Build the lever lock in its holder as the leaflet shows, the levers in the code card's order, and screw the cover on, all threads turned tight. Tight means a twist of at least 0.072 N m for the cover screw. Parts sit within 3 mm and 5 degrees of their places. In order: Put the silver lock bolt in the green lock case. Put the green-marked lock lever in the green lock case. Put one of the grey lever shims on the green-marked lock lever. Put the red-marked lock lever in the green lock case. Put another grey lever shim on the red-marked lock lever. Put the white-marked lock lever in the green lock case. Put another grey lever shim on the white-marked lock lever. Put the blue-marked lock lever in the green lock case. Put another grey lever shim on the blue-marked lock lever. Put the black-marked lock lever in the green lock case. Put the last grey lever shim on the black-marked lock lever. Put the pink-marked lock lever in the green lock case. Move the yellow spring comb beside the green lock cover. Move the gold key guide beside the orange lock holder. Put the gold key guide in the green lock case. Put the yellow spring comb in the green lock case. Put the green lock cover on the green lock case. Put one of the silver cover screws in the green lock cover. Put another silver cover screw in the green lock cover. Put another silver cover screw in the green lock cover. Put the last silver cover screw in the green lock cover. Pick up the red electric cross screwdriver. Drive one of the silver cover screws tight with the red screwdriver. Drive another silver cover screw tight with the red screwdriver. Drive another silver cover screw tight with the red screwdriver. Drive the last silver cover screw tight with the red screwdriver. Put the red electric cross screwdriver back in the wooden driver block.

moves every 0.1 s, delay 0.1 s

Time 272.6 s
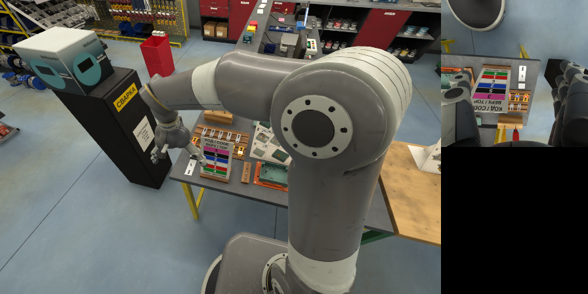C551 R462638346500600500403500524152t500408676i530590678m500590678r470590678e528529285

hold
Ri500503499r500503499
Ri500513494r500513494
Ri500520490r500520490
Ri500527483r500527483
Ri500521485r500521485
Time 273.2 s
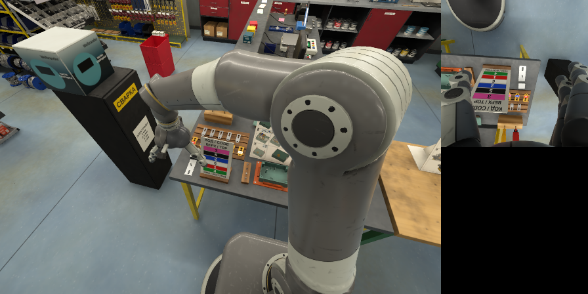C551 R462638346500600500403500524152t500407676i530611668m500590678r470611668e528529285

Ri500513490r500513490
Ri500507494r500507494
hold
Rt500501500m500499500
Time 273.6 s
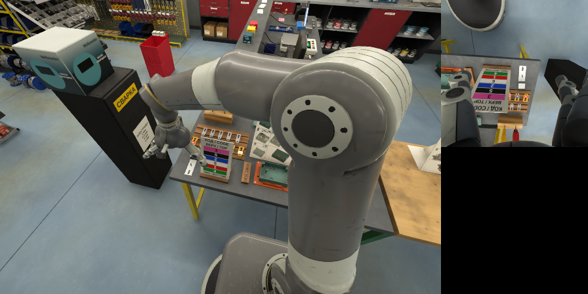C551 R462638346500600500403500524152t500407676i530624657m500590678r470624657e528529285

R499497502500499500500t500509500m500491500
R498494506500496500500t500512500m500488500
R496496511500493500500t500511499m500489499
R493502515500490500500t500509499m500490499
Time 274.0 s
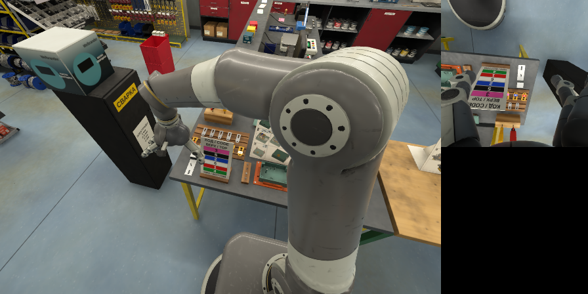C551 R461636349500600500402500518136t500419676i530625657m500578678r470625657e528530287

R491508519500487500500t500507500m500489500
R490512521500486500500t500507500m500488500
R490513521500486500500t500507500m500488500
R489513521501486500500t500507500m500488500
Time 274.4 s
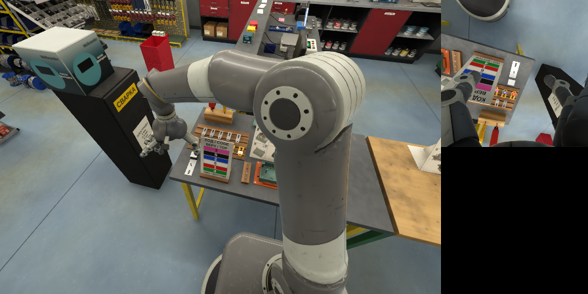C551 R456641358500600499400500498113t500427676i530625657m500563678r470625657e525535297

R489512521501485501500t500508500m500488500
R490511521500485501500t500508499m500488500
R491511521500486500500t500509500m500488500
R492512521501486500500t500509500m500488500
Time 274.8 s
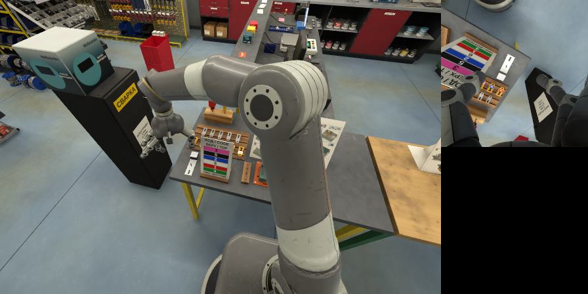C551 R452646367500600499403500475089t500436676i530625657m500549678r470625657e521543306

R493512521501485501500t500510500m500488500
R495512521501485501500t500510500m500495500
R497514523501486500500t500510500m500495500
R498515523500486500500t500511500
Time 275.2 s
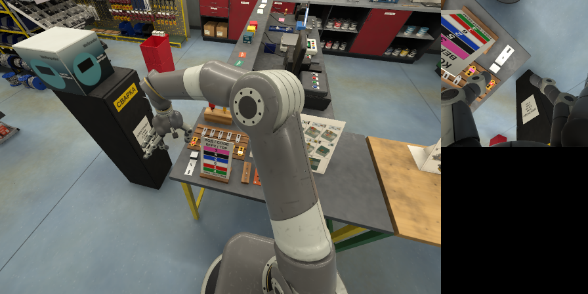C551 R449652377500600500412500453069t500447676i530625657m500539678r470625657e518551315

R500516523500486500500t500511500
R503517524501486501500t500511500
R505519525501485501500t500505499i500498502m500491498r500498502
R506520525501485500500t500503500i500500501m500499500r500500501
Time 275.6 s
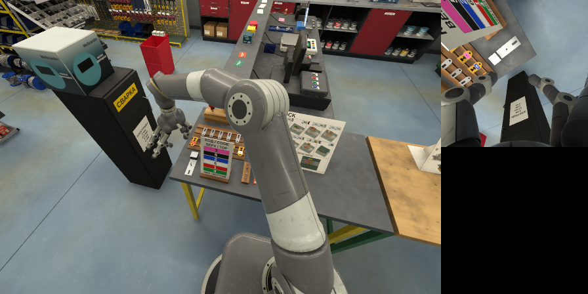C551 R450660388500600499424500434053t500458676i530625657m500535678r470625657e517560323

R506522525501486500500t500505499i500499501m500495499r500499501
R507522524500486500500t500503500i500500499m500504501r500500499
R509523523500486500500i500501499r500501499
R510525522501485501500i500504497r500504497
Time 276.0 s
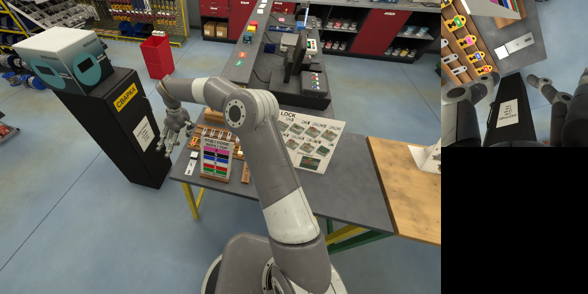C551 R453670399500600499441499419050t500461676i530621660m500535678r470621660e517570330

R509526519501485501500
R510527516501486500500i500502498r500502498
R510530511501486500500
R510533505501486500500
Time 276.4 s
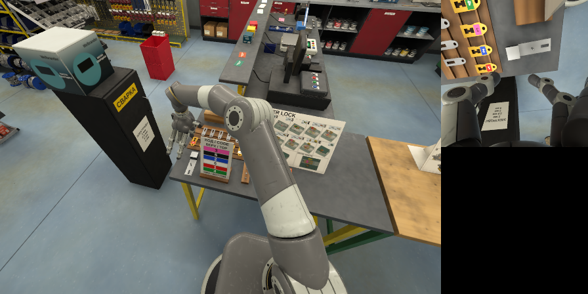C551 R458683406500600499461500408051t500462676i530625656m500536678r470625656e518580335

R509533499501487500500
R507531495500490500500
R504526493500493501500
R502521495
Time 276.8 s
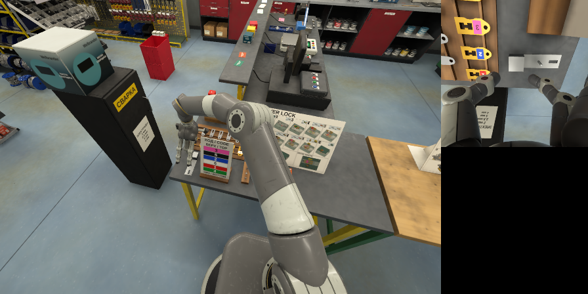C551 R461696404500600500477500403051t500462676i530625657m500536678r470625657e520585338

R501513497501499500500
R501505499
hold
hold
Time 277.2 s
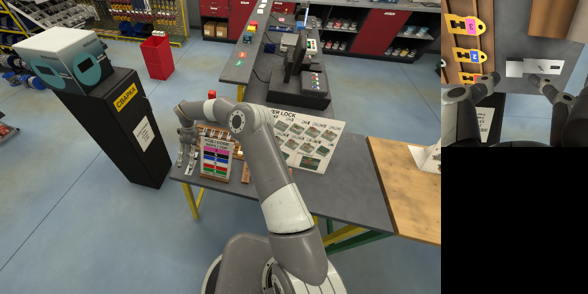C551 R461700404500600500478500403051t500462676i530625657m500536678r470625657e520585338

R500501500
R500511499
R501521499
R501523499
R500519500
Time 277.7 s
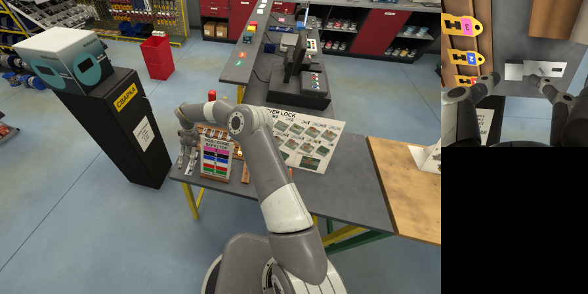C551 R461706403500600500478500403051t500462676i530625657m500536678r470625657e520590339

R500513500
R500507500
hold
hold
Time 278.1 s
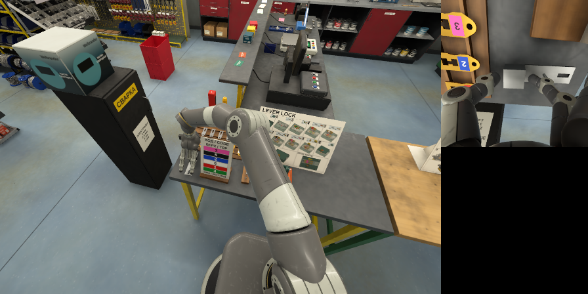C551 R461711403500600500478500403051t500462676i530625657m500536678r470625657e519592340

hold
Rm500501500
Rt500505500m500495500
hold
R501501500500500500500t500505500m500495500
Rt500505500m500495500
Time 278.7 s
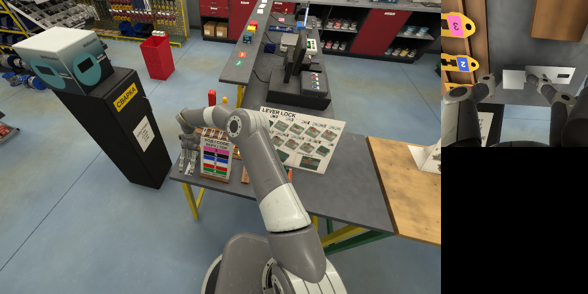C551 R461711403500600500478500403042t500466676i530625657m500531678r470625657e519592340

Rt500505500m500495500
Rt500505500m500495500
Rt500501500m500499500
Rt500507498i500497503m500488496r500497503
Rt500515495i500493506m500476491r500493506
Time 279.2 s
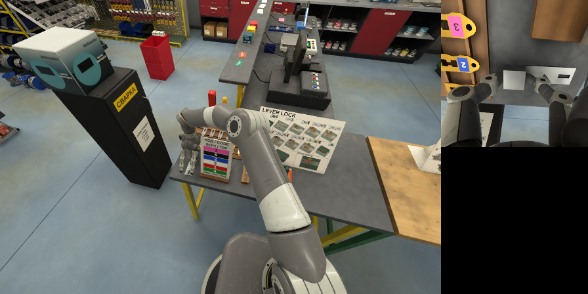C551 R461711403500600500477500403036t500469676i530625657m500528678r470625657e519592340

Rt500521493i500493506m500468487r500493506
R500497500i500492506r500492506
R500494500t500521493i500492506r500492506
R500489500i500492506m500469487r500492506
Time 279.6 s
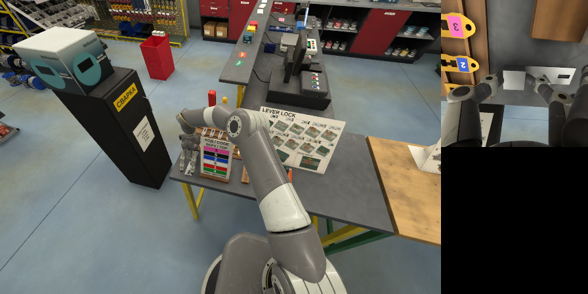C551 R461711403500600500478500403033t500470675i530616664m500526678r470616664e519592340

R500484500i500492505r500492505
R500484500i500492505r500492505
R500490499i500492505r500492505
R500496499i500492505r500492505
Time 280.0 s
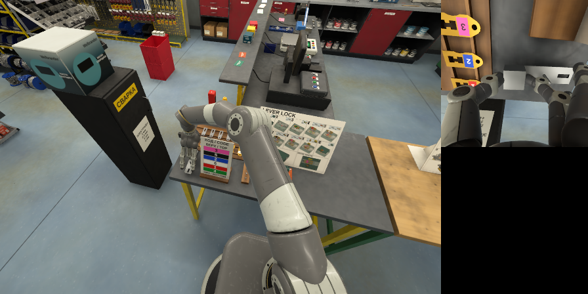C551 R461706403500600500478500403032t500470675i530606671m500526678r470606671e520588339

R500498500499500500500
hold
hold
R503493503500503500500
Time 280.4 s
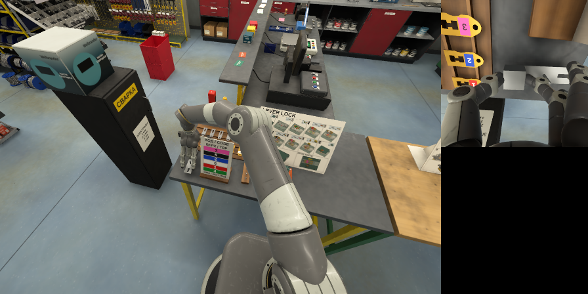C551 R461706403500600500478500403032t500470675i530600675m500526678r470600675e520589339

R507488508500506500500
R514489514500510501500
R520494518500513501500
R525498518499516500500
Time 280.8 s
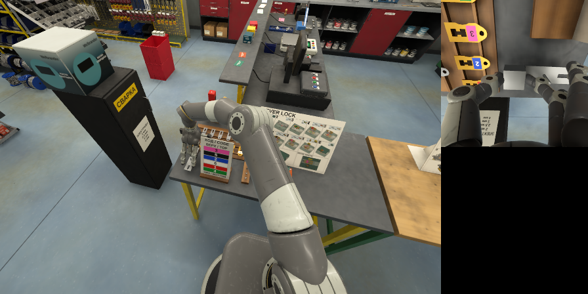C551 R466703408499600500466500406032t500471675i530599675m500526678r470599675e522588340

R528499516499517500500
R530499511500516500500
R533498508500516500500
R533497502500515500500
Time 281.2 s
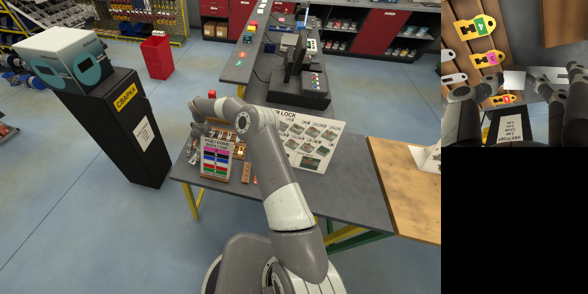C551 R478703414500600500444500417032t500471675i530599675m500526678r470599675e528588341

R535495498500514500500
R539494493500514500500
R543493489500514500500e529478494
R546493485499514500500
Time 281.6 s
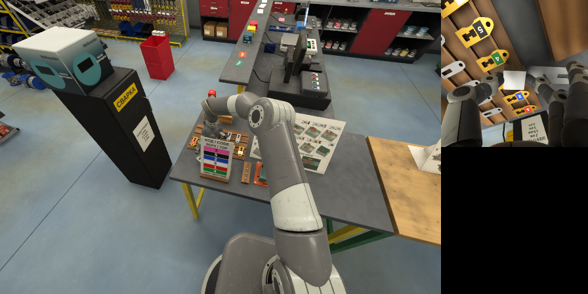C551 R495702413500600500426500432032t500471675i530599675m500526678r470599675e539579339

R548492482499515500500
R549492480499515500500
R548492479499515500500
R548494479499516500500
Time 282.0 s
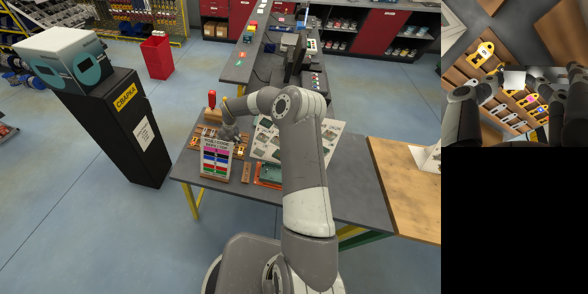C551 R516699405500600500413500451032t500471675i530599675m500526678r470599675e551568333

R548494478500516500500
R548494477499515500500
R547494477499515500500
R546495478499515500500
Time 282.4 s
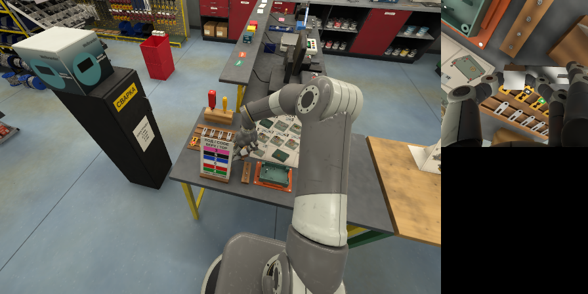C551 R537697395500600500404500474032t500471675i530599675m500526678r470599675e561559325

R544496478499515500500
R539495479499513500500
R534495482500511500500
R533495482500511499500
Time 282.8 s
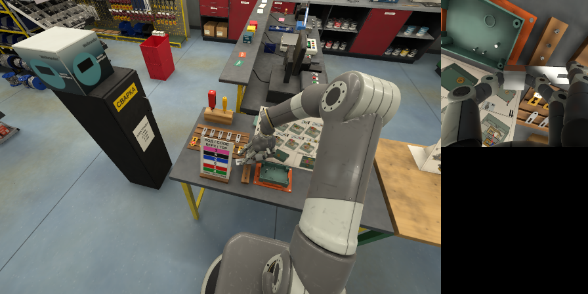C551 R555695385500600500400500495032t500471675i530599675m500526678r470599675e568553318

R535495481499511500500
R539495478499512500500
R542495477499513500500
R539497478500512500500
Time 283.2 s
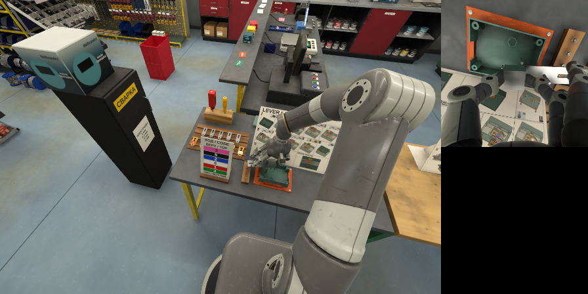C551 R572694376500600499401500513032t500471675i530599675m500526678r470599675e574549311

R533500481500510500500
R523505486500507500500
R515507492500504500500
R506505496
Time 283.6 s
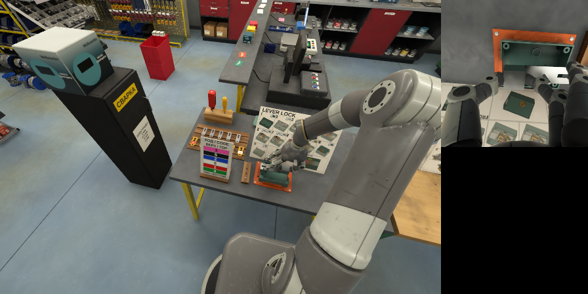C551 R585696369500600500404500527032t500471675i530599675m500526678r470599675e579549309

hold
hold
hold
R500499501
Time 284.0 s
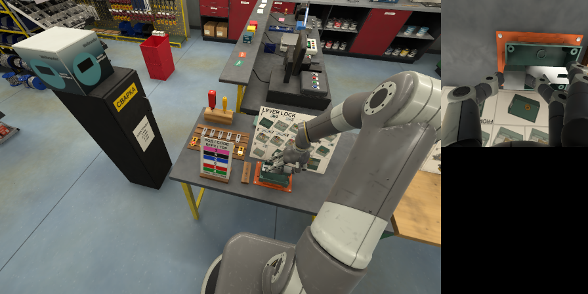C551 R586697368500600499404500527032t500471675i530599675m500526678r470599675e579549309

R501500502501500501500
R500502502
R500503501
R500504500
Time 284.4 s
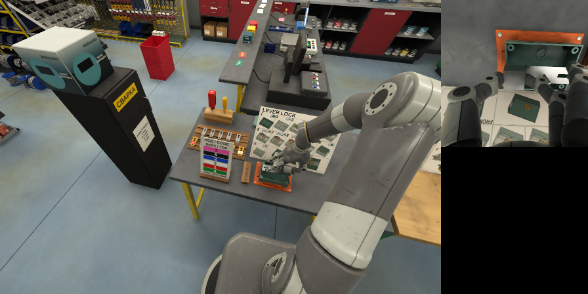C551 R586698369499600500404499527032t500471675i530599675m500526678r470599675e580550310

R500505500
R500506500
R500508499
R499511499
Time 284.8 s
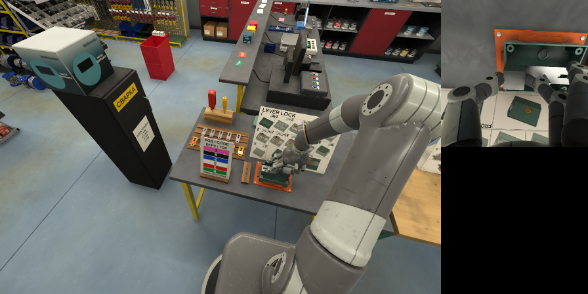C551 R586701369499600500404499527032t500470676i530599675m500526677r470599675e581552311

R500514500
R500512500
R500509500
R499505500
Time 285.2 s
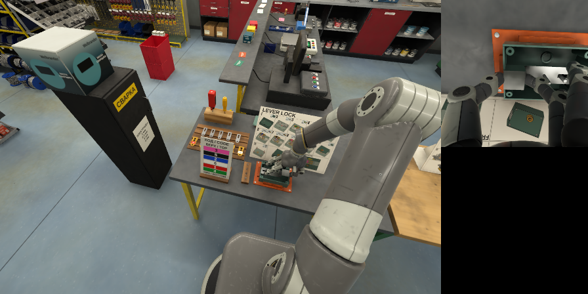C551 R586707369499600500404499527032t500470676i530599675m500526678r470599675e581556315

R500502499
hold
hold
hold
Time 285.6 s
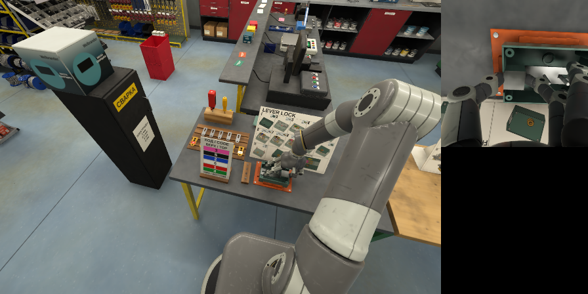C551 R586708369499600500404499527032t500470676i530599675m500526678r470599675e582556315

R500500500t500511497m500484495
Rt500499500m500499500
Rt500498500m500501500
Rt500497500m500502500
Rt500497500m500503500
Rt500495500i500507496m500506500r500507496
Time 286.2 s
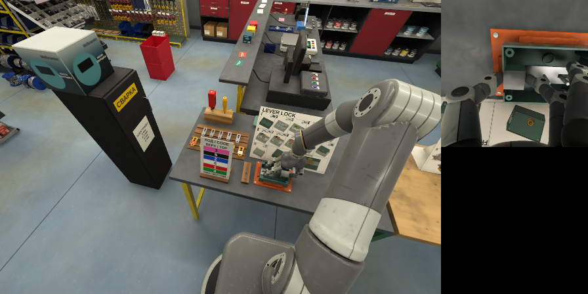C551 R586708369499600500404499527039t500467676i530599675m500529678r470599675e582556315

Rt500496500i500514491r500514491
Ri500514491r500514491
Rt500499500i500514490r500515490
Ri500513490r500524482
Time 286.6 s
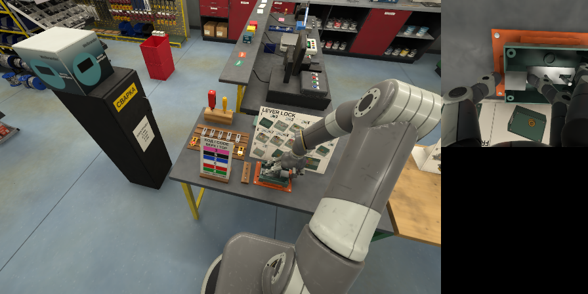C551 R586709369500600500404500527048t500463676i530615665m500534678r470605672e581557315

R497498501
R496495501i500503497r500525480
R495489502i500505495r500526477
R494483502501499501500i500503497r500527475
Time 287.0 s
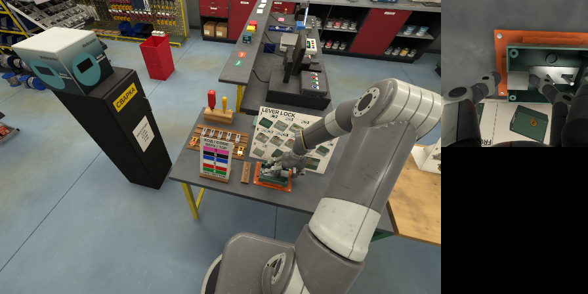C551 R587707369501600500404501528049t500463676i530622659m500536678r470608669e581555314

R494479501i500503497r500527476
R498478500r500509491
R501484500r500497503
R501493500r500495505
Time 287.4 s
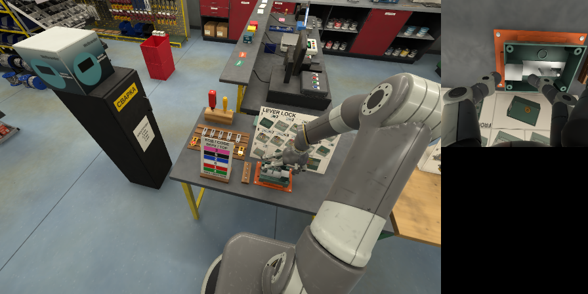C551 R586698369500600501404500527048t500463676i530624657m500535678r470629653e580550310

hold
hold
Rt500497501m500502501
Rt500484505m500516504
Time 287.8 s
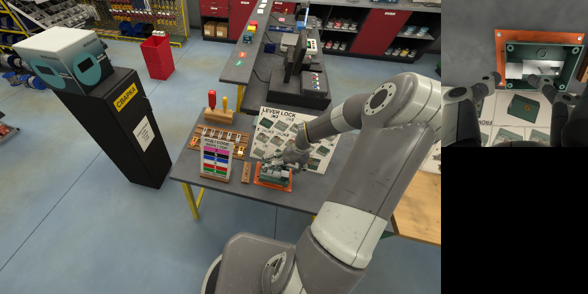C551 R586698369500600500404499527049t500463676i530625657m500535678r470623658e580550309

Rt500463505m500530504
Rt500453500m500545500
Rt500462496m500540496
hold
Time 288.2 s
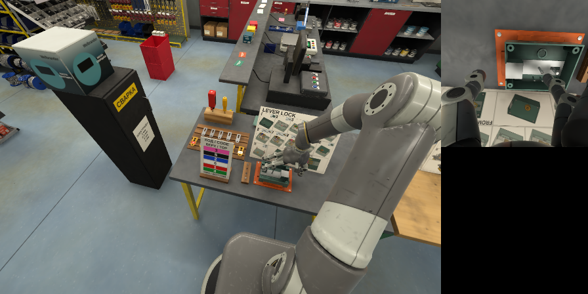C551 R586698369500600500404499527138t500420680i530625657m500581681r470623658e580550309

Rt500489497
Rt500492498
Rt500495498
R498495501500502500500t500507499m500492500r500501499
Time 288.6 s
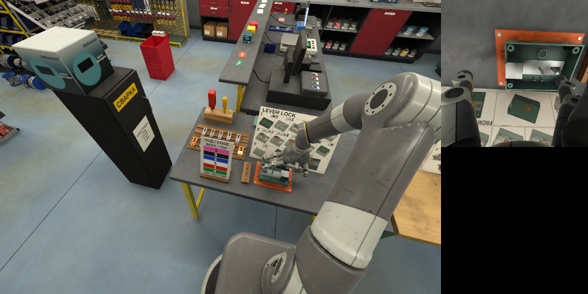C551 R586698369500600500404499527152t500407676i530625657m500590678r470623658e580550309

R495487503500506500500t500512500m500488500
R489481506500511500500t500510499m500490499
R483479509500517500500t500509499m500491499
R480478513500521500500t500507499m500490499
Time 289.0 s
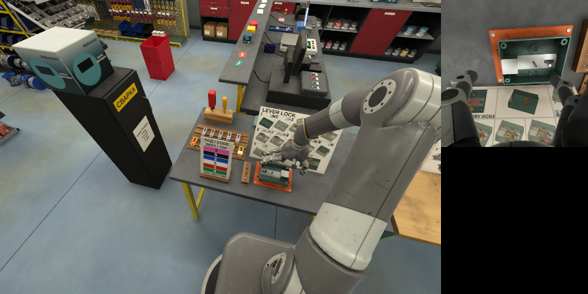C551 R581691372500600501410499543132t500421676i530625657m500576678r470622659e575546308

R478479514499524500500t500507500m500489500
R477479515500525500500t500506500m500488500
R477479515500524500500t500507500m500488500
R477478515500524500500t500507500m500488500
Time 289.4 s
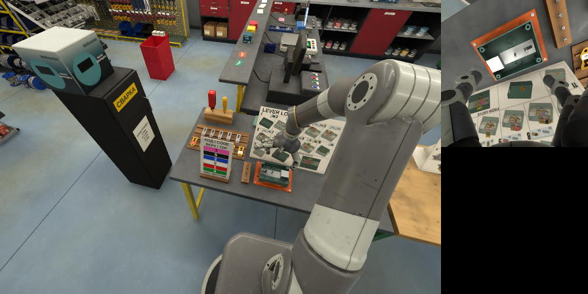C551 R571681378500600501432499574110t500429676i530625657m500562678r470622659e565543307

R478478515500524500500t500508499m500488500
R478477517500524501500t500508500m500488499
R478477517500524501500t500509500m500488494
R477477517500524500500t500510500m500488488
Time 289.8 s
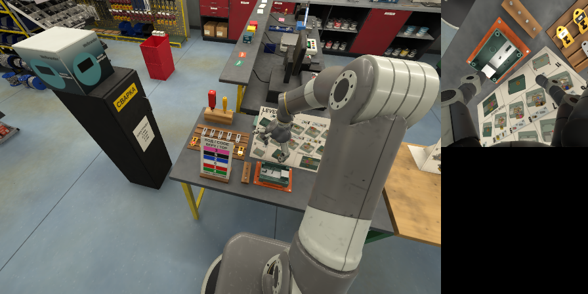C551 R561671386500600501465499594085t500437676i530625657m500546676r470622659e557541307

R476478517500524500500t500510500m500487484
R477479518500524500500t500510500m500489489
R477481518500524500500t500509498m500496494
R476484518500525500500t500511491m500498498
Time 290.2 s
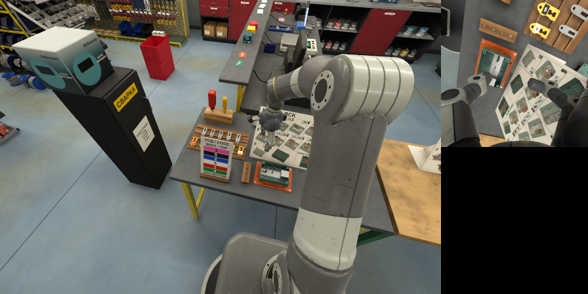C551 R551661393500600501502499600060t500449676i530625657m500532661r470622659e549541309

R475487518501525500500t500512486m500497499
R474492517501524500500t500512484m500497500
R474497517501524500500t500511489
R474502518501524500500t500506498m500499500
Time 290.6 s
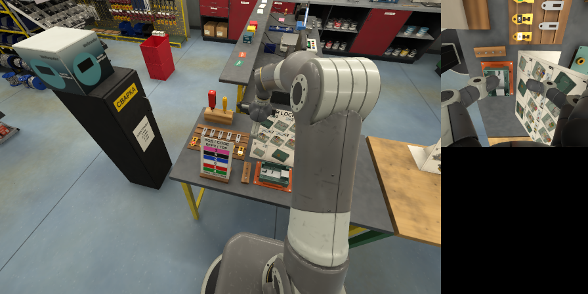C551 R540657401501600501540498592041t500465659i530625657m500529660r470622659e541544312

R473508517500524500500t500498505i500498502m500494498r500501499
R473513516500524500500t500497501i500500501m500499500r500503497
R473518515501524500500t500500498r500503497
R474522514501524500500t500503497
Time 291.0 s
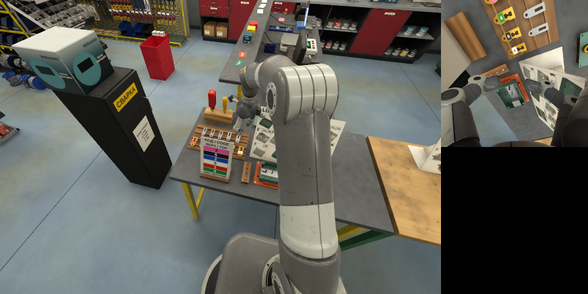C551 R527663409502600501572498570039t500465660i530625657m500527660r470622660e533551319

R474526513501524500500r500503497
R475529512501524500500t500502499
R476531511501524500500t500503499m500501500r500505496
R477532510501525500500t500502500
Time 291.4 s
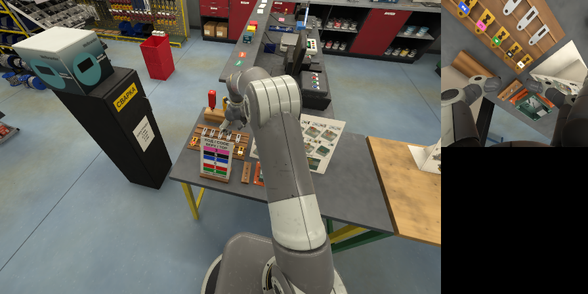C551 R516676414502600500592498538037t500468658i530624657m500528660r470622660e524562326

R479534508501525500500r500503497
R480536508501524500500t500501500
R481538508501524500500
R482539506501523500500
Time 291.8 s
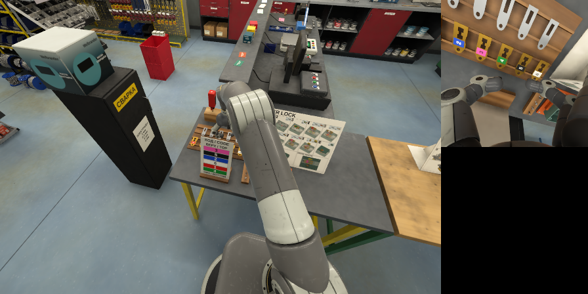C551 R507692418503600499600497500036t500469658i530624657m500528660r470625657e515575332

R484538505501521500500
R488533504501516500500
R493526503501510500500
R497516501501505501500
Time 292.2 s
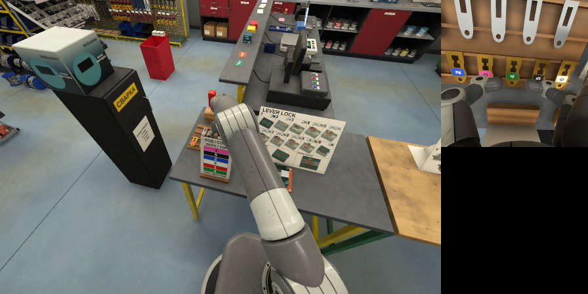C551 R502706420503600499597497475036t500469658i530624657m500528660r470625657e510588336

R499506500501502501500
hold
hold
R499500500
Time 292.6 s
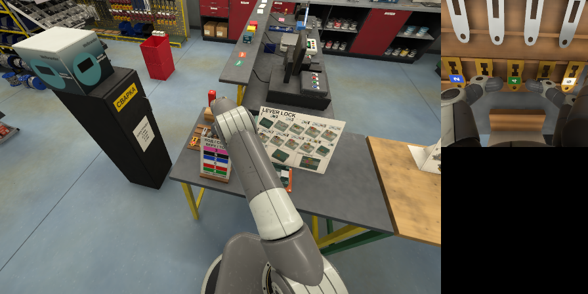C551 R501708420502600499596498473036t500469658i530624657m500528660r470625657e510588336

hold
hold
hold
R502504499
R503508498
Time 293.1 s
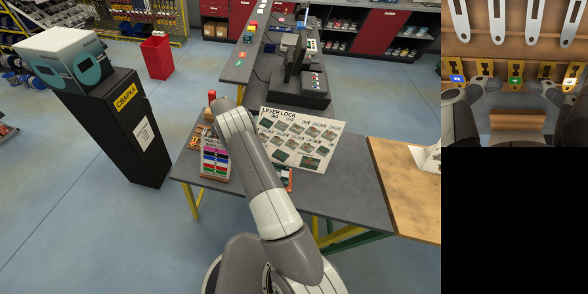C551 R501709420502600499596498473036t500469658i530624657m500528660r470625657e510589336

R502510498
R501509499
R500509500
R501508500
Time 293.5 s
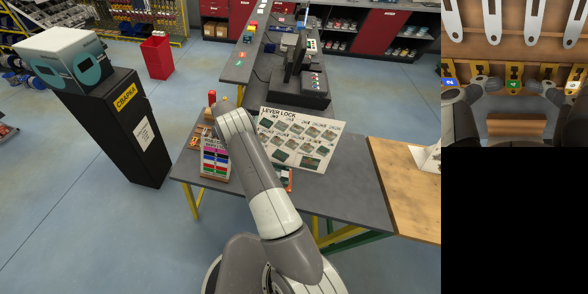C551 R502713419502600499596498473036t500469658i530624657m500528660r470625657e510591337

R503506499
R505503499
R504502499
hold
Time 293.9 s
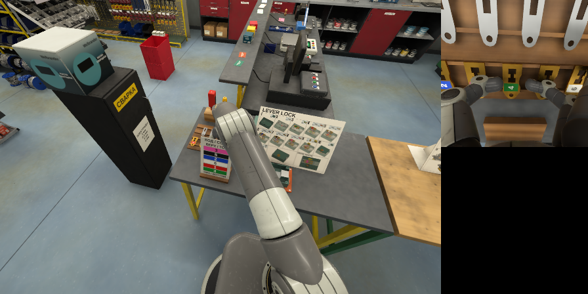C551 R503715419502600499596498473036t500469658i530624657m500528660r470625657e511591337

hold
Rt500505500m500495500
hold
Rt500499500m500495500
Rt500498500m500495500
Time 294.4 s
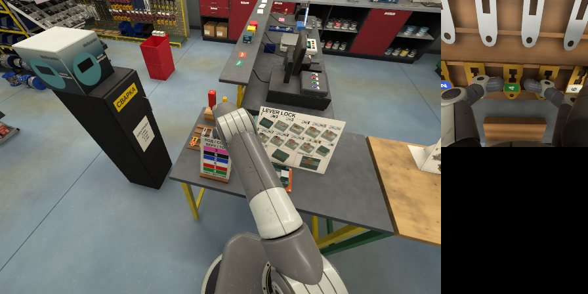C551 R503715419502600500596498473029t500472658i530624657m500524660r470625657e511591337

Rm500495500
Rt500502500i500499501m500498499r500499501
Rt500507498i500496503m500493497r500494505
Rt500505499i500495505m500496498r500493506
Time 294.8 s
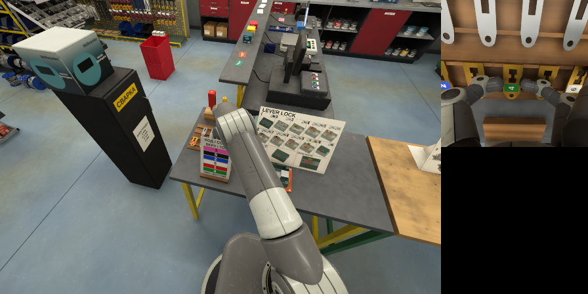C551 R503715419502600499596498473026t500471658i530624658m500520659r470624657e511591337

R500499500t500504499i500495504r500492506
R500498500i500493505r500492506
R499494500
R499490500i500495504
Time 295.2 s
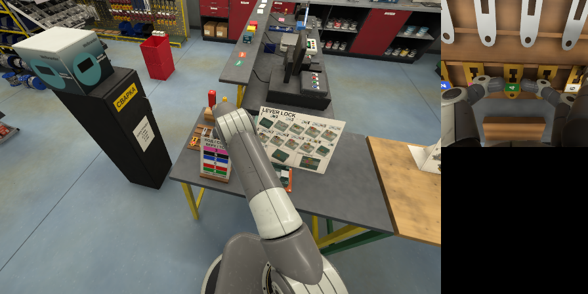C551 R503714419503600499596497473024t500473658i530617663m500520659r470617663e511591337

R500487500
R501484499
R500486500
R500492500
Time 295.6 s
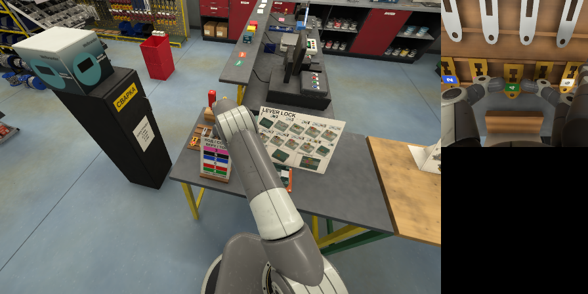C551 R503708419502600500596498473024t500473658i530614666m500520659r470614665e511586335

hold
R500500500
hold
hold
hold
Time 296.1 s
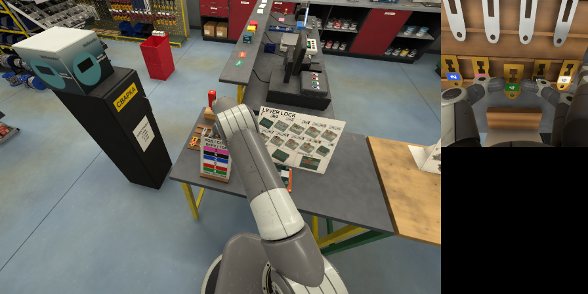C551 R503707419502600499596498473024t500473658i530614666m500520659r470614665e511586335

R501500500
hold
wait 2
R503493497500502500500
R508488494500505500500
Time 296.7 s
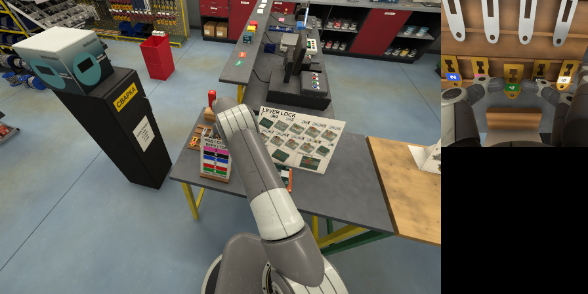C551 R504706418502600499596498472024t500473658i530614666m500520659r470614665e511585335

R514488489500509500500
R519494485500513500500
R524497483500516500500
R526498481499518500500
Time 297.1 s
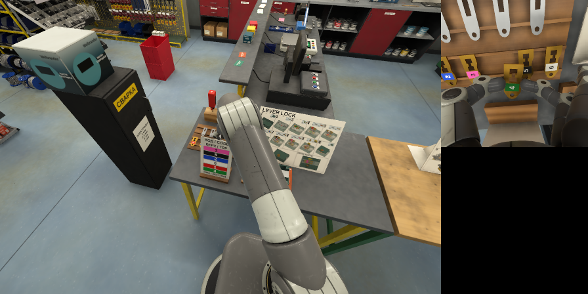C551 R512703412502600499589498455024t500473658i530614666m500520659r470614665e512577332

R528498481500519500500
R528497481500518500500
R528495480500518501500
R528495481501518501500
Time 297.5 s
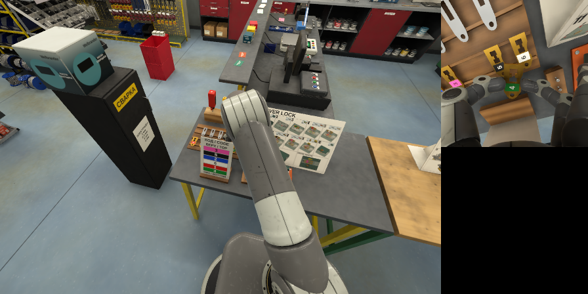C551 R524701404500600499572499431024t500473658i530614666m500520659r470614665e515569329

R528495481501518501500
R528494481501518501500
R527495481500517500500
R527496481500516500500
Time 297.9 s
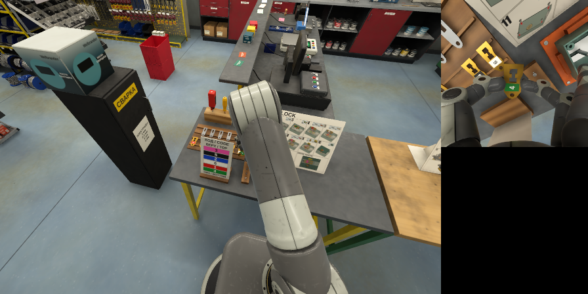C551 R536699395499600501551502414024t500473658i530614666m500520659r470614665e518562325

R527497481501517500500
R528498480501518501500
R528499480501518500500
R527499481501518500500
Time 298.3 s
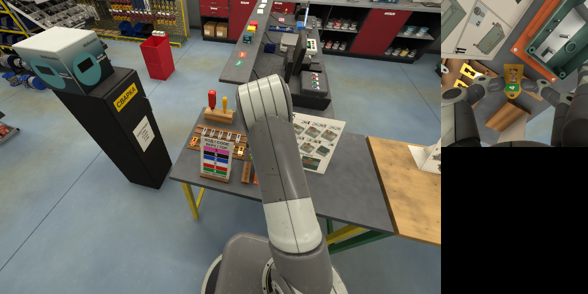C551 R548699387499600504525504403024t500473658i530614666m500520659r470614665e522557322

R526500482501517500500
R526501483501516500500
R527503483500517500500
R526505484500517500500e511498502
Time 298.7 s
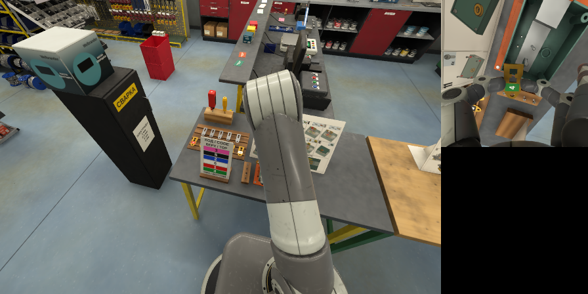C551 R560699379500600505499505400024t500473658i530614666m500520659r470614665e526555321

R523507486500515499500
R521509488500513499500
R515512491500509500500
R509513495500505500500
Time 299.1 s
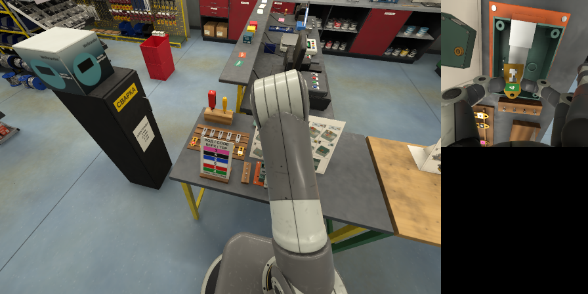C551 R569704374501600506479506402024t500473658i530614666m500520659r470614665e530556323

R503508498500503500500
R500502499
hold
hold
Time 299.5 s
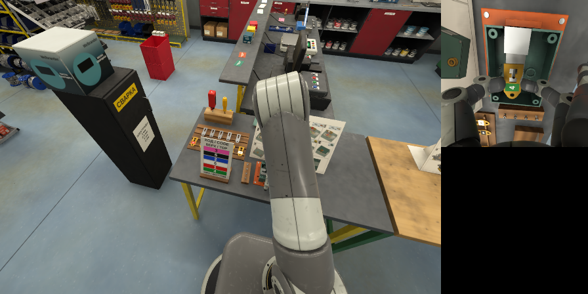C551 R570706373501600506476506403024t500473658i530614666m500520659r470614665e531557325

R500503500
R499505500500499500500
R499505500
R500504500
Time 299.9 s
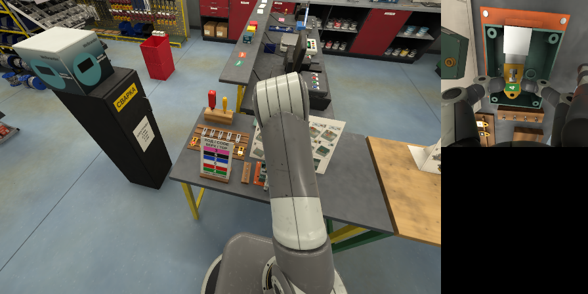C551 R570707373501600505477506403024t500473658i530614666m500520659r470614665e531558325

R501503500
R500502500
R500502500
hold
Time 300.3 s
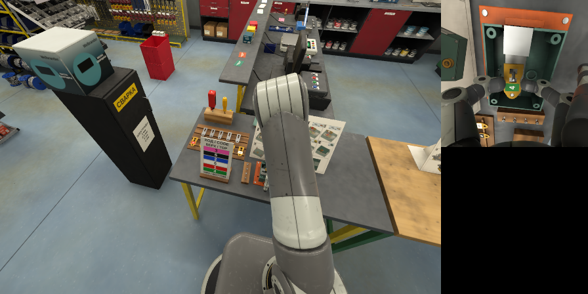C551 R570709373501600506477506403024t500473658i530614666m500520659r470614665e531559326

hold
Rm500496499
Rt500501500m500499500
Rt500499500m500501500
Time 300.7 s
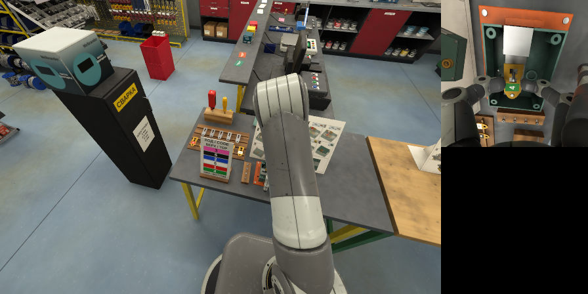C551 R570709373501600506477506403024t500473658i530614666m500520660r470614665e531559326

Rt500497500m500502500
Rt500496500m500504500
hold
hold
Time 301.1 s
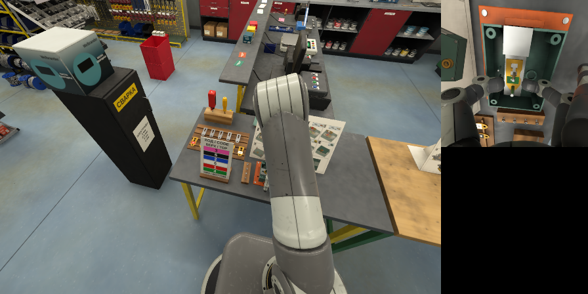C551 R570709373501600506477506403030t500470657i530614666m500524660r470614665e531559326

R500500500t500498500
hold
R500498500
R500494500
R500488500t500501501i500503497m500502500r500504498
R500484500t500502501i500507495r500507495
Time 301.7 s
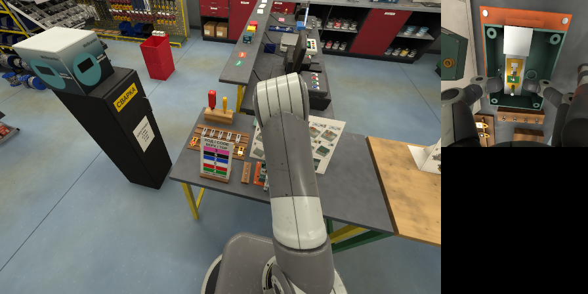C551 R570707373501600506477506403032t500469657i530614666m500524660r470614665e530557324

R500489500i500508493r500508494
Rt500502500i500506495r500506495
Ri500503497
Rr500502498
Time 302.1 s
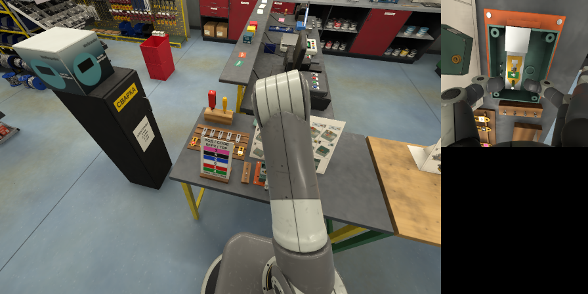C551 R570703373501600506477506403032t500471658i530619662m500526660r470623659e530556323

R499499500m500499500
R495495503500497500500t500502499i500503497m500496499r500499500
R490491508500494500500t500500499i500505496m500499500r500502498
R480493515500489500500t500501500i500503497r500505496
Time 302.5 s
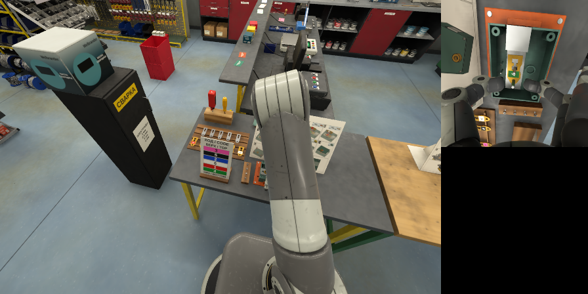C551 R568702374501600506480506402029t500472658i530620661m500524660r470620661e528555322

R470498521500483500500i500505496r500503497
R463502525500480500500i500505496r500503497
R458503526500479500500
R457501524499480500500i500502498
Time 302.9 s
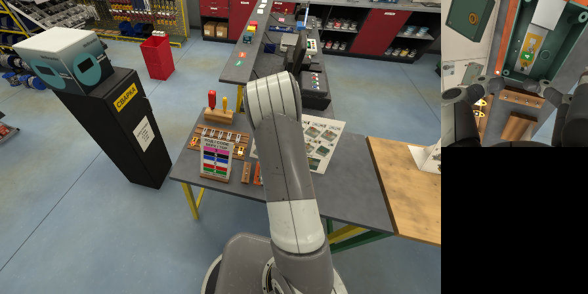C551 R554701384499600506507506400029t500472658i530623658m500524660r470624658e523558323

R456499523499481500500i500501499
R455497522500482500500
R454495522500481500500
R454495524499480500500
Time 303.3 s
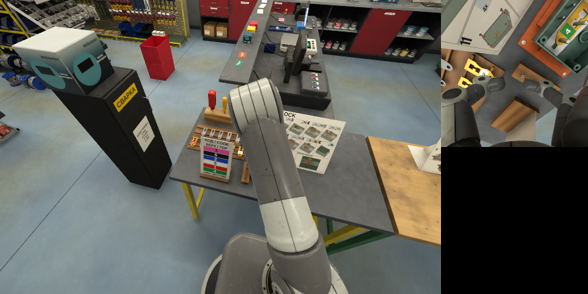C551 R535700394499600504536504407029t500472658i530625657m500525660r470624657e515562324

R455497525499479499500
R458502528499477499500
R463506531499475500500
R472511533499473500500
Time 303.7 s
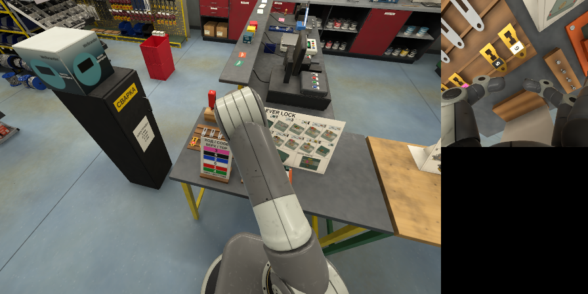C551 R515700406499600501565501424029t500472658i530625657m500525660r470624657e510572328

R480515534499473499500
R489519535500473499500
R495520535500474500500
R503518533501477500500
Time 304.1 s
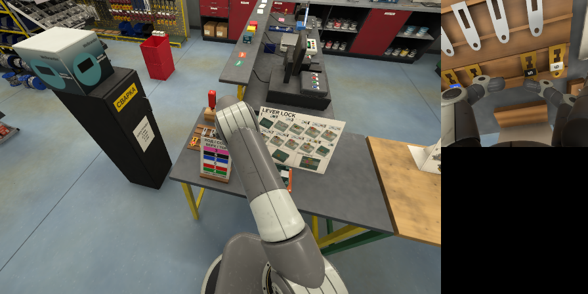C551 R508707421502600499591498458029t500472658i530625657m500525660r470624657e513591338

R509514529501481500500
R512508523501487500500
R516503518501492500500
R521497513
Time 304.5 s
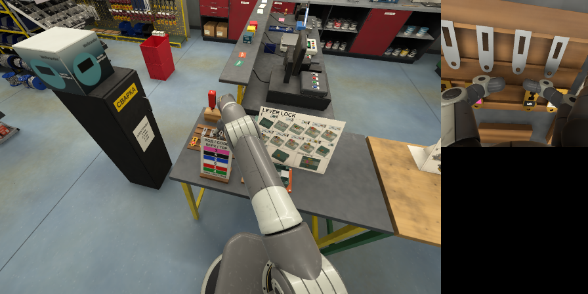C551 R511712433503600499598497483029t500472658i530625657m500525660r470624657e519606343

R525492510501501500500
R529488507500505500500
R529488504500507500500
R523494502500506500500
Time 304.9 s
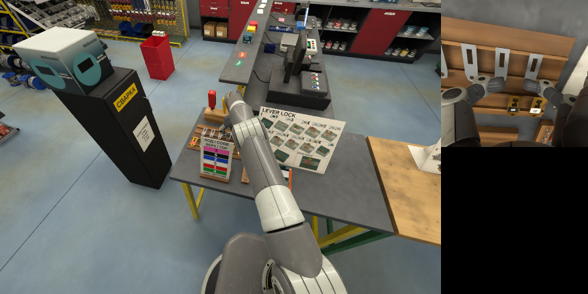C551 R523708437503600499598497480029t500472658i530625657m500525660r470624657e525605344

R516501500500505500500
R507504499
R502502500
R500500500
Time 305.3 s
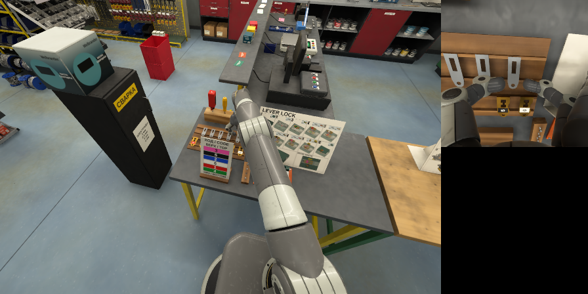C551 R528708437503600499597497474029t500472658i530625657m500525660r470624657e527605345

hold
R500501500
R500508500
R501515500500501500500
R501515500
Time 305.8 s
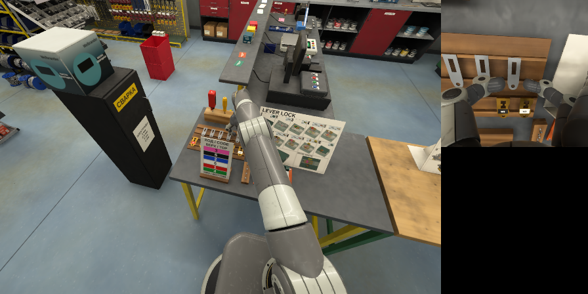C551 R528711437503600499597497474029t500472658i530625657m500525660r470624657e528608345

R500510500
R500505499
R500502500
R500501500
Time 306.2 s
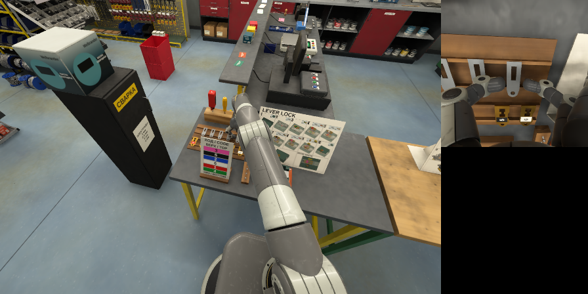C551 R529715437503600499596497474029t500472658i530625657m500525660r470624657e528610345

hold
R500500500
hold
Rt500504500m500496500
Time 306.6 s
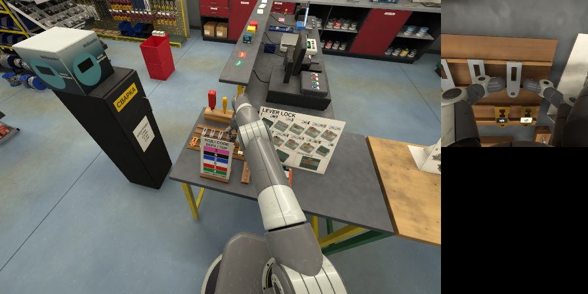C551 R528715437503600499596497473029t500472658i530625657m500525660r470624657e528610346

Rt500510500m500495500
Rt500505500m500495500
Rt500503500m500495500
Rt500497500m500495500
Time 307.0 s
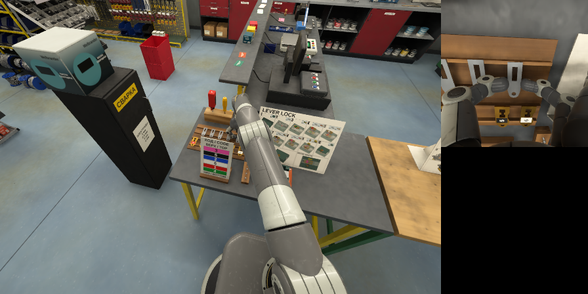C551 R528715437503600499596497473017t500479658i530625657m500519660r470624657e528610345

Rt500498499i500499500m500499499
Rt500501499i500496503m500497498r500496503
Rt500504499i500493506m500496498r500493506
Rr500492506
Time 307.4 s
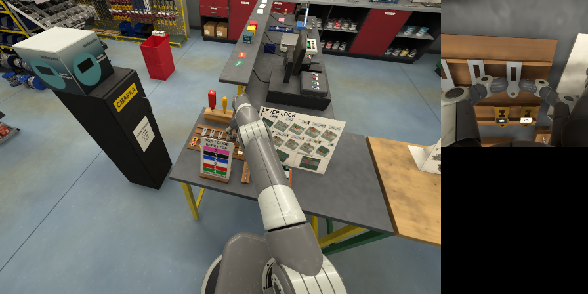C551 R528715437503600499596497473016t500478657i530621660m500517659r470621660e528610345

R500497500i500493505r500493506
R500495500i500492506m500495498r500492506
R500491500i500492505r500493505
R500488499t500503499i500494504r500496503
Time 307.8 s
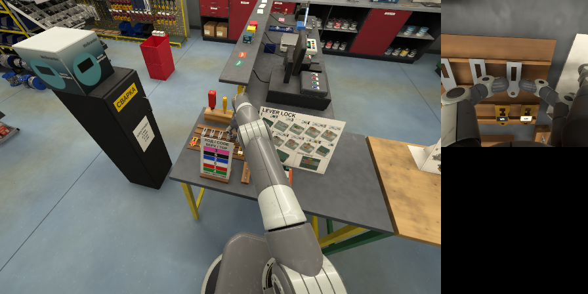C551 R528713437503600499596497473014t500479658i530612667m500516659r470611667e528608345

R500485500r500497502
R500484500
R500489500t500503499i500499501m500497499
Rt500503499i500498502m500497500r500498501
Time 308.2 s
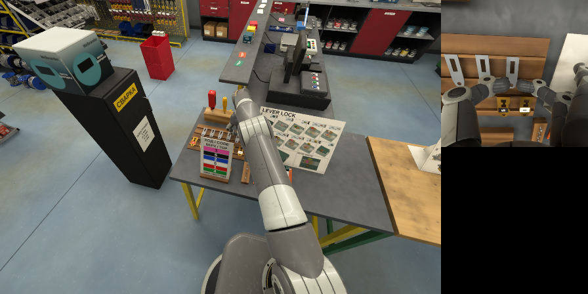C551 R528707437503600499596497473008t500481657i530608669m500512658r470609669e527604345

Rt500502501i500516488m500503502r500516488
Rt500501500i500516488m500501501r500516488
R500499500500499500500t500500501m500503502r500513490
R498497500500497500500i500505496
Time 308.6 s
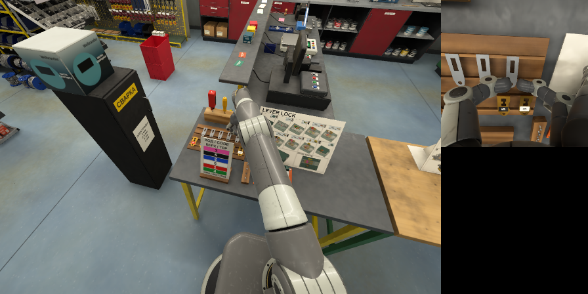C551 R528707437503600499597497474007t500483657i530623659m500513659r470623658e527604345

hold
hold
hold
R497496500500497500500t500492500m500509500
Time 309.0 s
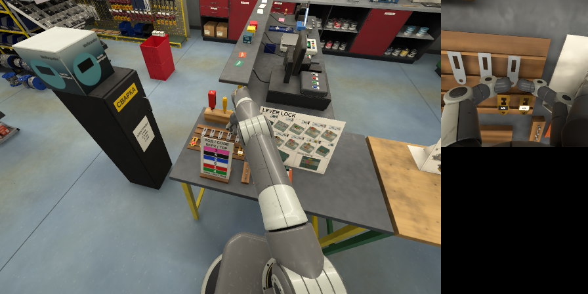C551 R528706437503600499597497476009t500483658i530625657m500514660r470624658e527604345

R493493501500493500500t500490500m500511500
R487495501500489500500
R482499501500485500500m500504500
R479499500500484500500
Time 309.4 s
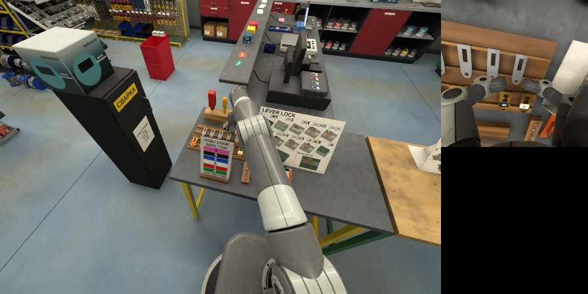C551 R522705437503600500600497492028t500474658i530625657m500525660r470624658e525604344

R477494499500485500500
R477480495500490500500
R479466492500497501500
R485456490500505501500
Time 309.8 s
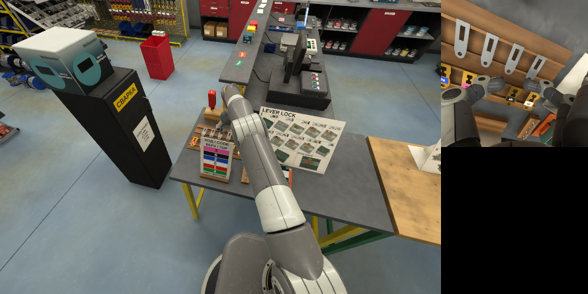C551 R513696435502600500600498507029t500472658i530625657m500525660r470624658e521597342

R492452489500511500500
R497450489499514500500
R501449489499514501500
R509450492499514501500
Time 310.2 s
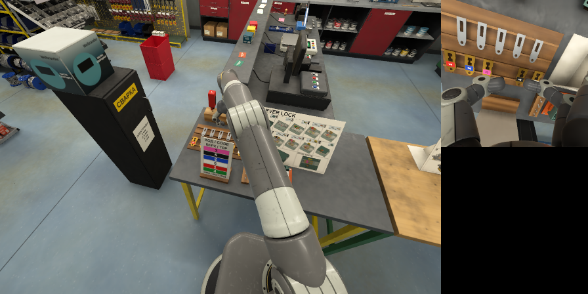C551 R510674431501600501599499489029t500472658i530625657m500525660r470624658e518580335

R517452495499512501500
R525456499499508501500
R530460502499504501500
R529464504
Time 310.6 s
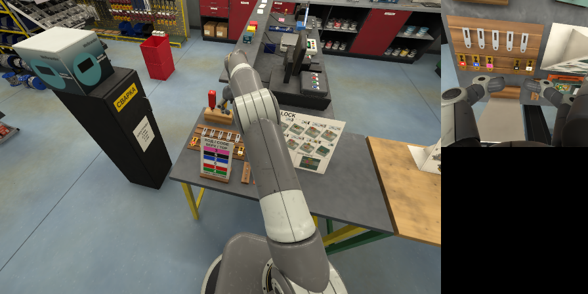C551 R520655430500600500597500476029t500472658i530625657m500525660r470624658e523571332

R524468505
R517481504
R511494503
R505501501
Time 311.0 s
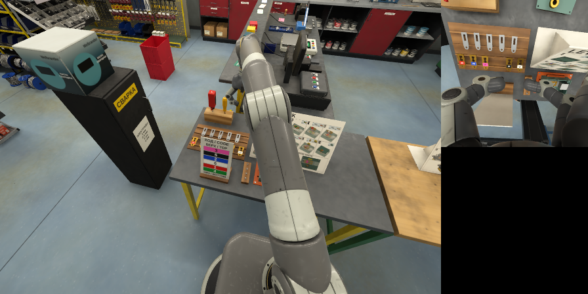C551 R528645432500600500597500476029t500472658i530625657m500525660r470624658e528571333

R502501500
hold
hold
B501500500
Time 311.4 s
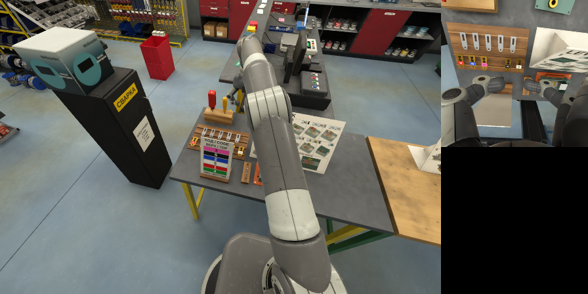C551 R528646432500600500597500476029t500472658i530625657m500525660r470624658e528571333

B509500504
B522500510
B537501516
B548501520
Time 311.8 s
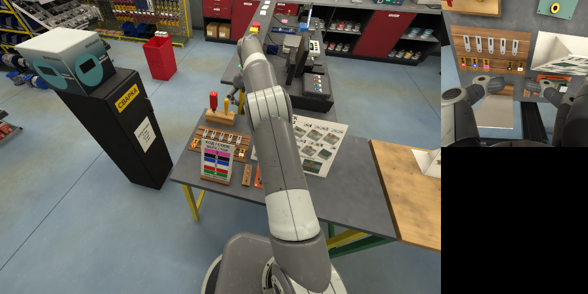C551 R528645432500600500597500476029t500472658i530625657m500525660r470624658e528571334

B554501521
R500500501 B554501522
B549501521
B539501517
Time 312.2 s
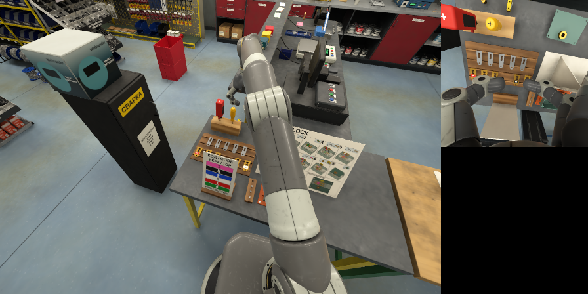C551 R528646432500600499597500476029t500472658i530625657m500525660r470624658e528572333

B526500511
R501498497501500500500 B511500504
hold
hold
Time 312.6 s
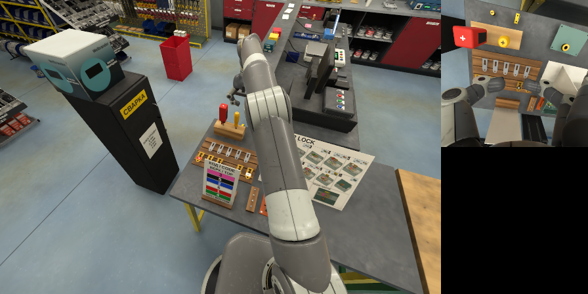C551 R528646432500600500597500476029t500472658i530625657m500525660r470624658e528571333

hold
hold
hold
hold
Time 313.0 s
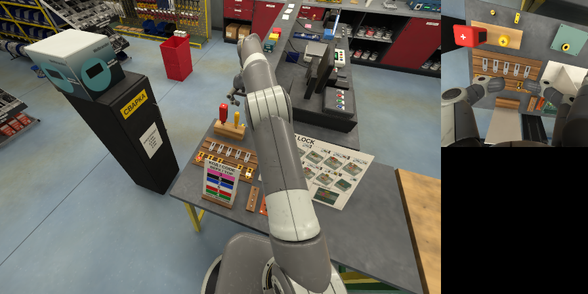C551 R528646432500600500597500476029t500472658i530625657m500525660r470624658e528571333

hold
hold
R495501498
R490505495500501500500
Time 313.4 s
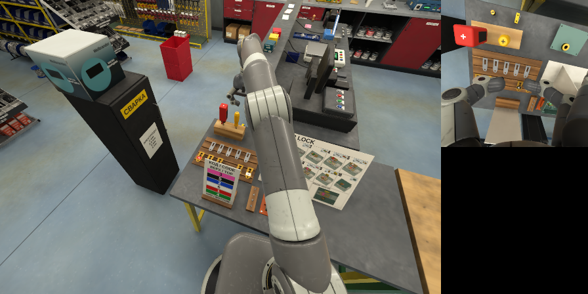C551 R527646432500600500597500476029t500472658i530625657m500525660r470624658e527570333

R484518494500502500500
R480532493500502500500
R476540491500502499500
R471542490500503498500
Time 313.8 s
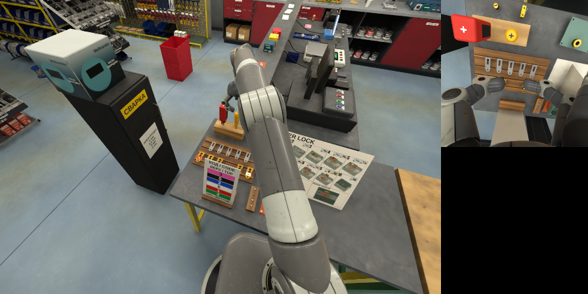C551 R519658428500600500596500473029t500472658i530625657m500525660r470624658e522570331

R469542489500503498500
R469542488500503498500
R470542488500503498500
R470542488500502499500
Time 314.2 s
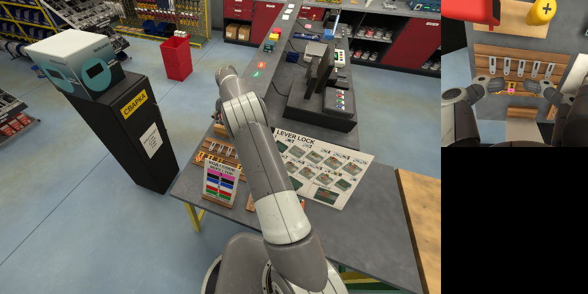C551 R505677423504600499595496469029t500472658i530625657m500525660r470624658e512576331

R470543490500502499500
R471544493500503499500
R473543497500503499500
R476541500500503500500
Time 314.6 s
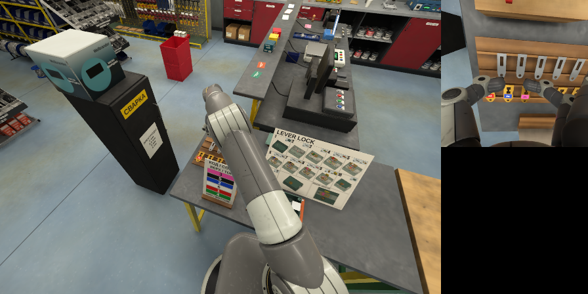C551 R492697420505600498593494465029t500472658i530625657m500525660r470624658e504587333

R485534502
R492525502
R497513501
hold
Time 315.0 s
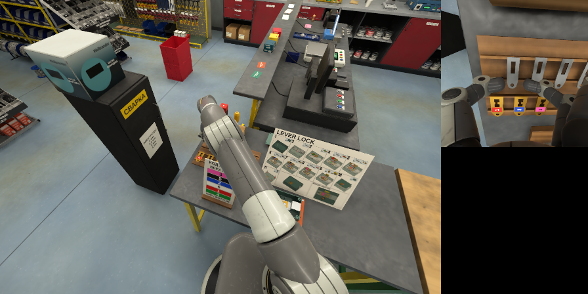C551 R488709421505600498593494463029t500472658i530625657m500525660r470624658e502597335

hold
R500499500500501500500
hold
hold
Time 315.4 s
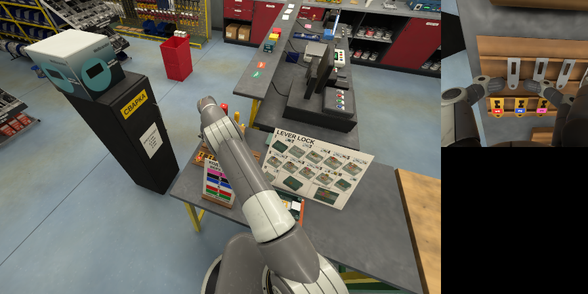C551 R487709421505600498593495462029t500472658i530625657m500525660r470624658e502597335

R501507500
R501515499
R500515499
R500510500
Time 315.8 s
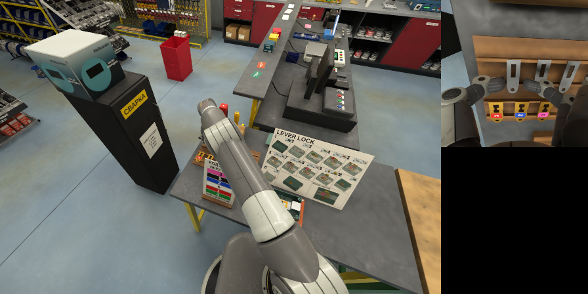C551 R488713421505600497593494462029t500472658i530625657m500525660r470624658e502600335

R500505500
R500503500
R500502500
hold
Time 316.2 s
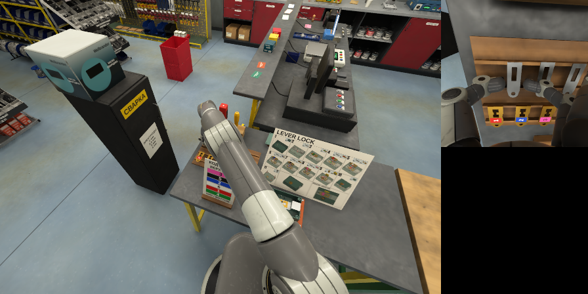C551 R488715421505600498593495463029t500472658i530625657m500525660r470624658e502601336

hold
hold
Rt500506500m500495500
hold
Rm500495500
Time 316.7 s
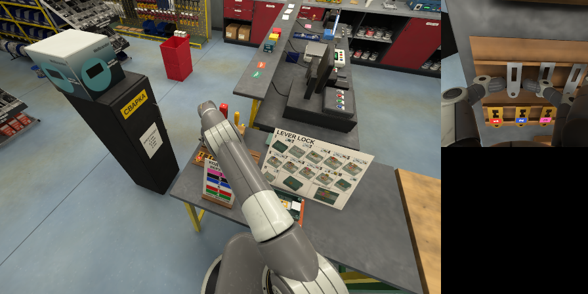C551 R488715421505600498593495463022t500476658i530625657m500522660r470624658e502601336

Rt500503500m500495500
Rt500502500m500495500
Rt500499500m500499500
Rt500500499m500498498
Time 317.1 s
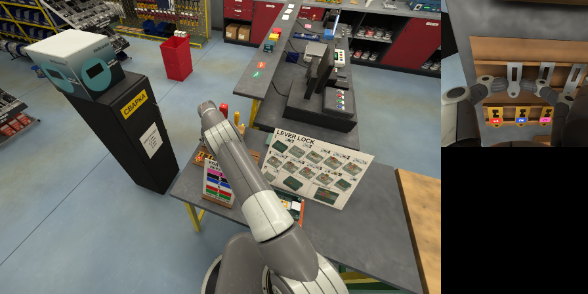C551 R488715421505600498593495462016t500478658i530625657m500518660r470624658e502601336

Rt500501498i500497503m500496497r500497502
R500499500i500494505m500496498r500495504
R500496500t500502499i500493506m500495498r500495504
R500493500t500502500i500494505m500496499r500498501
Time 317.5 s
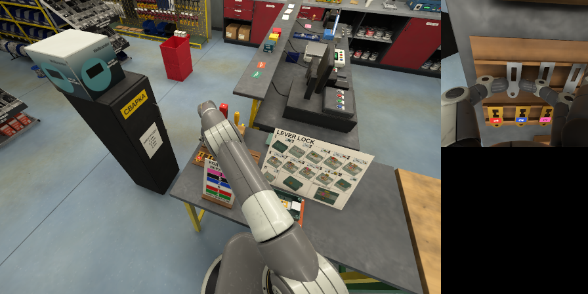C551 R488714421505600498593495462015t500478657i530619662m500516659r470615665e502601336

R500489500i500494504
R500486500t500503499i500497502r500502498
R500483500i500497502m500496499r500504497
R501487500t500504499i500495503
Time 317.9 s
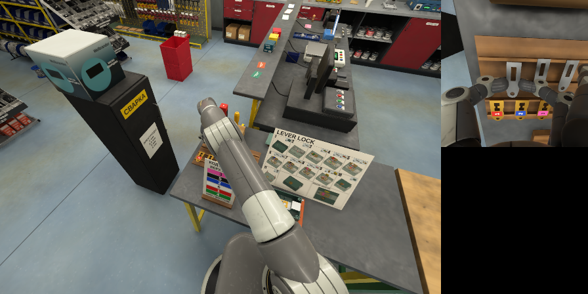C551 R488709421505600498593495462015t500478658i530614666m500516660r470611668e502597335

R500493500
hold
Ri500498501m500495498
hold
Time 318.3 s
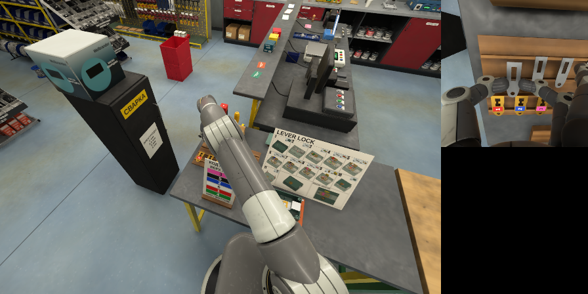C551 R487707421505600498593495462014t500479658i530609669m500517660r470613667e502596335

R503497497500501500500
R507491493500503500500
R514488486501507500500
R522491477501511500500
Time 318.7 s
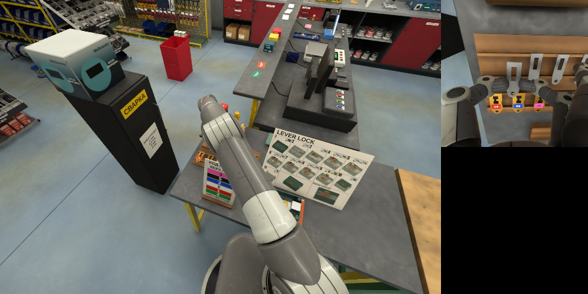C551 R491704417505600498590495457014t500479658i530608669m500517660r470613667e502589332

R529495470500515500500
R533498466499517500500
R535499464500518501500
R535498463500518501500
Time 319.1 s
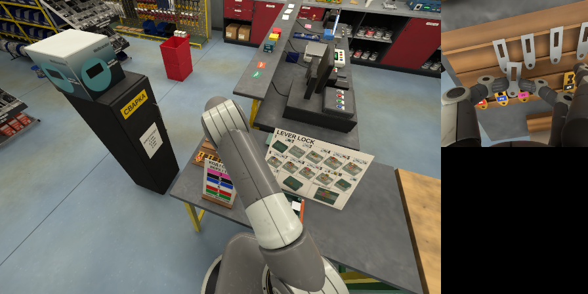C551 R505703403503600498577497436014t500479658i530608669m500516660r470613667e504573326

R535496463500518501500
R534496464500518500500
R535496464500518500500
R535495463501518501500
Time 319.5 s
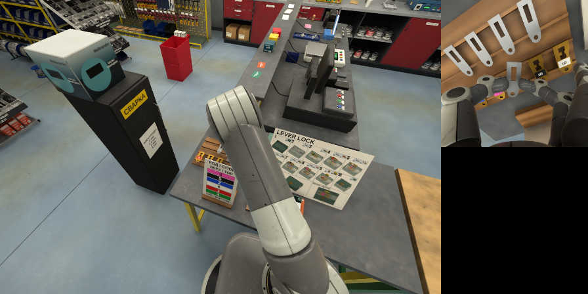C551 R520701387501600499556499417014t500479658i530608669m500516660r470613667e508561320

R535495463501518501500
R534495464501518501500
R533495464501518500500
R534495463501518500500
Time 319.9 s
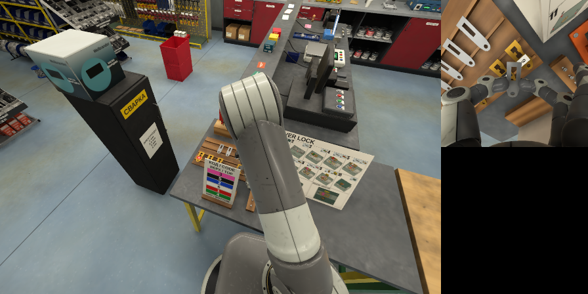C551 R535699370499600502530502405014t500479658i530608669m500516660r470613667e515551313

R534496464501517500500
R532498466501516500500
R530499468501516500500
R528500470501515500500
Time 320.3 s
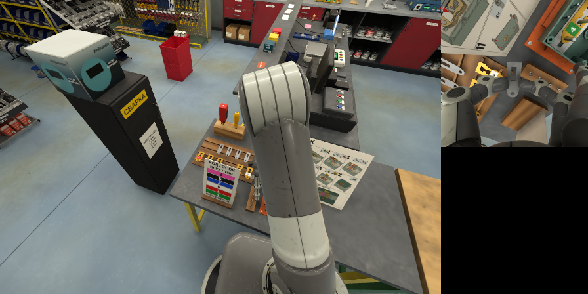C551 R549698355499600505505505400014t500479658i530608669m500516660r470613667e523544309

R527501471500514500500
R527502473500513500500
R526503476500513499500e521495498
R524504477500512499500e521496499
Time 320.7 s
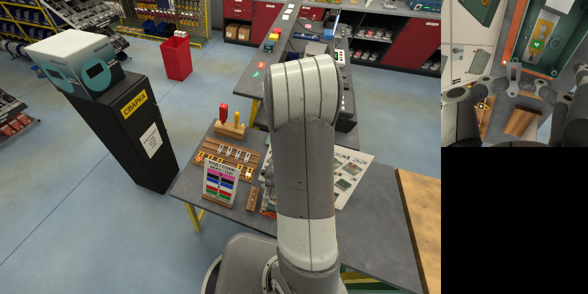C551 R561699343501600506483506402014t500479658i530608669m500516660r470613667e532541307

R524506476500512500500e521499502
R524510476499512500500e525501505
R520512481499510500500e526504507
R514514488500507500500e524506509
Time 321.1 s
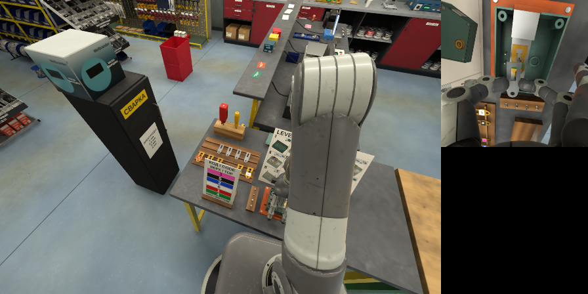C551 R571703333501600505467505406014t500479658i530608669m500516660r470613667e543541309

R507511494e517505507
R502505497500501500500e507502503
hold
hold
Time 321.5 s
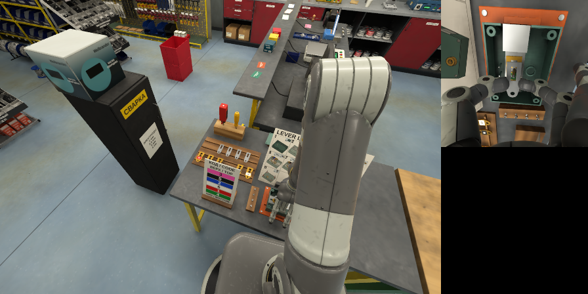C551 R573706331502600505464506407014t500479658i530608669m500516660r470613667e548543311

hold
R500502501
R500505501
R500505501
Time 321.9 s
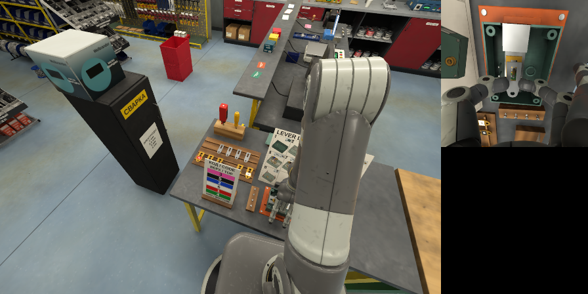C551 R573707332502600505464505407014t500479658i530608669m500516660r470613667e549543312

R500504500
R500503500
R500503500
R500502500
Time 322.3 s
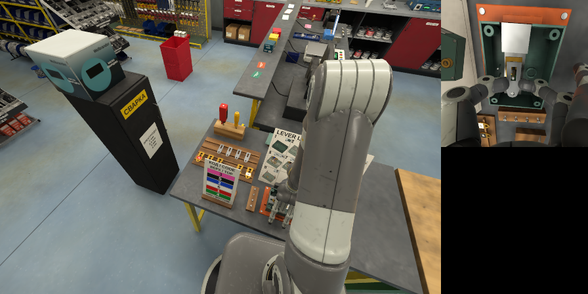C551 R573709332502600505464505407014t500479658i530608669m500516660r470613667e551544313

hold
R500501500
hold
Rt500502499m500496498r500502499
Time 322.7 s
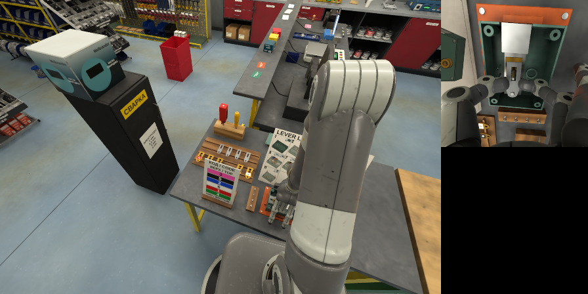C551 R573709332502600506464506407014t500479658i530608669m500516660r470613667e552544313

Rt500501500m500499500r500501499
Rt500499500m500501500r500499500
Rt500497500m500502500r500499500
Rt500496500m500504500
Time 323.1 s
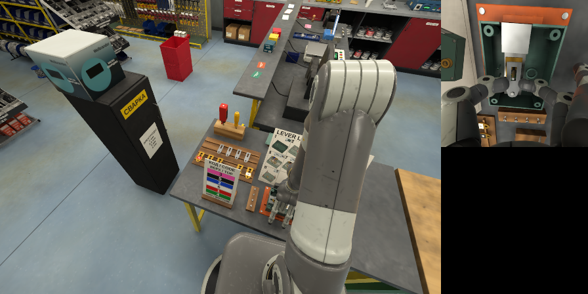C551 R573709332502600506464506407015t500479658i530608669m500517661r470612667e552544313

Rt500494501m500505500r500501500
Ri500508495m500505500r500507496
Rt500495501i500512492r500509493
Rt500497500i500512491r500508493
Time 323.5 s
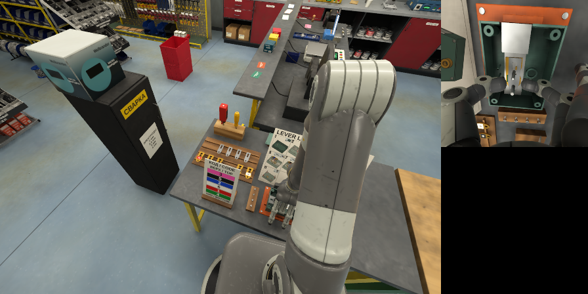C551 R573709332502600506464506407025t500474658i530615665m500522661r470617663e552544313

Ri500508493r500505496
R500500500i500505495r500505496
R500498500i500504497r500505496
R500495500r500503497
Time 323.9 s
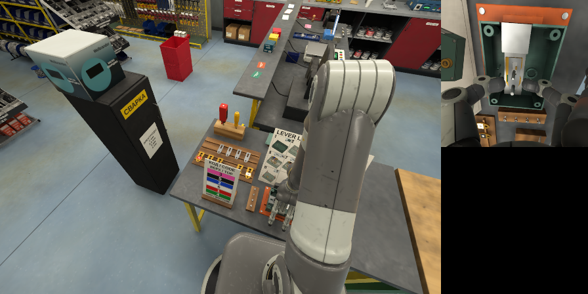C551 R573708332502600505463506407027t500472658i530624657m500523660r470623659e551544312

R500489500t500502500
R500485500
R500489499r500501499
hold
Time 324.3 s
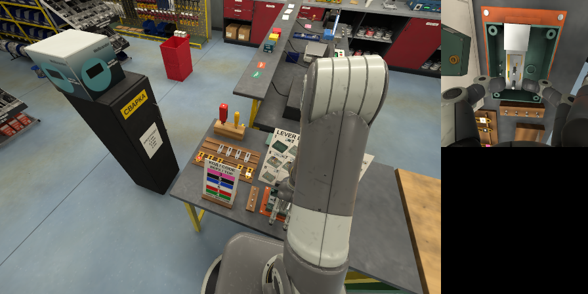C551 R573703332502600506464506407026t500474658i530625657m500523660r470624657e545541309

Rt500501500
hold
R499499501t500496500m500504500
R495495504500498500500t500495500m500506500
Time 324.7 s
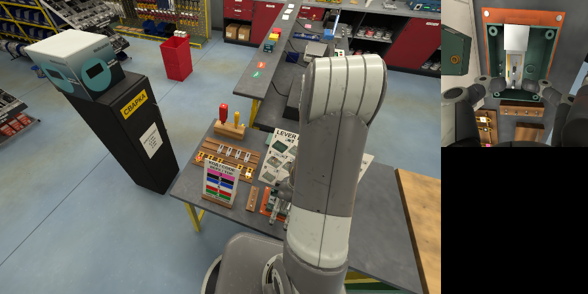C551 R573703332502600505464506407027t500474658i530625657m500524661r470625657e545541309

R489491508500495500500
R480494514500491499500
R471499520500487499500
R464503526500484500500
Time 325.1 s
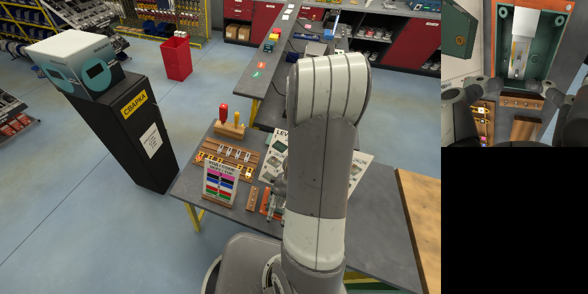C551 R564701338502600506476506403036t500470658i530625657m500529661r470625657e535541308

R460504528499482500500
R460504528499483500500
R461503527499483500500
R464502525499484501500
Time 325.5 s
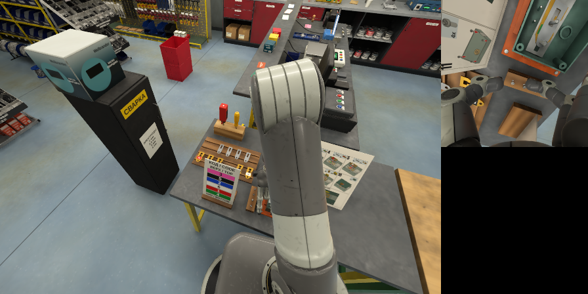C551 R547703350501600504503504400036t500470658i530625657m500529661r470625657e522545310

R466501524499485501500
R464501525499484500500
R460500527499483500500
R458501528499482500500
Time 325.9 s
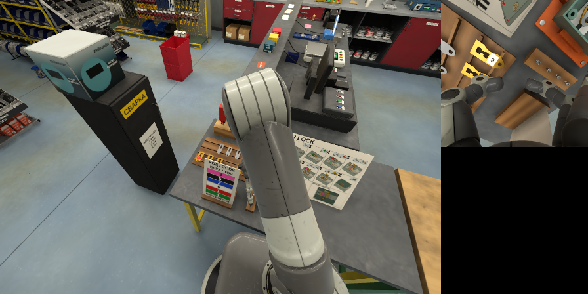C551 R530703362500600501528502404036t500470658i530625657m500529661r470625657e512550311

R459501529498482499500
R458502529498482499500e482517506
R457503529499482500500
R458503529499482500500
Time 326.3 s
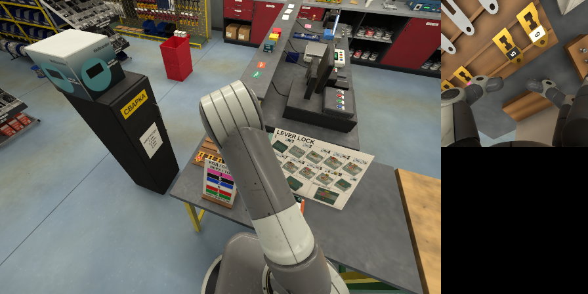C551 R512704374501600498554498416036t500470658i530625657m500529661r470625657e503558314

R458503528499482499500
R457503528499482499500
R457502528500481499500
R458500529500481500500
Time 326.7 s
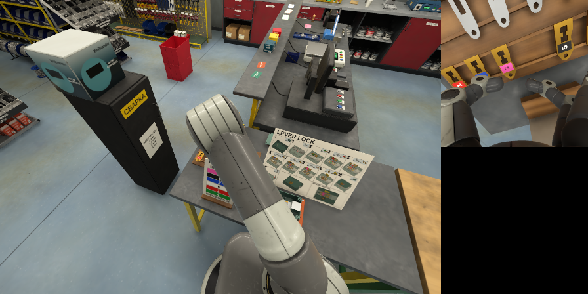C551 R493705387504600497575495435036t500470658i530625657m500529661r470625657e495568317

R458499528500482500500
R460500527501483500500
R463503524501484501500
R473507518500489501500
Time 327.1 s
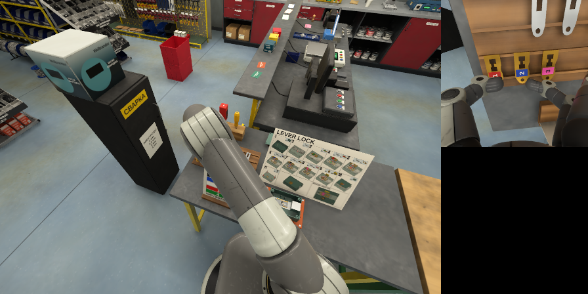C551 R475705399505600498590494457036t500470658i530625657m500529661r470625657e491580322

R484511511500493501500
R493508505501497501500
R499502502
hold
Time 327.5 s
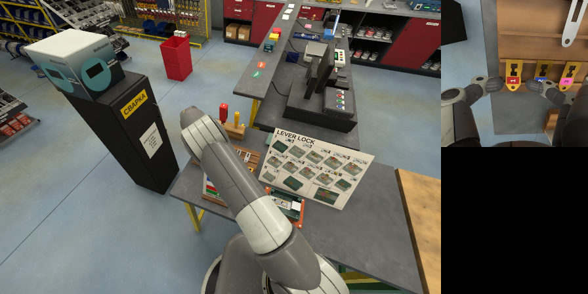C551 R470708402505600498593495463036t500470658i530625657m500529661r470625657e490586324

hold
R500508500
R500516499
R500515499
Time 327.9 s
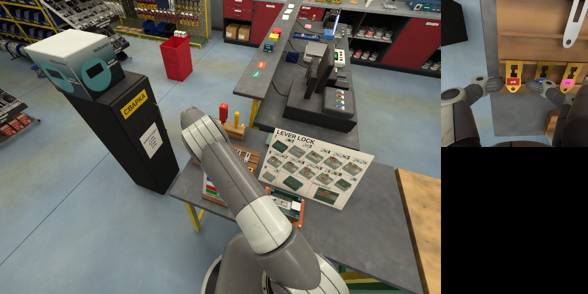C551 R470712402505600498593495463036t500470658i530625657m500529661r470625657e490588325

R500510500
R500505500
R500503500
R500502500
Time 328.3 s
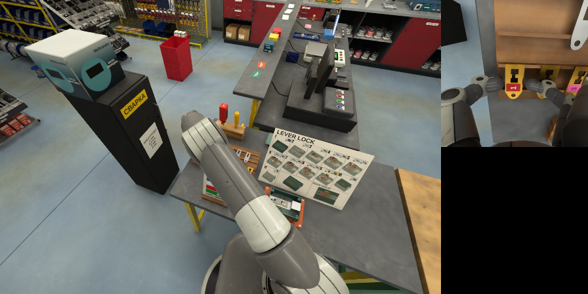C551 R470715402505600498593495463036t500470658i530625657m500529661r470625657e490590325

hold
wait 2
Rt500506500m500494499
hold
Rm500495500
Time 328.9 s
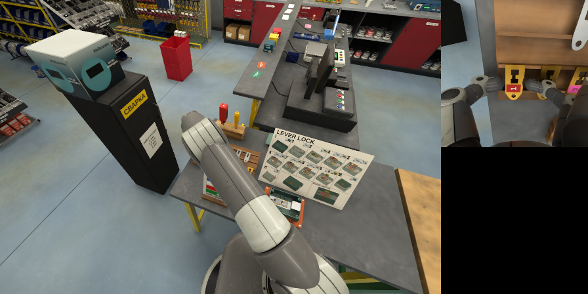C551 R470715402505600498593495463031t500472658i530625657m500526660r470625657e490590325

Rt500503500m500495500
Rt500499499m500498499
Rt500500499i500498502m500495498r500496503
R500499500i500496504r500493506
R500497500t500503499i500495504r500493505
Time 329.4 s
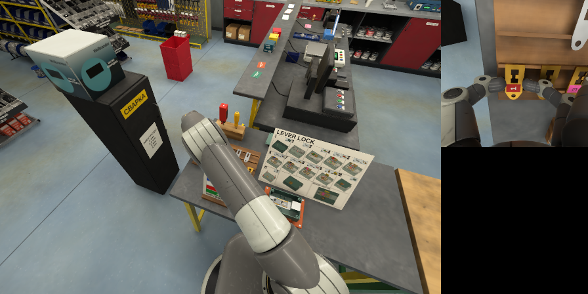C551 R470715402505600498593495463025t500474658i530624658m500522659r470622659e490590325

R500493500i500496503m500496499r500494505
R501489499t500504499i500496503m500496499r500495504
R501486499t500504498i500494505m500494498r500495504
R500483500t500505498i500492506m500493497r500494504
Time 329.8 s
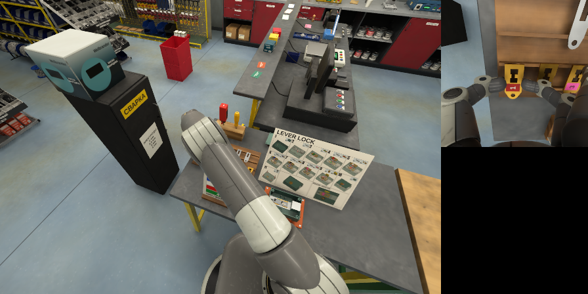C551 R470711402505600498593495463024t500474658i530618663m500521660r470615665e490587324

R500486501t500505498i500494504m500492497r500494504
Rt500506498m500491496r500494504
R500499500i500496502m500490496r500495503
Rt500507497i500494504m500489495r500495503
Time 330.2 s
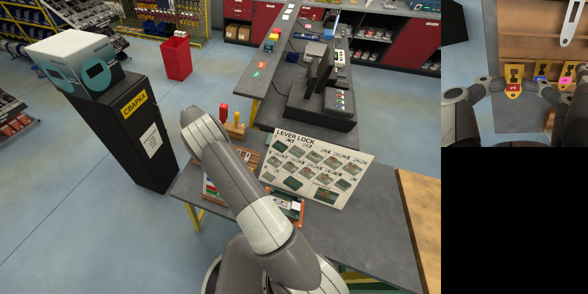C551 R470707402505600498593495463023t500475658i530611668m500521660r470608670e490585323

Ri500493504r500495503
R503496498500501500500t500508497i500493504m500487494r500495503
R508491495500503500500i500494503r500495503
R517489489500507500500i500493503r500495502
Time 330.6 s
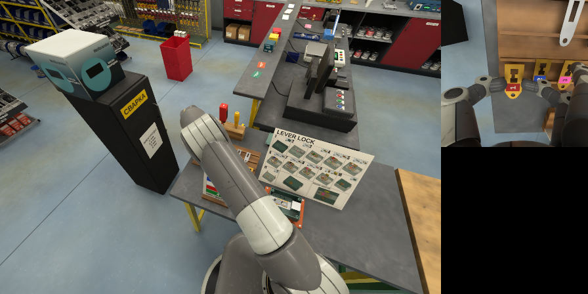C551 R471706402505600498592495462023t500475658i530603672m500521661r470602673e491582322

R528491482500511500500i500494503r500496502
R537495477500515500500t500507497m500488494r500496501
R541498474500517500500i500497501r500497501
R543499472500518500500t500506497m500489494
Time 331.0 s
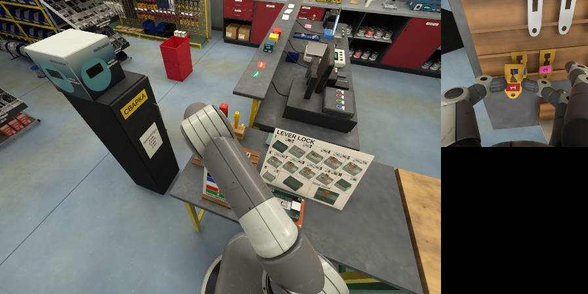C551 R484703393504600498583496445022t500476658i530596676m500521661r470596675e494570318

R544498472500519501500
R544497472500519501500
R544496473500518500500
R543496472501518500500
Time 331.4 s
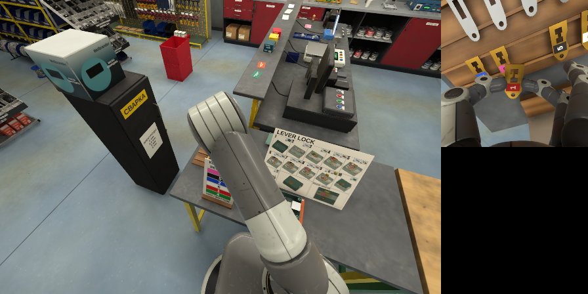C551 R504702381502600498564498423022t500476658i530594676m500521661r470595676e500560314

R542495472501518501500
R543495472501518501500
R544495472501518501500
R543495471501518500500e524481493
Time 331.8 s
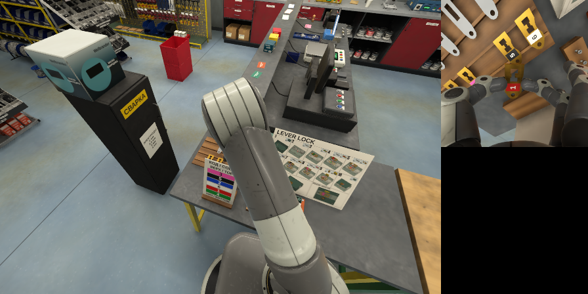C551 R523700368500600501540501408022t500476658i530594676m500521661r470595676e509551310

R542496470502518500500e524483493
R540497471502517500500e521486494
R538497473501516500500
R535498475500515500500
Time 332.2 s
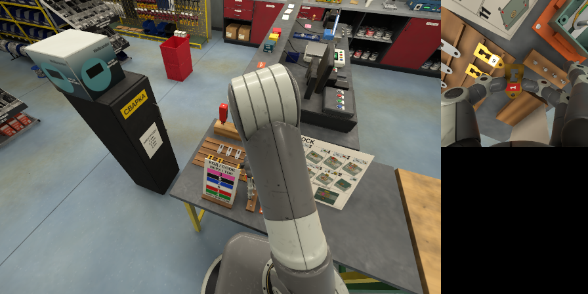C551 R541699355499600504514504401022t500476658i530594676m500521661r470595676e520544308

R532500477500514499500
R530501479501513499500
R529501479500512500500
R529502479500512500500
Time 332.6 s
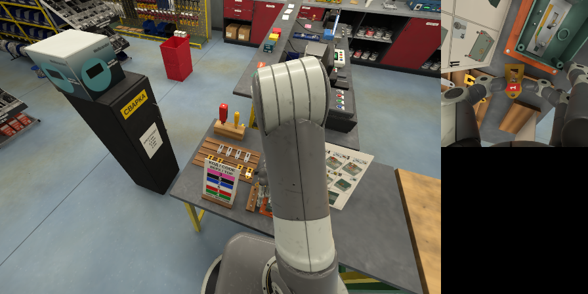C551 R555699345501600505493505400022t500476658i530594676m500521661r470595676e529541307

R529503480500512500500
R529506480500512499500
R529509480500512499500
R524511483500510500500
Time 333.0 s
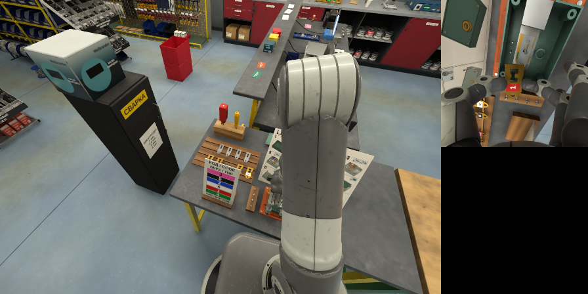C551 R568701336502600505474506404022t500476658i530594676m500521661r470595676e539541309

R516513489500506500500
R508511494499503500500
hold
hold
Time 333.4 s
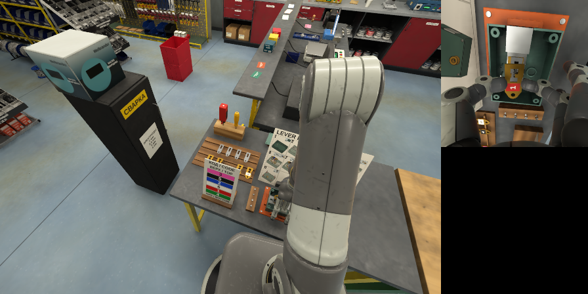C551 R574706332502600504466505406022t500476658i530594676m500521661r470595676e546543311

hold
hold
R500503500501500500500
R500505500
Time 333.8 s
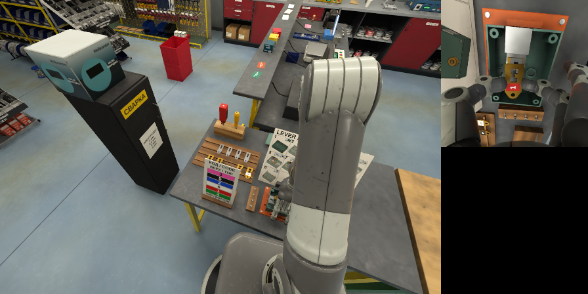C551 R574706332502600505466505406022t500476658i530594676m500521661r470595676e547543312

R501504500
R500503500
R499503500
R500503500
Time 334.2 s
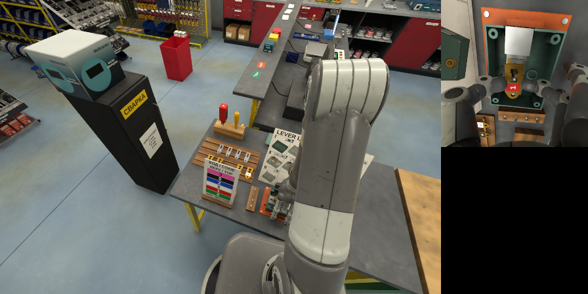C551 R574708332502600505466506406022t500476658i530594676m500521661r470595676e550544312

hold
hold
hold
Rt500503499m500494497
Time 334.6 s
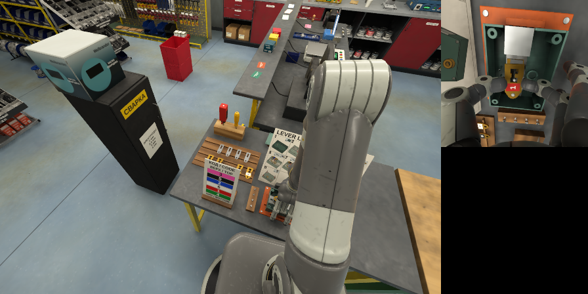C551 R574708332502600505466506406022t500476658i530594676m500521661r470595676e551544313

Rt500499500m500499500
Rt500498500m500502500
Rt500497500m500503500
Rt500496500m500505500
Ri500502499m500504500r500502499
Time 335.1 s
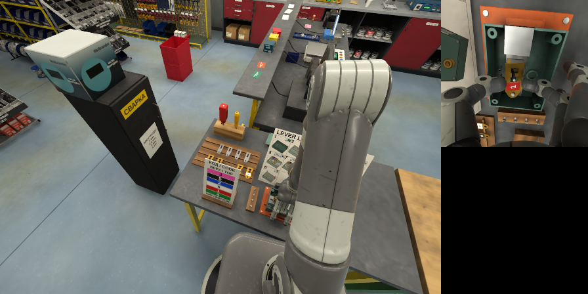C551 R574708332502600505466506406026t500473658i530594676m500523661r470595676e551544313

Ri500516492r500514492
Ri500520489r500520489
R500499500r500519489
R500497500i500511493r500511493
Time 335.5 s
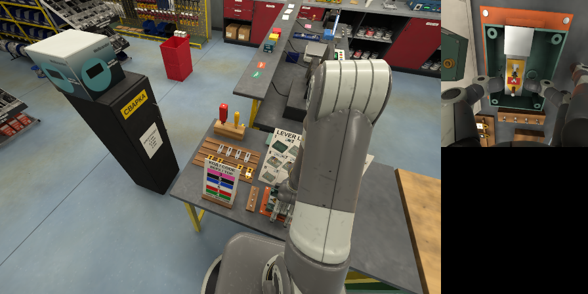C551 R574708332502600505466506406032t500471658i530611668m500526661r470611667e550544313

R500492500t500501500i500508494r500507495
R500485500t500501500i500507494m500500499r500505495
R500486500i500504496r500505495
R500494499i500506494r500504496
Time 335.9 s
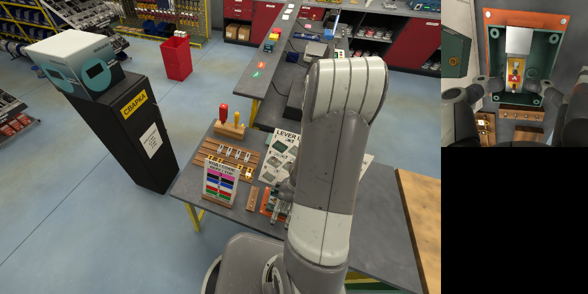C551 R574704332502600506466506406031t500472658i530618663m500526660r470621660e545541309

Ri500507494
Rr500502499
Ri500503497
R497497502500499500500t500501499i500503497m500498499r500499501
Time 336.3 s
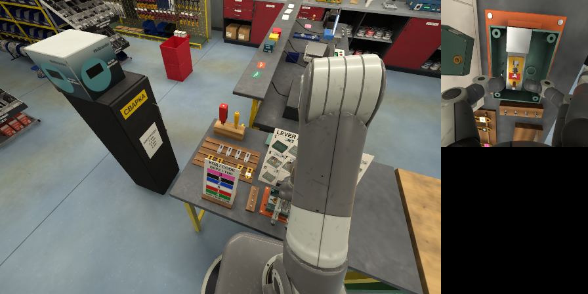C551 R574703332502600505466506406031t500472658i530622660m500526660r470625656e544541309

R494492506500497500500t500503499i500499500m500495499r500496503
R489491512500494500500t500501500i500504496m500499500r500499500
R481496519500490500500t500503499i500503497m500497499r500497502
R475500526500486500500t500500501i500509492m500502501r500503498
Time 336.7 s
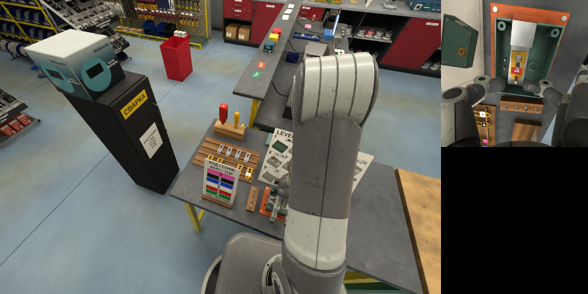C551 R570700336501600506473506404027t500473657i530618663m500524659r470622659e538541308

R471503530499483500500
R469504532499483500500i500505496
R469503531500483500500t500499500i500503497
R469501531500483500500i500501499
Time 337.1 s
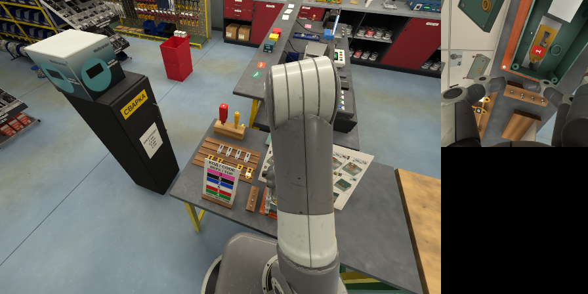C551 R557702349500600504498504400028t500474658i530624658m500525660r470625657e527545311

R470500531499483500500
R469500532498483500500
R469500533498482500500e485512507
R469500534499482500500
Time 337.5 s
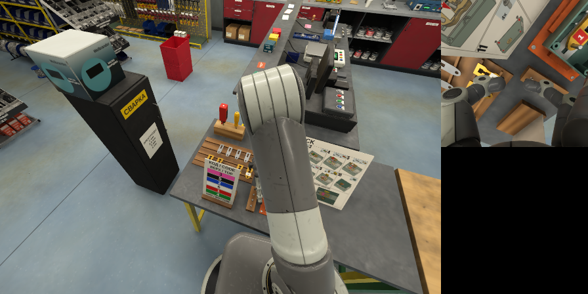C551 R543702363500600502525502403029t500473658i530625657m500525660r470625657e518550314

R470501534499483500500
R470502534498483499500
R470504534498482499500
R471504534499482500500
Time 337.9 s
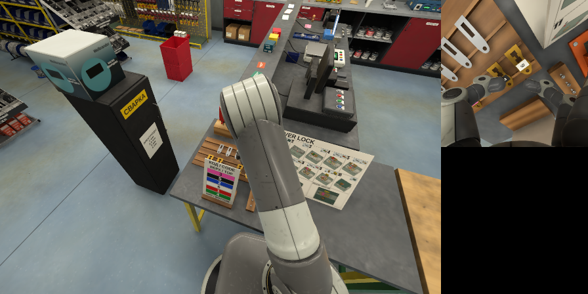C551 R530702379501600498550498413029t500473658i530625657m500525660r470625657e511559319

R472504534500482500500
R473504535500483499500
R472503535499483499500
R472502535500482499500
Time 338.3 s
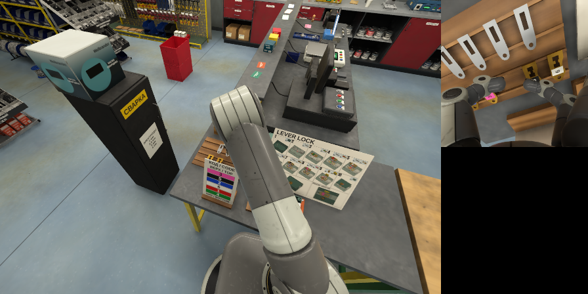C551 R517704394503600497572496431029t500473658i530625657m500525660r470625657e507569325

R474501535500482500500
R474501533500483500500
R476502532501485500500
R480506526501488501500
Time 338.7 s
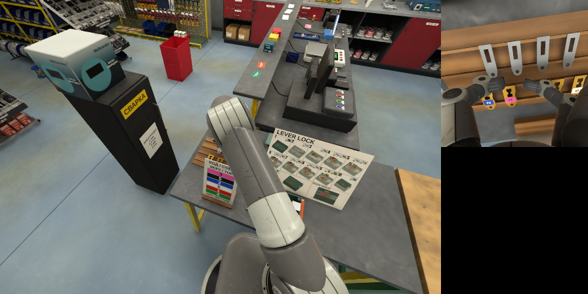C551 R505705409505600497588494452029t500473658i530625657m500525660r470625657e505581331

R487510517501491501500
R494510509501495501500
hold
R500501500
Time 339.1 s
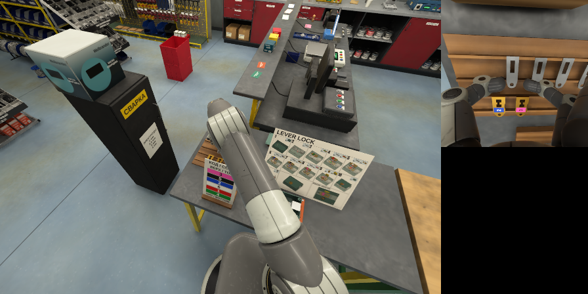C551 R500708416505600498593495463029t500473658i530625657m500525660r470625657e506588334

hold
hold
R500508500
R500515500
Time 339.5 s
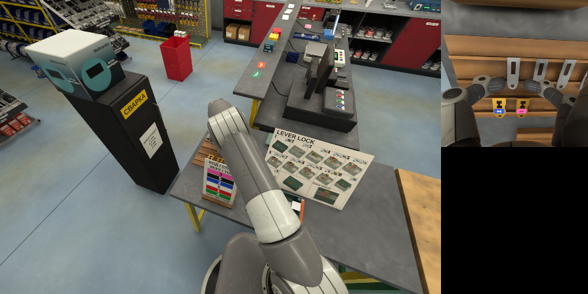C551 R500709416504600498593495463029t500473658i530625657m500525660r470625657e506588334

R500515500
R500510500
R500506499
R500503500
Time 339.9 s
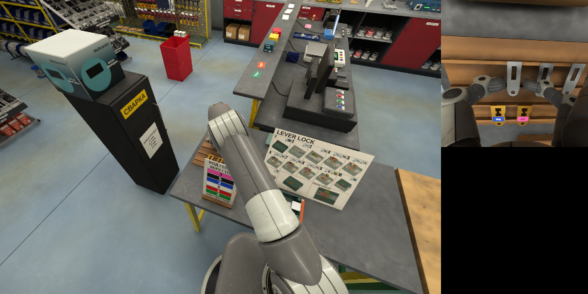C551 R500715416505600498593495463029t500473658i530625657m500525660r470625657e506592335

hold
hold
hold
Rt500505500m500492500
Rm500490500
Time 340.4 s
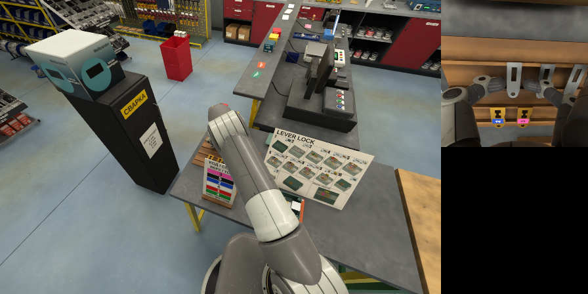C551 R500715416504600498593495463026t500474658i530625657m500524660r470625657e506592335

Rt500505500m500495500
Rt500503500m500496500
Rt500499499m500498499
Rt500500499i500497502m500495498r500498502
R500499500i500494505m500495497r500495504
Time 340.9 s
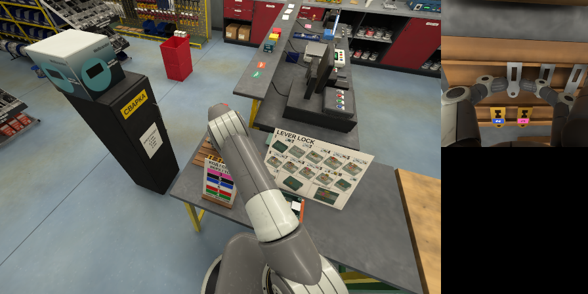C551 R500715416504600498593495463017t500477658i530625657m500517660r470625657e505592335

R500497500t500503499i500493506m500495498r500493506
R500493500i500492506r500494505
R500489500i500492506r500493505
R500486500t500504498i500493505
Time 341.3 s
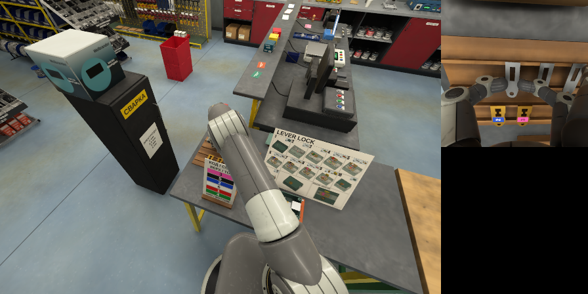C551 R500713416504600498593495463014t500477658i530616664m500514659r470618663e506590334

R500484499t500503499i500494504m500496499r500496503
R501487500t500503499i500495503m500497499r500494504
R501494500i500495503m500497499r500493504
Rt500500501i500516488m500503502r500513490
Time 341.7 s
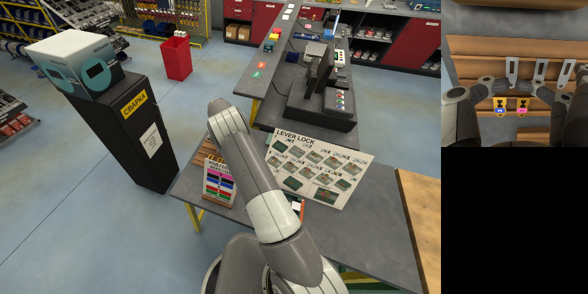C551 R500707416504600499593495463006t500481656i530608669m500510658r470610668e506586333

R500500500t500502502m500505503r500515488
Rt500502501m500505502r500513490
hold
Ri500501499
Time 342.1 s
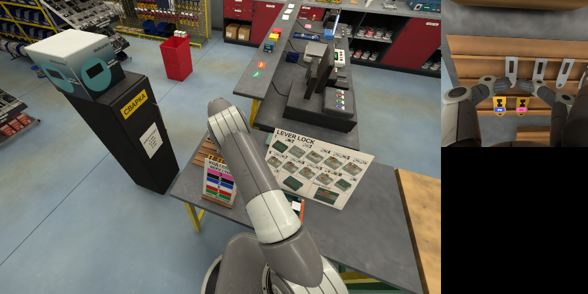C551 R500707416504600498593495463009t500482658i530624657m500515660r470625657e506586333

Rt500499500m500502500
R500495500t500490500m500510500
R500489500
hold
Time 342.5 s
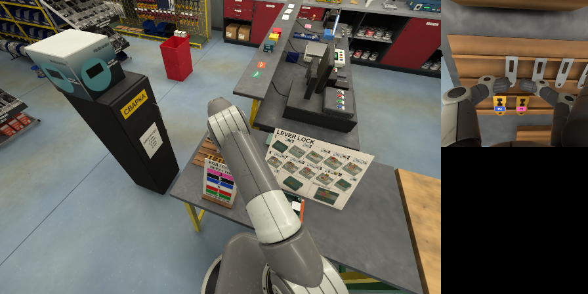C551 R500705416504600498593495463023t500476658i530624657m500522660r470625657e506585333

R500500500
R500508500
R500512500
R500509500
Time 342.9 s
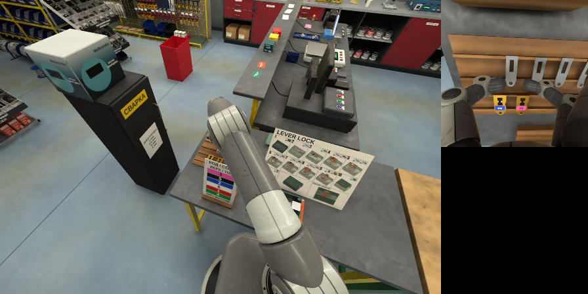C551 R500707416504600498593495463029t500473657i530625657m500525660r470625657e506587333

R501504500
hold
hold
R498504500500501500500
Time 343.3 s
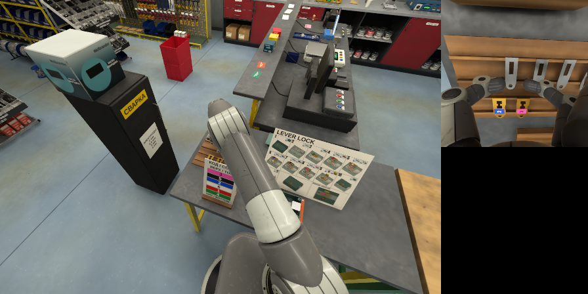C551 R500708416504600498593495463029t500473658i530625657m500525660r470625657e506587334

R496508501
R497510501500501499500
R499509501
R500509500500500500500
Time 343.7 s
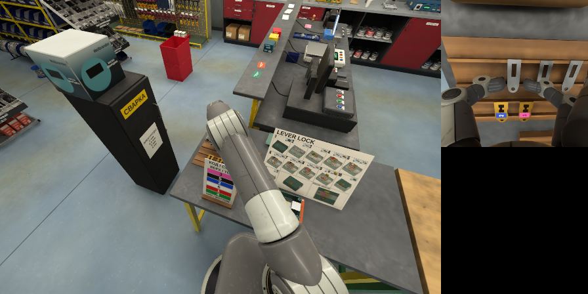C551 R499712416505600498592494461029t500473658i530625657m500525660r470625657e505591334

R501508500
R501506500
R500503500
hold
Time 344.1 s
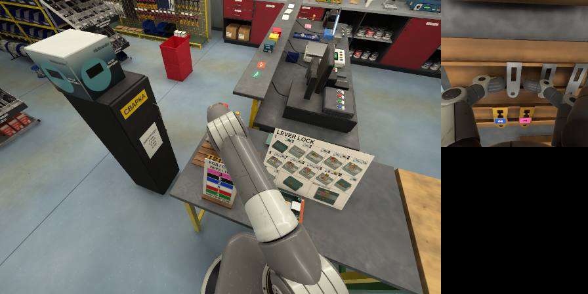C551 R499715417505600498592495461029t500473658i530625657m500525660r470625657e505593335

hold
Rt500506500m500496500
Rt500507500m500495500
Rm500495500
Rm500495500
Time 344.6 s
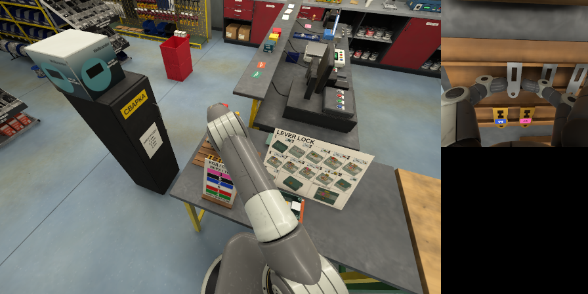C551 R499715417505600498592495461019t500478658i530625657m500521660r470625657e505593335

Rt500502500m500495500
Rt500502500m500496500
Rt500499500i500499501m500498499
Rt500500498i500495504m500496497r500497503
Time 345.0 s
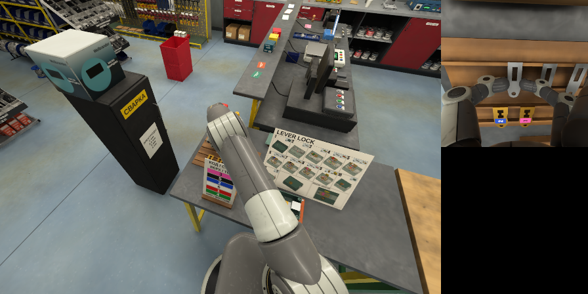C551 R499715417505600498592495461015t500479658i530624657m500518661r470625657e505593335

Ri500493506r500494505
Rt500503499i500492506m500495498r500493506
Ri500492506r500494505
Ri500493505r500494504
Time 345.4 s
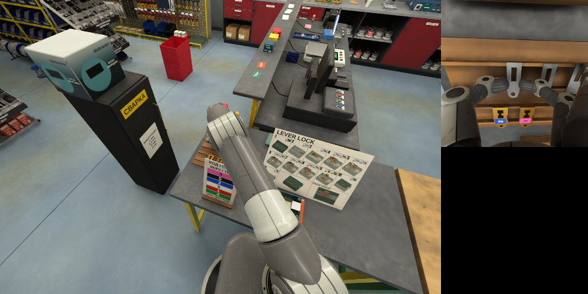C551 R499715417505600498592495461015t500479657i530616664m500517660r470618663e505593335

Ri500493505r500496503
Rr500497502
Rr500495503
R500500500
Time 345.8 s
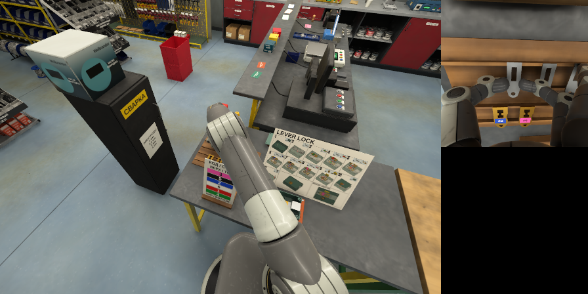C551 R500715417506600498592494461014t500479658i530613666m500517660r470614666e505593335

Ri500495503r500495503
R500499500
R500498500
R500497500
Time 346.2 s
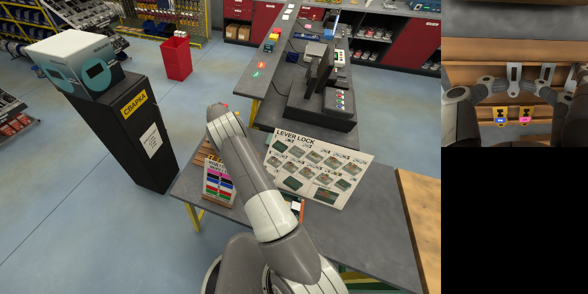C551 R499714416506600498592494461014t500479658i530610668m500517660r470610668e504592335

R500493500
R500489501
R500485501
R501484500
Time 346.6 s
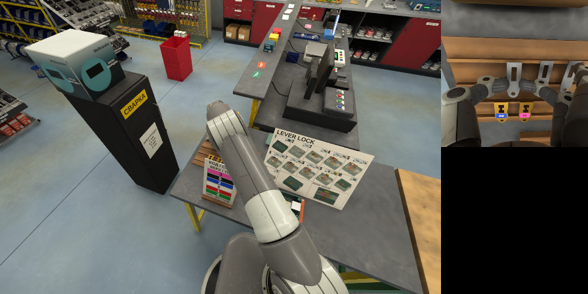C551 R499710417505600498592495461014t500479658i530608669m500517660r470609669e505589334

R501490499
R500496500
hold
hold
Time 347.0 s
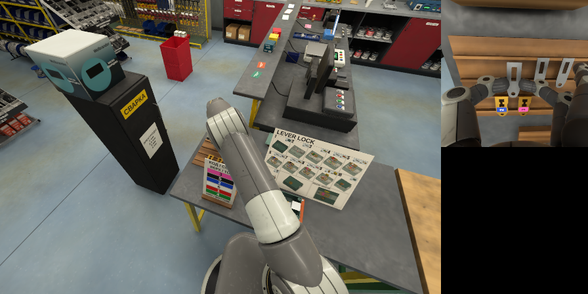C551 R499707417505600498592495461014t500479658i530608669m500517660r470609669e505588333

R504494495500502500500
R509488489500505500500
R516489481500510500500
R522494474500514500500
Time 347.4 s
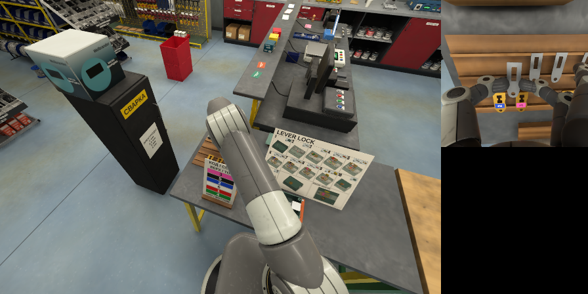C551 R503704412505600498588495454014t500479658i530608669m500517660r470609669e505581331

R525497469500516500500
R528498467500517501500
R529499465500518501500
R530498465500518501500
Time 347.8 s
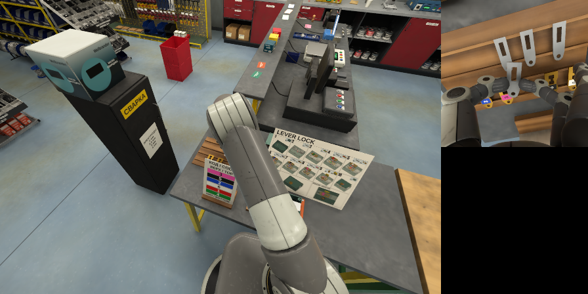C551 R515703397503600498573497432014t500479658i530608669m500517660r470609669e507569325

R530497465500518501500
R530496465500518500500
R529496465500518500500
R529495466501517501500
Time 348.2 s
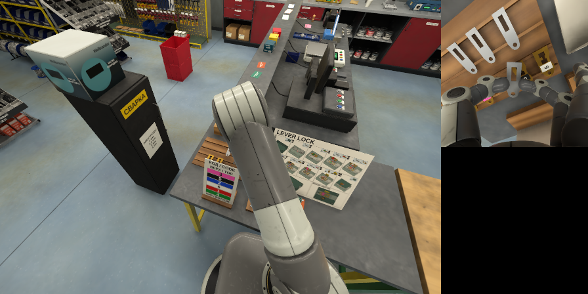C551 R528701382501600499552498414014t500479658i530608669m500517660r470609669e511559319

R529495466501517501500
R529495465501518501500
R529496465502518500500
R528496465502517500500
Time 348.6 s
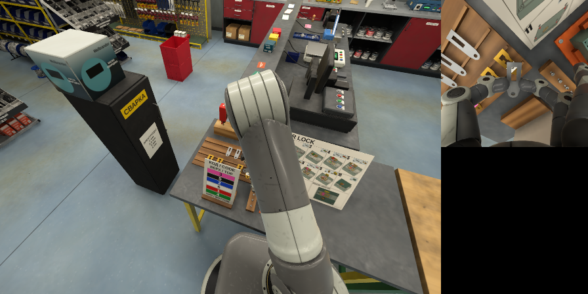C551 R541699366499600502526502404014t500479658i530608669m500517660r470609669e517550313

R527497467501516500500
R526498470501515500500
R526499471500515500500
R525500472500515500500
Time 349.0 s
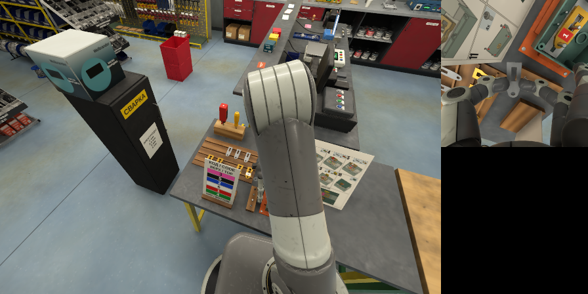C551 R553698352499600504502504400014t500479658i530608669m500517660r470609669e524544309

R524501473501515500500
R523502475501514500500
R523504476500513499500
R523505477499513499500
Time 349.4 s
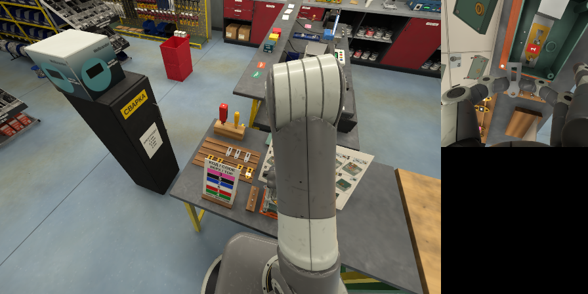C551 R563699341501600506480506402014t500479658i530608669m500517660r470609669e532541308

R523508478499512500500e525500504
R521511480500511500500e530501506
R516513485500509500500e525504508
R509513491500505500500e519506508
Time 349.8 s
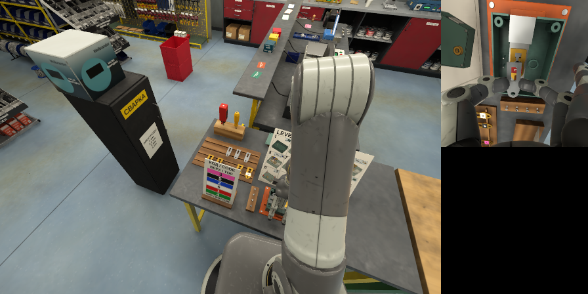C551 R572704333502600505464506407014t500479658i530608669m500517660r470609669e543542310

R503508496e510505505
Re503502502
hold
R500500500
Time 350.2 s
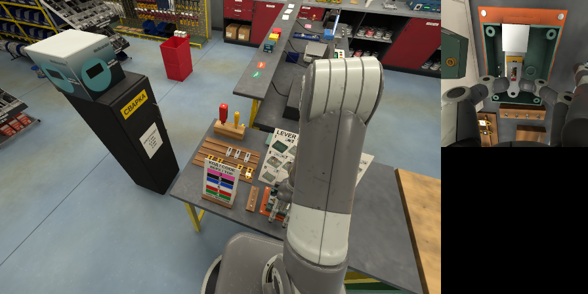C551 R573706332502600505462506407014t500479658i530608669m500517660r470609669e546543312

hold
R500502500
R500505500
R501505501500501500500
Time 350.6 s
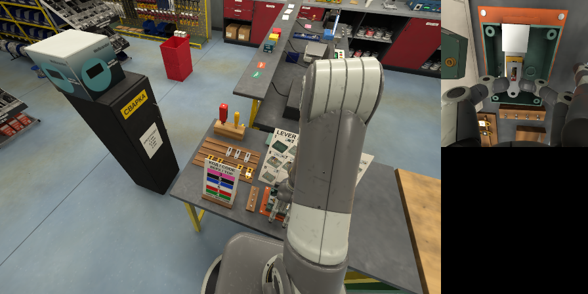C551 R573707332502600505463506407014t500479658i530608669m500517660r470609669e548544312

R501504501
R500504500
R500503500
R500502500
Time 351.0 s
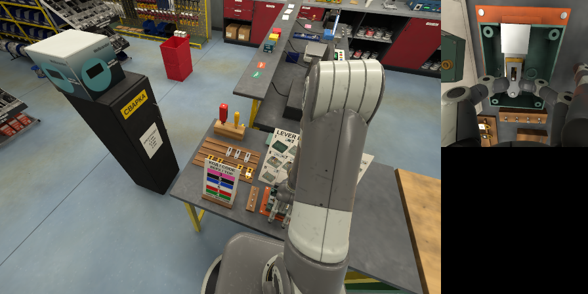C551 R573709332502600505462506408014t500479658i530608669m500517660r470609669e549545313

hold
hold
Rt500502499m500497498
Rt500501500m500499500
Rt500499500m500501500
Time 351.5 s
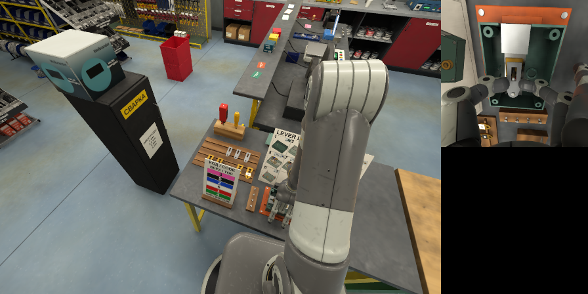C551 R573709332502600506462506408014t500479658i530608669m500517660r470609669e550545313

Rt500497500m500502500
Rt500496500m500504500
Rt500495501m500505500
Rt500495501
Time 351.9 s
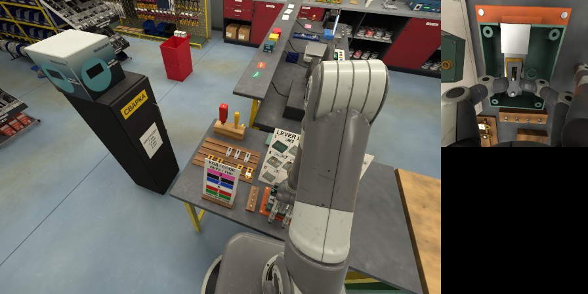C551 R573709332502600506462506408019t500478657i530608669m500520660r470609669e550545313

Rm500502500
Rt500496500
hold
hold
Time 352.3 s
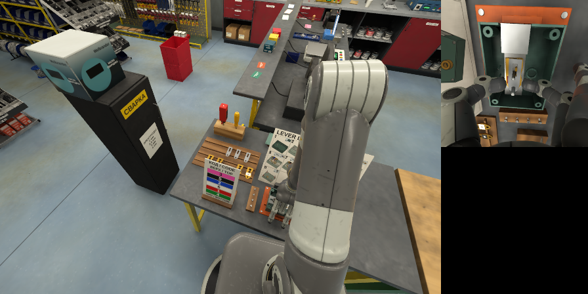C551 R573709332502600505462506408025t500473657i530608669m500522660r470609669e550545313

R500498500
R500495500t500499501
R500489500t500501501i500505497r500505497
R500485500t500502500i500511493m500501500r500510493
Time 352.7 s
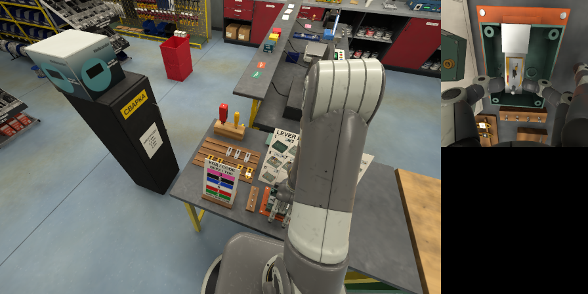C551 R573706332502600505462506408026t500472658i530609669m500522660r470610668e546543312

R499489499t500502500i500513491r500512491
R500497499i500509492r500510492
Ri500505495
Ri500504496r500503497
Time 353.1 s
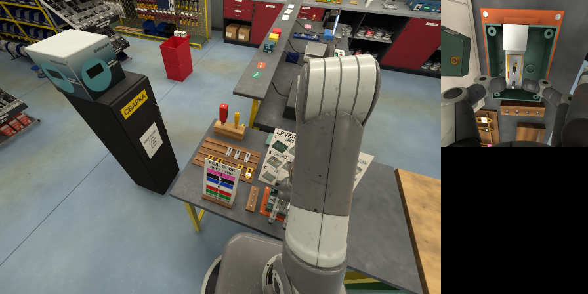C551 R573704332502600505462506408026t500474658i530619662m500523660r470623659e543542310

R499499501500499500500i500503497r500502498
R493497506500495500500i500503497
R486495512500491500500
R477495520500486500500i500507494
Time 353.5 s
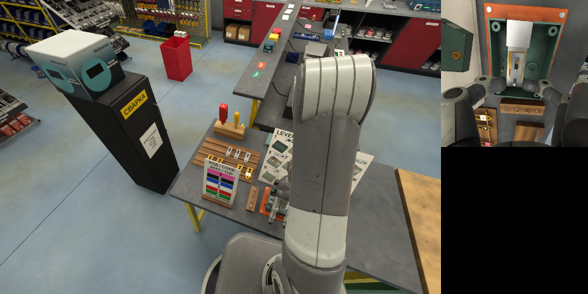C551 R570703334501600505469505405026t500474658i530617663m500523660r470624657e540541309

R469497527501482500500
R466499529502479499500i500508493
R466498530502479499500i500503497
R468497527503481500500
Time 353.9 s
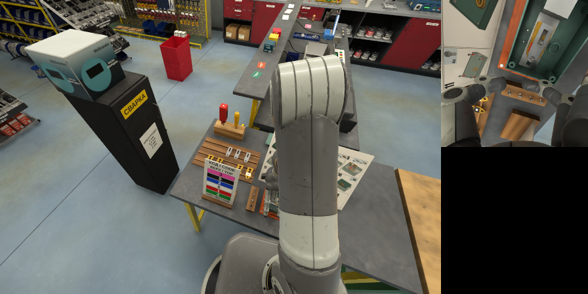C551 R556701347501600507499507400026t500474658i530625657m500523660r470624657e530543309

R471497524504482501500
R474497523504483501500
R475498522504484501500
R474498521504485502500
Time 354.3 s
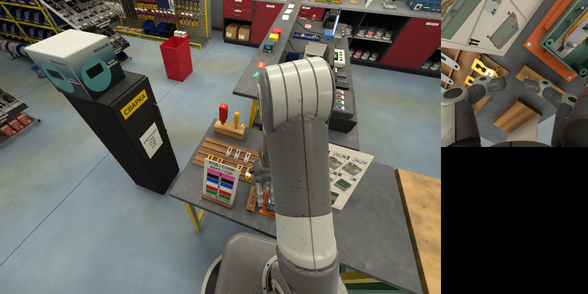C551 R543701358497599512525513404026t500474658i530625657m500523660r470624657e528543309

R474498521504485502500
R472499522504483502500
R467500525505480503500
R462500528505478503500
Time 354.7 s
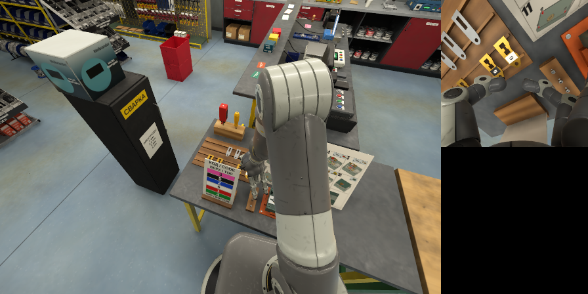C551 R530700368490598517550519415026t500474658i530625657m500523660r470624657e529545312

R461501528504477503500
R458501529503476504500e505512514
R457500530503476504500
R460498529502477503500
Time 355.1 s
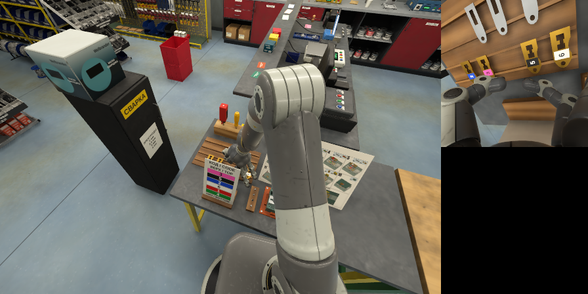C551 R512700381480597516576526440026t500474658i530625657m500523660r470624657e529550317

R462498525501478502500
R469501520501483501500
R480504514501488501500
R490503507
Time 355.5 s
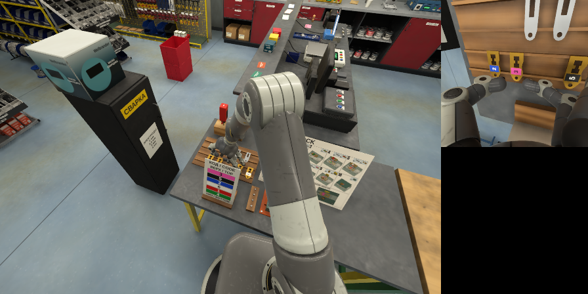C551 R498701390475596510589527463026t500474658i530625657m500523660r470624657e525556322

R497500502500499501500
hold
hold
R501506500
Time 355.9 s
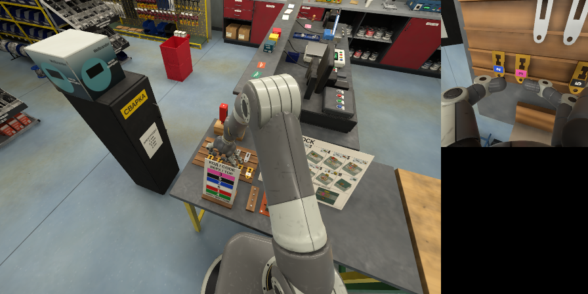C551 R497701391474596510589528464026t500474658i530625657m500523660r470624657e524557323

R501512500
R500514500
R500511500
R501506500
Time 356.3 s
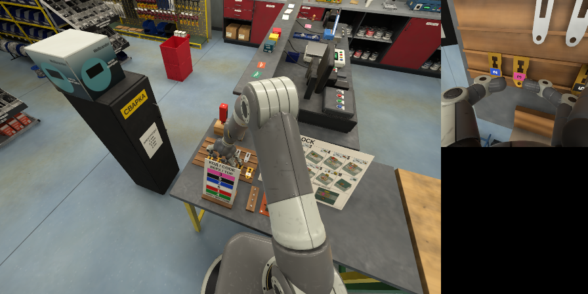C551 R497706391474596510589528464026t500474658i530625657m500523660r470624657e525560325

R500502500r500499501
R496501501
R492501503
R490501504i500499501r500499501
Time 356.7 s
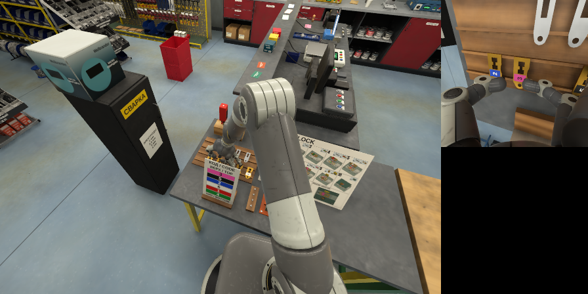C551 R495707391475596510589527464026t500474658i530626656m500523660r470625657e523561326

R490500504
R490500504i500498502r500499501
R490500504
R490500504i500498502
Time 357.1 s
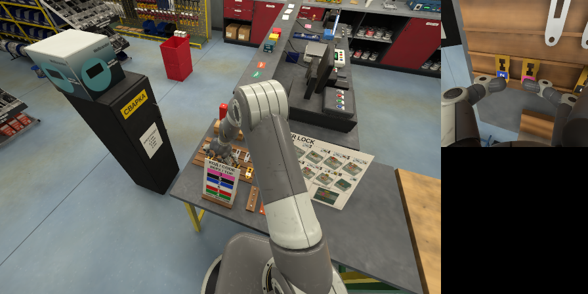C551 R491707393475596510589527464026t500474658i530626656m500523660r470625656e520563326

R490500504
R490501504r500499501
R490501504i500499501
R490500504i500499501
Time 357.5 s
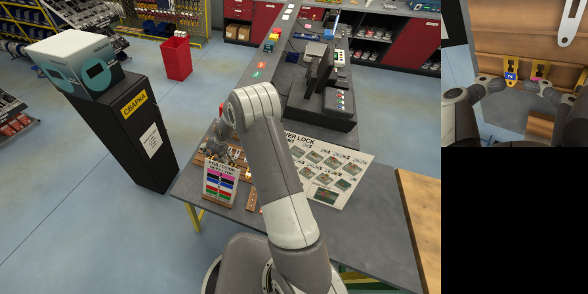C551 R487707395475596510589527464026t500474658i530626656m500523660r470625656e517564326

R491500504i500497502
R491500504
R490500504i500499501
R494501502i500499501r500499501
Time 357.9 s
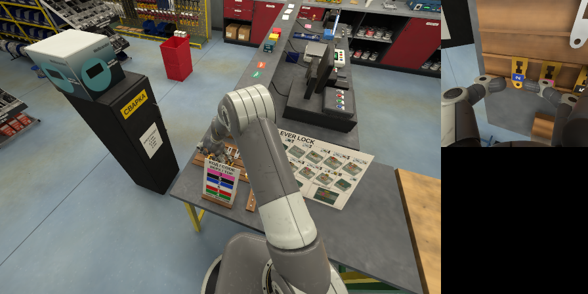C551 R482706397475596510589527464026t500474658i530625657m500523660r470625657e514566326

R499500501
R500496500
R500492500
R500489500i500501500r500501500
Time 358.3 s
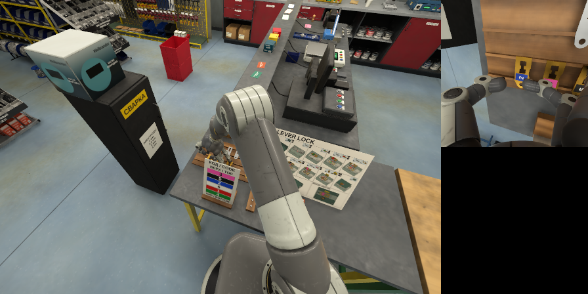C551 R482705397474596510589528464026t500474658i530623658m500523660r470624658e514565325

R501488500i500501499
R500492500
R500497500i500501499
Ri500504496
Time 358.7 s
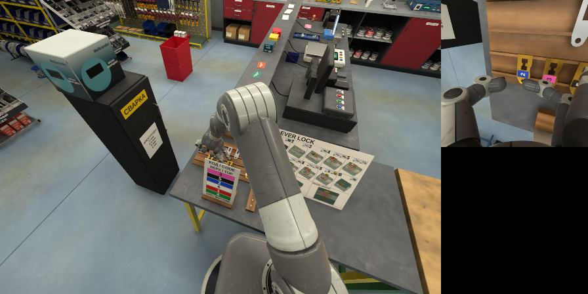C551 R482701397474596510589528464026t500474658i530621660m500523660r470624658e514563324

hold
R501500499
R506498498
R512496496
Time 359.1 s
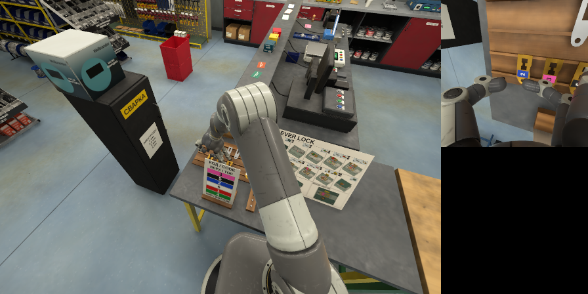C551 R483701396474596510589528464026t500474658i530622659m500523660r470624658e515562324

R521497492
R529500489
R535501487
R538499486
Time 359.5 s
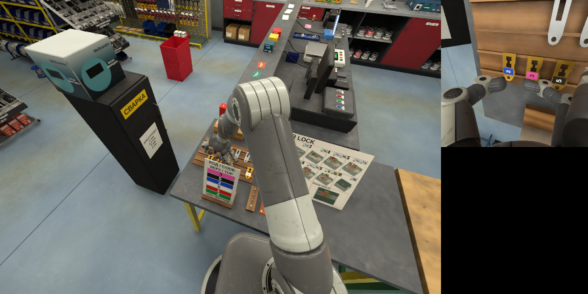C551 R495701392474596511589528464026t500474658i530622659m500523660r470624658e523558323

R536498486
R531498487
R523501490
R515503494
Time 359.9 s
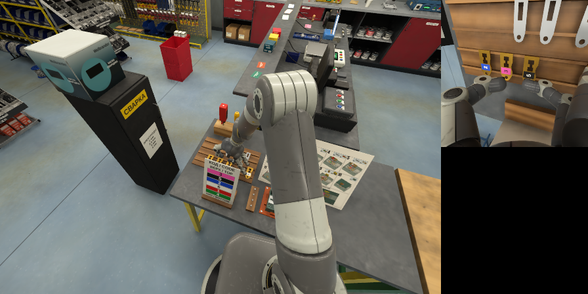C551 R509700386474596511589528464026t500474658i530622659m500523660r470624658e532554322

R508503497
hold
hold
hold
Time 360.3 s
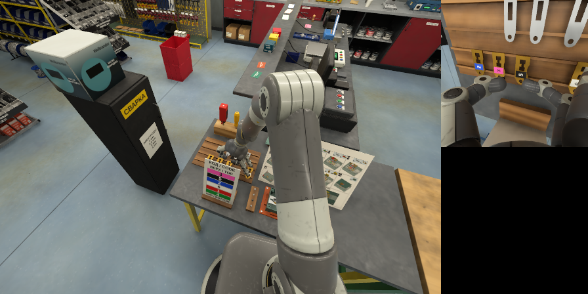C551 R511701386474596510589528464026t500474658i530622659m500523660r470624658e533554322

R500506500500499499500
R500512500
R499513500
R500510501
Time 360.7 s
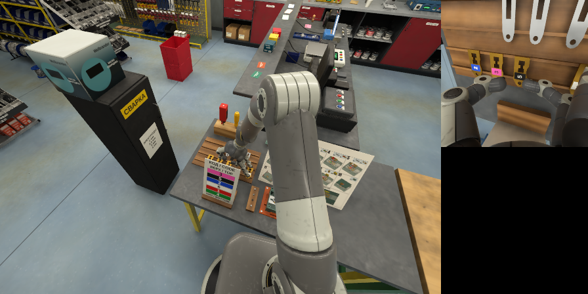C551 R510705385475596510589527464026t500474658i530622659m500523660r470624658e533556324

R500506500
Ri500502498r500502498
R496501501i500503498
R492501503i500503497
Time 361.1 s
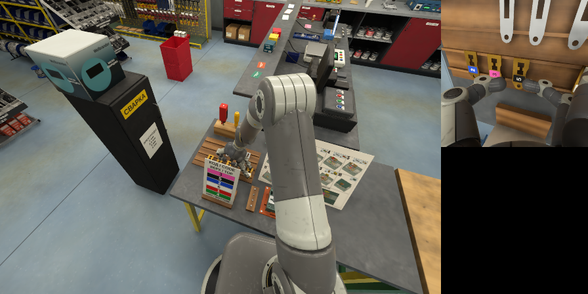C551 R510707386476596510590526464026t500474658i530623658m500523660r470624658e532557325

R490501504i500503497r500501499
R489500504i500501498
R490500504
R491500504i500499501
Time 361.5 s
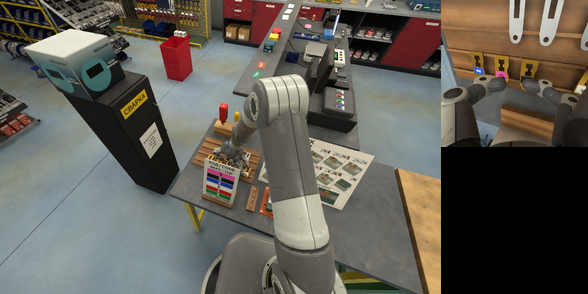C551 R505707388475596510590527464026t500474658i530625656m500523660r470624657e529559325

R490500504
R490500504
R490500504r500500499
R490500504
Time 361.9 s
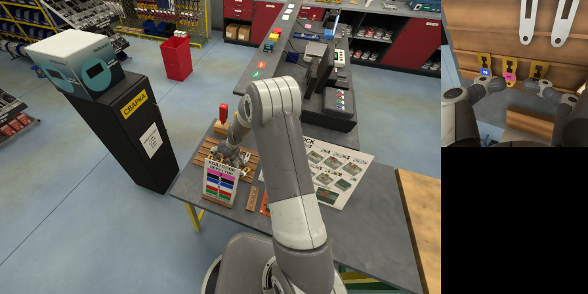C551 R501707389475596510590527464026t500474658i530625656m500523660r470624658e526560325

R490500504r500502497
R490501504r500502497
R490501504r500503496
R491501504r500503496
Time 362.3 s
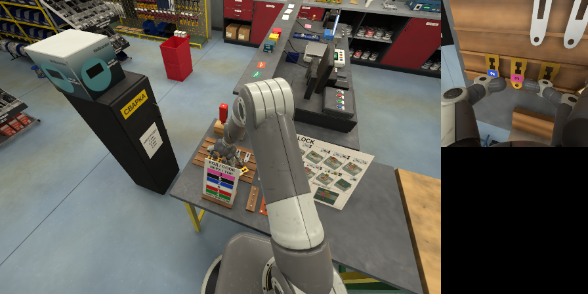C551 R497707391475596510590526464026t500474658i530625657m500523660r470622659e522561325

R495500503r500503495
R498499501r500505494
R499496500r500506493
R500492500r500507492
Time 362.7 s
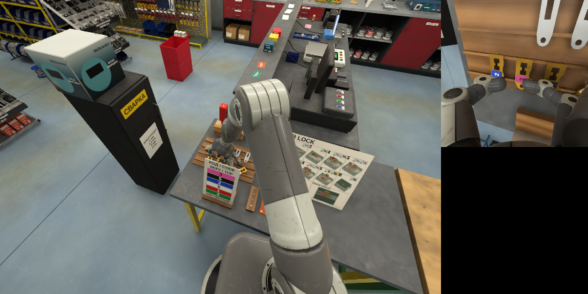C551 R495706392475596510590527464026t500474658i530625657m500523660r470623659e521561325

R500488500
R501488500r500504496
R500492500r500503497
hold
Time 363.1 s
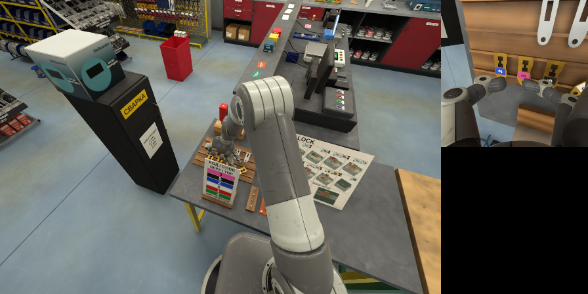C551 R495701392475596510589527464026t500474658i530625657m500523660r470624658e522558323

Rr500503498
hold
R501499499500501500500t500496500m500504500r500500499
R504495498500503500500t500495500m500505500
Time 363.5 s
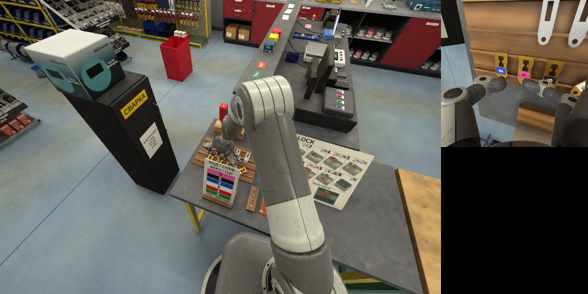C551 R495701392475596510589527464027t500474658i530625657m500524660r470625656e522558323

R509492496500505500500
R517498492500510499500
R525506489498515497500m500501500r500500501
R529508486495518493500
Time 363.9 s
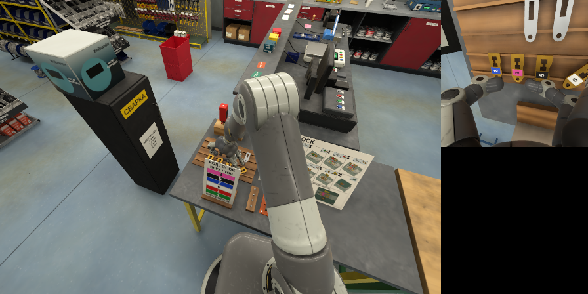C551 R503701388479597513583525451035t500470657i530625657m500528660r470625656e522555320

R530506486491520488500r500500501
R531506485489520486500e462512494
R531507487488520486500
R533506487490520490500r500501499
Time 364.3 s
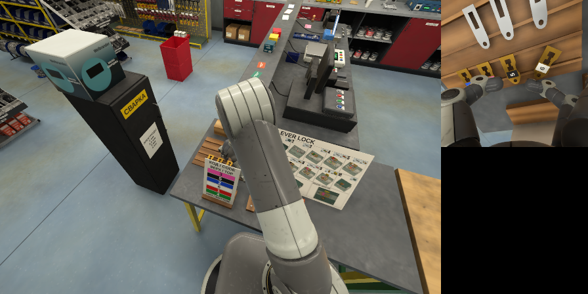C551 R517704382498600501566502425036t500469658i530625657m500528660r470623658e508559318

R532504487494519494500r500502498
R524508489497514497500
R514512493499508499500
R506509497
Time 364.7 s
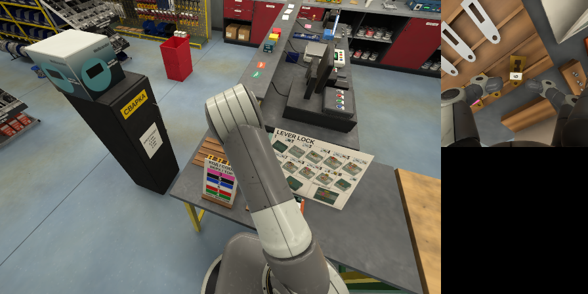C551 R527707377503600495548494413036t500469658i530625657m500528660r470623659e507562320

hold
R500499500500500500500
hold
hold
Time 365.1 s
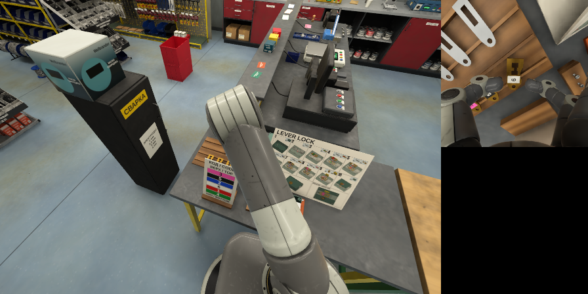C551 R528708377503600495548494412036t500469658i530625657m500528660r470623659e507563320

hold
R501509499
R501516499500501500500
R501515500
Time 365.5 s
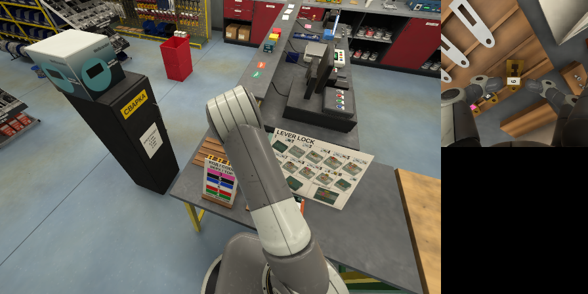C551 R528712377503600495547494412036t500469658i530625657m500528660r470623659e507565322

R500510501
R500506500
R500503499
hold
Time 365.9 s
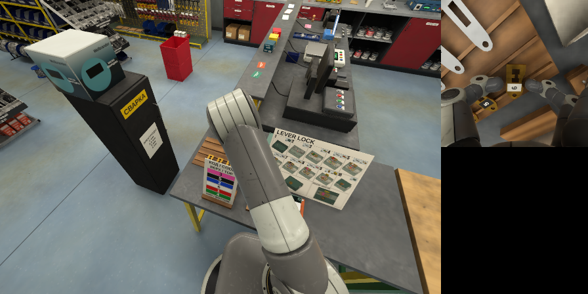C551 R528715377503600495547494412036t500469658i530625657m500528660r470623659e507567324

R500500500
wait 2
Rt500504500m500496500r500502498
Rt500505500m500495500
Rm500495500
Rt500503500m500495500
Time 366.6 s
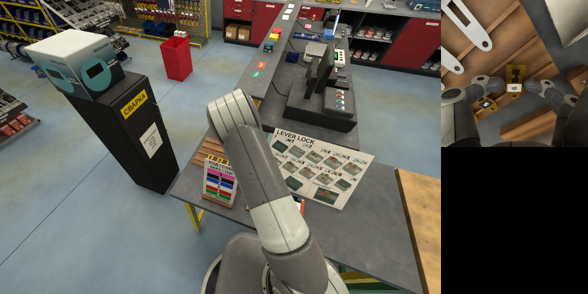C551 R528715377503600495547494412029t500473658i530625657m500525660r470622659e507567324

Rt500503500m500500501
Rt500503500m500501500
Rt500500499i500499501m500497498r500502498
Rt500500499i500495504m500494498r500500499
Rt500501499i500493506m500493498r500499501
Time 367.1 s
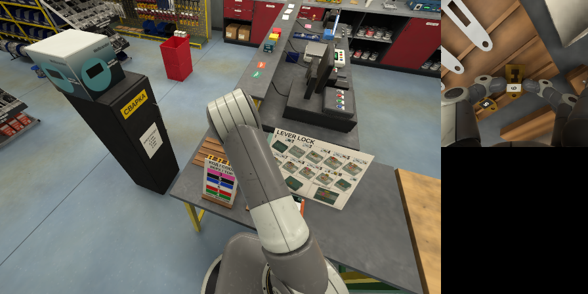C551 R528715377503600495547494412025t500475658i530624657m500523660r470621660e507567324

Ri500493506r500499501
R500499500t500503499i500493505m500493498r500499501
Rt500504499i500493505m500493497r500498502
R500497500i500493505m500493497r500497502
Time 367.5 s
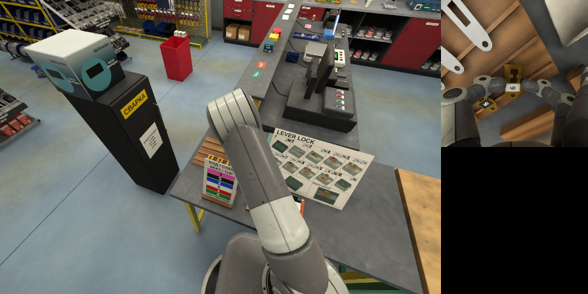C551 R528715377503600495547494412023t500474658i530615665m500521660r470619662e507567323

R500493500t500505498i500495504
R500489500i500496503r500498502
R500484500r500495503
R500482500
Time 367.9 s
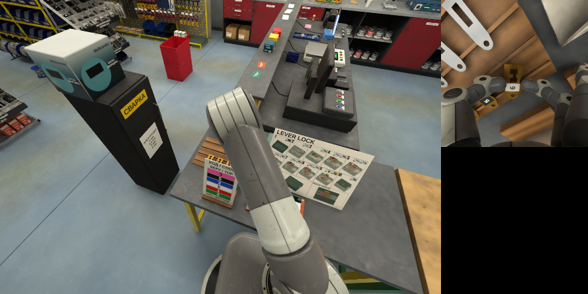C551 R528711377503600495547494412023t500474658i530609669m500521660r470615665e507564321

R501488500
Ri500499500r500496503
hold
hold
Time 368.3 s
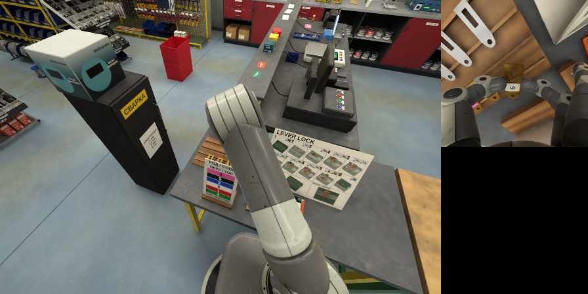C551 R528707377503600495547494412023t500474658i530607670m500521660r470609669e507562320

R504493495500502500500
R510486489500505500500
R519488480500510500500
R527494473500514500500
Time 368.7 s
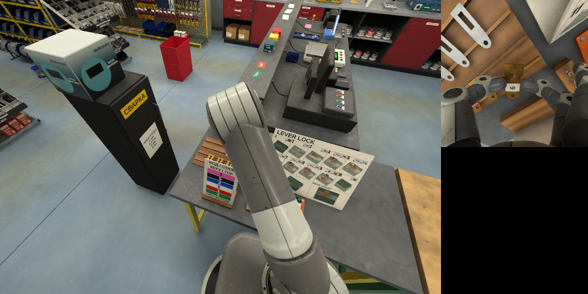C551 R531703373503600495542494409023t500474658i530607669m500521660r470607670e508558317

R530496470501516501500
R531494469502517501500
R530493470503515500500
R526493473503514500500
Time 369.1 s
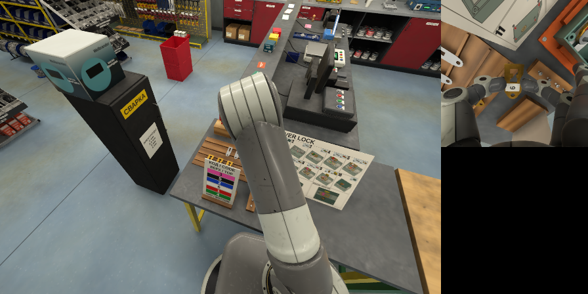C551 R544701360500600497518497402023t500474658i530608669m500521660r470607670e516550313

R525495473503514500500
R527496472503514500500i500499501m500492496r500500499
R528498472502514500500
R527500474502514500500t500506498i500498502m500490496r500498501
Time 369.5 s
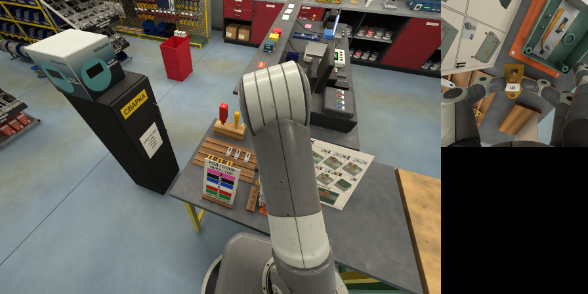C551 R556699348500600503496503400023t500474658i530607670m500521660r470607670e525543309

R526502476502513499500i500497502r500497502
R525503476501513499500e526494498
R525506477500512500500t500506497m500489495r500497502e528498502
R525510480500511500500i500497501r500497502e526502506
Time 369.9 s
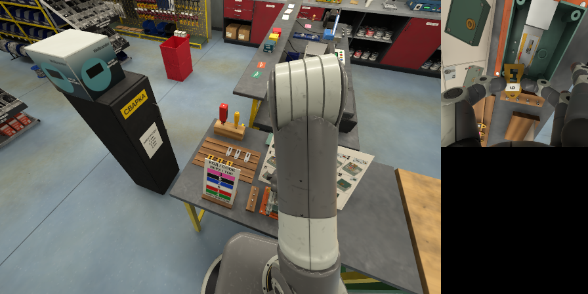C551 R568700337501600505476505403023t500475658i530605672m500521661r470604672e537541308

R517513486500508500500i500497502r500496502e522506510
R509513493500505500500i500496502
R503508497i500495502r500497501
R501503499i500497501r500496502
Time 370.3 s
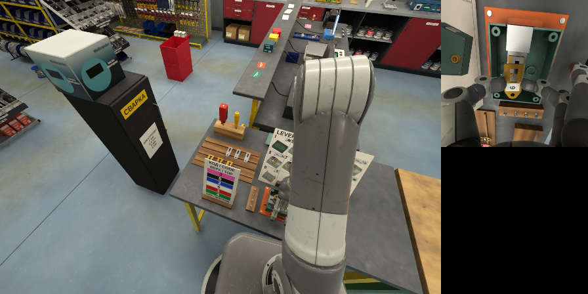C551 R574706332502600505466505406023t500475658i530600674m500521661r470600674e544543312

Ri500497501
Ri500497501r500497501
Rr500498501
R499502500i500498501
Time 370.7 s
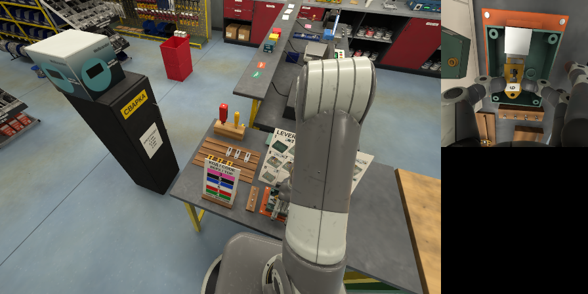C551 R574706332502600505466505406023t500475658i530596675m500521661r470596676e545543312

R499504500
R500505500
R501504500
R500503500
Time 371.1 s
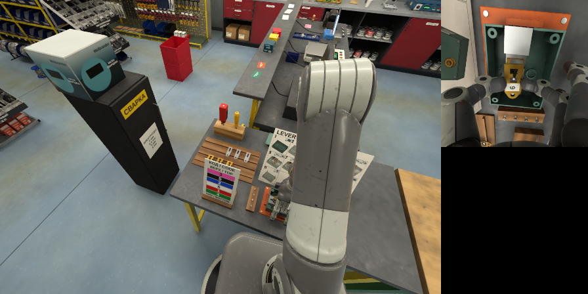C551 R574708332502600505466505406023t500475658i530595676m500521661r470595676e546545313

R500503500
hold
hold
hold
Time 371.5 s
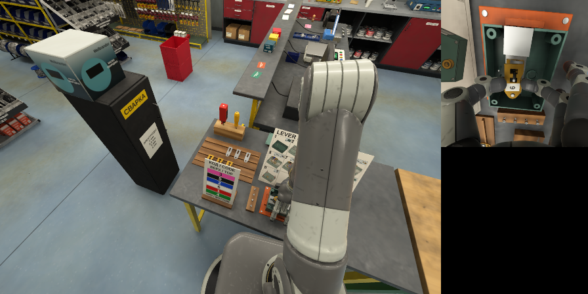C551 R574709332502600505466505406023t500475658i530595676m500521661r470595676e547545314

hold
Rt500503499m500494498
Rt500499500m500499500
Rt500498500m500502500
Rt500497500m500503500
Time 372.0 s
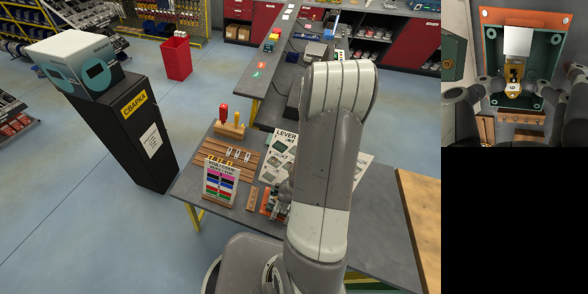C551 R574709332502600505466505406023t500474658i530595676m500521661r470595676e547545314

Rt500496500m500505500
Rt500496500
hold
Rt500497500
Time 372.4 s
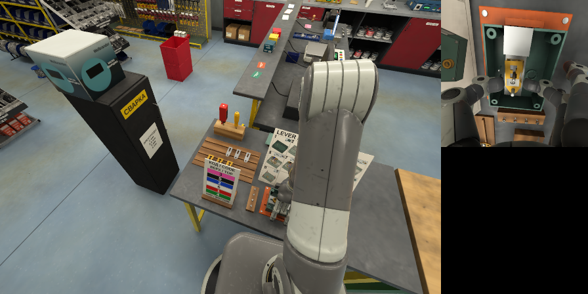C551 R574709332502600505466505406032t500470657i530595676m500525661r470595676e547545314

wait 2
R500499500
R500497500
R500492500t500501501i500509496m500501500r500508496
R500486499t500503500i500519490m500501499r500517491
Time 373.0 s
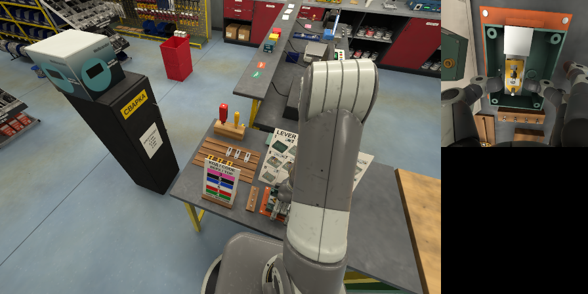C551 R574707332502600505466505406034t500469658i530595676m500525661r470596676e545544313

R499487499i500520488r500519489
R500493500i500516489r500516489
Ri500512491r500511491
Ri500508493r500509492
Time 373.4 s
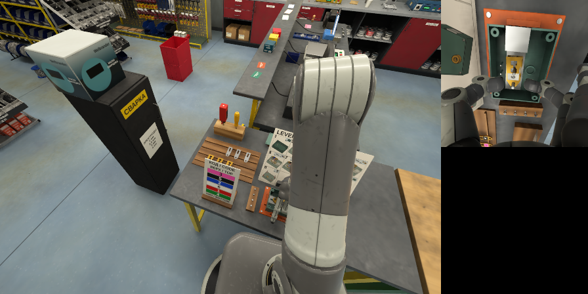C551 R574703332502600505466505406032t500471658i530617663m500526660r470617664e542542310

Ri500505496
R498497501500499500500m500498499
R495492505500497500500t500503499i500501499m500495498r500498502
R488491512500493500500t500501500i500502498m500498500r500501500
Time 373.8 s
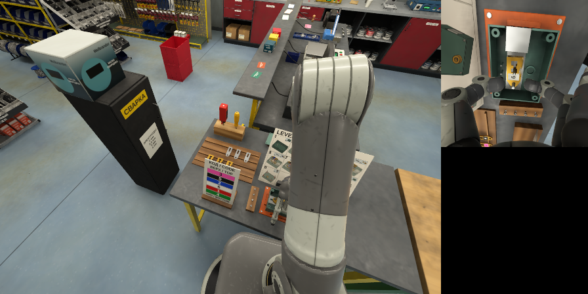C551 R573702332502600505467505406031t500471658i530623658m500525660r470623658e540541309

R480495521500488500500t500503499i500499501m500497499r500497502
R473500528500484500500t500500501i500502498m500502501r500502498
R468503533500482500500r500502498
R466503535499481500500
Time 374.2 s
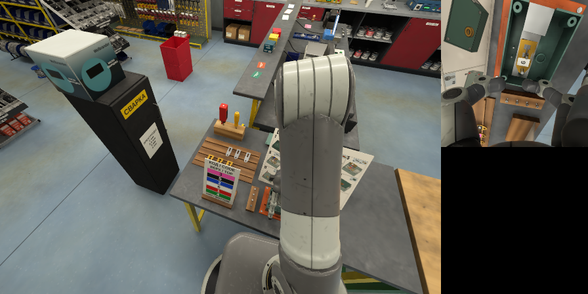C551 R564700342501600505487505401027t500473658i530623658m500524659r470623658e530543310

R467502534499481500500i500503497
R467501534499481500500
R466499535498480500500
R465498536498480500500
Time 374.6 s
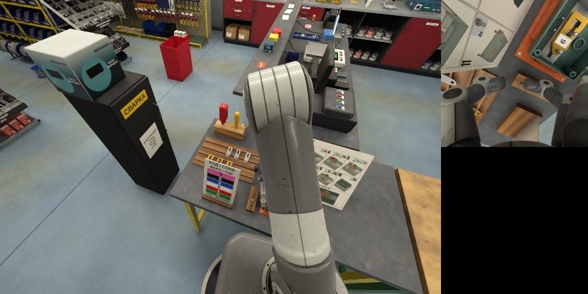C551 R549701358500600503516503401029t500473658i530622660m500525660r470624657e519549313

R465499537498480500500
R465500536498479499500
R465501537498479499500
R465503538498480499500
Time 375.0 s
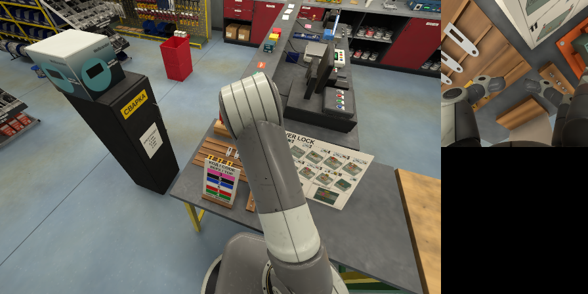C551 R533701374501600498547498412029t500473658i530622660m500525660r470624657e510557317

R467504539499479499500
R471504540499477500500
R476504542500477500500
R481505544500477500500
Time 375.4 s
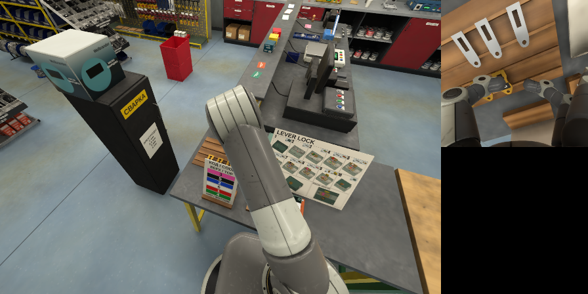C551 R519703392504600496574495433029t500473658i530622660m500525660r470624657e506568324

R485506543500477500500
R490509535501481500500
R495513523501487501500
R498512512501493501500
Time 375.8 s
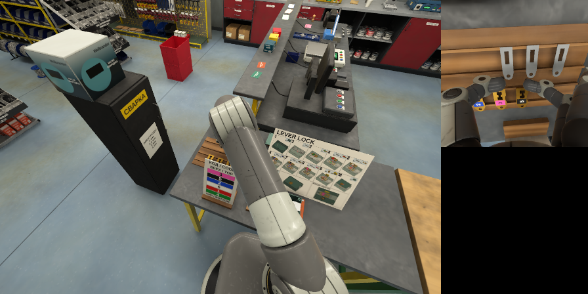C551 R513706408506600497591494459029t500473658i530622660m500525660r470624657e508580331

hold
R500501500
hold
hold
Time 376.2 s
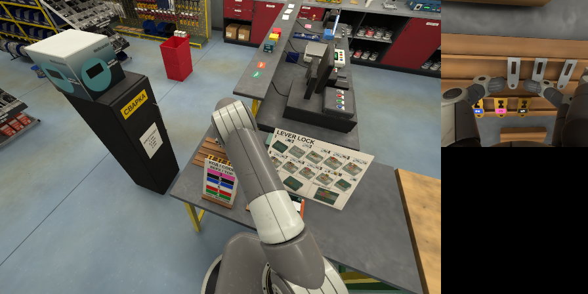C551 R513709411505600497593494463029t500473658i530622660m500525660r470624657e508581333

R501508500
R501515500
R500515500
R500510500
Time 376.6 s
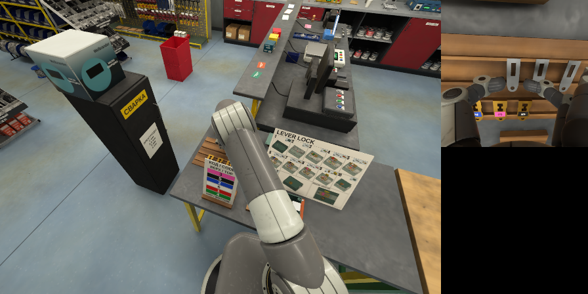C551 R513713411505600498593494463029t500473658i530622660m500525660r470624657e508584334

R500506500
R500503500
hold
R500500500
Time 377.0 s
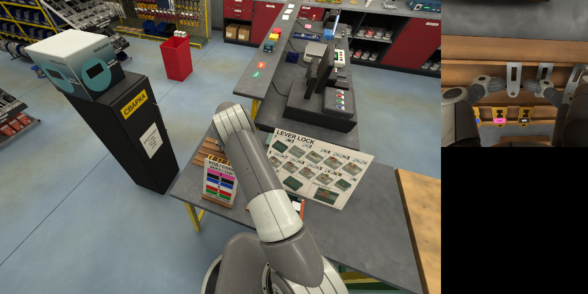C551 R513715411505600498593494463029t500473658i530622660m500525660r470624657e508586334

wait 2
Rt500505499i500503497m500496500
Rm500490500
Rt500505499m500495500
Ri500503497m500495500
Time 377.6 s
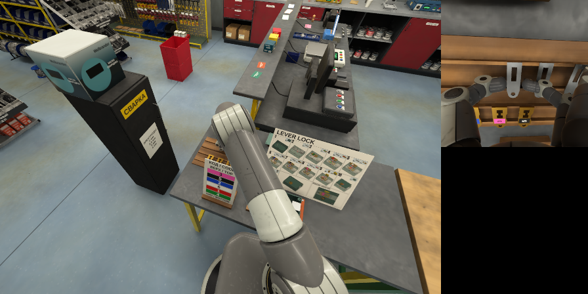C551 R513715411505600498593495463019t500476658i530621660m500519660r470624657e508586334

Rt500503500m500497500
Rt500499500i500503497m500498499r500499501
Rt500500499i500501499m500495498r500496504
Ri500499501r500494505
Rt500503499i500498502m500495498r500493506
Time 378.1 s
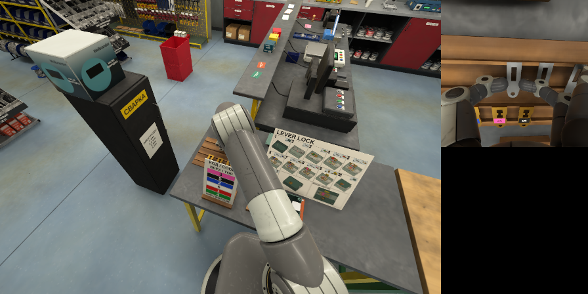C551 R513715411505600498593495463016t500477657i530619662m500516660r470621660e508586334

Ri500498502r500492506
R500499500i500497502r500492506
R500498500
R500498500m500495498r500494504
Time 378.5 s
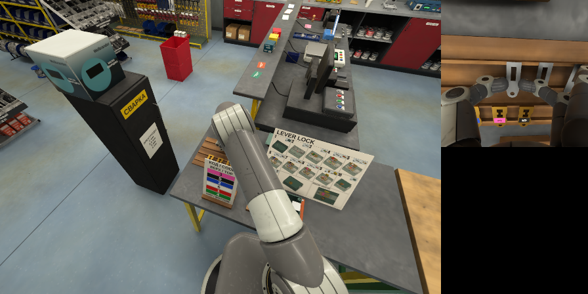C551 R513715411505600498593494463014t500478658i530614666m500516660r470613666e508585334

R500494500
R500489500
R500484500
R500483499t500503499i500504497m500496499r500498501
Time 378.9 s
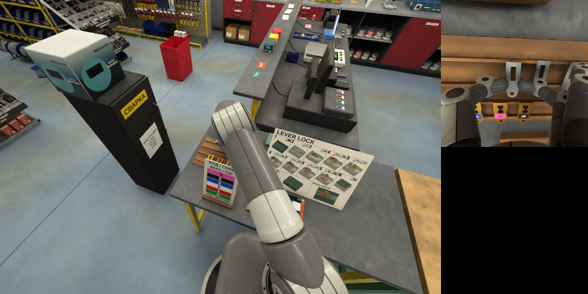C551 R513710411505600498593495463013t500478658i530611668m500514659r470609669e508582333

R501488500
R501496500t500503499m500496499
Rt500503499i500503498m500497499r500499501
Rt500502501i500510492m500504502r500515489
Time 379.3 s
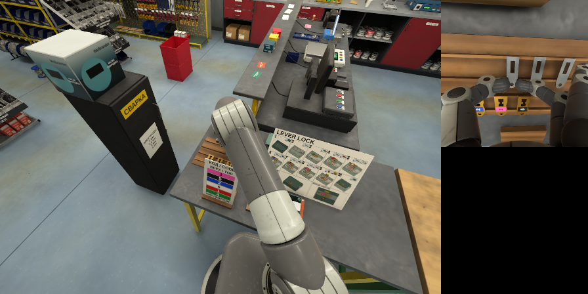C551 R513707411505600498593495463006t500481657i530612667m500510658r470608670e508580332

R500499500t500497501i500509493m500509502
R500494500t500491501i500506495m500514502r500514489
R500489500i500505496
R500493500i500505495
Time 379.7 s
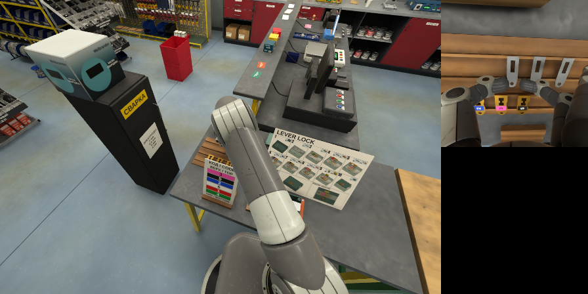C551 R513705411505600498593495463024t500475658i530621660m500522660r470624658e509579331

R500502501
R501510501i500503497
R500512500i500505496
R500508500501500500500
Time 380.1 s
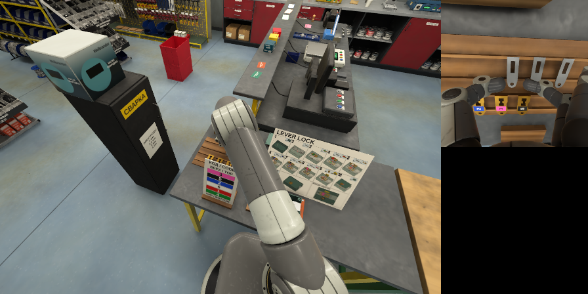C551 R513708411505600498593494463029t500473658i530622660m500525661r470625657e509581332

Ri500503497
hold
hold
R499508499
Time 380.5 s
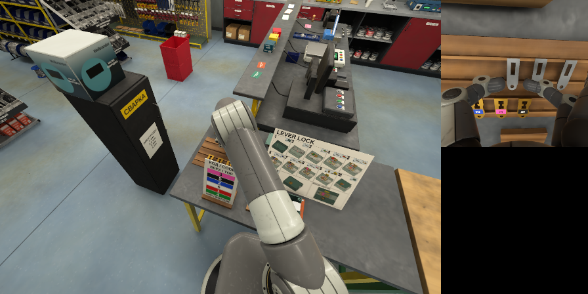C551 R513709411505600498593495463029t500473658i530625657m500525661r470625657e508581332

R499515498500501501500
R499515499
R500509500
R500506499
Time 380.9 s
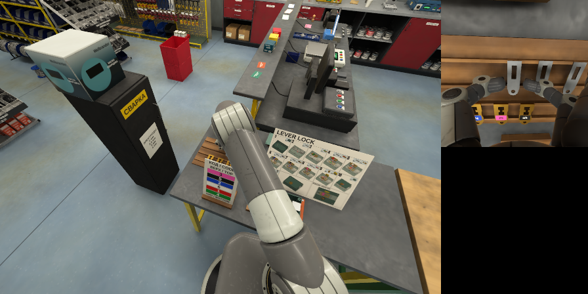C551 R513714411504600498592495462029t500473658i530625657m500525661r470625657e508584334

R500503500
R500501500
hold
hold
R500500500
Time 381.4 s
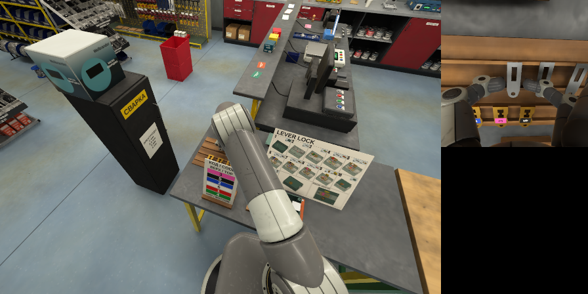C551 R513715411504600498592496462029t500473658i530625657m500525661r470625657e508585334

Rt500504500m500495499
Rt500505500m500494499
Rt500505500
Rt500504500m500495500
Rt500503500m500495500
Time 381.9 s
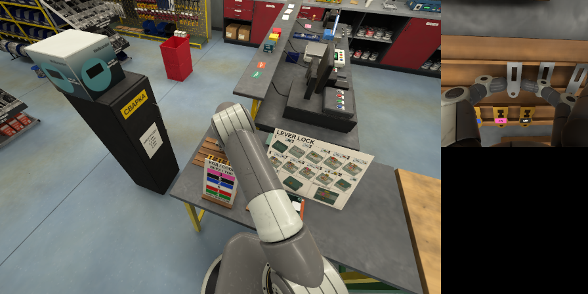C551 R513715411504600498592496462019t500477658i530625657m500519660r470625657e508585334

Rt500503500
Rt500500499i500499501m500498499r500499501
Rt500501498i500495504m500496497r500495504
Ri500493506r500493506
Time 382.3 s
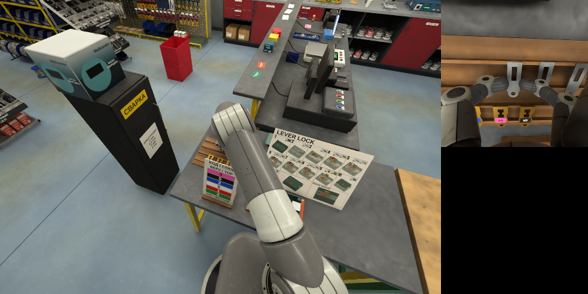C551 R513715411504600498592496462016t500478658i530623658m500517660r470623658e508585334

Rt500503499i500492506m500495498r500492506
Ri500492506r500492506
Ri500492506r500492506
Rm500495498
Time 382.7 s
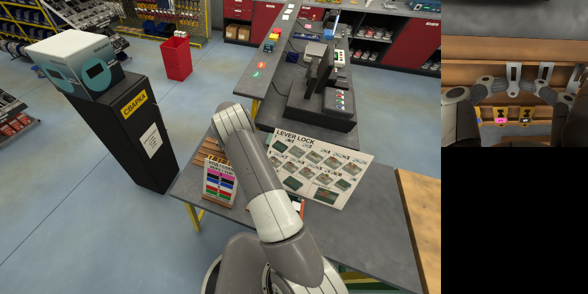C551 R513715411504600498592495462015t500478658i530615665m500516660r470615665e508585334

Ri500493505r500493505
R500500500
R499499500
R499497500500500501500
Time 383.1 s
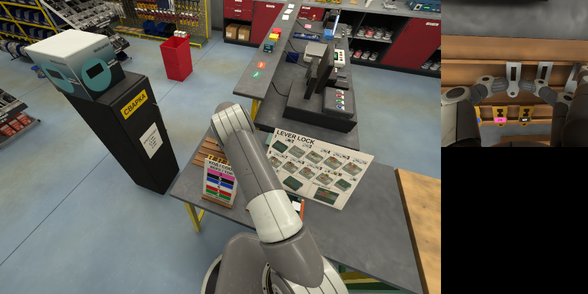C551 R513714411505600498592494462015t500478658i530611667m500516660r470611667e508585334

R500495500
R500492501
R500489500
R501486500
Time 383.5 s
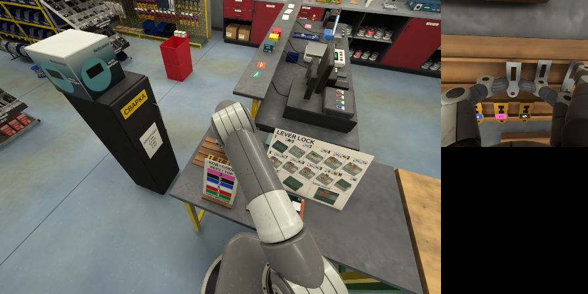C551 R513711411505600498592495462015t500478658i530608669m500516660r470608669e508583333

R500485500
R500491500
hold
hold
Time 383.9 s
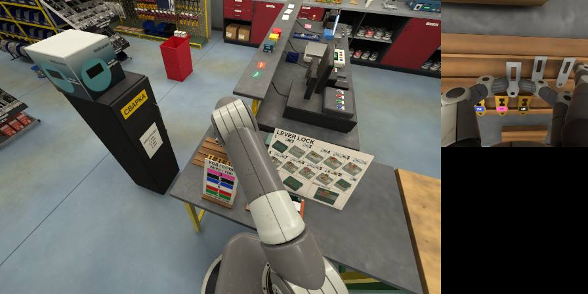C551 R513707410504600498592495462015t500478658i530608669m500516660r470608669e508580332

hold
R502492495500503500500
R505486488500506500500
R509486478500511500500
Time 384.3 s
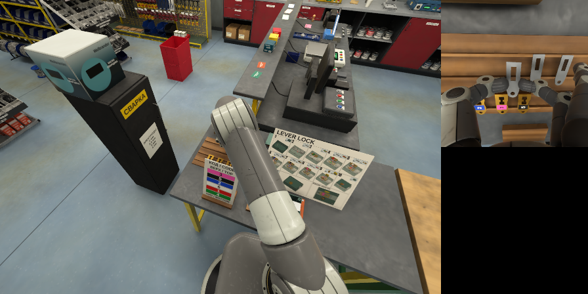C551 R514704408504600498590495458014t500478658i530608669m500516660r470608669e508576330

R512491471500515500500
R514494467500517500500
R516496465499518500500e503478486
R518497465499519501500
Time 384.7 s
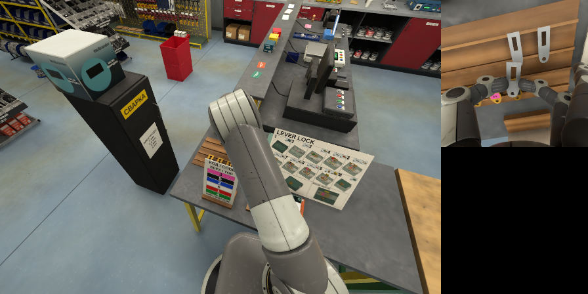C551 R520701394503600497577496436014t500478658i530608669m500516660r470608669e508566323

R521497466500519501500
R523496466501519501500
R524496465501519501500
R526496466501518501500
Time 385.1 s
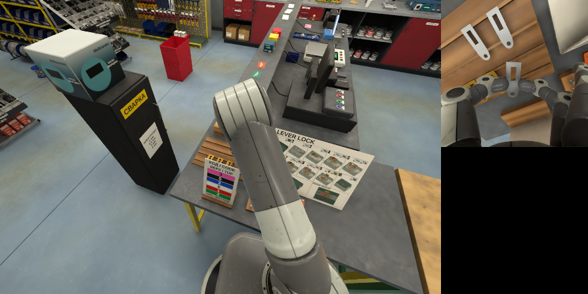C551 R529700379500600499555499416014t500478658i530608669m500516660r470608669e512556317

R528496467501518500500
R528497467501519500500
R528497466501519501500
R530498467501518501500
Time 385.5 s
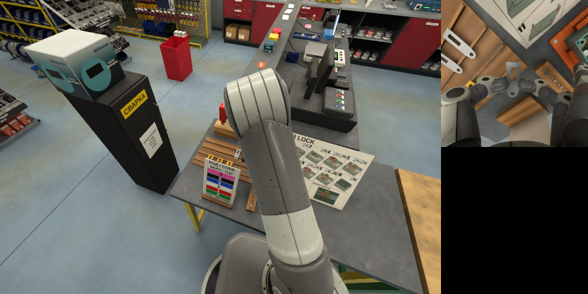C551 R542698364499600502528502404014t500478658i530608669m500516660r470608669e517548312

R529499468502518500500
R529500468501518500500
R528501469501518500500
R527502472501517500500
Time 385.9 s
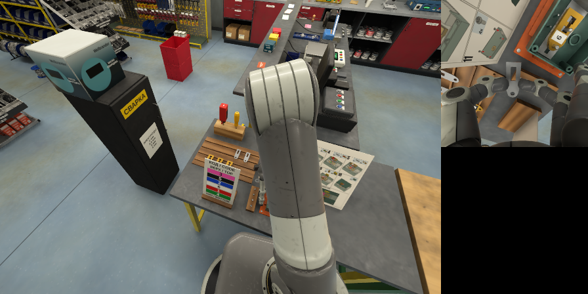C551 R555698350499600505500505400014t500478658i530608669m500516660r470608669e525543308

R526503474500515499500
R525504475500515499500
R523505476500515500500
R523508477500514500500
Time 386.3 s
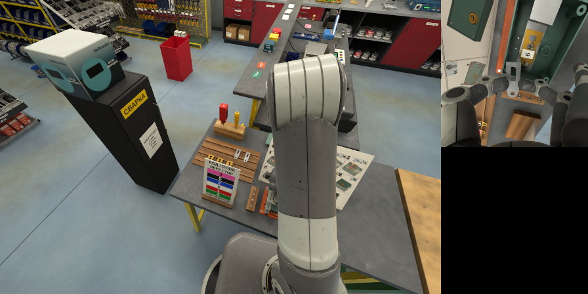C551 R566700338501600505476505403014t500478658i530608669m500516660r470608669e533541308

R521511479500512500500
R515513485499509500500
R509513492499506499500
R504509496
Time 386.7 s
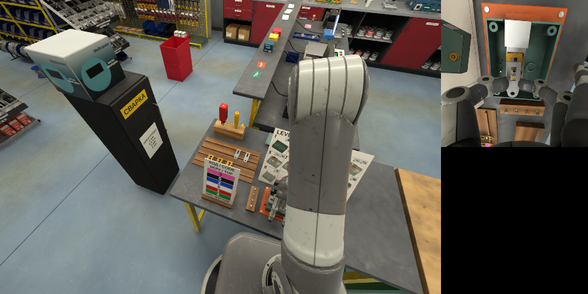C551 R573705332502600505462505407014t500478658i530608669m500516660r470608669e541543312

hold
hold
hold
R500502501501500500500
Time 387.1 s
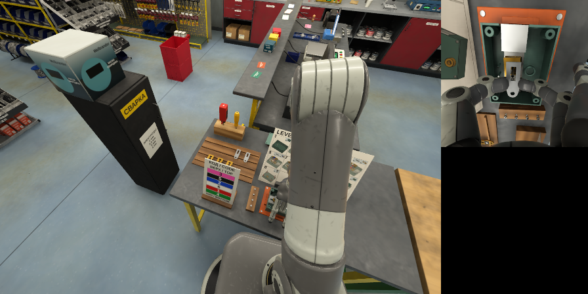C551 R573706331502600505462505408014t500478658i530608669m500516660r470608669e542544312

R500504501
R501504500e515500501
R500504500e514501501
R500504500501500501500e508502502
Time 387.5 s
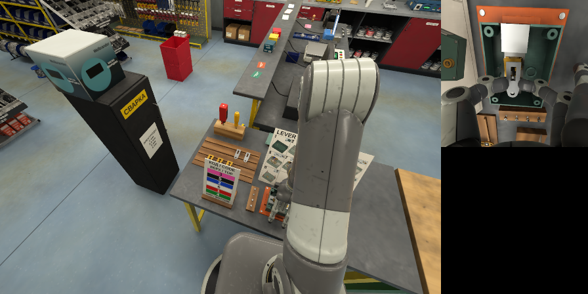C551 R573708332502600505462506408014t500478658i530608669m500516660r470608669e548544313

R500504500e505503502
Re503501501
hold
hold
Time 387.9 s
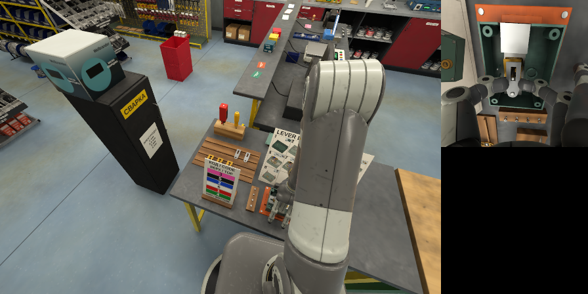C551 R573709332502600506462506408014t500478658i530608669m500516660r470608669e549545313

hold
Rt500501500m500498499
Rt500500499m500499500
Rt500498500m500502500
Rt500497500m500503500
Rt500495500m500505500
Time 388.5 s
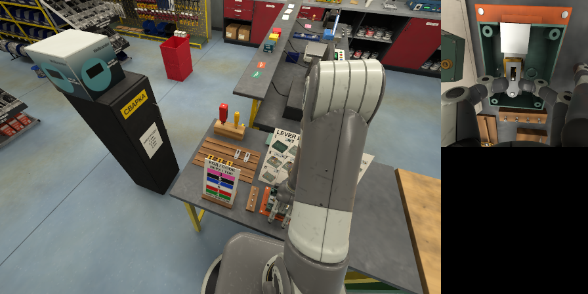C551 R573709332501600506462506408017t500477657i530608669m500517660r470608669e549545313

Rm500504500
Rt500496500
hold
hold
hold
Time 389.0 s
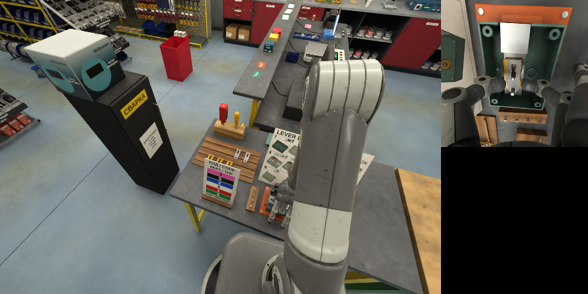C551 R573709332501600506462506408025t500473657i530608669m500521660r470608669e549545313

R500499500
R500497500t500500501
R500492499t500502501i500505496m500502500r500505496
R500485499t500502500i500511492r500511493
R499486500i500513491r500512491
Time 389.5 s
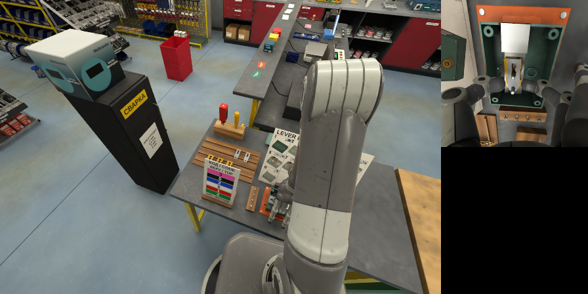C551 R573706331501600506462506408025t500473658i530611668m500522660r470611667e545542311

R500494500i500510492r500510492
Ri500506495r500506495
Rr500504497
hold
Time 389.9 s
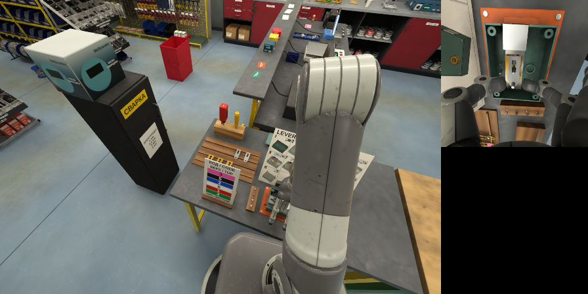C551 R573704331501600506462506408026t500474658i530623658m500523660r470623658e543542310

R497497502500499500500t500495500i500501499m500505500r500501499
R493492505500497500500
R486491510500493500500
R478496515500489500500m500502500r500503497
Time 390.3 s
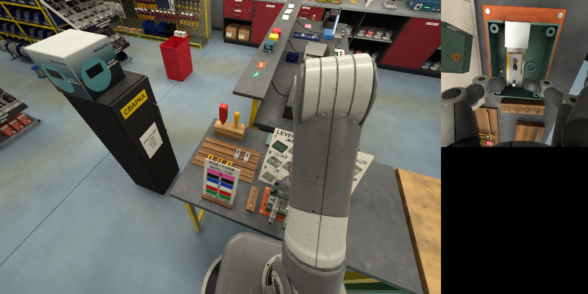C551 R571701333501600506465506406033t500470658i530624657m500527660r470622659e539540308

R472501521500485500500
R467504525499483500500
R464505526499482500500
R464504526499482500500
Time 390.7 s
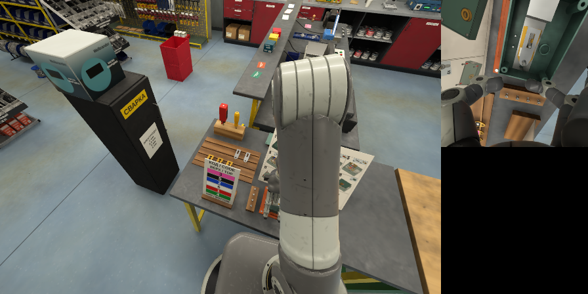C551 R558702343500600505488505401036t500469658i530625657m500528660r470622659e528543310

R467502525499483500500
R469501522499484500500
R469500522499485500500
R469500523499484500500
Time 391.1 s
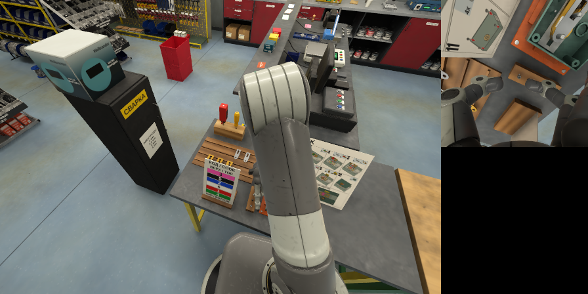C551 R543703353499600503515503401036t500469658i530625657m500528660r470622659e518548311

R467500525499483500500
R465501526498483500500
R464502527498482499500
R463503527498481499500
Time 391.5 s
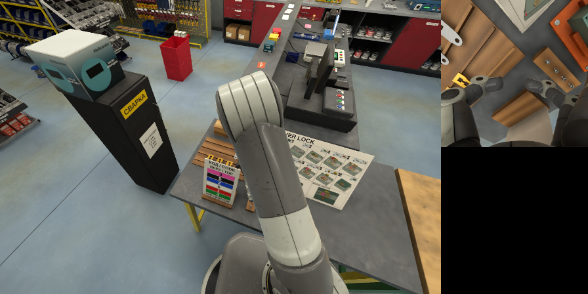C551 R528703365500600500540500408036t500469658i530625657m500528660r470622659e508553313

R463503527498481499500
R464503526499482499500
R464503526499482499500
R463502527500482499500
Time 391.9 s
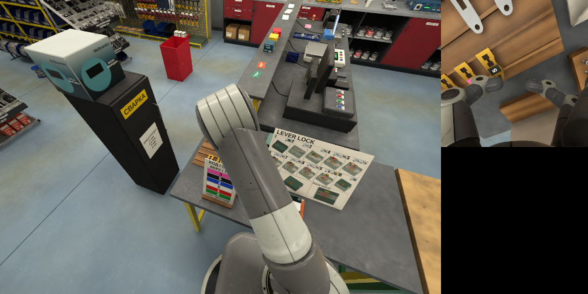C551 R512705377502600497565496424036t500469658i530625657m500528660r470622659e500562315

R463501527500482500500
R463499526500482500500
R465499525500482500500
R466501524500483500500
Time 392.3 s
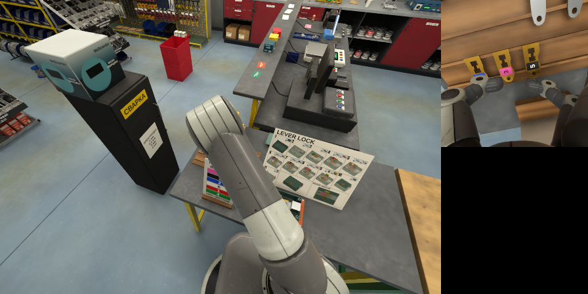C551 R495705389505600497583494445036t500469658i530625657m500528660r470622659e495570318

R473505521501486501500
R481509514501490501500
R490509507501494501500
R497505503
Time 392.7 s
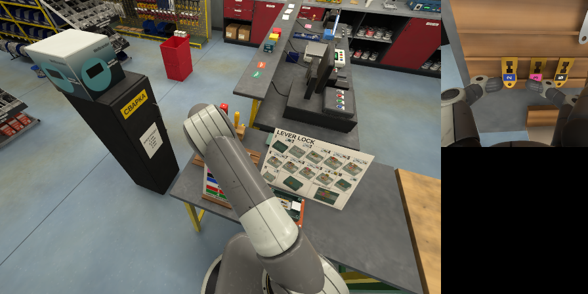C551 R484708396505600497592494462036t500469658i530625657m500528660r470622659e493577322

hold
hold
hold
R500508499
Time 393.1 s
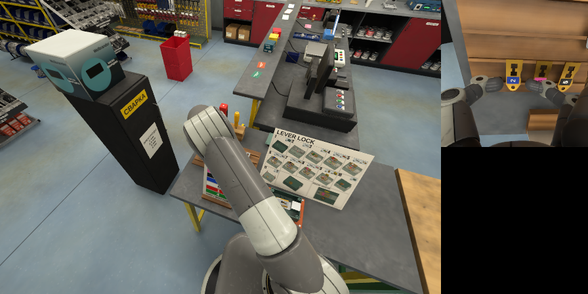C551 R484708397504600498593495463036t500469658i530625657m500528660r470622659e493577322

R500516499
R500515500
R500510500
R500505500
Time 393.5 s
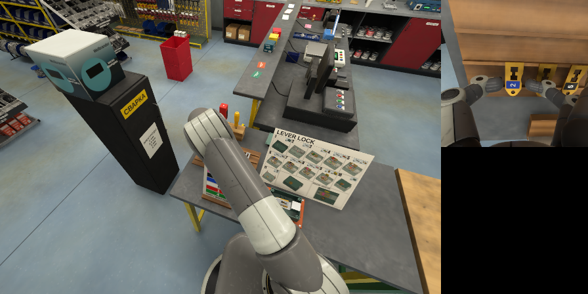C551 R484714397505600498593495463036t500469658i530625657m500528660r470622659e493581323

R500503500
hold
hold
hold
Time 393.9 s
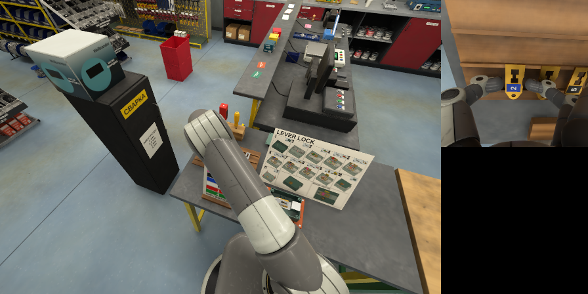C551 R484715397504600498593495463036t500469658i530625657m500528660r470622659e493582324

Rt500506500m500495500r500502498
hold
Rm500495500
Rt500503500m500495500r500503497
Rt500502500m500495500
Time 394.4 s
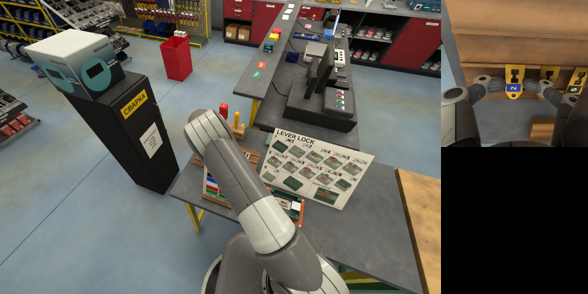C551 R484715397504600498593495463026t500474658i530625657m500523660r470621660e493582324

Rt500499500m500498499
Rt500500498i500496504m500496497r500501499
Rt500502498i500493506m500494497r500499500
R500500500t500503499r500499501
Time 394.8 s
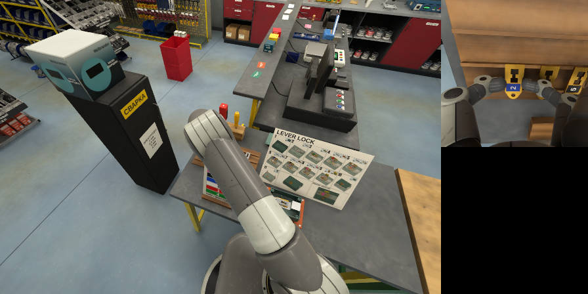C551 R484715397504600498593495463024t500474657i530623658m500522660r470620661e493582324

R500497500t500504499m500494498r500499500
R500493500i500495504r500499500
R500489499i500494504r500499501
R500486499t500505498i500494504m500492497r500493505
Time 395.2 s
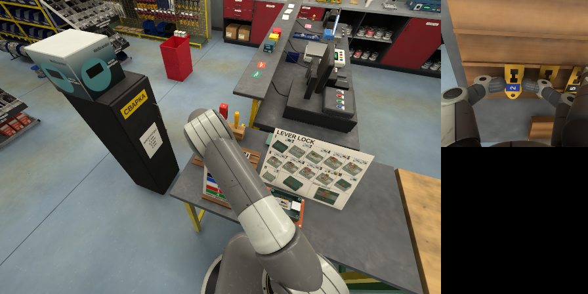C551 R484713397504600498593495463024t500474658i530616664m500521660r470617663e493580323

R500483500i500495503r500493505
R501486500i500495503r500497502
R501494500r500497502
hold
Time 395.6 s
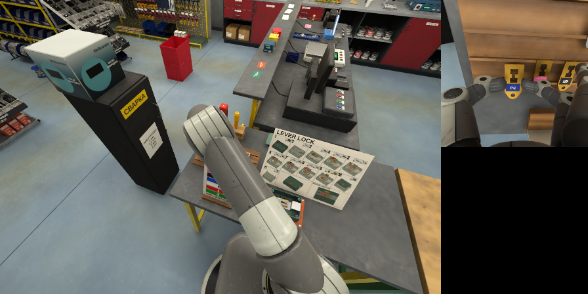C551 R484707397504600499593495463023t500475658i530609669m500521660r470611667e493576321

hold
Ri500498501r500497501
R503496498499502500500
R507490495499504500500r500497501
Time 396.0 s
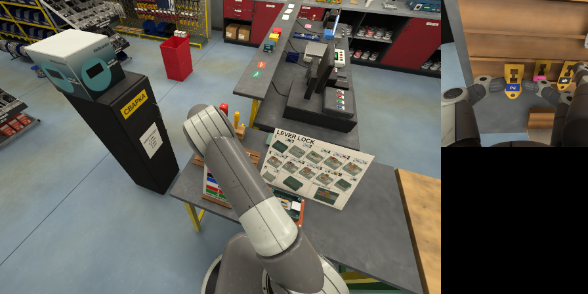C551 R484707397504600498593495463023t500475658i530607670m500521660r470607670e493576321

R514489491500507500500e506484494
R523492484500511500500e508481493
R530496479500514500500e508480492
R534498475500516500500e509480492
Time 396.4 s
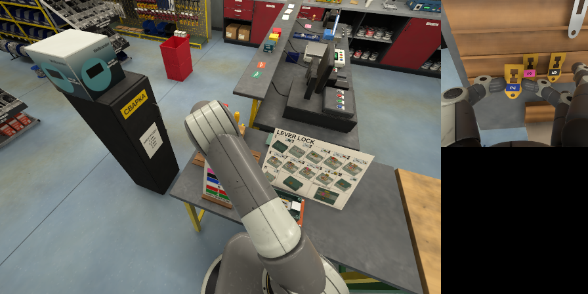C551 R492703391504600497587495450023t500475658i530606670m500521660r470605670e497568318

R536499474500517500500
R538498474500518500500
R537497474500518501500
R536497474501518501500
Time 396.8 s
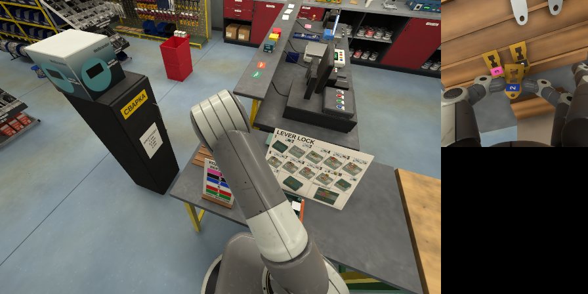C551 R508703380502600497570496429023t500475658i530606670m500521660r470605670e502559315

R537496474501518501500i500499501m500492496r500499501
R537495473501517501500t500506498i500498501m500490496
R537495474501517500500i500497502m500490495r500498502
R537495474501518500500
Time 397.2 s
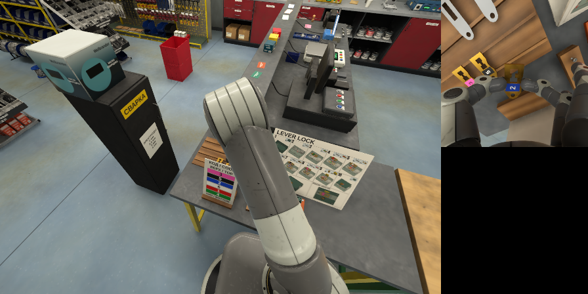C551 R524701368500600500548500412023t500475658i530605671m500521660r470605671e509551311

R536496473502518501500i500497502r500497502
R536497473502517500500i500497502r500497502
R534497474501516500500i500497502r500497501
R531498477501515500500i500497501
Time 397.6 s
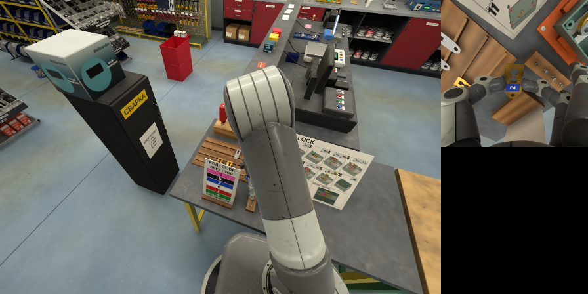C551 R540699356499600503523503403023t500475658i530601673m500521660r470602673e518545308

R530499478501515500500t500506497m500489495r500498501
R528500479500514500500i500498501r500498501
R527500480500513499500i500498501r500497501
R527501481501513499500r500497501
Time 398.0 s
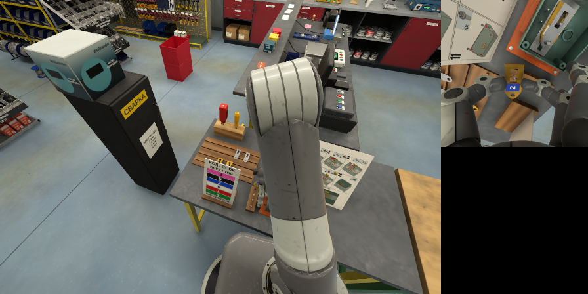C551 R553699347500600504500504400022t500475658i530598674m500521661r470599674e525542307

R527502480500513500500i500498501
R528503480500513500500
R527505481500513499500i500498501r500499501
R527508481500513499500
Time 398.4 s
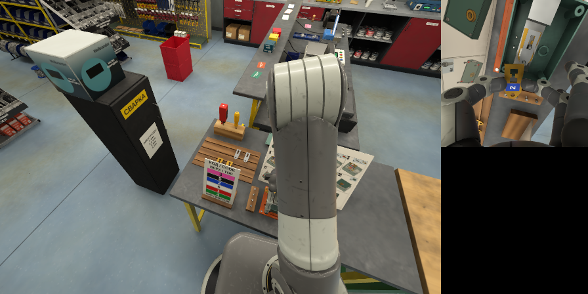C551 R565700338501600505480505402022t500475658i530596676m500521661r470597675e534541308

R522511484500511500500e528503507
R515513490500507500500
R507511495
R501505498500501500500
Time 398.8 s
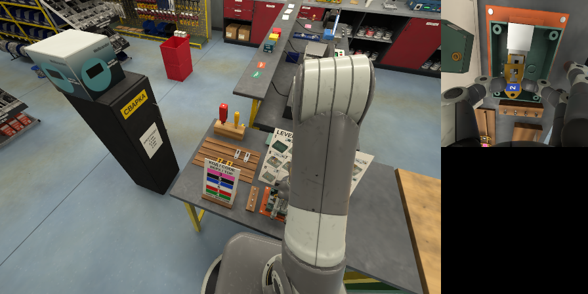C551 R574705332502600505466505406022t500475658i530595676m500521661r470596676e544543312

Ri500499500r500499500
hold
hold
R500502500
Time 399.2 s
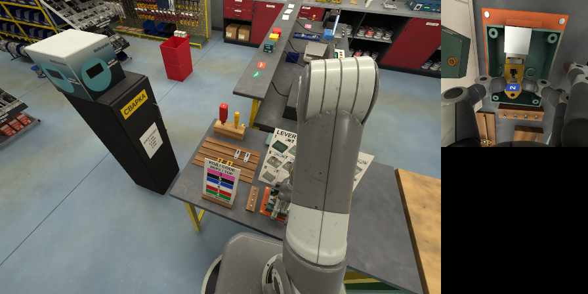C551 R574706332502600505466505406022t500475658i530594676m500521661r470595676e545543312

R500505500
R500505500
R500504501
R500503500
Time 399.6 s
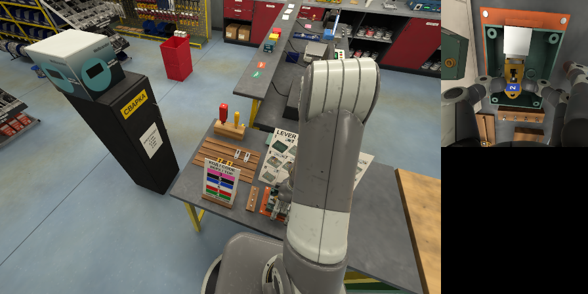C551 R574708332502600505466505406022t500475658i530594676m500521661r470595676e547544313

R500503500
hold
hold
hold
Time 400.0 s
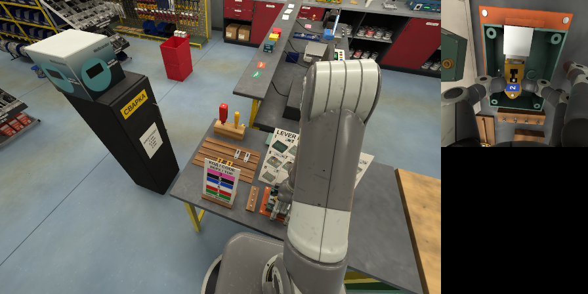C551 R574709332502600505466505406022t500475658i530594676m500521661r470595676e548545314

Rt500503499m500495498
Rt500501500m500499500
Rt500498500m500502500
Rt500497500m500503500
Rt500495500m500505500
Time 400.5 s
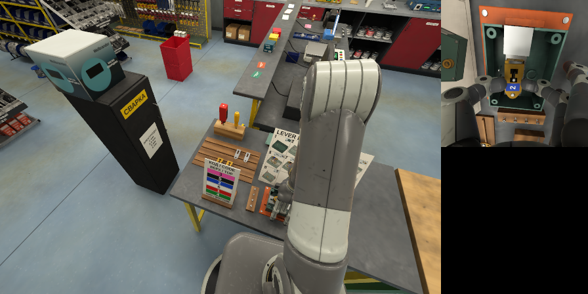C551 R574709332502600505466505406024t500474658i530594676m500522661r470595676e548545314

Rt500497500i500510495r500510495
Rt500499500i500514493r500514493
Ri500512494r500512493
R500499500
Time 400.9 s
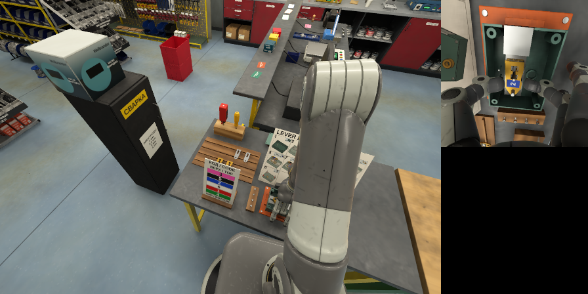C551 R574708332502600505466505406031t500471658i530605671m500526661r470605671e548545314

R500497500
R500492500i500506496r500506496
R500485500i500511492m500500499r500509494
R500486499i500512491r500509494
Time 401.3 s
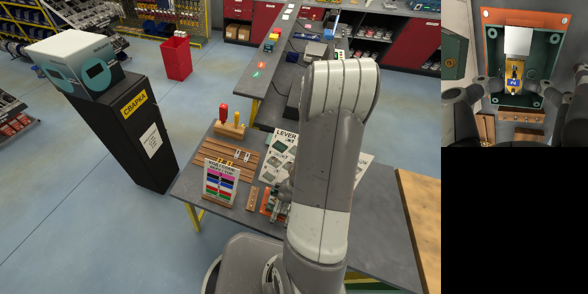C551 R574706332502600505466505406031t500471658i530611667m500526661r470611667e544542311

Ri500510492r500508494
R500499500i500506495r500507494
Ri500504497r500506495
hold
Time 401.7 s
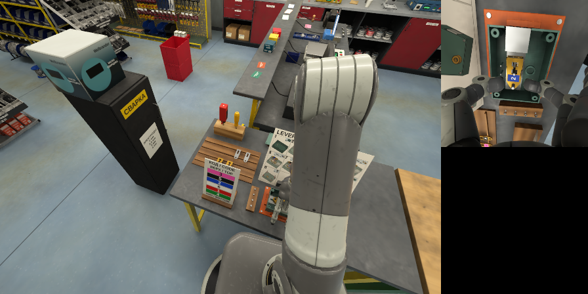C551 R574703332502600505466505406031t500471658i530623658m500526660r470622659e542542309

R498497501500499500500t500501500i500501499m500499500
R495492505500497500500
R488491512500493500500t500501500
R479495520500488500500
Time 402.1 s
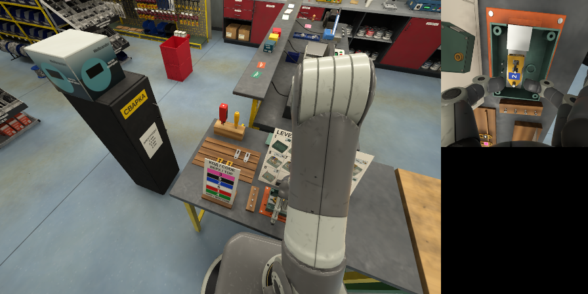C551 R572701333502600505469506405030t500472658i530624657m500525660r470624657e538540308

R472500528500484500500
R468503533499481500500
R466503535499480500500
R466502534499480500500
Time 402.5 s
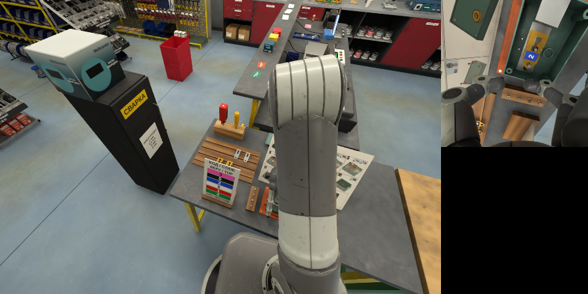C551 R559701346500600504495504400029t500472658i530625657m500525660r470624657e527544310

R467500535499480500500
R466498536499479500500
R465498536498479500500
R464499535498480500500
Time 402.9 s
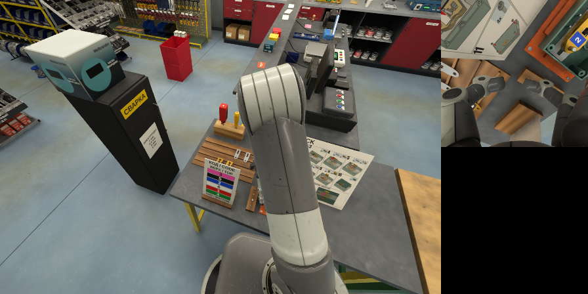C551 R544701362500600502527502404029t500472658i530625657m500525660r470624657e517550313

R464499535498480500500
R463500535498481499500
R464502536498480499500
R467503538499479499500
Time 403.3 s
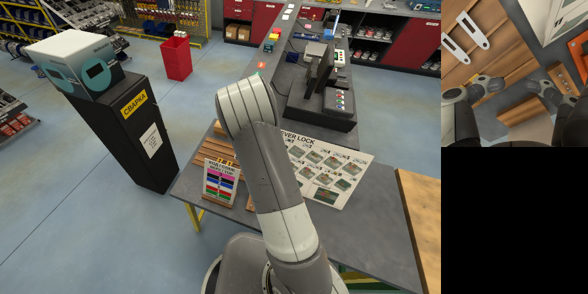C551 R528700378501600498555497416029t500472658i530625657m500525660r470624657e508558317

R478503539499478499500
R490504538499477499500
R502506536500477500500
R512508535501477501500
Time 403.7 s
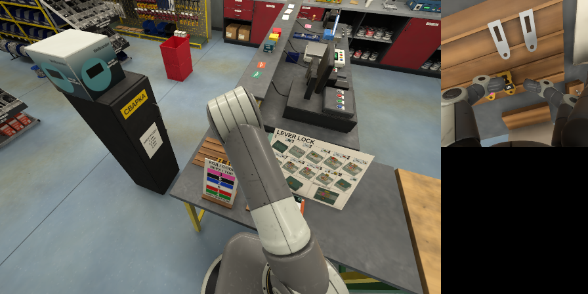C551 R520702395505600496580494440029t500472658i530625657m500525660r470624657e509568325

R516511528501481501500
R513514518501488501500
R508512509501494500500
R503506503501498500500
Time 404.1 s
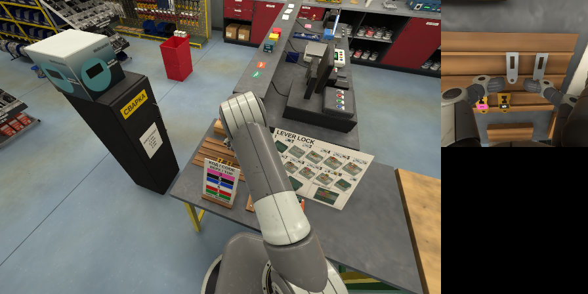C551 R526708405505600497592494462029t500472658i530625657m500525660r470624657e514576332

hold
hold
hold
R498504501
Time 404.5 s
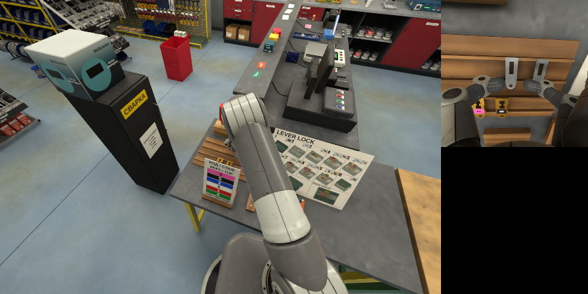C551 R526708406505600498593495463029t500472658i530625657m500525660r470624657e515576332

R497508501
R498510500
R500509500
R500508500
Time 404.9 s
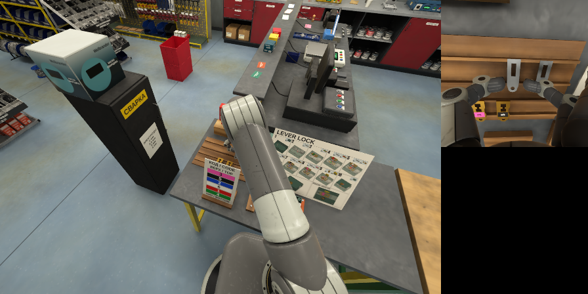C551 R525712406505600498593495463029t500472658i530625657m500525660r470624657e514578333

R500508500
R500506500
R500503500
R500501500
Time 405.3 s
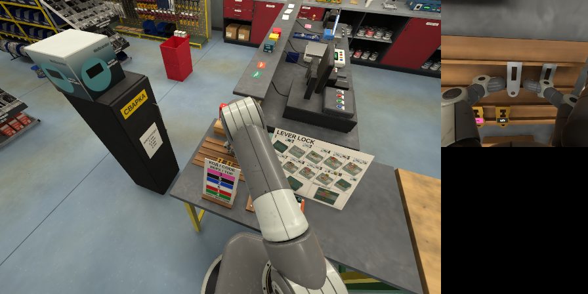C551 R525715406505600498593495463029t500472658i530625657m500525660r470624657e514580334

hold
hold
Rt500504500m500496500
Rt500507500m500493500
Rt500502499i500498502m500497499r500499502
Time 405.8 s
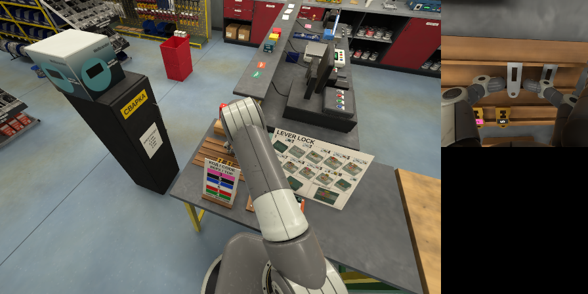C551 R525715406505600498593495463025t500474658i530625657m500523660r470624657e514580334

Rt500501500i500501500m500498500r500501500
Rt500503500m500496500
hold
Rt500504500i500499500m500496501
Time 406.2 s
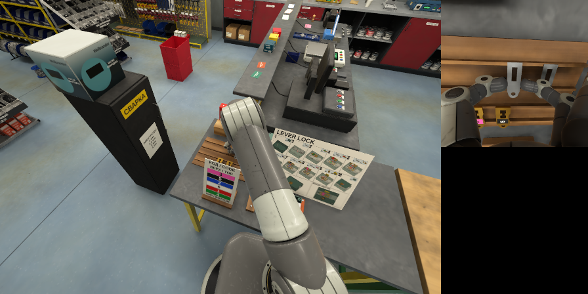C551 R525715406505600498593495463017t500477658i530625657m500518660r470624657e514580334

Rt500500499m500499500
Rt500501499i500499500m500496498r500499500
Rt500502498i500499501m500495497r500497503
Rt500503499i500499501m500494497r500496504
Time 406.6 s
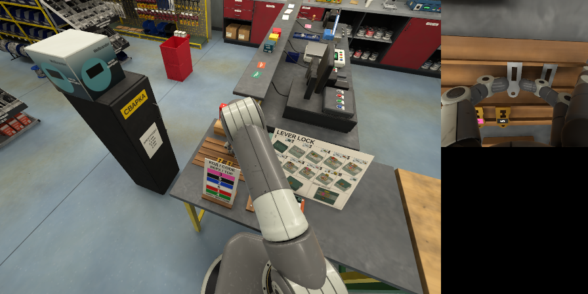C551 R525715406505600498593495463015t500478658i530619662m500517660r470621660e514580334

Ri500499501r500497502
Ri500498501r500497503
Ri500498502
Rr500501499
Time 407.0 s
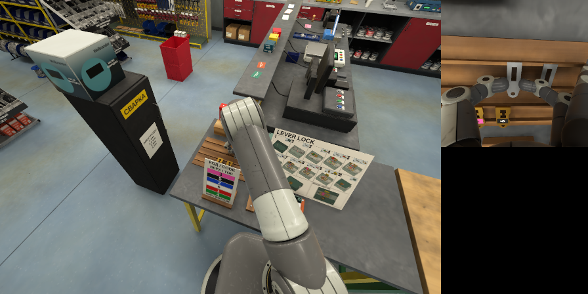C551 R525715406505600498593495463015t500479657i530616664m500517660r470615665e514580334

Ri500496503r500499500
R501500500i500497502r500497502
R501498500r500496503
R500496500i500498501r500495503
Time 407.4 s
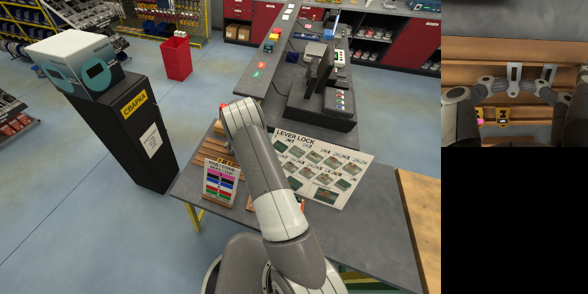C551 R525715406505600498593495463015t500479658i530613666m500517660r470613666e514580334

R500494500i500497502
R500491499
R500489499i500497502r500499501
R500486500
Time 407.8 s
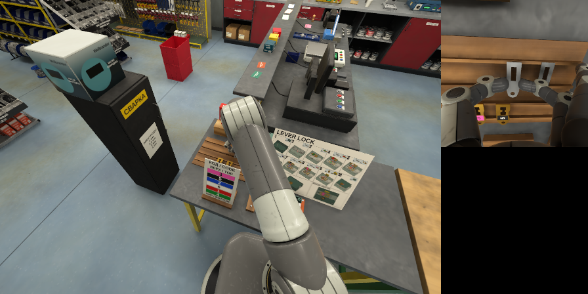C551 R525712406505600498593495463014t500479658i530611668m500516660r470609669e514577333

R500486500
R500491500
R500497500
hold
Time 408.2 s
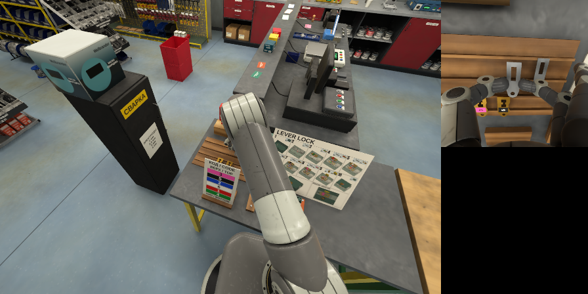C551 R525707406505600498593495463014t500479658i530609669m500516660r470608669e514575332

hold
R498492493500504500500
R495484484500510500500
R493483472500517500500
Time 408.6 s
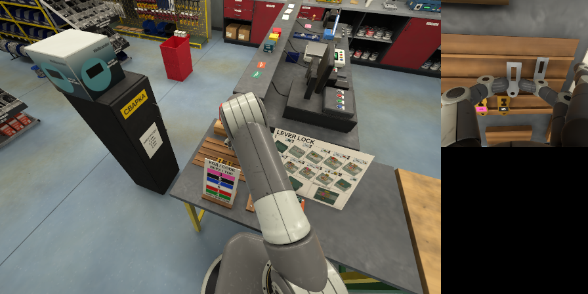C551 R525705404505600498591495458014t500479658i530609669m500516660r470608670e512571328

R496488461500523500500
R503492455500526501500
R512494453500527501500e501472478
R523495455501526501500e508473481
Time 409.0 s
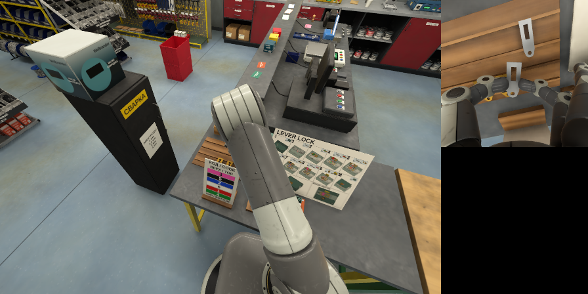C551 R525700386503600498570496429014t500479658i530609669m500516660r470608670e510559319

R531496457502525502500e512476483
R535497458502524502500e516478485
R537497460502522501500
R536498462502521501500
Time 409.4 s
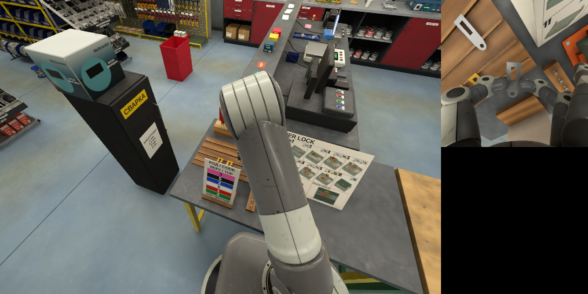C551 R538698367499600501538501408014t500479658i530609669m500516660r470608670e517548312

R533499464501521501500
R531500466501520500500
R530501469501519500500
R527502471501518500500
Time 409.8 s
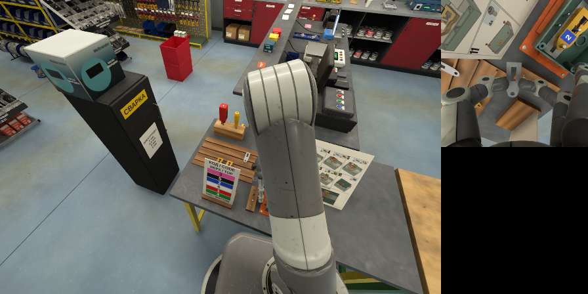C551 R552698352499600505507505400014t500479658i530609669m500516660r470608670e526543308

R526503474501516499500
R525504475500515499500
R524505477500515500500
R524508478500515500500
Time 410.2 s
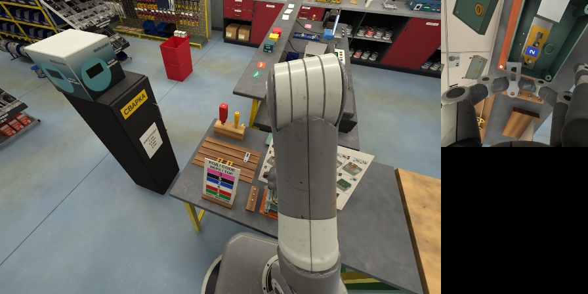C551 R564699340501600506482506402014t500479658i530609669m500516660r470608670e534541307

R524511479500514499500
R517513484499510499500
R510514491499506500500
R504509496
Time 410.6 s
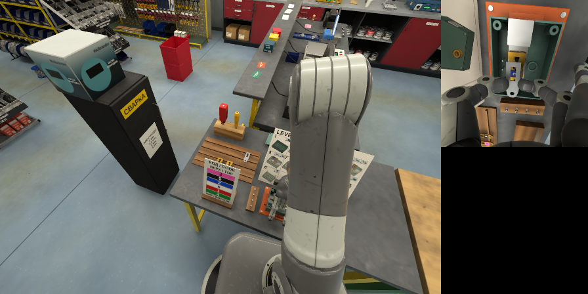C551 R572704332502600505464506407011t500479658i530609669m500514659r470608670e543543311

Rt500503499i500498501m500497499r500499500
Rt500503499i500497502m500497500r500498501
Rt500500501i500516488m500502502r500517487
Rt500501501i500516489m500505503r500516489
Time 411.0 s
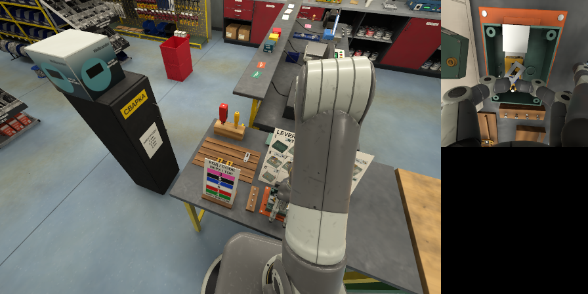C551 R573706332502600505463506407004t500482657i530608670m500510658r470608670e544543312

Rt500496501i500512490m500508502r500514489
R500497500t500491501i500505496m500512501
R500495500501501500500i500504496
R501496499501507500500t500494500
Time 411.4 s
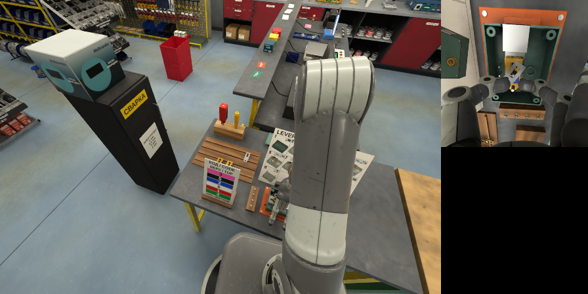C551 R573705332502600506463506407020t500477658i530621660m500521660r470624657e544542311

R502498498500513500500
R502500499500516500500
R502502499500517500500i500503497
R502502498500516500500
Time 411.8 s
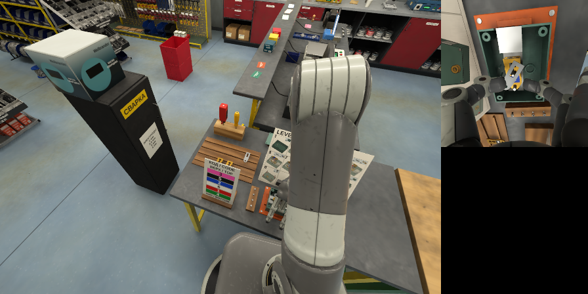C551 R574704331503600506445506417028t500473658i530622660m500524660r470625657e541543311

R502502498500516500500
R502502498500516500500
R502502499500516500500i500503497
R502502498500516500500
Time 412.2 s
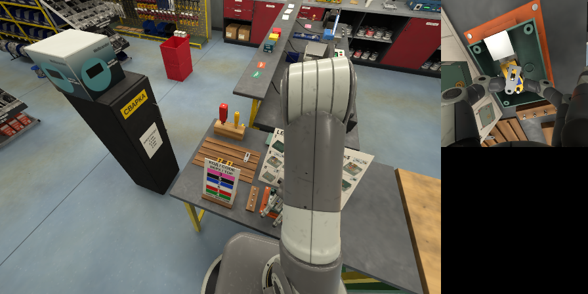C551 R575705330504600505426506433028t500473658i530621661m500524660r470625657e537545313

R501502498500515500500
R502502498500516499500i500503497
R502502499500515499500
R501501499500509500500i500503497
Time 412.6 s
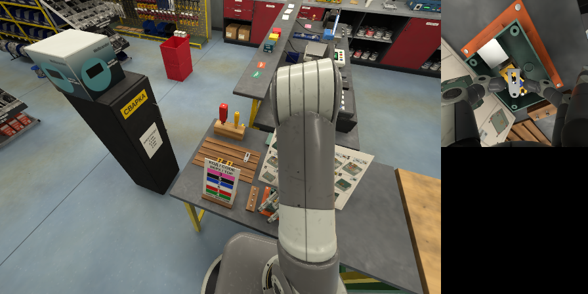C551 R575706330506600504412507454028t500473658i530619662m500524660r470625657e534547315

Ri500503497
Ri500503497
R500500500i500503497
R500501500i500504496
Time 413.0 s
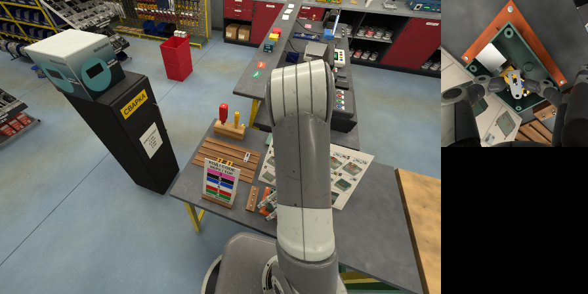C551 R576706329506600503409507458028t500473658i530616664m500524660r470625657e533547315

R500506500499499500500e506503505
R500510499i500506495e508507509
R501510499e506507508
R500508500
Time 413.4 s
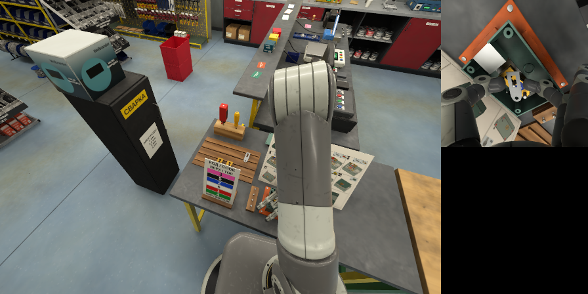C551 R576710329506600502410506458028t500473658i530616664m500524660r470625657e536550318

R500505500i500505496
R500503500i500505496
Ri500505496
Ri500504496
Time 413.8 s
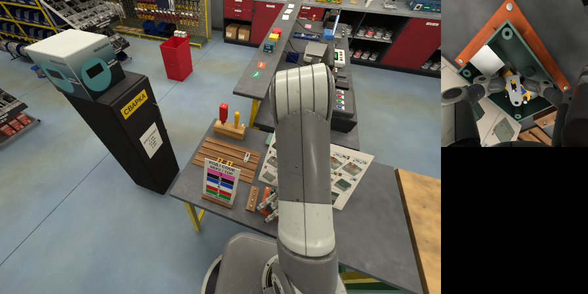C551 R576711329506600503410506458028t500473657i530621660m500524660r470625657e537550319

hold
hold
Rt500500501
hold
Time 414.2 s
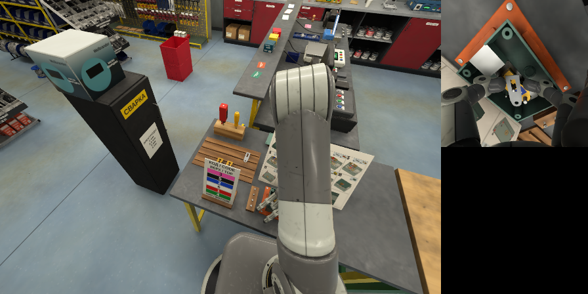C551 R576711329506600503410507458027t500474657i530624657m500524660r470625657e537550319

hold
Rt500504501m500495500
hold
Rt500504501m500495500
Rm500500499
Rt500503500
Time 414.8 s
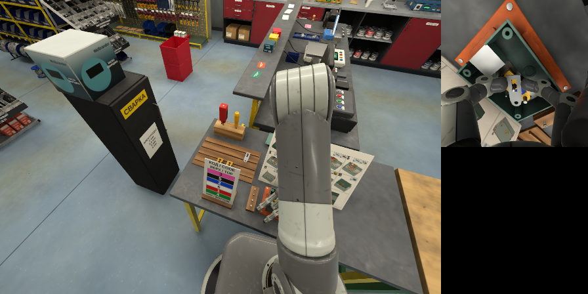C551 R576711329506600503410507457020t500477658i530624657m500521660r470625657e537550319

Rt500503500
Rt500503500
Rt500503501
Rt500503501
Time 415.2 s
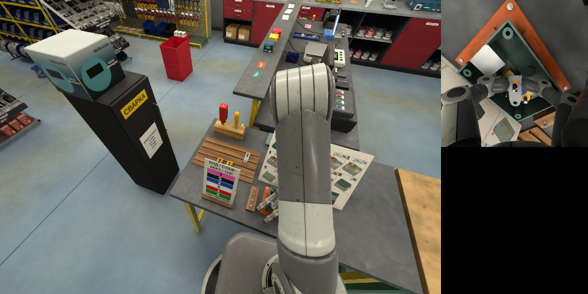C551 R576711329506600503410507457019t500480657i530624657m500522660r470625657e537550319

Rt500499500m500499499
Rt500500499i500496503m500496498r500496504
Rt500501499i500493506m500494498r500493506
Ri500492506r500493506
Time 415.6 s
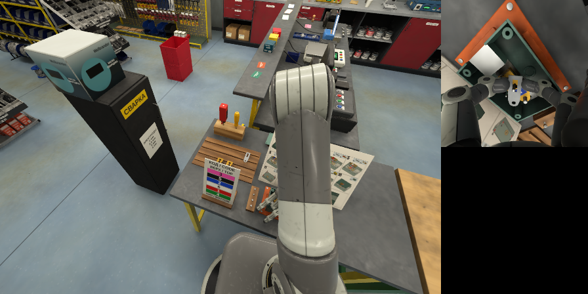C551 R576711329506600503410507457018t500480657i530621660m500521659r470622660e537550319

Ri500492506r500492506
Ri500492506m500495498r500492506
Ri500492505r500492506
Ri500492505r500492505
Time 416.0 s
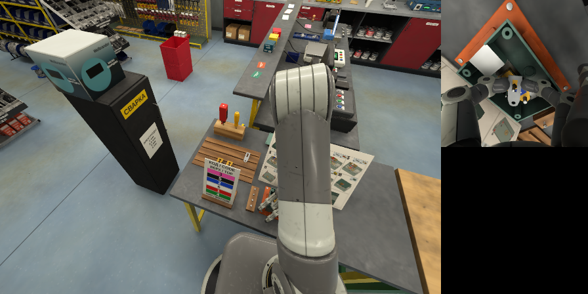C551 R576711329506600503410507457017t500480657i530611667m500521660r470612667e537550319

Ri500492505r500492505
Ri500492505r500492505
R500500500i500492504r500492504
Ri500492504
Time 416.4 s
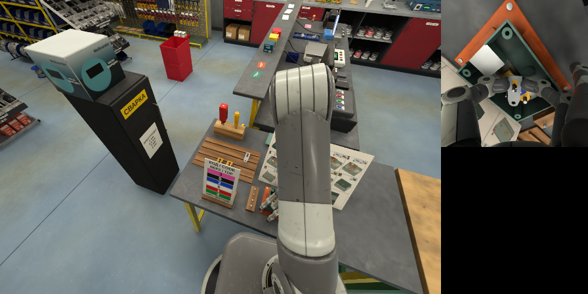C551 R576711329506600503410507457017t500480657i530601673m500520660r470603673e536550319

R500500499
R500499499i500501500m500497499
R499498500i500504498r500501499
R499498500m500497499
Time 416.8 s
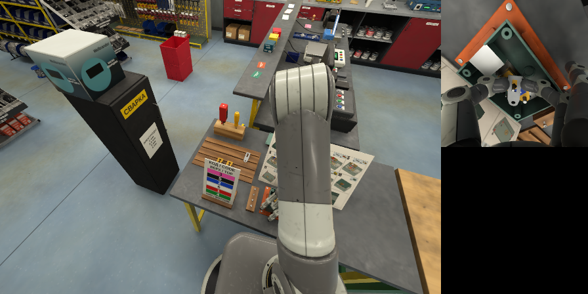C551 R575711329506600502410506458017t500479657i530599674m500520660r470600674e536550319

R500498500t500503499r500501500
R500497499t500502499i500503499m500498499r500502499
R500496499i500505497m500499499r500505498
R499498500i500506497r500506496
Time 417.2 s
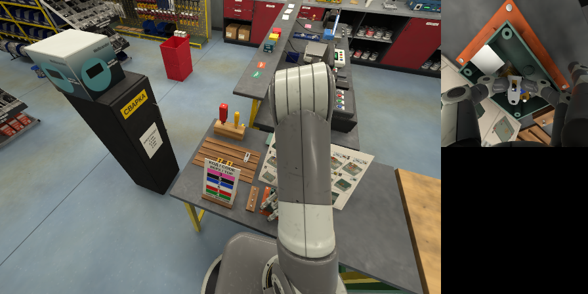C551 R576710329506600503410506457017t500479658i530603672m500520660r470603672e536549318

Ri500506497r500506497
hold
hold
R500498500t500503499i500499500m500497499r500499500
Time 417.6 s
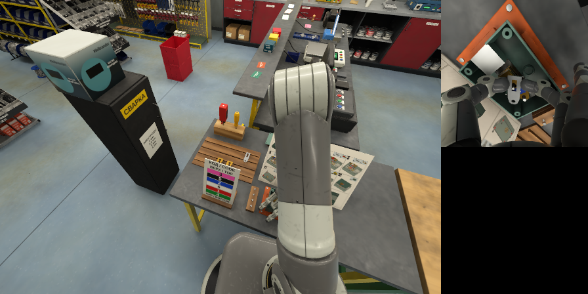C551 R575710329506600502410506458017t500479658i530609669m500520659r470609669e535549318

R500497500501500500500i500498501r500498501
R499497500503500500500i500496502r500497502
R499496499504500499500t500502499i500496502m500498499r500496502
R500495499504500499500m500497498r500497501
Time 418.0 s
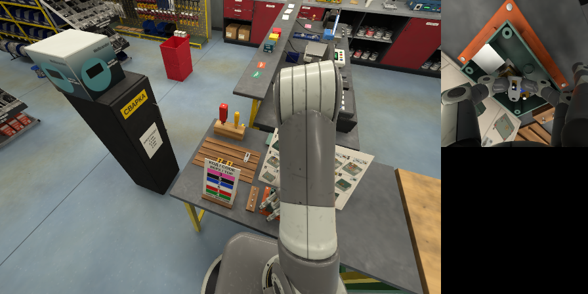C551 R575709329506600506410508458017t500480658i530605671m500521661r470606671e537547316

R499495499504500499500i500497502m500496497r500498501e503494493
R499495499503500499500i500496502m500495496r500496502e500495495
R500495499502499499500t500503499i500494503m500494496r500494503e497497496
Ri500494503m500492495r500493503e498498498
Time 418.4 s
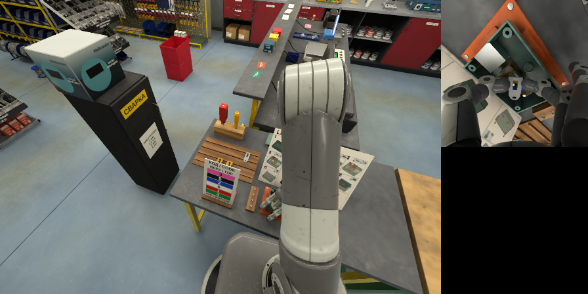C551 R575707329509599511410512458018t500481657i530600673m500522662r470601673e537545314

R500498499501500500500i500495502
Rr500497502
hold
hold
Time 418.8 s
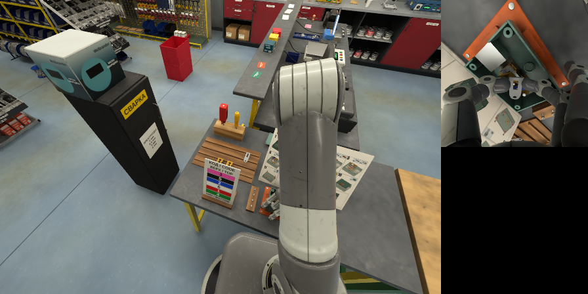C551 R575707329509599511410513458018t500481657i530595676m500522662r470596676e536546314

R500500499
hold
R500500498500500501500
R500500498i500499501m500491495r500499500
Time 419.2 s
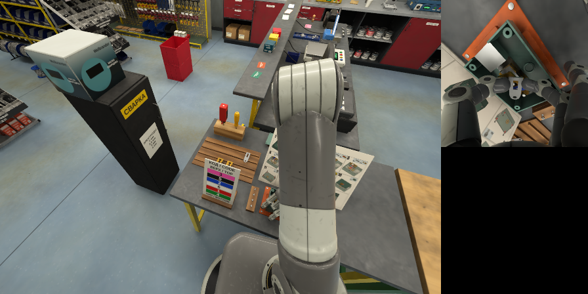C551 R575707329509599511410513458018t500481657i530595676m500522662r470596676e536546314

R500500497
R499500497
hold
R499499498
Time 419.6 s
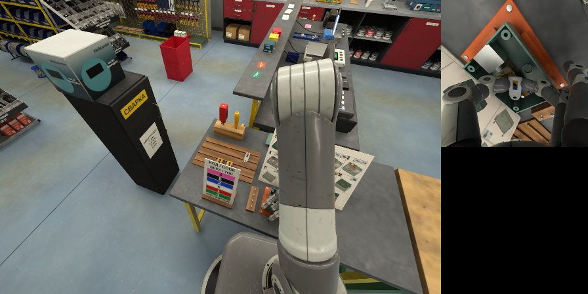C551 R575707328508599511410512458015t500481658i530595676m500519660r470594676e535546315

Ri500503499m500497499r500503499
R500500499t500502499i500507496m500498499r500507497
Ri500510495r500510495
Ri500510495r500510495
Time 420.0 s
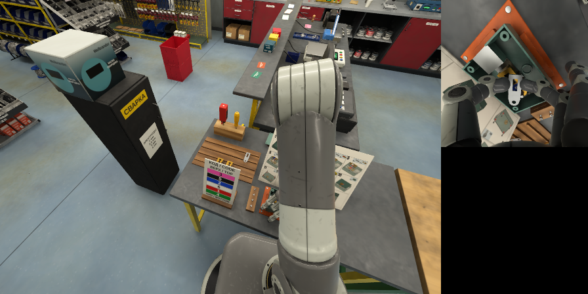C551 R575707327508599511410512458015t500481658i530601673m500519660r470601674e535546314

Ri500508496r500508495
R500499500
R500497501500499500500i500503498r500503498
R501497501499493500500
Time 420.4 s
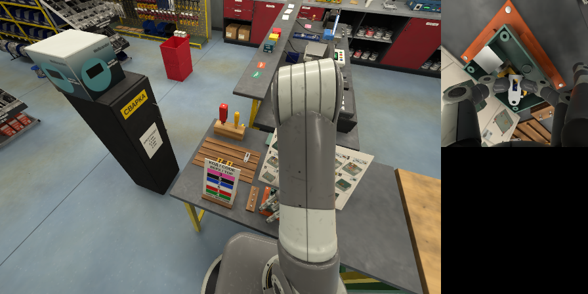C551 R575707328508599511410512457015t500481658i530609669m500519660r470609669e536545314

R503498501499487500500
R504499502499485499500
R503499503499484499500
R502500503499484500500i500498501m500497499r500498501
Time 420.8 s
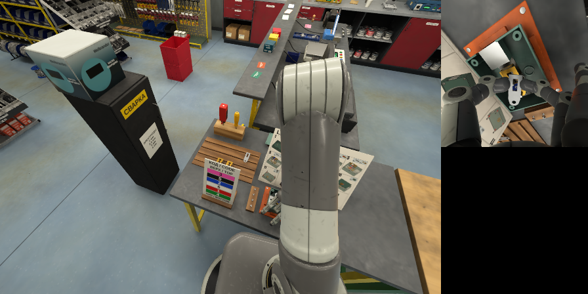C551 R576706328507599511422512438015t500481658i530610668m500519660r470610668e537545314

R503500502499484500500t500503499i500497502r500496503
R504500502498485499500i500496502m500496499r500494503
R503499502498485499500t500503498i500496502
R503499502499484499500i500496502
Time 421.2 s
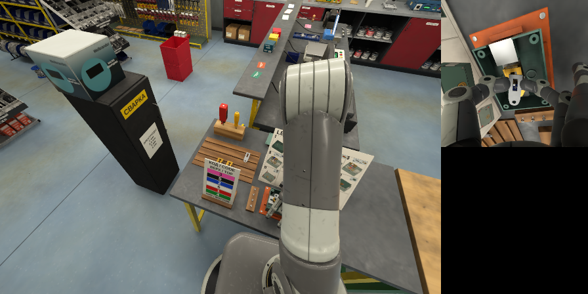C551 R577706329505599510440511421015t500481658i530605671m500519660r470604672e539545314

R503500502499484500500
R503500502499484500500
R503500502499486499500
R501500501499492500500
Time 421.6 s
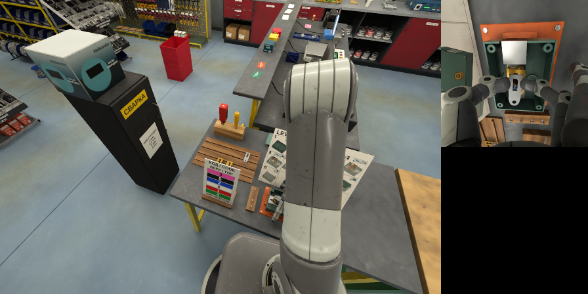C551 R579706330503600509460510409015t500481658i530604672m500519660r470603672e541546314

R500500500500497500500
Rr500500501
Rt500501499m500498499r500501500
Ri500503498r500503499
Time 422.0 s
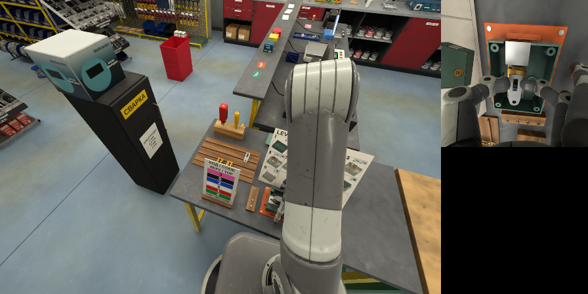C551 R579706330503600509463510408015t500481658i530603672m500519660r470604672e541546314

R500502501498500501500i500505497r500504497
R500504501497500501500i500505497r500504497
R500505501498500501500
R500504500
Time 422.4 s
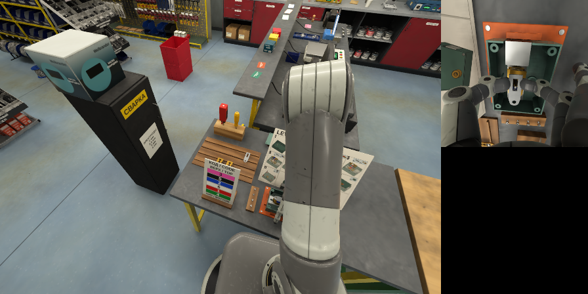C551 R579708331502600506463507407015t500481658i530608669m500519660r470608669e541547316

R500504499i500502499r500502499
R500504500
hold
hold
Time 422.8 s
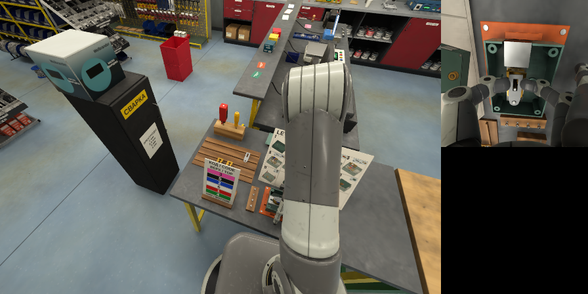C551 R579709331502600507463507407015t500481657i530610668m500520660r470610668e542548317

R500501500499500500500
Rm500499500
Rt500499500m500501500
Rt500497500m500502500
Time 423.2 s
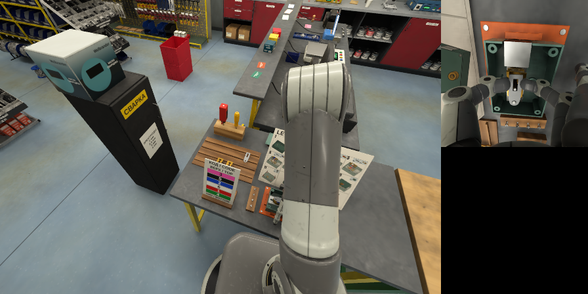C551 R579709331502600506463506407015t500481657i530610668m500520661r470610668e541548317

Rt500496500m500504500
Rm500503500
Rt500496501
hold
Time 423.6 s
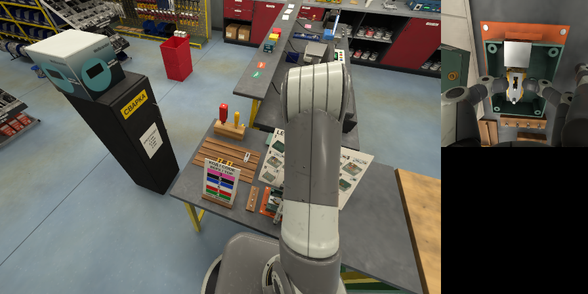C551 R579709331502600506463506407023t500477657i530610668m500523661r470610668e541548318

hold
R501498500
R501495500
R500489500t500498500i500505497r500505497
R499485499t500499500i500509493r500509493
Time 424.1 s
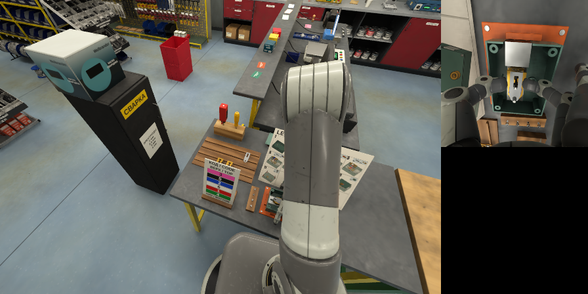C551 R579706331502600506463506407024t500476657i530612667m500523661r470612667e540547315

R500489499i500510492r500510492
Ri500508493r500508493
Ri500506495r500506495
hold
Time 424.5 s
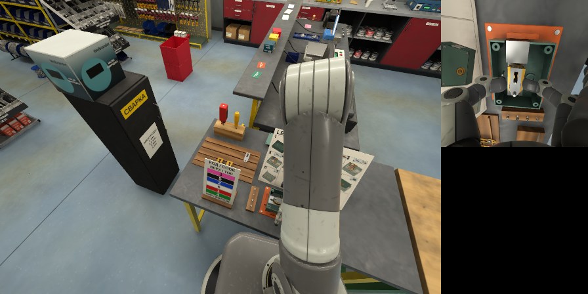C551 R579704330502600506463506407025t500475657i530622659m500523661r470622659e538545313

R499499501t500496500m500504499
R496495503500497500500t500494500i500501499m500505499r500501499
R491491507500494500500
R482494513500489500500
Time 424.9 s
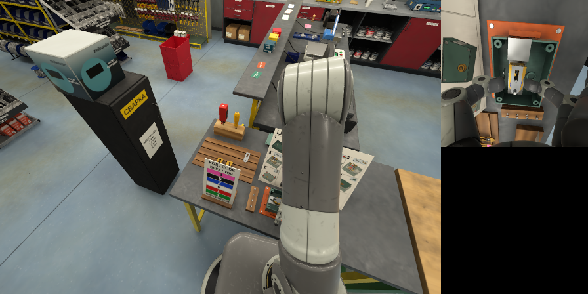C551 R577702332501600506467506406033t500471657i530624657m500527660r470624657e536543311

R473500520500483500500
R468504525500480500500
R467505526499479500500
R468503525499479500500
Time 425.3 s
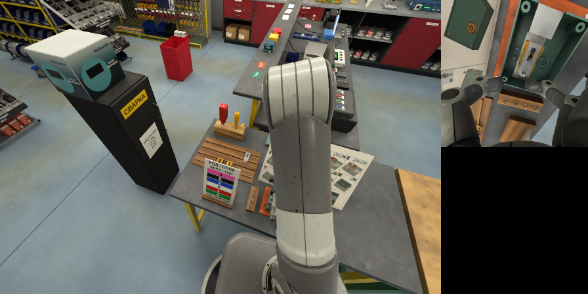C551 R564703342500600505496505400035t500469657i530624657m500528660r470624657e528545312

R471501523499481500500
R473501521499483500500
R473500520499483500500
R472500521499482500500
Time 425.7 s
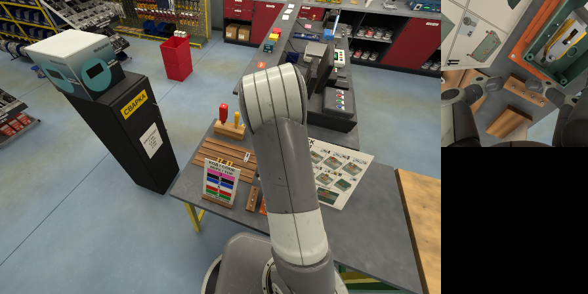C551 R551703352499600503524503403035t500469657i530624657m500528660r470624657e519548312

R472501522498482500500
R470501523498482500500
R469502523499482499500
R467503524499480499500
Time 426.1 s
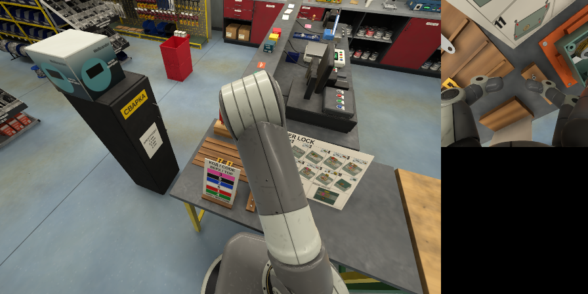C551 R538704362500600500550500414035t500469657i530624657m500528660r470624657e511553313

R465503526499478499500
R463503530499476499500
R462502532499474499500
R465502532500475500500
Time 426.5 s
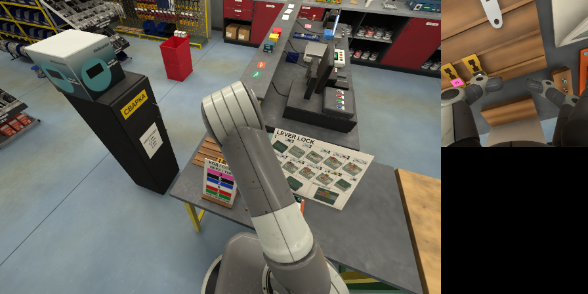C551 R522705375502600498579497438035t500469657i530624657m500528660r470624657e504559316

R470503529500477501500
R479508521500484501500
R488511513501490500500
R494508506
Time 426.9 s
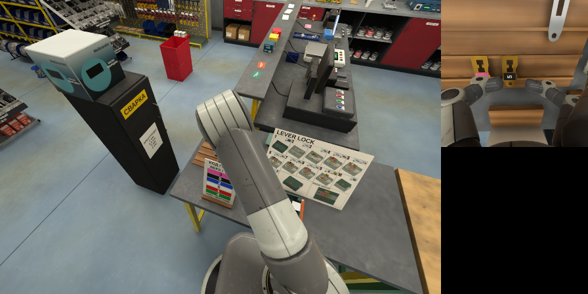C551 R512708385503600498592497461035t500469657i530624657m500528660r470624657e501566320

R499502501501499501500
R501500500
hold
R500501500
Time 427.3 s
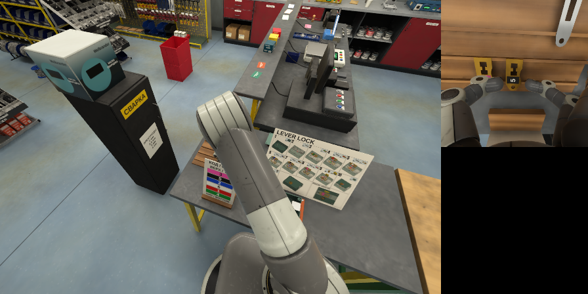C551 R511709385502600499593498462035t500469657i530624657m500528660r470624657e502566320

R500508500
R501515500
R501514500
R500509500
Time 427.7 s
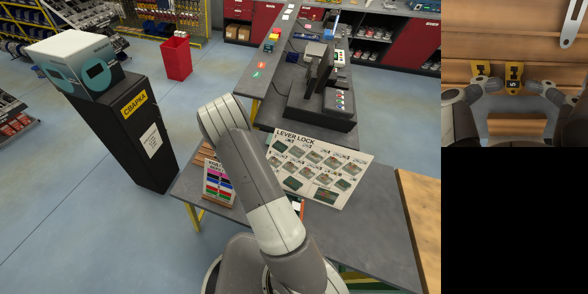C551 R511714385502600499593498462035t500469657i530624657m500528660r470624657e502569322

R503505499
R505504498
R504502498
Rt500500501
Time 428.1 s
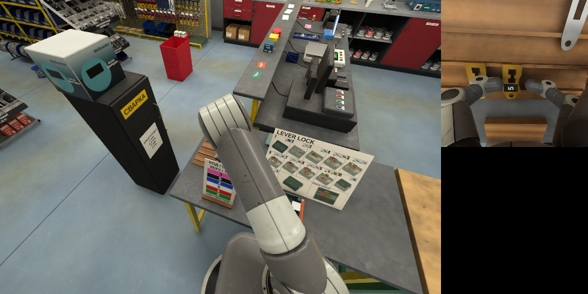C551 R513715385502600499593498462035t500469657i530624657m500528660r470624657e502570323

hold
hold
Rt500506500m500496500
Rt500505500
Rt500501500m500496500
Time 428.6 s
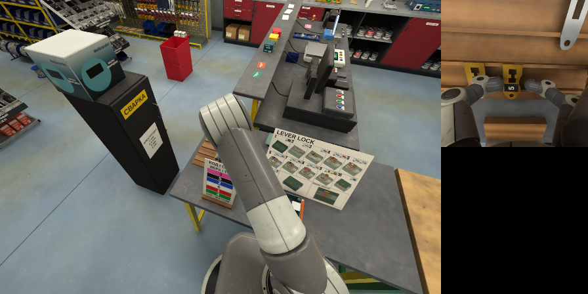C551 R513715385502600499593498462030t500472658i530624657m500525660r470624657e503570323

Rt500498500m500496500
Rm500496500
Rm500496500
Rt500503499i500499501m500497499r500499501
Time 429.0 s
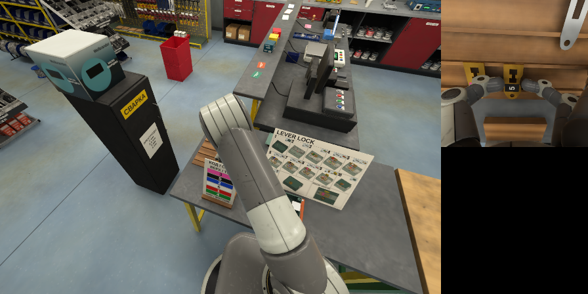C551 R513715385502600499593498462027t500471658i530624657m500521660r470624657e503570323

Rt500506499i500495504m500495498r500496504
R500499500t500505499i500494505m500497498r500495504
R500497500i500494505m500496499r500494505
R500494500i500495504r500493505
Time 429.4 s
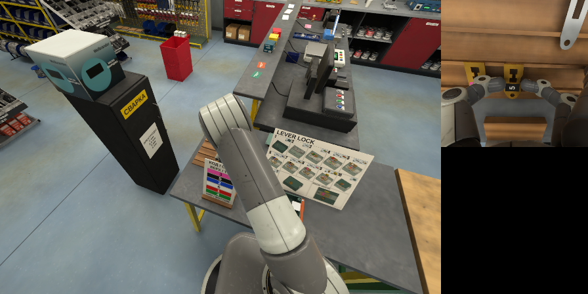C551 R513715385502600499593498462024t500473658i530619661m500521659r470619661e502570323

R500490500i500495504r500495504
R501486500t500504499m500495498r500496503
R501483500
R500486500
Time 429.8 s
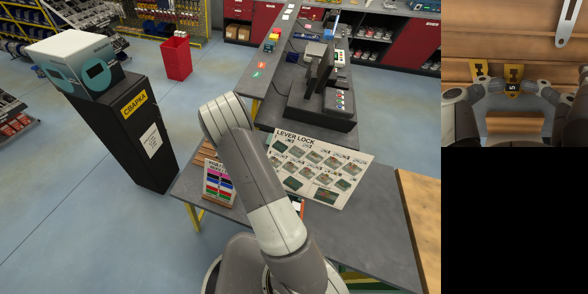C551 R513709385502600499593498462024t500474658i530614665m500521660r470614665e503566320

hold
R500499500
hold
hold
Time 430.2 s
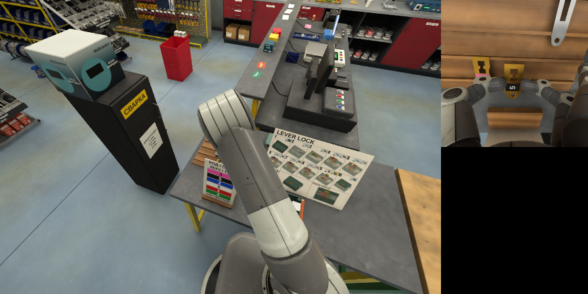C551 R513707385502600499593498462024t500474658i530614665m500521660r470614665e503565320

R505493496500504500500
R510487491500508500500
R520489482500514500500
R529494474500521500500
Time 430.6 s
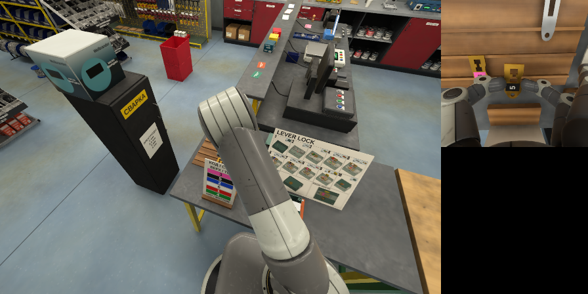C551 R517704380502600499587498451024t500474658i530614665m500521660r470614665e504561317

R535496470500525501500
R537496468501527501500
R537495467501527501500
R535493468501525501500
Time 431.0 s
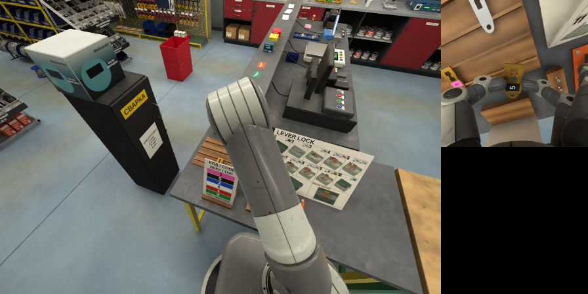C551 R533702366500600500561500420024t500474658i530614665m500521660r470614665e509553313

R532493472501521501500
R527495476500518500500
R525496478500518500500
R525497478501518500500
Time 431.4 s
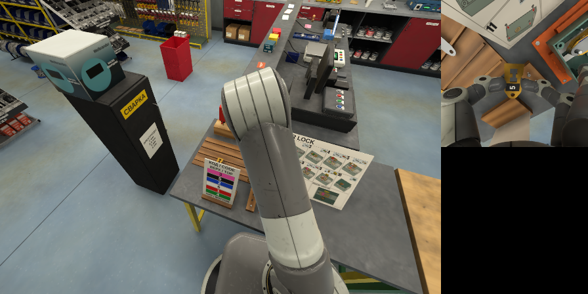C551 R546699355499600502533502406024t500474658i530614665m500521660r470614665e516547310

R526498477501518500500
R527498476501518500500
R526500477501517500500
R525501479501517500500
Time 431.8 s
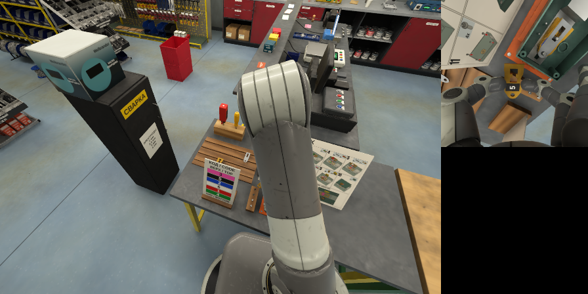C551 R557699345499600505506505400024t500474658i530614665m500521660r470614665e523544308

R524502480500517500500
R524504480500517499500
R526507480500518499500e520500505
R525510481500518500500e523503509
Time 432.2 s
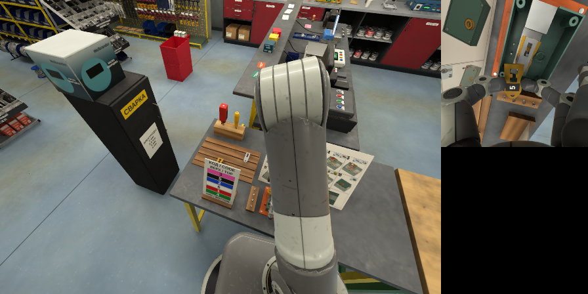C551 R569701336501600505479505402024t500474658i530614665m500521660r470614665e531543310

R518513486500513500500e517507512
R510514492500507500500e513509512
R504509496
R501502499
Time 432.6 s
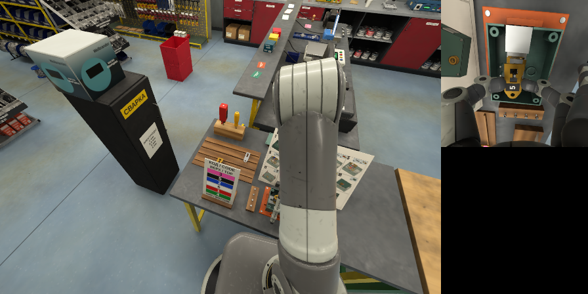C551 R574706332501600505466505406023t500474658i530614665m500521660r470614665e537546314

hold
hold
R500502500
R500505500
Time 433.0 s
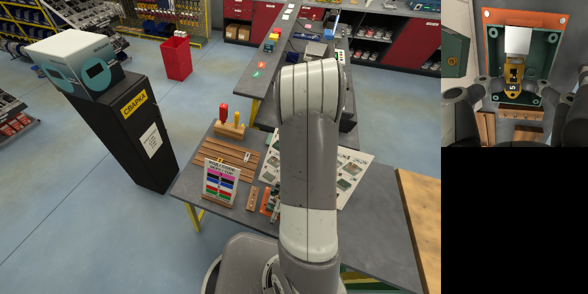C551 R574706332501600505466505406023t500474658i530614665m500521660r470614665e537546314

R500505500
R500504500
R500503500
R500503500
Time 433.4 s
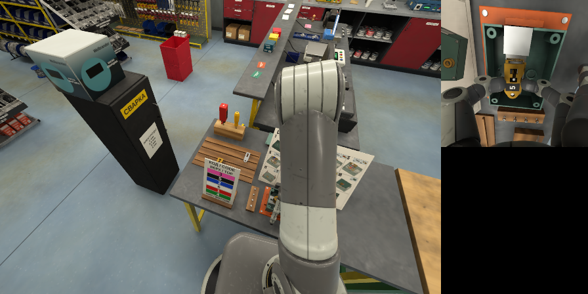C551 R574708332501600505466505406023t500474658i530614665m500521660r470614665e538547316

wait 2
R500500500
hold
Rt500502499i500499501m500495498
Rt500501500i500499500m500498500
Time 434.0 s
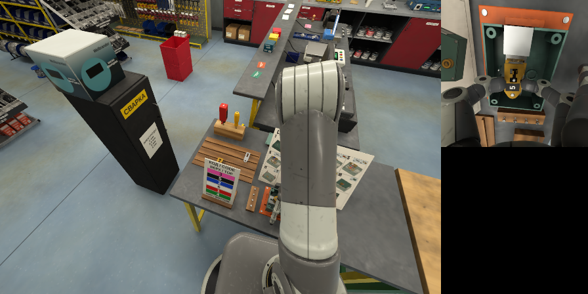C551 R574708332501600505466505406023t500474658i530614665m500521660r470614665e538548316

Rt500499500i500500499m500501500
Rt500497500i500501499m500502500
Rt500496500m500504500
hold
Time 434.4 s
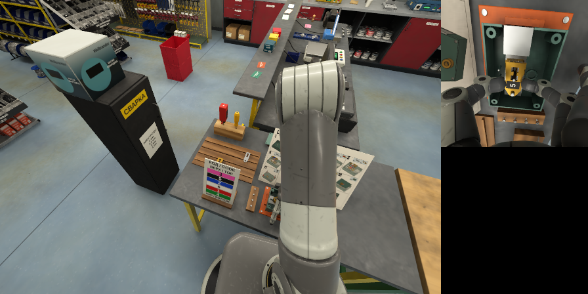C551 R574708332501600505466505406027t500472658i530614665m500523660r470614665e538548316

Rt500497500
hold
Rt500498500
R500498500
R500495500t500498501
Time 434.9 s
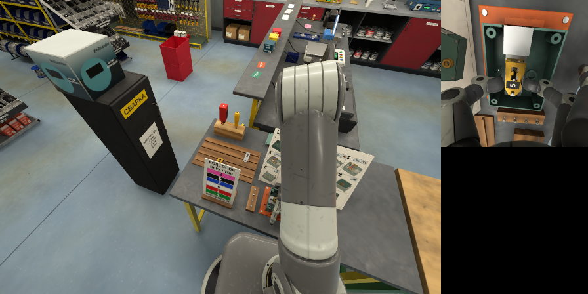C551 R574708332501600505466505406032t500470657i530614665m500525661r470614665e538547316

R500489500t500501501i500503498m500501500r500504498
R500484500t500502500i500507495r500507495
R500489499i500508494r500507494
Ri500506495r500505496
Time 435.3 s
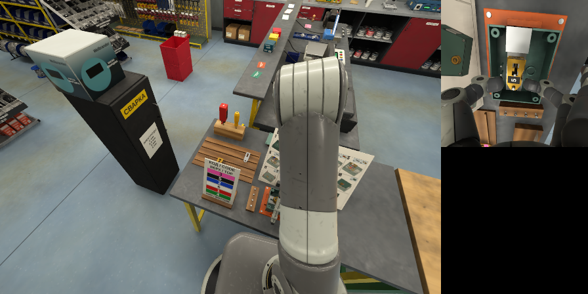C551 R574703332501600505466506406032t500471658i530620661m500525661r470618663e535544312

Rt500501500i500504497r500503497
hold
R499499501i500501499m500499499r500505495
R496495505500498500500t500502500r500507494
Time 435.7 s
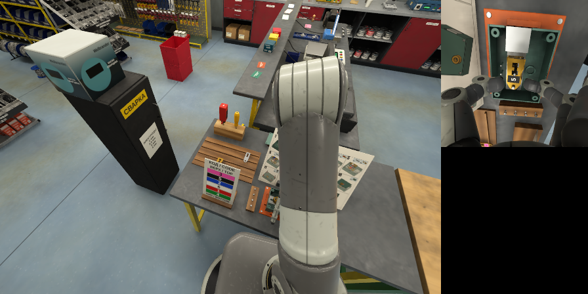C551 R574703332501600505466505406031t500471658i530624657m500525660r470617663e535544312

R491492511500495500500
R482494520500491500500r500505496
R473499529500487500500r500503497
R467503533500485500500
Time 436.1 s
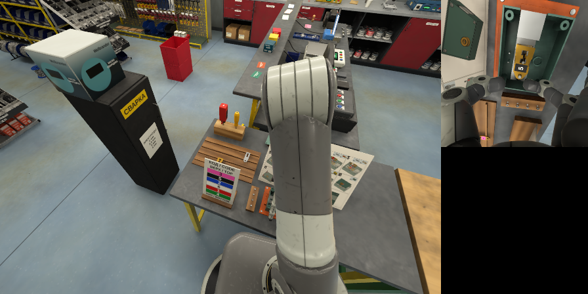C551 R566701341501600505479505402029t500473658i530624657m500525660r470624658e527544311

R464504534500484500500
R463502532499485500500
R463501530499487500500
R462500530500487500500
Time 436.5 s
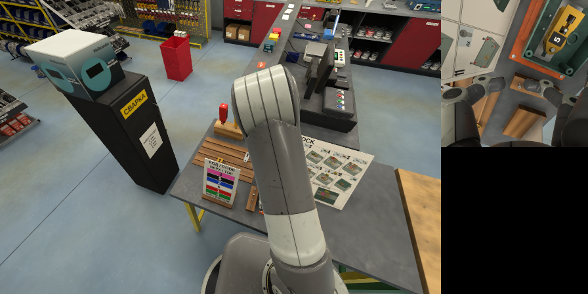C551 R550702355500600504501504400029t500473658i530624657m500525660r470625657e515549312

R461498531499486500500
R460498532499485500500
R460499535499484500500
R464501538498483500500
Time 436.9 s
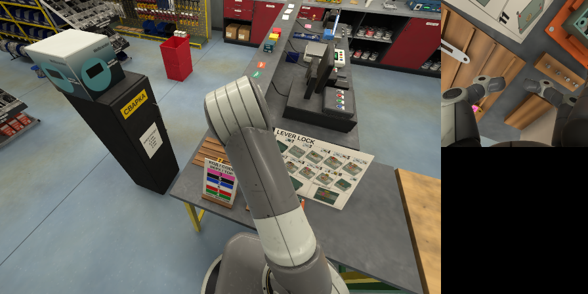C551 R532701369500600502524502403029t500473658i530624657m500525660r470625657e505555313

R471504540498482500500
R480508541499481500500
R488510540499481500500
R495512539499482500500
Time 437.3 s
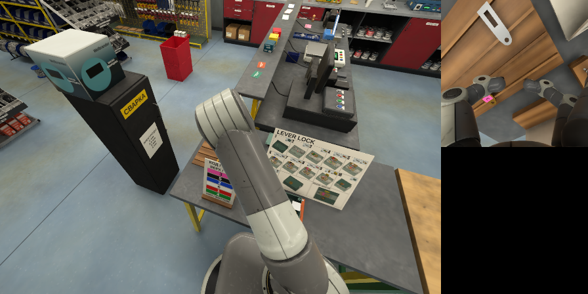C551 R522704387501600498551498414029t500473658i530624657m500525660r470625657e502566320

R501513539500482500500
R505513536500481499500
R509512533500481499500
R512509526500483500500
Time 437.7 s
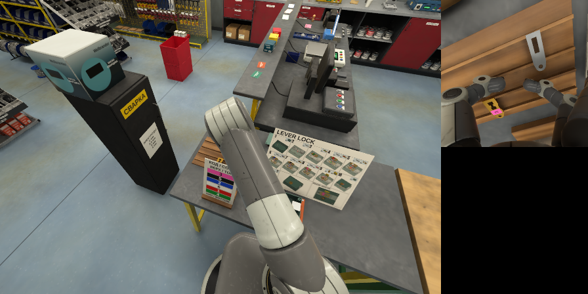C551 R524710403503600496574495433029t500473658i530624657m500525660r470625657e507579330

R516505519500484500500
R518499508501485500500
R520494498501487500500
R521489488501490500500
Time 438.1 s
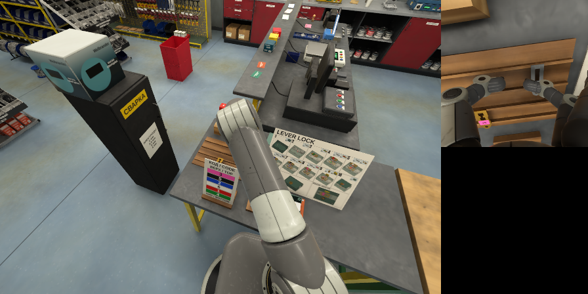C551 R532710408504600497587495452029t500473658i530624657m500525660r470625657e513580333

R521488481500491500500
R516494483500494500500
R510502487500497499500
R504504493
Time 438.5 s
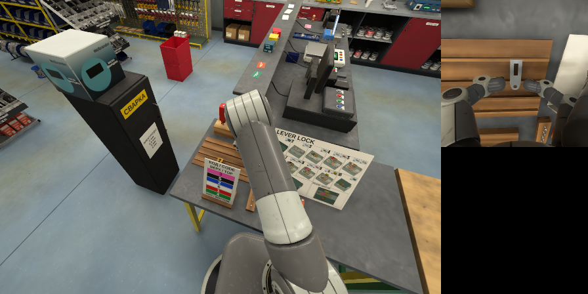C551 R539708401505600498592495461029t500473658i530624657m500525660r470625657e516572331

hold
hold
R501500500
hold
hold
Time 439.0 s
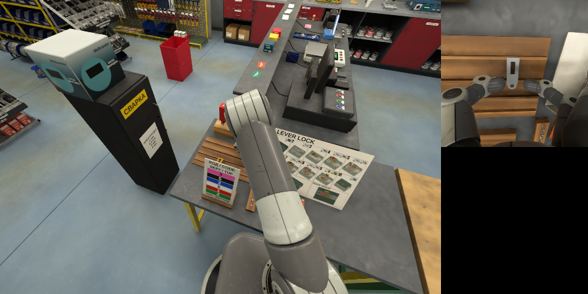C551 R539708400505600498592494461029t500473658i530624657m500525660r470625657e517572331

R499508500
R499516500500500501500
R499515500
R500509501
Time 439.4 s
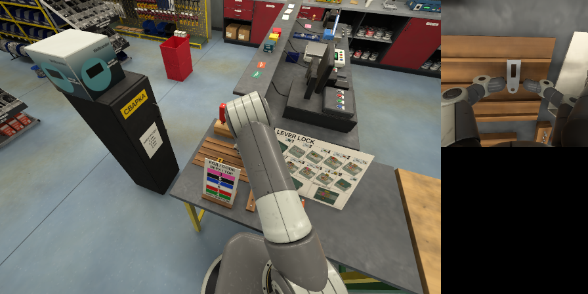C551 R539713400504600498592495461029t500473658i530624657m500525660r470625657e517576333

R500506500
hold
R500501500
hold
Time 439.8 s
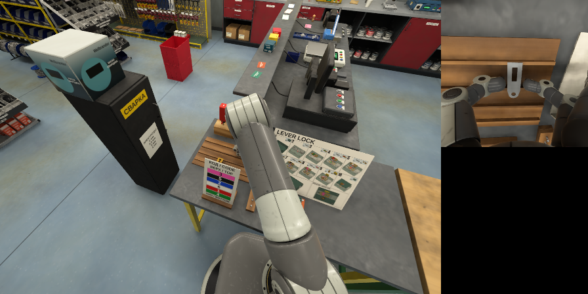C551 R539715400505600498592495461029t500473658i530624657m500525660r470625657e517577333

hold
hold
Rt500508500m500492500
Rt500501499m500498499r500499501
Rt500503498i500495505m500496498r500494505
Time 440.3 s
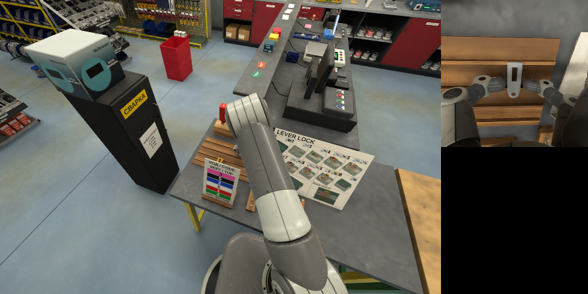C551 R539715400504600498592495461022t500476658i530624657m500521660r470625657e517577333

Rt500503500i500501500m500495500r500500501
Rt500503501m500497501
Rt500503501m500497502r500503497
Rt500499500m500499500
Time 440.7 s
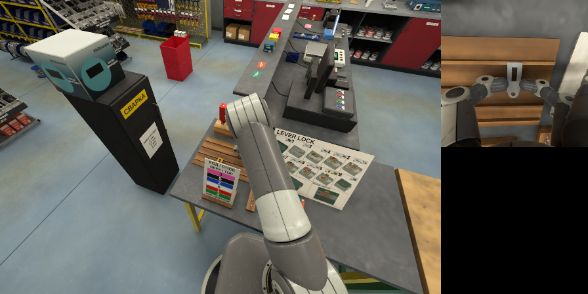C551 R539715400504600498592495461017t500478658i530624658m500518660r470623658e517577333

Rt500501499i500498501m500496498r500497503
Rt500502498i500495504r500494505
Rt500503499i500493505m500495498r500493506
Ri500496503r500492506
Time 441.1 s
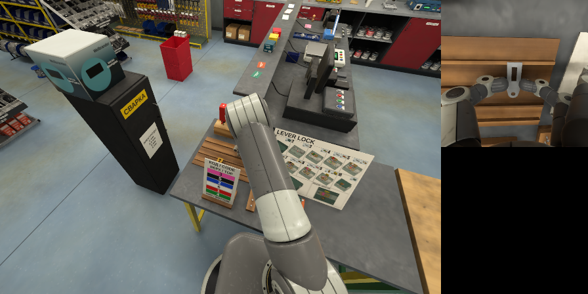C551 R539715400504600498592495461016t500478657i530617664m500517660r470620661e517577333

Ri500499501r500492506
Ri500501499r500492505
Rr500492505
R500499500r500492505
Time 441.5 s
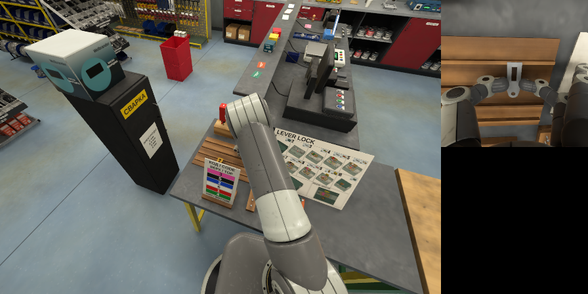C551 R539715400504600498592495461015t500479657i530612667m500517660r470610668e517577333

R500498500i500497502
R500496500t500503499i500495503m500495498r500496503
R501493500
R501489500i500496502
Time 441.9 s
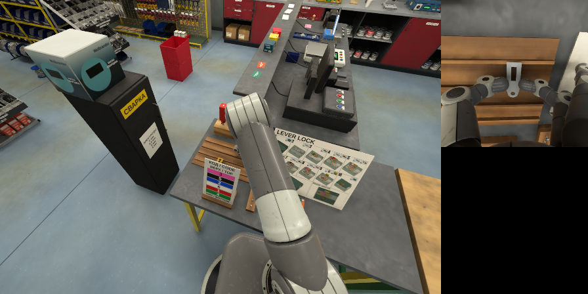C551 R539713400504600498592495461015t500479658i530609669m500517660r470604672e517575333

R500487499i500496502r500499500
R500485500
R500488500i500497502
hold
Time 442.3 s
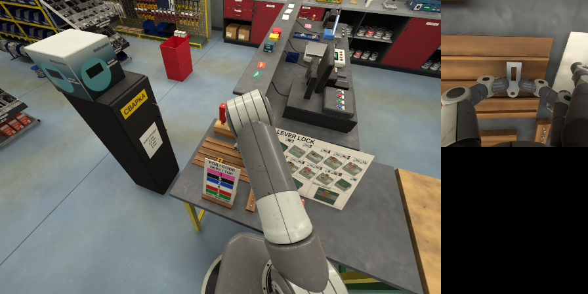C551 R539708400505600498592495461014t500479658i530605671m500516660r470602672e517572331

hold
hold
R497496505
R493494510500501500500
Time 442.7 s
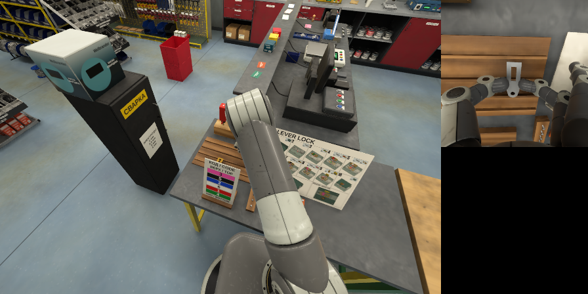C551 R538706401504600498592495460014t500479658i530603673m500516660r470603672e517572331

R488500515500503500500
R483508517500506500500
R482510513500508500500
R483507504500510500500
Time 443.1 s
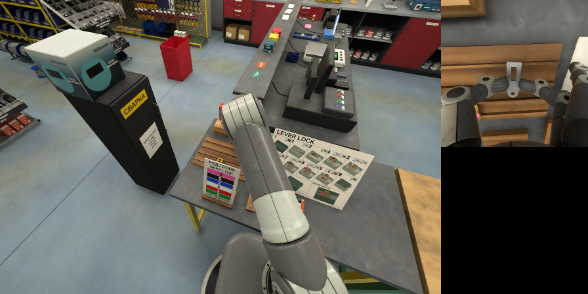C551 R532708407504600497588495453014t500479658i530603673m500516660r470603672e513578333

R485501493501512501500
R487496485501514501500
R490491476501516501500
R492488469501517501500
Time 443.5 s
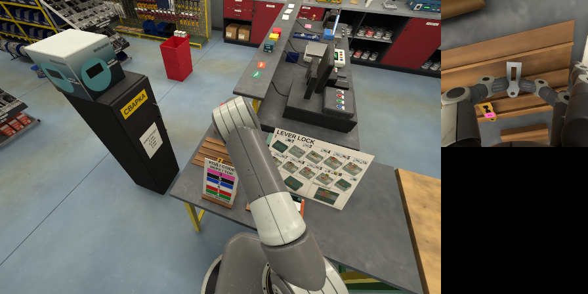C551 R526707401503600498576496435014t500479658i530603673m500516660r470603672e508575329

R495486465501518501500
R499486463501518501500
R503486462501518501500
R507486461501518501500
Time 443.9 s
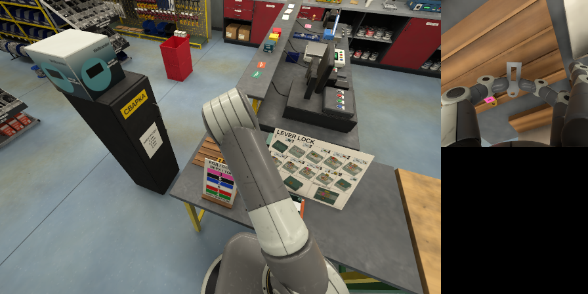C551 R525701385500600500555500416014t500479658i530603673m500516660r470603672e504562318

R512488461500518501500
R518490463500518501500
R525493464501518500500
R531496464501518500500
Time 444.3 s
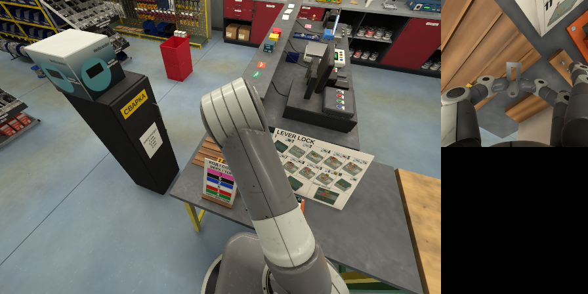C551 R533697368499600502529503404014t500479658i530603673m500516660r470603672e507551309

R536499465501517501500
R540501467501517500500
R540503469500517500500
R538504470500516500500
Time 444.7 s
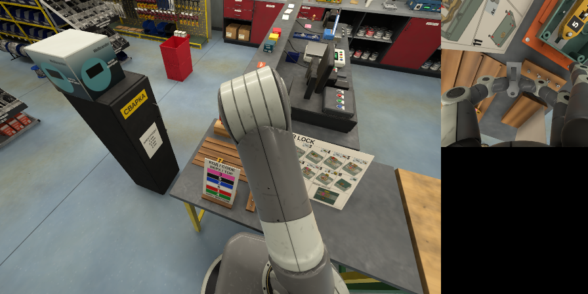C551 R549697353499600505502505400014t500479658i530603673m500516660r470603672e515546308

R535504473501515499500
R531504475500514499500
R526505476500512500500
R524506477500512500500
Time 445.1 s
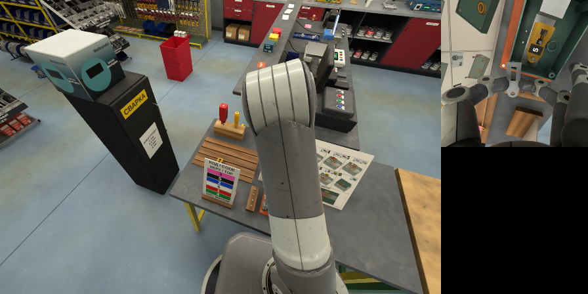C551 R563699342500600506481506402014t500479658i530603673m500516660r470603672e525544309

R524508477500512499500e521500507
R522511478499512499500e523502509
R515513484499509500500e519505510
R509513490500505500500e513507510
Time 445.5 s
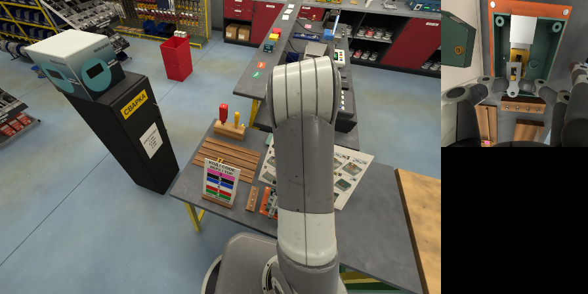C551 R572704333501600505464505407014t500479658i530603673m500516660r470603672e534545313

R504508495
hold
hold
R500502500
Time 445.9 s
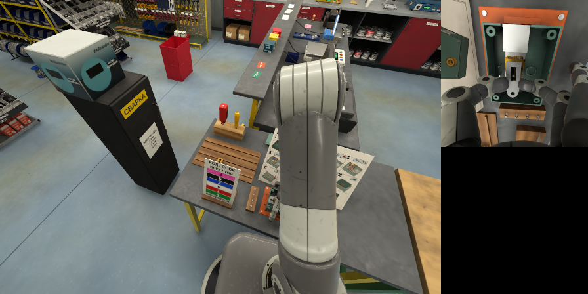C551 R573706332502600505463506407014t500479658i530603673m500516660r470603672e536546314

R500505500
R500506500
R500504500
R500503500
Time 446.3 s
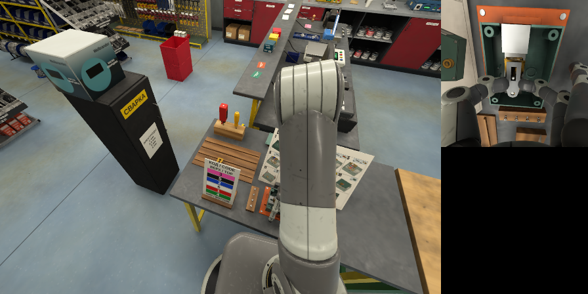C551 R573708332502600505463505407014t500479658i530603673m500516660r470603672e537547316

R500504500
hold
hold
Rt500502499m500496498
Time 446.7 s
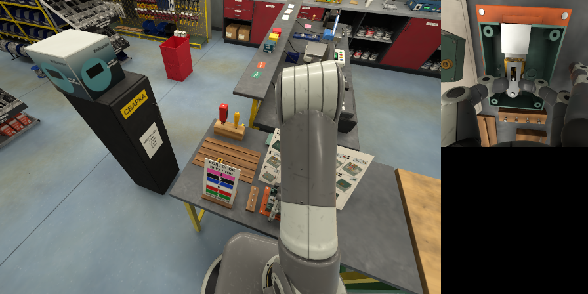C551 R573709332502600506463506407014t500479658i530603673m500516660r470603672e538548317

Rt500501500m500499500
Rt500499500m500501500
Rt500497500m500502500
Rt500496500m500504500
Rt500495501m500505500
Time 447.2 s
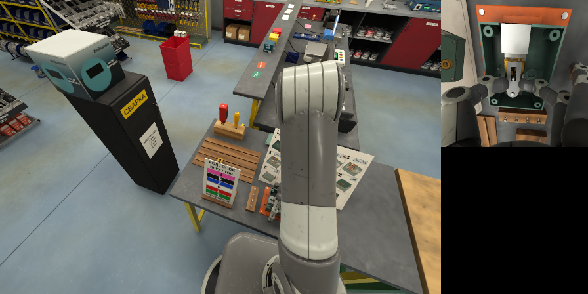C551 R573709332502600506463506407016t500478657i530603673m500518660r470603672e538548317

Rt500495501
Rt500495501
Rt500496500
hold
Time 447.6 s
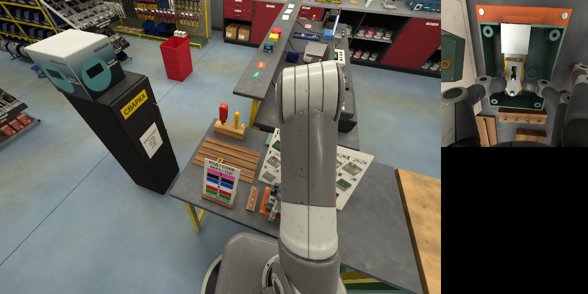C551 R573709332502600506463506407025t500474658i530603673m500522660r470603672e538548317

hold
R500498500t500498501
R500495500
R500489500t500501501i500506496m500501500r500506496
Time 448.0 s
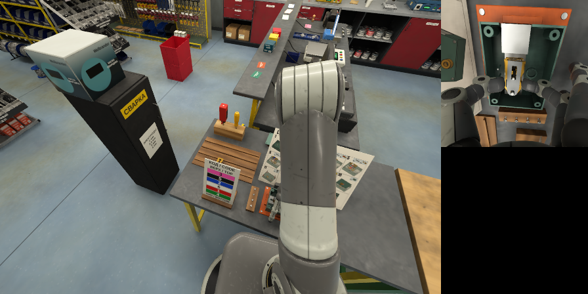C551 R573708332502600505463506407027t500472658i530603673m500522660r470603672e537547316

R500485500t500503500i500514491r500513492
R499490499i500516489r500516489
R500497500i500513490r500514490
Ri500509493r500509493
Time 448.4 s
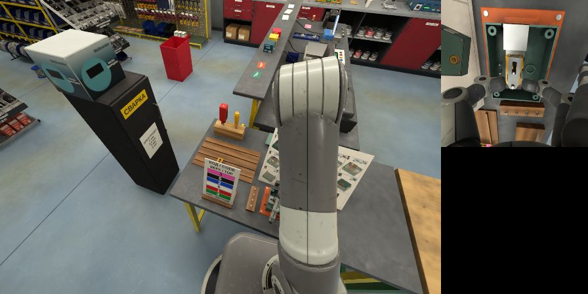C551 R573704332502600505463506407025t500474658i530619662m500523660r470619662e535544312

Rr500505496
R499499500t500496500i500503497m500505500r500503498
R496494503500498500500t500495500m500506500
R491491507500494500500r500501499
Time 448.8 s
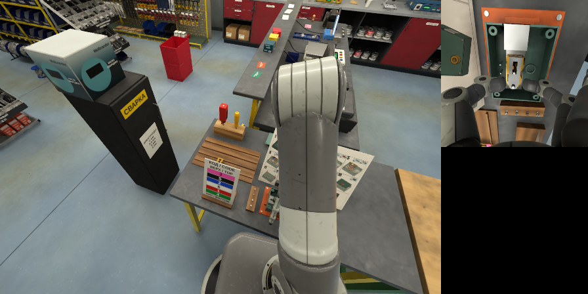C551 R572703332502600505464506407031t500472658i530624658m500526660r470625657e534544311

R481494514500489500500
R472500522500484500500
R467504527500480500500
R464505528499479500500
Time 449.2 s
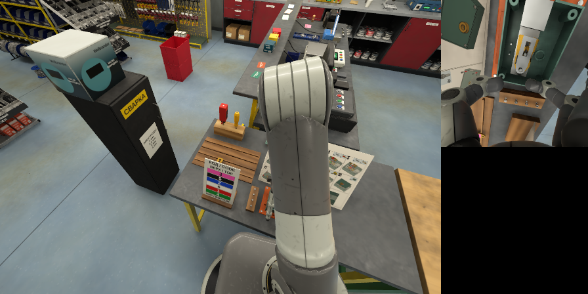C551 R561702341500600505487505401035t500470658i530624657m500529660r470625657e527544310

R466504526499480500500
R469502524499482500500
R472501522499483500500
R473500522499483500500
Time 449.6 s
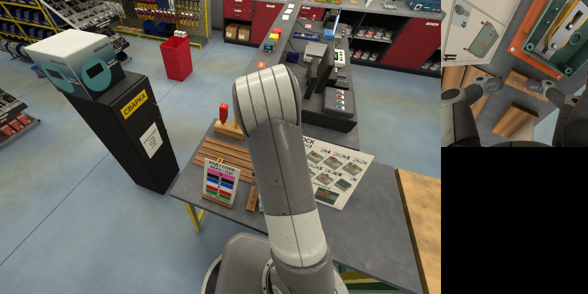C551 R547703352500600503516503401036t500470658i530624657m500529660r470625657e517548311

R471500522498483500500
R469501524498482500500
R465503528498480499500
R461503531498478499500
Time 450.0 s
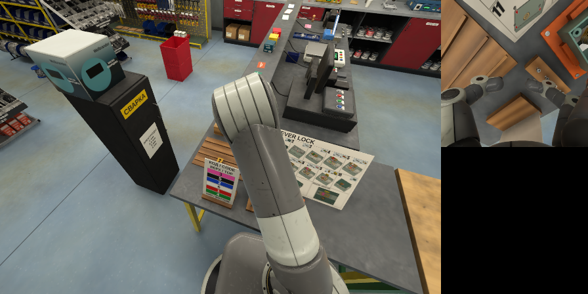C551 R533704363500600500543500410036t500470658i530624657m500529660r470625657e508554313

R458504532498476499500
R458504532498475499500
R459502533499475498500
R458501533500476499500
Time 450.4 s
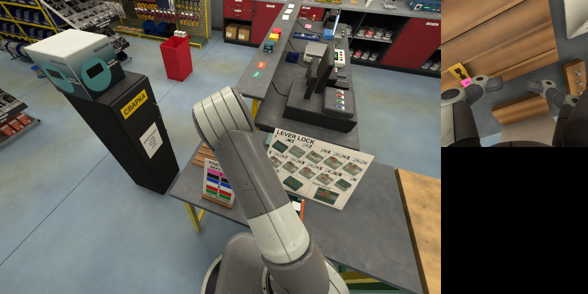C551 R515705378504600497574495433036t500470658i530624657m500529660r470625657e499562315

R460500530500477500500
R465501527500479500500
R474506520500484500500
R484511513501491501500
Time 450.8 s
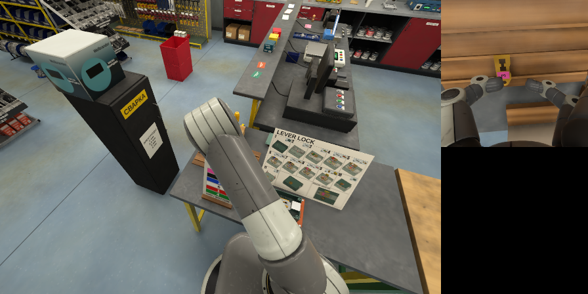C551 R499706389506600497591493459036t500470658i530624657m500529660r470625657e495570318

R493508506501496501500
hold
hold
hold
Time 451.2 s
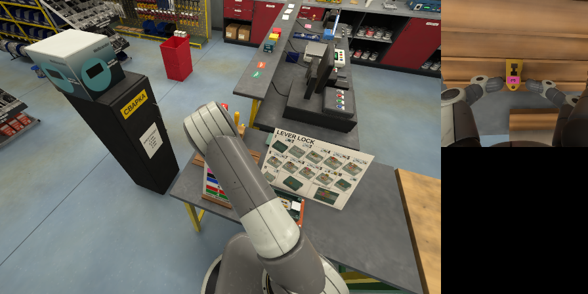C551 R498708391505600498592494462036t500470658i530624657m500529660r470625657e494572320

R500509500
R501516500
R501515500
R500509500
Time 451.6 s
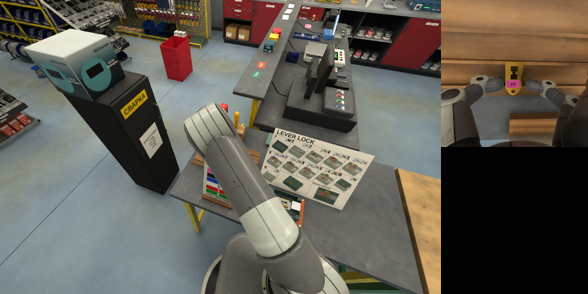C551 R498713391505600498592494462036t500470658i530624657m500529660r470625657e494576321

R500506499
R500503499
R500501500
hold
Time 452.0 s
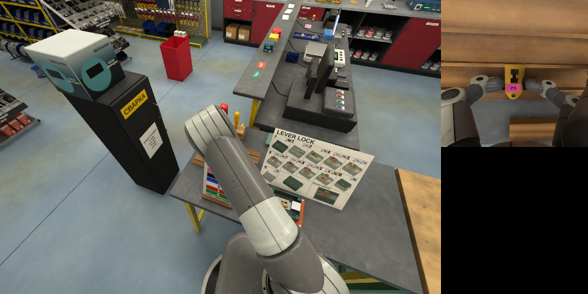C551 R498715391505600498592494462036t500470658i530624657m500529660r470625657e494577322

hold
Rt500505500m500496500
Rt500506500m500495500
Rm500495500
Rt500503500m500495500
Rt500498500m500499500
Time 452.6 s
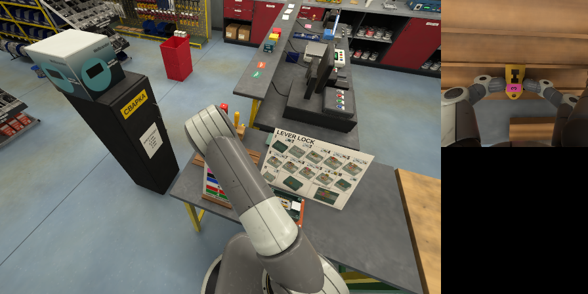C551 R498715391505600498592494462026t500474658i530624657m500524660r470625657e494577322

Rt500500499i500498502m500495498r500498502
Ri500496504r500494505
R500498500t500503499i500495504m500495498r500493506
R500495500i500493506r500493505
R500492500t500503499i500493505m500496499r500494504
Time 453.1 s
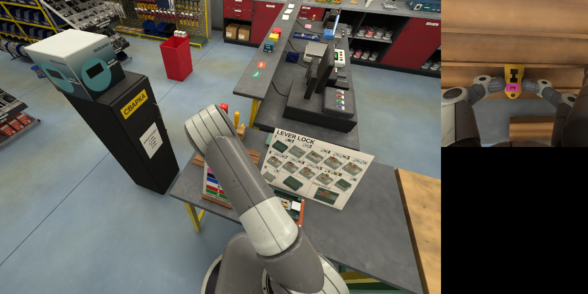C551 R498714391505600498592495462024t500474658i530619662m500522659r470618663e494576321

R500488500t500504498i500493505m500495498r500495504
R500485500i500494504m500494498r500495504
R500484500t500505498i500495504m500493497r500495504
R501489500i500495503r500495503
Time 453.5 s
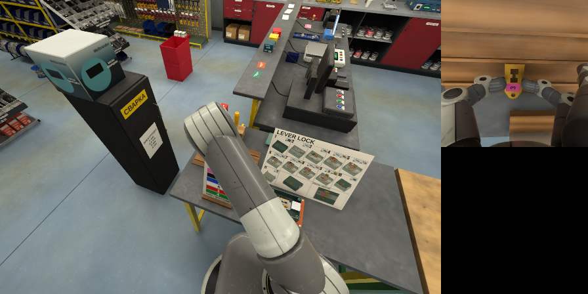C551 R497708391505600498592495462024t500475657i530611667m500521660r470611667e495572319

Ri500496503m500492497
Ri500497502r500497502
R500500500
R501499499
R505493496500503500500
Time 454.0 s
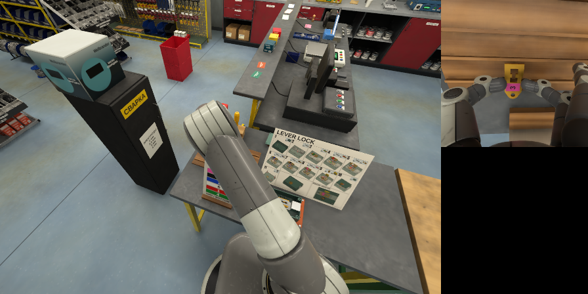C551 R498707391505600498592494462023t500475657i530607670m500521660r470607670e495571319

R510488492500506500500
R518490486500510500500
R525495480500514500500
R530498477500517501500i500498501r500499500
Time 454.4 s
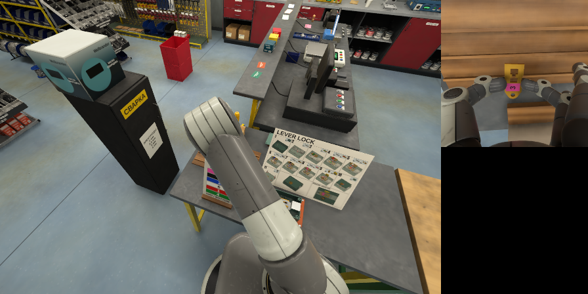C551 R504703386505600498587495451023t500475657i530607670m500521660r470607670e497565316

R532498476500518501500
R533498475500519500500
R533497475500519500500
R532496474501518501500
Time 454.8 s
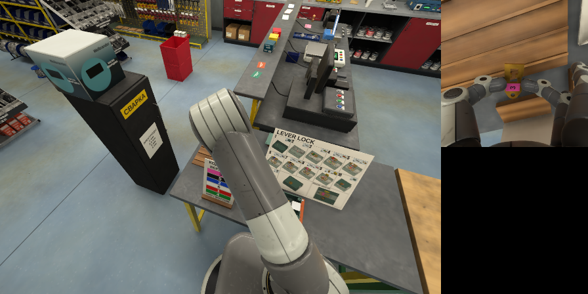C551 R518703375503600497570496429023t500475657i530605671m500521660r470606670e501559313

R533495474501518501500
R533494474501519501500
R532495475502519501500
R532495475502518501500
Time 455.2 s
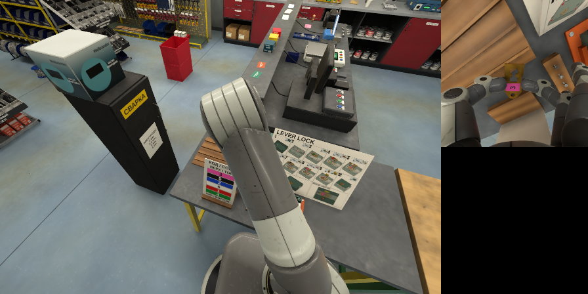C551 R532701364500600500546499411023t500475657i530605671m500521660r470606670e508551310

R532496475501517501500
R531497476501517500500t500506498i500499500m500491496r500499501
R529498477501517500500
R528498477501516500500i500498501m500490495r500497502e521490497
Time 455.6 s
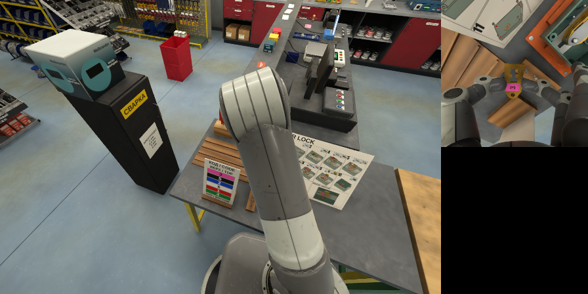C551 R546699353499600503521503402023t500475658i530604671m500521660r470606671e516546308

R529499478501516500500e522491498
R528500479501516500500i500497502r500497502e518494499
R526502479501515499500r500497501e515496501
R526503480501515499500i500497501r500497501e516497503
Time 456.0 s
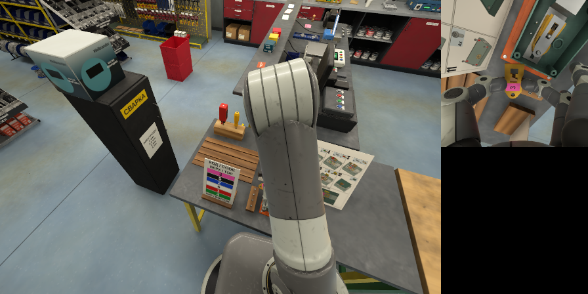C551 R558699343500600505496505400023t500475658i530602673m500521660r470603673e525542308

R527504480500515500500i500498501r500498501e517499504
R527506481500515500500e518502507
R524509483500513499500e518504509
R517513487500509499500i500499501r500498501e516507512
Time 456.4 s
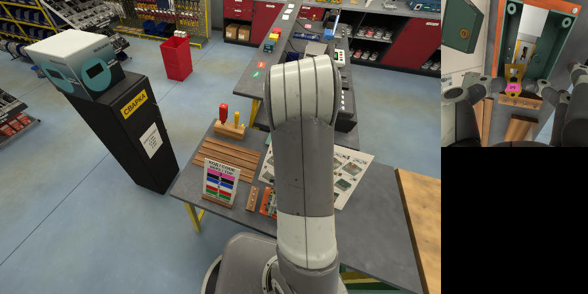C551 R570701335501600505473506404023t500475658i530600674m500521660r470600674e534543311

R510513493500506500500e513509511
R504508497
R501502499
hold
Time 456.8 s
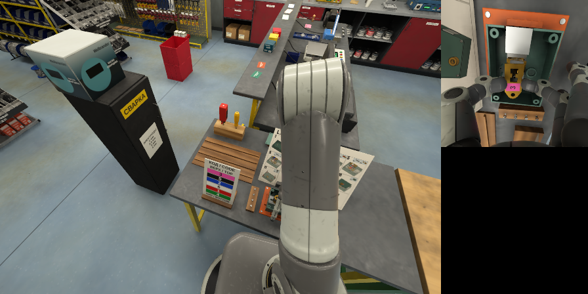C551 R574706332502600505466506406023t500475658i530599674m500521660r470599674e537545314

hold
R500503500i500499500m500489495
R499505500
R499505500r500499500
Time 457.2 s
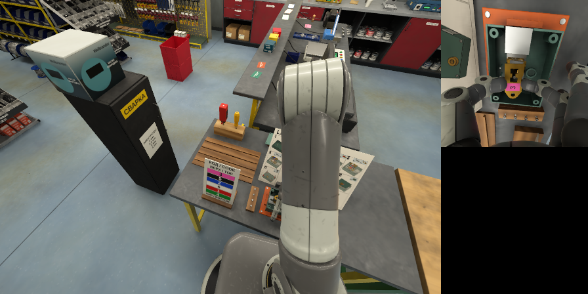C551 R574707332502600505466506406022t500475658i530598675m500521660r470599674e538546315

R500504500
R501503500
R500502500
Ri500499501r500499501
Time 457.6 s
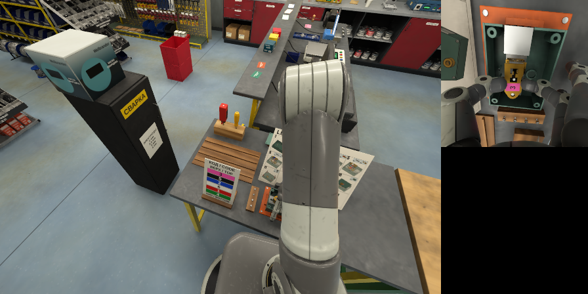C551 R574708332502600505466506406022t500475658i530598675m500521660r470598675e539547316

hold
R500500500
hold
Rt500504498m500493496
Rt500501499m500497499
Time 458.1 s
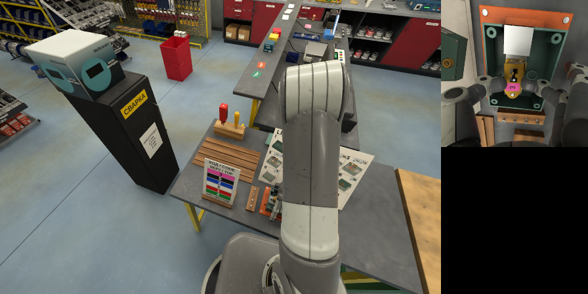C551 R574708332502600505466506406022t500475658i530597675m500521660r470597676e539547316

Rt500499500m500501500
Rt500498500m500502500
Rt500496500m500504500
Rt500496500m500504500
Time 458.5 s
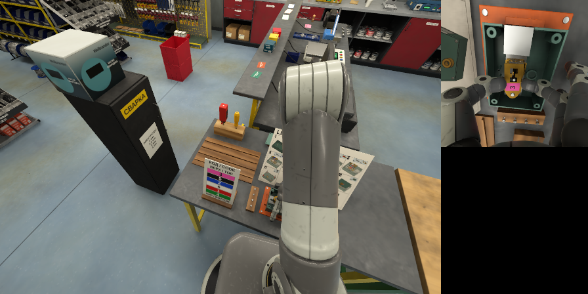C551 R574708332502600505466506406026t500473658i530597676m500522660r470597676e539547316

Rm500503500
Rt500498500
Rt500498500
hold
Rt500498501
R500498500
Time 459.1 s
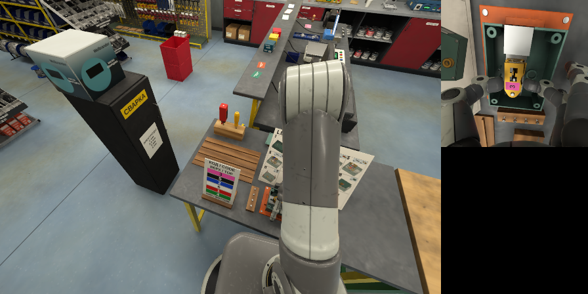C551 R574708332502600505466506406032t500470658i530597676m500525661r470597676e539547316

R500495500
R500488499t500501500i500509495m500501500r500509495
R500482499t500502500i500517490r500517490
R500479500i500519488r500516490
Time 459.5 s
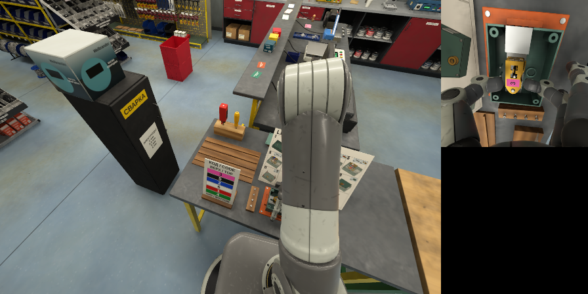C551 R574703332502600505466506406033t500470658i530605671m500526661r470605671e536544312

R500481500i500516489r500515489
R500489500i500511491r500512491
Ri500507494
Ri500503497r500505496
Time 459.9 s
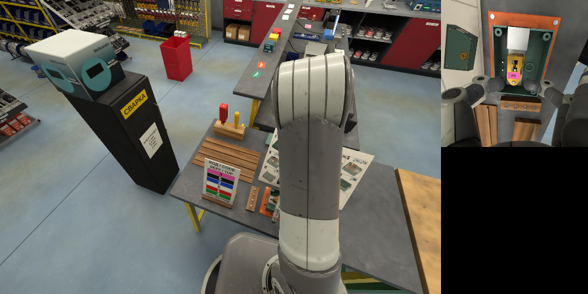C551 R574698332502600505466506406032t500471658i530620661m500526661r470621659e533541307

Ri500503497r500503498
R500498500i500505496r500502498
R500488500
R500476500
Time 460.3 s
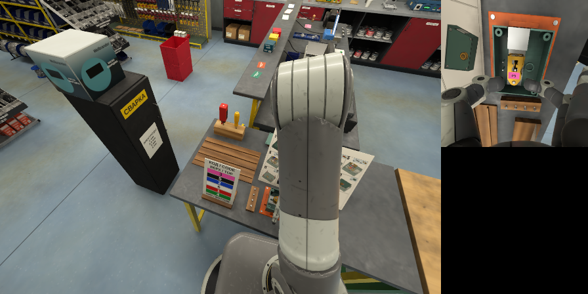C551 R574696332502600505466506406032t500471658i530622660m500526661r470622660e532539305

R500464500
R500456500r500503497
R500453501498501501500r500503497
R500454501497501501500r500503497e497483458
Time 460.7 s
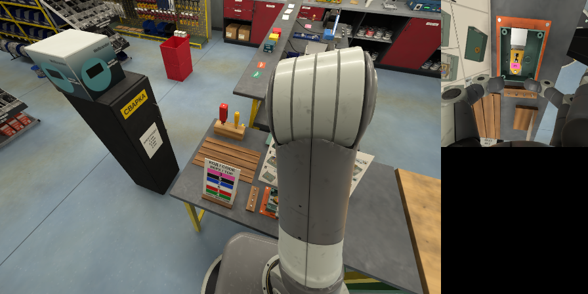C551 R574677332501600505466505406032t500471658i530623658m500526661r470618663e527531288

R501458501497500500500r500506494e505484461
R501463500497500501500e507488467
R501465501e507491471
R500468501498500500500e502494476
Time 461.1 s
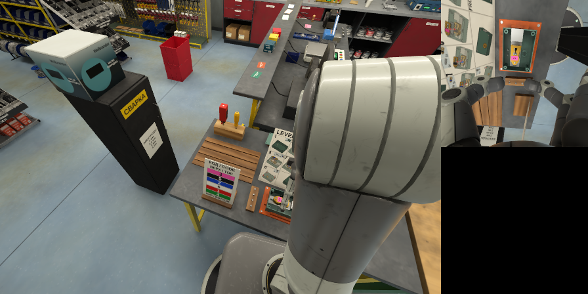C551 R574660332500600502466502406032t500471658i530623658m500526661r470619662e530525272

R500472499498500500500e491498485
R500474500e479503492
R499476501499500500500e473505497
R499483501e478505501
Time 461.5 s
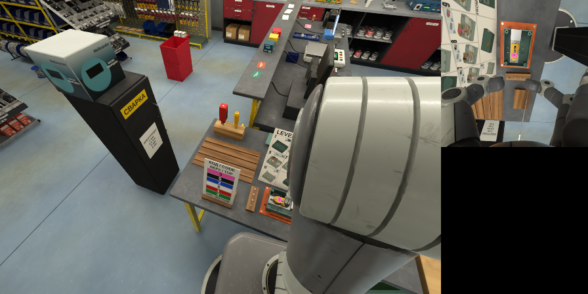C551 R574648332500600501465501406032t500471658i530623658m500526661r470619662e523525267

R500490500e486504502
Re493503502
hold
hold
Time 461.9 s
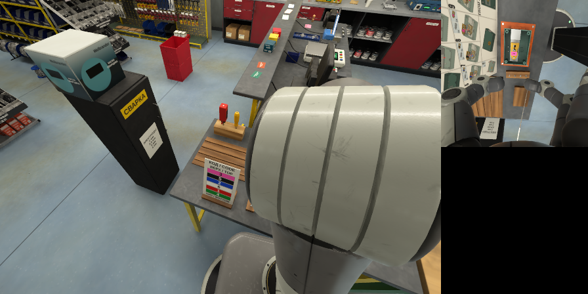C551 R574646332500600500465500406032t500471658i530623658m500526661r470619662e519526267

hold
B500500503
B500500510
R500499500 B500500519
B500500529
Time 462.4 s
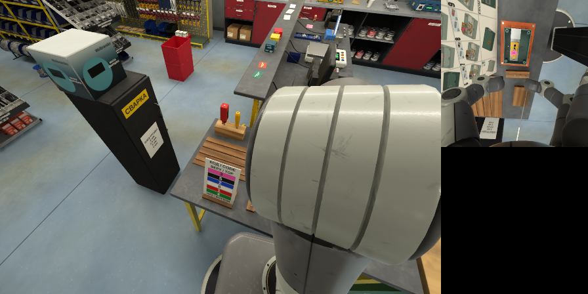C551 R574646332500600500465500406032t500471658i530623658m500526661r470619662e518526267

R499500500 B500500539
B500500547
B500500554
B500500561
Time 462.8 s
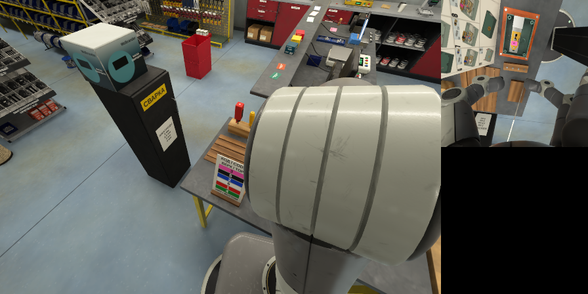C551 R574646332500600500465500406032t500471658i530623658m500526661r470619662e518526267

B500500566
B500500571
B500500575
R499500500 B500500578
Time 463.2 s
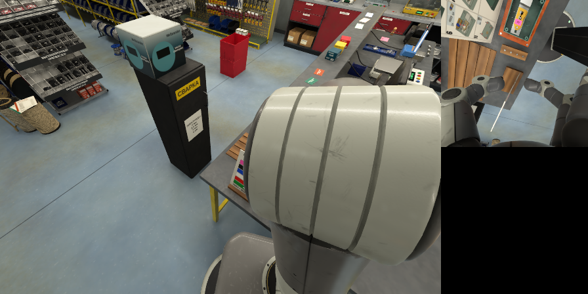C551 R574646332500600500465500406032t500471658i530623658m500526661r470619662e518526266

B500500579
R500500500 B500500579
B500500578
B500500575
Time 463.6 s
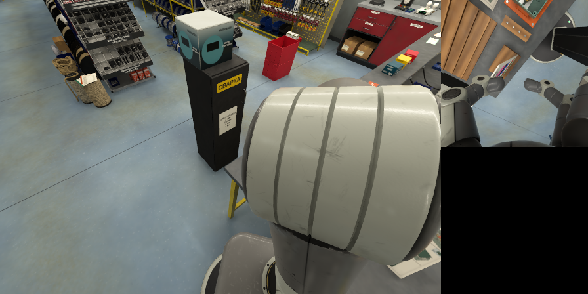C551 R574646332500600500465500406032t500471658i530623658m500526661r470619662e517526267

B500500572
B500500568
B500500562
B500500555
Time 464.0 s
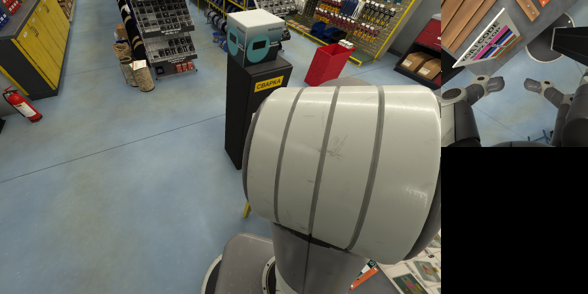C551 R574646332500600500465500406032t500471658i530623658m500526661r470619662e518526267

B500500547
R501500500 B500500539
B500500531
B500500521
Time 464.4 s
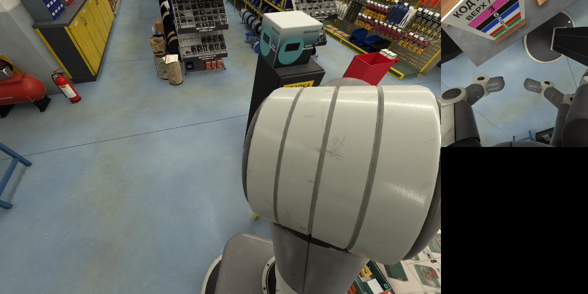C551 R574646332500600500465500406032t500471658i530623658m500526661r470619662e518526267

B500500511
R501500500 B503500501
B512500488
R501500501 B526499473
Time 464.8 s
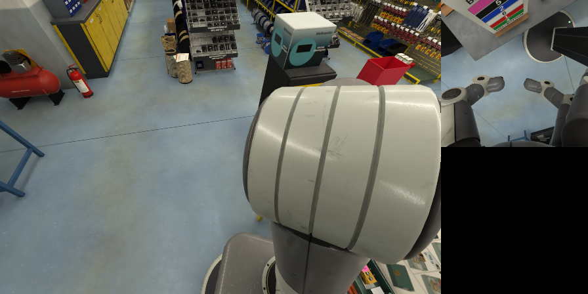C551 R574646332500600500465500406032t500471658i530623658m500526661r470619662e519526269

B539498459
R502501503 B549498451
B555497446
R501500499 B558497441
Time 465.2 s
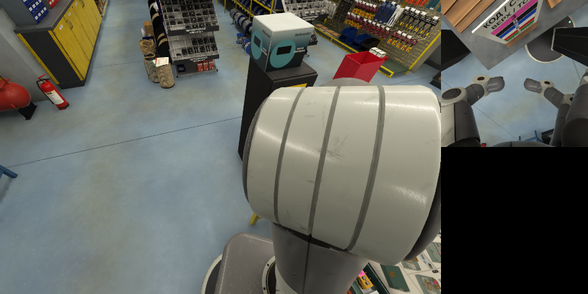C551 R574646332500600500465500406032t500471658i530623658m500526661r470619662e520526271

B557497443
R501500500 B552497448
B543498456
B531499469
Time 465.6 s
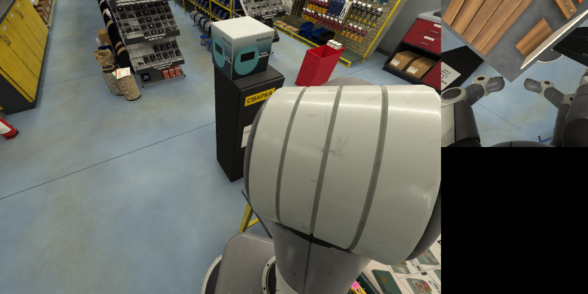C552 R574646332500600500465500406032t500471658i530623658m500526661r470619662e520526269

R499499498 B518499483
R498499498 B506499492
B500499489
B500499476
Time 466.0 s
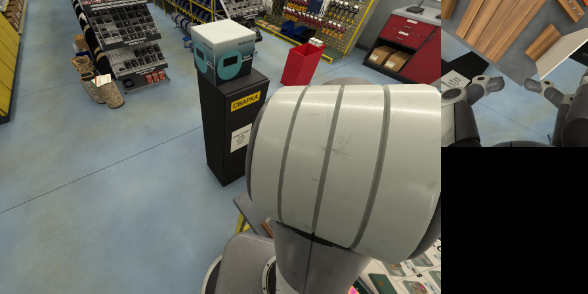C551 R574646332500600500465500406032t500471658i530623658m500526661r470619662e519526267

B502499462
B503499452
R501500500 B503499443
B503499436
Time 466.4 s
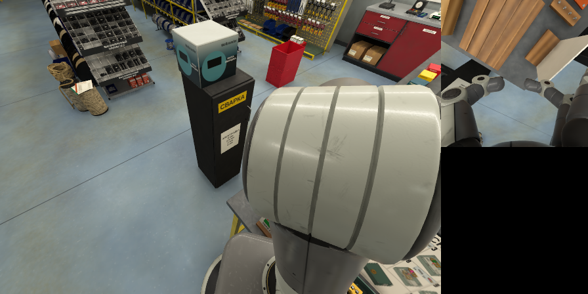C551 R574646332500600500465500406032t500471658i530623658m500526661r470619662e519526268

R501500499 B503499430
B503499427
B504499426
B504499428
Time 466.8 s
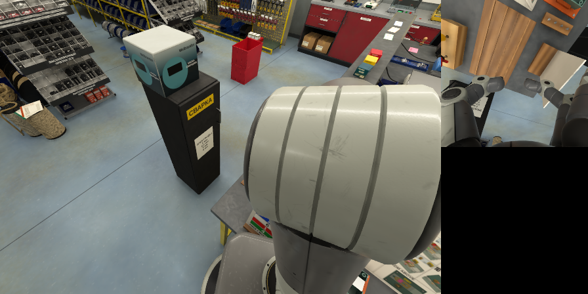C551 R574646332500600500465500406032t500471658i530623658m500526661r470619662e520526268

B503499431
B503499437
B502499445
B502499455
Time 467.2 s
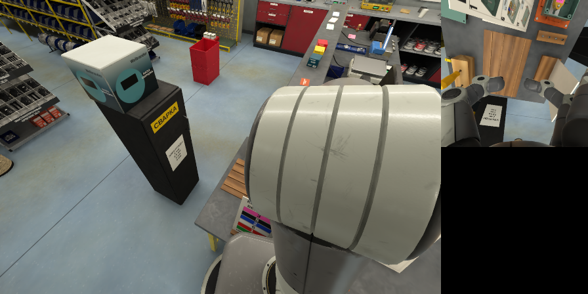C551 R574646332500600500465500406032t500471658i530623658m500526661r470619662e519526268

B501499465
B501499478
R499500500 B500499490
hold
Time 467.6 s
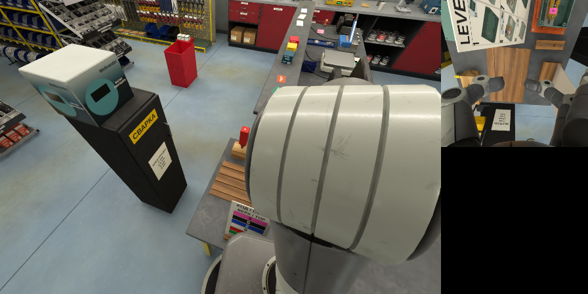C551 R574646332500600500465500406032t500471658i530623658m500526661r470619662e519526267

hold
hold
hold
Rt500499502m500502502r500505496 B500500500
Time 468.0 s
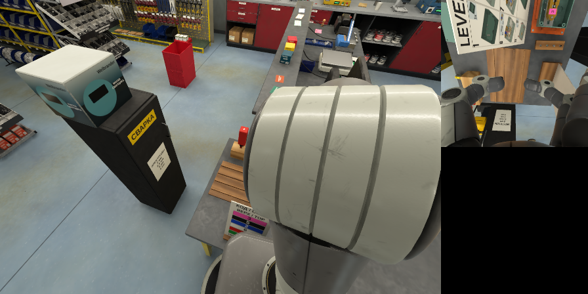C551 R574646332500600500465500406032t500471658i530623658m500526661r470619662e518526267

Rt500488511m500514511
Rt500466520m500537519r500505496
Rt500446516m500553515
Rt500454507m500546505r500502498
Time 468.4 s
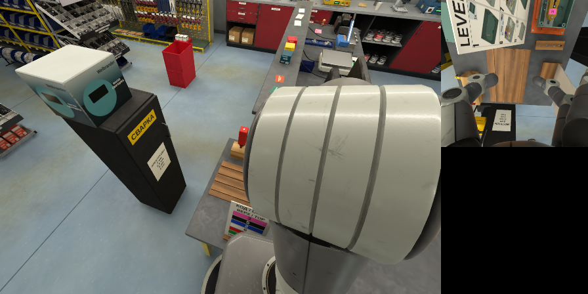C551 R574646332500600500465500406100t500440678i530623658m500563680r470623658e519526267

hold
Rt500485497m500511498
Rt500492498m500504499
Rt500495498
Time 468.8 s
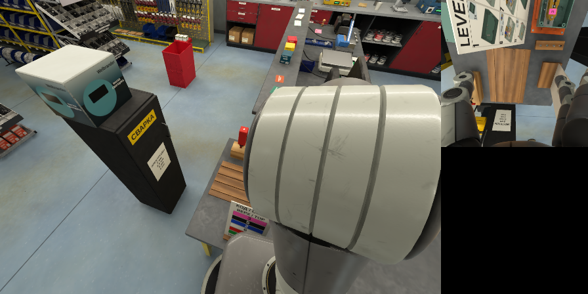C551 R574646332500600500465500406152t500409677i530623658m500590678r470624657e519526267

R500500501500498500500t500506499m500493500
R499500504499494500500t500511500m500488500
R498500507499490501500t500510499m500489499
R497501510498485501500t500509499m500490499
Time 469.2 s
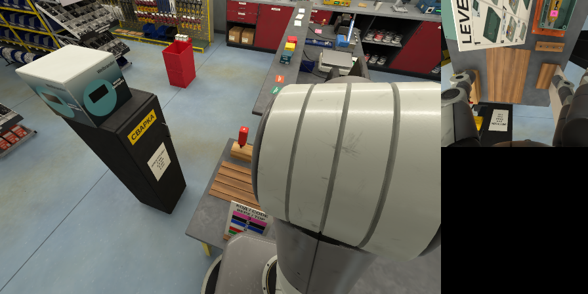C551 R574646334499600499474499404137t500418677i530623658m500579679r470625657e522526268

R497501512497481500500t500507499m500489499
R496501514497478500500t500507500m500488500
R495501515497477500500t500507500m500488500
R495501516497476500500t500507500m500487500
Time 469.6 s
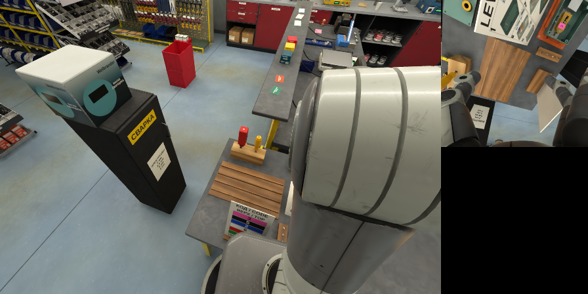C551 R572646339500600494506494400115t500427676i530623658m500565678r470625657e527525272

R495501516497476500500t500508500m500488500
R495501516497476499500t500508499m500488500
R496501515498477499500t500509499m500488500
R495501514498477499500t500509500m500488500
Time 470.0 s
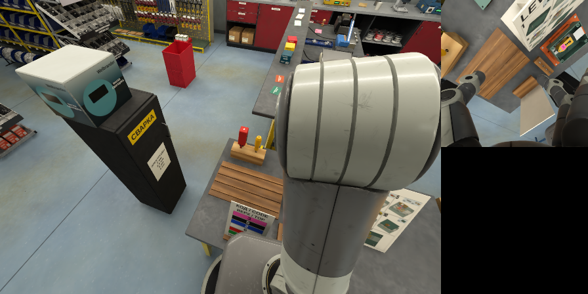C551 R570647346504599490542489410090t500436676i530623658m500549678r470625657e525528279

R495500515498476499500t500510500m500488500
R495500515498476498500t500510500m500488500
R495501515498476498500t500510500m500488500
R495501514498477498500t500511500m500488500
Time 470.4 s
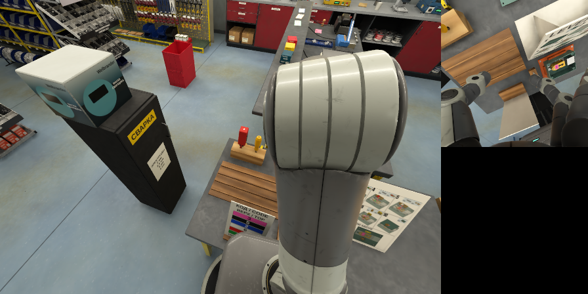C551 R568647353511599489572484433065t500446676i530623658m500535678r470625657e524529283

R496502514498477497500t500512500m500490500
R497503515499476497500t500512500m500495500
R498504514499476497500t500512500m500497500
R498506513500477498500t500512500
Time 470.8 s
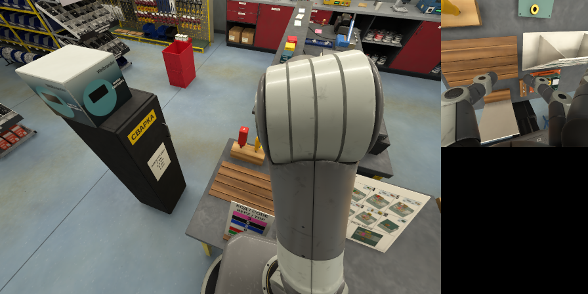C551 R566648359519598491591479464043t500460676i530623658m500526678r470625657e522531286

R500508513500477498500t500512500
R501510513500476498500t500501500i500501499m500497500
R501512513501476498500t500504499i500499500m500491498r500497503
R502514512501476498500t500505500i500502498m500500501r500500499
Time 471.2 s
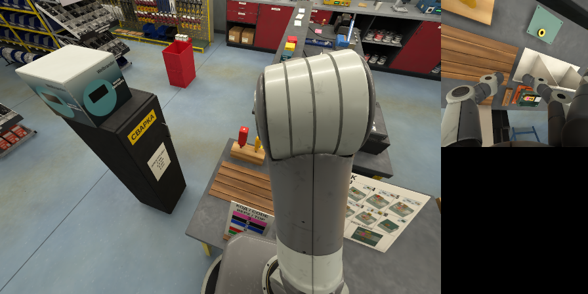C551 R567653366524597499597476500031t500468676i530622660m500522678r470624657e523532288

R503515512501476498500t500506499i500502498m500495499r500498501
R504516512502476499500t500501500i500505496m500504501r500501499
R503516511502476499500t500502500i500505496r500505496
R502516510502476499500r500505496
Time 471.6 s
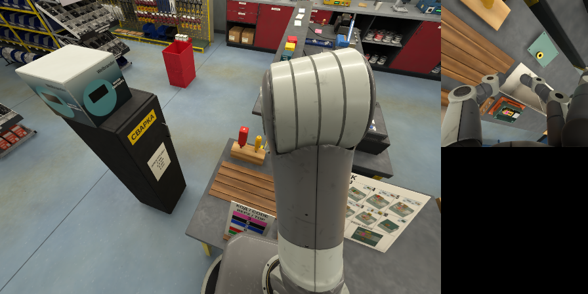C551 R568660371524597509590474535027t500472675i530624658m500522678r470622660e525532291

R501517509502476499500i500501499r500503497
R501517509501476500500i500501499
R500517509501476500500r500502498
R500516509502476500500i500502498
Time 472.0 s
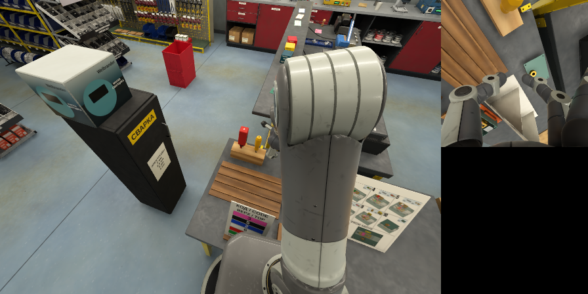C551 R568668376520596519570472566027t500473675i530623659m500524678r470622659e531533295

R500516509502476500500
R500517509502476501500
R501518510501476501500
R504518511502476501500i500503497e527507513
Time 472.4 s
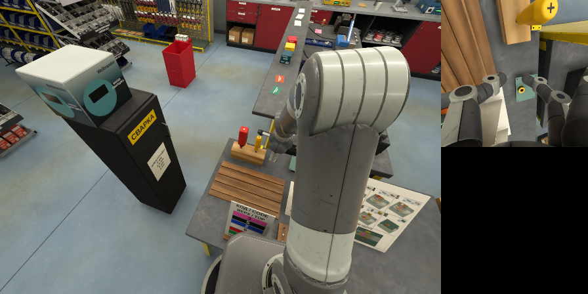C551 R568676380512596526541471587027t500473675i530623659m500524678r470623659e541535300

R506519512502476501500e530509514
R509521514502476501500e538512516
R513521517503476502500e545515516
R516522518503476502500e549519515
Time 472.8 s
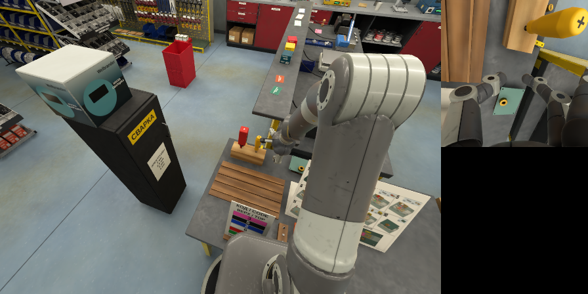C551 R571685387500595531506469595027t500473675i530622659m500524678r470623659e556541307

R516522520503476502500
R514522521503476503500
R511521522502476502500
R507519523501477501500
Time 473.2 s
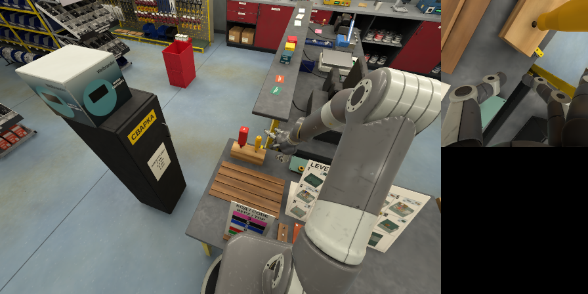C551 R576694396486594531471466590027t500473675i530622659m500524678r470623659e576552314

R500517522500478501500
R495514519499480500500
R493510515499484500500
R493506511500489500500
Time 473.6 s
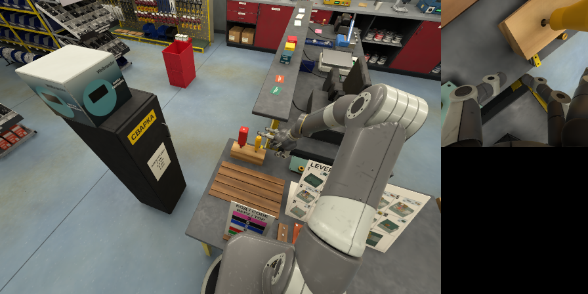C551 R575701405477594524445467577027t500473675i530622659m500524678r470623659e583564320

R495504506500493499500
R497502503
hold
hold
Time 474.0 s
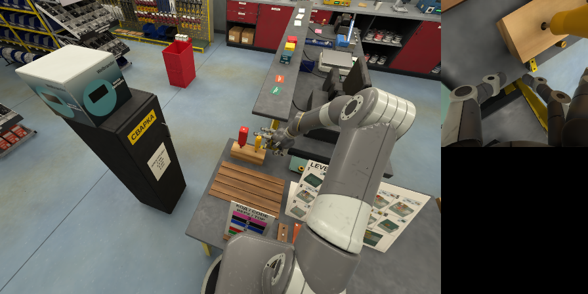C551 R574702406477595522440468573027t500473675i530622659m500524678r470623659e583566322

hold
R498500504501497500500
R494501509502494500500
R490504511502492500500
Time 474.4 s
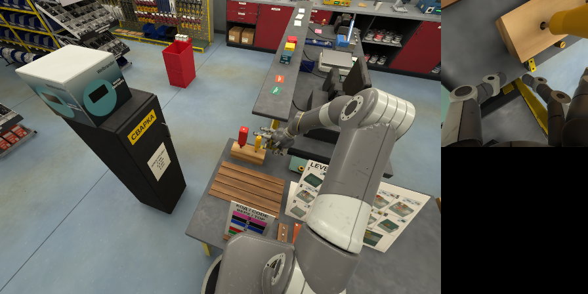C551 R573702408476594523437467570027t500473675i530622659m500524678r470623659e583567323

R488505512501490499500
R487506511499489498500
R486506510499488497500
R487508508499489497500
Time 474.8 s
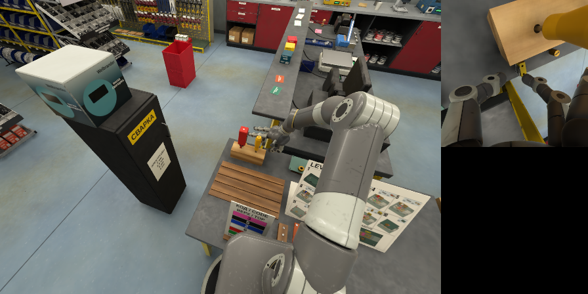C551 R567705413475595518425469558027t500473675i530622659m500524678r470623659e580572328

R489509507499491497500
R492511504499492498500
R494510503499494498500
R496508502499497499500
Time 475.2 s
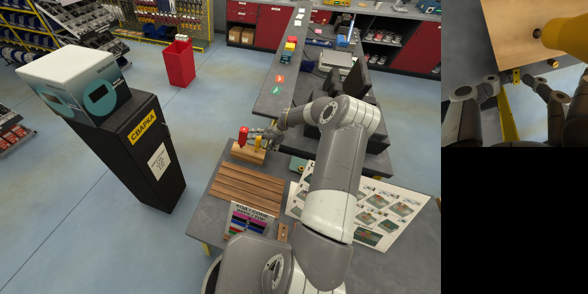C551 R563709415476596513417473549027t500473675i530622659m500524678r470623659e577577332

R498506501500499499500
R499504500500499499500
hold
hold
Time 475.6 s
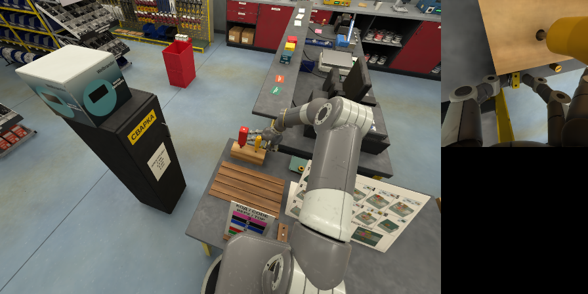C551 R562711415477597512416474548027t500473675i530622659m500524678r470623659e576579333

hold
Rt500508500i500502498m500491500r500502498
Rt500501500m500497499
Rt500505499i500500499m500491497r500499500
Rt500504500i500503497m500495500r500502498
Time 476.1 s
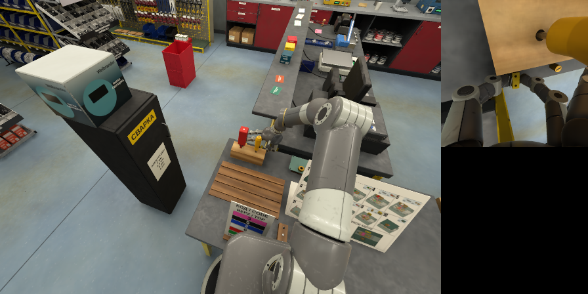C551 R562711415477597512416474548018t500477675i530621661m500518677r470621660e576579333

Rm500497501
Rt500499501m500501501
Rt500503498i500503497m500493496r500502498
Rt500508497i500498501m500485493r500498502
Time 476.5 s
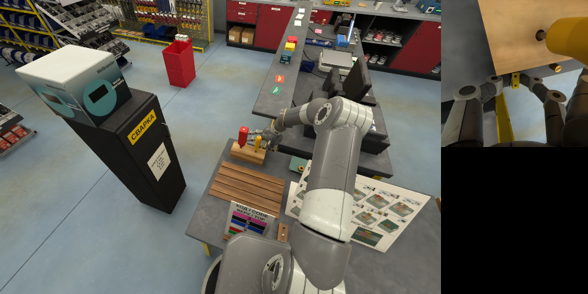C551 R562711415477597512416474548014t500479676i530620661m500516677r470621660e576579333

Rt500512495i500495504m500482492r500494505
Ri500494505m500485494r500493506
Rt500512496i500496503m500484494r500492506
Ri500497502r500494504
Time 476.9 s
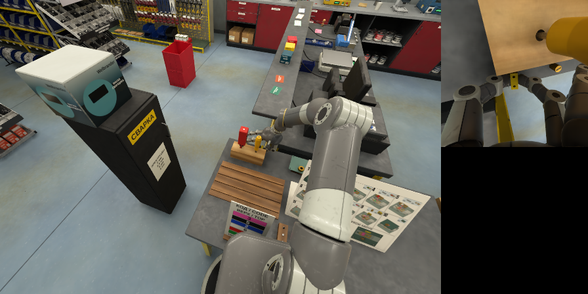C551 R562711415477597512416474548010t500480675i530612668m500514676r470613667e576579333

Ri500497502r500495503
Ri500497502m500484493r500495503
Ri500497502r500494504
R500499500r500494504
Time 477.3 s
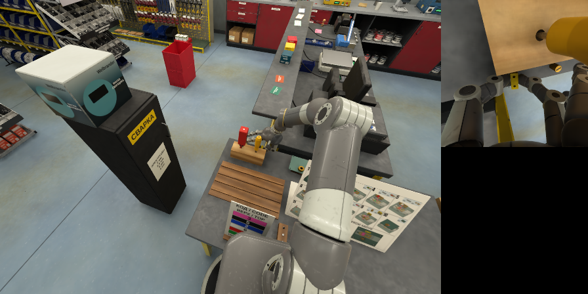C551 R562711415477597512416474548010t500480675i530608670m500514677r470606671e576579333

R501497500
R502495500500501500500r500499500
R504495499500503500500
R508496497501506501500r500500499
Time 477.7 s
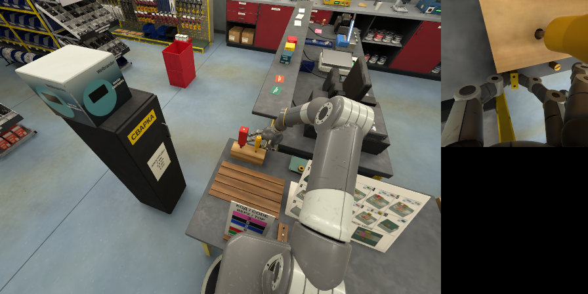C551 R563710415477597513417474550010t500480675i530607671m500514677r470602673e576577332

R514496494501509501500r500497501
R518496490501513500500r500495502
R521497488501516500500r500494503
R521498485501517500500
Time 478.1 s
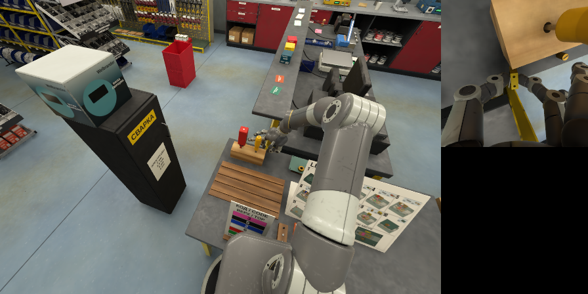C551 R571708412480596519429472564010t500480675i530607671m500514677r470598675e579572328

R520498483501517500500
R516497480499517499500
R510496475497517497500
R504497473496516497500
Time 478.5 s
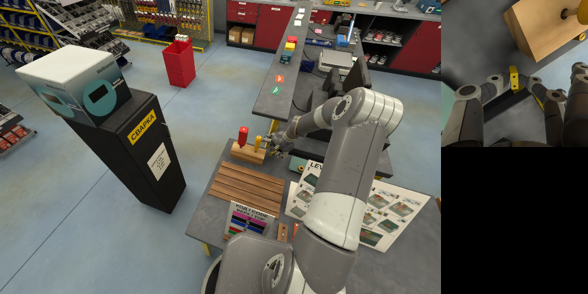C551 R578707402487597522448474581010t500480675i530607671m500514677r470595676e577565324

R502498474496516497500
R504499477496517498500
R507500482496517499500
R508501483496516499500
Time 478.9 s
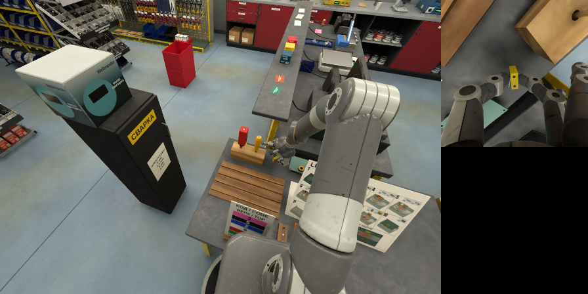C551 R580707392495598519470480593010t500480675i530607671m500514677r470595676e570559323

R507500483496516499500e479494502
R506499481496516499500e479494501
R503499480496515499500e483494499
R502501482497513499500
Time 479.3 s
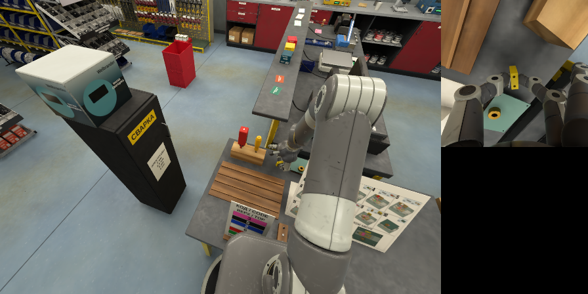C551 R583707384500599514494486599010t500480675i530607671m500514677r470595676e562556323

R502505486498509499500
R501506491498504500500
R500504496
R500501499499500500500
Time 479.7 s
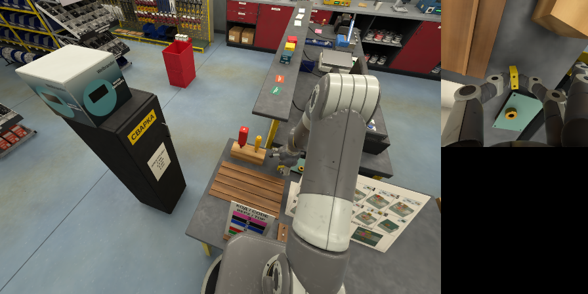C551 R583708380501599512503488599010t500480675i530607671m500514677r470595676e560556323

hold
hold
R500504500500501501500
R500507500499501502500
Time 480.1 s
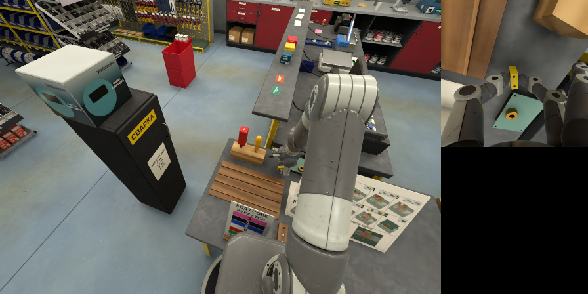C551 R583709379501599512503488599010t500480675i530607671m500514677r470595676e561557324

R500506500
R500504500
hold
hold
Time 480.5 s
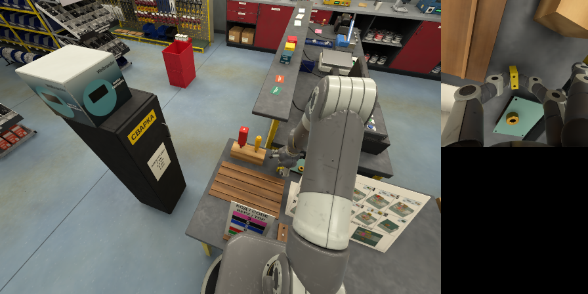C551 R583711379500599511504489599010t500480675i530607671m500514677r470595676e562558325

hold
Rt500506498m500492497
Rt500501500m500499500
Rt500499500m500501500
Rt500497500m500502500
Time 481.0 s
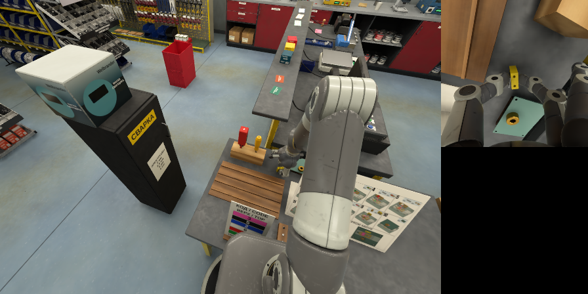C551 R583711379500599511504489599013t500479676i530607671m500515677r470595676e562558325

Rt500496500m500503500
Rt500494500i500505497m500507500r500508496
Ri500510493m500507501r500517491
Rt500497500m500506501r500517490
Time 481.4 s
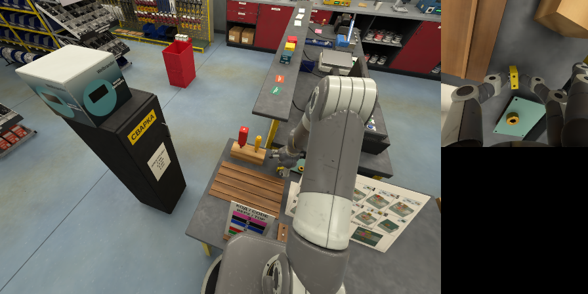C551 R583711379500599511504489599024t500474676i530611668m500521677r470604672e562558325

Ri500508494r500515490
Ri500506495r500511491
R500499500i500505495m500501500r500510492
R500497500i500505496r500507494
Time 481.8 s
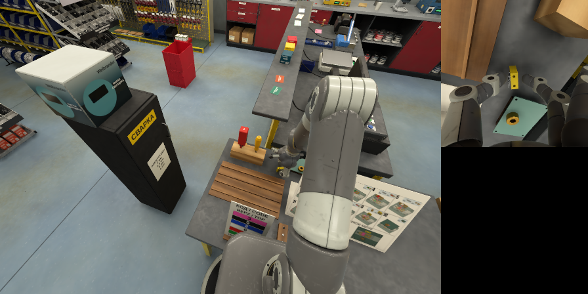C551 R583711379500599511504489599028t500473676i530619662m500524678r470620661e562558325

R500489500
R500477500
R500476499i500505496r500501499
R500488499i500504496
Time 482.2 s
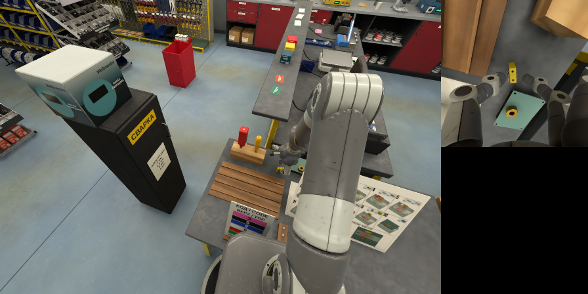C551 R583703379500599511504489599028t500473676i530622659m500525678r470624657e560553321

R500498500
hold
hold
R500491502500504500500
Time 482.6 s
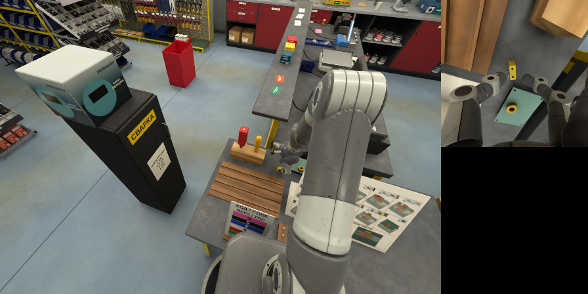C551 R583703379500599511504489599028t500473676i530625657m500525678r470625657e560553320

R499484506500509500500
R498482508499513499500
R498484509499516499500
R498485510499518499500
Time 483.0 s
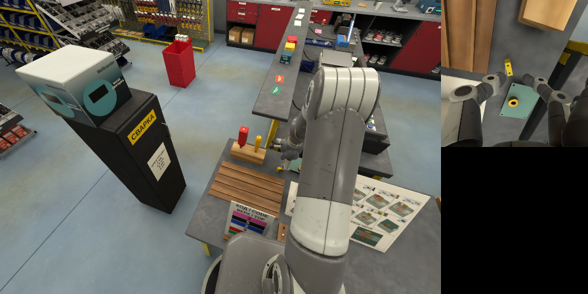C551 R583695382503599510522490597028t500473676i530625657m500525678r470625657e553550319

R498486510499518499500
R498487511499518499500
R497487510499518500500
R497487510499518500500
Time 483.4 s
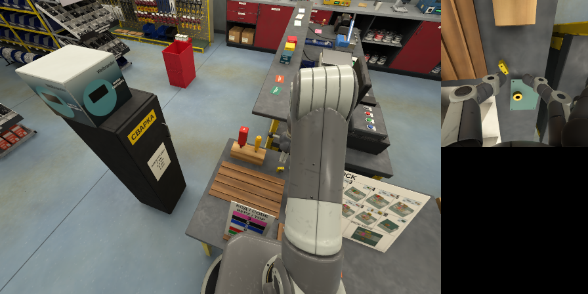C551 R582689387506600507549491587028t500473676i530625656m500525678r470625657e545551320

R498487510498518500500
R498487511498517500500
R497486512499517499500
R498485512499518499500
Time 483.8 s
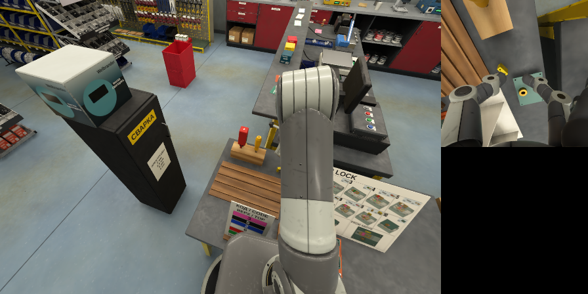C551 R581683392507600503571492570028t500473676i530625656m500525678r470625657e538553321

R498485512499518500500
R498485514499517500500
R498485515498517500500
R496486514498518500500
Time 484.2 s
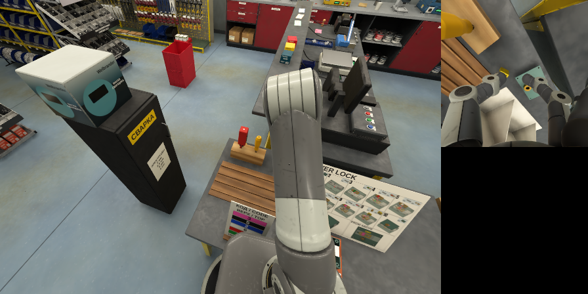C551 R580676398508600499588494548028t500473676i530625656m500525678r470625657e534556324

R495486514499518500500
R494487514499518501500
R493489514499518501500
R491492513499517500500
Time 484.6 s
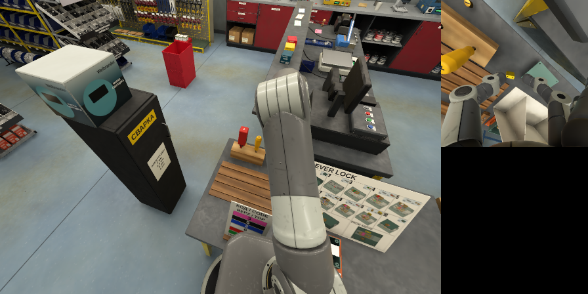C551 R577670404506600495598495521028t500473676i530625656m500525678r470625657e532560327

R487493511499517500500
R483495511499518500500
R481497512499518500500e487515508
R477501512498516500500
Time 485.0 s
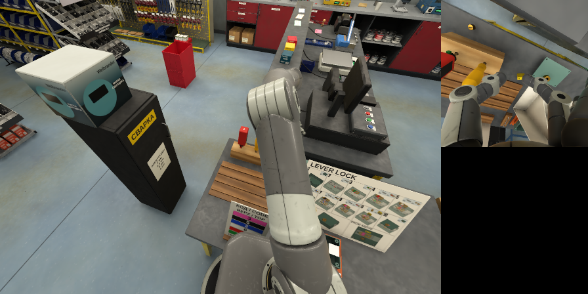C551 R570668409505600492600495493028t500473676i530625656m500525678r470625657e527566330

R472505513498514499500
R470508513498510499500
R470510513499506500500
R471512513499503500500
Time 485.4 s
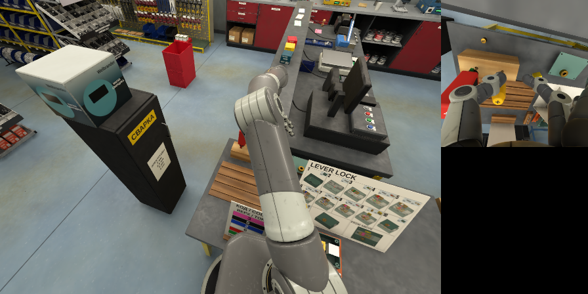C551 R557671415504599488597493477028t500473676i530625656m500525678r470625657e522574334

R472513512498501499500
R472514511
R472516510499499500500
R472517509499499500500
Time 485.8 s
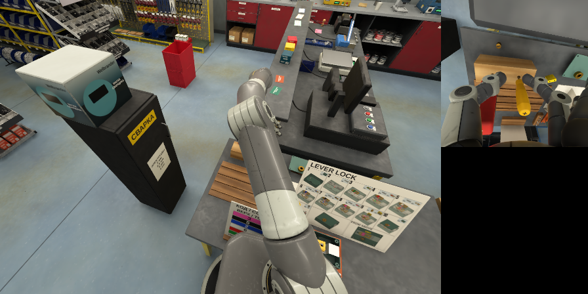C551 R544678420505599485597491477028t500473676i530625656m500525678r470625657e519583337

R473518509499498500500
R473518509499497500500
R474519509499497499500
R476521509501496499500
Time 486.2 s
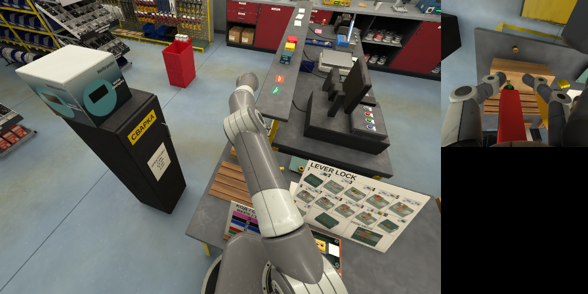C551 R532686424507598483597490480028t500473676i530625656m500525678r470625657e517594340

R478523511502495500500
R481524512503494500500
R485526513505493499500
R491527515507493499500
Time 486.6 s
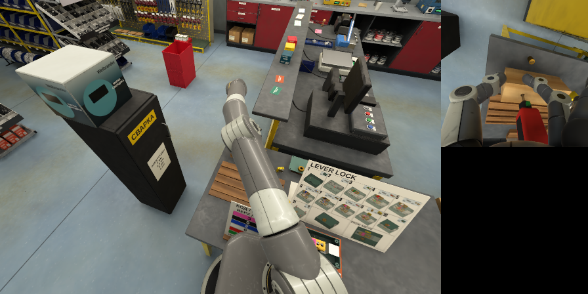C551 R524697429510599488599489489028t500473676i530625656m500525678r470625657e515604341

R497527516508492500500
R505526515508492501500
R511523513506493501500
R514516509504495501500
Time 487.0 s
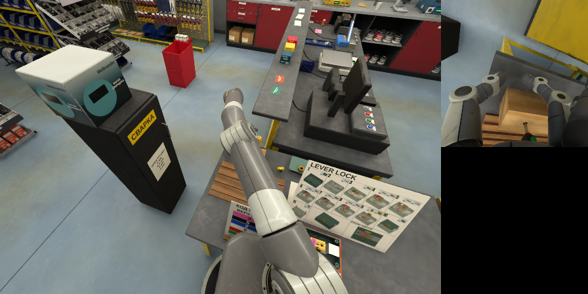C551 R525709436510599499599490499028t500473676i530625656m500525678r470625657e516609343

R514511504502497502500
R508505501
hold
hold
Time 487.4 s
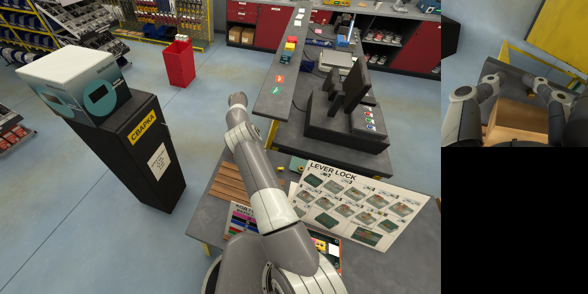C551 R528712437509600500600491502028t500473676i530625656m500525678r470625657e518610343

hold
R506500497499495499500
R510501495499490499500
R511502494499491500500
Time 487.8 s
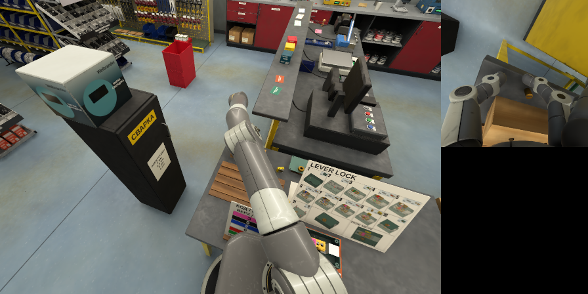C551 R531712436509600500599491510028t500473676i530625656m500525678r470625657e518608343

R512502492498495501500
R513503491497499503500
R512502490497503505500
R510501488497507507500
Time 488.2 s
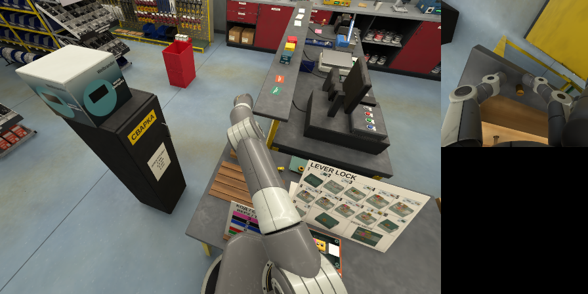C551 R536713432505600497599495512028t500473676i530625656m500525678r470625657e521605343

R509500488498509507500
R509500489498509507500
R507500491498508506500e508495501
R505500493499507505500e505496501
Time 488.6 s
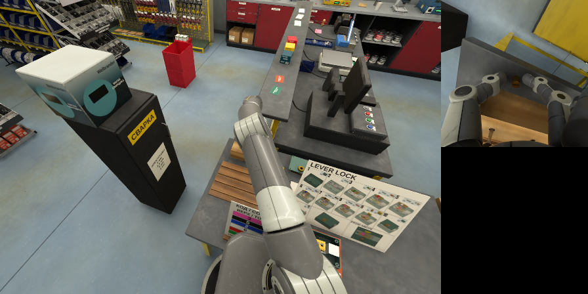C551 R539713427494600494600506499028t500473676i530625656m500525678r470625657e525601344

R502500494499506504500
hold
hold
R500500500
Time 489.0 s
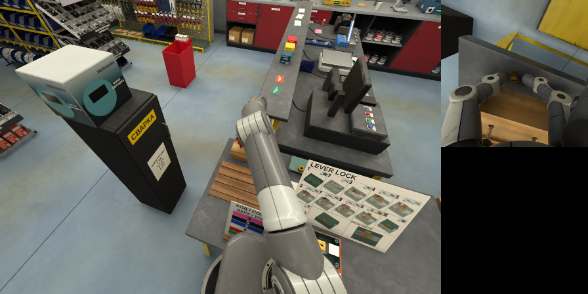C551 R540713425490599494599509494028t500473676i530625656m500525678r470625657e526599344

hold
Rt500504500m500496500
Rt500508500m500493500
Rt500503499i500498502m500495498r500499501
Rt500502500i500500501m500497500r500501500
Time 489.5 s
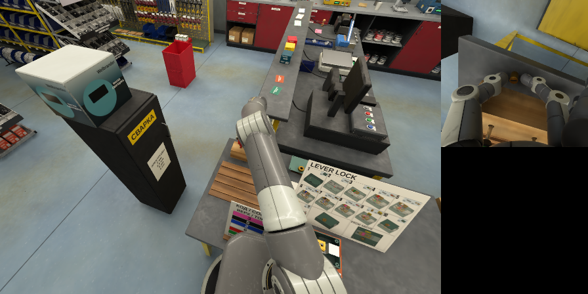C551 R540713425490599494599509494018t500478676i530625657m500519678r470624657e526600344

Rt500504500m500496500
Rm500497501
Rt500504500m500496500
Rt500501500m500497499
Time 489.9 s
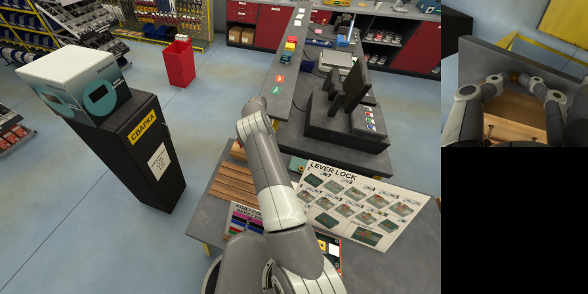C551 R540713425490599494599509494014t500480676i530624658m500517678r470624658e526600344

Rt500505498i500498502m500490496r500497502
Rt500509496i500494505m500484493r500493506
Rt500510496i500491508m500484493r500491507
R500499500t500511496i500491507m500483493r500493505
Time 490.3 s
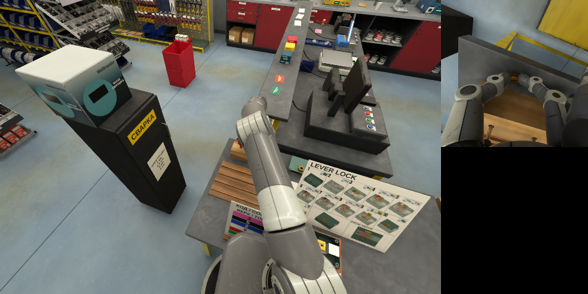C551 R540713425490599494599509494011t500481675i530618663m500515677r470615665e526600344

R499498501500498499500i500492506r500495504
R496497503500496498500i500494504r500498501
R494498504500496498500
R496499503
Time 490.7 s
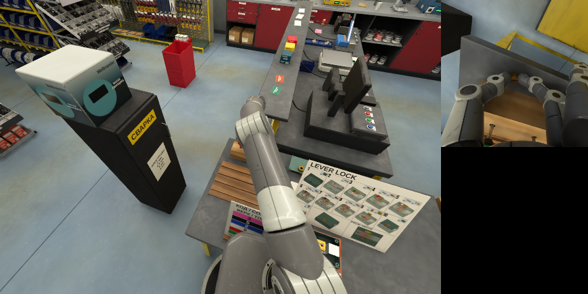C551 R538712426493600493600507498010t500482675i530606672m500515677r470608670e525601344

R499499501500499499500i500502498r500495503
hold
Rr500494503
R500500501
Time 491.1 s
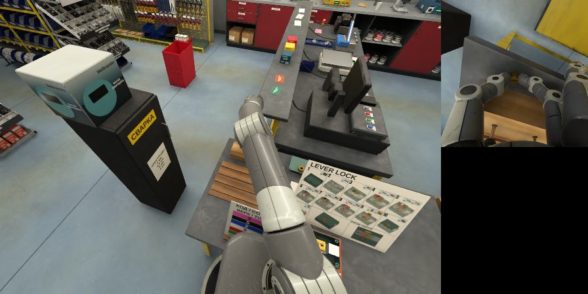C551 R538712427494600493600506499010t500482675i530602674m500515677r470603673e525601344

R496500504r500497501
R491500507r500496502
R485499508500501499500r500495502
R482498509500502498500
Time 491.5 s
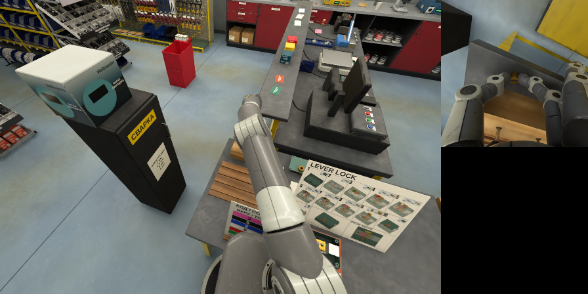C551 R534712429494600493600506498010t500482675i530602674m500515677r470598675e524604344

R480495509501503498500r500496501
R480492509501503498500
R481486506501504498500
R484480502501505498500
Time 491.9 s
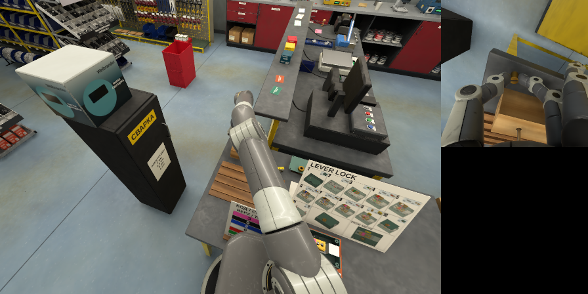C551 R525708433497600494600502493010t500482675i530602674m500515677r470594676e521607344

R490472497501506498500
R496468492501506499500
R503468490500505499500
R508470490499504499500
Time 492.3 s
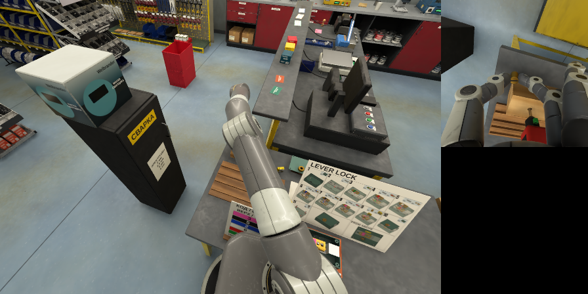C551 R523695431499600496599500484010t500482675i530602674m500515677r470594676e516595340

R513473490498503499500
R516474489498502500500
R519475489
R521475490
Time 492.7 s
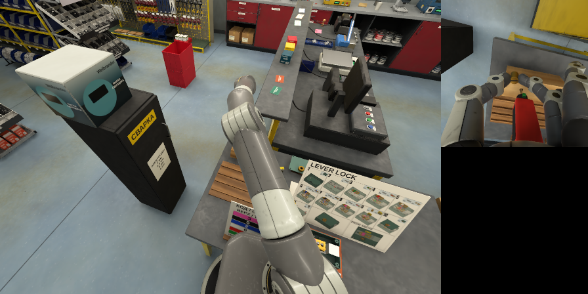C551 R530683426499600495598500481010t500482675i530602674m500515677r470594676e516584336

R522476491
R523477491500500500500
R523477490500499500500e505481492
R523477489500498501500e505482492
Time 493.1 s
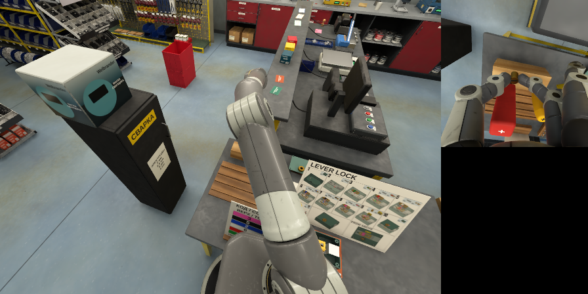C551 R540673422499600495598500482010t500482675i530602674m500515677r470594676e519575333

R521477488500497501500e507481491
R521478487500496500500
R519479484500495500500
R517481480500494500500
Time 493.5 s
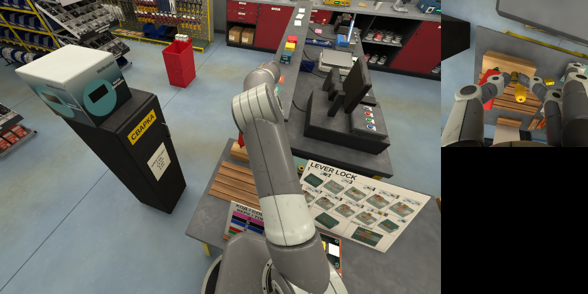C551 R549663416498600496599502488010t500482675i530602674m500515677r470594676e522565328

R515482473500493499500
R514482466500492499500
R512481460500491500500
R511481455500490500500
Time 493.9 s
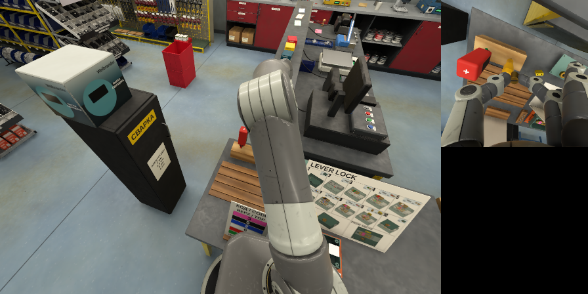C551 R555655401499600497600501500010t500482675i530602674m500515677r470594676e523551317

R512481452500490499500
R513480451500489499500
R513480452500489500500
R514480453500490500500
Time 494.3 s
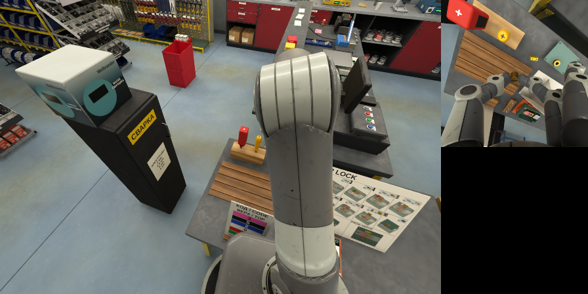C551 R561647380499600499599501517010t500482675i530602674m500515677r470594676e528535298

R512481455500490500500
R510483458500491500500
R509486467500493499500
R507490477499495499500
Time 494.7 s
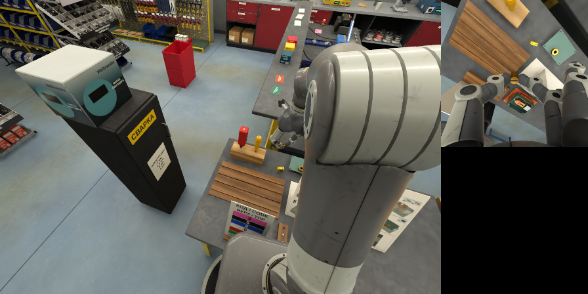C551 R565639362500600501595500530010t500482675i530602674m500515677r470594676e536526278

R503495489498497500500
R501498497499499500500
hold
hold
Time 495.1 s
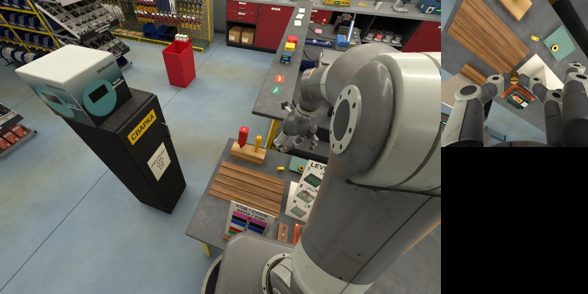C551 R566638359500600500595500532010t500482675i530602674m500515677r470594676e538525274

B499500500
B491500500
R500500500 B477500500
B462500500
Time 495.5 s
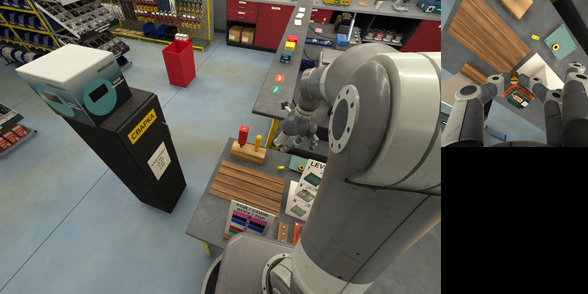C552 R566639358500600500595500532010t500482675i530602674m500515677r470594676e537525274

B452500500
B449500501
B452500501
B460500500
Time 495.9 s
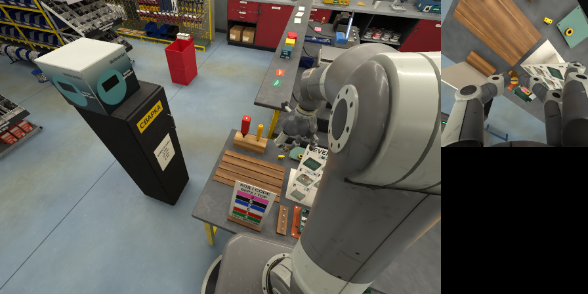C551 R566638359500600500595500532010t500482675i530602674m500515677r470594676e538525275

B472500500
B488500500
hold
hold
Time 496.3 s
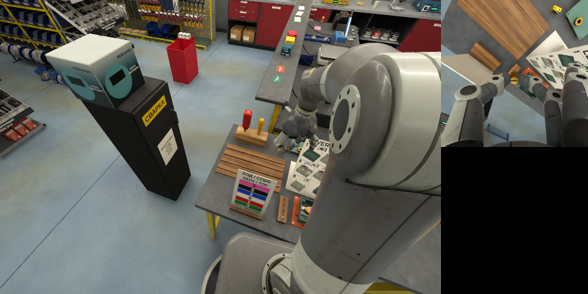C551 R566638359500600501595500532010t500482675i530602674m500515677r470594676e538525275

hold
hold
hold
hold
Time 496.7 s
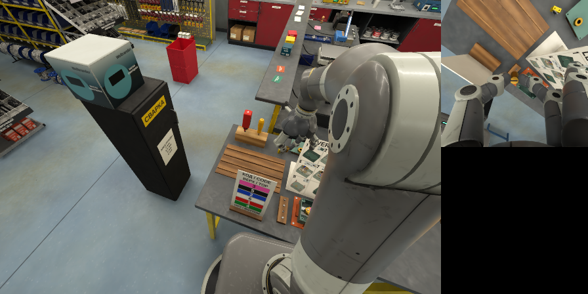C551 R566638359500600500595500532010t500482675i530602674m500515677r470594676e538525275

hold
hold
R506499494500498500500
R513501489500496500500
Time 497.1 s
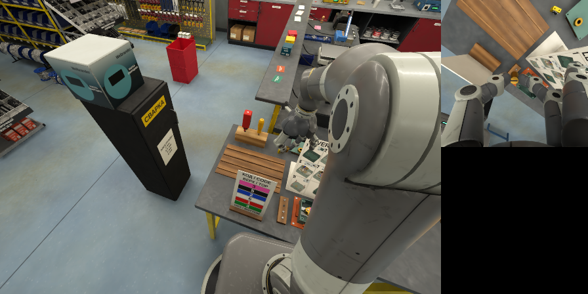C551 R567638358500600500594500534010t500482675i530602674m500515677r470594676e539524274

R520510482500495500500
R525521478500493500500
R528527476500492500500
R530529474500492500500
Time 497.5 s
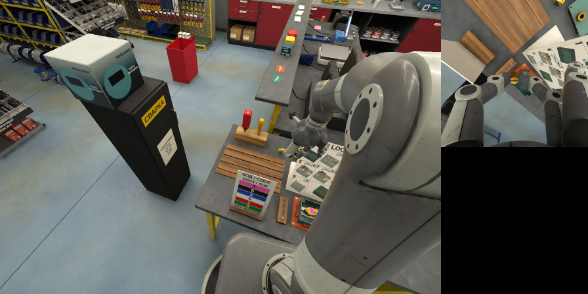C551 R578646349500600500590500543010t500482675i530602674m500515677r470594676e541524273

R531529472499491499500
R532528471499491499500
R532527472500491499500
R532527472499491499500
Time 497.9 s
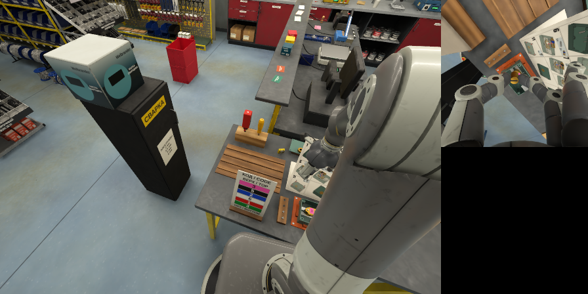C551 R592659336500600499583500555010t500482675i530602674m500515677r470594676e544525278

R532526471499491499500
R533526472499491499500
R532526472499491499500
R532527472499491498500
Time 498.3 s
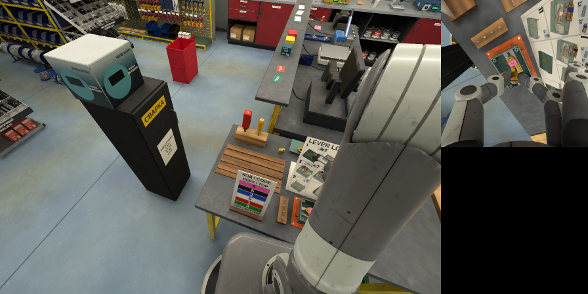C551 R606671323501600498575501567010t500482675i530602674m500515677r470594676e551529287

R532528472500490498500
R531528472500491499500
R531528471499491499500
R532527472499491498500
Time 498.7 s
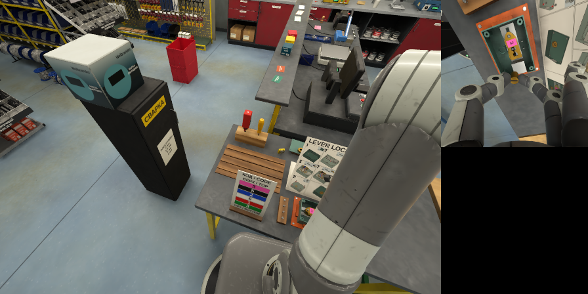C551 R620684311502600497564501577010t500482675i530602674m500515677r470594676e564534295

R532527472500491498500
R532526472500491499500
R532526471500491499500e542516497
R532525471500491499500e542517493
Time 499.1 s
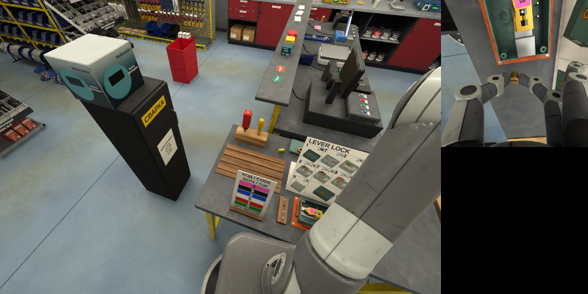C551 R634696298504600496552501585010t500482675i530602674m500515677r470594676e582541296

R530525473501492500500e542517488
R527525476501493500500e539518486
R520523482500495499500
R511520489500497499500
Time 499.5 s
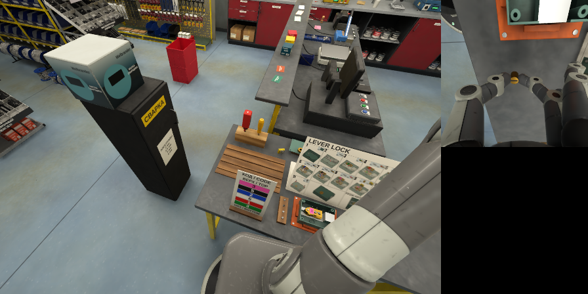C551 R646707288504600497543501590010t500482675i530602674m500515677r470594676e599549291

R505515495
R501510499
R500506500
R500504500
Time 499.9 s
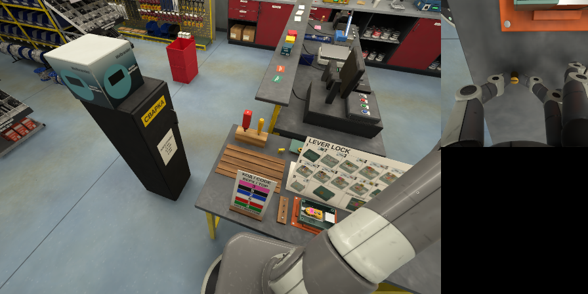C551 R647712286504600497542501591010t500482675i530602674m500515677r470594676e604553290

R500502500
hold
hold
Rt500505499i500503498m500491497
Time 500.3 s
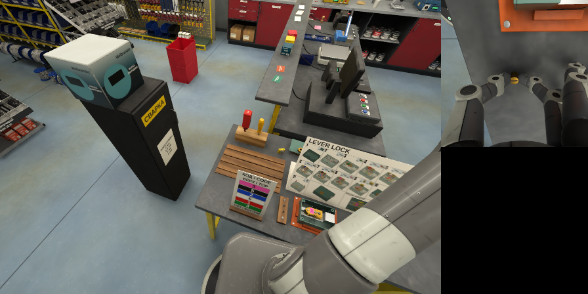C551 R647713286505600497542501591010t500482675i530602674m500515677r470594676e605553290

Rt500499500i500501500m500499500
Rt500498500m500501500
Rt500497500i500501499m500503500
Rt500497500m500504500
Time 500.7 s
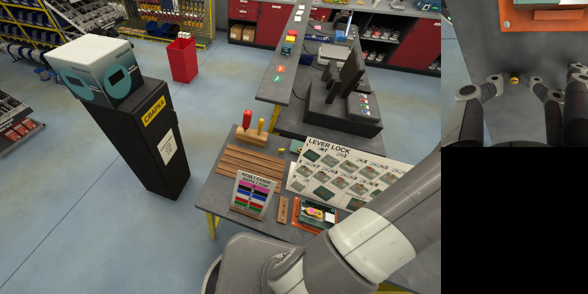C551 R647713286505600497542501591015t500479675i530602674m500518678r470594676e605553290

Rt500492500i500507496m500509500r500509496
Rt500493500i500515490r500519490
Ri500517488m500505500r500517490
Ri500513490r500516490
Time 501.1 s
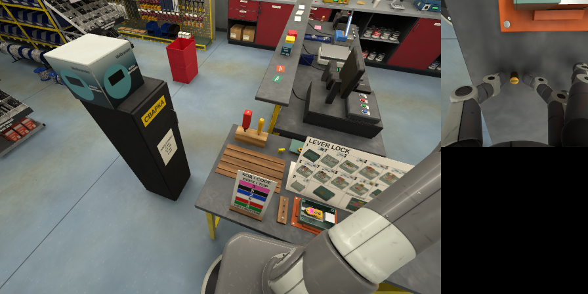C551 R647713286505600497542501591030t500473676i530614666m500526678r470610668e605553290

Ri500508493r500514490
R500498500i500505495
R500496500i500505496r500505495
R500489500
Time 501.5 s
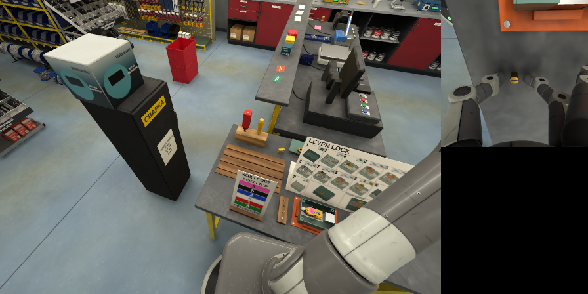C551 R647712286505600497542501591031t500472676i530619662m500526678r470623659e604553290

R500478500r500502498
R499478500i500504496
R499490500500500500500
R500499500i500504497
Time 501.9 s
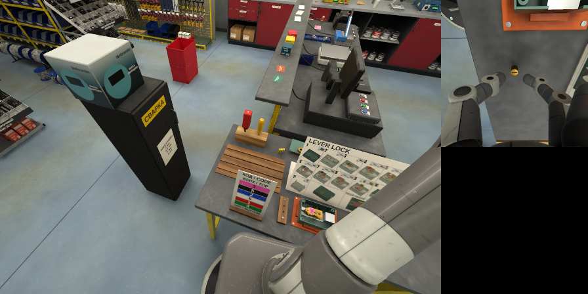C551 R647705287505600498542500591031t500472676i530621660m500526678r470625656e599548289

Ri500505496
Ri500503497
R499496500500502500500
R500490500500506500500
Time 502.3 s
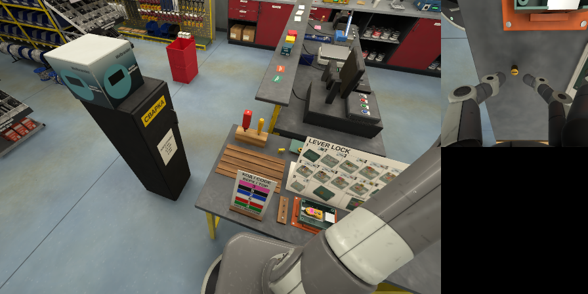C551 R647704287505600497543500590031t500472676i530623659m500526678r470625657e598548289

R501489500500512500500i500503497
R500495500500518500500
R500500500500522501500
R500501501500525501500
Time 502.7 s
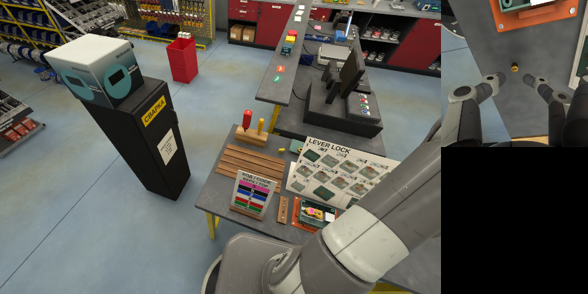C551 R647702286504600496564500577031t500472676i530622659m500526678r470625657e595547293

R500501501501526501500
R500500500501525500500
R501500499501525500500
R501500499502526501500e498505511
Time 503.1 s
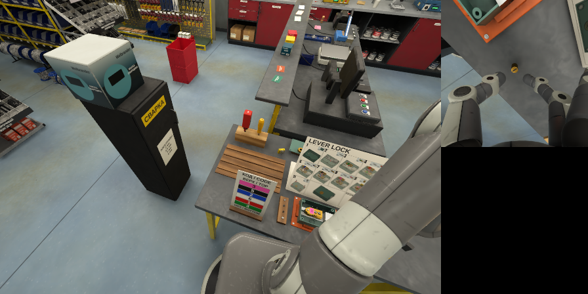C551 R647702286502600497589500545031t500472676i530622659m500526678r470625657e594549297

R500500500502526501500
R500500500502525500500
R500500499501525500500
R501499499501525500500
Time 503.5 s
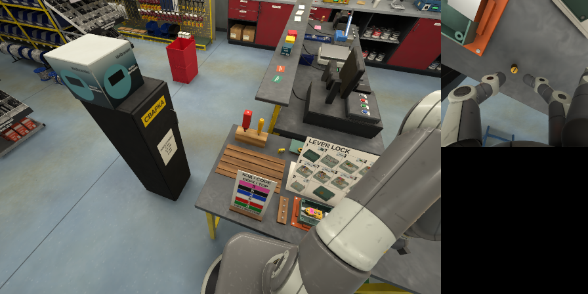C551 R648702286500600499600500506031t500472676i530622659m500526678r470625657e593552302

R501499500501524500500
R500499499500523500500
R500503499500519500500
R500510500500513500500
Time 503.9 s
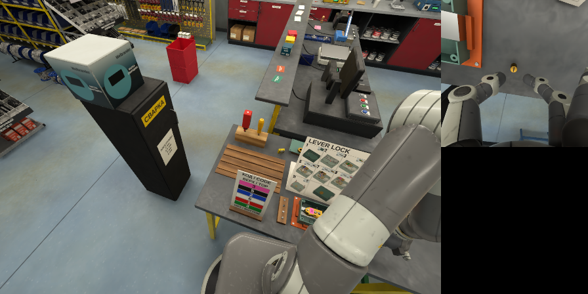C551 R648702286500600500596500472031t500472676i530622659m500526678r470625657e592554305

R500510500500507500500
R500505500
hold
hold
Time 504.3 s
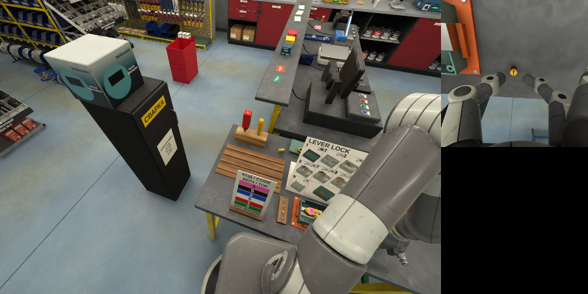C551 R648705286500600500594500466031t500472676i530622659m500526678r470625657e593556307

hold
R500509500
R499517500
R499517500
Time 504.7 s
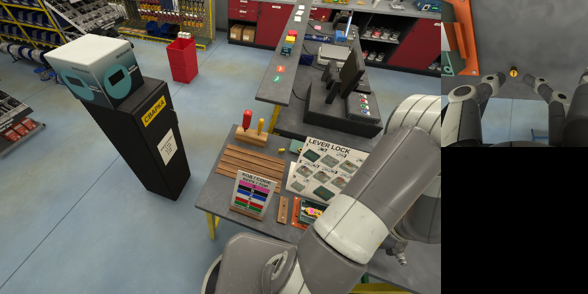C551 R648709286500600500594500466031t500472676i530622659m500526678r470625657e596558307

R500512500
R500508501
R500504500
R500502500
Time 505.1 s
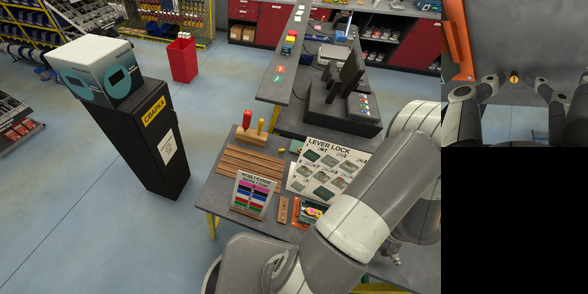C551 R648713286500600500594500466031t500472676i530622659m500526678r470625657e598561307

hold
hold
Rt500504500i500502498m500496500
Rt500511500m500488500
Rt500502500m500496499r500499501
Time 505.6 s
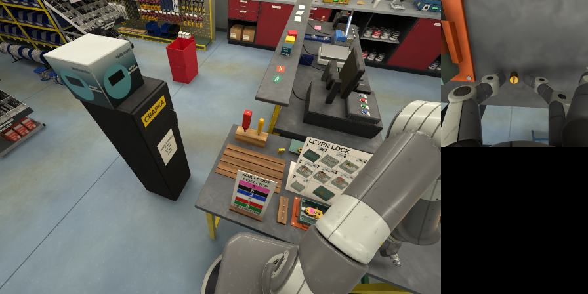C551 R648713286500600500594500466027t500474676i530622659m500524678r470625657e598561307

Rt500501500m500498500r500500501
Rt500504500m500496500
Rt500504500m500496500
Rt500504500m500496500
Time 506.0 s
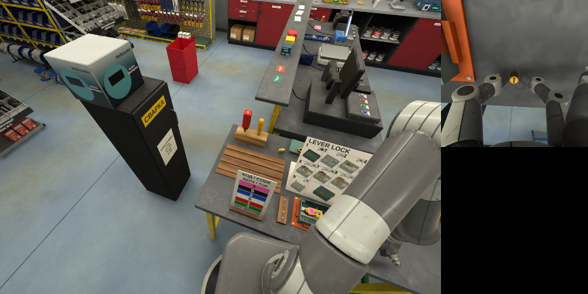C551 R648713286500600500594500466016t500479676i530621660m500518678r470625657e598561307

Rt500501499m500498499
Rt500505498i500501499m500491497r500499501
Rt500509497i500497503m500485494r500495504
R500499500t500510496i500493505m500483493r500491507
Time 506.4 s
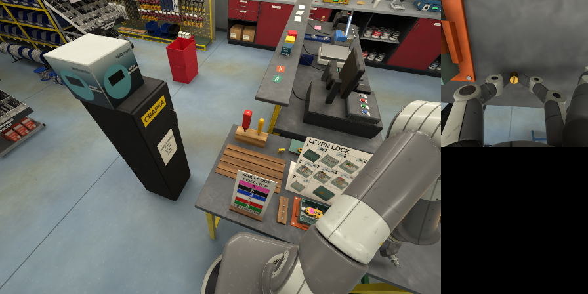C551 R648713286500600500594500466012t500480675i530621661m500515678r470623659e598561307

R500497500t500511496i500492506r500492506
R500493500i500492506r500492506
R500488500i500492505r500492505
R500485500i500492505r500492505
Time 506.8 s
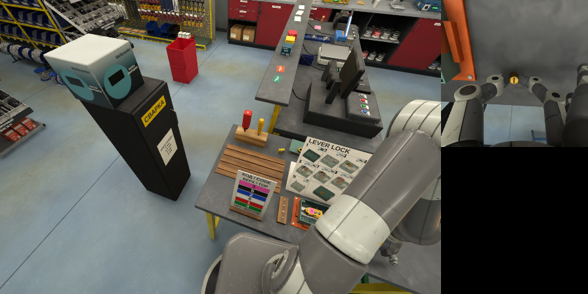C551 R648711286500600500594500466010t500481675i530611668m500515677r470612667e596559307

R500490500r500492505
R500497500i500493504r500492505
Rr500492504
hold
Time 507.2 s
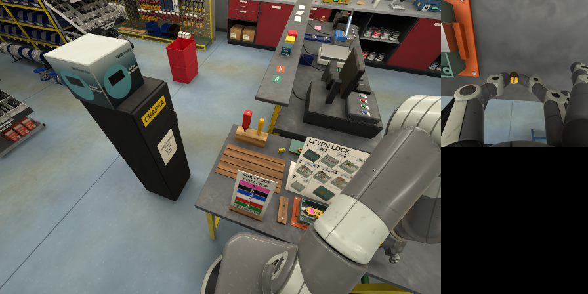C551 R648707286500600500594500466010t500481675i530603673m500515677r470602673e595557306

R499498500i500497501r500496502
R495492503r500496502
R488486506i500497501
R476487512i500496502
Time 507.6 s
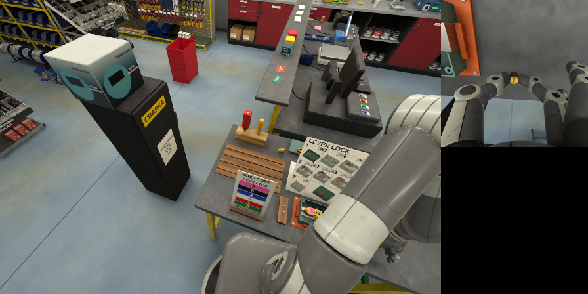C551 R646705287500600500594500466010t500481675i530598675m500515677r470596676e591554306

R466491519
R462491522500501499500
R462490521
R464492519500501499500e467487503
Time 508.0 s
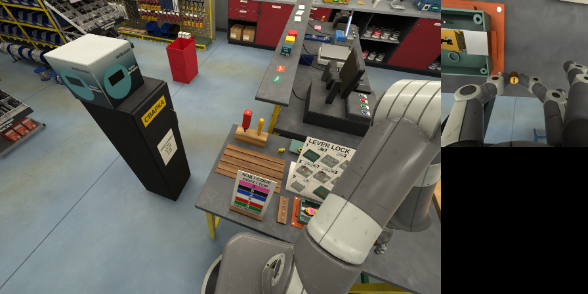C551 R631700295501600500594499465010t500481675i530595677m500515677r470595676e577547307

R467495518500501499500e470490503
R466496519501501499500e470491501
R465496519e470492500
R469496517500501500500e473493500
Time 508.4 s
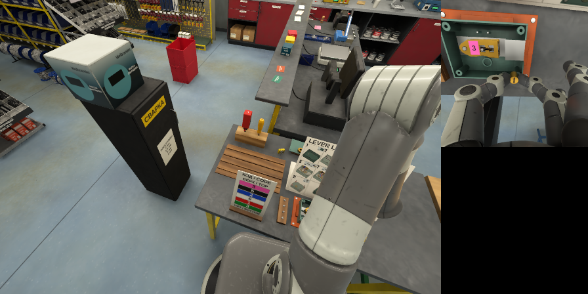C551 R616698304503600501593497464010t500481675i530595677m500515677r470595676e563543308

R475498515
R483505510
R491510505
R496507501
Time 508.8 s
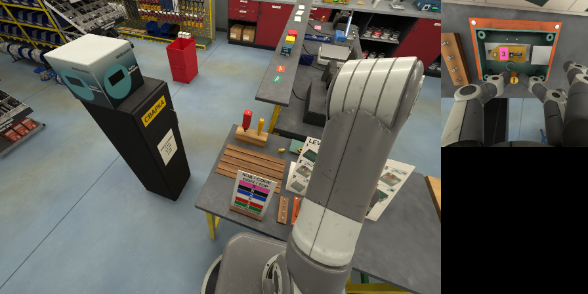C551 R606699309504600501593497463010t500481675i530595677m500515677r470595676e558543309

hold
R500499500
hold
hold
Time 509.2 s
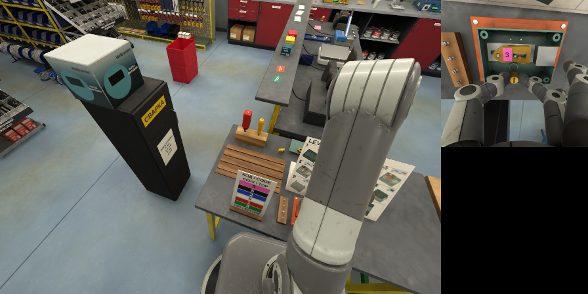C551 R606700310503600501593497463010t500481675i530595677m500515677r470595676e559543310

hold
R500507500
R500514500
R500518499
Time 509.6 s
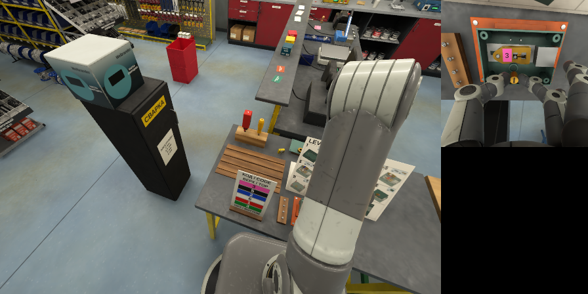C551 R606702310503600501593497463010t500481675i530595677m500515677r470595676e562545311

R500518500
R500514500
R500508500
R499505500
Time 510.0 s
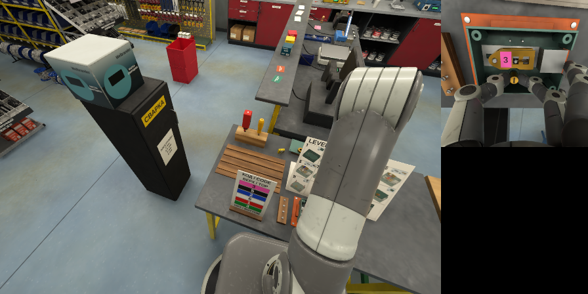C551 R606709309503600500593497463010t500481675i530595677m500515677r470596676e567548314

R499504500
R500503501
R500502501
hold
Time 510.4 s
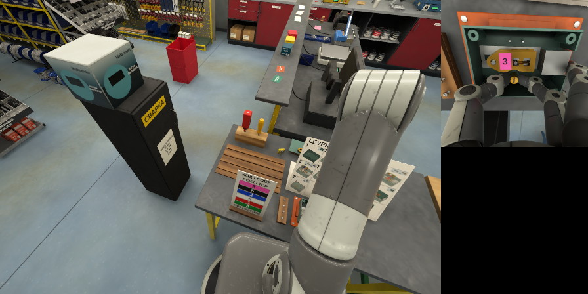C551 R606710309504600501593497463010t500481675i530595676m500515677r470596676e568549314

hold
Rt500508497i500499500m500487495
Rt500503499m500496498r500499500
Rt500499500i500500501m500501500r500500501
R500501500t500498500i500500501m500502500r500500501
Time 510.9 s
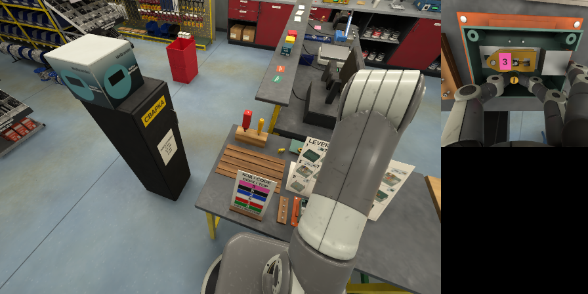C551 R606710309504600501593497462012t500481675i530596676m500516678r470597675e568549314

Rt500496500i500499500m500503500r500499500
Rt500496500m500504500
Rt500495500i500511494m500505500r500506497
Rt500497500i500523486m500504500r500518490
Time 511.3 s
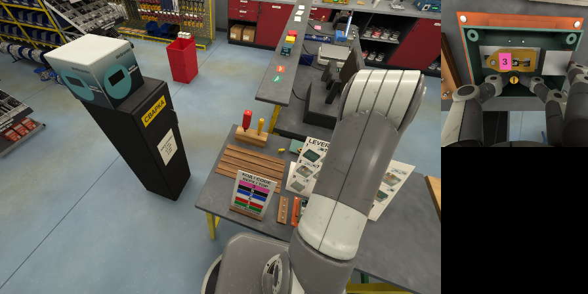C551 R606711309504600501593497463019t500477675i530597675m500520678r470597675e569549314

Ri500523485m500503500r500517489
R500500500r500514490
Ri500508494r500506495
R500498500i500504496r500506495
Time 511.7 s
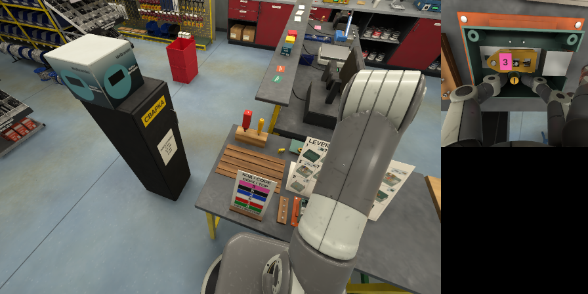C551 R606711310503600501593497463025t500475675i530621660m500523678r470615665e569549314

R500493500r500505496
R500482500i500503498
R499475500r500505496
R499482500i500504497r500505495
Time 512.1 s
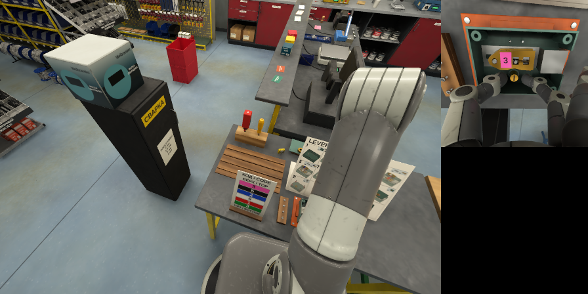C551 R606705310503600501593497463025t500475675i530622659m500523678r470620661e563545311

hold
Rr500504496
Rr500503497
R499499500t500495500m500505500r500503497
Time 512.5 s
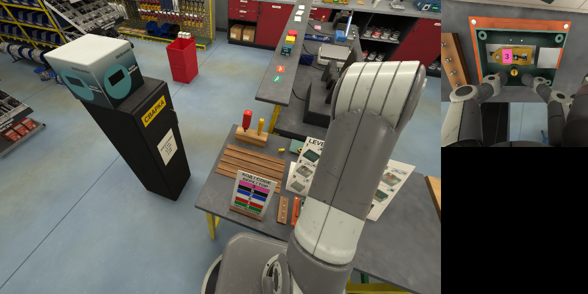C551 R606702310503600501593497463025t500475675i530624658m500523678r470620661e561544310

R497495504t500490500m500510500
R493490509r500503497
R486489518500501500500r500503497
R479491526500502500500r500506494
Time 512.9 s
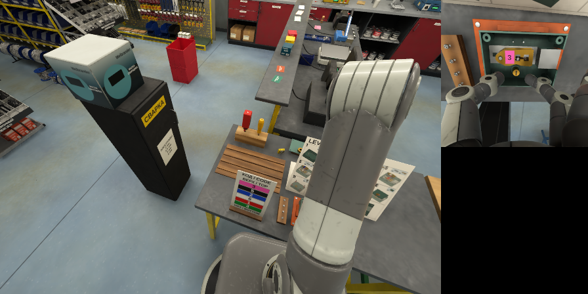C551 R603699312503600501593497462042t500466675i530624658m500532678r470618663e554542310

R473494534499502500500
R468495539500503500500
R465495540500503500500
R465495540500503500500
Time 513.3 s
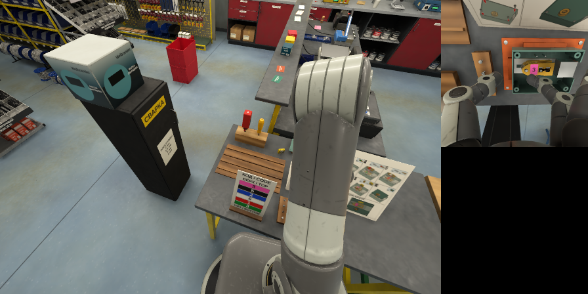C551 R591696328503600500591497459045t500465675i530624658m500533678r470619662e536544312

R464495539500503500500
R463495538500502501500e462509500
R462494537500502501500
R462493538501502501500
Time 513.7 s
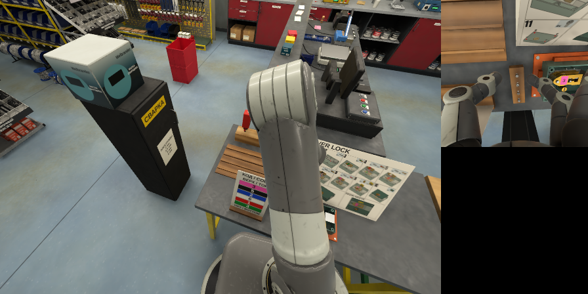C551 R575694345503600500589497455045t500465675i530624658m500533678r470619662e519548312

R463493538
R464494538500501501500
R468495541500500501500
R475497544500497501500
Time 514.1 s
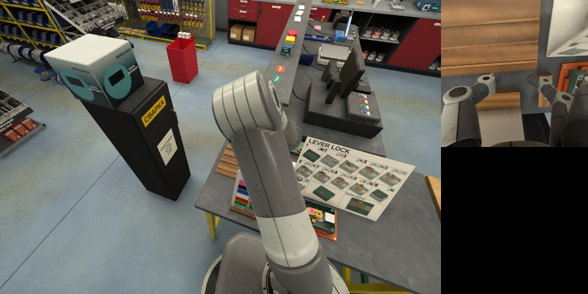C551 R558691363502600500588498453045t500465675i530624658m500533678r470619662e508553312

R488502544500493501500
R501506544501490502500
R515509543501488502500
R528510542501486501500
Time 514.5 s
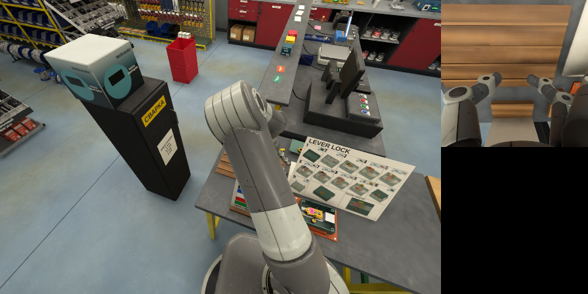C551 R555692382501600499593499463045t500465675i530624658m500533678r470619662e511562322

R537509538501485501500
R541508535501485501500
R544506532501486501500
R546505529501487501500e536524521
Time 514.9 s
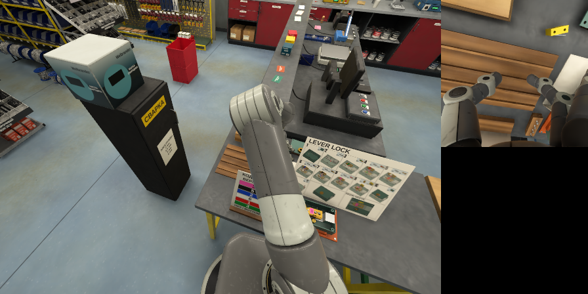C551 R570696399500600499599500485045t500465675i530624658m500533678r470619662e526572334

R545506526501488500500e535524518
R540508523501490500500
R530510517501493500500
R519512510501495500500
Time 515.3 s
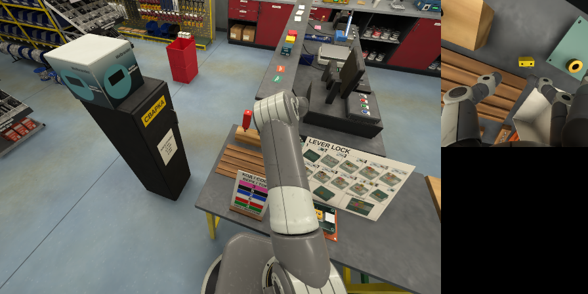C551 R589699410500600499600500502045t500465675i530624658m500533678r470619662e540583340

R508508505
hold
hold
hold
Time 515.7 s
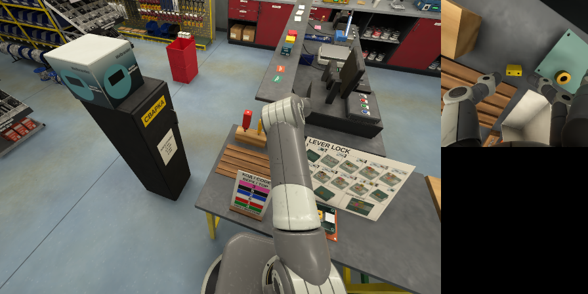C551 R592702412500600499600500505045t500465675i530624658m500533678r470619662e543585341

R500509499
R500517498
R501518498
R501513500
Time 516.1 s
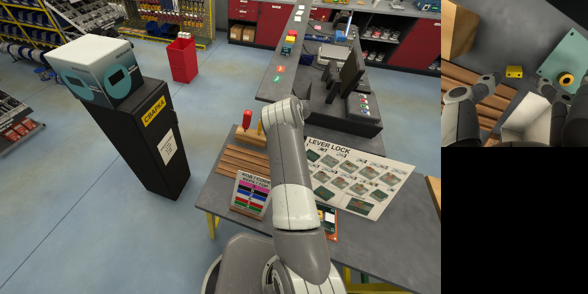C551 R592707411500600500600500505045t500465675i530624658m500533678r470619662e543588342

R500508500501500500500
R499505500
hold
hold
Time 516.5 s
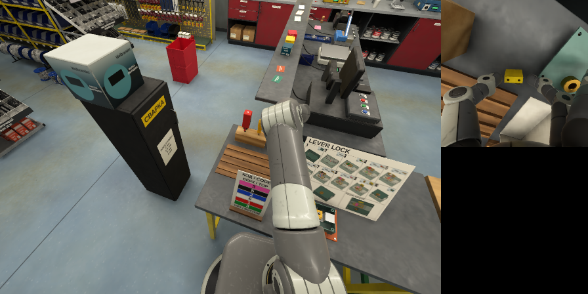C551 R592710412500600500600500505045t500465675i530624658m500533678r470619662e543589343

hold
Rt500507500m500492500
Rt500501500m500498500
Rt500505499i500499501m500492498r500504497
Rt500504500i500501499m500495500r500506495
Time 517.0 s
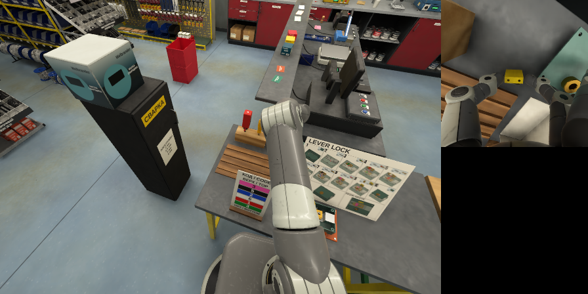C551 R592710412500600500600500505037t500468675i530623658m500528677r470620662e543589343

Rm500496501
Rt500503501m500497501
Rt500502500i500501499m500495499r500500499
Rt500507498i500498502m500488495r500496503
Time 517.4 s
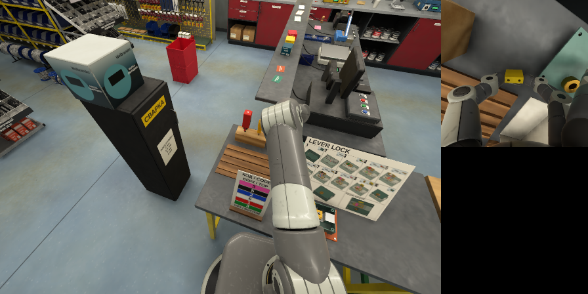C551 R592710412500600500600500505031t500471676i530623659m500525678r470624658e543589343

Rt500512496i500494505m500481492r500493506
Ri500491507m500482493r500492506
R500498500t500513496i500491507m500481494r500492506
R500495500i500494504r500492506
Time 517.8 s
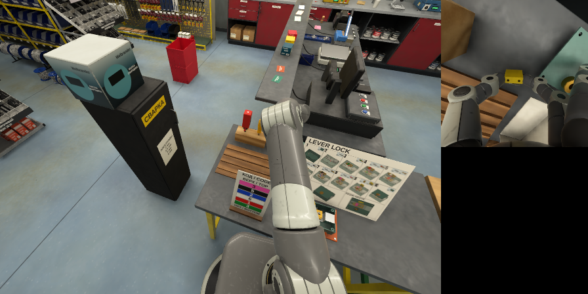C551 R592710412500600500600500505028t500471675i530611668m500523677r470615665e543589343

R500491500i500497502r500492505
R500486499m500481493r500492505
R501487500r500492505
R500493500r500492505
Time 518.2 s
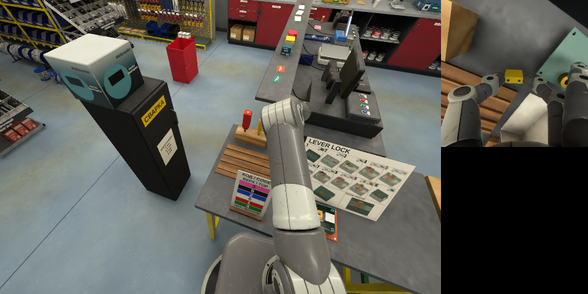C551 R592705412500600501600500505028t500472675i530606672m500523677r470606671e543586342

Rr500492505
hold
hold
R495493497500501500500
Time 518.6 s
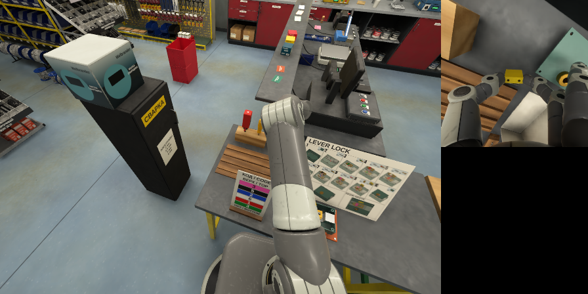C551 R592705411500600500600500505028t500472675i530606672m500523677r470598676e543585342

R488487493500503500500
R477485486500506500500
R468488479500509500500
R462489474499511500500
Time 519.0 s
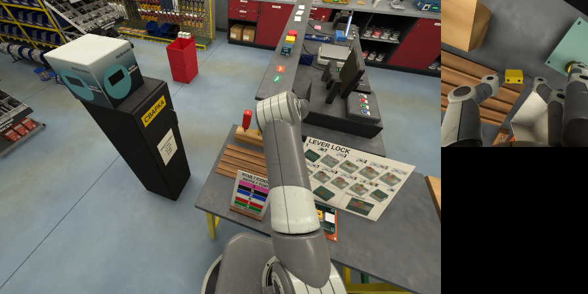C551 R582699406500600501600500496028t500472675i530606672m500523677r470598676e534577337

R459490470499513500500e460478481
R459489466499514500500e460476477
R462487463499514500500
R468485460499514500500
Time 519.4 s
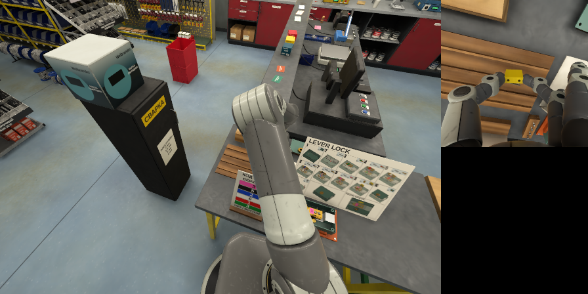C551 R565694391500600501597500475028t500472675i530606672m500523677r470598676e518565327

R474485457499514500500
R485486455499513500500
R497488454499511500500
R513493456499508500500
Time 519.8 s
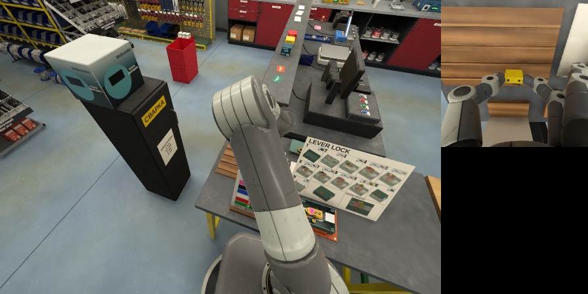C551 R558688371500600501590500457028t500472675i530606672m500523677r470598676e511553314

R526498459499504500500
R535503462
R540505465
R543506468499499500500e529495506
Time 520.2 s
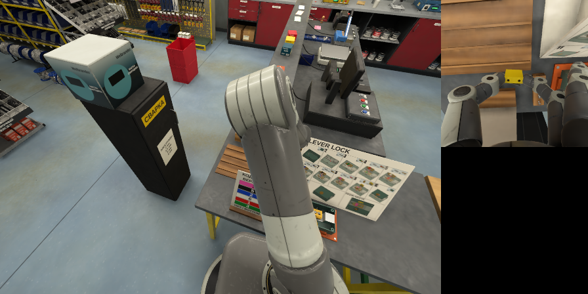C551 R571689354500600501588500453028t500472675i530606672m500523677r470598676e520547311

R545506469499498500500e531497507
R545505469500497500500e533498506
R545504469500496500500
R544503469500496500500
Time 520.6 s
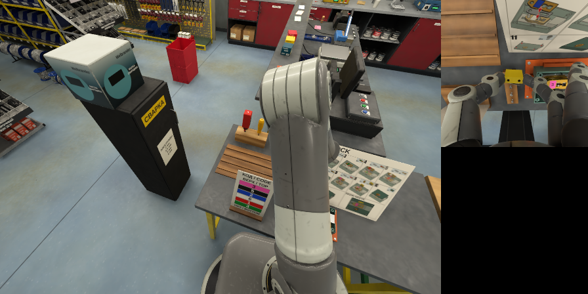C551 R591691340500600501591501458028t500472675i530606672m500523677r470598676e535545314

R543503470500496500500
R540505472499496499500
R534507475499497499500
R523510482500498500500
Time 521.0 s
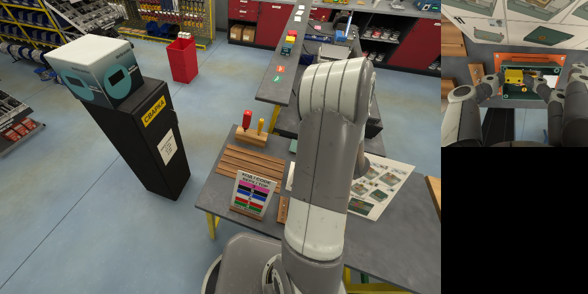C551 R609694328500600500593501463028t500472675i530606672m500523677r470598676e551546314

R514511490
R507506496
hold
hold
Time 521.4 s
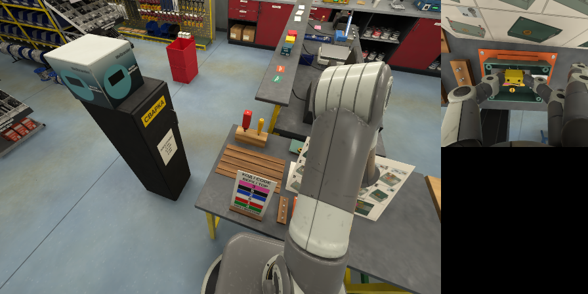C551 R613697325499600501593501464028t500472675i530606672m500523677r470598676e556547315

R500507500500500499500
R500513500
R500512500
R500508500
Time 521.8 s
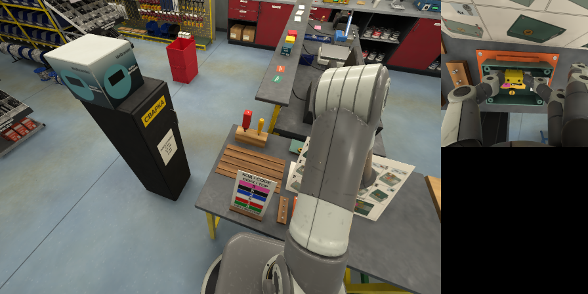C551 R613701325500600500593500464028t500472675i530606672m500523677r470598676e558550317

R499506500500499500500
R500506500
R500507500
R500509500
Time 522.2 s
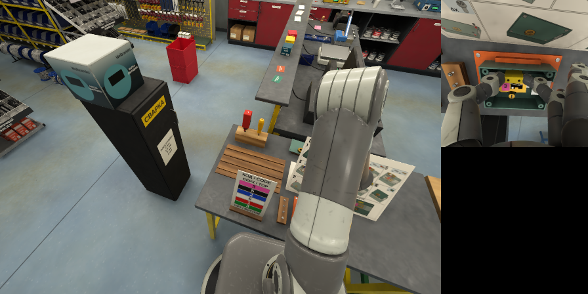C551 R613704325500600500594500465028t500472675i530606672m500523677r470598676e560551319

R500509500
R500508500
R500505500
R500503500
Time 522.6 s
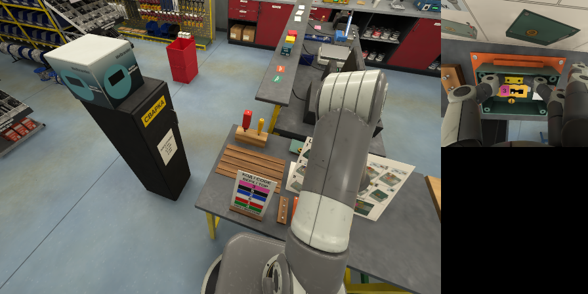C551 R613707325500600500594500465028t500472675i530606672m500523677r470598676e562553320

hold
hold
Rt500510497i500502499m500486495r500501499
Rt500503499i500501500m500495499r500500499
Rt500499500m500501500r500500501
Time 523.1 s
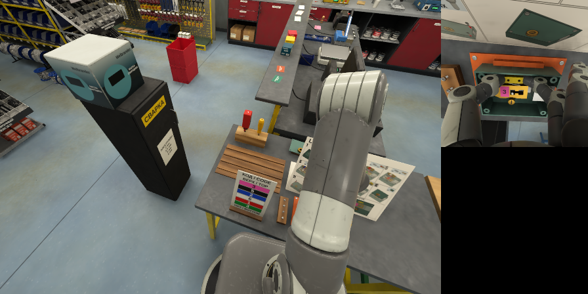C551 R613708325500600500594500465029t500471675i530607671m500524678r470598675e562554320

Rt500498500i500499501m500502500r500500501
Rt500497500m500503500
Rt500497500r500502499
Rr500502499
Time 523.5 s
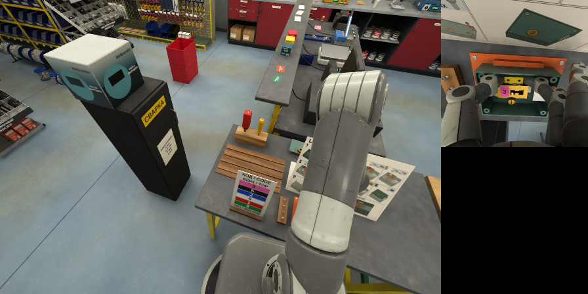C551 R613708325500600500594500465035t500468675i530605672m500527678r470596678e562554320

Rt500499500i500508494m500503500r500511493
Ri500513490r500518488
R500498500i500514489
R500493500i500511491
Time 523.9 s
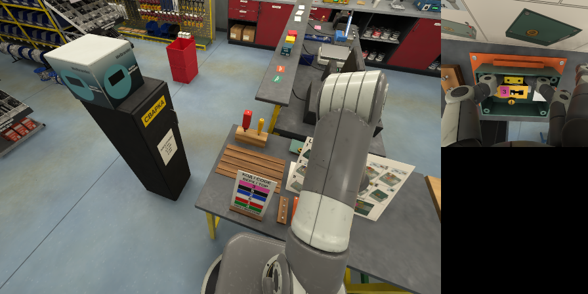C551 R613707325500600500594500465039t500467676i530617664m500530678r470610669e562553320

R500481500i500507494m500501500r500514488
R499473500i500505496
R499481499r500510492
hold
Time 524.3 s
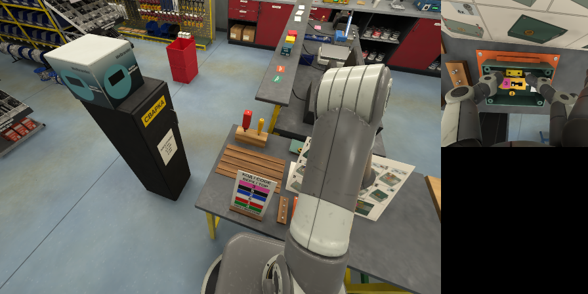C551 R613699325500600501594500465039t500467676i530625657m500530678r470619662e557548316

hold
Rr500505496
R500500500
Rt500491504m500509503
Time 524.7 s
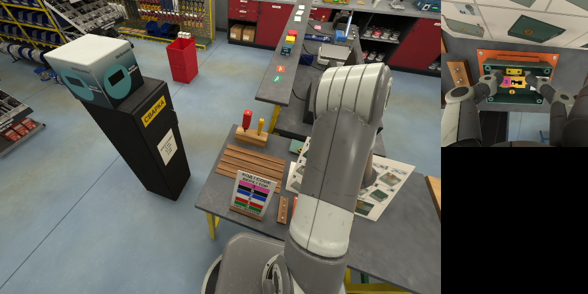C551 R612699325500600500594500465040t500467676i530625657m500530678r470624658e557548316

Rt500472506m500528505r500501499
Rt500452503m500544503
Rt500450497m500544498
Rt500467495m500533494
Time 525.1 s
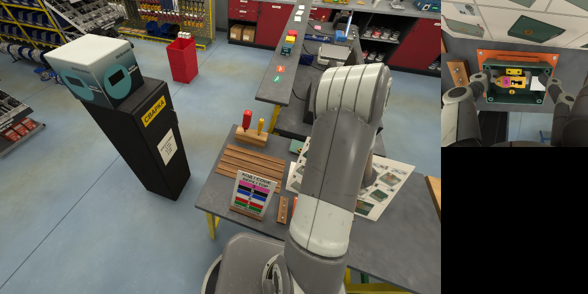C551 R613699325500600500594500465124t500426681i530625657m500573683r470625657e557548316

Rm500518496
Rt500490497m500508498
hold
R500498501500501500500t500502499m500496500
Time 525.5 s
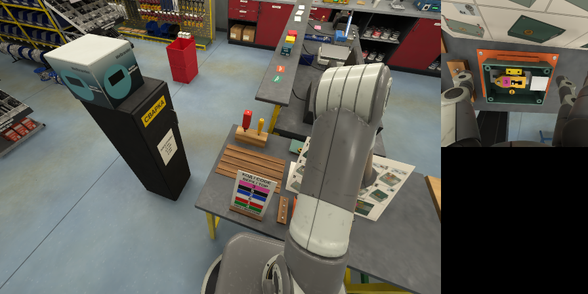C551 R612699325500600500594500465152t500407676i530625657m500591678r470625657e557548316

R497492504500503500500t500512500m500488500
R493486508500505500500
R486484515500509500500t500509498m500490499
R482485522500513500500t500508499m500490499
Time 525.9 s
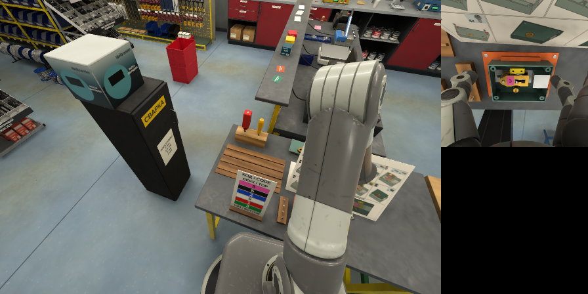C551 R609694329500600501590500457135t500419677i530625657m500577678r470625657e550546315

R480486526500516500500t500507499m500489499
R479487528500517500500t500507500m500488500e465506504
R480488528500517500500t500507500m500487500
R481488529500517500500t500507500m500487501
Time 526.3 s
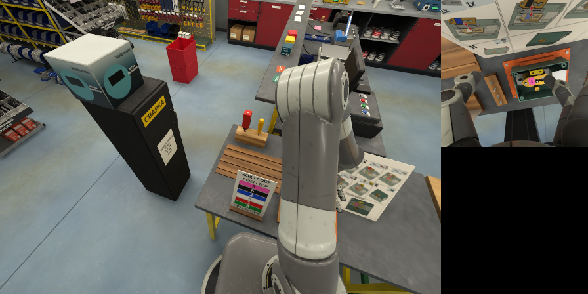C551 R600687341501600501576500435111t500428676i530625657m500562678r470625657e535548316

R482488529500517501500t500508500m500488500
R484488530500516501500t500509500m500488500
R485488530500516500500t500509499m500488494
R486488530500517500500t500509500m500488489
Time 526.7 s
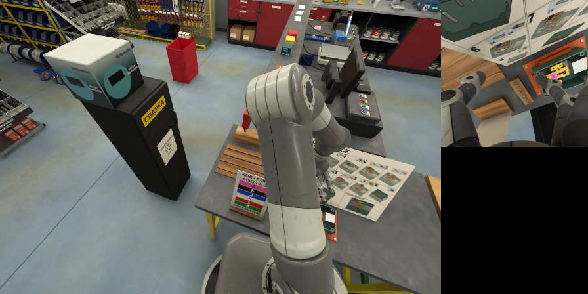C551 R593682354500600500556500417086t500437676i530625657m500546677r470625657e524551317

R486489530500517500500t500510500m500487484
R488490530500517500500t500510500m500489488
R490492531500517501500t500510499m500497493
R490493532500516501500t500512492m500498498
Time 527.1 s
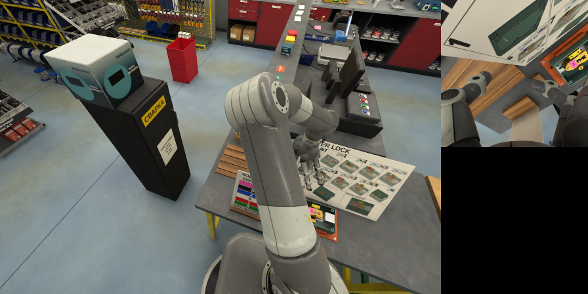C551 R587677368500600500532500405061t500448676i530625657m500532661r470625657e516558321

R491495532501516500500t500512487m500498499
R492498532501517500500t500512484m500498500
R493501533500517500500t500510491m500498499r500499500
R496504534500517500500t500504501i500497503m500491497r500496504
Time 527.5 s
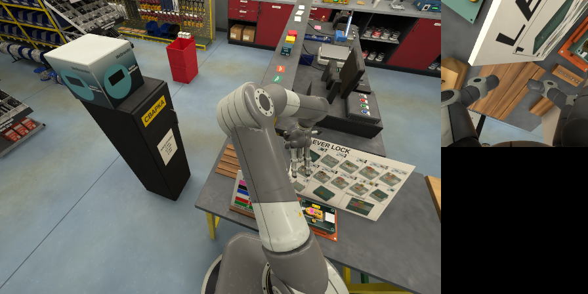C551 R584676382500600499506499400043t500464660i530625657m500531660r470624657e513567326

R498507533501517500500t500497502i500500499m500500501r500501500
R500510531501516500500t500499497i500500499m500502501
R505513529501516500500t500501496
R510515528501517500500t500503497
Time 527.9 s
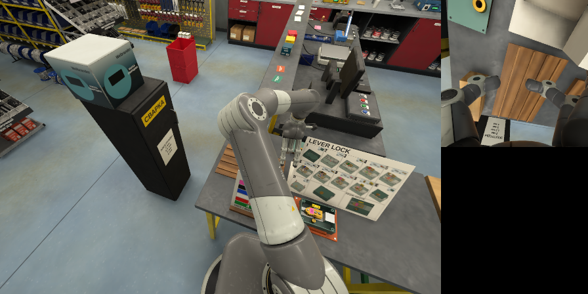C551 R584680396501600499479499402042t500464659i530624657m500530660r470624657e515579334

R516517526501517501500t500501500i500500501m500495498r500499501
R522519523501517500500t500505499i500498503m500489496r500493506
R530520518501517500500t500502500i500500501m500501501r500501500
R535521515502516500500r500502498
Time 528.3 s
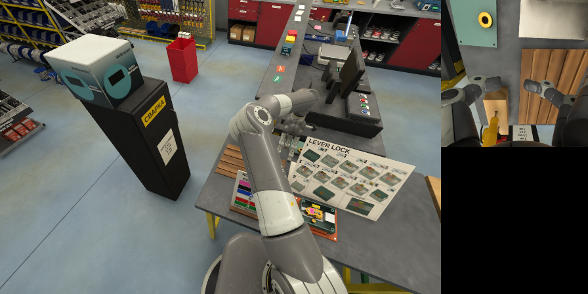C551 R593688407500600499454499411033t500468658i530624658m500524658r470621660e525592342

R541522511502516500500m500507502
R543522507501515500500i500502498
R542522504501513500500
R537522503502511500500
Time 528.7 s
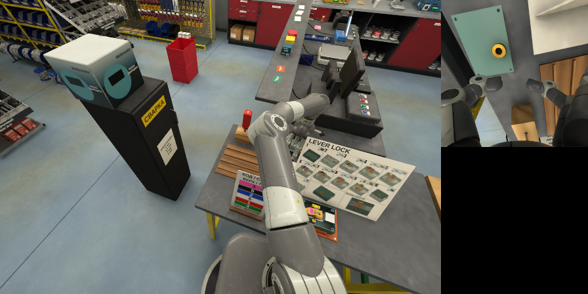C551 R611698410500600499435499424039t500468658i530623659m500530660r470625657e541604346

R528521501502508499500e521521503
R518517500501504499500
R508509500
R503502500
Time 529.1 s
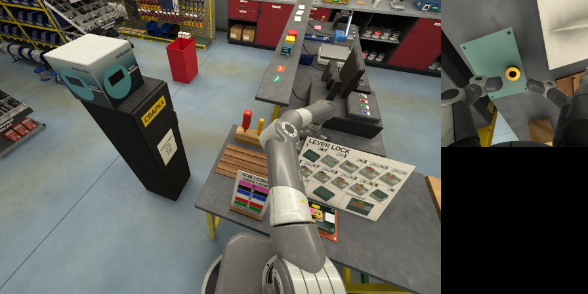C551 R619706411500600499429499430039t500468658i530623659m500531660r470625657e548611347

hold
hold
R500510500500501500500
R500519500
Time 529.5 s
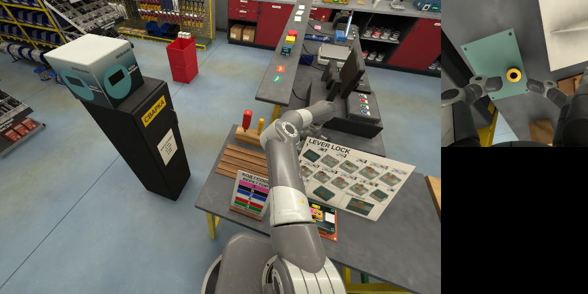C551 R619707411500600500428500430039t500468658i530623659m500531660r470625657e549612347

R501519500
R501513500
R500508499
R499504500
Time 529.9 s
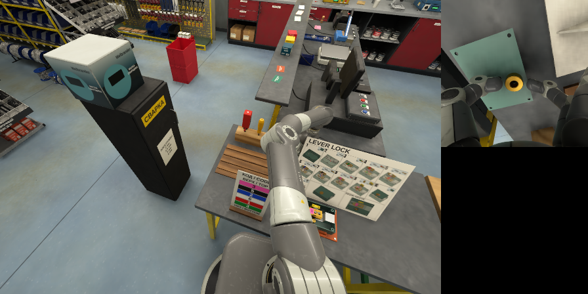C551 R620714411500600500428500430039t500468658i530623659m500531660r470625657e550616347

hold
Rt500499500
R500501500
hold
Rt500504500i500502498m500496501
Rt500512500m500489500
Rm500489500
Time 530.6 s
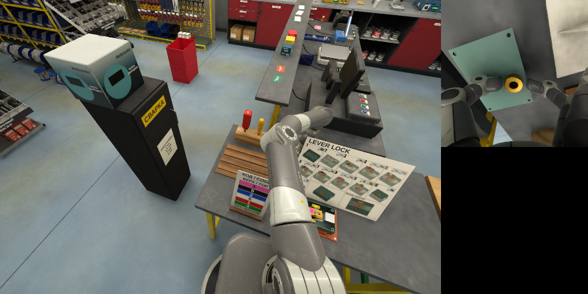C551 R619714411500600500428500430032t500471658i530622659m500526660r470625657e550616347

Rt500503500m500500501
Rt500500498i500501499m500495497r500497503
Rt500505495i500498502m500486492r500493506
Rt500509494i500494505m500481489r500493506
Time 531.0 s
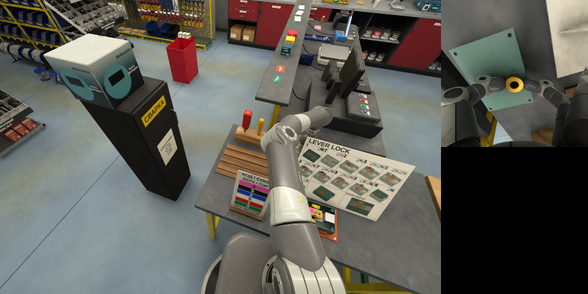C551 R619714411500600500428500430026t500473657i530620661m500523659r470622659e550616347

R500498500i500492506m500483491r500492506
R500494500t500512496i500492506m500481492r500492506
R500489500i500494504r500492506
R500485500i500498501r500492505
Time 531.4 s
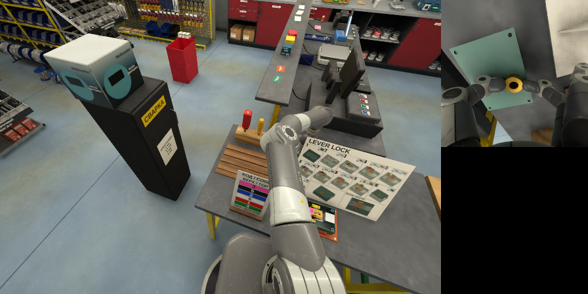C551 R619712411500600500428500430025t500474658i530608670m500522659r470612667e549615347

R500482500t500513494m500481491r500492505
R501481499i500503498m500481490r500492505
R501487500r500492505
R500495500i500504497r500493504
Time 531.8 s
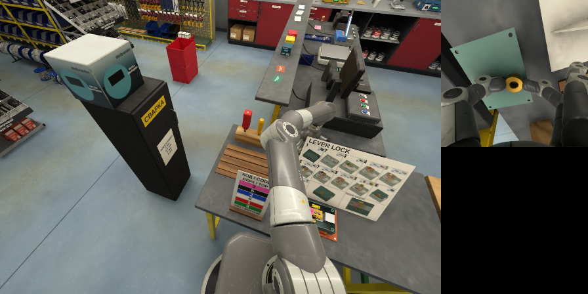C551 R620706411500600500428500430025t500474658i530605672m500522659r470602673e549611347

hold
hold
R495487500501499500500
R488476499
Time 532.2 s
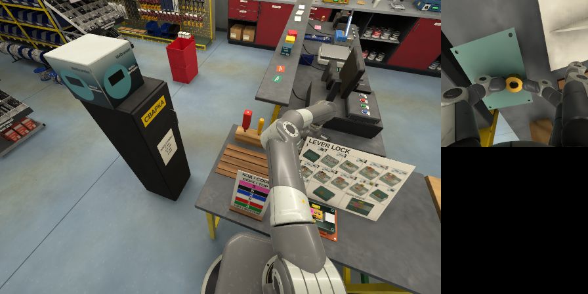C551 R619704411500600500429500430025t500474658i530602674m500522659r470598675e548610347

R477467498500498499500
R468464496500497499500e466476496
R462463494500497500500e460475492
R459464490e459473489
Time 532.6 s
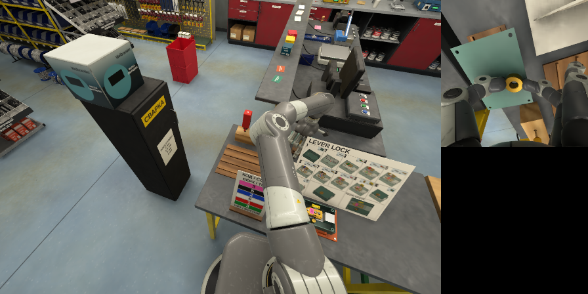C551 R606689409500600501431501427025t500474658i530602674m500522659r470598675e534599344

R458467486e458472485
R457470482500501499500
R457472477500503499500
R458474473499504500500
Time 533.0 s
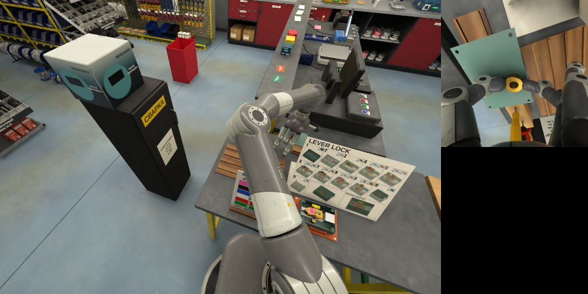C551 R587676401501600502430502429025t500474658i530602674m500522659r470598675e514586336

R460477470499505500500
R462480467500507499500
R464483462500508499500
R468485459500508499500
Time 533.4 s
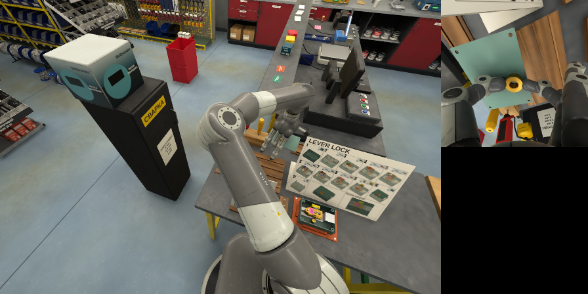C551 R570668387502600503423503436025t500474658i530602674m500522659r470598675e495577323

R479490460500507499500
R490496461499506499500
R504503463499505499500
R517508464500503499500
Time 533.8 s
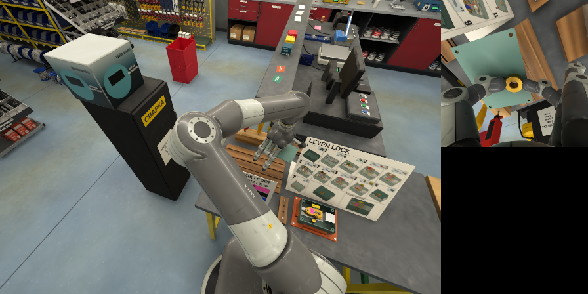C551 R565666370504600503418505443025t500474658i530602674m500522659r470598675e484574312

R527514464500500499500
R534518464500498499500
R535520463500497499500
R533520462500496499500
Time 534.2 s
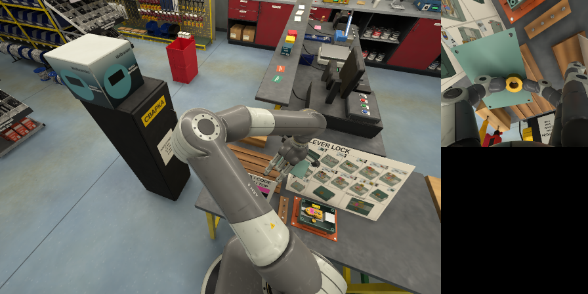C551 R578674354505600504419506441025t500474658i530602674m500522659r470598675e489572315

R530520461500495499500
R528521460500494499500
R527522459500493499500
R526522459500493499500e531499518
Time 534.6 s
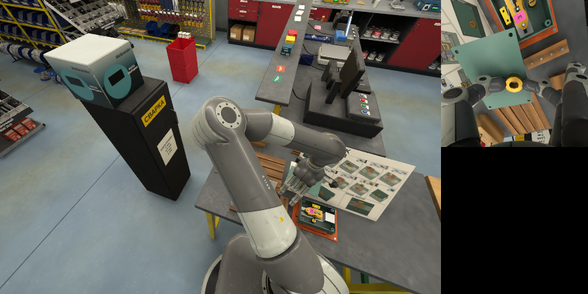C551 R591685336505600504425506434025t500474658i530602674m500522659r470598675e502570322

R525522458500494499500e534502519
R524522458500494499500e539503518
R522523460500494499500e541505518
R519523464500494499500e540508517
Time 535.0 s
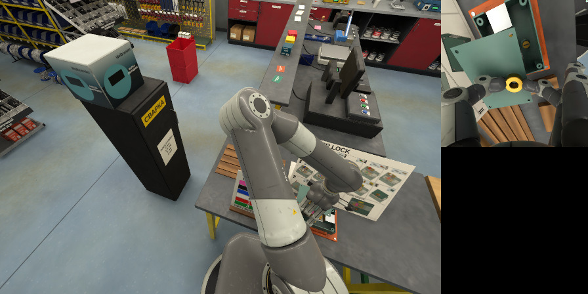C551 R602696318504600505432507427025t500474658i530602674m500522659r470598675e519571331

R513520474500495499500e532511513
R508516484
R503508492500499500500
hold
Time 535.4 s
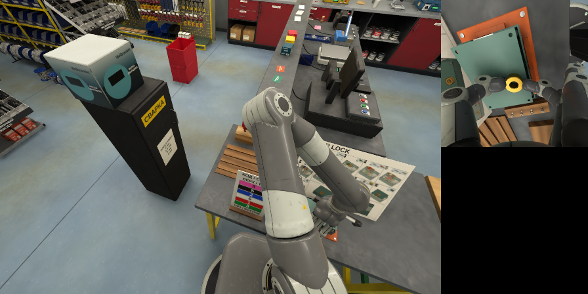C551 R606703309504600505436507423025t500474658i530602674m500522659r470598675e530575336

R500498500
hold
R500500501500500499500
R500504500
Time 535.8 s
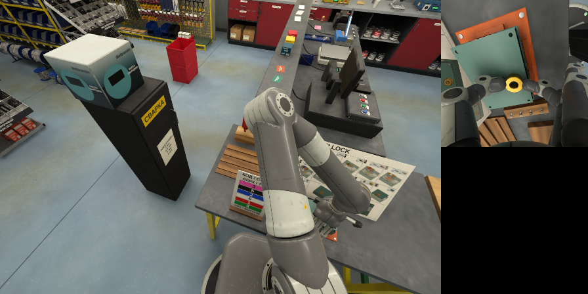C551 R606703310504600505436507423025t500474658i530602674m500522659r470598675e530575336

R499506500
R499504499
R498501499
R498500499
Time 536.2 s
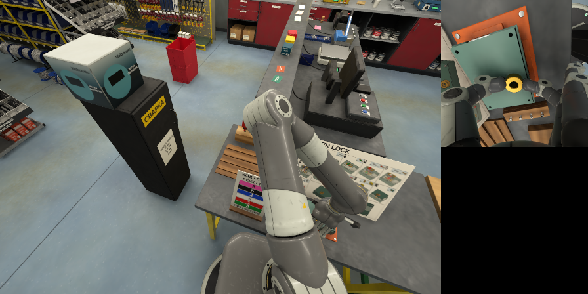C551 R606706309505600505436507423025t500474658i530602674m500522659r470598675e530577337

R499501500499500502500
R500501500
R500501500499500502500
R500500500
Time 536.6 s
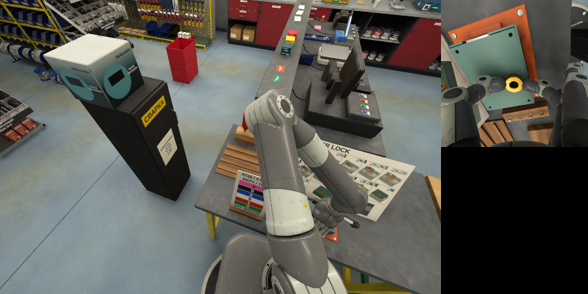C551 R605706309502600503436504423025t500474658i530602674m500522659r470598675e532578337

R501499500
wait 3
R501500500t500507497i500503498m500490496r500499500
Rt500500499i500501500m500499500r500499500
Rt500498500m500501500r500501500
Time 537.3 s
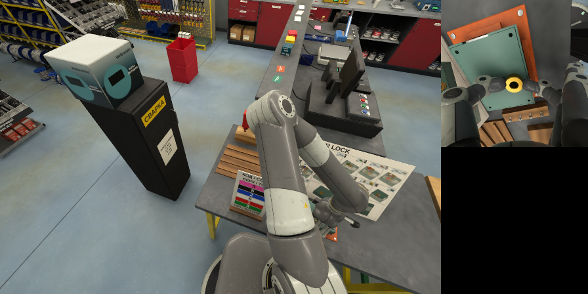C551 R606706310501600503436503423026t500474658i530601675m500523660r470597675e532578338

R500500500t500497500i500501499m500502500r500501500
Rt500496500m500503500
Rt500495500i500507496m500505500r500507496
Rt500497500i500515490m500505500r500515491
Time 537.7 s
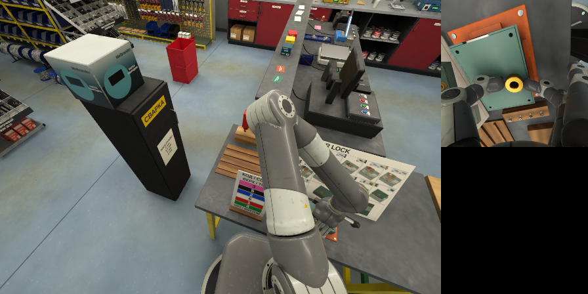C551 R606706310502600503436504423033t500470658i530603673m500526659r470600675e532578338

Ri500517488m500505501r500520487
Ri500513490m500504501r500517488
Ri500508493
R500499500i500505495m500503501r500506495
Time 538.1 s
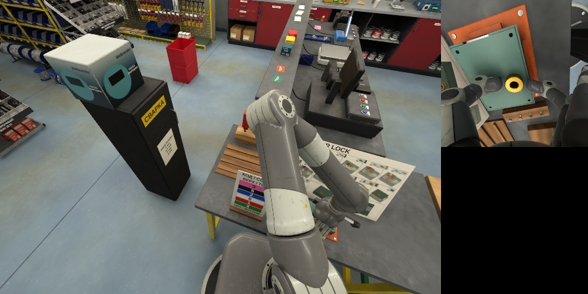C551 R606706310502600503436504423039t500468658i530620661m500530659r470620661e532578337

R500497500i500505496r500504496
R500489500i500503497m500501501
R500477500i500503497m500498500
R500477500i500505496
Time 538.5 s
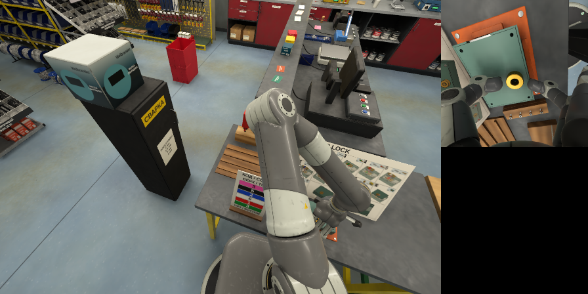C551 R606701310502600504436504423040t500468658i530619662m500532661r470624657e530573335

R500488499i500503497
R500498500i500503497
Ri500505496
hold
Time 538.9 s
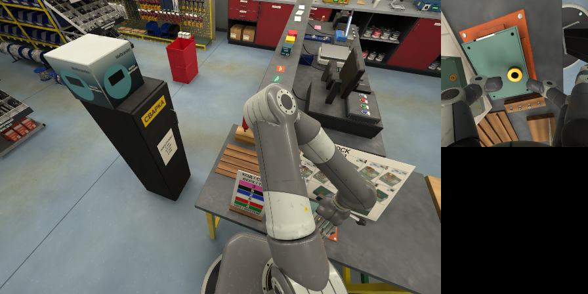C551 R606698310502600504436504423039t500468658i530618663m500530660r470624657e529571333

hold
Ri500505496e501501503
R500501500e503500505
Ri500502498e505498506
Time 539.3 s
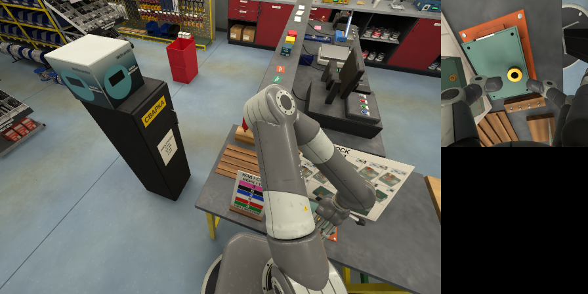C551 R606700310502600503436504423039t500468658i530624657m500530660r470624657e530573335

Re505497507
Re506497508
Re506497508
Re506497508
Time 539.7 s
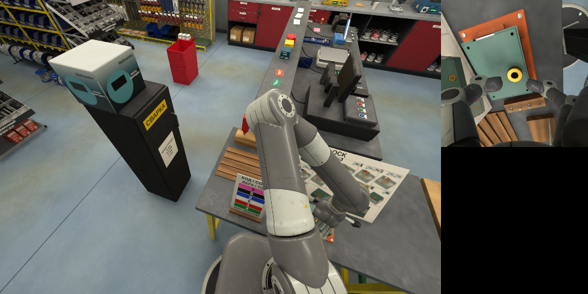C551 R606707310502600503436504423039t500468658i530625657m500530660r470624657e532578338

Re506497508
Re506497507
Re505498506
R500499500e504498505
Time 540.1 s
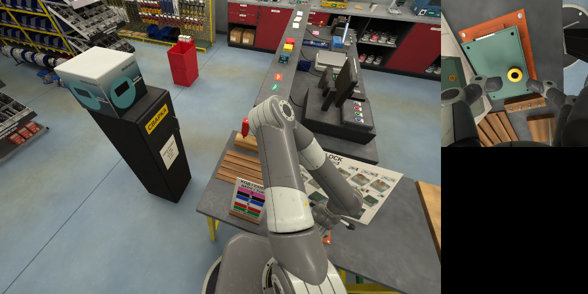C551 R606716310502600503436504423039t500468658i530625657m500530660r470624657e535586341

Re503498504
R500499500
hold
hold
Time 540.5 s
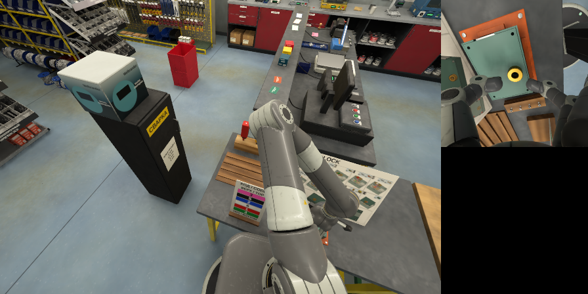C551 R606719310502600503436504423039t500468658i530625657m500530660r470624657e536588342

hold
hold
R498495501500497500500t500504500m500496500
R494492502500492500500t500512500m500488500
R489497503500486500500t500512500m500488500
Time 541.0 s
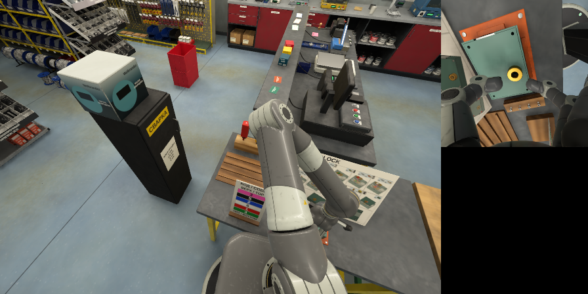C551 R605717310502600504439504421035t500470658i530625657m500528660r470624657e534586341

R486505504500481500500t500510500m500495500
R482509505500477500500t500498500m500499500
R480508505499474500500t500497499i500497502m500496498r500498502
R479506505499474500500t500499500i500499500m500497500r500501500
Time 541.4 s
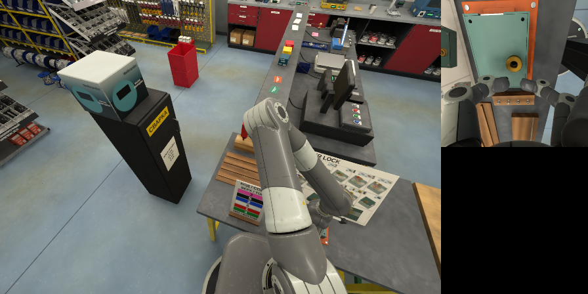C551 R598720312500600504466504406018t500478658i530625657m500520660r470624657e528586340

R479505507499474500500t500501500m500499500
R481508509499474500500t500503499i500501500m500498499r500499501e479505498
R482511510499474500500t500504500i500501499m500499500r500499500
R483510508499476500500t500502499i500499501m500498499
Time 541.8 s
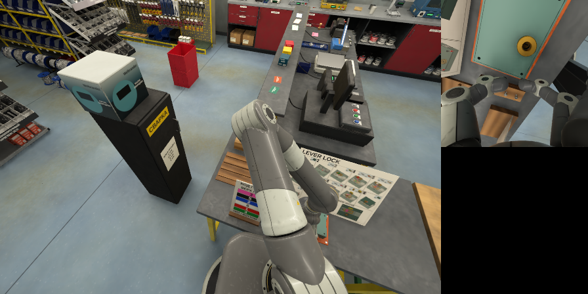C551 R589724315500600502507502400015t500478658i530625656m500516659r470623658e520589339

R482506505499478500500t500503498i500496504m500495498r500499501
R479501499499477500500t500501500i500503498m500499500r500504496
R476498495500477499500m500502502r500505496
R476497493501478500500m500503502r500505496
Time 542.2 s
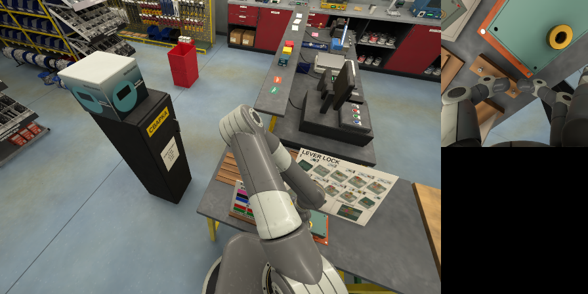C551 R580726316500600500543500410010t500481657i530622659m500514659r470621661e510588336

R478498492500481500500i500502498r500504496
R485504493500486500500
R491509495500491500500i500502498r500502498
R495507497i500503497r500504496
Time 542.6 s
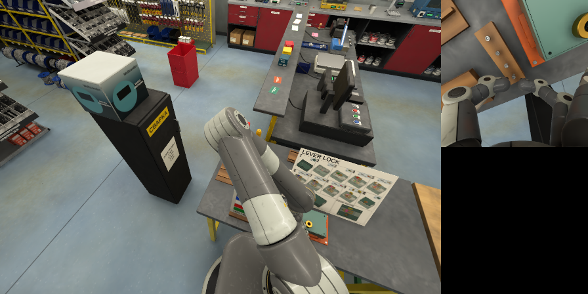C551 R572726314500600500565500424012t500481658i530622659m500516660r470622660e503590333

hold
hold
hold
R501506500
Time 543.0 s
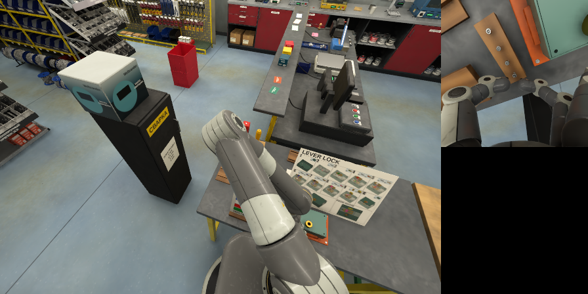C551 R571727313500600500566500425012t500481658i530622659m500516660r470622659e503590333

R501512499500500501500
R500512499
R500509500
R500505500e497508501
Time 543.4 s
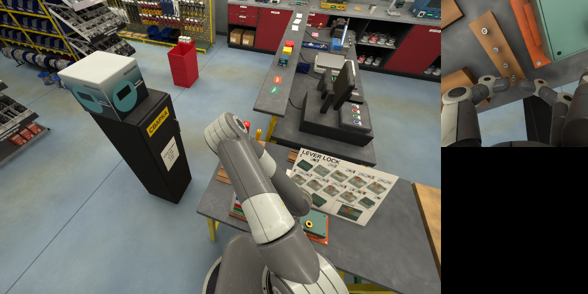C551 R571732313499600500566501425012t500481658i530622659m500516660r470622659e504595335

R500502500
R500501500
hold
hold
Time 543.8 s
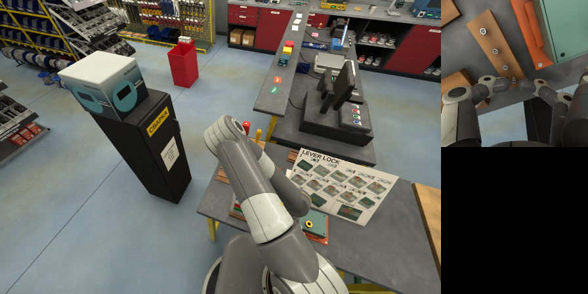C551 R571733313499600500566501425012t500481658i530622659m500516660r470622659e503597335

Rt500504500i500502498m500496500r500503497
Rt500505500m500495500
Rt500505500m500495500
Rt500504500i500503497m500495500
Rt500504500m500495500
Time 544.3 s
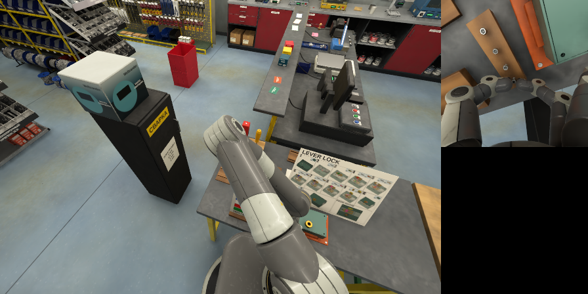C551 R571733313499600500566501425003t500485658i530621660m500511660r470621660e503597335

Rt500499500m500499499
Rt500501498i500502498m500496497r500502498
Rt500503497i500499501m500493495r500498501
Rt500504497i500495504m500493496r500494505
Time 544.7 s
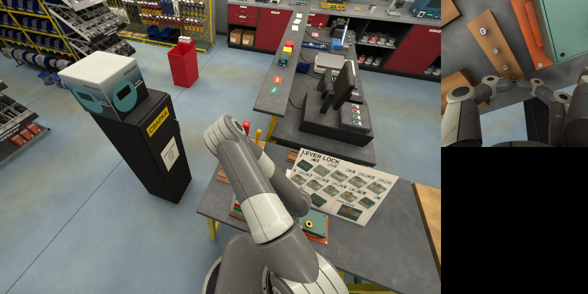C551 R571733313499600500566501425001t500485658i530620661m500510660r470620661e503597335

R500497500i500493506r500493505
R500494500t500505497i500492506m500492496r500495504
R500492500i500493505r500496503
R501491500i500496503
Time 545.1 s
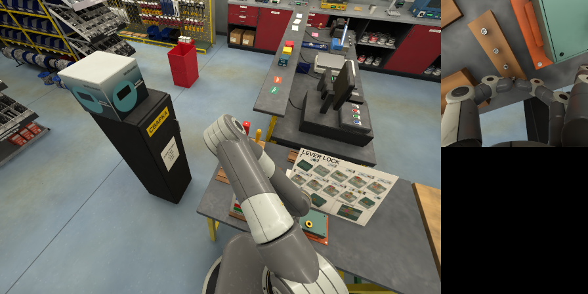C551 R571731313499600500566501425001t500485658i530611668m500510660r470609670e503594335

R501490500
R500490500
R499494500r500499500
hold
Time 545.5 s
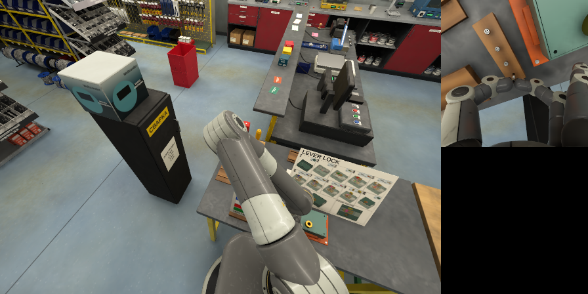C551 R572727313499600500566501425001t500485658i530609670m500510660r470609670e503590333

R500500500
Ri500499500m500493496r500495503
Ri500502499r500504497
hold
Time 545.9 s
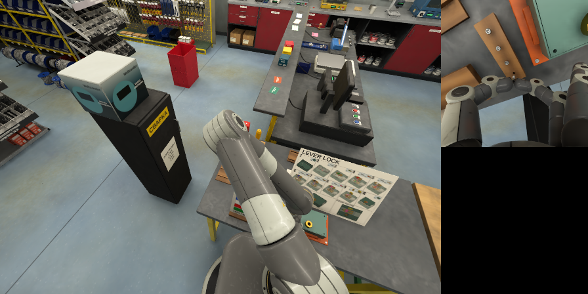C551 R572727313499600500566501425001t500485658i530607671m500510660r470606671e503590333

Ri500505497
Rr500505496
Rr500505496
Ri500502498r500505496
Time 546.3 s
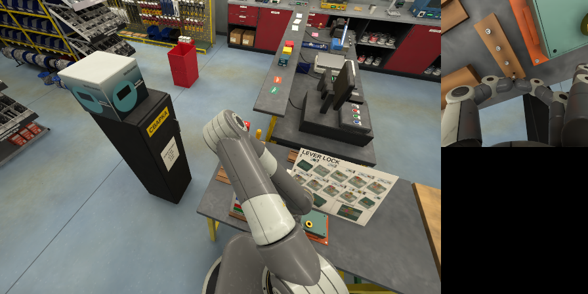C551 R572727313499600500566501425001t500485658i530612667m500510660r470612666e503590333

Ri500502498r500505496
hold
hold
hold
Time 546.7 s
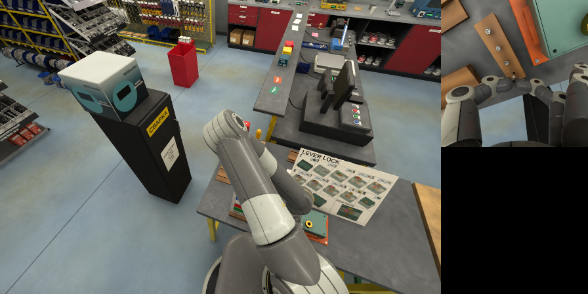C551 R572727313499600500566501425001t500485658i530608670m500510660r470618662e503590333

R504493502
R510486506500501500500
R518485512499503500500
R526488517499503500500
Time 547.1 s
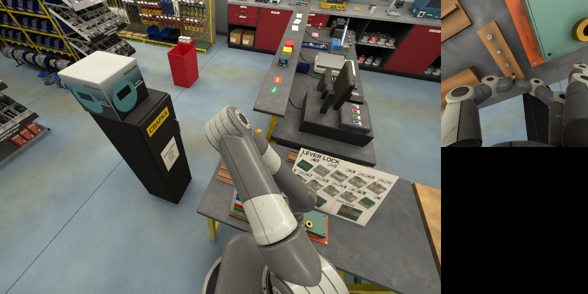C551 R576722316500600500564500423001t500485658i530608670m500510660r470618662e507585334

R530491520500503500500
R529494519501503500500
R523497515502502499500
R518498511503501499500
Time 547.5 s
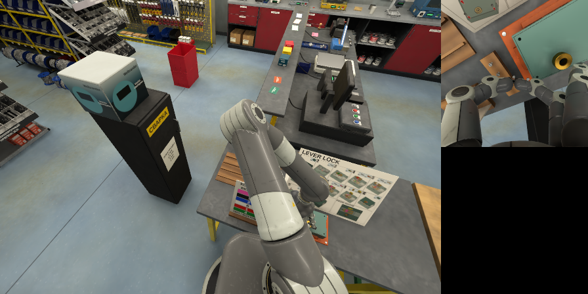C551 R588720323500600501561501421001t500485658i530608670m500510660r470618662e516584336

R519498511503500499500
R522498514502499499500
R521499513501498500500e514504505
R517501510e512507505
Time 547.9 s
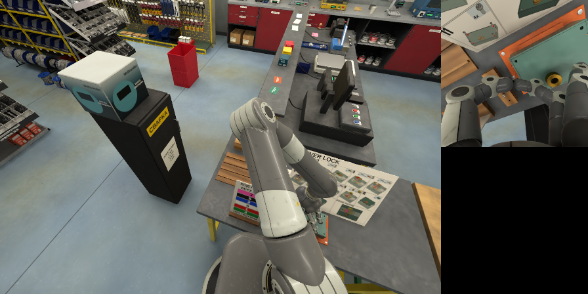C551 R597719329500600504562503422001t500485658i530608670m500510660r470618662e523584339

R511506506
R506510504
R503508502
hold
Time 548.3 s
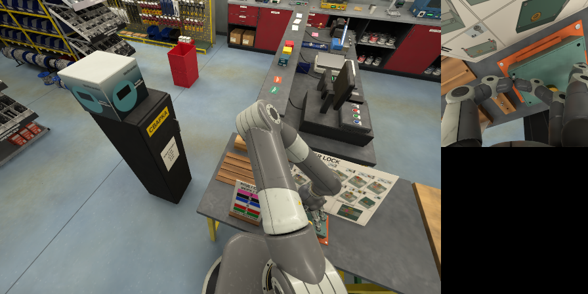C551 R600722331500600504562503422001t500485658i530608670m500510660r470618662e526588341

hold
hold
R500501500
R500503500500499499500
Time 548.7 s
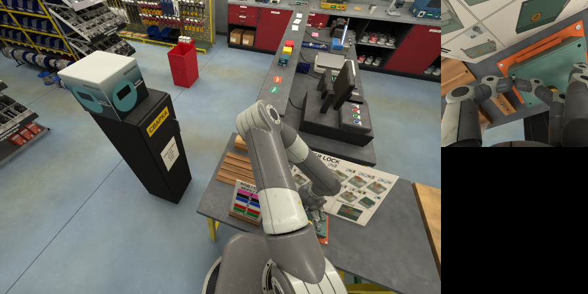C551 R600722331500600504562503422001t500485658i530608670m500510660r470618662e526588341

R500505500
R499505500
hold
hold
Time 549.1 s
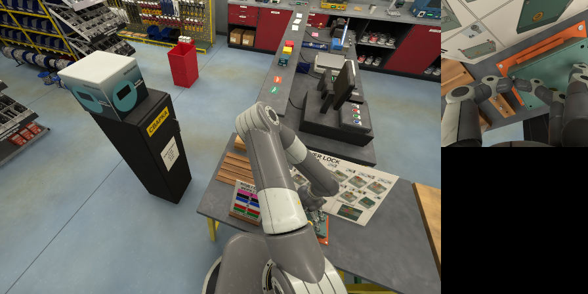C551 R600724331501600504563503423001t500485658i530608670m500510660r470618662e526590341

hold
R500501500
R500503500
R500503500
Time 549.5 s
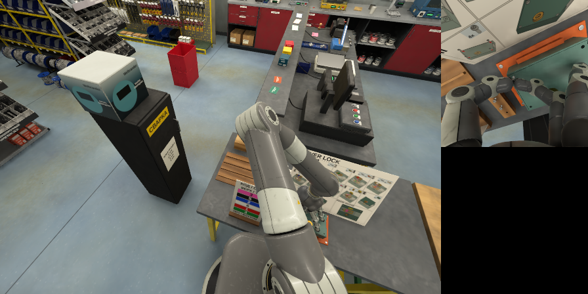C551 R600724331501600504563503422001t500485658i530608670m500510660r470618662e526590341

R500502500
hold
R500501499
hold
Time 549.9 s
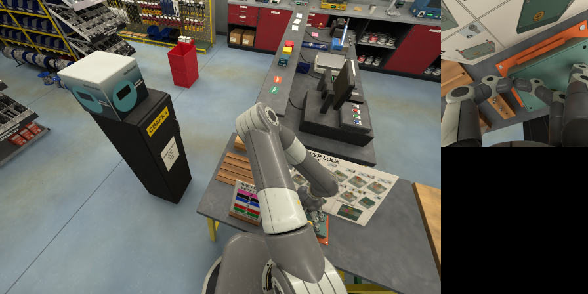C551 R600725331501600504563502423001t500485658i530608670m500510660r470618662e526591341

Ri500502499r500503498
R500500500t500504498m500495497r500502499
Rt500501499i500501500m500498499r500499500
Rt500499500i500499501m500501500
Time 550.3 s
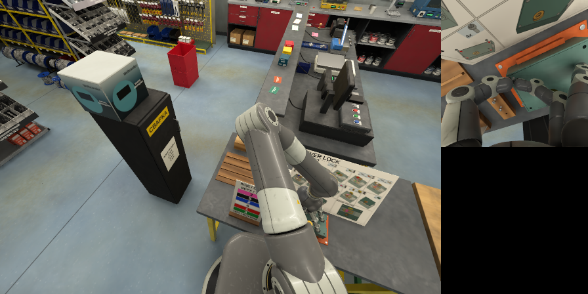C551 R600725331501600504563502423001t500485658i530610669m500510660r470620661e526591342

Rt500498500m500502500
Rt500496500i500498501m500504500
Rt500496500i500501500m500505500
Ri500502499
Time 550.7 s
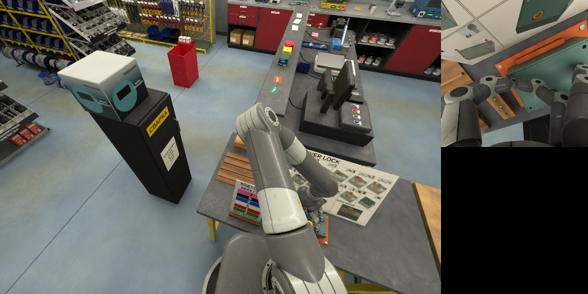C551 R600725331501600504563502422008t500482658i530609669m500513660r470618661e526591342

Rt500499500
Ri500498501
R500498500
R500494500i500498501
R500489500m500501500r500501500
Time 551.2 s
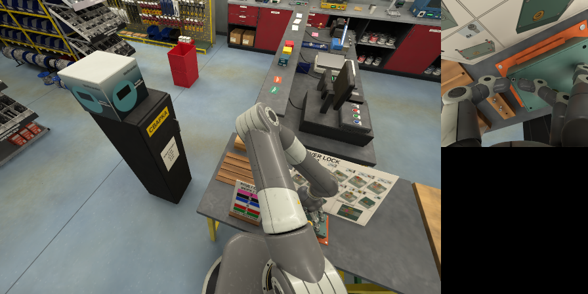C551 R600724331501600504563503422011t500481658i530608670m500515660r470618661e526590341

R500486500i500509494r500502499
R501491500i500513490m500501500r500503499
R501497499500500501500i500511491r500504498
R500500500i500505496r500503497
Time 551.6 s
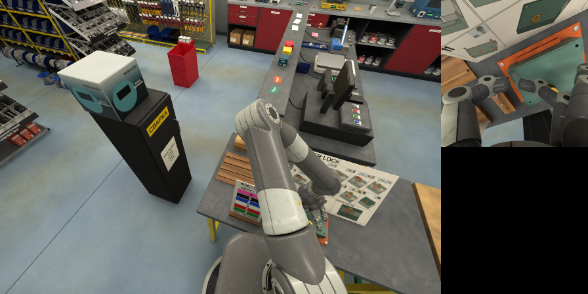C551 R600720331501600504563503423012t500481658i530616664m500516660r470622659e526586340

Ri500509492
Rr500503497
Ri500505496
R499498499i500505496r500505496
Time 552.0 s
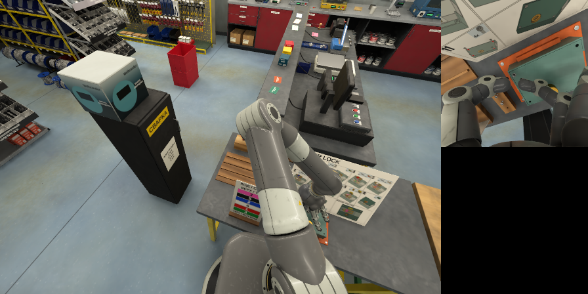C551 R600720331500600504563503422012t500481658i530621660m500516660r470621661e526586340

R495493497500501500500i500503497r500505496
R488494494500502500500r500503497
R481503491500503500500i500502498
R478508490499504500500
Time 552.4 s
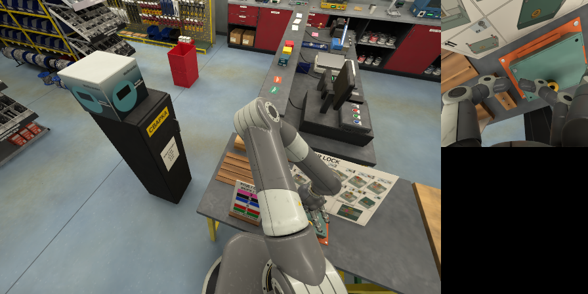C551 R596718329500600505561503421012t500481658i530622659m500516660r470623658e522584338

R479508490497504500500r500503497
R479506490497504500500
R477505490498504501500e479504495
R473505489498503501500e477503493
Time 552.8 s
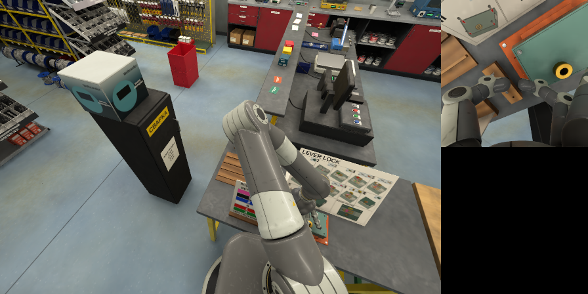C551 R587722325501600501556501417012t500481658i530623658m500516660r470622659e513586336

R470506489499503500500
R474508490500503500500
R484512493500502500500
R493511497
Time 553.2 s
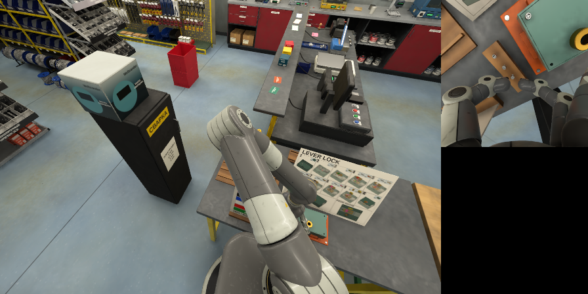C551 R575725320500600500552500415012t500481658i530623658m500516660r470622659e505588334

R497506500
hold
hold
hold
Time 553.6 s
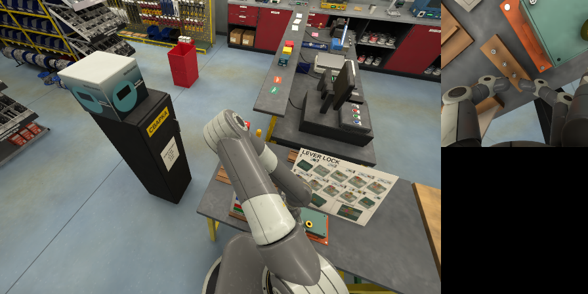C551 R574727320500600500552500415012t500481658i530623658m500516660r470622659e504590334

R501506500
R501512499
R500512499
R500508500
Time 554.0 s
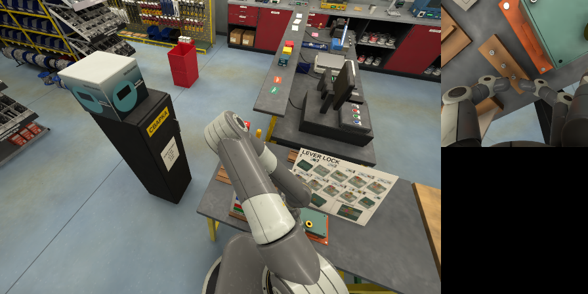C551 R574731320500600500552500415012t500481658i530623658m500516660r470622659e504594335

R500505500
R500503500
hold
hold
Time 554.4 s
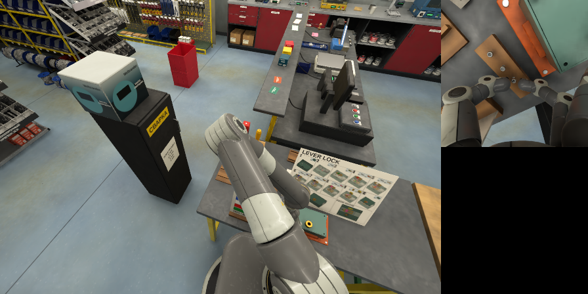C551 R574733320500600500552500415012t500481658i530623658m500516660r470622659e504595335

hold
Rt500505500i500502498m500495500r500503498
hold
Rt500505500m500495500
Rt500504500i500502498m500495500
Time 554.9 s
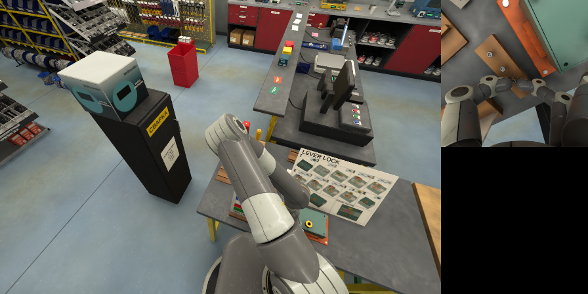C551 R574733320500600500552500415003t500485658i530623659m500512660r470624657e504595335

Rt500504500m500495500
Rt500500499m500498499
Rt500501498i500501499m500496497r500497503
Rt500503497i500496503m500493495r500493506
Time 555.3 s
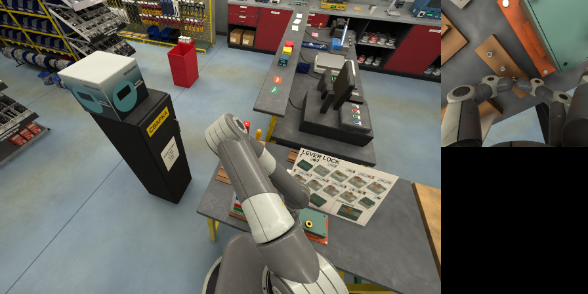C551 R574733320500600500552500415001t500485658i530622660m500510660r470624657e504595335

R500499500t500504497i500493506r500493506
R500496500t500505497i500492506m500493496r500492506
R500493500i500494504r500492506
R500491500r500492506
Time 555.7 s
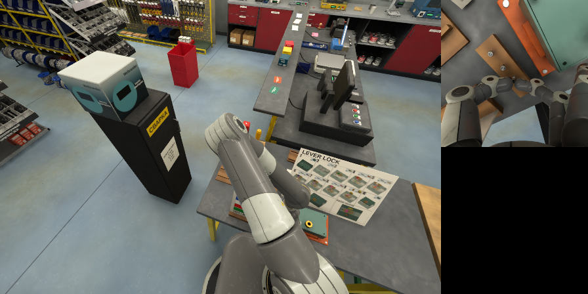C551 R574731320500600500552500415001t500485658i530611668m500510660r470614665e504593335

R501490500i500494504r500492505
R501490500i500493504r500492505
R500492500r500492505
Ri500496502r500492505
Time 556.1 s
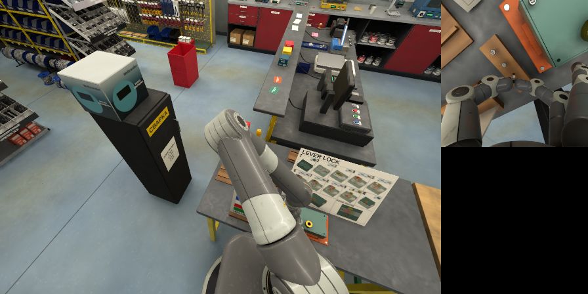C551 R574727320500600500552500415001t500485658i530604672m500510660r470605672e504589334

Ri500496502r500494503
R500500500i500495502
hold
Ri500506497r500506497
Ri500506497
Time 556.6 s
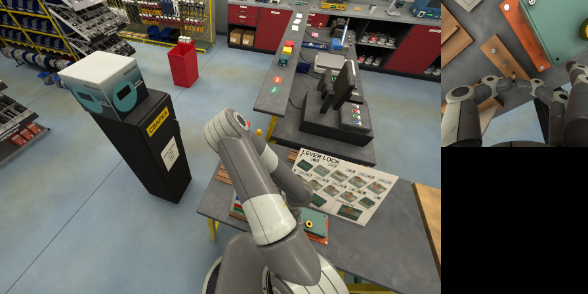C551 R574727320500600500552500415001t500485658i530600674m500510660r470600674e504589334

Ri500506497r500506497
Ri500505497r500505497
Ri500505497r500505497
Ri500505497r500505497
Ri500505496r500505496
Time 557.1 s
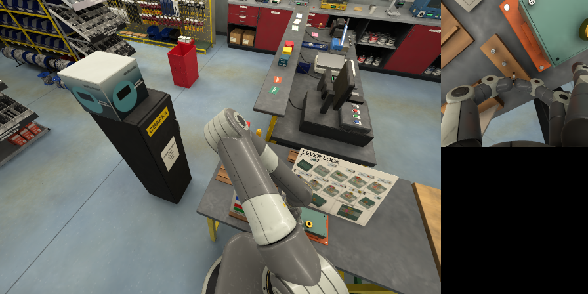C551 R574727320500600500552500415001t500485658i530609669m500510660r470609669e504589333

hold
hold
hold
R504494500
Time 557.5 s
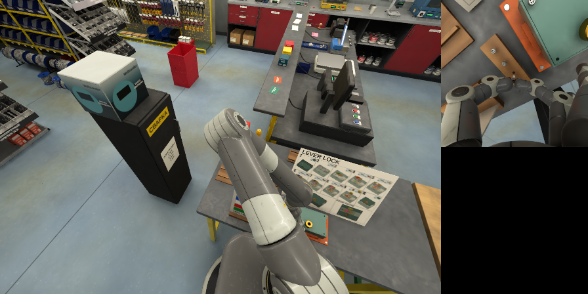C551 R574727320500600500552500415001t500485658i530612666m500510660r470612666e504589333

R509488500500501501500
R518488500
R528492499500502500500
R536494500500502500500e530504512
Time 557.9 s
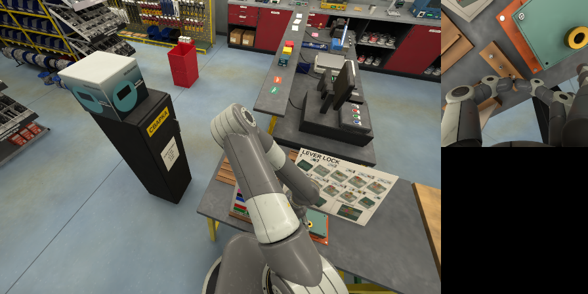C551 R582722320500600500550500414001t500485658i530612666m500510660r470612666e512585336

R541496500500502500500
R544496499501503500500
R544495499502504500500
R544497500502504500500
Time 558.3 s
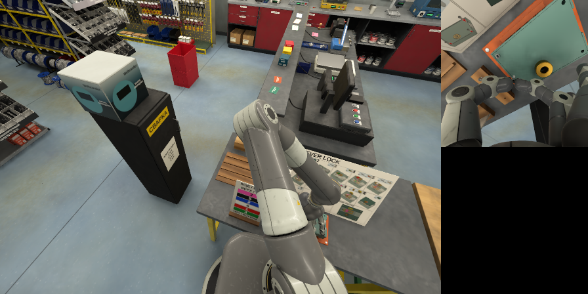C551 R600720319499600502547502412001t500485658i530612666m500510660r470612666e529587341

R545500500502503500500
R546499499502503500500
R544496500502503500500e537507503
R537496500501503500500
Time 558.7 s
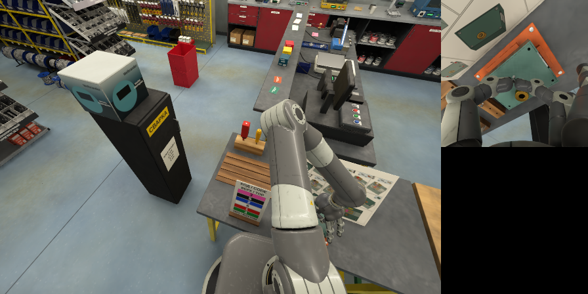C551 R620719319499600505542505410001t500485658i530612666m500510660r470612666e548590343

R528500500
R518505500500501499500
R510509500
R504506500
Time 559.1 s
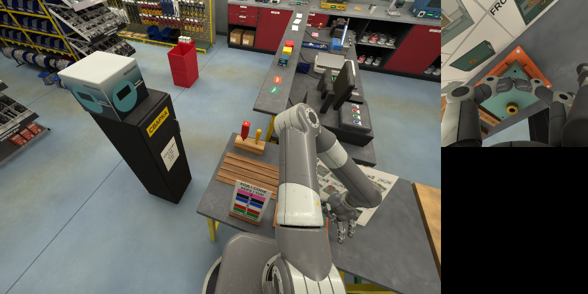C551 R629722319499600505541505409001t500485658i530612666m500510660r470612666e556593343

hold
R500500500
hold
hold
R499502500
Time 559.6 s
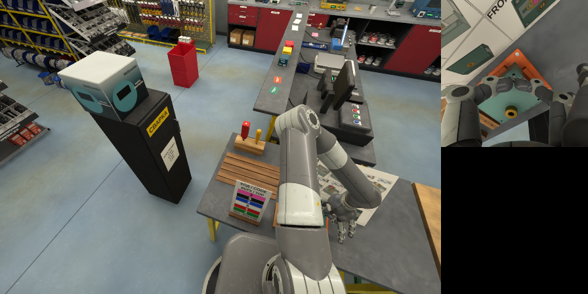C551 R630722319499600505541505409001t500485658i530612666m500510660r470612666e556594343

R499504500
R500505500
R500505500
R500503500
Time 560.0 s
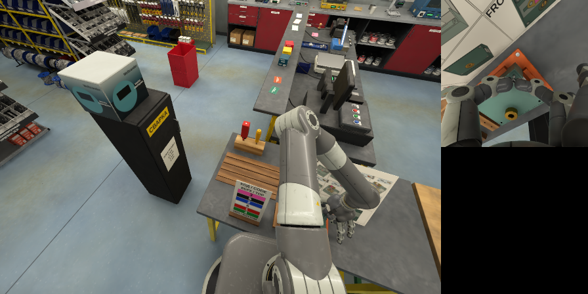C551 R629724319499600505541505409001t500485658i530612666m500510660r470612666e556595344

hold
hold
R500501500
R500502500
R500503500
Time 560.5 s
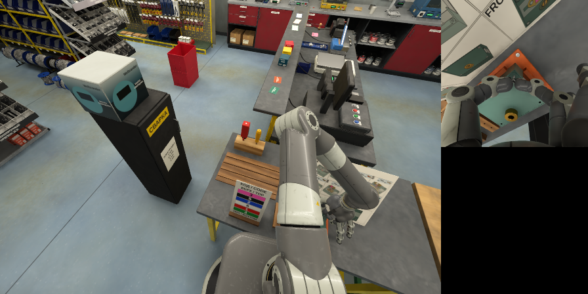C551 R629725319499600505541505409001t500485658i530612666m500510660r470612666e556596344

R500503500
hold
hold
hold
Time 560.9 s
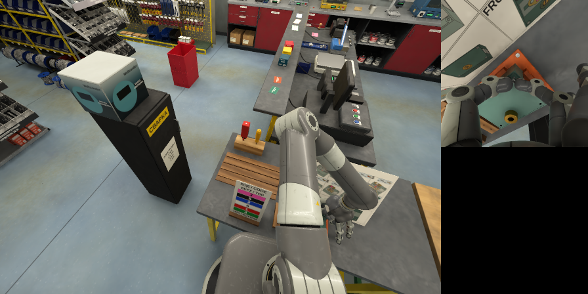C551 R630726319499600505541504409001t500485658i530612666m500510660r470612666e557596344

Rt500503498i500503498m500496498r500503498
Rt500499500i500499500m500499500r500499500
Rt500498500i500499500m500502500r500499500
Rt500497500i500499501m500503500r500499501
Rt500496500i500503499m500506500r500503499
Ri500506496m500505500r500507496
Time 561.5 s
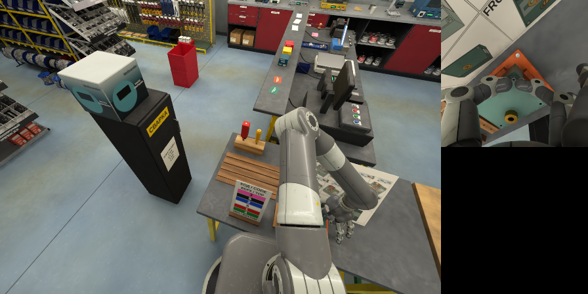C551 R630726319499600505541505409005t500483658i530613666m500512660r470613666e557596344

Rt500499500i500508494r500508494
Ri500508494r500507494
R500499500i500506495r500505496
R500496500i500503497r500503497
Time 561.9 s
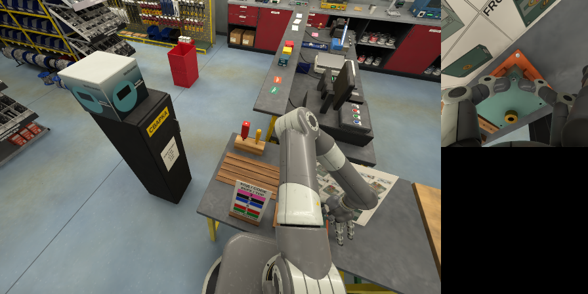C551 R630726319499600505541505409011t500481658i530622659m500516660r470619662e557596344

R500492500r500505496
R500487500
R500488499i500501499
R500494500
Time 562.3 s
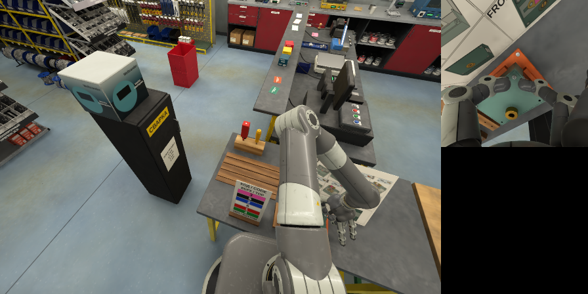C551 R630721320499600505541505409011t500481658i530624657m500516660r470624658e556592343

R500499500
hold
hold
R497494499500495500500
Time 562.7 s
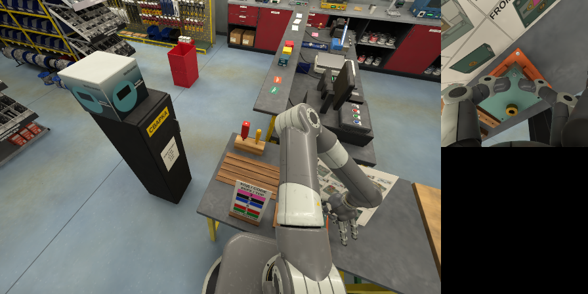C551 R630721319499600505541505409011t500481658i530624657m500516660r470624657e556592343

R493489499500488500500
R488491500500481500500
R485496499500476500500e493489497
R483499499500474501500
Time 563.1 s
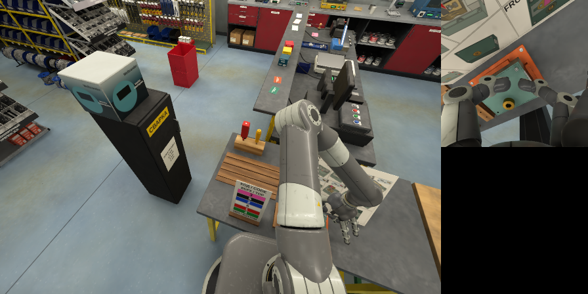C551 R626717319499600505560504420011t500481658i530624657m500516660r470624657e553586342

R483501499500472501500
R483501498500472500500
R483500498500472500500
R482500498499472500500
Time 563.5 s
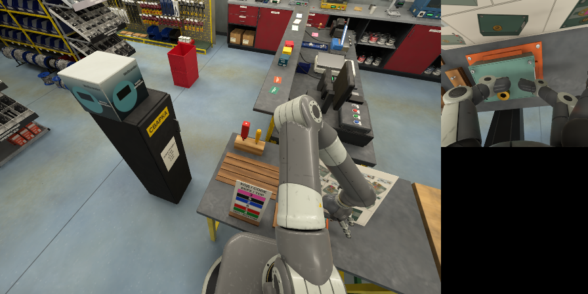C551 R618717319497600504588505452011t500481658i530624657m500516660r470624657e551581340

R483500499499472500500e489492497
R482500498500472500500e489492497
R482499498500473500500
R483498498500473499500
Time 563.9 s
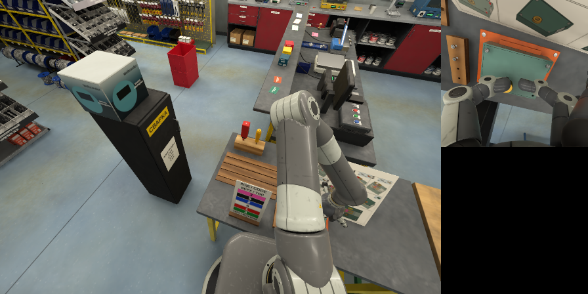C551 R610717318496600501600504495011t500481658i530624657m500516660r470624657e547577338

R483499499500472499500
R483500499500472500500
R483499499500472500500
R484500499500472500500
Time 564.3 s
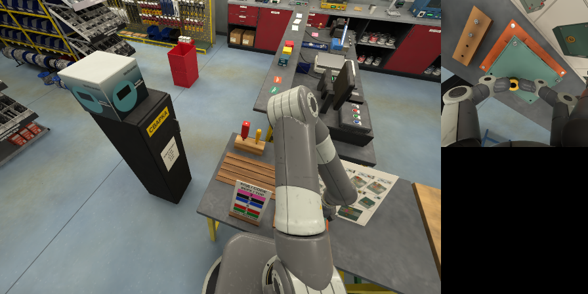C551 R603717317497600500593503537011t500481658i530624657m500516660r470624657e543571335

R484501500500472499500e490494496
R484502501500473499500e489495497
R485502502500473500500e491495497
R486502502500472500500
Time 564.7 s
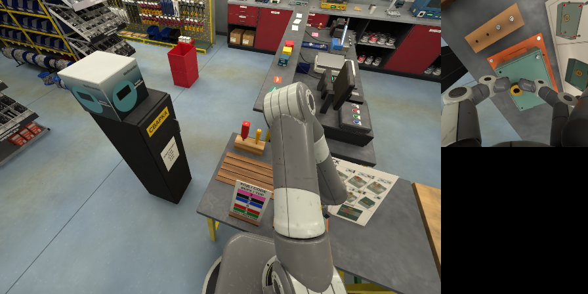C551 R596717317498600499568502573011t500481658i530624657m500516660r470624657e539569333

R486503502500472500500
R486503503500472499500
R485503505501472500500
R486504505501472500500
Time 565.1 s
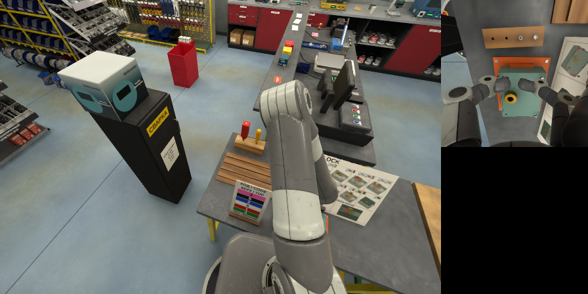C551 R589718319499600499530501595011t500481658i530624657m500516660r470624657e536567332

R487504506500473500500
R487504507500473500500e489501500
R487504508501472500500e489502500
R488504508501472500500
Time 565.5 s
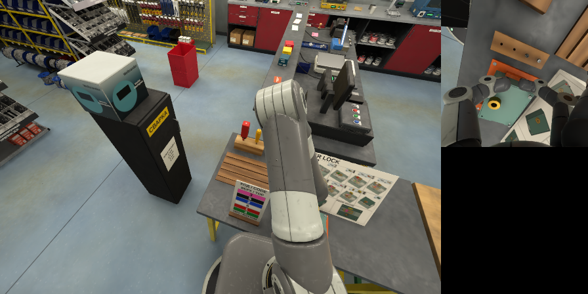C551 R583720322500600499487500599011t500481658i530624657m500516660r470624657e532567332

R488505508500472500500
R489506509500473500500
R489508509500476500500
R491512507500481500500
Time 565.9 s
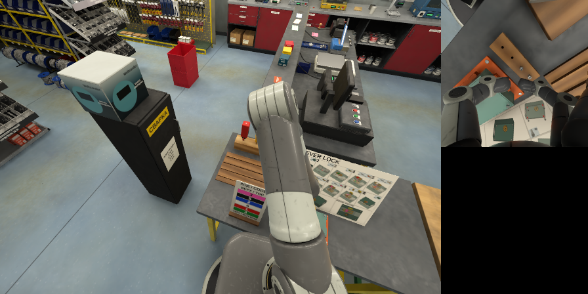C551 R578723326500600500447500585011t500481658i530624657m500516660r470624657e529568332

R495514505500487500500
R498509503501494500500
R500503501501499500500
R500500499
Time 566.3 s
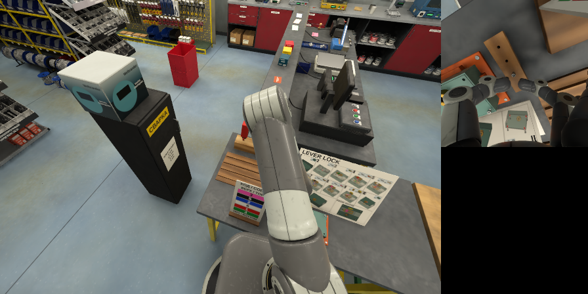C551 R576727328500600500434500575011t500481658i530624657m500516660r470624657e528572334

hold
R500501500
R500506499
R500511499
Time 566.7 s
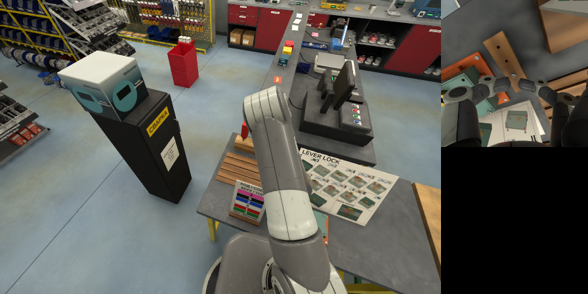C551 R576728328500600500434500575011t500481658i530624657m500516660r470624657e528573335

R500511500
R500509500
R500505500
R500502500
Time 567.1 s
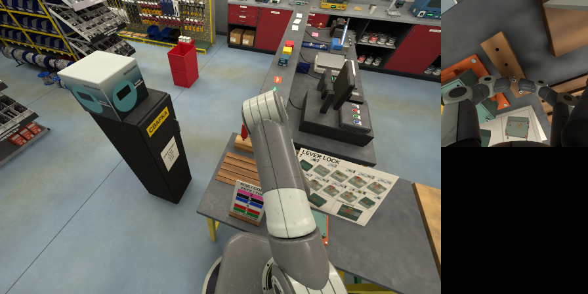C551 R576732327500600500434500575011t500481658i530624657m500516660r470624657e528578337

R500501500
hold
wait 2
Rt500505500m500495500
hold
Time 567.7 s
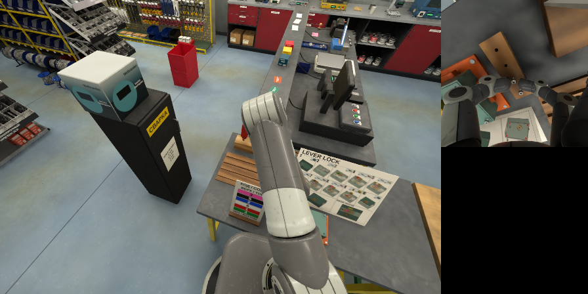C551 R576733327500600500434500575011t500482658i530624657m500516660r470624657e528578337

Rt500505500m500495500
Rt500504500m500495500
Rt500504500m500495500
Rt500500499i500500501m500498499
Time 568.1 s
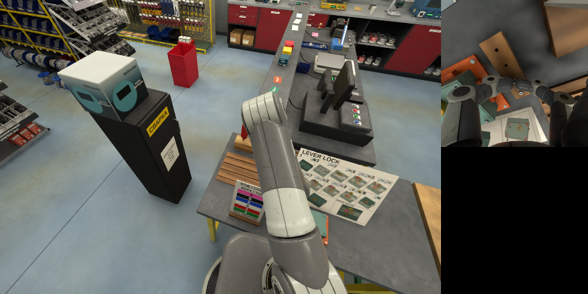C551 R576733327500600500434500575001t500486659i530624657m500511661r470624657e528578337

Rt500502497i500497503m500495496r500497503
Rt500504496i500493506m500493495r500493506
R500499500i500493506r500493506
R500496500t500505497i500492506m500493496r500492506
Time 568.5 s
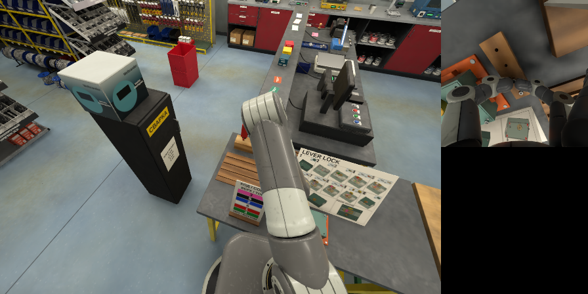C551 R576733327500600500434500575001t500486658i530620661m500510660r470620661e528578337

R500493500i500492506r500492506
R500491500i500492506r500492506
R500490500i500492505r500492505
R500490500i500492505r500493505
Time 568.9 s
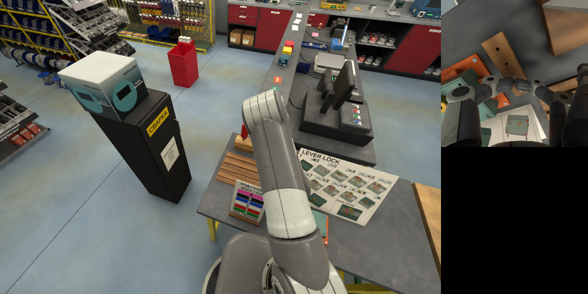C551 R576729327500600500434500575001t500486658i530611668m500510660r470611668e528574335

R500492500i500492505r500494503
Ri500492505r500496502
hold
R501500500r500496502
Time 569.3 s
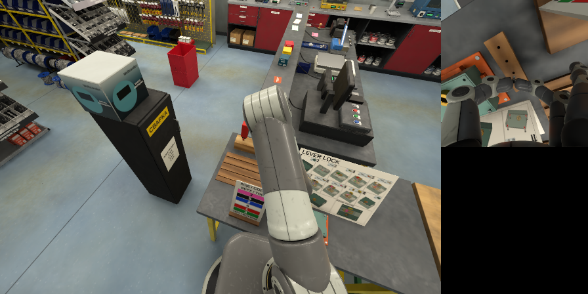C551 R576727327500600500434500575001t500486658i530601674m500510660r470603673e528572334

hold
Ri500506497r500506497
Ri500506497r500506497
Ri500506497r500506497
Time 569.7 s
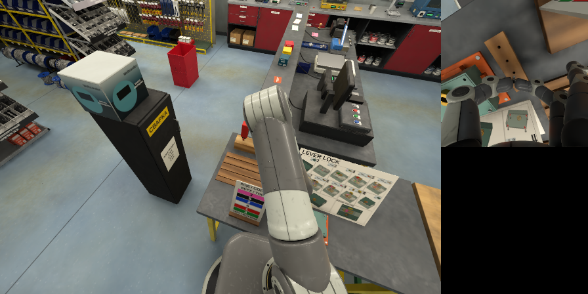C551 R576727327500600500434500575001t500486658i530603673m500510660r470605672e528571334

Ri500505497r500505497
hold
Ri500502499
Rr500502499
hold
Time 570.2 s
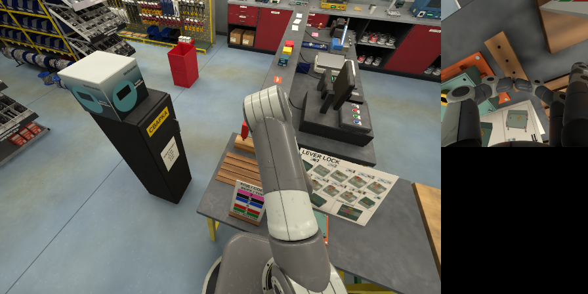C551 R576727327500600500434500575001t500486658i530608670m500510660r470611668e528572334

hold
hold
R503493497
R507486492
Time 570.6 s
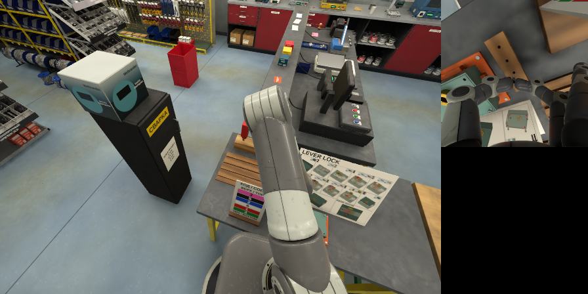C551 R576726327500600500434500575001t500486658i530609669m500510660r470610669e528570333

R514489485499501500500
R519495480
R519496481498501500500
R517495483496502500500
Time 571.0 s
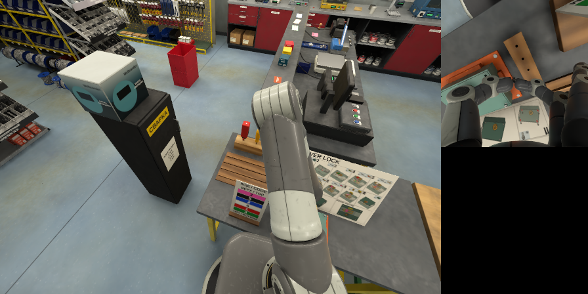C551 R583722319500600498435501576001t500486658i530609669m500510660r470610669e534568332

R517493482
R518492482499501499500
R514499486499501499500
R508507491
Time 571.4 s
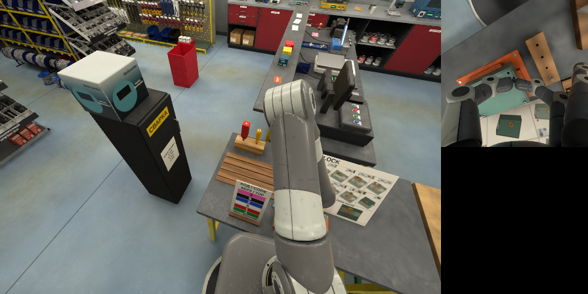C551 R590720312500600496437504578001t500486658i530609669m500510660r470610669e540567333

R503507496
hold
hold
R500500500
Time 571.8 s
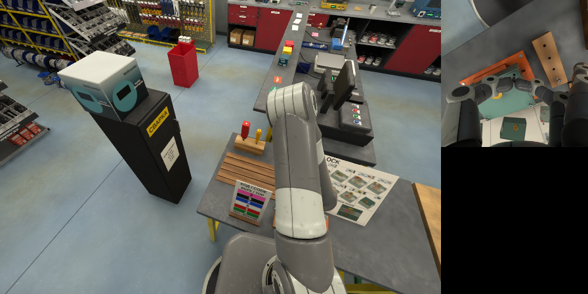C551 R591722311501600495437504577001t500486658i530609669m500510660r470610669e542569334

hold
R500502500
R500504500
R500505500
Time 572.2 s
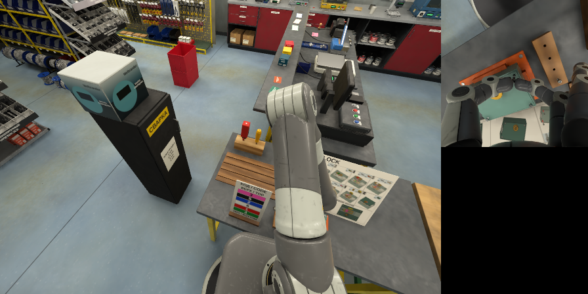C551 R591723311501600495437504577001t500486658i530609669m500510660r470610669e542570335

R500505500
hold
hold
hold
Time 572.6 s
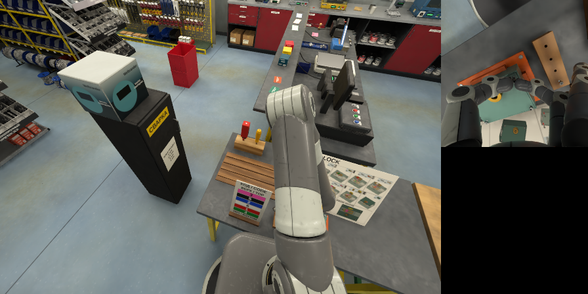C551 R591724311501600495437504578001t500486658i530609669m500510660r470610669e542572335

R500501500
R500503500
R500503500
R501502500
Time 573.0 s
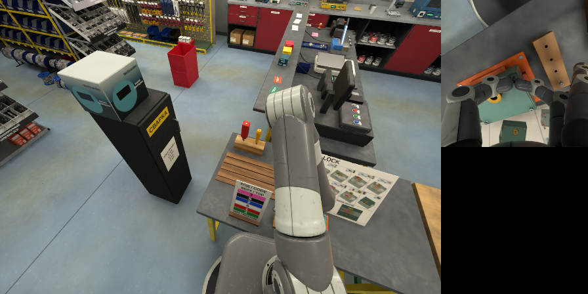C551 R591725311501600495437504577001t500486658i530609669m500510660r470610669e542572336

R500501500
hold
R500500500
hold
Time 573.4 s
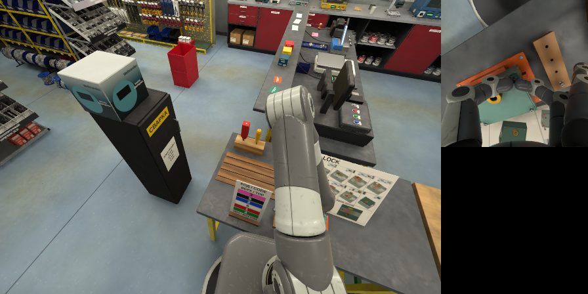C551 R592725311501600495437504577001t500486658i530609669m500510660r470610669e542573336

Rt500504498i500501499m500495497
Rt500501499m500498499r500501500
Rt500499500i500501500m500501500
Rt500498500m500502500
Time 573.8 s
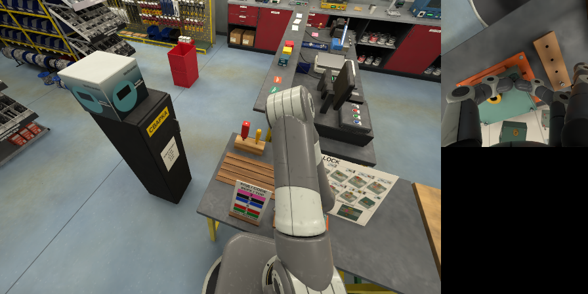C551 R592725311501600495437504577001t500485658i530610669m500510660r470610669e542573336

Rt500496500i500499501m500504500r500500501
Rt500496500i500503497m500505500r500505497
Ri500506495m500504500r500508493
Ri500509493r500510492
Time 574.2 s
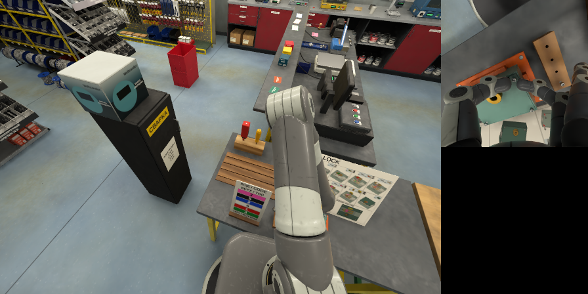C551 R592725311501600495437504577010t500482658i530612667m500515660r470612667e542573336

Ri500511491r500509493
R500498500i500509493m500501500
R500495500i500506495r500505496
R500489500r500505495
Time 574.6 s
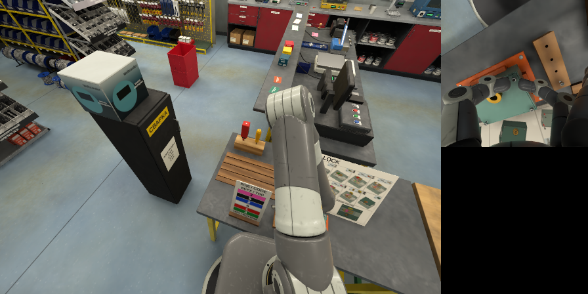C551 R592724311501600495437504578012t500481658i530624658m500516660r470620661e542572335

R500486499r500504496
R500491499i500502498r500504496
R500497500r500503497
hold
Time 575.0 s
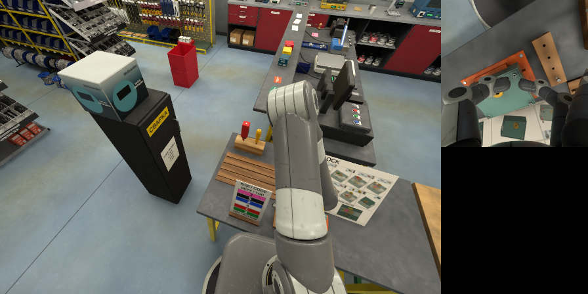C551 R592720311501600495437504577012t500481658i530623659m500516660r470620661e542568333

hold
R498495504r500503497
R494492510r500503497
R489500519501500500500r500503497
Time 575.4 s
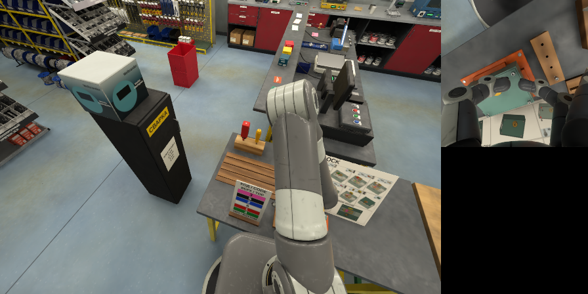C551 R590718313501600495437504577012t500481658i530623659m500516660r470617663e539565332

R485509525501499501500r500503497
R485511526502498501500r500504496e484509505
R486509526503498500500e486507503
R484506528503498500500r500506495e487503500
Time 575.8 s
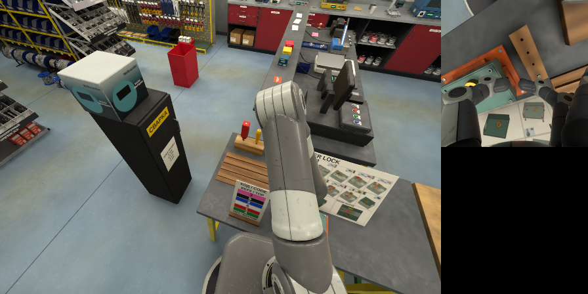C551 R584722324500600498435502576012t500481658i530623659m500516660r470615665e533569333

R483505529e486502499
R487510522501499501500e489509503
R493514512r500505496e495513507
R497509505r500505496
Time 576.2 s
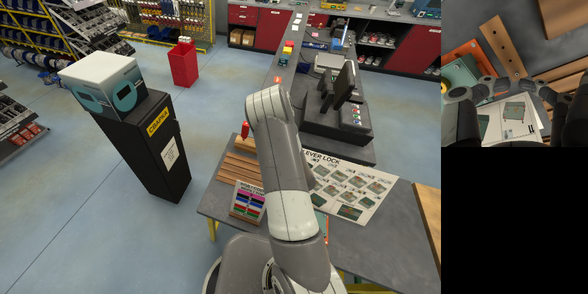C551 R579727334500600499434500575012t500481658i530623659m500516660r470619662e529572334

R499503501501500500500r500505496
R500500500r500504496
hold
hold
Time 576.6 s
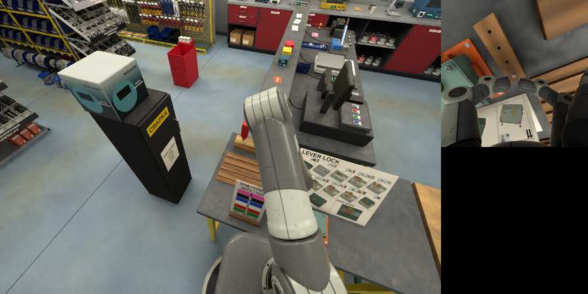C551 R578728334500600500434500575012t500481658i530623659m500516660r470623658e529573335

hold
R500506500
R500512500
R501512500
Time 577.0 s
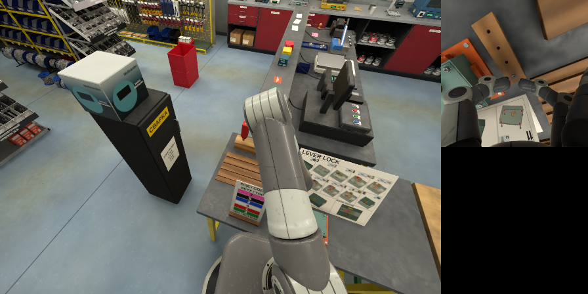C551 R578730335500600500434500575012t500481658i530623659m500516660r470624657e529575336

R501508500
R500505500
hold
R500501500
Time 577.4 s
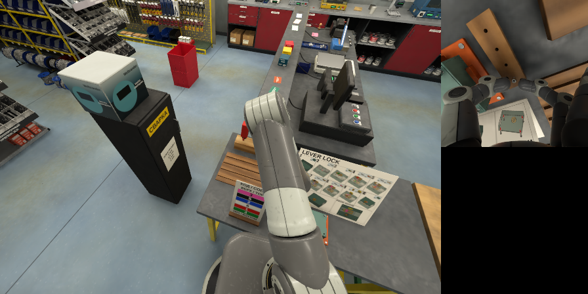C551 R578733335500600500434500575012t500481658i530623659m500516660r470624657e530578337

hold
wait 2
Rt500505500i500502498m500495500
hold
Rt500505500m500495500
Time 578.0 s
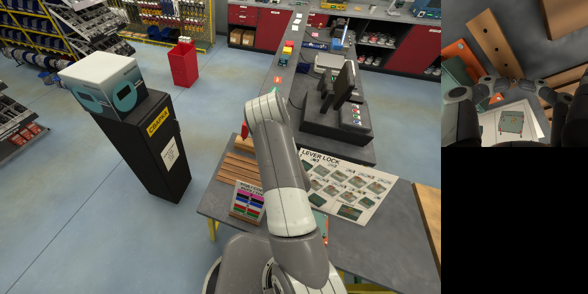C551 R578733335500600500434500575008t500483658i530623659m500514660r470624657e530578337

Rt500504500m500495500
Rt500504500m500495500
Rt500500499m500499499
Rt500501497i500501499m500496497r500498502
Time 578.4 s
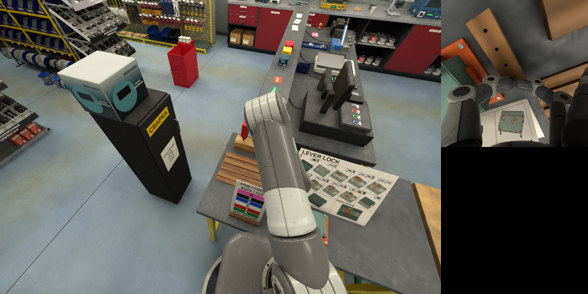C551 R578733335500600500434500575001t500486659i530622659m500511661r470624657e530578337

Rt500503497i500497502m500494496r500493506
R500499500t500504497i500493506m500493496r500493506
R500496500t500505497i500492506r500492506
R500493500i500494504r500492506
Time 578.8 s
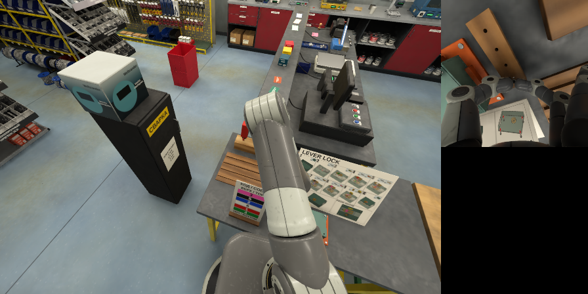C551 R578732335500600500434500575001t500485658i530615665m500510660r470618662e529577337

R500491499i500495503r500492506
R500490499i500494504r500492505
R500490500i500493505r500492505
R500492500i500493504r500492505
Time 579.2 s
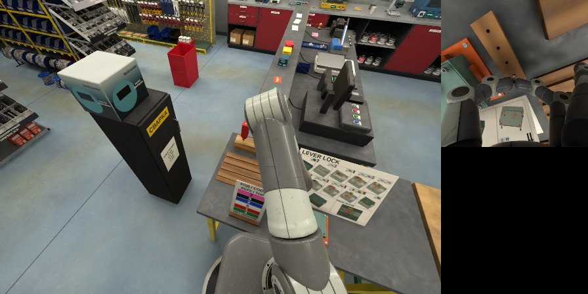C551 R578728334500600500434499575001t500486658i530608670m500510660r470608669e529573335

Ri500498501r500492505
Ri500501499r500493504
Ri500499500
hold
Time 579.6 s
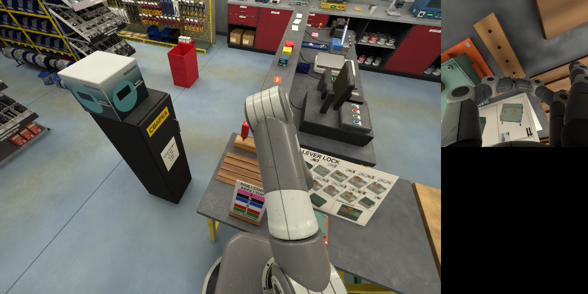C551 R578727334500600500434500575001t500486658i530604673m500510660r470599675e529572334

Ri500505497r500506497
Ri500506497r500506497
Ri500505497r500506497
Ri500505496r500505497
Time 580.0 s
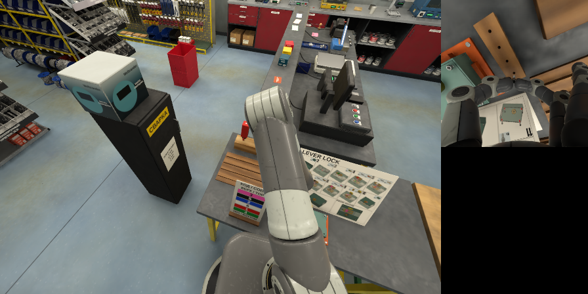C551 R578727334500600500434500575001t500486658i530608670m500510660r470604672e529572334

Ri500505496r500505497
Ri500505496r500505497
Ri500505496r500505496
hold
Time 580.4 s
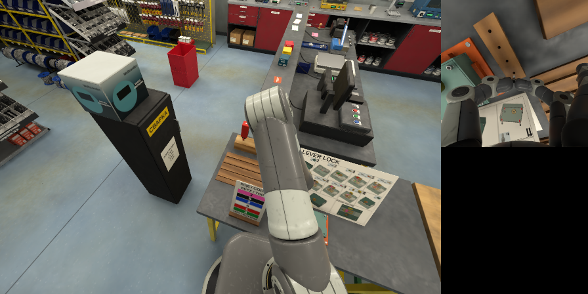C551 R578727334500600500434500575001t500486658i530613666m500510660r470610669e529572334

hold
hold
R505492497
R511486492
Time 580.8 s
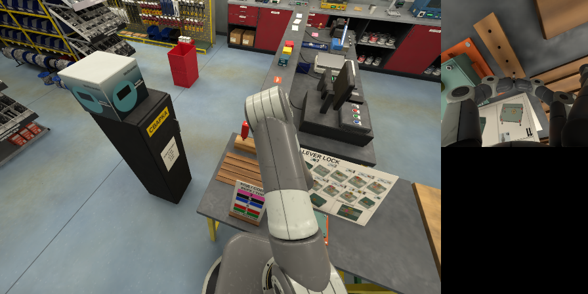C551 R579726334500600500434500575001t500486658i530615664m500510660r470612667e530571334

R521488483
R530492475499501500500
R537492471
R538490469499501500500e531497500
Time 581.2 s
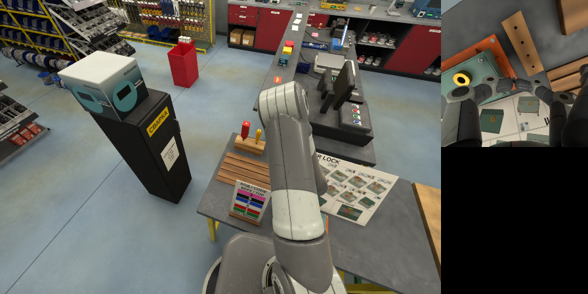C551 R591721324500600500435500576001t500486658i530615664m500510660r470612667e540568333

R539490469498502499500e530499499
R537493470e531501499
R537496471498501500500e533504500
R537499471498501500500e535506499
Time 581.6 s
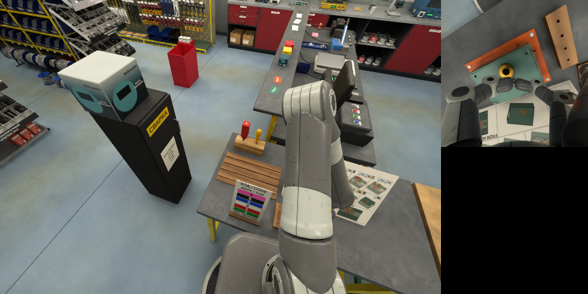C551 R608718310500600497436502577001t500486658i530615664m500510660r470612667e555568333

R532502475e541499492
R526503478500501499500e548490481
R519506484e547488477
R513510490500501500500e541492478
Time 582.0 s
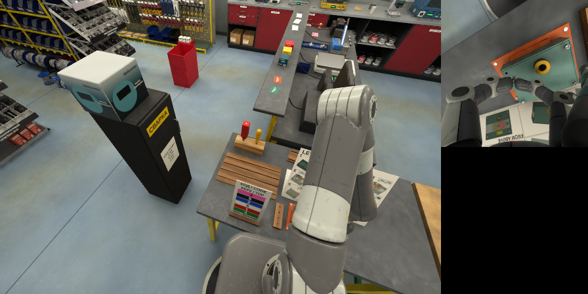C551 R620720301500600497437502578001t500486658i530615664m500510660r470612667e575565326

R506509496e527497485
R502504499e511498493
hold
hold
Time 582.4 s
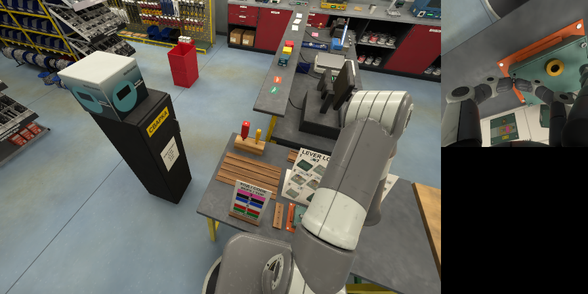C551 R622722300500600497437502578001t500486658i530615664m500510660r470612667e582564322

R500500500
R500502500
R499504500e506500497
R500505500e509498495
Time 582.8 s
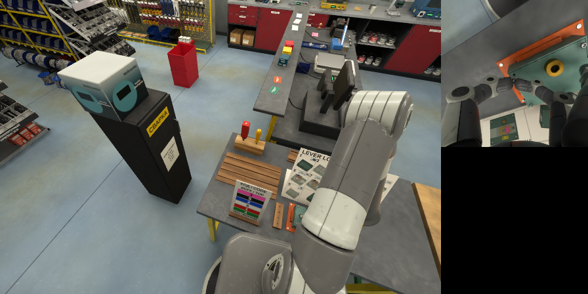C551 R622723300500600497437503578001t500486658i530615664m500510660r470612667e584565321

R501504500e509499495
R500502500e505499497
Re501499498
hold
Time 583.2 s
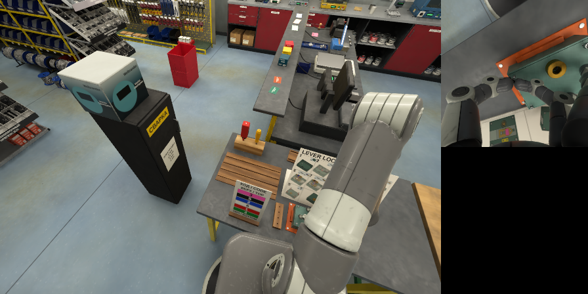C551 R622724300500600497437503578001t500486658i530615664m500510660r470612667e586564320

hold
R500501500
R500503500e505500498
R500503500e507500496
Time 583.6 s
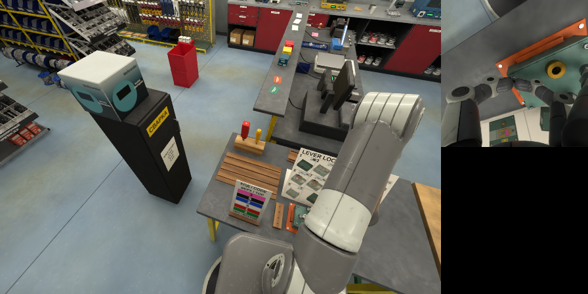C551 R621724300500600497438503578001t500486658i530615664m500510660r470612667e587564319

R500503500e506500496
R500502500
hold
hold
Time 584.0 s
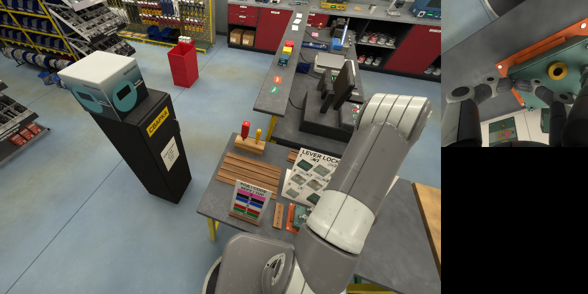C551 R622725300500600497437502578001t500486658i530616664m500510660r470612666e588564318

Rt500504498i500504497m500495497r500504497
Rt500501499i500501499m500498499r500501499
Rt500499500i500499501m500501500r500499501
Rt500498500m500502500
Rt500496500i500499501m500504500r500499501
Rm500505500
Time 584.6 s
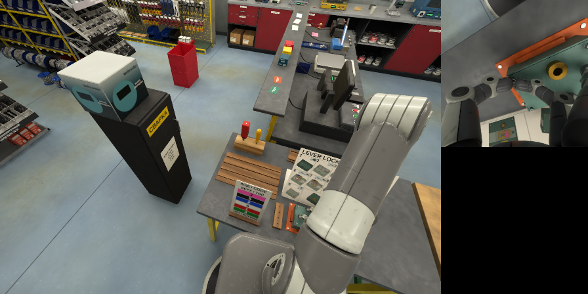C551 R622725300500600497437502578003t500484658i530616664m500511660r470613666e588564318

hold
hold
hold
R500497500e500496498
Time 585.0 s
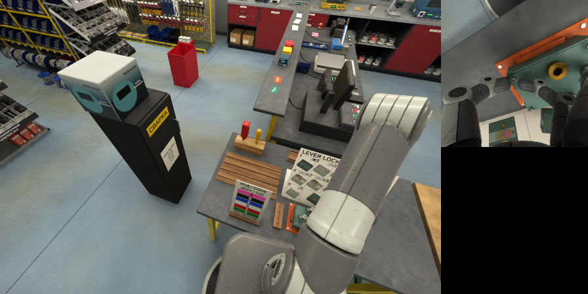C551 R622725300500600497437502578011t500482658i530616664m500516660r470613666e588564318

R500493500e500491494
R500480500i500504497r500504497e493480488
R500469500i500506495r500508494e485473484
R499478500i500507495m500501500r500509493e488481490
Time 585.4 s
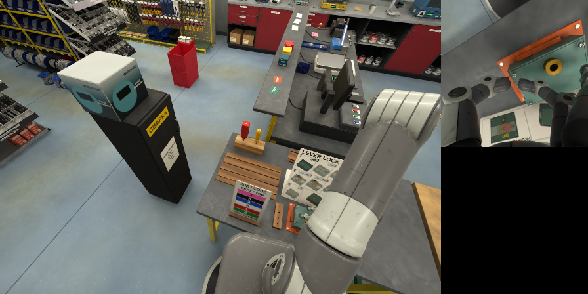C551 R621717300500600497437502578011t500481658i530619662m500516660r470616664e585556313

R499493499i500505496r500507494e496495498
Rr500504496
Rr500503498
Ri500504496m500500501
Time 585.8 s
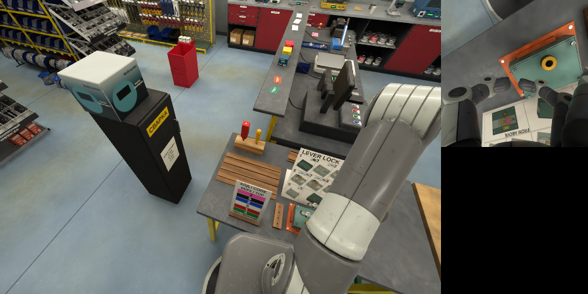C551 R621715300500600497437502578012t500481658i530620661m500517660r470624658e584555312

Rt500491508i500505496m500509508
Rt500472519m500531519
Rt500444521m500550519
Rt500439510m500556509
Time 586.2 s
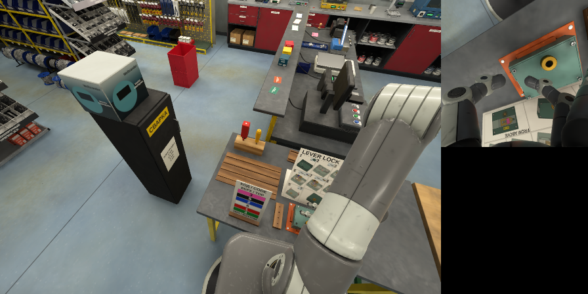C551 R621715300500600497437502578068t500455677i530624657m500547679r470624657e584555312

Rt500458501
Rt500479496m500524496
Rt500490497
Rt500492498
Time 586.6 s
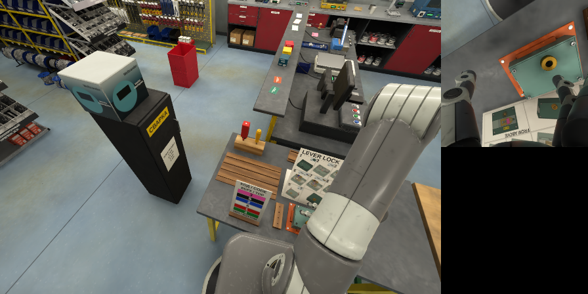C551 R621715300500600497437502578152t500413678i530625657m500588678r470624657e584555312

R500500500t500494498
R499499501t500502499m500495500
R496492506t500511499m500488500e492493498
R491485512500501500500t500511499m500488500e482488497
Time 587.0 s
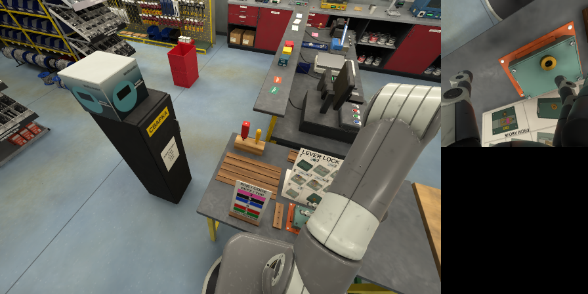C551 R621714301500600497437502578146t500413677i530625657m500583678r470624657e583554312

R482483522500503500500t500510499m500489500e469488504
R475484531499504500500t500508500m500489500
R471486537499505500500t500507500m500489500
R470488540500505500500t500507500m500489500
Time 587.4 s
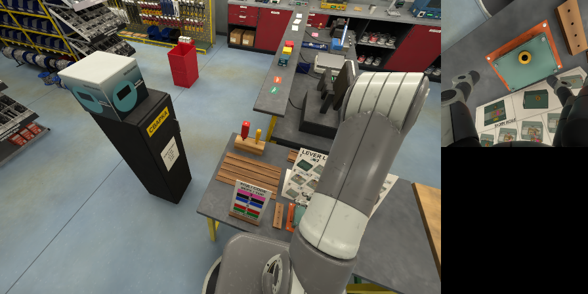C551 R611707313500600497442503582120t500425676i530625657m500568678r470624657e566550315

R470488541500506500500t500507500m500488500
R471487541500507500500t500508500m500488500e453501508
R471487543500507500500t500508500m500488500e455502506
R472487543501507500500t500509500m500488500e460503504
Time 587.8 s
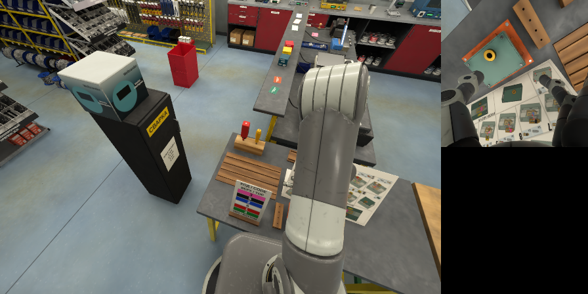C551 R598701332500600497451503587098t500433676i530625657m500554678r470624657e546549319

R473487543501508500500t500509500m500488500
R474487543500509501500t500509500m500489500
R475487544500509501500t500510500m500495500
R475488544501509500500t500510500m500496500
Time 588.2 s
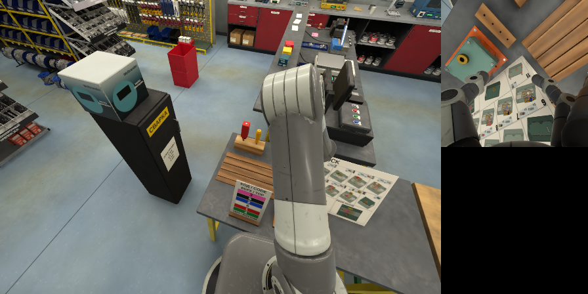C551 R586695352499600497463502593075t500443676i530625657m500541678r470624657e530552320

R475488544501510500500t500509500m500498500e473511502
R475488544501510500500t500511500e474513504
R475489545501510500500t500501499i500499500m500496499e478514505
R476489546501511500500t500507498i500497503m500486497r500497503e481515506
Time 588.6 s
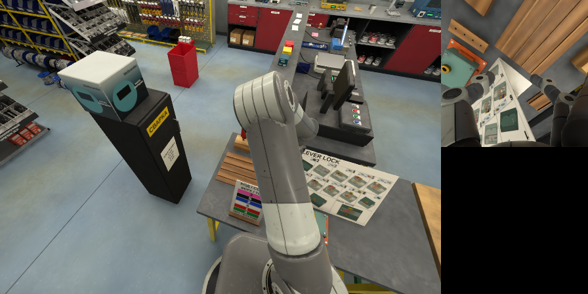C551 R575690372500600498479502598063t500453676i530624657m500539678r470624657e519558322

R476489545501510500500t500505500i500501500m500501500r500500499e483517507
R476489545501510500500t500505500r500501499
R476490545501511500500
R477490545501511500500
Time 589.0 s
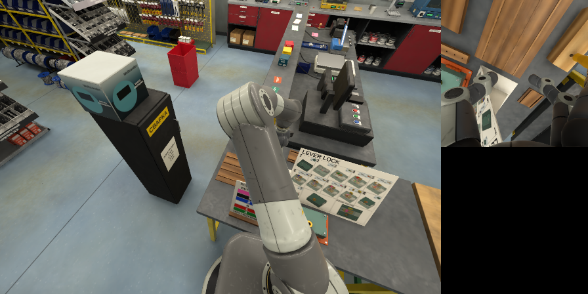C551 R564685392500600499496501600058t500457676i530624657m500539678r470625657e512566325

R477490545501510500500m500501500
R476489545501510500500e495523512
R476488545501511500500e497525513
R476488545502511501500e502525513
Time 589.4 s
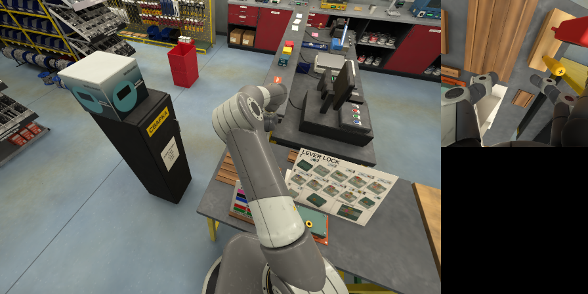C551 R553680412500600499513501599058t500458676i530625657m500540678r470625657e510577331

R477487545502510501500
R479486544501510500500
R480489540501509500500
R482493535501508501500
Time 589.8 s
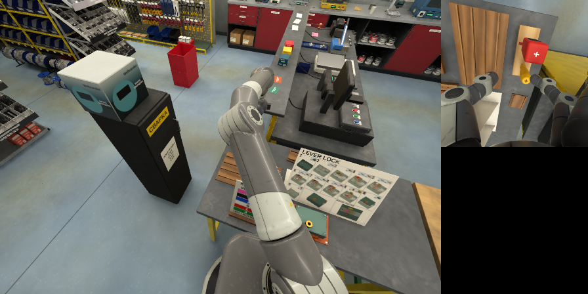C551 R543674431501600499528501596059t500458676i530625657m500540678r470625657e516589338

R487498527501506501500
R492504519501504501500
R496505511501502501500
R499502504
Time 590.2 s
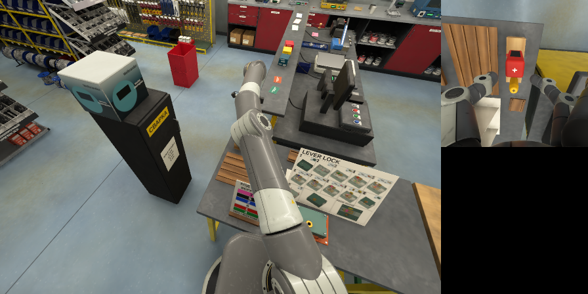C551 R539675440500600499535501594059t500458676i530625657m500540678r470625657e524599343

hold
hold
R500517500501500500500
R500536499
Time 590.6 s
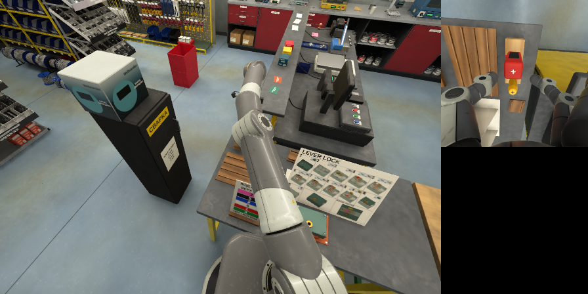C551 R538677441500600500535500594059t500458676i530625657m500540678r470625657e523600343

R499545499
R499544500
R501538500
R501529500e498517501
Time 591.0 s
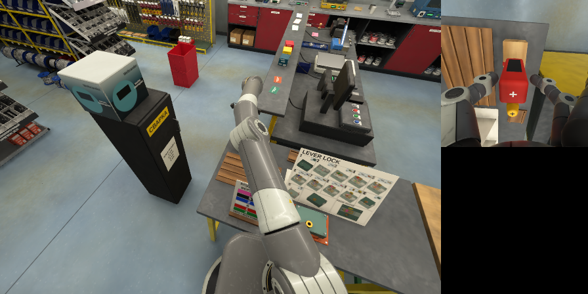C551 R538696440500600500535500594059t500458676i530625657m500540678r470625657e523608344

R500518500
R499509500
hold
R501500500
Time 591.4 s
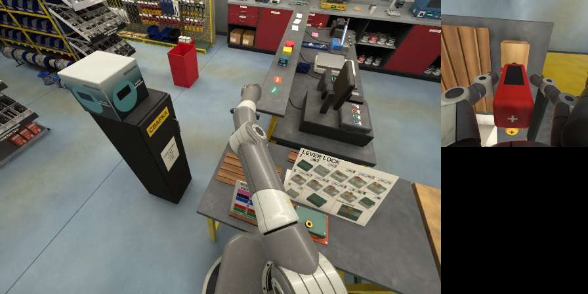C551 R538702440500600500535500594059t500458676i530625657m500540678r470625657e523612345

hold
R500500500
Rt500504500m500496500
Rt500512500m500488500
Rt500512500m500488500
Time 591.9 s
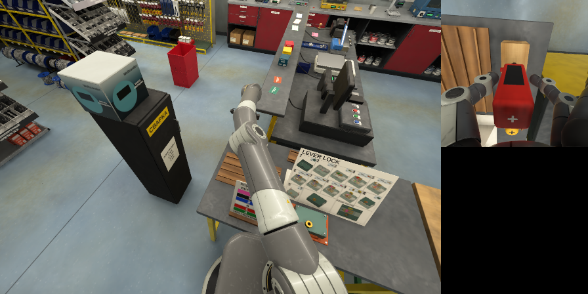C551 R538702440500600500535500594050t500461676i530625657m500535678r470625657e523612345

Rt500512500m500488500
Rt500501500m500497500
Rt500506498i500497503m500488496r500496503
Rt500514495i500493506m500476491r500493506
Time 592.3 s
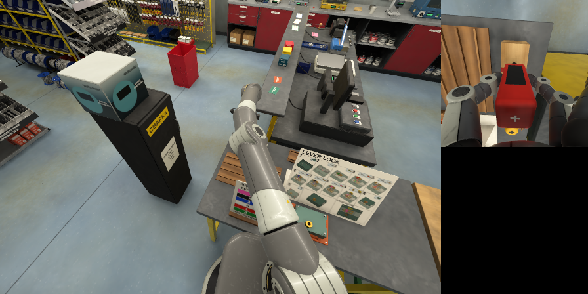C551 R538702440500600500535500594038t500467676i530624657m500529678r470624658e523612345

Rt500521493i500493506m500469487r500493506
R500499500t500520493i500492506r500492506
R500495500t500521493i500492506m500468488r500492506
R500490500i500492506r500492506
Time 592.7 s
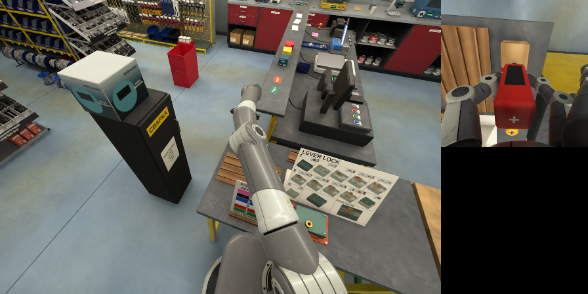C551 R538702440500600500535500594036t500469675i530615665m500528678r470614665e523612344

R500479500i500492505r500492505
R500471499i500492505r500492505
R500465499i500492505r500492505
R501465500i500492505r500492505
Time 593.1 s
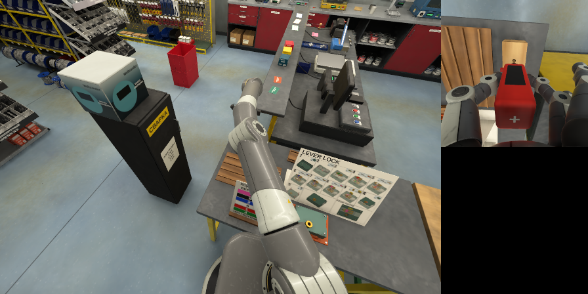C551 R538690440500600501535499594035t500469675i530605671m500528678r470605672e522605344

R500473500
R500482499
R500490500
hold
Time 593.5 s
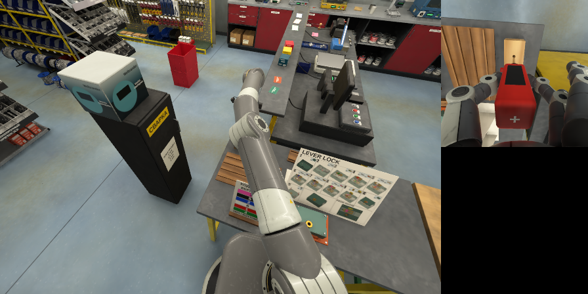C551 R538682440500600501535499594035t500469675i530599675m500528678r470599675e522601343

hold
hold
hold
R502491494
R505484488
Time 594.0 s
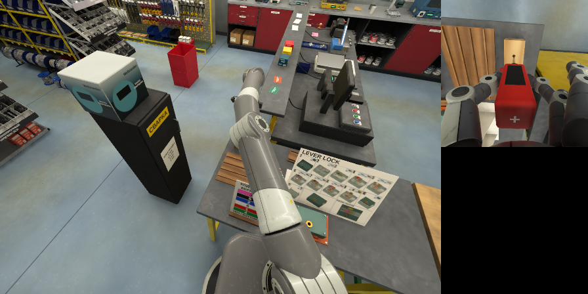C551 R539682440500600500535500594035t500469675i530599675m500528678r470599675e521599342

R508485478e478474487
R511493468
R514499461
R517502455
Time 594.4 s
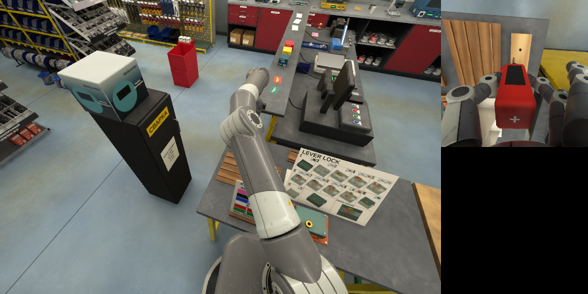C551 R543678429499600501535499594035t500469675i530599675m500528678r470599675e511586335

R520503451
R520503450e485473480
R520502451e488476481
R520501452e493476482
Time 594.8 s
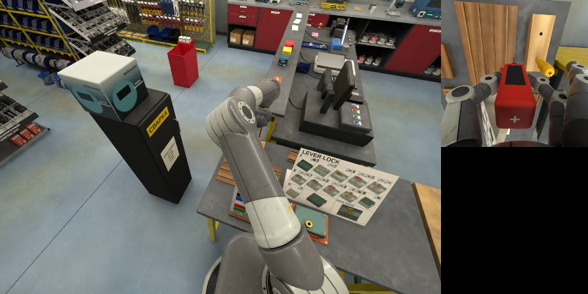C551 R551680408499600501535499594035t500469675i530599675m500528678r470599675e504573326

R522500452e497476482
R522499451e500477483
R522499451e502478484
R521499453e504479485
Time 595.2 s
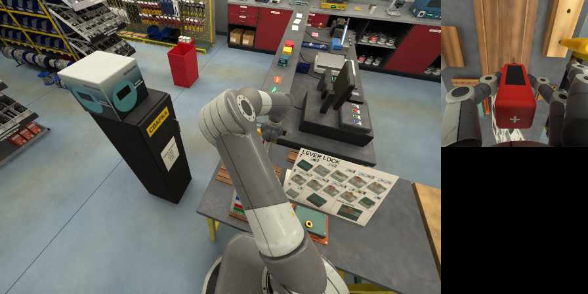C551 R560680386500600501535499594035t500469675i530599675m500528678r470599675e504562318

R522501453e506480486
R521502452e508481487
R521502452500500500500e509482488
R521503452e511483489
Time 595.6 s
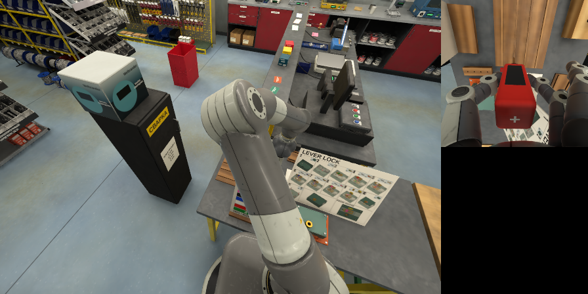C551 R569681364500600501535499594035t500469675i530599675m500528678r470599675e508553312

R521503452
R521502452
R521501451
R521500452
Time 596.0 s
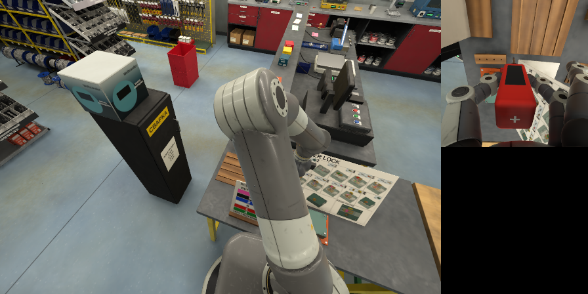C551 R578683343500600502535498594035t500469675i530599675m500528678r470599675e516545307

R521499452e518486491
R520498452
R518500456
R517503462
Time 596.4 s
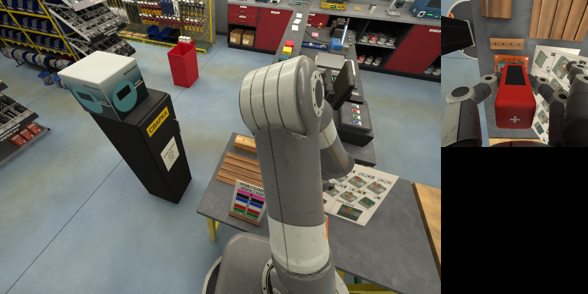C551 R587683322500600502535498594035t500469675i530599675m500528678r470599675e526538302

R513508473499501499500
R508512484
R503509493
hold
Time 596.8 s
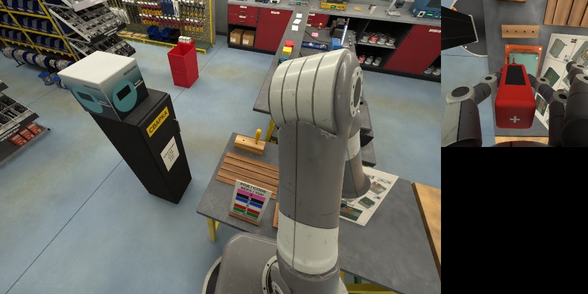C551 R592687311500600501536499593035t500469675i530599675m500528678r470599675e534538304

hold
hold
R500503500
R500506500
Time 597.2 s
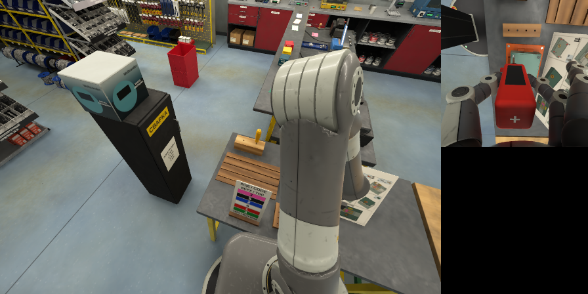C551 R592687311500600501535499594035t500469675i530599675m500528678r470599675e534539305

R500506500
R500505500
R499504499e503504505
R500504500e502503505
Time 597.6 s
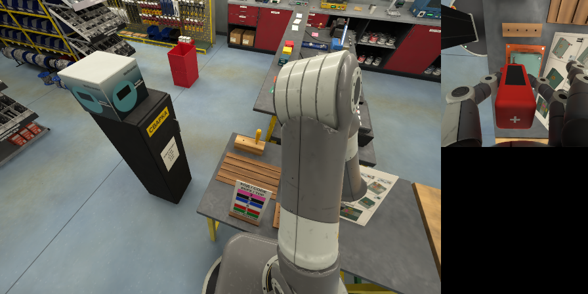C551 R592690311500600501535499594035t500469675i530599675m500528678r470599675e535540307

R500504500e502503503
Re502503502
hold
hold
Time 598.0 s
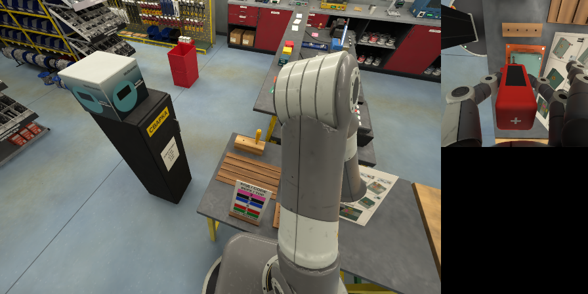C551 R592691311500600501535499593035t500469675i530599675m500528678r470599675e535541308

hold
R499504500
hold
hold
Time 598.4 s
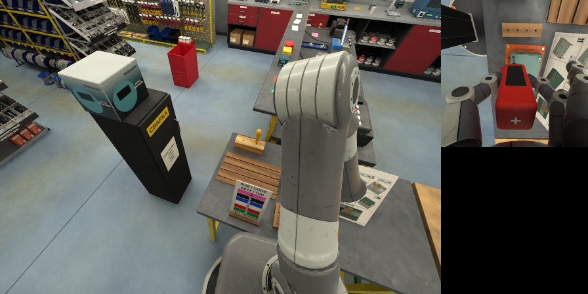C551 R592691311500600501535499593035t500469675i530599675m500528678r470599675e535541308

hold
hold
hold
hold
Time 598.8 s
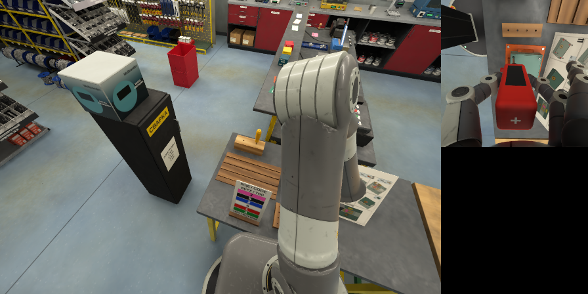C551 R592691311500600501535499594035t500469675i530599675m500528678r470599675e535541308

hold
hold
R500503500
hold
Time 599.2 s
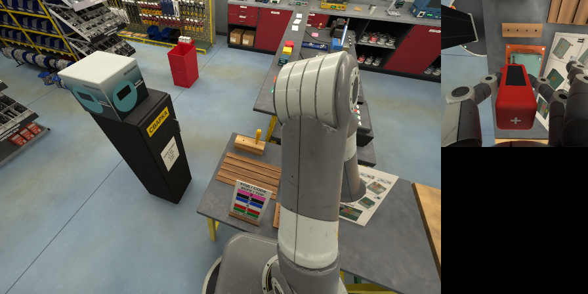C551 R592691311500600501535499594035t500469675i530599675m500528678r470599675e536541308

hold
hold
hold
R500503500
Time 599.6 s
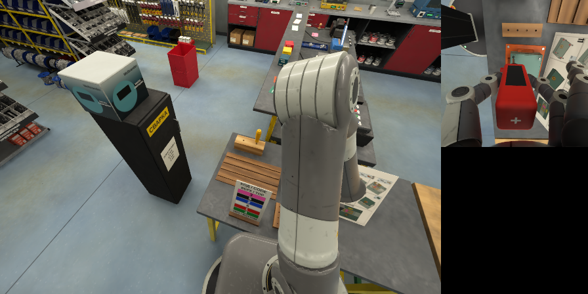C551 R592691311500600501535499594035t500469675i530599675m500528678r470599675e536541308

hold
hold
hold
hold
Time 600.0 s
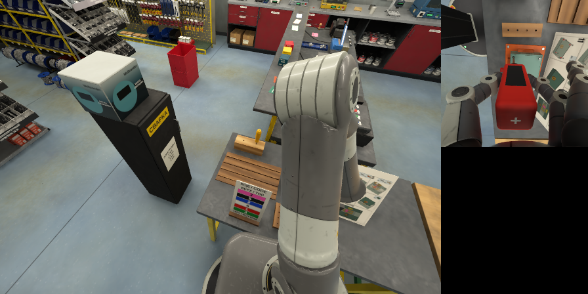C551 R592691311500600501535499594035t500469675i530599675m500528678r470599675e536541308

hold
R499503500
hold
hold
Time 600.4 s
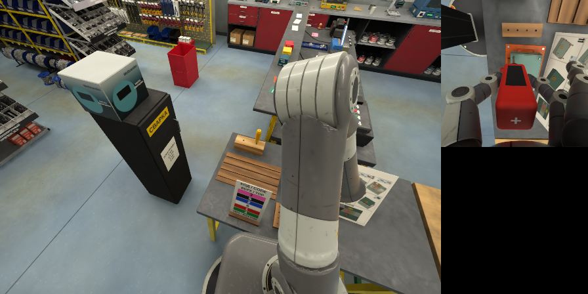C551 R592691311500600501535499594035t500469675i530599675m500528678r470599675e536541308

R500503500
hold
hold
hold
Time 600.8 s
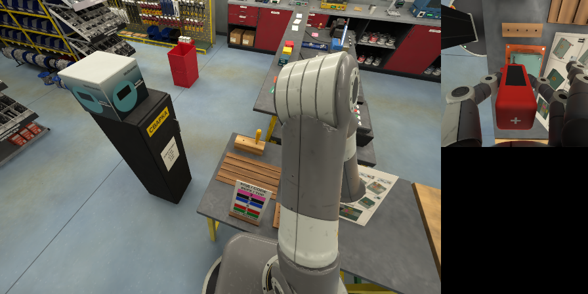C551 R592691311500600501535499594035t500469675i530599675m500528678r470599675e536541308

hold
hold
hold
R500503500
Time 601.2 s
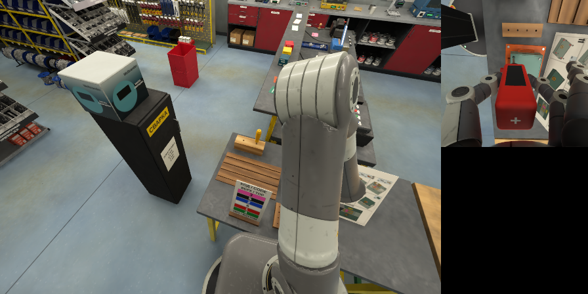C551 R592691311500600501535499594035t500469675i530599675m500528678r470599675e536541308

hold
hold
hold
R499503500500501500500
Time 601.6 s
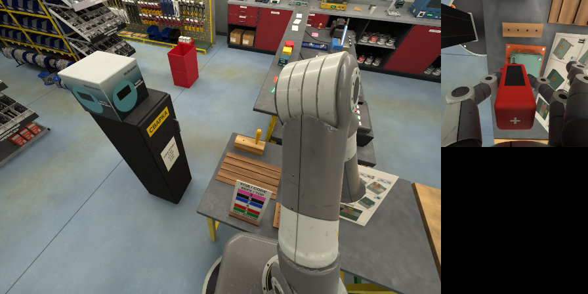C551 R592691311500600501534499594035t500469675i530599675m500528678r470599675e536541308

hold
hold
Rt500520494i500499500m500468487r500501499
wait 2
R500501500500499500500i500497501r500498501
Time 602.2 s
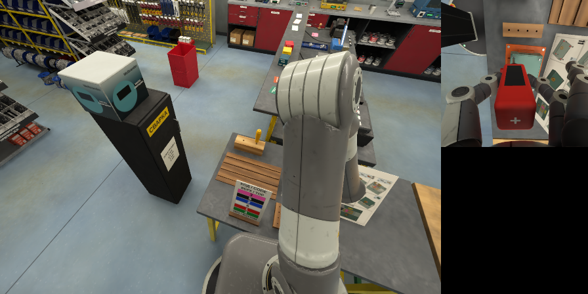C551 R592691311500600501533499594035t500469675i530598675m500528678r470599675e536541308

R500499500500495500500
R500498500500495500500
R500496500500496500500
R500493500
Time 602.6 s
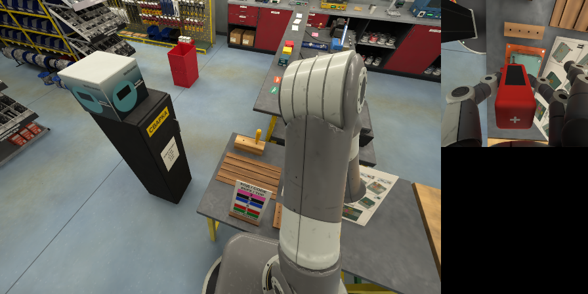C551 R592691311500600501526499597035t500469675i530595676m500528678r470597676e537539306

R501490499
R506490497
R513490495500500500500
R523493491500499500500e512500501
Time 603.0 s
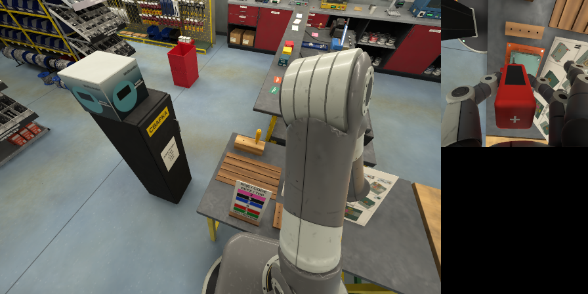C551 R594687310500600502525498597035t500469675i530595676m500528678r470597676e537537303

R531495488500498500500e521503506
R535498487500497500500e527505508
R536500487500497500500e529507508
R536500486499497500500
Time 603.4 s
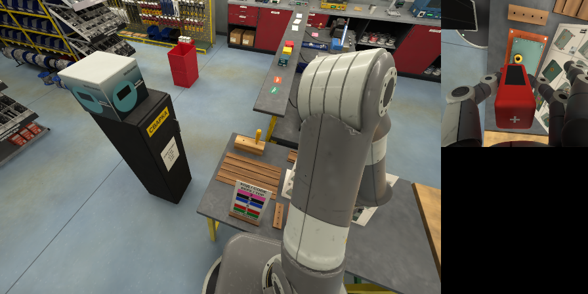C551 R608686305500600502522498598035t500469675i530595676m500528678r470597676e548539306

R534500487
R526502491500499499500
R517503494500499499500
R508502497
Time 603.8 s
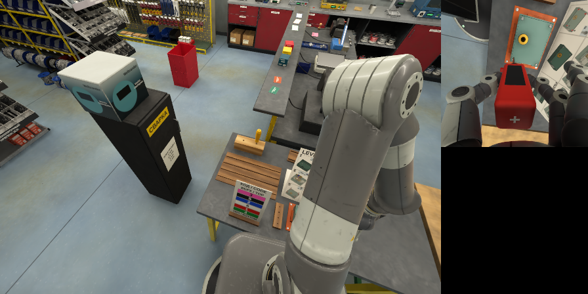C551 R620687300500600501519499598035t500469675i530595676m500528678r470597676e558542309

hold
hold
hold
R499502500
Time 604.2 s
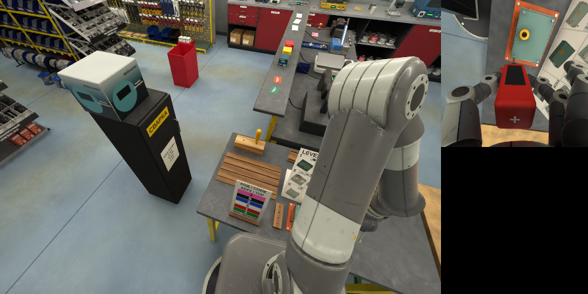C551 R622687299500600501519499598035t500469675i530595676m500528678r470597676e559542309

R499506500
R500506500
R500505500
R500504500
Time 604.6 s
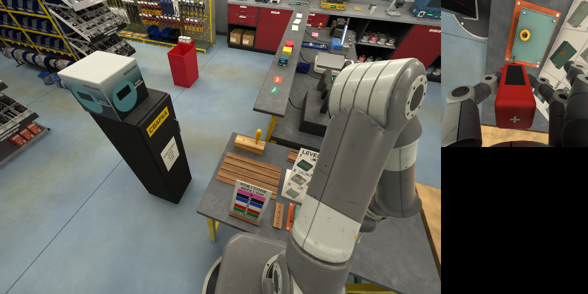C551 R622690299500600501519499598035t500469675i530595676m500528678r470597676e561544310

R500504499
R500505500
R499505500500499500500
hold
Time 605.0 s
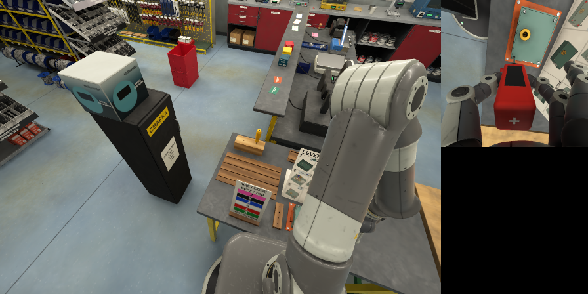C551 R622690300501600501519499598035t500469675i530595676m500527677r470597676e562544310

hold
R500505501
hold
hold
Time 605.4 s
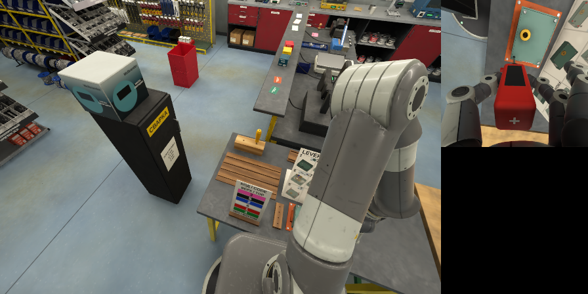C551 R622690300501600501518499598035t500469675i530595676m500527677r470597676e562544310

hold
hold
hold
hold
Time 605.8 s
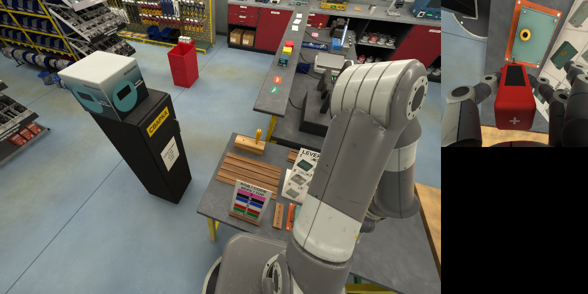C551 R622690300501600501518499598035t500469675i530595676m500527677r470597676e562544310

hold
hold
hold
R500504500
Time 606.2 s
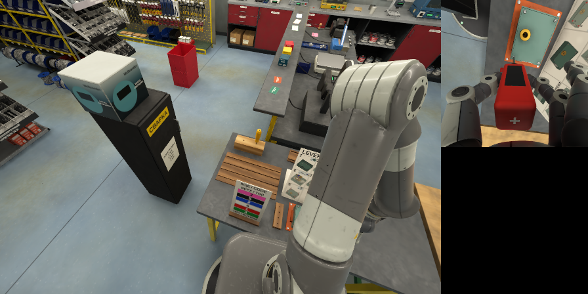C551 R622691300501600501518499598035t500469675i530595676m500527677r470597676e562544310

hold
hold
hold
hold
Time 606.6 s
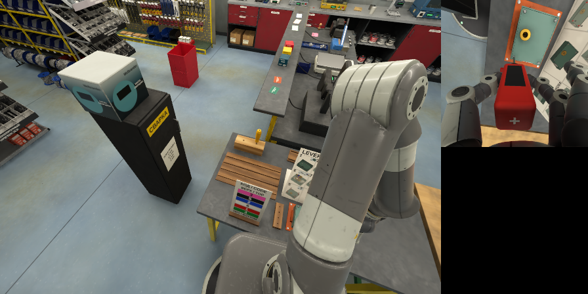C551 R622691300501600501518499598035t500469675i530595676m500527677r470597676e562544310

R499504500
hold
hold
hold
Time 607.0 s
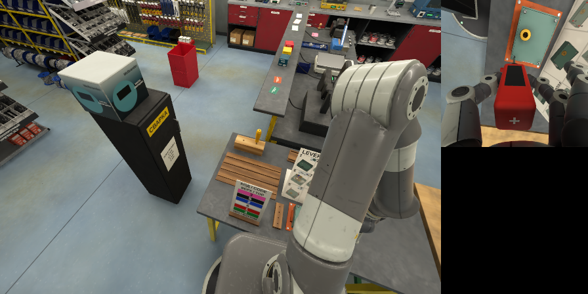C551 R622691299501600501518499598035t500469675i530595676m500527677r470597676e562544310

hold
hold
hold
hold
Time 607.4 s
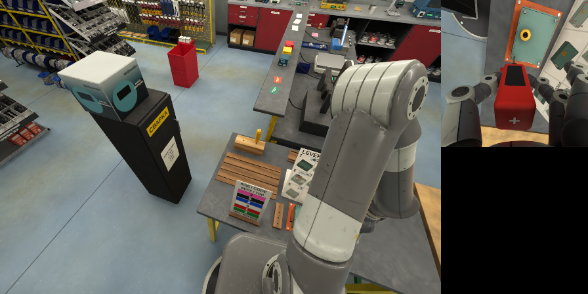C551 R622691299501600501518499598035t500469675i530595676m500527677r470597676e562544310

hold
hold
R500504500
hold
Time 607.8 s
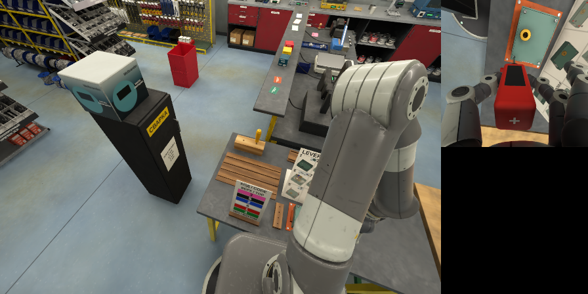C551 R622691299501600501518499598035t500469675i530595676m500527677r470597676e562544310

hold
hold
hold
hold
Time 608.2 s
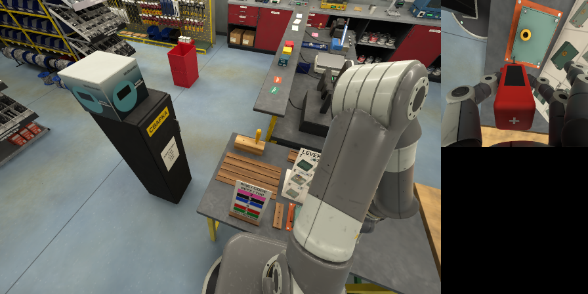C551 R622691299501600501517499598035t500469675i530595676m500527677r470597676e562544310

hold
hold
hold
hold
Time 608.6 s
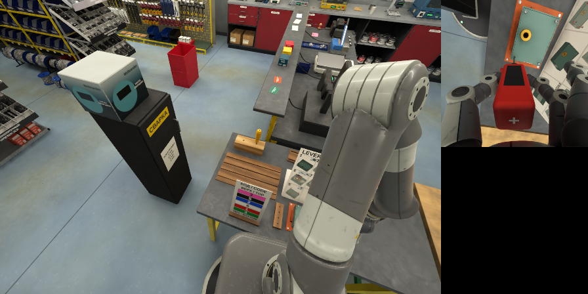C551 R622691299501600501516499599035t500469675i530595676m500527677r470597676e563544310

Re500505505
hold
hold
hold
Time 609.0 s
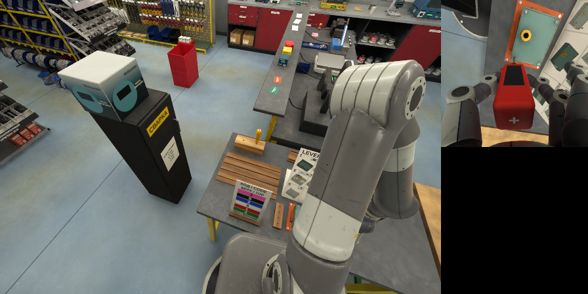C551 R622691299500600501516499599035t500469675i530595676m500527677r470597676e562544311

R500502500500499500500
R500500500500495500500
R500498500500495500500
R500496500500497500500
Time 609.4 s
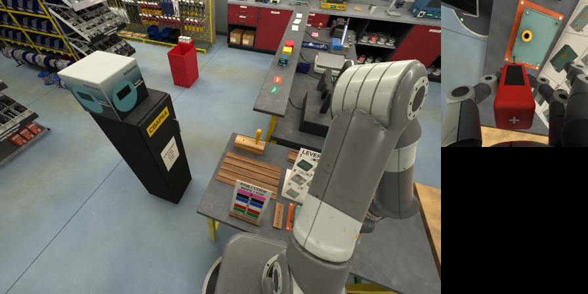C551 R622691299500600501510499599035t500469676i530595676m500527678r470597676e562544310

R500493500
R500490501
R502491507500499500500
R506493514
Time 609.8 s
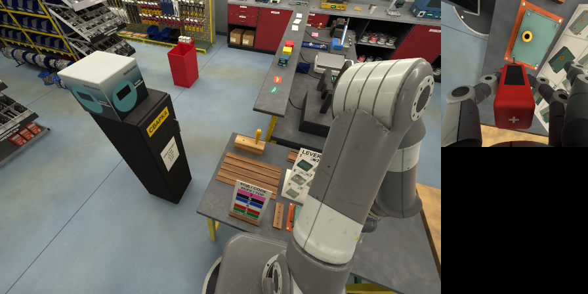C551 R622688300500600501508499600035t500469676i530595676m500527678r470597676e560542308

R509496522500498500500
R511498528500497500500
R511498530500497500500e498511514
R511497529500497500500e498511513
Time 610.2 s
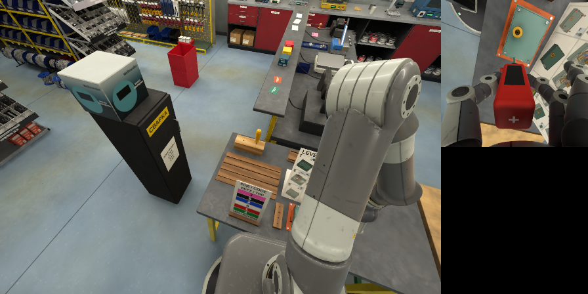C551 R626687310500600501504499600035t500469676i530595676m500527678r470597676e559546313

R509499524501497500500e500509510
R506501517501498500500e501508507
R503501509e501504503
hold
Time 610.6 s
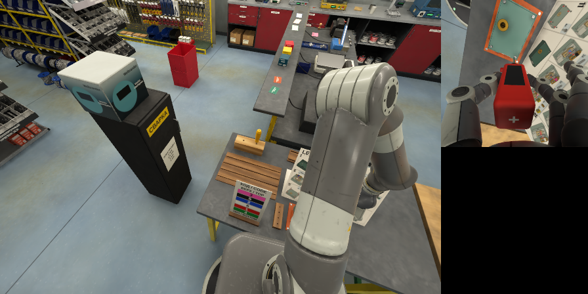C551 R630687320500600501501499600035t500469676i530595676m500527678r470597676e559549317

R500499500
hold
hold
R500502500
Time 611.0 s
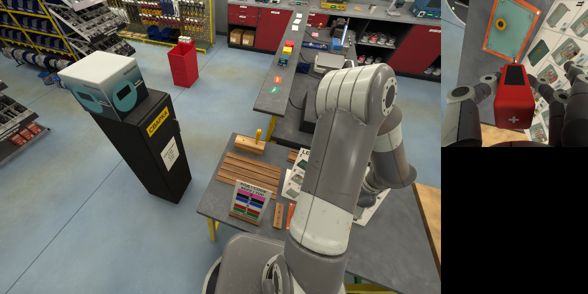C551 R630687320500600502501498600035t500469676i530595676m500527678r470597676e559549317

R500506500499499499500
R500506500
R500505500
R500504499
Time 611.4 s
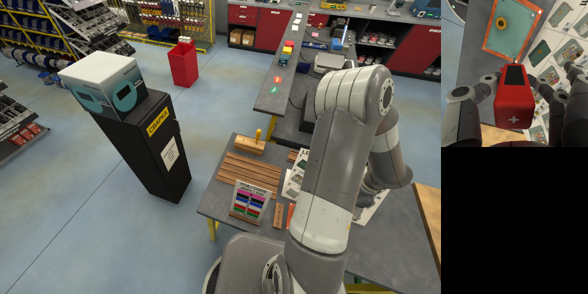C551 R630690320501600501500499600035t500469676i530595676m500527678r470597676e560550318

R500505500
hold
hold
R499505500
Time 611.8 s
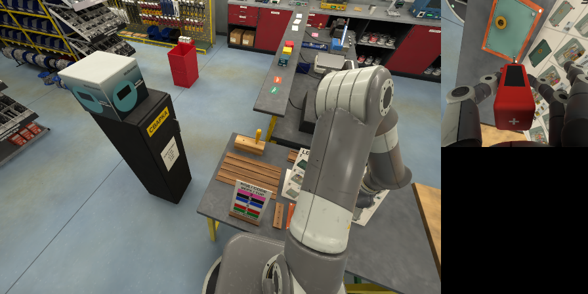C551 R630690320501600501500499600035t500469675i530595676m500527677r470597676e560551318

hold
hold
hold
hold
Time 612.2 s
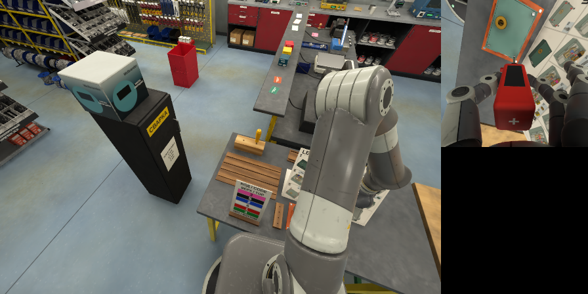C551 R630690320501600501500499600035t500469675i530595676m500527677r470597676e560551318

hold
hold
hold
hold
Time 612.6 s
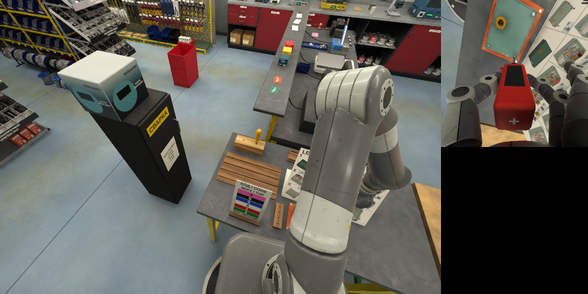C551 R630690320501600501500499600035t500469675i530595676m500527677r470597676e560551318

hold
hold
R500505500
hold
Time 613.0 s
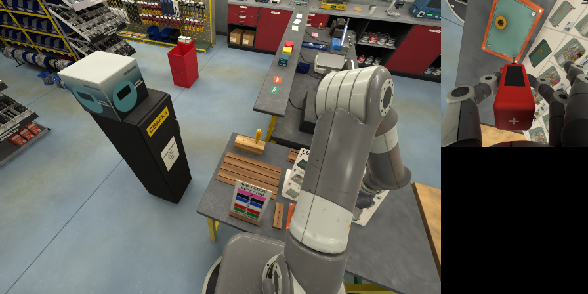C551 R630690320501600501500499600035t500469675i530595676m500527677r470597676e560551318

hold
hold
hold
hold
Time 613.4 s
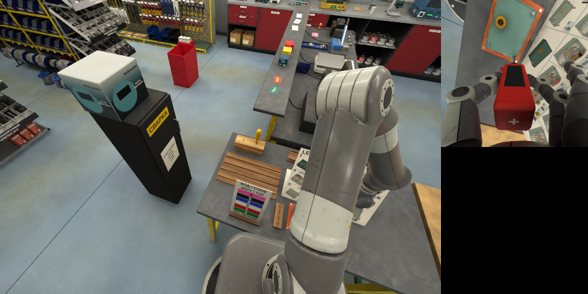C551 R630691320501600501500499600035t500469675i530595676m500527677r470597676e561551318

hold
hold
hold
hold
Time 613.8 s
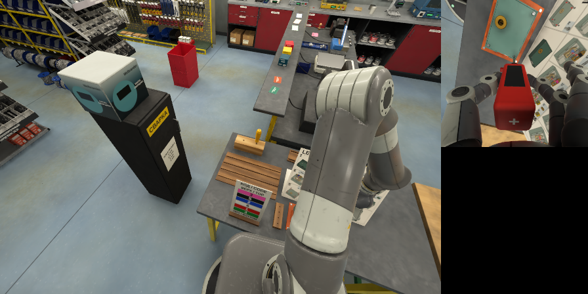C551 R630691320501600501500499600035t500469675i530595676m500527677r470597676e561551319

R499504500
hold
hold
hold
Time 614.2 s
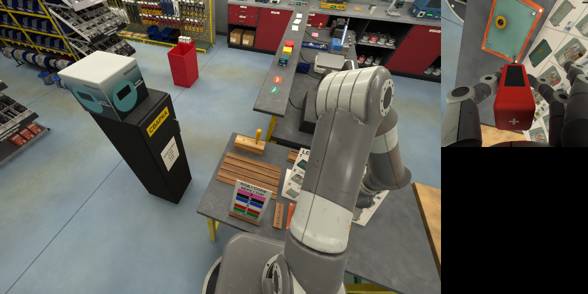C551 R630691320501600501500499600035t500469675i530595676m500527677r470597676e561551319

R499504500
hold
hold
hold
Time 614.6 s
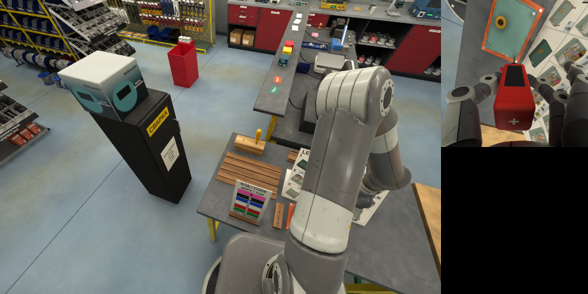C551 R630691320501600501500499600035t500469675i530595676m500527677r470597676e561551319

R499504500
hold
hold
hold
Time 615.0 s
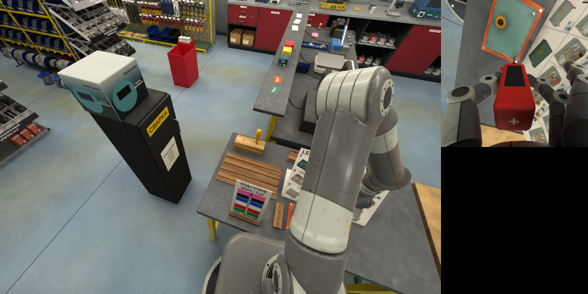C551 R630691320501600501500499600035t500469675i530595676m500527677r470597676e561551319

hold
hold
hold
R499504500
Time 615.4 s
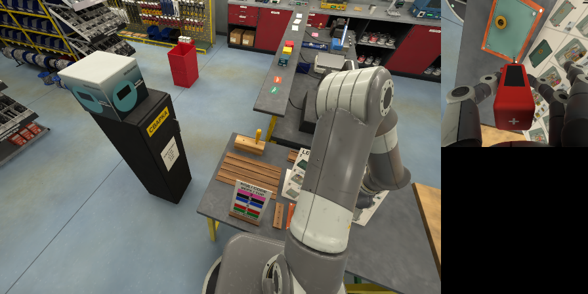C551 R630691320501600501500499600035t500469675i530595676m500527677r470597676e561551319

hold
hold
hold
hold
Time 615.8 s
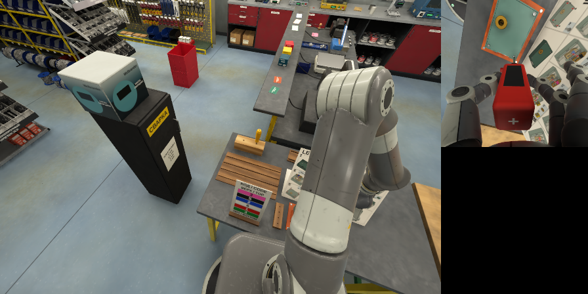C551 R630691320501600501499499600035t500469675i530595676m500527677r470597676e561551319

hold
hold
hold
R500502501500499500500
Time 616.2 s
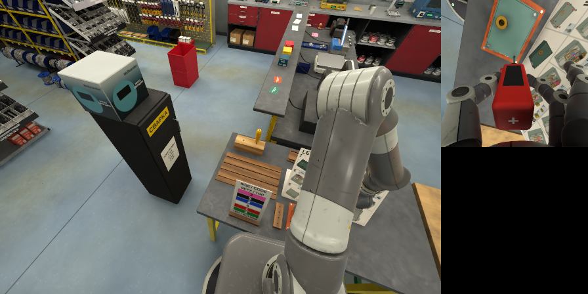C551 R630691320501600501498499600035t500469675i530595676m500527677r470597676e561551318

R500500501500495500500
R500498500500495501500
R500496500500497500500
R500493500500499500500
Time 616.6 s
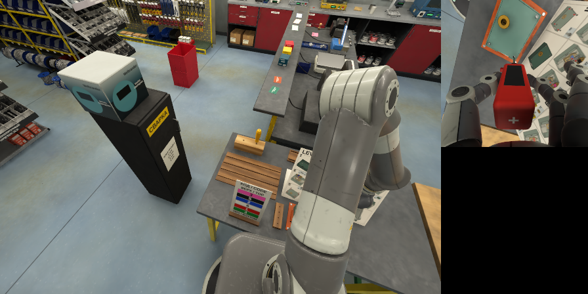C551 R630691320500600501490499600035t500468676i530595676m500527678r470597676e561550317

R498490500
R494491502500500500500
R487493505
R478496509500499500500e481495499
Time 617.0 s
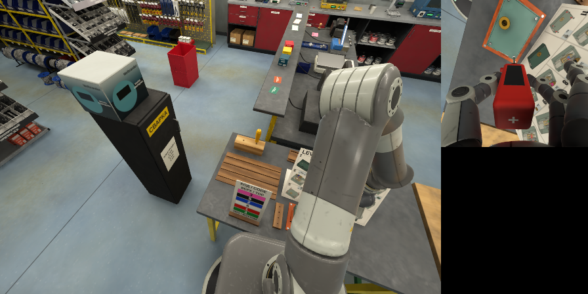C551 R628688321500600501490499599035t500468676i530595676m500527677r470597676e558547315

R470499511500498500500
R463500513500497500500
R460498515500497500500
R462496514500497500500e472494493
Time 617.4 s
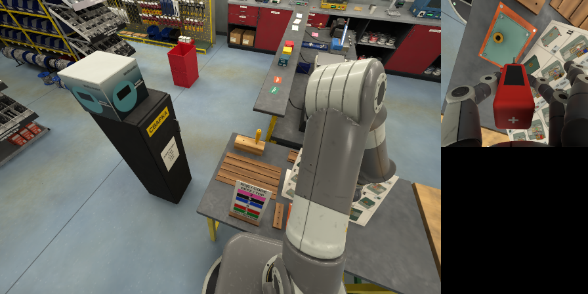C551 R614687326500600501486499599035t500468676i530595676m500527677r470597676e547544313

R468496512500497500500e475496494
R476499510
R484502506500499501500
R492502502
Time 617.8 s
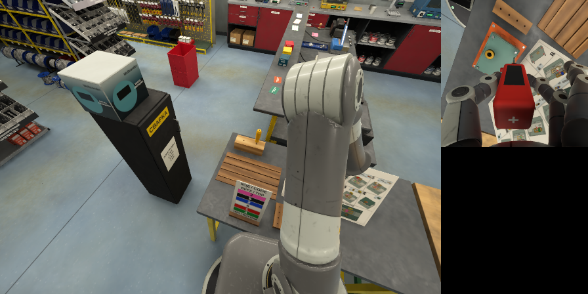C551 R601687331501600501483499599035t500468676i530595676m500527677r470597676e539543311

hold
hold
hold
R500502500
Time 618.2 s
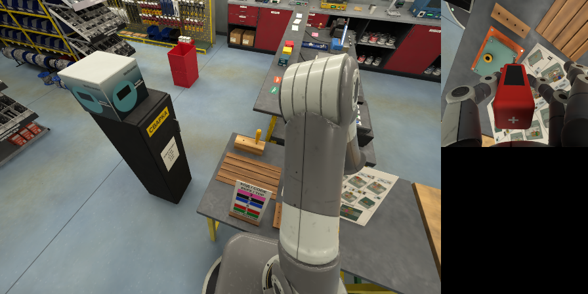C551 R600687332500600501483499599035t500468676i530595676m500527677r470597676e539543311

R500506500
R500506500
R500505500
R500504499
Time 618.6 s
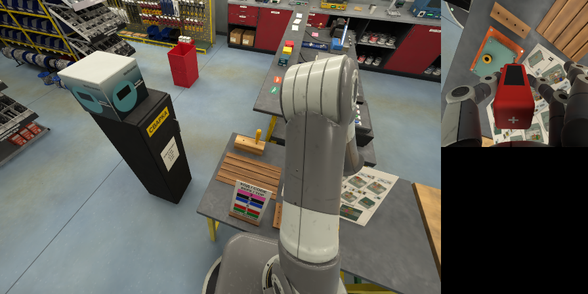C551 R600690332500600501483499598035t500468676i530595676m500527677r470597676e540544313

R500504500
R500505500
hold
hold
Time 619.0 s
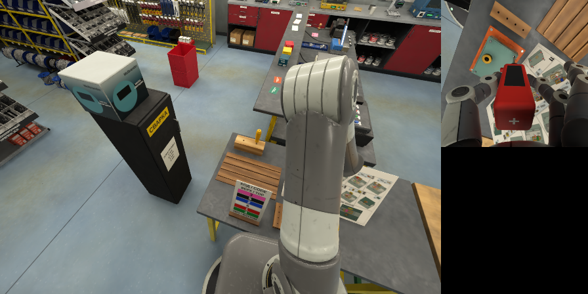C551 R600690332500600501483499598035t500469675i530595676m500527677r470597676e540545313

hold
hold
hold
R499504500
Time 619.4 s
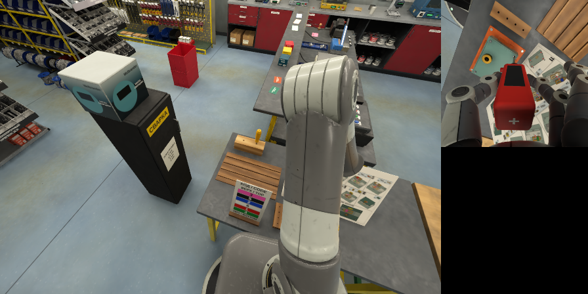C551 R600690332500600501483499598035t500469675i530595676m500527677r470597676e540545313

hold
R499504500
hold
hold
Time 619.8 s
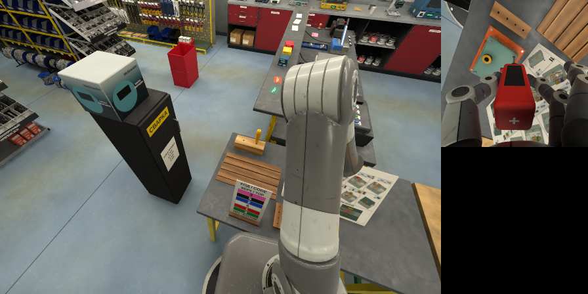C551 R600691332500600501483499598035t500469675i530595676m500527677r470597676e540545313

hold
R500504500
hold
hold
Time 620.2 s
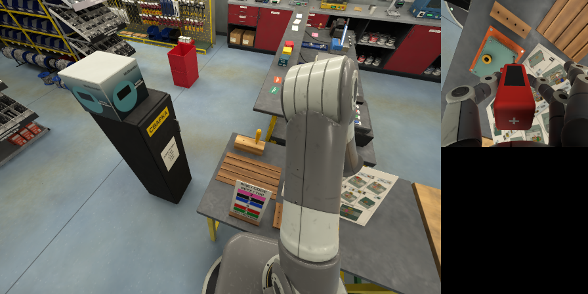C551 R600691332500600501483499598035t500469675i530595676m500527677r470597676e541545314

R499504500
hold
hold
hold
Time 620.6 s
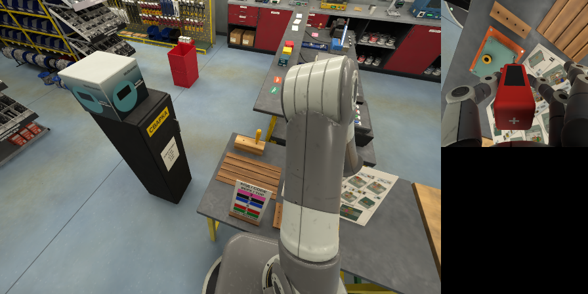C551 R600691332500600501483499598035t500469675i530595676m500527677r470597676e540545314

hold
hold
R500504500
hold
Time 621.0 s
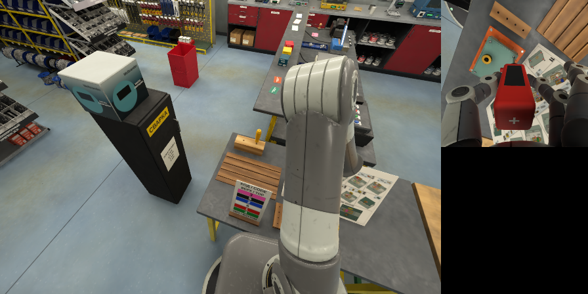C551 R600691332500600501483499598035t500469675i530595676m500527677r470597676e541545314

hold
hold
hold
hold
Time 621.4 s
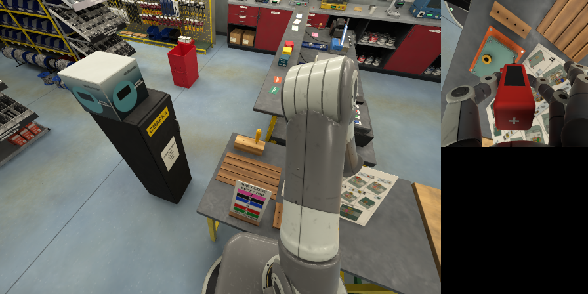C551 R600691332500600501483499598035t500469675i530595676m500527677r470597676e541545314

hold
hold
hold
R499504500
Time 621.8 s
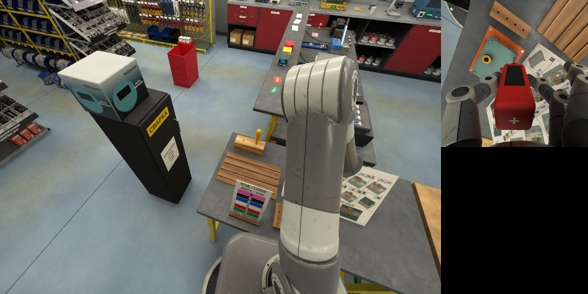C551 R600691332500600501483499598035t500469675i530595676m500527677r470597676e541545314

hold
hold
hold
hold
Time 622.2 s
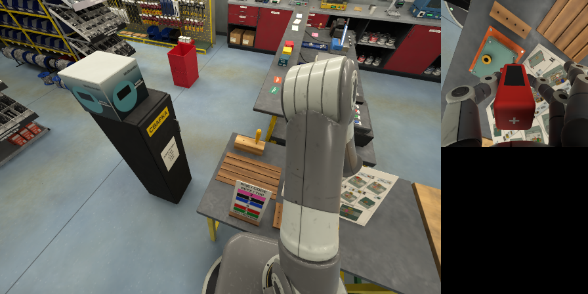C551 R600691332500600501483499598035t500469675i530595676m500527677r470597676e541545314

hold
hold
hold
hold
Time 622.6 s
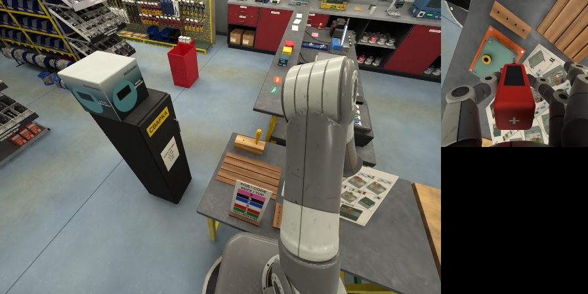C551 R600691332500600501482499598035t500469675i530595676m500527677r470597676e541545314

hold
hold
hold
hold
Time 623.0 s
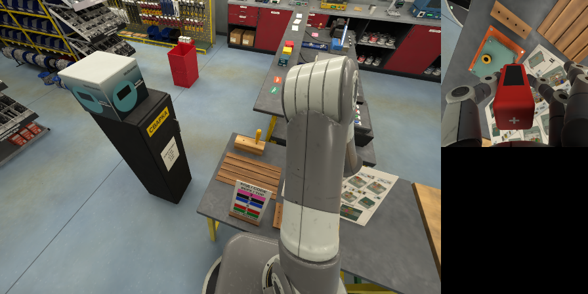C551 R600691332500600501481499598035t500469675i530595676m500527677r470597676e541545314

R500501500500499500500
R500499500500495500500
R500498500500495500500
R500496500500497500500
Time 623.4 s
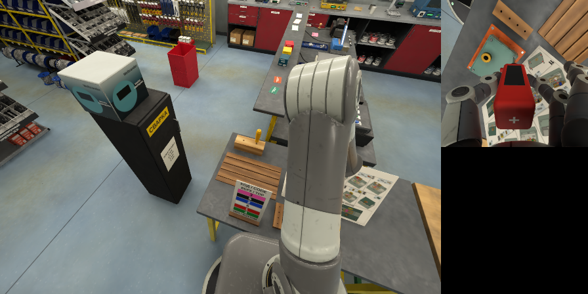C551 R600691332500600501474499597035t500469676i530595676m500527678r470597676e541544313

R500493500
R500489500t500522493i500499500m500469488r500499500
R497487503
R494486508500501500500
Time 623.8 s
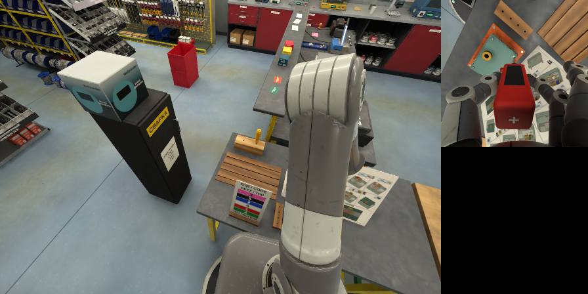C551 R599687332500600501473499596035t500469676i530594676m500527678r470596676e540542310

R487488518500502500500r500498500e480501498
R480491527500503500500
R475496535499504499500
R473499540499505500500
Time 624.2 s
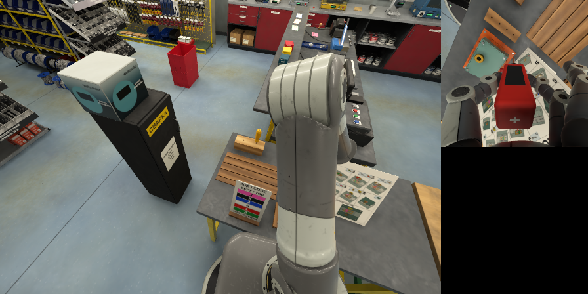C551 R592683343501600500478500597035t500469676i530594676m500528678r470594676e530544311

R471500542500506500500
R472499543501506500500
R473498543501507500500e477518511
R474497544500507500500e477520512
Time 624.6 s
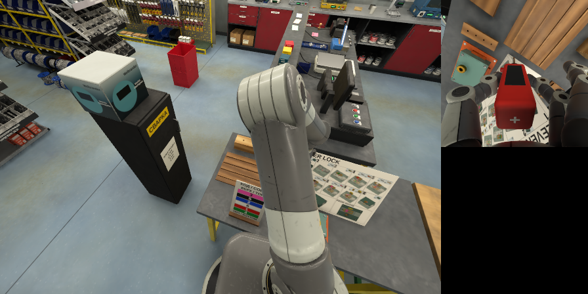C551 R579683363501600500488500599035t500469676i530594676m500528678r470594676e519551315

R474496544500507500500e481519511
R474496544501508501500e484519510
R474496543501508501500
R474496543501508500500
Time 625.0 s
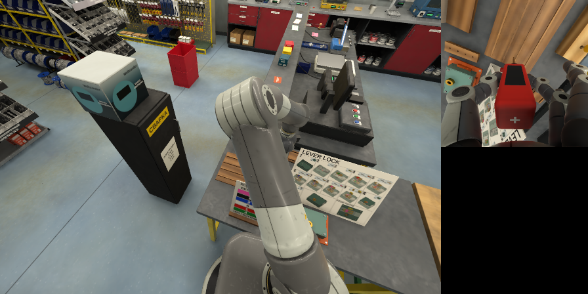C551 R567682382501600499500501600035t500469676i530594676m500528678r470594676e511560320

R474497544501508500500
R473499544501508501500
R473499544501508501500e492526514
R475499543501508500500
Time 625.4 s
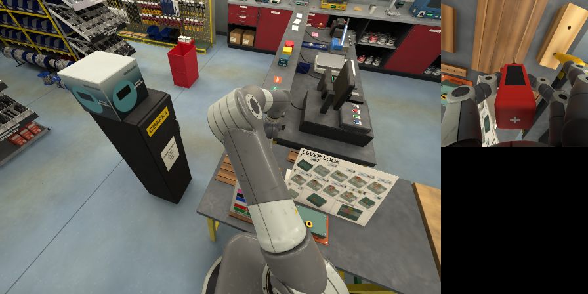C551 R555682402500600499513501599035t500469676i530594676m500528678r470594676e507571326

R475498544501508500500
R477496545501508500500
R480495547502508500500
R482495547502508501500
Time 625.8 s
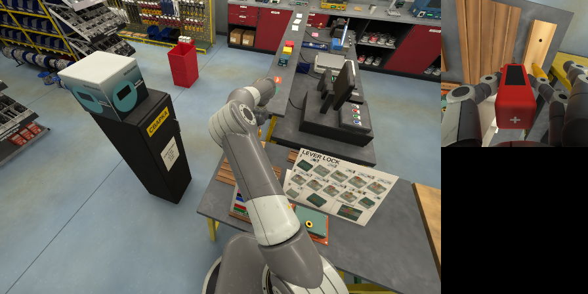C551 R545681422501600499526500597035t500469676i530594676m500528678r470594676e509585334

R484496542501507501500
R488499536501506501500
R493504526501504501500
R497508516502503500500
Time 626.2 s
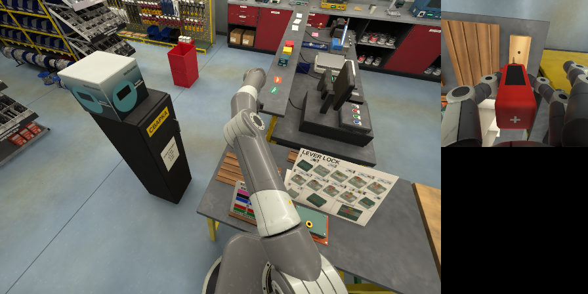C551 R539681438501600499534501594035t500469676i530594676m500528678r470594676e520599342

R499506508
R500500503501500501500
hold
hold
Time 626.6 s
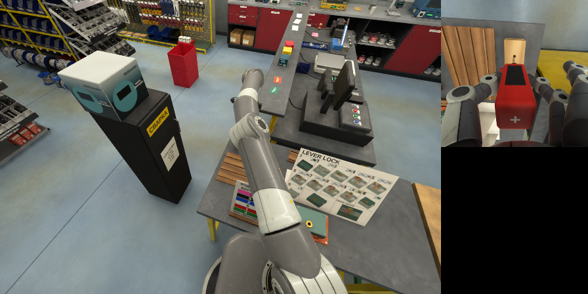C551 R539683440500600500536500593035t500469676i530594676m500528678r470594676e523602343

hold
hold
R500504499501500500500
R500509499502500499500
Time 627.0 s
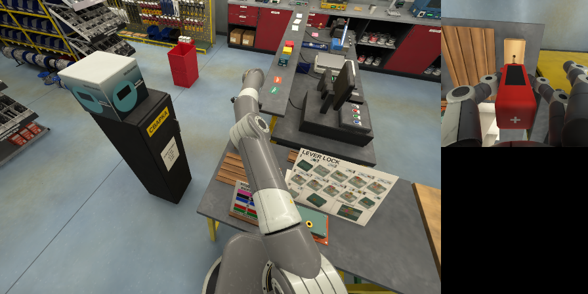C551 R538684440500600501536499593035t500469676i530594676m500528678r470594676e522602343

R500510499e491504498
R500507499
R500504500
hold
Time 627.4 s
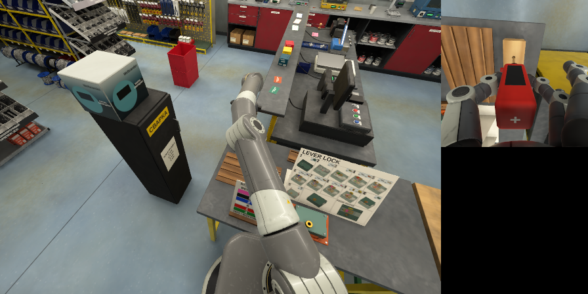C551 R538687440501600502535498593035t500469676i530594676m500528678r470594676e520603343

hold
R500498499
hold
R500500500
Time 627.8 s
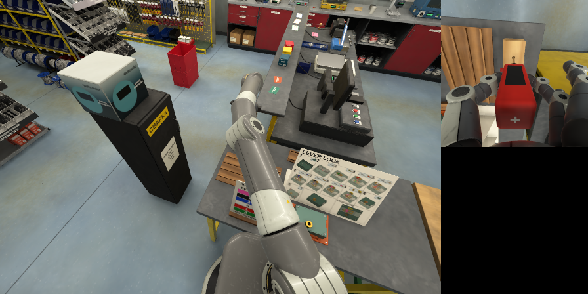C551 R538687440501600502535498593035t500469676i530594676m500528678r470594676e519603343

R500506500
R501514500
R501522500500499500500
R500525499
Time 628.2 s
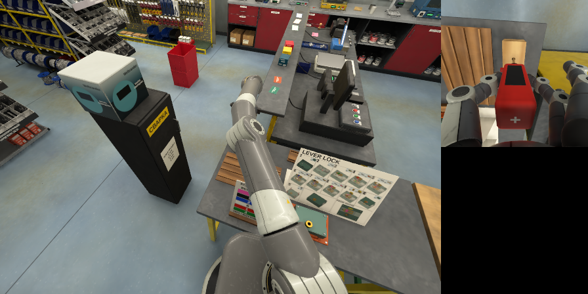C551 R538694440501600502535498594035t500469676i530594676m500528678r470594676e520606343

R500521499
R500515500
R500508500
R501503500
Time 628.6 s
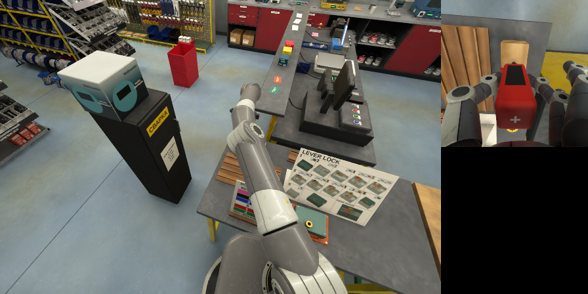C551 R538701440501600501535498594035t500469676i530594676m500528678r470594676e521610344

hold
R500499499
hold
hold
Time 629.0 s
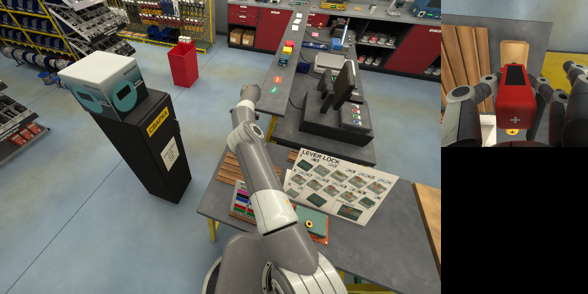C551 R538702440501600502535498594035t500469676i530594676m500528678r470594676e520610344

R501500500t500516495m500476491
Rt500505499m500491498
Rt500499500m500501500
Rt500498500m500502500
Rt500497500m500503500
Rt500496500m500503500
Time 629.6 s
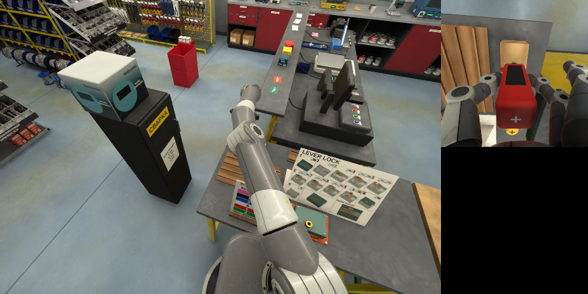C551 R538702440501600502535498594041t500466676i530594676m500531678r470594676e521610344

Rt500491500i500514493m500509500r500514493
Rt500493500i500520489r500517491
Rr500520488
Ri500515490r500514490
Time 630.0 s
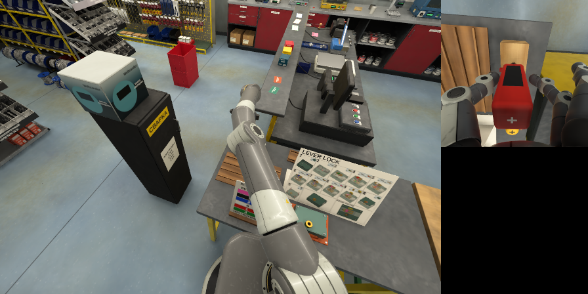C551 R538702440501600502535498594056t500459676i530612667m500539678r470610667e521610344

Ri500512491r500511492
R500497500r500508494
R500493500i500504497
R500482499i500504496r500504497
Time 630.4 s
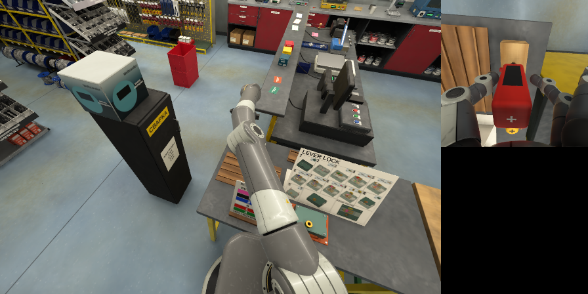C551 R538700440501600502535498594058t500459676i530622660m500540678r470622659e521610344

R500471499i500503497
R500465500
R500466500
R500467500e501487499
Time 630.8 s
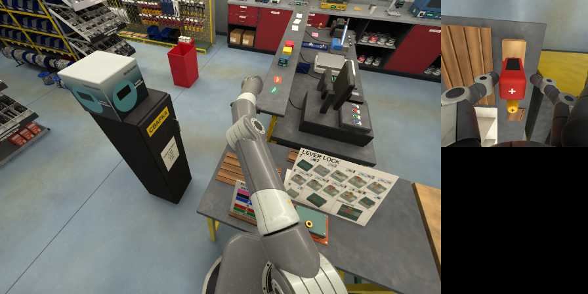C551 R538687440501600502535498594058t500459676i530625657m500540678r470625657e520602343

R500466500e500489498
R500466500
R500469500
R501481500
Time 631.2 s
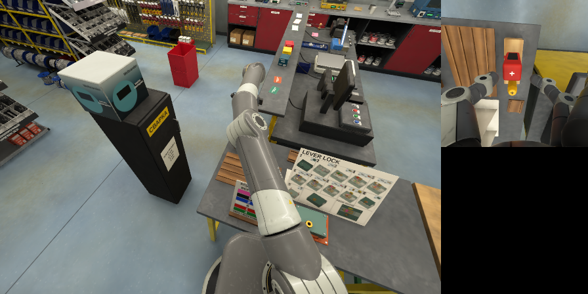C551 R538672440501600502535498594058t500459676i530625657m500540678r470625657e520596342

hold
hold
hold
hold
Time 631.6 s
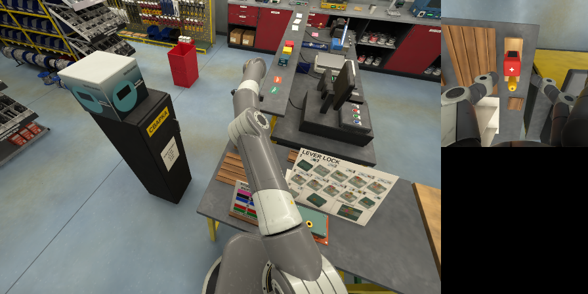C551 R538671440501600502535498594058t500459676i530625657m500540678r470625657e521596342

hold
hold
hold
hold
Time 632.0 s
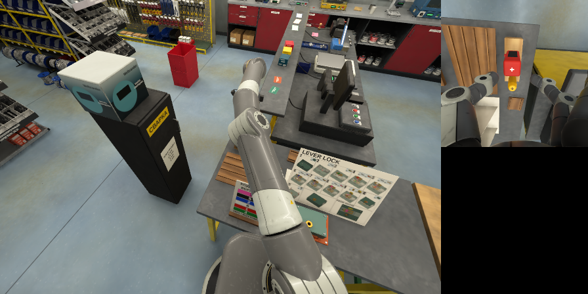C551 R538671440501600502535498594058t500459676i530625657m500540678r470625657e521596342

hold
hold
hold
hold
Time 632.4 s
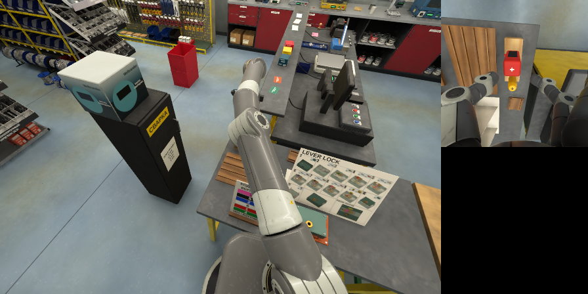C551 R538671440501600502535498594058t500459676i530625657m500540678r470625657e521596342

done
